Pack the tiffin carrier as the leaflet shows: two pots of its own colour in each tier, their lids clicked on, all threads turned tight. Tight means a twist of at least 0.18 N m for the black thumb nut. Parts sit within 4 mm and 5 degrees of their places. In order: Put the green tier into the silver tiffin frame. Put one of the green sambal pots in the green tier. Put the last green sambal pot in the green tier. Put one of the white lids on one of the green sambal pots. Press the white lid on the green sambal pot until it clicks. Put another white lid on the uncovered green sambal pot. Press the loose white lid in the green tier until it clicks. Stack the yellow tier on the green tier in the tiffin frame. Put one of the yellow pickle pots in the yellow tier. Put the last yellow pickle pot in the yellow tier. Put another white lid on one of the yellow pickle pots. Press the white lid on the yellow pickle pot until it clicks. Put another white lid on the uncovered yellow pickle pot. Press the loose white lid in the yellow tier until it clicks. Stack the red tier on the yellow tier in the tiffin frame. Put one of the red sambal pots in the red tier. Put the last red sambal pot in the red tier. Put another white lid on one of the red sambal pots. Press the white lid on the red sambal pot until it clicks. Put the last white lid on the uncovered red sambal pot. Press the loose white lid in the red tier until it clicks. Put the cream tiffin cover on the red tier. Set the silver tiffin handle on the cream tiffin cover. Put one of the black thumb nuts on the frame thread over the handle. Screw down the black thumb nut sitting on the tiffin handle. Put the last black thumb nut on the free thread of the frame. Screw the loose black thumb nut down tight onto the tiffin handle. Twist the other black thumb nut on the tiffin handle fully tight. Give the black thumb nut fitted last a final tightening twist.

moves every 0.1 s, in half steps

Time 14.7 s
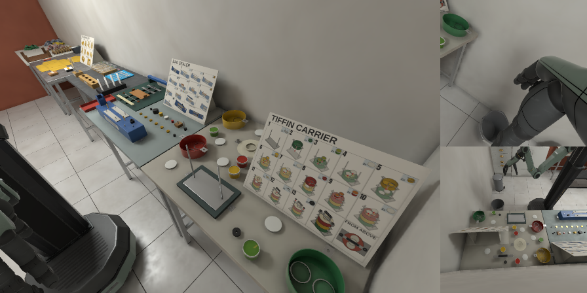C540 R417585285500600500575500434115t519487648i527625649m505626650r484626645e346596326

hold
R490508495500504500500
R477520490500508500500
R457536483500514500500
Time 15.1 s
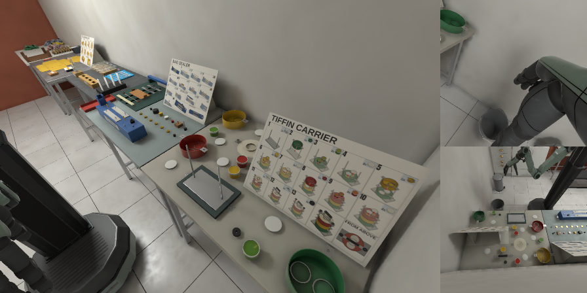C540 R413588283500600500572500431115t519487648i527625649m505626650r484626645e344598326

R442548475500520500500
R432558470500524500500
R430560470500524500500
R428560470500524502500
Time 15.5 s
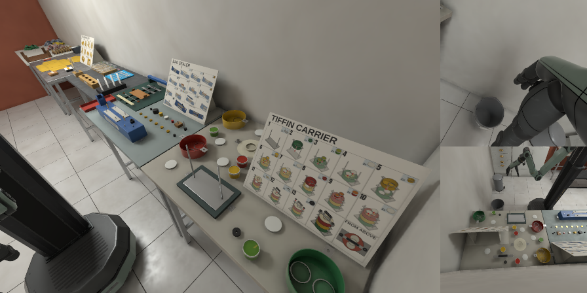C540 R398601277501600500559500419115t519487648i527625649m505626650r484626645e333609328

R430560470500524502500
R430560470500526502500
R430562470500526502500
R430560470500524500500
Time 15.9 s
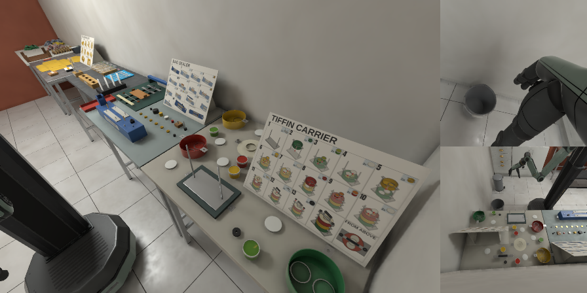C540 R384613271500600500544500410115t519487648i527625649m505626650r484626645e320618332

R432558472500522500500
R444546477500520502500
R461532485500514502500
R479520492500508502500
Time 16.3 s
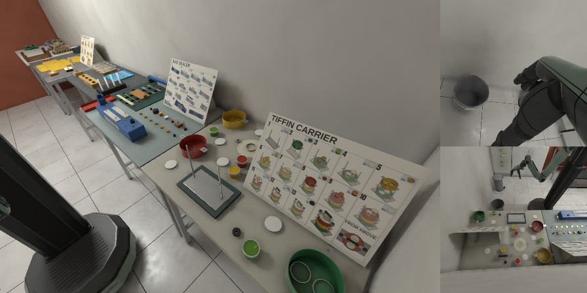C540 R371624266500600501530501405115t519487648i527625649m505626650r484626645e310623335

hold
R500500498498500500500
hold
R500500500
Rt500498500i500503499m500501500
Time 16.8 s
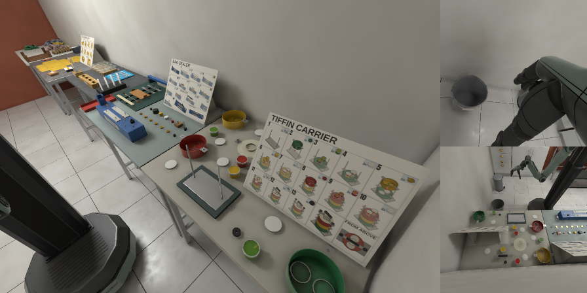C540 R371624265500600500529500404115t519487648i527625649m505626650r484626645e309623336

Rt500490496i500512494m500507496r500503498
Rt499481490i500520488m500512492r500510494
Rt502475483i500524482m500522484r500519487
Rt503479483i500520481m500522482r500522484
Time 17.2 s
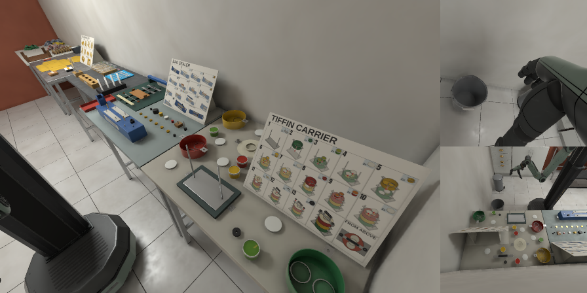C540 R371624265500600500529500404115t520465635i527647636m505643638r484640637e309623336

Rt501487488m500514488r500520484
Rt497494494m500509492
Rt498498497r500506494
hold
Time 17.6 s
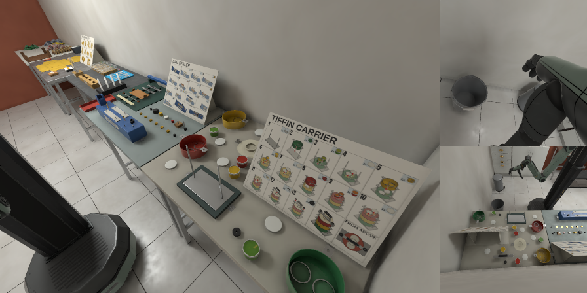C540 R371624265500600500529500404115t519456626i527655626m505655628r484655624e309623336

B500500497
B500500490
B500500485
B500500489
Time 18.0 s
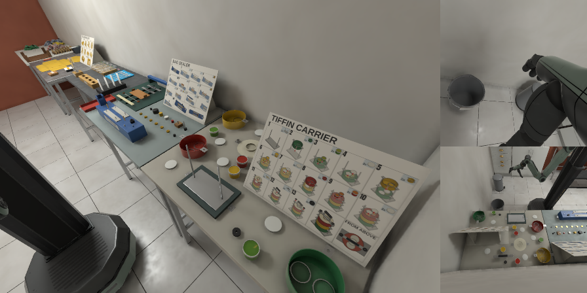C540 R367624262500600500526500404115t519457626i527655626m505656627r484656623e308623335

B503500496
B510500500
B518500501
B526500501
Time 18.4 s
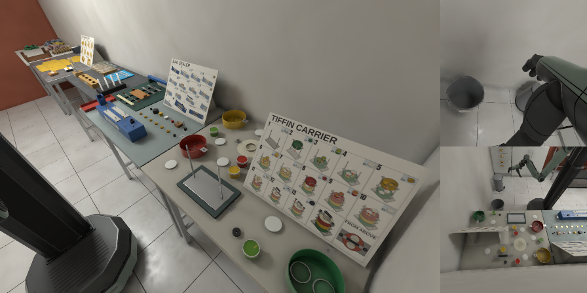C540 R370624259500600499526499403115t519457626i527655626m505656627r484656623e311623332

B534500500
B542500500
B548500500
B552500500
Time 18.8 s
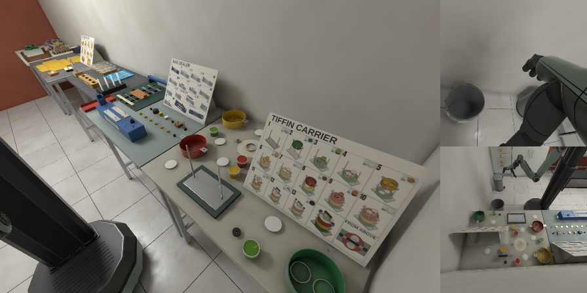C540 R383624247500600500526499403115t519457626i527655626m505656627r484656623e324623319

B555500499
B558500499
B560500500
B560500500
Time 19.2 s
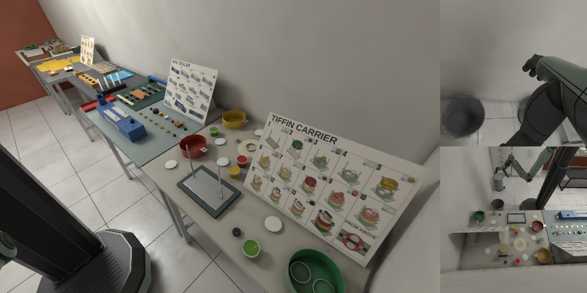C540 R402624229500600500526500403115t519457626i527655626m505656627r484656623e343623302

B559500500
B556500500
B552500500
B548500499
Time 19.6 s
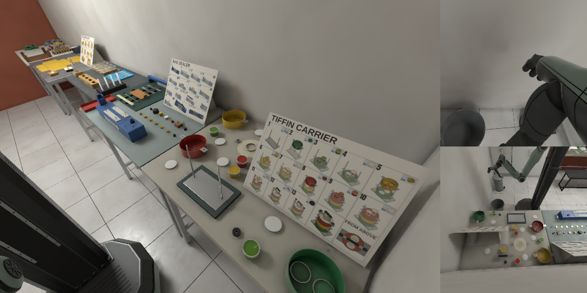C540 R421624212500600500526500403115t519457626i527655626m505656627r484656623e361623285

B542500499
B534500500
B527500500
B519500500
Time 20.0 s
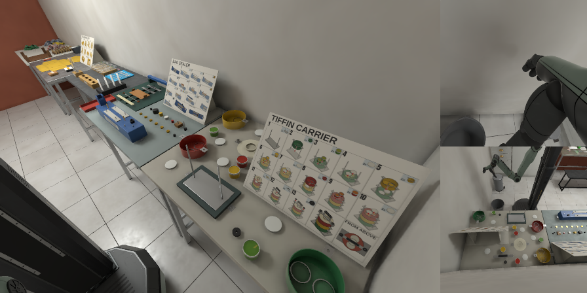C540 R433624200500600500526500403115t519457626i527655626m505656627r484656623e373623273

B510500500
B503500501
B502500506
B503500514
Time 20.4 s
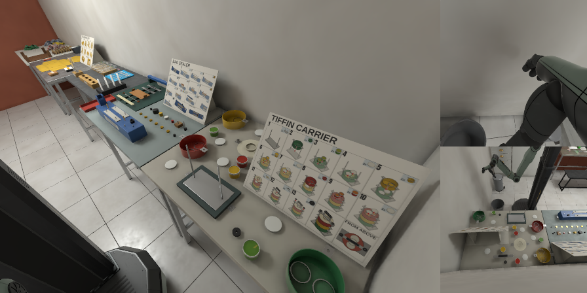C540 R435624200500600500526500404115t519457626i527655626m505656627r484656623e375623272

B505500521
R504502500 B507500528
B509500534
R500500502 B511500540
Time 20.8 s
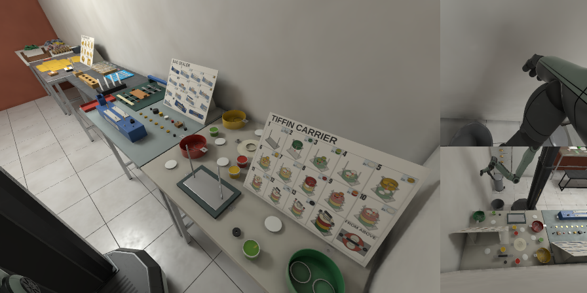C540 R447624207500600500534500406115t519457626i527655626m505656627r484656623e381623274

B512500546
B513501552
R502500500 B515501556
R501500502 B516501558
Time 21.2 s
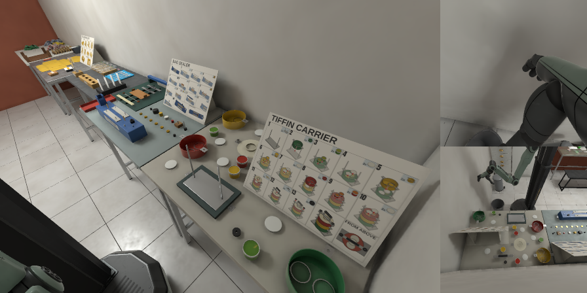C540 R469624225500600500551500414115t519457626i527655626m505656627r484656623e391623278

B517501561
B517501564
B517501566
B517501566
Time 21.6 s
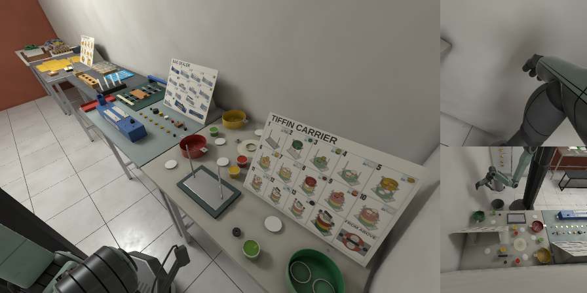C540 R488624247500600500565500424115t519457626i527655626m505656627r484656623e403623287

B518501566
B518501565
B517501563
B516501560
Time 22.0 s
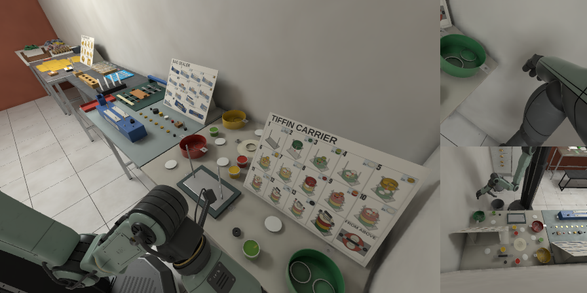C540 R506624279500600500580500441115t519457626i527655626m505656627r484656623e413623297

B515501556
B514501552
B513501548
B511501543
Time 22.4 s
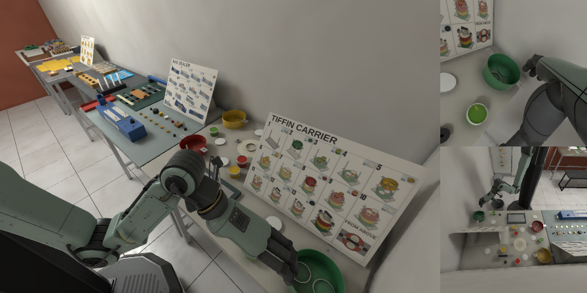C540 R514624303500600500589500454115t519457626i527655626m505656627r484656623e420623307

B510501536
R499498498 B508501530
B506500523
B504500516
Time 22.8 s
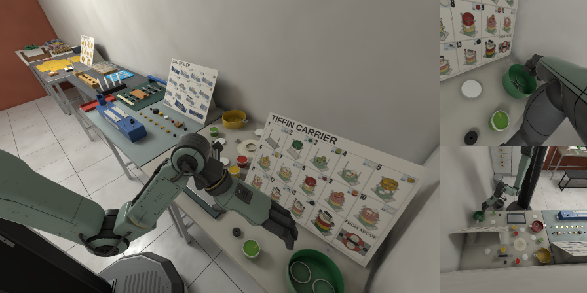C540 R517624317500600500592500462115t519457626i527655626m505656627r484656623e423623313

R500500497 B503500510
hold
R499500498
hold
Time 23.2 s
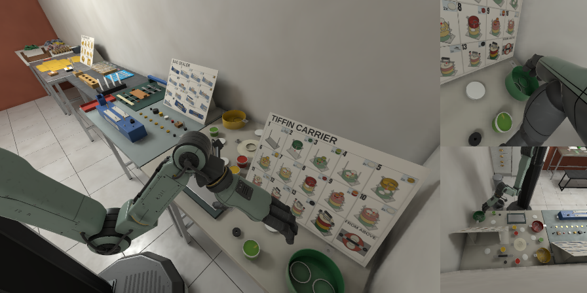C540 R517624318500600500593500463115t519457626i527655626m505656627r484656623e423623314

hold
hold
E499501
E486512
E461533
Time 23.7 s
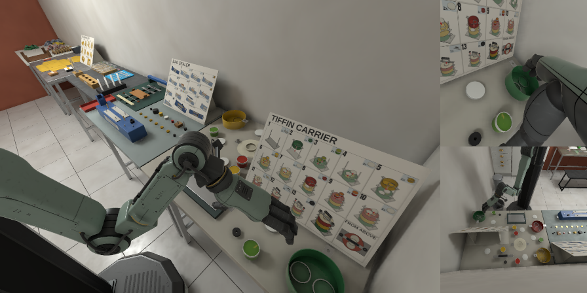C540 R517624318500600500593500463115t519457626i527655626m505656627r484656623e423623314

E437554
E428562
E441551
hold
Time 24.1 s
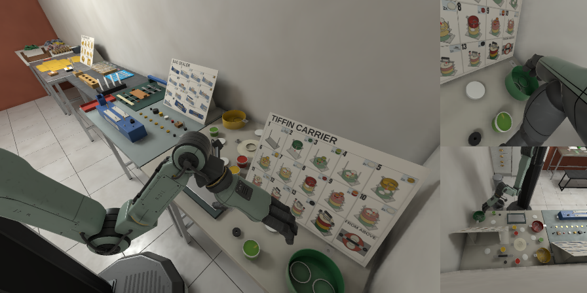C540 R517624318500600500593500463115t519457626i527655626m505656627r484656623e423623314

hold
hold
hold
hold
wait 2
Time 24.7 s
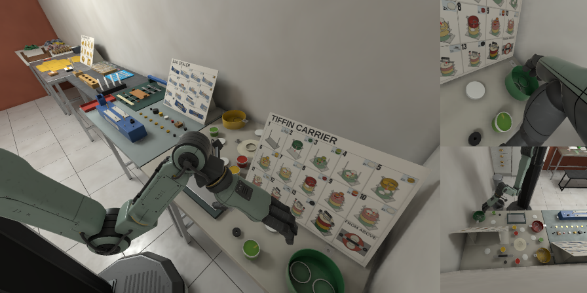C540 R517624318500600500593500463115t519457626i527655626m505656627r484656623e423623314

R517500487500506500500t500504503i500497504m500496504r500496504
R536500475500510500500t500507507i500493507m500493507r500493507
R556502462500516500500t500510510i500490509m500490509r500490509
R570504449500522500500t500511509i500489509m500489509r500489509
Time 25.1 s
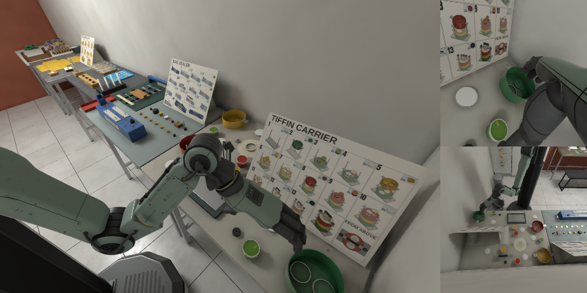C540 R524624313500600500590500456115t519463632i527649633m505649634r484650629e429621313

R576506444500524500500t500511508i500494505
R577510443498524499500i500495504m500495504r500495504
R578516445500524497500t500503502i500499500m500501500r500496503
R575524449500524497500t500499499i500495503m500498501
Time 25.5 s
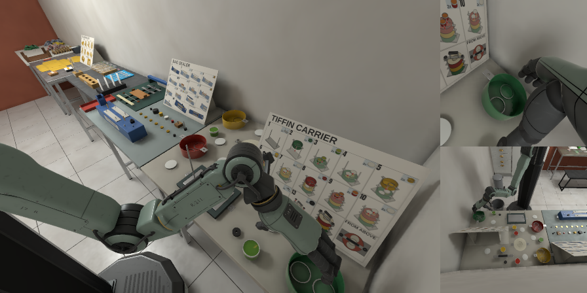C540 R541627301499600501580501440115t519474640i527641639m505642640r484641636e441613311

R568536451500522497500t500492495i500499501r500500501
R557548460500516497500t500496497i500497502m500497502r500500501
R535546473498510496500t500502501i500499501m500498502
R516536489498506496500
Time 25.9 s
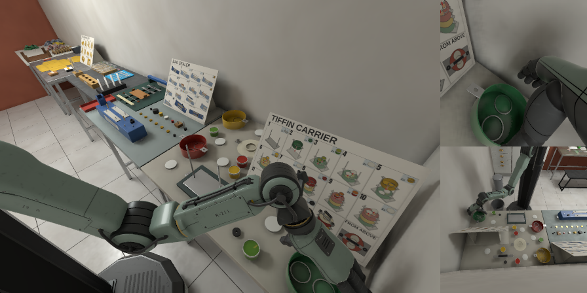C540 R554636292499600501572501430115t519470637i527639640m505639641r484640637e448608308

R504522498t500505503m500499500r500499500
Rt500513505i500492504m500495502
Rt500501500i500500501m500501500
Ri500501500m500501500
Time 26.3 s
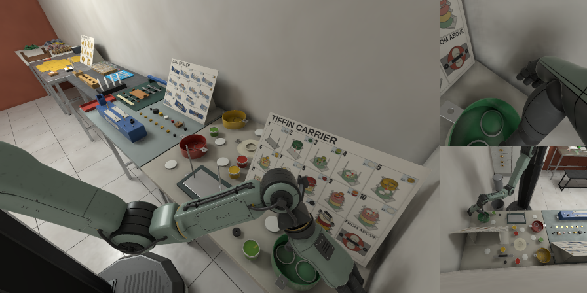C540 R554639291500600500571500430115t519480642i527634643m505636643r484639637e448609308

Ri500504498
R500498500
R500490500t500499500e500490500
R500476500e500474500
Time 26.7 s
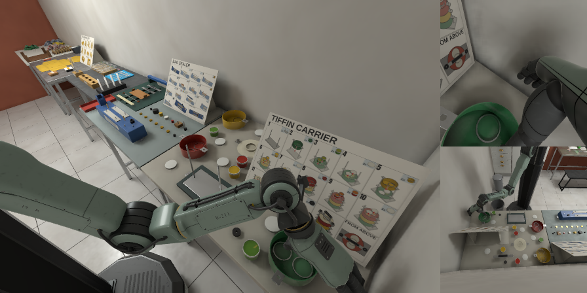C540 R554638291500600500571500430115t519474640i527638641m505639642r484639637e448608308

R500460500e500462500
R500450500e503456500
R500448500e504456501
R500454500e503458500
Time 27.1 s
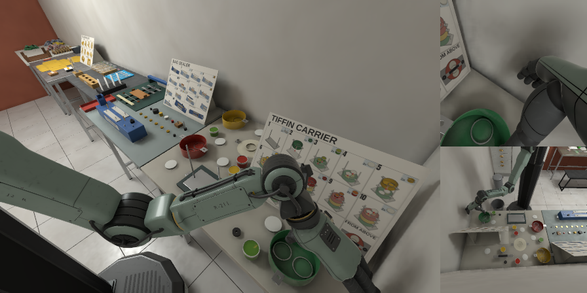C540 R554629291500600500571500430115t519474640i527638641m505639642r484639637e448599308

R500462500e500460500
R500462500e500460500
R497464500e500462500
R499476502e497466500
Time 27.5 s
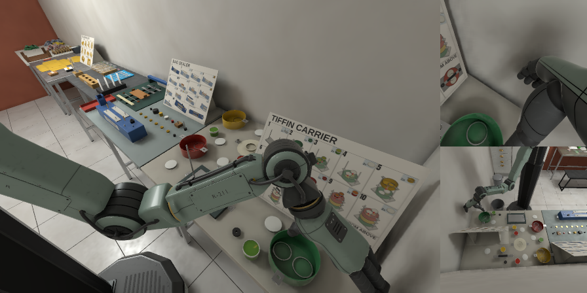C540 R554619291500600500571500430115t519474640i527638641m505639642r484639637e448590308

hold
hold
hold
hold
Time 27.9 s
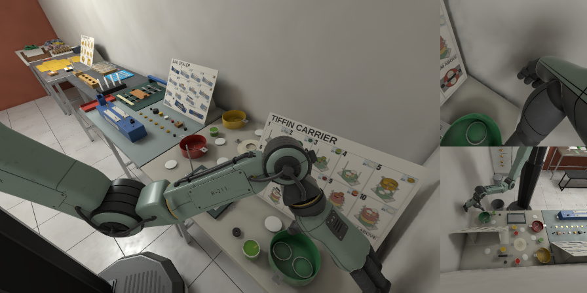C540 R554618292500600500571500430115t519474640i527638641m505639642r484639637e448588308

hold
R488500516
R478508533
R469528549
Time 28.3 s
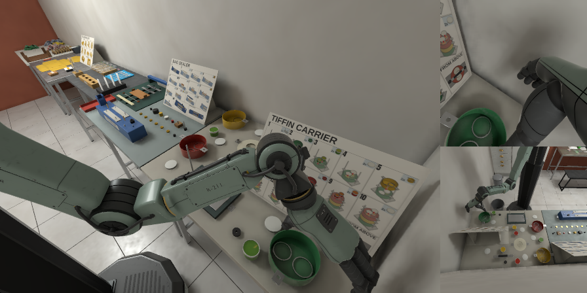C540 R551620297501600500571500430115t519474640i527638641m505639642r484639637e446590310

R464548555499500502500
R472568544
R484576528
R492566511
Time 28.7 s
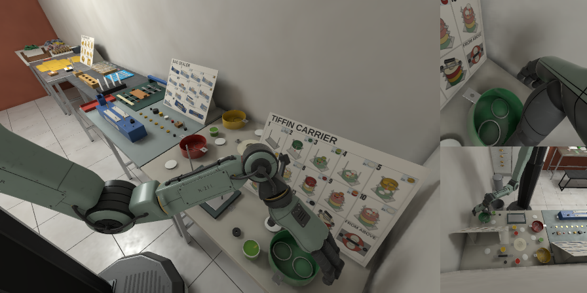C540 R546635305499600500571500430115t519474640i527638641m505639642r484639637e438595314

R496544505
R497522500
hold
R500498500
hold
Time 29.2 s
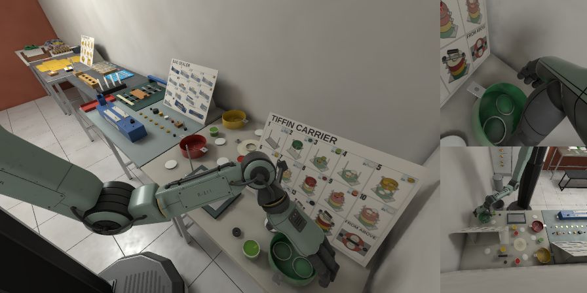C540 R545639305500600500571500430115t519474640i527638641m505639642r484639637e437596314

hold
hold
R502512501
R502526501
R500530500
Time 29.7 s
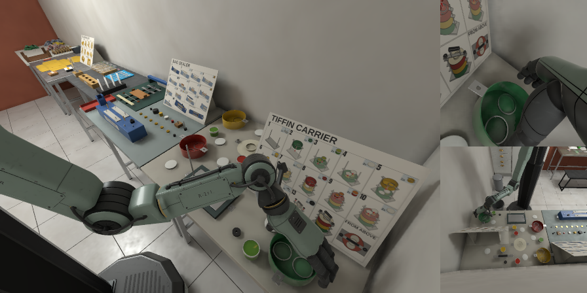C540 R546642306500600500571500430115t519474640i527638641m505639642r484639637e436596314

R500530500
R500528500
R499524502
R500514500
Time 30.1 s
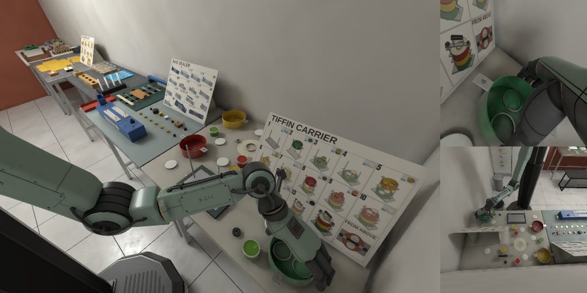C540 R546648306499600500571500430115t519474640i527638641m505639642r484639637e436596314

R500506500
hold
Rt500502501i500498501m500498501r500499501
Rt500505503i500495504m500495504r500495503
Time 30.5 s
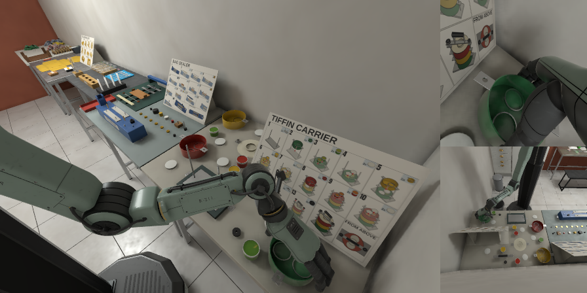C540 R546649306500600500571500430115t519474640i527638641m505638642r484639638e436596314

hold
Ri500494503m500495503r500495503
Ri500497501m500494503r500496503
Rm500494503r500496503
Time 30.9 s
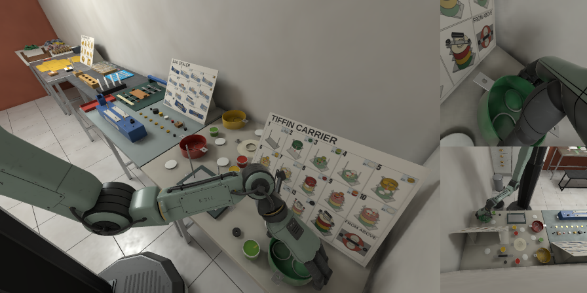C540 R546649306500600500571500430115t519479643i527632645m505632646r484633641e436596314

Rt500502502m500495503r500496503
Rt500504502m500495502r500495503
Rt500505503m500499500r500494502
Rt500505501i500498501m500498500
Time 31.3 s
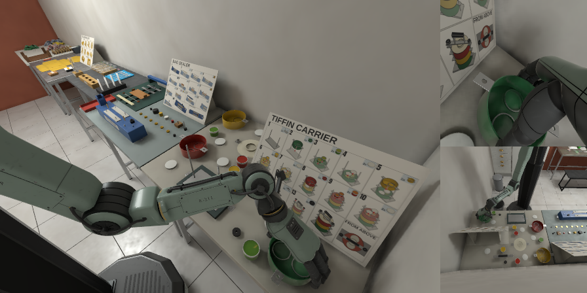C540 R546649306500600500571500430115t519480644i527632645m505628649r484628645e436596314

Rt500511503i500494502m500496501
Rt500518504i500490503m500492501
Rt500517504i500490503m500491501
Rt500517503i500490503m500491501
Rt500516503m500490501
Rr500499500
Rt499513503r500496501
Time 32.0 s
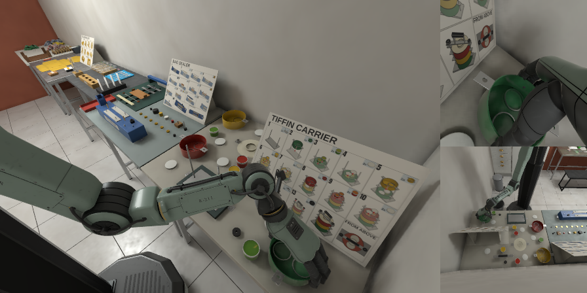C540 R545649306499600500571500430115t520487646i527630645m505629649r484625645e436596314

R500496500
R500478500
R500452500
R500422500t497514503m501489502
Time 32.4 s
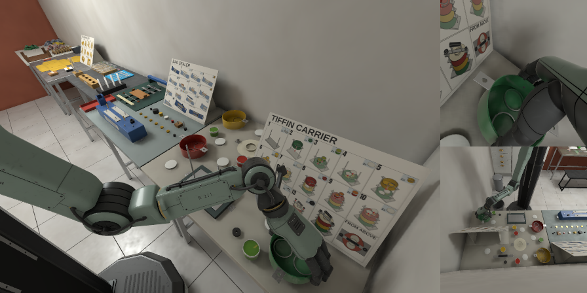C540 R545644306500600500571500430115t520486646i527630645m505629649r484624645e436596314

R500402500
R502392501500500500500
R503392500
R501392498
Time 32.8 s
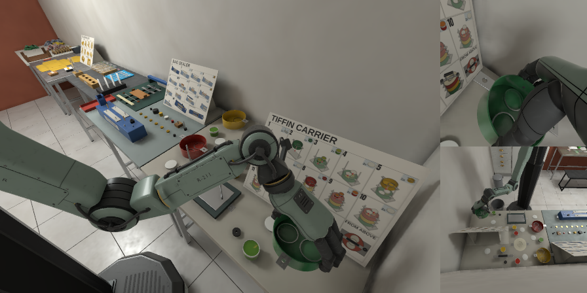C540 R546618306501600500571500430115t520485646i527630645m505629649r484624645e440593314

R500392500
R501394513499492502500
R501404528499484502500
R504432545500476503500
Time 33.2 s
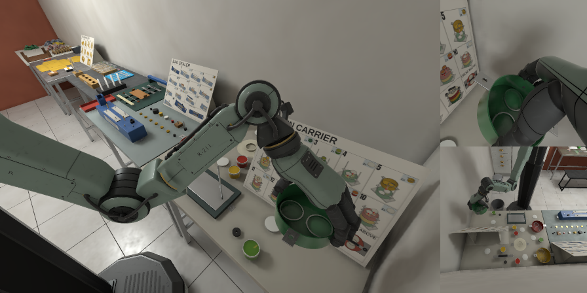C540 R546598309500600500575499434115t520485646i527630645m505629649r484624645e448587316

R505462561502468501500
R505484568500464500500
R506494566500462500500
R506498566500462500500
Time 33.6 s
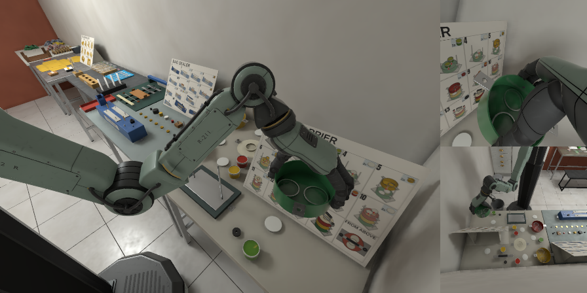C540 R547593325500600499592500460115t520485646i527630645m505629649r484624645e449586319

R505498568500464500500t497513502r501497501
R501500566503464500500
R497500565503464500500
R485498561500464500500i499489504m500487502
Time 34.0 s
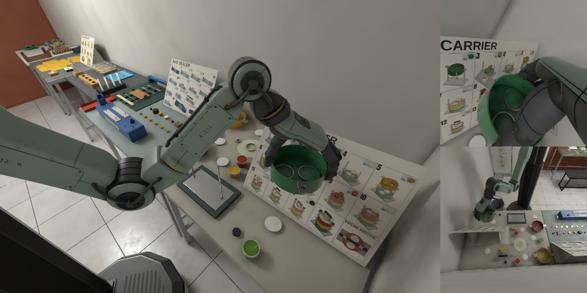C540 R547593339500600499599500487115t520487646i528631645m506630649r484625646e449586322

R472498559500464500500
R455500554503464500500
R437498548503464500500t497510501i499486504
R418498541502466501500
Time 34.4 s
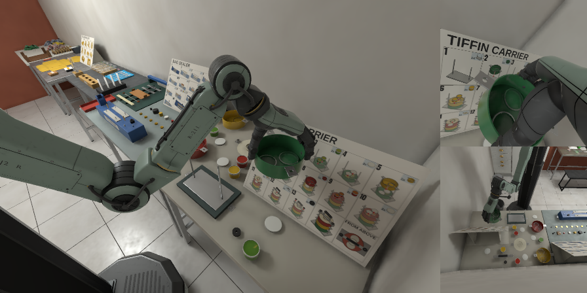C540 R538593350500600500599500512115t520487646i527632645m505630649r484625646e443590324

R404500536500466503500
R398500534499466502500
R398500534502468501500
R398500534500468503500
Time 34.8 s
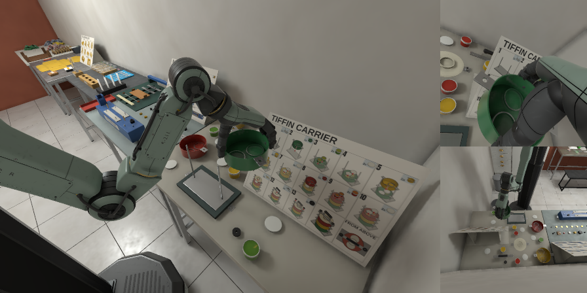C540 R516593358501600500593499537115t520487646i527631645m505629649r484625646e432597324

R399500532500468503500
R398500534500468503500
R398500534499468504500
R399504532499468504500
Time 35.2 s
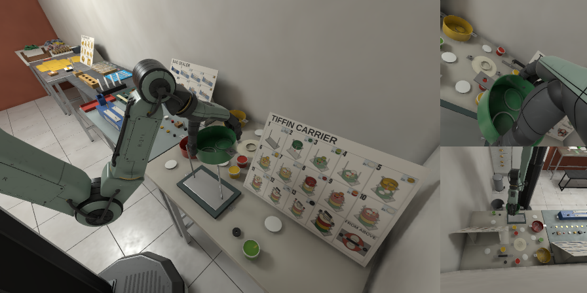C540 R491593367501600499579500562115t520487646i527631645m505629649r484625646e421602323

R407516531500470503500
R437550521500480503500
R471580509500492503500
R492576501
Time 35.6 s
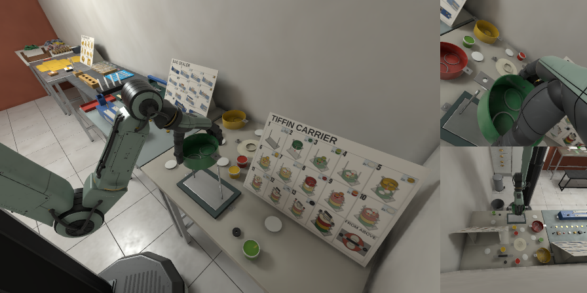C540 R479606371500600499570501571115t520487646i527631645m505629649r484625646e407607319

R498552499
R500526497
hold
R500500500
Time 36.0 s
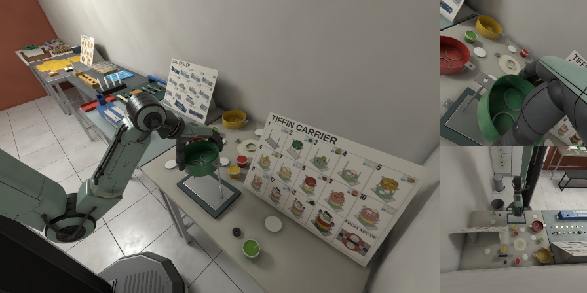C540 R479611371500600499570501571115t520487646i527631645m505629649r484625646e403608317

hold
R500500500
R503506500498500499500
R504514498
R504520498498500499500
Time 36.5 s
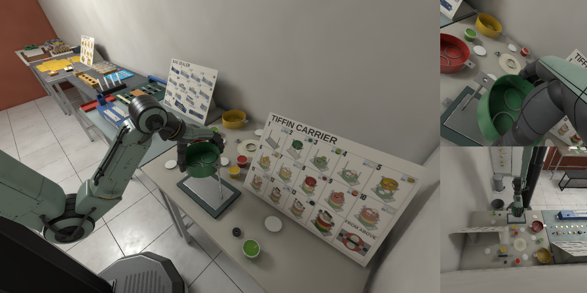C540 R480613371500600499570501571115t520487646i527631645m505629649r484625646e402609317

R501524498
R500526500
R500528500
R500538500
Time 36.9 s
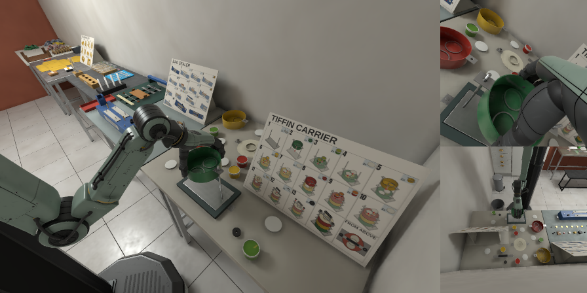C540 R480620371501600498570501571115t520487646i527631645m505629649r484625646e399609315

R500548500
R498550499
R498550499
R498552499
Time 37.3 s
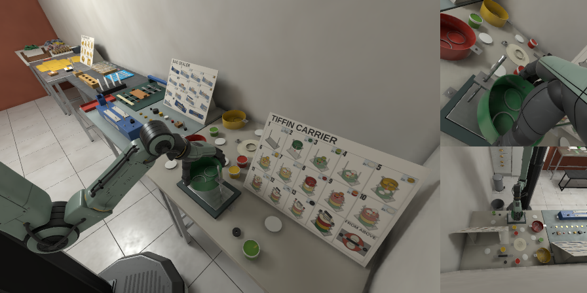C540 R480631371500600498570501571115t520487646i527631645m505629649r484625646e393610312

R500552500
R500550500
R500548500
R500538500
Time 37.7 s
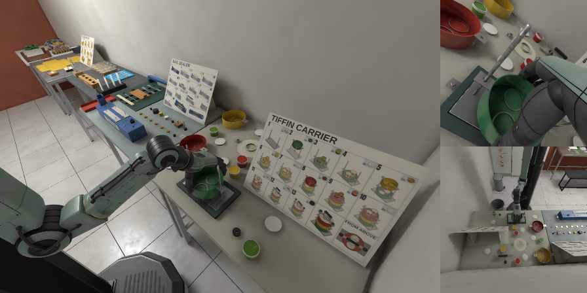C540 R480641371500600498570501571115t520487646i527631645m505629649r484625646e389611310

R498526499
R498512499
hold
hold
Rt498507501i500490503m500490501
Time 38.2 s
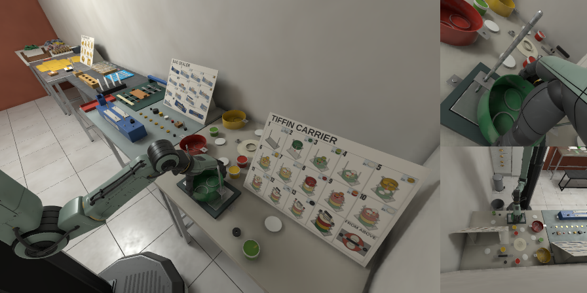C540 R480645371501600498570501571115t520487646i527631645m505630649r484625646e388611309

Rt499502501i500497502m500497501r500499500
Rt500499500i500501500m500501500r500501500
hold
R500502500t500501499i500499499m500501499r500502500
Ri500499499m500501499r500501499
Rt500498498i500502498m500503498r500503498
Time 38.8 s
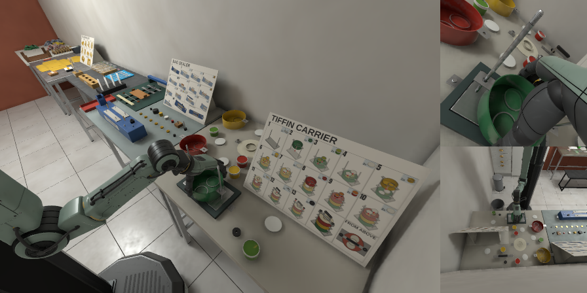C540 R480645371501600498570501571115t520485645i528633644m505632648r484627645e388611310

Rt496492495i500508494m500507494r500509495
Rt498490495i500508495m500508494r500512493
Rt500493496m500505495
R500496500t502496499i500501500m500502498
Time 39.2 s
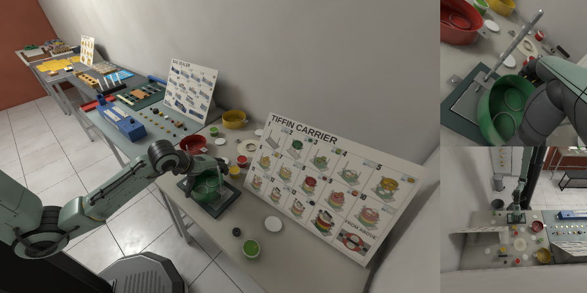C540 R480645371501600498570501571115t518475640i528641639m505639642r484638638e388611309

R500482500i500499501
R500466500i500498502
R500448500
R500440500
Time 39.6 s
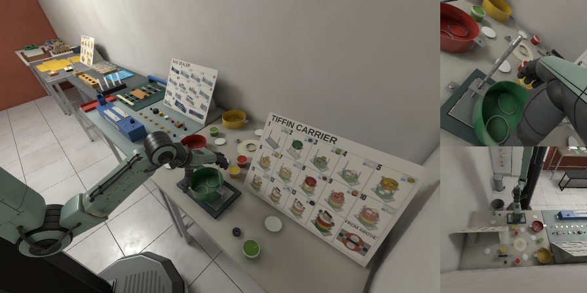C540 R480636371501600498570500571115t519474640i528639640m505639642r484639638e390611310

R500448500
R502464501
R500482500
hold
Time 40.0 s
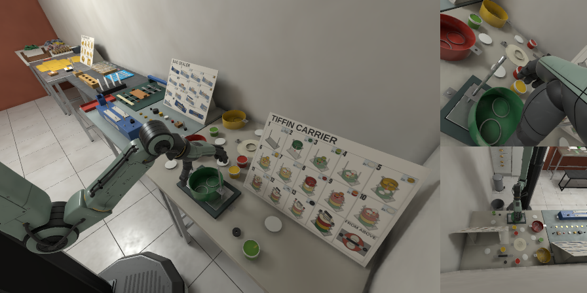C540 R480630371501600498570501571115t519473640i528639641m505639642r484639638e393610312

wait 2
Rt500501500i499499501m500498500
Rt500503502i497496503m500480502r500490503
Rt500508505i494491506m500439489r500451501
Rt503512507i494488506m502422463r501417472
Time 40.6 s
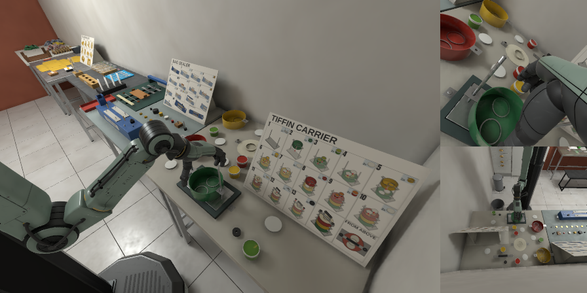C540 R480630371501600498570501571115t519478643i523634645m505596639r484607642e393610312

Rt502511506i495489505m503439449r502427448
Rt500507503m503473460r502460444
Ri499498501m501493482
Rm500498494
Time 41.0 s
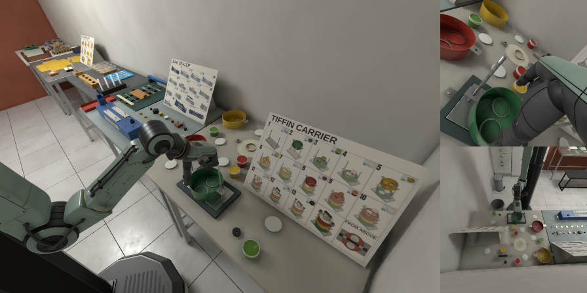C540 R480630371501600498570501571082t520487648i520625648m508553592r486549582e393610312

Rr500499496
R508500509500496500500t500508501i500497501r500500498
R523500522500492500500t500511501i500493502
R539500541500488500500t500513501i500490502
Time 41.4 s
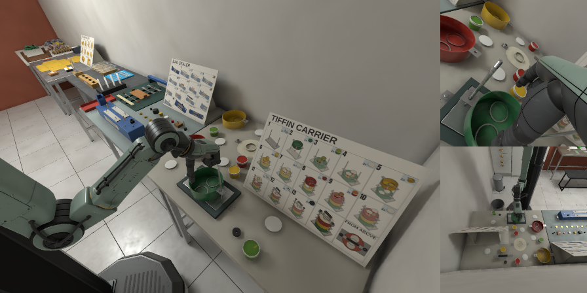C540 R483630374501600498567501574071t520496649i520620650m508552590r486548580e396610314

R551500562502482501500t500511500i500489501
R552500578502476501500t500511500i500490500
R546498586501474498500t500511500i500491499
R537498592501474498500t500511500i500491499
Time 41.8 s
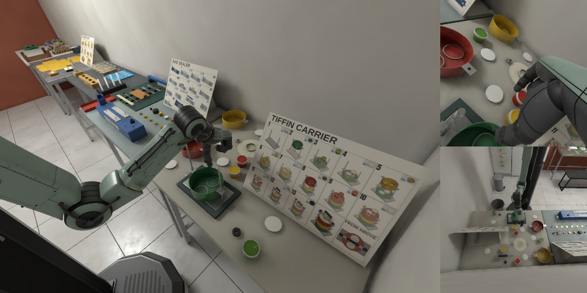C540 R493630389500600498555501584053t520508649i520608650m508552590r486548580e412605323

R526498596503474500500t500505500i500490500
R514498599503474500500t500503500i500494500
R504500600503476500500t500503500i500494500
R494500600503476500500i500495500
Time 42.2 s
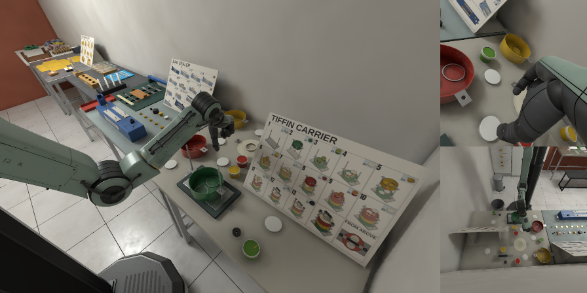C540 R497630414500600499535501594041t520515649i520598650m508552590r486548580e423598335

R485498598503476500500t499500500i500499500
R479498599503478500500t500505500i500494500m500500499r500500499
R476502599503478500500t500501500i500499500m500501500r501500500
R475506598503478500500t500504500i500496500r501500500
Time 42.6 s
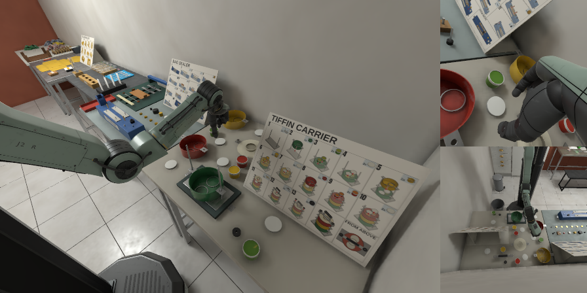C540 R493630436500600499518501598036t520518649i520593650m508553589r487548579e429590348

R473510597503478500500t500499500i500501500r500500501
R476518589503480500500
R479528579503482500500t500499500
R483534564503484500500m500499500
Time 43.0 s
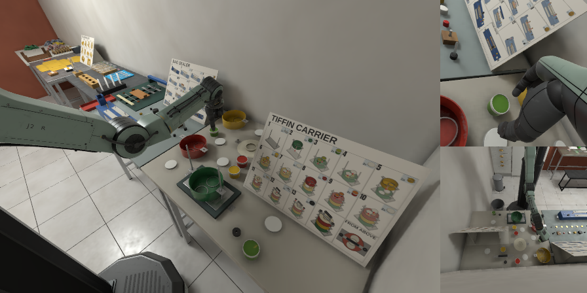C540 R488634453499600499504501600037t520517649i520594650m508553590r487548580e434580360

R488536540503490500500
R493532520
R498518506
R500504500501500498500
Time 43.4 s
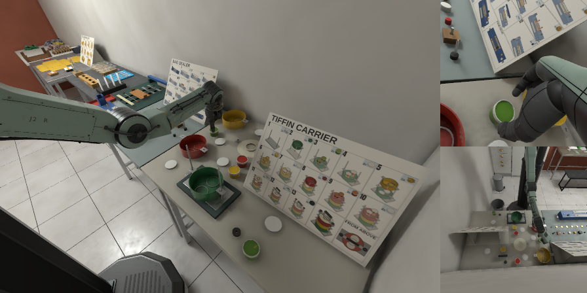C540 R487640459500600500500500600036t520518649i520594650m508552590r487548580e435575365

hold
hold
R502512501
R502524501
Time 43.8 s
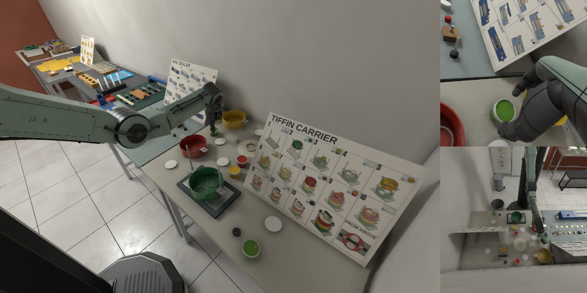C540 R487642459500600500500500600036t520518649i520594650m508552590r487548580e435575365

R503526500
R500522500
R498512499
hold
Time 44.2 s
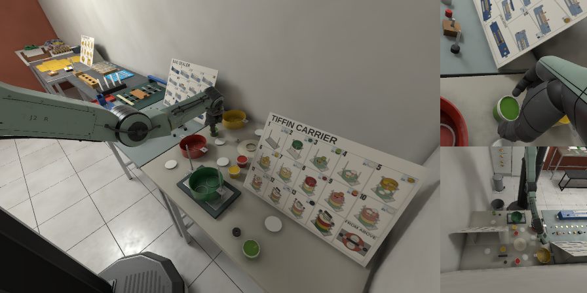C540 R487646459500600500500500600036t520518649i520594650m508552590r487548580e436574366

hold
Rt500502500i500499500
Rt500505500i500495500
Rt500509500i500492500
R500500500t500501500i500499500
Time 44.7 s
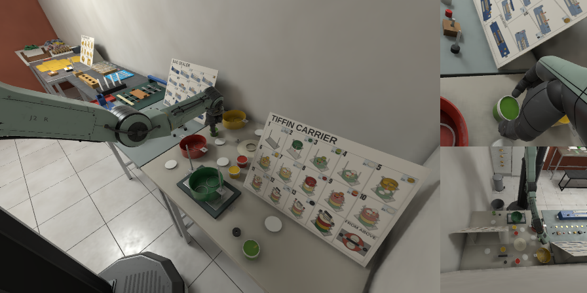C540 R487646459500600500500500600030t520522649i520590650m508552590r487548580e436574366

Rt500505499i500495499m500500499r500500498
Rt501510498i501490498m500500496r500500496
Rt501516497i502485497
Rm500500496r500500496
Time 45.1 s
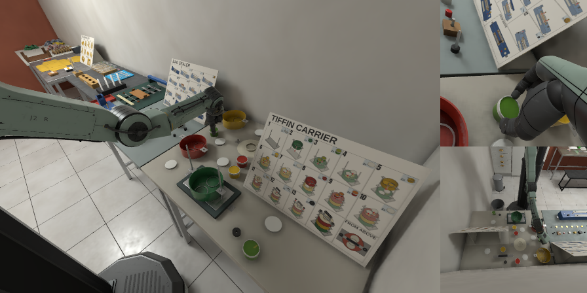C540 R487646459500600500500500600025t520525648i520587649m508552586r487549576e436574366

Ri502486498m500500496r500500497
Rt501514498i501486498m500500496r500500497
Rm500500496r500500497
Rm500500496r500501497
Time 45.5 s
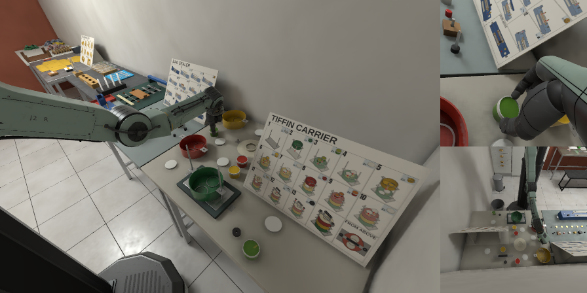C540 R487646459500600500500500600025t520525648i520586650m508552582r487549573e436574366

hold
Rm500500496r500501497
R500492500
R500484500
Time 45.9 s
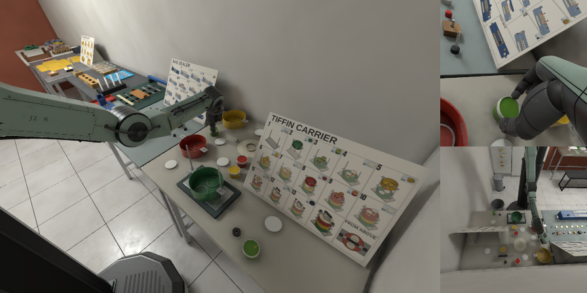C540 R487645459500600500500500600025t520525649i519587650m508552577r487550569e436574366

R500480500m500502499r500501498
R500482500
R500490500
hold
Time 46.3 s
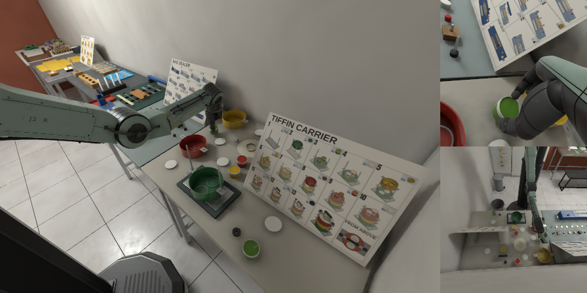C540 R487642459500600500500500600026t520525649i519587650m508554576r487551568e435575365

hold
R500496500
R500486500e500488500
R500474500e500472500
R500462500e500462500
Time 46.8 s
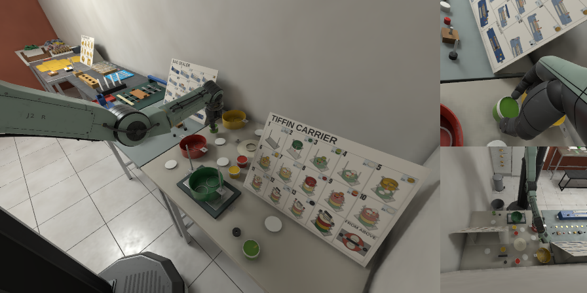C540 R487639459500600500500500600026t520525649i519587650m508554576r487551568e435572365

R500454500e500462500
R500450500e498464499
R498456499e498464499
R498462499e500460500
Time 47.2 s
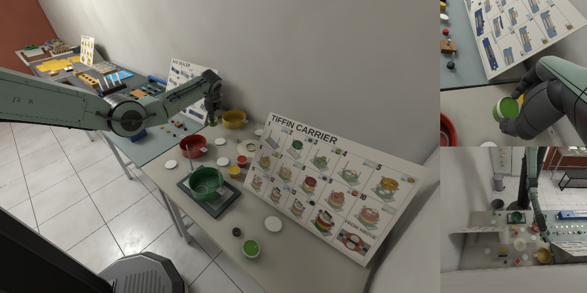C540 R487628459500600500500500600026t520525649i519587650m508554576r487551568e435564365

R500462500e500458500
R500460500e502460501
R501462498e500460500
R501460498t500514497r500501500e500460500
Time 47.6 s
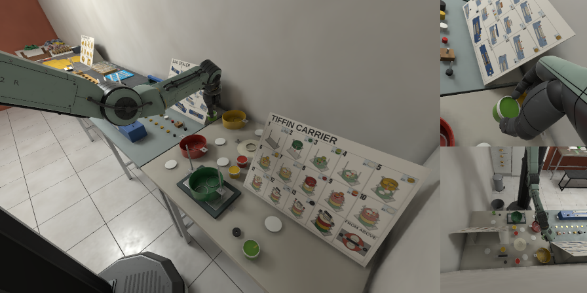C540 R487621459500600500500500600026t520525649i519587650m508554576r487551568e435555365

R500458500e500460500
R500458500e500460500
R500462500e500460500
R500462500e500460500
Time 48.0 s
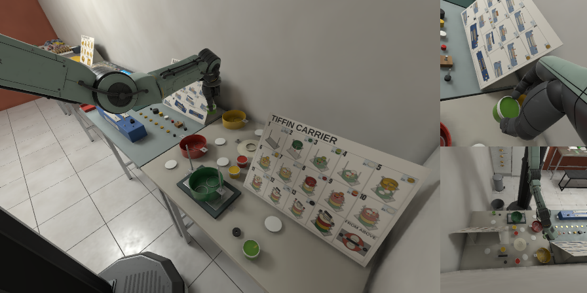C540 R487612459500600500500500600026t519526648i519587650m508554576r487552568e435546365

R500462500e500460500
R500468500e502460501
R500482500e502468501
hold
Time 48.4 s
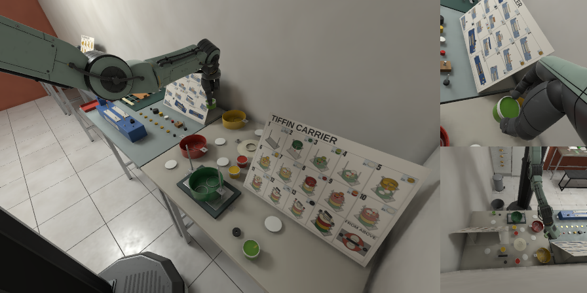C540 R487604459500600500500500600026t519526648i519587650m508554576r487552568e435537365

hold
R500498500
hold
hold
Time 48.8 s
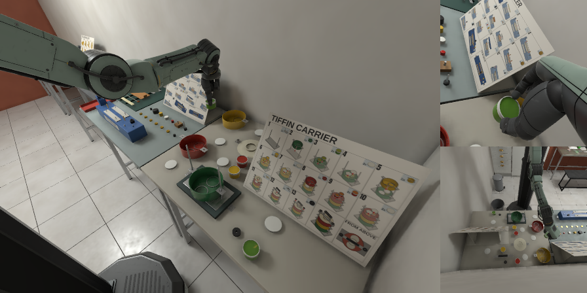C540 R487605459500600500500500600026t519526648i519587650m508554576r487552568e435537365

R501498476500494500500
R501498448500486500500
R501500421500480500500
R501500401500474500500
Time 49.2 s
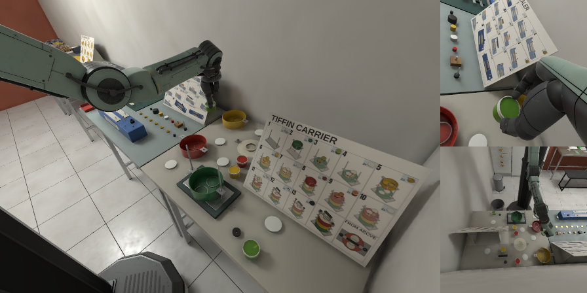C540 R487604449501600500490500600026t519526648i519587650m508554576r487552568e434544358

R500500393500470503500
R500500393499470502500
R502502392499472502500
R502502392498472503500
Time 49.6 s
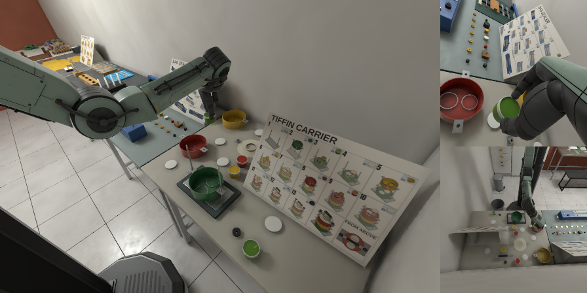C540 R487604425501600501469499595026t519526648i519587650m508554576r487552568e433552345

R501500391496470502500
R501500391497470500500
R501504391499470502500
R502510392498472503500
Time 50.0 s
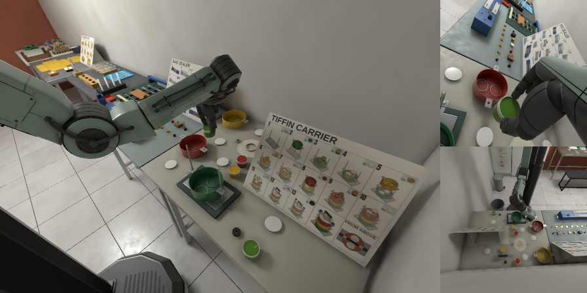C540 R487605401501600502448499585026t519526648i519587650m508554576r487552568e432556335

R502524397496472502500
R501542404497474500500
R499566420496478502500
R500582440496482502500
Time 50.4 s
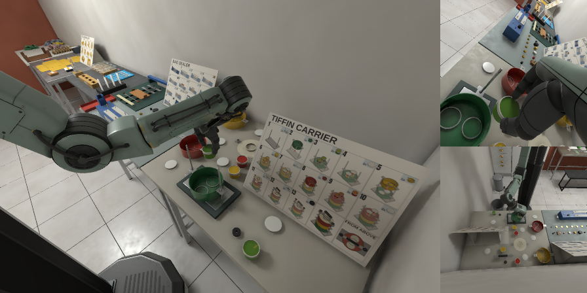C540 R487614381500600501433499574026t519526648i519587650m508554576r487552568e432558328

R501592461499490502500
R501594478500496500500
R500576490498498499500
R500550497
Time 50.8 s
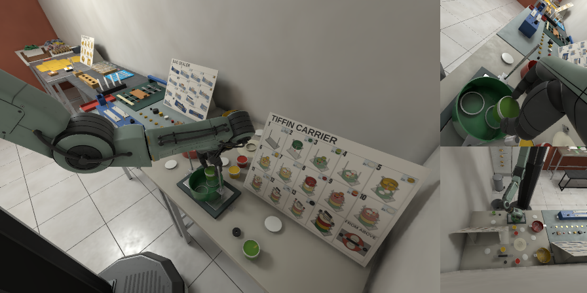C540 R487632375499600501429499571026t519526648i519587650m508554576r487552568e435557327

R499524502
hold
hold
hold
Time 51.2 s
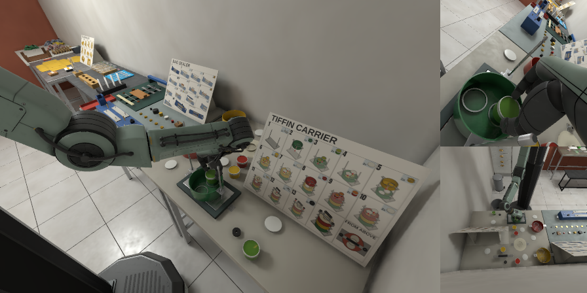C540 R487637375500600500429500570026t519526648i519587650m508554576r487552568e436557327

R500510500
R500518500498498499500
R500520500
R500518500t501510498i502489498
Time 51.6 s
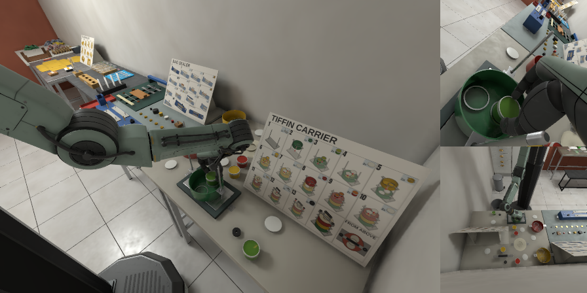C540 R487640375500600499428501570026t519526648i519587650m508554576r487552568e437556328

R500510500t500503500i500496500
R500502500t500499500i500501500
hold
Ri500501500
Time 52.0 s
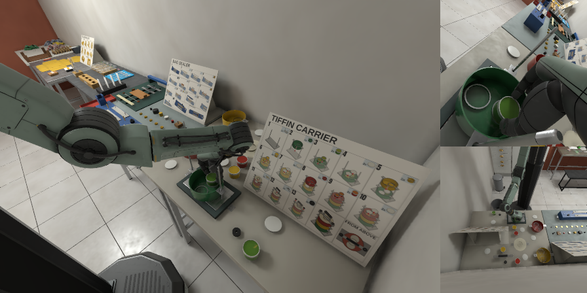C540 R487641375500600499428501570029t519523649i519588650m508554576r487552568e437555328

Rt500499500i500501500
Rt500498500i500502500
Ri500502500
R500496500i500501500m500500501r500500501
R500478500m500499506r500498505
R500460500m500498509r500497508
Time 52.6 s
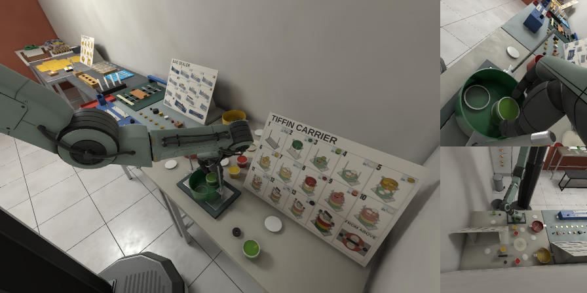C540 R487639375500600499429501570031t519522649i519590650m508554578r487551569e436556328

R500454500m500498509r500497508
R500458500m500500507r500499506
R498476499r500500504
Rm500500503r500500503
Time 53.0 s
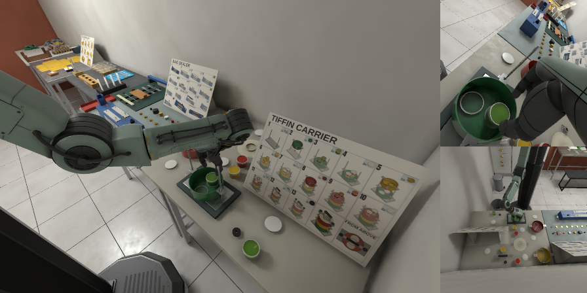C540 R487631375501600500428501570030t519522649i519590650m508552588r487548578e434558327

R500500500t501500500m500500502
R502498501
hold
hold
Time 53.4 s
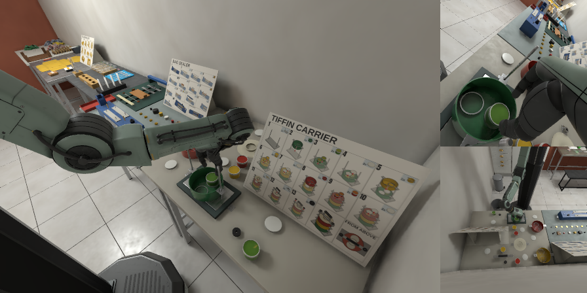C540 R487631375500600499428501570030t520522649i519590650m508552589r487548580e434558327

R500476500500502500500t500497500i500504500
R504450498t500496500
R512424491500506500500
R521408485500512500500
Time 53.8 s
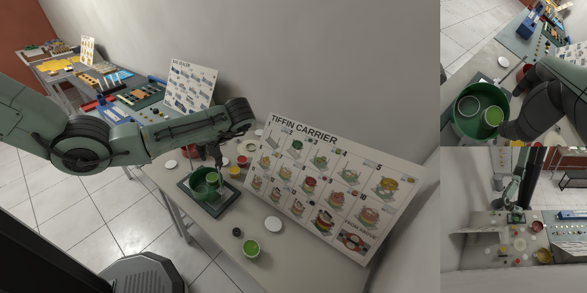C540 R488621374501600500430501572035t520519649i519594650m508552590r487548580e433559326

R533412475500522500500
R549426464500530503500
R558448458500534503500
R559468457499536502500
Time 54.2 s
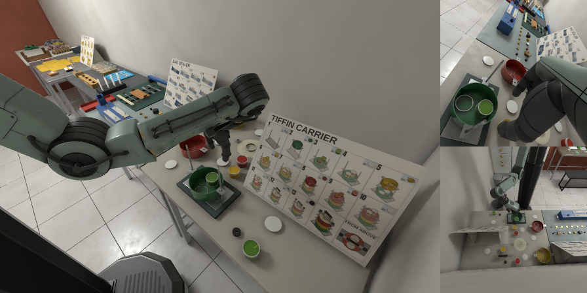C540 R498604367500600500447500585036t520518649i519594650m508552590r487548580e436557322

R558486456500538500500
R558494456500538500500
R552498456500536500500
R546500454498536499500
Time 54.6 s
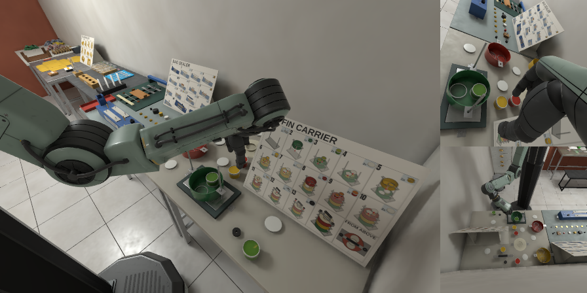C540 R511602357499600500474500596036t519518649i519594650m508552590r487548580e440556316

R540502450498536499500
R535500449500538497500
R526500447500538497500
R520500445501536498500
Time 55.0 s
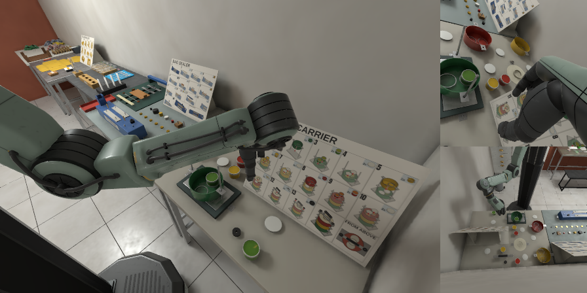C540 R518602346499600500503500600036t519518649i519594650m508552590r487548580e438557310

R513500445500536500500
R507500443498536499500
R501500441498538499500
R495502439500536500500
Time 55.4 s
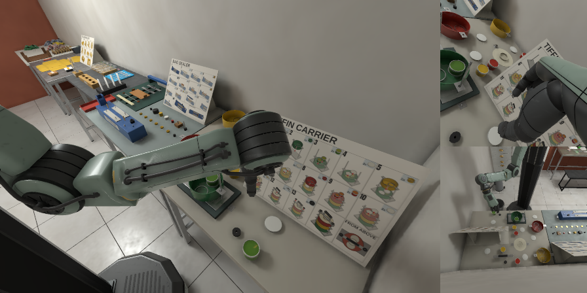C540 R520602334500600500527500596036t519518649i519594650m508552590r487548580e432561305

R492508437500536500500
R489518437498536499500
R488540439498536499500
R490562443498534499500
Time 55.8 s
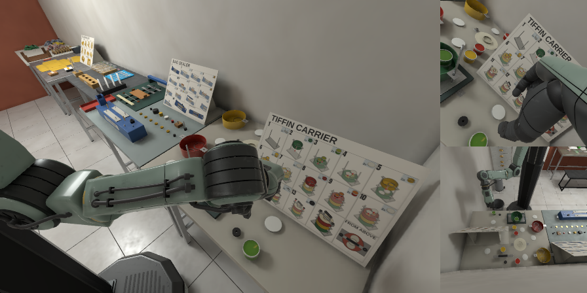C540 R518605320500600500553500585036t519518649i519594650m508552590r487548580e422566302

R492584454500526500500
R495598466500520500500
R497604478498514499500
R497600488498508499500
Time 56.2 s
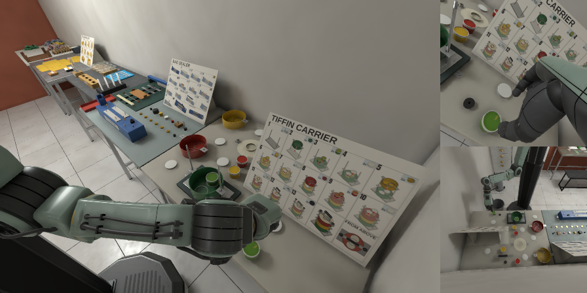C540 R517625311499600501569500572036t520518649i519594650m508552590r487548580e415568301

R498578496
R498552499
R500526500
R500508500498500499500
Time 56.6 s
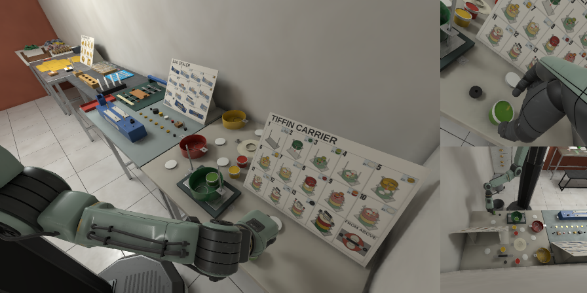C540 R516640309500600501571500571036t520518649i519594650m508552590r487548580e416568301

hold
hold
R500512503
R502524501
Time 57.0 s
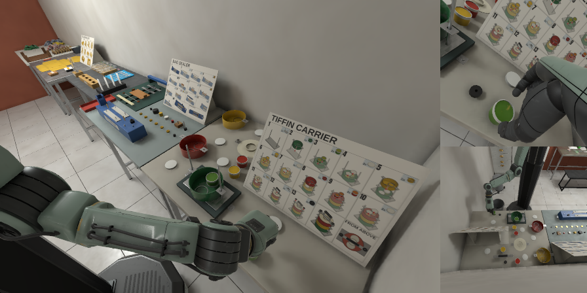C540 R516641310500600500571500571036t520518649i519594650m508552590r487548580e416568301

R500524500
R498522499
R498514499
hold
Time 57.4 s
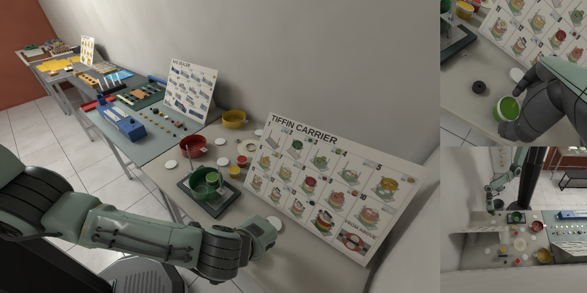C540 R516646309500600500571500571036t520518649i519594650m508552590r487548580e417567300

hold
Rt500503500i500498500
Rt500506500i500495500
Ri500491500
Rt500504500i500495500
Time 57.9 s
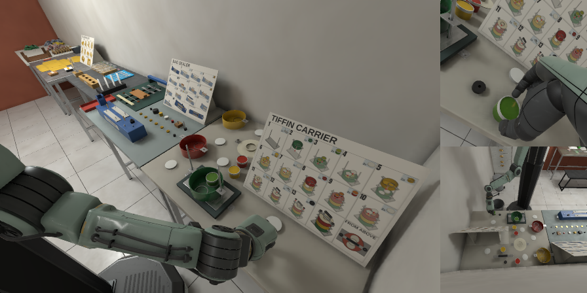C540 R516646310500600500571500571029t520523649i519590650m508552590r487548580e417567301

Rt500504500i500495500
Rt500502500
Rt501507499i501491499m500500497r500500498
Rt501513497i502486497m500499496r500500496
Rt501515497i502485497
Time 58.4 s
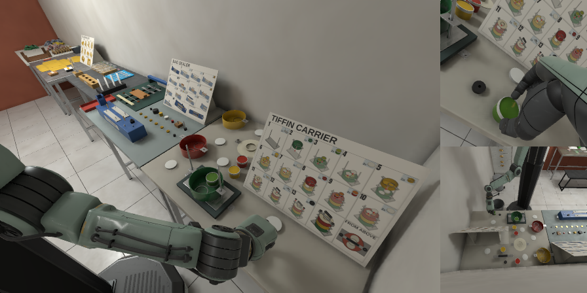C540 R516646310500600500571500571026t520524648i520586650m508552586r487548577e417567300

Rt501517497i502484497m500500496r500500496
Rm500500496r500500497
Rm500500496r500500497
Rt501516497m500500496r500501497
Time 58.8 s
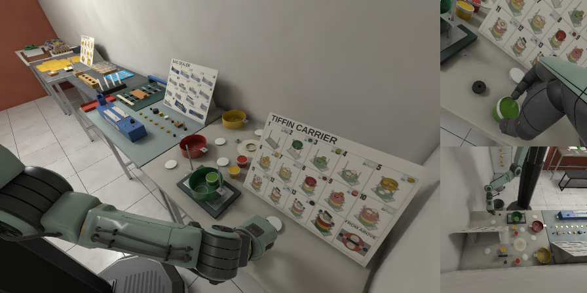C540 R516646310500600500571500571025t519525649i520586650m508552582r487548573e417567301

R502496501
R502476501m500500496r500501497
R500450500
R499422502500502500500m500501497r500501497
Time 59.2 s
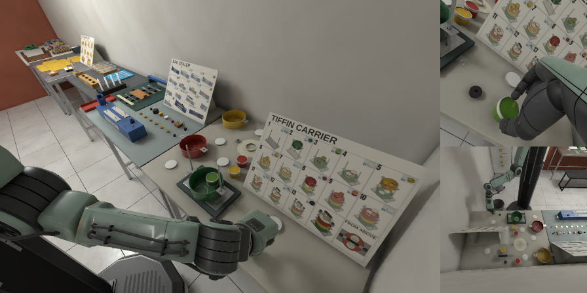C540 R516640310500600500571500571025t519525649i520586650m508552578r487550570e416568301

R495402506500506500500
R487400518500514500500
R479408529499522502500m500501499r500502499
R473426537499530502500
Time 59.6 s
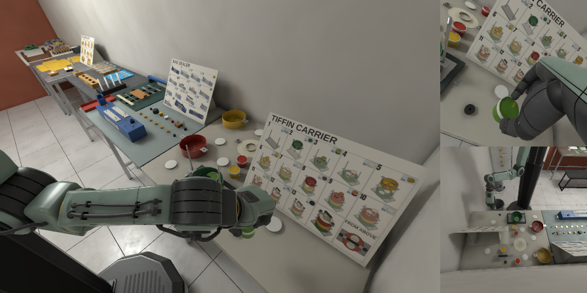C540 R513617314501600499579500561026t519525649i520586650m508553576r487551568e408570303

R468446543502536501500
R466464547502538501500
R468474546500538500500
R468484546500538500500
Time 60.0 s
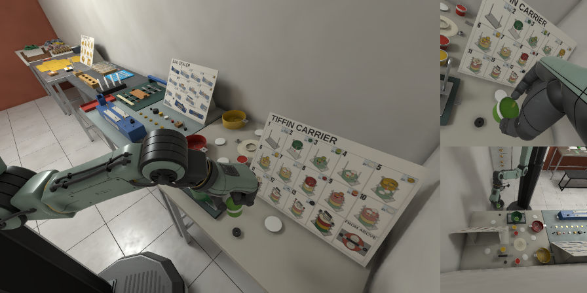C540 R506610323500600500592500538026t519525649i520586650m508554576r487552567e397572307

R466490547500536500500
R466496547500536500500
R466498547502538501500
R466500547502538501500
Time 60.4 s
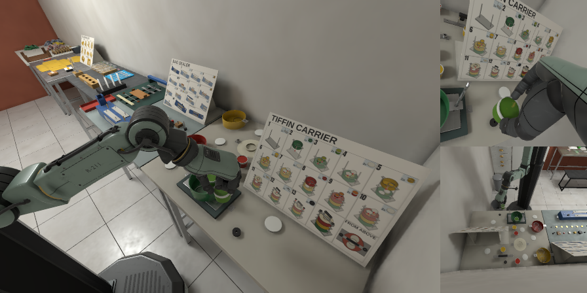C540 R498608335500600500600500506026t519525649i520586650m508554576r487552567e388573308

R467500545500538500500
R467500545500538500500
R466500547500538500500
R466500547502538501500
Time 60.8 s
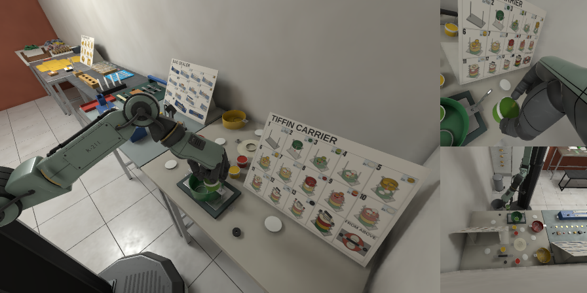C540 R490608345501600500597499476026t519525649i520586650m508554576r487552567e386573309

R467500545502536501500
R468502546500536503500
R468502546500538503500
R467506548500538503500
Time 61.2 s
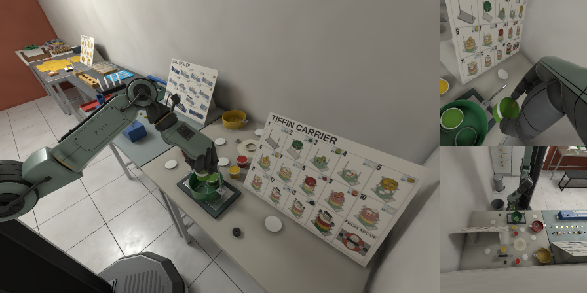C540 R483608355501600500586499449026t519525649i520586650m508554576r487552567e390573312

R466518547500538503500
R470544540500534503500
R478570533500526503500
R486592519500516503500
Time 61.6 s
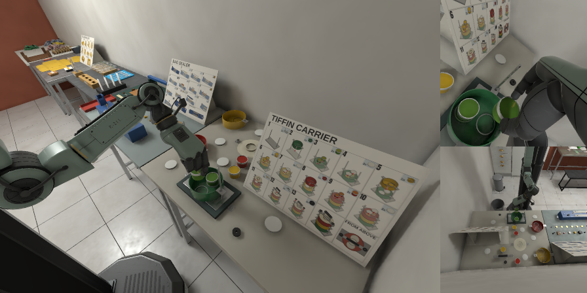C540 R477620364500600500572500430026t519525649i520586650m508554576r487552567e394572319

R495598506
R498582499
R498558499
R498530499
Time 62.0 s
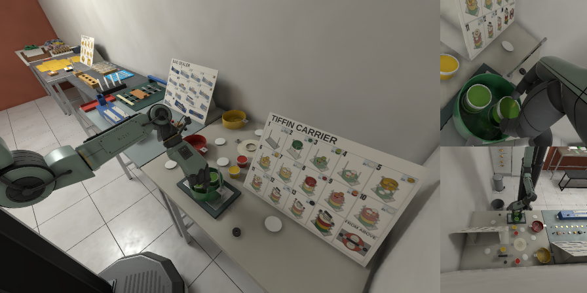C540 R476636364500600500571500429026t519525649i520586650m508554576r487552567e394572319

R500508500
hold
hold
R500508497
R498518496501500498500
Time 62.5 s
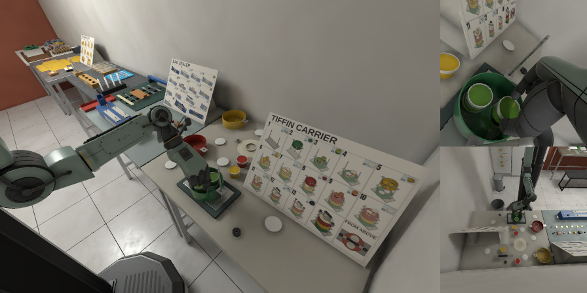C540 R476638364500600500571500430026t519525649i520586650m508554576r487552567e394572319

R498520499
R500518500t502512498i502488498
R500510500t500504499i500496499
Rt500499500i500501500
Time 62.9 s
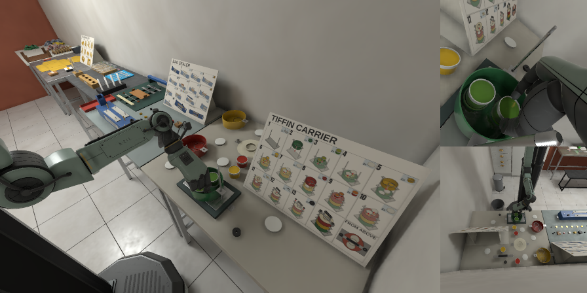C540 R476642364500600501571500430027t520524649i520586650m508554576r487552567e394572319

hold
Rt500499500i500501500
hold
Rt500497500i500503500
Rt500497500
hold
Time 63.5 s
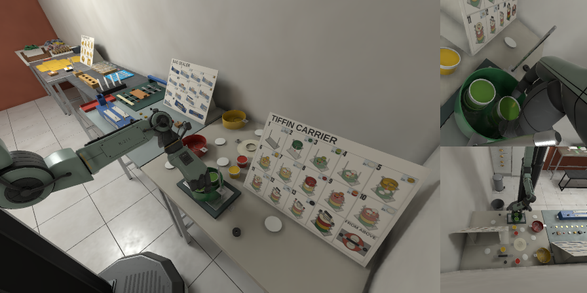C540 R476642364500600501571500430032t519521649i519590650m508554576r487552567e394572319

Rt500501500m500499506r500498505
R500496500m500499507r500496508
R500478500m500500507r500497508
R500456500m500500507r500499506
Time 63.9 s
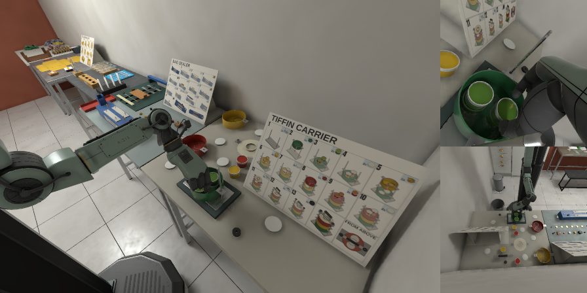C540 R476638364500600501571500430031t519521649i519591650m508553583r487549575e394572319

R500438500m500500507r500500505
R500426500
R500412503499498502500
R501398508499494502500
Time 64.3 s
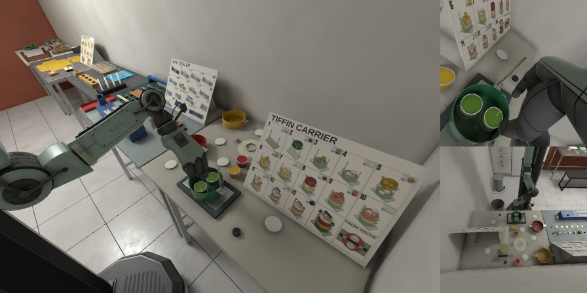C540 R476620364500600501572500431031t519522649i519591650m508553589r487549579e393572318

R503394517500490500500
R501394523500486500500
R501398533499478502500
R502406544499472502500
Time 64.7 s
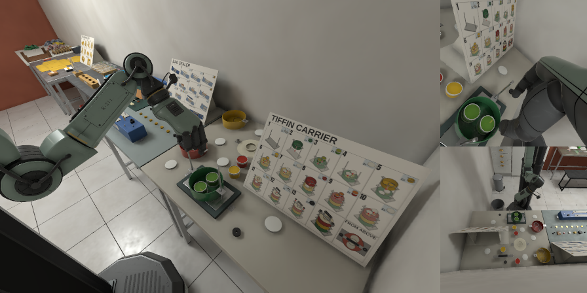C540 R476597370500600501581500441031t519522649i519591650m508553589r487549580e396571322

R505422551499468502500
R504438555500464500500
R504454555500462500500
R502468554500462500500
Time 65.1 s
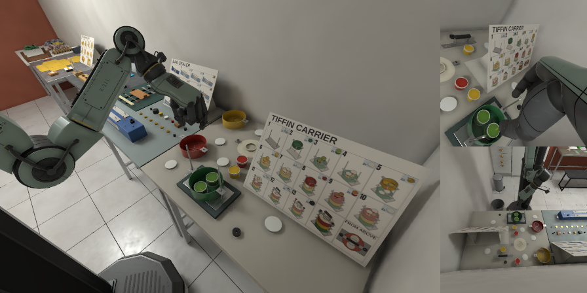C540 R477584382500600500594500466031t519522649i519591650m508553589r487549580e400570329

R501478556500462500500
R502484554501464498500
R502490548501468498500
R502496538502474501500
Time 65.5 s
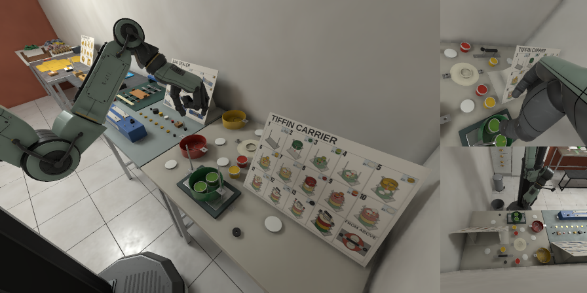C540 R478581392501600500599499489031t519522649i519591650m508553589r487549580e402568333

R502500521502486501500
hold
hold
hold
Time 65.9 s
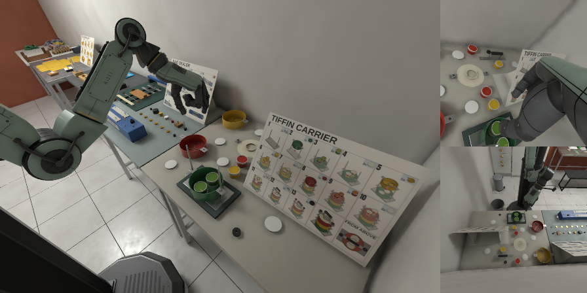C540 R478581395500600500600500495031t519522649i519591650m508553589r487549580e403568333

Rt500499500i500501500
Rt500492501i500510501
Rt500480502i500519501
Rt500474501i500528499
Rt500475498i500524497
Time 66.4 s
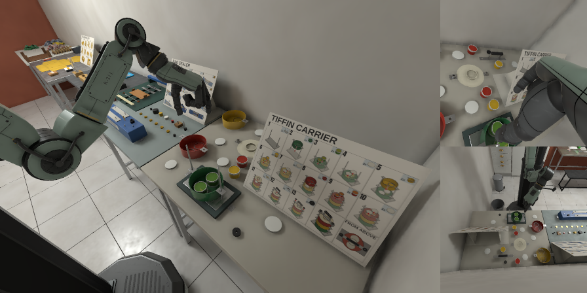C540 R478581395500600500600500495059t519503651i519610651m508553589r487549580e403568333

Rt500484497
hold
hold
hold
hold
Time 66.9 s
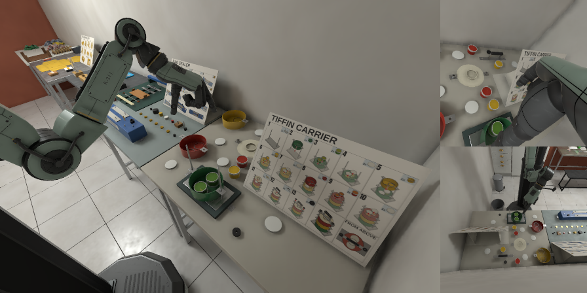C540 R478581395500600500600500495082t519487648i519625648m508553589r487549580e403568333

R500504500
R500518500e498518499
R498534499e498536499
R498542499e498544499
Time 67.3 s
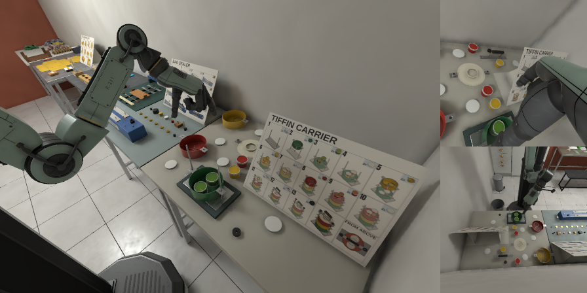C540 R478584395500600500600500495082t519487648i519625648m508553589r487549580e403572333

R500540500e500542500
R500532500e502536501
R500516500e502520501
hold
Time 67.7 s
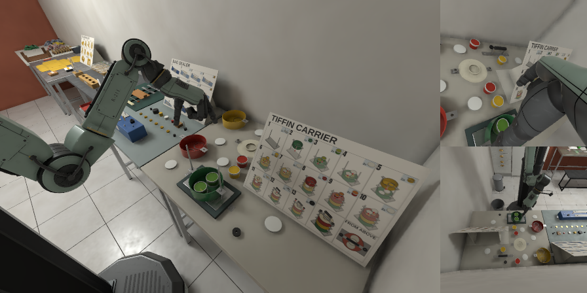C540 R478592395500600500600500495082t519487648i519625648m508553589r487549580e403579333

hold
hold
R500502500
Ri500495502
R505502514500492500500t500504501i500491502
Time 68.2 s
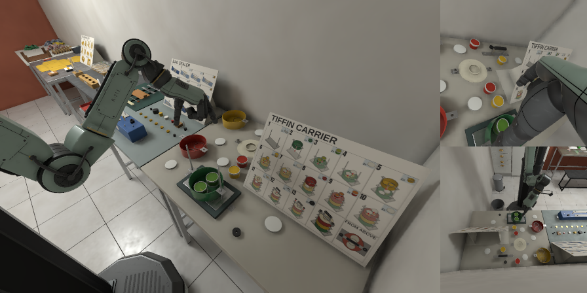C540 R478592395500600500600500495082t519487648i519625648m508553589r487549580e403579333

R512502534500482500500t500507501i500488501
R519502549501476498500t500510501i500488500
R523506559501470498500t500510500i500490499
R524512565500466500500t500510500i500490500
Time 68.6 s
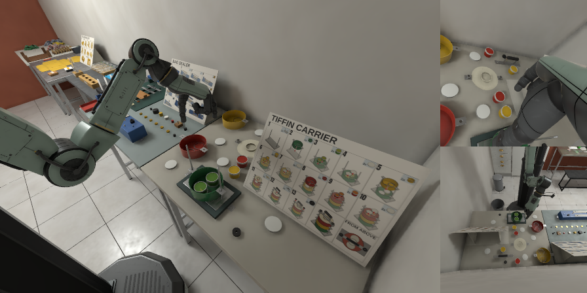C540 R481593405500600500599500513064t519498649i519608650m508553589r487549580e406577337

R524516565501466498500t500511500i500490495
R524524565501466498500t500510499
R524532565501466498500t500510495i500495492
R524540565504466498500t501510488i501497492
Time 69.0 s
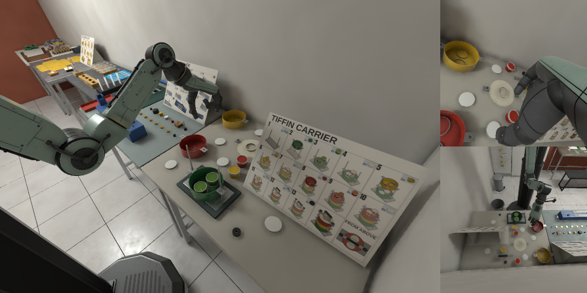C540 R487599420500600499592500539045t520511648i520597644m508553589r487549580e411574342

R523552564504466498500t501505499i500496498
R522564558503468500500t500496504i500500499
R521572553503472500500t500499500i500500499
R518580543504476498500t499503495i500499500
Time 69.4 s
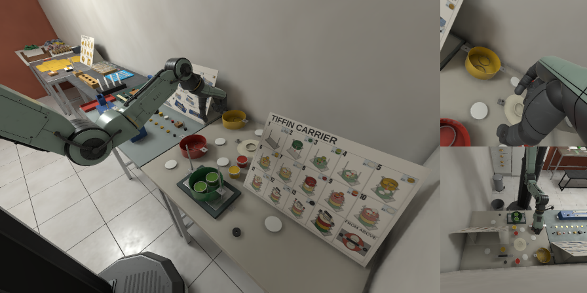C540 R492612433500600500580500560042t520513646i520595640m508553589r487549580e416571347

R514586535504482498500t500510495i501495500m500500498r500500498
R508590526503486500500t500512497i501490499m500500496r500500496
R507590520502488497500t500511498i501490497
R505592514502492497500i501493498m500500496r500500496
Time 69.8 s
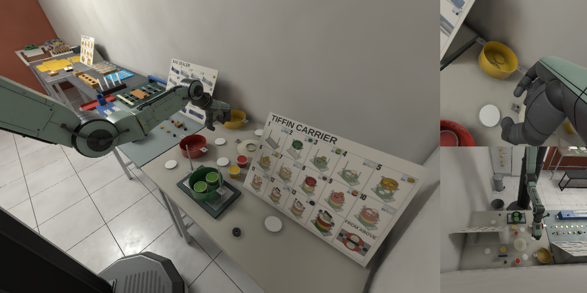C540 R495632440501600500572499570024t520526640i521586639m508553586r487549576e420567350

R503592510503496500500t500491498i499509500m500500504r500500504
R500576503t500488500
R500554500t500491498
R500530500501500498500r500500501
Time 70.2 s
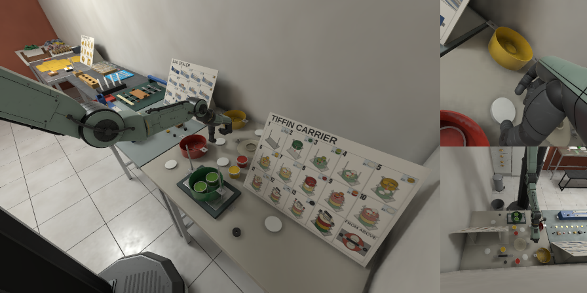C540 R495649441500600501571499571036t520518639i520594639m508553589r487549580e424563354

R498510499
Rt499500499
Rt500499500
hold
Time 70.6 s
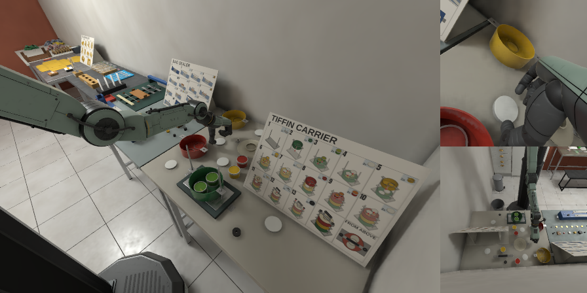C540 R495650441501600501570499571037t520518637i520595639m508553590r487548580e424563355

R502508501
R502518501
R500522500
R500520500
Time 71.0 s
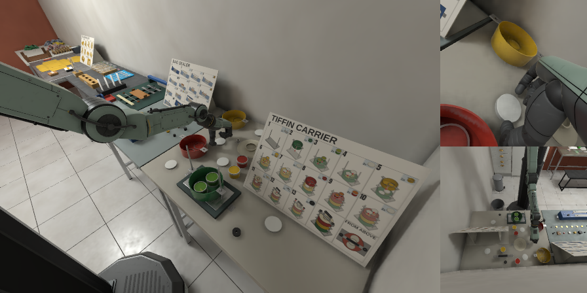C540 R495653441501600501570499571037t520517637i520595639m508553590r487548580e425561356

R500514500
hold
hold
hold
Rt501503496i501498496
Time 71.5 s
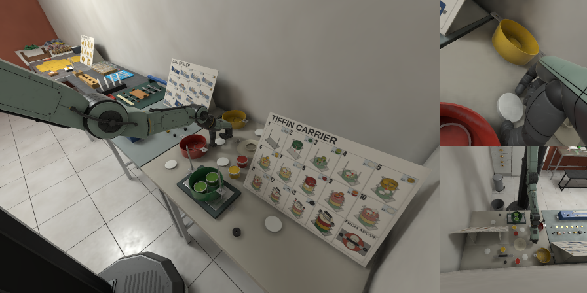C540 R495654442501600501571499571037t520517637i520595639m508553590r487548580e426560358

Rt502505492i502495492
Rt502505492
Rt501504495i501496495
Rt501504499i501496499
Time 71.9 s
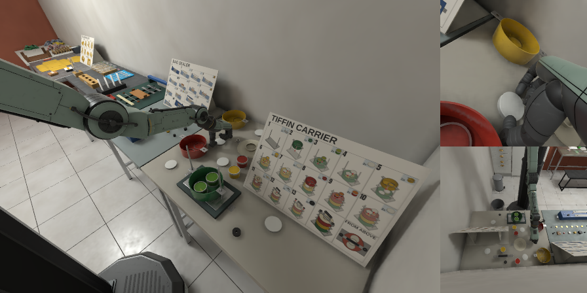C540 R495655441501600501571499571028t522523629i522589630m508553590r487548580e426560358

Ri500496500
Rt500499502i500499500
Rt499501501i500498499m500500498r500500498
Rt499502501i500497499m500499496r500500496
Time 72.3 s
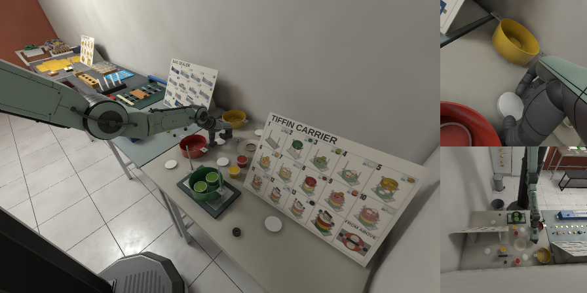C540 R495655441501600501570498571028t522523630i522587630m508553589r487548579e426560357

Rt500503498
Rm500500496r500500496
Ri501497500m500500496r500500497
Rt501504499i501496500m500500496r500500497
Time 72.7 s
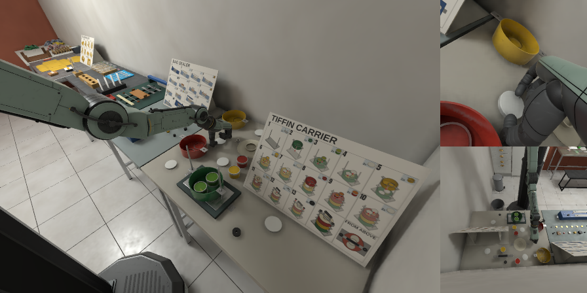C540 R495655441501600501570498571024t522525629i523584630m508552583r487549574e426560357

R500498500m500500496r500501497
R500486500t501504499m500500496r500501497
R500468500t501503499i500497499r500501497
R501448498t500503500m500501498r500501498
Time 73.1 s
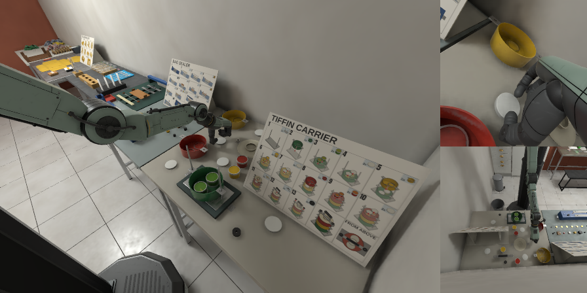C540 R495650441501600501570498571017t523530628i523580629m508552579r487550570e425562355

R500432500t500500501i500499501m500500510r500499509
R500424500t499502501i500497502m500500511
R500450500t500504500
Ri501495500
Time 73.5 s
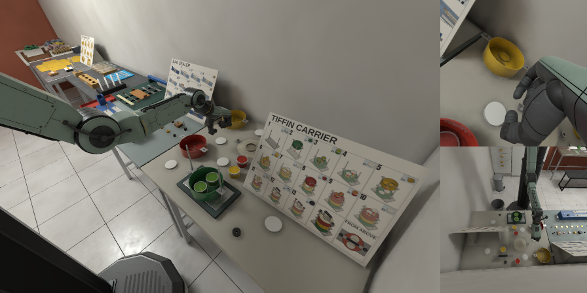C540 R495638441501600501571498571014t522532629i523578631m508552589r487548579e421566351

Rt500504500i501495500
Rt500503500i501495500
Rt500503500i500495500
Rt500503500i500495500
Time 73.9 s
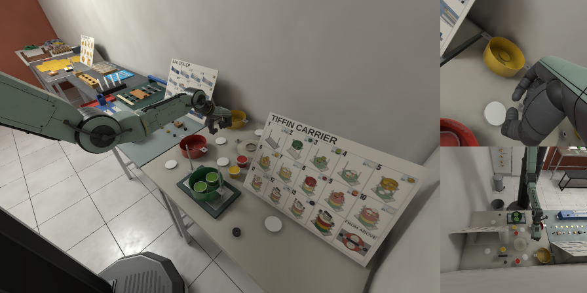C540 R495638441501600501570499571006t523537628i524571631m508553590r487549580e421566352

Rt500503500i500495500
Rt500503500i501495500
Rt500503500i501495500
Rt500504500i501495500
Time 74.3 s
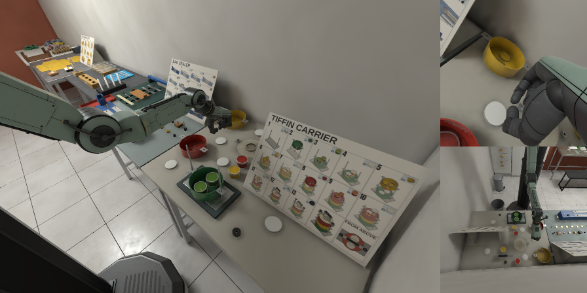C540 R495638441501600501570499571000t523540629i525565631m508553590r487549580e421566352

Rt500504500
Ri500501500
R502508501t500499500i499509500
R504522505t500494500i498512500
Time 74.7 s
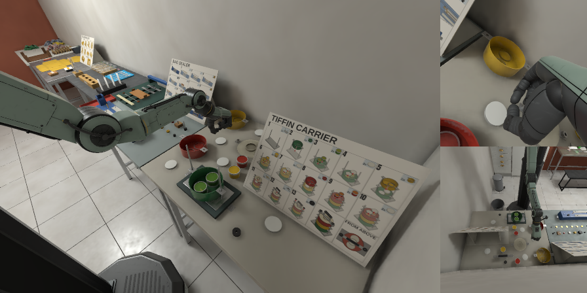C540 R495639442501600501570499571000t523543629i525568631m508553590r487549580e422566352

R504534505t500491500i498513500
R502542504t500489500i498512500
R500542503t500489500i499511499
R502532501t499489500i498511499
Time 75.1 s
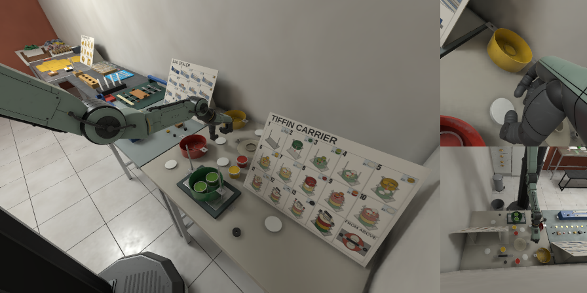C540 R496648443501600501570499571019t522530629i523583630m508553590r487549580e425562355

R500520500t498489505i498511504
R500506500t497490508i498509508
Rt497493507i498506507
hold
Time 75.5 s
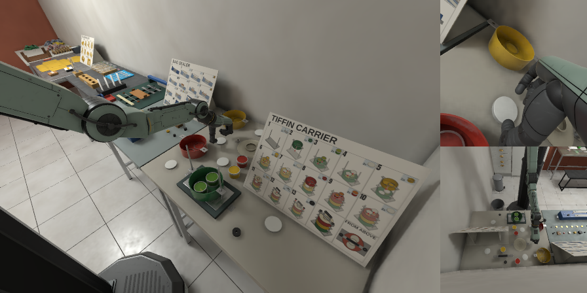C540 R496650443501600501570499571036t519518636i520594638m508553590r487549580e425561356

Rt499499502
hold
Rt501500500
R500508500
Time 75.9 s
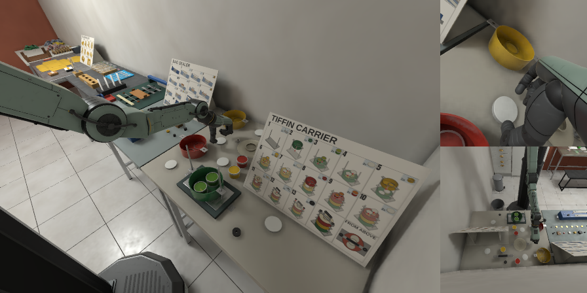C540 R496650443501600501570498571036t519518637i520595638m508553590r487549580e425561356

R500518500
R500522500
R500522500
R500514500
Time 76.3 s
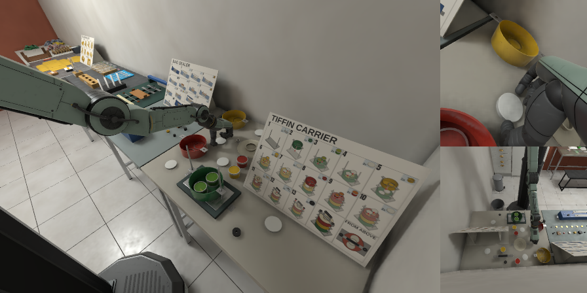C540 R496655443501600501571499571037t520518637i520595638m508553590r487549580e428558359

R500506497
hold
Rt501502497i501498497
Rt502504492i502495492
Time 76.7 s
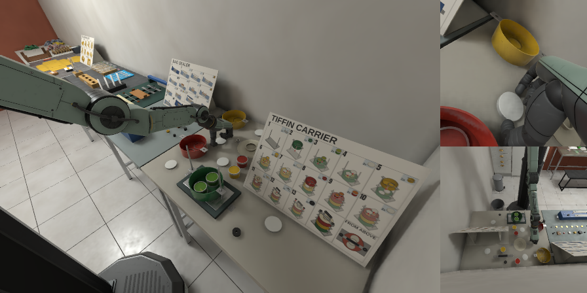C540 R496655442501600501571499571034t520519635i521593636m508553590r487549580e428558359

R500502500t502504493
Rt501504496i501496496
Rt500504499i500496499
Ri500495500
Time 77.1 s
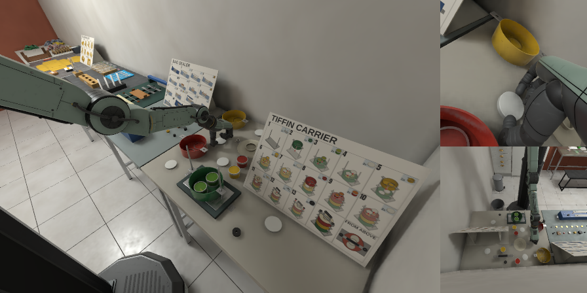C540 R496655442501600501571498571027t522524629i522588631m508553590r487549580e428558359

Rt499498502i500499500
Rt500501501i500498499m500500498r500500498
Rt500502501i500498499m500499496r500500496
Rt501504498i501497499
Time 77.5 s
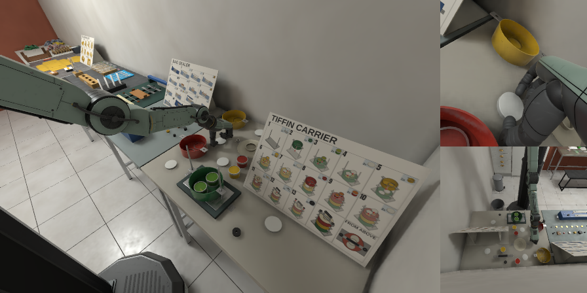C540 R496655442501600501571498571027t521523631i522587630m508552587r487549577e428558359

Rm500500496r500500496
Rt501503498m500500496r500500497
Rt501503499i500496500m500500496r500500497
R502496501m500500496r500501497
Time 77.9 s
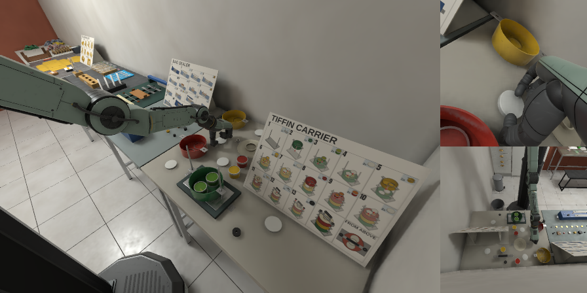C540 R496655442501600501570499571021t522527629i523583629m508552582r487549573e428558359

R500486500t500503499i500497500m500500496r500501497
R500472500t500503499i500497500m500501497
R498454499t500503500m500501498r500501498
R500438500i500498501m500500511r500499509
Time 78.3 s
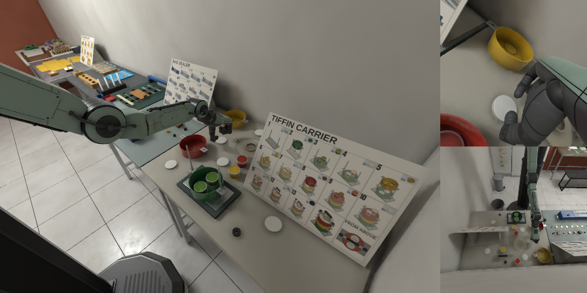C540 R496649443501600501570498571017t522530628i523579629m508553579r487550570e425562356

R500456500t500504501i500496501
Rt500504500
R500500500t500504500i501495500
Rt500503500i501495500
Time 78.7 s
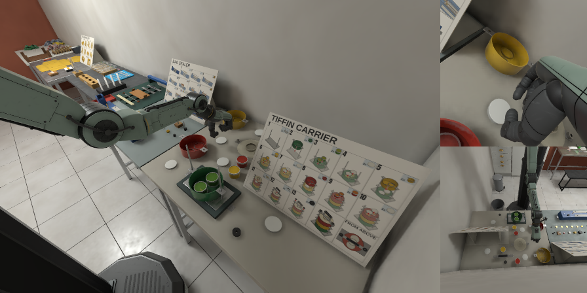C540 R496643442501600501570498571010t522534629i524575630m508552590r487549579e423564354

Rt500503500i501495500
Rt500503500i500495500
Rt500503500i500495500
Rt499503500i500495500
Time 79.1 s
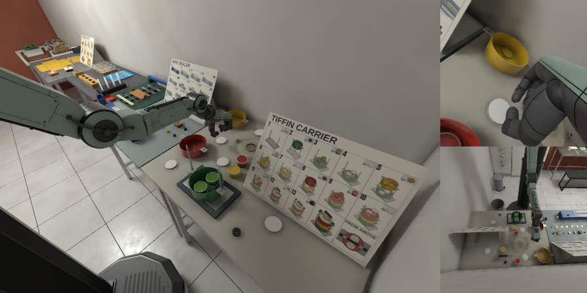C540 R496643442501600501570499571003t523538629i524568631m508552590r487549580e423564354

Rt500503500i501495500
Rt500504500i501495500
Rt500505500
Rt500505500
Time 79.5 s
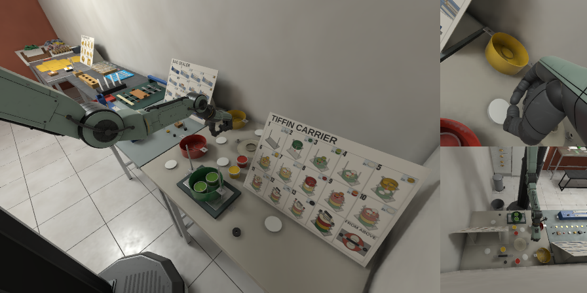C540 R496643442501600501570499571000t522543629i525563631m508552590r487549580e423564354

R500500500500506500500t500499500i499509500
R502502501500516500500t500494500i498512500
R502506504500524500500t500489501i498514500
R502514504500530500500t500488501i498512500
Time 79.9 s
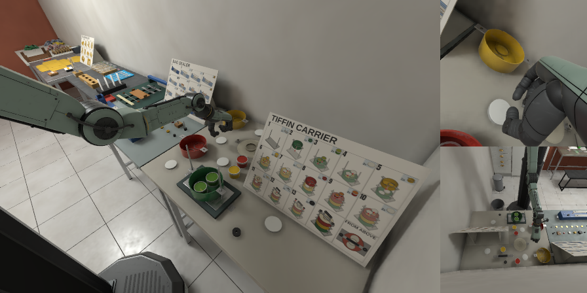C540 R496644443501600501580499560008t522536629i524576631m508552590r487549580e423563355

R502522504498526499500t500488501i498511500
R500530503498518499500t500489501i499511500
R500524500t499489503i498511504
R498512499501502498500t497491507i498510508
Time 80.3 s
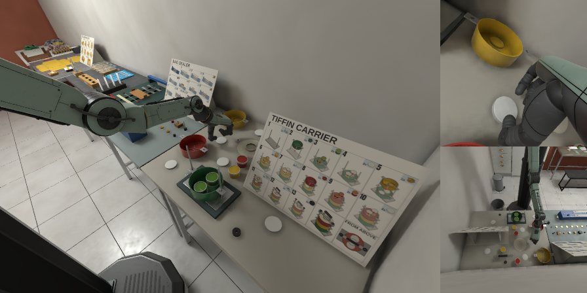C540 R496650443501600501586499551030t522522632i521590633m508552590r487549580e424560360

Rt497494506
R500500500500500500500t497497504
hold
hold
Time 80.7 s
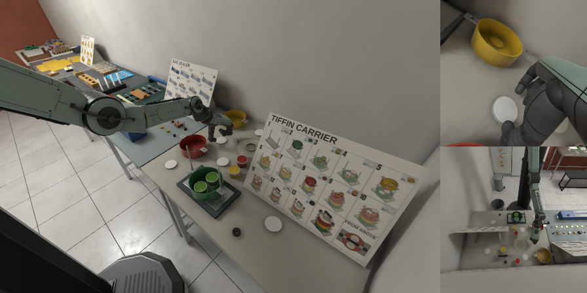C540 R496650443501600501586498551036t518518637i520595639m508552590r487549580e424559361

Rt502500500
R501506498
R501516498
R501522498
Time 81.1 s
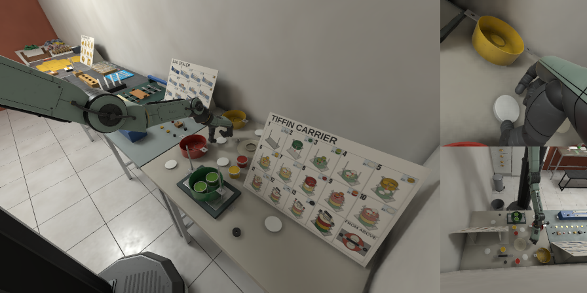C540 R496651443501600501586499551036t520518637i520595639m508552590r487549580e425558362

R500522500
R500516500
hold
hold
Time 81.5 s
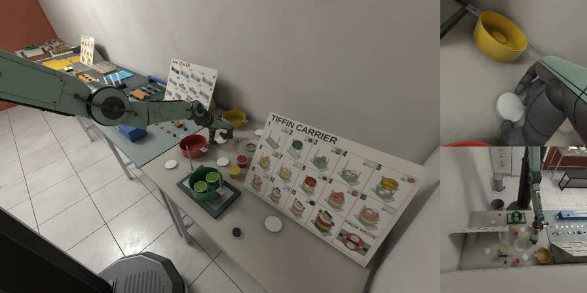C540 R497655443501600501586499551036t520518637i520595639m508552590r487549580e427555364

hold
Rt501503494i501497494
Rt501504492i501495492
Rt501504493i501495493
Rt501504497i501495497
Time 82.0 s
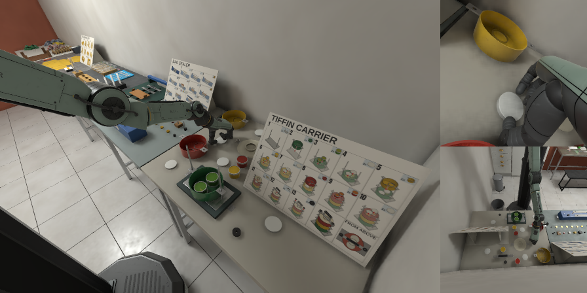C540 R497655443501600501586499551030t521522630i521591632m508552590r487549580e427555364

Ri501496499
Rt501503500i501495500
Rt500498502i500499500
Rt500501500i500497499m500500498r500500498
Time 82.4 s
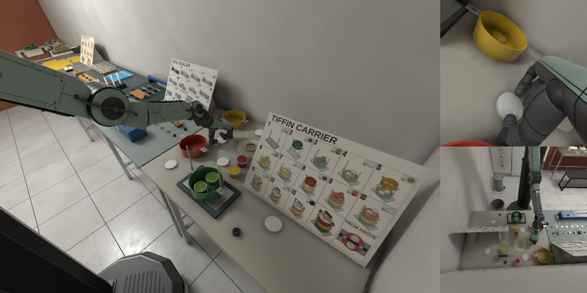C540 R497655443501600501586498551025t522525629i523585630m508552590r487549580e427555364

Rt500504499i500495499m500499496r500500496
hold
Rm500500496r500500496
R500500500t500503500i500497500m500500496r500500497
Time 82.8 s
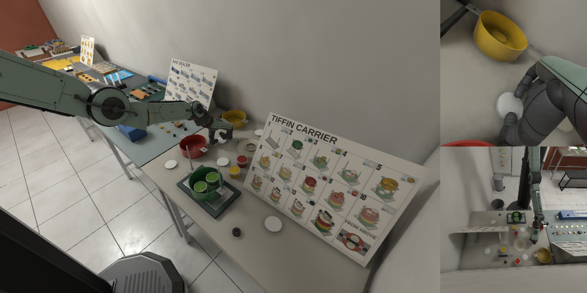C540 R497655443501600501586499551018t522528628i523581629m508552586r487549575e427555364

Rt500499500i500500501m500501504r500500504
Rt500502500i500497501
Rt500504501i500496501
Rt500504500r500500502
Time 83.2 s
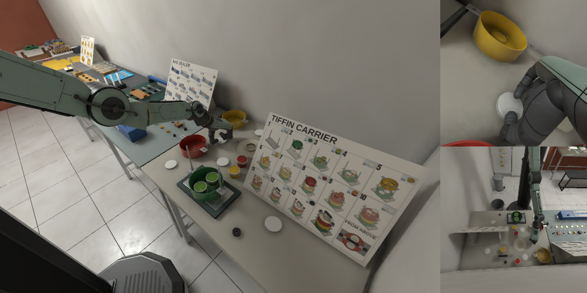C540 R497655443501600501586498551016t522530628i523579630m508552589r487549579e427555364

Rt500504500i501495500
Rt500504500i501495500
Ri501495500
Rt500503500i500495500
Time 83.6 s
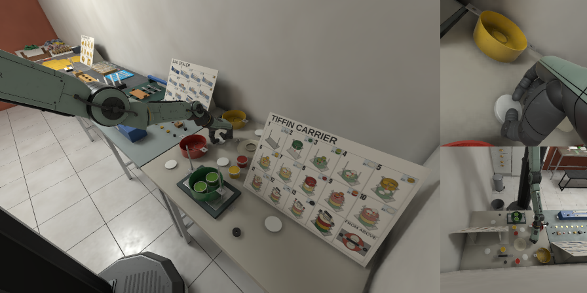C540 R497655443501600501586498551007t522536629i524572630m508553590r487548580e427555364

R500496500t500498500i499509500
R498490499t500492500i498516499
R496484499t500489500i498516500
R491482498t499489500i498512500
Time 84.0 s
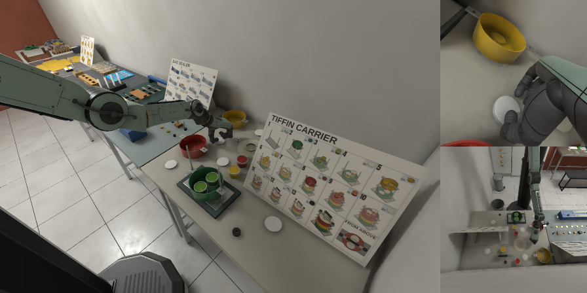C540 R496653443501600501586498551019t522530629i523584630m508553590r487548580e425558362

R490486497t498490506i498509506
Rt497492508i498507508
R500498500t497495507
Ri499502503
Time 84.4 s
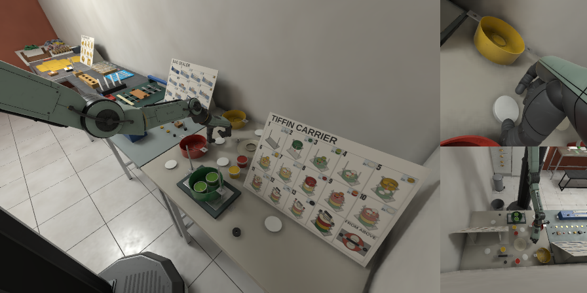C540 R495651443501600501586498551035t520519636i520594638m508553590r487548580e423561360

Rt499499501
hold
Rt501499500
R498502499
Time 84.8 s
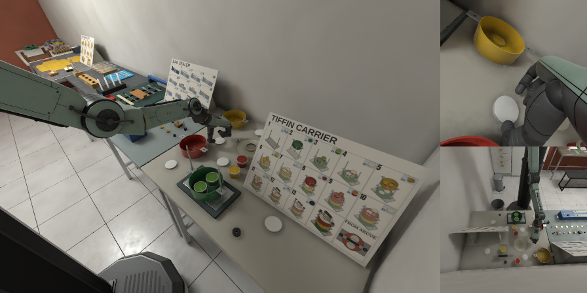C540 R495651443501600501586498551037t519518637i520595639m508553590r487548580e423561360

R498510499
R497516498
R497514500
R500512500
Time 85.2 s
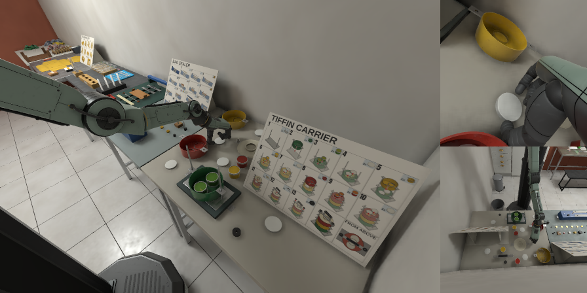C540 R494654442501600501586499551037t520517637i520595639m508553590r487548580e423560361

R500510500
R500510500
hold
hold
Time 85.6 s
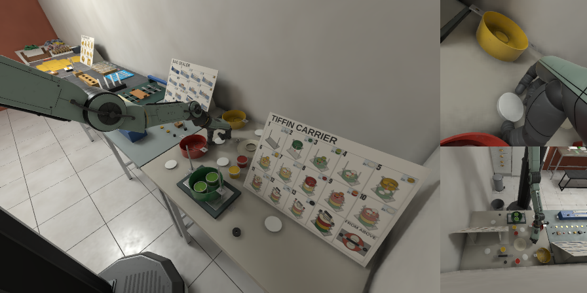C540 R494655443501600501586499551037t519518637i520595639m508553590r487548580e425557363

Rt501500501
R500508497
Rt502500501
hold
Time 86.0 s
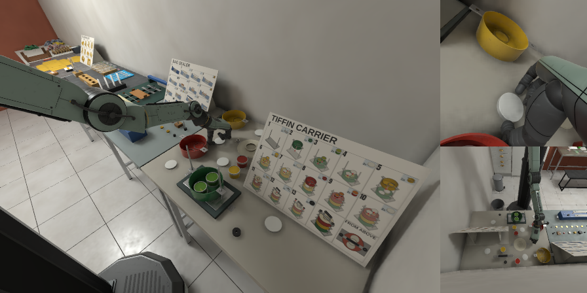C540 R494655443501600501586499551037t519518637i520595639m508553590r487548580e425558362

Rt501501500i500499500
R500506497t501504499i501496499m500500498r500500498
Rt501505499i501495499m500499496r500500496
hold
R500504500m500500496r500500496
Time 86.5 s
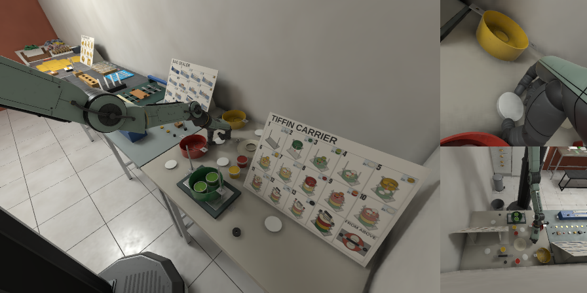C540 R494655443501600501586499551032t520521636i521591638m508552587r487549577e424558362

Rm500500496r500500497
Rm500500496r500500497
Ri500498499m500500496r500501497
Rt501502499m500500496r500501497
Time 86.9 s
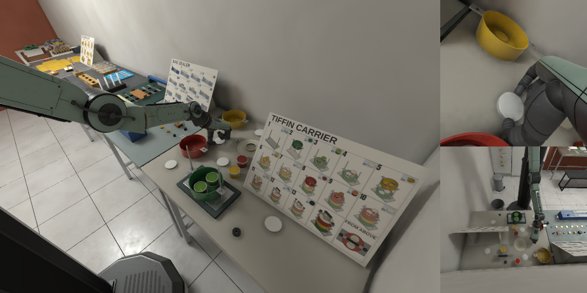C540 R494655443501600501586499551031t520521636i521590637m508552582r487549573e424558362

Rr500501497
Rt501503499i500499499m500501498r500501498
hold
Rm500501499r500501499
Rt500502499
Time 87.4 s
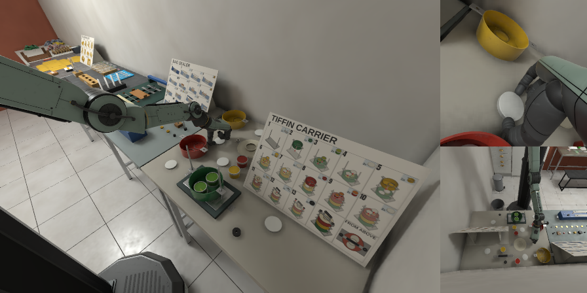C540 R494655443501600501586499551031t521522635i521590636m508553578r487550570e424558362

R500496500i500498499
R500484500
R500466500
R500448500
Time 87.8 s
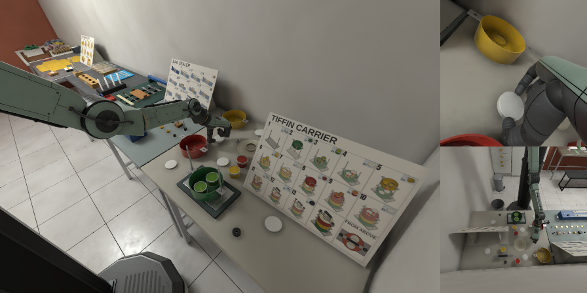C540 R494650443501600501586498551031t520522634i521590636m508553578r487551569e422561359

R500434500
R500420500
R501410498
R502402494499502502500
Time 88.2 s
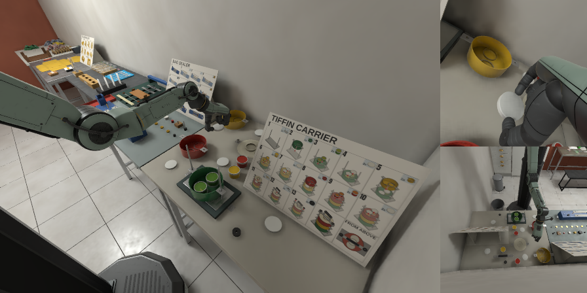C540 R494631442502600501586498550031t520522634i521590636m508553578r487551569e418566354

R503398485499506502500
R505402469499514502500
R508414449499522502500
R513432432497528500500
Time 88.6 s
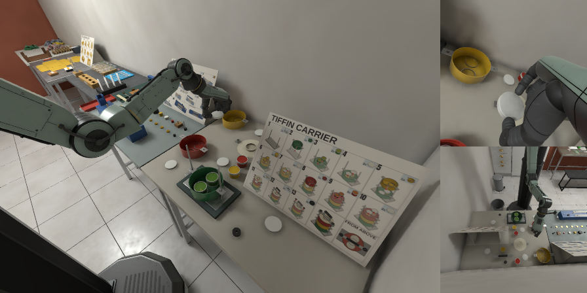C540 R496611434502600502592498539031t520522634i521590636m508553578r487551569e417569351

R518454419497534500500
R519474414499536502500
R517488413499536502500
R514496413497538500500
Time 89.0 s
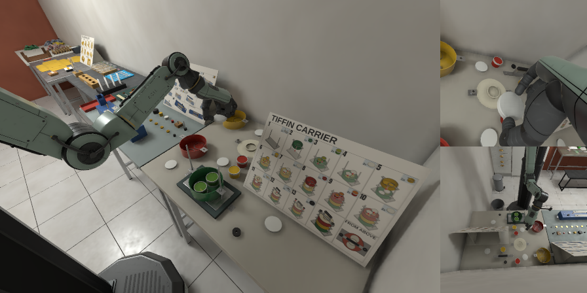C540 R499605415501600501599498513031t520522634i521590636m508553578r487551569e415572344

R509500414497538500500
R503502418497538500500
R498502419497538500500
R491500421497538500500
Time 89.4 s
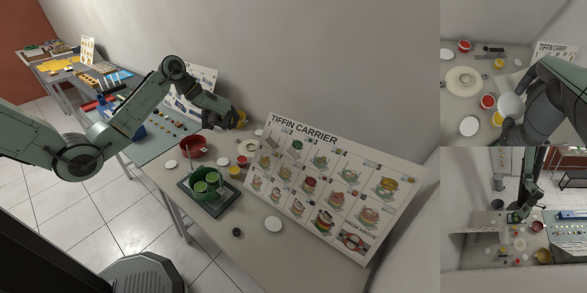C540 R499605396501600501599499484031t520522634i521590636m508553578r487551569e412576338

R483502423497536500500
R473502425497536500500
R465500429497538500500
R455504432499538502500
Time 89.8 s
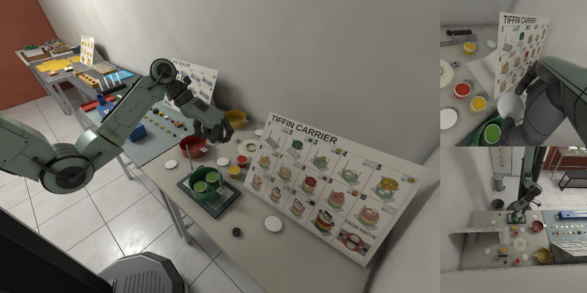C540 R492605380502600500590499457031t520522634i521590636m508553578r487551569e407579332

R447510434499538502500
R445528437497536500500
R446550442497534500500
R456574452497528500500
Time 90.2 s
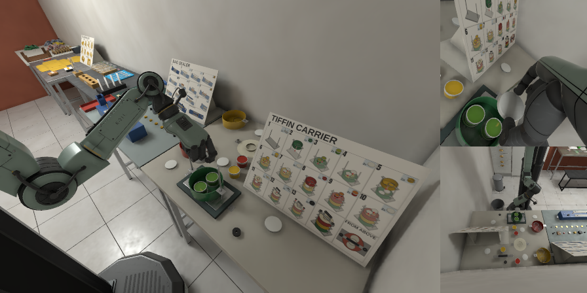C540 R481611368502600500578499437031t520522634i521590636m508553578r487551569e398582324

R469590467499518502500
R483600483499510502500
R493600492500506500500
R498580496
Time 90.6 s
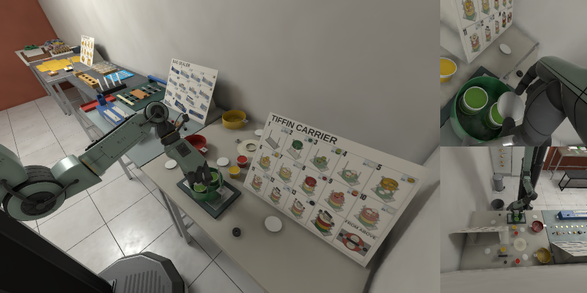C540 R476635363501600499571499430031t520522634i521590636m508553578r487551569e393583319

R498556499500500500500
R500530500
hold
hold
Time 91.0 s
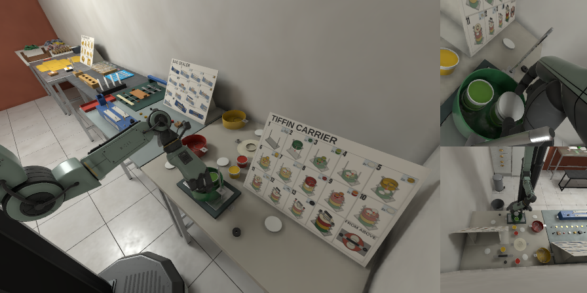C540 R476641363501600499571499430031t520522634i521590636m508553578r487551569e393583318

R498508499
R497516500501500498500
R497512500t500501500i500499500
R500504500t500500501i500500501
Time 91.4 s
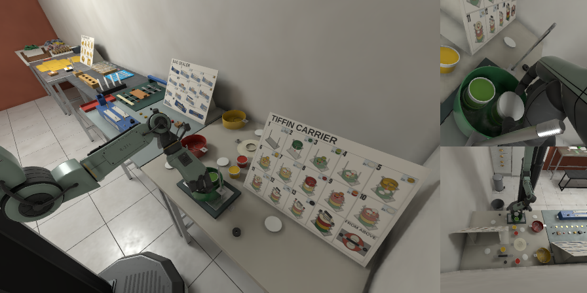C540 R476642363502600500571499430031t521522634i521591636m508553578r487551569e393583318

Rt500499502i500501502
R500500500500500500500t499499502
R498498499
R498496499t498499501
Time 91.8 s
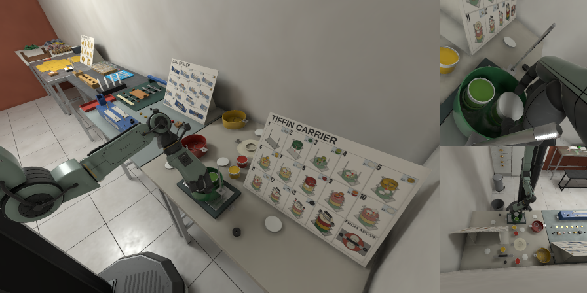C540 R476642363501600500571499430032t520521636i521592638m508553578r487551569e393583318

R500488500
R500480500t500499500
Rt501498500i500501499m500499505r500499504
R500496500i499502500m500500507r500499506
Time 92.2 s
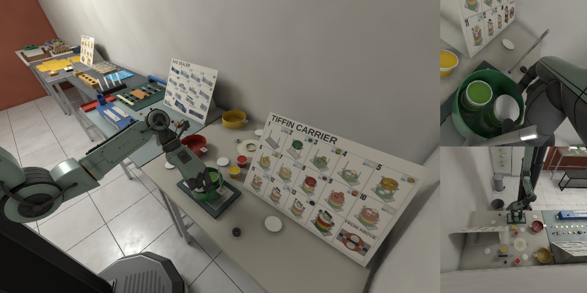C540 R476639363502600500571499430033t520520636i521592637m508553580r487550571e392583318

Rm500499508r500499507
Rt502503493i501499495m500500508r500499507
Rt502506492i502494492r500499505
Rt502509494i502491494
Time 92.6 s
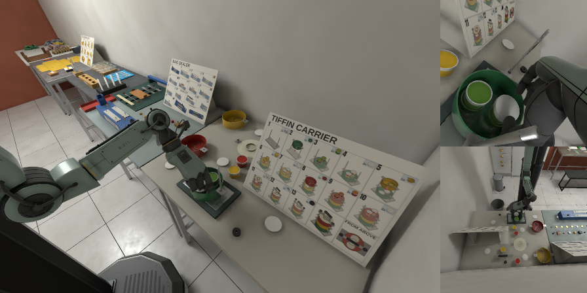C540 R476639363502600500571499430028t522524630i522589631m508552590r487549579e393583318

Rt501510498i502490498
Ri501490500
Ri501490500
Rt500503500i500495500
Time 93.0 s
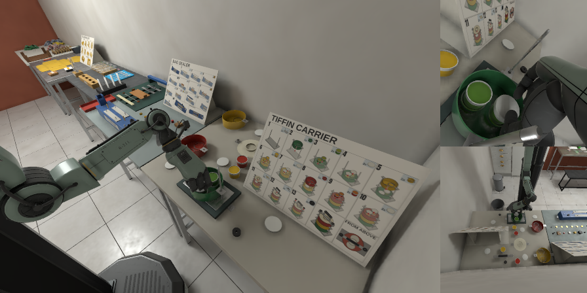C540 R476639363502600500571499430013t522533629i523577631m508552590r487549580e393583318

Rt500505500i501495500
Rt500508500i501496500
Rt500498499i500497499m500500499
Rt500497500i500499500m499500500
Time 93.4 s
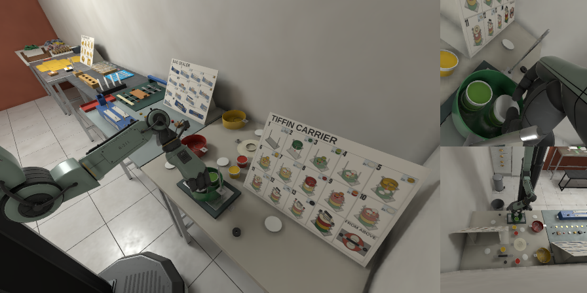C540 R476639363502600500571499430007t522536629i524572630m508552589r487549580e393583318

Rt500499500
Rt500503500
Rt500505500
Rt500501499i500499499
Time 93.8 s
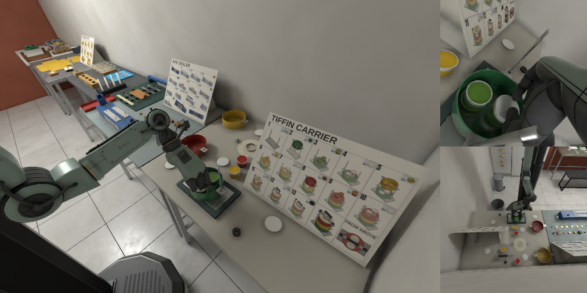C540 R476639363502600500571499430006t522538629i524573631m507552590r487549580e393583318

Rt500502499i500496499m500500498r500500498
Rt500502500i500499500m501500500r500499500
Rt500501500i500499500r500499500
Rt500501500i500502500m500500501r500500501
Rt500501500
hold
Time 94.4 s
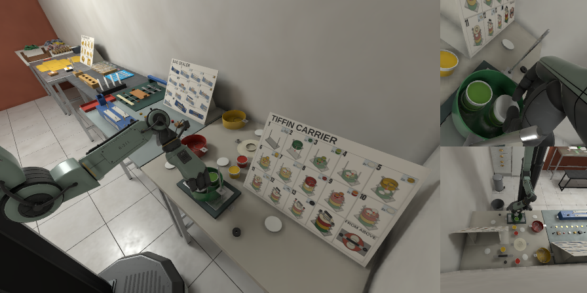C540 R476639363502600500571499430003t522540628i524572630m508552589r487548579e393583318

R500504500500502500500
R501512498499508502500
R504516498499510502500
R503516500
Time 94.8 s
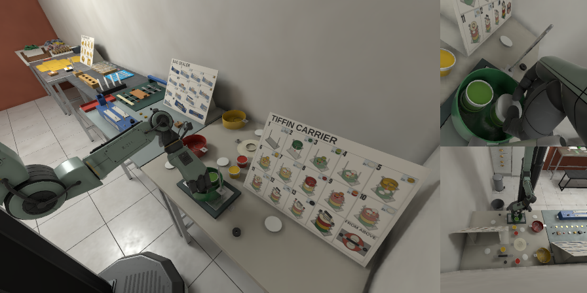C540 R476642363501600499567499426003t522541628i524572630m508552589r487548580e394583319

R500518500
R498518499
R500522497
R500528497
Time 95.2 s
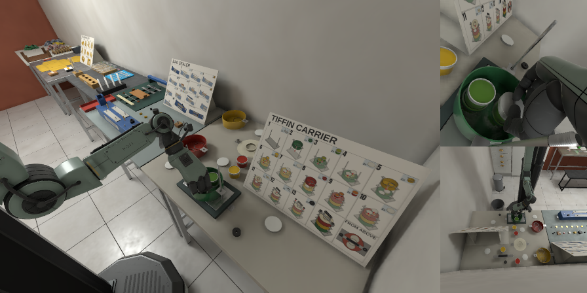C540 R476643363501600500567499426001t522542625i524572630m508552589r487548580e394583320

R500530497t501497503
Rt501499503i500498500m500500498r500500499
Rt501501501i500498501m500500496r500500496
hold
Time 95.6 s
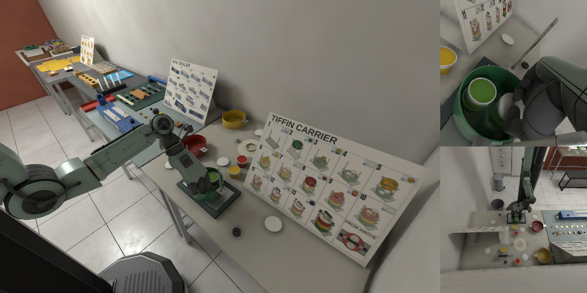C540 R476644363502600500567499426001t522541626i525570628m508552587r487548577e394583319

Rm500500496r500500496
R497510498i500500501m500500498r500500499
R497488498t500499502i499502502m500500501r500500501
R498458499t500496502i499505502m500499504r500500504
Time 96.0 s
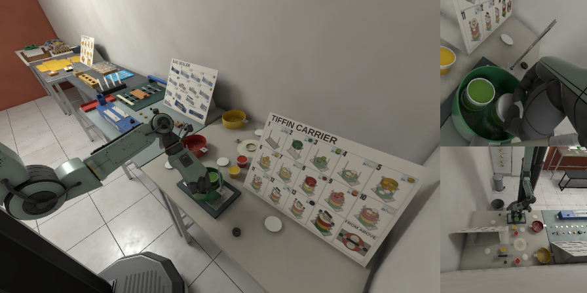C540 R476644363501600500567499426000t522542627i525570629m508552584r487548575e394583319

R500428500i499505502m500499504r500500504
R502410504500498500500t500497501m500500503r500500503
R510400510500492500500m500501502
R522402521497484500500
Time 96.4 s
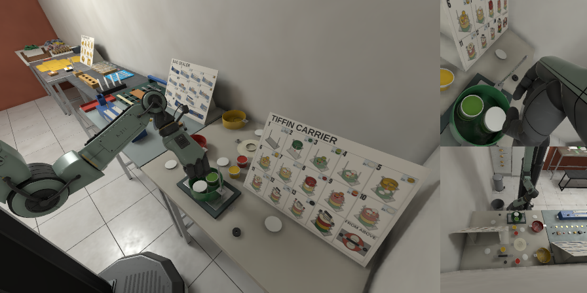C540 R477624364501600500570499428006t522538629i524575631m508552589r487548579e395583320

R534412535497476500500
R541432545499468502500
R544458548500464500500
R543478549501464498500
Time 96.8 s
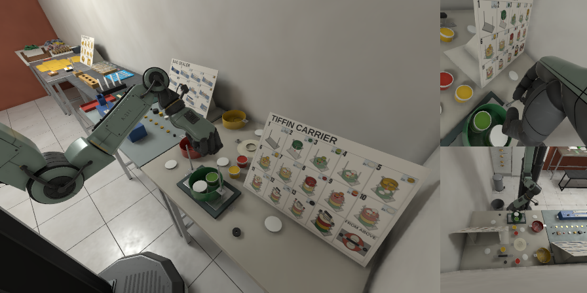C540 R487609374501600499586499449007t522538629i524575631m508552589r487548579e401581327

R543490549500462500500
R540498550500462500500
R535500553501462498500
R527500555503462500500
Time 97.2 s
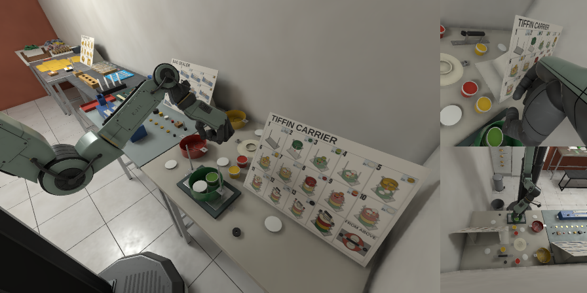C540 R495608386501600499597499476007t522538629i524575631m508552589r487548579e406579331

R520500554503464500500
R511500553501464498500
R504502555501462498500
R496500556503462500500
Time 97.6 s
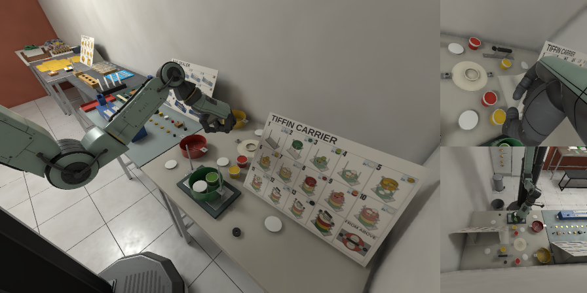C540 R497608397501600499600499501007t522538629i524575631m508552589r487548579e409577334

R487500558503462500500
R482502559503462500500
R476502559503462500500
R470508560503462500500
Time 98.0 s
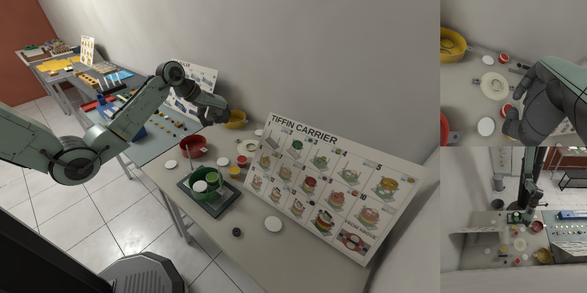C540 R494608410501600500595499530007t522538629i524575631m508552589r487548579e410577336

R468518561503464500500
R469538559502464501500
R471562556502466501500
R477582545503474500500
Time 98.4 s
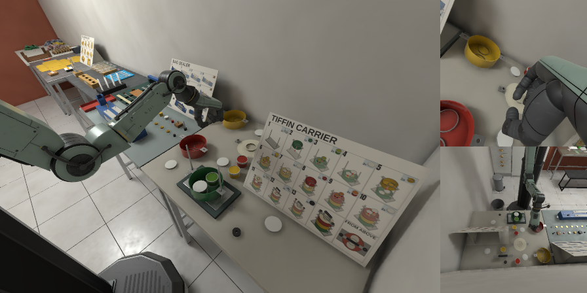C540 R487616423501600500583499555007t522538629i524575631m508552589r487548579e410576338

R484596528503482500500
R491592513502490501500
R495570504
R497542500
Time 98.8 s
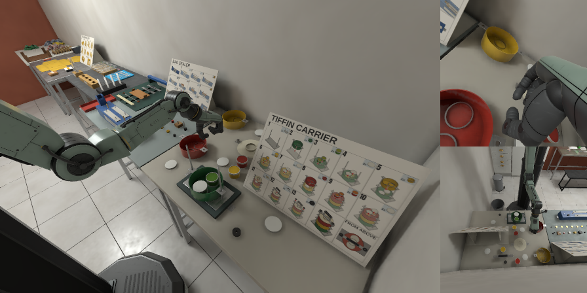C540 R485636428500600500578499562007t522538629i524575631m508552589r487548579e409576339

R497518498501500498500
hold
hold
R500502500
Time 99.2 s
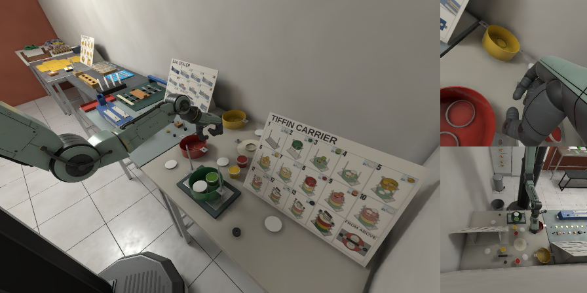C540 R485637427501600501578499563007t522538629i524575631m508552589r487548579e409576338

hold
hold
B503500500
B510500500
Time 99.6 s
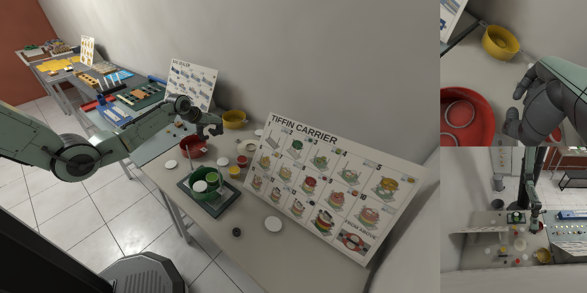C540 R486637427501600501578498562007t522538629i524575631m508552589r487548579e409576338

B521500500
B532500500
B542500500
B549500500
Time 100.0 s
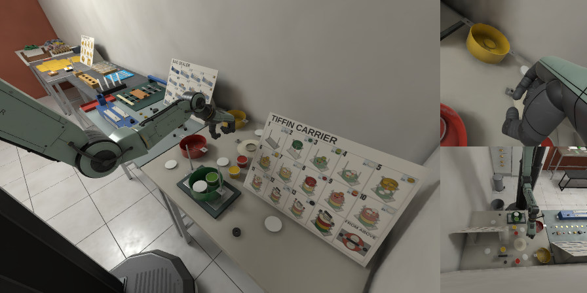C540 R499637430501600501578498562007t522538629i524575631m508552589r487548579e422576341

B553500499
B555500499
B555500499
B552500499
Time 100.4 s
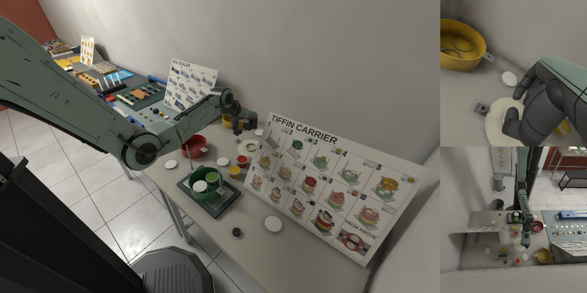C540 R526637434501600501578499562007t522538629i524575631m508552589r487548579e446576345

B548500499
B541500500
B532500500
B521500500
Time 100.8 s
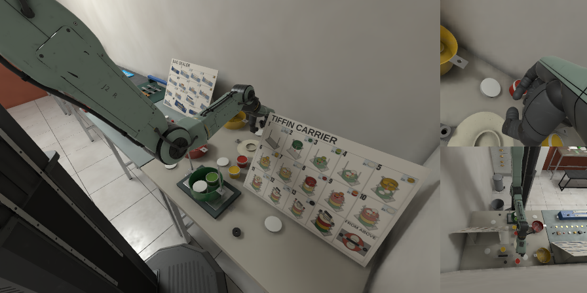C540 R543637437501600501578499562007t522538629i524575631m508552589r487548579e465576348

B510500500
hold
hold
hold
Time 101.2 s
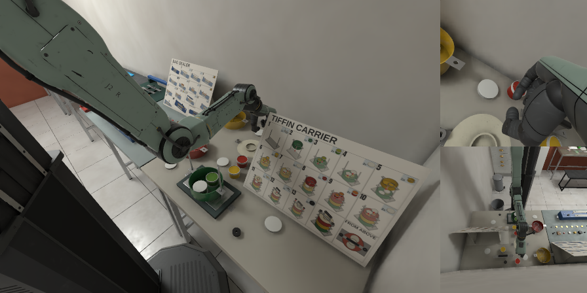C540 R544637437501600501578499562007t522538629i524575631m508552589r487548579e467576348

hold
R506502519500488500500
R508504540500474500500t500496500i500504500
R508510553500466500500t500493500i499507499
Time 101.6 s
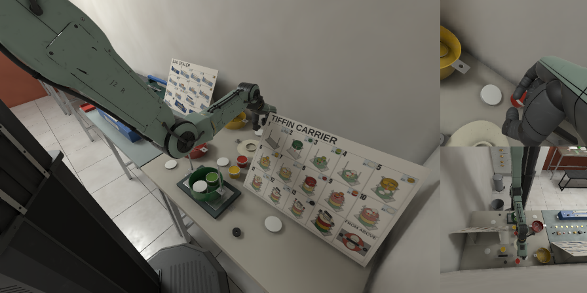C540 R545638443501600500570499572010t522536629i524577631m508552590r487548579e470574351

R509518556500464500500t500490500i499510499
R509528549502468501500t500489500i499510500
R509538539502474501500t499489505i498511505
R506544526503484500500t497490508i498508508
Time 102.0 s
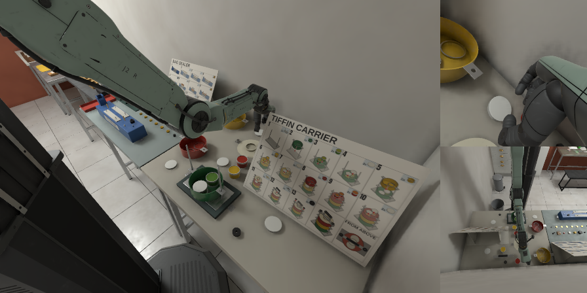C540 R547645453500600500552500585029t522523631i522591633m508552590r487548579e479567361

R502542514503492500500i498506507
R499530504t497497504
hold
Rt499500501
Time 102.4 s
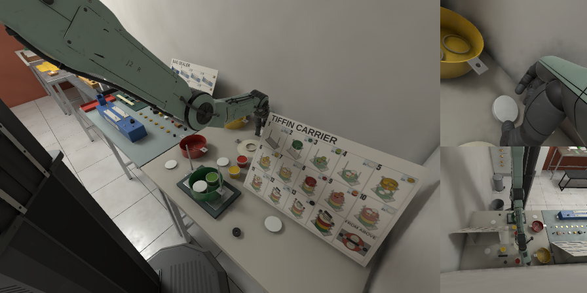C540 R547650454500600501550499587036t518518637i520595638m508552590r487548579e483563364

R500500500t502500500
hold
hold
R498510499500498500500
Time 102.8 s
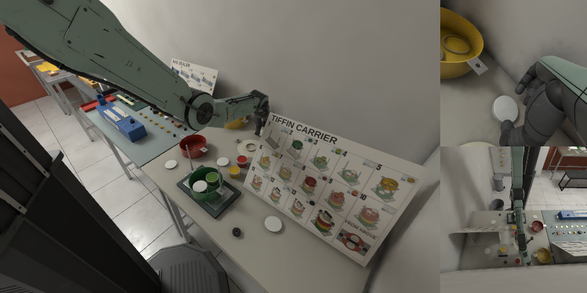C540 R547651454501600501550499587036t520518637i520595639m508552590r487548579e483563364

R498520499
R500522500
R500520500
R500512500
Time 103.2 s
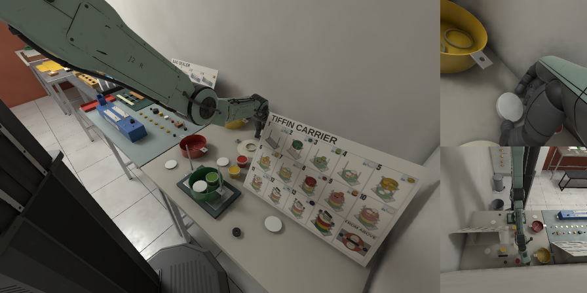C540 R547655454500600501549499587036t520518637i520595639m508552590r487548579e485561367

hold
Rt500501500i500499500
Rt500503500i500496500m500500498r500500498
Rt500504499i500495499m500499496r500500496
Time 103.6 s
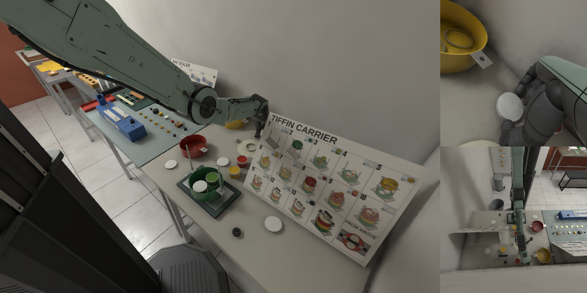C540 R547655454500600501549499587035t520519636i520594638m508553589r487548579e485560367

hold
Rm500500496r500500496
Rm500500496r500500497
Ri500499499m500500496r500500497
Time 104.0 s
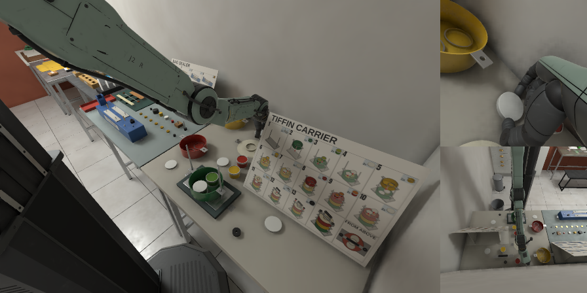C540 R547655454501600501549498587031t520521635i521591638m508552583r487548574e485560367

Rm500500496r500501497
Rt500502499m500500496r500501497
R498496499t501502499i500498499m500501497
R500484500m500501498r500501498
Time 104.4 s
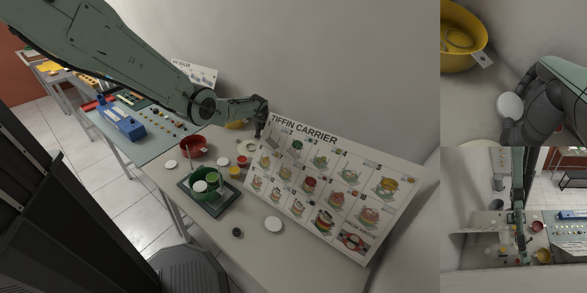C540 R547654454500600501549499587030t520522635i521590637m508553579r487549570e484561366

R498466496500498500500
R493452490500496500500r500501499
R489444485500494500500t500502499
R481448471500490500500
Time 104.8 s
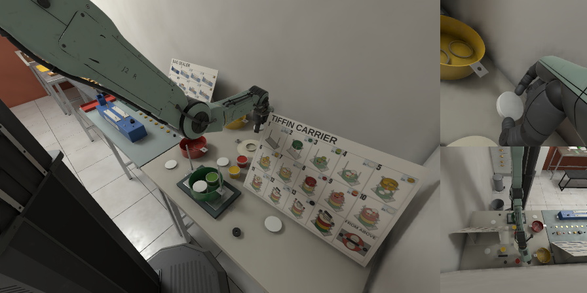C540 R545643452501600502546498589030t521522634i521590637m508553578r487551569e480567360

R469456458500484500500
R460462446499480502500i500498499
R451472435499474502500
R442482420499470502500
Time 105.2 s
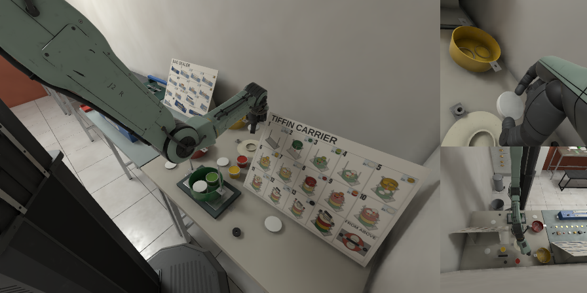C540 R535636438501600502530498595030t521522634i521590636m508553578r487551569e471575348

R436492414499468502500
R436498414499466502500i500498499
R436502414498466503500
R436504414498466503500
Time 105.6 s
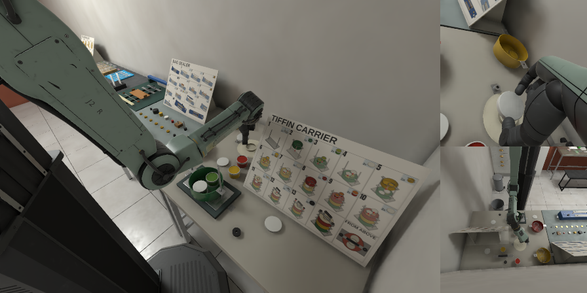C540 R521635419501600502505498600030t521522634i521590636m508553578r487551569e460582333

R436504414499466502500t500502499
R436502414499466502500
R436500414498468503500
R436502414498468503500
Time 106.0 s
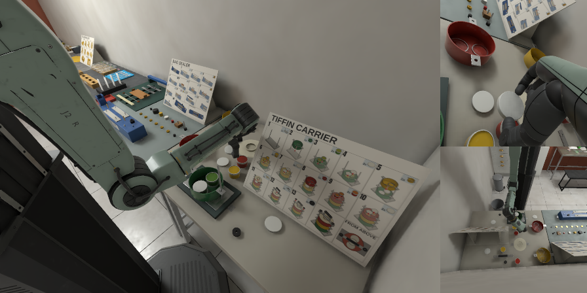C540 R508635403501600502484498599030t520522633i521590636m508553578r487551569e448584322

R438502412498466503500
R436502414498466503500
R438508415496468502500
R443514422497470500500
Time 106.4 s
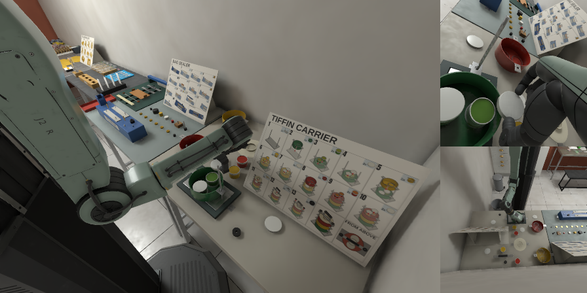C540 R493636381500600502457498590030t520522633i521590636m508553578r487551569e436584315

R458522445499478502500
R477528471498486503500
R491520489
R498508496
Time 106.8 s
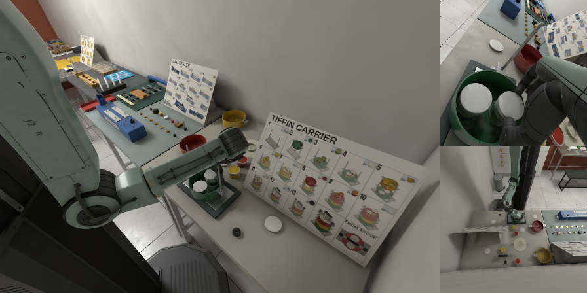C540 R488640375499600502449498586030t520522633i521590636m508553578r487551569e432584313

hold
hold
R500508500498500499500
R503516500
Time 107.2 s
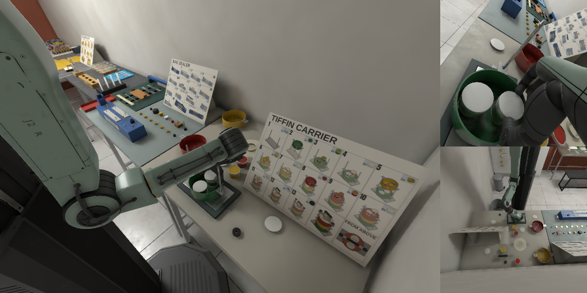C540 R488642375499600501449499586030t520522633i521590636m508553578r487551569e432584313

R503512500t500501500i500499500
Rt500500501i500500501
Rt500499502i500501502
R499500502t499499502i500501503
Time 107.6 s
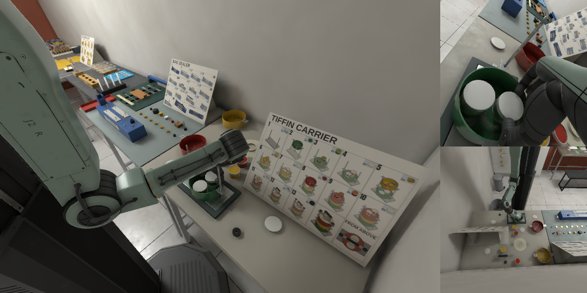C540 R488642375499600501449499586032t520521635i521590637m508553578r487551569e432584313

R499496502t498500502
R499494502t499500501
R500488500i499501500
R500482500t501499500m500500503r500499503
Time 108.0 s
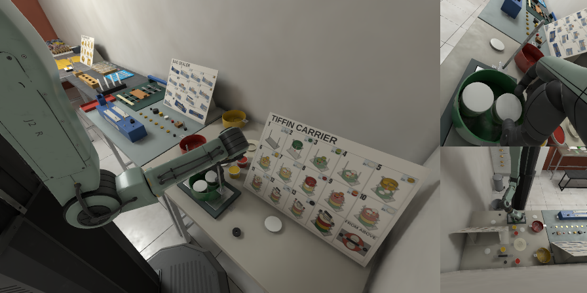C540 R488640375499600501449499586032t519520636i521591638m508553578r487551569e432584313

R500486500t501498500i500502499m500499507r500499506
Ri500502499m500499508r500498507
Rm500500507r500499506
Rt501501496i500500497m500500505r500499505
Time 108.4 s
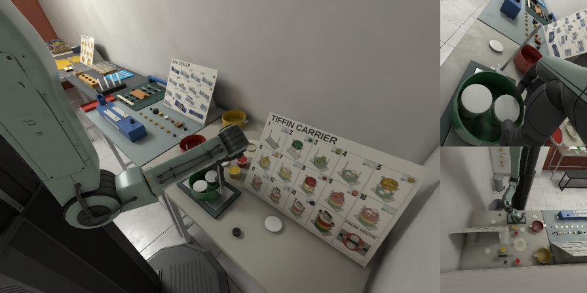C540 R488639375499600501449499586035t520519636i521593637m508552587r487549577e432584313

Rt502505493i501496493
Rt502508493i502493493m500500502
Rt502510496i502491496
Rt500509498i501490499
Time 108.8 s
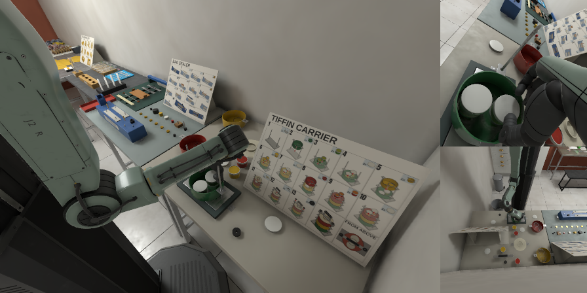C540 R488639375499600501449499586024t522526629i522586630m508552590r487548579e432584313

Ri501489500
Rt500504500i501489500
Rt501505500i501495500
Rt500507500i500496500
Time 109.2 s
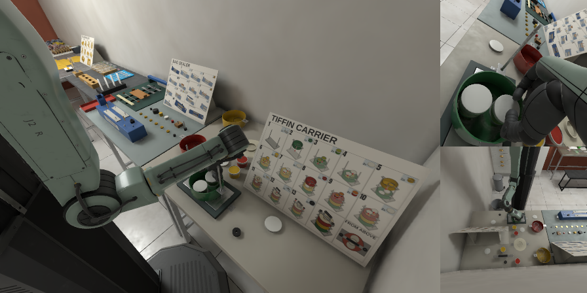C540 R488639375499600501449499586010t522534629i524574630m508552590r487548580e432584313

Rt500499500i500499500
Rt500498499i501496499m500500498r500500498
Rt500499500i500499500m500501500r500500501
Rt500503500r500500501
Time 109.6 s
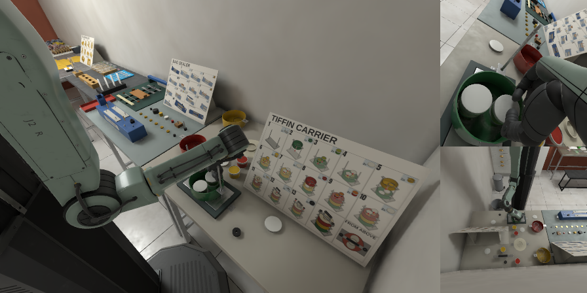C540 R488639375499600501449499586008t522535628i524572630m508553589r487548579e432584313

Rt500504501m500500501r500500501
Rt500504500
Rt500501499i500498499m500500499r500500499
Rt500501500i500500501m499500500r499500500
Ri500499500m499500500r499500500
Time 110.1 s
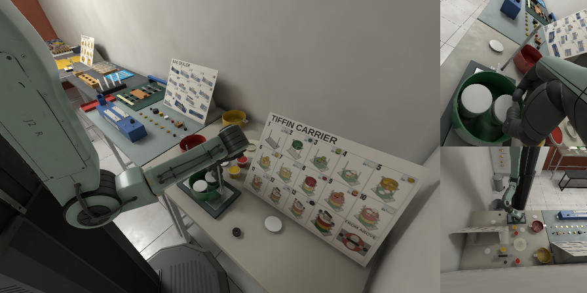C540 R488639375499600501449499586004t522539628i524572631m508553589r486548579e432584313

Rt500503499i500498499m500500499r500500498
Rt500502500i500501500m501500500r501500500
Rt500501500i500501500
Rm500500501
R499504502504492495500
R498506503506482492500
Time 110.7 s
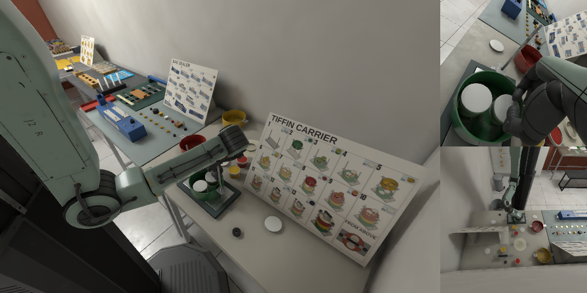C540 R488639375501600502447499585002t522541629i524572631m508552589r487548579e432584312

R498510503506480492500
R498512503506482492500
R499514502
R500516500503496500500
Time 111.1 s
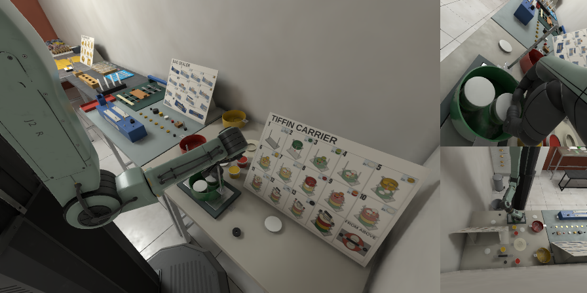C540 R488642376506600506437499578002t522541629i524572630m508552589r487548579e432584312

R500518500
R501522498
R501528498i499502502
R501534498t500502500i500500501m500500499r500500499
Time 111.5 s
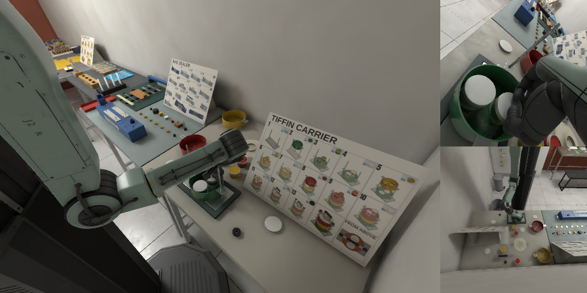C540 R488643377505600508436497577002t522541627i525571628m508552589r487548579e432584313

R500534497t501503500i500499502m500500496r500500496
hold
Rt500502501m500500496r500500496
Rm500500496r500500497
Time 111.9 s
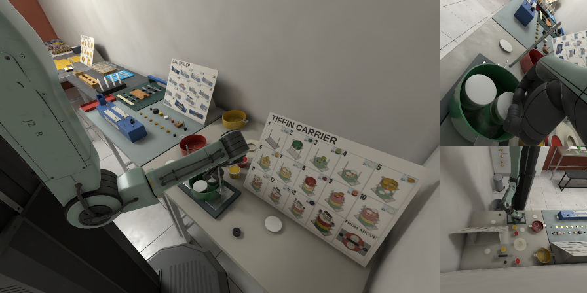C540 R488643377505600508436497577000t522543626i525568624m508553585r487548575e433584313

R500524497r500500497
R500506497t500499502i499503506m500499500r499500500
R500486497t500496502i498506506m500499504r500500504
R500468500t500494502i498507504m500498505r500500506
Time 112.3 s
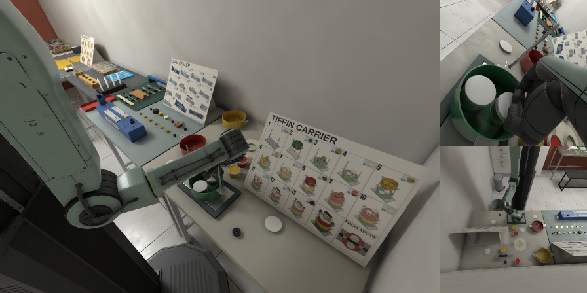C540 R488642376505600507436498577000t522542627i525570629m508552584r486548574e432584313

R500460500498500499500m500499504r500500505
R498474499m500500503
Rm500501502
hold
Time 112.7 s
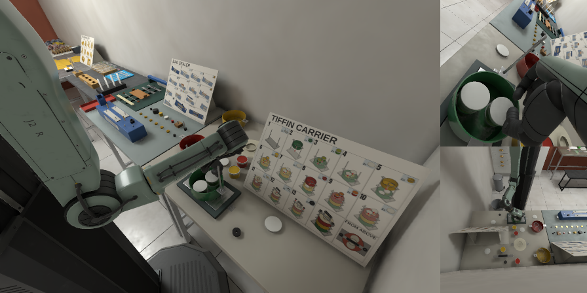C540 R488636376505600506436499577006t522538628i524575630m508551589r487548579e432584313

R502500501m500501501
hold
hold
R498502496499500504500t500496500i499504500
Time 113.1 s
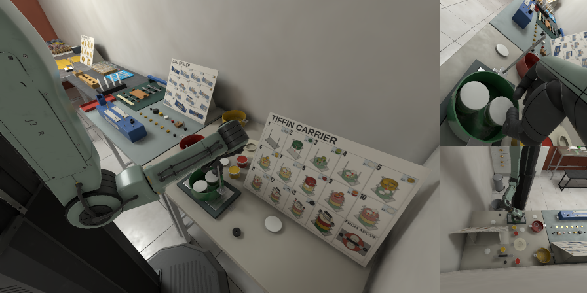C540 R488636376505600506436499577007t522538629i524575630m508552590r487548579e432584313

R495502494497500508500t500493501i499507500
R495502494497500508500t500490501i499510500
R495502494497500508500t500489501i499511500
R495502494497500510500t499489504i498511504
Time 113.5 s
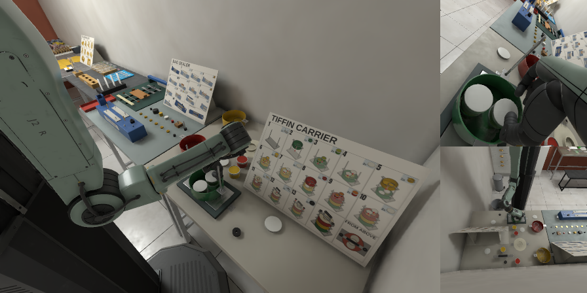C540 R486637375500600504437497577022t522528629i522585630m508552590r487548579e433584313

R495502494497500510500t497490508i498509508
R495502494497500508500t498494506i498506507
R495500494497500508500t498497504
R495502494497500508500t499499501
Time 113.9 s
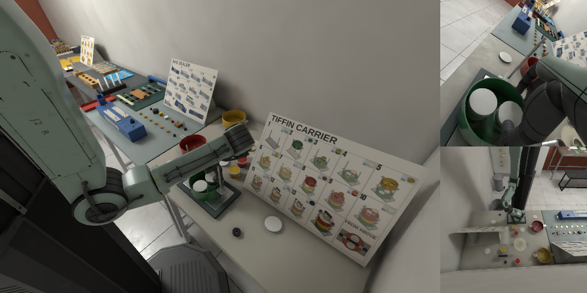C540 R485637373493600502437494577036t520518636i520595638m508552590r487548579e435584314

R496502495497500508500
Rt501500500
R500502500
R498508499
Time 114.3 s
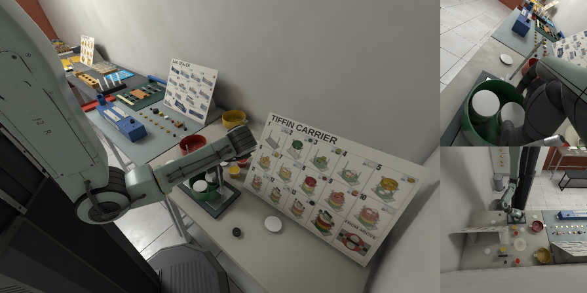C540 R484637373489599501437492577036t519518637i520595638m508552590r487548579e436584315

R498512499
R500514500
R500516500
R500514500
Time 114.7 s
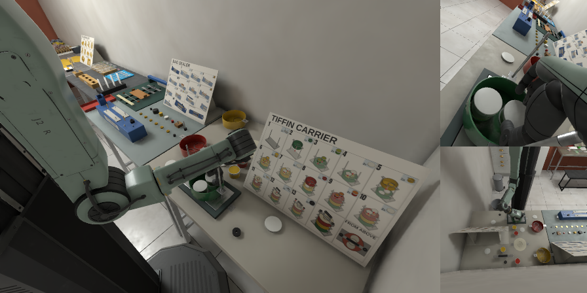C540 R484641372489599501437492577036t520518637i520595638m508552590r487548579e436584315

R500512500
R500508500
R500502503
R499500504
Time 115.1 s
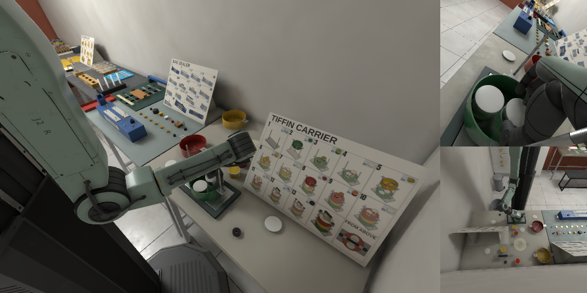C540 R484642373489599501437492577036t520518637i520595638m508552590r487548579e436584315

R499500504
R498500503
R499500504
R499500504
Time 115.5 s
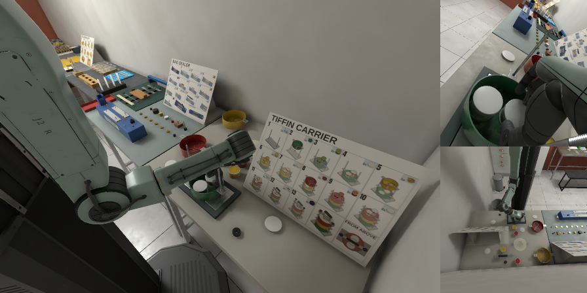C540 R484642374489599501437493577036t520518637i520595638m508552590r487548579e436584315

R499500504
hold
hold
hold
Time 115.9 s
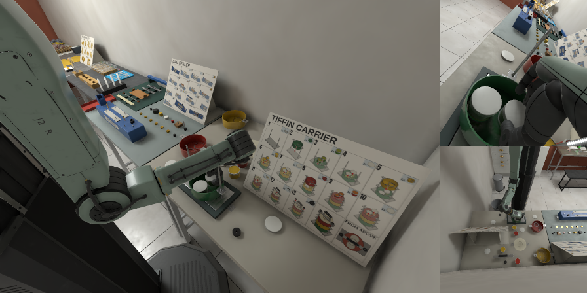C540 R484642374489599501437493577036t520518637i520595638m508552590r487548579e436584315

R500492500
R501484498t501502497i501498497
R503484500501500498500t502505492i502495492
R506488505501500496500t502508492i502492493
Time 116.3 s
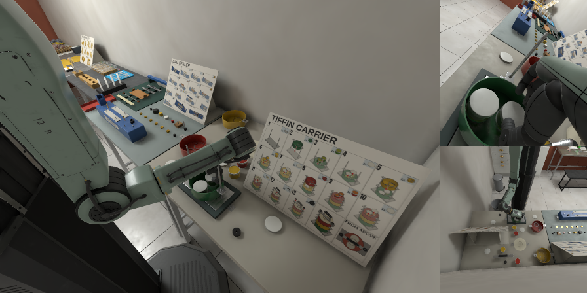C540 R484640374490599501437493577033t521520634i521592635m508552590r487548579e436584315

R510494507499500492500t501510495i501490496
R512502507500500490500t500510498i501490499
R512506507500500490500i501490500
R511504508500500490500i501490500
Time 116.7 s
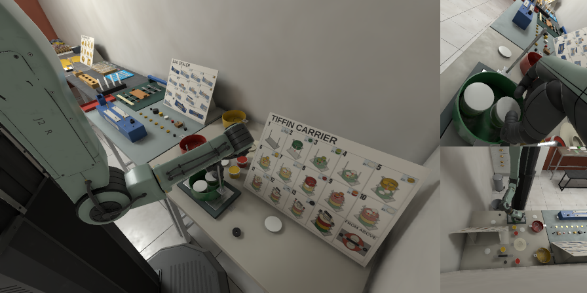C540 R487640376497600501437497578015t522531629i523580631m508552590r487548579e436584315

Rt501504500i501495500
Rt501506500i501495499
R500500500t500502500i500499499
Rt500498499i500496499m500500498r500500499
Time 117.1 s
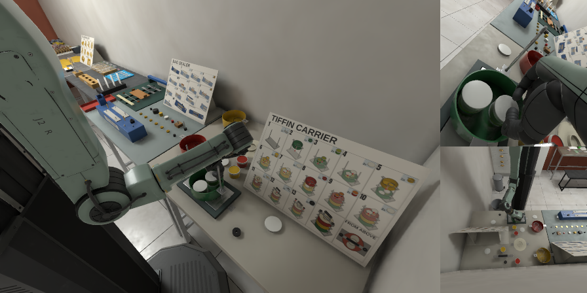C540 R488640376499600501437499577007t522537629i524573630m508552590r487548579e436584315

Rt500498500i500499500m500501500r500500501
Rt500502500
Rt500504501m500500501r500500501
Rt500504500
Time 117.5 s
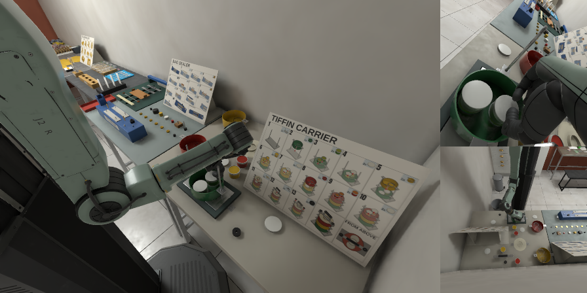C540 R488640376499600501437499577006t522537629i524572630m508553590r487548580e436584315

R500502500t500500499i500499500
R500508500t500501500i500500501
R500514500t500499500i500500501
R498518499t500502499i500498499m500500498r500500498
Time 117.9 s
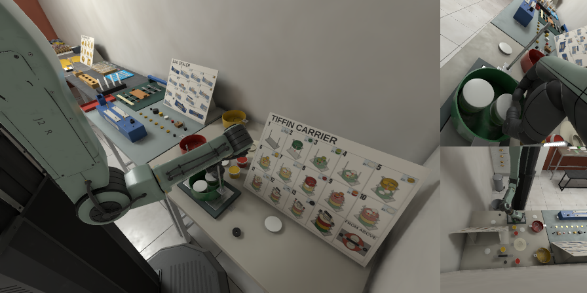C540 R488642376499600501437499578005t522538629i524572631m508552590r487548580e436584315

R498518499t500501500i500500499m499500500r500500499
R500516500i500499499
R500516500t500501501i500501501m500500501r500500501
R500520500t500501500i500500501
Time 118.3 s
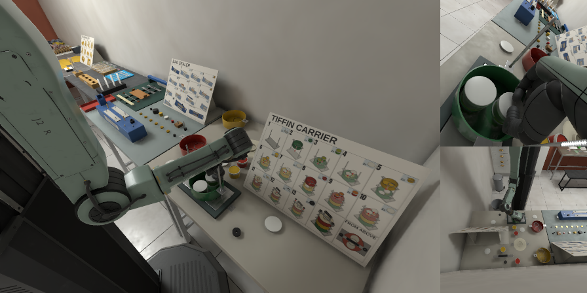C540 R488644376499600501437499577003t522539627i524571629m508552589r487548579e436584315

R500524500t500503500i500498500m500500497r500501497
R500524500m500500496r500500496
hold
Rm500500496r500500497
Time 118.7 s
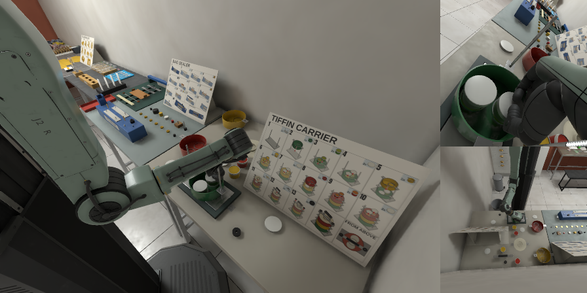C540 R488645377499600501437498577000t522542626i525570627m508552586r487548576e436584315

Rm500500496r500500497
hold
Rm500500496r500501497
R498516499r500501497
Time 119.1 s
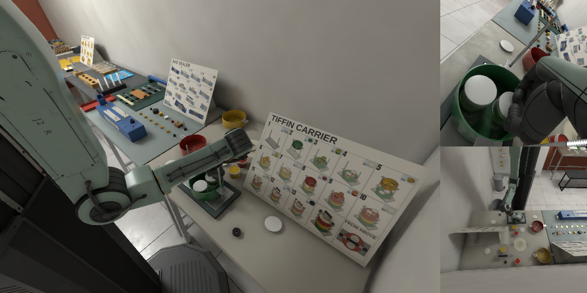C540 R488645377499600501437498578000t522543625i525569627m508552581r486549572e436584315

R498500499t500498502i499502503m501500500r500500499
R500480503t500496503i499505504m500498504r500499505
R505462521500504500500t500495502i499506502m500500509r500499507
R509452541500506500500i499504501r500500507
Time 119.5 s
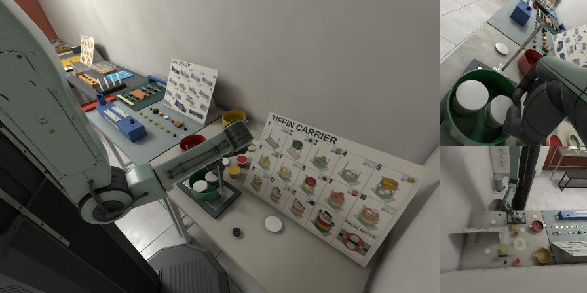C540 R488639380499600501438499579004t522539628i524574630m508551586r487548577e437584315

R515464568500508500500m500502505r500500504
R521480590500512500500
R524488599500514500500
R524492599502514501500
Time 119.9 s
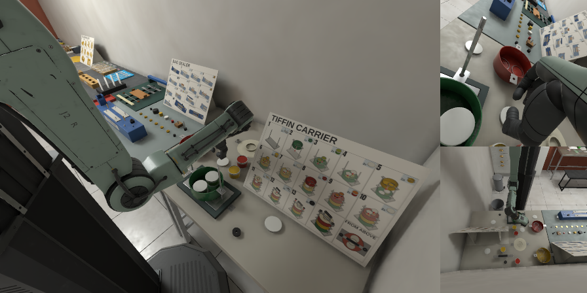C540 R493634399499600500446500584007t522538628i524575631m508553589r487548579e447584321

R522496595503514500500
R520496589503514500500
R515498571503512500500
R512500548503508500500
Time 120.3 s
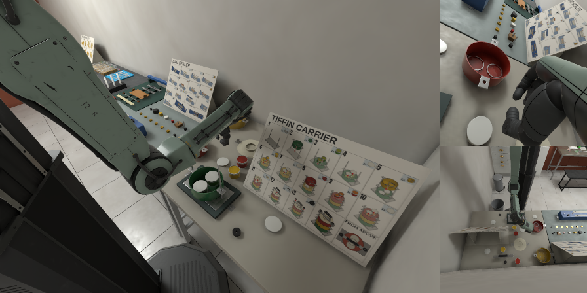C540 R497634417499600500453500589007t522538628i524575631m508553589r487548579e455583331

R505500524
hold
hold
hold
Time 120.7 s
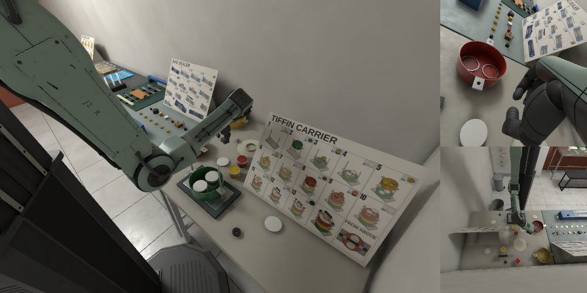C540 R497634419499600501454499589007t522538628i524575631m508553589r487548579e456582333

Ri500501500
Rt500493507i499511505m499501506r500500502
Rt500470518i497531509m498515528r499501515
Rt498440512i497560502m496555545r497528546
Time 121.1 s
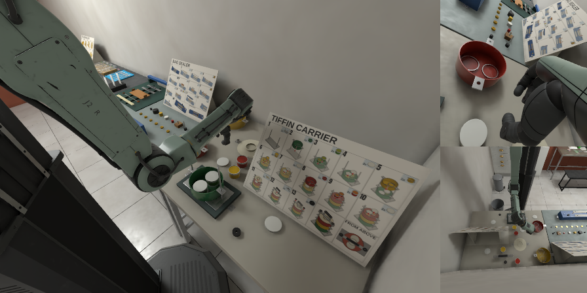C540 R497634419499600501454499589037t522521642i521596639m507559607r486548589e456582332

Rt497431493i500561494m497586534r495582550
Rt497449482i502546488m499587509r497602526
Rt496474483i504523490r500578498
Rt500491491i505510494m501522492r502530490
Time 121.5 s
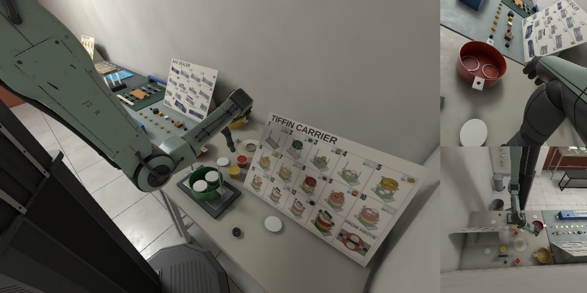C540 R497634419499600501454499589115t518458628i524653628m505653629r483649627e456582332

Rm500506496r501512493
hold
R500502500m500501499
R500510500e500510500
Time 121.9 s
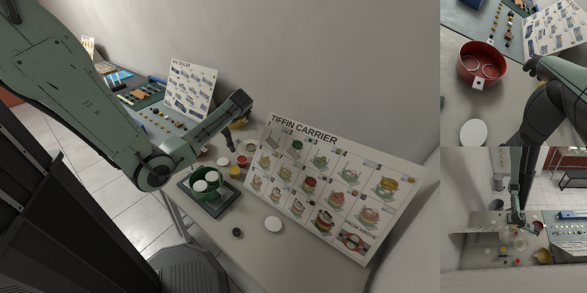C540 R497634419499600501454499589115t520456626i527655626m505656626r483656622e456582332

R500526500e500526500
R500540500e500538500
R500542500e500542500
R500538500e500542500
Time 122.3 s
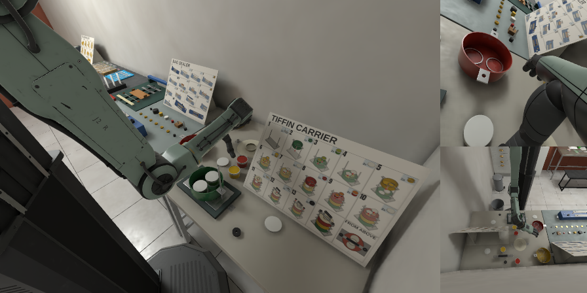C540 R497643419499600501454499589115t520456626i527655626m505656626r483656622e456590332

R500526500e500530500
hold
hold
hold
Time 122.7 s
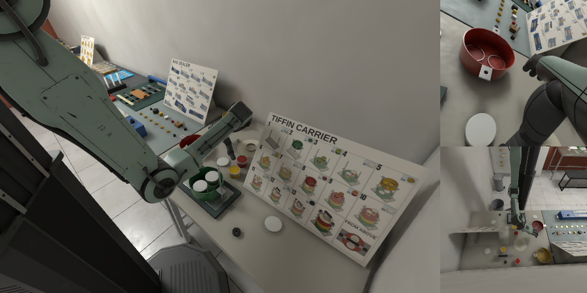C540 R497645419499600501454499589115t520456626i527655626m505656626r483656622e456593332

hold
R503484512500502500500t500501500i500499501m500499501r500499501
R508466530500504500500t500505503i500496505m500496505r500496504
R514466559498508499500t500507507i500492507m500492507r500492507
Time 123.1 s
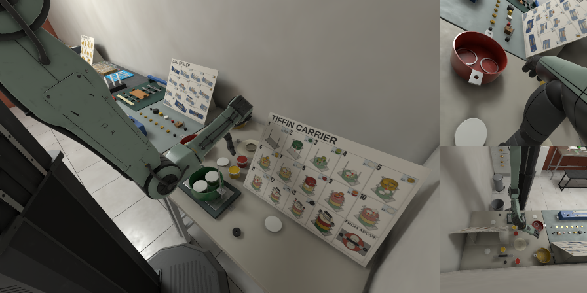C540 R498641422499600501456499590115t520458627i527654627m505655628r483655624e458593335

R519474583498512499500t500510509i501490509m500490509r500490509
R523482598500514500500t500511509i501489509m500489509r500489510
R525490602500514500500t500510507i500494505m500495504r500495505
R523494601500514500500t500501501i500500499m500501498r500496503
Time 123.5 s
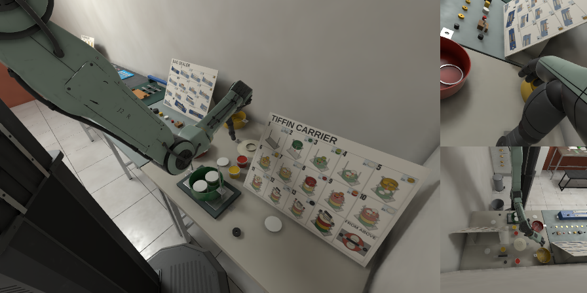C540 R504637445499600499466501594115t520471638i527642638m505643638r484643635e466587349

R523496601501516498500t500494496i500499501m500499501
R522498603504516498500t500496498i500496503m500496504r500496503
R523502601504514498500t500501500i500497503m500496503
R522504593501512498500i500496503m500496503
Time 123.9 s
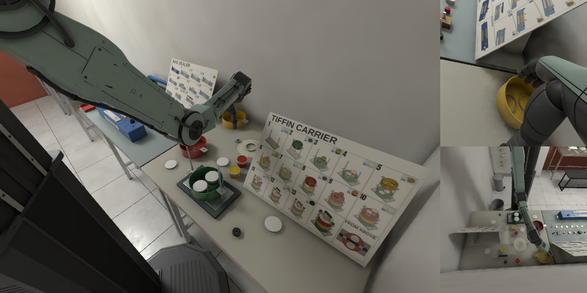C540 R509637468500600499476501597115t520469637i527640639m505641640r484640637e474577366

R520504581501512498500t499504502
R516506566504512498500t499502502i500499500m500501500
R512510551504508498500t500504502i500498501m500499500
R508510533503504500500t500501501i500500501m500499501
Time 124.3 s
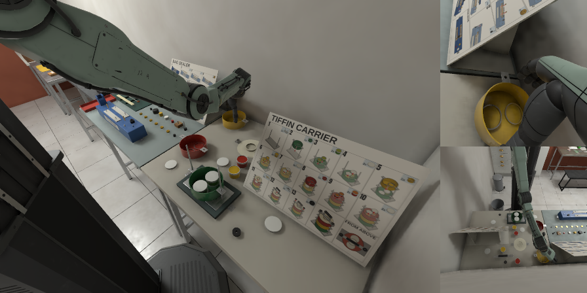C540 R512639481500600499483501599115t519473639i527638640m505640641r484639638e479565380

Rt500502500i500501500m500499500
Rt500505502i500498501m500498501
Rt500500501i500500499m500500501
Rt500499500m500500501
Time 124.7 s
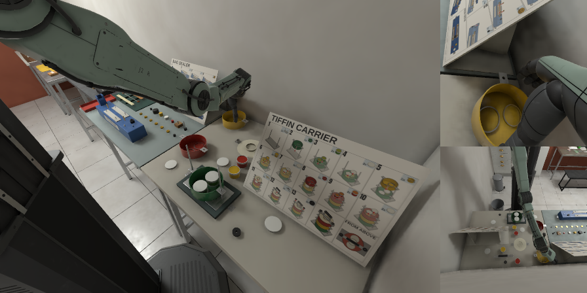C540 R512639482500600500484500599115t519476641i527637641m505638642r484639638e479563381

R500508500i500501500m500501500
R500518500
R500526500501502498500
R500530500
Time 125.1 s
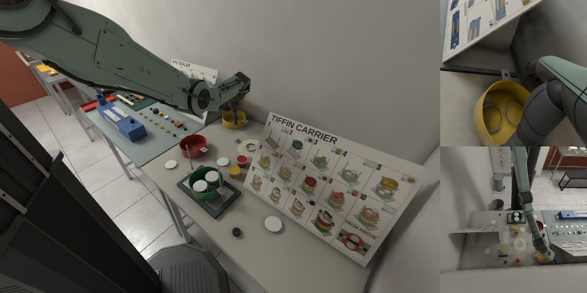C540 R512644482500600500484500599115t520474640i527638641m505639642r484639638e480563382

R498530499500500500500
R500524500
R502518501
hold
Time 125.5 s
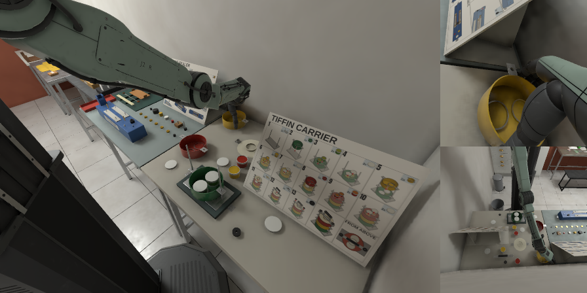C540 R512649482500600500484500599115t520474640i527638641m505639642r484639638e481559385

R500500500
hold
Rt500503502i500496503m500496503r500496503
Rt500505503i500494504m500494504r500495504
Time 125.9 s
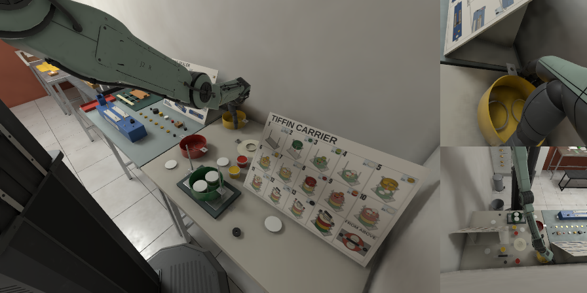C540 R512649482500600500484500599115t519475641i527637643m505637643r484638639e481559385

Ri500494504r500494504
Ri500493504m500494504r500494503
Ri500498501m500494503r500493503
Rt500501501m500494503r500494503
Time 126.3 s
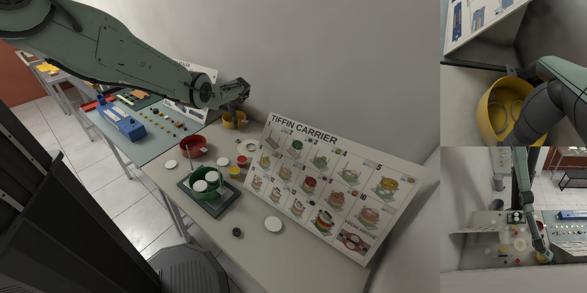C540 R512649483500600500484500599115t519479643i527631646m505631648r484631643e481559385

Rt500497498m500494502r500495503
Rm500495501r500496501
Rm500499500r500495501
Rt500508503i500495502m500499500r500498500
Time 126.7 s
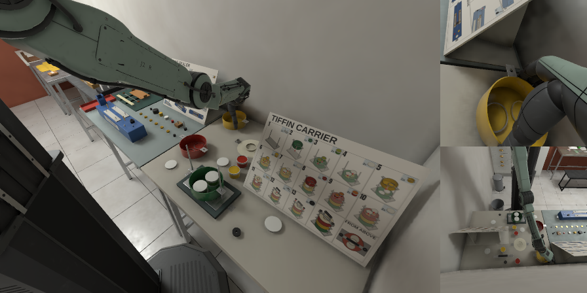C540 R512649482500600500484500599115t519477641i527631646m505625649r484624645e481559385

Rt500516506i500491503m500498501r500499500
Rt500521506i500489503m500495500
Rm500494501
Ri499489503m500492501
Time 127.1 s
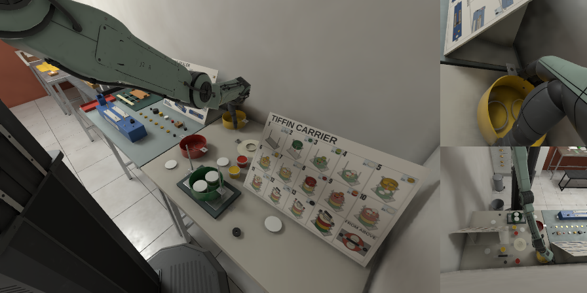C540 R512648482500600499484501599115t520485645i528630646m505628649r484624645e481559385

Rt499513503i499487504m500489502r500496501
hold
hold
R501480498
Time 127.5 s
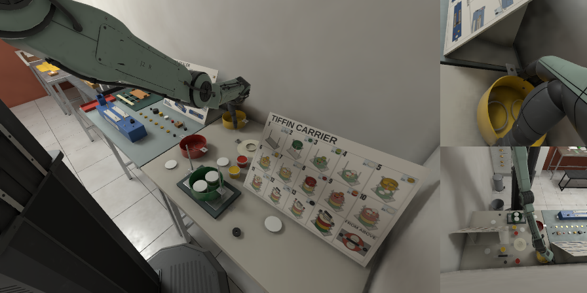C540 R512648482500600499484501599115t520484645i527629647m505627649r484622646e481559385

R503460492
R513448479
R519448464
R527450453t497513503m501491501
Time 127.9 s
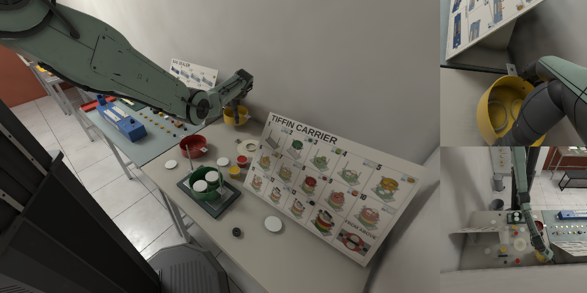C540 R515637477501600500484500599115t520484645i527629647m505627649r484622646e479568377

R538458438
R545468424
R550478415
R551484413
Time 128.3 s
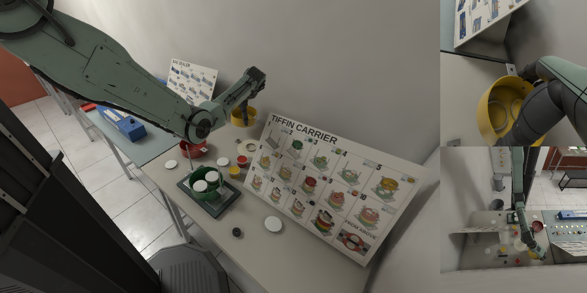C540 R524631462501600501484499599115t519483645i527629647m505627649r484622646e480575365

R551490416
R545494424497500500500
R535498442
R523500462
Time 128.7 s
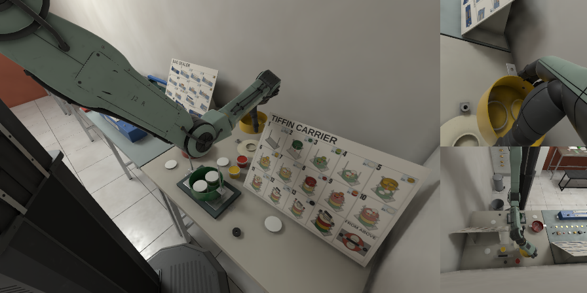C540 R534630444500600500485500599115t520483645i527629647m505627649r484622646e481579356

R510498483
Rt498513502m500490501r501498500
hold
R502500501
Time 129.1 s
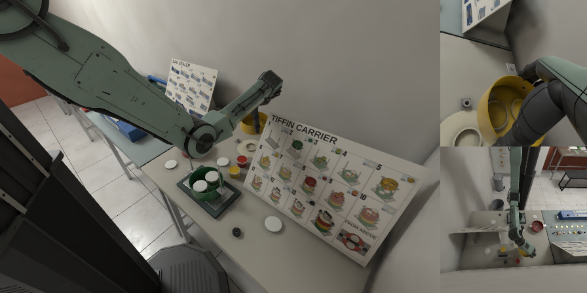C540 R534630443500600500484500599115t520485646i527630646m505628649r484623645e482579355

hold
Rt497510501r501496501
hold
B494500500
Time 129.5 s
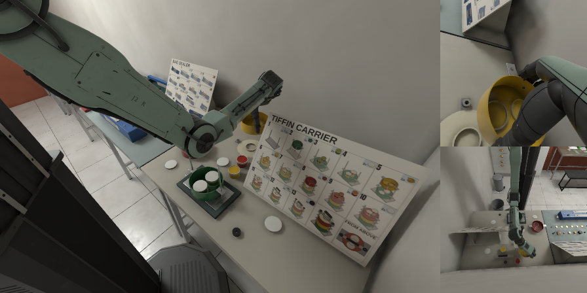C540 R535630443500600500484500599115t520486646i527630646m505628649r484623645e482579356

Ri500485505m500489502 B486500500
B477500500
R494494498 B469500501
B462500501
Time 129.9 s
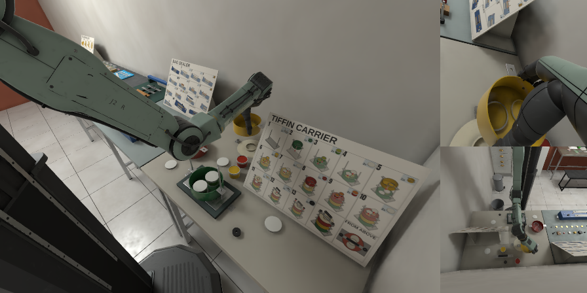C540 R523630441500600500484500599115t519484645i528630647m505627650r484622646e473579354

B456500500
B450500500
B446500500
B443500501
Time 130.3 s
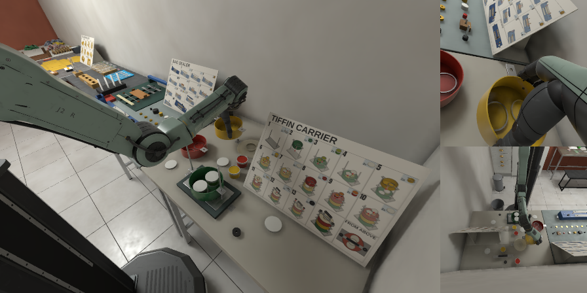C540 R501630437500600500484500599115t519484645i528629647m505626650r484622646e451579350

B441500501
B440500501
B440500500
B442500500
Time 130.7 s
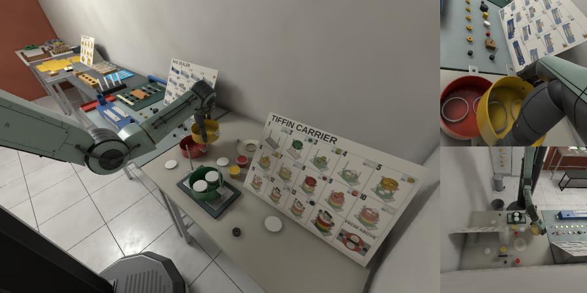C540 R474630433500600500484500599115t519484645i528629647m505626650r484622646e425579346

B446500500
B450500500
Rt499511502i498485504 B455500500
B462500501
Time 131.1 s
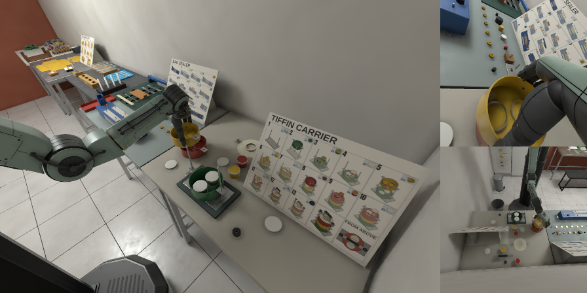C540 R452629429500600500484500599115t520484645i528629647m505626650r484622646e402579342

B469500501
B477500500
B486500500
B494500500
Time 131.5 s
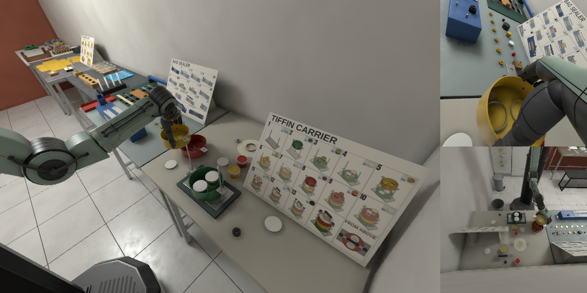C540 R443629428501600500484500599115t520484645i527629647m505626650r484622646e392579340

hold
hold
hold
hold
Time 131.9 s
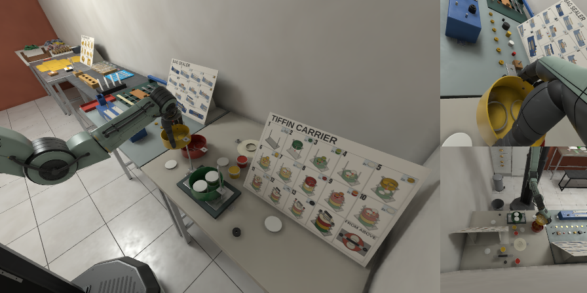C540 R444630428500600500484500599115t520484645i527629647m505626650r484622646e391579340

R498474499
R500450500
R502424501
R500406500
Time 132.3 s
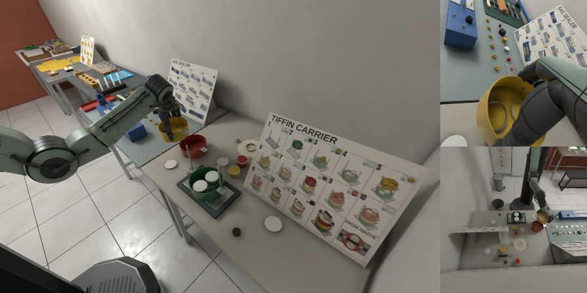C540 R444617428501600500484500599115t520484645i527629647m505626650r484622646e392578341

R501396498
R504398491
R518412469
R534432443
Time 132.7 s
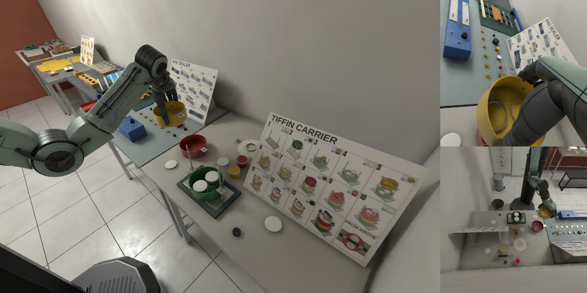C540 R446598425501600500484500599115t520484645i527629647m505626650r484622646e397575343

R547460426
R554484413
R555498409
R556500410
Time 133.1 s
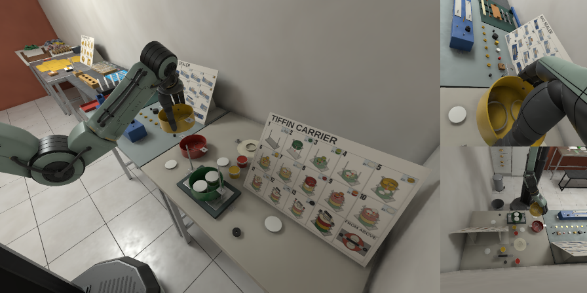C540 R458593404500600500484500599115t520484645i527629647m505626650r484622646e403575335

R556500410
R556500410
R555500412
R555500412
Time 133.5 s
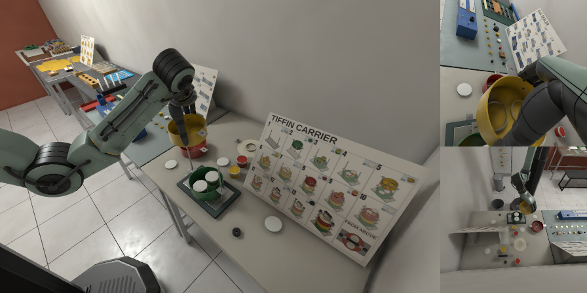C540 R471593384500600500484500599115t520484645i527629647m505626650r484622646e409574326

R552504412
R550516418
R532550447
R513578479498502499500
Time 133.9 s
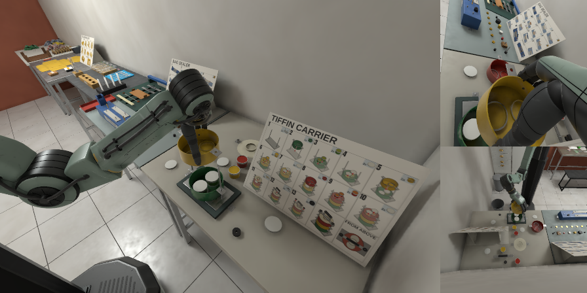C540 R479601369500600500484500599115t520484645i527628647m505626650r484622646e413573319

R501574496t497512503i500486504m501491501r500498501
R499550502
R499524502
hold
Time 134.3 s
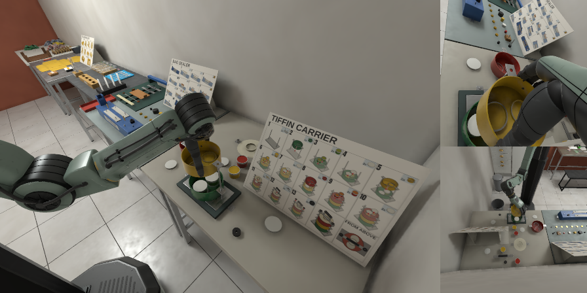C540 R480611369500600499485501599115t519482645i528628647m506626650r484622646e409576318

Rm500492501r500499500
hold
hold
hold
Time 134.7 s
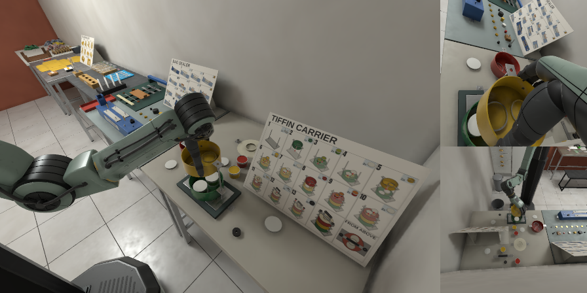C540 R480611369500600499485501599115t519483645i528628647m506626650r484622646e409576318

R499508502498500499500t500513503
R499516504500502497500
R499520504
R499522502
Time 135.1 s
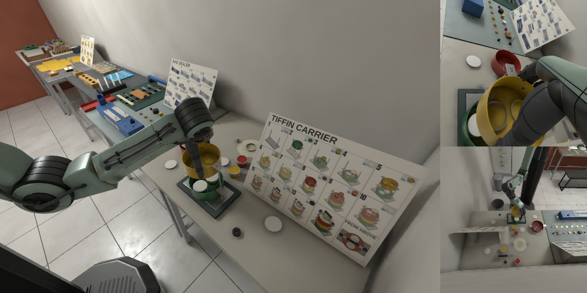C540 R479614370502600499486501599115t520483645i528628647m506626650r484622646e408577318

R500524500
R500528500
R498538499
R498546499
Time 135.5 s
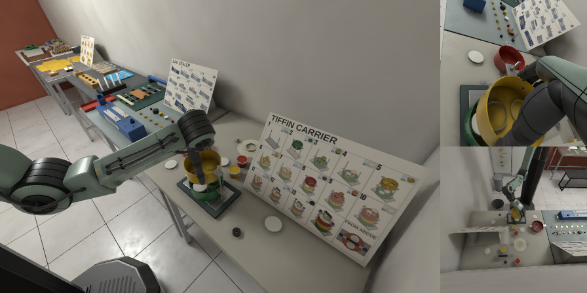C540 R479622370501600499486501599115t520483645i528628647m506626650r484622646e407578317

R500550500
R500548500
R500536500
R500524500
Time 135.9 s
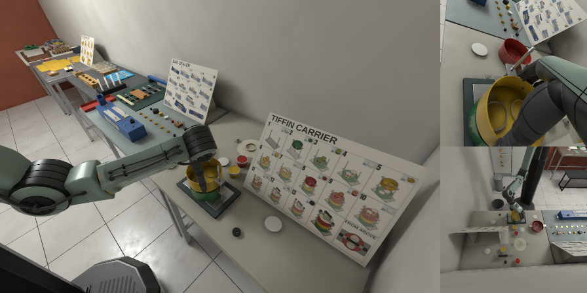C540 R480632370501600499486501599115t520483645i528628647m506626650r484622646e406578317

R498512499
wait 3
Rt499506501i499493502m500496500r500499500
Rt499500500i500499500m500500501r499500500
Rt500499500i500501500m500501500r500501500
Rt500499500
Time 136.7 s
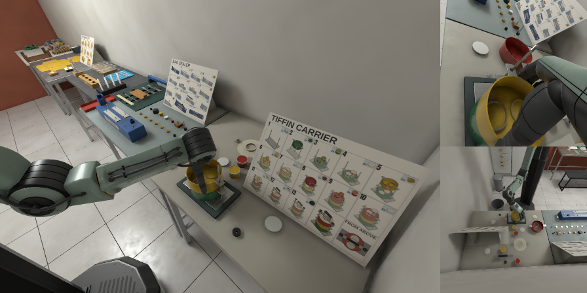C540 R479633370502600499486501599115t520480645i528632646m506628650r484623646e405578317

Rt500499499i500500499m500500499r501501500
Ri500499500m500501499r500502500
Rt500495496i500503497m500505496r500506498
Rt501492494i500509494m500511492r500513493
Rt496494496i499508495r500512493
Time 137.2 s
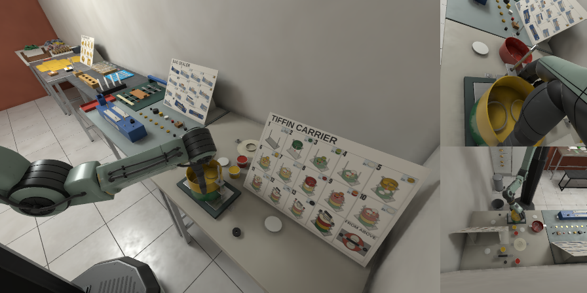C540 R479633370502600499486501599115t520476641i528634643m506633646r484629644e405578317

Rt499498499i499504498r500509494
R500492500r500505497
R500476500
R500456500
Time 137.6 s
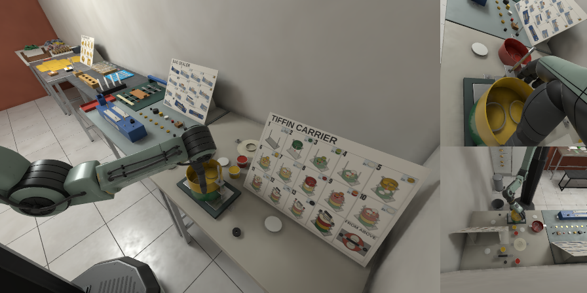C540 R479630370502600499486501599115t519474640i527638641m506639641r484639638e405578317

R500440500
R500442500
R500456500
R500474500
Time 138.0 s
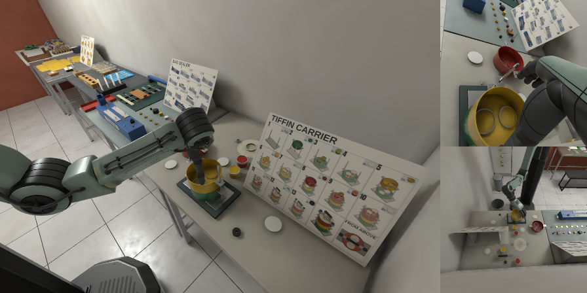C540 R479618370502600499486501599115t519474640i527638641m506639641r484639638e407578317

hold
hold
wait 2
Rm500498501
Rt500503502i497497502m499482502r500490503
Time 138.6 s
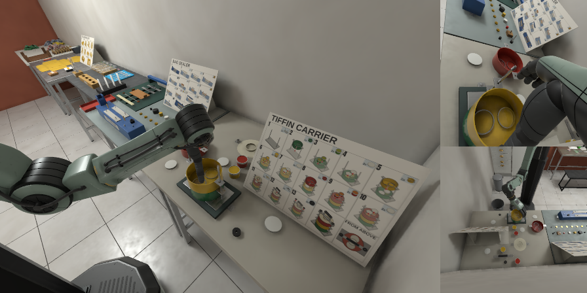C540 R479617370502600499486501599115t519474640i527638641m506638642r484639638e407577317

Rt500508505i495492505m500439490r500450501
Rt502511506i493488506m502422463r501417472
Rt502511506i495490505m503438449r502427448
Rt500507504m503472460r502460444
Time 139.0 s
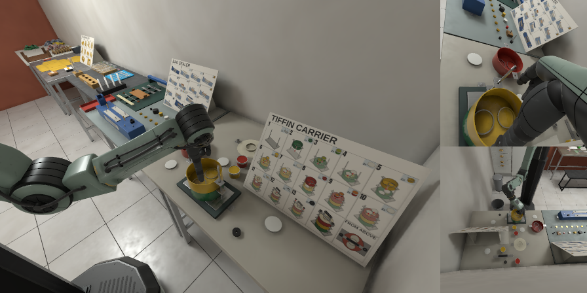C540 R479617370502600499486501599091t521484646i520628647m507560609r485559613e407577317

hold
Rm500498494
Rt500499500r500500496
R503496502500506500500t500508501i500496501
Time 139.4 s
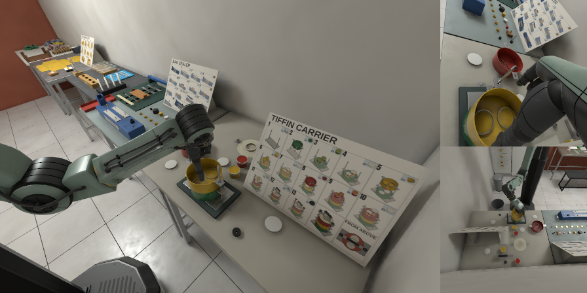C540 R479617370502600499486501599083t520487647i520625648m508552590r486548580e407577317

R511492506500518500500t500512501i500493502r500500499
R514490508500528500500t500514501i500491501
R516492509500534500500t500511500i500490501
R519496511500536500500t500511500i500490500
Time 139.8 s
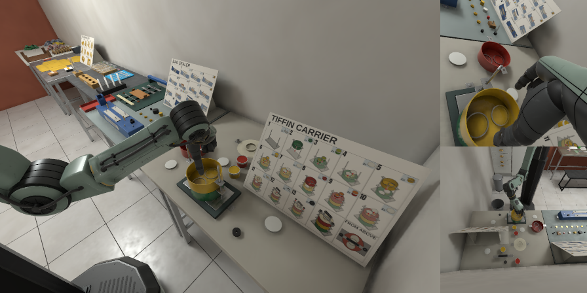C540 R482615371501600499505501600063t520502649i520615650m508552590r486548580e405578318

R519498511500536500500t500511500i500490500
R519498511500536500500t500511500i500489500
R519498511500538500500t500505500i500489500
R519498511501538498500t500503500i500489500
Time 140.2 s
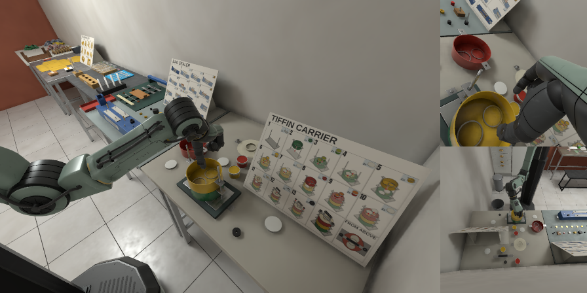C540 R487615374500600499537501593043t520514649i520600650m508552590r486548580e403580318

R520498510501536498500t500503500i500496500
R520498510498536499500i500497500
R519498511500536497500t500502500i500497500m500500499
R519500511501536498500t500507499i501490499m500500497r500500498
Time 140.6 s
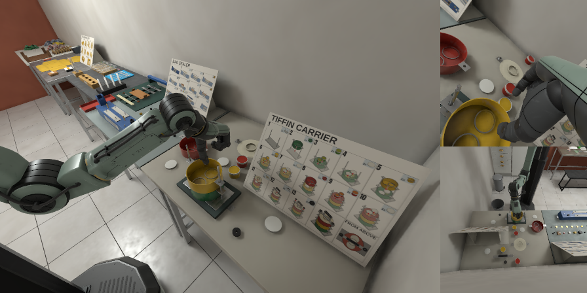C540 R492615376500600499562501579037t520517649i520594650m508552590r486548580e400581320

R519500511500538500500t499500500i500499500m500500499r501500500
R519500511500538500500t499500500m500500501r500500501
R519500511500536497500t500498500r500500501
R517502510500536497500
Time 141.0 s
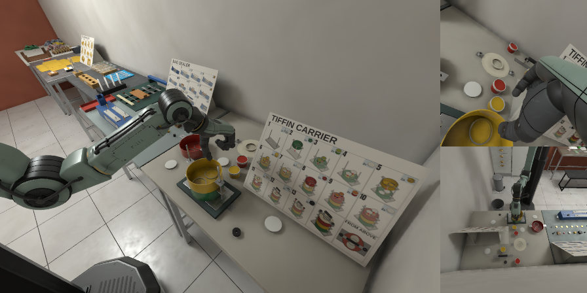C540 R496615379499600499580501561036t519518649i520594650m508552590r487548580e399581323

R519502511500536500500
R519504511500536500500
R520506510500538497500
R517510510500536497500
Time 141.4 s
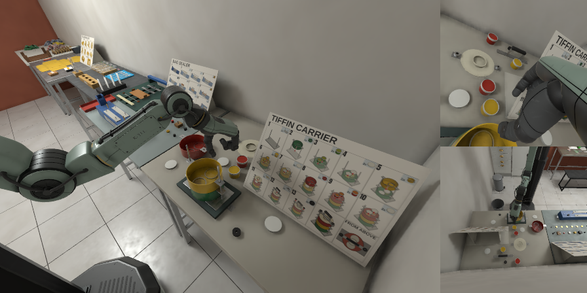C540 R501616381499600500595501532036t520518648i520594650m508552590r487548580e400579327

R517512510500536500500
R519516511500538500500
R519522511498536499500
R519528511498536499500
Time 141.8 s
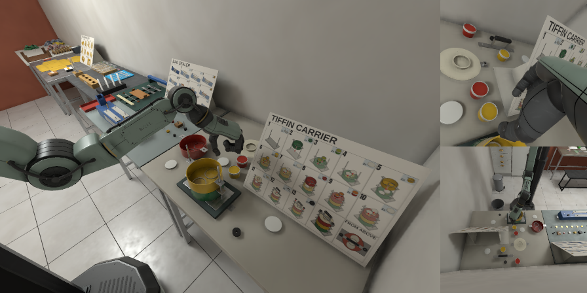C540 R504620383499600500600501507036t520518648i520594650m508552590r487548580e402576333

R519536511498536499500
R517548510501534498500
R514564508501530498500
R510570507498522499500
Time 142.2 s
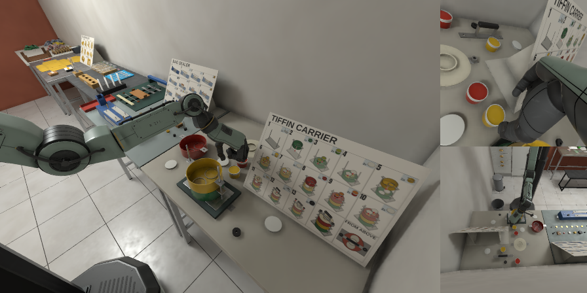C540 R509633386499600500598501479036t520518648i520594650m508552590r487548580e407570339

R505560504498512499500
R502544501
R498520499501502498500
R498504499
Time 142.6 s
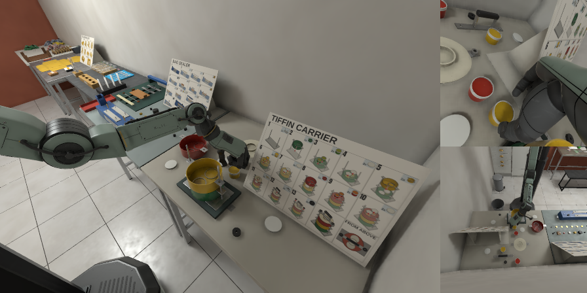C540 R509640386500600500597500475036t520518648i520594650m508552590r487548580e409567341

hold
hold
R498512499
R498524499
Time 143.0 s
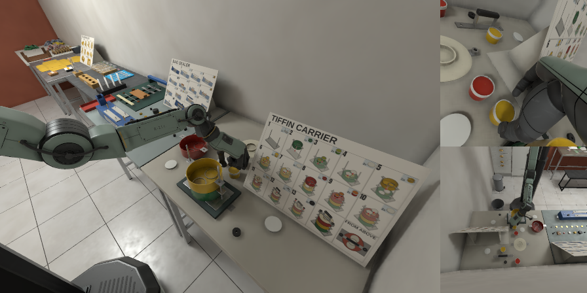C540 R509642386500600500597500475036t520518648i520594650m508552590r487548580e409568341

R498526499
R500522500
R500512500
hold
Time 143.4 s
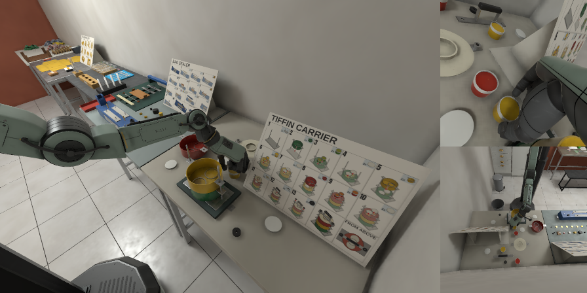C540 R509646386500600500597500475036t520518648i520594650m508552590r487548580e410566342

hold
Rt500502501i500498500
Rt500506501i500495500
Rt500505500i500491500
Rt500505500i500495500
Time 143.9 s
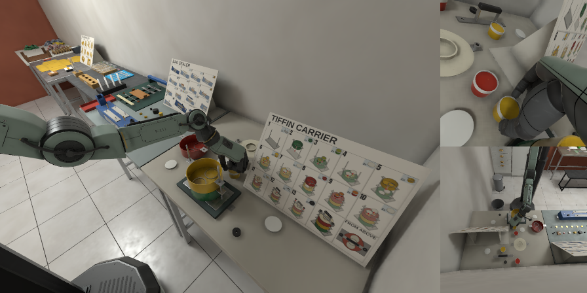C540 R509646386500600500597500475028t520523649i520588650m508552590r487548580e410567342

Rt500504500i500495500
Rt500501499
Rt500507499i500491499m500500498r500500498
Rt501512498i502486497m500499496r500500496
Rt501515497i502485496
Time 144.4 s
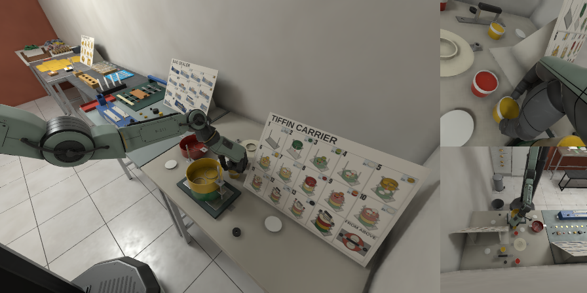C540 R509646386500600500597500475027t520523649i520586650m508552589r487548579e410567342

Rt501517497i502484496m500500496r500500496
Rm500500496r500500497
Ri502485497m500500496r500500497
Rm500500496r500501497
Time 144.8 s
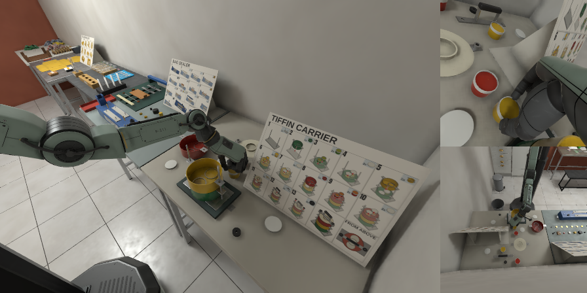C540 R509646386500600500597500475025t520524649i520585650m508552583r487548574e410567342

R500496500
R500478500m500500496r500501497
R500452500
R500424500m500501497r500501497
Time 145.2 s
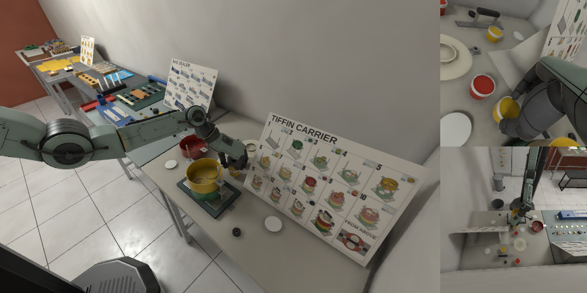C540 R509640386500600500597500475025t520524649i520585650m508552578r487550570e408568341

R498404499499500502500
R498394499
R497396498499504502500m500501499r500501499
R483412490499516502500
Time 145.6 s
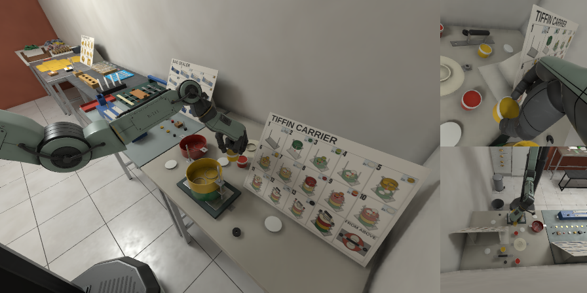C540 R508618386500600500596500474026t520524649i520585650m508553577r487551568e407569341

R466432482499528502500
R454458478499534502500
R452480477499536502500
R453494476499538502500
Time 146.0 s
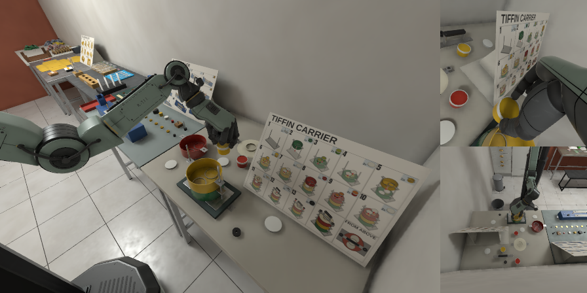C540 R499608381500600501587500451026t520524649i520585650m508554576r487551568e404571341

R453500476499538502500
R453508476499538502500
R455520477499536502500
R469550485499524502500
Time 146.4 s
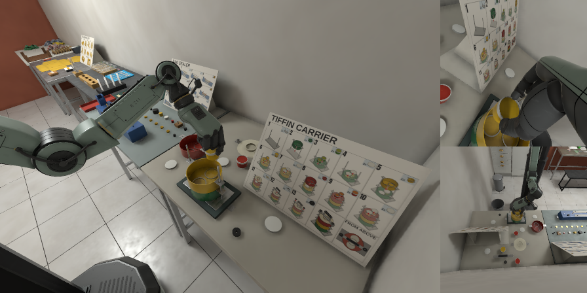C540 R490609377501600501572500431026t520524649i520585650m508554576r487551568e400574341

R486578492499512502500
R495574496
R498552499
R498526499
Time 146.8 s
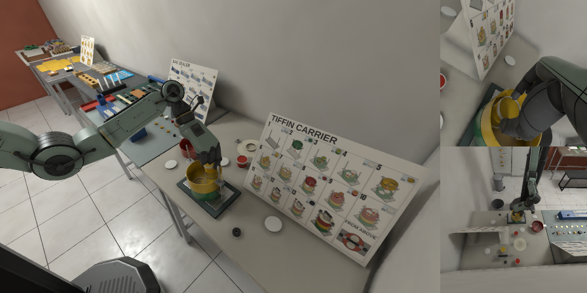C540 R487623375500600501566500425026t520524649i520585650m508554576r487551568e398576340

R498506499500500500500
hold
hold
R501508498502500501500
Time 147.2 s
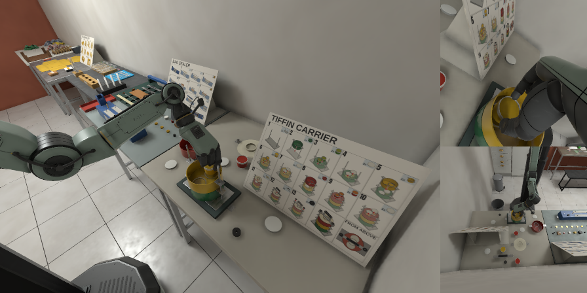C540 R487625375500600501566500425026t520524649i520585650m508554576r487551568e398576340

R502518497
R500522497
R500518500t501513498i501489498
R500510500t500504499i500496499
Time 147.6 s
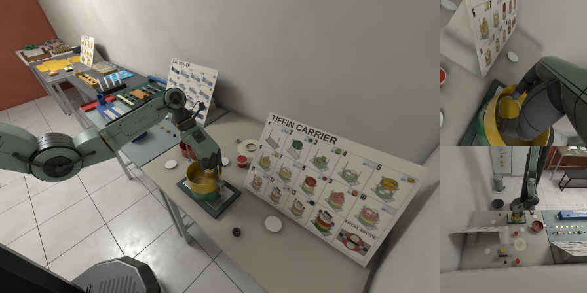C540 R487629375499600501566501425026t520524649i520585650m508554576r487551568e398576340

R500502500t500499500i500501500
hold
Rt500499500
Rt500499500i500501500
Rt500498500i500502500
Rt500498500
R500498500
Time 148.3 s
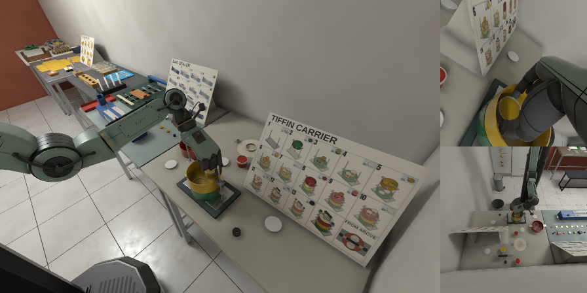C540 R487630375499600501566501425031t519521649i520589650m508554576r487551568e397576340

R500482500t501500500i500501500m500499506r500498505
R500462500t500501500i500501500m500498509r500497508
R500448500i500501500m500498509r500497508
R496440505i500501500m500500507r500499507
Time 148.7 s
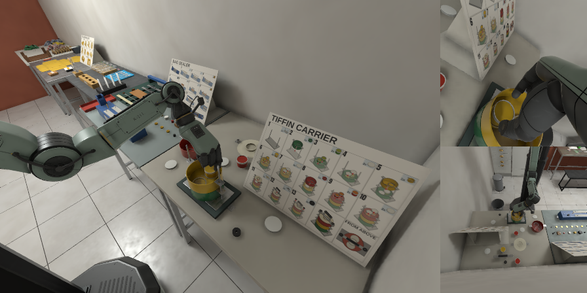C540 R487624375500600501566501425031t520521649i520590650m508552583r487549574e398576340

R482440524m500501505
R467448548500498500500
R454464566r500500501
R447482575499498502500
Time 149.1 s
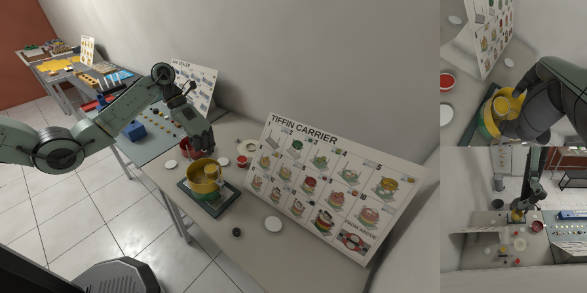C540 R482612382500600502567501426031t519521649i520591650m508552589r487548579e396574345

R445496578
R446506577500498500500
R451520570500496500500
R455532561
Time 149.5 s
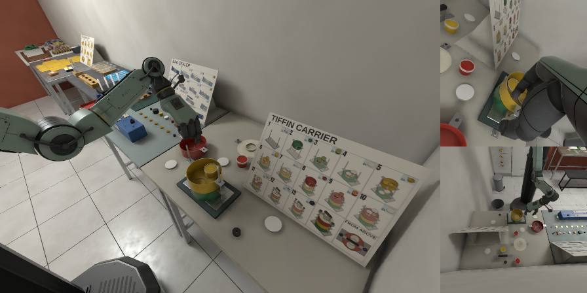C540 R469613401500600501568500427031t519521649i520591650m508553589r487548579e392571354

R470534540
R487532518
R496520505
R500506500
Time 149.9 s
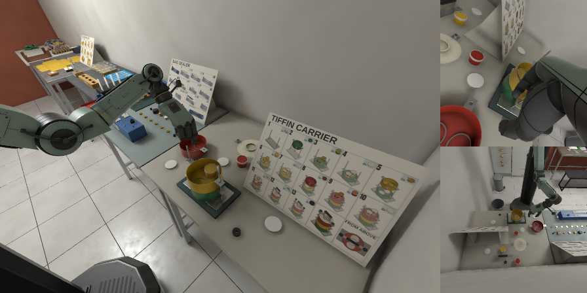C540 R464619407500600500569501427031t519521649i520591650m508553589r487548579e390570356

R501500498500498500500
hold
hold
hold
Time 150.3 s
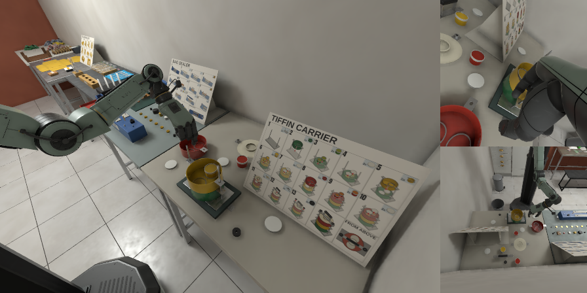C540 R465619407500600500569500428031t519521649i520591650m508553589r487548579e390570356

B505500500
B513500500
B522500500
B531500500
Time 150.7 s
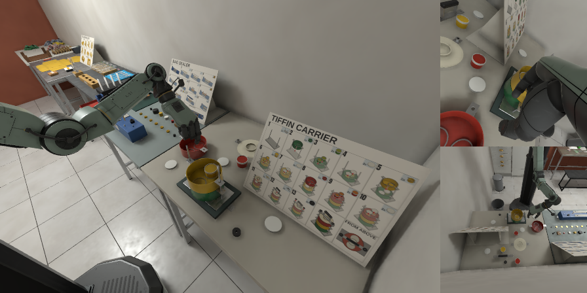C540 R469619408500600501569500428031t519521649i520591650m508553589r487548579e395570357

B539500500
B546500500
R500500500 B551500500
B554500500
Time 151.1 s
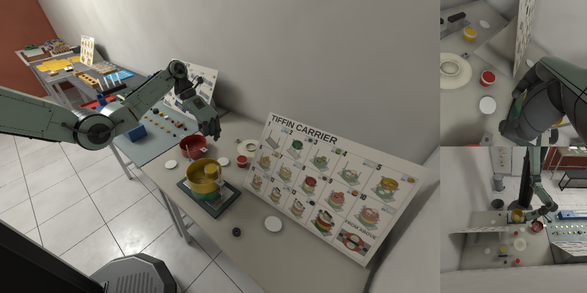C540 R486619411500600501569500428031t519521649i520591650m508553589r487548579e415570361

B557500500
B559500500
B559500500
B557500499
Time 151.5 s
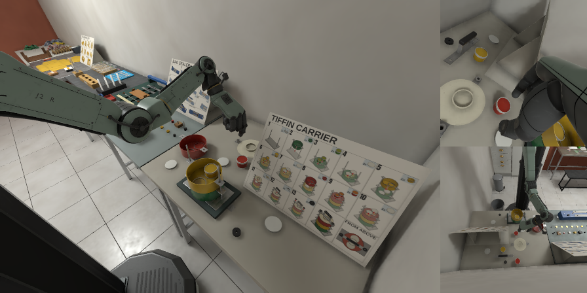C540 R515619416500600500569501428031t519521649i520591650m508553589r487548579e441570365

B554500499
B549500500
B543500500
B536500500
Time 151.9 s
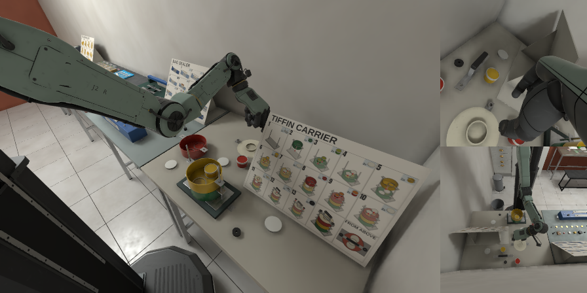C540 R537619420499600500569501428031t519521649i520591650m508553589r487548579e463570369

B528500500
B519500500
B510500500
hold
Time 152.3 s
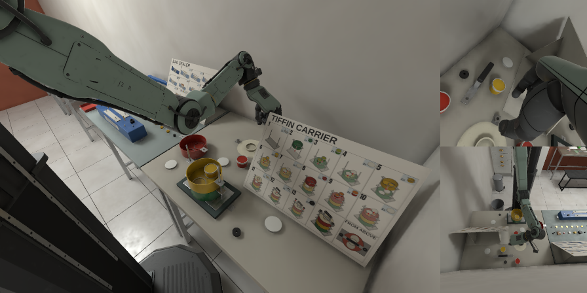C540 R546620421499600500569501428031t519521649i520591650m508553589r487548579e472570371

hold
hold
hold
hold
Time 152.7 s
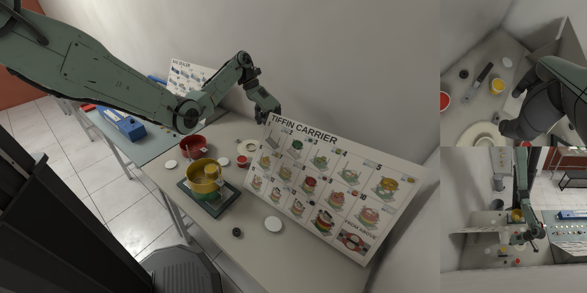C540 R546619421500600500569501428031t519521649i520591650m508553589r487548579e472570371

R517502487t500497500i500504500
R533502475t500496500
R553508462500498500500
R569516454
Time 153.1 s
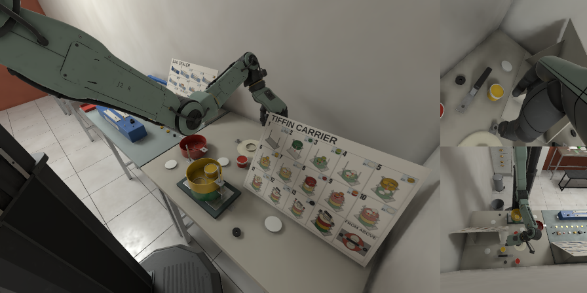C540 R553620416500600500570500428036t519518649i520594650m508553589r487548579e475570368

R571532450500498500500
R565546456
R549562467498498499500
R533570475500498497500
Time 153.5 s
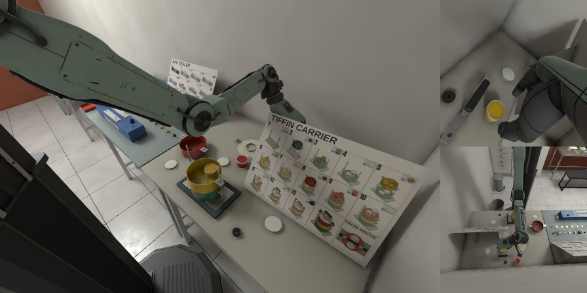C540 R567630407499600500571501429037t519518649i520594650m508553589r487548579e482568365

R517560487
R505544496
R501522498
hold
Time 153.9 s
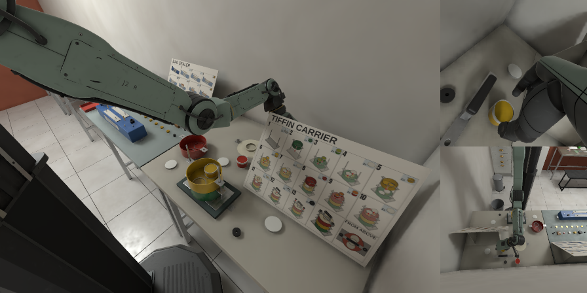C540 R569640405500600500571500429037t519517649i520594650m508553589r487548579e483567365

hold
R499510502
R499522502
R499524502
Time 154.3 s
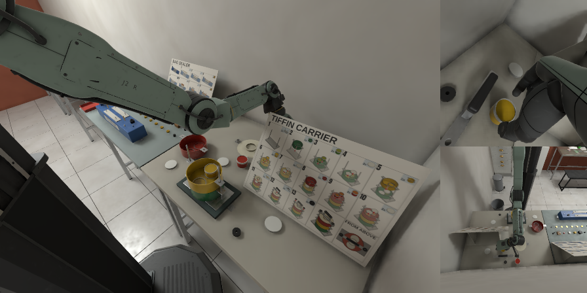C540 R569643405500600500571500429037t519517649i520594650m508553589r487548579e484567365

R499522502
hold
hold
R498500499
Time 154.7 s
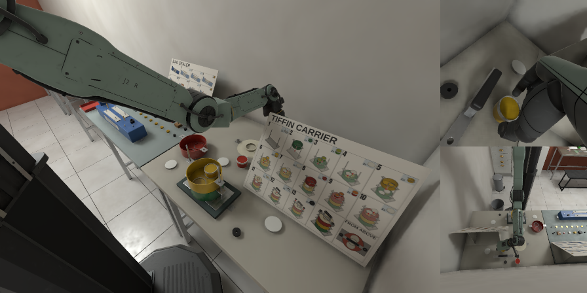C540 R569646405500600500571500429037t519517649i520594650m508553589r487548579e484566366

Rt500503500i500499500
Rt500506500i500495500
Ri500492500
Rt500505500i500495500
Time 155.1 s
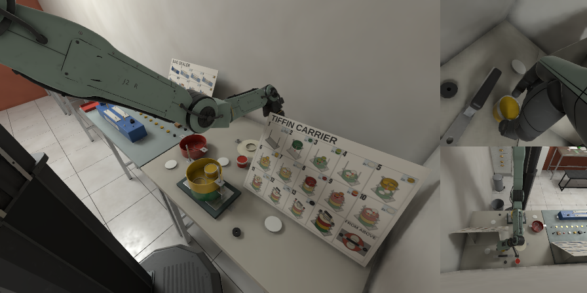C540 R569646405500600500571500429030t519522649i520590650m508553589r487548579e484566366

Rt500504500i500496500
Rt500499500i499500500
Rt500504499i500494499m500500499r500500499
Rt501510498i501488498m500500496r500500497
Rt501515497i502485497r500500496
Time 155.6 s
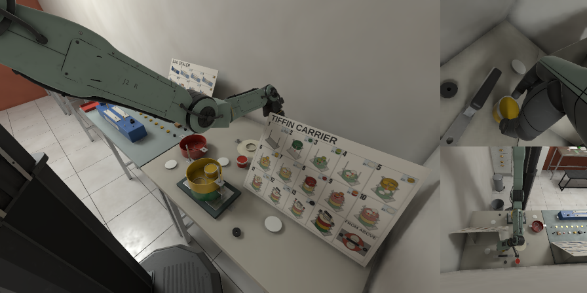C540 R569646405500600500571500429026t519524648i519587650m508553588r487548578e484566366

Rm500500496
Rt501515497i502485497m500500496r500500497
Rm500500496r500500497
Rm500500496r500500497
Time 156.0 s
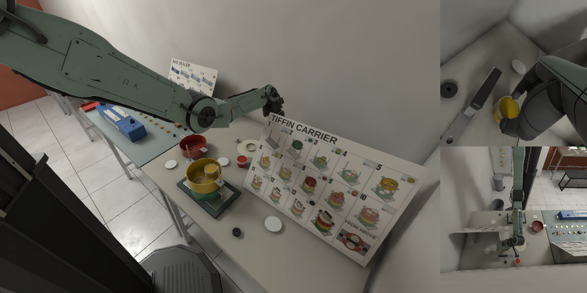C540 R569646405500600500571500429025t520525648i520586650m508553582r487548574e484566366

R500496500m500500496r500501497
R500480500r500501497
R496460502m500500497r500501497
R481440513500498500500
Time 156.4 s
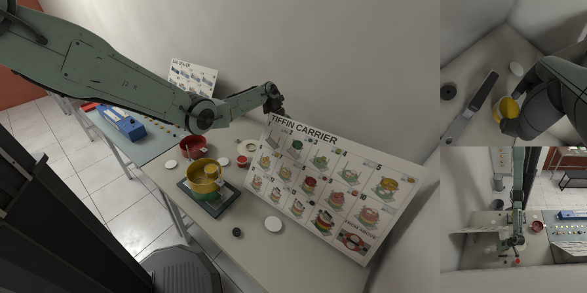C540 R569641405500600500571500429025t519525648i519586650m508553578r487549570e483568365

R461432523m500501498r500501498
R441442536
R428458544
R423476548499498502500r500502499
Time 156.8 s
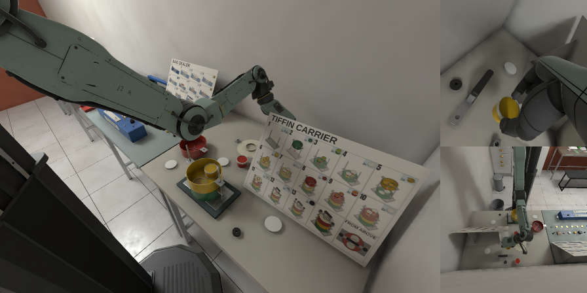C540 R557629413501600500572500430026t519525648i519586650m508554576r487550568e475572366

R426488547
R441494536
R462496524
R482500511
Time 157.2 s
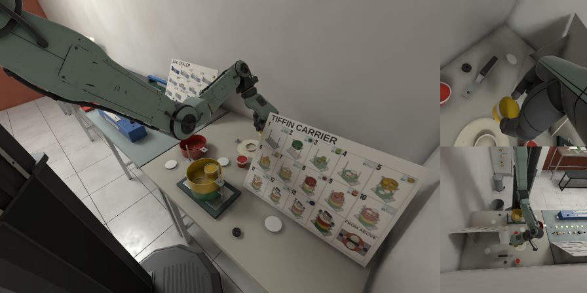C540 R544627421500600500572500431026t519525648i519586650m508554576r487552567e469573368

hold
R500500500
R500500500
hold
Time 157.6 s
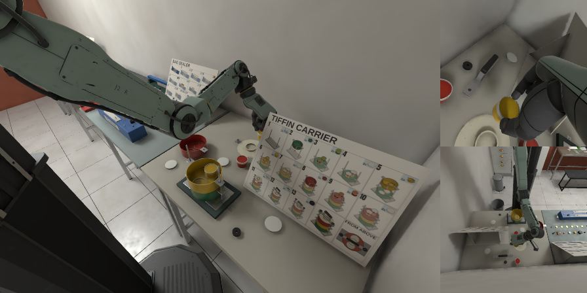C540 R543627421500600500572500431026t519525648i519586650m508554576r487552567e469573369

B495500500
B487500500
B478500500
B470500500
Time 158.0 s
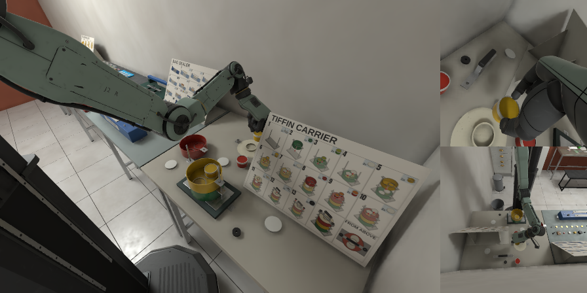C540 R538627420499600500572500431026t519525648i519586650m508554576r487552567e464573368

B462500500
B455500500
B449500500
B445500499
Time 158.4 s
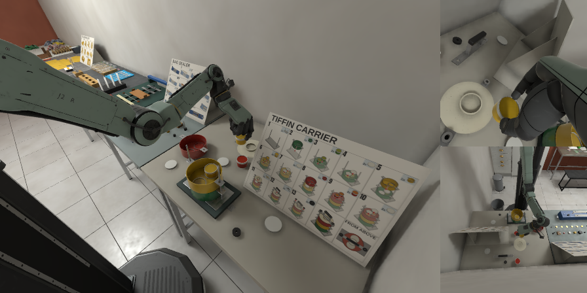C540 R516627416500600500572500431026t519525648i519586650m508554576r487552567e444573364

B443500499
B441500500
B441500500
B442500500
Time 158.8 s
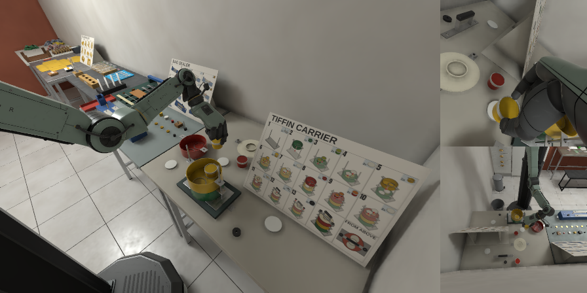C540 R490627411500600500572500431026t519525648i519586650m508554576r487552567e419573360

B445500500
B449500500
B454500499
B461500499
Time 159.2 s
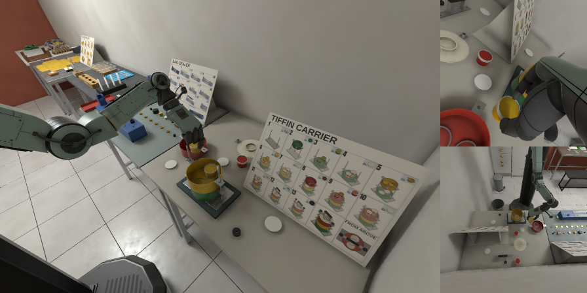C540 R470627408500600500572500431026t519525648i519586650m508554576r487552567e396573356

B469500500
B477500500
B485500500
hold
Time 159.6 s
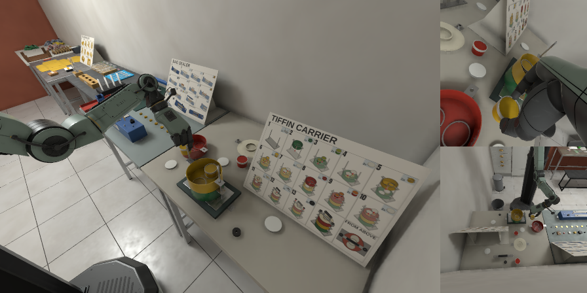C540 R459627406500600500572500431026t519525648i519586650m508554576r487552567e385573354

hold
hold
hold
hold
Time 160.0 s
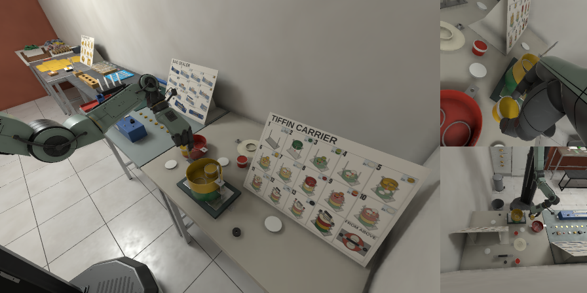C540 R459627406500600500572500430026t519525648i519586650m508554576r487552567e385573354

hold
R500478500
R504454498
R511428495
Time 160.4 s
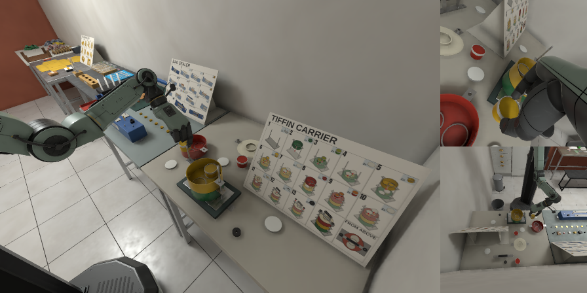C540 R460620406500600500572500431026t519525648i519586650m508554576r487552567e385573354

R520412493
R541416488500498500500
R563434479
R579460466499498502500
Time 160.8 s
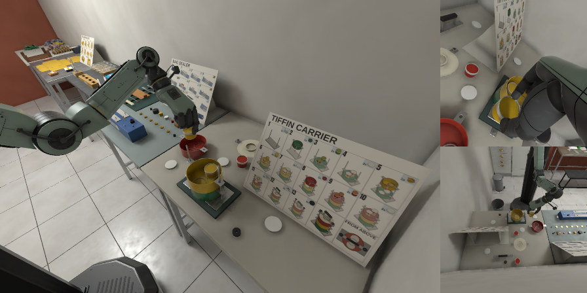C540 R471603402500600500573500431026t519525648i519586650m508554576r487552567e391569355

R583484454500496500500
R561498430
R530500411500498497500
R500502401500496497500
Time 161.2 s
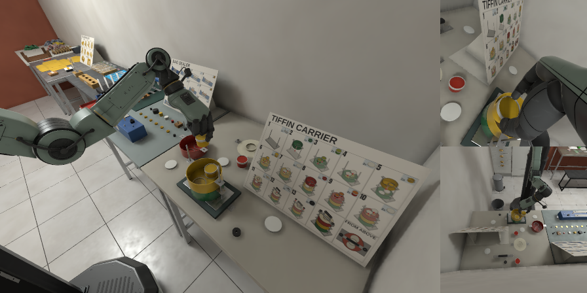C540 R482602385500600500574500433026t519525648i519586650m508554576r487552567e397570348

R481508404
R473530411
R475554425499498502500
R482576447
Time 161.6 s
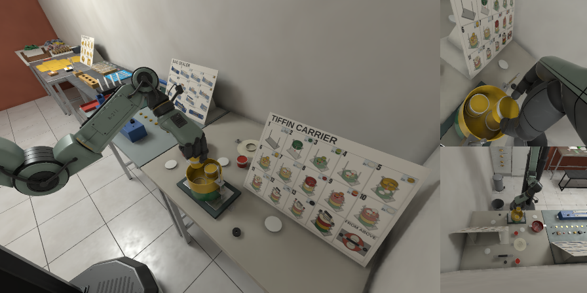C540 R477609368500600501576501435026t519525648i519586650m508554576r487552567e389581334

R489584467498500499500
R495572484
R498548496
R500524500
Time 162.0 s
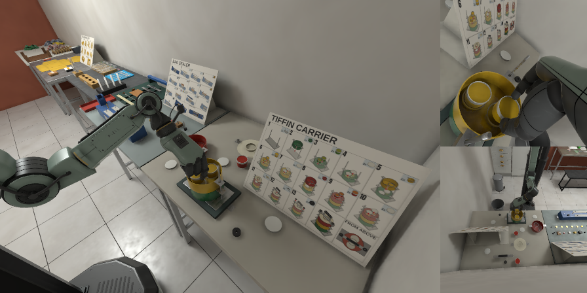C540 R475625364500600500576500435026t519525648i519586650m508554576r487552567e383585329

hold
hold
hold
R500508500502500501500
R501518498
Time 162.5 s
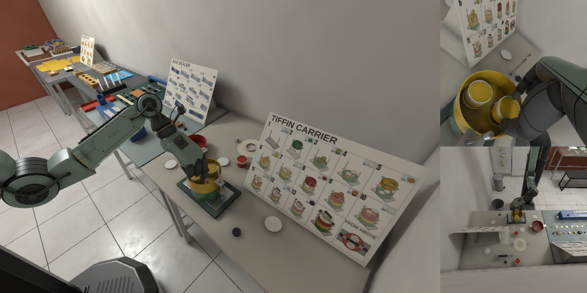C540 R475626364500600500576500435026t519525648i519586650m508554576r487552567e383586328

R501522498
R500520500t501511498i502489498
Rt500504500i500496500
Rt500499500i500501500
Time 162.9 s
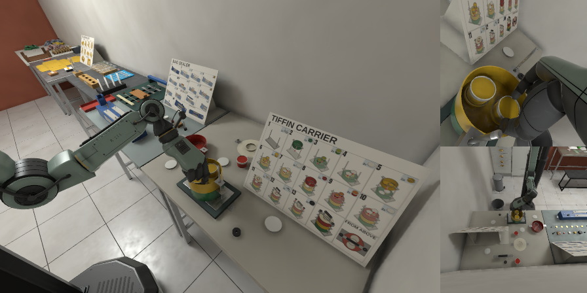C540 R476630364500600501576501435026t519525648i520587650m508554576r487552567e383586328

R500500500
Rt500499500i500501500
hold
R500496500t500499500i500501500
R500480500
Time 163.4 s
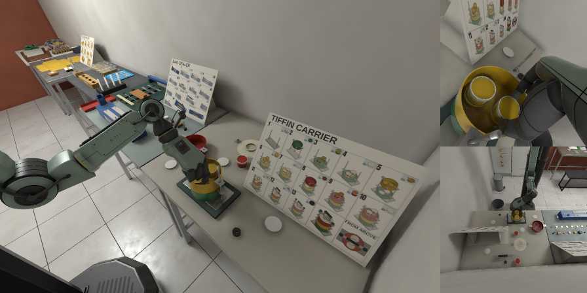C540 R476629364500600501576501435029t519523649i519589650m508554576r487552567e383586328

R500460500
R500442500i500501500m500499505r500498505
R501430498i500501500m500500507r500499506
R506416495i500501500m500500507r500499506
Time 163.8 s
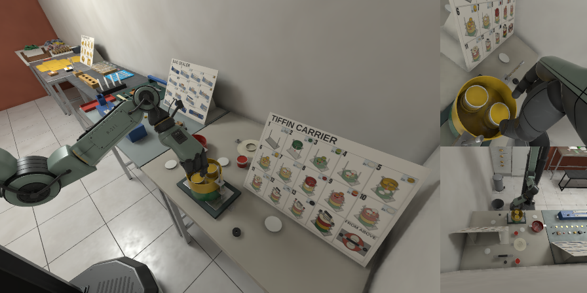C540 R476617364500600501576500435030t519522648i519589650m508553580r487550571e385585329

R511408488i500501500m500500507r500499506
R521406478m500499506r500499505
R534412468t500499500m500499505r500498505
R549426454m500500502
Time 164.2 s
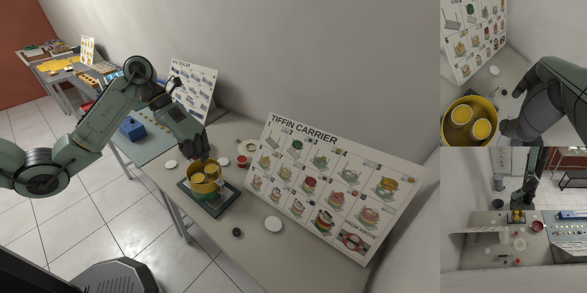C540 R480597359500600501576500435030t519522648i519590650m508552588r487549578e392580332

R558442444m500500501
R565460438
R563474437
R552486449
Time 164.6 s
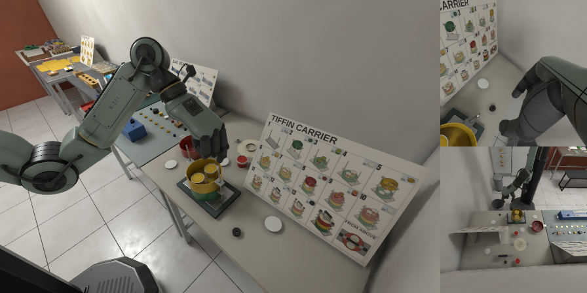C540 R494587346499600501576501435031t519522648i519591650m508552589r487548579e403575329

R535496466
R516500485
R504500495
hold
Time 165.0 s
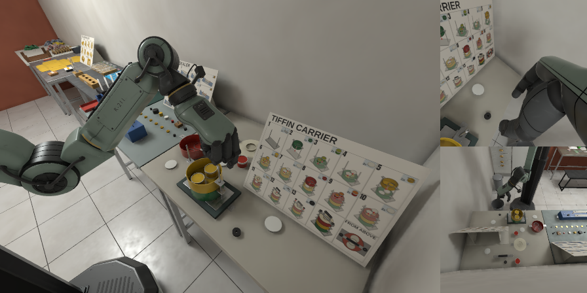C540 R499586341499600501576501435031t519522648i519591650m508552589r487548579e406574327

hold
hold
Rt500496501i501505501m499500505r500500501
Rt500486502i502517502m499505524r500498515
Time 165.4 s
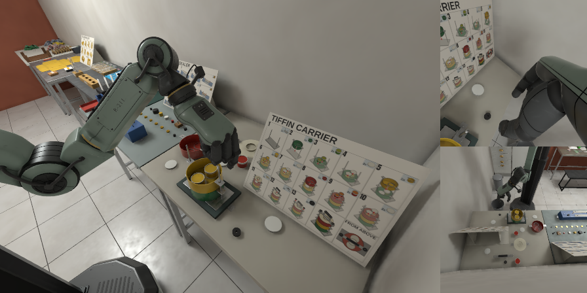C540 R499587341500600501576501435034t519519649i520594650m508552592r487548580e406574327

Rt500475501i504525501m497530550r498513546
Rt501474499i506524499m497556552r497546563
Rt501479497i506516498m498566534r496575548
Ri504510498m501539513r499565520
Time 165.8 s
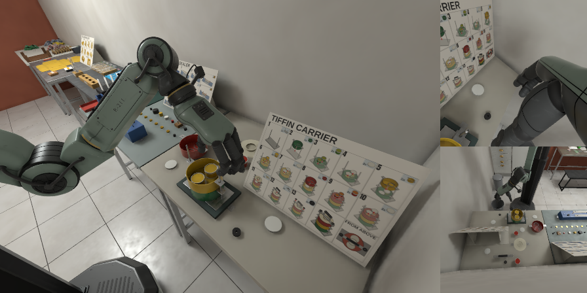C540 R499587341500600501576501435107t520490648i526621650m505612650r483603647e406574327

Rm501521501
Rm500509499r501513498
Rm500507499
hold
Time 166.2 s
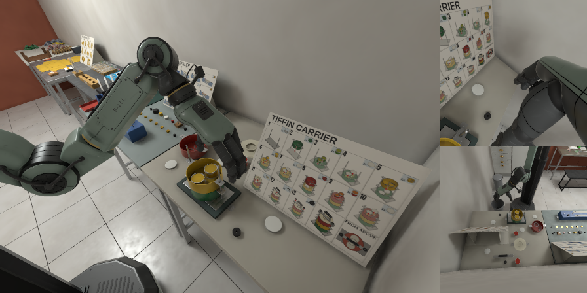C540 R499587341500600501576501435115t520487647i527625649m505626650r484626645e406574327

hold
R500492500e500494500
R500478500e500478500
R500464500e500464500
R500458500e500458500
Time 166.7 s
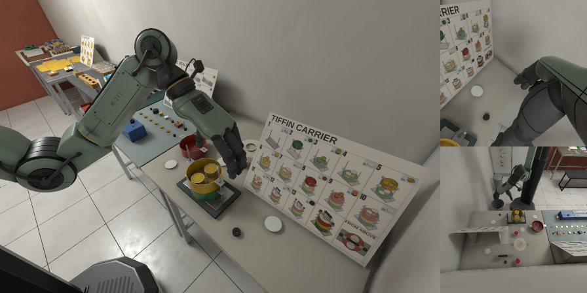C540 R499582341500600501576500435115t520487647i527625649m505626650r484626645e406569327

R500460500e498460499
R500470500e498468499
hold
hold
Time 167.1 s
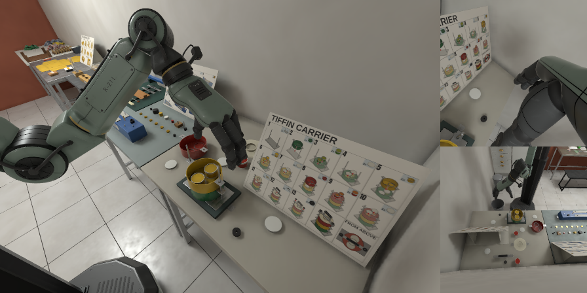C540 R499576341500600501576501435115t520487647i527625649m505626650r484626645e406563327

R500500500
hold
hold
hold
B504500500
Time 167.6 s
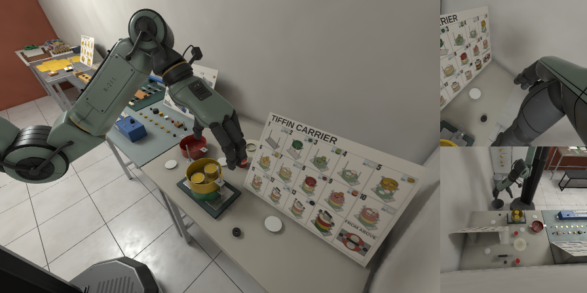C540 R499576341500600501576501435115t520487647i527625649m505626650r484626645e406563327

B512500500
B520500500
B528500500
B535500500
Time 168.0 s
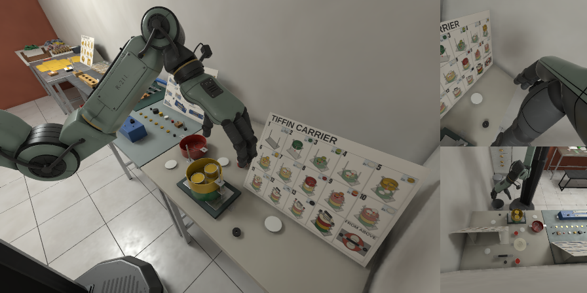C540 R507575342500600501576500435115t520487647i527625649m505626650r484626645e414563328

B541500500
B547500500
B552500500
B556500500
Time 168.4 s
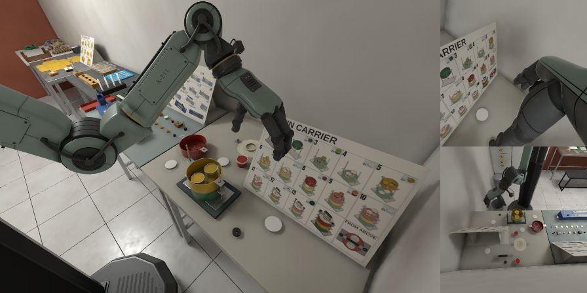C540 R524575345500600501576500435115t520487647i527625649m505626650r484626645e434563332

B559500499
B560500499
B561500500
B560500500
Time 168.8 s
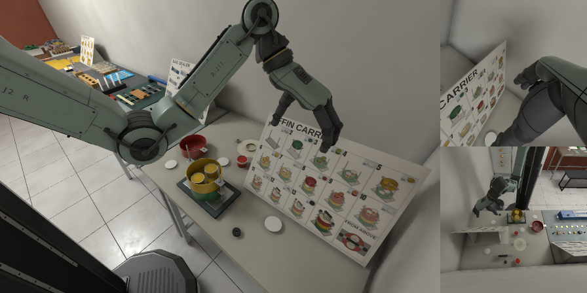C540 R550576350500600501576501435115t520487647i527625649m505626650r484626645e461563337

B559500500
B556500500
B551500500
B546500500
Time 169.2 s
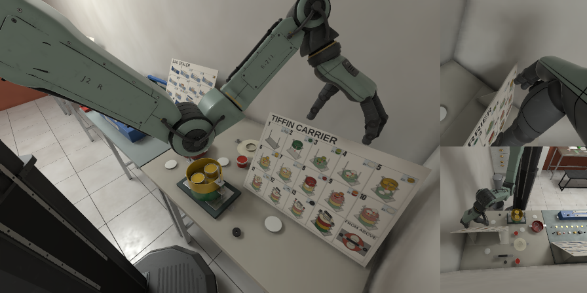C540 R579576355500600501576501435115t520487647i527625649m505626650r484626645e486563341

B541500500
B535500500
B527500500
B520500500
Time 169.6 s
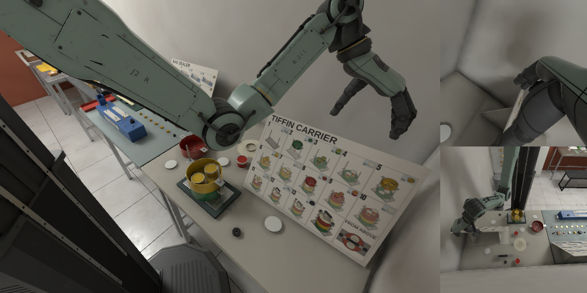C540 R594576357500600501576501435115t520487647i527625649m505626650r484626645e501563344

B512500499
hold
hold
hold
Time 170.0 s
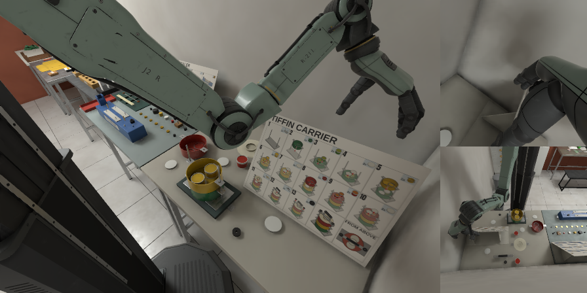C540 R597576358500600501576501434115t520487647i527625649m505626650r484626645e504563344

hold
hold
hold
hold
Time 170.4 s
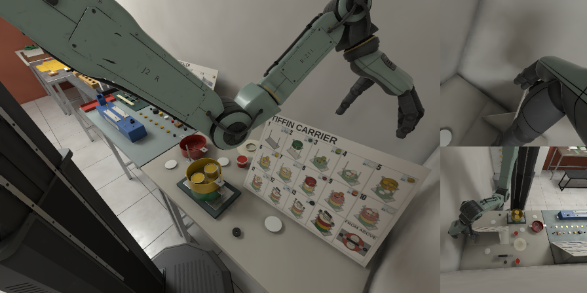C540 R597576358500600501576501434115t520487647i527625649m505626650r484626645e504563344

hold
R497502518506500509500
R500508537513500519500
R502518548518500523500
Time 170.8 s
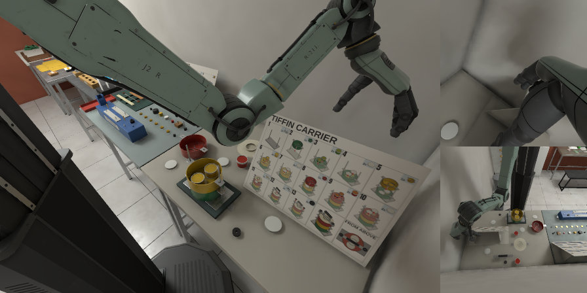C540 R596576362493600506575509435115t520487647i527625649m505626650r484626645e507560345

R501532553518500526500
R498550553518498526500
R498566550520498524500
R499582542516500522500
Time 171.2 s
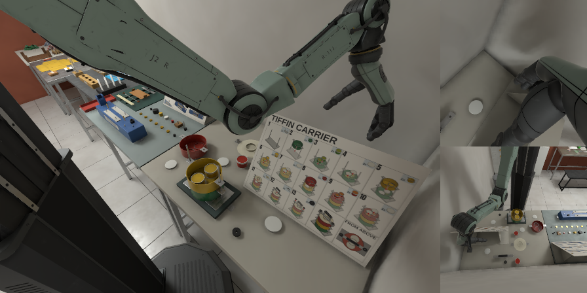C540 R595587374473594519572533438115t520487647i527625649m505626650r484626645e513555347

R500590534513502517500
R500596524510500510500
R500598517508500506500
R499598512506502505500
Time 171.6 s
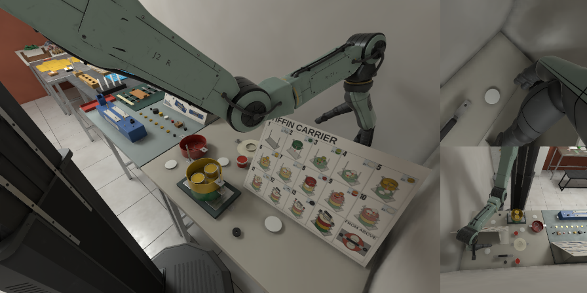C540 R595606380464590525568544441115t520487647i527625649m505626650r484626645e514554347

R500598510503502502500
R501598506502500501500
R500592503
R501570498
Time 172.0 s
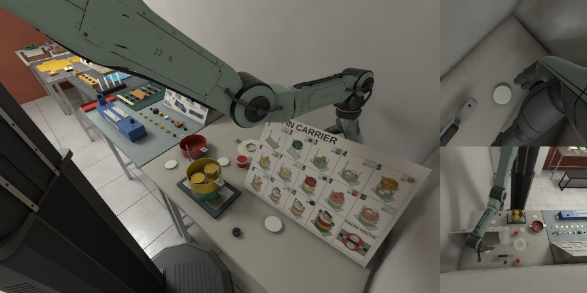C540 R594630383460587528565549442115t520487647i527625649m505626650r484626645e516551348

R501546498
R501524498
R500508500501500498500
hold
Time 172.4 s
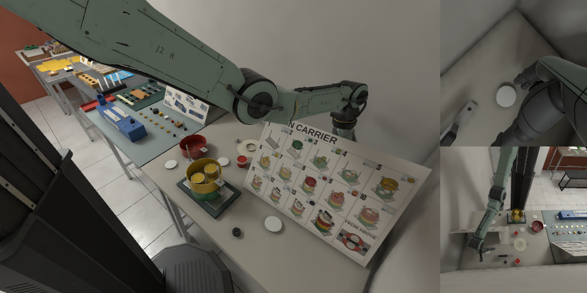C540 R595636383461587528566548442115t520487647i527625649m505626650r484626645e517550348

hold
R501516498498500496500
R500532500496500495500
R500534500497502498500
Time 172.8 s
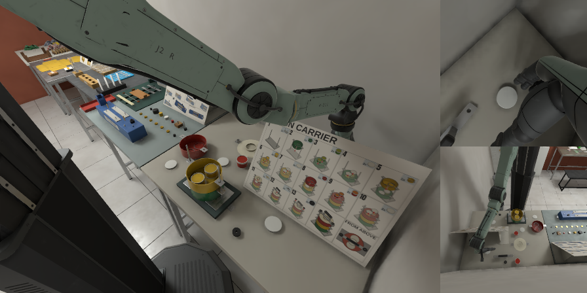C540 R595640383462589527567546442115t520487647i527625649m505626650r484626645e518549349

R502526501
R496516505500500497500
R491510509501500498500
R485502511502500501500
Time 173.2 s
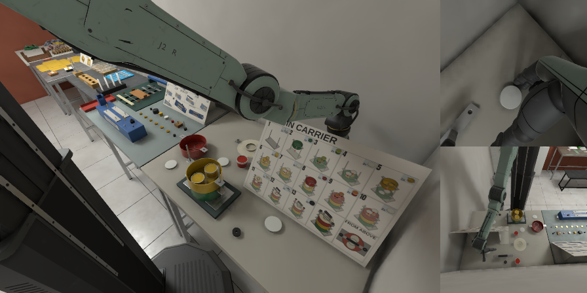C540 R594644383463589527567545441115t520487647i527625649m505626650r484626645e518548350

R481498516504500505500
R475498521507500507500
R470494528509500511500
R464494529511500513500
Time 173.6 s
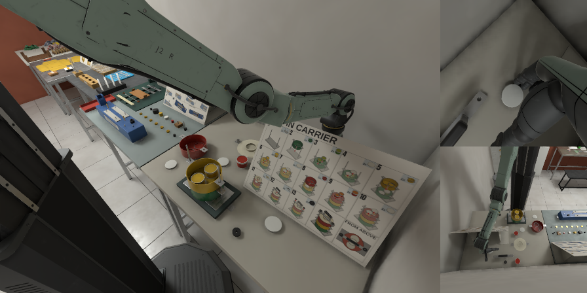C540 R588643388458585531564552443115t520487647i527625649m505626650r484626645e516550350

R466492530511500513500
R464494529511500513500
R466494530511500513500
R463496530511500513500
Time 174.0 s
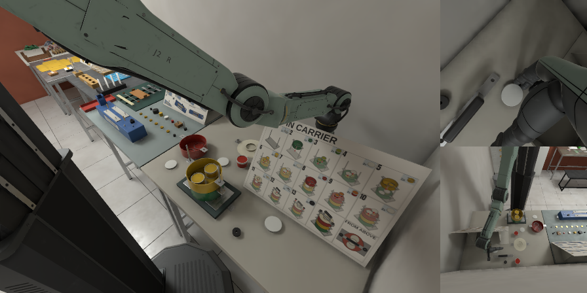C540 R581641395452579537559561447115t520487647i527625649m505626650r484626645e513553350

R463494530511500513500
R467494528511500513500
R468494527511500513500
R471498523509500511500
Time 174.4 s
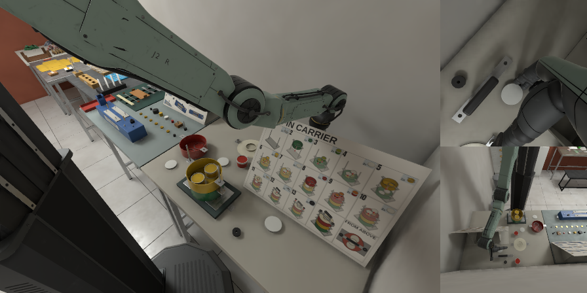C540 R573640402445571543553570452115t520487647i527625649m505626650r484626645e511554351

R476496520507500510500
R489484509
R500474500
R502470497
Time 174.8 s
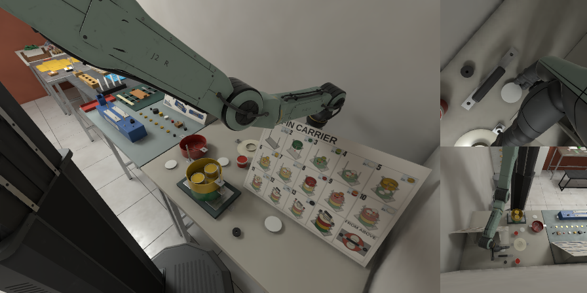C540 R569636405441567546549575455115t520487647i527625649m505626650r484626645e510555351

R502472497
R501484498
hold
hold
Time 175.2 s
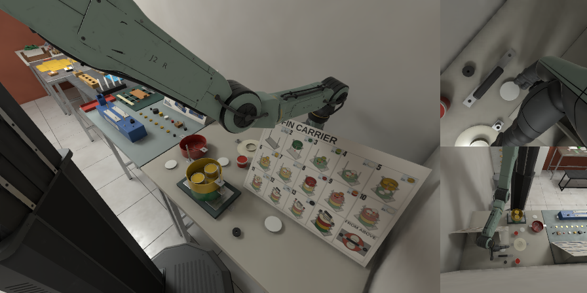C540 R569633405441566546549575455115t520487647i527625649m505626650r484626645e510556350

hold
R500498500
Ri499500500m500492500r500498500
Ri496500500m500462493r499477500
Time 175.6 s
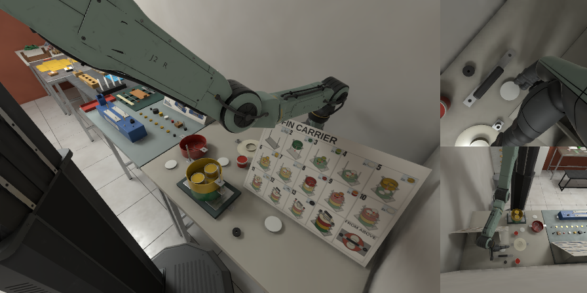C540 R569633405441566546549575455115t520487647i527625649m505624650r484626645e510556350

Ri494500499m501435467r501439484
Ri494500499m502440447r502427449
Rm501467454r503450438
Rr502483452
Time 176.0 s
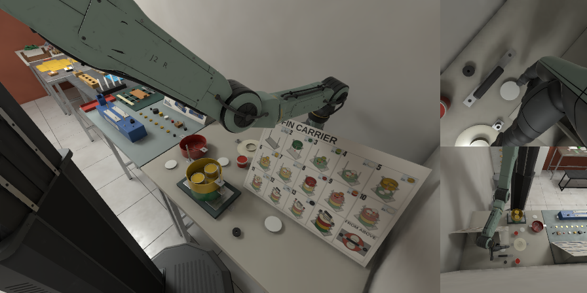C540 R569633405441566546549575455083t520487647i520625648m507554598r486548591e510556350

Rm501497492r501501483
Rm501499493r500500494
hold
Rr500499498
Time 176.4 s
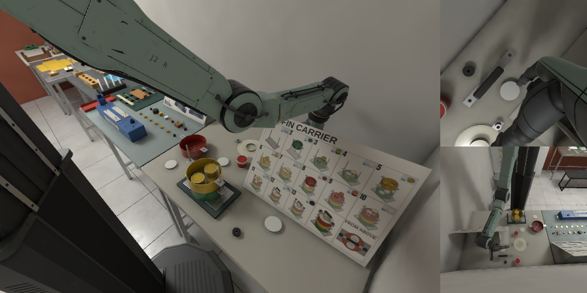C540 R569633405441566546549575455082t520487647i520625648m508552590r486549580e510556350

hold
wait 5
R500484500495502494500t499507501i499492502
R498470499489502485500t499510501i499488502
R496472499484504478500t500512501i500486501
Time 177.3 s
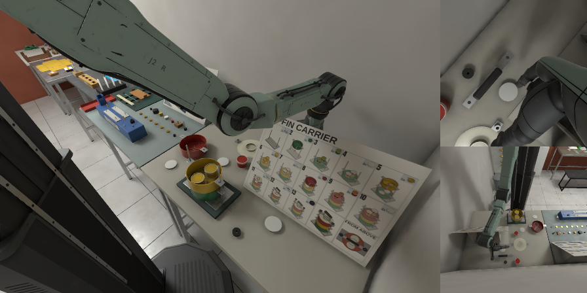C540 R570629404445571544553570452073t519493648i519618650m508552589r487549580e506559350

R494482501480504476500t500511500i500488500
R494492501479504475500t500511500i500490500
R496498499477504474500t500511500i500490496
R497502500477504474500t500510496i500489490
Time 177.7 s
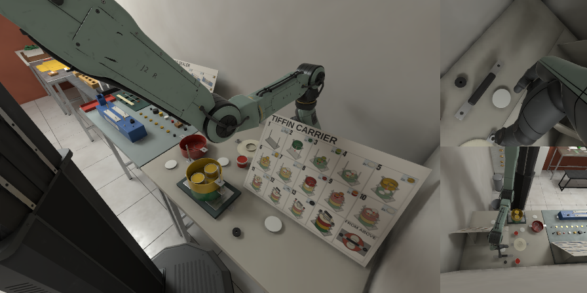C540 R569628404463587532563549440051t520507649i519603649m508552589r487549580e497564352

R497506500477504474500t501511489i500495494
R496512499476504472500t500505494i500497493
R494518501476504472500t499500498
R494530501476504475500t500501496
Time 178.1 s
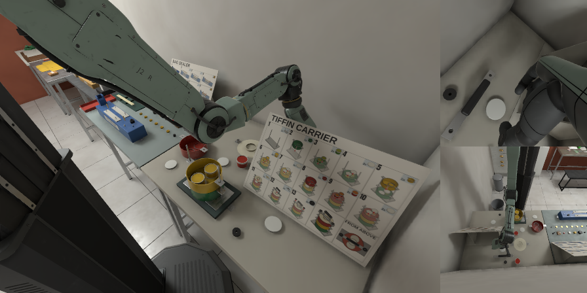C540 R570630403480596518568527432038t520516641i520596641m508552589r487549580e490567356

R494544501476504475500t500505496i500498501r500500499
R497558500479504478500t500501497i500500499r500499500
R497572500486502482500t500500498i500500499r500499500
R497566500491502489500t500499499r500500501
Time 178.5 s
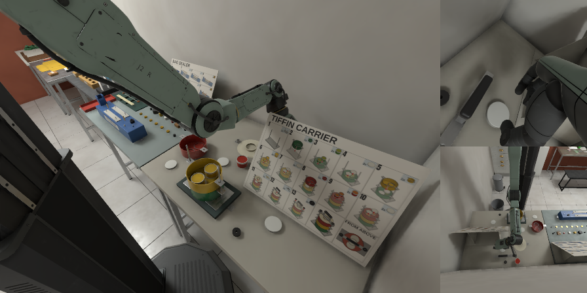C540 R570643402499600501569502427036t520518638i520594638m508552589r487548580e488566361

R499550502
R501528498
hold
hold
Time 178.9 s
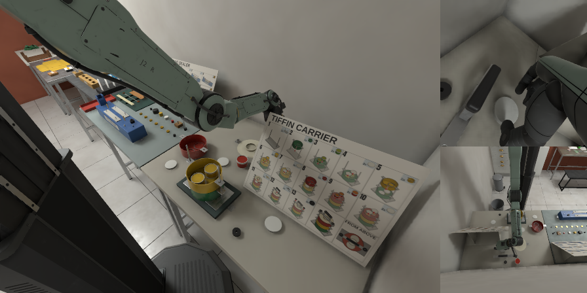C540 R570650402501600499568499427036t520518637i520595638m508552589r487548580e489564363

R497510500
R496522502
R499524502
R500520500
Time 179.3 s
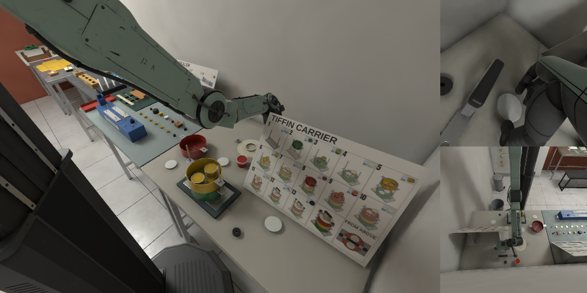C540 R569654402501600499568499427036t520518637i520595638m508552589r487548580e491562365

R500510500
R500506497t501501497i500498497
R500506497498500499500t501502500i500497500r500500499
Rt501505499i501495499m500500496r500500496
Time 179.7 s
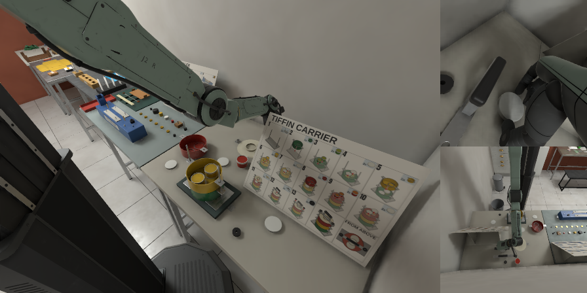C540 R569655402501600500568499427035t520519635i520593637m508552589r487548580e491561366

Rt501500499i500500499m500500501r500500499
Rt502499499m500500501r500500501
Rt501499500i500502500
Rt500503500i500497500m500500498r500500499
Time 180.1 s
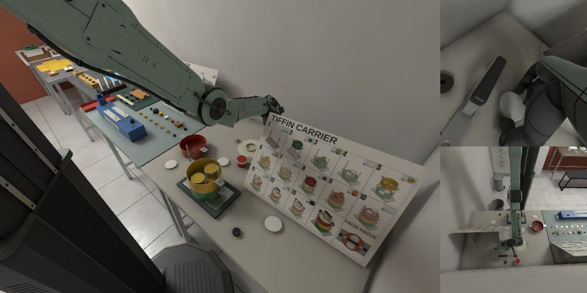C540 R569655402501600499568499427034t520520634i521593636m508552589r487548580e491561366

Rt501504499i501496499m500500496r500500496
hold
Rm500500496r500500496
Ri500498499m500500496r500500497
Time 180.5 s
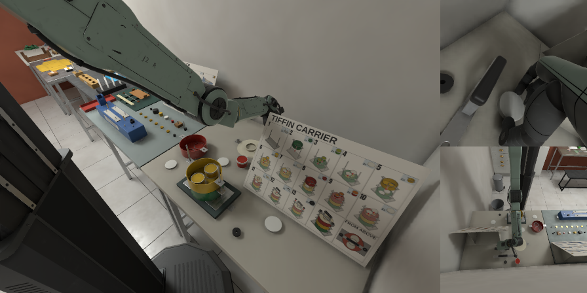C540 R569656402501600499568498427030t521522633i521591635m508553584r487548575e491561366

Rm500500496r500500497
R500494500m500500496r500501497
R500484500m500500496r500501497
R497466500
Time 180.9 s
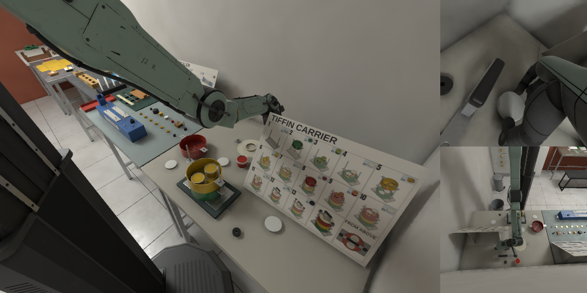C540 R569654402501600499568498427030t521522633i521590635m508553580r487549571e490562365

R494448505t499503499m500501498r500501498
R482436511
R465430521t500503499r500501499
R447436533i500497499
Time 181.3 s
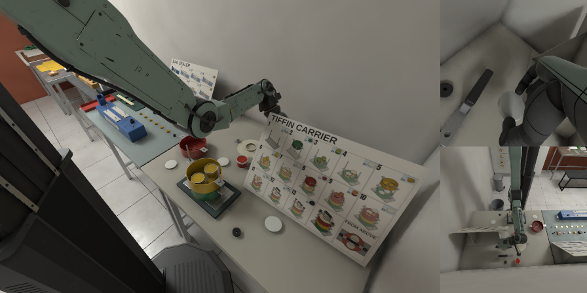C540 R565640405502600500568498427030t520522633i521591635m508553578r487550570e484567361

R432450542
R426468548
R426482548499502502500
R436490540
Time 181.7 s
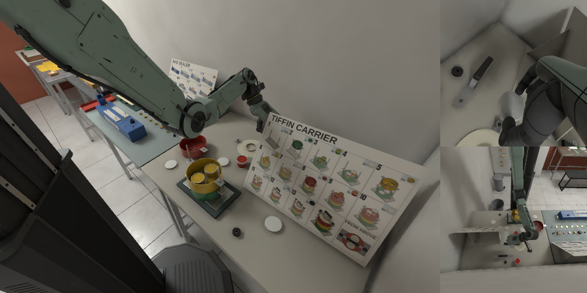C540 R549632415502600499568498427030t521522633i521590635m508553578r487550569e477569363

R453496530
R473500517
R488500506
hold
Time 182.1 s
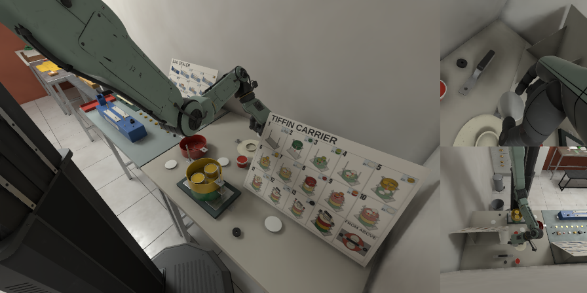C540 R542631419502600499568498426030t521522633i521590635m508553578r487550569e474569365

hold
hold
B498500500
B491500500
B481500500
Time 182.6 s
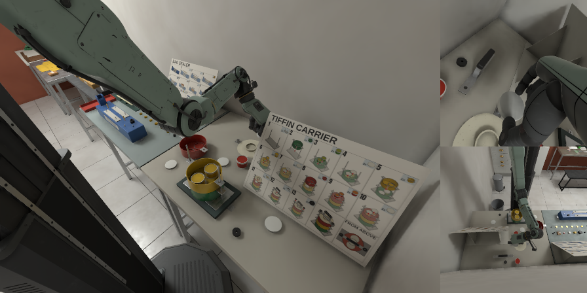C540 R542632419501600499568499426030t521522633i521590635m508553578r487550569e473569365

B472500500
B463500500
B455500500
B450500500
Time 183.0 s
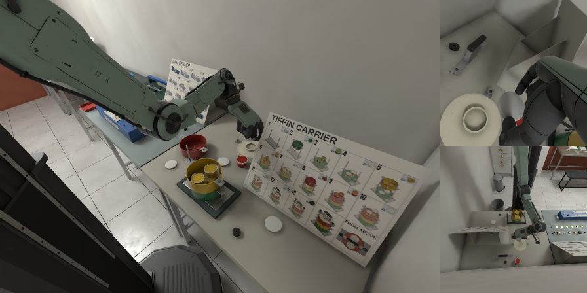C540 R525632416501600499568499426030t521522633i521590635m508553578r487550569e457569362

B446500500
B443500500
B441500500
B442500500
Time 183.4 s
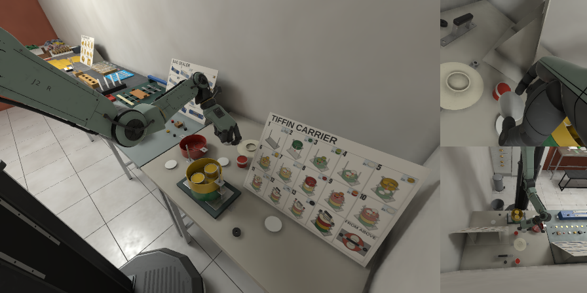C540 R500632412501600499568498426030t521522633i521590635m508553578r487550569e432569358

B445500500
B449500500
B455500500
B462500500
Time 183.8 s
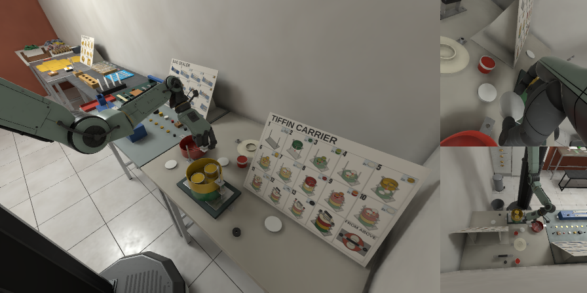C540 R477631408501600499568498426030t521522633i521590635m508553578r487550569e409569354

B470500500
B479500500
B489500500
hold
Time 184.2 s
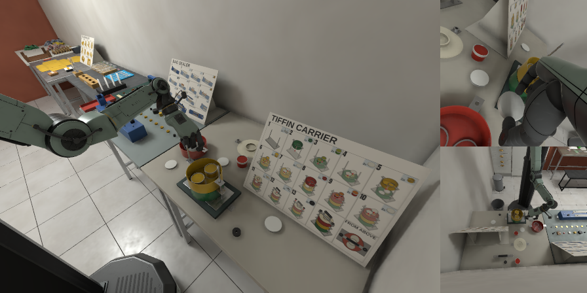C540 R467631406502600499568498426030t521522633i521590635m508553578r487550569e400569352

hold
hold
hold
hold
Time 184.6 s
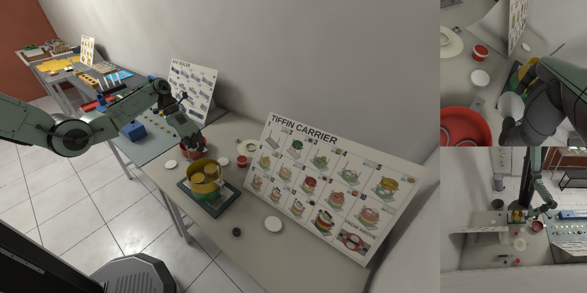C540 R468632406501600499568499426030t521522633i521590635m508553578r487550569e400569352

hold
hold
hold
R511480495
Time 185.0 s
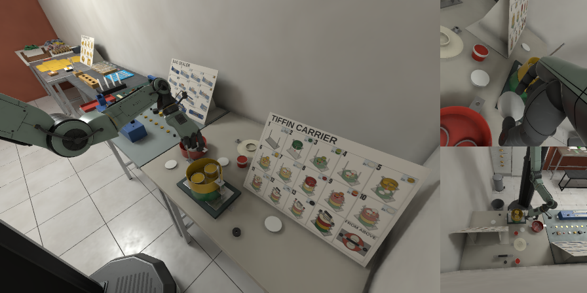C540 R468632406501600499568498426030t521522633i521590635m508553578r487550569e400569352

R527462487
R556464477
R585476465
R598488457500502500500
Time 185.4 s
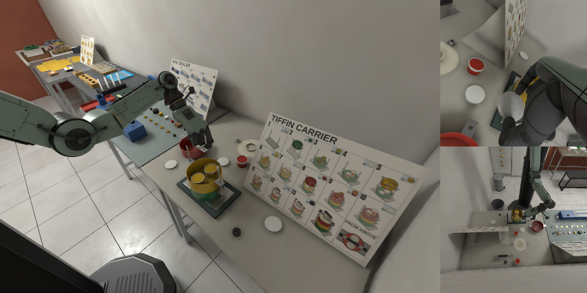C540 R480624401501600499568499426030t521522633i521590635m508553578r487550569e405567352

R594496452
R570498434
R537498418501502498500
R488504415
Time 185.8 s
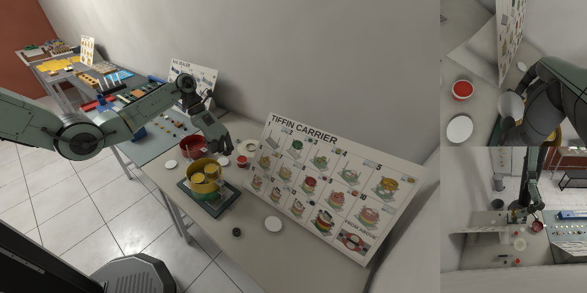C540 R496624387501600499567499425030t521522633i521590635m508553578r487550569e411568345

R452512423498502499500
R452522448
R470528473
R487520491
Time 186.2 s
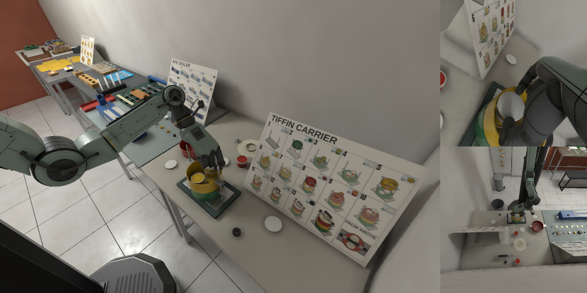C540 R487628375501600499566499425030t521522633i521590635m508554578r487551569e402576335

R498508499
hold
hold
R498504499501500498500
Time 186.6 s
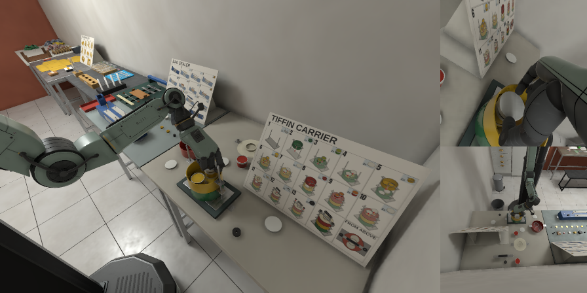C540 R487629374501600499566498425030t521522633i521590635m508554578r487550569e402576335

R498510499503500500500
R498512499
R500510497t499502499i500498499
Rt500501500i500499500
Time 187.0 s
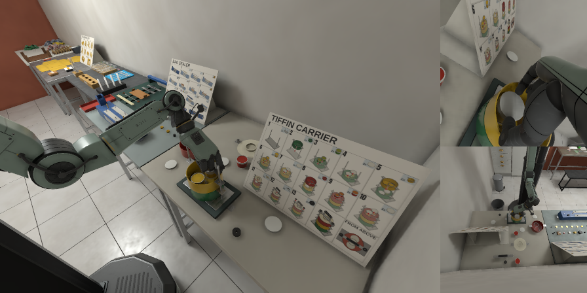C540 R487631374501600500566499425030t521522633i521590635m508554578r487551569e401576334

R500502500t500500501i500500501
Rt500499502i500501502
Ri500501503
Rt498499501
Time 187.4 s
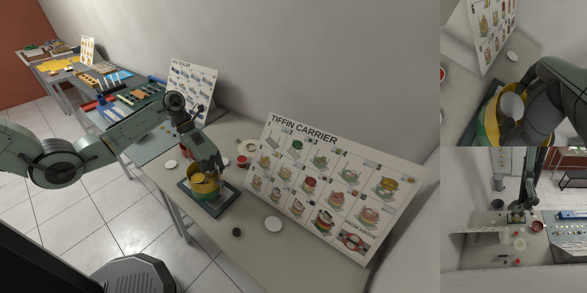C540 R487631374501600500566499425031t520522634i521592637m508554578r487551569e401576334

Rt498499502i500500502
Rt498499502
R500500500t500498503i500500501
R500498500
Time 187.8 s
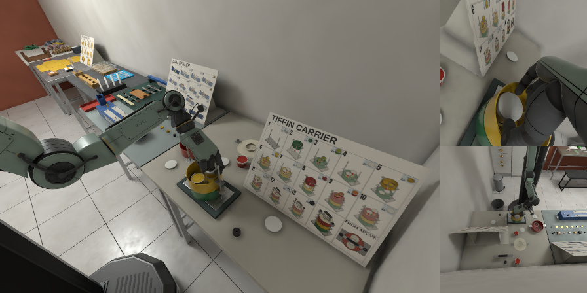C540 R487631374501600500566499425033t518521636i521592639m508554578r487551569e401576334

R500496500t502499501
R500488500t502500499i500500499
R498480499t501500499m500499503r500499503
R500486500501500498500t500499499i500501499m500499507r500499506
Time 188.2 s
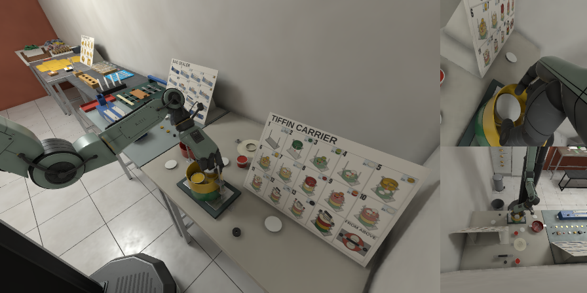C540 R486628374501600500566499425033t521520637i521592638m508553578r487550570e401576334

R500496500i500502500m500499509r500498507
Rm500500507r500499506
Rt500501497i500500497m500500505r500499505
Rt502504492i501496492
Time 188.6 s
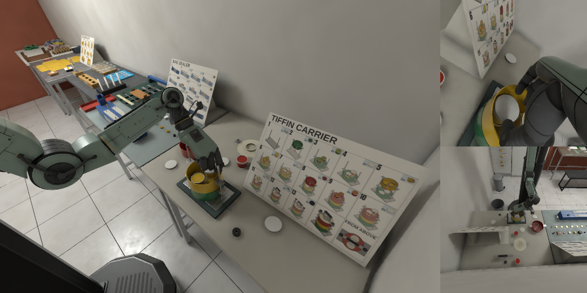C540 R486628374502600501566499425034t520519636i521593637m508552588r487548578e401576334

Rt502507493i501492493
Rt502510496i502491496
Rt501509499i502490499
Rt500507500i501489500
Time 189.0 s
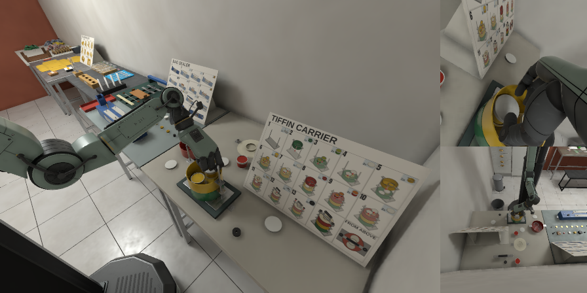C540 R486628374502600501566499425019t522529629i523583630m508552589r487548580e401576334

Ri501489500
Rt500504500i500495500
Rt500506500i500496500
Rt500502500i500499500
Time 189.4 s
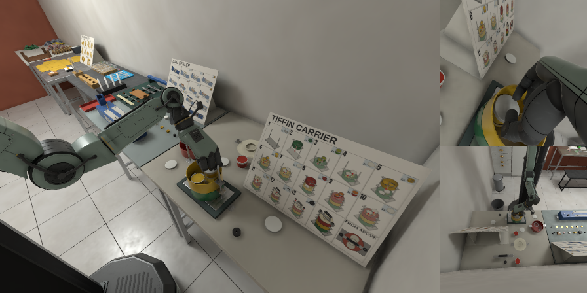C540 R486628374502600500566499425010t522534629i524574631m508552589r487548580e401576334

Rt501498499i501496499m500500499r500500498
Rt500498500i500499500m500500501r500501500
Rt500503500
Rr500500501
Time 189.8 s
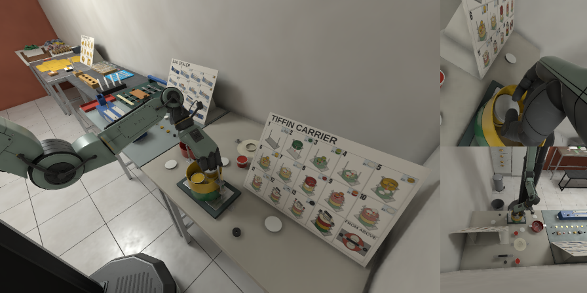C540 R486628374502600501566499425007t522535629i524572630m508552590r487549579e401576334

Rt500505500
Rt500500499i500499499m500500499
Rt500502498i500496498m500500497r500500497
Rt500501500i500500501m500501500r500500501
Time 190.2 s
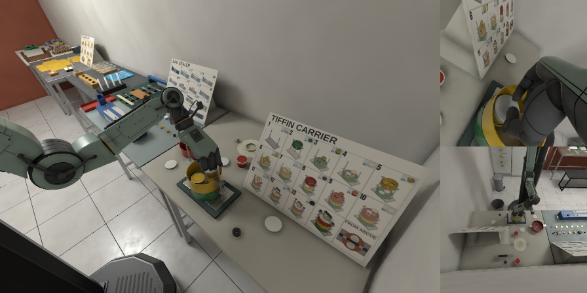C540 R486628374502600501566499425004t522539628i524571630m508552589r487548579e401576334

Rt500502500i500499500m499500500r500500499
Rt500501501i500502501m500500502r500500502
Ri500501500m500500501
Rr500500501
R500504500499492502500
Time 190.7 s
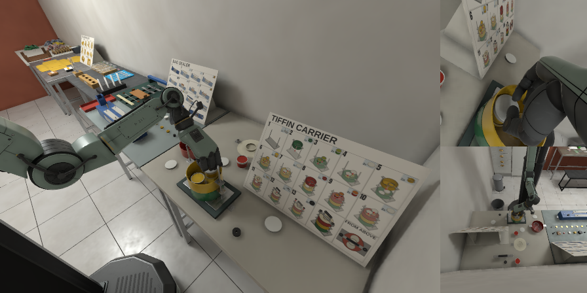C540 R486628374502600500567499425002t522540629i524572631m508552590r487548580e401576334

R502508501496484502500
R500510500497486500500
R500512500500490500500
R500516500
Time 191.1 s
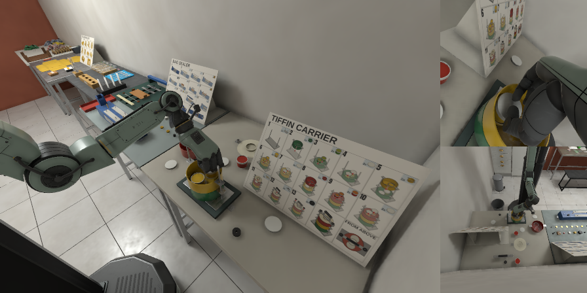C540 R487630374501600499574499432002t522540629i524572631m508552590r487548580e399577332

R500518500
R500516500
R498520499
R498526499
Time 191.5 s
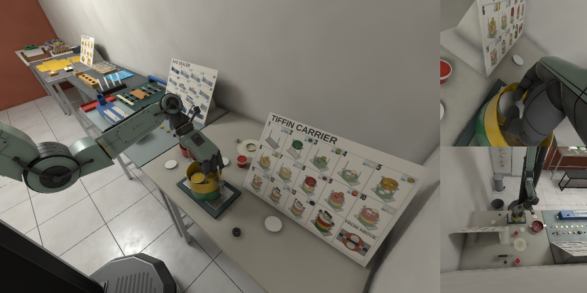C540 R487632374502600500573498432002t522541628i524572629m508552590r487548580e399577332

R498530499
Ri500500501m500500499r500500499
R498528499t501503500i500498500m500500496r500500497
Rr500500496
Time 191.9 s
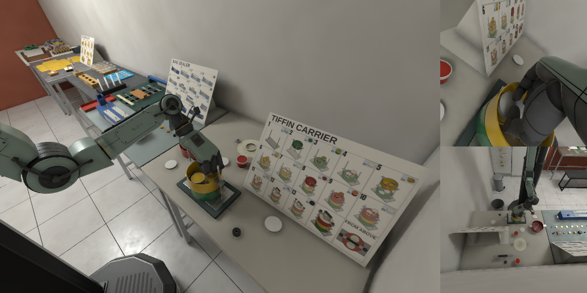C540 R487632374502600500573498432002t522541627i524572628m508553588r487548579e399577332

Rm500500496
Rm500500496r500500497
Rm500500496r500500497
hold
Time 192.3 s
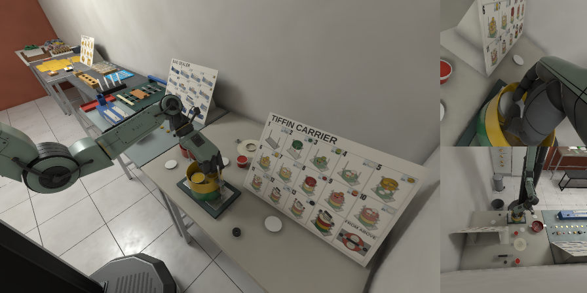C540 R487633374503600500573498432000t522543626i525571627m508553582r487549574e399577332

Rm500500496r500501497
hold
Rm500500497r500501497
hold
Rm500501499r500501498
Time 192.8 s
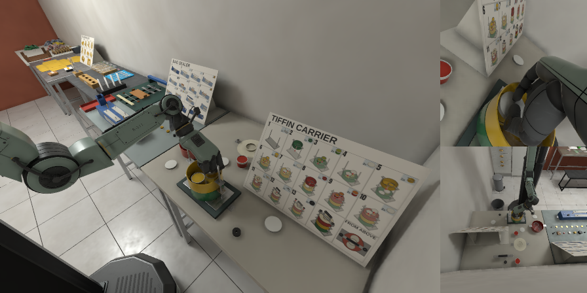C540 R487633374503600500573498432000t522543626i525571627m508553579r487550571e399577332

R497524498
R497508498t501499502i500500502m500500502r500500501
R498486499t500497503i499503503m500499507r500499506
R509464509t500491502i499508502m500500507r500497508
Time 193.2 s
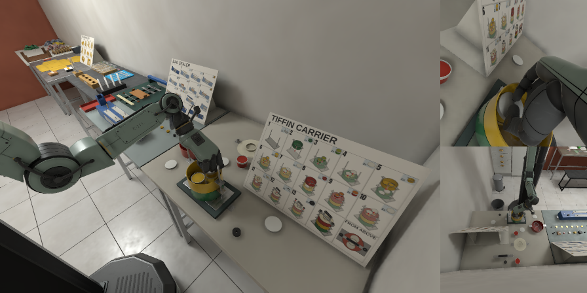C540 R487630375501600499574499432001t523542628i524572630m508552582r487549573e399578332

R522448524499498502500t499488501i498511501m500500508r500498508
R543458543500496500500t500487500i499512500m500500506r500500505
R564480554500494500500t500488500i499511500
R581496522500490500500t499489504i498511504
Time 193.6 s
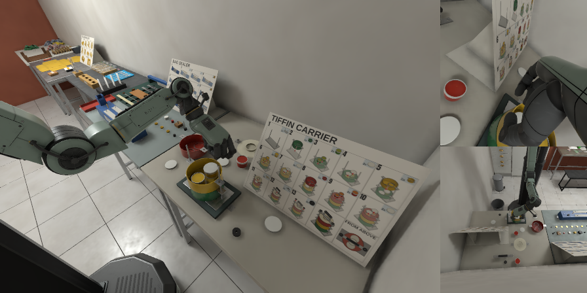C540 R498623384501600499576499435024t522526628i523586630m508552590r487549580e408572340

R585500475500490500500t497491508i498509508
R575500438501490498500i498507507
R566496419501490498500i499503504
R556500412501492498500t499498502
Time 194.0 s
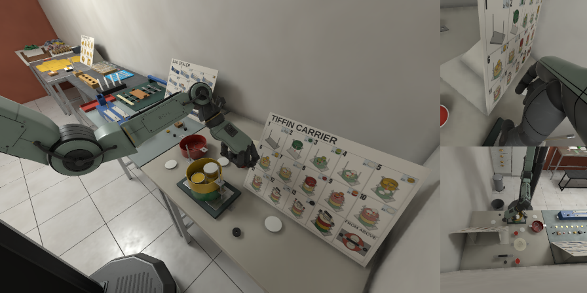C540 R515623369500600499581499441036t519519636i520595638m508552590r487549580e416569337

R553502413501494498500
R550506410500494497500t500499501
R549508409500492497500t501500500
R547518411500492500500
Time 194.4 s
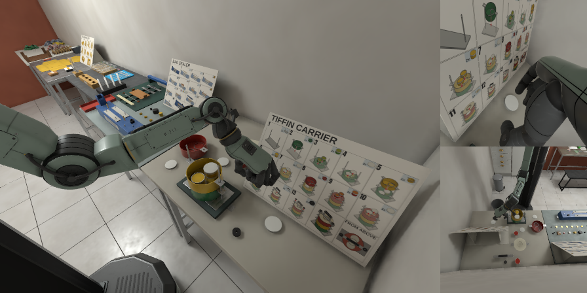C540 R526625350501600499584499446037t520518637i520595638m508552590r487549580e419571328

R546528412500494500500
R542546422500494497500
R537562433500496497500
R528576448500496497500
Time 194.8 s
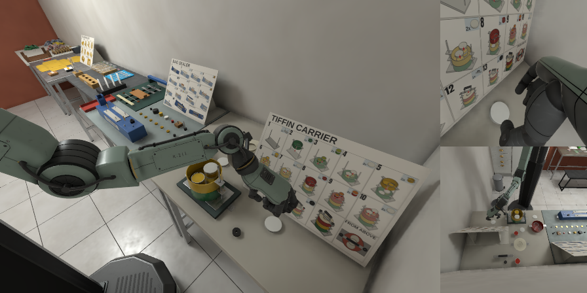C540 R534634335500600499586499449036t520518637i520595638m508552590r487549580e423569321

R517584466
R507574483
R502550494
R500526500
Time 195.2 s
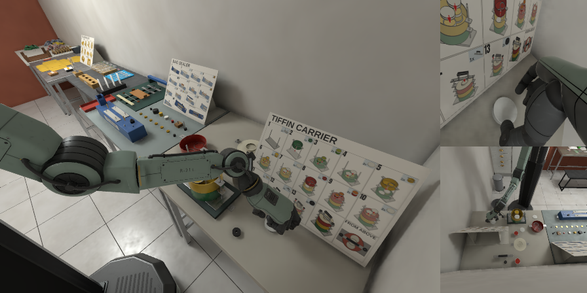C540 R537650330501600499587499450036t520518637i520595638m508552590r487549580e428567320

R497510500
R499500502500500500500
hold
R500502500
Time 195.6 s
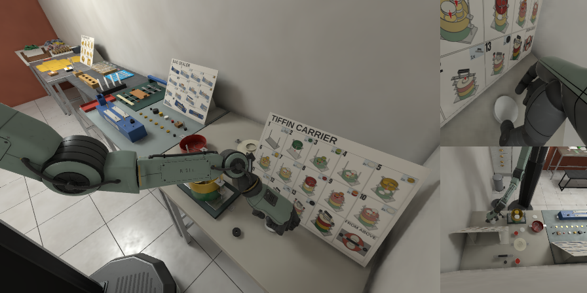C540 R537650330501600499587499450036t520518637i520595638m508552590r487549580e428566320

R500510500
R500518500
R500522500
R500520500
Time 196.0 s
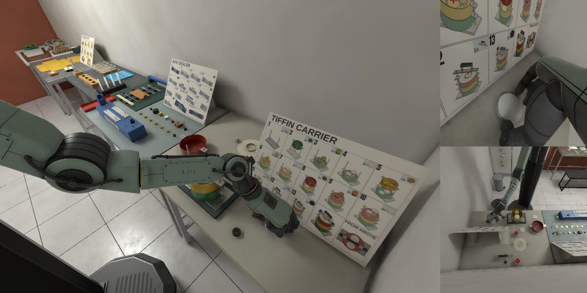C540 R537654330501600499587499450036t520518637i520595638m508552590r487549580e430565321

R498512499
R497506500
hold
Rt500499501
Rt501500498i501499498
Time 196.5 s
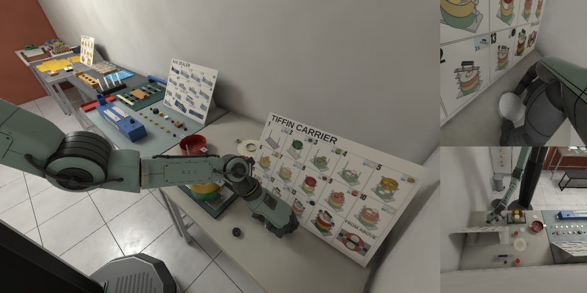C540 R537655330501600499587499450036t520518637i520595638m508552590r487549580e431565321

Rt500502500i500497500m500500499
Rt500504499i500496499m500500497r500500497
Rt500505499i500495499m500499496r500500496
Rt501504499m500500496
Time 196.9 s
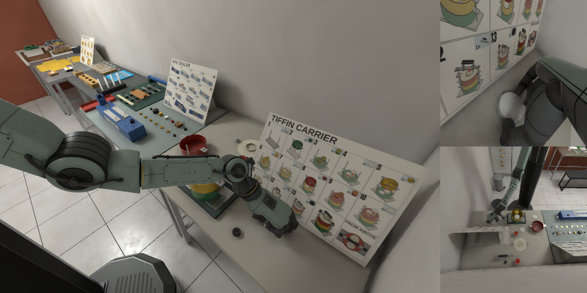C540 R536655330501600499587499450031t520521635i521591637m508552586r487549577e431565321

Rm500500496r500500497
Rm500500496r500500497
Rm500500496r500500497
Rm500500496r500500497
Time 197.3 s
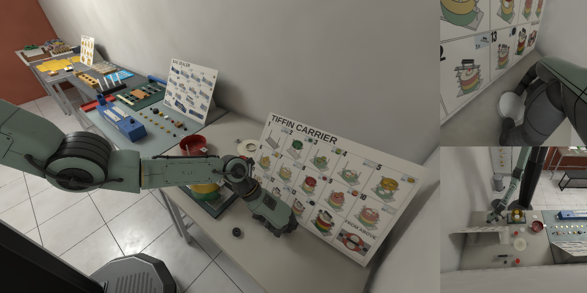C540 R536655330501600499587499450031t520522635i521590637m508552581r487549573e431565321

R500500500t500502499i500498499m500500497r500501497
R500490500m500501497r500501497
R501476498
R503452500r500501498
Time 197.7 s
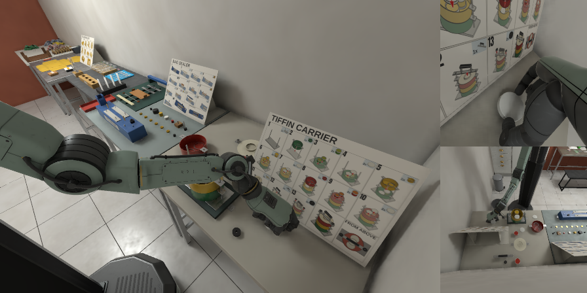C540 R536652330501600499587499450031t520522634i521590636m508553578r487550570e429566321

R500430500
R499412502
R500402500t500502499i500498499
R500396500
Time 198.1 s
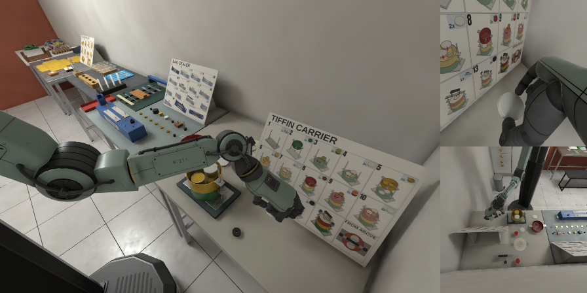C540 R536631330502600499587498450031t520522634i521590636m508553578r487551569e424569319

R498396503
R486398509
R473402517499502502500
R453414528499504502500
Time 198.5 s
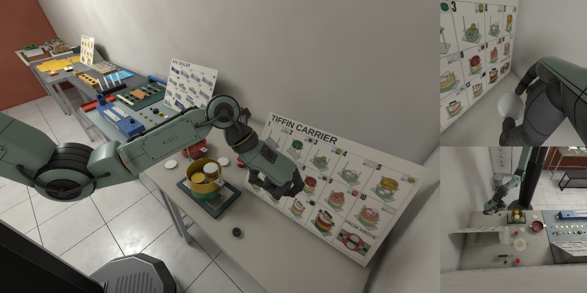C540 R532609332502600499586498449031t520522634i521590636m508553578r487551569e422570320

R435430535500506503500
R422452542500508503500
R413472548499508502500
R411488551499508502500
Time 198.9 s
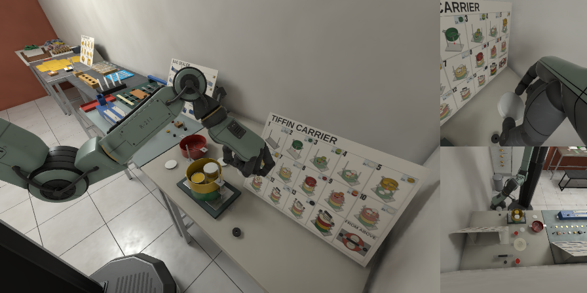C540 R514600342502600499583498445031t520522634i521590636m508553578r487551569e413574323

R409498550500508503500
R408502552500508503500
R409506550500508503500
R410516549500508503500
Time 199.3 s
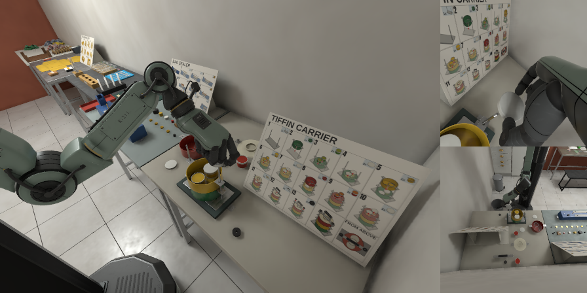C540 R494600354502600500580498440031t520522634i521590636m508553578r487551569e402578325

R413530548500508503500
R424552544499508502500
R437572536499506502500
R457586525500504503500
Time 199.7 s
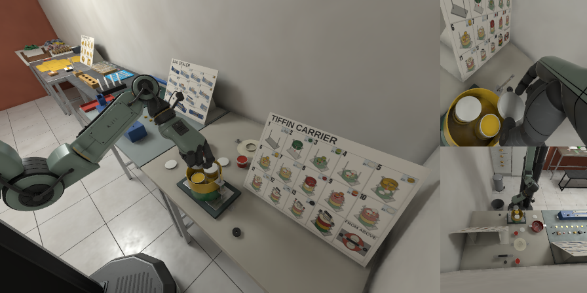C540 R478613362502600499576498436031t520522634i521590636m508553578r487551569e392581323

R474592516
R485576507
R496552502
R500526500
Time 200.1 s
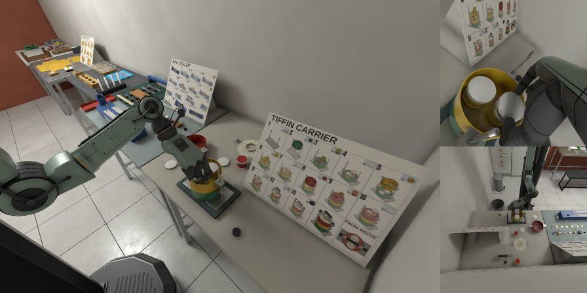C540 R475628364501600499576498435031t520522634i521590636m508553578r487551569e388582321

R498508499
hold
hold
R501504498503502500500
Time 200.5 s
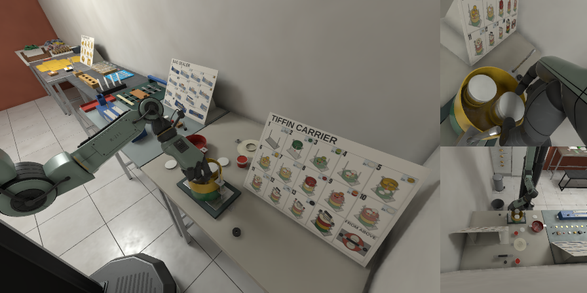C540 R475629364501600499576499435031t520522634i521590636m508553578r487551569e388582321

R501510498
R501512498501500498500
R502510501
R500508500t500501500i500499500
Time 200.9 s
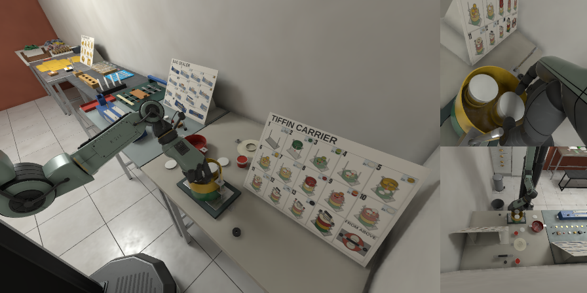C540 R476630364502600501576499435030t520522633i521590636m508553578r487551569e388582320

Rt500499501i500500501
Rt500498502i500501502
R498504499t499499502
R497502500t498499502i500500501
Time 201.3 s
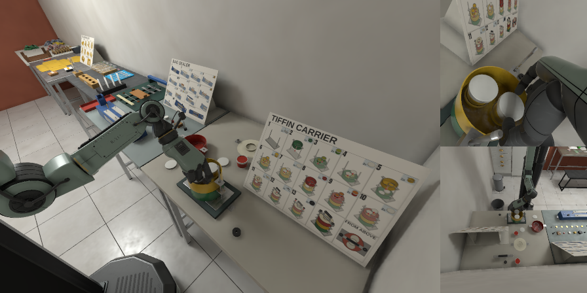C540 R476630364501600501576500435032t520522634i521592638m508553578r487551569e388582320

R497498500t498499502
R498490499t498498502
R498482499
Rt501498501m500500502r500499502
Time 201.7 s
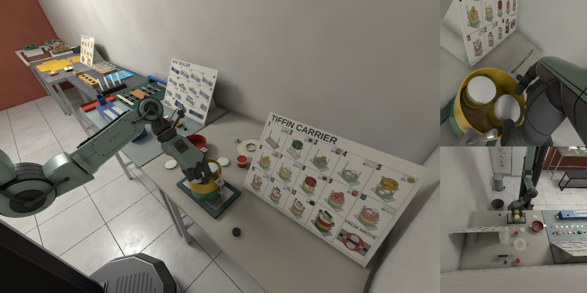C540 R476628364502600501576499435033t518520637i521592638m508553578r487551569e388582320

Rt501498500i499501500m500499506r500498506
R500498500t501498500i499502500m500499508r500499507
Rt502502493i501499494m500500509r500499509
R500500500t503507492i502495492
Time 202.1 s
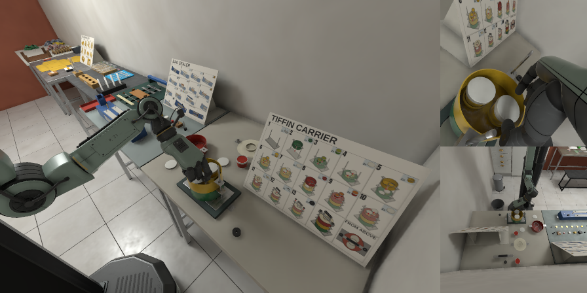C540 R476627364502600500576499435032t521520633i521591634m508552587r487549578e388582320

Rt502510493i502492494
Rt501510497i501491498
Rt500507499i501490500
Ri501489500
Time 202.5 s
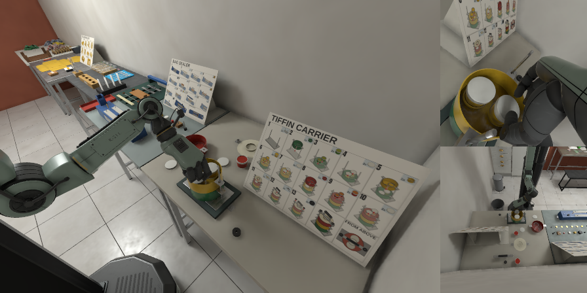C540 R476628364502600500576499435016t522531628i523580631m508553589r487548580e388582320

Rt500504500i500495500
Rt501506500i501495500
Rt500508500i500496500
Rt500497500i500497499r500500499
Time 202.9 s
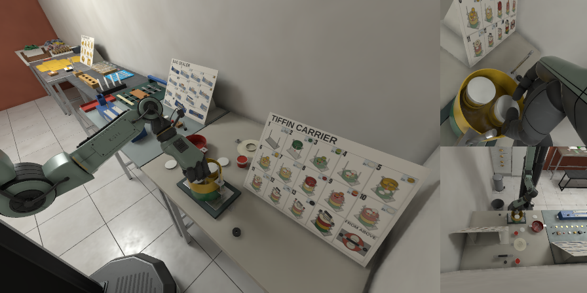C540 R476628364502600500576499435006t522538629i524573631m508553589r487548580e388582320

Rt500497500i500499500r500500499
Rt500499500i500499500r500500499
Rt500503500r500500501
Rt500505500r500500501
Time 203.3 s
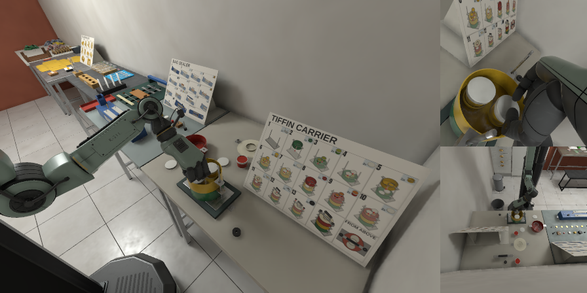C540 R476628364502600500576499435006t522537629i524572631m508553589r487548580e388582320

Rt500501500
Rt500502499i500497499m500500499r500500498
Rt500502500i500501500m500500501r500500499
Rt500501499i500499499m500499500
Rt500501500i500501500m500500501r500500501
Rt500501500
hold
R500500500498504503500
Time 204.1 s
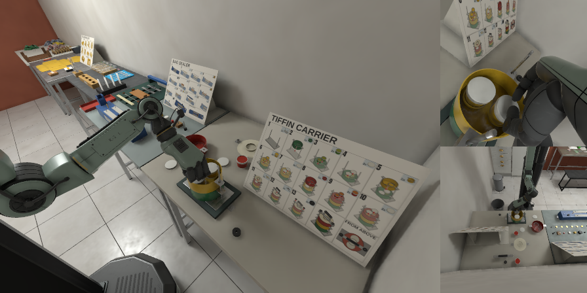C540 R476628364502600500576499435003t522540628i524572630m508553590r487548580e388582320

R500502497491512509500
R499504494486516512500
R499504494484518515500
R498506496486516512500
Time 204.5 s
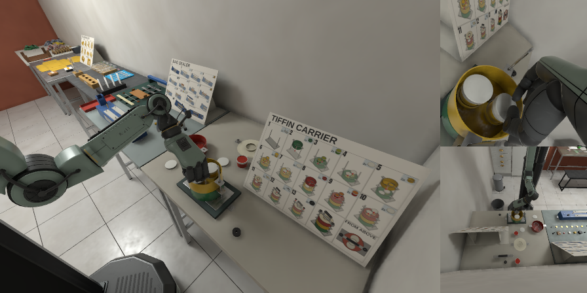C540 R475628362493599492568499427002t522541628i524572630m508553590r487548580e394580326

R498512496491510509500
R498512496
R500506500
R500504503
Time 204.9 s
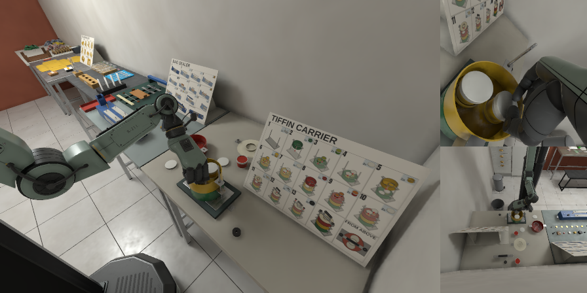C540 R474630362489599489565499424002t522541628i524572630m508553590r487548580e396579329

hold
R500504503
R502502504
R500502503
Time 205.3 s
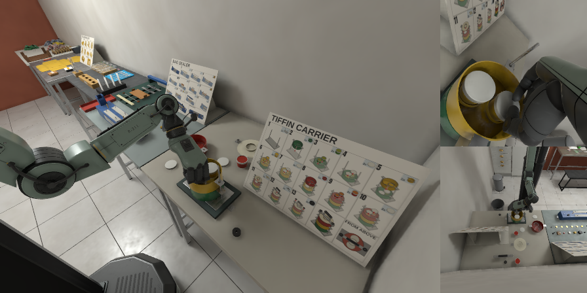C540 R475631362489599489565499424002t522541628i524572630m508553590r487548580e397579329

R500502503i500501501
R500504503
R500508500
R498512499
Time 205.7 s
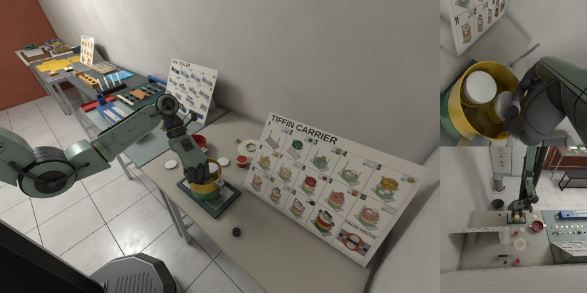C540 R475631363489599489565498424002t522541628i524572630m508553590r487548580e397579330

R498518499i499501501
R498524499i499501502
R498528499
R498528499t501502500i500499501m500500498r500500499
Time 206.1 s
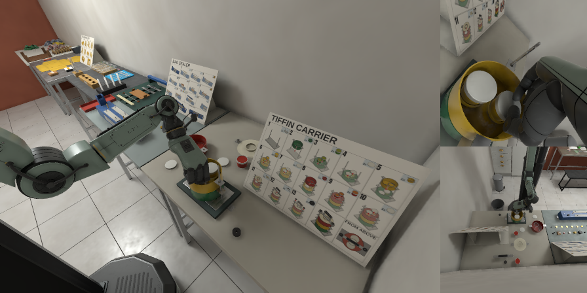C540 R475632363490599489565498424002t522541627i524572628m508553590r487548580e397579329

R498528499t501503500i500498501m500499496r500500496
hold
Rm500500496r500500496
Rm500500496r500500497
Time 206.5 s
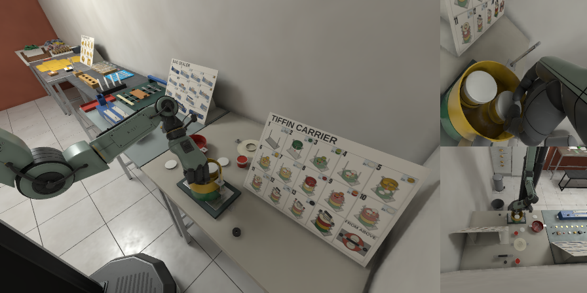C540 R475632362491599489564498424000t522543626i525571628m508552585r487549576e397579329

R497516500t501500501i500499502m500500498
R497498500t500498502i499502502m500500502r500500501
R500472503t500495502i499504502m499501504r500500505
R505444504499498502500i499505502m499502504r500500506
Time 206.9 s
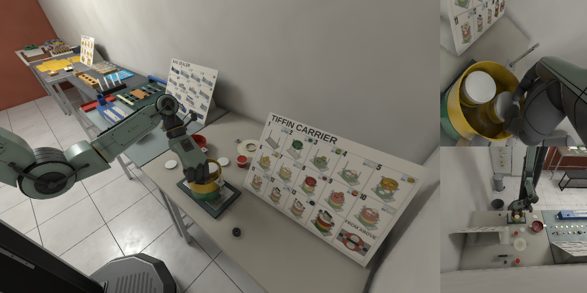C540 R475631363489599489565498424001t522542627i524571629m508552585r487548575e397579329

R514424508500492500500t500496501m500500503
R526420519503482500500m500500502
R533428539503474500500
R531446560501468498500m500500501
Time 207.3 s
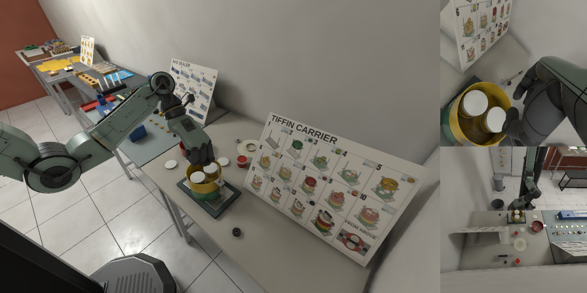C540 R480613367491599489574499433007t522537629i524576631m508553588r487549580e400577333

R514466577501470498500
R488482588504474498500
R469492584504476498500
R453498568504474498500
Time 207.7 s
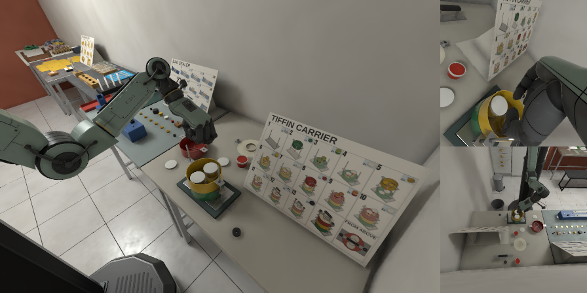C540 R479608386495599489587499450008t522537629i524576631m508553589r487549580e401574340

R449500542504474498500
R455502512506476499500
R469502495504484501500
hold
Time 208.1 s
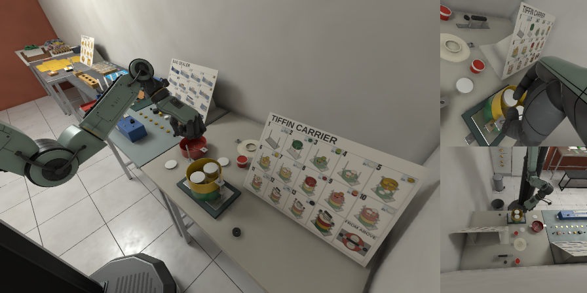C540 R470608391497600490594499465008t522537629i524576631m508553589r487549580e394578336

R498500499
hold
hold
Rt500499502i500503502m500500502
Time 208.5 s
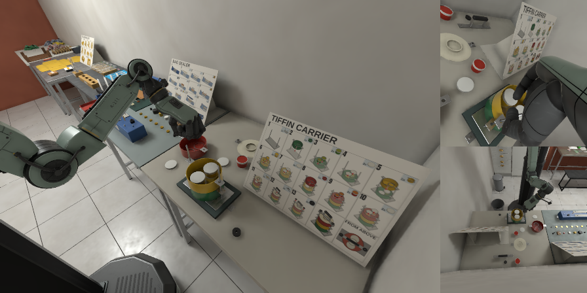C540 R469608391497600491594499466008t522537629i524576631m508553589r487549580e394578336

R500500497t500484513i498522508m499504513r500500507
Rt499455517i497547507m497533540r498511532
Rt498434504i503568495m497571541r496554554
Rt495440488i506555488m498592523r497597538
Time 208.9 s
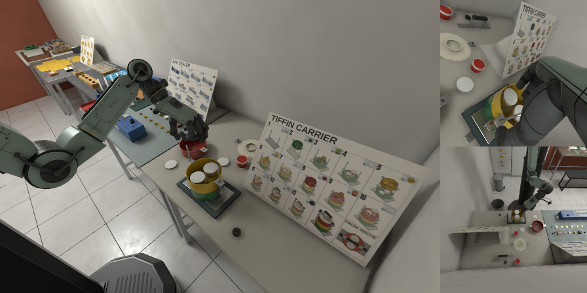C540 R469608390497600491594500466086t521496646i521622639m505582628r485560614e394578335

Rt495462482i506533487m500568501r499596509
Rt499483487
Rm500514494
Rt503497496r500505496
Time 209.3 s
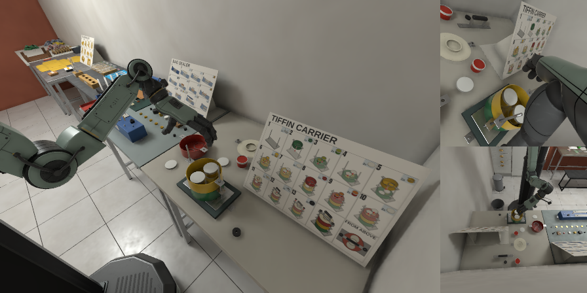C540 R469608390497600491594499466115t518458628i527654626m505649630r484654624e394578336

Ri500501500
hold
R497500510500494500500t500504503i500497504m500497504r500496504
R494500528501484498500t500507506i500493507m500493507r500492508
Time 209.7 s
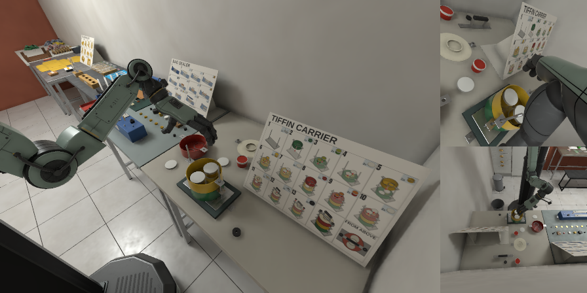C540 R469608391497600491595500468115t520457626i527655627m505655627r483656623e394578336

R490502545503476500500t500510509i500490509m500490509r500490510
R487506555504470501500t500511509i500489509m500489509r500489510
R488508561506466499500t500511509i500489509m500489509r500495504
R488510561506466499500t500503503i500499500m500500499r500495503
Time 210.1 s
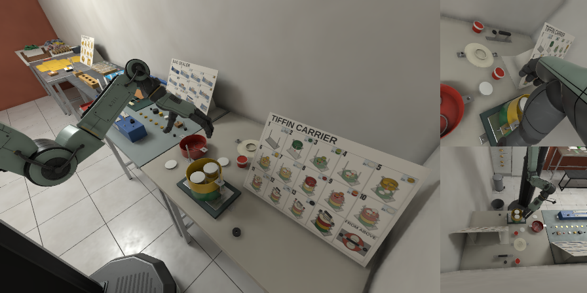C540 R467609403500600493599500489115t519470637i527642638m505643639r484644634e392577337

R488514561504468501500t500494496i500499500m500499500r500498501
R488518561504466501500t500496497i500498502m500498502r500496503
R488524561507466500500t500500499i500497503m500496504
R488532561507468500500t500503502i500497503m500497503
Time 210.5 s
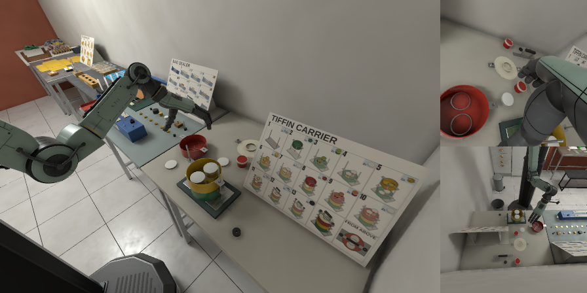C540 R465612415501600495599500512115t520467635i527641639m505641640r484641636e392577339

R488546558506468502500i500498501
R489560556506468502500
R492574549504474501500t500501500
R494584535504482501500t500503501
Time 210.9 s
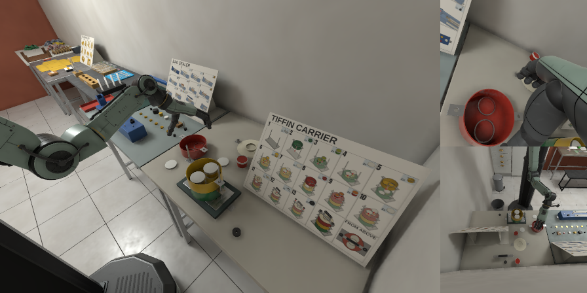C540 R462624429500600498593501536115t520470638i527638641m505639642r484639637e393576341

R495576521504488501500t500503502m500499500
R497556508t500503501i500498501m500498500
R500534500t500500501i500501500m500499500
Rt500501501i500501500
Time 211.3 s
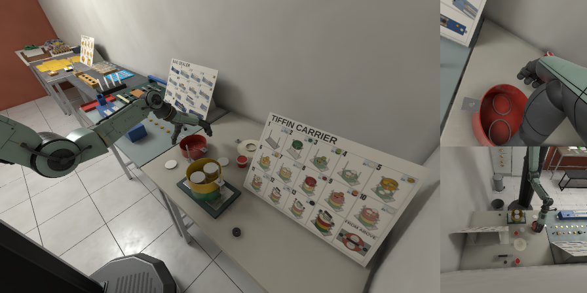C540 R462639433500600499590501543115t520474639i527637642m505638642r484639637e393576342

Rm500501500
R500500500
hold
R500506500
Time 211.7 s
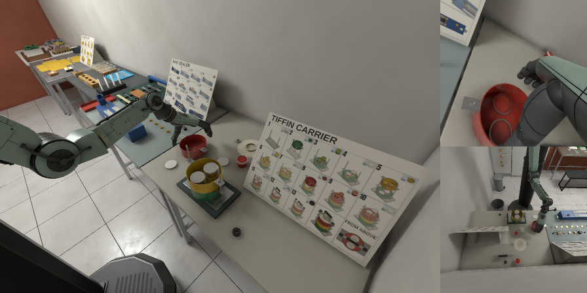C540 R462639433500600500591500543115t520474640i527639641m505639642r484639637e393576341

R500518500500498500500
R501526498
R501530498
R500530500
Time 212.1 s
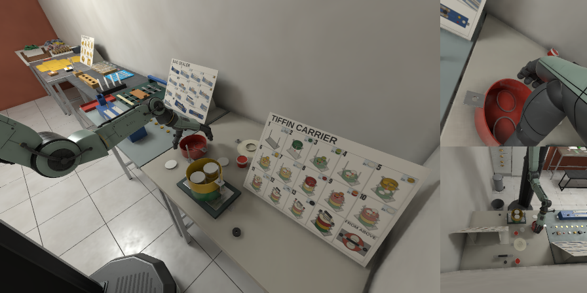C540 R462646432500600500590500543115t520474640i527639641m505639642r484639637e394576342

R500526500
R498518499
R498508499
hold
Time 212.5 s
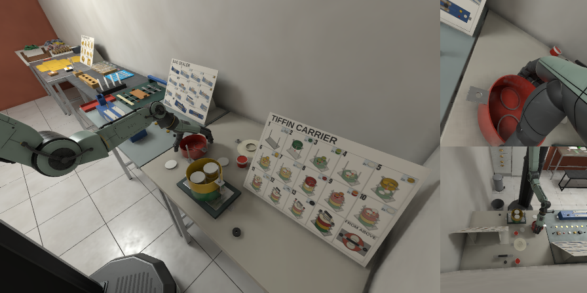C540 R462649432500600500590500543115t520474640i527639641m505639642r484639637e394575342

R500500500
Rt500504502i500495503m500497502r500497502
Rt500505503i500493504m500495503r500496503
Ri500493504r500496503
Ri500494503m500495503r500496503
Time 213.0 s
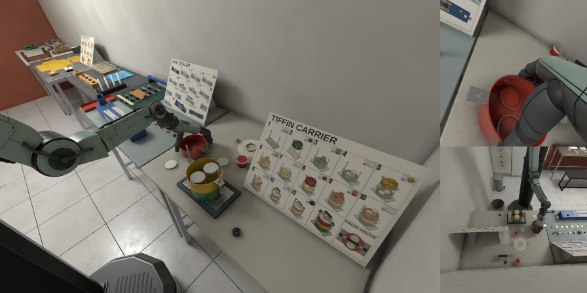C540 R462649433500600500590500543115t519478643i527633645m505634644r484636640e394575342

Ri500499501m500496503r500495503
Rt500502501i500501500m500496503r500495503
Rt500504502m500496503r500495503
Rt500505503m500495503r500495503
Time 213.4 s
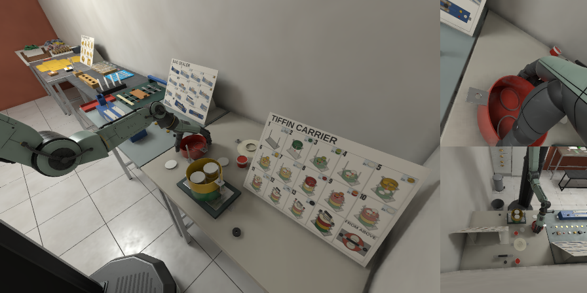C540 R462649432500600500590500543115t519481644i527633645m505629648r484629644e394575342

Rt500499500m500495502r500495502
Rt500501500i500497501m500499500r500495501
Rt500509502i500493503m500497500
Rt500517504i500489503m500495500
Rt500521505i500488504m500493501
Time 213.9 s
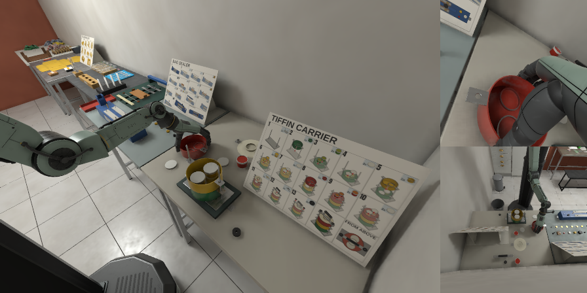C540 R462649433500600500590500543115t520484645i527631646m505628649r484624645e394575342

Rt500518504
Rm500492501r500496501
Rt499516503
Rt499515503i499487504
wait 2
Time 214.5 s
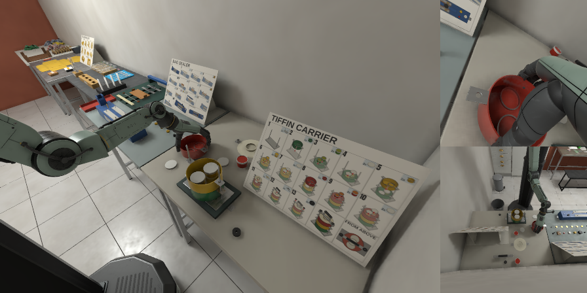C540 R462649432500600500590501543115t520486646i527631646m505628649r484624646e394575342

R500478500
R500452500
R502424501501500498500
R500402500
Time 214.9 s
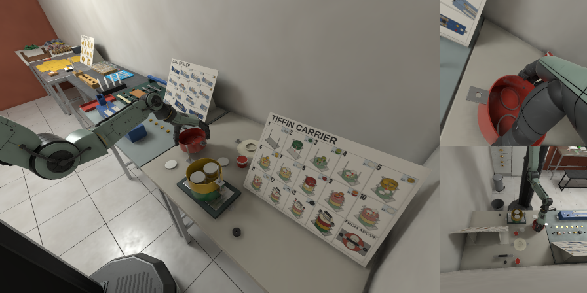C540 R462636432500600500590500543115t521486646i527631646m505628649r483624646e393576341

R500392500t497515503m501491501
R500392500
R502392501
R503394500
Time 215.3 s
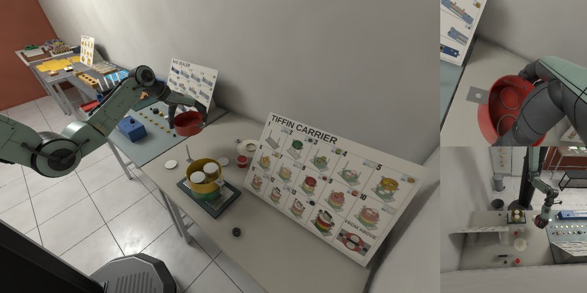C540 R462615432500600501590499543115t520485646i527631646m505629649r483624646e394575342

R505394489
R508402471
R518430441
R528462414t496515502r501496501
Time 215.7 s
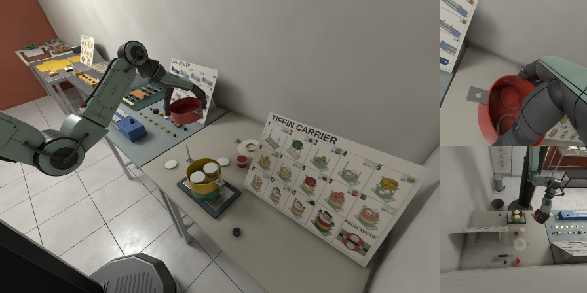C540 R464594423501600501590499543115t520485646i527631646m505629649r484624646e396575342

R533484400
R535494397
R532500397
R531500399t496512502i500487504m501488502
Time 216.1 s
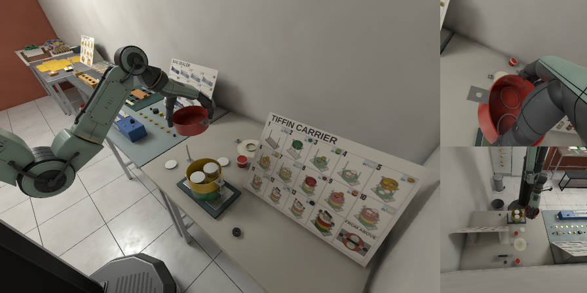C540 R472593400500600501590499543115t520487647i527632645m505630649r484625645e395579330

R532500397
R532500397
R531504399
R529516405
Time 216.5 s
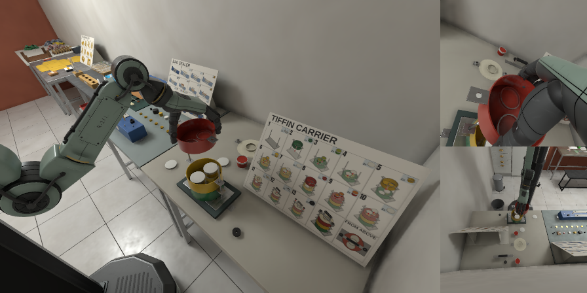C540 R478594380500600501590500544115t519486646i528631646m506629649r484625645e393581320

R520550438
R509578474497500500500
R501574496
R499552502t499512502i499487504m500489501
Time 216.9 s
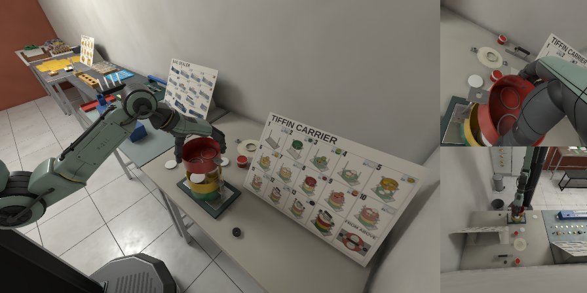C540 R480609372499600500590501544115t518486646i528631646m506629649r484625646e387583314

R499526502
hold
hold
hold
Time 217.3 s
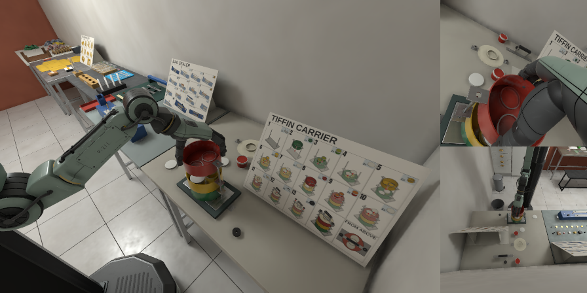C540 R480611372500600500590500544115t520486646i527631646m505629649r484625646e386583313

R500506500
R500514500497502500500
R500520500
R500522500
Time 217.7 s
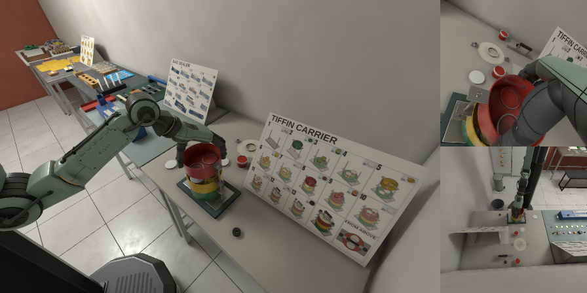C540 R480615372499600498590501543115t520486646i527631646m505629649r484625646e386583313

R498524499
R498524499
R500524500
R500520500
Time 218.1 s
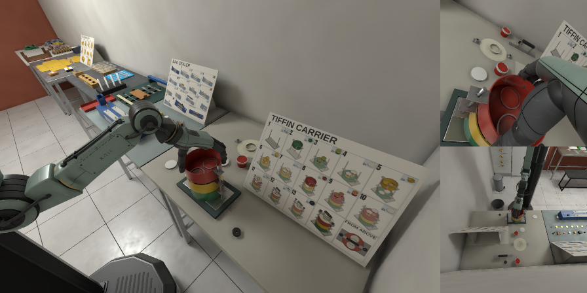C540 R480620371499600498590501543115t520486646i527631646m505629649r484625646e384584312

R500512500t497511502
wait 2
R500502500t498506501i500493502m500494501r500498501
Rt500501500i500500501m500501500r500501500
Rt500499500i500501500
Ri500500499r500501500
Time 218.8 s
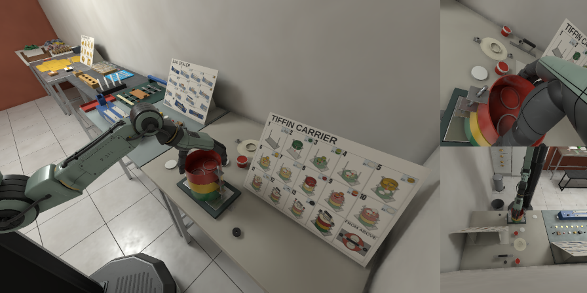C540 R480621371499600498590501543115t520485646i528634645m505630649r484626646e384584312

Rt500499500i500498500m500501499
Rt500501499i500500499r500502499
Rt500496497i500505497m500505496r500505497
Rt499491493i500509493m500508493r500509494
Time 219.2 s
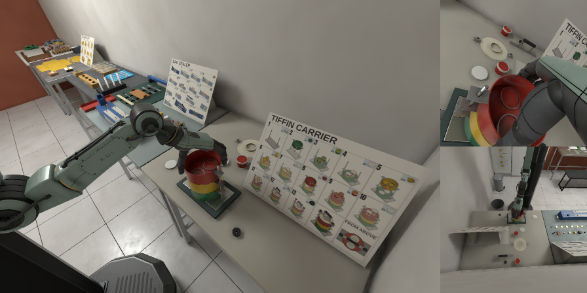C540 R480621371499600498590501543115t520483645i528634644m505632648r484627645e384584312

Rt496491495i500508495m500507495r500509494
Rt500495497i500503498m500504497r500508495
Ri500499502r500505497
Ri500497502
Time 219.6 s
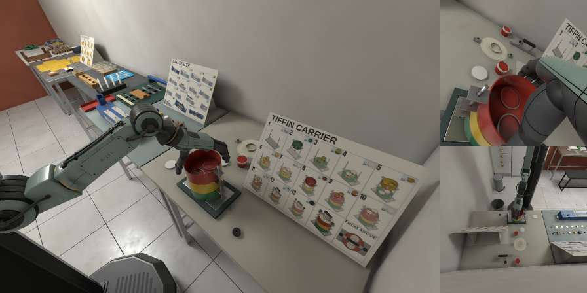C540 R480621371499600498590501543115t519474640i528641639m505639642r484638638e384584312

R500490500
R500474500
R500456500
R500442500
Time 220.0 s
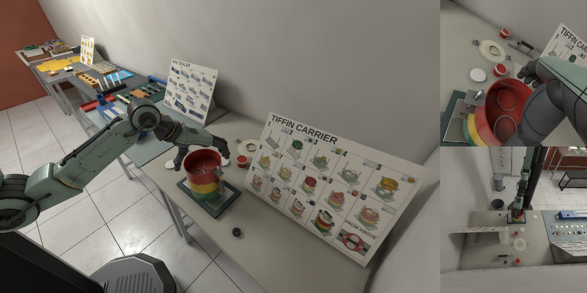C540 R480617371500600499590501543115t520474640i528639641m505639642r484639637e385584313

R500442500
R502456501
R502474501
R500488500
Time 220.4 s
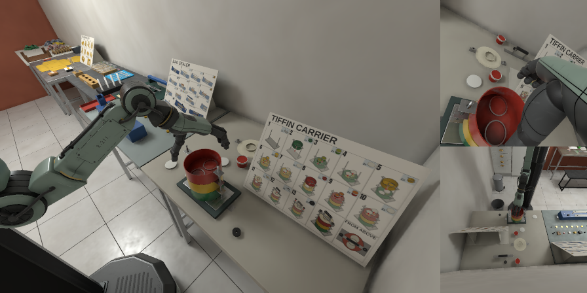C540 R480606371500600499590501543115t520474640i528639641m505639642r484639637e388583315

hold
hold
hold
Rt500501501i498498502m500491502r500498501
Rt500505504i496494505m500461500r499478503
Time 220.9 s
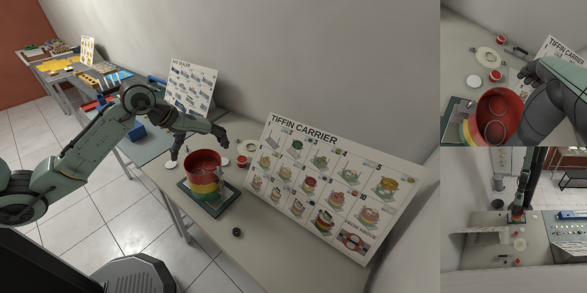C540 R480605371500600498590501543115t520474640i527638642m505634643r484638638e388583315

Rt502510506i494489506m501426476r500429489
Rt501512507i494488506m502427452r502415457
Rt500510505m502456455r504440445
Rt499505502m502485471r503477455
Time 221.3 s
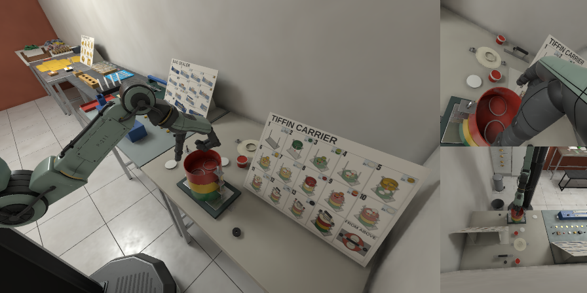C540 R480605371500600498590501543087t520485647i520627648m507556602r485552601e388583315

Rm501497489
Rm501499494r500499492
hold
Rm500500499r500500498
hold
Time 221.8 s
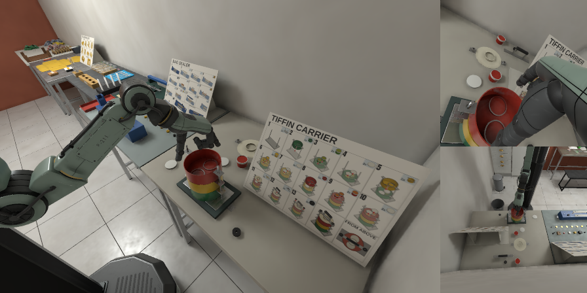C540 R480605371500600498590501543083t520487647i520625648m508553590r486549580e388583315

hold
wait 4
R518492513500508500500t500504501i500493502
R536486529500518500500t500507501i500490501
R551488539500526500500t500510501i500488501
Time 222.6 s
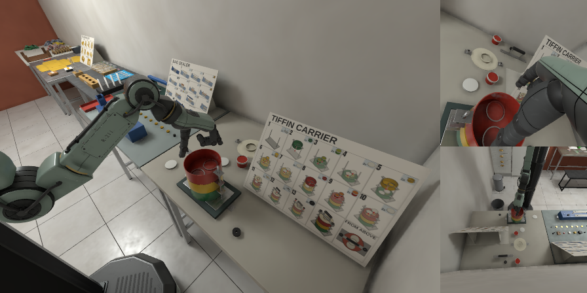C540 R484604374499600499593501537077t520490648i520619650m508553590r487548580e392582318

R560494546500532500500t500511501i500489500
R562496550500534500500i500490500
R564498549501534498500t500506499i500489500
R562504547501534498500t499503498i499489500
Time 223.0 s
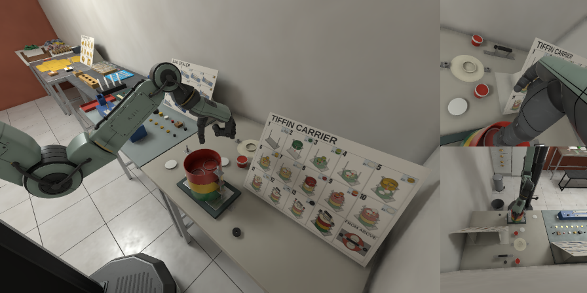C540 R498603385498600499599502512057t520502650i520605650m508553590r487548580e405576330

R562512547500532497500t499506499i499494500
R559528545500530497500t500508500i500495500
R552542540501528498500t500510500i500496500
R541556532501524498500t500505500i500499500
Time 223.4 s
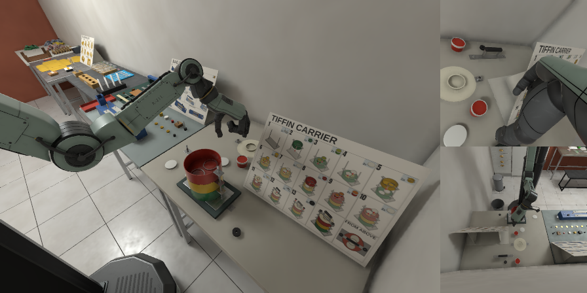C540 R511609395498600499599502488045t520510649i519597650m508553590r487548580e416568341

R533566526501518496500t500504500i500494500m500500499r500500499
R524574518501514496500t500500499i500499500m500499500r500500501
R518576513501510498500t500503500i500499500m500499500r500500501
R511580508501506498500t500503500i500498500r500500501
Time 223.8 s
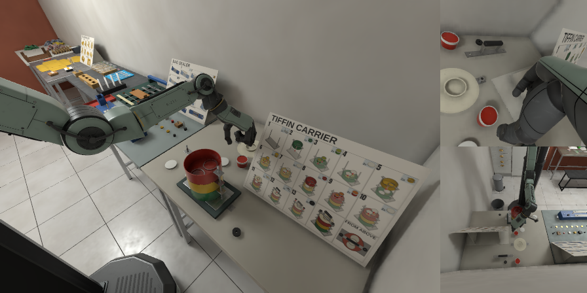C540 R517623399499600499597501477040t520514648i519594650m508552589r487548580e422562347

R506578505501504498500t500510500i501491499m500500497r500500497
R502566501t500502500i500501500m500501500r500500499
R500548503
R498528499
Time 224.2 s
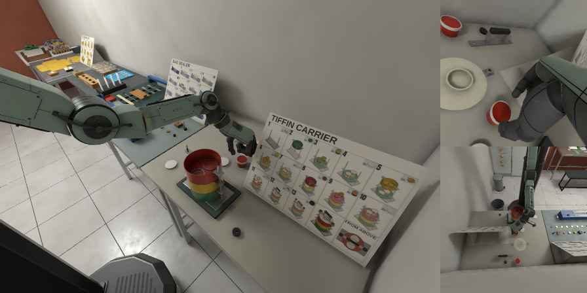C540 R518638400499600500597501475033t520520649i520591650m508552588r487548579e425557351

R498508499t500499500r500500501
hold
hold
R500512500
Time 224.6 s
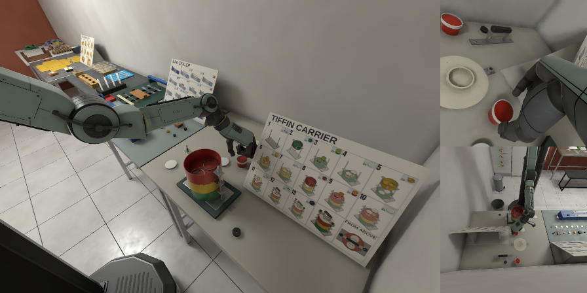C540 R518640400500600500597500475037t520518649i519595650m508553590r487548580e425557350

R500524500
R500526500
R500522500
R500512500
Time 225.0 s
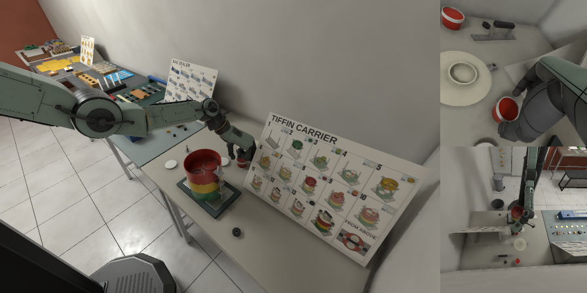C540 R518646400499600500597500475037t520518649i519595650m508553590r487548580e428554353

hold
hold
Rt500502500i500498500
Rt500505500i500495500
Rt500509500i500491500
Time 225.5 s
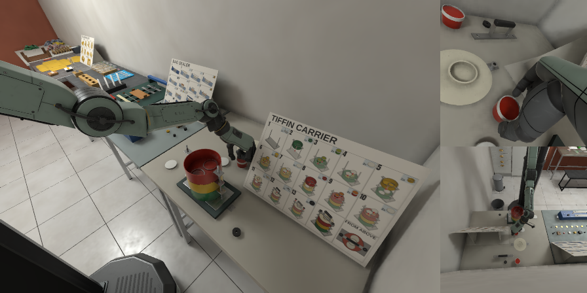C540 R518646400500600500597500475034t520519649i519593650m508553590r487548580e428554353

Rt500504500i500495500
Rt500503500i500495500
hold
Rt500507499i501491499m500500497r500500497
Rt501513497i502486497m500499496r500500496
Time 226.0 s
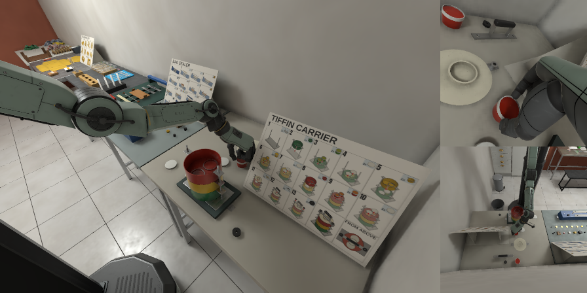C540 R518646400500600500597500475027t519524649i520587650m508553588r487548578e428554353

Rt501515497i502486497
Rt501516497i502485497m500500496r500500496
Rm500500496
Rm500500496r500500497
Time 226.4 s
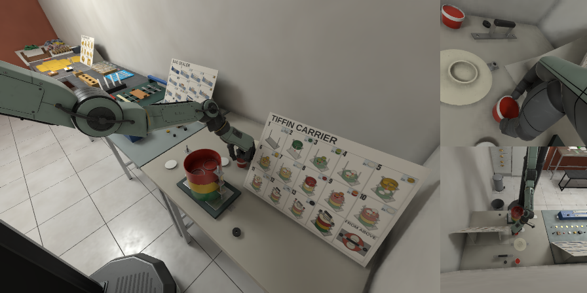C540 R518646400500600500597500475025t519524648i520586650m508552583r487548574e428554353

Rm500500496r500501497
R500496500
R500478500m500500496r500501497
R500456500
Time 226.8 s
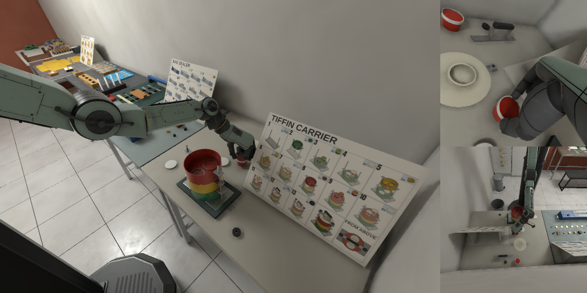C540 R518643401500600500597500475025t519524648i520586650m508552578r487550570e427556352

R500434500t502516497m500501497r500501497
R500420500
R500410500
R500404500m500501499r500502499
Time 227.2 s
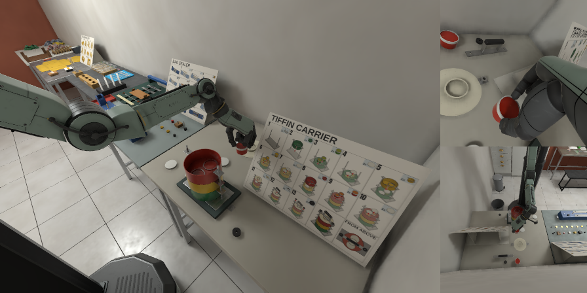C540 R518624401500600500597500475026t520525648i520586650m508553576r487550568e422561348

R500398500
R498396499
R488402489500508500500
R470412473500516500500
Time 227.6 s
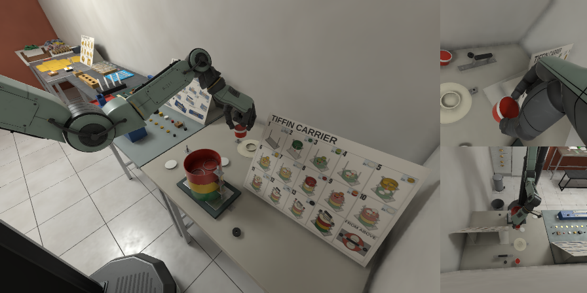C540 R516602399501600501596500471026t520525648i520586650m508554576r487552567e422561348

R450440456499524502500
R434470445498532503500
R426492439498536503500
R427500437499538502500
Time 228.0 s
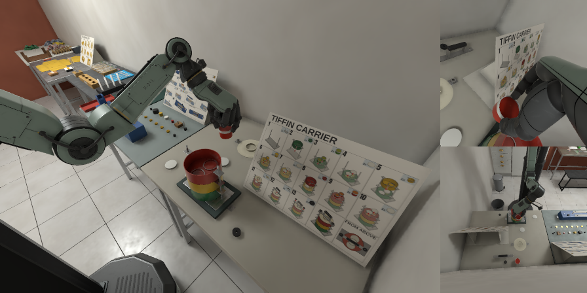C540 R503596388500600501588500452026t520525648i520586650m508554576r487552567e414567344

R427506437498536503500
R429512438498536503500
R445538453498528503500
R472574477496514502500
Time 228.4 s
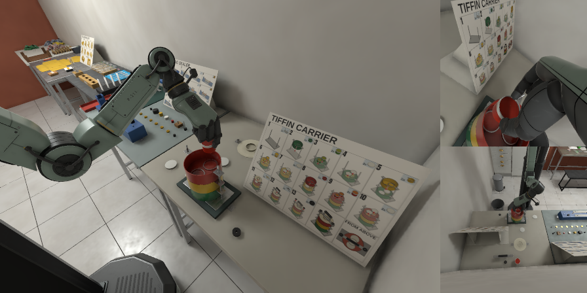C540 R488602375500600501572501431026t520525648i520586650m508554576r487552567e405574337

R490580493497506500500
R498560499499502502500
R501536498
hold
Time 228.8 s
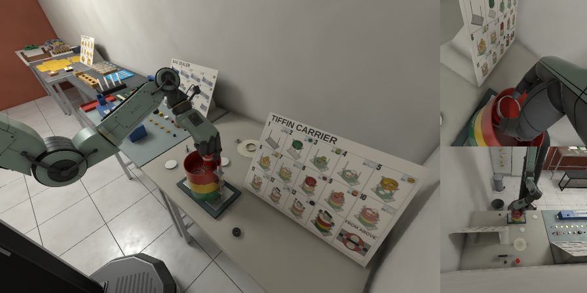C540 R487614375499600500571501430026t520525648i520586650m508554576r487552567e403576335

R498500499
hold
hold
R500506500
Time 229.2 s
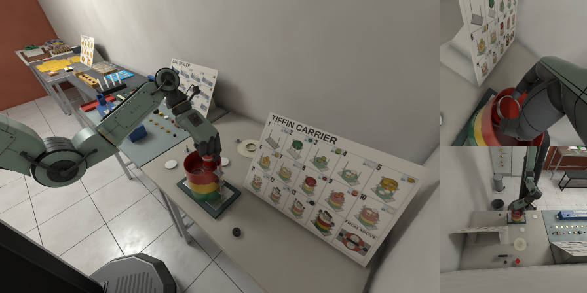C540 R487613375499600500571501430026t520525648i520586650m508554576r487552567e402576335

R498514499501500498500
R500518497
R498520499
R500516500t501507499i501493499
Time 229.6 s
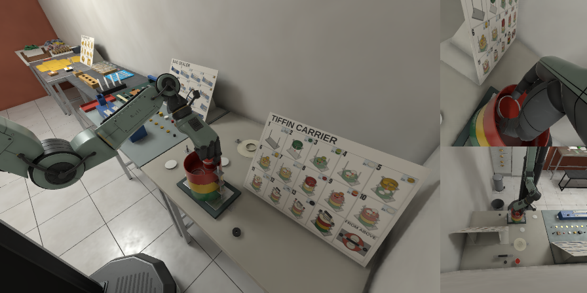C540 R487618375500600501571500430026t520525648i520586650m508554576r487552567e401576334

R500506500t500499500i500501500
hold
Rt500499500
Ri500501500
Rt500499500
Rt500498500i500502500
Ri500501500
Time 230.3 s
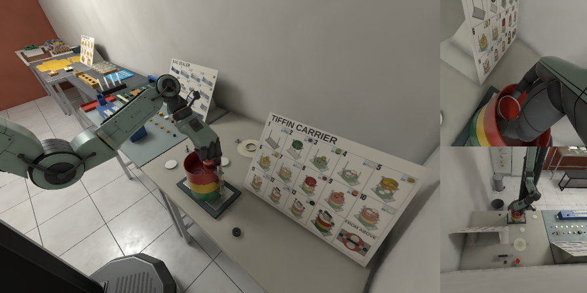C540 R487618375500600501571500430030t520522648i520589650m508554576r487552567e401576334

R500488500t500499500i500501500m500500501r500499501
R500468500i500501500m500499506r500498505
R500454507m500498509r500497508
R501452518500496500500m500498509r500497508
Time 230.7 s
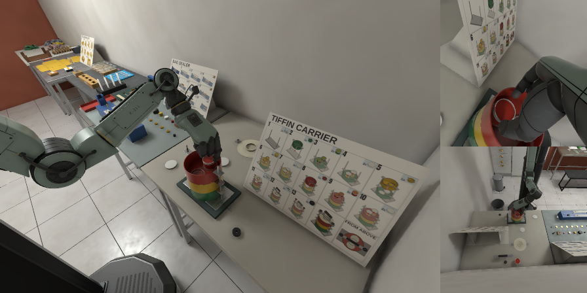C540 R487613375500600501571500430031t520521648i519590650m508553579r487551570e402576335

R503466544500488500500m500500507r500499506
R505488575499480502500m500500505r500500504
R505502595499476502500r500500503
R506506601500476500500t500501500
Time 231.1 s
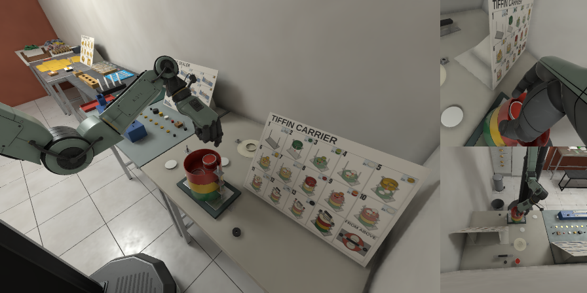C540 R488608390499600500580501440031t520521648i520590650m508552589r487549579e405572343

R505510602501474498500m500500501
R504514600501474498500
R503524594503476500500
R505536588503478500500
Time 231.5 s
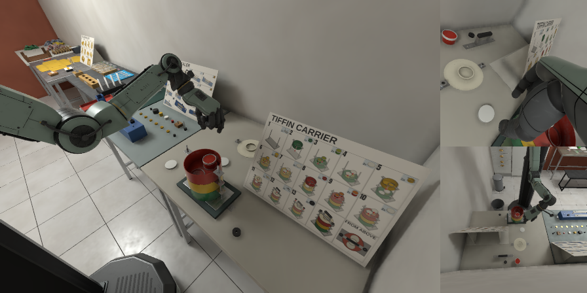C540 R489611410500600499589500455030t520522648i520591650m508552589r487548579e409565354

R503542567501482498500
R501540536503490500500
R501528513
hold
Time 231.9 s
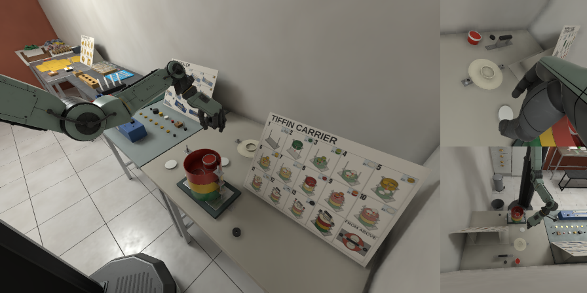C540 R490619422499600500593500464030t520522648i520591650m508552589r487548579e410561359

R498502499
hold
hold
B503500500
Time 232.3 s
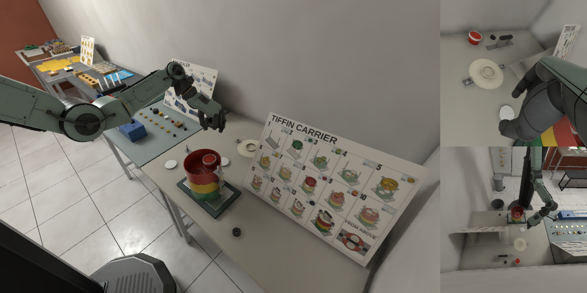C540 R489620422500600501593500464030t520522648i520591650m508552589r487548579e410561358

B510500500
R503500500 B519500500
B528500500
B537500500
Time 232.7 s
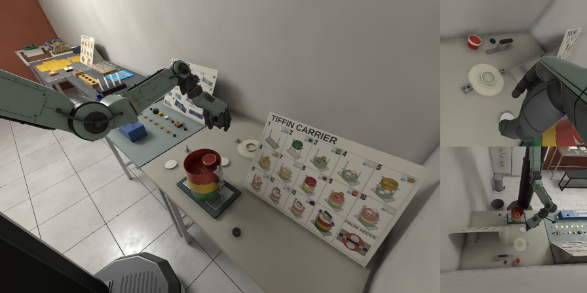C540 R497619423500600501593500464030t520522648i520591650m508552589r487548579e418562360

B545500500
B550500500
B554500500
B557500500
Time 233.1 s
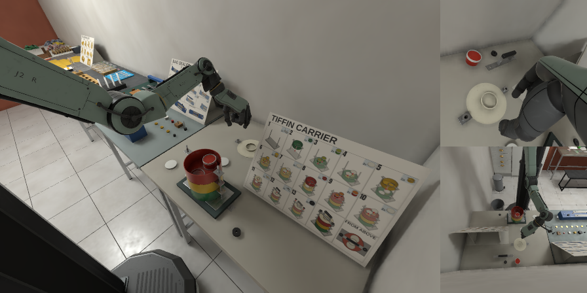C540 R519620427500600501593500464030t520522648i520591650m508552589r487548579e439561363

B559500501
B558500501
B556500500
B552500500
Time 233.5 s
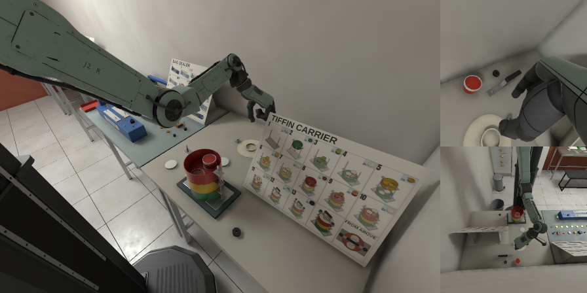C540 R541620431500600501593501464030t520522648i520591650m508552589r487548579e465561368

B547500500
B540500500
B533500500
B524500500
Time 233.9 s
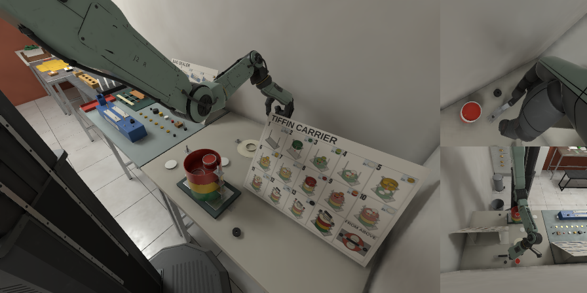C540 R563620435499600501593501464030t520522648i520591650m508552589r487548579e483561371

B515500500
hold
hold
R496498502t500499500i500501500
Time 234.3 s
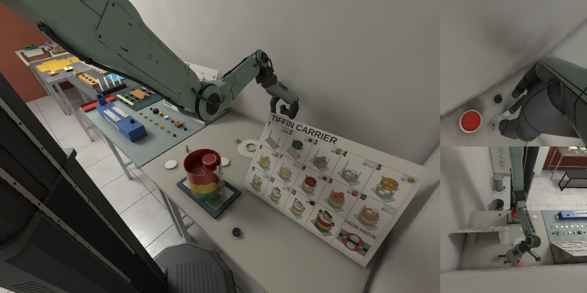C540 R566620435500600501593501464030t520522648i520591650m508552589r487548579e487561372

R495502514507498498500t500496500i500504500
R494512528511494495500
R492534539514492495500
R489554539514492495500
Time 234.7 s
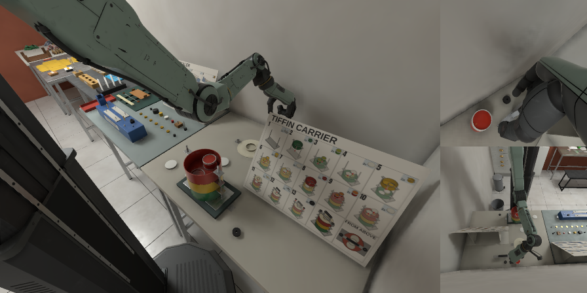C540 R565624441502600507595500468036t520518648i520594650m508552589r487548579e485562372

R492566529511494495500
R495570516508496496500
R500556507
R499538502
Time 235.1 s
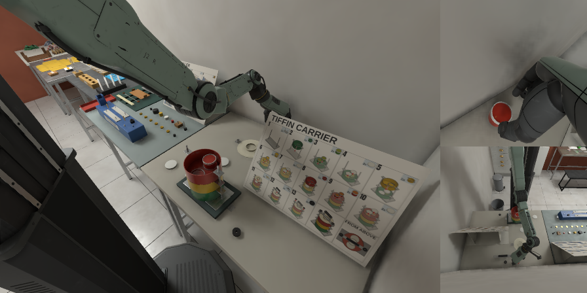C540 R564638446504599513596500471036t520518648i520594650m508552589r487548579e485561374

R500518500
hold
R500498500
hold
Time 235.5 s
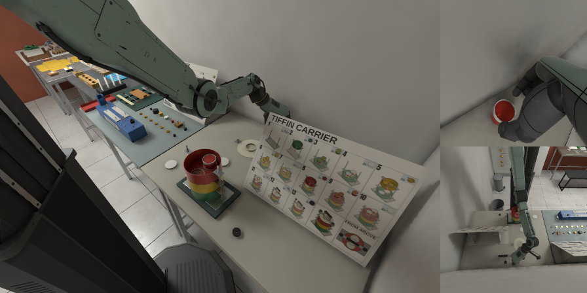C540 R564640446504599513596500471036t520518648i520594650m508552589r487548579e485560374

hold
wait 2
R502498501
hold
hold
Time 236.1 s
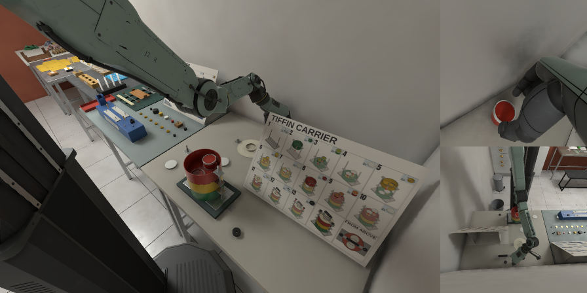C540 R564640446504599513596500471036t520518648i520594650m508552589r487548579e486560374

hold
R501512498502500501500
R501524498
R503528500
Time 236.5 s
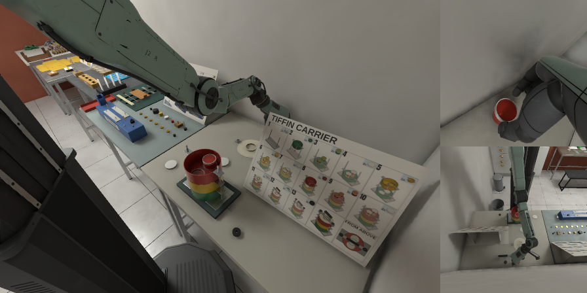C540 R564643446504599514596500471036t520518648i520594650m508552589r487548579e486559375

R501524498
R500514500
hold
hold
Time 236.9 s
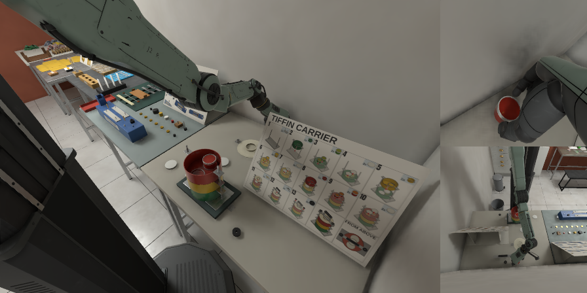C540 R564646446504599514596500471036t520518648i520594650m508552589r487548579e488557377

Rt500503500i500498500
Rt500506500i500495500
Ri500492500
Rt500504500i500495500
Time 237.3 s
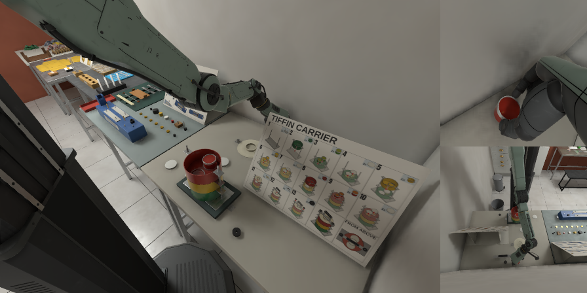C540 R564646446504599514596500471028t520523648i520589650m508552589r487548579e487557377

Rt500503500i500495500
Rt500499500i500499500
Rt501505499i501493499m500500499r500500499
Rt501511498i502488498m500500496r500500496
Rt501515498i502485497
Rm500500496r500500496
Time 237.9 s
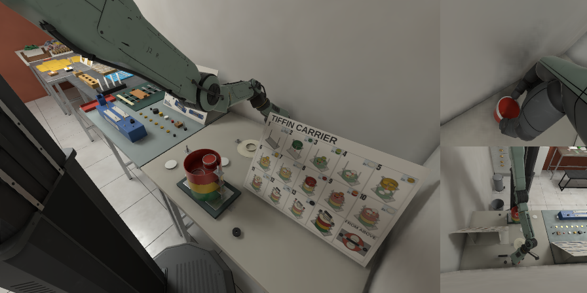C540 R564646446504599514596500471025t520524648i520586650m508552586r487548576e487557377

Rt501516497i502485497m500500496r500500497
Rm500500496r500500497
Rm500500496r500501497
R500498500m500500496r500501497
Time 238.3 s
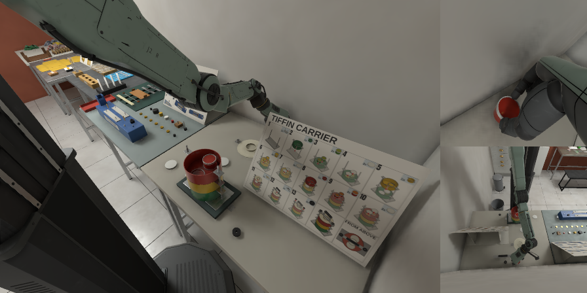C540 R564646446504599514596500471025t520525648i520586650m508552581r487549572e487557377

R498484499
R499466494i501485497m500500497r500501497
R497454483500502500500
R494450468500506500500m500501498r500501498
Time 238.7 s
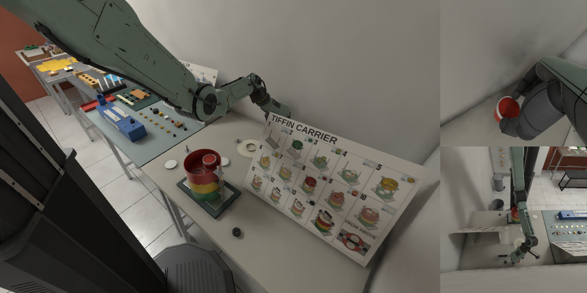C540 R564638444504599514595500470025t520525648i519586650m508552577r487550569e485562372

R490456453500510500500r500501498
R487470436500512500500
R489484437499512502500
R491494451499510502500
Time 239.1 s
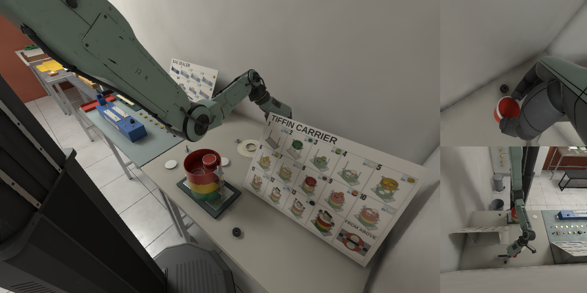C540 R561632432505599514593501463025t520525648i519586650m508553577r487551567e479570362

R496498472
R498502489498502499500
hold
hold
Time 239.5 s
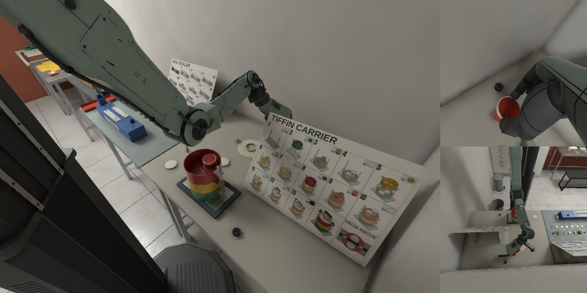C540 R561632429506599513592500460025t520525648i519586650m508553577r487551567e478572359

hold
R500494500
R500480500e502480501
R500464500e502462501
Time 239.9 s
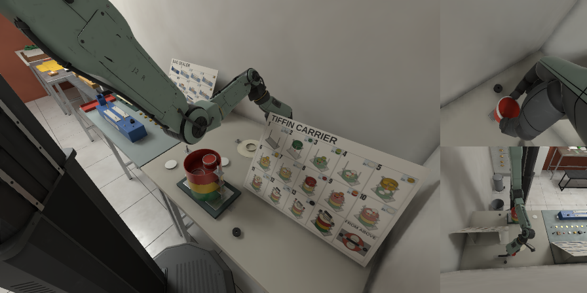C540 R561629429506599513592500460025t520525648i519586650m508553577r487551567e478570359

R500456500e502456501
R498458499e502458501
R500466500e502462501
R500482500e502478501
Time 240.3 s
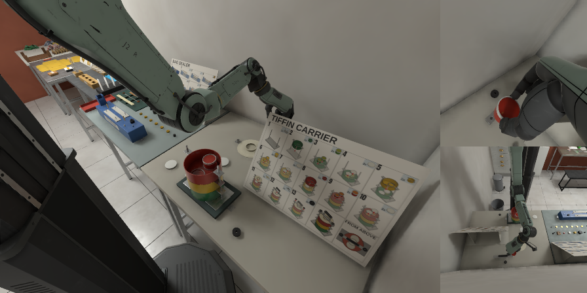C540 R561621429506599513592500460025t520525648i519586650m508553577r487551567e478561359

hold
hold
hold
hold
hold
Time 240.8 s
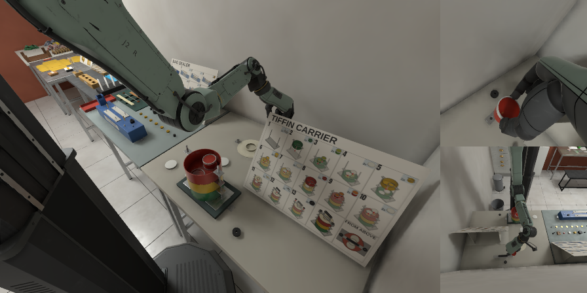C540 R561620429506599513592500460025t520525648i519586650m508553577r487551567e478560359

B494500500
B484500500
B474500500
B465500500
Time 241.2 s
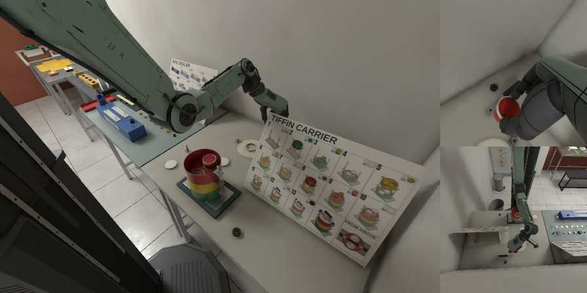C540 R553621427505599513592500460025t520525648i519586650m508553577r487551567e471560358

B457500501
B451500501
B447500501
B444500500
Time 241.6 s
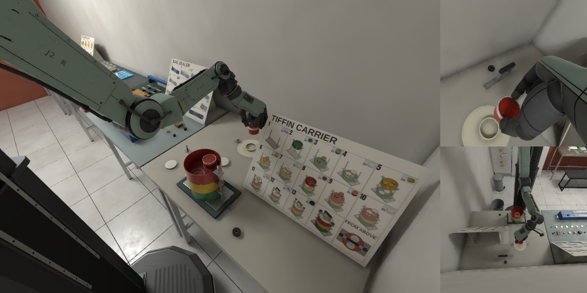C540 R533621424505599513592500460025t520525648i519586650m508553577r487551567e450560355

B442500500
B442500500
B445500501
B450500501
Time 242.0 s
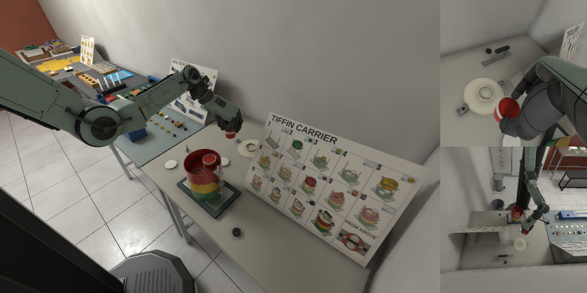C540 R504620419506599513592500461025t520525648i519586650m508553577r487551567e425560350

B456500501
B463500500
B471500500
B481500500
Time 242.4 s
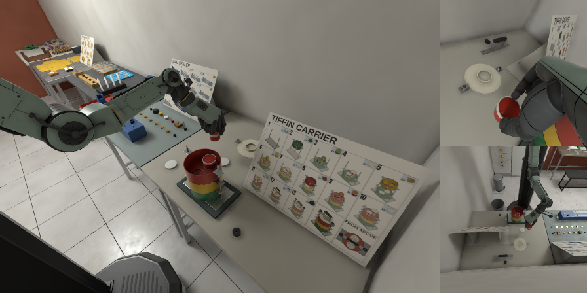C540 R489620417506599513592500461025t520525648i519586650m508553577r487551567e408560347

Rt500515497m500501499r500501500 B491500500
hold
hold
hold
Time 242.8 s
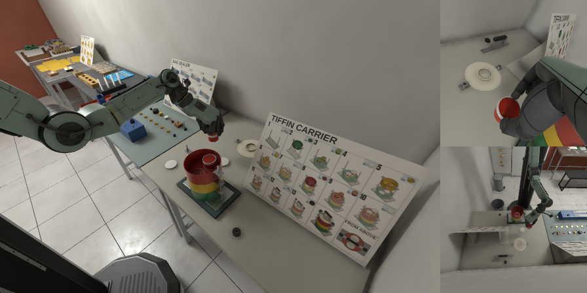C540 R489621417506599513592500461026t519525648i519586650m508554576r487552567e406560347

hold
hold
hold
hold
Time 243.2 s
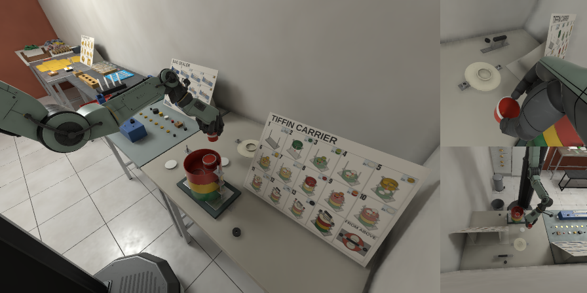C540 R489620417506599513592500461026t519525648i519586650m508554576r487552567e406560347

R501476496
R498448489500502500500
R492430467500508500500
R485426442500512500500
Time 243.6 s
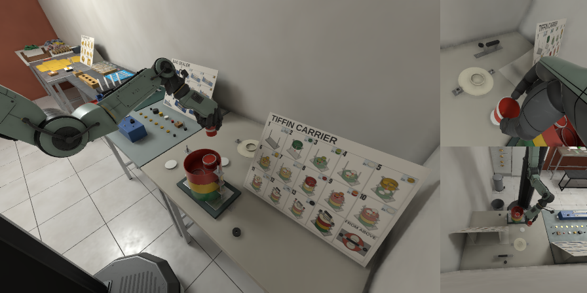C540 R488608412507599513590500457026t519525648i519586650m508554576r487552567e405562345

R480440419499516502500
R478462402499520502500
R475482395499522502500
R475494392499522502500
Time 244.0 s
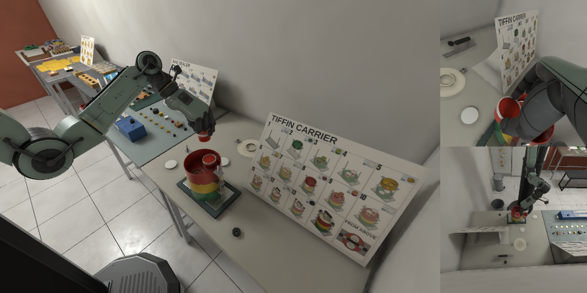C540 R482601390508599513583501444026t519525648i519586650m508554576r487552567e399567333

R475498392499522502500
R474506394497522500500
R478530405497520500500
R484552421499516502500
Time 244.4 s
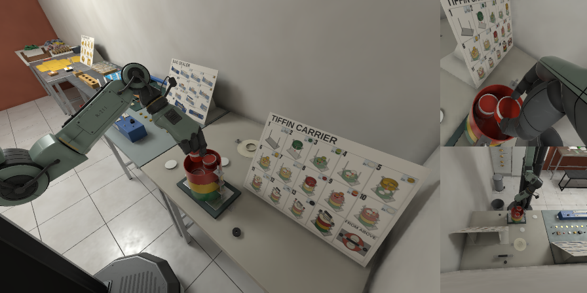C540 R477605368510599512574501432026t519525648i519586650m508554576r487552567e390571320

R489556450499510502500
R495548479
R498528496498502499500
hold
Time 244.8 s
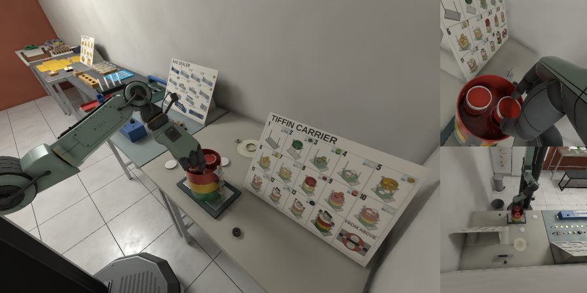C540 R476613364510599511571501430026t519525648i519586650m508554576r487552567e386572315

hold
hold
hold
hold
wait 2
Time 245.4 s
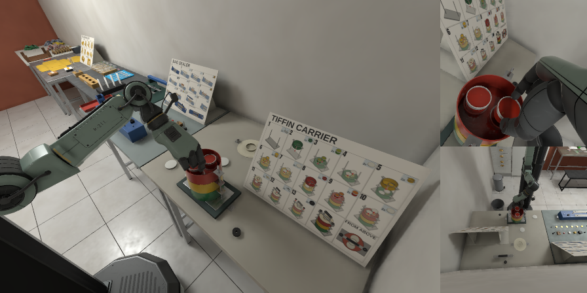C540 R476613363510599511571500430026t519525648i519586650m508554576r487552567e386572315

R498508499502500501500
R498516499
R500520500502500501500
R500520500t501511498i501489498
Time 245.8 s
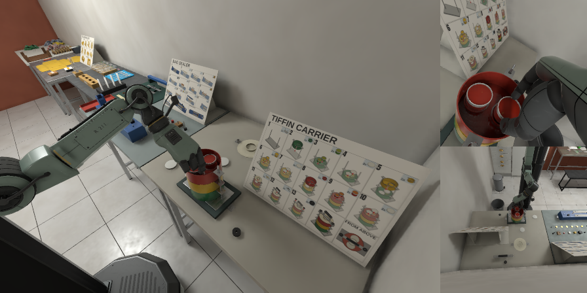C540 R476616364509599512571502430026t519525648i519586650m508554576r487552567e386572315

R500512500t500504500i500496500
Rt500499500i500501500
hold
Rt500499500i500501500
hold
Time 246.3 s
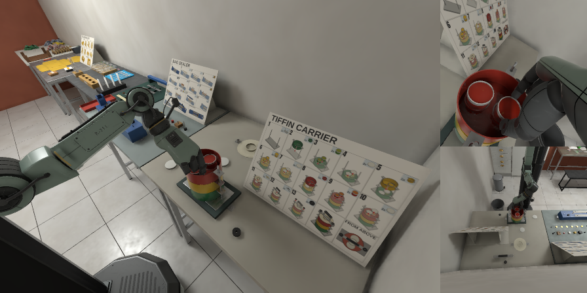C540 R476618364509599512571502430029t519523649i519588650m508554576r487552567e386572315

Rt500498500i500502500
Rt500498500
hold
Rm500500501r500499501
R500496500
R500478500
R500460500m500499502r500500502
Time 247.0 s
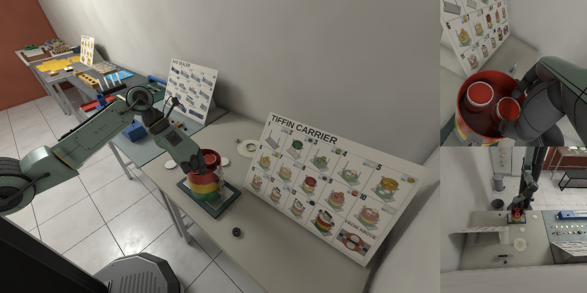C540 R476616364509599512571502430032t519521649i519590650m508554577r487551568e386572315

R500454500m500499506r500498506
R500458500i500501500m500498509r500497508
R500476500m500499509r500498508
R500492500t500501500m500500507r500499506
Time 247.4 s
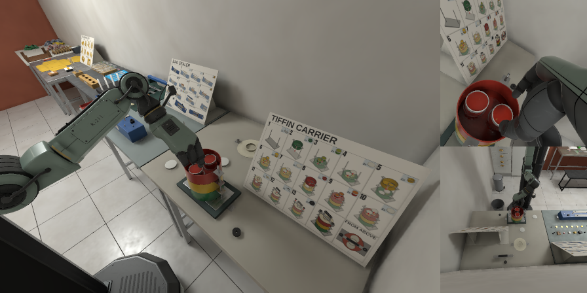C540 R476607364509599512571502430031t519521649i519591650m508552585r487548576e387572316

hold
hold
hold
Rt501496501i500505501
Rt500486502i499516502
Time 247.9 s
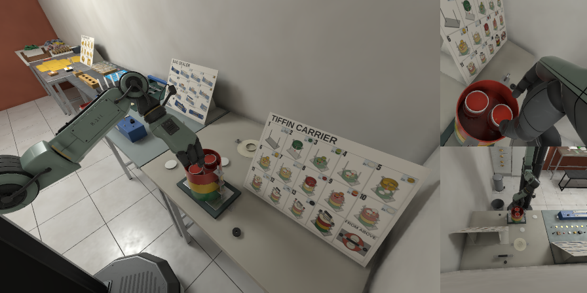C540 R476607364509599512571502430032t519521649i519592650m508553589r487548579e387572316

Rt500474501i500525500
Rt500471498i501525498
Rt500479497i501519497
hold
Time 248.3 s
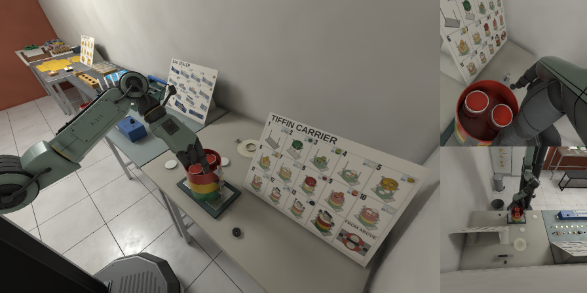C540 R476607364509599512571502430073t519494649i519619650m508553589r487548579e387572316

hold
hold
R504482508500496500500t501501501i500498501
R512464521497492500500t501505501i500494501
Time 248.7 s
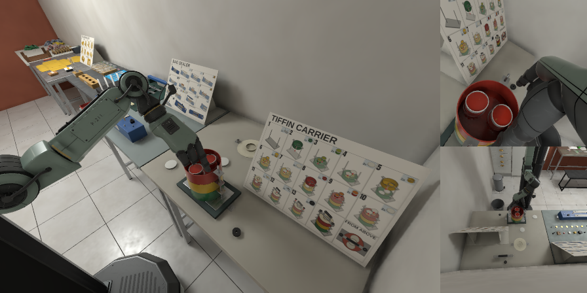C540 R476606364509599512572502431082t519487647i520624649m508553589r487548579e388572316

R524464545496486502500t500508501i500491501m500500501
R534472565495478504500t500511501i500490500
R540480577492472504500t500510501i500490500
R541490580492470504500i500490500
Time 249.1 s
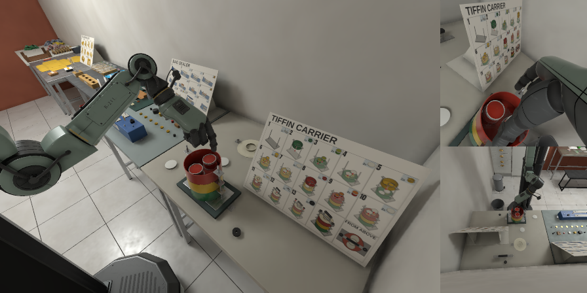C540 R483599377505600508582501443065t520498650i520611650m508553590r487548579e397569327

R539502578493472502500t500504499i500490499
R539516576494474501500t500502498i500490493
R535536568494476501500t500506499i500493494
R529556559496478499500t500508499i500495491
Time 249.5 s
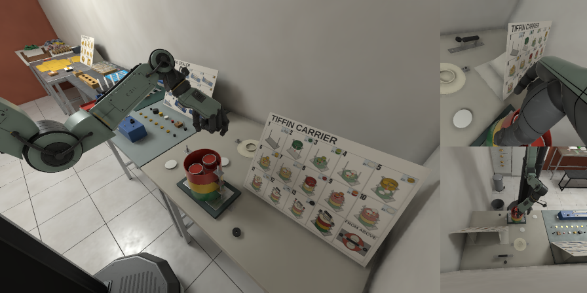C540 R491603393501600503592500461052t520504649i520598644m508553590r487548579e405564337

R523570547497482498500t500509496i500497494
R517578535498486499500t500510489
R511584525500490500500t500506497i500497498m500500499
R509586519501494498500t500505504i501494499m500500497r500501498
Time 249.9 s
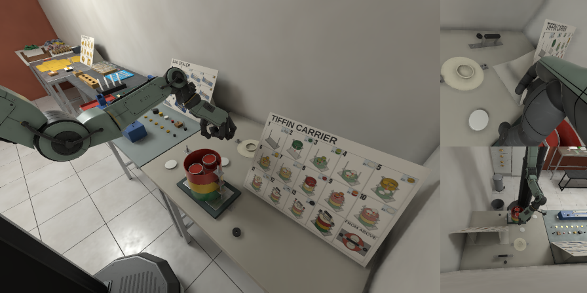C540 R496620402501600499596499471038t520516641i520594638m508553590r487548579e409561342

R506590512501496498500t500499501i500501500m499500500r500500501
R504590508501496498500t500502495i500501500m500500501r500500501
R502588504t499505494i500498500m500499500r500500499
R500582503501498498500t500509496i501492499m500500496r500500496
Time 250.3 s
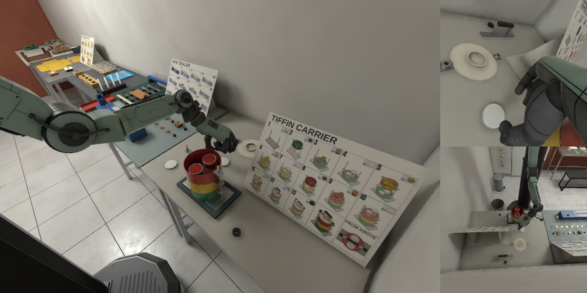C540 R497637404501600499597499474036t521518642i520593638m508553589r487548580e412558346

R499566502t500498498i500502500m500500501r500500501
R497550500t500497500i500503500m500500501r500500502
R498528499t500494498i499506501m500500503
Rt500498497
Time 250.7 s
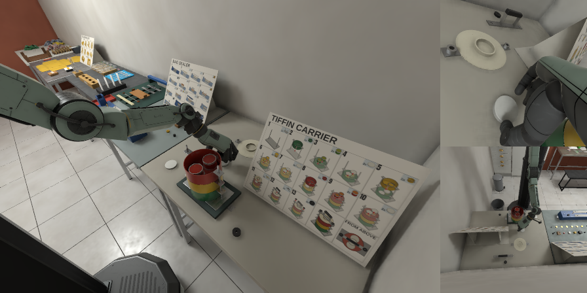C540 R497650405501600499597498475035t520518640i521593638m508552589r487548579e415555350

hold
Rt500500499i500501500
R501502498
R501510498
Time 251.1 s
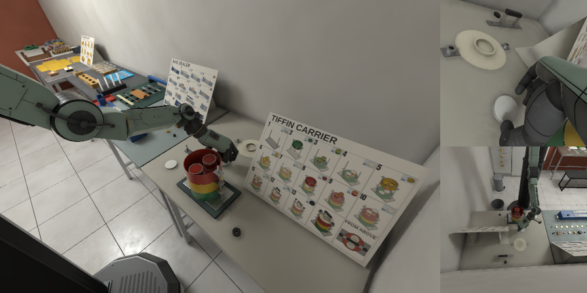C540 R497651405502600499597498475036t520518637i520594639m508552590r487548580e416555350

R500520500
R500522500
R500520500
R500512500
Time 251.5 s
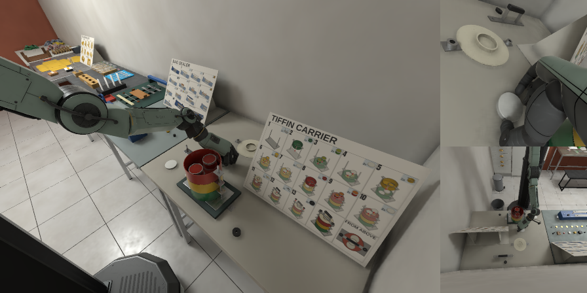C540 R497654405502600499597498475036t520518637i520595639m508552590r487548580e418552354

hold
hold
Rt501500498i500499498
Rt501502500i500498500m500500499
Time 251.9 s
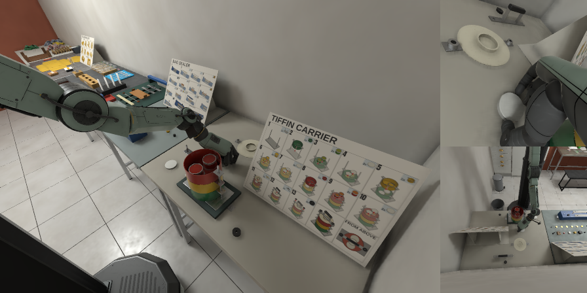C540 R497655405501600500597499475036t519519636i520594638m508552590r487548580e419551354

Rt501505499i500495499m500500496r500500497
Ri501495499r500500496
Rt501504499m500500496
Rm500500496r500500497
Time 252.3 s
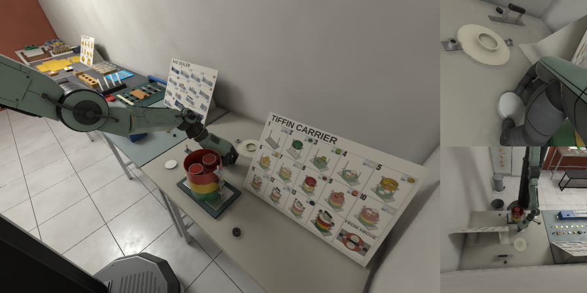C540 R497655405501600500597498475031t520521635i521590637m508552586r487549576e419551354

Rm500500496r500500497
Rm500500496r500500497
Ri500499499m500500496r500501497
Rt501503499r500501497
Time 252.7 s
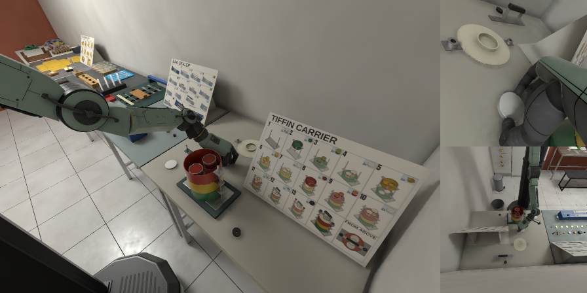C540 R497655405502600500597498475031t520521635i521590636m508553581r487549572e419551354

Rm500501497
Rr500501498
Rt500502499i500498499
hold
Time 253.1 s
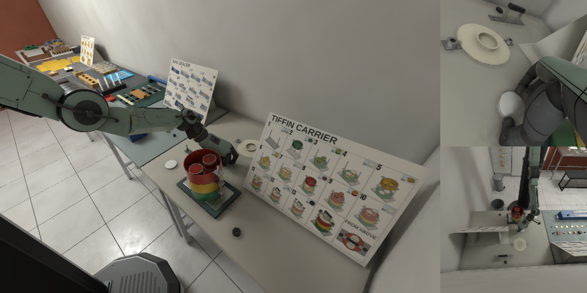C540 R497655405502600499597498475031t521522634i521590636m508554578r487550570e419551354

R500488500
R500472500
R498454499
R500440497502502501500
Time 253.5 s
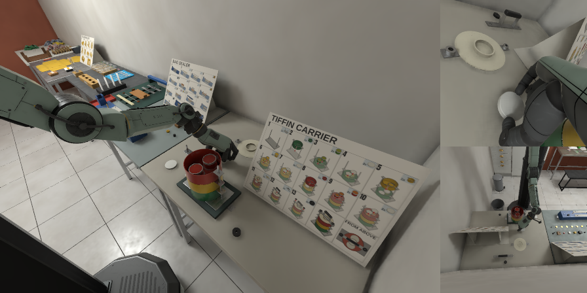C540 R497650405502600499597498475031t521522633i521590635m508554578r487550570e415556349

R500432497
R499424494500502500500
R499416492498504499500
R495408486499508502500
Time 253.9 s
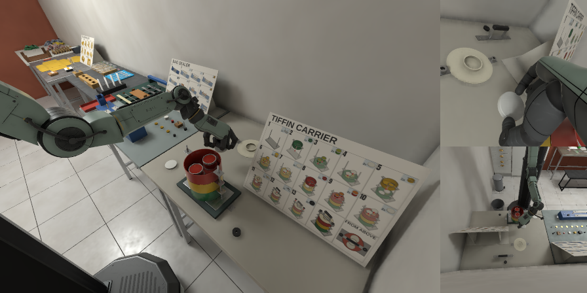C540 R497632403502600500596498472031t521522633i521590635m508554578r487550570e410561343

R493400480499510502500
R490402463499518502500
R483414445499526502500
R480444433497532500500
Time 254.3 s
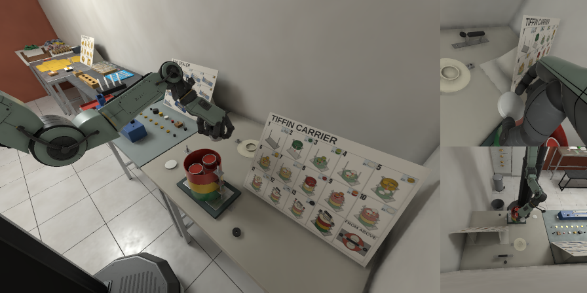C540 R494611395502600501592499460031t521522633i521590635m508554578r487550570e406563339

R477476426497538500500
R475504422499540502500
R477524423499538502500
R483536443497528500500
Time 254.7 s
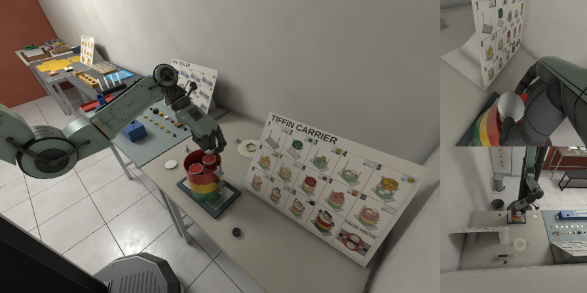C540 R488612377501600500575499434031t521522633i521590635m508554578r487550570e403566333

R489542467497516500500
R495530486497508500500
hold
R500502500
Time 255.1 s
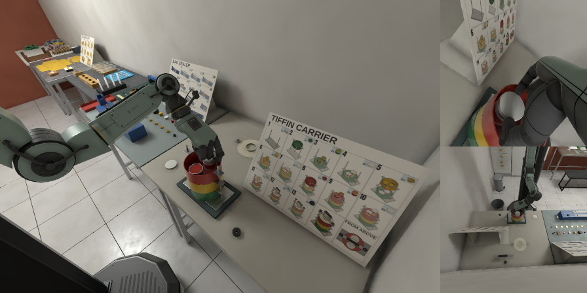C540 R487617374501600499571498430031t521522633i521590635m508554578r487550570e402567331

hold
hold
R500506500
R502516501503500500500
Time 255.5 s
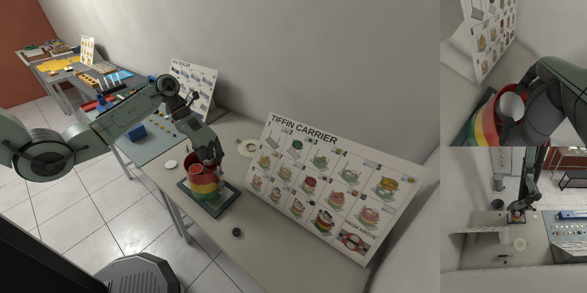C540 R487618374501600499571498430031t521522633i521590635m508554578r487550570e402567331

R502514501t500501500i500499500
Rt500500501i500500501
Rt500499501i500501501
R500500500t499499502i500501502
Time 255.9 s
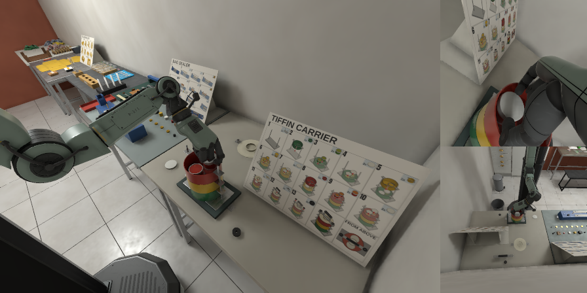C540 R487619374501600500571499430031t520522634i521591636m508554578r487550570e401567331

R500498500
R500496500t499499502
R500490500t500500501
R500482500t501498501i500501500m500499505r500499504
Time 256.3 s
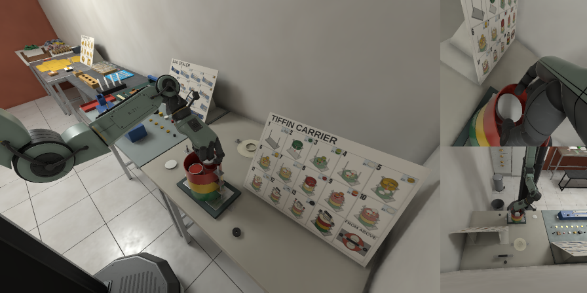C540 R487617374501600500571499430033t520520636i521592638m508554578r487550570e401567331

R500484500m500500507r500499507
R500492500i499502500m500500507r500498508
Rm500500507r500499506
Rt500500498i500501499m500499506r500499504
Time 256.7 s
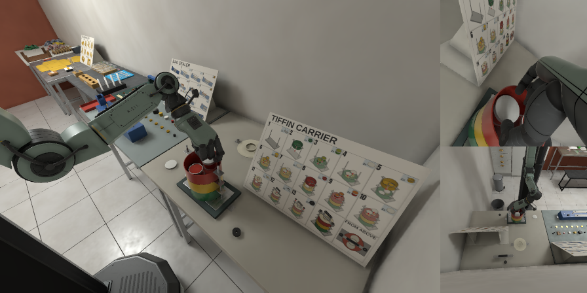C540 R487616374501600500571499430035t521519637i520594638m508553587r487548578e402567331

Rt501504492i501497493r500500502
Rt502507492i502493493
Rt502509495i502491495
Rt501510498i502490498
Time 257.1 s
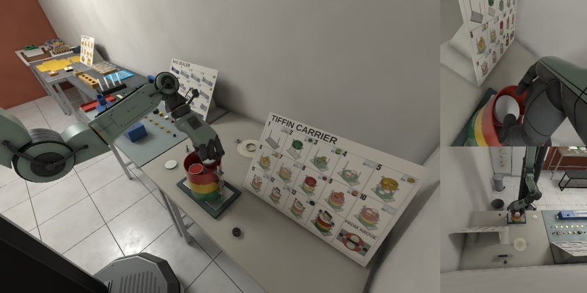C540 R487616374501600500571499430023t522527629i522586631m508552590r487548580e402567331

Ri501490500
Ri501490500
Rt500503500i500495500
Rt500506500i501495500
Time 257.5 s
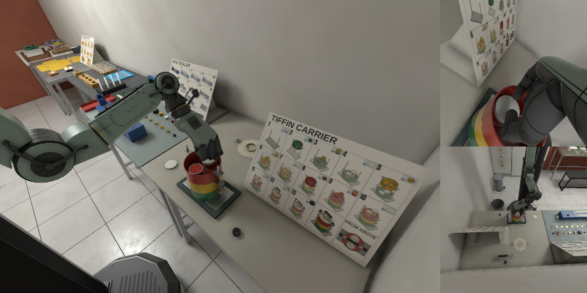C540 R487616374501600500571499430011t522534629i524576631m508552590r487548580e402567331

Rt500506500i500499500
Rt500498499i501496499m500500498r500500499
Rt500498500i500498500m500501500r500501500
Rt500501500r500500501
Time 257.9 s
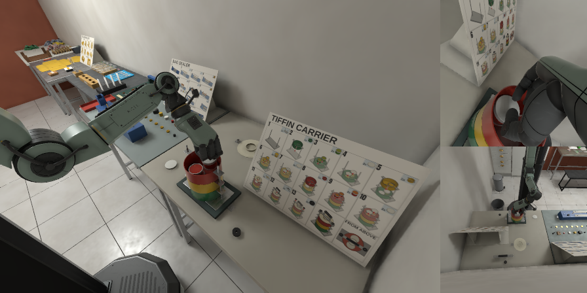C540 R487616374501600500571499430008t522535628i524572630m508552589r487549579e402567331

Rm500500501r500500501
Rt500504500
Rt500500499i500499499r500500499
Rt500499500i500500499
Rt500502500i500500499
Rt500502500i500498500m500500499
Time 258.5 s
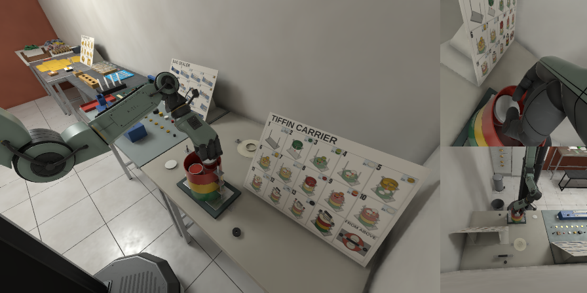C540 R487616374501600500571499430005t522538628i524572630m508552590r487548579e402567331

Rt500503499i500496499m500499496r500500497
Rt500502499r500500496
Rt500501501i500502501m500500501r500500501
R500506500500496500500
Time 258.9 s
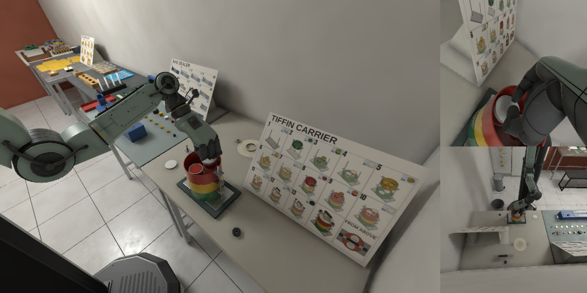C540 R487616374501600500571499430000t523541628i525569629m508551587r487548577e402567331

R498512499499490502500
R498516499499492502500
R500518500
R500520500
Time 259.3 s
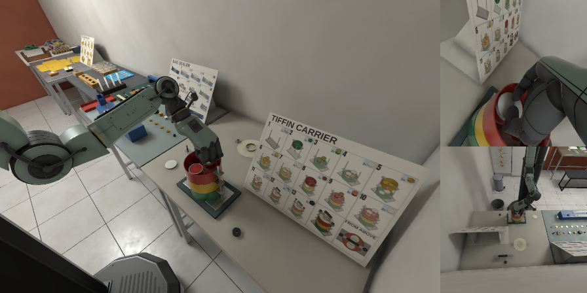C540 R486619374501600499574499433002t523541629i524572631m508552589r487548580e401567330

R500518500
R498524499
R498530499
R498530499t500499501i499501501
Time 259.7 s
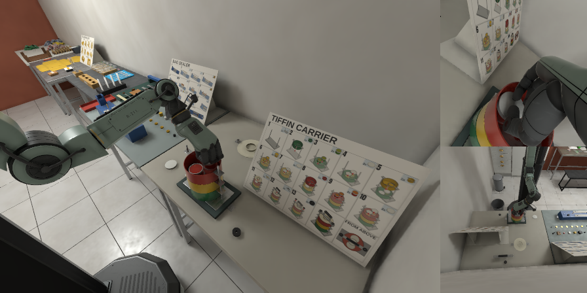C540 R487620374502600500574498433002t522541628i524572629m508552589r487548580e401567330

R498530499t500501501i500499501r500500499
Rt500503500i500498500m500500496r500500496
hold
Rm500500496r500500496
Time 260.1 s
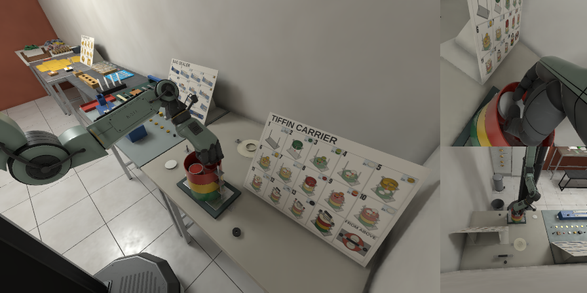C540 R487621374502600500574498433000t522543626i524571628m508552586r487549576e401567330

Rm500500496r500500497
Rm500500496r500500497
R498514499498500503500m500500496r500500497
R498498499498504503500m500500496r500501497
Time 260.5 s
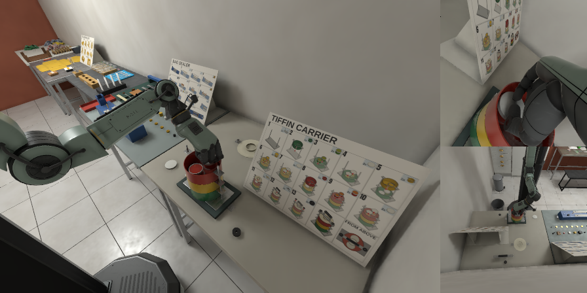C540 R487620374502600500574498433000t522543626i524571628m508552582r487549573e401568330

R500484500500506503500
R500470500502506501500i500499501m500501498r500501498
R498472499500504500500t500497502i499502502m500500507r500498508
R497488500500502500500r500498508
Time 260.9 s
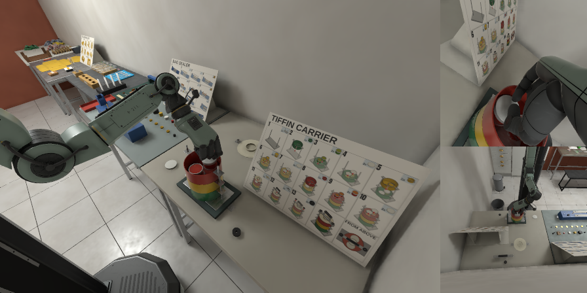C540 R487616374501600500571499430000t522543628i524570630m508553580r487549572e401567331

Rt500497501i500502501m500500507r500499507
R502502501m500500505r500501503
Rm500500503
Rm500500503
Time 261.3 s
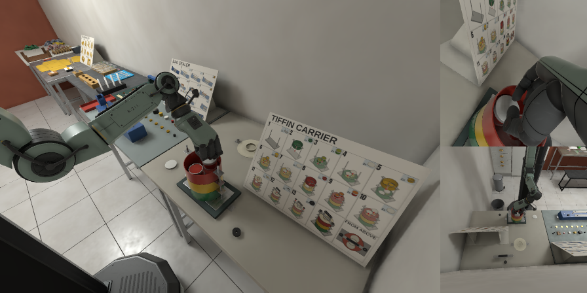C540 R487616375501600500571499430002t522541629i524572631m508552588r487548579e402567331

R499498502t500499500
R495490514t500496500i499504500
R491482533t500492500i499508500
R485484564t500490500i498510499
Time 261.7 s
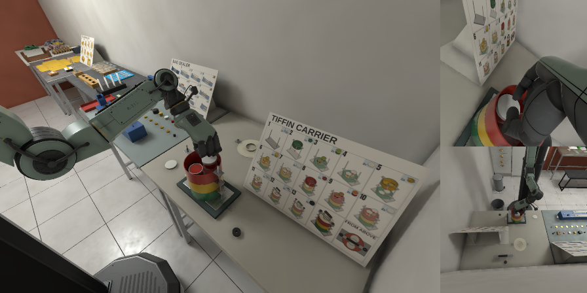C540 R486614378501600500571499430008t522537628i524576631m508552590r487548580e402566333

R478492591t500489500i498511499
R462496596t500489502i499511500
R444498590t499489507i498511507
R424500570500500500500t497492507i498507508
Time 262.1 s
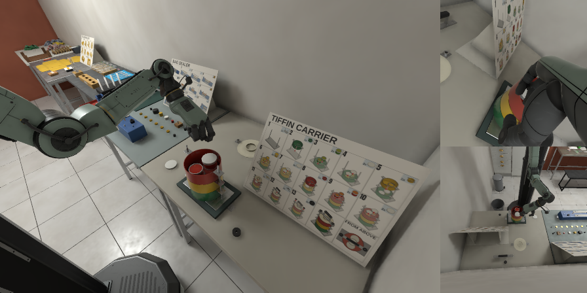C540 R477612398502600500571499430029t522523631i522590632m508552590r487548580e404561346

R407500546i498505506
R396502523t498497502
R394508509500500503500t500499502
R403532503
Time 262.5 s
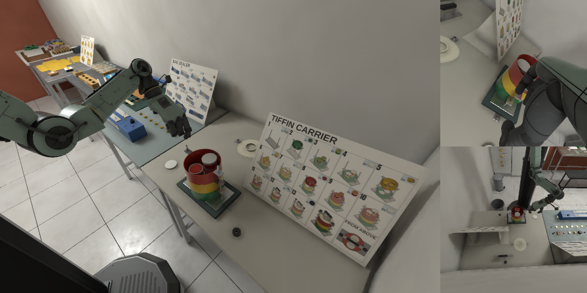C540 R455613405502600499571498430037t519518636i520595638m508552590r487548580e395563346

R414560502
R436584500
R457596498
R473602500
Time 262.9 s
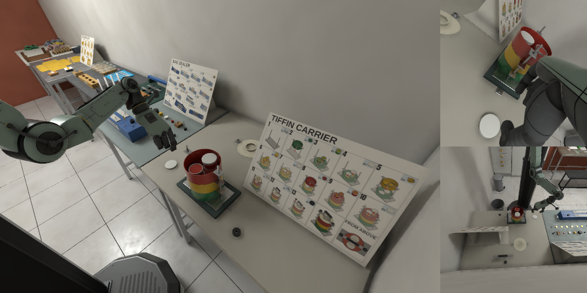C540 R441627406502600499571498430037t520518637i520595638m508552590r487548580e389565343

R483602500
R491582498
R498558499
R500530500
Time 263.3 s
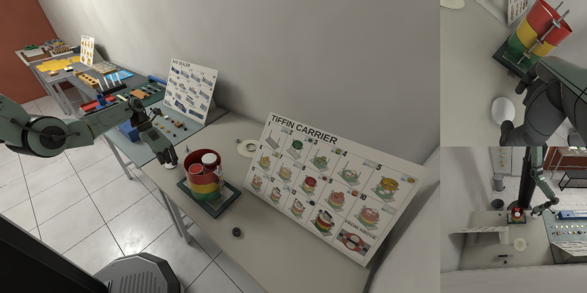C540 R438649406501600499571498430037t520518637i520595638m508552590r487548580e389564347

hold
R498500499500500500500
hold
hold
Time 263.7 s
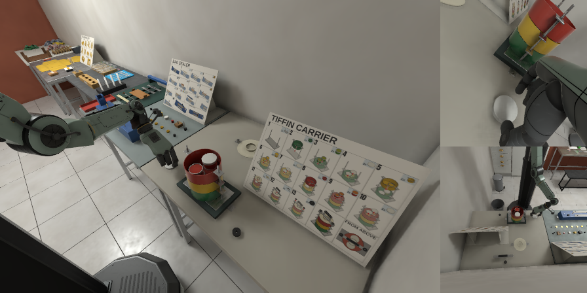C540 R437650406501600499571498430037t520518637i520595638m508552590r487548580e389564348

R502510501
R503522500
R503524500
R502520501
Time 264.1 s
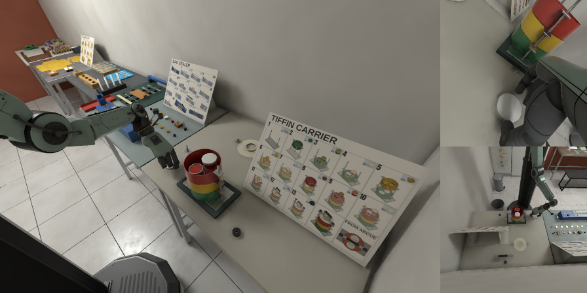C540 R438653406501600499571498430037t520518637i520595638m508552590r487548580e390563350

R500510500
hold
Rt502499500
hold
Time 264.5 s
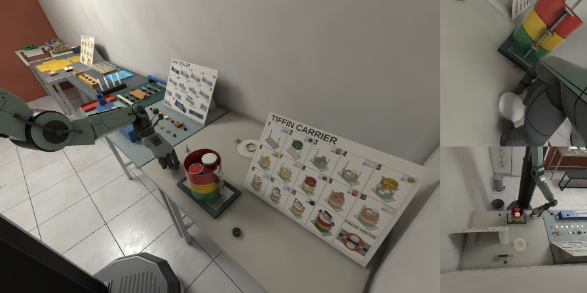C540 R438655406501600499571499430036t519518637i520595638m508552590r487548580e390562350

Rt501501500i500498500
Rt501504499i500495499m500500497r500500498
Rt501505499m500499496r500500496
Ri500496499
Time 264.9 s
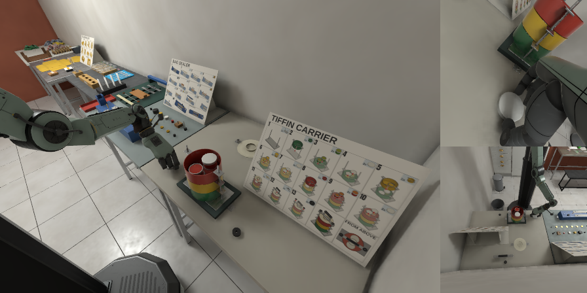C540 R438655406501600499571499430031t520521635i521591637m508552587r487549577e390562350

Rm500500496r500500496
R500502500i500498500m500500496r500500497
Rm500500496r500500497
Rt501502499i500498499m500500496r500501497
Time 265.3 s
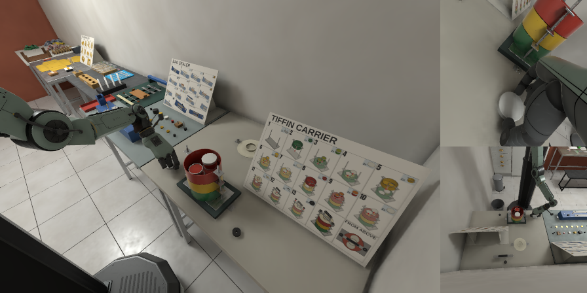C540 R438655406501600499571499430030t520522635i521591637m508552583r487549573e390562350

Rr500501497
R500496500m500501497
R500484500r500501498
R500464497m500501498
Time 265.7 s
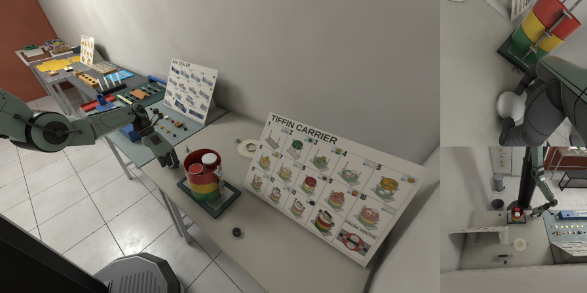C540 R438653406501600499571499430030t521522634i521590637m508553579r487550570e390563349

R494442491500498500500i500498499m500501499
R490430483500496500500
R487430473500494500500t500502499
R485434467500494500500
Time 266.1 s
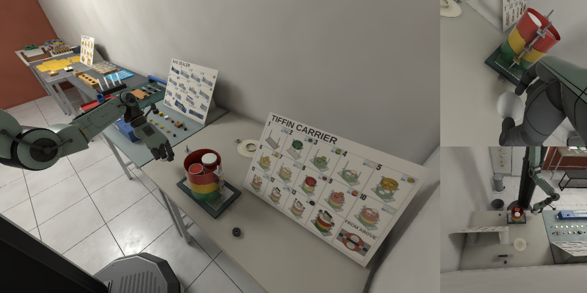C540 R436637402501600500573499432031t521522634i521590636m508553578r487550569e387567339

R489432457500494500500
R498430449497492500500
R512432437497494500500
R526438427500496500500
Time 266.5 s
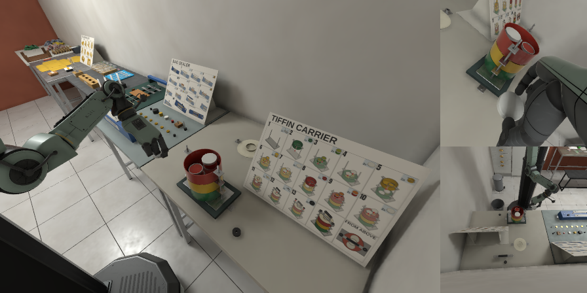C540 R436624391501600500576499436031t521522634i521590636m508553578r487550569e384571326

R541448421498496499500
R554460420
R564468426
R574476433498502499500
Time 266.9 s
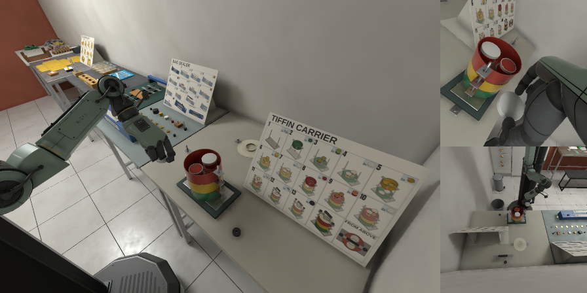C540 R449613373501600500578500437031t521522634i521590636m508553578r487550569e382573315

R584484443
R592490453498504499500
R596498467498508499500
R598504478500510497500
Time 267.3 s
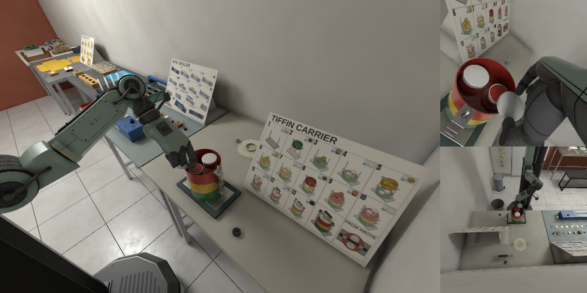C540 R469612363500600500575500434031t521522634i521590636m508553578r487550569e386572316

R572514490498510496500
R531526505498508496500
R506524509500506497500
hold
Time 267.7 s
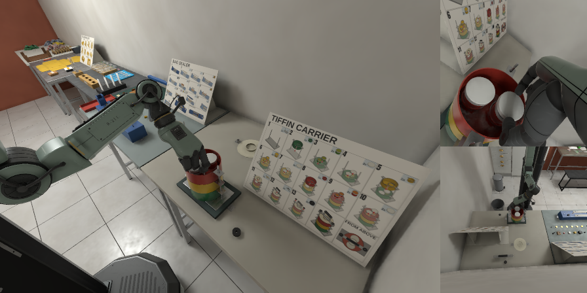C540 R476616364501600499571499430031t521522634i521590636m508553578r487550569e391571321

hold
hold
hold
hold
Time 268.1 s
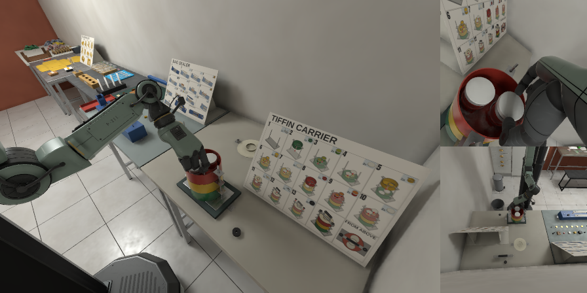C540 R476616364501600499571499430031t521522634i521590636m508553578r487550569e391571321

R500510500
R498518499
R498514499t500501500i500499500
Rt500499501i500500501
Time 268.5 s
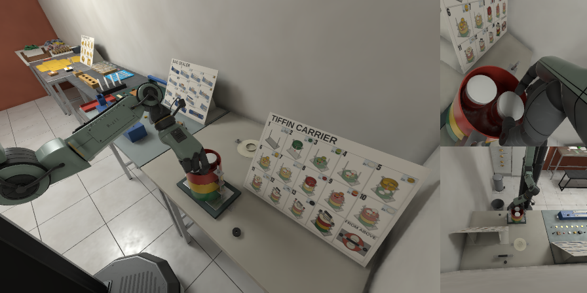C540 R476618363501600500571499429031t521522634i521591636m508553578r487550569e391571321

R500504500500498500500t500499502i500501502
R499502502t499499502
R497500500i500500501
R497496500t498499501
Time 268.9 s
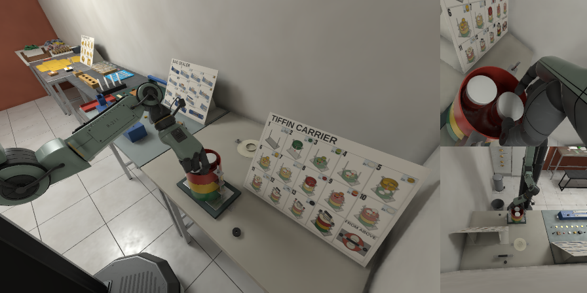C540 R476618364501600500571500430032t521522635i521592638m508553578r487550569e391571320

R498488499
R500482500t499499501
R500488500t501498501i500501500m500499504r500499503
Rm500500507r500499506
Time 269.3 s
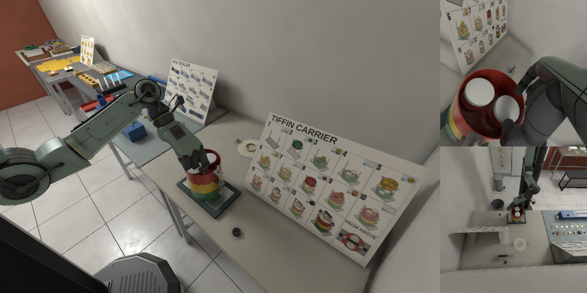C540 R475616364501600500572499430033t519520636i521592638m508553579r487550570e391571320

R500498500t501498500i500502500m500499508r500499507
Rt501500496i500501497m500500508r500499508
Rt502504492i501497492r500499505
Rt502508493i502493493
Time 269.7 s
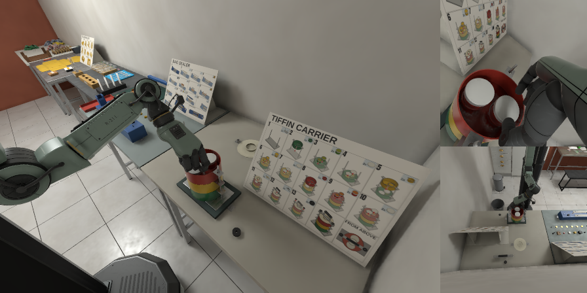C540 R475615364501600500572499430030t521522631i521590633m508553589r487548580e391571320

Rt501510496i501491496
Rt500509499i501490499
Ri501489500
Rt500504500i501489500
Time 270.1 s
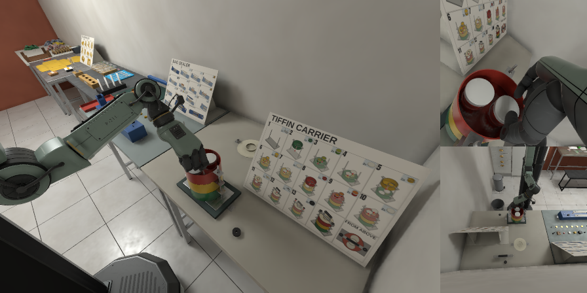C540 R475615364501600500572499430014t522532629i523578631m508553589r487548580e391571321

Rt501504500i501495500
Rt501506500i501496500
Rt500502500i500499500
Rt500498499i500496499m500500498r500500498
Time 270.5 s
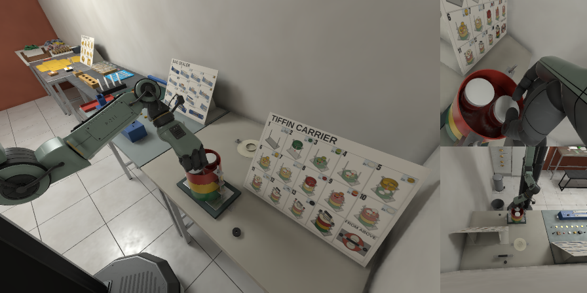C540 R475615364501600500572499430007t522537629i524573631m508553589r487548580e391571321

Rt500498500i500499500m499500500r499500500
Rt500503500
Rm500500501r500500501
Rt500505500
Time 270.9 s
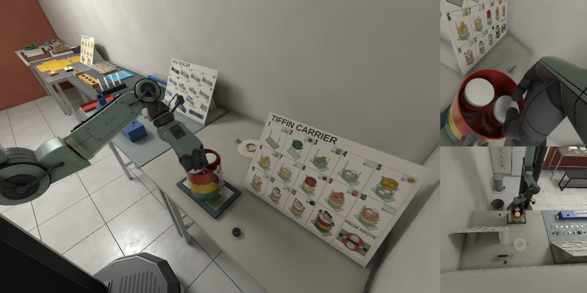C540 R475615364501600500572499430005t522538629i524572631m508553589r486548580e391571321

Rt500500499i500498499
Rt500502498i500496498m500500497r500500497
Rt500501500i500501500m500500501r500500501
Ri500502501m500500501r500500501
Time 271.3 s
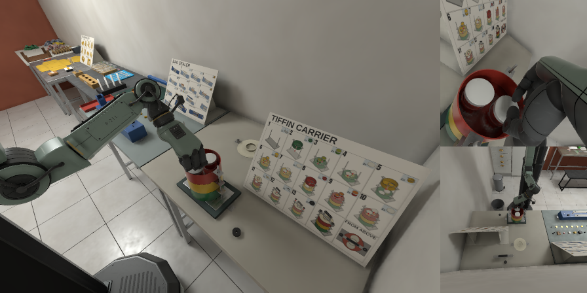C540 R475615364501600500572499430003t522540628i524571630m508552588r487548579e391571321

Rt500501501
hold
R500502500500502500500
R501504498492508507500
R501506498485512514500
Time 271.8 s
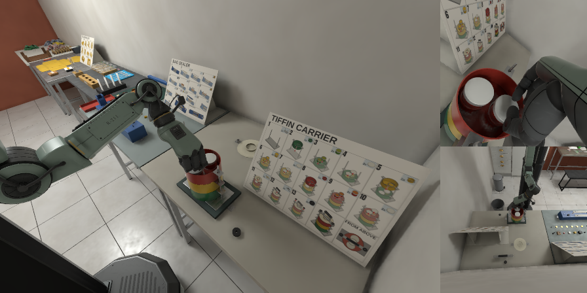C540 R475616363499600497570499428003t522540629i524572631m508553590r487548580e393571322

R503508500484512515500
R503510500488512513500
R502514501494508508500
R498518499498502503500
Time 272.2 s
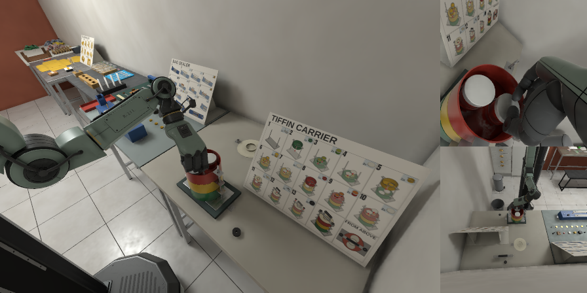C540 R475618363489599489563498423003t522540629i524572631m508553590r487548580e399568328

R498518499
R498520499
R498526499
R498532499
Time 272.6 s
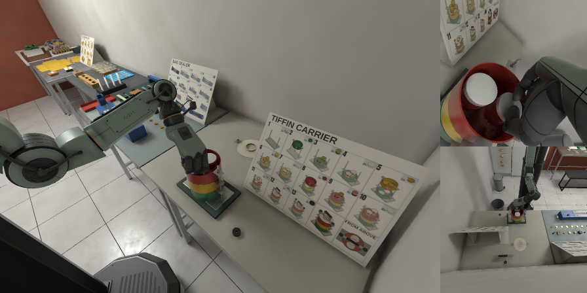C540 R475620363490599489563498423002t522541627i524572629m508553590r487548580e399568329

Rt500501501i499500501r500500499
Rt501503500i500498501m500500496r500500497
R498528499r500500496
hold
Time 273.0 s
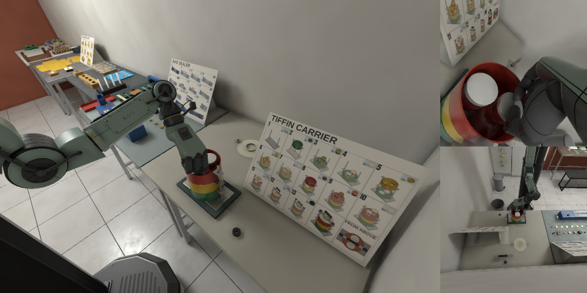C540 R476620363490599489563498423001t521542626i524571628m508553587r487548577e399568328

R498524499m500500497r500500497
R497506500t501500502i500500502m500500499r500500499
R496484502t501497503i499503503m500500502r500500502
R494454508500494503500t500495502i499505503m500499504r500500505
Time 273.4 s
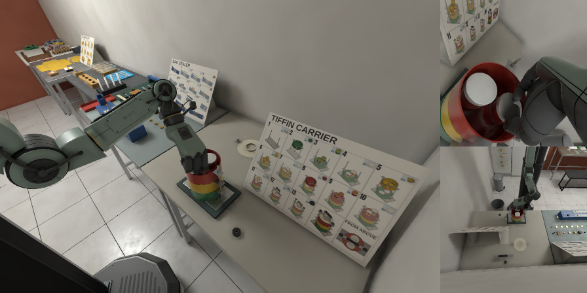C540 R475619363489599489564498423000t522542628i524571629m508553585r487548576e399568328

R489430519500490500500t500495501i499504501m500499504
R476436539502480497500m500500503
R469454559505468496500
R465474568504464498500
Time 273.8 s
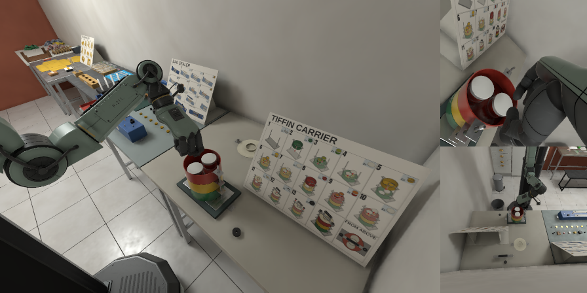C540 R471606371493599490575498434007t522538629i524575630m508552589r487548580e396569329

R465486571504464498500
R465492568507464498500
R463496567508464499500
R463500567508464499500
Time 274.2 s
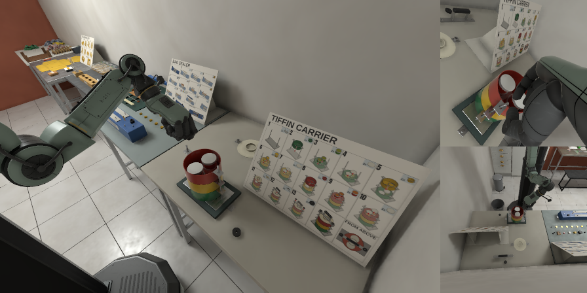C540 R463604387497600492590499457007t522538629i524575630m508552590r487548580e392569330

R465504568508464499500
R465510568508464499500
R466518567507466500500
R467532565507466500500
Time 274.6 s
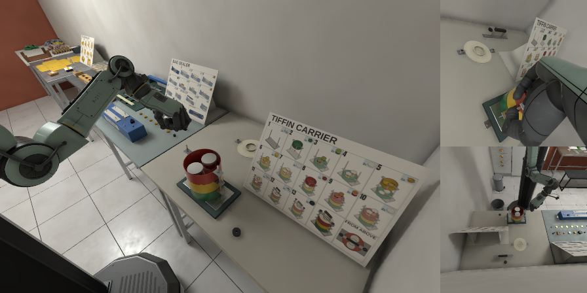C540 R455606402500600496599499483007t522538629i524575630m508552590r487548580e389570330

R471542560507468500500
R479546539507478500500
R493542517504490501500
R498526503
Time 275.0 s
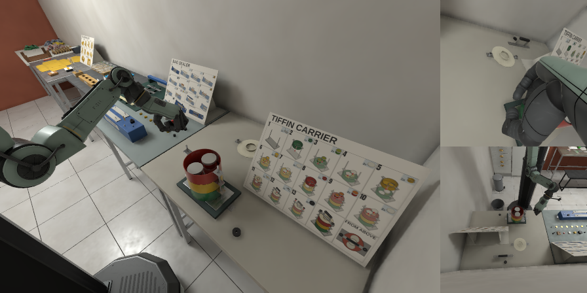C540 R451614412500600499600500500007t522537629i524575630m508552590r487548580e387570330

R500508500
R500500500503500500500
R500500500
hold
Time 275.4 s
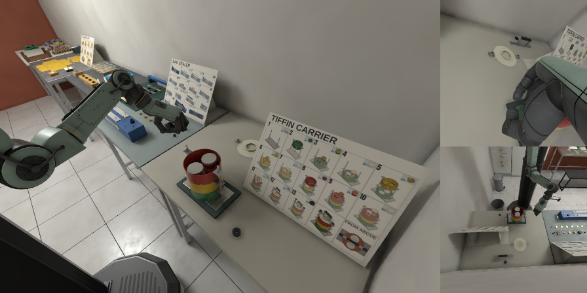C540 R451616412500600500600500501007t522538629i524575630m508552590r487548580e387570329

hold
B505500500
B514500500
B524500500
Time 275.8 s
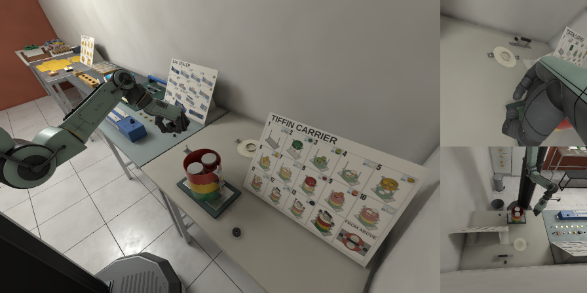C540 R452616412501600500600499500007t522537629i524575630m508552590r487548580e390570329

B533500500
B541500500
B547500500
B552500499
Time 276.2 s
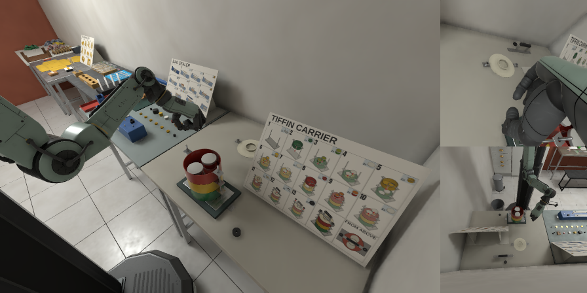C540 R471616416500600500600500500007t522538629i524575630m508552590r487548580e407570332

B555500499
B558500500
B558500500
B557500500
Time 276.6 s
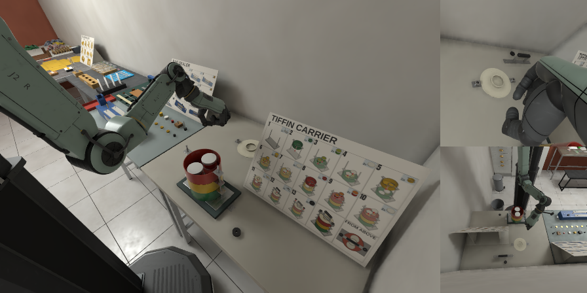C540 R496616420500600500600500500007t522538629i524575630m508552590r487548580e432570337

B553500499
B549500499
B542500500
B534500500
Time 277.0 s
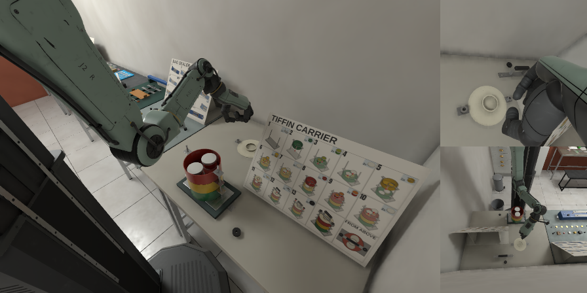C540 R518616424500600500600500500007t522538629i524575630m508552590r487548580e454570341

B526500500
B517500500
hold
hold
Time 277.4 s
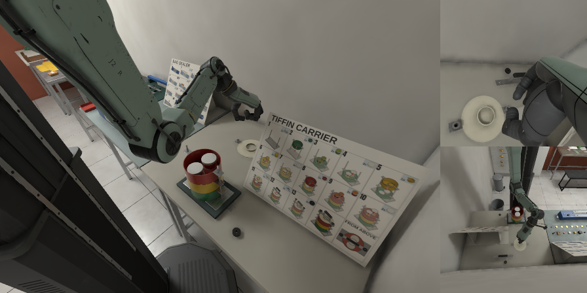C540 R526616425500600500600500500007t522538629i524575630m508552590r487548580e462570342

hold
hold
hold
hold
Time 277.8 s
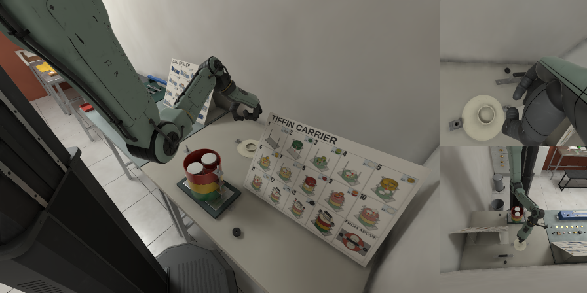C540 R525616425500600500600500500007t522538629i524575630m508552590r487548580e461570342

hold
hold
R496522499t500499500i500501500
R496548499
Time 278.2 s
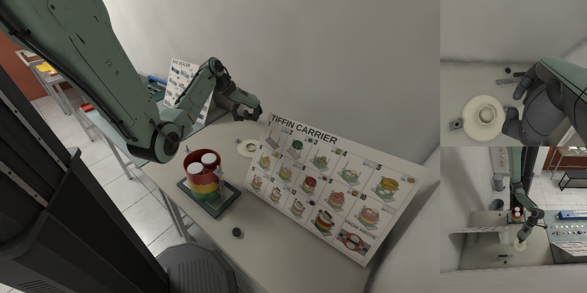C540 R525617425500600500600500500007t522537629i524575630m508552590r487548580e461570342

R497576500
R499594502
R497600500
R497594500
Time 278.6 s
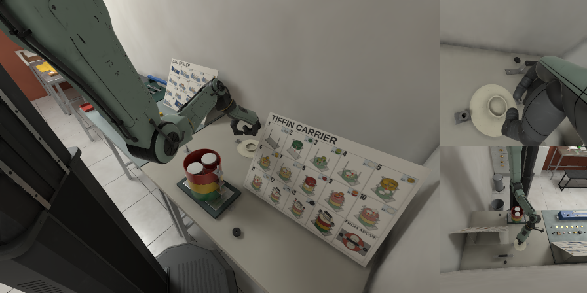C540 R525635425500600500600500500009t522536629i524576630m508552590r487548580e461570342

R500574500
R500550500
R500526500
hold
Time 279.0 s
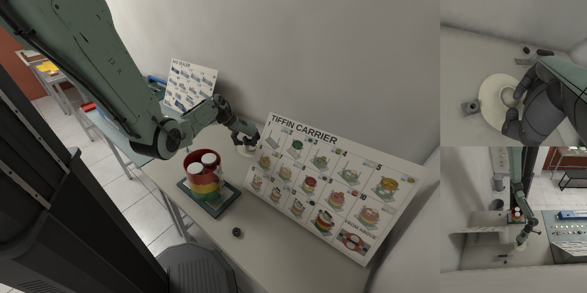C540 R525650425500600500600500500009t522536629i524576630m508552590r487548580e462569344

hold
hold
R500508500
R501518498499498502500
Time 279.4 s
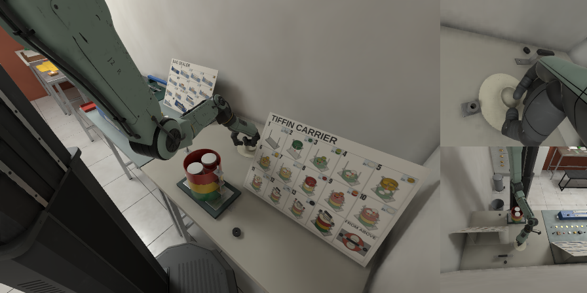C540 R525650425500600500600500500009t522536629i524576630m508552590r487548580e462569344

R500520500
R500520500500500500500
R500520500
R500518500
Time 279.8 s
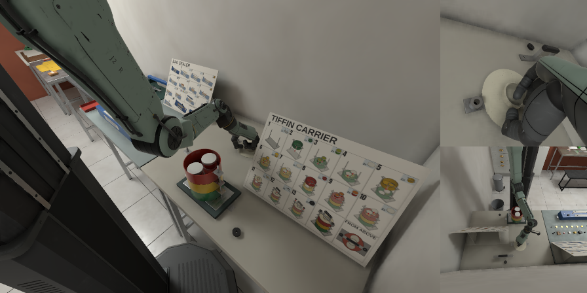C540 R525655425500600500600500501009t522536629i524576630m508552590r487548580e463569346

hold
hold
Rt500502500i500499500
Rt500505500i500495500
hold
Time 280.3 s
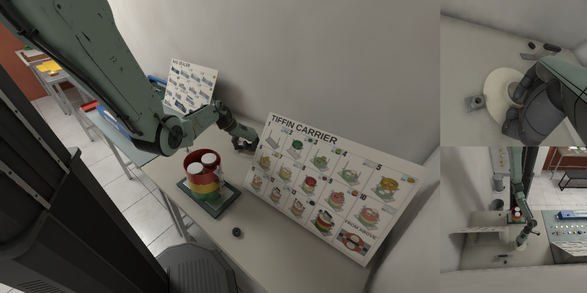C540 R525656425500600500600500501006t522538629i524575630m508552590r487548580e463569346

Ri501495500
Ri501495500
Rt500502500i501495500
Rt500503500i500495500
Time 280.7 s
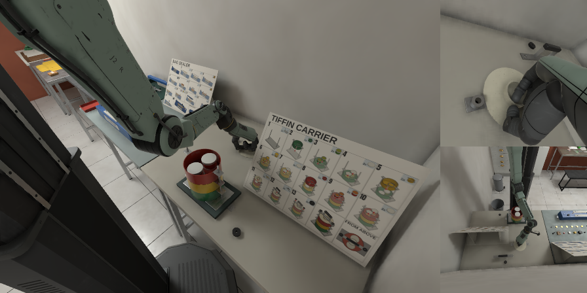C540 R525656425500600500600500501000t522542629i525568631m508552590r487548580e463569346

Rt500504500i500495500
Rt500504500i500496500
Rt500504500
Rt500500499i500499500
Rt501503497i501496497m500500498r500500498
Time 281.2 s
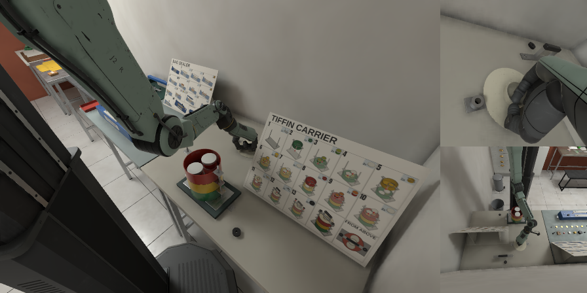C540 R525656425500600500600500501000t522545629i525564631m508552590r487548580e463569346

Rt501507495i502492495m500499496r500500496
Rt501510495i502490494
Rm500500496r500500496
Rt501510496m500500496r500500497
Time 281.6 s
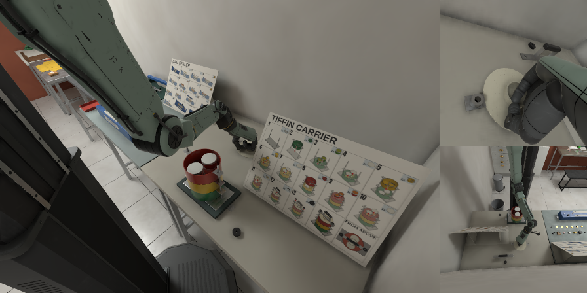C540 R525656425500600500600500501000t522546628i525563630m508552586r487548576e463569346

R500490500m500500496r500500497
R498478496i502490494m500500496r500501497
R491460486m500500496r500501497
R482450474501502498500
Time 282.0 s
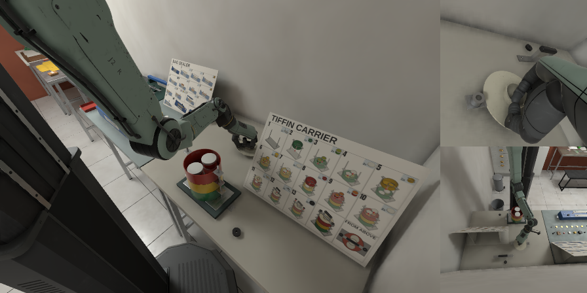C540 R524653424500600500600500501000t522547628i525564631m508552581r487549572e462570343

R466452455501502496500m500500497r500501497
R453464436501502496500
R449478428501504496500m500501498r500501497
R449488431501504496500
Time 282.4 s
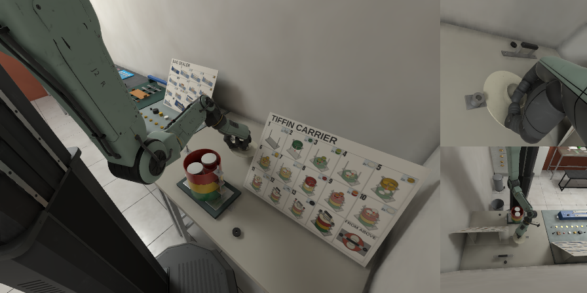C540 R515643411503600501600497499000t522547628i525564631m508552577r487550569e454573327

R460496446m500502498r500502499
R474500464498502499500
R487500483
hold
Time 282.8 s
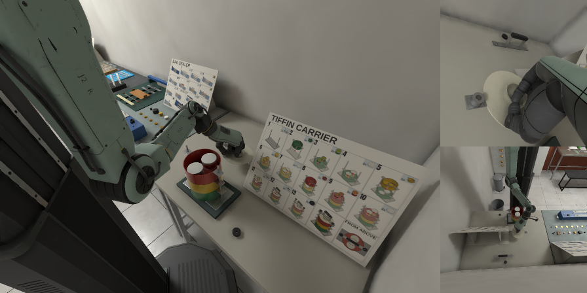C540 R508642403505600501600495498000t522547628i525564631m508554576r487552568e451573317

hold
hold
R500500500 B493500500
B483500500
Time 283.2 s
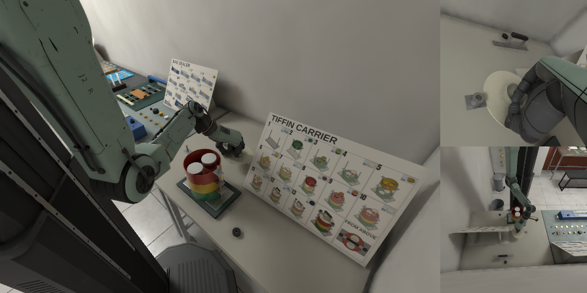C540 R508642403505600501600495497000t522547628i525564631m508554575r487552568e450573317

B478500500
B484500500
hold
hold
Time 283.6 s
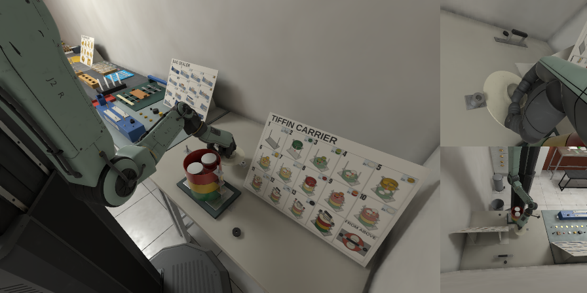C540 R499642401506600501600494497000t522547628i525564631m508554575r487552568e444573316

hold
R503476500
R492444497
R490420493
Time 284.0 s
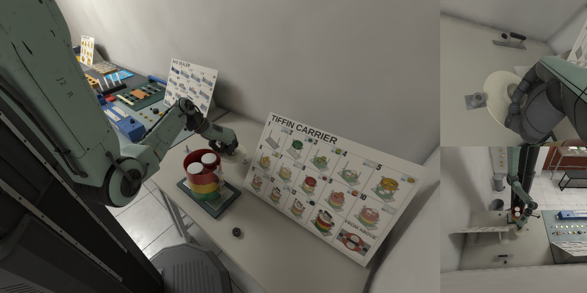C540 R501636402505600501600495497000t522547628i525564631m508554575r487552568e444573315

R493404490
R492398484
R485400477498502499500
R471410459500502497500
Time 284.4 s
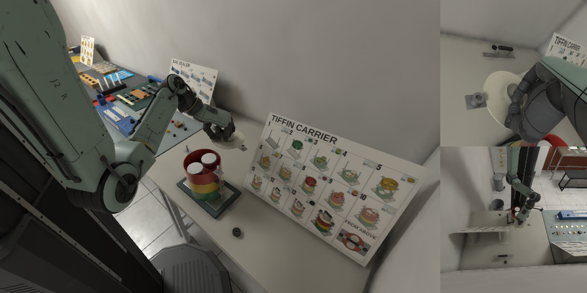C540 R498614398505600501600495497000t522547628i525564631m508554575r487552568e443573312

R458424442501502496500
R447452427501504496500
R441480415498504496500
R439500414498504496500
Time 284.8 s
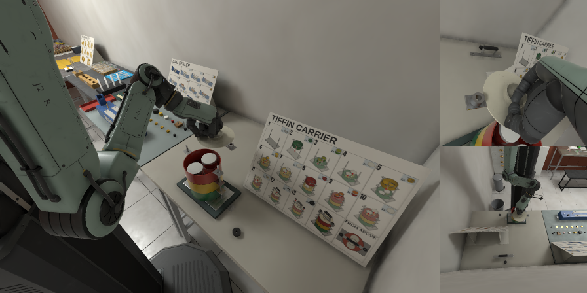C540 R489603385509600502599491495000t522547628i525564631m508554575r487552568e442571296

R443512419500504497500
R459522441500504497500
R476526465
R489520485
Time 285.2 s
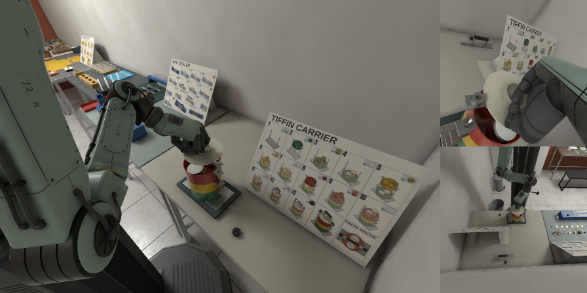C540 R478606370512599502599488492000t522547628i525564631m508554575r487552568e448566281

hold
hold
hold
hold
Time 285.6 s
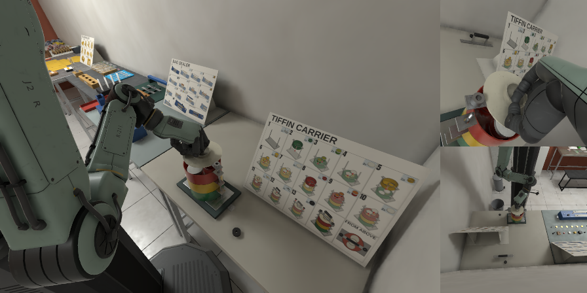C540 R477608369512599502599488492000t522547628i525564631m508554575r487552568e448566281

Rt502508496i502489493
R498500499
R497500500
hold
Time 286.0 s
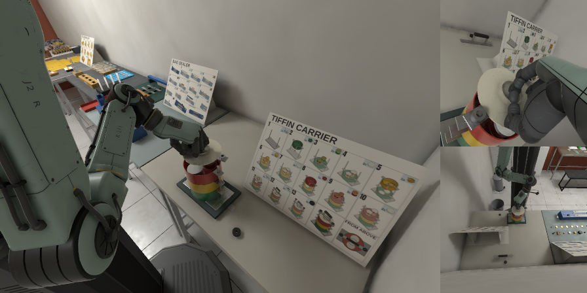C540 R477608369512599502599488492000t523547628i530562631m508554575r487552568e448566281

hold
hold
B498500500
R506500502 B497500500
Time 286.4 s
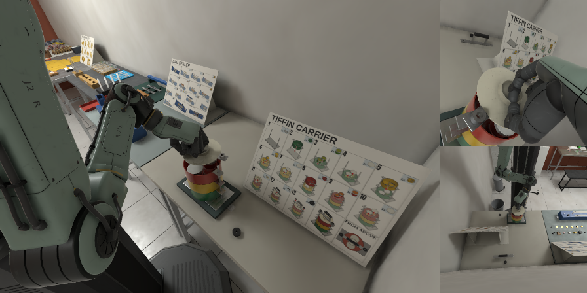C540 R477608369512599501599489492000t523547628i530562630m508554575r487552568e448566281

R510500503 B495500500
R516500502 B492500500
R519498501t502509496i497490492 B489500500
R522498504 B488500500
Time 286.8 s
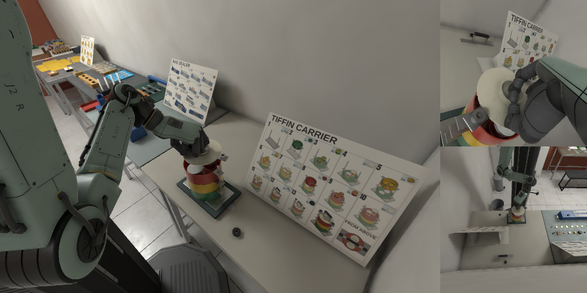C540 R477608369511599501599489492000t523547628i530562631m508554575r487552568e442566281

R524498505 B487500500
R528500506 B486500500
R528500506 B486500500
R526498504 B486500500
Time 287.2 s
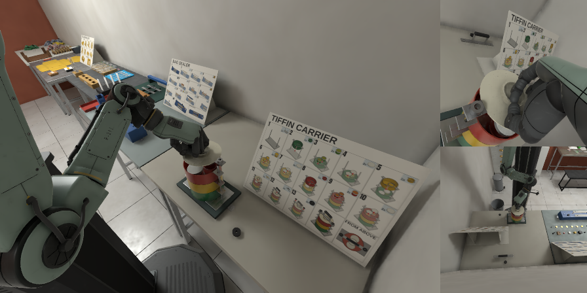C540 R477608369511599501599489492000t523546628i528563630m508554575r487552568e431567281

R526498504t504509496i500490493 B487500500
R522500504 B488500500
R518500503 B490500500
R515498503i502491494 B493500500
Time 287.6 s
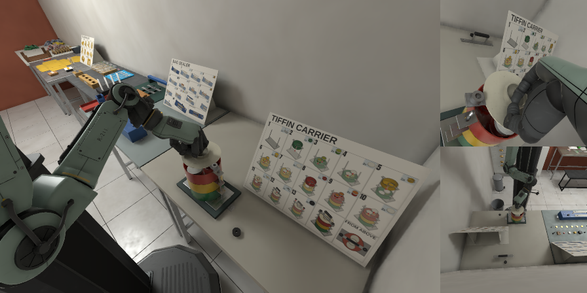C540 R477608369511599501599489492000t524546629i525563630m508554575r487552568e423567282

R510498503 B495500500
hold
hold
hold
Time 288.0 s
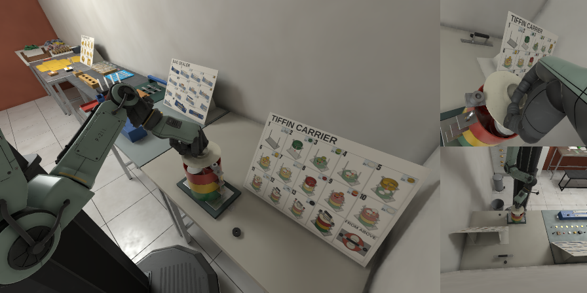C540 R477608369512599502599489492000t524546629i525563630m508554575r487552568e421568283

R500498500498494499500
R498498499498488499500
R497498498498484499500
R498498496498484499500
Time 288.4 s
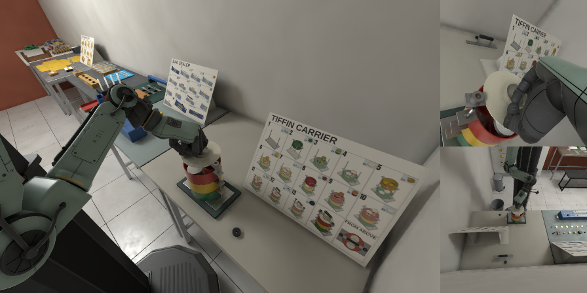C540 R477607369512599501599488498000t524546629i525563630m508554575r487552568e421567280

R500498497498484499500
R501498498498486499500
hold
hold
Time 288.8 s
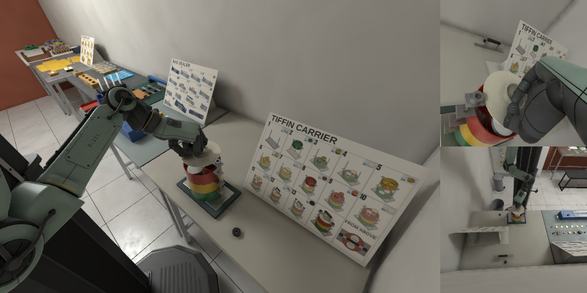C540 R477607368513599501599487509000t524546629i525563630m508554575r487552568e419565277

hold
hold
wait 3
R500510500
R500520500
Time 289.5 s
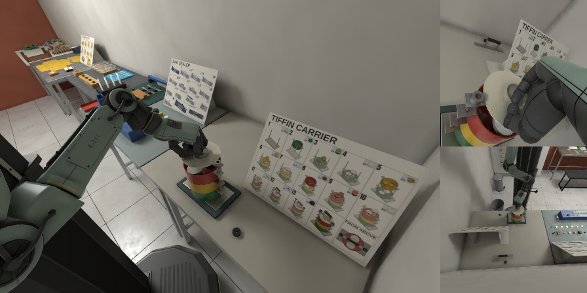C540 R476609368513599501599487509000t524546629i525563630m508554575r487552568e419565277

R500522500
R500520500
R500514500
R501506498
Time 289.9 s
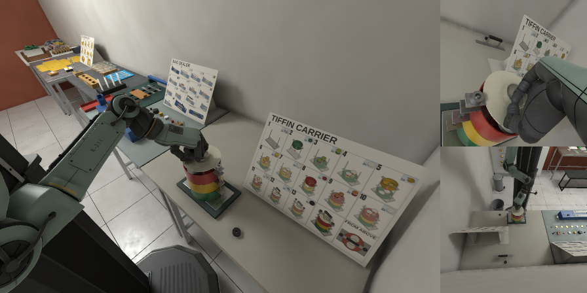C540 R477613368513599501599487509000t524546629i525563630m508554575r487552568e419565277

R500502500
R500502503t502510495
R499502502
R497500500
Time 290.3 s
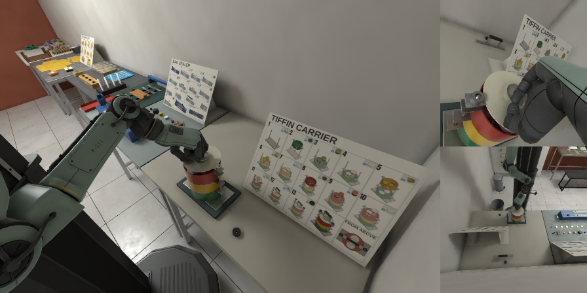C540 R476613368513599501599487509000t524546629i525563630m508554575r487552568e419565277

R498500499
R500502497
R501502498
R502502501
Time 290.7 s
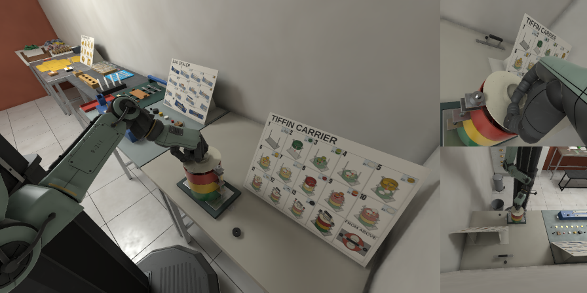C540 R476614368513599501599487509000t524546629i525563630m508554575r487552568e419565277

R502506501
R500512500
R500514500
R500512500
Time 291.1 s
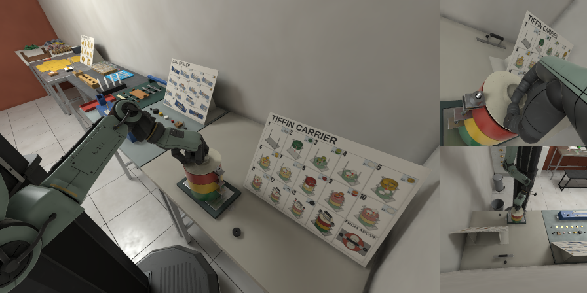C540 R477616368513599501599487509000t524546629i525563630m508554575r487552568e419565277

R500506500
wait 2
Rt501505498i501495497
Rt500499500i500499500
Ri500501500
Rt500499500
Rt500499500i500501500
Rt500498500i500501500
Rt500494500i499506499m500500501r500500501
Rt500489501i499511499m500499506r500498505
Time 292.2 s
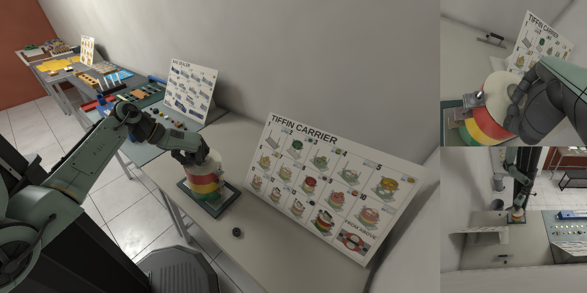C540 R477617368513599501599487509000t523543629i525566631m508554576r487552568e419565277

Rt500489502m500499507r500499506
Rt499491501i499505501m500500507r500499506
Rt499494500m499500507r500499506
Rm499500506r500498505
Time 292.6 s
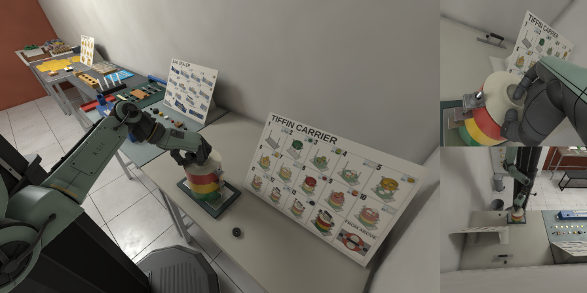C540 R477616368513599501599487509012t523533628i524575631m508553584r487550575e419565277

Rt499497500m500500503r500498504
Rt499498501m500500502
Rt499499501m500500502
Rt499500501r500500501
Rt499501500
Rm500500501
Rt500501500
R500502500t500502500
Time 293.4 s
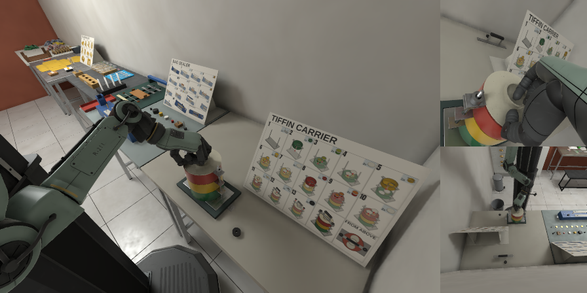C540 R476617368513599501599487509010t522534628i524575631m508553590r487548580e419565277

hold
hold
R500488500
R500466500t500500501
R502440501t500501501
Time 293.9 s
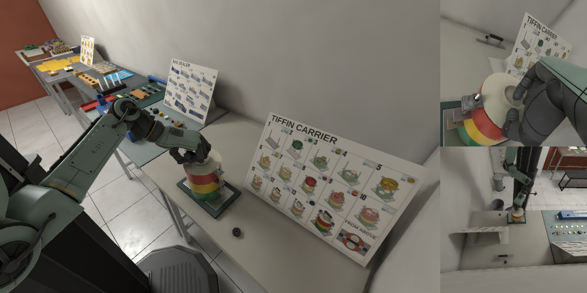C540 R476613368513599501599487509009t522535628i524575631m508553590r487548580e419565277

R500418500t501502501
R505406506497498500500
R517404517493496500500
R537422534488492499500t500501500
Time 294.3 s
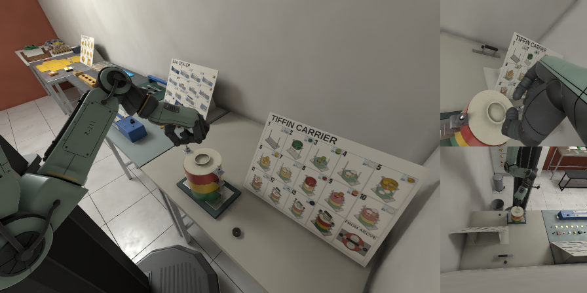C540 R478593369513599500599487511008t522537629i524575631m508553590r487548580e420568283

R559454555484484498500
R572480567480480497500
R579492572477480498500
R583498570476480495500
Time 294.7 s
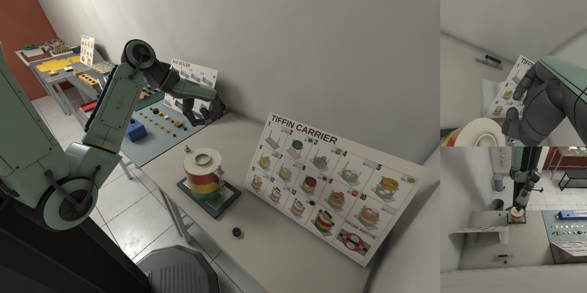C540 R491587381514598489596489524007t522537629i524575631m508553590r487548580e425573309

R584500564478478493500
R589502558480478493500
R592502550481478491500
R597502544480478490500
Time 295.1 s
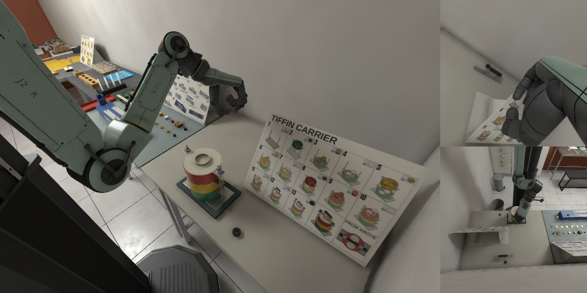C540 R513587395521594473590492544007t522537629i524575631m508553590r487548580e436572327

R598502539480478490500
R597502536481478489500
R597502536482478487500
R597502536483478485500
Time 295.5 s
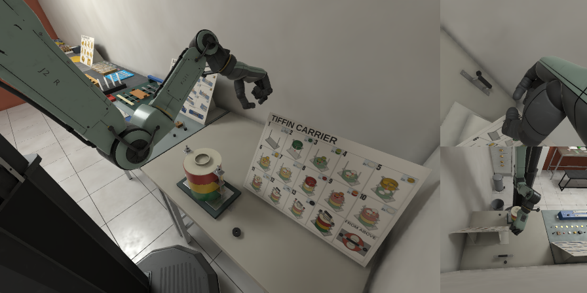C540 R536587403533587463581495559007t522537629i524575631m508553590r487548580e447568339

R596504535483478485500
R588516532485480487500
R573540529488482486500
R550566519493486490500
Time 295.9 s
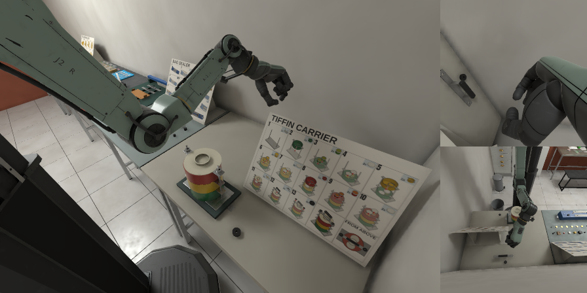C540 R556590409546578457571496570007t522538629i524575631m508553590r487548580e456564347

R521590508
R502604501
R496608499501498498500
R497594500
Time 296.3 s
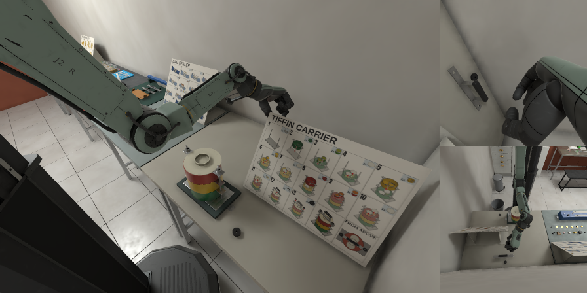C540 R559611410549576457569496572007t522538629i524575631m508553590r487548580e456564346

R497572500
R497546500
R496520499
hold
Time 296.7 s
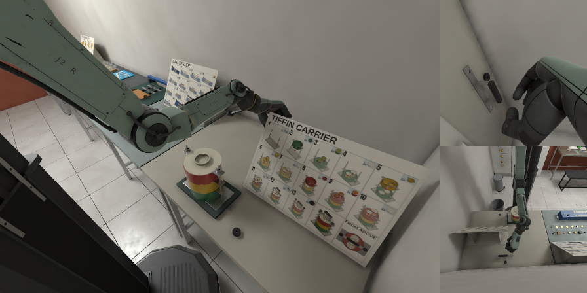C540 R559622411549576458569496572007t522538629i524575631m508553590r487548580e456564346

R498502499
hold
B503500500
B513500500
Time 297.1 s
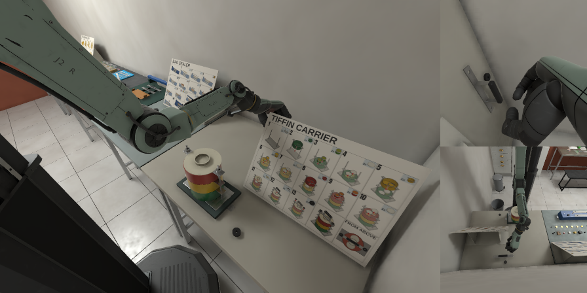C540 R559622411549576458569496573007t522538629i524575631m508553590r487548580e456564346

B527500500
B535500500
B535500500
B526500500
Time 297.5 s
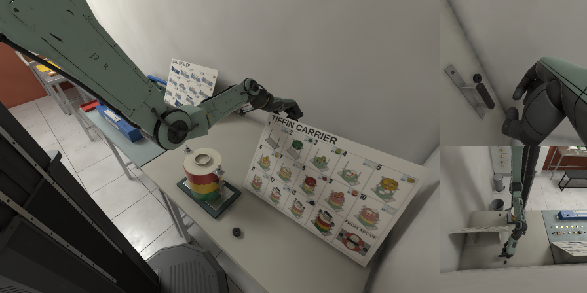C540 R573622413549576458569496573007t522538629i524575631m508553590r487548580e470564349

B512500500
hold
hold
hold
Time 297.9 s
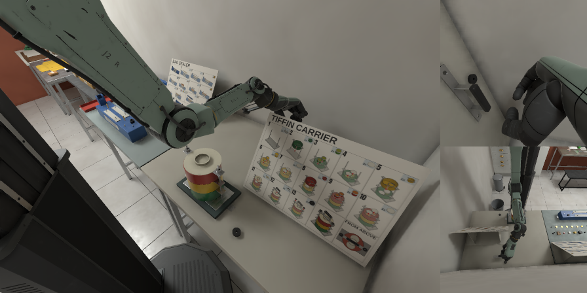C540 R575621413549576458569495573007t522538629i524575631m508553590r487548580e473564349

hold
hold
hold
hold
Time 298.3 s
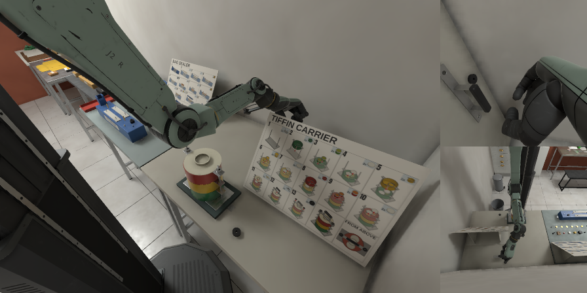C540 R576622414549576458569496573007t522538629i524575631m508553590r487548580e473564349

hold
hold
R518512503t500498500i500502500
R530524507t500494500i499506500
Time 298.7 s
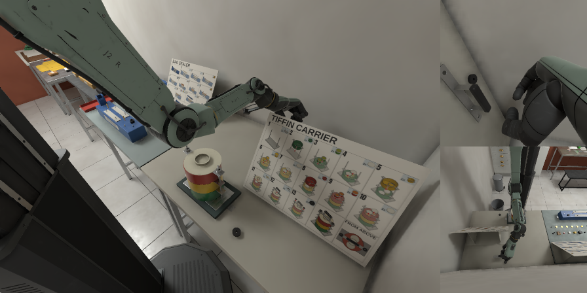C540 R577623414549576458569496573007t522537629i524575631m508553590r487548580e474564350

R525544506t500493500i499507500
R516562505
R509556501
R502540501
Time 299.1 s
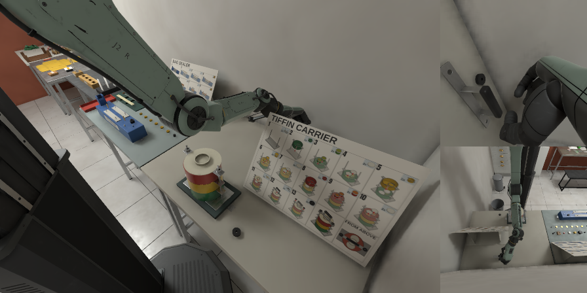C540 R581633415549576458569496572017t522531629i523582631m508553590r487548580e480560355

R500522500
hold
hold
hold
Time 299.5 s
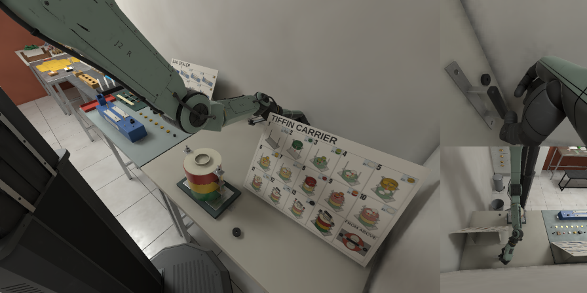C540 R581637415549576458569496573018t522531629i523582631m508553590r487548580e480559356

R498508499
R498516499
R497520500
R499520502
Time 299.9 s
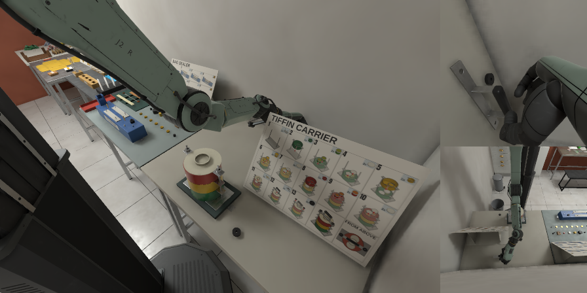C540 R581640415549576458569496573018t522531629i523582631m508553590r487548580e481558357

R500518500
R500516500
hold
R500502500
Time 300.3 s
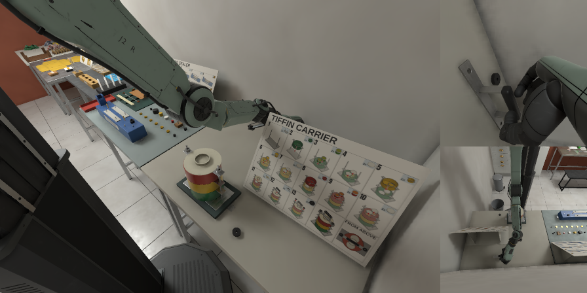C540 R581643415549576458569496573018t522531629i523582631m508553590r487548580e483557359

hold
Rt500504500i501496500
Rt500505500i501494500
hold
Ri501494500
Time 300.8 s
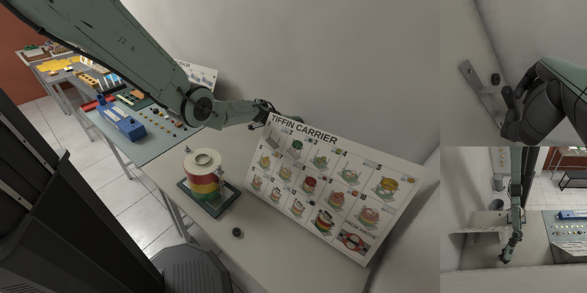C540 R581643415549576458569496573011t522535629i524577631m508553590r487548580e483557359

Rt500501500i501494500
Rt500501500i501494500
Rt500503500i500494500
Rt500504500i500494500
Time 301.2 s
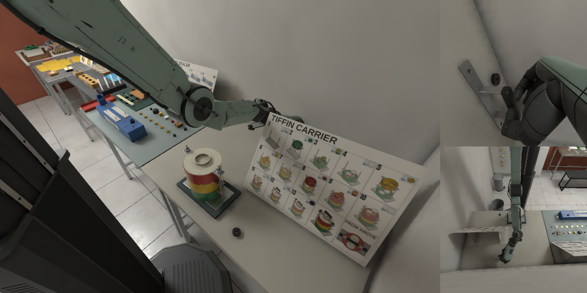C540 R581643415549576458569496573006t522536629i524571631m508553590r487548580e483557359

Rt500501499i500497498
Rt501507496i502493495m500500497r500500497
Rt502512493i503488492m500499496r500500496
Rt502514493i503487492
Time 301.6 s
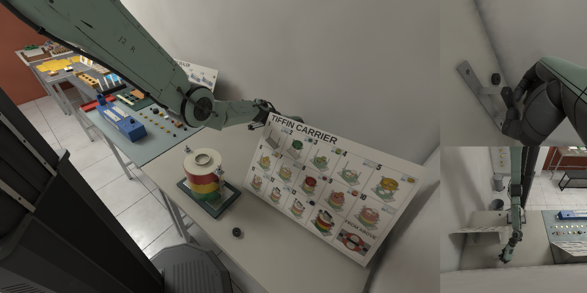C540 R581643415549576458569496573004t523537628i525569630m508553587r487549577e483557359

R500500500t501515494i502486493m500500496r500500497
Rm500500496r500500497
Ri501485492m500500496r500500497
Rm500500496r500501497
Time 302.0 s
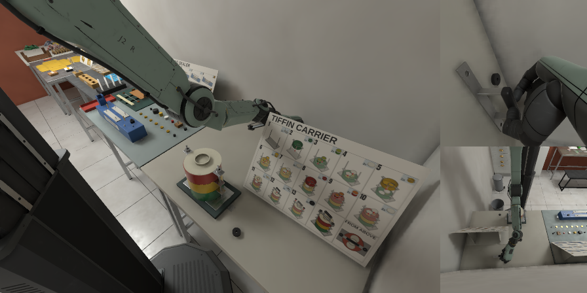C540 R581643415549576458569496573004t522538628i525570631m508552583r487549574e483557359

Rm500500496r500501497
hold
R500496500m500500497r500501497
R500476500
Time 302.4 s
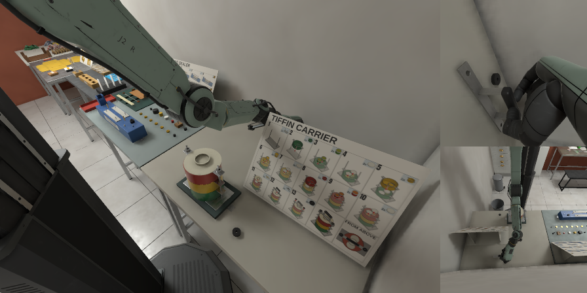C540 R581643415549576458569496573004t521538628i524570631m508552578r487550570e483557359

R500452500500502500500m500501498r500501498
R498434499r500501498
R497422498500500500500
R494412498
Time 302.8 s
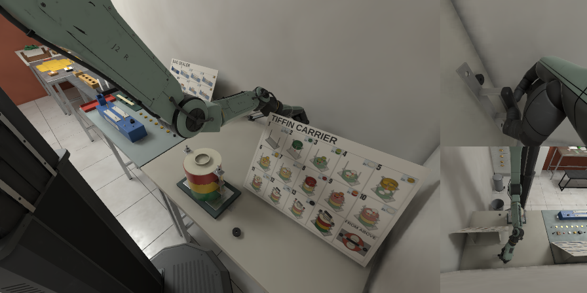C540 R580629414549577458569495572004t521538628i524570631m508553577r487551568e478561353

R492402497
R488396496
R482394494
R475396494
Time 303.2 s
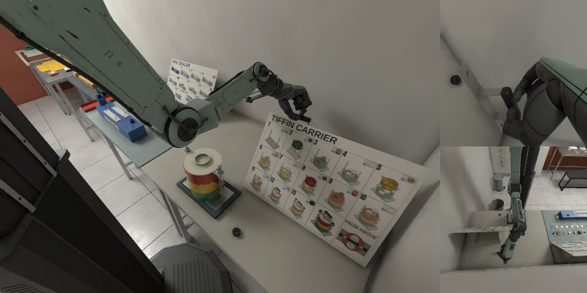C540 R577607413549577459569495573004t521538628i524570631m508553577r487551567e473564349

R469398492
R459404488
R447410484500502500500
R437418481
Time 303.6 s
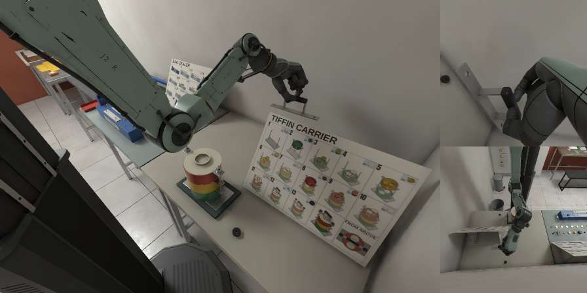C540 R570588412549577459568495573004t521538628i524570631m508553577r487551567e469566347

R426430476
R416446473498502499500
R407464472
R402480471
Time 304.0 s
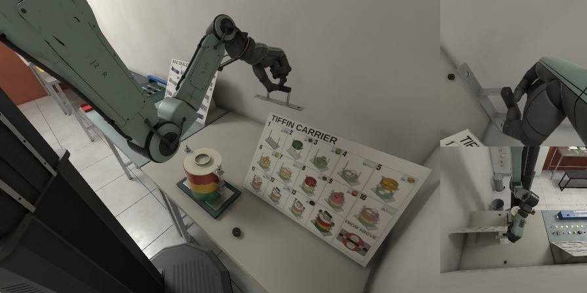C540 R552574406550577460568493573004t521538628i524570631m508553577r487551567e461569341

R401492470500502500500
R398498467
R399500466500504500500
R401500463
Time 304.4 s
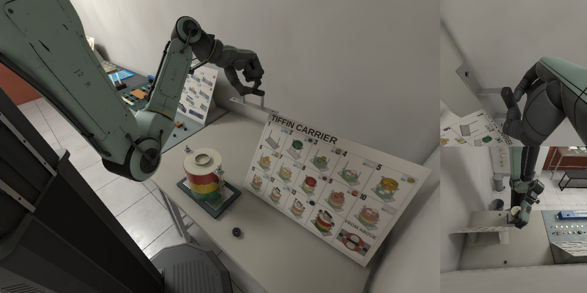C540 R527572398551577460568492572004t521538628i524570631m508553577r487551567e450572330

R402502461
R403502456500502500500
R405502453
R410502444
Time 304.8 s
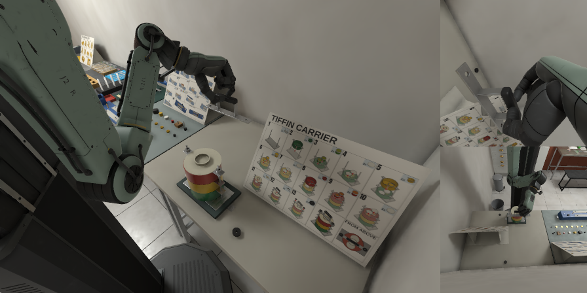C540 R505572389551576461568491572004t521538628i524569631m508553577r487551567e445573315

R417502434500502500500
R427514430
R439538431
R454564444
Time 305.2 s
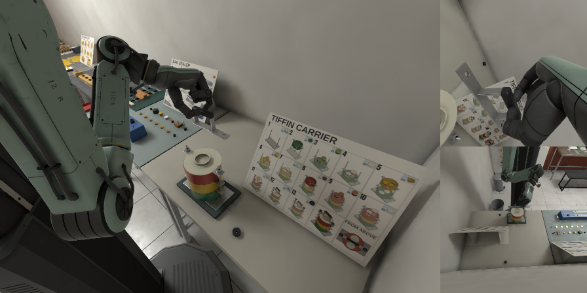C540 R488575374552576462568490572004t521538628i524569631m508553577r487551567e447570295

R470586463t503514494m500501499
R484584481
R495566494
R498540499
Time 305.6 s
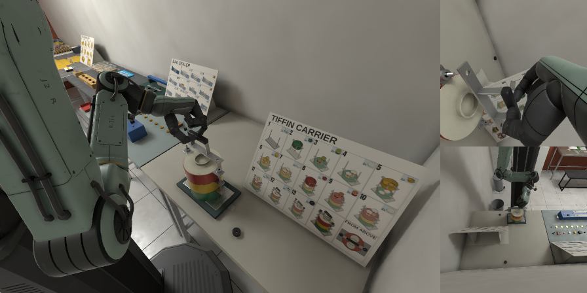C540 R484592369551576460569491572005t522538629i524569631m508554576r487551567e452567285

R498516499
hold
hold
hold
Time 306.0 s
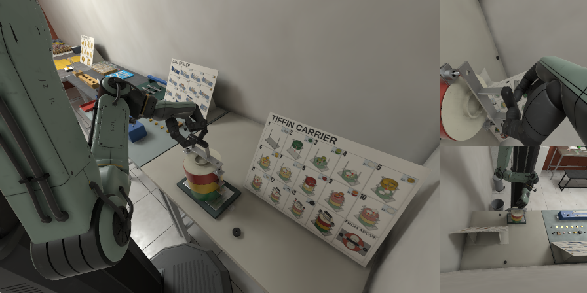C540 R484594369551576460569491572005t522538629i524569631m508554576r487551567e452567284

R500506500
R500514500
R500518500
R500520500
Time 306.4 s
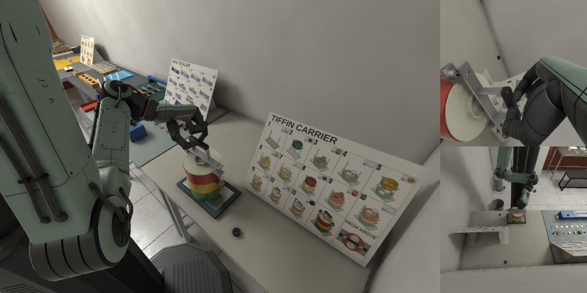C540 R484597369551576460569491572005t522538629i524569631m508554576r487551567e452567284

R499518502
R499516502
R500510500
hold
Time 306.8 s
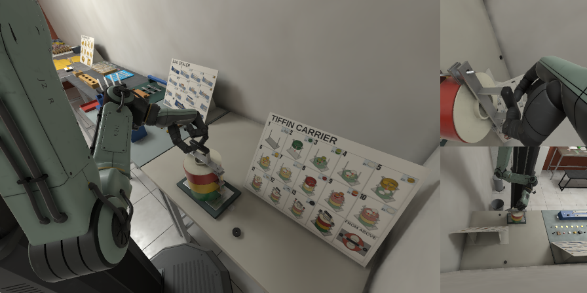C540 R484600369551576460569491572005t522538629i524569631m508554576r487551567e452567283

hold
Rt501507497i501492496
Rt499500500i500499500
Rt500499500i500501500
Rt500499500
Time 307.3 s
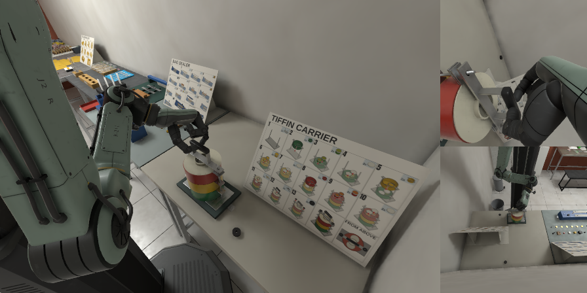C540 R484600369551576461569491572006t522537629i524570632m508554576r487551567e452567283

Rt500499500i500501500
Rt500498500
Rt501495500i500505499m500500501r500500501
Rt501493500i499510498m500499506r500498506
Rt501496500i499508499m500499507
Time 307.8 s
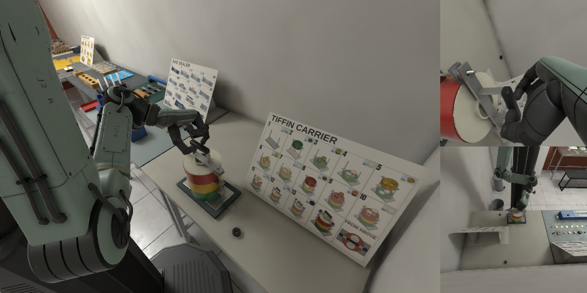C540 R484601369551576460569491572014t522532629i524576631m508554577r487551569e452567283

Rt500501500i499504500m500500507r500499506
R500486500m500500507r500499507
R500464500t500503500i500499500m500499506
R511450508503504502500m500499505r500499504
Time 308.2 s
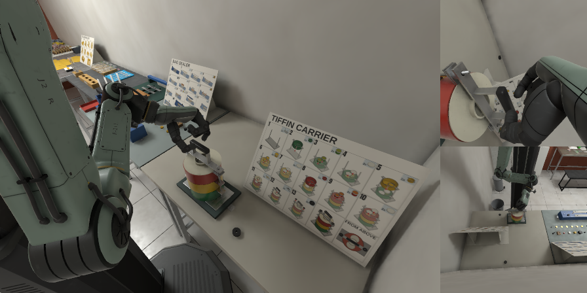C540 R484597369551577461569491572015t522533629i523580631m508553587r487548578e452567284

R535446520505512506500r500500502
R550452529509516509500
R560466536510520510500
R566480538510522510500
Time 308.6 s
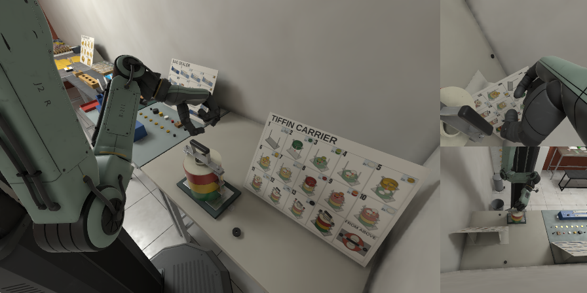C540 R493587374540582460578492562013t522534629i523579630m508552589r487548580e444570295

R572486540513522509500
R579488545516526509500
R586490548519528509500
R589492550519528509500
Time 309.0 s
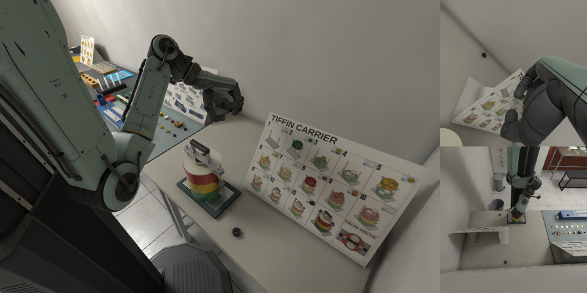C540 R510585384525590463589493545013t522534629i523579630m508552589r487548580e444573316

R589494550520530507500
R589496550520530507500
R591496549522528507500
R589498548524530505500
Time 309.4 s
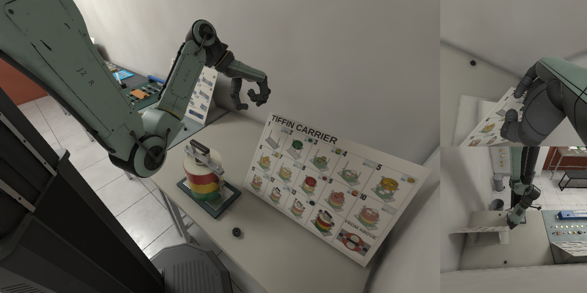C540 R530584395511596473597495523013t522534629i523579630m508552589r487548580e456571335

R586500548522530504500
R588502549522528501500
R588504549523530499500
R585508550524530500500
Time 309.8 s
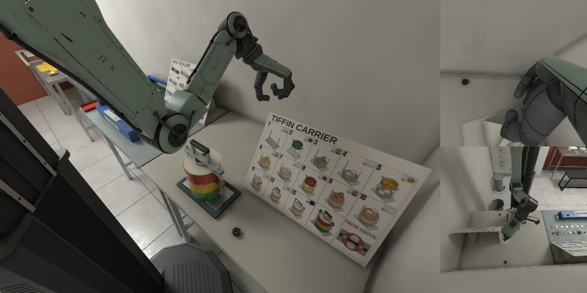C540 R549584406504599487600496499013t522534629i523579630m508552589r487548580e469565349

R586512548524530498500
R585516547522530497500
R583522548522530496500
R583530548524528495500
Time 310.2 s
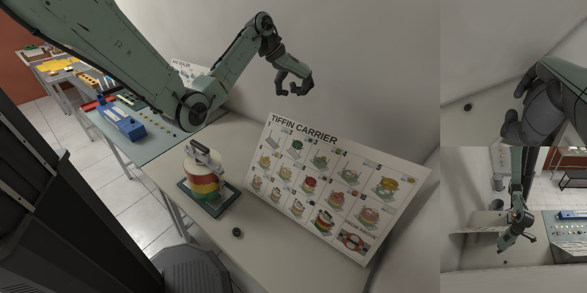C540 R568588418503600503597498475013t522534629i523579630m508552589r487548580e481558358

R577544544522526494500
R563558539518524493500
R548562530515520493500
R527556517511510495500
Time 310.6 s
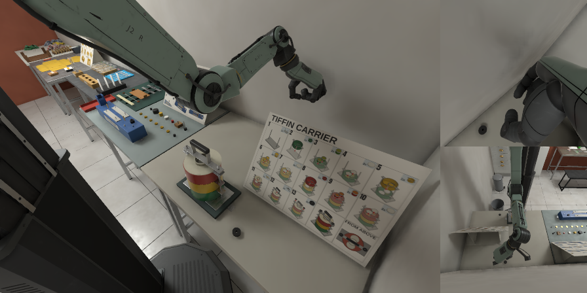C540 R582598426507599514591499459013t522534629i523579630m508552589r487548580e490550365

R510544507505504496500
R500524503
hold
hold
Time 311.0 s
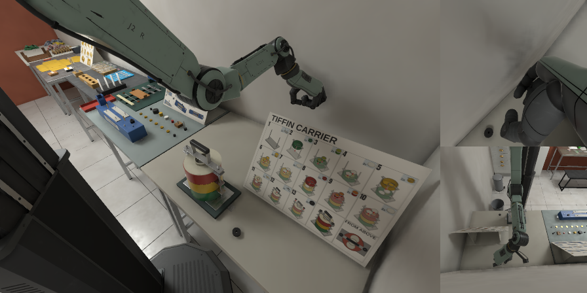C540 R585605427510598517590499456013t522534629i523579630m508552589r487548580e490549365

hold
hold
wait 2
R499504502
R499516502e498516499
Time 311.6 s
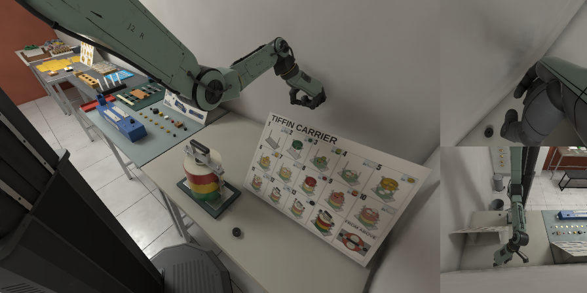C540 R585605428510598517590499456013t522534629i523579630m508552589r487548580e490550365

R500530500e498534499
R500544500e498544499
R500550500e498544499
R500552500e498544499
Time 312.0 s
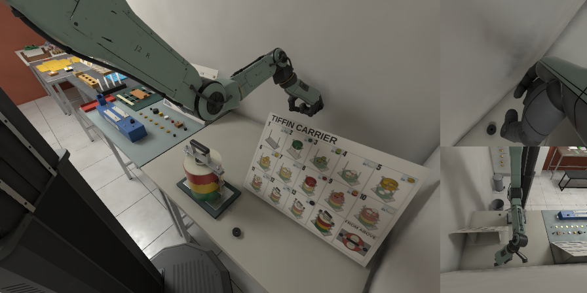C540 R585615428510598517590499456013t522534629i523579630m508552589r487548580e490558365

R500546500e498544499
R500542500e498544499
R500542500e498544499
R501540498e498544499
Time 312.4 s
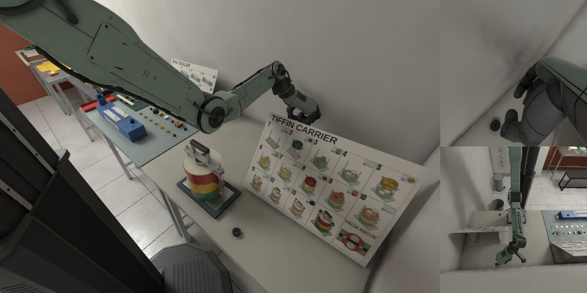C540 R585625428510598517590499456013t522534629i523579630m508552589r487548580e490568365

R501530498e498542499
R500514500e498524499
hold
hold
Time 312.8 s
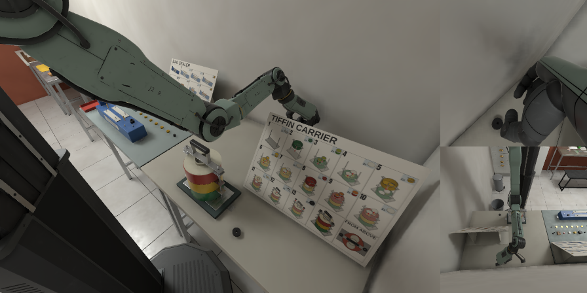C540 R585629428510598517590499456013t522534629i523579630m508552589r487548580e490574365

hold
hold
R498524499t500497500i500503500
R498550499t500494500i500506500
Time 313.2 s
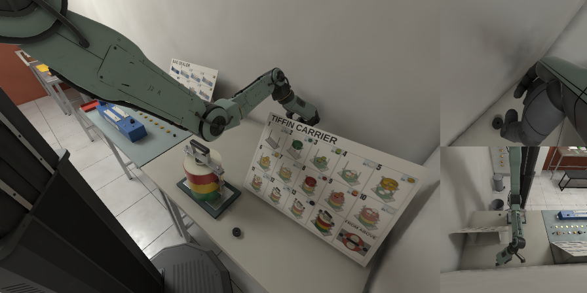C540 R585631428510598517590499456014t522533629i523580630m508552589r487548580e490573365

R500574500i499505500
R500584500
R501572498
R500550500
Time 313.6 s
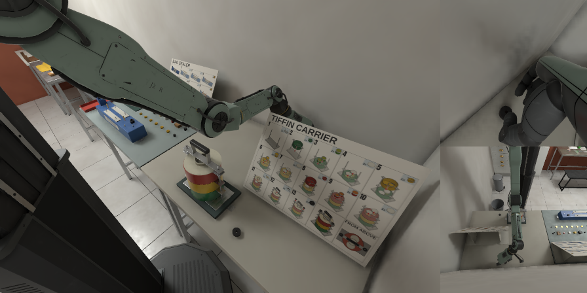C540 R585648428510598517590499456021t522528629i522585631m508552589r487548580e492571367

R498524499
R498506499
hold
hold
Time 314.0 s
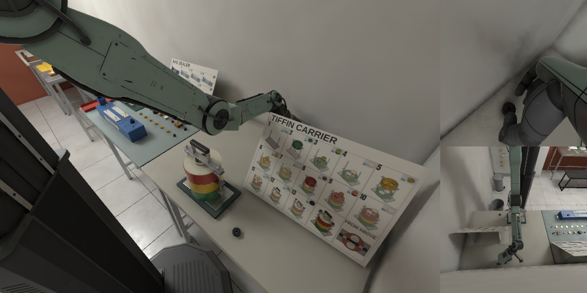C540 R584651427510598517590499456022t522528629i522585631m508552589r487548580e493570368

hold
hold
R502510501
R503522500
R503524500
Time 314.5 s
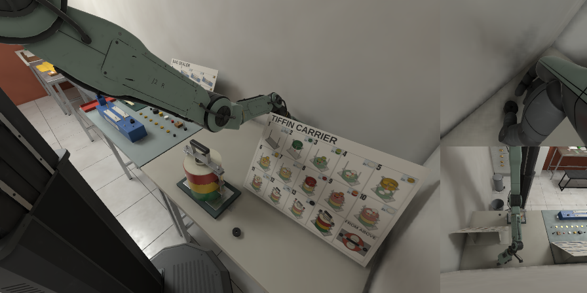C540 R585654427510598517590499456022t522528629i522585631m508552589r487548580e494569369

R500522500
R500512500
hold
hold
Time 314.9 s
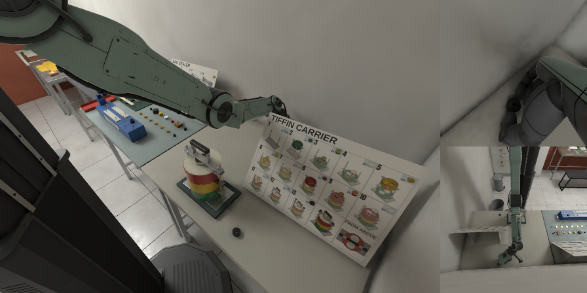C540 R585656427510598517590499456022t522528629i522585631m508552589r487548580e495567370

Rt500502500i500498500
Rt500505500i501495500
hold
Ri501495500
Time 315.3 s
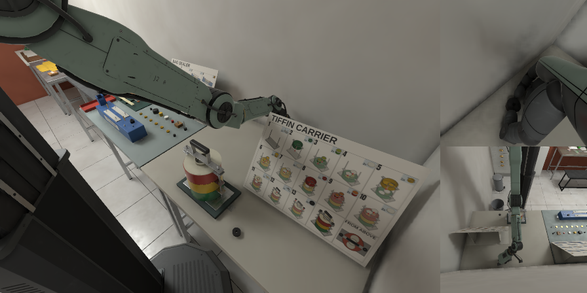C540 R585656427510598517590499456015t522532629i523580630m508552589r487548580e495567370

Ri501495500
Rt499501500i500495500
Rt500502500i500495500
Rt500499500i500499500
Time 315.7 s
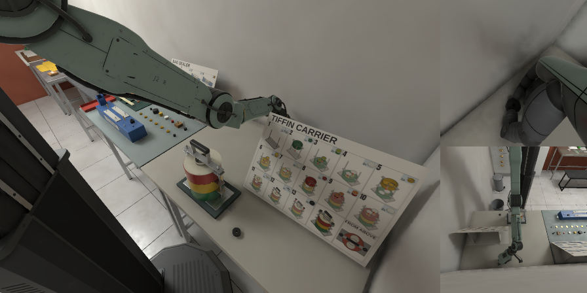C540 R585656427510598517590499456012t522533629i523576631m508552589r487548580e495567370

Rt500501499i500498499m500500499r500500499
Rt501504498i501496498m500500496r500500496
Rt501506498i501495498
Rm500500496r500500496
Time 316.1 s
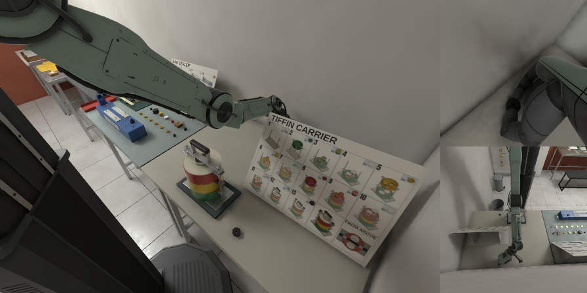C540 R585656427510598517590499456011t523534628i524575630m508552586r487549577e495567370

Rt500506498i501493497m500500496r500500497
Rm500500496r500500497
Rm500500496r500500497
R500498500m500500496r500501497
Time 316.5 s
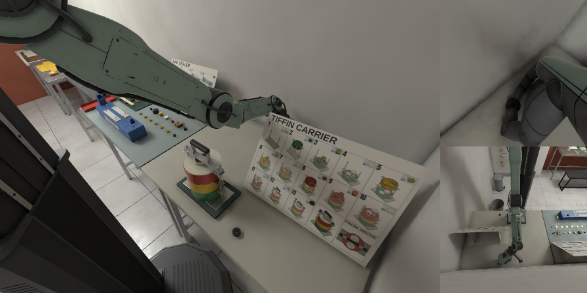C540 R585656427510598517590499456010t523535629i524575631m508553581r487549572e495567370

R500488500
R500472500m500500497r500501497
R500450500500498500500
R500430497t499505498m500501498r500501497
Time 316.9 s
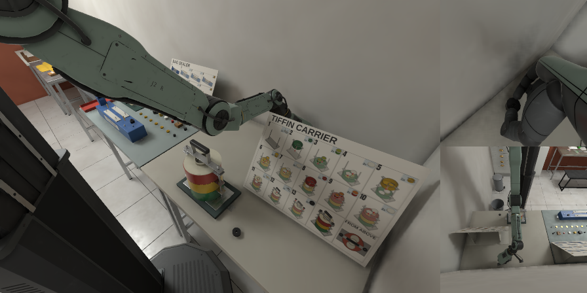C540 R585648428510598517590499457010t523535629i524575631m508553577r487550569e493571368

R499420494500496500500
R500414493500494500500
R501406491500490500500m500501499r500501499
R501398488500486500500
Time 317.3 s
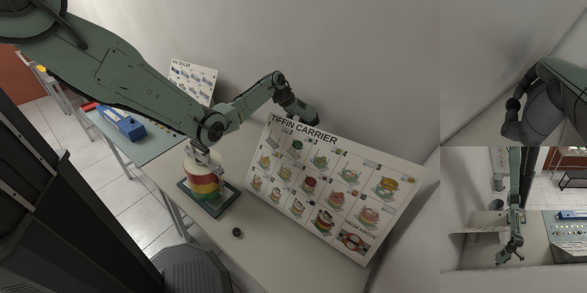C540 R585630426510598518592498461011t523535629i524576631m508554576r487551567e489576362

R501396481499480502500
R502396477499476502500
R503404472500470500500
R504414468500466500500
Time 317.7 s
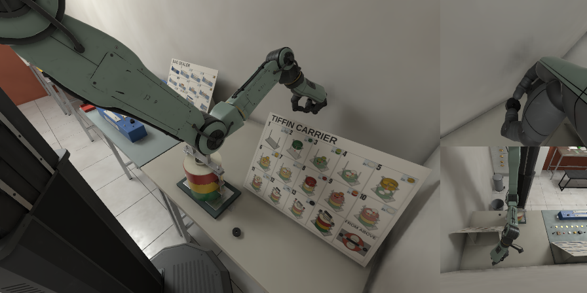C540 R585606420506598520598498482011t522535629i524576631m508554576r487551567e489578357

R504426468499464502500
R502436467499464502500
R503446465500464500500
R503452465502464501500
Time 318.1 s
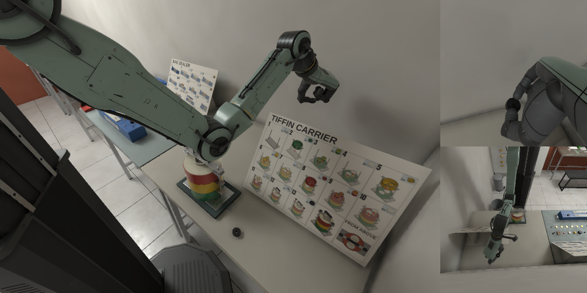C540 R585592413500598520599498510011t523535629i524576631m508554576r487551567e492579352

R503460465500464503500
R505464466499464502500
R504468468500462500500
R502474467502462501500
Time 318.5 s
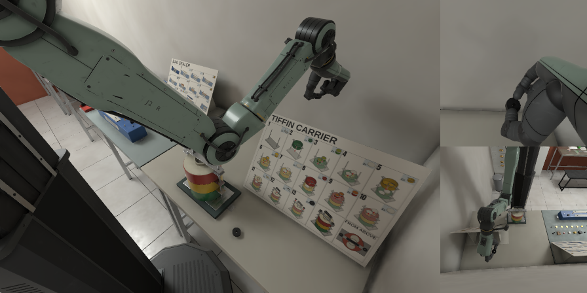C540 R585584406495598519592498538011t523535629i524576631m508554576r487551567e498578347

R502478464500464503500
R503480465499464502500
R502484467500464500500
R502486467502464501500
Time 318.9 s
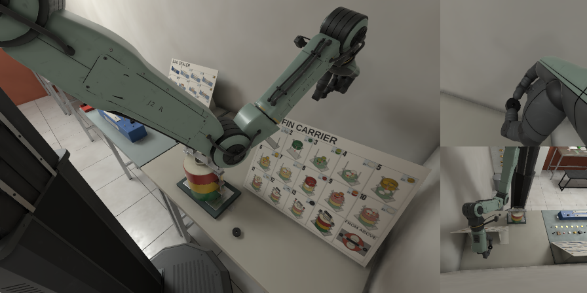C540 R585580398489598516578498562011t523535629i524576631m508554576r487551567e504575341

R502488467500464503500
R502490467500464503500
R502492467500464500500
R502494467500464500500
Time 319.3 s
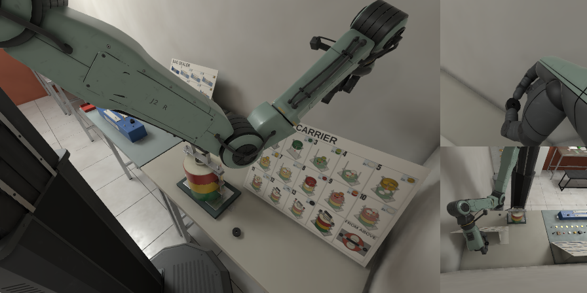C540 R585578390485598513557498582011t523535629i524576631m508554576r487551567e510571337

R501496468500466503500
R500496473502468501500
R500498476500472500500
R501498478499476502500
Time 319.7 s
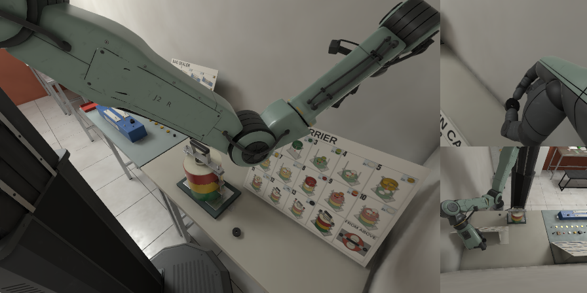C540 R585578385482598510538498592011t522535629i524575631m508554576r487551567e516567333

R501498486499484502500
hold
R500500500
hold
hold
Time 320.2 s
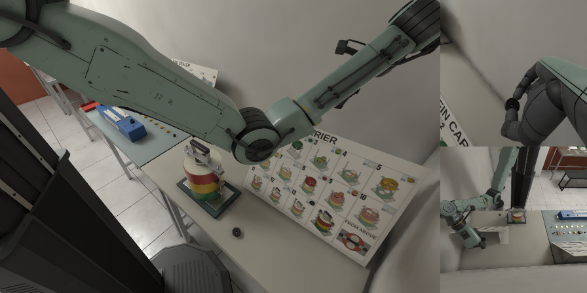C540 R585577383481598508532499595011t522535629i524575631m508554576r487551567e518565333

B498500500
B491500500
B482500500
B474500500
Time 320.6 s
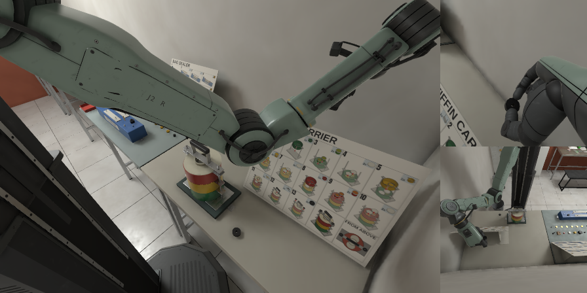C540 R582578382481598508532499595011t522535629i524575631m508554576r487551567e514565332

B466500500
B459500500
B453500499
B448500499
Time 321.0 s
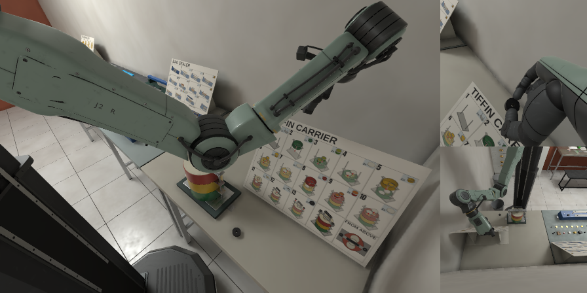C540 R561578378481598508532499595011t522535629i524575631m508554576r487551567e496565329

B444500500
B441500500
B440500500
B441500500
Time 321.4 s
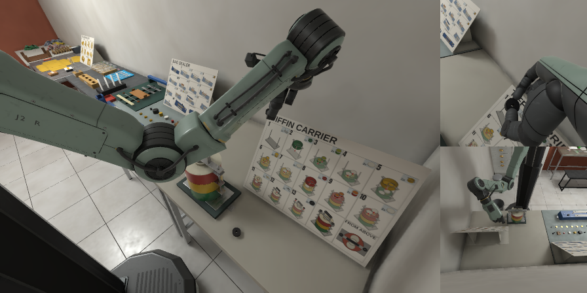C540 R534577374481598508532499595011t522535629i524575631m508554576r487551567e471565325

B442500500
B444500500
B448500500
B454500499
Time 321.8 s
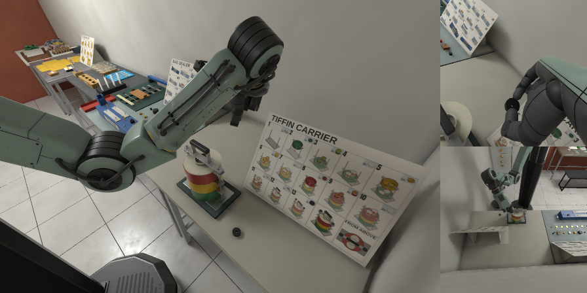C540 R510577370481598508532499595011t522535629i524575631m508554576r487551567e446565320

B460500499
B467500500
B475500500
B484500500
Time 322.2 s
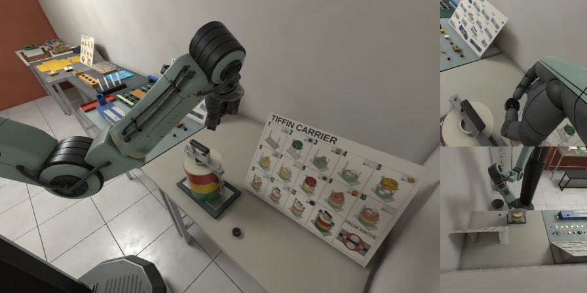C540 R497577367481598508532498595011t522535629i524575631m508554576r487551567e431565318

B492500500
hold
hold
hold
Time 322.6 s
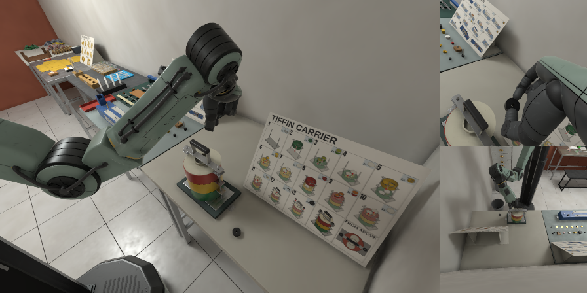C540 R497578367481598508532499595011t522535629i524575631m508554576r487551567e429565317

hold
hold
hold
hold
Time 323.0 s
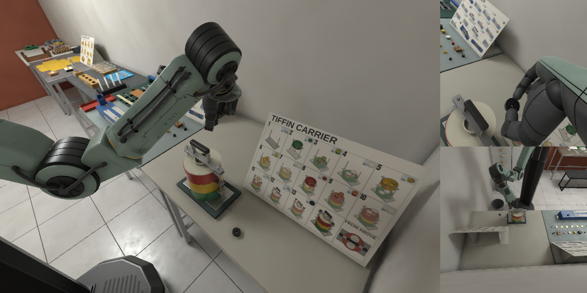C540 R496577367481598508532499595011t522535629i524575631m508554576r487551567e429565317

R500522493500492500500
R499546484500482500500
R500566476500472500500
R501580471500466500500
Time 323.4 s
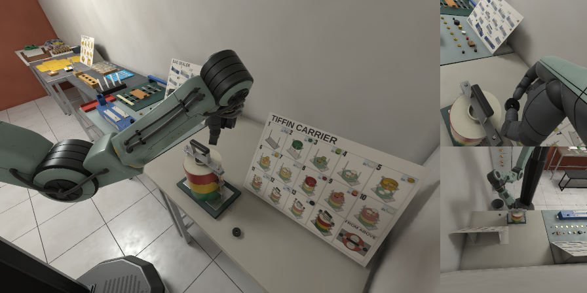C540 R496589363480598504516499599011t522535629i524575631m508554576r487551567e429566316

R501588468500466500500
R500584470501466498500
R499566477500472497500
R500544483498482499500
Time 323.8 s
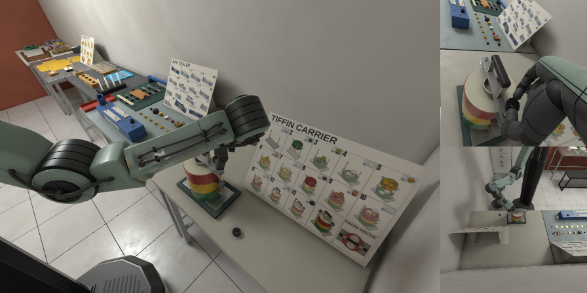C540 R496605357480598501494498600011t522535629i524575630m508554576r487551567e431564314

R500522490
R500506497500498500500
hold
hold
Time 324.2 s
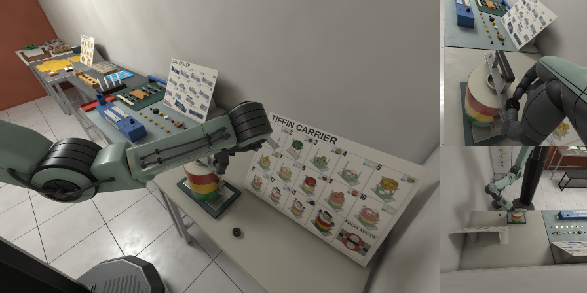C540 R496608356480598500490498600011t522535629i524575630m508554576r487551567e432563314

R500498503495500494500t499506497
R502500504493500490500i501492497
R500508503496498492500t499507497
R500516500
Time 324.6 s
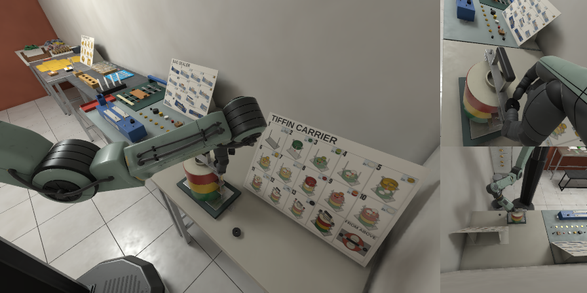C540 R497609356485599496489502599010t522535629i524575631m508554576r487551567e430565315

R500520500
R500518500500506500500
R500510500500530500500
R501506498500556500500t500508497i501492497
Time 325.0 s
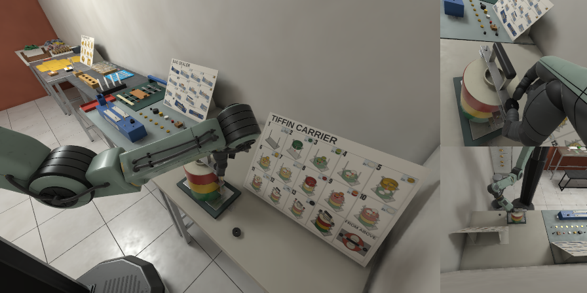C540 R497611356485599497499502600010t521535629i524574630m508554576r487551567e427568314

R502506497500568500500
R501506496500570500500
R500506497500570500500
R501506498500568500500
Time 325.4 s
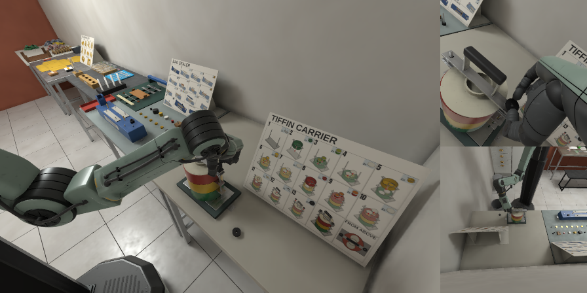C540 R497611356486599506555503583010t521535629i524574631m508554576r487551567e413579311

R501506498500568500500
R501508498500570500500
R500508500500570500500
R500506500500564500500t501506498i501494498
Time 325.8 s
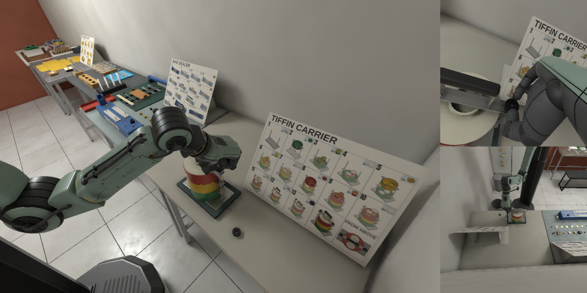C540 R497611355491599513590502544010t520535629i524574631m508554576r487551567e401586312

R500506500500540500500t500502499i500498499
Rt500499500i500501500
R502508501501502498500
R502508501504502498500t500498500i500501500
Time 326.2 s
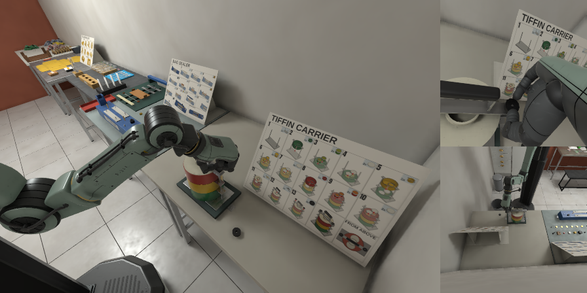C540 R497611355493599515594501534011t520535628i524575631m508554576r487551567e397588313

R500508503506502499500i499502500
R500508503507500497500t500496501i499504500
R500506500t501494502i499506500m500499504r500499504
Rt502494501m500498508r500498506
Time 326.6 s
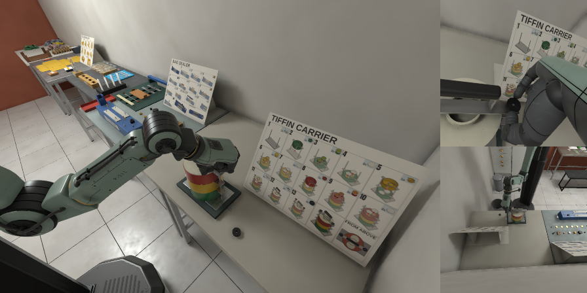C540 R497612355495598518594499533018t521530630i523580631m508554578r487551569e395589312

Rt502498500m500498509r500499506
Rt501502499m500499508r500499507
R500498500502496501500i500499500m500500507r500499507
R500500500502470501500t500501499
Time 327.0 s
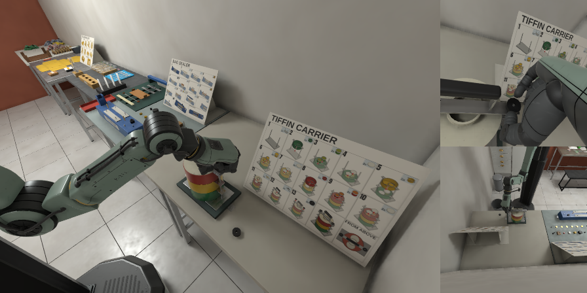C540 R497612356493598519593499538017t522530629i523581631m508552588r487549578e396589312

R502502501500444500500t501503499i501496499m500501501r500499502
R503502500500432500500t500502500i500499500m500500501r500500501
R502498501502426501500t500502500i500498499m500500499
R500498503502422501500i500501500m500500501
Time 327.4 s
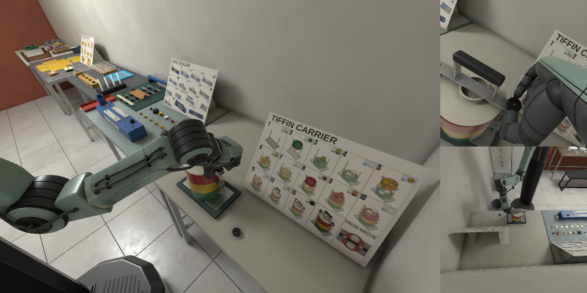C540 R496612356485598513560499580014t522532628i523579630m508552589r487549579e407583310

R502498501502424501500t500499500i500497500
R502498501502428501500t500501500i500498500m500501500
R500498503500430500500t500504499i500495499m500500497r500500497
R500498503500432500500t500508498i501494497m500499496r500500496
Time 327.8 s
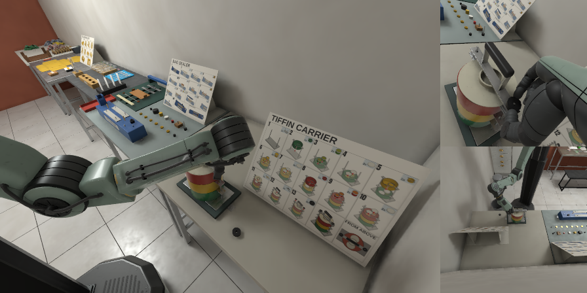C540 R496612356481598503509499600012t522534628i523577630m508553588r487549578e424571311

R499498502500458500500i501494497m500500496
R500498500500514500500t500507498i501493497m500500496r500500497
R500498497500556500500i501494498m500500496r500500497
R498498496500570500500i501494498m500500496r500500497
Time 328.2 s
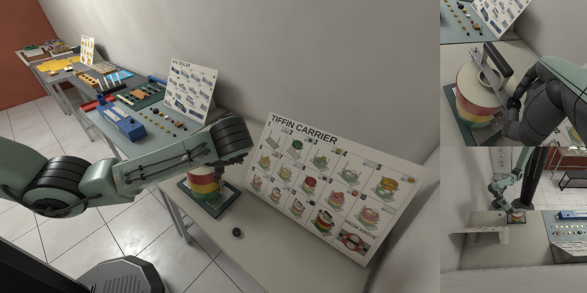C540 R496612356481598506525499597009t521536628i524576630m508552583r487549574e423572311

R498500496500576500500m500500496r500501497
R500500497500580500500t502505498m500500496r500501497
R500500497500578500500t502504498i501495498m500500496r500501497
R498500499501574498500t502503499r500501497
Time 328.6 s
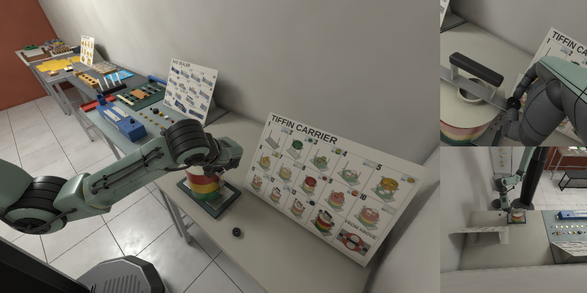C540 R496612355486598515570499571009t522536628i524576630m508552578r487550571e406584310

R498500499501572498500t501503499i500496499m500501498r500501497
R498500499500570500500t500502499i500498499r500501499
R498500499498570499500t500501500i500499500m500500501r500500501
R500500500498556499500t500500499i500500499r500499502
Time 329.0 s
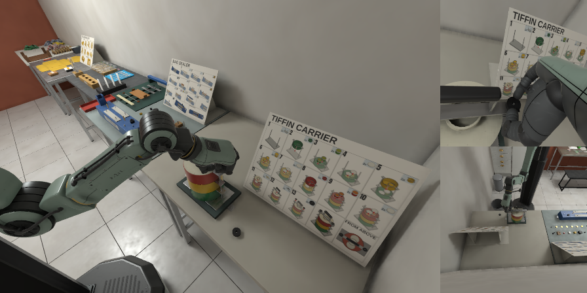C540 R496612355497598521598499519010t522535629i523576631m508553577r487551569e393590312

R502500501498504499500t500499500i500501500
R503502502497454500500
R504502501499436502500t500498500i500501500
R504502501500430500500t500498499i500502499
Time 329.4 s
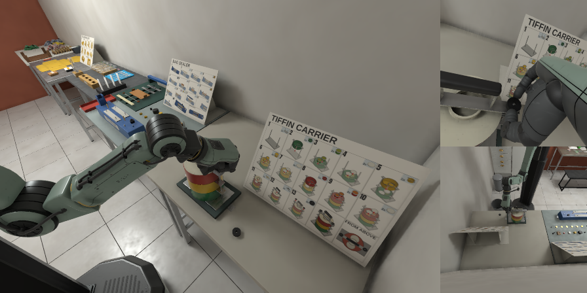C540 R496612356491598518587499549013t522533629i523578631m508553578r487550570e397588311

R503502502500426500500
R503500502502424501500t499499500i500501500
R503498502502422501500
R502498501502422501500t500501500m500499505r500499504
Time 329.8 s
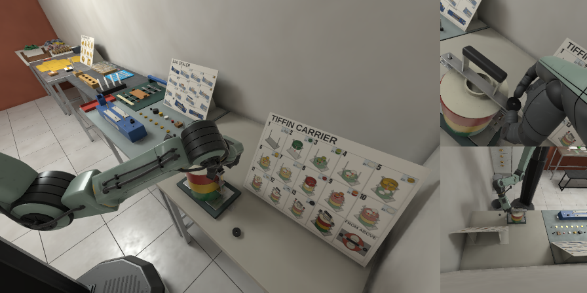C540 R497612356483598510546498589015t522532628i523579630m508553578r487550570e412580310

R500498503499424502500t501500500m500500512r500499510
R499498504499426502500t500504500i500497500r500499509
R498498503502432501500t500501500i500499500
R499498502502474501500t500503499i500497499m500501500r500500499
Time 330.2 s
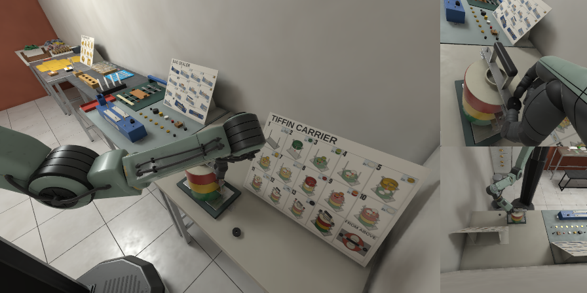C540 R496612356480598501499498600012t522534628i523578630m508553589r487548579e429567313

R501498498499530502500t501505498i501495498m500500496r500500496
R499500494498562499500t501507498i501494497
R498500496500572500500t501505499i501495498m500500496r500500496
R497500498500578500500m500500496r500500497
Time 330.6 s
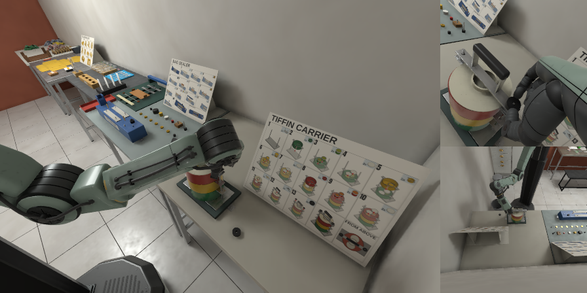C540 R497612356482598509542499591010t522535628i524577630m508553584r487549575e418576310

R497502498500580500500t501505498m500500496r500500497
R497500498501578498500t501507498i501493498m500500496r500501497
R497500498501574498500m500500496r500501497
R497500500500572500500
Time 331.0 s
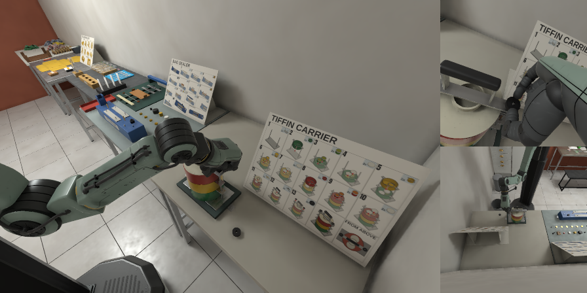C540 R496612355490598518586499552010t522535628i524576630m508553579r487550571e401586310

R497502500498570499500t501504499i501496499m500500499r500500499
R497502500498570499500t500500499i500500499m500500502r500499501
R499502502498542499500i500501500
R500502503498486499500t501499500
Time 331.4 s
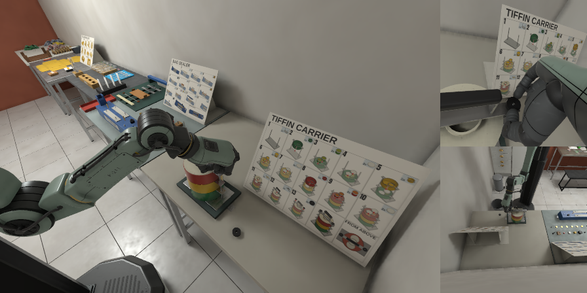C540 R496612355498598520598499518011t521535628i523578630m508553581r487549571e392590313

R503502502500446500500t501498500i500501500r500500501
R506502502500434500500
R504500501500430500500t500498500i500501499
R500498503500426500500i500501500
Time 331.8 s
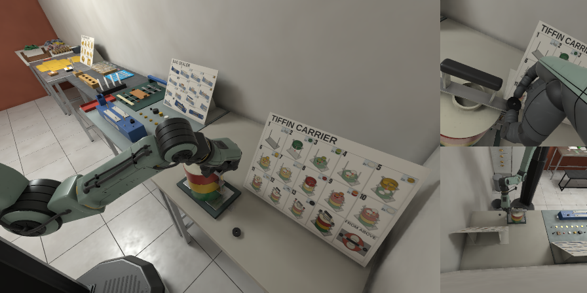C540 R496613356488598516577499564014t522532628i524578630m508553581r487549572e401586310

R502498504500424500500
R503500502502424501500
R502500501500424503500t500501500
R500498503499424502500i500499500m500500509r500500508
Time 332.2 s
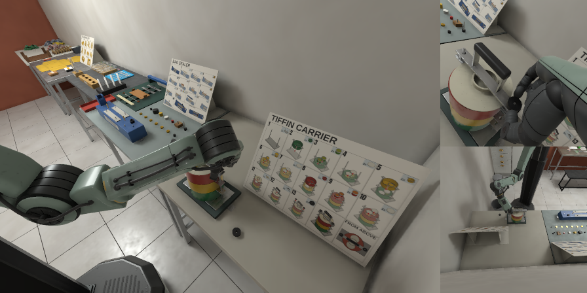C540 R496613356482598508535499594015t522532628i523579630m508553581r487549572e418576310

R500496503500428500500t500504500i500497500
R500498503502442501500t500502500i500498500m500500506r500500505
R499498502500492503500t500501500i500500501m500500502r500500502
R500498497499544502500t500501499i500499499
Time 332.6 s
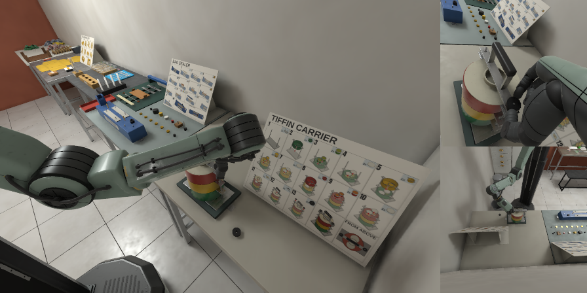C540 R497613356480598502506499600012t522533629i523578631m508552589r487548579e428567313

R498500496498566499500t501505498i501496498m500500497r500500498
R497500498500572500500t501507498i501493497r500500496
R500500497500578500500m500500496
R500502497501580498500t501506498i501493498m500500496r500500496
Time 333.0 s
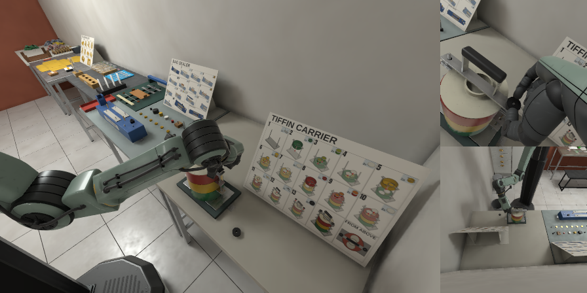C540 R497612356483598511553500585009t522536628i524576630m508553586r487548576e412580310

R497500498501578498500m500500496r500500497
R497500498500574500500m500500496r500500497
R498502499498572499500t501505499i501495498m500500497r500500497
R498502499498570499500t500502499i500498499m500500499r500500499
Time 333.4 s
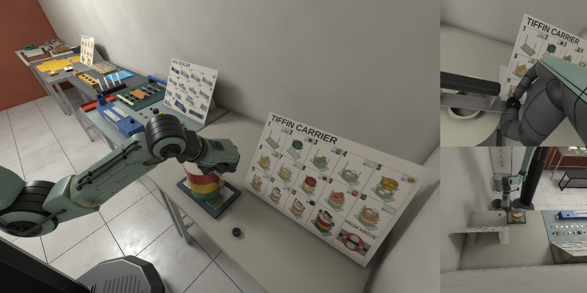C540 R496612355494598519593499536009t522536628i524576630m508553581r487549572e397588311

R497502500500566500500t499500500i500501500m500500502r500500502
R500502500498546499500t500499500
R502502501498520499500i500501500
Rt501498500i500501500
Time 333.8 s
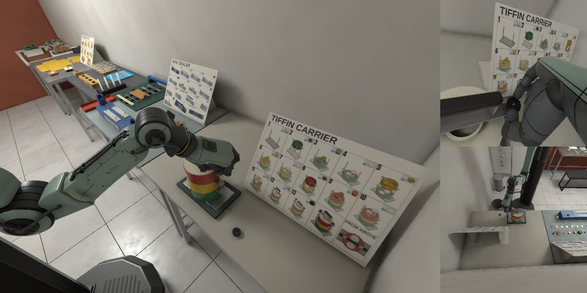C540 R496612355500598520600499508011t522535628i524577631m508553583r487549574e391590313

Rt501498500i500502500
R502500501500498500500t501498500
R502500501500478500500
R502502501497452500500
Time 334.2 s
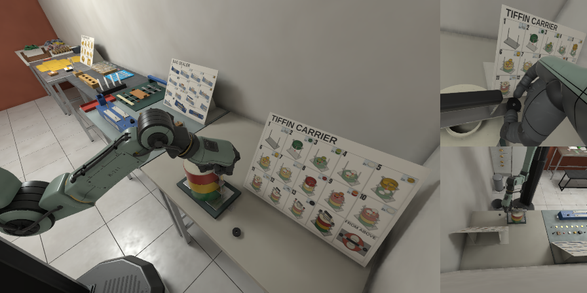C540 R496612356497598520598499520014t523532628i524579631m508553583r487549574e392590313

R504502501497436500500
R503500502500432500500i500501500m500500501r500500501
R503498502502428501500
R502498501502424501500t499501500m500500501
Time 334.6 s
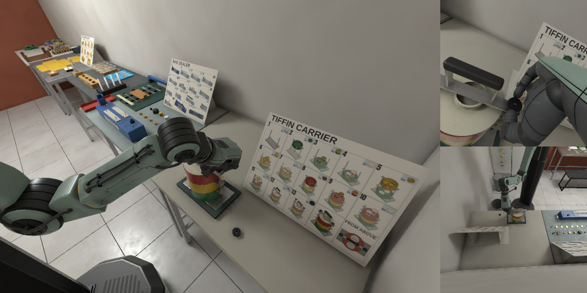C540 R496613356488598515574499568015t523532628i524580631m508553584r487549575e402586311

R503498500502424501500
R502500501502424501500
R500500503500422500500
R500498503500422500500t500503500i500497500m500500506r500500504
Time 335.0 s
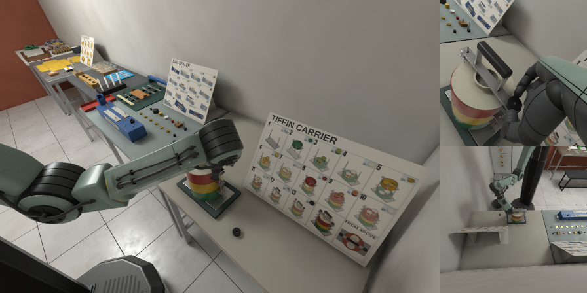C540 R496613356482598507530499595014t522533628i524580631m508553584r487549575e419576311

R500496503500426503500t500501500i500498499m500500505
R500498503500458503500t500504499i500496498m500500502r500500501
R500498500500514500500t500506498i500495498m500500496r500500497
R500498497500554500500
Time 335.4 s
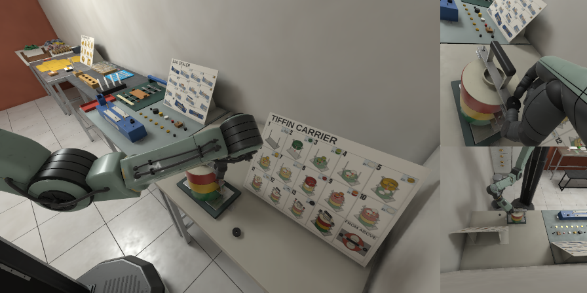C540 R497613356480598502504499600011t522535628i524577629m508553587r487549577e427568312

R498498496500570500500m500500496r500500496
R498500496500576500500t501505498i501495498m500500496r500500497
R498502499500580500500m500500496r500500497
R498502499500580500500t502507498i501493498m500500496r500501497
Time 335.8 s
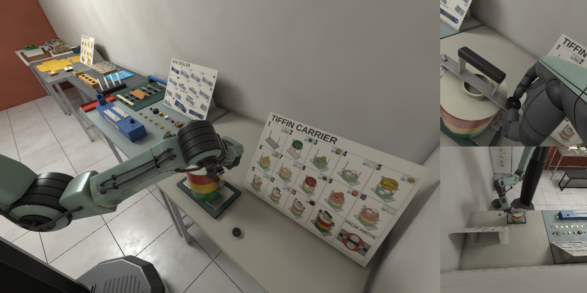C540 R497613356485598513564499577010t522535628i524576630m508553581r487549573e410581310

R497500498498576499500m500500496r500501497
R497500500498572499500r500501497
R497500500500570497500t501505498i501496498
R497502500500568497500t500501499i500499499m500500501r500500501
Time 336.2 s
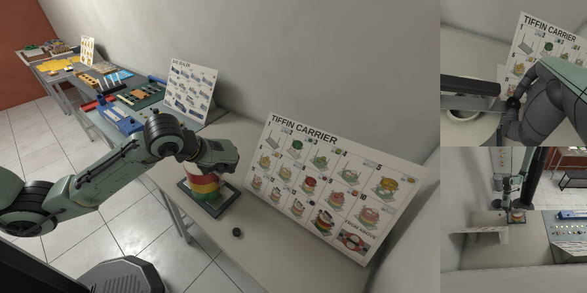C540 R496613355495598519595499532010t522535629i524576630m508553578r487550569e396589311

R499502502500556500500t500499500i500501500m500500502
R500500503500504500500t500499500
R503500502498456499500t500499500i500501500
R504502501498436499500t501498500
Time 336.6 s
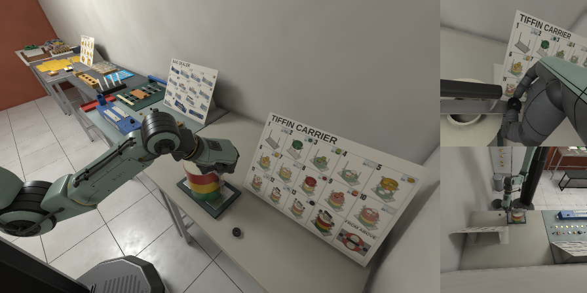C540 R496613356494598518593499538012t522534629i523578630m508553580r487550571e394589312

R504502501499430502500i500501500
R503500502499426502500
R503498502502424501500
R502498501502424501500
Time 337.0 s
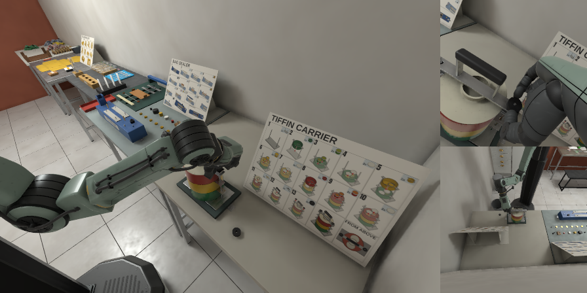C540 R496613356486598513563499577014t522532629i523579630m508553580r487550571e408583310

R502498501502424501500t499500499
R500498503502424501500t500501500m500500507r500499506
R500498503500428500500t500504500i500497500m500500510r500499509
R500498503499432502500t500502500i500498500m500500508r500499507
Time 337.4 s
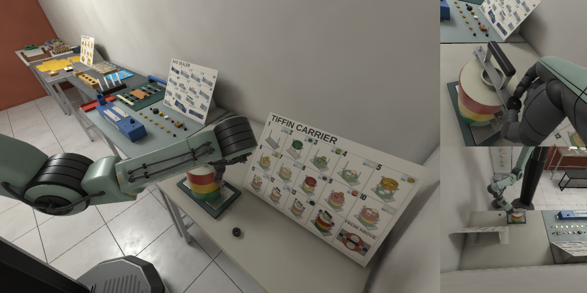C540 R496613356481598502504499600012t522534629i523578630m508552587r487548578e425570312

R499498502499474502500t501504499i501496499m500500501r500500501
R500498500500532500500t500506497i501494497m500500496r500500496
R500500497500562500500t501507497
R498500496500572500500t501508498i501494498m500500496r500500496
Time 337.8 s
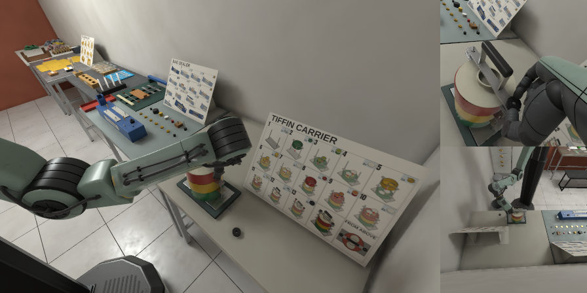C540 R497613356481598505521499598010t522535628i524576630m508552585r487548576e422573311

R498500496500576500500m500500496r500500497
R498500499500580500500m500500496r500500497
R498500499501580498500m500500496r500501497
R498500499500574497500m500500496r500501497
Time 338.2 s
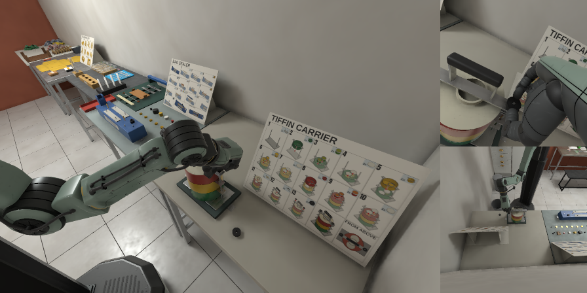C540 R497613356487598515573499569009t522535629i524575630m508552580r487549572e405585310

R498500499498572499500t501505498i500496499r500501497
R499500502500570500500t501503499i500498499m500500499r500500499
R499500502500568500500t500501500i500499500m500500502r500499502
R500500500498542499500t500499500i500501500
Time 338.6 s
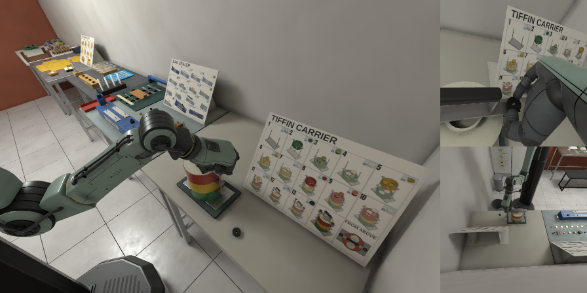C540 R496613355496598520598499522010t521535629i524576630m508552578r487549570e393590312

R502500501498488499500
R503502502498448499500t501499499i500501499
R504502501500434500500t500499500
R504500501500428500500t500498500i500502500
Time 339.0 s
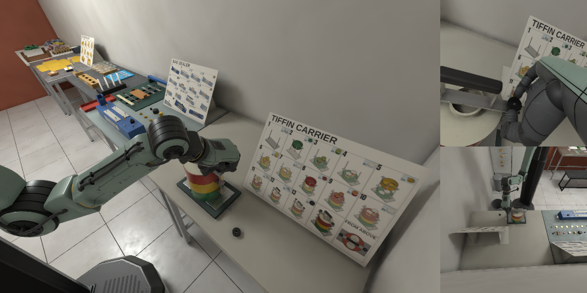C540 R496613356491598517585499553013t522533629i524578630m508552580r487548572e398588311

R503500502500426500500i500502500
R503500502500424503500
R503500502500424503500m500500501
R502498501500424500500t500501500m500500505r500500504
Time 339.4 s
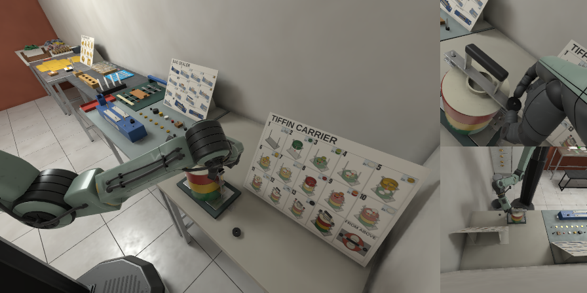C540 R497613356483598509541499591015t522532629i524579630m508552580r487548572e414579310

R499498502500424500500t500502500i499499501m500500510r500500508
R499498504502428501500t500503499
R499498504500442503500i500498499m500500504r500500503
R500498500499492502500t501505498i501495498m500500497r500501498
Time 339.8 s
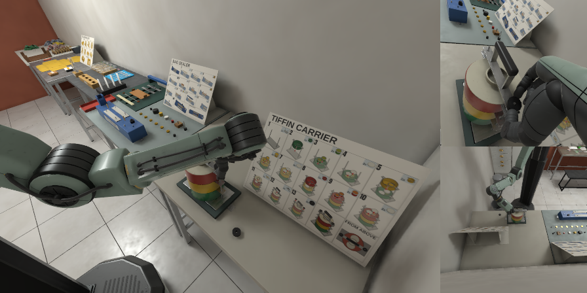C540 R497613356480598500496499600012t522534629i523578630m508552589r487548579e429566313

R500498497500544500500t501508498i501493497r500500496
R498498496500566500500t501507498m500500496
R498500496500572500500t501507498m500500496r500500497
R497500498500578500500i501494498m500500496r500500497
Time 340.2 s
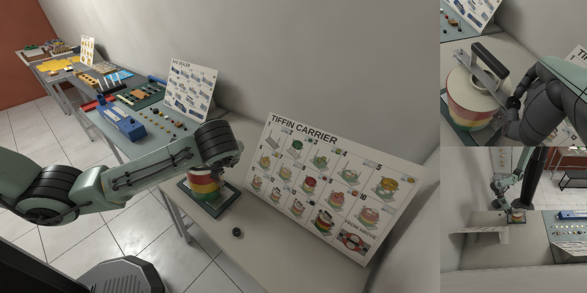C540 R497613356483598510545499589010t522536628i523577630m508552584r487549575e417577310

R498500499500582500500m500500496r500500497
R497500500501578498500m500500496r500501497
R497500500500574497500m500500496r500501497
R497500500498572499500i501495498r500500497
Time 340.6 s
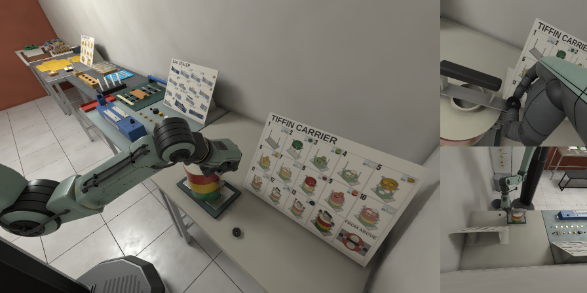C540 R497613355490598517584499555010t522535628i524576630m508552579r487550571e400587311

R497500500500570500500t501503499i501498499m500500501r500499500
R499500502500568500500t500499500i500500499r500499502
R499500502500548497500i500501500
R500500503500520497500t500499500m500500501
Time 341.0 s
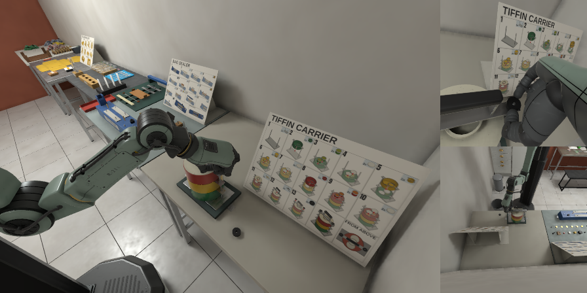C540 R496613355499598520599499511011t521534629i524577630m508552580r487548572e391590313

Rt501499500i500501500
Rt501498500
hold
R500500503499480502500
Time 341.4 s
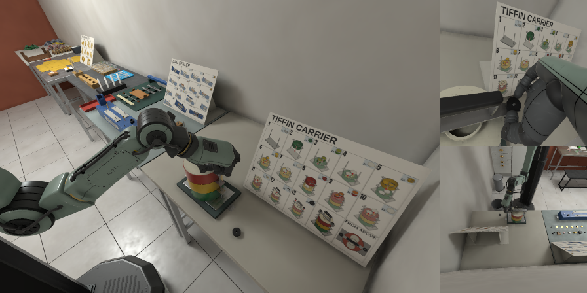C540 R496613356499598520599499512014t521532629i524578630m508552580r487549572e391590313

R500500503499452502500
R504498501500436500500
R503500500500432500500
R503498500500428500500t500501500i499501500m500500503r500500502
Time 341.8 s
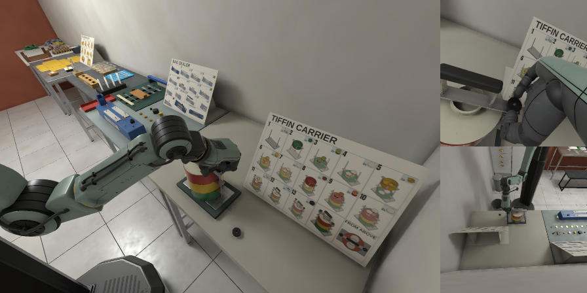C540 R496613356490598516582499557014t522532629i524578630m508552581r487549572e399587311

R502498501500426500500
R502498501502424501500i500501500r500500502
R503500502502422501500
R503500502502422501500
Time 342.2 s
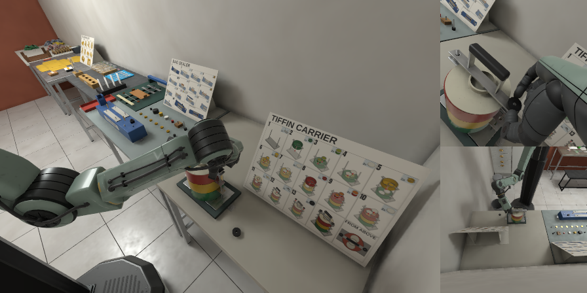C540 R497613356483598508536499593014t522533629i523579630m508552583r487548574e415578310

R500498503502424501500t500503500i500497501m500500506r500500505
R499496502500430500500t501502499i500499500
R499496502500460500500t500504499i500497499m500500503r500500502
R500498500499514502500t501506497i501496497m500500496r500500497
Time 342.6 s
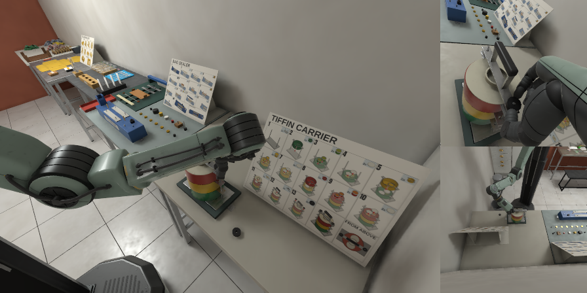C540 R497613356481598501498499600012t523534629i523578630m508552589r487548579e428567313

R498500499499554502500t500507497i501495497m500500496
R497500498500570500500t501508497i501495498m500500496r500500496
R498500499500576500500t501507498m500500496r500500497
R498500499500580500500r500500497
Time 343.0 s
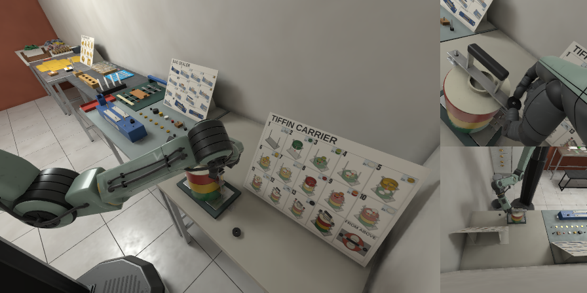C540 R496613356483598509545499589009t522536628i524576629m508552583r487548574e415579310

R498500499501580498500m500500496r500501497
R498500499500576497500m500500496r500501497
R500500500498572499500r500501497
R499500502500570500500t501505498i500497499
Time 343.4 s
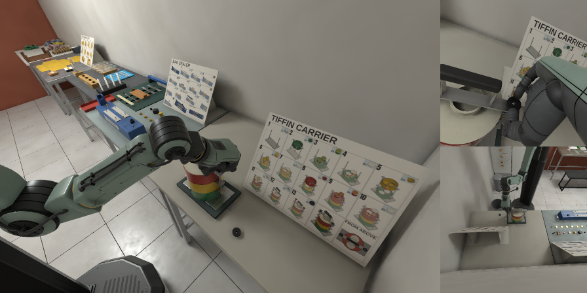C540 R496613355492598518590499544009t521536628i524576629m508552578r487550570e399588311

R499500502500570500500t500501500i500499500m500500501r500500501
R500500500498556499500t500499500i500501500m500500502
R502500501498504499500
R505502504498456499500i500501500
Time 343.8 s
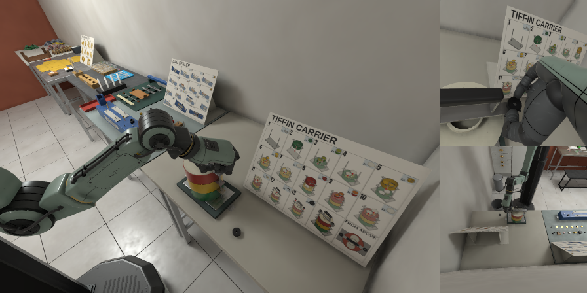C540 R496613356496598519597499525011t521534629i524577629m508552580r487549571e392590313

R506502502500436500500t501499500i500501500
R504500501500430500500
R504500501500426500500
R503500502499424502500t499500499
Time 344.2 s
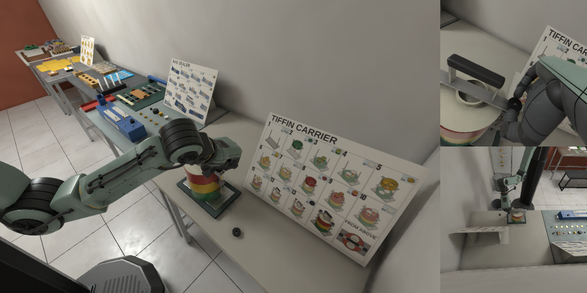C540 R496613356487598514569499572013t523533629i524578630m508552580r487549571e403585310

R503500502500424503500t498500499
R503500502502422501500
R502498501502422501500t499500500i500500501m499500510r500499509
R500498503500426500500t501500501i500501501
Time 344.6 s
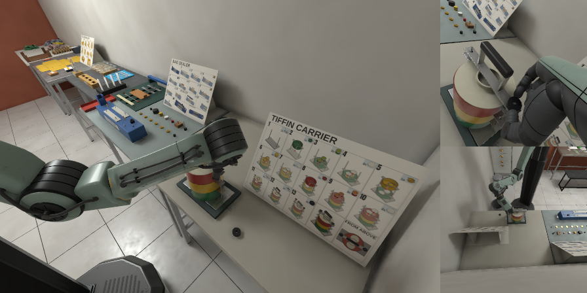C540 R496613356482598505518499598013t521533628i524579630m508552585r487548576e421574311

R500498503500434500500t501502500i500498500m500501507r500500506
R499498502499478502500t501506498i500495498m500501498r500501498
R500498500499534502500t501508497i501493497m500500496r500500496
R498500496500564500500m500500496
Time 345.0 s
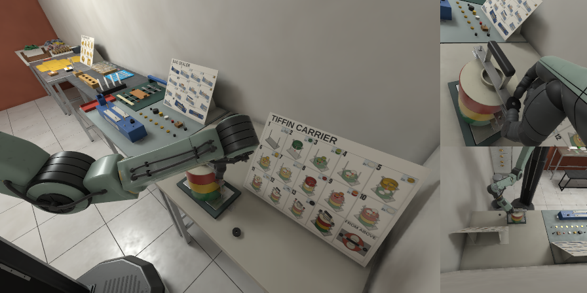C540 R497613356481598504516499599010t522535628i524576629m508552586r487549576e425570312

R498500496500574500500t501507498i501495498m500500496r500500497
R497500498500578500500m500500496r500500497
R498500499501580498500i501494498m500500496r500500497
R498500499501578498500m500500496r500501497
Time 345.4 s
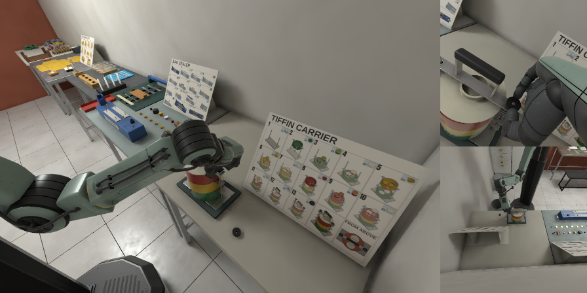C540 R497613356486598514569499573010t522535628i524576629m508553581r487549573e408583310

R497500500500574500500m500500496r500501497
R497502500500572500500
R499502502498570499500t501503499i500497499m500500499
R499500502498570499500t500499500i500499500m500500502r500499502
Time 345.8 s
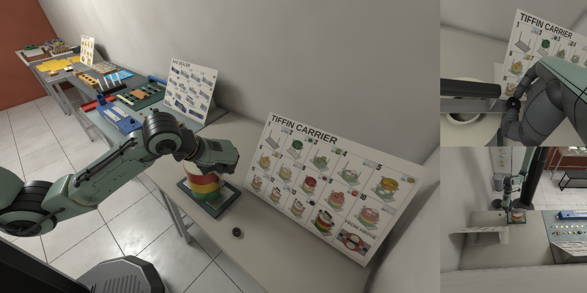C540 R496613355495598519597500526010t522535628i524577630m508553578r487550570e395589312

R499500502500538497500i500501500
R502502504498482499500t500499500
R503502502500444500500t501499500i500501500
R504500501500432500500t501499500i500501500
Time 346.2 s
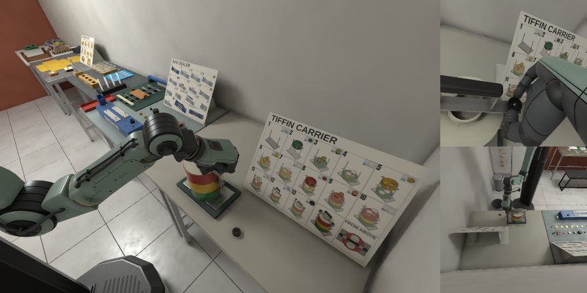C540 R496613356494598519593499536012t522534628i524578630m508553580r487549572e395589312

R504500501500428500500t500499500
R503500502500426500500
R503498502500424500500
R503498502502424501500
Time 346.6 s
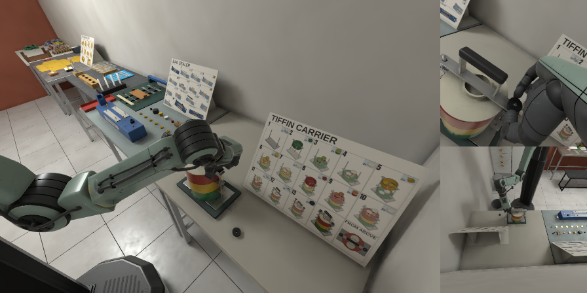C540 R496613356485598511553499585014t522532629i524579630m508553580r487549572e409582310

R503498502502422501500
R500498503499422502500i500498501m500500510r500500507
R500498503499428502500t501502499i500499500
R500498503502450501500t501500500i499500500r500500506
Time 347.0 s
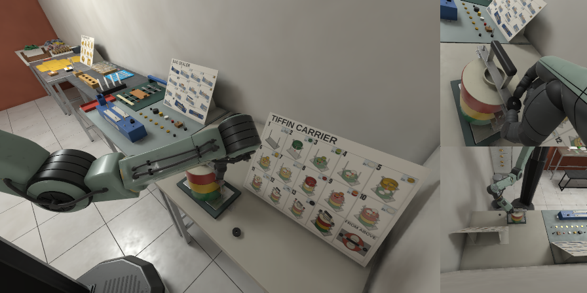C540 R497613356481598501500499600013t522533628i524578630m508552589r487549578e426569312

R499498502502502501500i500499500
R500498497500550500500t500503499i501496499m500500499r500500499
R498500496500568500500t500507498i501494498m500500496r500500496
R497500498500574500500t500508497i501493497
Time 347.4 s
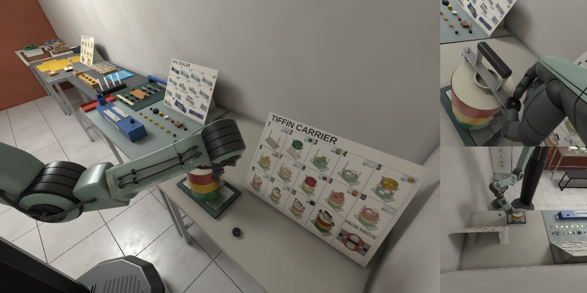C540 R497613356482598508535499594010t522535628i524576630m508553587r487549577e420575311

R497500498500578500500m500500496r500500496
R498500499500580500500t501506498i501493497m500500496r500500497
R498500499500578500500m500500496r500500497
R498500499498574499500i501494498m500500496r500500497
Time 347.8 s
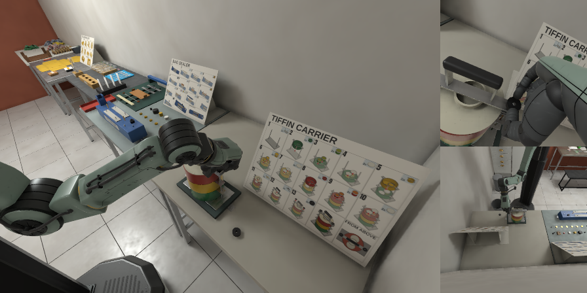C540 R496613356489598517582499557009t522536628i524576630m508553582r487549573e403586310

R498502499498570499500t501504499i501495499
R500502500498568499500t500502499i500498499m500500501r500500501
R499500502498566499500t500499500i500500499
R500500500501542498500i500501500
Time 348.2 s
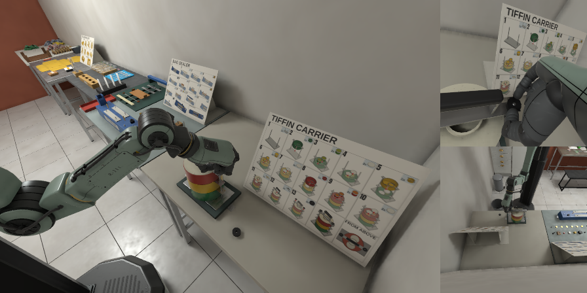C540 R496613355498598519599499515010t521535628i523576630m508553582r487549573e392590313

R502502501500514500500t500498500i500501500m500500501
Ri500501500
R502500501498500499500t501498500i500502500
hold
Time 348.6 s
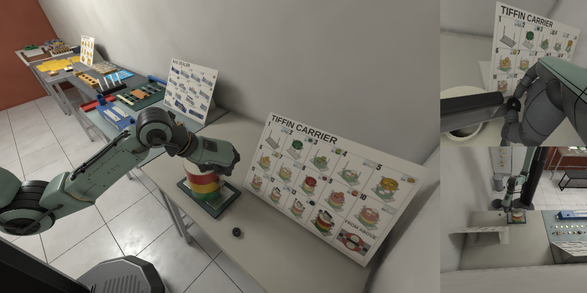C540 R497613355500598519600498509013t521533628i524578630m508553583r487549573e391590313

R500500500500498500500
R502502501500474500500
R502502501500448500500
R503500500500436500500i500501500m500500502r500500502
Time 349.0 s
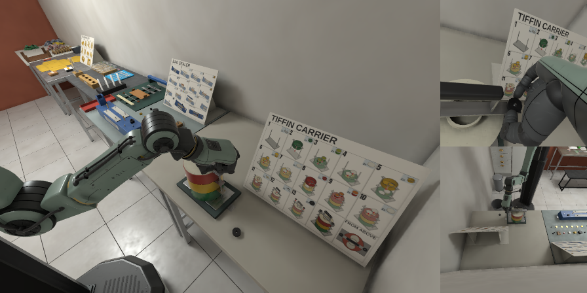C540 R496613356495598518594499535014t522532628i524579630m508553583r487549573e394590312

R501500498502432501500
R502498501502428501500t499501500
R503498502500426500500
R503498502502426501500m500500501r500500501
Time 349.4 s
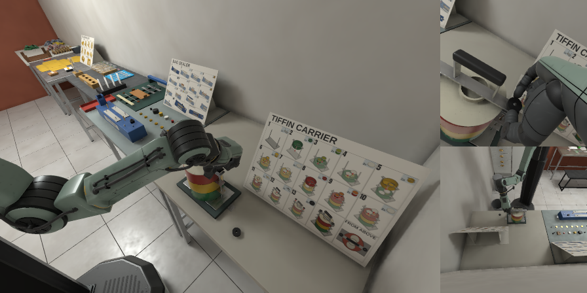C540 R496613356486598512561499579014t522533628i524580630m508553585r487549575e406584310

R502498501502426501500
R502498501500424500500
R500498503500426500500t501500500i500497500m500500505r500500504
R499498504500430503500t501502500i500498500m500500504
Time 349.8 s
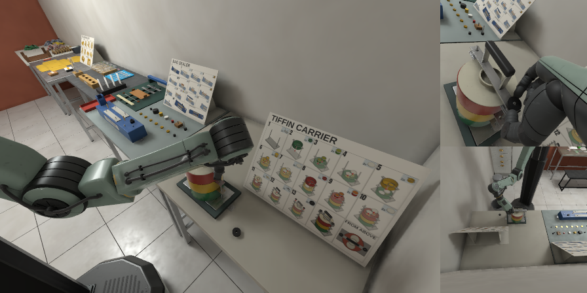C540 R496613356481598503509499600013t522533628i524578630m508552588r487549578e423572311

R499498502500458503500t501505499i500496499m500500501r500500501
R501498498500514500500t501508498i501494498m500500496r500500496
R498500496500556500500i501494497r500500496
R497498498500570500500t500507498i501494498m500500496r500500496
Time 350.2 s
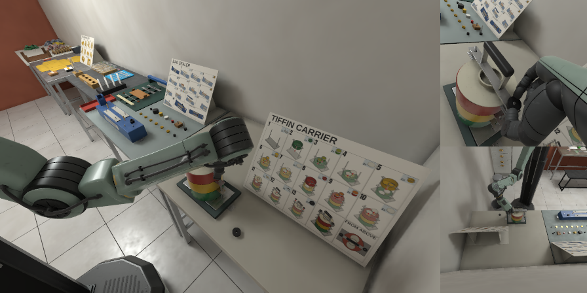C540 R496613356481598505518499598010t522536628i524576630m508552585r487549576e423572311

R498500499500576500500m500500496r500500497
R500500497500580500500m500500496r500500497
R497500498500580500500m500500496r500501497
R498500499501576498500m500500496r500501497
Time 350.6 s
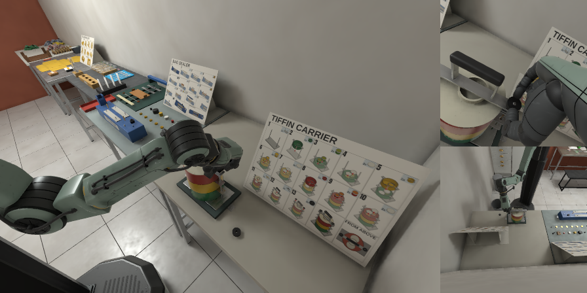C540 R496613356487598516575499566009t522536629i524576630m508552580r487549572e406584310

R498500499500572497500t501505498i500495498r500501497
R498500499498572499500t501504499i500497499
R498500499500570500500t500501500i500499500m500500501r500500501
R500500500500556500500t499500500i500501500m500500502
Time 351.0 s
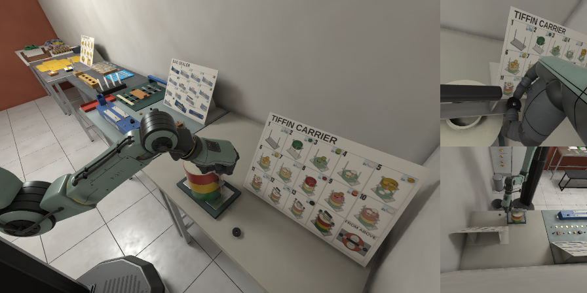C540 R496613355497598520598499520010t522535629i523577631m508552579r487550570e393590312

R502500501498506499500t500499500
R503502502498456499500i500501500
R504502501500436500500t501499500i500501500
R504500501500432500500t500498500i500502500
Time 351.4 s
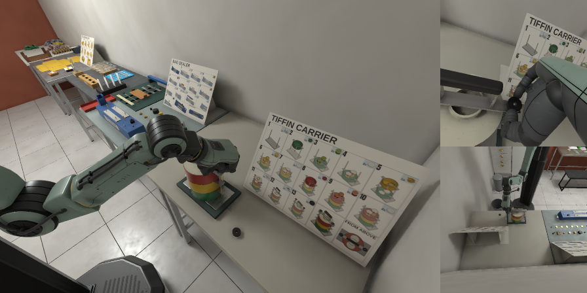C540 R496613356492598517587499549012t522534629i523578631m508552580r487550571e397588311

R503498502500428500500
R502498501502426501500t499499499
R502498501502426501500
R503498502502424501500
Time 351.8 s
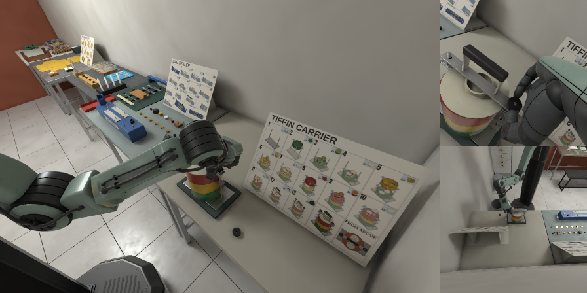C540 R496613356484598510547499588014t522532628i523579631m508552580r487550571e411581310

R502498504502424501500t501500500m500500508r500499507
R500498503500426500500t501503501i500497500m500500510r500499509
R499498502500430500500t501501500i500498499m500500508r500499507
R499498502500470503500t500504499i500496499m500500501r500500501
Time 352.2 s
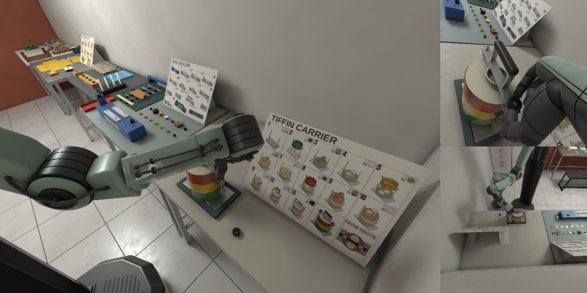C540 R496613356481598501499498600013t523533629i523578631m508552589r487549579e428567313

R500498500499528502500t500506497i501494497m500500496r500500496
R500500497500560500500t500507498
R498498496501570498500t501507498i501494498m500500496r500500496
R497498498500576500500m500500496r500500497
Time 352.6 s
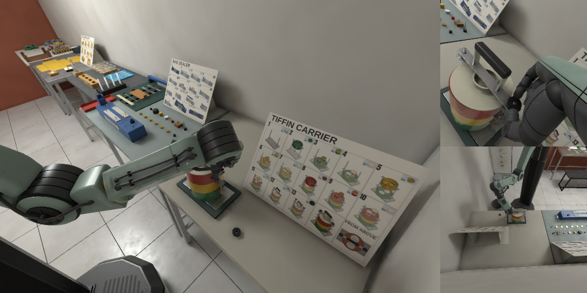C540 R496613356483598509541499591010t521535628i523577630m508552584r487549575e418576310

R498500499500580500500t502507498m500500496r500500497
R498500499500580500500i501493498m500500496r500501497
R498500499500576500500i501494498m500500496r500501497
R498500499500572497500
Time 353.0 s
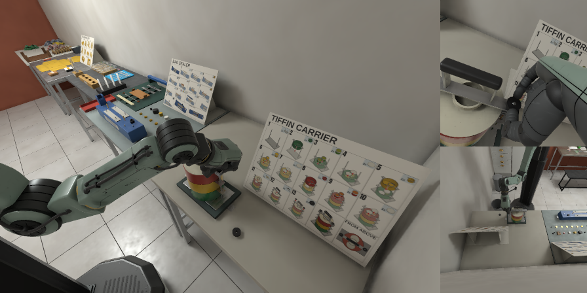C540 R496613355490598518585499553010t522535629i524576630m508552579r487550571e401586310

R497500500500570497500t501504499i501497499m500500499
R497500500498570499500t500501500i500499500m500500502r500499501
R499500502498548499500t500499500i500501500
R502500501500494500500
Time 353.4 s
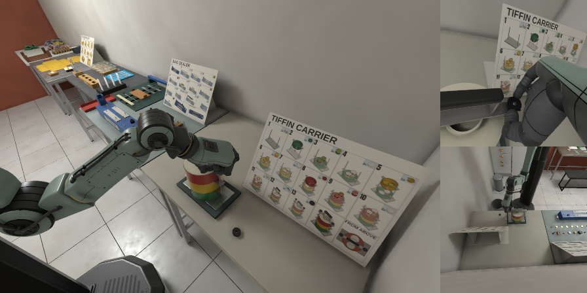C540 R496613356498598520598499517012t521534629i523578631m508552580r487549571e392590313

R503502502500450500500t501499499i500501499r500500501
R506502502500434500500t500498500
R504500501500430500500i500501500
R502498501500428500500
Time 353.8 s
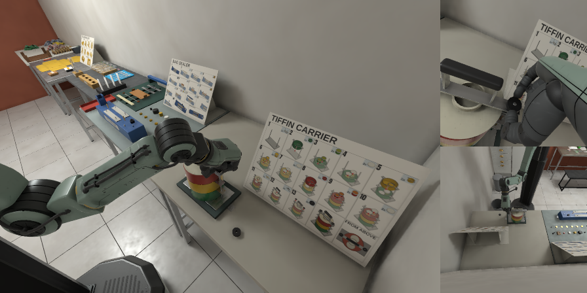C540 R496613356489598516578499563014t522532629i523579630m508552580r487549572e400587311

R500498503500426500500i500501500m500500502r500500502
R502498504502426501500t500501500m500500505r500500504
R503500502502426501500i500501500m500500507r500500506
R502500501500424500500t501500500i500499501m500500507r500500506
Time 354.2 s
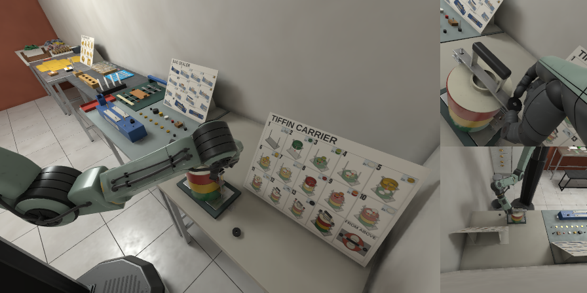C540 R496613356483598509538498592014t522532629i523579630m508552585r487549576e416577310

R500498503499426502500t501501499i499500500
R499496504499434502500t501503499i500497499m500500501r500500501
R499498502500480500500t500501500i500499500m500500501r500500501
R500498497500536500500t500502500i500497500
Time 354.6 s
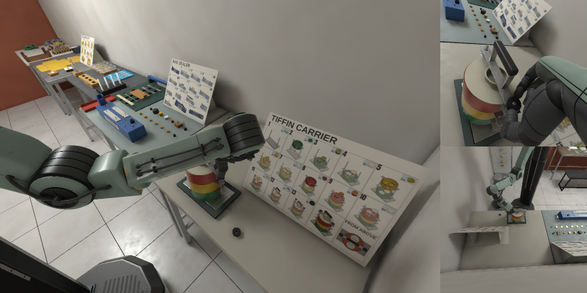C540 R497613356481598502504499600012t522533629i523578630m508552589r487549580e428567313

R498498496500564500500t500502499m500501500r500500499
R497500498500572500500t501506498i501495498m500500497r500500496
R500502497502578501500t500507498i501493497m500500496
R500502497500580500500t501507498m500500496r500500496
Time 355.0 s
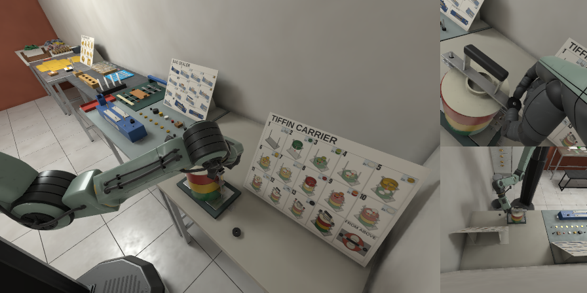C540 R496613356484598512557499582009t522535628i524576630m508552586r487549576e413580310

R498500499500578500500m500500496r500500497
R498500499501574498500t501507498m500500496r500500497
R498500499498572499500m500500496r500500497
R498500499498570499500t500503499i500497499m500500499r500500499
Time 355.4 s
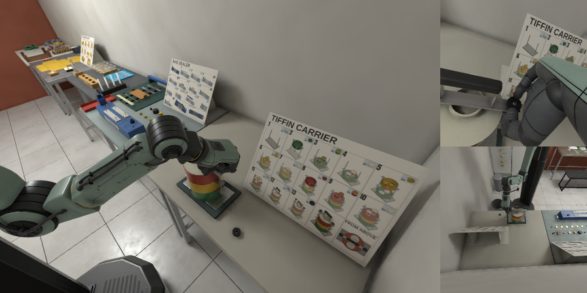C540 R496613356493598519593499538009t522536628i524576630m508552581r487549572e397588311

R500502500498568499500t500499500i500499500m500500503r500500502
R500500500498552499500i500501500m500500503
R500500500498524499500t500499500
Ri500501499
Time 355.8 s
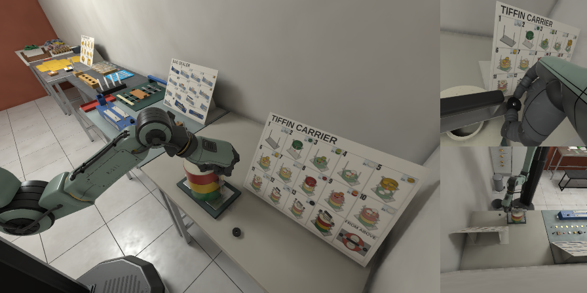C540 R496613355500598520600499508011t522534629i523577631m508552584r487549575e391590313

R502502501500500500500t500498500
Ri500501500
R502502501500484500500i500501500
R502500501500456500500
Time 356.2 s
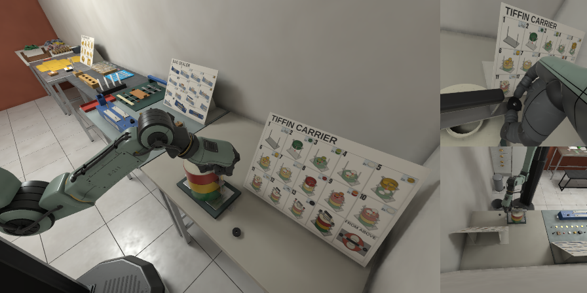C540 R496613356498598519598499518014t522532629i523578630m508552584r487549575e391590313

R503500500500438500500
R504500498502434501500i500501500m500500502r500500502
R503500500502430501500
R502498501500426500500
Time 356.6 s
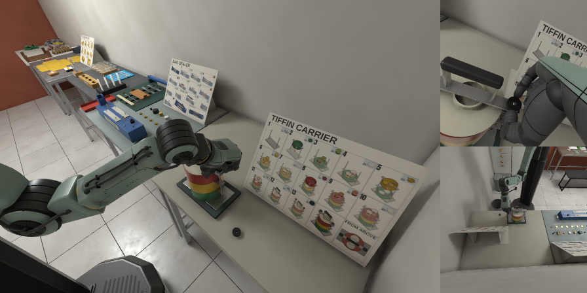C540 R496613356489598516580499560014t522532629i523579630m508552586r487549576e401586310

R502498504500426500500t500501500
R502498504502426501500m500500501r500500501
R500500503500426503500m500500502
R500498503500426503500t500502500i500499500m500500503r500500503
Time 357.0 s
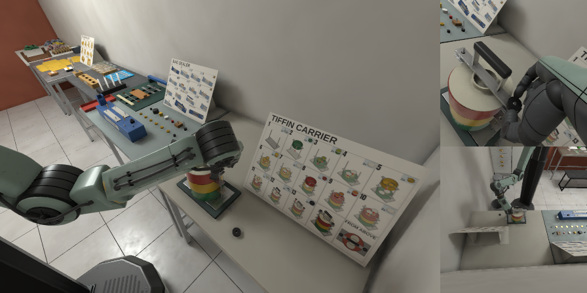C540 R496613356481598507529499596014t522533629i523579630m508552587r487549577e417577310

R500498503502426501500t500501500i499500500
R499498502500438500500t500503499i500498499m500500501r500500501
R499498502500490500500t500505498i501495498m500500497r500500497
R498498499499542502500t500507497i501493497m500500496
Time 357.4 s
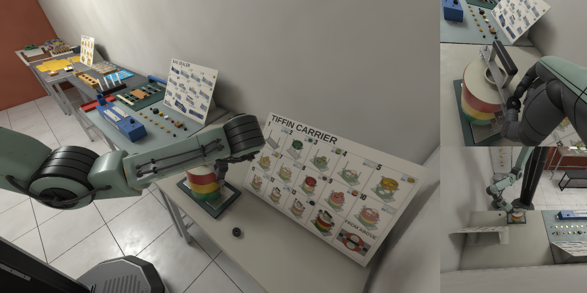C540 R497613356480598502505499600011t522535628i524577629m508552587r487549578e428567313

R498498496500564500500r500500496
R498498496500572500500t502507498i501495499m500500496r500500497
R498500499500578500500m500500496r500500497
R498500499500580500500i501494498m500500496r500500497
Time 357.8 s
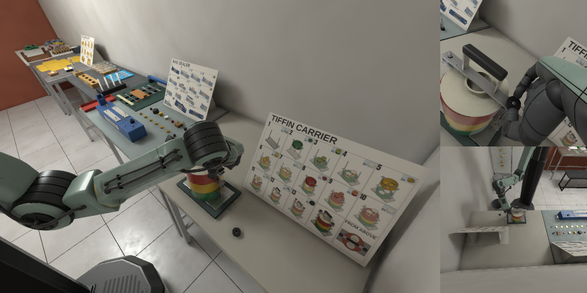C540 R497613356483598511551499586010t522536628i524577630m508552583r487549574e413580310

R496500499501578498500m500500496r500500497
R497500500501574498500m500500496r500501497
R497500500500572500500r500501497
R497500500498570499500t500503499i500497499m500500499r500500499
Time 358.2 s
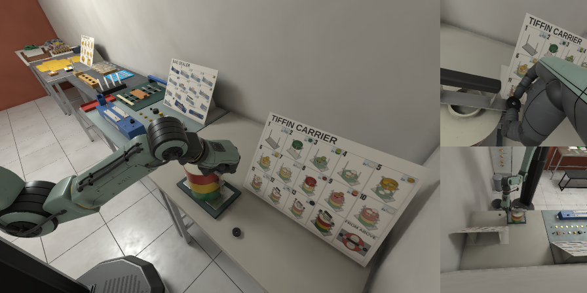C540 R496613355493598519593499538010t522535628i524576630m508552578r487550570e397588311

R499500502498568499500t500500501i500500501m500500502r500499502
R499500502498532499500t500499500i500501500
R500500503498478499500m500500502
R505502504500444500500t501499499i500501499
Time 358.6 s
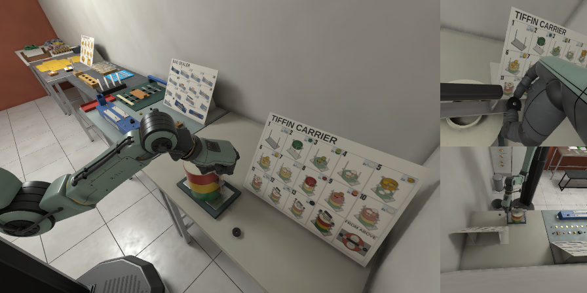C540 R496613355496598519597499526012t522534629i523578630m508552580r487549572e393590312

R506500502500432500500
R504498501500430500500t500499500
R502500501502428501500
R502500501502426501500
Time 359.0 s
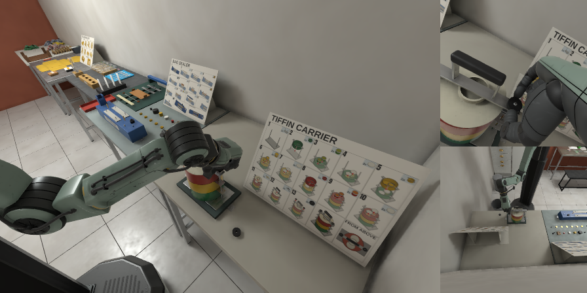C540 R496613356486598514564499576014t523533629i523579630m508552580r487549572e405584310

R503498502500426500500
R503498502500426500500
R500498503500426503500t500502500i500499501m500500509r500500508
R499498504500428503500t500501500i500500501r500500507
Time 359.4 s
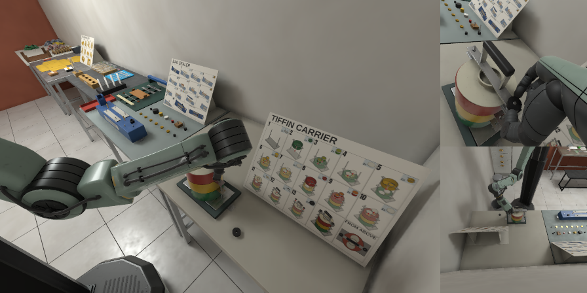C540 R496613356481598505520499598013t522533629i523579630m508552582r487548574e422573311

R499498504500444500500t500503499i500498500m500500506r500500504
R500498500500496500500t500506498i500496498m500501498r500501497
R500498497499546502500t500508497i501494497m500500496r500500496
R498500496499564502500m500500496r500500496
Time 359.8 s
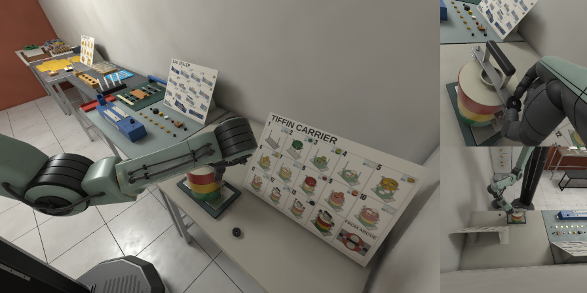C540 R497613356480598505519499598010t522535628i524576629m508553585r487549575e425571312

R500500497500572500500t501507498i501495499m500500496r500500497
R500500497500578500500m500500496r500500497
R498500499498580499500m500500496r500501497
R498500499498576499500i501494498m500500496r500501497
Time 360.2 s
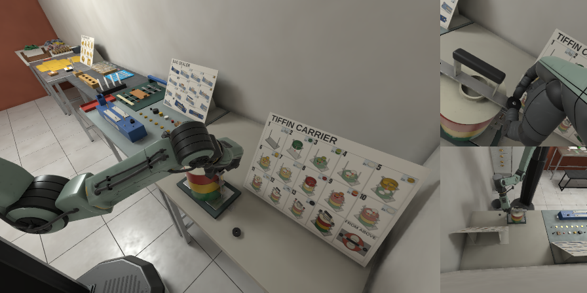C540 R496613356486598515571499571009t522536629i524576630m508553580r487549572e407583310

R498500499501572498500i501495498m500500496r500501497
R498500499500572500500t501505498i500496498
R499500502498570499500t501503499i500498499m500500501r500500499
R499500502498566499500t501500500i500501500r500500502
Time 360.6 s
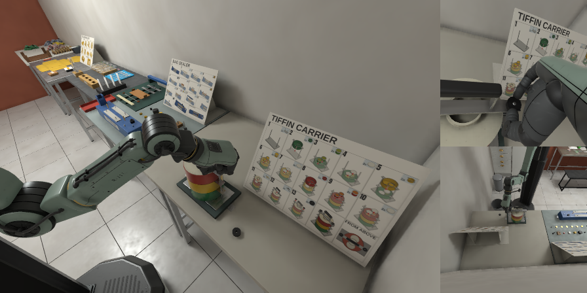C540 R496613355496598520597499524010t521535629i524576630m508553578r487550569e394589312

R500500500498526499500t500499500
R503502502498470499500i500501500m500500501
R506502502500440500500t500499500i500501500
R504500501499432502500t500498500
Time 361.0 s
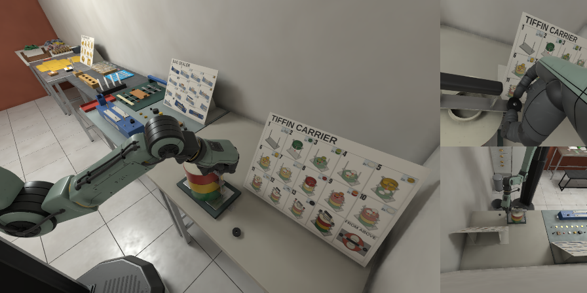C540 R496613356492598519589498545013t522533629i524578630m508553580r487550571e395589311

R504500501499430502500i500501500
R503502502500426500500t499499499
R503500502500426500500
R502498501502424501500
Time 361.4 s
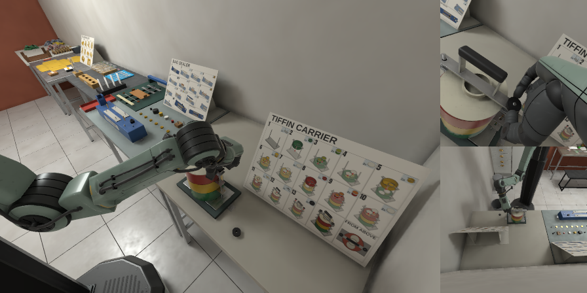C540 R497613356485598512558499581014t522532628i524579630m508553580r487550571e410582310

R500500503502424501500t500501500i500501500m500500502r500499502
R500500503499424502500t501502500i500498500m500500510r500498508
R498498503499428502500t501500500i499500500
R498496503502448501500t501502499i500497499m500500506r500500505
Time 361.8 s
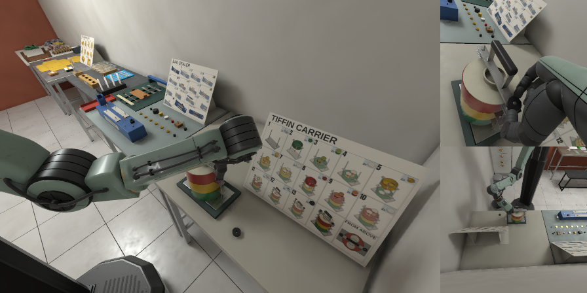C540 R496613356480598501500499600013t522533628i523578630m508552589r487548579e427568312

R500498500500502500500t501505498i501495498m500500497r500501498
R500500497500548500500t500507498i501493498r500500496
R498500496500566500500r500500496
R498500496500572500500t501507498i501494498m500500496r500500497
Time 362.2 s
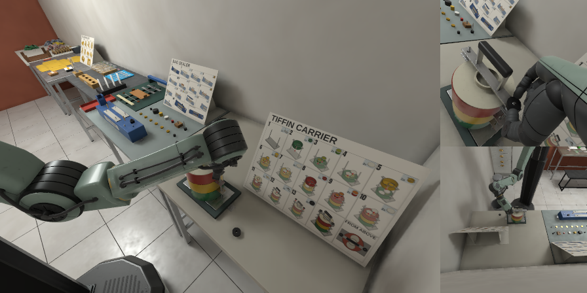C540 R497613356482598508533499594010t521535628i524576630m508552585r487548575e420574311

R498502496500578500500m500500496r500500497
R497502498500582500500i501493497r500500497
R496500499500578500500m500500496r500501497
R497500500500572500500r500501497
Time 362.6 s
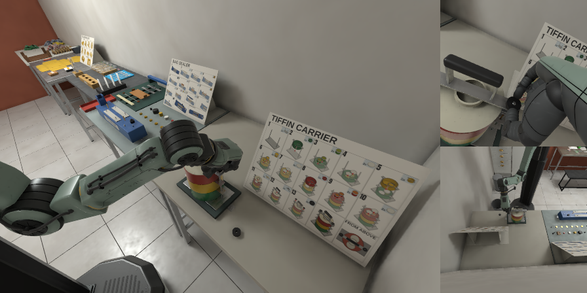C540 R497613355489598517581499559010t522535628i524576630m508552580r487549571e403585310

R497502500501572498500t501505498i501494498
R497500500500570497500t500502499i500498499m500500501r500499500
R499500502498566499500t499500500i500501500m500500502r500499502
R499500502498544499500t500499500
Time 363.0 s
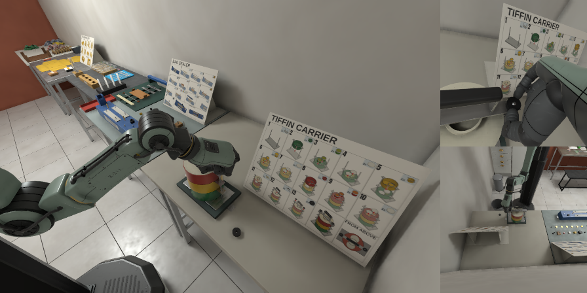C540 R496613355498598520599499513011t521535628i523578630m508552580r487549571e392590312

R502500501498518499500i500501500
Rt501498500
Ri500501500
R500500503500498500500
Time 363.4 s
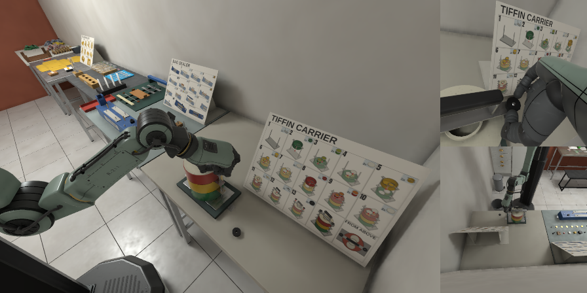C540 R496613355500598520600499509013t521533628i523578630m508552580r487549572e391590313

R500502503500476500500
R502500504500450500500t501499500
R504498501500436500500
R503500500500432500500
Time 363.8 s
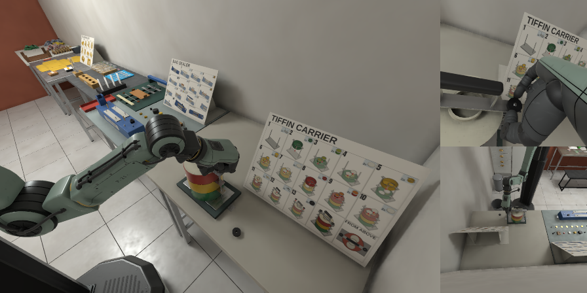C540 R497613356492598518589498546014t522532628i523579630m508552580r487549572e396589311

R502500501502430501500
R503500502502428501500t500501500
R503498502500426500500m500500502r500500501
R502498501500424500500
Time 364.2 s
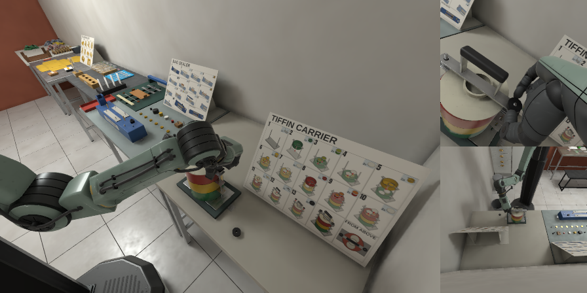C540 R496613356484598511551499586014t523532629i523579630m508552581r487549572e410582310

R502498501500424503500t499501499
R500498503500426503500t499500500i500498500m500500508r500500507
R500498503500428500500t500502500m500500507
R499498502500452500500t500504499i500496499m500500503r500500503
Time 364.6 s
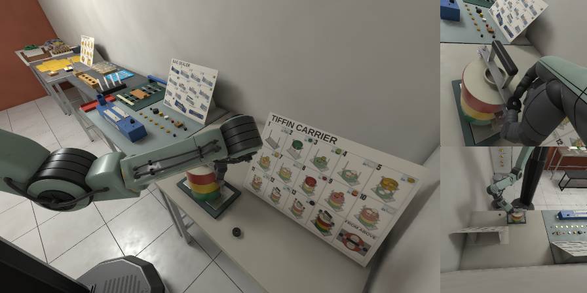C540 R496613356481598502503499600013t522533629i523578630m508552588r487548578e427568312

R500498500499508502500t501507498i501495498m500500496r500500497
R498500499499552502500t501508497i501494497m500500496
R497500498500566500500t501508498i501494498m500500496r500500496
R497498498501572498500t501508498m500500496r500500497
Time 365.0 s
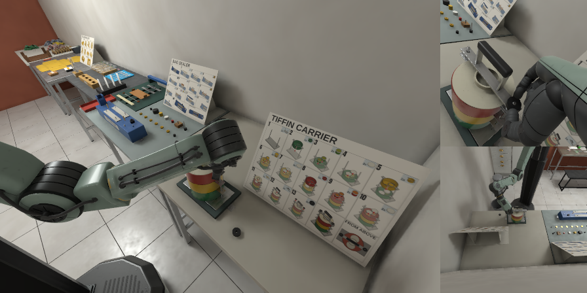C540 R497613356481598506528499596010t522535628i524576630m508552584r487548575e420575311

R498500499500578500500r500500497
R498500499500580500500m500500496r500501497
R497500500501578498500m500500496r500501497
R497500500501574498500t502507497i501495498r500501497
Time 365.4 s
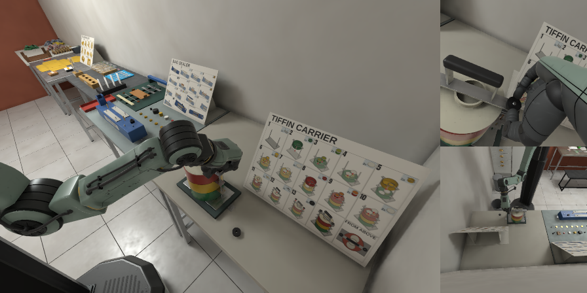C540 R496613355489598517582499558010t521535629i524576630m508552578r487549570e403586310

R499500502498572499500t502505498i501497498
R499500502498570499500t501502499i500499499m500500501r500500501
R499500502498562499500t500499500i499500500m500500502
R500500503498516499500
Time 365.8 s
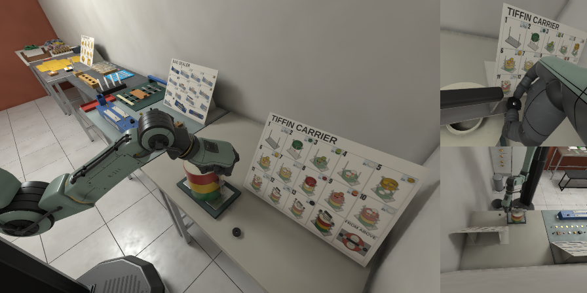C540 R496613355498598520599499516010t521535629i523577630m508552579r487549570e392590313

R505500504498462499500t500498500i500501500
R506500502500438500500
R504500501500432500500t500498500i500502500
R504500501500428500500i500501500
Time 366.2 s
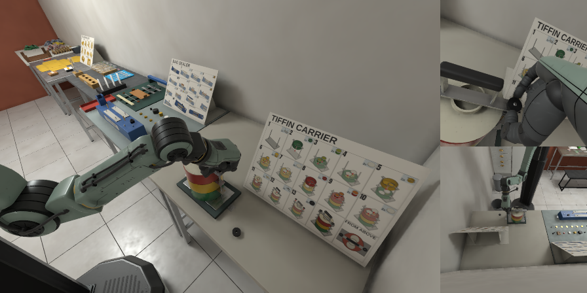C540 R496613356490598516581498559014t521532629i523578630m508552579r487549571e399587311

R503500502502426501500
R503500502502426501500i500501500m500500501r500499501
R502498501499426502500t500501500m500500505r500499504
R500498503499424502500
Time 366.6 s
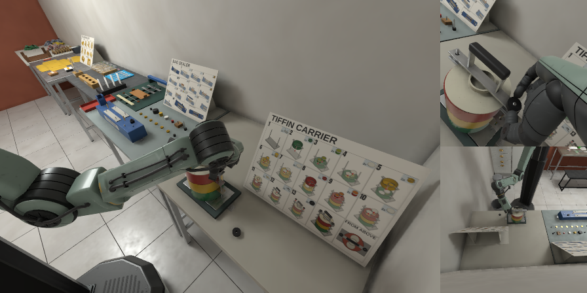C540 R497613356482598508536499593015t521532629i523579630m508552582r487548573e415578310

R499498504502426501500t501500500i500497500m500500509r500500508
R499498504502430501500t501502499i500498499m500500505r500500505
R499498502499458502500t501505498i500495498m500501501r500500501
R500498500499514502500t500508497i501494497m500500496r500500496
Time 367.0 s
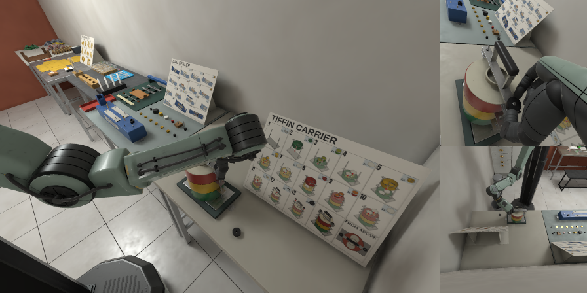C540 R496613356480598501497499600012t523533628i524577630m508552588r487548578e429566313

R500500497500554500500t500508497i501494498
R498500496500566500500t500506498i500496499m500500496r500500497
R498500496500574500500t501506499i501495499m500500496r500500497
R498502499500580500500t501506498i501495498m500500496r500500497
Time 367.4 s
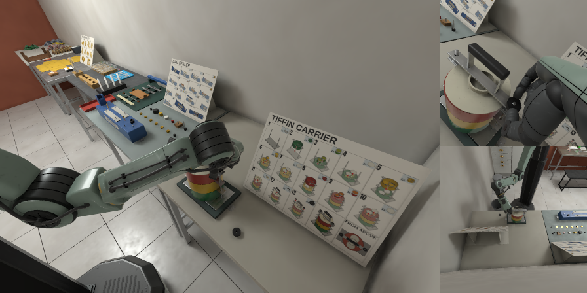C540 R497613356482598510543499590010t522535628i524576630m508552583r487548574e415578310

R498502499500580500500t501507498i501493498m500500496r500501497
R498502499500576500500i501494498m500500496r500501497
R497502500498572499500
R497502500498570499500t501504499i501496499
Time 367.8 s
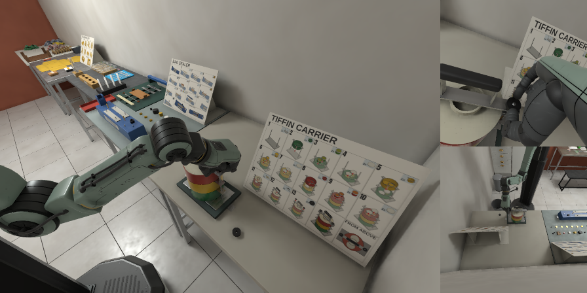C540 R496613356492598519590499545009t521535629i524576630m508552578r487549570e399587311

R497502500500568500500t501501499i500499499m500500501r500500501
R499502502498558499500t501500500i499500500m500500502
R500502503498510499500t500499500i499501500
R503502502498460499500t500498500i500501500
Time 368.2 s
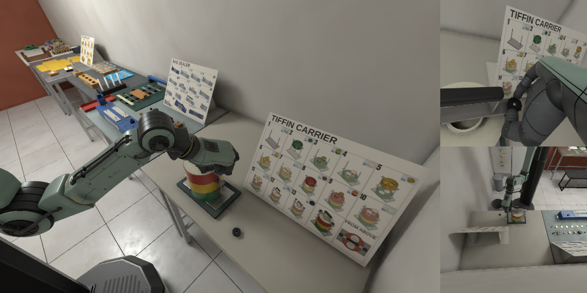C540 R496613356497598520597498524011t522534629i523577630m508552579r487549571e392590312

R506502502499438502500i500501500
R504502501499430502500t500498500i500502500
R503500502500428500500
R503500502500426500500t499499499
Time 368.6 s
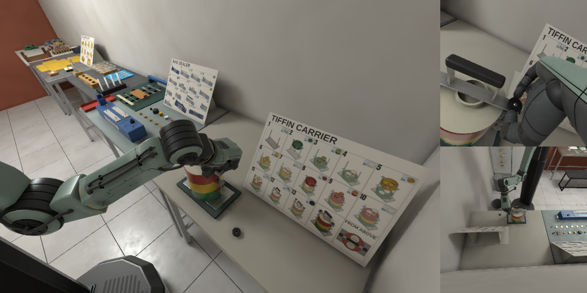C540 R496613356487598515571499570015t522532629i523579630m508552579r487549571e403586310

R503500502502426501500
R503500502500426503500
R502498501499424502500
R500498503500426500500t501503501i500497500m500500510r500499509
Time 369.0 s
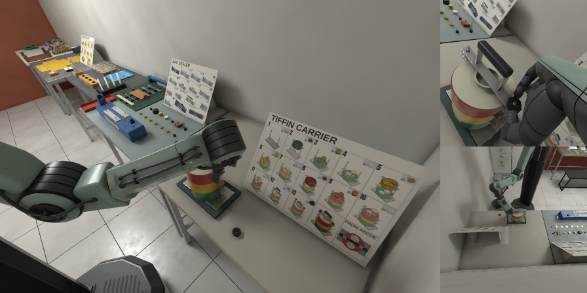C540 R497613356481598505521499598015t522532628i523579630m508552580r487549571e420575311

R498498503502430501500t501504501
Rt501501500i499500500
R502498501499518502500t500502499i501498499m500501502r500500501
R501500498500556500500t499505497i501495498m500500497r500500497
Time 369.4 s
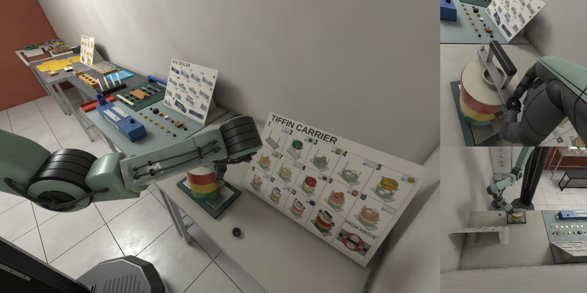C540 R497613356480598504512499599013t523532629i524577630m508552589r487548579e427568312

R498500496500568500500t499507497i501493497
R497500498500574500500m500500496r500500496
R498500499500578500500t502507498i501493498m500500496r500500496
R498500499500578500500t502507498m500500496
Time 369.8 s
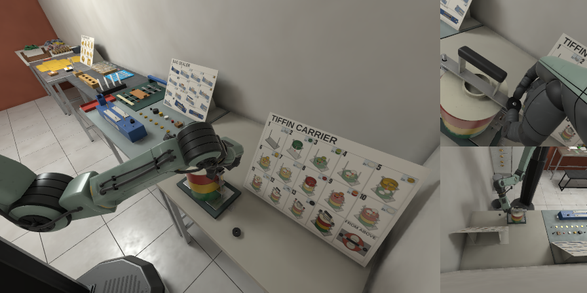C540 R497613356485598514564499577010t522535628i524575630m508552584r487548574e410582310

R498500499498576499500t502507498m500500496r500500497
R498500499498572499500t502506498i501495498m500500496r500501497
R497502500500570500500t501504499i500497499m500500498r500500498
R499502502500570500500t500501499i500499499m500500501r500500501
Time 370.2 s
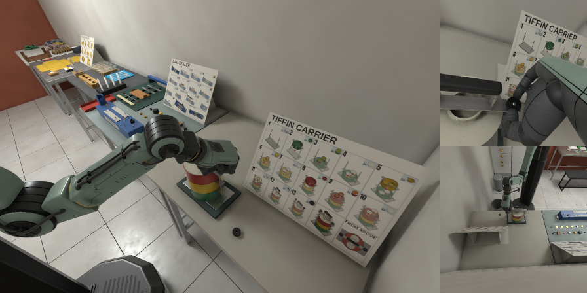C540 R496613356493598519593499538010t522535629i524575630m508552580r487549571e396589311

R499500502498562499500t500499500i500500499m500500503
R500500503498536499500i500501500r500500502
R502500501498512499500t500498500
Ri500501500
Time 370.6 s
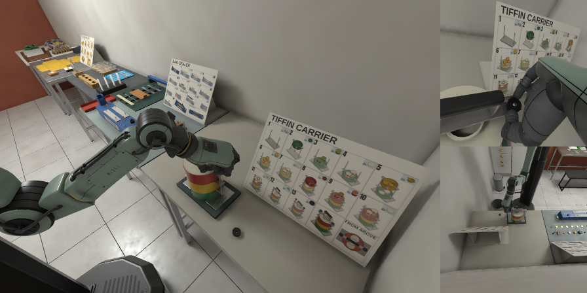C540 R496613356500598520600498509012t521533629i523577630m508552583r487549573e391591313

Rt501498500i500502500
R502502501500492500500
R502502501500468500500t501498499i500501500
R503502500497444500500t500499500
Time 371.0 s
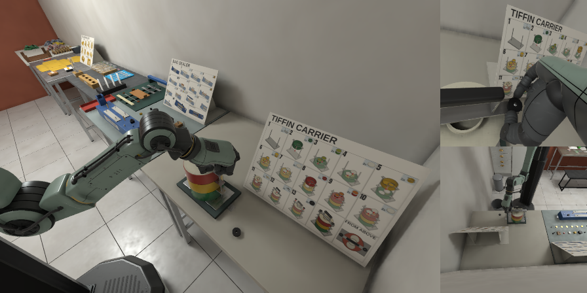C540 R496613356496598519597499525015t522531628i523578630m508552583r487549573e392590312

R503500500499434502500t500501500i500501500m500500503r500500503
R503500500500432500500m500500505r500500504
R503498500500428500500t500502500r500500505
R502498501502426501500
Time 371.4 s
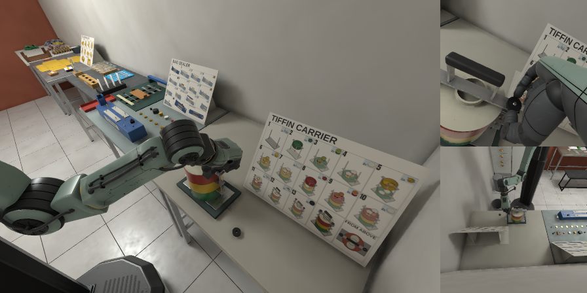C540 R497613356487598514570499572014t522532629i523579631m508552587r487548578e403585310

R500498503502426501500m500500502
R500500503502426501500
R500500503502424501500m499500502r500500501
R500498503500426500500
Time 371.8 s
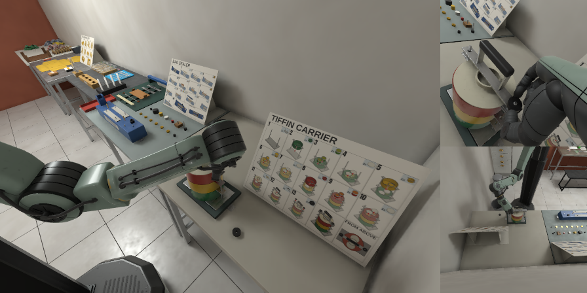C540 R496614356482598505519499598014t522533629i523579631m508552589r487549579e420575311

R500498503499430502500t500503499i500497499m499500500
R499498502499468502500t500505498i500494498m500500497r500500497
R498498499500526500500t499509497i502490496m501500496
R498498496500560500500t498509496m501500496r500500496
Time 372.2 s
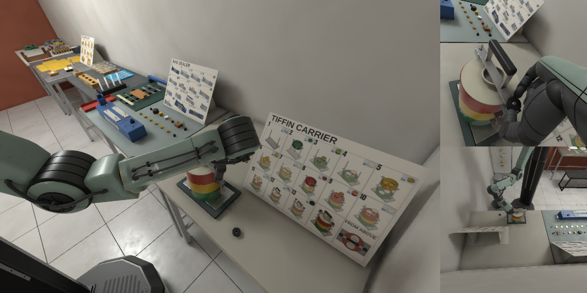C540 R497614356481598503514499599013t524533629i523579630m508552586r487549577e426569312

R498498496500570500500m500500496r500500497
R500500497500574500500m500500496r500500497
R500500497501580498500t501506498m500500496r500500497
R498498499501578498500m500500496r500500497
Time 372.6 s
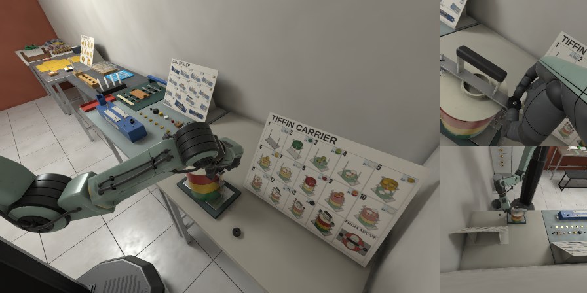C540 R496614356486598514567499575010t522535628i524576629m508552581r487549573e409582310

R498498499500574500500i500495499m500500496r500501497
R498500499500572500500t502507498m500500496r500501497
R498500499498570499500t501504499i501496499m500500499r500500499
R498500499498568499500t500501500i500499500m500500502r500499501
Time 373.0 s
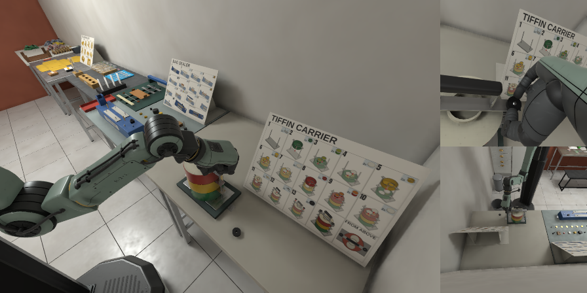C540 R496614355494598519594499535010t522535628i524576630m508552577r487549570e395589311

R500500500498546499500t499500500i500501500r500499502
R502500501498494499500t500499499i500501499
R503500502498450499500i500501499
R506500502500434500500t500498499
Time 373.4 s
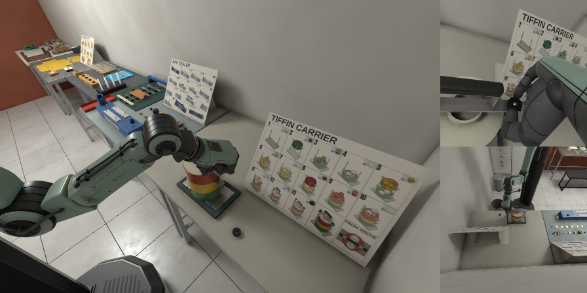C540 R496613356495598518594499534012t522534628i524578629m508552580r487548572e394589312

R504500501500430500500i500501500
R503500500500428500500
R502500501502426501500
R502500504500424503500
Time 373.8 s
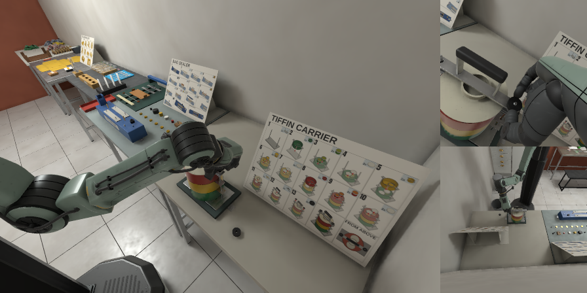C540 R496614356485598512557499582014t522533628i524579629m508552580r487548572e408583310

R503498502499424502500
R500498503502424501500t501500501i500500501m500500510r500500508
R499498502502426501500t501504501i500498501
R499498502500434500500t501501500i500499500m500500507
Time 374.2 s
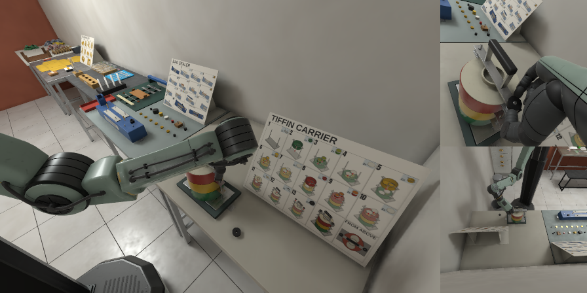C540 R496614356481598502503499600013t523533629i523578631m508552589r487548579e425570312

R499498502500480500500t500504499i500497499m500501499r500501499
R500500500499536502500t499507497i501494497m500500496r500500496
R500500497500564500500
R500498497500572500500t500508497i501494498m500500496r500500497
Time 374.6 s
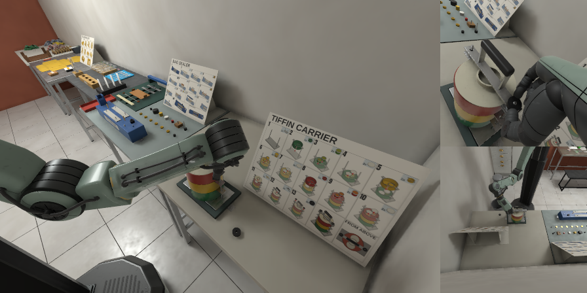C540 R496614356482598507530499595010t522535628i524576629m508552585r487548576e421574311

R500498497500576500500m500500496r500500497
R500500497500578500500i501494498m500500496r500500497
R498500499501578498500t501507498m500500496r500500497
R498500499501574498500m500500496r500501497
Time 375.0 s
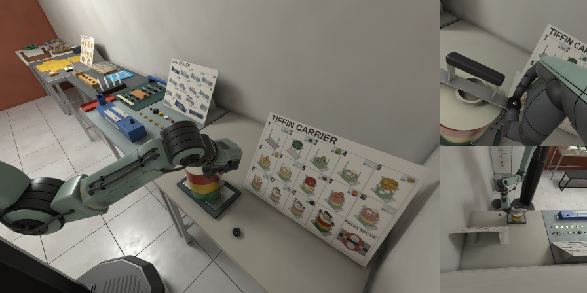C540 R496614356489598516579499562010t521535628i524576630m508553580r487549572e404585310

R498500499500570500500r500501497
R500500500497568500500t501503499i500497499m500500499r500500499
R500500500498568499500t501500500i500499500m500500502r500499502
Rt500499500i500501500
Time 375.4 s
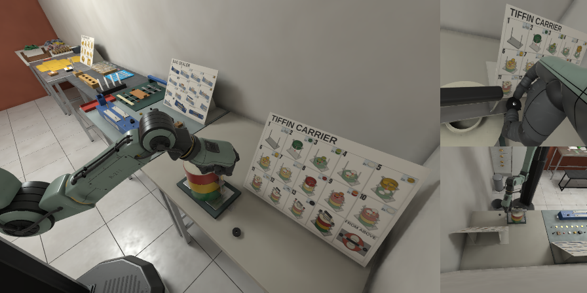C540 R496613355498598520599498517010t521535629i524576630m508552579r487549571e392590312

R502502501500480500500
R503502502499444502500t500499499i500501499
R504502501499434502500t500498499i500501499
R504500501499428502500
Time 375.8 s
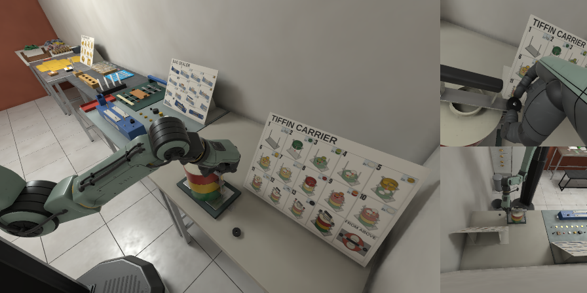C540 R496614356491598517585499553014t522532628i524578629m508553580r487548572e398588311

R503500502500426500500i500501500
R500500503500426500500
R500500503502424501500
R502500501500422503500t500501500m500500502r500500502
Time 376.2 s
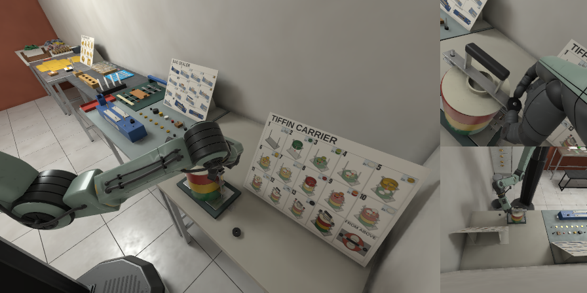C540 R497614356483598509542499591014t521532628i524578629m508552580r487548572e413580310

R500500503499424502500t501501501i500500501m500500509r500500507
R499498504500428500500t501504501i500498501
R498498503502440501500t501501500i500499500
R499498502502490501500t500504498i500497499m500500499r500500499
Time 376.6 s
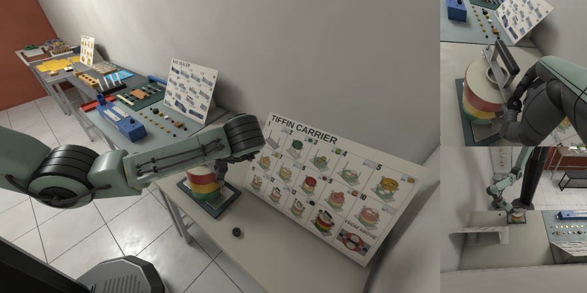C540 R496614356481598501497499600013t523533630i524578630m508552589r487548579e429567313

R501500498499540502500t500507496i501495497m500500496r500500496
R500500497499562502500
R500500497500570500500t500508498i501494498m500500496r500500496
R500500497501576498500m500500496r500500497
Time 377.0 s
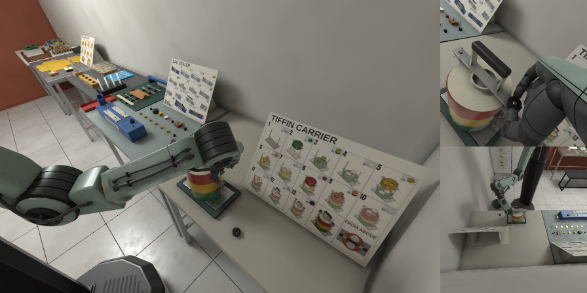C540 R497614356483598510545499589011t523535628i524576629m508552584r487548574e417577310

R498500499501580498500m500500496r500500497
R497500498500578500500i501494498m500500496r500501497
R498500499500572500500m500500496r500501497
R498502499498570499500r500501497
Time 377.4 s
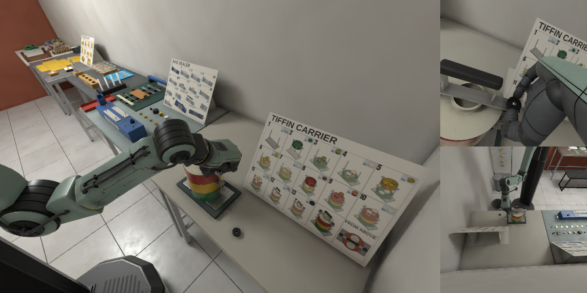C540 R497614356491598518587499550010t522535629i524576630m508553579r487549570e400587310

R498500499498570499500t500503499i500497499m500500499r500500499
R497500500500568500500t500501500i500501500m500500502r500499502
R499500502500548500500t500499500
R502502501497520500500i500501500m500500502
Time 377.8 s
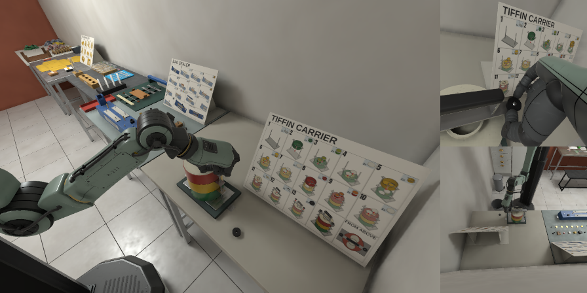C540 R496613355499598521599498511012t521534629i524578630m508552580r487549571e391591313

R503502500497504500500t501499499
R502502501t501499499i500501499
Rt501500499i500500499
Rt501498500i500502500
Rt501499500i500501501
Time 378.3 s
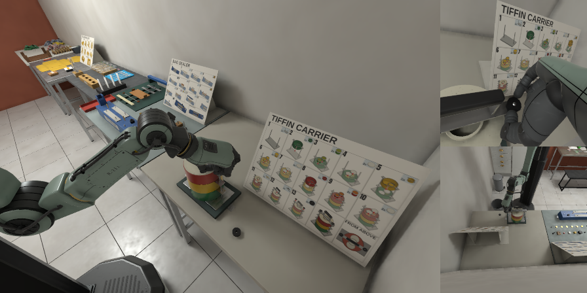C540 R497613355500598520600498509014t522532629i524578629m508552581r487549572e391591313

R500490500t501496500i499503501
R500474500t501498500i500501500
R505470494494494501500t500497500i499504500m500500503r500500502
R509476481486482499500i499504500m500500506r500500505
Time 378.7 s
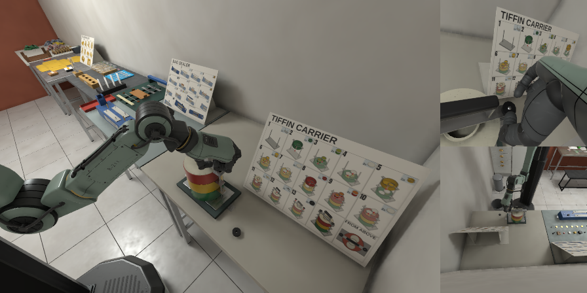C540 R497608354499599516599499513019t523528629i523582630m508552582r487548573e393590314

R512486474480474498500i499504500m500500507r500500506
R513492472476472495500m500500505r500500505
R513496472477472494500m500500503
R511496471479472492500r500500502
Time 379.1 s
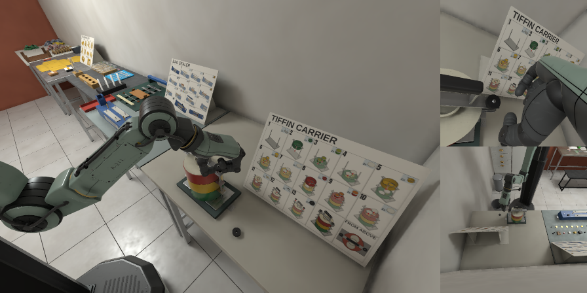C540 R500607347502600499594499534022t523528629i522585630m508552589r487548579e397588313

R511498471477472491500m500500501
R511500471477472491500
R511500471478472489500
R511502471479472488500
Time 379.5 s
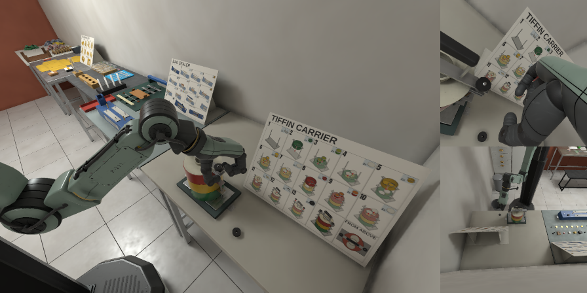C540 R503607340512598483584499555022t523528629i522585630m508552589r487548580e398588312

R510508470481472486500
R508512469482472484500
R508520469483472485500
R508532469485472484500
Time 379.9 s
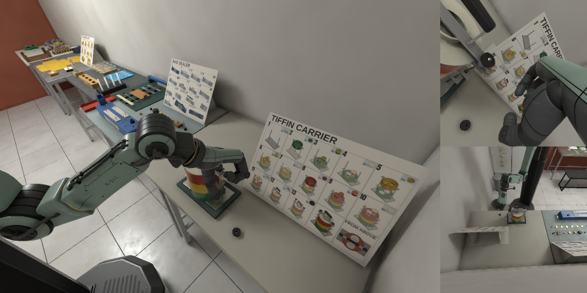C540 R505609334525593475572499570022t523528629i522585630m508552589r487548580e395589310

R510550470484472481500
R508568471486474482500
R507584473489478485500
R505598476491482486500
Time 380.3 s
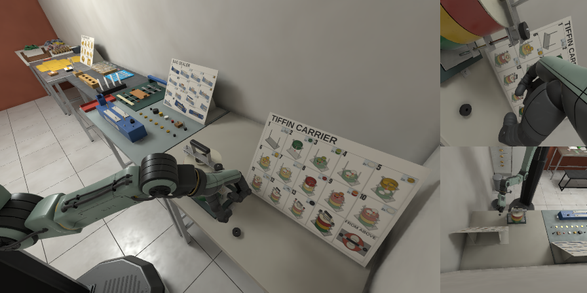C540 R508623327542586472556500583022t523528629i522585630m508552589r487548580e388592306

R503606482494486488500
R501606491497490493500
R499590494498496496500
R500562497
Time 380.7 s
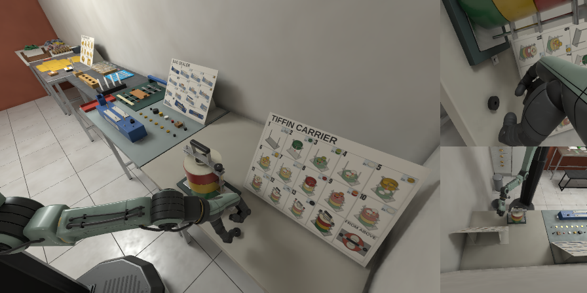C540 R509647324549582472550500587022t523528629i522585630m508552589r487548580e384593305

R499536502
R499514502
hold
hold
R500500500
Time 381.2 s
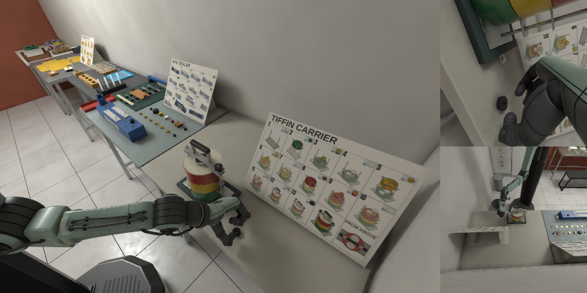C540 R509650324550582472550500587022t523528629i522585630m508552589r487548580e384593305

R502510501502498501500
R502520501
R501522498
R500520500
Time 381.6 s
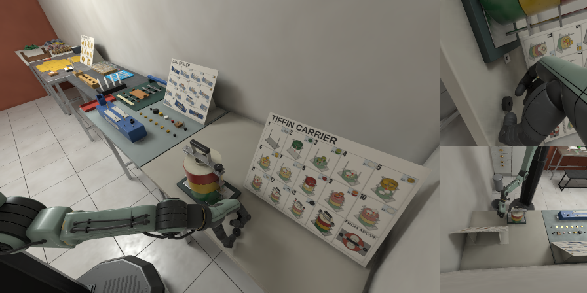C540 R509654324549583473549499587022t523528629i522585630m508552589r487548580e385593305

R499512502
hold
hold
Rt500502500i500499500
Rt500505500i501495500
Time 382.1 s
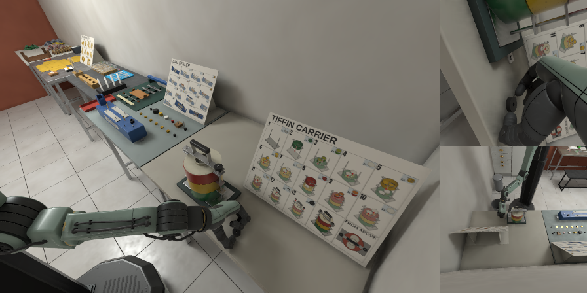C540 R509655324549583473549499587021t523528629i522585630m508552589r487548580e385593305

hold
Ri501495500
Ri500495500
Rt499501500i500495500
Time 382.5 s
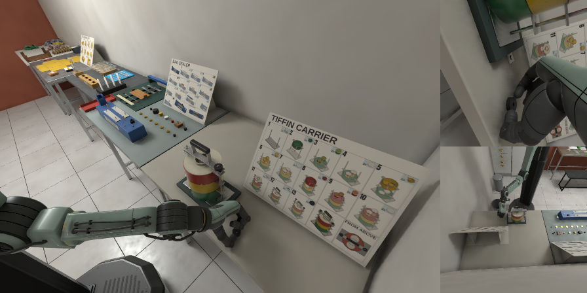C540 R509655324549583473549499587014t523532629i524579630m508552589r487548580e385593305

Rt499502500i500495500
Rt500503500i501495500
Rt500500499i500499500
Rt500502499i500498499m500500499r500500499
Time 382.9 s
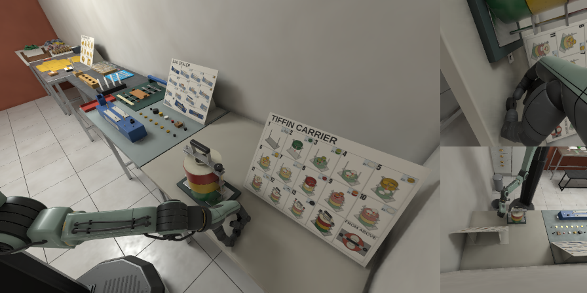C540 R509655324549583473549499587011t522534629i524575631m508552589r487548580e385593305

Rt501504498i501497498m500500496r500500496
Rt501505498i501495497
Rm500500496r500500496
Rt500505498i501494498m500500496r500500497
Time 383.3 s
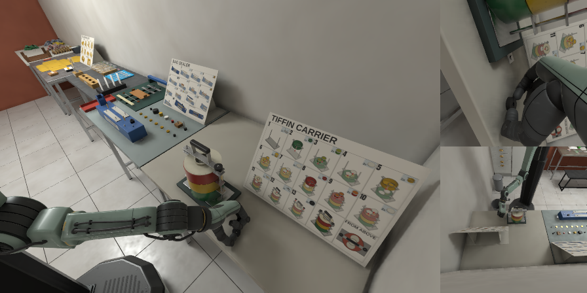C540 R509655324549583473549499587009t523535628i524574630m508552585r487548576e385593305

Rm500500496r500500497
Rm500500496r500500497
Rm500500496r500501497
R500500500m500500496r500501497
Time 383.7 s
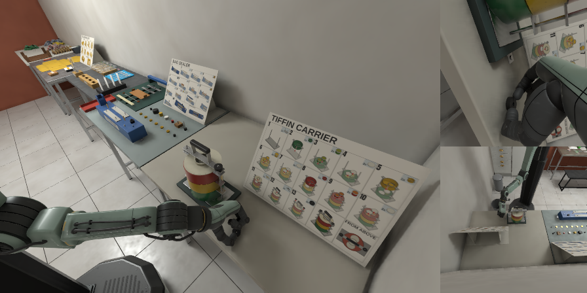C540 R509655324549583473549499587009t522536628i524575630m508552581r487549572e385593305

R500490500
R500476500i501493497m500501498r500501497
R500456500
R500440500
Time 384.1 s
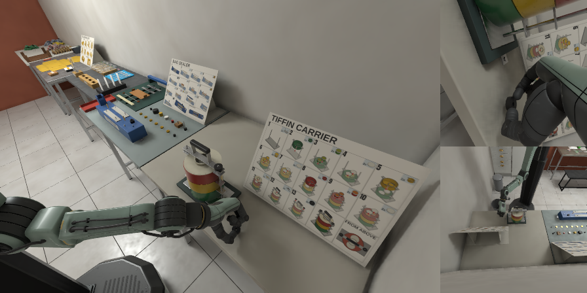C540 R509650324550583473549499587009t523536628i524575631m508553577r487550568e384593305

R502422501m500501499r499502499
R500410503
R498404503500498500500
R498404503
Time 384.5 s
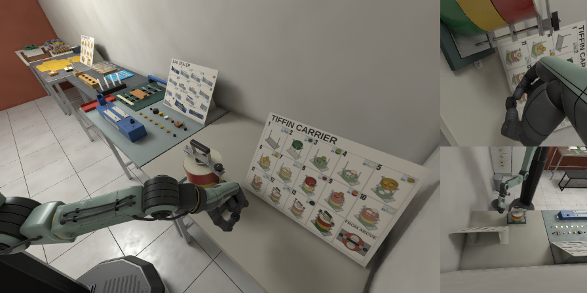C540 R508631325550582474548499588009t523536628i524575631m508554576r486552567e384593305

R498404506500498500500
R495406511500496500500
R491410516499494502500
R489418519500492503500
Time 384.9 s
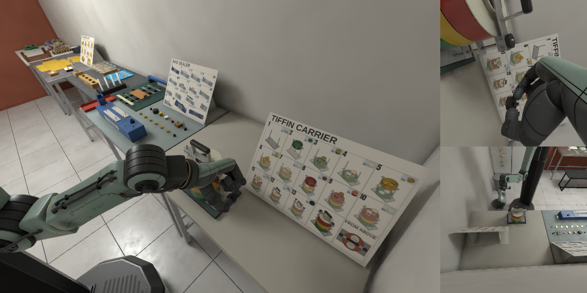C540 R507610327551582475546499589009t523536628i524575631m508554576r486552567e388592305

R486444522502490501500
R486470522500490500500
R491486513
hold
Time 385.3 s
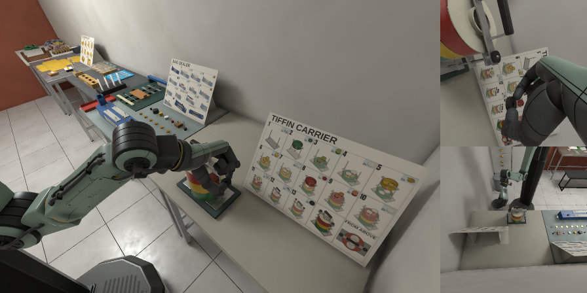C540 R504601331552582478540499592009t523536628i524575631m508554576r486552567e390591306

hold
hold
R502502501
R500510500e503510500
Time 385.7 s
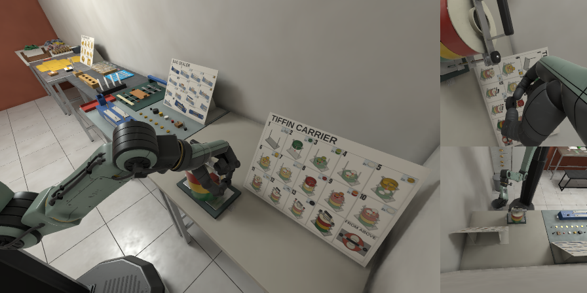C540 R504602331552582478540499592009t523536628i524575631m508554576r486552567e390591306

R500526500e503526500
R500540500e500538500
R500546500e498542499
R500546500e498542499
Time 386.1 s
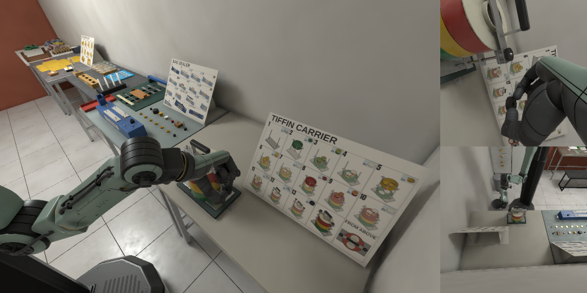C540 R504611331552583478540499592009t523536628i524575631m508554576r486552567e390599306

R500538500e503540500
R500522500e504530501
hold
hold
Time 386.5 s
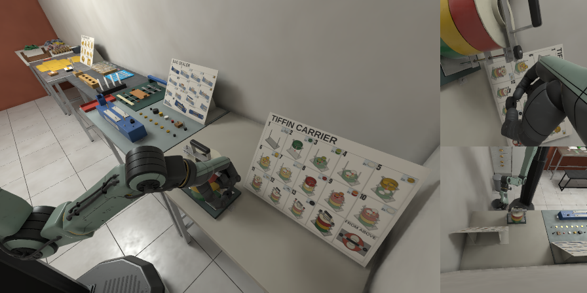C540 R504615331552582478540499592009t523536628i524575631m508554576r486552567e390605306

hold
hold
hold
R490482503500496500500
R474464508500492500500
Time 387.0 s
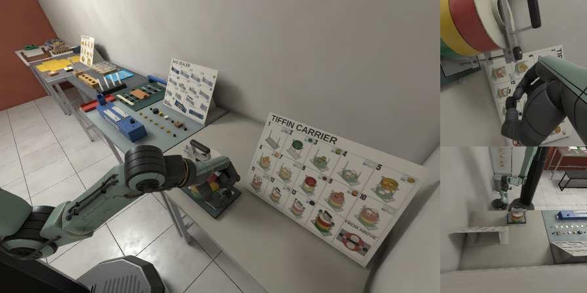C540 R504615331552583479540499592009t523536628i524575631m508554576r486552567e390605306

R445462517500486500500
R420470526499480502500
R404480530499476502500
R402492533500474503500
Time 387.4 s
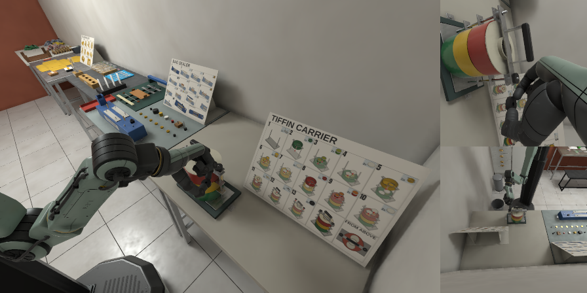C540 R487606337555582486525499597009t523536628i524575631m508554576r486552567e383607306

R408500542500470503500
R418502554500468503500
R436502572500466503500
R454502588500464503500
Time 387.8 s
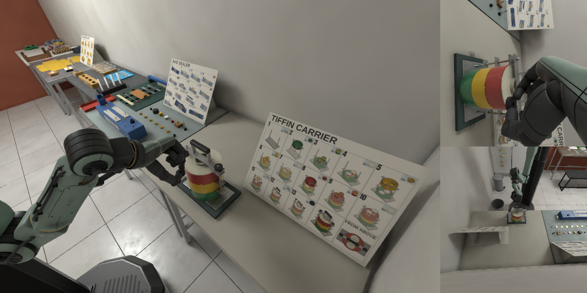C540 R471606348557582498505499600009t523536628i524575631m508554576r486552567e375609306

R477502597500466503500
R494502600502466501500
R507500599502468501500
R515500595502472501500
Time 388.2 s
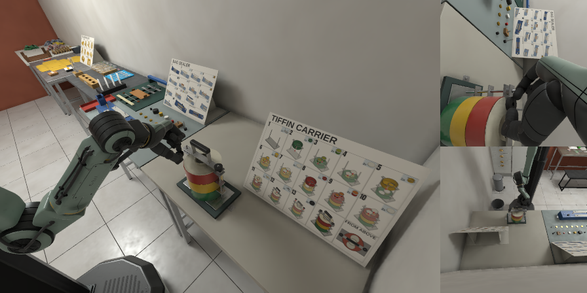C540 R467606372555583513477500597009t523536628i524575631m508554576r486552567e382607312

R516500573502478501500
R512498548502486501500
R507498525
R503500507501498498500
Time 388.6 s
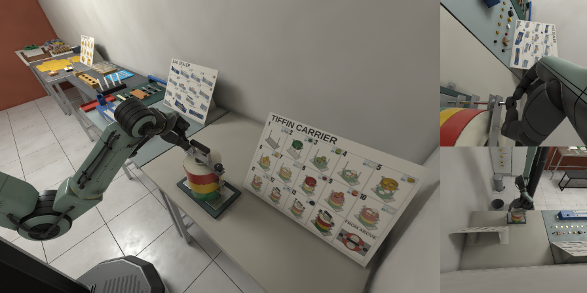C540 R470606384552583519466499594009t523536628i524575631m508554576r486552567e389604317

R500500500501498498500
hold
hold
hold
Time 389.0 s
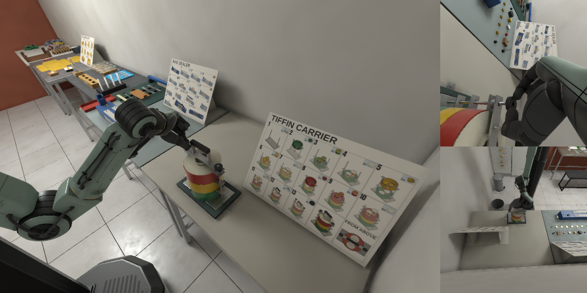C540 R470606384553583520465499594009t523536628i524575631m508554576r486552567e389604317

Rt500504499
Ri501492496
R502502501496502502500t500505499
R500506503492502504500t500506498
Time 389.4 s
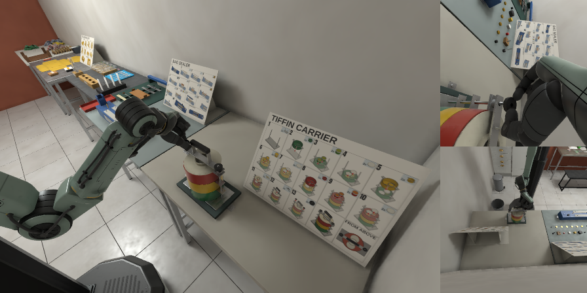C540 R470607384552584518466501594010t522535630i524573630m508554576r486552567e390604317

R500510503t500508497i501492497
R500514500
R498518499
R500524500499504502500
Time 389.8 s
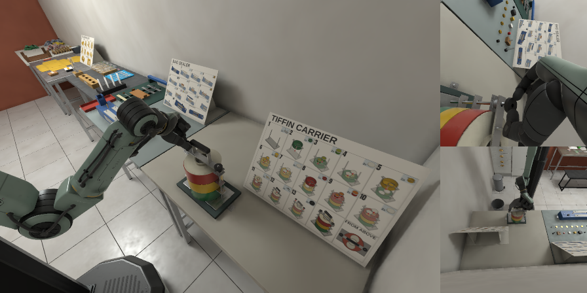C540 R470608385552584517467502594010t519535630i524573630m508554576r486552567e390604318

R500524500499528502500
R500520500499554502500t504508497
R500510500500566500500
R500508500500568500500t504508497
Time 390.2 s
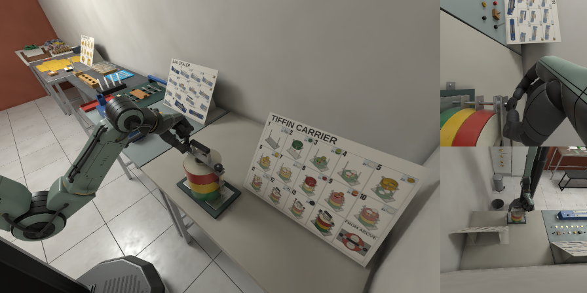C540 R470610384553585495506502600010t520535630i524574630m508554576r486552567e383606318

R500508500500568500500
R500508500498566499500
R500508500498568499500
R500508500500568500500
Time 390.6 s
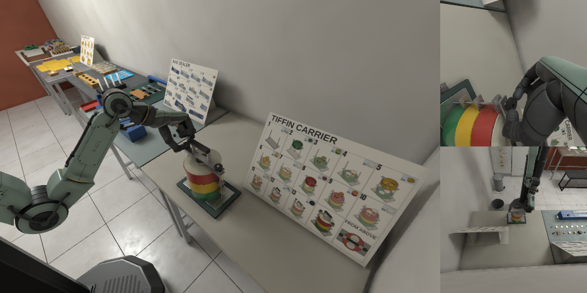C540 R470610383543585469555502583010t521535630i524574630m508554576r486552567e379606323

R502508501500568500500
R502508501498568499500t503507497i501493497
R500506500498546499500t501503499i500497499
R500506500t500499500i500501500
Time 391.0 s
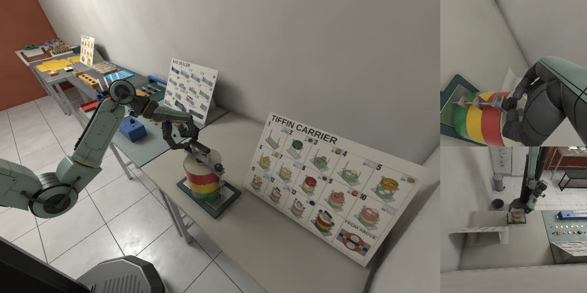C540 R469610382528585455583502555010t520535630i524574630m508554576r486552567e382603332

R500506500500502497500
R500506500i500501500
R500506500499500494500t501498500i500502500
R500506500497498493500t501497500i500503500
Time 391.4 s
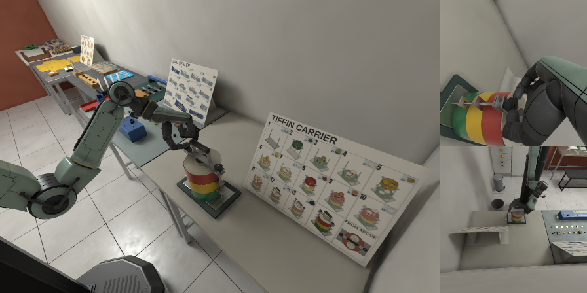C540 R469611382531583454583500556012t520534629i524576630m508554576r486552567e381603332

Rt501493501i499506500m500499503r500499502
R501502498500500497500t502494501m500499507r500497507
Rt501498500r501497508
Rt501502499m500500507r501498508
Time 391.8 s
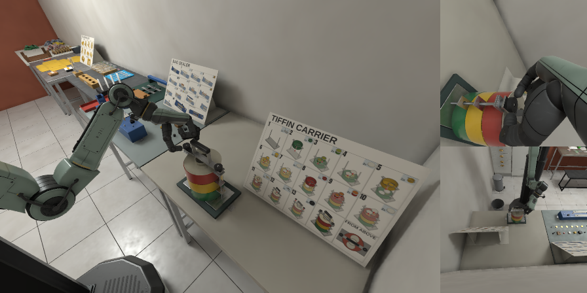C540 R469611382533583454583498556020t522528630i523581630m508553582r487549575e380604331

R500500500500498500500i500499500m500499508r500499506
R498500499500476500500t501502499i500499500
R498500499500446500500t501503499i501497499m500500503
R497500498500432500500t500502500i500499500m500500501r500500501
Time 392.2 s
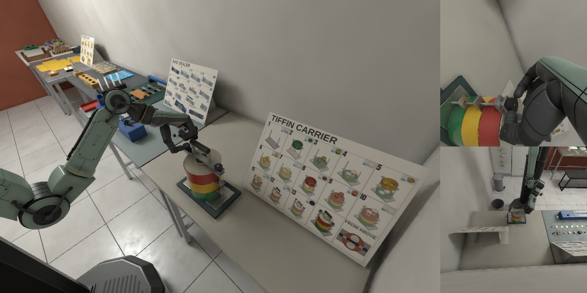C540 R470611382544582464565499576015t522531628i523579630m508552589r486548579e378606326

R498498496500434500500i500498500
R498498499502436501500t500501500i500501500
R500500500502438501500t500501500i500501500
R500502500502438501500t500503500i500497500
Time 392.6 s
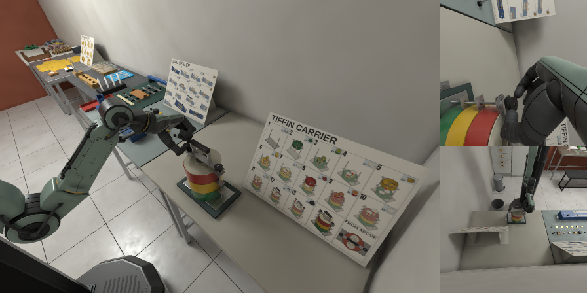C540 R470611383555582488522499598014t522533629i523580630m508552590r486548580e377608318

R498500499502438501500t500501500i500499500
R501500498502436501500t500503499i500497499m500500498r500500499
R503500500500434500500t500505498i501496498m500499496r500500496
R503500500500454500500t500506498i501494498
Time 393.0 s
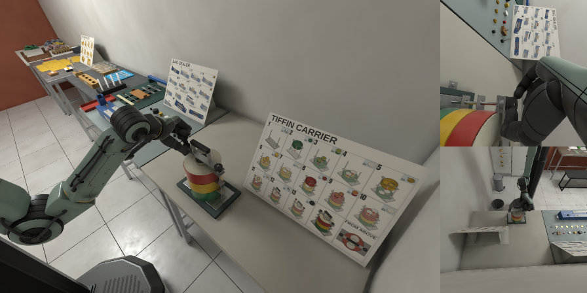C540 R470611384555582515475499597010t523535628i524577630m508552587r486548577e383606316

R502500501502506501500m500500496r500500496
R500500503500548503500t499506499i501494498m500500496r500500497
R500500503499562502500i501493498m500500496r500500497
R502502501500564500500t501507498m500500496r500501497
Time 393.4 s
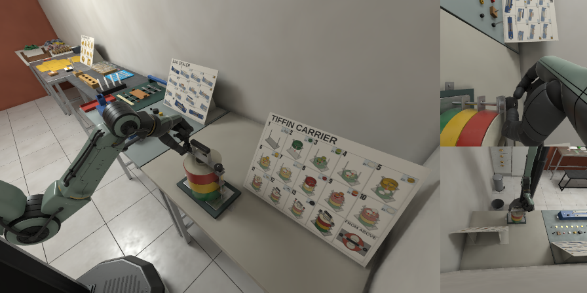C540 R470611384556583496509499600009t522535629i524576630m508551582r486548573e379607316

R503502500501562498500m500500496r500501497
R503502500500560497500m500500496r500501497
R503502500498562499500
R503502500500564500500i501494498m500501498r500501497
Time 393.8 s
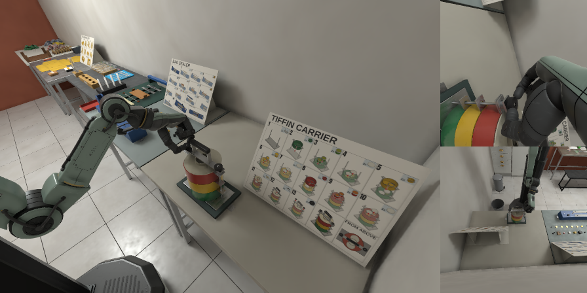C540 R469611383550583474548499588009t522536629i524576630m508552578r486550570e376607321

R503502500500566500500t501506498
R504502498498566499500t501505498i501495499m500501499
R504502498498566499500t500502499i500498499r500500501
R502502497500564500500t500499500i499500500m500499501
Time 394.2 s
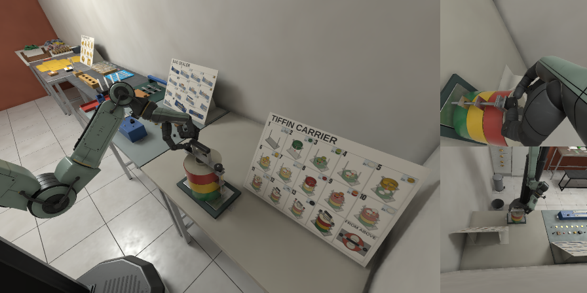C540 R469611382527583451588499547010t522535628i524577630m508553577r486550569e381603332

R502500497500522500500i500501500m500499501
R500500497498460499500t500499500
R499500494500426500500t500499500i500501500
R501500496500424500500t500498500i500502500
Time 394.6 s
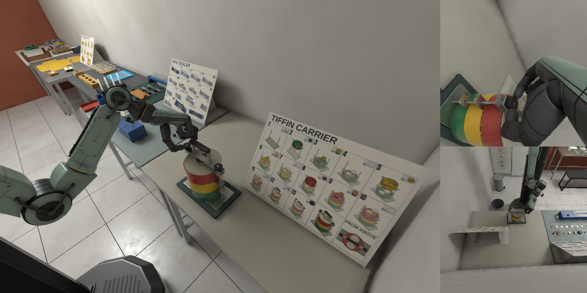C540 R469611382537583457576499565012t522534628i524578630m508552578r486550569e379605328

R501500498501430498500
R499500502503434500500t500499500
R499498502502436501500m500500501r500499501
R500496500503436500500m500500506r500498505
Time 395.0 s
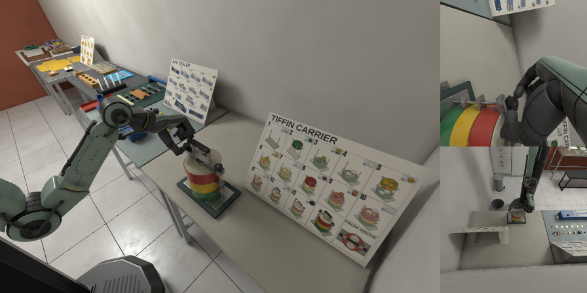C540 R470611383554583484529500596014t522532628i524579630m508552578r486550570e377607319

R498498499503436500500m500500507r500499507
R500498500503436500500m500501510r500499509
R502498501502436501500t500504500i500497501
R500498500500434500500t500502500i499499500r500500503
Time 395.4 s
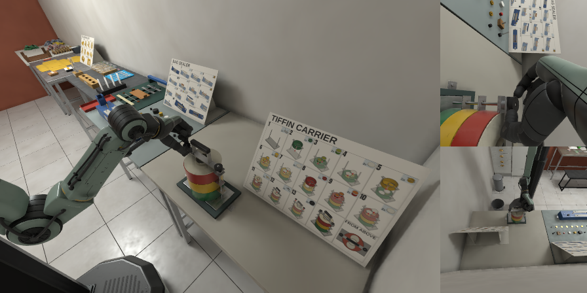C540 R470612384555583511481500598012t522534629i524578630m508552589r486548579e381607316

R500496500501468498500t500504499i500497499m500500499r500501498
R502496501503522500500t501506498i501495498m500500496r500500496
R499498502502554501500i501494498
R499496502500562500500t501506498i501494498m500500496r500500497
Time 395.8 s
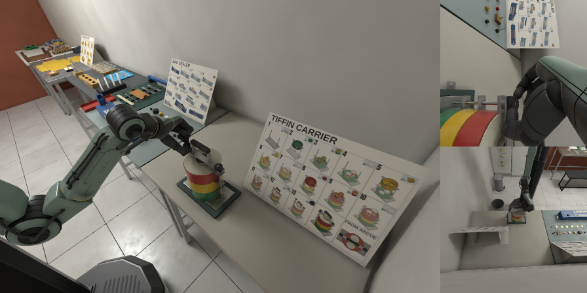C540 R470612384555583501500499600009t522536628i524576630m508552585r486548576e381607316

R499498502501564498500t501507498m500500496r500500497
R500498503500562497500i501494498m500500496r500500497
R500496500500560497500m500500496r500501497
R502498501500562497500m500500496r500501497
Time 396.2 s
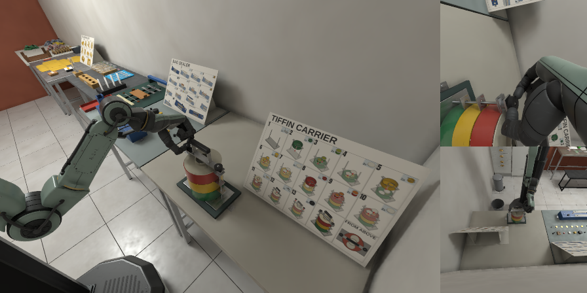C540 R470611382550583475546499589009t523537629i524577630m508552580r486549572e376607319

R502498501501564498500
R502498501500566500500m500501497r500501497
R502498501498566499500t500504498i500496499
R502498501498566499500t500501500i500499500m500500501r500500501
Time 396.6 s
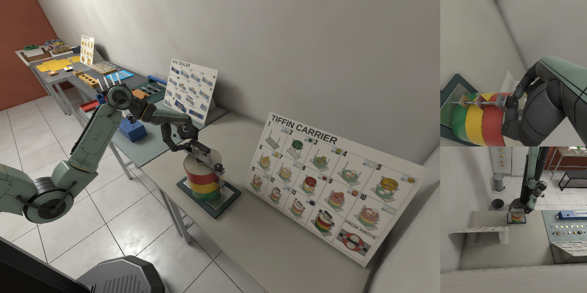C540 R469611382532583454584499555010t522536629i524576630m508553577r486550569e379605329

R500498500500556500500t500499500i500501500
R500498500500504500500
R501500498500448500500i500501500
R498498496500424500500t500499500i500501500
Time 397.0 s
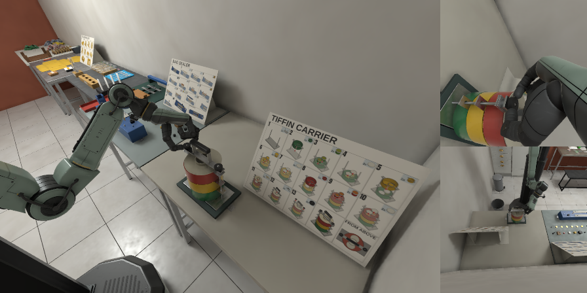C540 R469611382536583456578499562012t523535629i524578630m508553579r486550571e380604331

R500498497500426500500i500502500
R500502500500432500500t500498500
R500502500501436498500t500499500i500500499
R500500500503436500500
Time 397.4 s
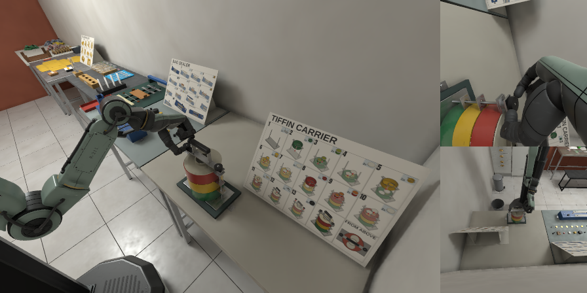C540 R470612383552582476543500590014t523533629i524579630m508553579r486550571e376607320

R498498499502436501500m500500502r500499501
R500500497502438501500m500499505r500499504
R501500498502438501500t500502500i500499501m500500511r500499509
R502500501502436501500
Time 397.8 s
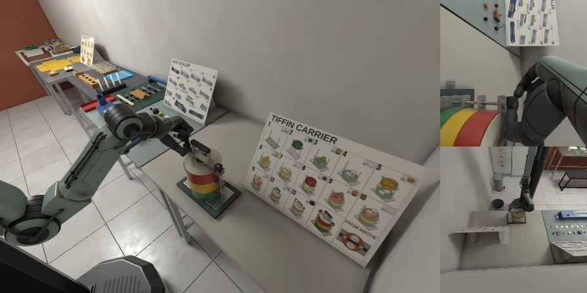C540 R470612384556583506490499600013t523534629i523579630m508552587r486548577e380607316

R500498500502438501500t500503499i500498500m500501505r500500504
R500498500502482501500t500505498i500496498m500500497r500501497
R502498501500536500500t500508497i501494497r500500496
R500498503500560500500m500500496
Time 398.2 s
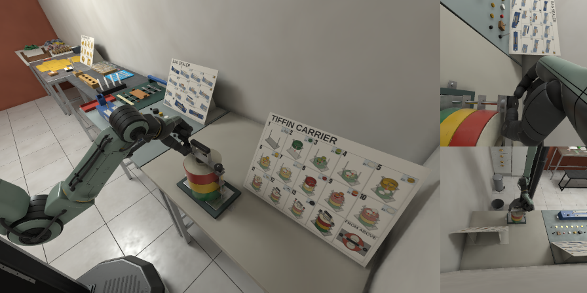C540 R470611384556583506491499600010t523536628i524577629m508552586r486549576e382607316

R499498504500564500500m500500496r500500497
R500498503501562498500m500500496r500500497
R502498501501562498500m500500496r500500497
R502498501498562499500m500500496r500501497
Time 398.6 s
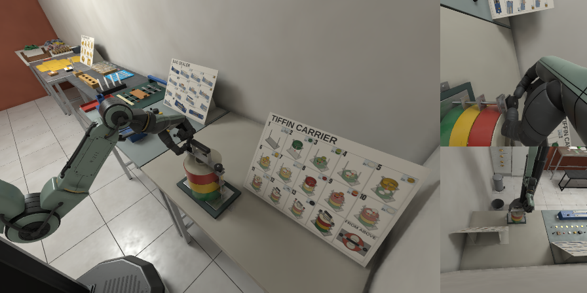C540 R470611383552583479539499592010t523536628i524577629m508553581r486549573e376608318

R500500503498562499500
R500500503500564497500m500500496r500501497
R502498501500566500500
R503498500500566500500t500504498i500497499m500500499
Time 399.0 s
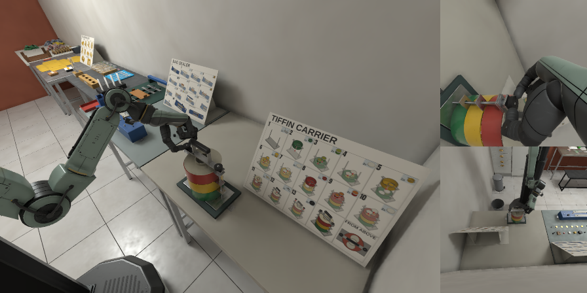C540 R469611382536583457578499562010t522536628i524577629m508553577r486550570e378605327

R503500500498566499500t500501500i500499500m500500502r500500501
R503498500498558499500t500499500i500501500r500500502
R503498500499530502500
R501500498499508502500t500499500i500501500
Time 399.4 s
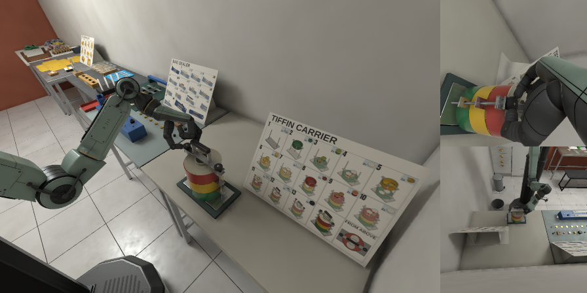C540 R469611382520583448594498534012t522534629i524578629m508553579r486550571e383601337

Ri500501500
hold
Rt500500499
hold
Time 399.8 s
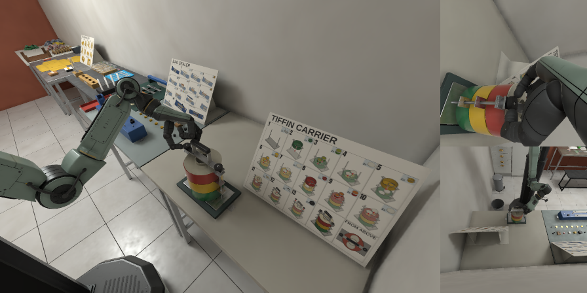C540 R469611381520583447594499533013t522534628i524579630m508553579r486550571e383601337

R501502498
hold
hold
R500500503500464500500
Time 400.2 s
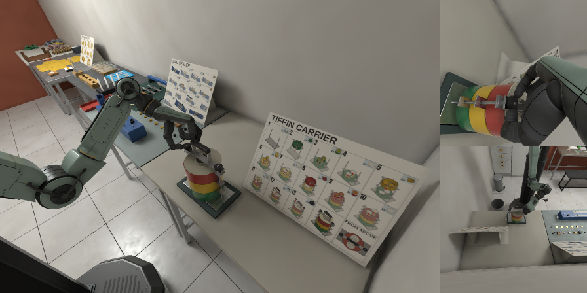C540 R469611382522583448593499537013t523533628i524579630m508553579r486550571e383601337

R500500503500430500500
R500496497500422500500
R500498497503428500500
R500500500503434500500m500500502r500499501
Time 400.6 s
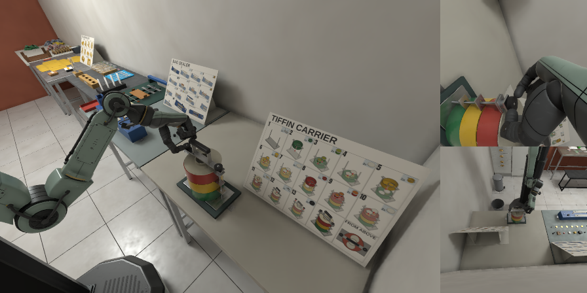C540 R470611382546583468558499581013t523534628i524579630m508553579r486550572e377606324

R500500500500436500500t500499501m500500505r500499504
R500500500500436500500
R501500498502438501500
R501500498502438501500t499500500
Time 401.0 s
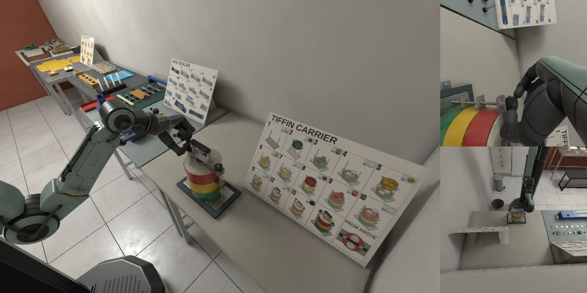C540 R470611384556582493514499599014t523533629i524579630m508553584r486549575e377608317

R502500501502438501500t499501500i499500501m499500506r500499505
R500500500502436501500i499501501
R501500498502440501500t500503499i500498500m500500503r500500502
R503500500502484501500t501505498i501496498m500500497r500501497
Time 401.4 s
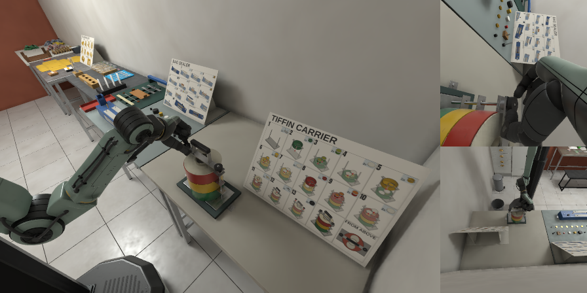C540 R470611384555582517472499596012t522534628i523579630m508552589r486548579e384606316

R502500501500534503500t500508497i501493497r500500496
R498498503499560502500m500500496r500500496
R498498503498564499500t501507498m500500496r500500497
R500498503501564498500r500500497
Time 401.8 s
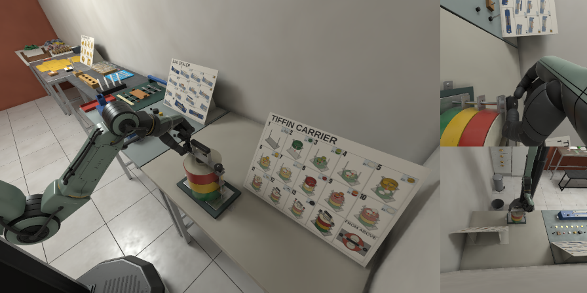C540 R470611383555583492515499599010t521535628i524576629m508552583r486549574e379607317

R502498501501562498500t502507498m500500496r500501497
R500500503498562499500i501496499m500500496r500501497
R500500503498564499500t502507497i501495499r500501497
R500500503501566498500m500500497r500501497
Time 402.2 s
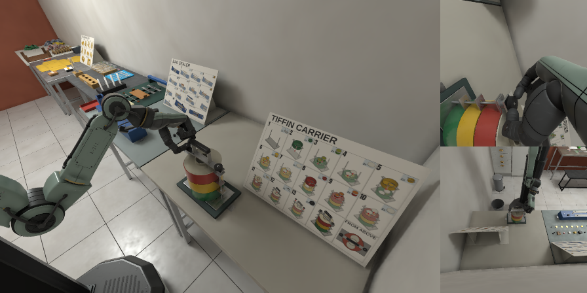C540 R470611382547583470555499584010t521536628i524576629m508552579r486550571e377607322

R500500503500566500500m500501497r500501497
R502500501498566499500t501505498i500497499m500500499r500500499
R502500501498568499500t500501500i500499500m500500501r500499501
R500498503498544499500t500499500i500501500m500499502r500499502
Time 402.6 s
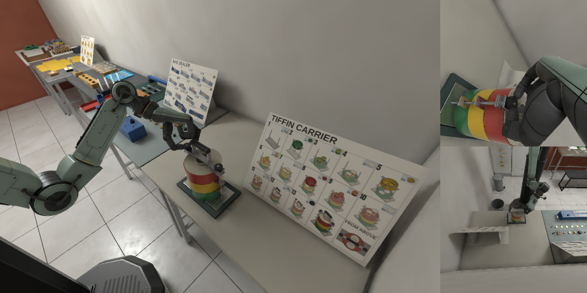C540 R469611382527583451589498546010t521535628i524576629m508553577r486550569e381603333

R500500503498486499500
R500500500499438502500t501499499i500501499m500500501
R500500497500424500500i500501500
R501500498501430498500t500499500i500501500
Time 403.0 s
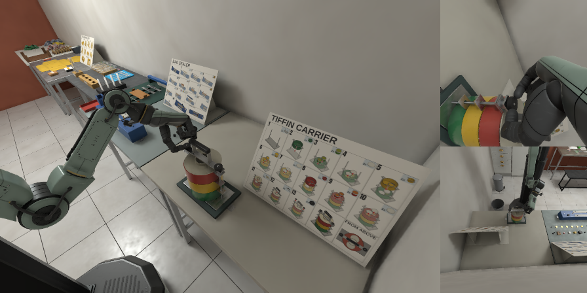C540 R470611382544582464565499576012t522534628i524578629m508552579r486549570e378606326

R502502501502436501500
R500502500502436501500
R500500497500436500500
R500498497500438500500
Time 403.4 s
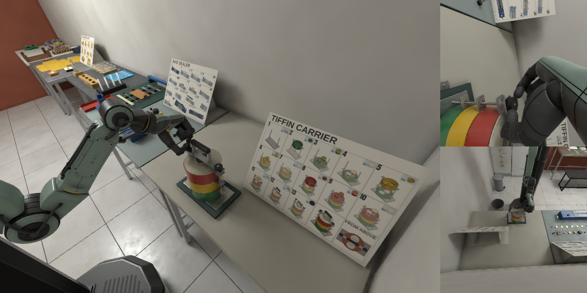C540 R470611383555582485528499596013t522533629i524578629m508552579r486549570e376608318

R501500498502438501500
R503502500502436501500t500502500i499499501m500500510r500499509
R502500501500434503500t500501500i499500501
R500498500500450503500t501504499i500498500m500500507r500500506
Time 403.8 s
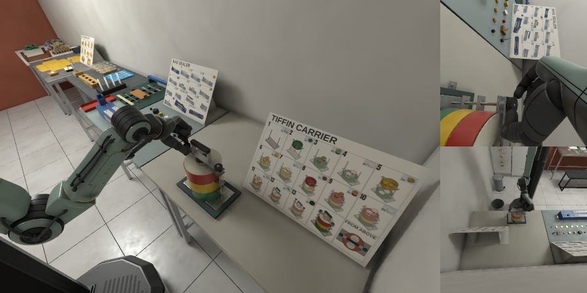C540 R470611385555582515475499597013t522533629i523578630m508552588r486548578e383606316

R503500500502500501500t501507498i501495498m500501497r500501497
R502500501500546500500t501507498m500500496r500500496
R498500503500562500500t501507498i501494498m500500496r500500497
R498500503500564500500m500500496r500500497
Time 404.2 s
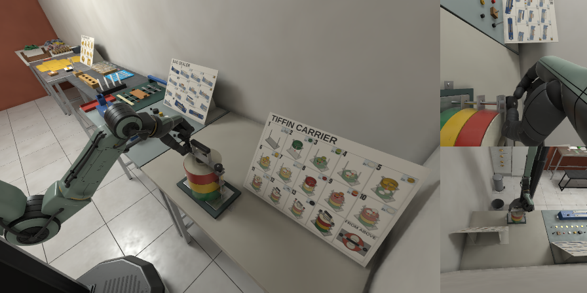C540 R470611384556583497507499600009t522536628i524576629m508552584r486549575e380607316

R499500502500564500500r500501497
R500500503498562499500m500500496r500501497
R500500503498562499500m500500496r500501497
R500500503500564497500i500496499r500501497
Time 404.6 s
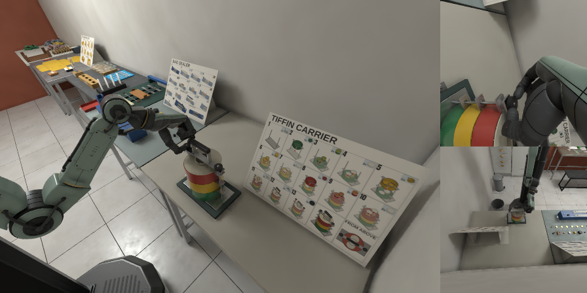C540 R470611383550583474547499588009t522536628i524576629m508553579r486550571e377607320

R500500503500566497500m500501497r500501497
R500500503500568500500t501505498i500497499
R500500503500568500500t500502499i500498499m500500499r500500499
R502500501498566499500t500499500i500500499m500499501r500499502
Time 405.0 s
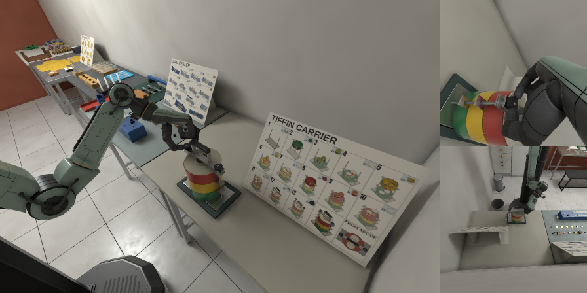C540 R469611382531583454584499554010t522536628i524576630m508553576r486551568e380604331

R502500501498528499500
R500500503498468499500i500501500
R500500500500430500500t501499499m500500501
R500500497500426500500i500502500
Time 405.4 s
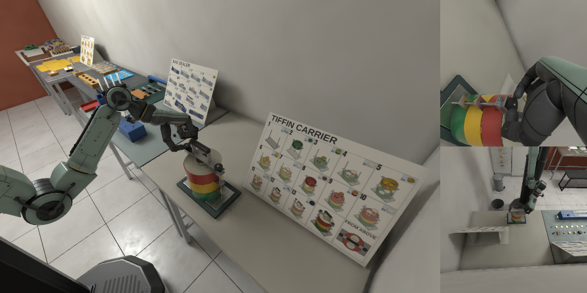C540 R469611382540582460572499570012t522534628i523578630m508552578r486550570e379605328

R501500498500432500500t500498500i500502500
R500502500500434500500
R500500500502436501500
R501500498502438501500
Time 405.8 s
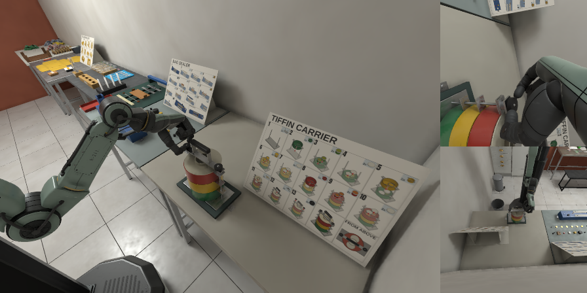C540 R470611384554582484530499595014t522532628i524579629m508553578r486550570e376607319

R501500498502438501500i500499500
R501500498502438501500i499500500m500500502r500500501
R501500498500436500500t500503500i500498501m500500511r500499509
R501500498500434500500t500501500i500500501
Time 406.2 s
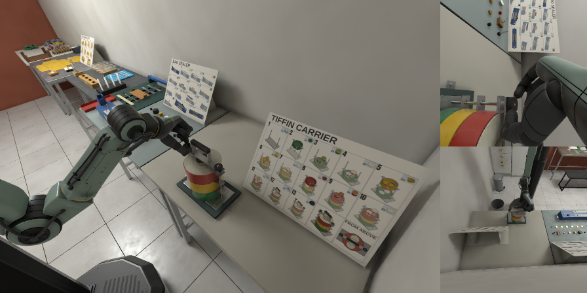C540 R470611384556582511482499598013t522533628i523578630m508552585r486549575e381607316

Rt500503499i500498499m500500506r500499505
R502500501500516503500t500506498i500496498m500500497r500501497
R500500503500554503500t501507498i501494498r500500496
R499500502500564500500t501507498m500500496r500500497
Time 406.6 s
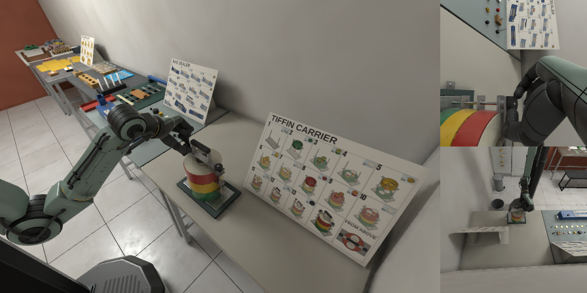C540 R470611384556583502498499600011t522535628i524576629m508552584r486549575e381607316

R499500502500564497500t501507498i501495499m500500496r500500497
R500500503501562498500t501507498i501495498m500500496r500501497
R500500503500562500500t501507498i501494498m500500496r500501497
R500500503498562499500m500500496r500501497
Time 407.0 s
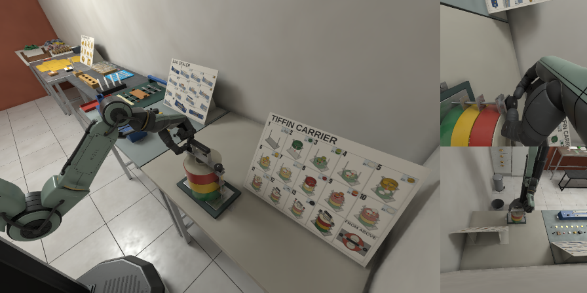C540 R470611383550583476545499589010t522535628i524576630m508552580r486550571e377607319

R500502503498564499500r500501497
R502500501498566499500m500501497r500501497
R502502501498568499500t501506498i500496499
R502502501498568499500t500502499i500498499m500500501r500500501
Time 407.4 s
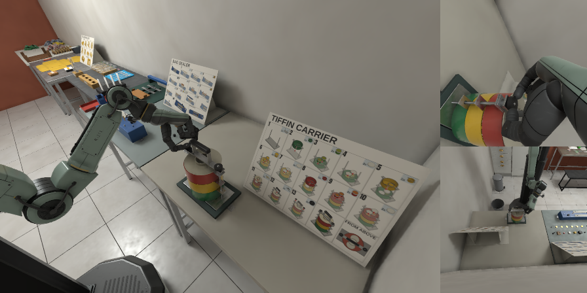C540 R469611382535583456579499561010t522535628i524576630m508553576r486551568e379605329

R502500501500564500500t500499500i501500500r500499502
R502500501500542500500i500501500
Rt500499500
Rt501499500i500501500
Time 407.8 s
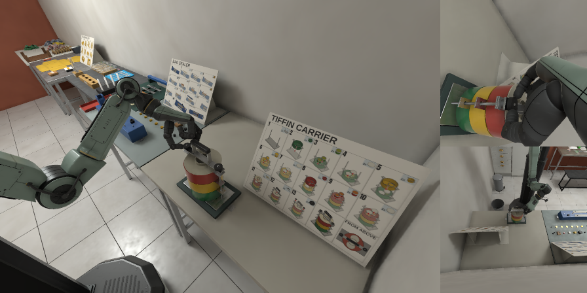C540 R469611382520583448594498534012t521534629i524578630m508553578r486550570e383601337

Ri500501500
R503500500498498499500t501499499
R500502500497470500500
R498502499499436502500t500499499
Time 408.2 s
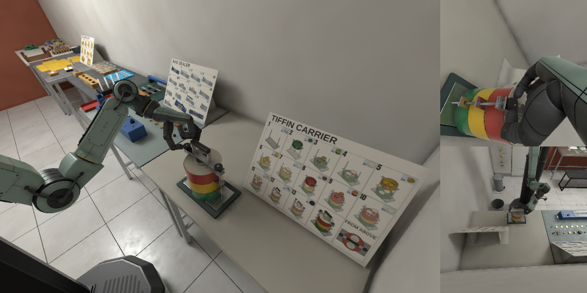C540 R469612382529582451587500550014t522532628i524578630m508553578r486550570e382602335

R501500496500424500500
R501498496501428498500
R498500499502434501500t500501501i500501500m500499504r500499503
R500502500502436501500m500500507r500499506
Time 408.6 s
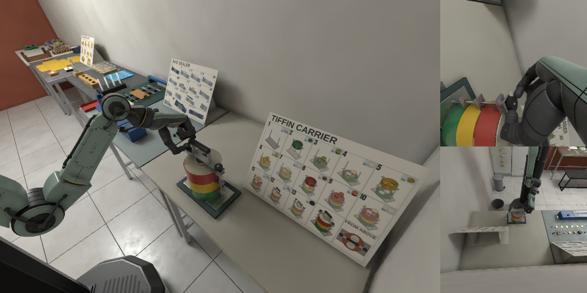C540 R470611382548582469554500584014t522532628i524579630m508552579r486550571e377607322

R501502498500436500500i499501500m500500507
R501498498502438501500r500500504
R501500498502438501500m500500502
R501500498502438501500t500501500m500500504r500499504
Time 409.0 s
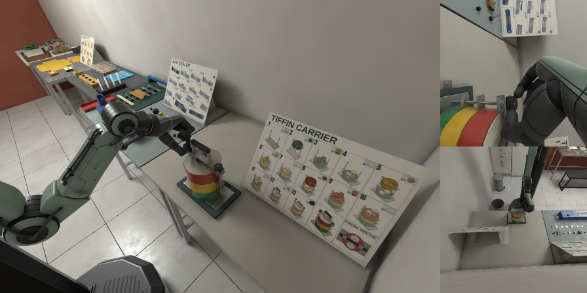C540 R470611384557582496509499600014t522533629i523580630m508552586r486549577e378607316

R500502500502438501500t500503500i500499500
R500500500502440501500t500503499i500498500m500500502r500500501
R501500498499480502500t501505498i501496498m500500497r500501497
R503500500499532502500t501507497i501494497r500500496
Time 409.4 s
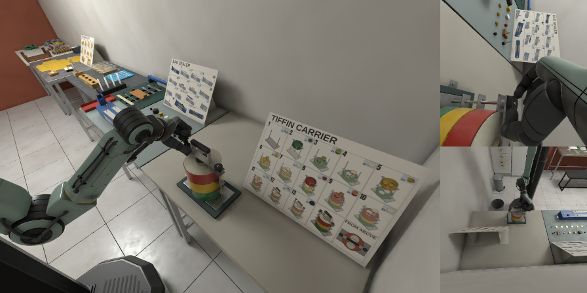C540 R470611384556582513479499598010t522535628i523578629m508552587r486549578e384606315

R500500503499558502500i501494498m500500496r500500496
R499500502500564500500m500500496r500500497
R499500502501564498500t501506498m500500496r500500497
R502500501501562498500t501507498i501495499m500500496r500501497
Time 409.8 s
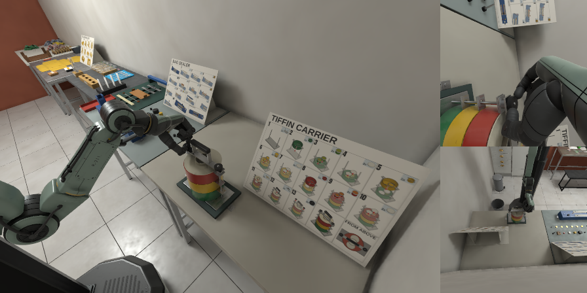C540 R470611383556582489520499598009t522536628i524576629m508552583r486549574e377608317

R502500501500562500500m500500496r500501497
R502500501500564500500m500500496r500501497
R502502501498566499500m500500496r500501497
R502500501498566499500
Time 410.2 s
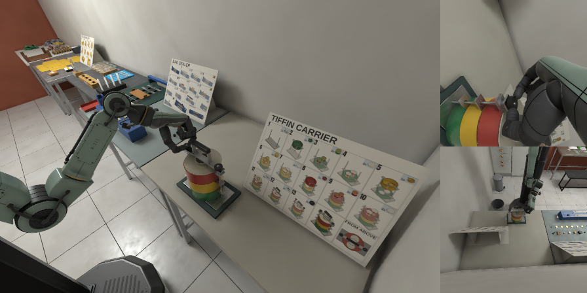C540 R470611382542582462569499573009t521536628i524576629m508552577r486550570e377606324

R502500501498568499500t501505498i500497499m500501499
R503502500498568499500t500501500i500499500m500500501r500500501
R502500501500548500500t500499500i500501500m500500502r500499502
R502500501499492502500
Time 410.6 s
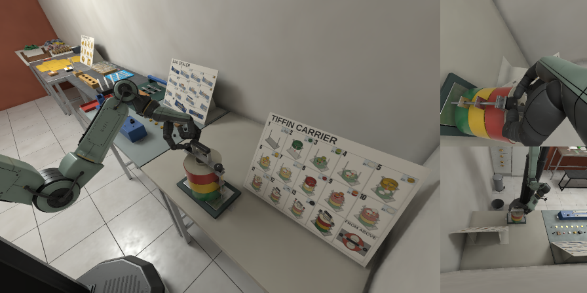C540 R469611382525582449590499543011t521534629i524577629m508552578r486550571e382602335

R501502498499442502500t501499499i500501500
R500500497500426500500t501499499i500502500
R500500497501430498500
R501502498500434500500
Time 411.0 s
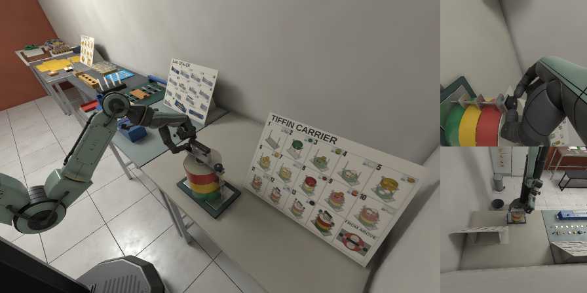C540 R470611382548582468557499582013t522533628i524579629m508552579r486549571e377606323

R503502500500436500500
R500500500502436501500
R500500497502438501500
R501500498502438501500
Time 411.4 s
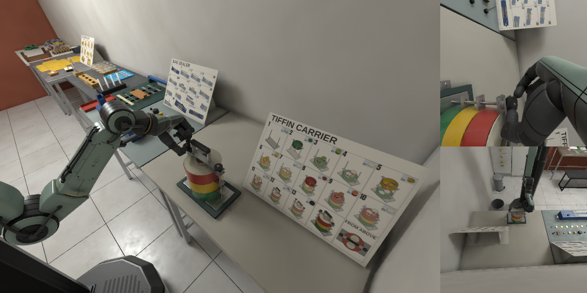C540 R470611384557582494512499599013t522533628i524579629m508552579r486549571e377608317

R501502498502438501500t500502500i499499501m500500511r500499509
R501502498499436502500t501500500i499501501
R501500498499446502500t501502500i500499500m500501508r500500506
R502500501502494501500t501505499i501496499m500501498r500501498
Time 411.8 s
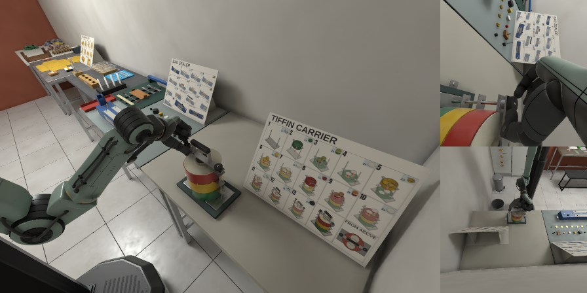C540 R470611384555582516473499596012t523534628i523579630m508552589r486549579e384606316

R502500501500542503500t500508498i501493498m500500496r500500496
R499500502499562502500m500500496
R499500502500564500500t501507498i501494498m500500496r500500497
R499500502501562498500m500500496r500500497
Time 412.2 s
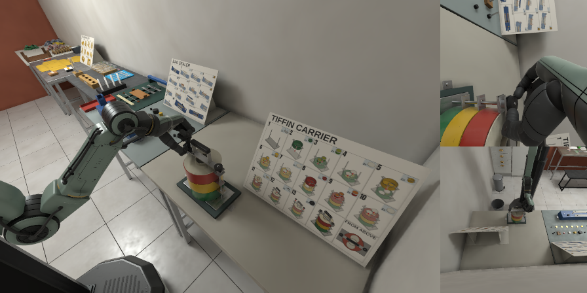C540 R470612383556583491518499598010t522536628i524576630m508553583r486549574e378607317

R502500501500562497500m500500496r500500497
R500500503498562499500m500500496r500501497
R500500503500564500500m500500496r500501497
R502500501500568500500
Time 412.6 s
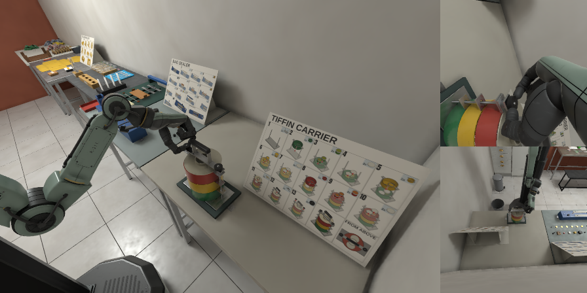C540 R470612382545583466562499579009t522536628i524576630m508553578r486550571e377607322

R502500501498568499500m500501497r500501497
R502500501498568499500t500503499i500497499m500501500r500500499
R502500501498568499500t499500500i500499500m500500501r500500501
R502500501498532499500t500499500i500501500m500499502
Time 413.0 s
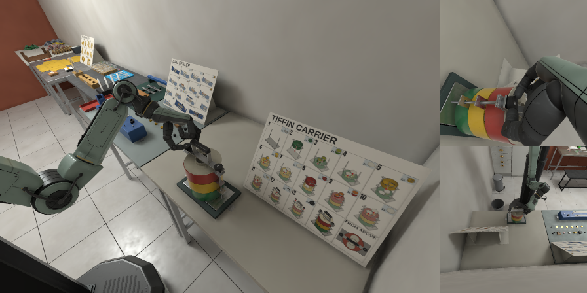C540 R469611382525582449591499541011t522535629i524577630m508553577r486550570e382602334

R502500501500472500500
R501500498500430500500t501499500i500502500
R500500497500424500500t501499500i500502500
R501500498500432500500t500499500
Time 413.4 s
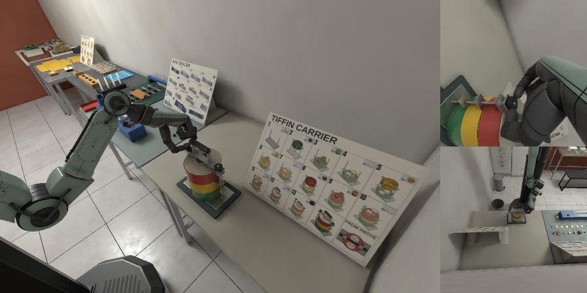C540 R470611382543582462567499574013t522534629i524579630m508552578r486550571e378606325

R502502501500436500500
R500502500502436501500
R501500498502436501500
R502500497502438501500
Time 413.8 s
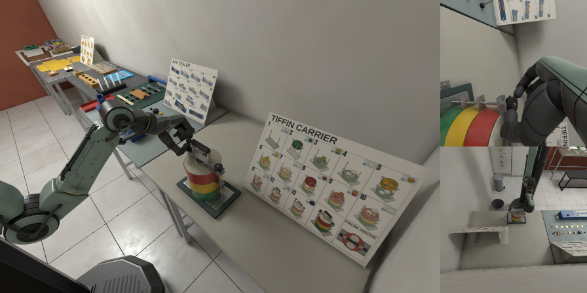C540 R470611383556582487524499597014t523533629i524579630m508552578r486550571e376608317

R503502500502438501500
R501502498500436500500t500504500i500497501m500500511r500498509
R501500498500434500500t500502500i500499500
Rt500504499i500497499m500500506r500500505
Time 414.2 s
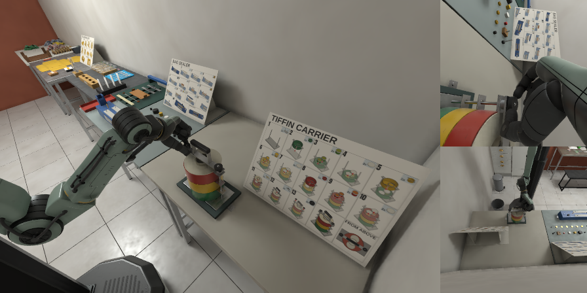C540 R470612384556582514476499597012t523534629i524578631m508552587r487548577e383606315

R502500501500518503500t500507497i500495497m500500497r500501497
R500500503499554502500t500505498m500500496r500500496
R499498502500564500500t499503499i500497499m500500496r500500497
R499498502500564500500t500504499m500500496r500500497
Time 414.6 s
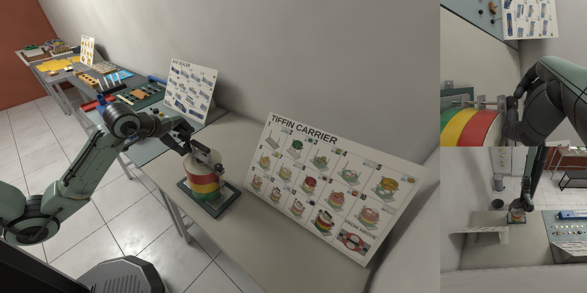C540 R470612384556583494511499599010t522535629i524576629m508552583r486549574e379607316

R502500501500562500500t501505498i500497499r500501497
R502500501501562498500t502506497m500500496r500501497
R502498501500562497500t502507497i501496499m500500496r500501497
R502500501498564499500r500501497
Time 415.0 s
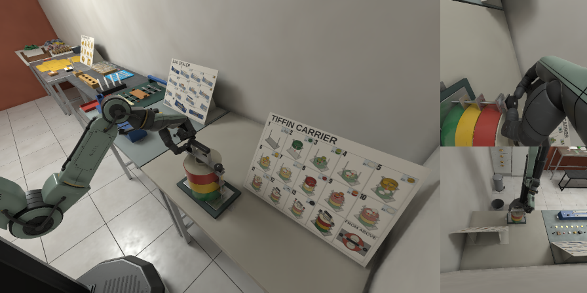C540 R470612382548582469556499583009t522536628i524576629m508552578r486550570e376607321

R500500503498566499500t501507498i501495499m500501498r500501497
R502500501498568499500t500506498i500496499m500501499
R502498501500568500500t500502499i500498499r500500501
R502498501499564502500t501500500i500501500m500499501r500499502
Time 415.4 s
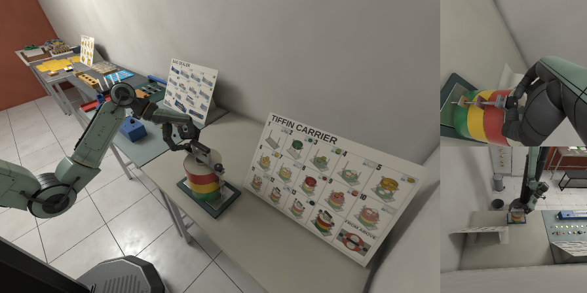C540 R469612382526583450589498545010t522535629i524576629m508553577r486550569e381603332

R502498501497542500500t501499500
Ri500501500
Rt501499499i500502500
hold
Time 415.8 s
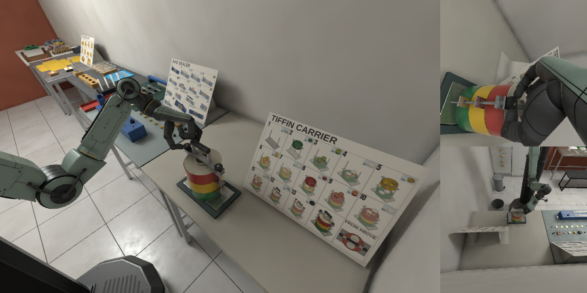C540 R469611381520582447594499534012t522534629i524578629m508552578r486550570e383601337

Rt500499499i500501500
hold
hold
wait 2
R500502500502466501500
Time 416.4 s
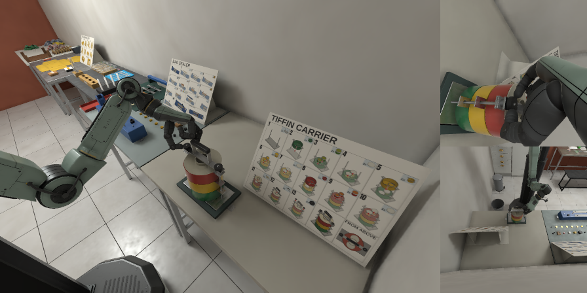C540 R469611381520582446594499534013t522533628i524579629m508552578r486550570e383601338

R500502500502430501500
R498500496503422500500
R498500496503428500500
R501502498502434501500
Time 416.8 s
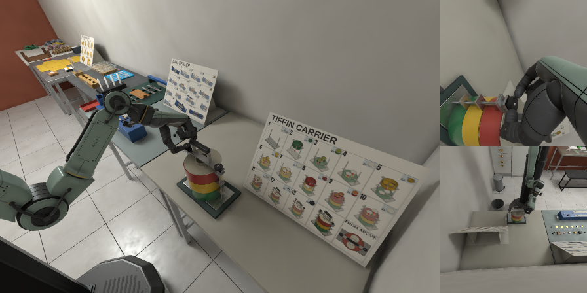C540 R470612382544583465563499577013t523533628i524579629m508552578r486550570e377606324

R503502500500436500500m500500501r500500501
R500500500500436500500i500501500m500500506r500499505
R498498499502438501500t500500501m500500507r500499505
R500500497502438501500m500500505
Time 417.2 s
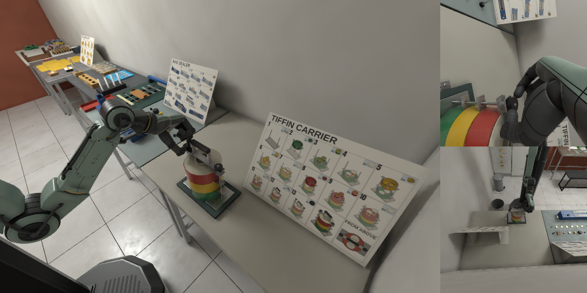C540 R470612384556582489520500598014t523533628i524579629m508552583r487549574e377608317

R501502498502438501500i499500501m500501507r500500506
R503500500502436501500
R501500498502440501500t500503499i500499500m500501503r500500503
R501500498502484501500t500506498i501496498m500500497r500500497
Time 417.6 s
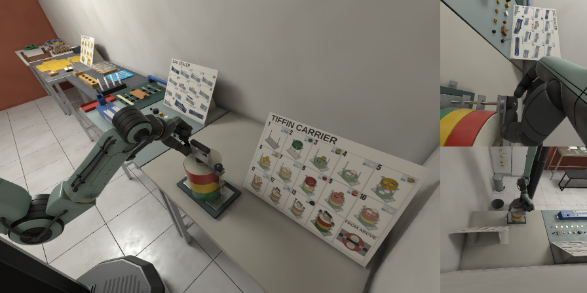C540 R470612384555582516473499596014t523533629i523579630m508553589r486549580e384606316

R500500500500536503500t500508497i501493497
R498498503499560502500m500500496r500500496
R498498503498564499500t501506498m500500496r500500497
R499498502501564498500m500500496r500500497
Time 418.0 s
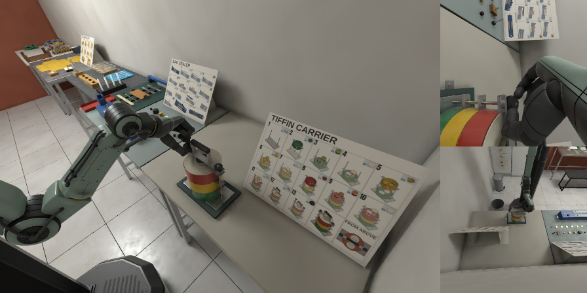C540 R470612384556583495509499600010t522536628i524576629m508553584r487549575e378607316

R499498502501562498500t502507498i501496499m500500496r500500497
R499498502498562499500t501507498m500500496r500501497
R500498503498564499500m500500496r500501497
R500500503500566500500m500500497r500501497
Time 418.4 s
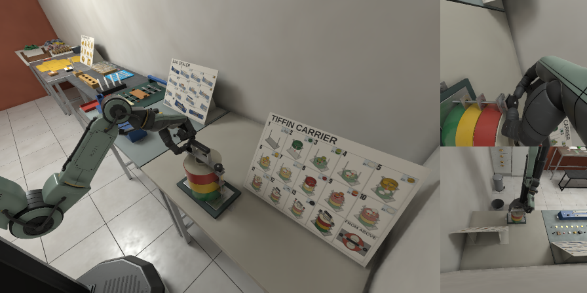C540 R470612382547583470555499584009t522536628i524577629m508553579r486549571e377607322

R500500503501568498500m500501497r500501497
R502500501498568499500t501504498i500497499m500501499r500500499
R503500502498568499500t500501500i500499500m500500501r500500501
R502498504498544499500t500499500i500501500m500499502r500499502
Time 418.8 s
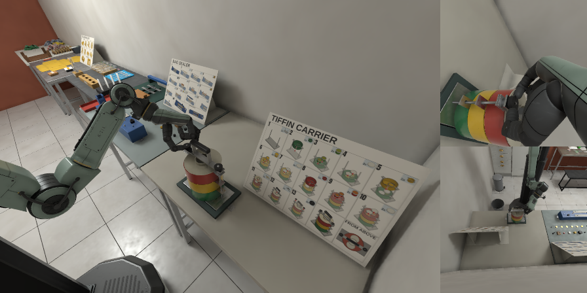C540 R469612381526583451589499546010t522535629i524576629m508553577r487550569e381603333

R500498503498486499500
R500500500500438500500t501500499i500502500r500500501
R500500497500424500500t501499499
R501500498500430500500
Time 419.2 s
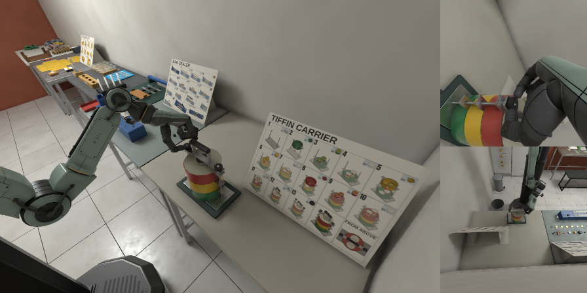C540 R469612382541583461570499571012t522534628i524579630m508552578r486550571e378606326

R503502500500436500500
R501502498502436501500
R501500498502436501500
R501500498502438501500t499500501
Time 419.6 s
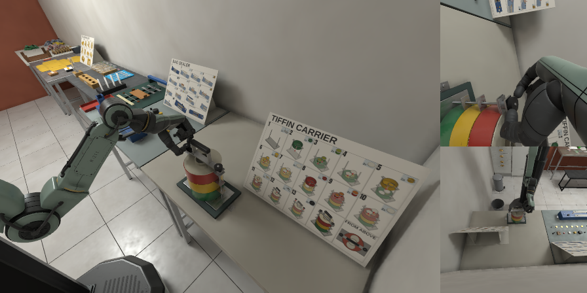C540 R470612383554583485528499596013t523533628i524579630m508552578r486550571e377608318

R501500498502438501500
R501500498500436500500t500502500i500499501m500500511r500499509
R501500498500436500500t500501500i499500501
R501500498502450501500t501504499i500498500m500500507r500499505
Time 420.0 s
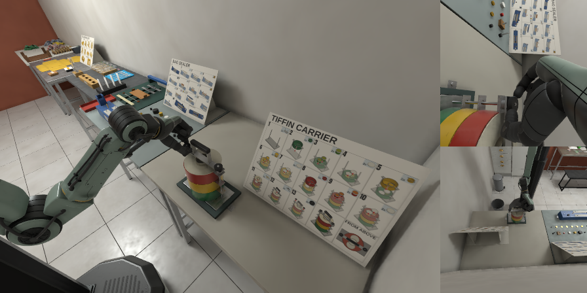C540 R470612384556582512480499598012t522534629i524579630m508552587r487548578e383606316

R502500501500500503500t500506498i500495498m500501498r500501497
R502500501499546502500t500507497i501494497m500500496r500500496
R500500503500562500500m500500496r500500496
R500500503501564498500t501507498i501494498m500500496r500500497
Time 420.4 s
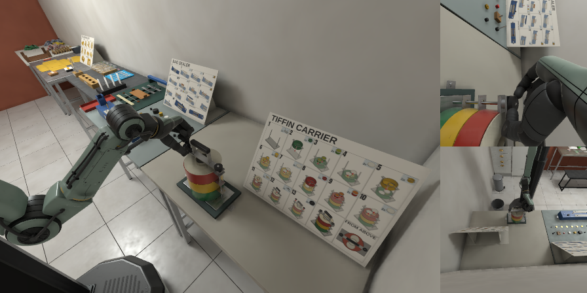C540 R470612384556583500501499600010t522535628i524577629m508552584r487549575e379607316

R500498503501562498500m500500496r500500497
R502500501500562500500m500500496r500501497
R502500501498562499500m500500496r500501497
R502500501498564499500
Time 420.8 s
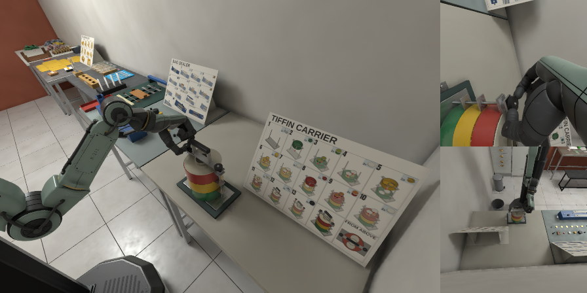C540 R470612383551583477542499591010t522535629i524576629m508553580r487549572e376607320

R502500501500566500500t502508497m500501497r500501497
R502500501500566500500t502507497i501496499
R502500501498568499500t501503499i500498500m500500499r500500499
R502500501498568499500t500499500i499500500m500499501r500499502
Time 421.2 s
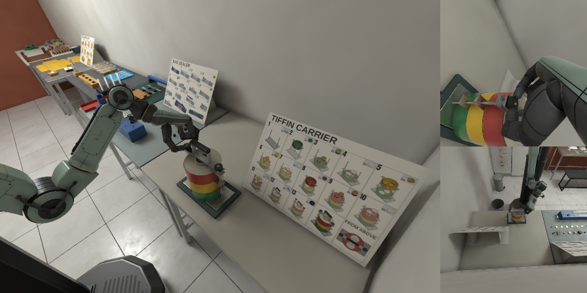C540 R469612382531583454584499554011t522535629i524576629m508553577r487551568e380604331

R502500501498528499500i500501500m500499502
R502500501497466500500t500499500
R500500497499430502500t500499499i500501499
R500500497500424500500i500501500
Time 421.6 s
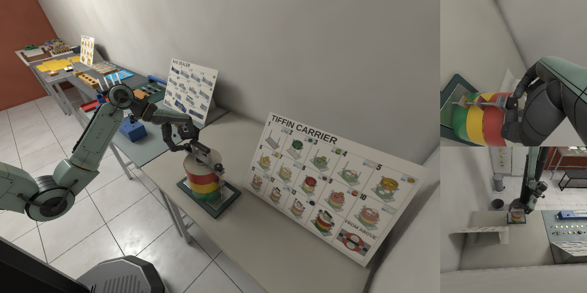C540 R469612382533583454582499558013t522533629i524577629m508552578r487550570e379605328

R501502498500430500500
R500502500502434501500
R500500500502436501500t501500500i500501500m500500504r500500503
R500500497500438500500m500500505r500499504
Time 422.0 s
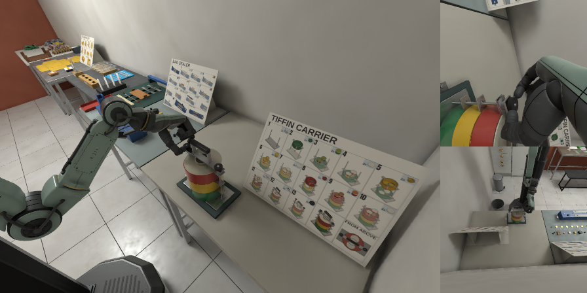C540 R470612383552583477541499591014t521532628i524578629m508552579r487550571e376607319

R500500497500438500500
R501502498502438501500
R503502500502436501500t500503500i500498501m499500507r500500506
R503500500500434503500t500501500i499500501m500500506r500500505
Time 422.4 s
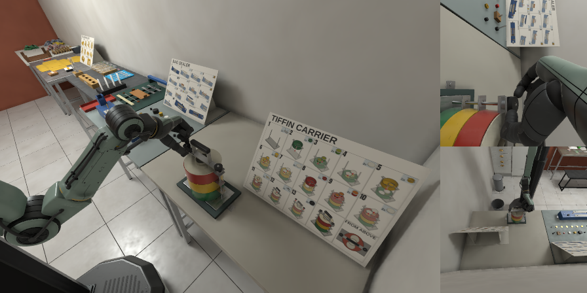C540 R470612384556582507489499599013t522533628i524579630m508552585r487548576e381607316

Rt500504499i500498500m500500503r500500502
R501500498500516500500t500506498i500496498m500500496r500500496
R499500502500552500500t501508498i501494498r500500496
R498498503500564500500i501494498m500500496r500500496
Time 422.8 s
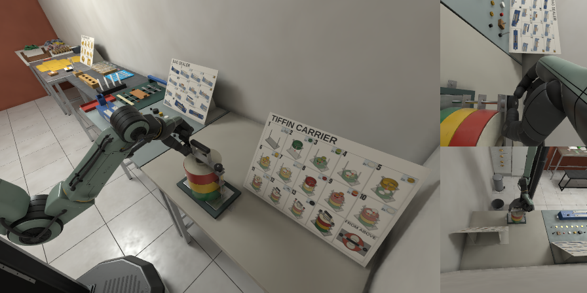C540 R471612384555583508486499599010t522536628i524577629m508552586r487549576e381607316

R499500502500564500500m500500496r500500497
R499500502501562498500t502507497m500500496r500500497
R499500502500562497500m500500496r500501497
R499500502498562499500m500500496r500501497
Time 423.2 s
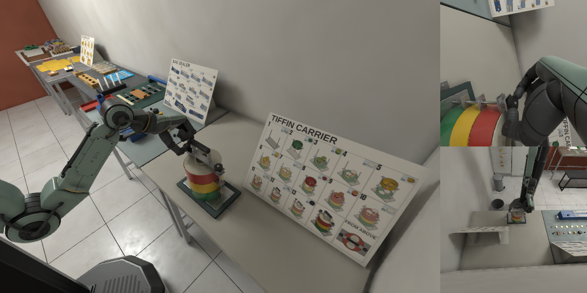C540 R470612383552583479540499592009t522536628i524576629m508552580r487549572e376607319

R500500503500564500500r500501497
R500500503500566500500t501506498m500501497r500501497
R500500503498568499500t501505498i501496499
R500500503498568499500t500502500i500499500m500500501r500500501
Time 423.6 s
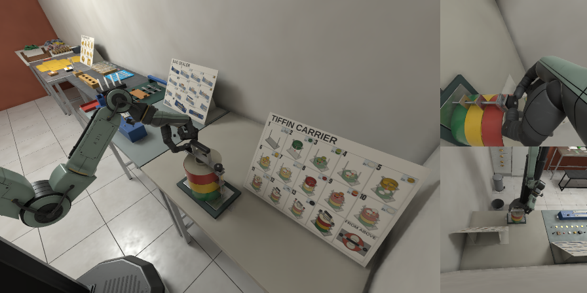C540 R470612382537583459575499566009t522536628i524576629m508553577r487550568e379605329

R500498503498564499500t501500500i500501500
R502498501498542499500t501499500
R502500501t501499499
Ri500501500
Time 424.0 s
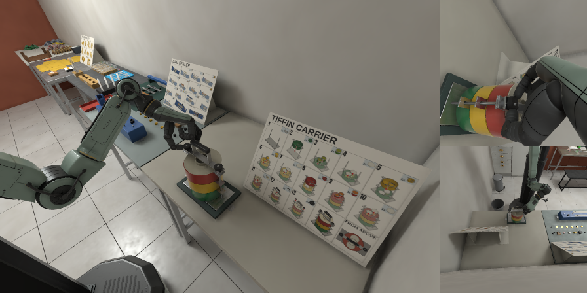C540 R469612381520583448594498533011t522534629i524577630m508553578r487550570e383601337

R502500501499500502500t500499499
hold
Ri500501500
R500500500500496500500
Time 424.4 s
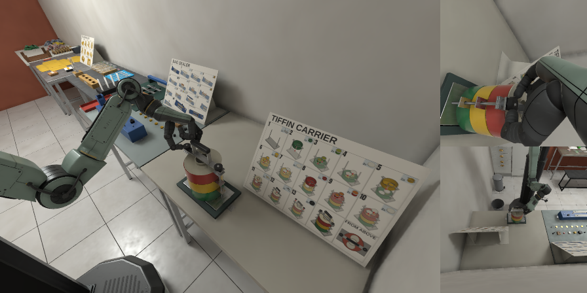C540 R469612382520583447594499533013t522533628i524578630m508553578r487550570e383601337

R498500499500468500500t501500500
R497500500500434500500
R498498499500422500500
R500500497500426500500
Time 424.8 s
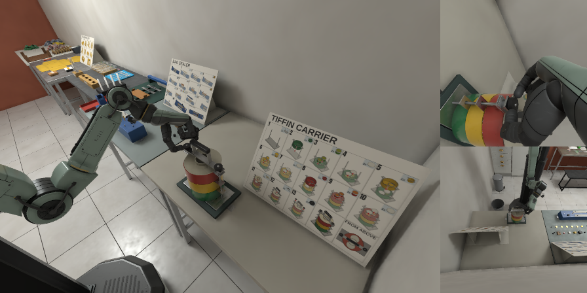C540 R469612382539582459573499568014t523533628i524579630m508553578r487550570e378605327

R500502500500434500500
R500500500500436500500
R501500498502436501500
R501500498502438501500
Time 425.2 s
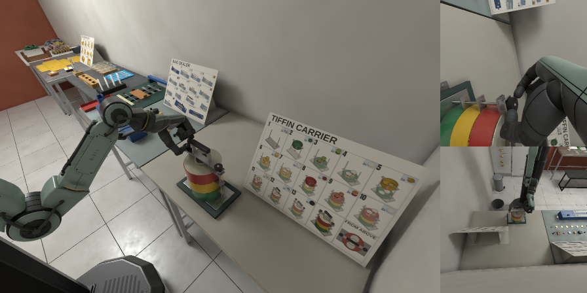C540 R470612383554582483531500595014t523533628i524579630m508553578r487550570e376608318

R500500497502438501500t499501500
R501502498502438501500i499500501m500500511r500498510
R501502498502436501500t500502501
R500500500502440501500t500502500i500498500m500500508r500499507
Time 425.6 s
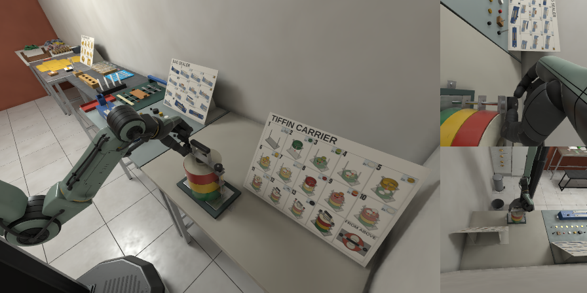C540 R470612384556582510483499599013t522533628i523579631m508552587r487548577e382607315

R502500501500484503500t500504499i501496498m500501499r500501499
R503502502499536502500t500507497i501494497m500500496r500500496
R500500503499560502500
R499500502500564500500t501507498i501495499m500500496r500500497
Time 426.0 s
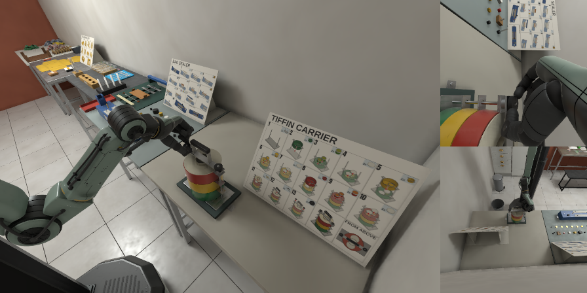C540 R470612384556583502497499600010t522535628i524576629m508552585r487548576e380607316

R499500502501564498500m500500496r500500497
R500500503501562498500m500500496r500500497
R500500503498562499500m500500496r500501497
R500500503498564499500m500500496r500501497
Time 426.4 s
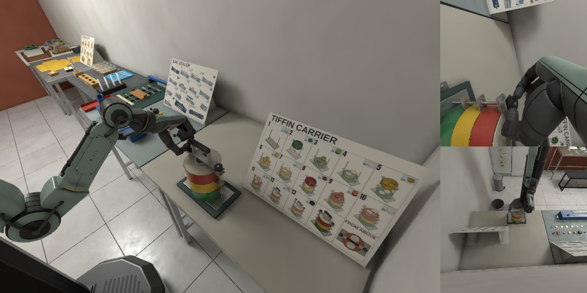C540 R470612383552583480538499592010t522535628i524576630m508552581r487548573e376607320

R500502503498566499500r500501497
R502500501500566500500m500501497r500501497
R502500501500566500500t501504499i500497499m500501499r500500499
R502502501498568499500t500501500i500499500m500500501r500500501
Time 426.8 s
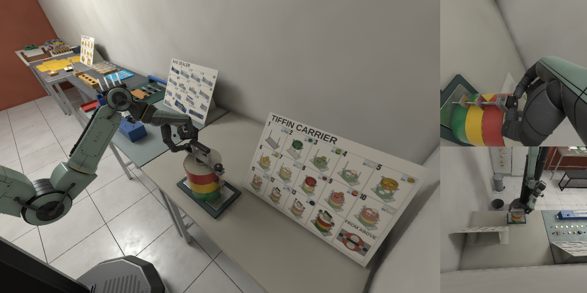C540 R469612382533583455582499558010t522535628i524576630m508553576r487550569e380604330

R502500501498546499500t500499500i500501500r500499502
R500500503497486500500
R500502500499438502500t500499500i500501500r500500501
R500500497500426500500i500502500
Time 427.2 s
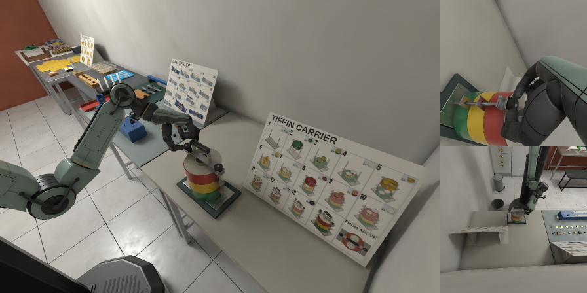C540 R469612382535582455579499561012t522534628i524577630m508553578r487549571e379605329

R502500497500430500500t500499500
R501502498500434500500
R500502500502436501500
R500500500502436501500
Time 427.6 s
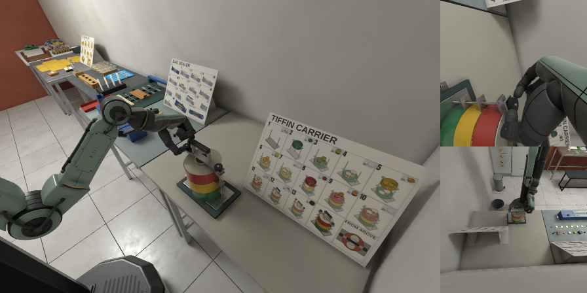C540 R470612383552582478539500592014t523533628i524579630m508553578r487549571e376607319

R502500497502438501500
R502502497502438501500
R503502500500438500500t500502500i500498501m500500512r500499509
R500500500500436500500t500501500i499500500m500500511
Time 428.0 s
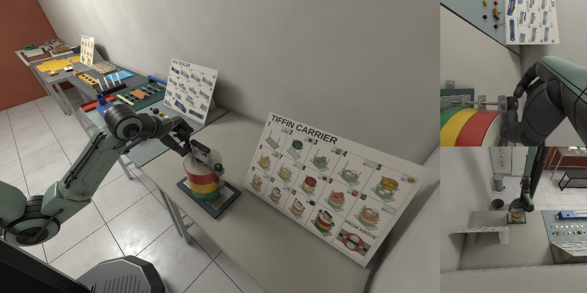C540 R470612384557582502498499600014t522533628i524579630m508553578r487549571e380607316

R500498500502450501500t500503499i500498499m500500507r500500505
R503500500500498503500t500506498i500496498m500500497r500501497
R502502501500544503500t500507498i501494498r500500496
R500500503500562500500m500500496r500500497
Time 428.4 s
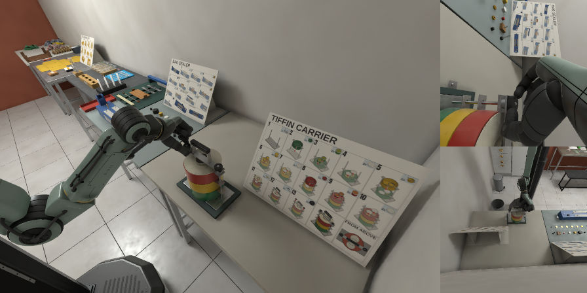C540 R470612384556583508488499599011t522535628i524577629m508552585r487549576e381607316

R499500502498564499500t501507498i501495499m500500496r500500497
R500500500500564500500m500500496r500500497
R502500501500562500500t502508497m500500496r500501497
R502500501498562499500i500495498m500500496r500501497
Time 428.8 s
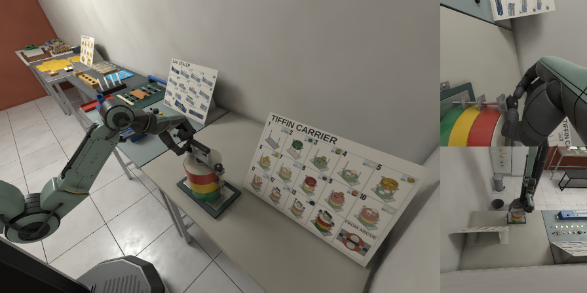C540 R470612383552583481536499593010t522535628i524576629m508552580r487549572e376607319

R500500503498564499500r500501497
R502502501498566499500m500501497r500501497
R502502501498566499500i501495499
R502500501500568500500t500503499i500498500m500501500r500501500
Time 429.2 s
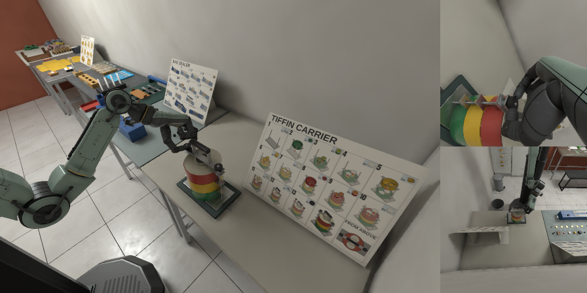C540 R469612382537583458576499565010t522535628i524576629m508553576r487550569e379605328

R502500501500568500500t500500501i500500501m500499501r500499502
R502500501498528499500t500499500i500501500
R500500500497466500500m500499501
R500502497499430502500t501499499i500501499
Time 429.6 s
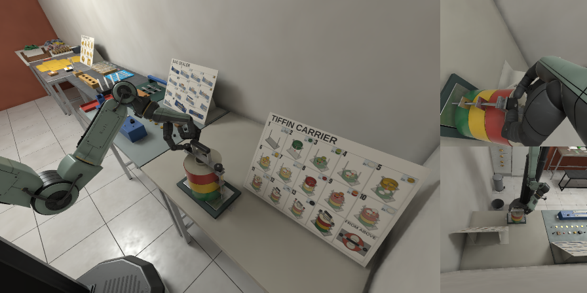C540 R469612382530582452585499552012t521534629i524577630m508552578r487549570e380603332

R500500497500426500500i500501499
R501502498500432500500
R503504500500434500500
R501502498502434501500
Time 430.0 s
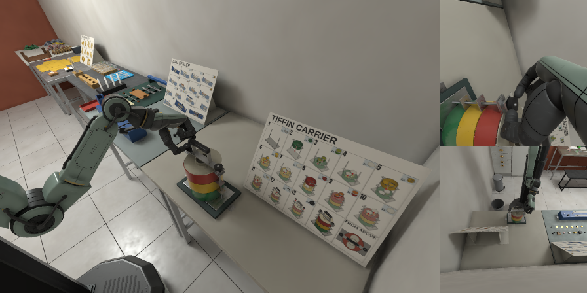C540 R470612383551582474547499588013t522533629i524578629m508552578r487549571e376607320

R500500497502436501500
R500500497502438501500
R501500498502438501500
R503500500500436500500i500499502m500500512r500499509
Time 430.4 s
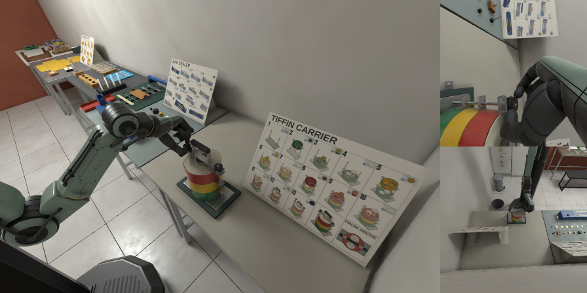C540 R470612384557582500501499600013t522533629i524578629m508552578r487549571e379607316

R503502500500434500500t500502499i500500501m500500511
Rt500505499i500498500m500501507r500500505
R500500500500516503500t500507498i500495498m500500497r500501497
R499500502499552502500t500507498r500500496
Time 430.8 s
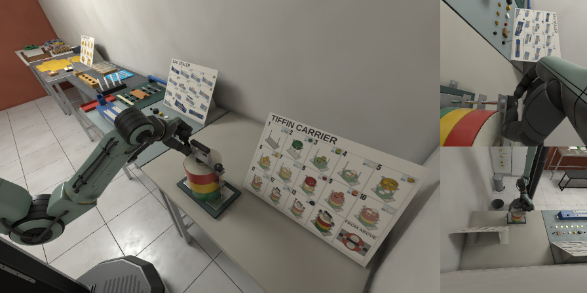C540 R470612384555582512480499598010t522535628i524577629m508552587r487549577e383606316

R498500503500564500500m500500496r500500497
R499498502500564500500t501506498m500500496r500500497
R499498502500562500500t502507498i501496499m500500496r500500497
R500500503500562497500t502508497i501495498m500500496r500501497
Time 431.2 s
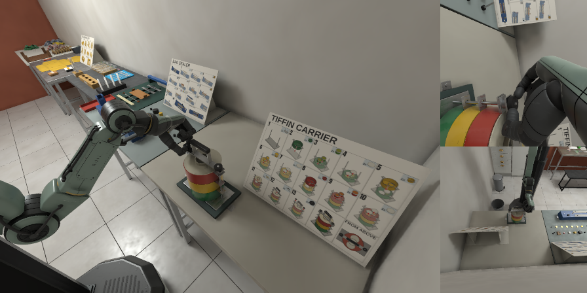C540 R470612383554583485528499596009t522536628i524576629m508552581r487549573e377608318

R500500503500562497500m500500496r500501497
R500500503498564499500r500501497
R500500503500566500500m500501498r500501497
R500500503500568500500t501506498i501496499
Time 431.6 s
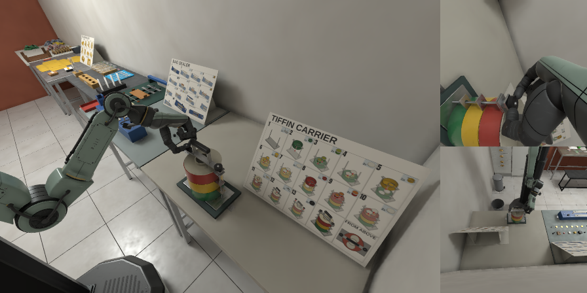C540 R470612382541583461570499571009t522536628i524576629m508552577r487550569e378606325

R503500502498568499500t500502499i500498499r500500501
R503500502498564499500t500499500i500501500m500499501
R500498503497542500500
Ri500501500
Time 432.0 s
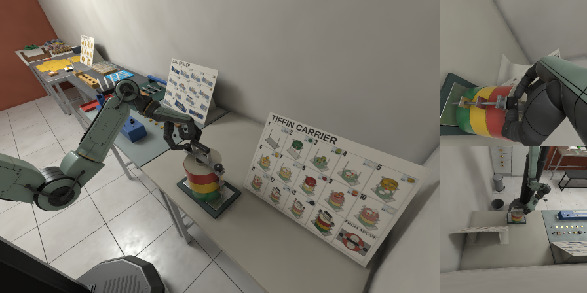C540 R469612382521582447594499535011t521535629i524577630m508552578r487550570e383601337

Rt501499499i500501500
R500500500500500500500
Ri500501500
R502502501500496500500
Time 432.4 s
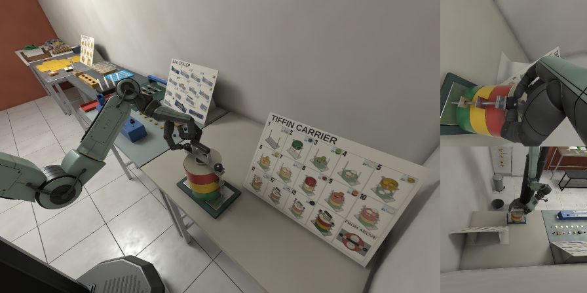C540 R469612382520582447594498534012t522533628i524578630m508552578r487550570e383601337

R500502500499470502500
R500502500499438502500
R500500497502424501500
R501500496503426500500
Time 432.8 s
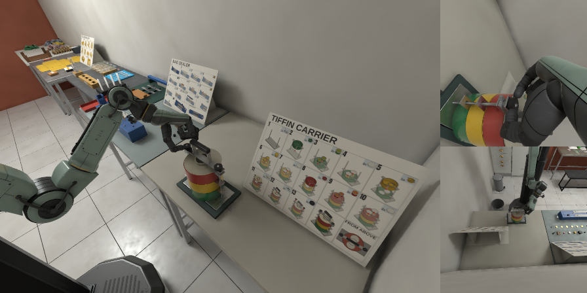C540 R469612383535582456579500562013t523533628i524578630m508552578r487550570e379605327

R502502497501434498500
R503502500500436500500t499500500
R500500500502436501500
R501500498502438501500
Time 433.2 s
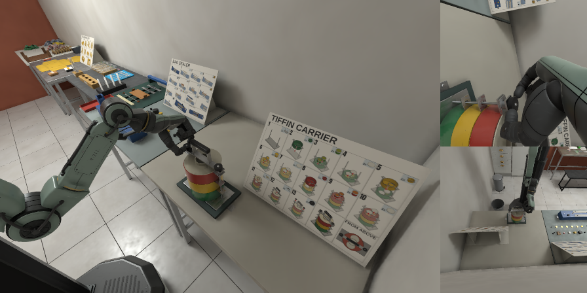C540 R470612383554582482532499595013t522533628i524578630m508552578r487550570e376608318

R501500498502438501500
R501500498502438501500t499499501i499500501m500500510r500498509
R501500498500438500500t500500501i499501501m500501512r500498510
R503500500499438502500t500502500i500498500m500501509r500499507
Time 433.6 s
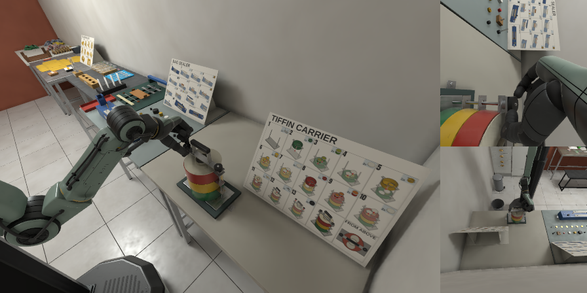C540 R470612384557582509485499599013t522533629i523579630m508551586r487548577e381607315

R503500500500478503500t501506498i501495498m500501499r500501499
R502502501500532503500t501508497i501493497m500500496r500500496
R499500502499560502500t501507498
R499500502500564500500m500500496r500500497
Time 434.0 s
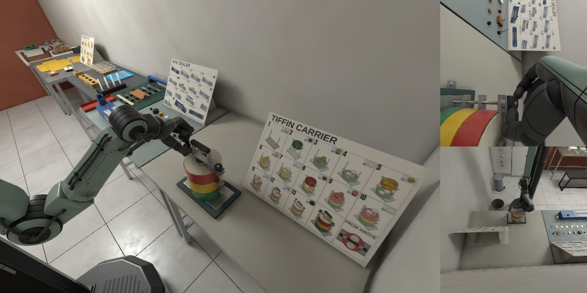C540 R470612384556583503496499600010t522535628i524576629m508552585r487548575e380607316

R499500502501564498500t501507498i501495499m500500496r500500497
R499500502500562497500r500500497
R500500503498562499500m500500496r500501497
R500500503500564500500r500501497
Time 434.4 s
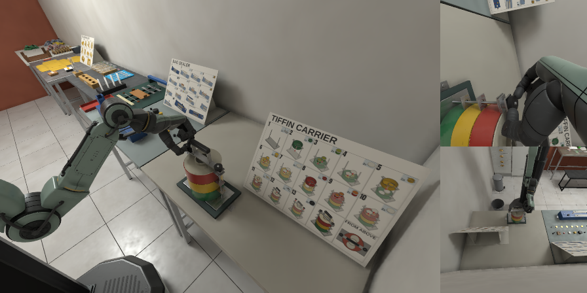C540 R470612383552583480537499593009t522536628i524576630m508552581r487548572e376607320

R500502503500566500500
R500502503498566499500m500501497r500501497
R500500503498566499500t501504499i500497499m500501498r500501499
R503500502498568499500t500501500i500499500m500500501r500500501
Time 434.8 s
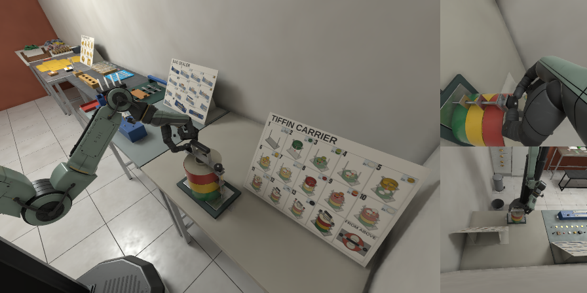C540 R470612382536583457577499563010t522536628i524576630m508553577r487550569e380604330

R502500501498550499500t500499500i500501500
R500500503498490499500
R502502501499438502500t501499499i500501500
R500500497500424500500i500502500
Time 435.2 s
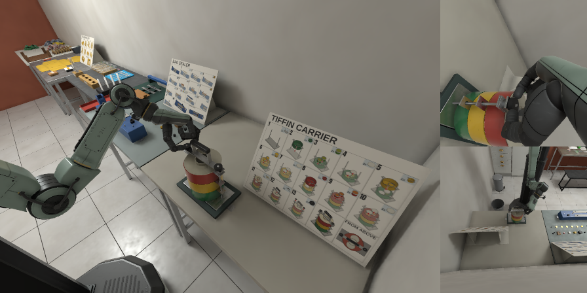C540 R469612382534583455580499560012t522534629i524577630m508553579r487550570e379604329

R501500498500430500500t500499500
R503502500500434500500
R502502501500436500500
R501500498502436501500
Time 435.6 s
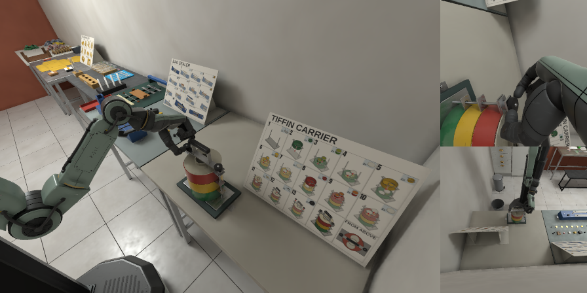C540 R470612383552582478539500592014t522533628i524579630m508553579r487550570e376607319

R502500497502438501500
R504502498502438501500
R503502500502438501500i499498501m500500511r500499509
R500500500502436501500t501501500i500499500
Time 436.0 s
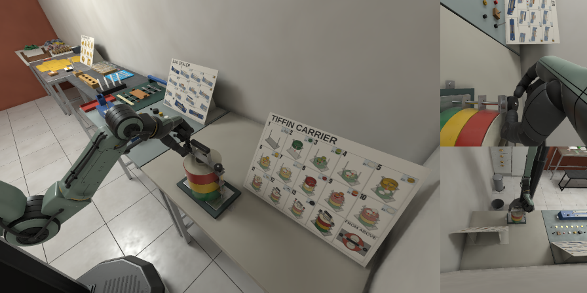C540 R470612384557582501499499600014t522533629i524579630m508553579r487550571e380607316

R500500500500450500500t501504499i500497499m500500507r500499506
R503500500499498502500t501507498i501494497m500500497r500501497
R502500501500544503500t500508498m500500496r500500496
R500500503500562500500t500505499m500500496
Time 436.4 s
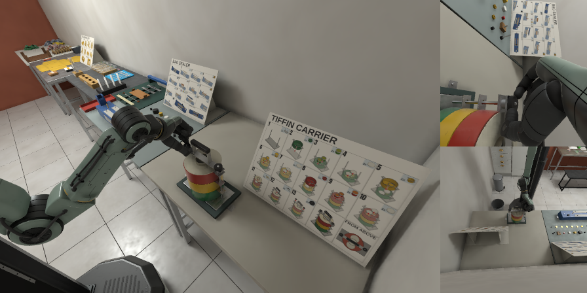C540 R470612384556583507489499599010t522535628i524576629m508552585r487549575e381607316

R499500502500564500500t501506498m500500496r500500497
R502500501500564500500r500500497
R502500501500562497500t502508497i501495499m500500496r500501497
R502500501500562497500m500500496r500501497
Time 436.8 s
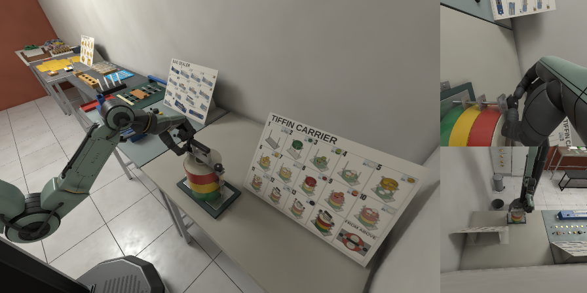C540 R470612383552583480536499593009t522535628i524576629m508552581r487549572e376608319

R500500503500564500500r500501497
R502500501500566500500m500500497r500501497
R503502502498566499500t501506498m500501498
R503500502498568499500t500503499i500498499m500500499r500501500
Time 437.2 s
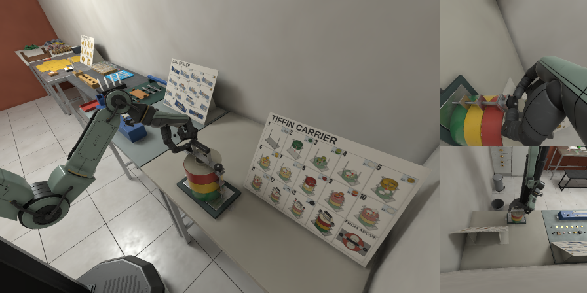C540 R470612382537583458577499564009t522536628i524575629m508553577r487550568e379605328

R502500501498568499500t500500499i500501500m500500501r500499502
R502500501497526500500t500499500
R502500501499464502500i500501500
R501502498499428502500t501499500i500501500m500500501
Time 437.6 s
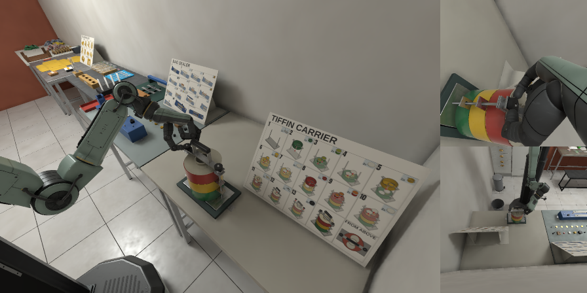C540 R469612382527583450589499547012t521534629i524577630m508553578r487550570e380604332

R500500497500424500500t501499499i500502500
R501502498500432500500
R503502500500436500500
R503502500502436501500t499499500
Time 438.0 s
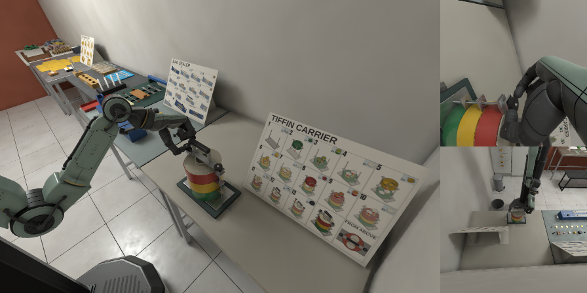C540 R470612383551582474546500589014t523533628i524579630m508553579r487549570e376607320

R501500498502436501500
R500500497502436501500
R501500498502438501500i499501501m500499503r500500503
R503500500502436501500t500503501i499497501m499500511r500499509
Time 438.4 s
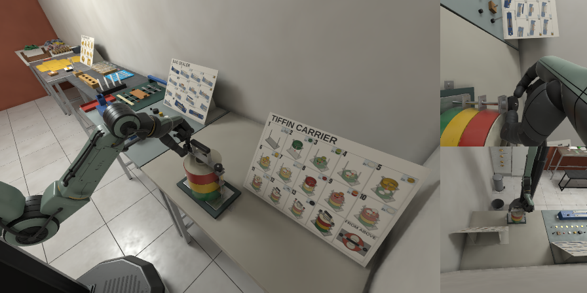C540 R470612384557582501500499600015t522532628i524579630m508552579r487549571e379607316

R501500498500434500500t501504501i500497501r500499509
R501500498500468500500t500501500i500499499r500499506
R502502501500522503500t500503499i501497498m500500499r500500499
R502502504499554502500t500502499i500498498m500500496r500500497
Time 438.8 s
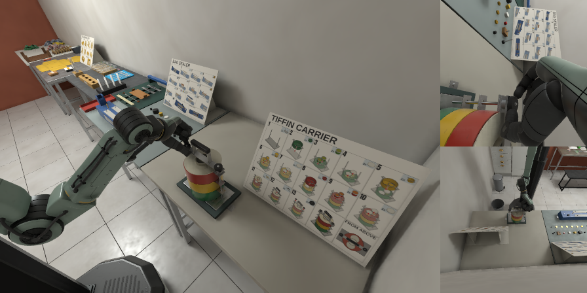C540 R470612384555583511482499598013t522533628i523578630m508553589r487548579e382607316

R502502501500564500500i500497499r500500496
R500500500501564498500t501504499i500497500m500500496r500500497
R502500501500562500500t501505499m501500496r500500497
R502502501498562499500t501506498i501496499r500501497
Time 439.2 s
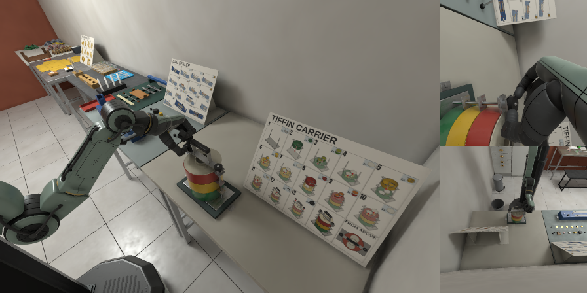C540 R470612383553583484530499595011t522534629i524577630m508552583r487548575e377608318

R502502501498562499500t501507498i501495499m500500496r500501497
R502500501498564499500i501494498r500501497
R503502502498566499500t501507497m500500497r500501497
R502502501498568499500t501506498i501495498
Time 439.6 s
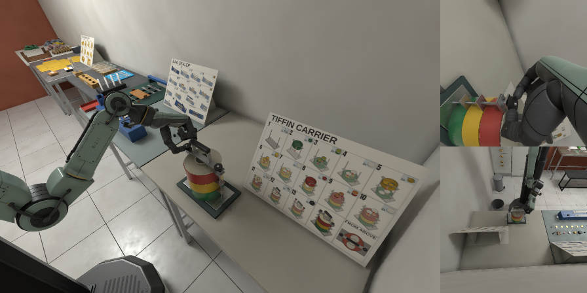C540 R470612382540583460572499570011t522534629i524576630m508553579r487550571e378606326

R502500501500568500500t500502499i500499500m500500501r500500501
R503500502500562500500t500499500i500501500
R502500501498538499500
R502500501497514500500t500499500i500501500
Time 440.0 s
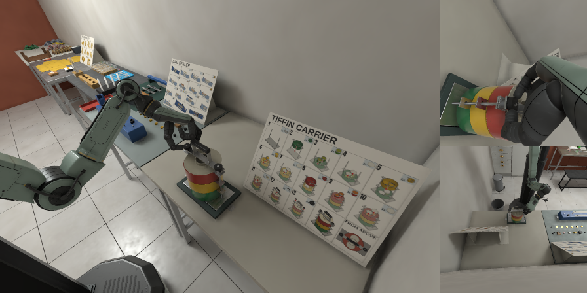C540 R469612382521583448594498534013t522533629i524577630m508553580r487550572e383601337

Rt501499500i500501500
Rt501499499i500501500
R500502500500494500500
R500502500500464500500
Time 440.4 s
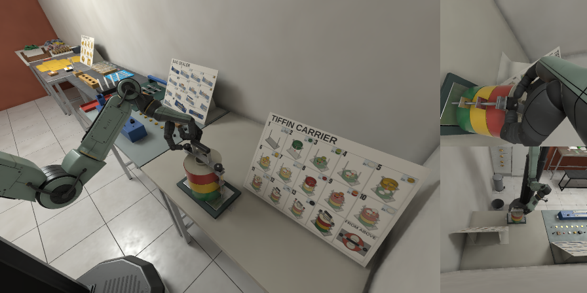C540 R469612382521583447594499535014t522532629i524578630m508553580r487550572e383601337

R500500497499434502500
R499498494500424500500
R500500497502428501500
R500500500502434501500t500501500i500501500m500500504r500499504
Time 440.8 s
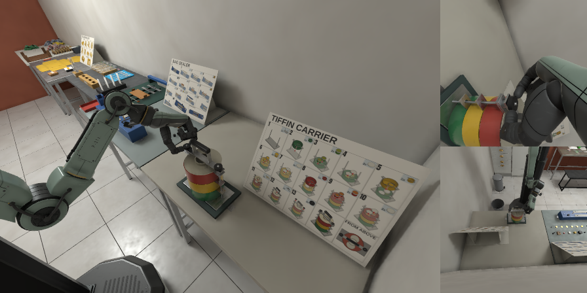C540 R470612382544582464563500577014t522532628i524578630m508553580r487550572e377606324

R500500500501436498500m500500506r500499505
R498502499500438500500m500500507r500499506
R500500497502438501500
R501500498502438501500i499501500
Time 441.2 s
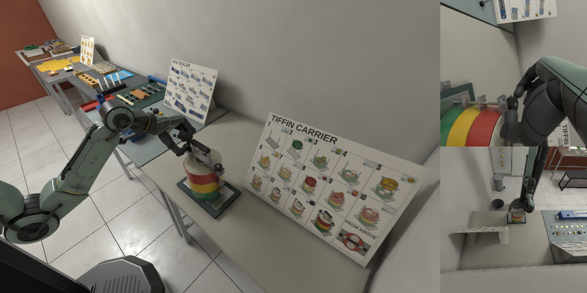C540 R470612383555582485526500597014t523532628i524579630m508552587r487548577e377608317

R501502498502438501500t500501501i500499501m500500502r500500502
R501502498500434503500t500503500i500499500m500500502
R501500498500438503500t500502499i500498499m500500501r500500501
R503498500502484501500t500505498i500495498m500500497r500500497
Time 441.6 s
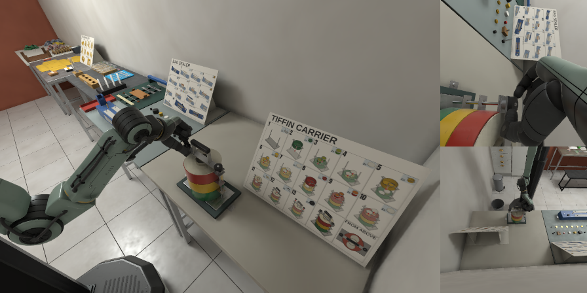C540 R470612384555582513478499597013t523534629i523579630m508552589r487548580e384606316

R502500501500536500500t500507498i501493498
R499500502499560502500i501494498m500500496r500500496
R499500502500564500500m500500496r500500496
R502500501500562500500t502507498i501495499m500500496
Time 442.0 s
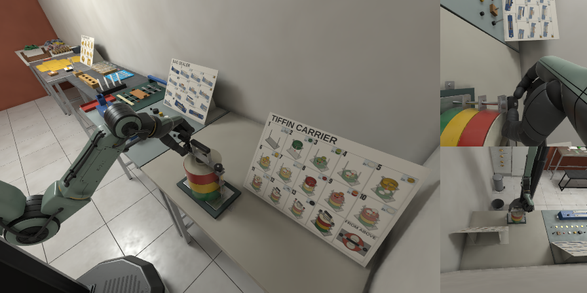C540 R470612384556583495509499600010t521535628i524576629m508552585r487548575e378607316

R502500501500562500500m500500496r500500497
R502500501500562497500t502507497m500500496r500501497
R502502501500562497500
R502502501500564500500m500500496r500501497
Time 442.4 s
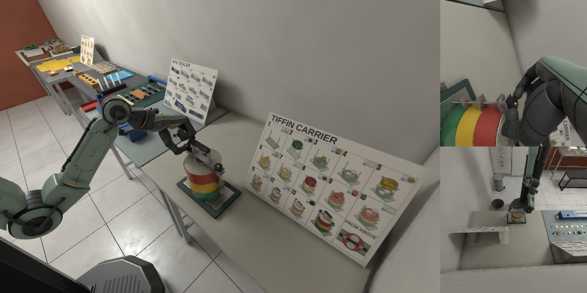C540 R470612383548583471554499584009t522536628i524576630m508552580r487549571e376607321

R502500501499568502500
R502502501497568500500t501504499i500497499m500500499
R502502501498568499500t500501500i500499500m500500502r500500501
R502500501498544499500t500499500i500501500
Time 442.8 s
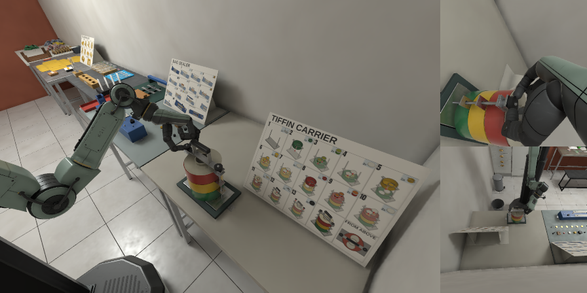C540 R469612382527583451589499546010t522535629i524576630m508552578r487550570e381603333

R500500500497484500500
R501502498499438502500t501499499i500501500
R500500497500426500500i500501500
R500500497500430500500t500499500i500501500
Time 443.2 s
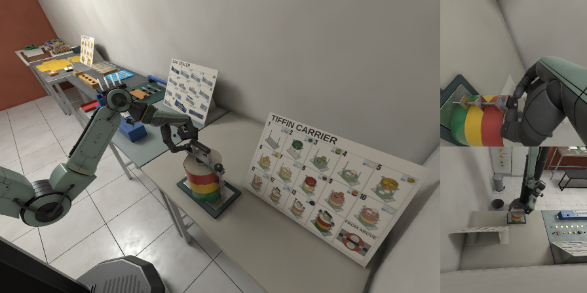C540 R469612382541582461570499571012t523534628i524578630m508553579r487550571e378606326

R501502498500434500500t499499500i500501500
R503502500502434501500
R501502498502436501500
R500500497502438501500
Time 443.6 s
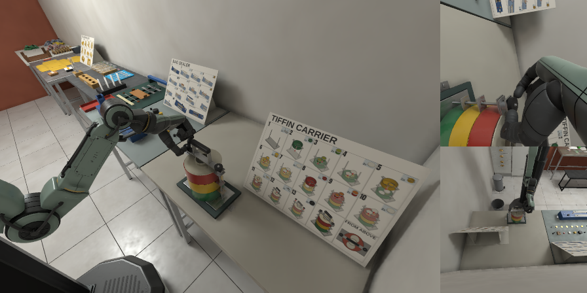C540 R470612383555582485527499596014t522533628i524579630m508553579r487550571e376608317

R500500500502438501500
R502500501500438500500t500502500i499498500m500500510r500499509
R501502498499434502500t500501500i499499500
R501500498500448503500t500503499i500498499m500500507r500499506
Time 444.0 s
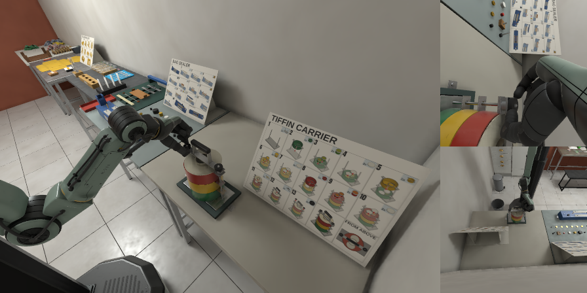C540 R470612384556582512480500598012t522533628i523578630m508552587r487548577e382607316

R504500501502500501500t501505498i501496498m500501497r500501497
R503502502500546500500t501507498i501494498m500500496r500500496
R498500503500562500500m500500496
R497500500500564500500t501507499m500500496r500500497
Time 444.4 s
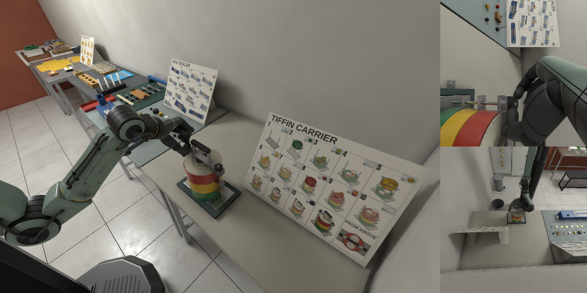C540 R470612384556583500501499600010t522535628i524576629m508552584r487549575e379607316

R499500502500562500500i501495499r500500497
R500502503500562500500t501507498i501494498m500500496r500500497
R502502501500562500500m500500496r500501497
R500502503498564499500r500501497
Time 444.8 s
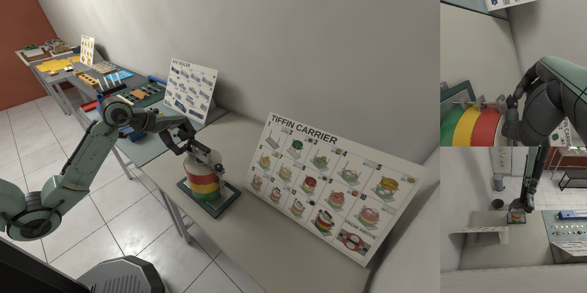C540 R470612383551583478541499591009t522535628i524576630m508553580r487549572e376607320

R502502501498566499500t501506498i500496498m500501497r500501497
R502502501498566499500t501505498i500496499m500501498r500501498
R502502501498568499500t501502499i501498499m500500499r500501500
R502500501500568500500t500499500i500499500m500499501r500500502
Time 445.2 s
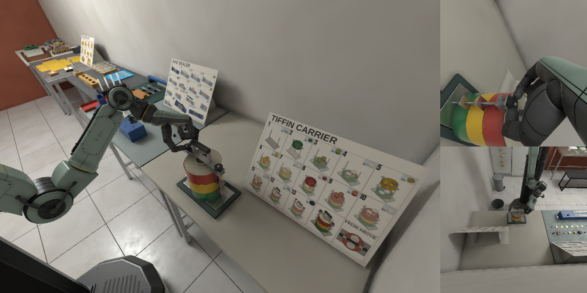C540 R469612382531583453584499554010t522536628i524576630m508554577r487550569e380604331

R502500501500528500500i500501500m500499502
R502502501497466500500t500499500r500499501
R500502497497430500500t501499500i500501500
R500500497500426500500t501498500i500502500
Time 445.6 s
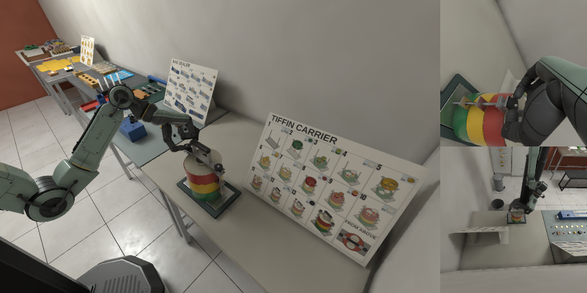C540 R469612382537582457576499564012t522534629i524577630m508553578r487550570e379605328

R501502498502432501500
R500502500502436501500
R500500500500436500500
R500500497500436500500
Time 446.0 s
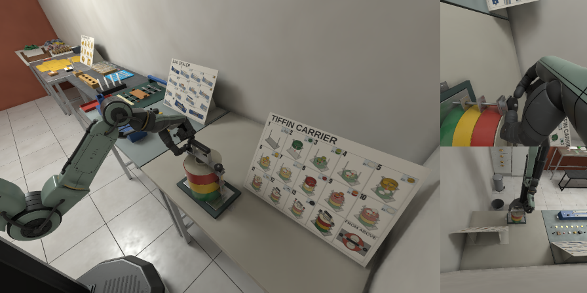C540 R470612383552582477541499591014t522532629i524578630m508553578r487550570e376608319

R501500496502438501500t499501500
R501502498502438501500i500501500m500500502r500500501
R503502500502436501500t500503500i500498501m500500511r500499509
R501500498502434501500t501501499i500499500
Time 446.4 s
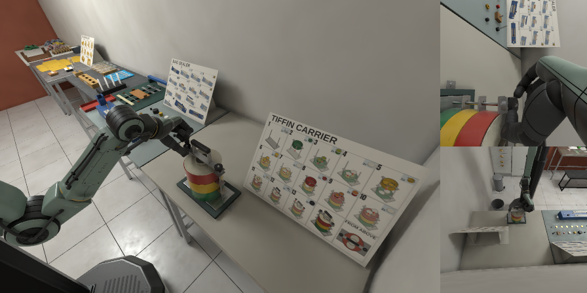C540 R470612384556582507488499599014t522533629i524579630m508552582r487549573e381607315

Rt501504499i500497499m500500506r500499505
R503500500499516502500i500497499m500500498r500501498
R500500503499552502500t500505499i501496499r500500496
R500500503500564500500t500503499i500497499m500500496
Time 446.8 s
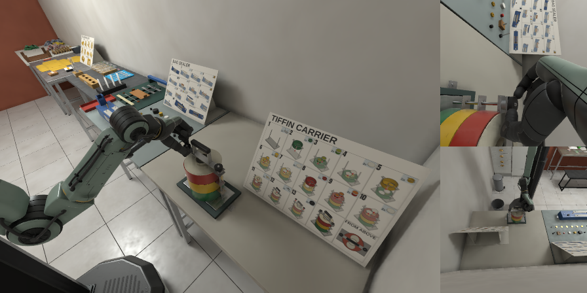C540 R470612384556583505492499600011t522534629i524576630m508552586r487549576e381607316

R502500501500564500500t500505498i500497499m500500496r500500497
R502502501500562500500t501506498i500497499r500501497
R502502501500562497500i501496499m500500497
R502500501500562497500t501506498i501495499m500500497r500501497
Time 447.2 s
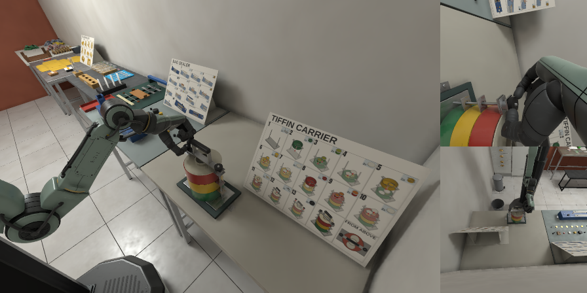C540 R470612383552583479539499592010t522535628i524576629m508552582r487550572e376607319

R502500501498564499500
R502502501499566502500t502508497i501494498m500501497r500501497
R503500500500568500500t501506498i500495499
R503500500498568499500t501502499i500499500m500500499r500500501
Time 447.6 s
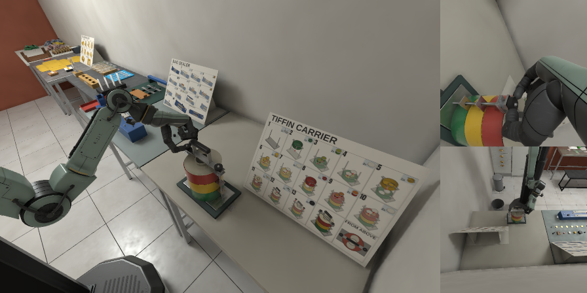C540 R470612382538583459575499566010t521535629i524575629m508553579r487550570e379605329

R500500500497564500500t500499500i500501500m500499502
R500500500497542500500
Rt500499500i500501500
R501500498500502500500t501499499i500502500
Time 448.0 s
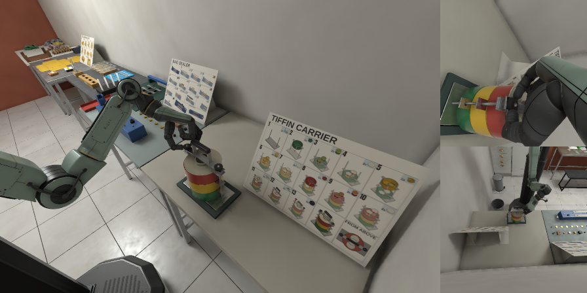C540 R469612382520582447594499534011t521534629i524576629m508552580r487550571e383601337

Rt501498499
R500500500500496500500
R499502502499468502500t500499500m500500501r500499501
R498502499499436502500t500501501i499501501m500500505r500499504
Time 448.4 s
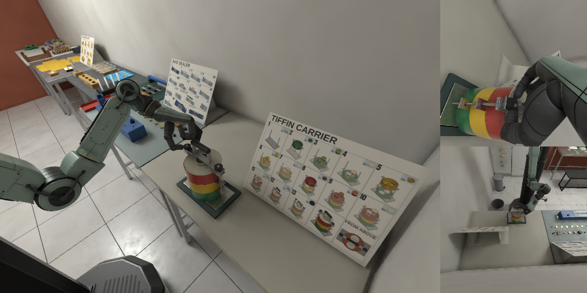C540 R469612382523583448592499538014t522532628i524578629m508552580r487550571e382602335

R499500494500424500500m500500506r500499506
R499498494503426500500
R500500497503432500500i500501500
R500500500502436501500
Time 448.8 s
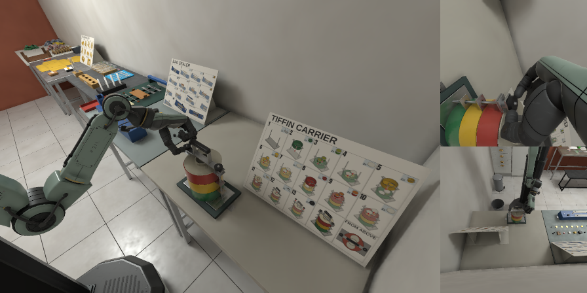C540 R470612382548582470554499584014t522533629i523579630m508552586r487549577e376607321

R500500500502438501500m500500501
R500500500502438501500m500500502r500499501
R500500497500438500500m500500502r500499502
R501500498500438500500t501501499i500499500m500500503r500500503
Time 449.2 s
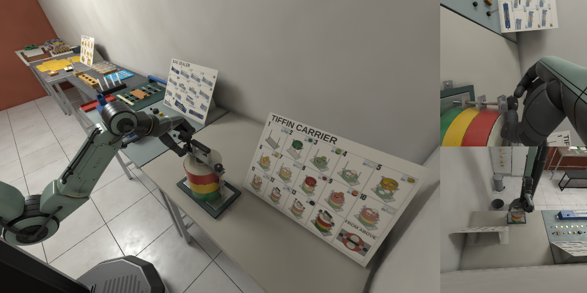C540 R470612383557582495509500600014t522533629i523580630m508552588r487548578e378608316

R500502500502436501500t501502499r500500502
R500500500502438501500t501503499i500498499m500501500r500501500
R503498500502478501500t500505499i500496499m500500497r500500497
R502500501500532503500t500507498i501494498m500499496r500500496
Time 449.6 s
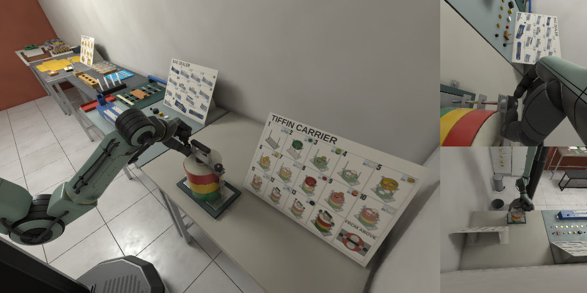C540 R470612384555582517472499596012t523534628i523578630m508552589r487549579e384606315

R499500502499558502500m500500496
R499500502500564500500t501506498i501495499m500500496r500500497
R500500503501564498500t502507498m500500496r500500497
R500500503500562497500i501495499m500500496r500500497
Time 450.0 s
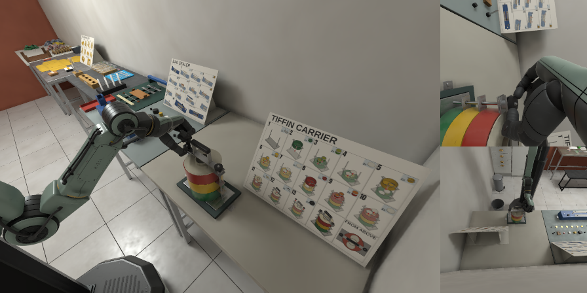C540 R470612383555583490520499598009t522536628i524576630m508552583r487549574e377608317

R502502501498562499500m500500496r500500497
R502502501500564500500t501507497m500500496r500501497
R502502501500566500500
R502502501498566499500t502507497i500495498m500501497r500501497
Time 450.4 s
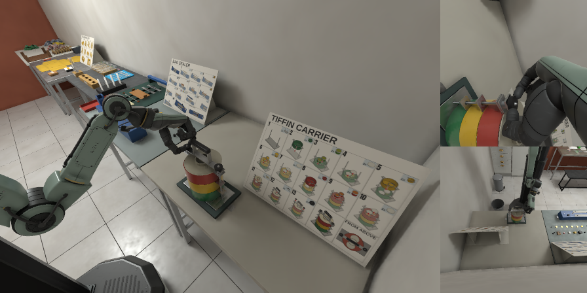C540 R470612382544583465564499577009t521536629i524576630m508552578r487549571e377606323

R503502500498568499500t502505498i500497499m500501499r500500498
R503500500498568499500t501501500i500499500m500500501r500500501
R502500501498550499500t501500500i500501501
R500502500499492502500t501500500
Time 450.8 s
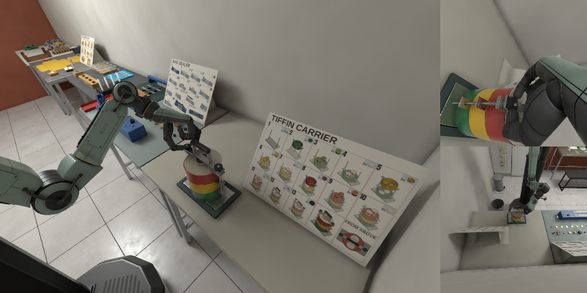C540 R469612382526583450590498544011t520535629i524577629m508553578r487550570e382602335

R501502498499440502500t501500499i500501500
R500500497500426500500t501499499i500502500
R501500498500430500500t501499499
R502502501500434500500
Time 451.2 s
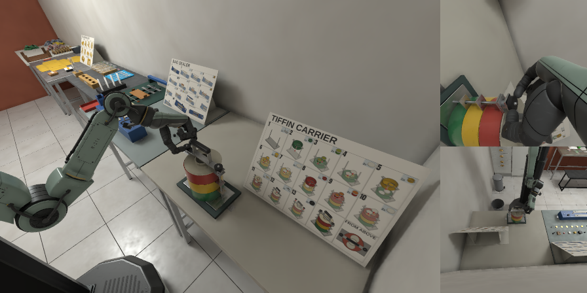C540 R470612382543583463566499575013t521534629i524579630m508552579r487550571e377607323

R500502500502436501500m500500503r500499502
R498500499502436501500m500500504r500499503
R500500497501436498500
R501500498503438500500
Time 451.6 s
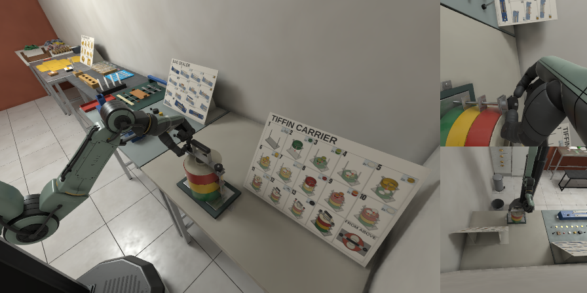C540 R470612383556582491517499599013t522533628i524579630m508552582r487549574e377608316

R503500500502438501500t500499501i499499501m500500507r500500506
R503500500499434502500t501500500i499500500
R501500498499446502500t501503499i500497499m500500504r500500503
R501500498502494501500t501506498i501495498m500500497r500501497
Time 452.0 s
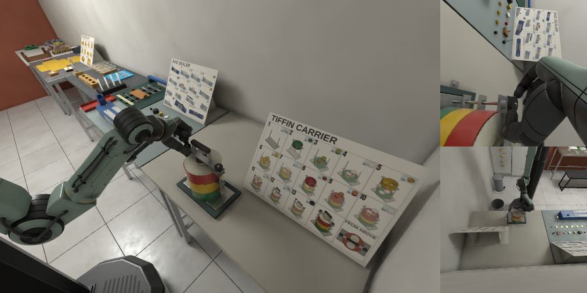C540 R470612384555582514476500597013t522533628i523579630m508552588r487549579e384606316

R502500501502542501500t500508498i501493498r500500496
R499500502500562500500t500504499i500497499m500500496r500500496
R499500502500564500500i500498500m500500496r500500497
R500500500500562500500t502504499m500500496r500500497
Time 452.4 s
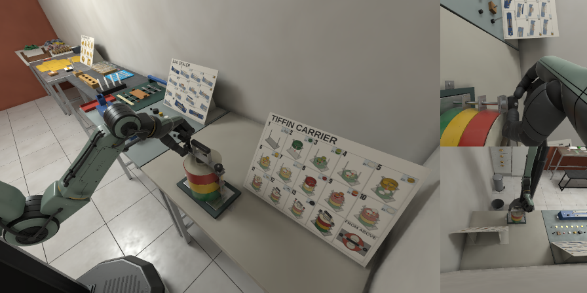C540 R470612383556583494512499599010t521535628i524576629m508552583r487549574e378608316

R500500500498562499500t502506498i500497500m500500496r500501497
R502500501500562497500t502506498i500496499r500501497
R502500501500564497500t502507498i501495499m500501497r500501497
R502500501500566500500t503508497i501495499
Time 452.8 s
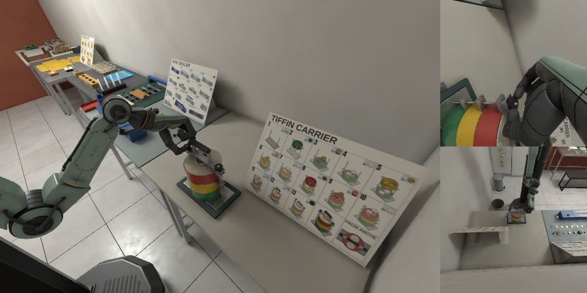C540 R470612382547583469556499583009t520536629i524576629m508552579r487550570e376607322

R502500501500568500500m500501497r499501498
R500502500498568499500t502504498i500498499m500500499r500500499
R500502500498568499500t500500499i499500500m500499502r500500501
R500500500500534500500t500499500i499501500m500499502
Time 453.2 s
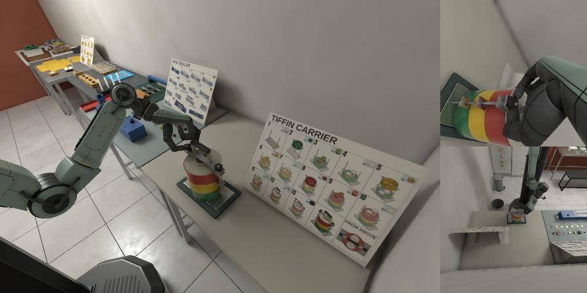C540 R469612381529583452587499550010t520536629i524576629m508553577r486550569e381603334

R500500500499472502500
R500500497499432502500t502499499i500502500
R498500499500426500500
R500500500501430498500
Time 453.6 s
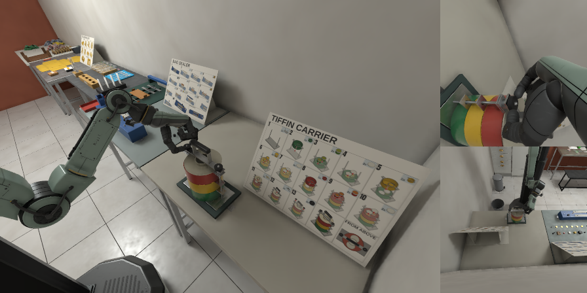C540 R470612382541583462568499573012t520534628i524578629m508552579r487550570e378606325

R502502501501434498500
R500500500500436500500
R498500499502438501500
R501500498502438501500t499500501
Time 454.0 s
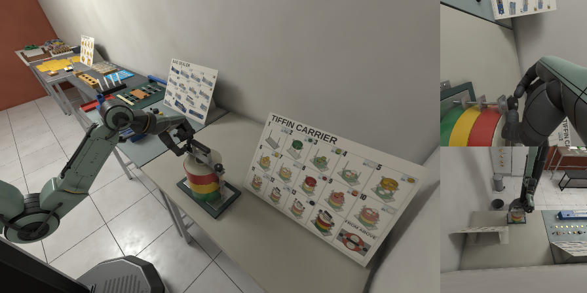C540 R470612383554582483531500595013t521533628i524578629m508552579r487550570e376608317

R503500500500438500500
R503500500502436501500t502500500i500501501m500500511r500498510
R501500498502434501500t502503499i500499501m500500509r500498508
R501500498502458501500t502504498i500498500m500501504r500499504
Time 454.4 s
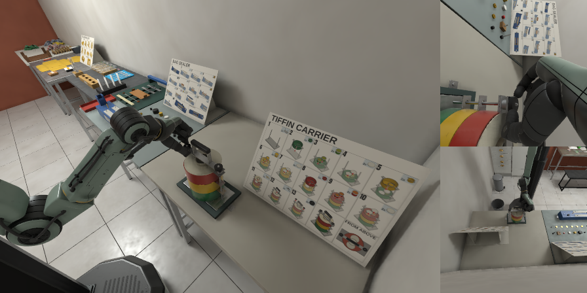C540 R470612384555582514477499597013t522534628i524579630m508552587r487548577e383606315

R502500501502510501500t501504499i500497499m500500497r500501497
R500500503499550502500t501504499i501496499m500500496r500500496
R500500503500564500500t500502500i500498500m500500496r500500497
R500500503500564500500t501503499i500498500r500501497
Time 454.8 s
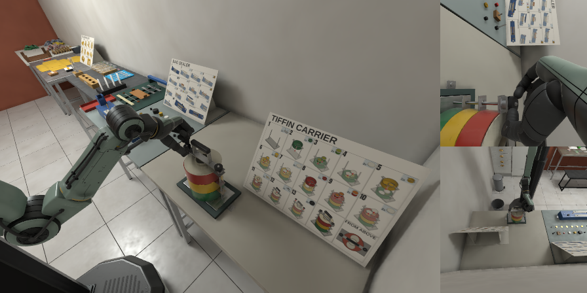C540 R470612384556583499503499600010t521535628i524576629m508552583r487549574e379607316

R500500500498562499500t502505498i500498500m500501497
R500500500500562497500t502506498i500497500r500501498
R499500502500562497500t502507498i500496500m500501497r500501498
R500500503500564500500r500501498
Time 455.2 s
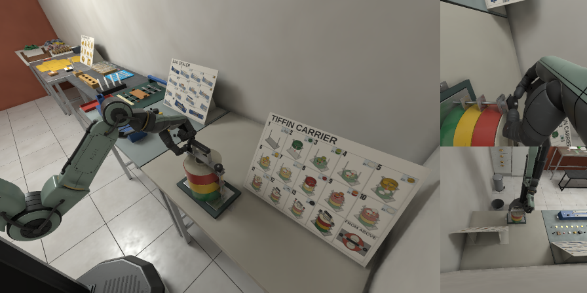C540 R470612383550583473549499587011t520535629i524576629m508553580r487550571e376607320

R502500501500568500500t504508496i501495499m500500497r500501498
R503502500498568499500t503507497i500496499r500501498
R502502501498568499500t501502499i500499499m499500500r500500499
R502500501498566499500t500499501i500501500m500500502r500499501
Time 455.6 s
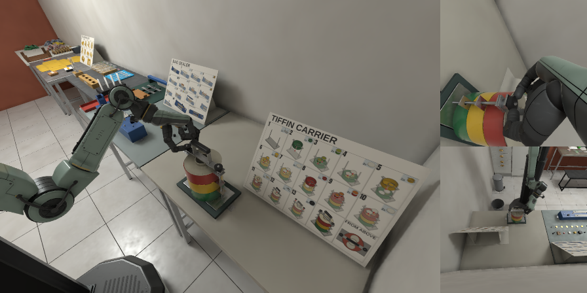C540 R470612381530583453586499552010t519536628i524576629m508553577r487551569e380604331

R499500502498544499500t500498500
R499500502t501498500i500502501
R500500500499504502500
Rt501499500
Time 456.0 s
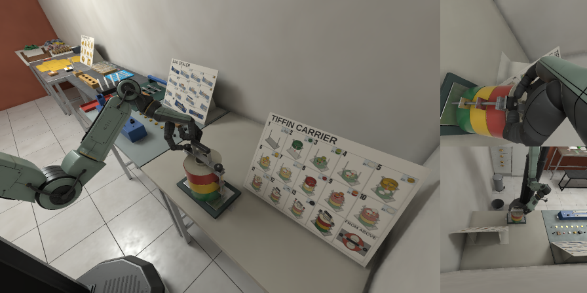C540 R469612381520583447594499534013t519533629i524578629m508553579r487550570e383601337

Ri499501500
R500502500500496500500
R500502500500470500500
R498502499500438500500
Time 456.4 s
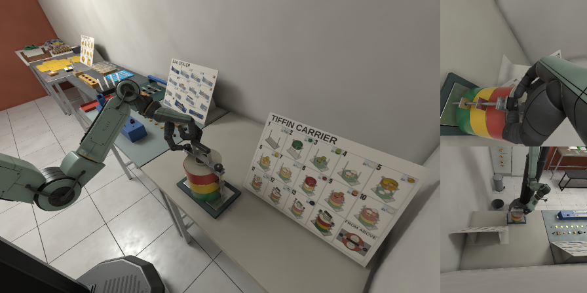C540 R469613382525582449590499543014t520533629i523579629m508553579r487550570e382602334

R498500499500424500500
R498498499500428500500i500499500
R500500500503434500500t501500500i500500501m500499504r500499504
R500502500503436500500t502500500i500501501m500499507r500499506
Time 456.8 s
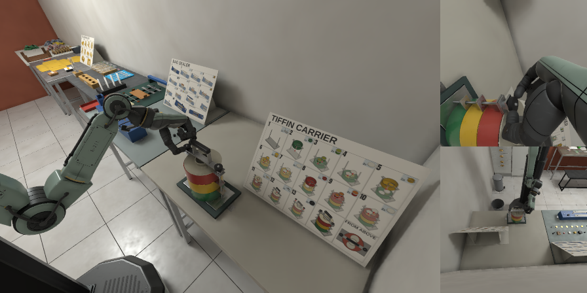C540 R470612382546582466560500580014t520533629i523578629m508553579r487550570e376607322

R500500497500436500500r500499506
R500500497500436500500
R501500498502438501500
R503500500502440501500t501501500m500500504r500499503
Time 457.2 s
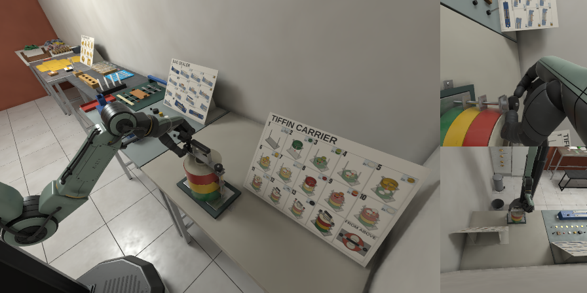C540 R470613383557582495510499600014t522533629i523580630m508552586r487549577e377608316

R502498501502436501500t501503500i500499500
R500500500500434503500t501503499i500498499m500500502r500500502
R503500500500472503500t500505498i500495498m500500497r500501497
R503502502502528501500t500507497i501494497r500500496
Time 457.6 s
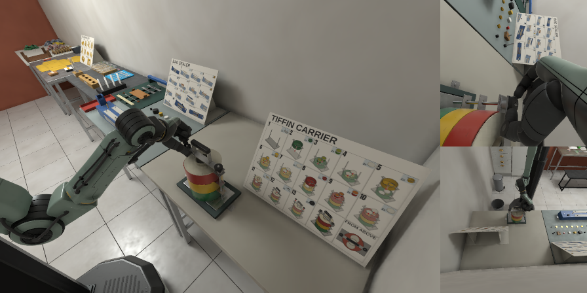C540 R470612384554582517471499596012t523534628i523578630m508552589r487548579e384606315

R500502503500558500500t500506498i501494498m500500496r500500496
R500500503500564500500m500500496r500500497
R502500501500564500500t502506498m500500496r500500497
R502500501500562500500t502508498m500500496r500500497
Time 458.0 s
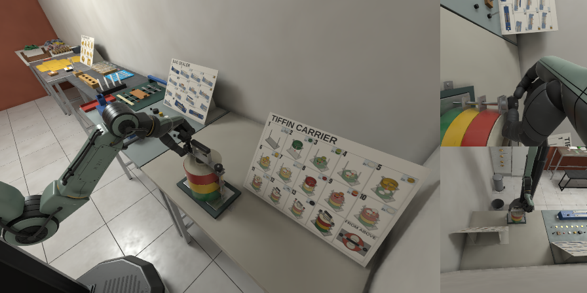C540 R470613383555583491518499598010t521535628i524576628m508552583r487549574e377608317

R500500500498562499500m500500496r500501497
R499500502500564497500t503508497i501496500m500500496r500501497
R499500502500566497500
R500500500500568500500i500496500m500501497r500501497
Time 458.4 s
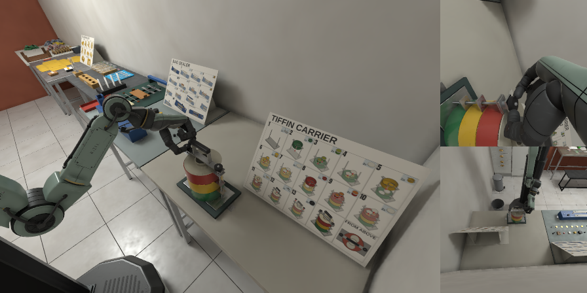C540 R470612382545583466562499579010t518535629i525576629m508552579r487550570e377607323

R499500502500570500500t504506497i500497499r500501498
R499500504498568499500t501501500i500499499m500500501r500500501
R498500506498562499500t499499500i500501499
R498498503498538499500t499499500i500501500
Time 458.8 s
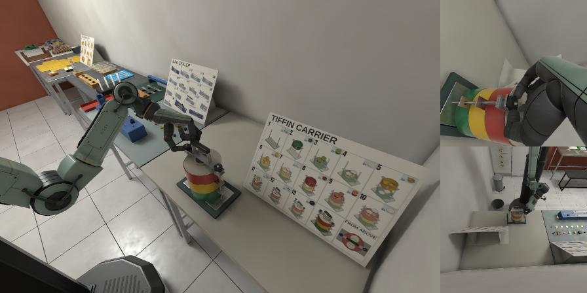C540 R469613381526583450590499544010t519535629i524576628m508553578r487550569e382602335

Rt500499500i500501500
Rt501498500i500501500
Ri500501500
Ri500501500
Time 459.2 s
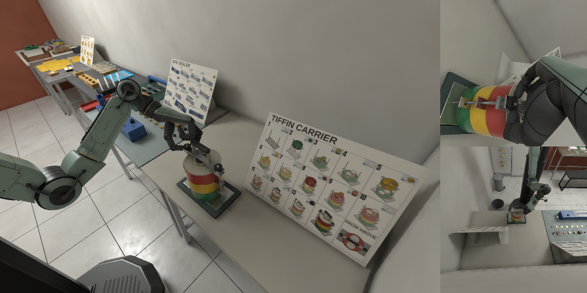C540 R469612381521583447594499534013t518533629i524578629m508553579r487550570e383601337

hold
R500502500500486500500t500499500i500502500
R501504498500464500500t501498500m500499504r500499503
R501502498500446500500t502499500i499502501m500499505r500499504
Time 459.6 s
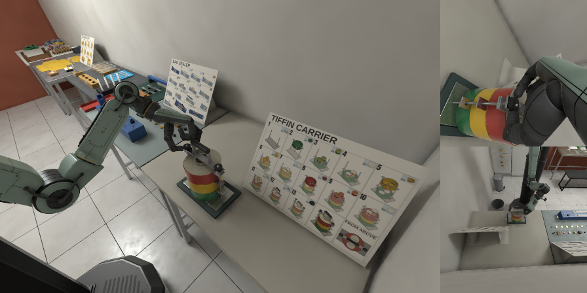C540 R469613382525582449591499542015t518532629i524579629m508553579r487550571e381603333

R498500499500434500500t503499499m500500507r500499506
R498500499502428501500i499501501m500501506r500500505
R500500500502430501500m500501505r500500504
R501500498503438500500t501502500i500499501m499500504r500500503
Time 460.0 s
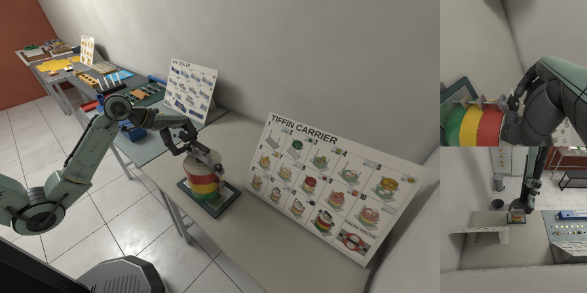C540 R470613383548582470554500584017t521531628i523581630m508553588r487549578e376607321

R501500498503464500500t501505500i500496501
R500500500500488500500
R499500502500498500500t500504500i500495500
Rt500498500i500499500
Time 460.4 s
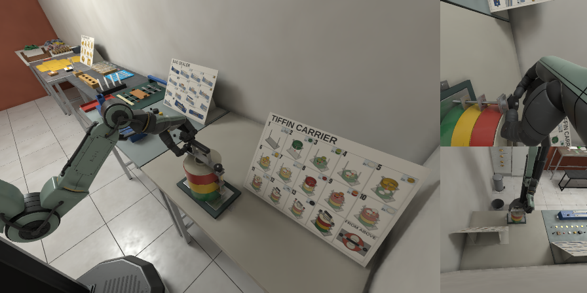C540 R470613383553582479539499592012t522534629i523578631m507552590r487549579e376608318

Rt501507497i501492496m500500498r500500499
Rt502516493i503484492m501499496r500500496
Rt503522489i504479488
R500498500500504500500t503521490m500500496r500500496
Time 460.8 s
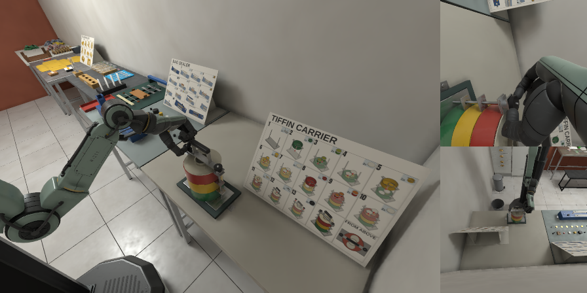C540 R470613383552582479539499592008t522536628i524575629m508551586r487549576e376608318

R500498500500522500500t503522490i504480490m500500496r500500497
R499498502500542500500m500500496r500500497
R499498502500550500500m500500496r500501497
R500500500500552500500t505522489m500500496r500501497
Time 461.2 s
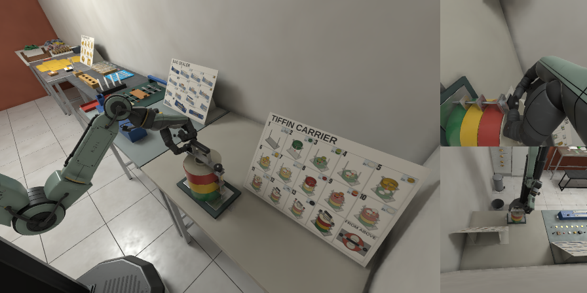C540 R470613382543583464565499576008t519536629i524574629m508552581r487549572e377607323

R500500500500554500500
R498498503498554499500t506522488m500501497r500501497
R498498503497552500500
R498500503497548500500t505517491i503485493
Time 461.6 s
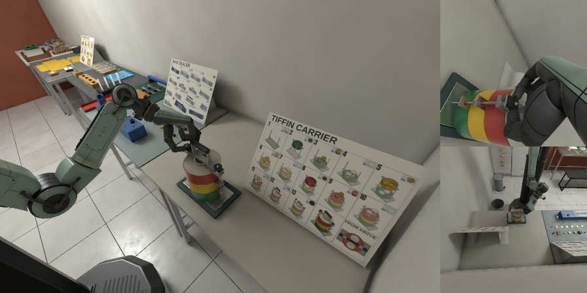C540 R470613381526583450589499545009t519535630i524574629m508552578r487550569e381603332

R499500502497532500500t503507497i501495498m500499501r500500501
Rt501501499i499500500r500499502
R499500502t501500499i499501501
R499500502500498500500t501500499
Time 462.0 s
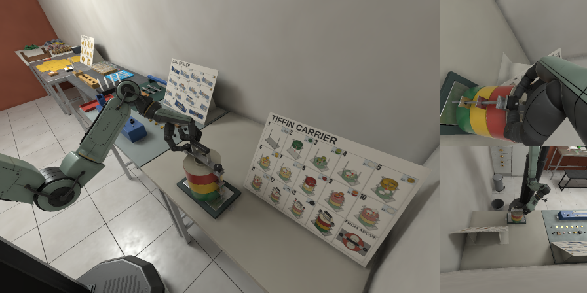C540 R469613381522582448593499537010t518534630i524576630m508551579r487549570e383602336

R500500503500478500500t501499499i500501500
R499500502500456500500t501497500i499502499
R500500500500442500500t501496498i499504499
R500500500500434500500t502496499
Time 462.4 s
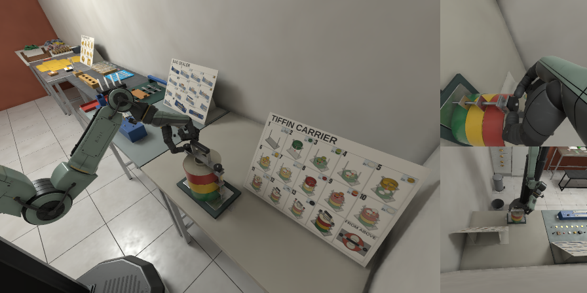C540 R470613382539582458574499567015t519531629i523579629m508551579r487549571e379605328

R498500499500432500500t501499499i500503500m500500502r500500501
R500500497502434501500t502501500i500502501m500500506r500499505
R501500498502450501500t502503500i500498502m500501511r500499509
R501500498500476500500t502505500i500497501
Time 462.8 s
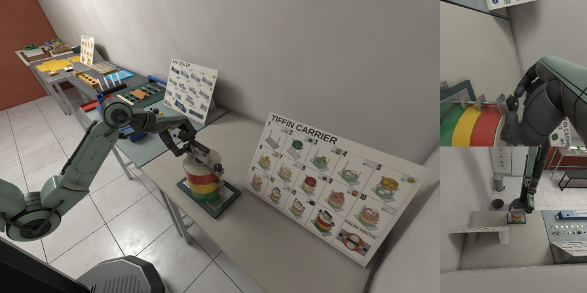C540 R470613383552582478540499592015t521531629i523580630m508551587r487548577e376607319

R500502500500494500500t501505500i500496501
Ri500495500
R500500500t500498500i500495500
Ri500498500
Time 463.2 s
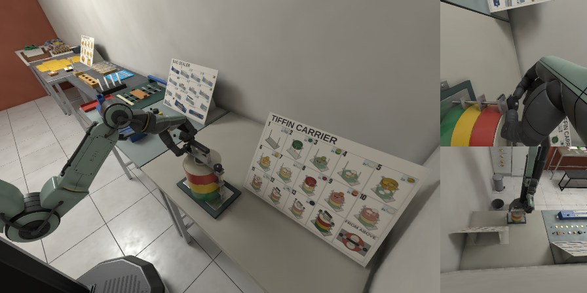C540 R470613383553582479539499592012t522533629i523576631m508552590r487548580e376608319

Rt501506497i501493496m500500498r500500499
Rt502516494i503485492m500499496r500500496
Rt503523490i504479488
Ri504480489m500500496r500500496
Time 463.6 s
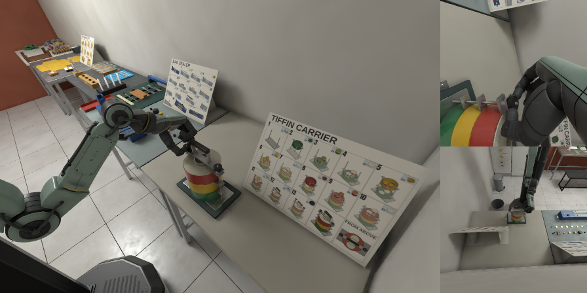C540 R471613383552582478539499592008t523535628i527574630m508551586r487548576e376608319

R500500500500510500500t502522490i503478488m500500496r500500497
R499502502500530500500m500500496r500500497
R499500502500544500500m500500496r500500497
R500500500500550500500t504522489m500500496r500501497
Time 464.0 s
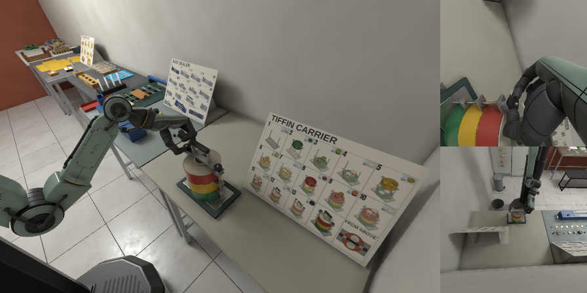C540 R470613382547583469557499582008t520536629i526573630m508552582r487548573e376607322

R500500500500552500500
R501500498498552499500i502480489m500500497r500501497
R501498498498554499500
R498498499497554500500t509523487i502481490m500501498r500501498
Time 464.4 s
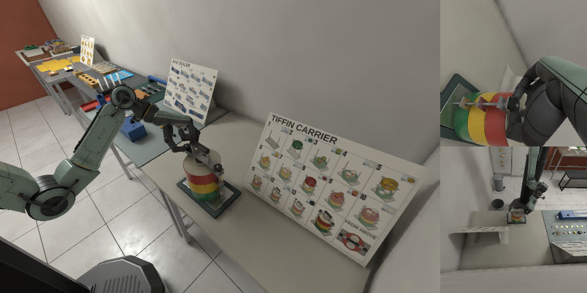C540 R470613382529583452587499549008t516535630i524572628m508552578r487550569e380604331

R500496497500544500500t507514494i502489496m500501500
R496498502500522500500t501501499i501499500m500500501r500500501
Rt501500499i501501501
R496500502t501499499i501502501
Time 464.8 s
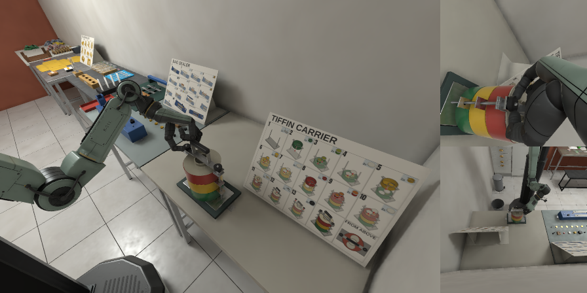C540 R470613381521582447593499536009t516535630i525574629m508552578r487550570e383601336

hold
Rt501499499i500501500
Rt501495501i499504500
Rt504494500i498507500m500500505r500499505
Rt507495500i498507501m500500507r500499507
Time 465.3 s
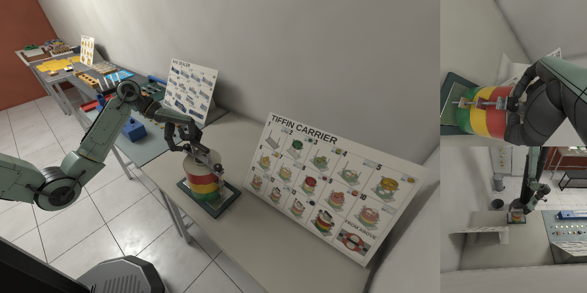C540 R469613381521582448593499536014t516531630i525577629m508552578r487550570e383601336

Rt505500498i498503501m500500508r500499507
Rt503503499m500500506r500499505
Rm500501504
R500498500r500500502
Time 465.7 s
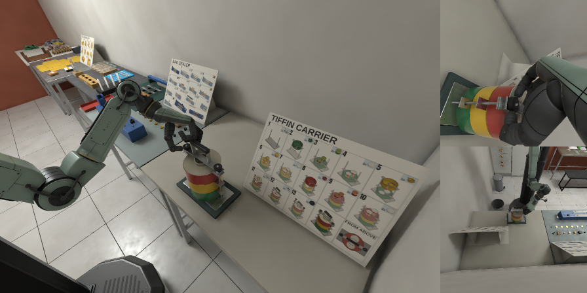C540 R469613381521582448593499536017t522530629i523582630m508552588r487548579e383601336

hold
Rm500500501
hold
R500500500500498500500
R498500499500480500500
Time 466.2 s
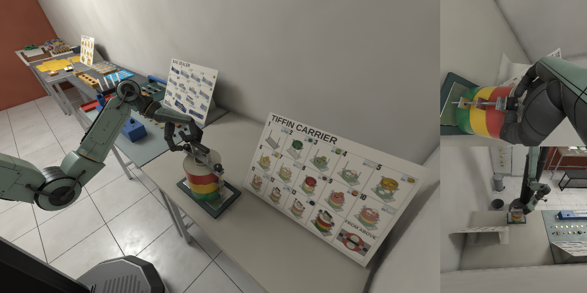C540 R469613381521582448593499536017t522531629i523582630m508552589r487548579e383601336

R497500498500458500500
R498500496500442500500
R500500497502432501500
R500500500502430501500
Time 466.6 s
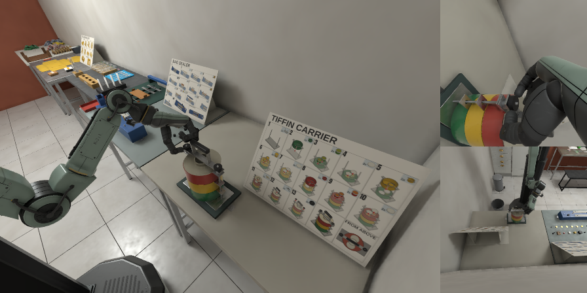C540 R470613382540583461570499571017t522531629i523581630m508552590r487548579e378606325

R500500500500434500500
R500500500501446498500t500503499i500498500
R500500500503472500500t500505499i501495500
R501500498t500505500
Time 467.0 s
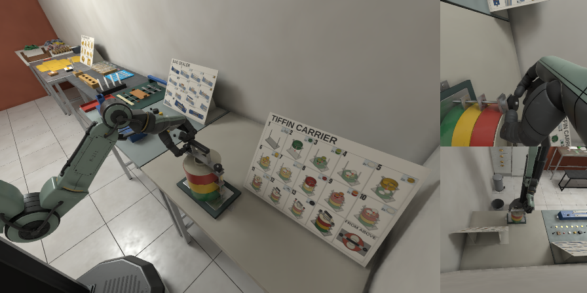C540 R470613383553582479539499592013t522533628i523580630m508552590r487548579e375608318

Ri501495500
R502500501500500500500t500499499i500498499
Rt501508496i502490496m500500497r500500498
Rt502517492i503483491m500499496r500500496
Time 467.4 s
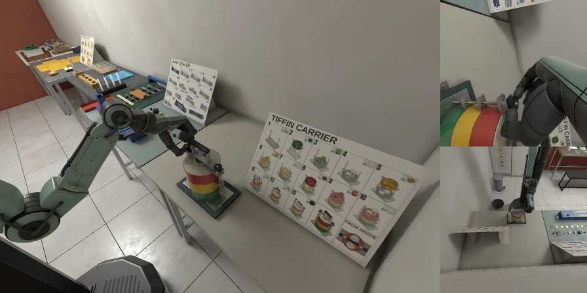C540 R470613383553582479539499592010t523535628i524576630m508553588r487548578e376608318

Rt502521490i504481489
R498500499500508500500i503482490m500500496r500500496
R499500502500528500500t501522490i503479489m500500496r500500497
R499500502499544502500m500500496r500500497
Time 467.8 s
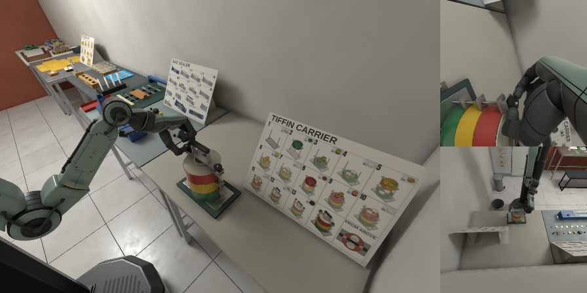C540 R470613382549583472552498586008t522537628i526575630m508552583r487549574e376607320

R500500500500550500500t503521490m500500496r500501497
R500502500500552500500
R498504499497554500500t505522488m500500496r500501497
R500504497496554502500
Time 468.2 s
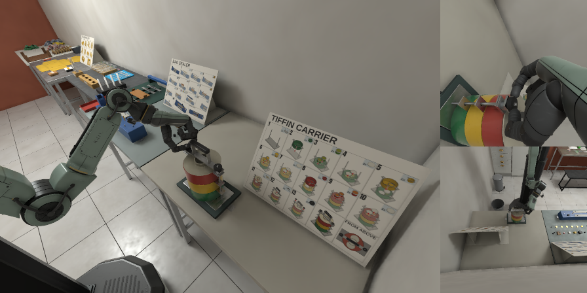C540 R470612382537583458578498563007t518537629i529575630m508552579r487550571e378605328

R501504496497554500500t509522488m500501497r500501497
R500502497499544502500t506513494i498487494m500501499r500500499
R498502499499524502500t502501500i499499500m500500501r500500501
Rt502498501i500501501m500499502
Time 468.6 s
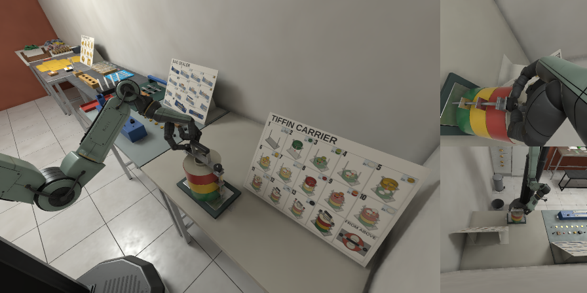C540 R469613382522583448593499537007t514537629i528574629m508553577r487550569e383602336

Ri501502501
R500502497498502499500t503498500i501502500
Rt502498500
Rt502494501i500504500m500500501r500500501
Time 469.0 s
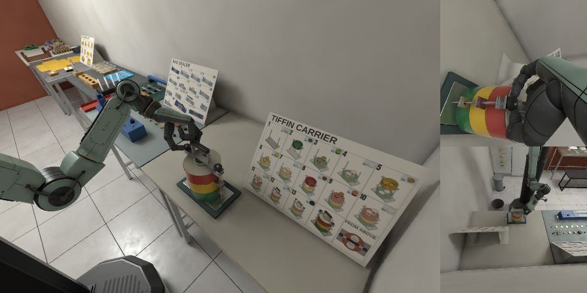C540 R469613381521582448593499536010t516535629i530577629m508552579r487550570e383601336

Rt502494501i500504500
Rt502495500i500504500
R501500498t502499499i497501500m500500504r500499504
Rt503501499i496501501m500500507r500499506
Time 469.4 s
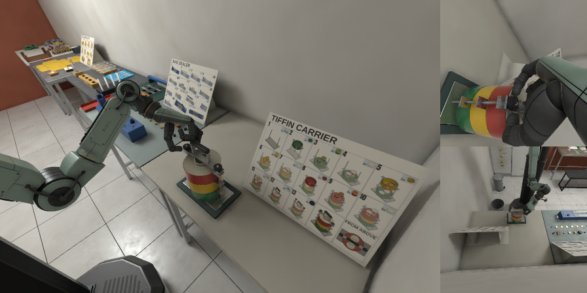C540 R469613381521582448593499536018t518529629i529581630m508552580r487550572e383602336

R500494500t503500500i495502501m500500508r500499506
R500478500t503500500i496502501m500501506r500499505
R501460498t502501500i497500500m500501504r500500504
R506440495502496501500r500500502
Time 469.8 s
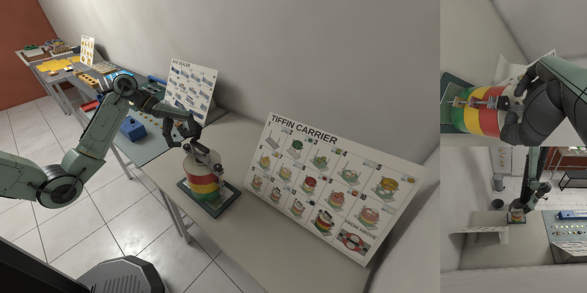C540 R469606381522583448593499537018t522530629i523582631m508552589r487548579e384601337

R512430487503488502500
R526432474506478502500
R536444464509470504500
R541462458510468507500
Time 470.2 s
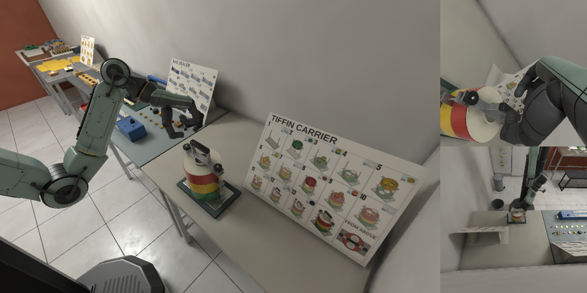C540 R476593375529586457584499554017t522531629i523582630m508553590r487548580e390599336

R542478456508466506500
R543490457508466506500
R542496459509466509500
R543502457509466509500
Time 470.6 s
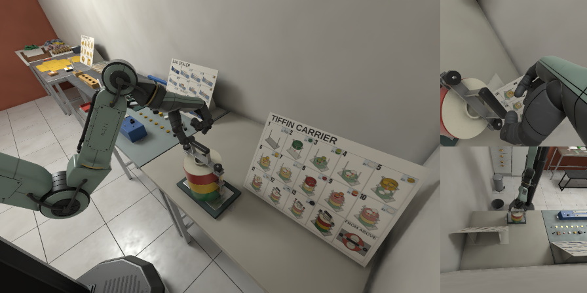C540 R485591366533590471567499574017t522531629i523582630m508553590r487548580e397599328

R545510458509466509500
R545522458509466509500
R541538461507468507500
R536560467504472508500
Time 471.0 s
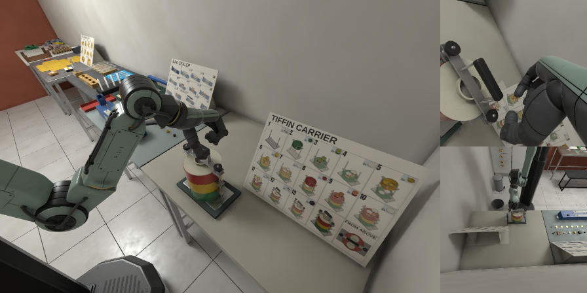C540 R495598358533593484546499589017t522531629i523582630m508553590r487548580e403598319

R527570473503478507500
R513562485503488502500
R504542495
R500518500500500500500
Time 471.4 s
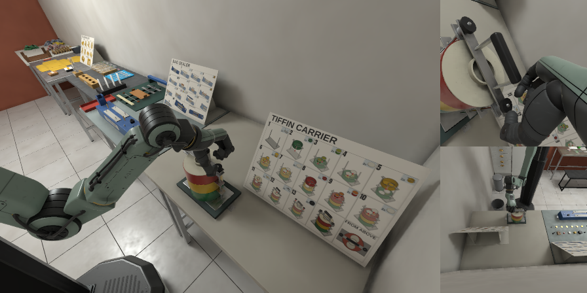C540 R498609355532594488539498592017t522531629i523582630m508553590r487548580e402600314

hold
hold
R501508498
R501516498
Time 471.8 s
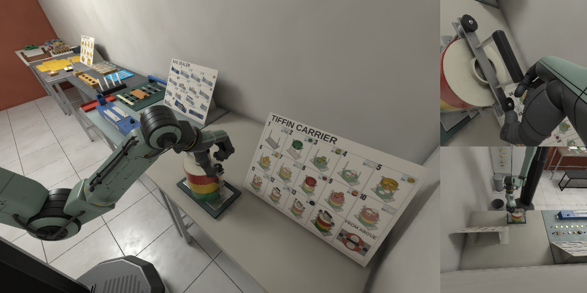C540 R498611355532594488539499592017t522531629i523582630m508553590r487548580e401600314

R501518498
R500516500t500501500i500498500
R500510500t500504500i500495500
hold
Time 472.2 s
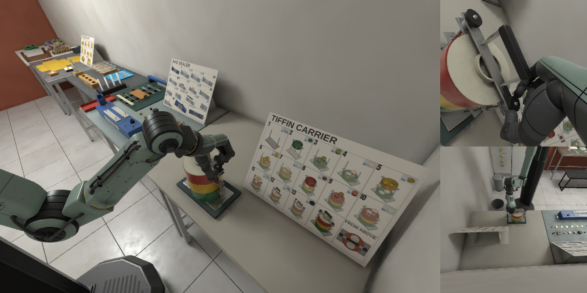C540 R498614355532594488539499592014t522533629i523579631m508553590r487548580e400600314

Rt500504500i500495500
Rt500498500i500495500
Rt501501499i501497499
Rt501510495i502489494m500500497r500500497
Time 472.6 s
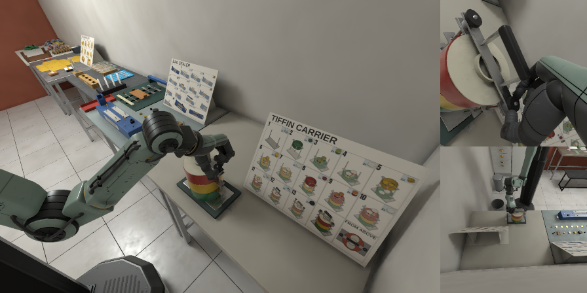C540 R498613355532594488539499592012t522533629i524575631m508553590r487548580e400600314

Rt502520491i503483490m500499496r500500496
R500500500500504500500t502515494i503487493
R500498500501522498500t502516494i503485493m500500496r500500497
R500498500501542498500m500500496r500500497
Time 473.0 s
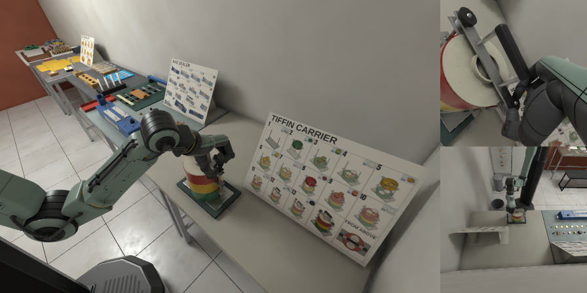C540 R498614355530594485549498587009t522536628i525575630m508552584r487549575e399601314

R499500502500550500500t502517493i502483492m500500496r500500497
R500500500498552499500t503520491i503481491m500500496r500500497
R500498500498552499500t504522489i504480489m500500496r500501497
R500498500500552500500t505522489m500500496r500501497
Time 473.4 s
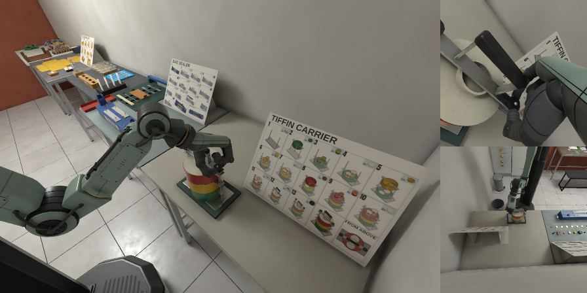C540 R497614354523594475576499565008t520536629i526574630m508552580r487549572e395602318

R500500500500552500500r500501497
R500498500498550499500t504517492i503485493m500501498
R500498500498530499500t501506498i502494498m500500501r500500501
Rt499500500i501500500m500500502
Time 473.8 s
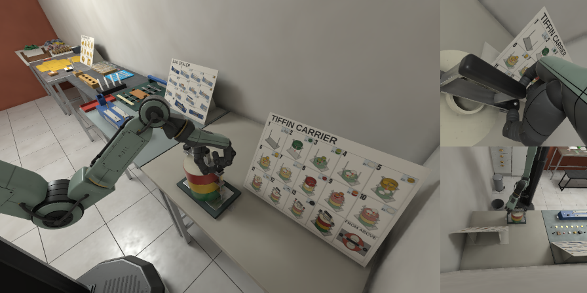C540 R497613354514594469593498537009t520535629i526574630m508553577r487550569e396601322

R500500500499502502500t499499500
R502500501499498502500t500499499i500500499
R502500501500478500500t500499499i500500499
R500500500500456500500t500497500i499502499
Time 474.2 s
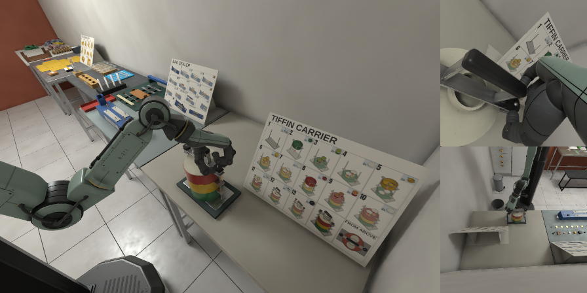C540 R497613354517594470588499547012t520533629i525576630m508552579r487550571e396601322

R500500500500440500500t500496500i499504500
R500500500500430500500t500496500
R500500500502430501500t501499499i499503500m500500503r500499503
R502500501502434501500t502501500i499502501m500500507r500499506
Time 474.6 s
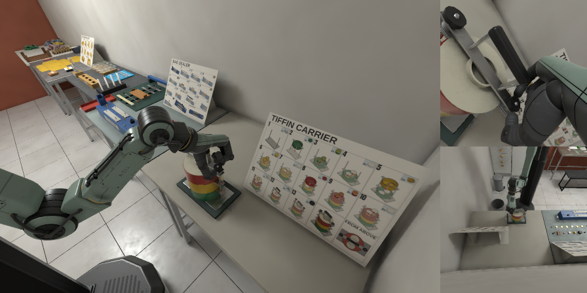C540 R498613355530594482554499584017t520529629i524580630m508552581r487549572e397602316

R502500501502450501500t502504500i499497501m500500510r500499509
R500500500502476501500t502505500r500500506
Rt501505500i500495500
Ri501495500
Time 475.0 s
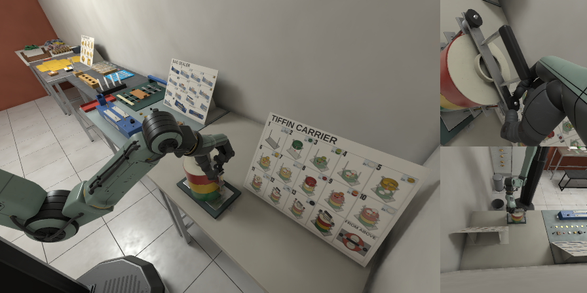C540 R498613355532594488539499592012t522533629i523577631m508552589r487549579e400601314

R500500500t501502498i501496498
Rt501511495i502489494m500500497r500500497
Rt502519490i503482489m500499496r500500496
Rt503522490i504480489
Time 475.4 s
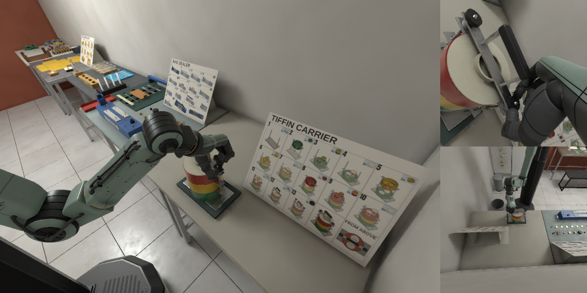C540 R498614355532594488539499592009t522535627i524575629m508552587r487549576e400600314

R500500500501512498500t503522490i504479489m500500496r500500497
R500498500500534500500t503521491m500500496r500500497
R497500500500548500500m500500496r500500497
R497500500498552499500t504521490m500500496r500500497
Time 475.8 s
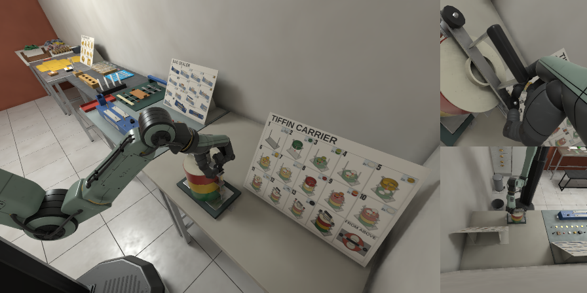C540 R498614354527594480562498578008t519536628i528574629m508552582r487549573e397602315

R497500500498552499500m500500496r500501497
R497500500500552500500
R496498502500552500500t508522489i500481490m500501497r500501497
R496498502498552499500
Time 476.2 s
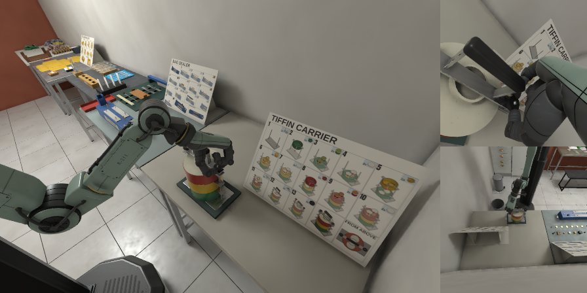C540 R498614354519594473585498552007t518536629i528573629m508552578r487550570e395602320

R498498503498540499500t505511495i499490496m500500499r500500499
R496500505497520500500t500500499i500499500m500499502r500500502
R498500503t500500499i501500500m500499502
Rt501499499i501500500
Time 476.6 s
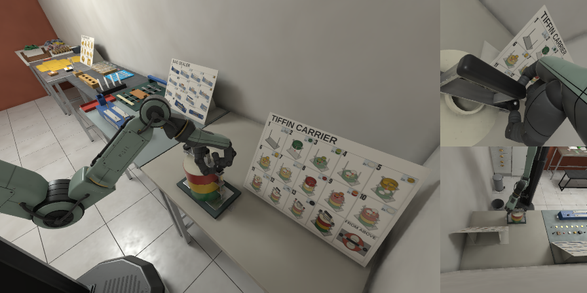C540 R497614354513594469593499536009t516535629i527575630m508552579r487550571e396601323

Rt501499499i501500499
Rt501499499
Rt501496500i500503499
Rt501495500i500504500
Rt501496500
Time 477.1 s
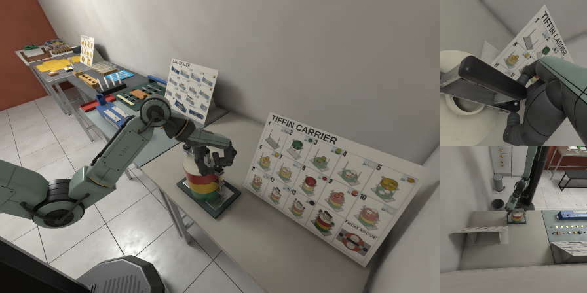C540 R497614354513594468593499536016t517530629i528578629m508552579r487550571e396601323

Rt502500500i499503501m500500503r500499502
R500500500500496500500t503502500i497502501m500500507r500499505
R500498500501478498500t503502500i497502501m500500507r500499506
R498498499501456498500t503501500i497501501m500501506r500499506
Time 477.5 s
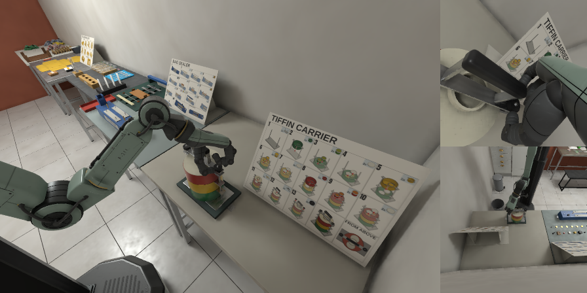C540 R497613354518594470588498547016t520531629i525581630m508551586r487549576e395601322

R498498499500440500500m500501504
R500498500500430500500r500500502
R503500500502430501500i499500500
R503500500502434501500r500500501
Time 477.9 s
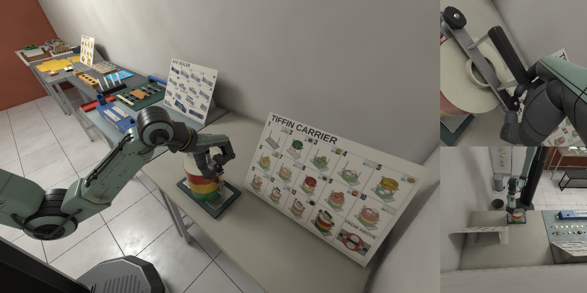C540 R498613355530594482553499585016t522531629i523581630m508552589r487548579e397602316

R500498500502450501500t501504500i500497500m499500501
R500500500502476501500t500505500i500495500
hold
Rt500498500i500495500
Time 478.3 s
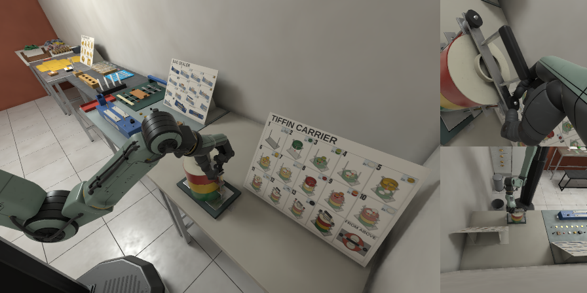C540 R498613355532594488538498592011t522534629i523577631m507552590r487548580e400601314

Ri500495500
R500500500t501506497i501493497m500500498r500500499
Rt502516493i503486492m501500496r500500497
Rt502523490i504480488r500500496
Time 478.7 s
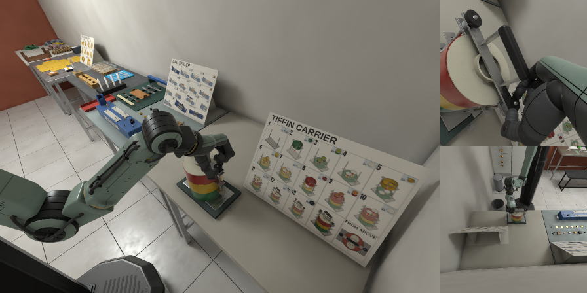C540 R498613355532594488539498592009t523535628i524575630m508552587r487548578e400601314

R498498499500512500500m500500496
R498498499500534500500t502522490i503479488m500500496r500500496
R496500502500546500500m500500496
R497500500498550499500t504521490m500500496r500500497
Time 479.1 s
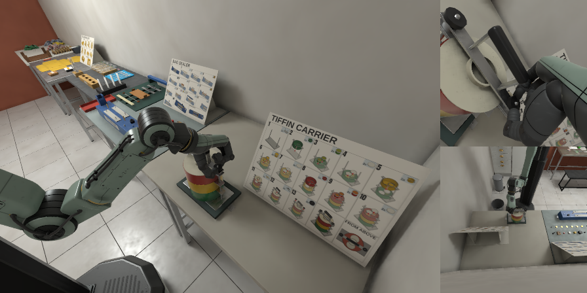C540 R497614355527594480562498579008t520537628i524574630m508552582r487548573e397602315

R500498500498552499500i504479489m500500496r500501497
R500498500498552499500
R500498500498552499500m500500497r500501497
R500498500500552500500
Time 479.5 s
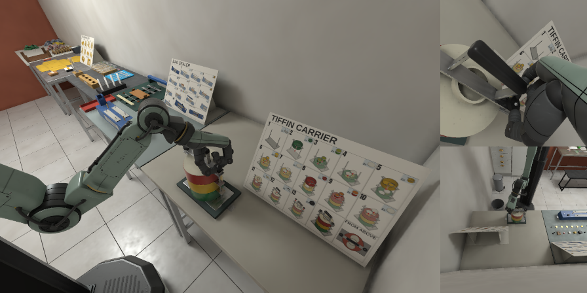C540 R497613354518594471587499549007t516536629i526574630m508552578r487549570e395602320

R501498498500540500500t505511495i500489495r500500499
R500498497498520499500t502500500i499500500m500500501r500500501
R500498497t503499500
Ri500501500
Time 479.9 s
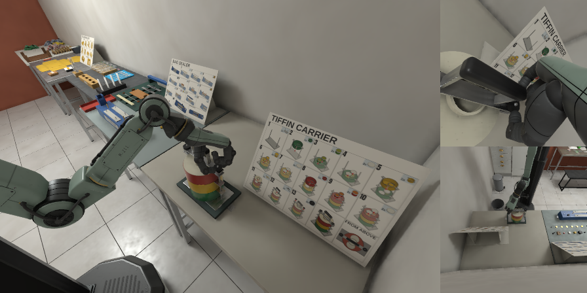C540 R497613354514594468593498536010t516535630i525575630m508552578r487549570e396601323

Rt503499499m500500501r500500501
Rt502499499i500500499
Rt502495499i500504499m500500501
Rt503494500i499506500m500500505r500499504
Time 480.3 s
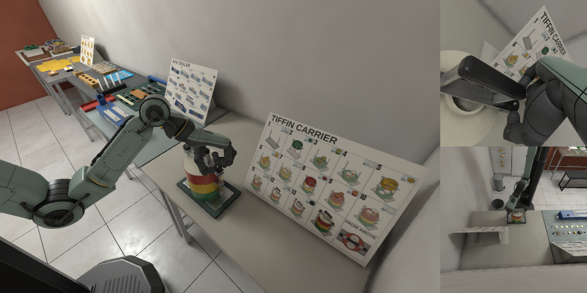C540 R497613354514594468593499536014t519532629i525578629m508552579r487549571e396601323

Rt504495500i498506500m500500507r500499506
R500500500t503500500i498503501m500500508r500499507
R500500500500496500500i499500501m500500506
R500500500500478500500r500500503
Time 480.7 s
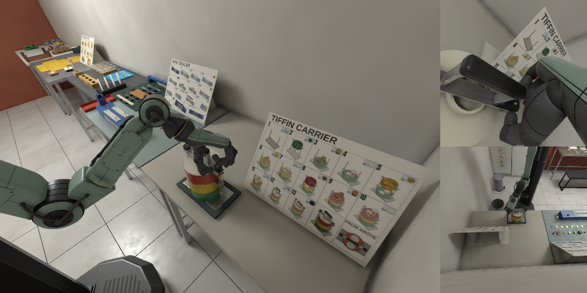C540 R497613354514594468593499537018t522530629i523582630m508552588r487548578e396601323

R500502500502456501500t500501500i500499500
R500502500502440501500t500501500
R500500500500430500500
R500498500500430500500
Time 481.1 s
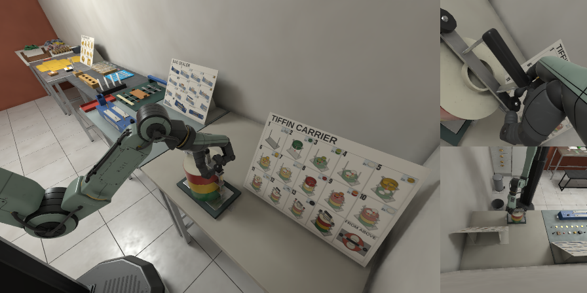C540 R497613355527594478564499577017t522531629i523582630m508552589r487548580e396602317

R502500501502434501500
R503500500502450501500t500503500i500497500
R501498498503476500500t500504500i500495500
Rt500504500
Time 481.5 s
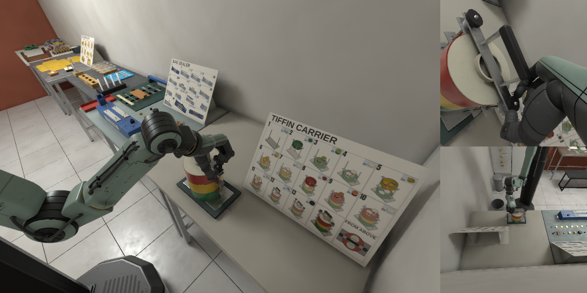C540 R498613355533594488538498592013t522533629i523578631m508552589r487548580e399601314

Rt500499500i500495500
Rt501502499i501496499
Rt501511495i502489494m500500497r500501497
Rt503520491i504482490m500500496r500500496
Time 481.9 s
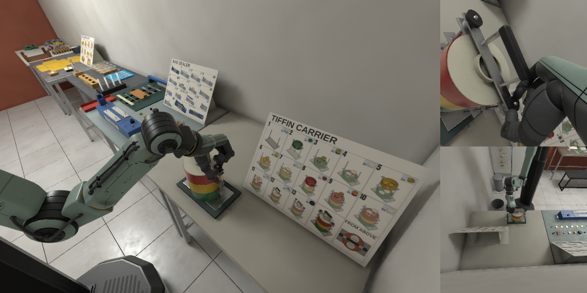C540 R498613355532594488539498592011t522534629i524576630m508552588r487548579e399601313

Rt503522490i504480489
R499500502500512500500t503522490i504479489m500500496r500500497
R497500500499534502500m500500496r500500497
R496500502500548500500m500500496r500500497
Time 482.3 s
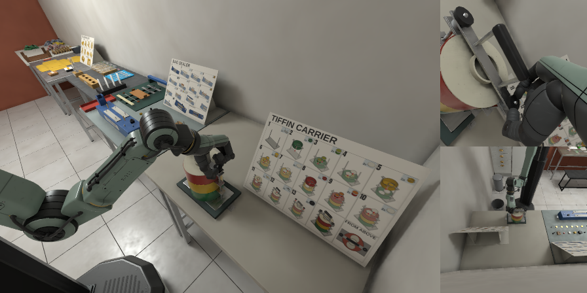C540 R498614354529594483554499584008t521536628i524575629m508552582r487549574e398601314

R499498502500552500500m500500496r500500497
R499498502500552500500t505522490m500500496r500501497
R499498502498552499500
R500498500498552499500t506522489m500501497r500501497
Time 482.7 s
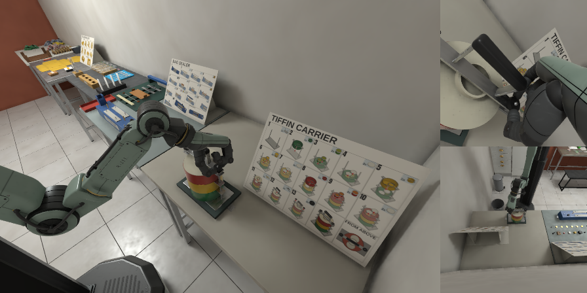C540 R497613354520594473582499557009t519536629i524575630m508552578r487549571e395602319

R500500500498552499500
R498500499498542499500t504512495i502489496m500500499r500500499
Rt501500500i500499500m500499501r500500502
R500498500499506502500t501499500i500501500m500499502
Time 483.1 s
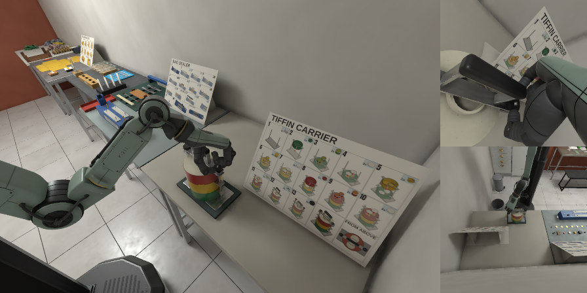C540 R497613354514594469593498537009t518535629i525575630m508552577r487550570e395601322

Rt501499500i499501500
R500500500t501499500i500501500
Rt501498500i500501500
Rt500495501i499504500
Rt500495500i499504499
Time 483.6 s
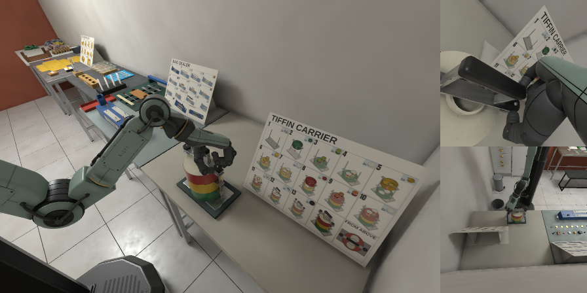C540 R497613354513594469593499536013t519532630i524577630m508552578r487550571e396601323

Rt500498499i499504500
Rt502501499m500500505r500499504
R500500500498488499500t503502499m500500507r500499506
R500500500498466499500m500500508r500499507
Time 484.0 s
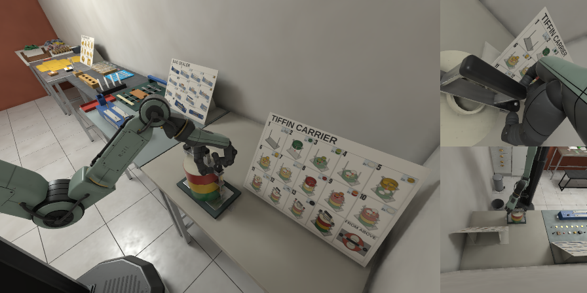C540 R497613354515594469592499540017t520531629i523581630m508552583r487549574e396601322

R500500500500448500500m500500506
R500500500501434498500t501500500r500500503
R501500498503428500500m500501502
R500500500502432501500i499500501
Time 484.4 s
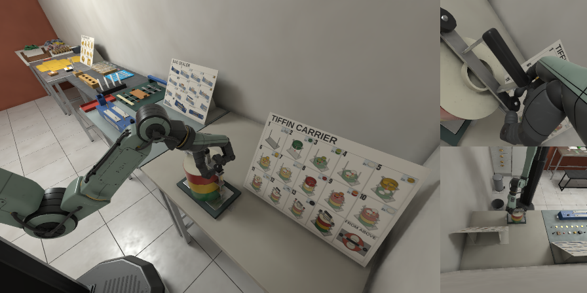C540 R497613354527594477569498573016t522531629i523581630m508552588r487548579e396602316

R502500501502440501500t500502500i499499501m500500501
R502500501502464501500t500505500i500496500m500500501
R500500500502488501500i501495500
Ri501495500
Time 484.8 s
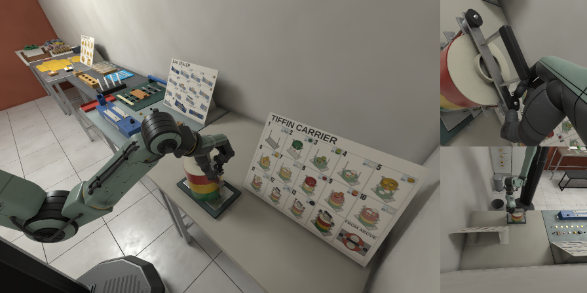C540 R498613355533594488539498592012t522534629i523578630m508552590r487549579e399601313

Rt500498500i500495500
Rt501501498i501497498
Rt502511495i502489494m500500497r500500497
Rt503520491i504483490m500499496r500500496
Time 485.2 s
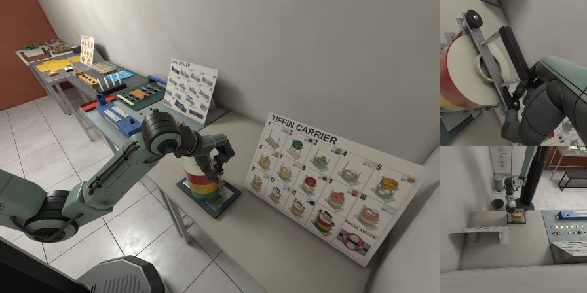C540 R498613355532594488539498592010t522534628i524575630m508552589r487549579e399601313

R498498499500504500500t503522491i504481490
R500498500500522500500t502522490i503480489m500500496r500500497
R497500500500542500500i500479489m500500496r500500497
R493504503498550499500i495479488m500500496r500500497
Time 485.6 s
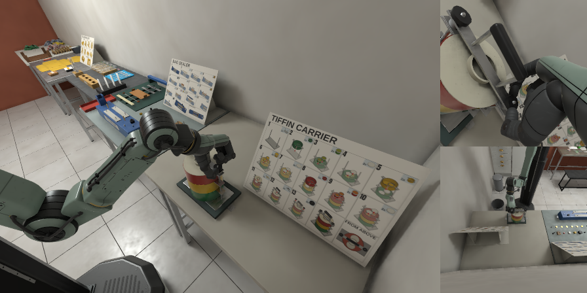C540 R498613354530594483554498584007t521537628i531574630m508552584r487549574e397601315

R496502502498550499500t504521489m500500496r500500497
R500498500500550500500m500500496r500501497
R501500498500552500500
R501498498498554499500t509522489m500501497r500501497
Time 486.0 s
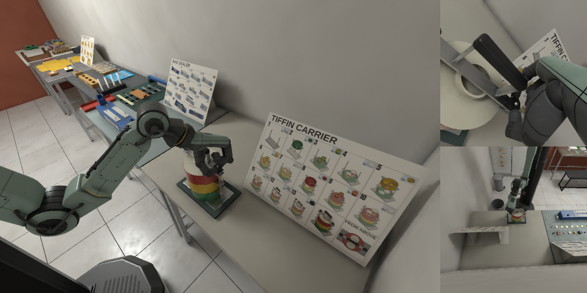C540 R497614354521594474582498557007t516537628i528573629m508552579r487549571e395602319

R501498498498550499500t508517492i499484492
R501498498498530499500t505506497i499495498m500500501r500499500
Rt503499500i501500500r500499502
R496498502500502500500i502501500
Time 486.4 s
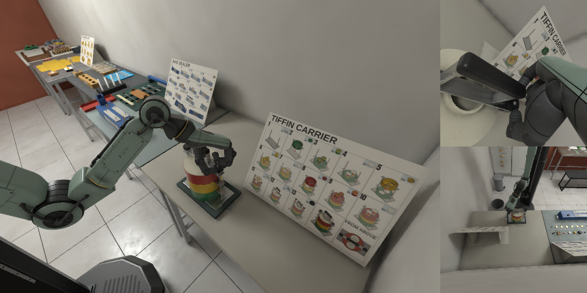C540 R497613353515594469593498537007t516537629i527574629m508552579r487549570e395601322

Rt501498500i501501500
hold
R499500502499500502500t501496499i500502499
Rt501495500i500504500
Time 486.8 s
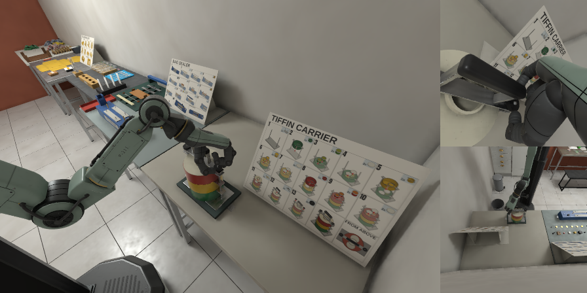C540 R497613354514594469593498536011t516534629i528576629m508552579r487549571e396601323

Rt501495500
Rt501499500m500500502r500500501
Rt503501500i497502501m500500506r500500505
R500500500500488500500t504502500i496502501m500500507r500500506
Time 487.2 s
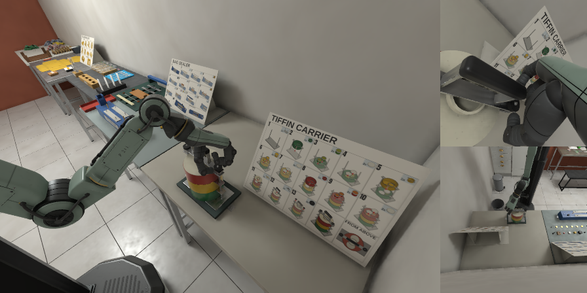C540 R497613354514594468593499536016t517530629i527580630m508552581r487549572e396601323

R500500500500468500500t504501500m500500507r500500506
R500500500500448500500t503500500i498501500r500500504
R500502500500434500500m500500503
R500500500503428500500i499500500r500500502
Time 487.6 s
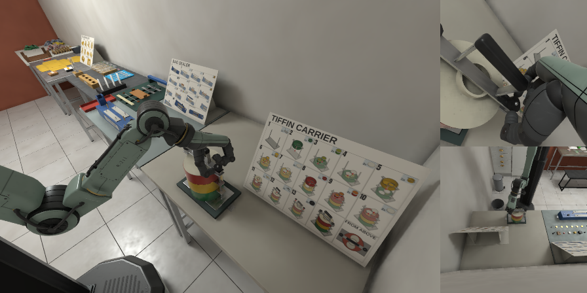C540 R497613354524594475574499567016t522531629i524582630m508552588r487549579e395602318

R500500500503430500500
R502500501502440501500t500502500i499498500
R502498501502464501500t500505500i500495500
hold
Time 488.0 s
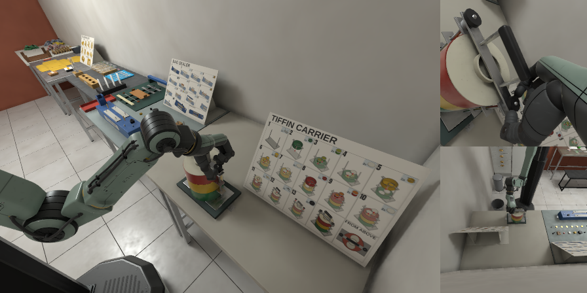C540 R498613355533594488539498592014t522533629i523580630m508552589r487549580e399601314

Ri500495500
Rt501498500i501495500
Rt501501499i501497499
Rt501511495i502489494m500500497r500500497
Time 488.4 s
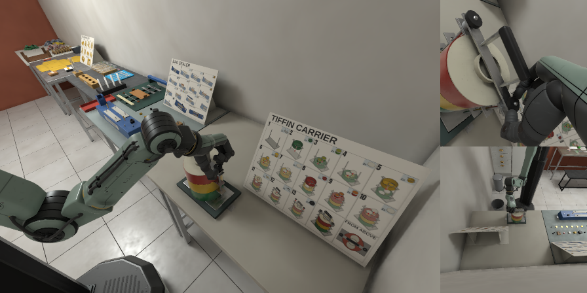C540 R498613355533594488539498592012t522533629i524575631m508552589r487549580e399601314

Rt502520491i503483490m500500496r500500496
R498500499500504500500t503522490i504481489
R498500499500522500500t502522490i504479489m500500496r500500497
R498500499500542500500t502522490m500500496r500500497
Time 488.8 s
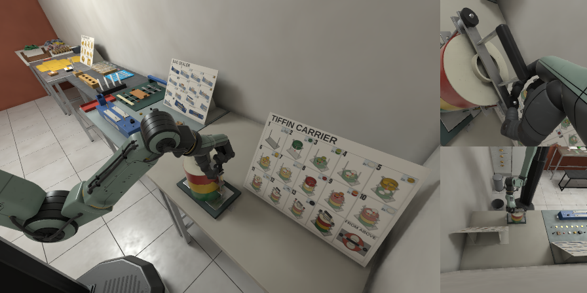C540 R498613355532594487543498590008t523536628i529575630m508552585r487549576e398601314

R496502502499550502500m500500496r500500497
R499500502498550499500m500500496r500500497
R500500500498550499500t507521489m500500496r500501497
R501500498500552500500
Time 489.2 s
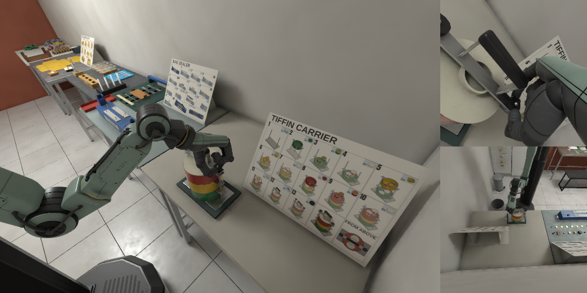C540 R497614355523594475576498565007t517537629i527573629m508552579r487549572e395602318

R500498497498554499500t509522488m500501497r500501497
R500498497498550499500t508517492i500484493
R501498498498530499500t505506497i500495498m500500501r500499500
R500498497498512499500t504499500i500500501r500499502
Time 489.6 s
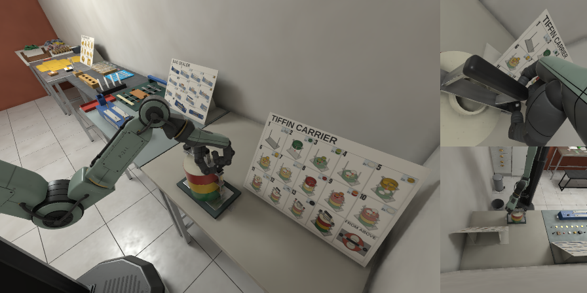C540 R497614355515594469592498538007t512536629i528572629m508553577r487550569e395601322

R501498496i500501500
Rt504498499i499501500
Ri499501500
Rt503497499i499502500
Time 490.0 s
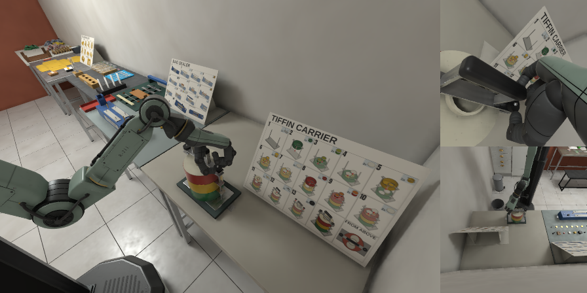C540 R497613354514594468593498536010t515534629i527575629m508552579r487549571e396601323

Rt505495500i499506501m500500503r500500503
Rt507495500i498507501m500500507r500500505
Rt506498500i497505501m500500507r500499506
Rt503501500m500500507r500500505
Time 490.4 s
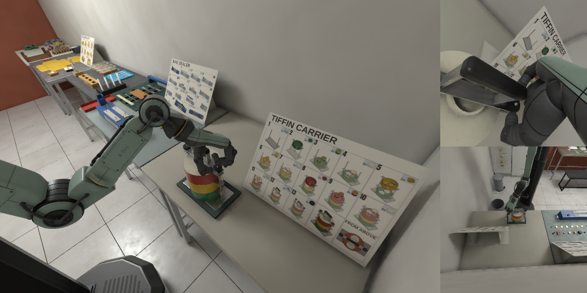C540 R497613354514594468593498536018t520529629i526581630m508552583r487549575e396601323

R500500500502488501500i498500500
R500500500502466501500m500500503r500500502
R500500497499448502500
R500500500499434502500
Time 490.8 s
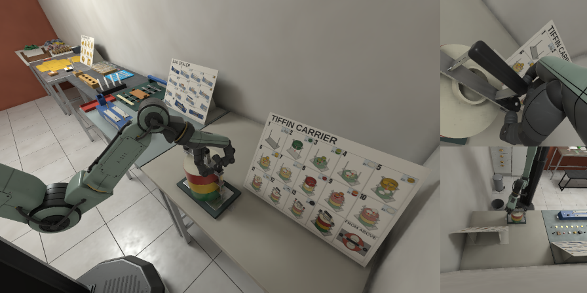C540 R497614354520594472582499557017t522531629i523582630m508552589r487548579e395602319

R502498501502428501500
R500498500503432500500
R500498500503440500500t500501500i500499500
R501500498502464501500t500505500i500495500
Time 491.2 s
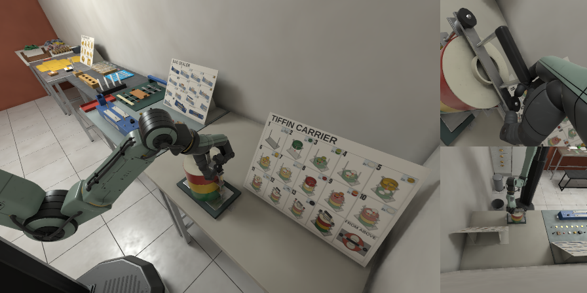C540 R497613355531594484548499588017t522531629i523582630m508552589r487548579e398601314

R501500498
Ri500495500
R502498501500500500500t500497500i500495501
Rt501501499i501497499
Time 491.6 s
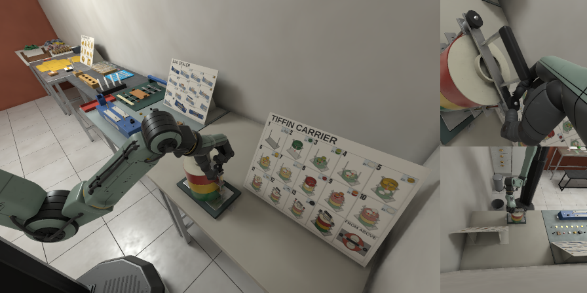C540 R497613355532594488539499592012t522534629i523577631m508552589r487548579e400601314

R500500500t501511495i502490495m500500497r500500497
Rt502521491i503483490m500500496r500500496
R498500499500504500500t502522490i504481489
R500500500500522500500t502522490i504479489m500500496r500500497
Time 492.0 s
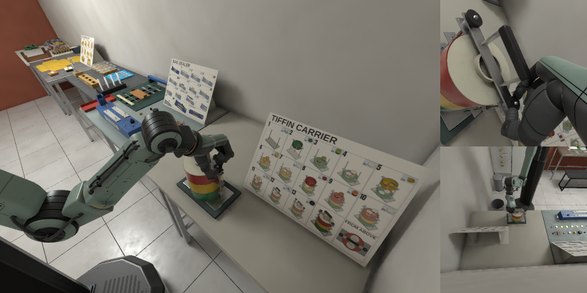C540 R498613355532594487540499592008t523536628i524575630m508552586r487548576e399601314

R500500500500542500500m500500496r500500497
R497500500500550500500m500500496r500500497
R499500502500550500500m500500496r500500497
R500500500498550499500t506521489m500500496r500501497
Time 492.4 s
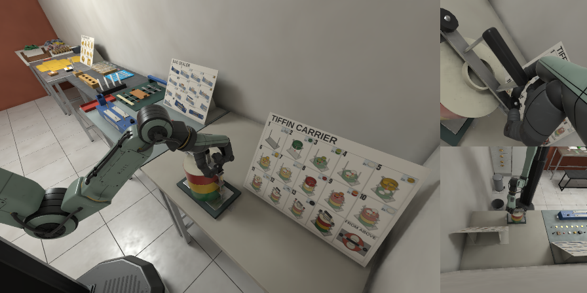C540 R497613355525594478569499572007t518536629i528573629m508552581r487548572e396602317

R500498497498552499500
R500498497498552499500t509522488m500501497r500501497
R500498497498550499500t508517492i499484492
R500498497500532500500t505506498i499495499m500500501r500500501
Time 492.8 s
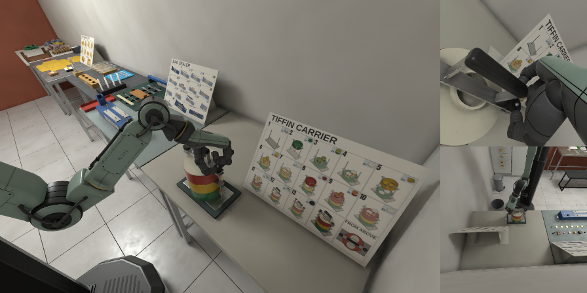C540 R497614354515594470591499541007t513537629i528572628m508553577r487550569e395601322

Rt503500500i500500501
Rt505499499i501501500
Rt505499499i501501500
Rt504498500i500501500
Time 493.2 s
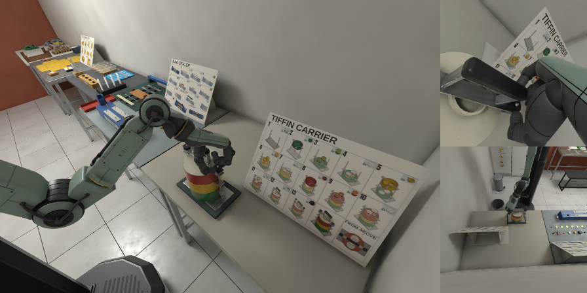C540 R496613354513594469593499537009t514535629i528574629m508552579r487549571e396601323

Rt503497500i500503500
Rt505494501i499506501m500500503r500499503
Rt507495500i497507501m500500507r500499505
R500500500t505498499i495505501m500500507r500499507
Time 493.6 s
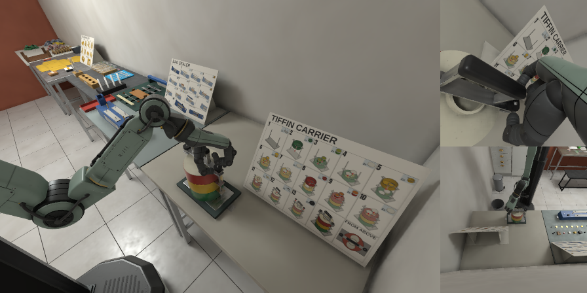C540 R497613354513594469593499536018t519529630i527580630m508552582r487548573e396601323

Rt503501499i497502501m500500507
R499500502t501502499i498499500r500500504
R499500502m500500503
hold
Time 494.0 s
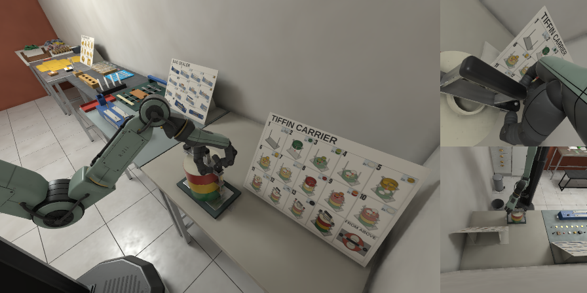C540 R497613354513594469593499536017t522531629i523582630m508552589r487548579e396601323

hold
R502500501498478499500
R502500501498454499500
R500500497500440500500
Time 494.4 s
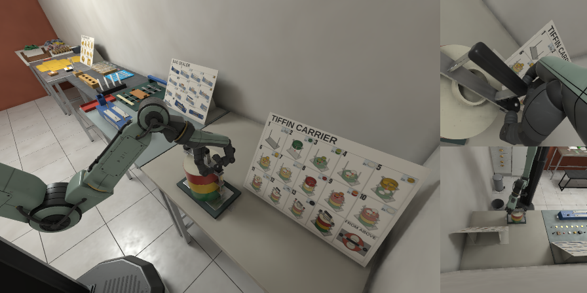C540 R497613355521594472582499557017t522531629i523581630m508552589r487548580e395601320

R501500498502430501500
R500500500502428501500
R502500501500434500500
R502498501503452500500t500503500i500497500
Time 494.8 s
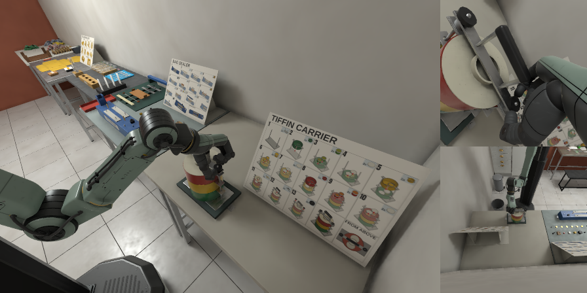C540 R497613355531594483548500588017t522531629i523581630m508552589r487548580e398601315

R500498500503476500500t500504500i500495500
Rt500504500
Rt500498500i501495500
Ri501495500
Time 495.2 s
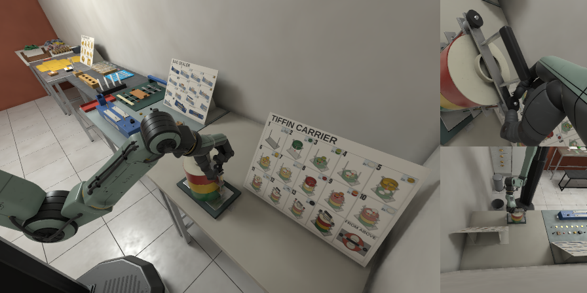C540 R498613355533594488539498592013t522532629i524576631m508552589r487548580e399601314

Rt501507497i501493497m500500499r500500499
Rt502517494i503486493m500500496r500500496
Rt503523490i504481488
R498500499500512500500t502519492i504483490m500500496r500500496
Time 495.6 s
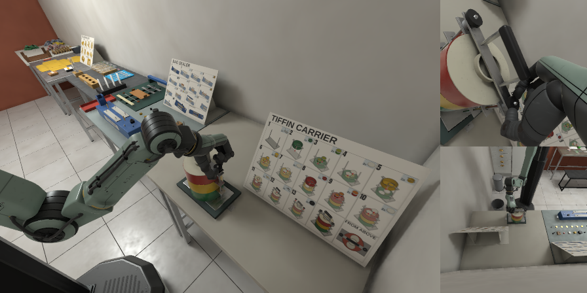C540 R498613355533594487540498592009t523536628i525575630m508552586r487548576e399601314

R499500502499534502500t502521491i503480489m500500496r500500497
R499500502499548502500t502521491i502479489m500500496r500500497
R497500500500550500500t503521490m500500496r500500497
R500498500500552497500m500500496r500501497
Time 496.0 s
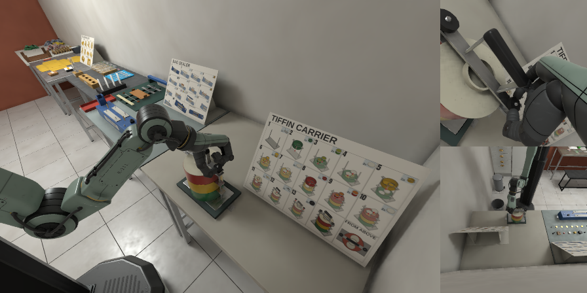C540 R497613355526594477569499572009t520536629i524575630m508552581r487548572e396602316

R501500498498552499500
R501500498500552500500t506522489m500500497r500501497
R498498499500552500500
R498498499498540499500t505511495i502490496r500500499
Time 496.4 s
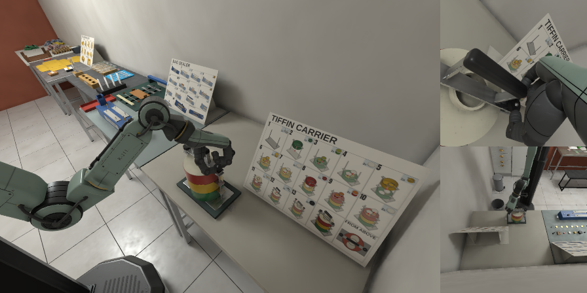C540 R497614354515594470591499541008t515536629i524573629m508552577r487550569e395601321

R500498497498520499500t503500500i500500501m500500501r500500502
Rt504499500i500500501
Rt504499499i499501500
Rt503499499m500500501
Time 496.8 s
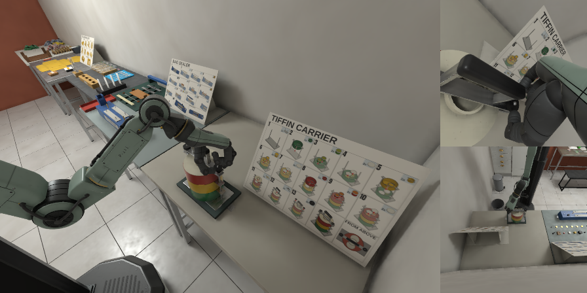C540 R497613354514594469593498536010t517535629i524575631m508552578r487550571e396601323

Rt502498499i500500499
Rt501495500i499504500m500500501
Rt503494500i499506500m500500505r500499504
Rt504496500i499507500m500500507r500499506
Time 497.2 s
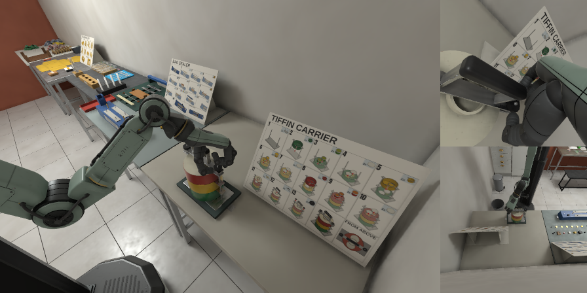C540 R497613354514594468593498536018t520529629i523580630m508552582r487549573e396601323

R499500502500490500500t503500500i499503500m500500507r500499507
R499500502500468500500t502503500m500500506
R500500500499448502500i500499500r500500503
R500500500499434502500
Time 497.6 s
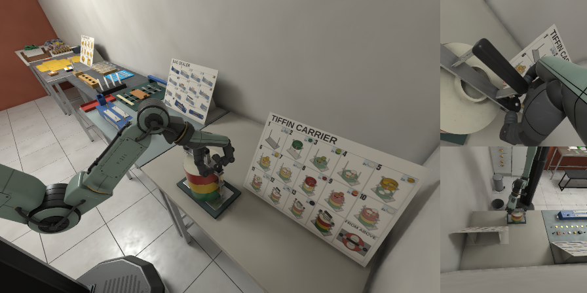C540 R497613355520594472582499557017t522531629i523582630m508552589r487548579e395602320

R501498498502428501500
R501498498503430500500
R502500501503440500500i500499500
R502500501502464501500t500503500i501496501
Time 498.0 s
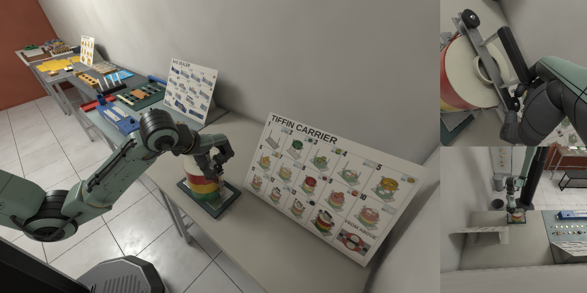C540 R497613355532594487541499591016t522531629i523581630m508552589r487548580e398601314

hold
Rt500499500i501495500
Ri500495500
R500500500i500495500
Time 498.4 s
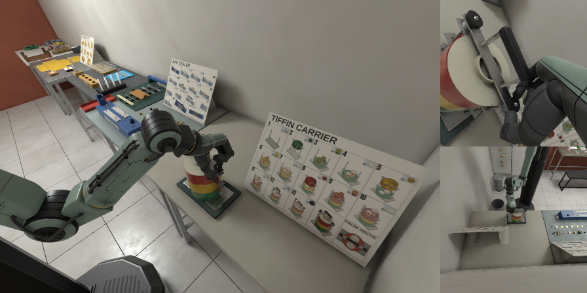C540 R497613355532594488539499592014t522531629i524577631m508552589r487548580e399601314

Rt500505498i500496498
Rt501514495i502489494m500500497r500500497
Rt502522491i504482489m500500496r500500496
Rt502522490i504480488
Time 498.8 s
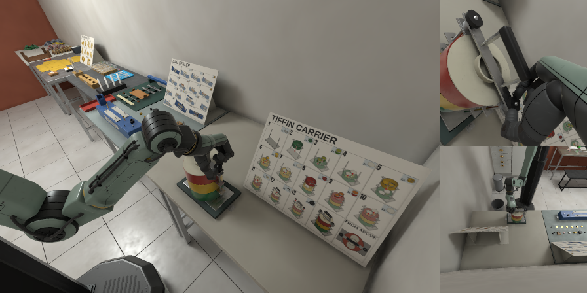C540 R497613355532594487539499592010t523535628i525575630m508552586r487548576e399601314

R500498500500504500500t502522490i504478488m500500496r500500496
R500498500500522500500m500500496
R497500500500540500500m500500496r500500497
R500498500500548500500m500500496r500501497
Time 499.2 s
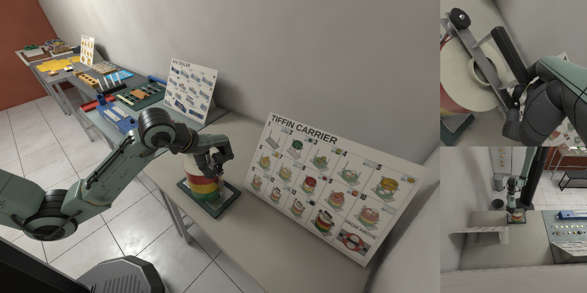C540 R497613355528594481558499581009t520535628i526574630m508552581r487548573e397602315

R500498500498552499500
R501498498498552499500t505522489m500500496r500501497
R500498497500552500500
R501500496499554502500t509522488i501479489m500501498r500501497
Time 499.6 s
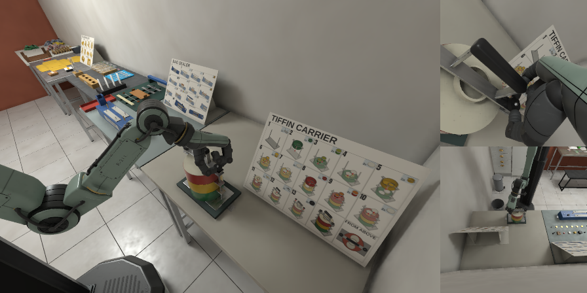C540 R497614354519594472585498553007t517536629i526573630m508552577r487550570e395602319

R500500497497550500500t508517493i501484492m500501499r500501499
R498498499498530499500t503505498i500496498m500500501r500500501
Rt500499501i498502501
Rt502498500i499502501
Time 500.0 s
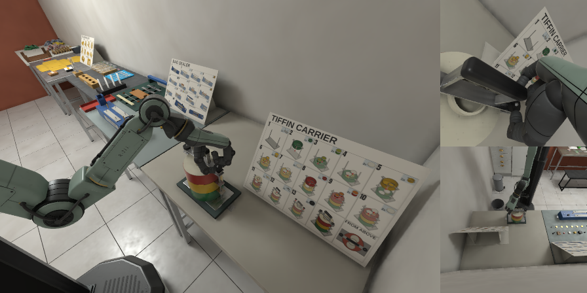C540 R496613354514594469593499537009t514536630i528574630m508553578r487550570e396601323

R500498497497502500500t502498500i499502501
Rt502498499i499502500
Rt501496500i499503500
Rt500494501i499504500
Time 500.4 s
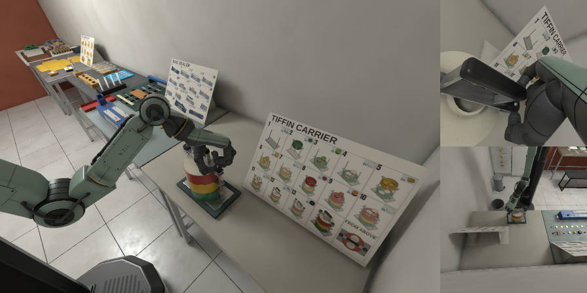C540 R497613354513594468593499536014t516532629i526578630m508553578r487550570e396601323

Rt500496500i499504500
Rt501500500m500500501r500499501
Rt504502499i499501500m500499506r500499505
R500502503503492500500t505502499i498501500m500500507r500499507
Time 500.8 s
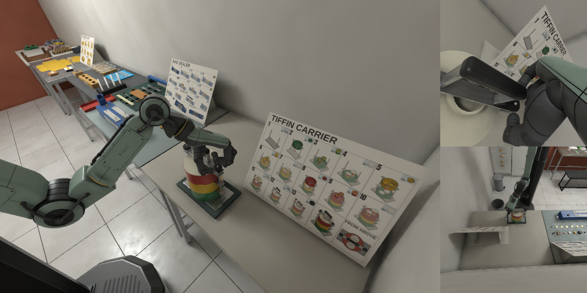C540 R497613354514594468593499537017t518530629i525581630m508552581r487549573e396601323

R502502501503476500500m500500507r500499507
R501500498501460498500t502500500i498500500m500501506
R501500498500446500500t501500500r500500503
R500500500502442501500t501500500
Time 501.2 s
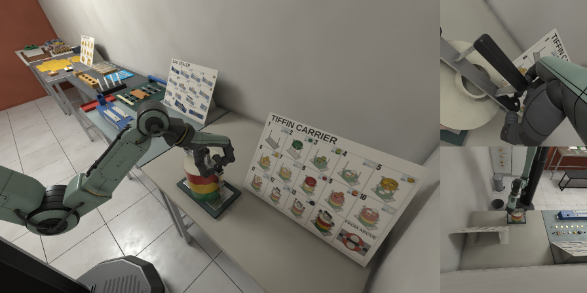C540 R497613354522594473579499561017t521531629i523581630m508552588r487548579e395602319

R500500500502448501500m499500501
R502500501502464501500t501504500i500497500m499500501
Rt501505500i501495500m500500501
R500498500500498500500
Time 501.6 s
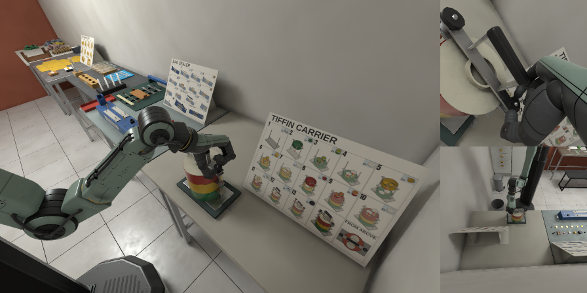C540 R497613355528594481560499580013t522533629i523578630m508552589r487548580e397602316

Rt500498500i500495500
Ri500495500
Rt500502498i500497499
Rt501513495i502490495m500500497r500500497
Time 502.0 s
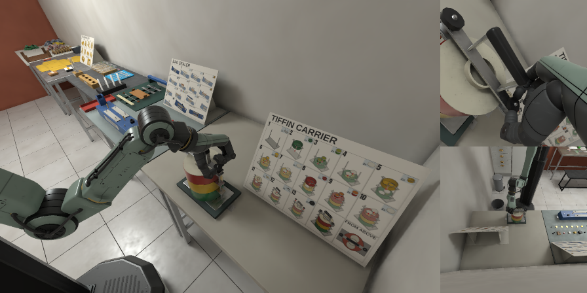C540 R498613355528594481560499580012t522533628i524575630m508553589r487548580e397602316

Rt502521491i503483490m500499496r500500496
R498500499500508500500t502522491i504481489
R500500500500522500500t502522490i504479488m500500496r500500496
R499498502500532500500m500500496
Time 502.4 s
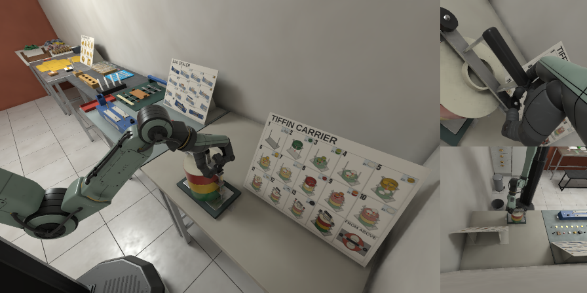C540 R497614354525594478569499573008t521536628i526574630m508552584r487548574e396602316

R499498502500536500500m500500496r500500497
R499500502500536500500t504522490m500500496r500501497
R500500500500536500500
R500498500498536499500t507522489i501480490m500500496r500501497
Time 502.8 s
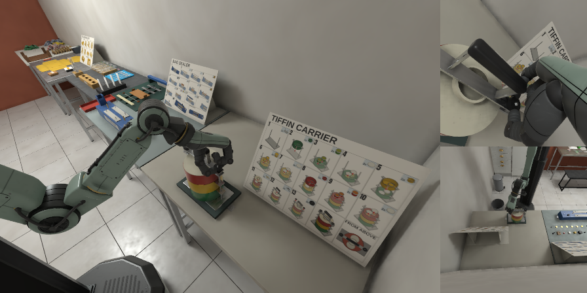C540 R497614354519594473584498554007t518536629i527573629m508552580r487549571e395602320

R500498500498536499500
R501498498498530499500t509522488i501481490m500501497r499501497
hold
Rt513523487m500502499r500501498
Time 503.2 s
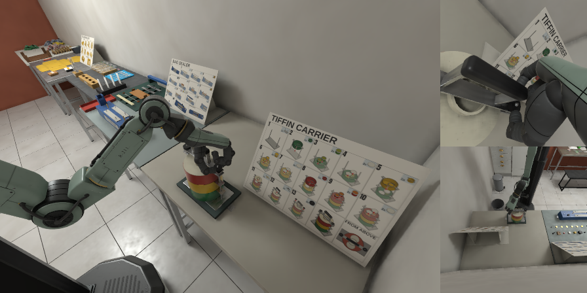C540 R497614354514594469593498537007t515536629i528572629m508553576r486550568e396601322

hold
hold
Rt506512494i498489495
Rt499500500i500499500m500499500
Rt500499500i501500500
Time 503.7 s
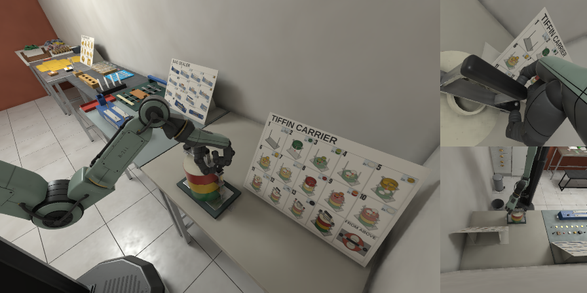C540 R497613354515594469593498537008t516536630i529572629m508554576r487551567e395601322

Ri501500500
Rt501499499
Rt501499499i499501500m500500501r499500501
Rt503495499i499506500m500500502r500499502
Rt505495499i497509501m500499507r500499506
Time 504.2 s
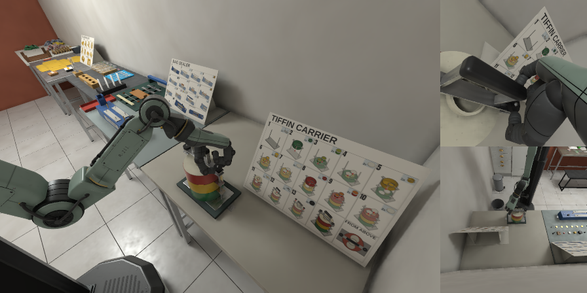C540 R497613354514594469593498537011t515533630i530574629m508553577r486551568e396601323

Rt507495499i495509501m500498508r500497508
Rt504500500i495503501m500499509r500498508
Rt502502500m500500506r500499506
R498500499i498499500m500501504
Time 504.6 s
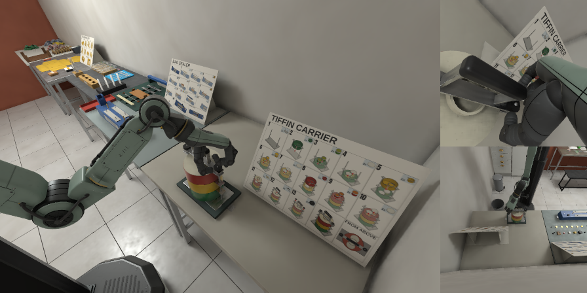C540 R497613354514594469593498537019t522529629i524583630m508551586r486548576e396601323

Ri499499500r500501502
Rm500501501
Rr500500501
Rm500500501
R500492500t500499500i499502500
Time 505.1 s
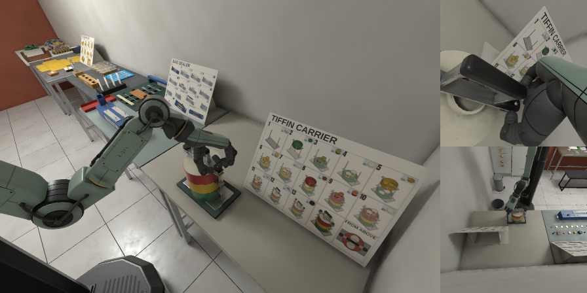C540 R497613354514594469593498537017t522531629i523581630m508553589r486548580e395601322

R500476500
R499456502t501500500i500500501
R495438506500496500500t500501500i500499500
R485430517497488500500
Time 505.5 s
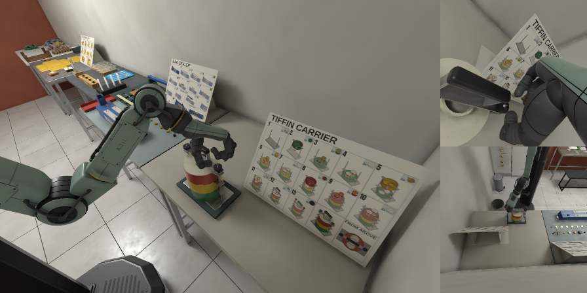C540 R496604354515594469593498538017t522531629i523582631m508552590r486548580e399599324

R470434530491478499500
R462446539491470496500
R458466541491466496500
R457482543491466496500
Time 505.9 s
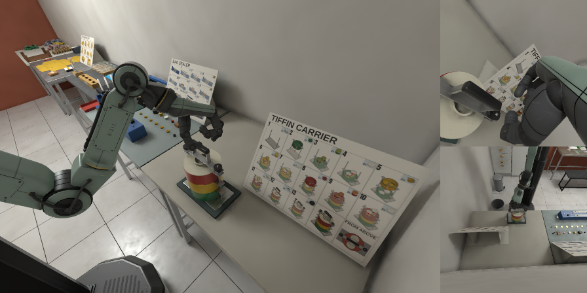C540 R489592362525591467582498557017t522531629i523582630m508552590r486548580e399598328

R457494543492466494500
R458500544492466494500
R458504544493466493500
R458514541493466493500
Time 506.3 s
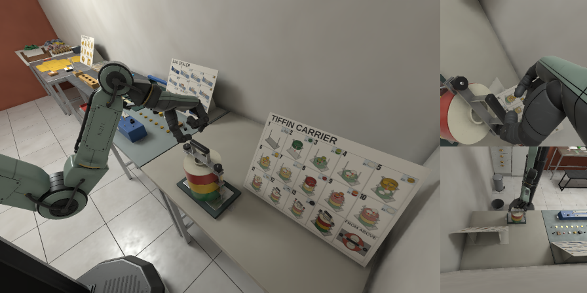C540 R481591371536588469567499574017t522531629i523582630m508552590r486548580e393601328

R456522540495466494500
R460540538496468492500
R465562534496472492500
R475568524498480496500
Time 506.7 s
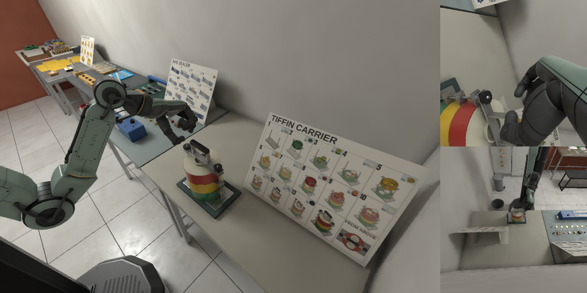C540 R472600381550583476544499590016t522531629i523582630m508552590r486548580e382605324

R487556511500490497500
R496536502501496498500
R499516502
hold
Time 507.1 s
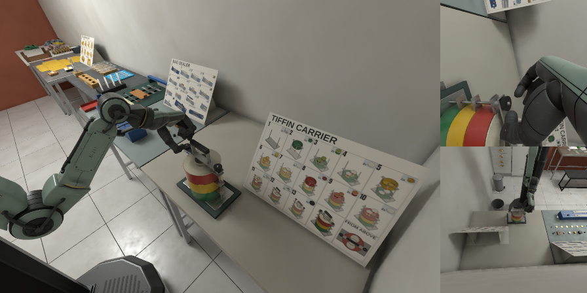C540 R470609383552583479539499592016t522531629i523582630m508552590r486548580e377607320

R500500500
hold
R501504498
R501512498
R501516498
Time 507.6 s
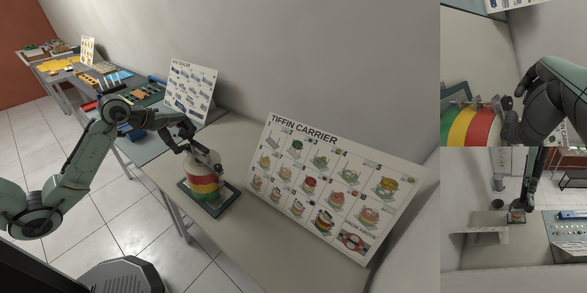C540 R470610383552583479539499592016t522531629i523582630m508552590r486548580e377607319

R500516500
R500514500t500503500i500497500
R500506500500498500500t500504500i500495500
hold
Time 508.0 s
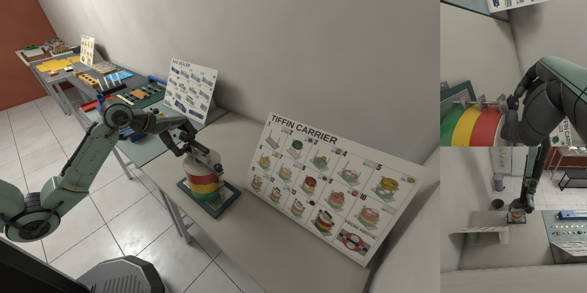C540 R470613383552583479539499592013t522533629i523579630m508552590r486548580e376608318

Rt500498500i500495500
Ri500495500
Rt501502498i501497498
Rt501512495i502489494m500500497r500500497
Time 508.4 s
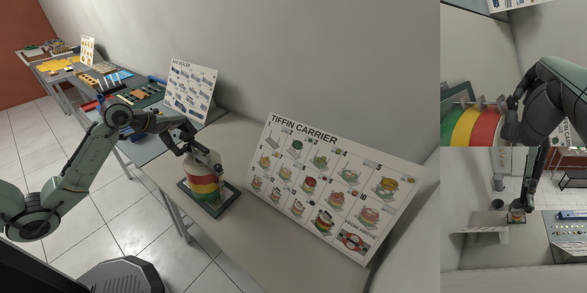C540 R470613383552583479538499592012t522532629i524575631m508552590r486548580e376608318

Rt502521492i503483490m500499496r500500496
R498500499500512500500t502521491i504481489
R500498500500534500500t502521491i504479489m500500496r500500496
R499498502500548500500m500500496
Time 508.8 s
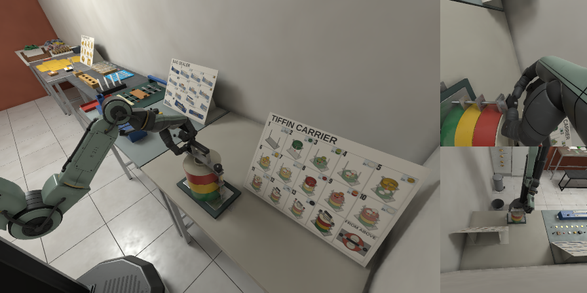C540 R470612382548583471554498584008t522536629i527575630m508552584r487548574e376607320

R499502502500552500500m500500496r500500497
R500502500500552500500t504521489m500500496r500501497
R500502497497552500500
R500502497497552500500t508523487m500500496r500501497
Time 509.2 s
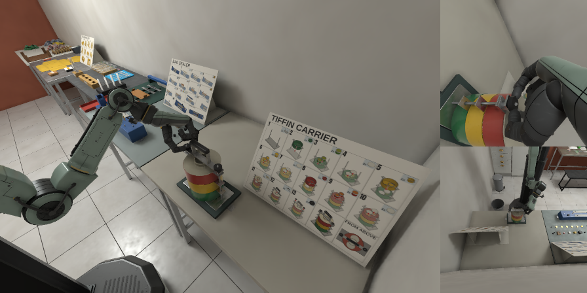C540 R470613382533583455582498557007t517536629i527573629m508552580r486549571e379605328

R498500499499552502500
R497498498500542500500t506512495i500490496m500500499r500500499
R497498498498522499500t502500500i500500501m500500502r500500501
R496500502t501499500i500501501
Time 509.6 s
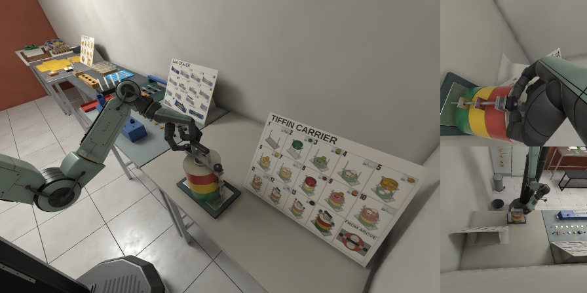C540 R470613381522583448593498536008t515536630i527574629m508552579r486550570e383602336

R496500502t502498500
Ri500501500r500500501
Rt502498500
Rt501495500i500504500
Rt502495500i500504500
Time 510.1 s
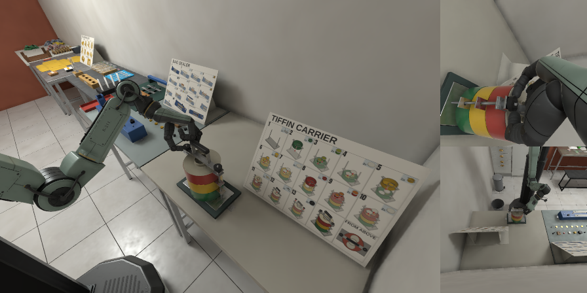C540 R469613381522583448593498536011t516533630i527576629m508552580r486550571e383602336

Rt501495500i500504500
R500500500500492500500t502500499i498502500m500500504r500499503
R500500500499476502500t503502499i497502500m500500507r500499506
R498500499500460500500t504503500i497501501m500500507r500499506
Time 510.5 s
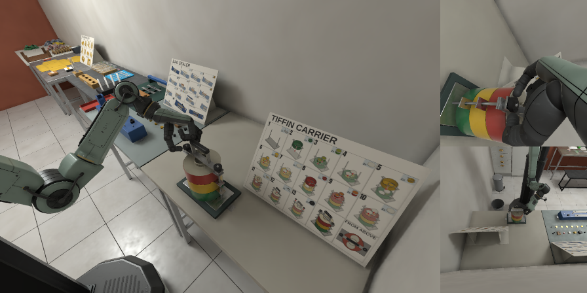C540 R469613382526582450590499544017t519530629i525580629m508552583r486549574e381603334

R498502499500446500500t503501500i498501501m500501505r500500505
R498500499500442500500m500501503
R498500499502448501500i499500500
R500500500503464500500t501503500i500497500r500500501
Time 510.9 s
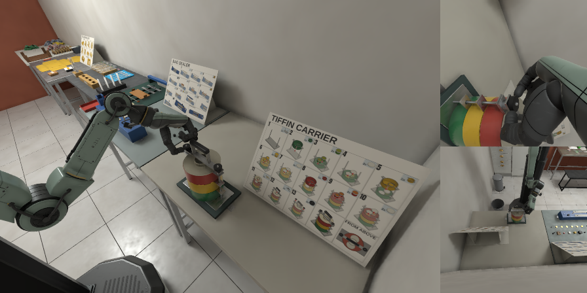C540 R469613382543583464565499576017t522531629i523581630m508553589r486549579e377606324

Rt501505500i500495500
R500500500500496500500
Rt500503500i500495500
Rt500498499i501495500
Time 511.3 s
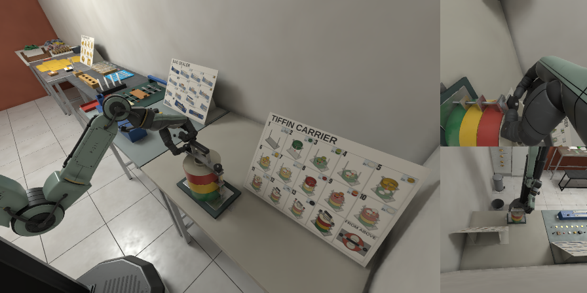C540 R470613382546583468559499581011t522534629i523576631m508553589r486548580e376607322

Rt500502498i500496498
Rt501511495i502489494m500500497r500500497
Rt502521491i503483490m500500496r500500496
R500500500500510500500t503522490i504481489
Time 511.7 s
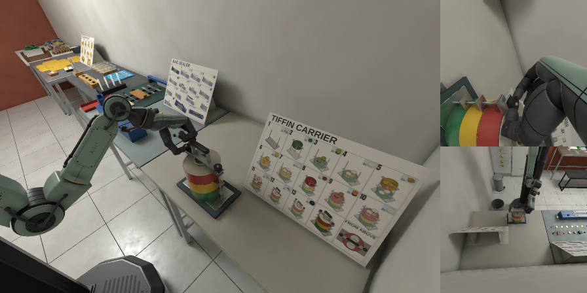C540 R470613382546583467559499581009t522535628i524574630m508553586r486549577e376607322

R500500500500524500500t503522490i504479489m500500496r500500497
R500500500500532500500m500500496r500500497
R499500502499536502500m500500496r500500497
R499500502499538502500t504522489m500500496r500501497
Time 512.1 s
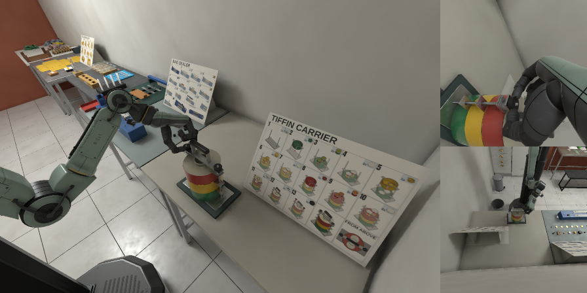C540 R469613382536583457578499563009t520535629i527574629m508553581r486549573e378605327

R500500500500538500500t505523488m500500496r500501497
R498498499498536499500
R498498499497536500500t508523487i501480490m500501497r500501497
R498498499499530502500
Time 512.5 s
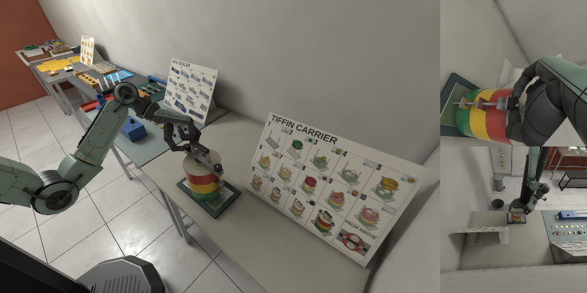C540 R469613382524583449591499541009t516535630i527574629m508553577r486550569e381603334

R498498499500516500500
Rt511524486i501481491r500501498
hold
hold
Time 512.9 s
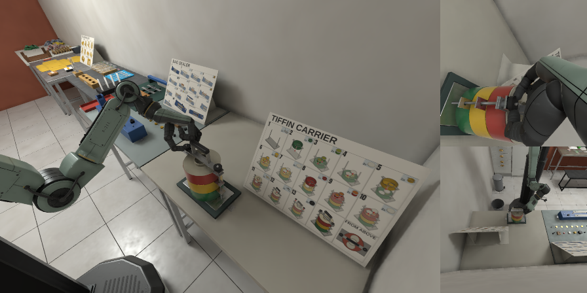C540 R469613381522583449593498537009t518535630i524573628m508554576r486551567e382602335

Rt505513494i502490497
Rt499500500i501500500r500499501
R496500502499502502500t499499500
Ri501500500
R499500502t500499499i500500499
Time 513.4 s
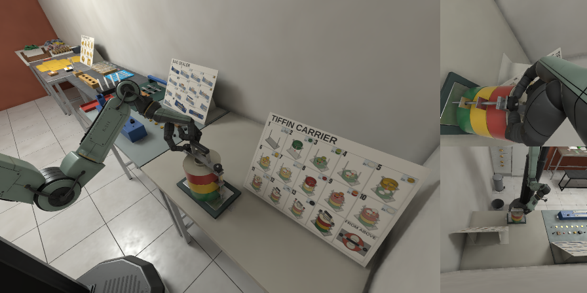C540 R469613381521583448593499536012t516534631i525575629m508554576r486550568e383602336

Rt501499499
Rt501495500i500504500m500500501r500500501
Rt504495499i499505501m500499506r500499506
R499500502500496500500t505497499i498506502m500500507r500499506
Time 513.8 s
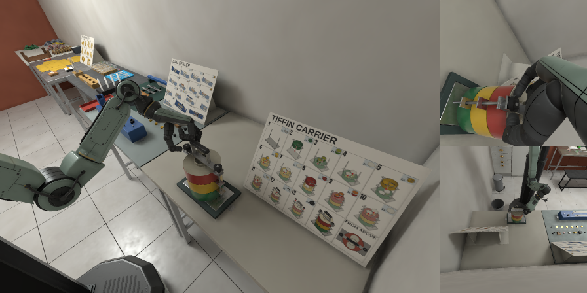C540 R469613381521583448593499536017t518530630i525579629m508553578r486550570e383602336

R500498500500478500500t504501499i498503502m500500507r500499507
R498498499498456499500i499501501m500500507r500499506
R498500499500440500500m499499506
R498500499500432500500t501501500r500500503
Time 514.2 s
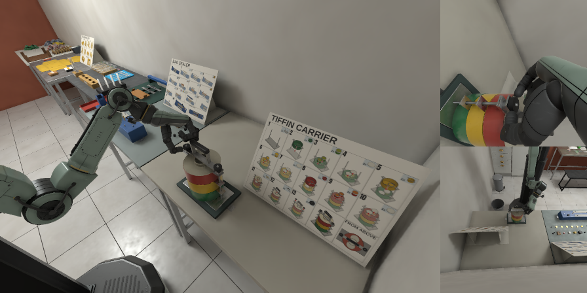C540 R469613382536582456578499562018t521530629i523582631m508553587r486548578e379605328

R500500497501430498500
R501500498503434500500m500500501
R501500498503448500500t500503500i500497500
R500500500t500505500i500495500
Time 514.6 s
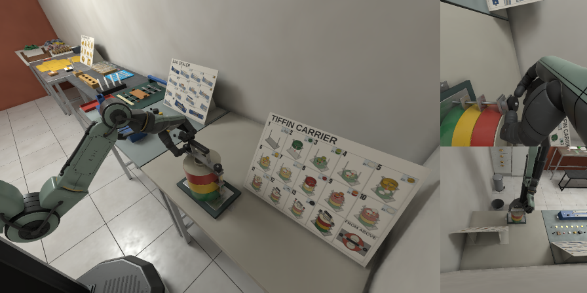C540 R470613383553582479539498592015t522532629i523580631m508552589r486549579e375608319

R500500500500494500500i500495500
Ri501495500
Rt500497500i501495500
R502500501t501505497i502493497m500500499r500500499
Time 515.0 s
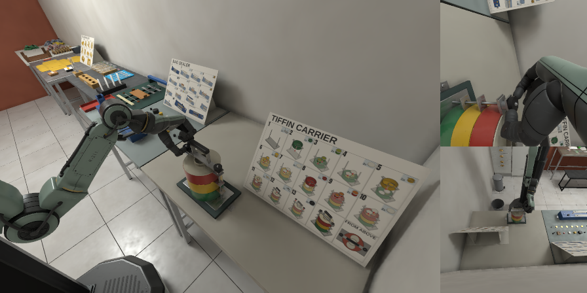C540 R470613383553582479538499592012t522533629i524576631m508552589r486549579e375608318

Rt502514493i503486492m500500496r500500496
Rt502519492i503484491
R498500499500510500500t501516493i502486492m500500496r500500496
R499500502500530500500t501517493i502484492m500500496r500500497
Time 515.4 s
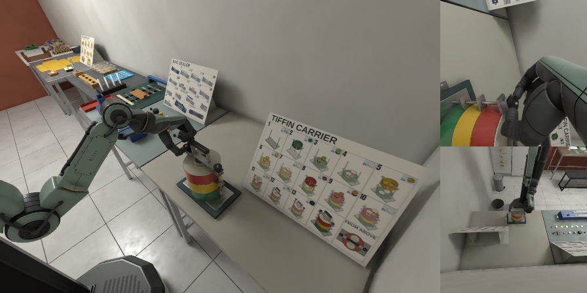C540 R470613383551582476544499590009t522536628i524575630m508552585r486549575e375608319

R499500502500546500500t502518491i503482490r500500497
R500498500500552500500t503520490m500500496r500501497
R501498498500552500500i503482490m500500496r500501497
R500500497500552500500r500501497
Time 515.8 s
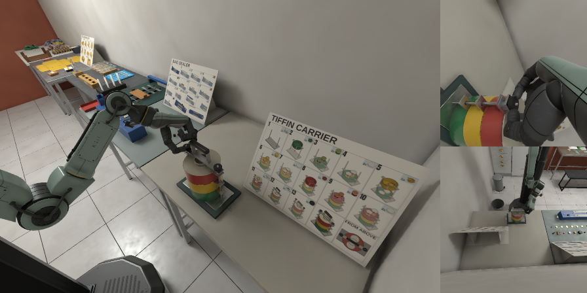C540 R470613382540583461572498570008t519536629i525574629m508553580r486550571e377606325

R499498502498552499500t506520489m501500497r500501497
R497496500497554500500t508520489i503483493m501501497r500501497
R498496499499544502500
R496496502500522500500
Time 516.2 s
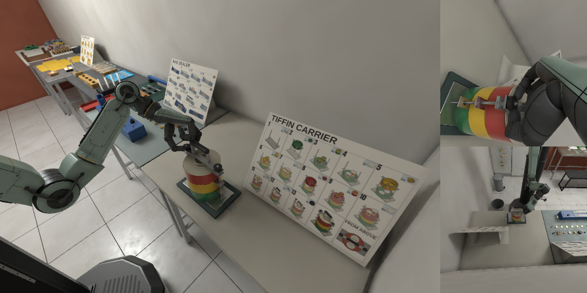C540 R469613381523583449592499539008t517536629i524573628m509553577r486551568e382602335

Rt509521488i503485494r500501499
hold
hold
hold
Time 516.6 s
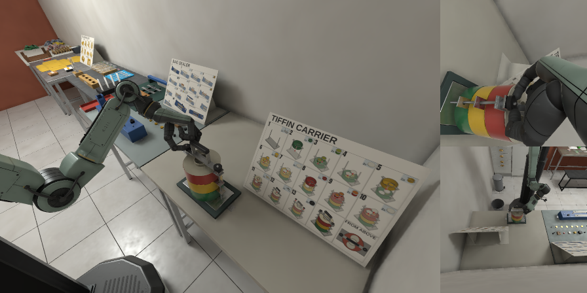C540 R469612381522582448593498537007t517537629i526573629m509554576r486552567e382602336

hold
Rt505509496i500491496
R496504505t500499501i500499500
Rt500498501i500500499
hold
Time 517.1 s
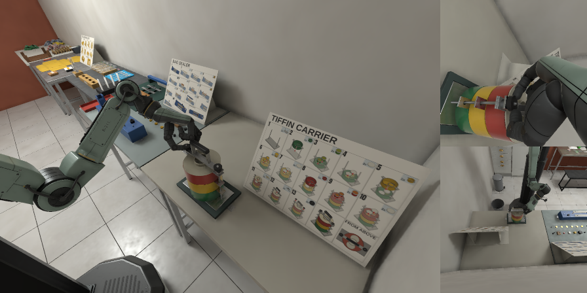C540 R469612381522582448593498536008t515537629i525575630m509554576r486552567e382602336

Rt502498500i500500499
Rt502498500
Rt503494501i500504500m500500501r500500501
Rt506493501i499506501m500499506r500498506
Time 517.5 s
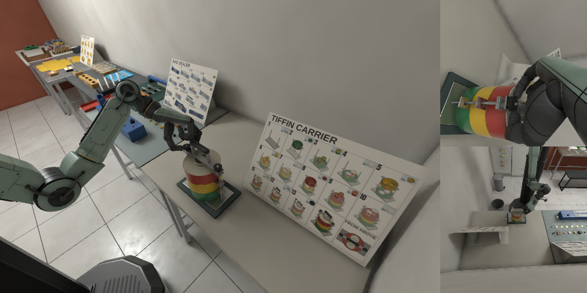C540 R469613381522582448593498536014t517532629i525578629m509553577r486552567e382602336

Rt507494500i498507501m499498509
Rt504499499i498503501m499499509r500499506
Rt502502499m499500507r500499507
R500496500t500501499i499501500r500499506
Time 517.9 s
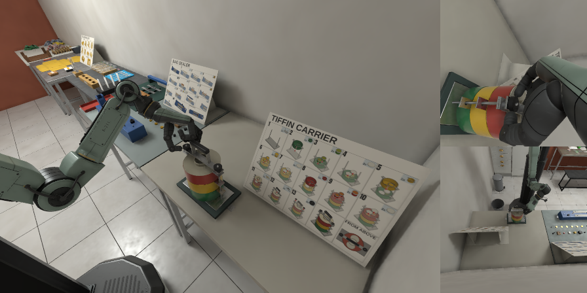C540 R469613381522582448593499537018t522530629i523582630m508552588r486549576e382602336

R500482500r500499505
R500466500t500498500i500502500m500500501
R500444503502500501500t500495500i500505500
R500428507505500504500t499492503i499508502
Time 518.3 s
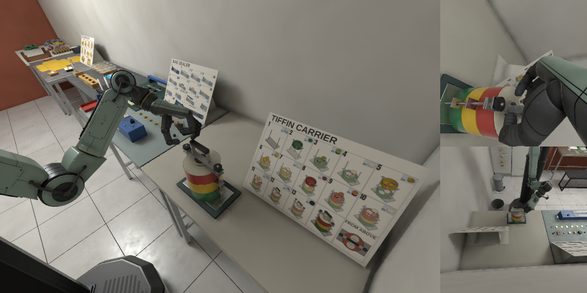C540 R469605382522583448593498537021t522528628i523585630m508552589r486549580e384600338

R501416518513500507500t499493503i498507503
R500416530520500510500t499495503
R501434540528502513500
R501458543531502515500
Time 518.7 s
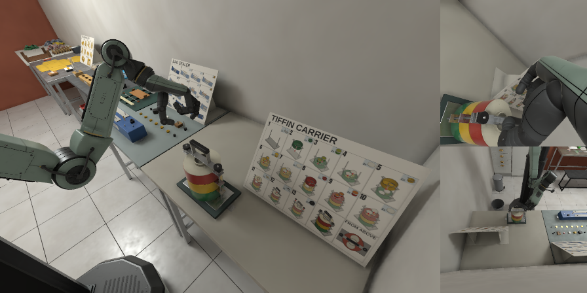C540 R468588390514592464593499536032t521520632i521592633m508552589r486549580e393593347

R502478538528500513500
R502490531522500511500
R500496517513500507500
R500498507506500502500
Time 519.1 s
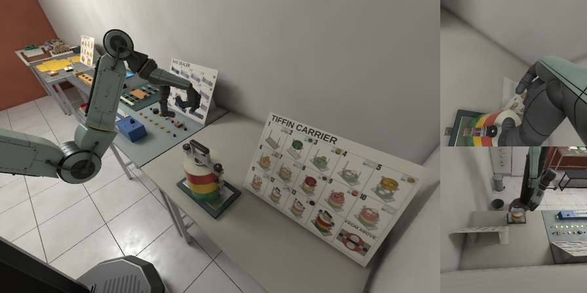C540 R468586396508597477593501536032t521520632i521592633m508552589r486549580e397590349

hold
hold
hold
hold
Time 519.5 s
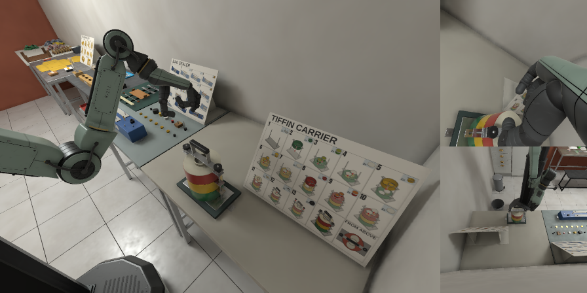C540 R468586396508597478593500536032t521520632i521592633m508552589r486549580e397590349

hold
hold
hold
hold
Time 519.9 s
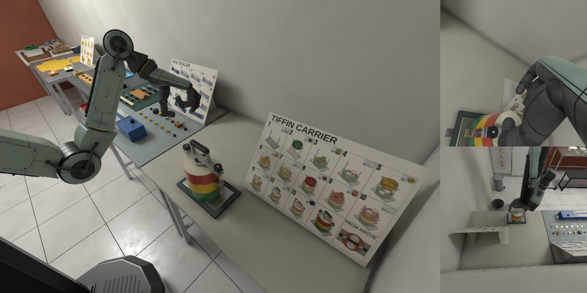C540 R468586396508597478593500536032t521520632i521592633m508552589r486549580e397590349

done
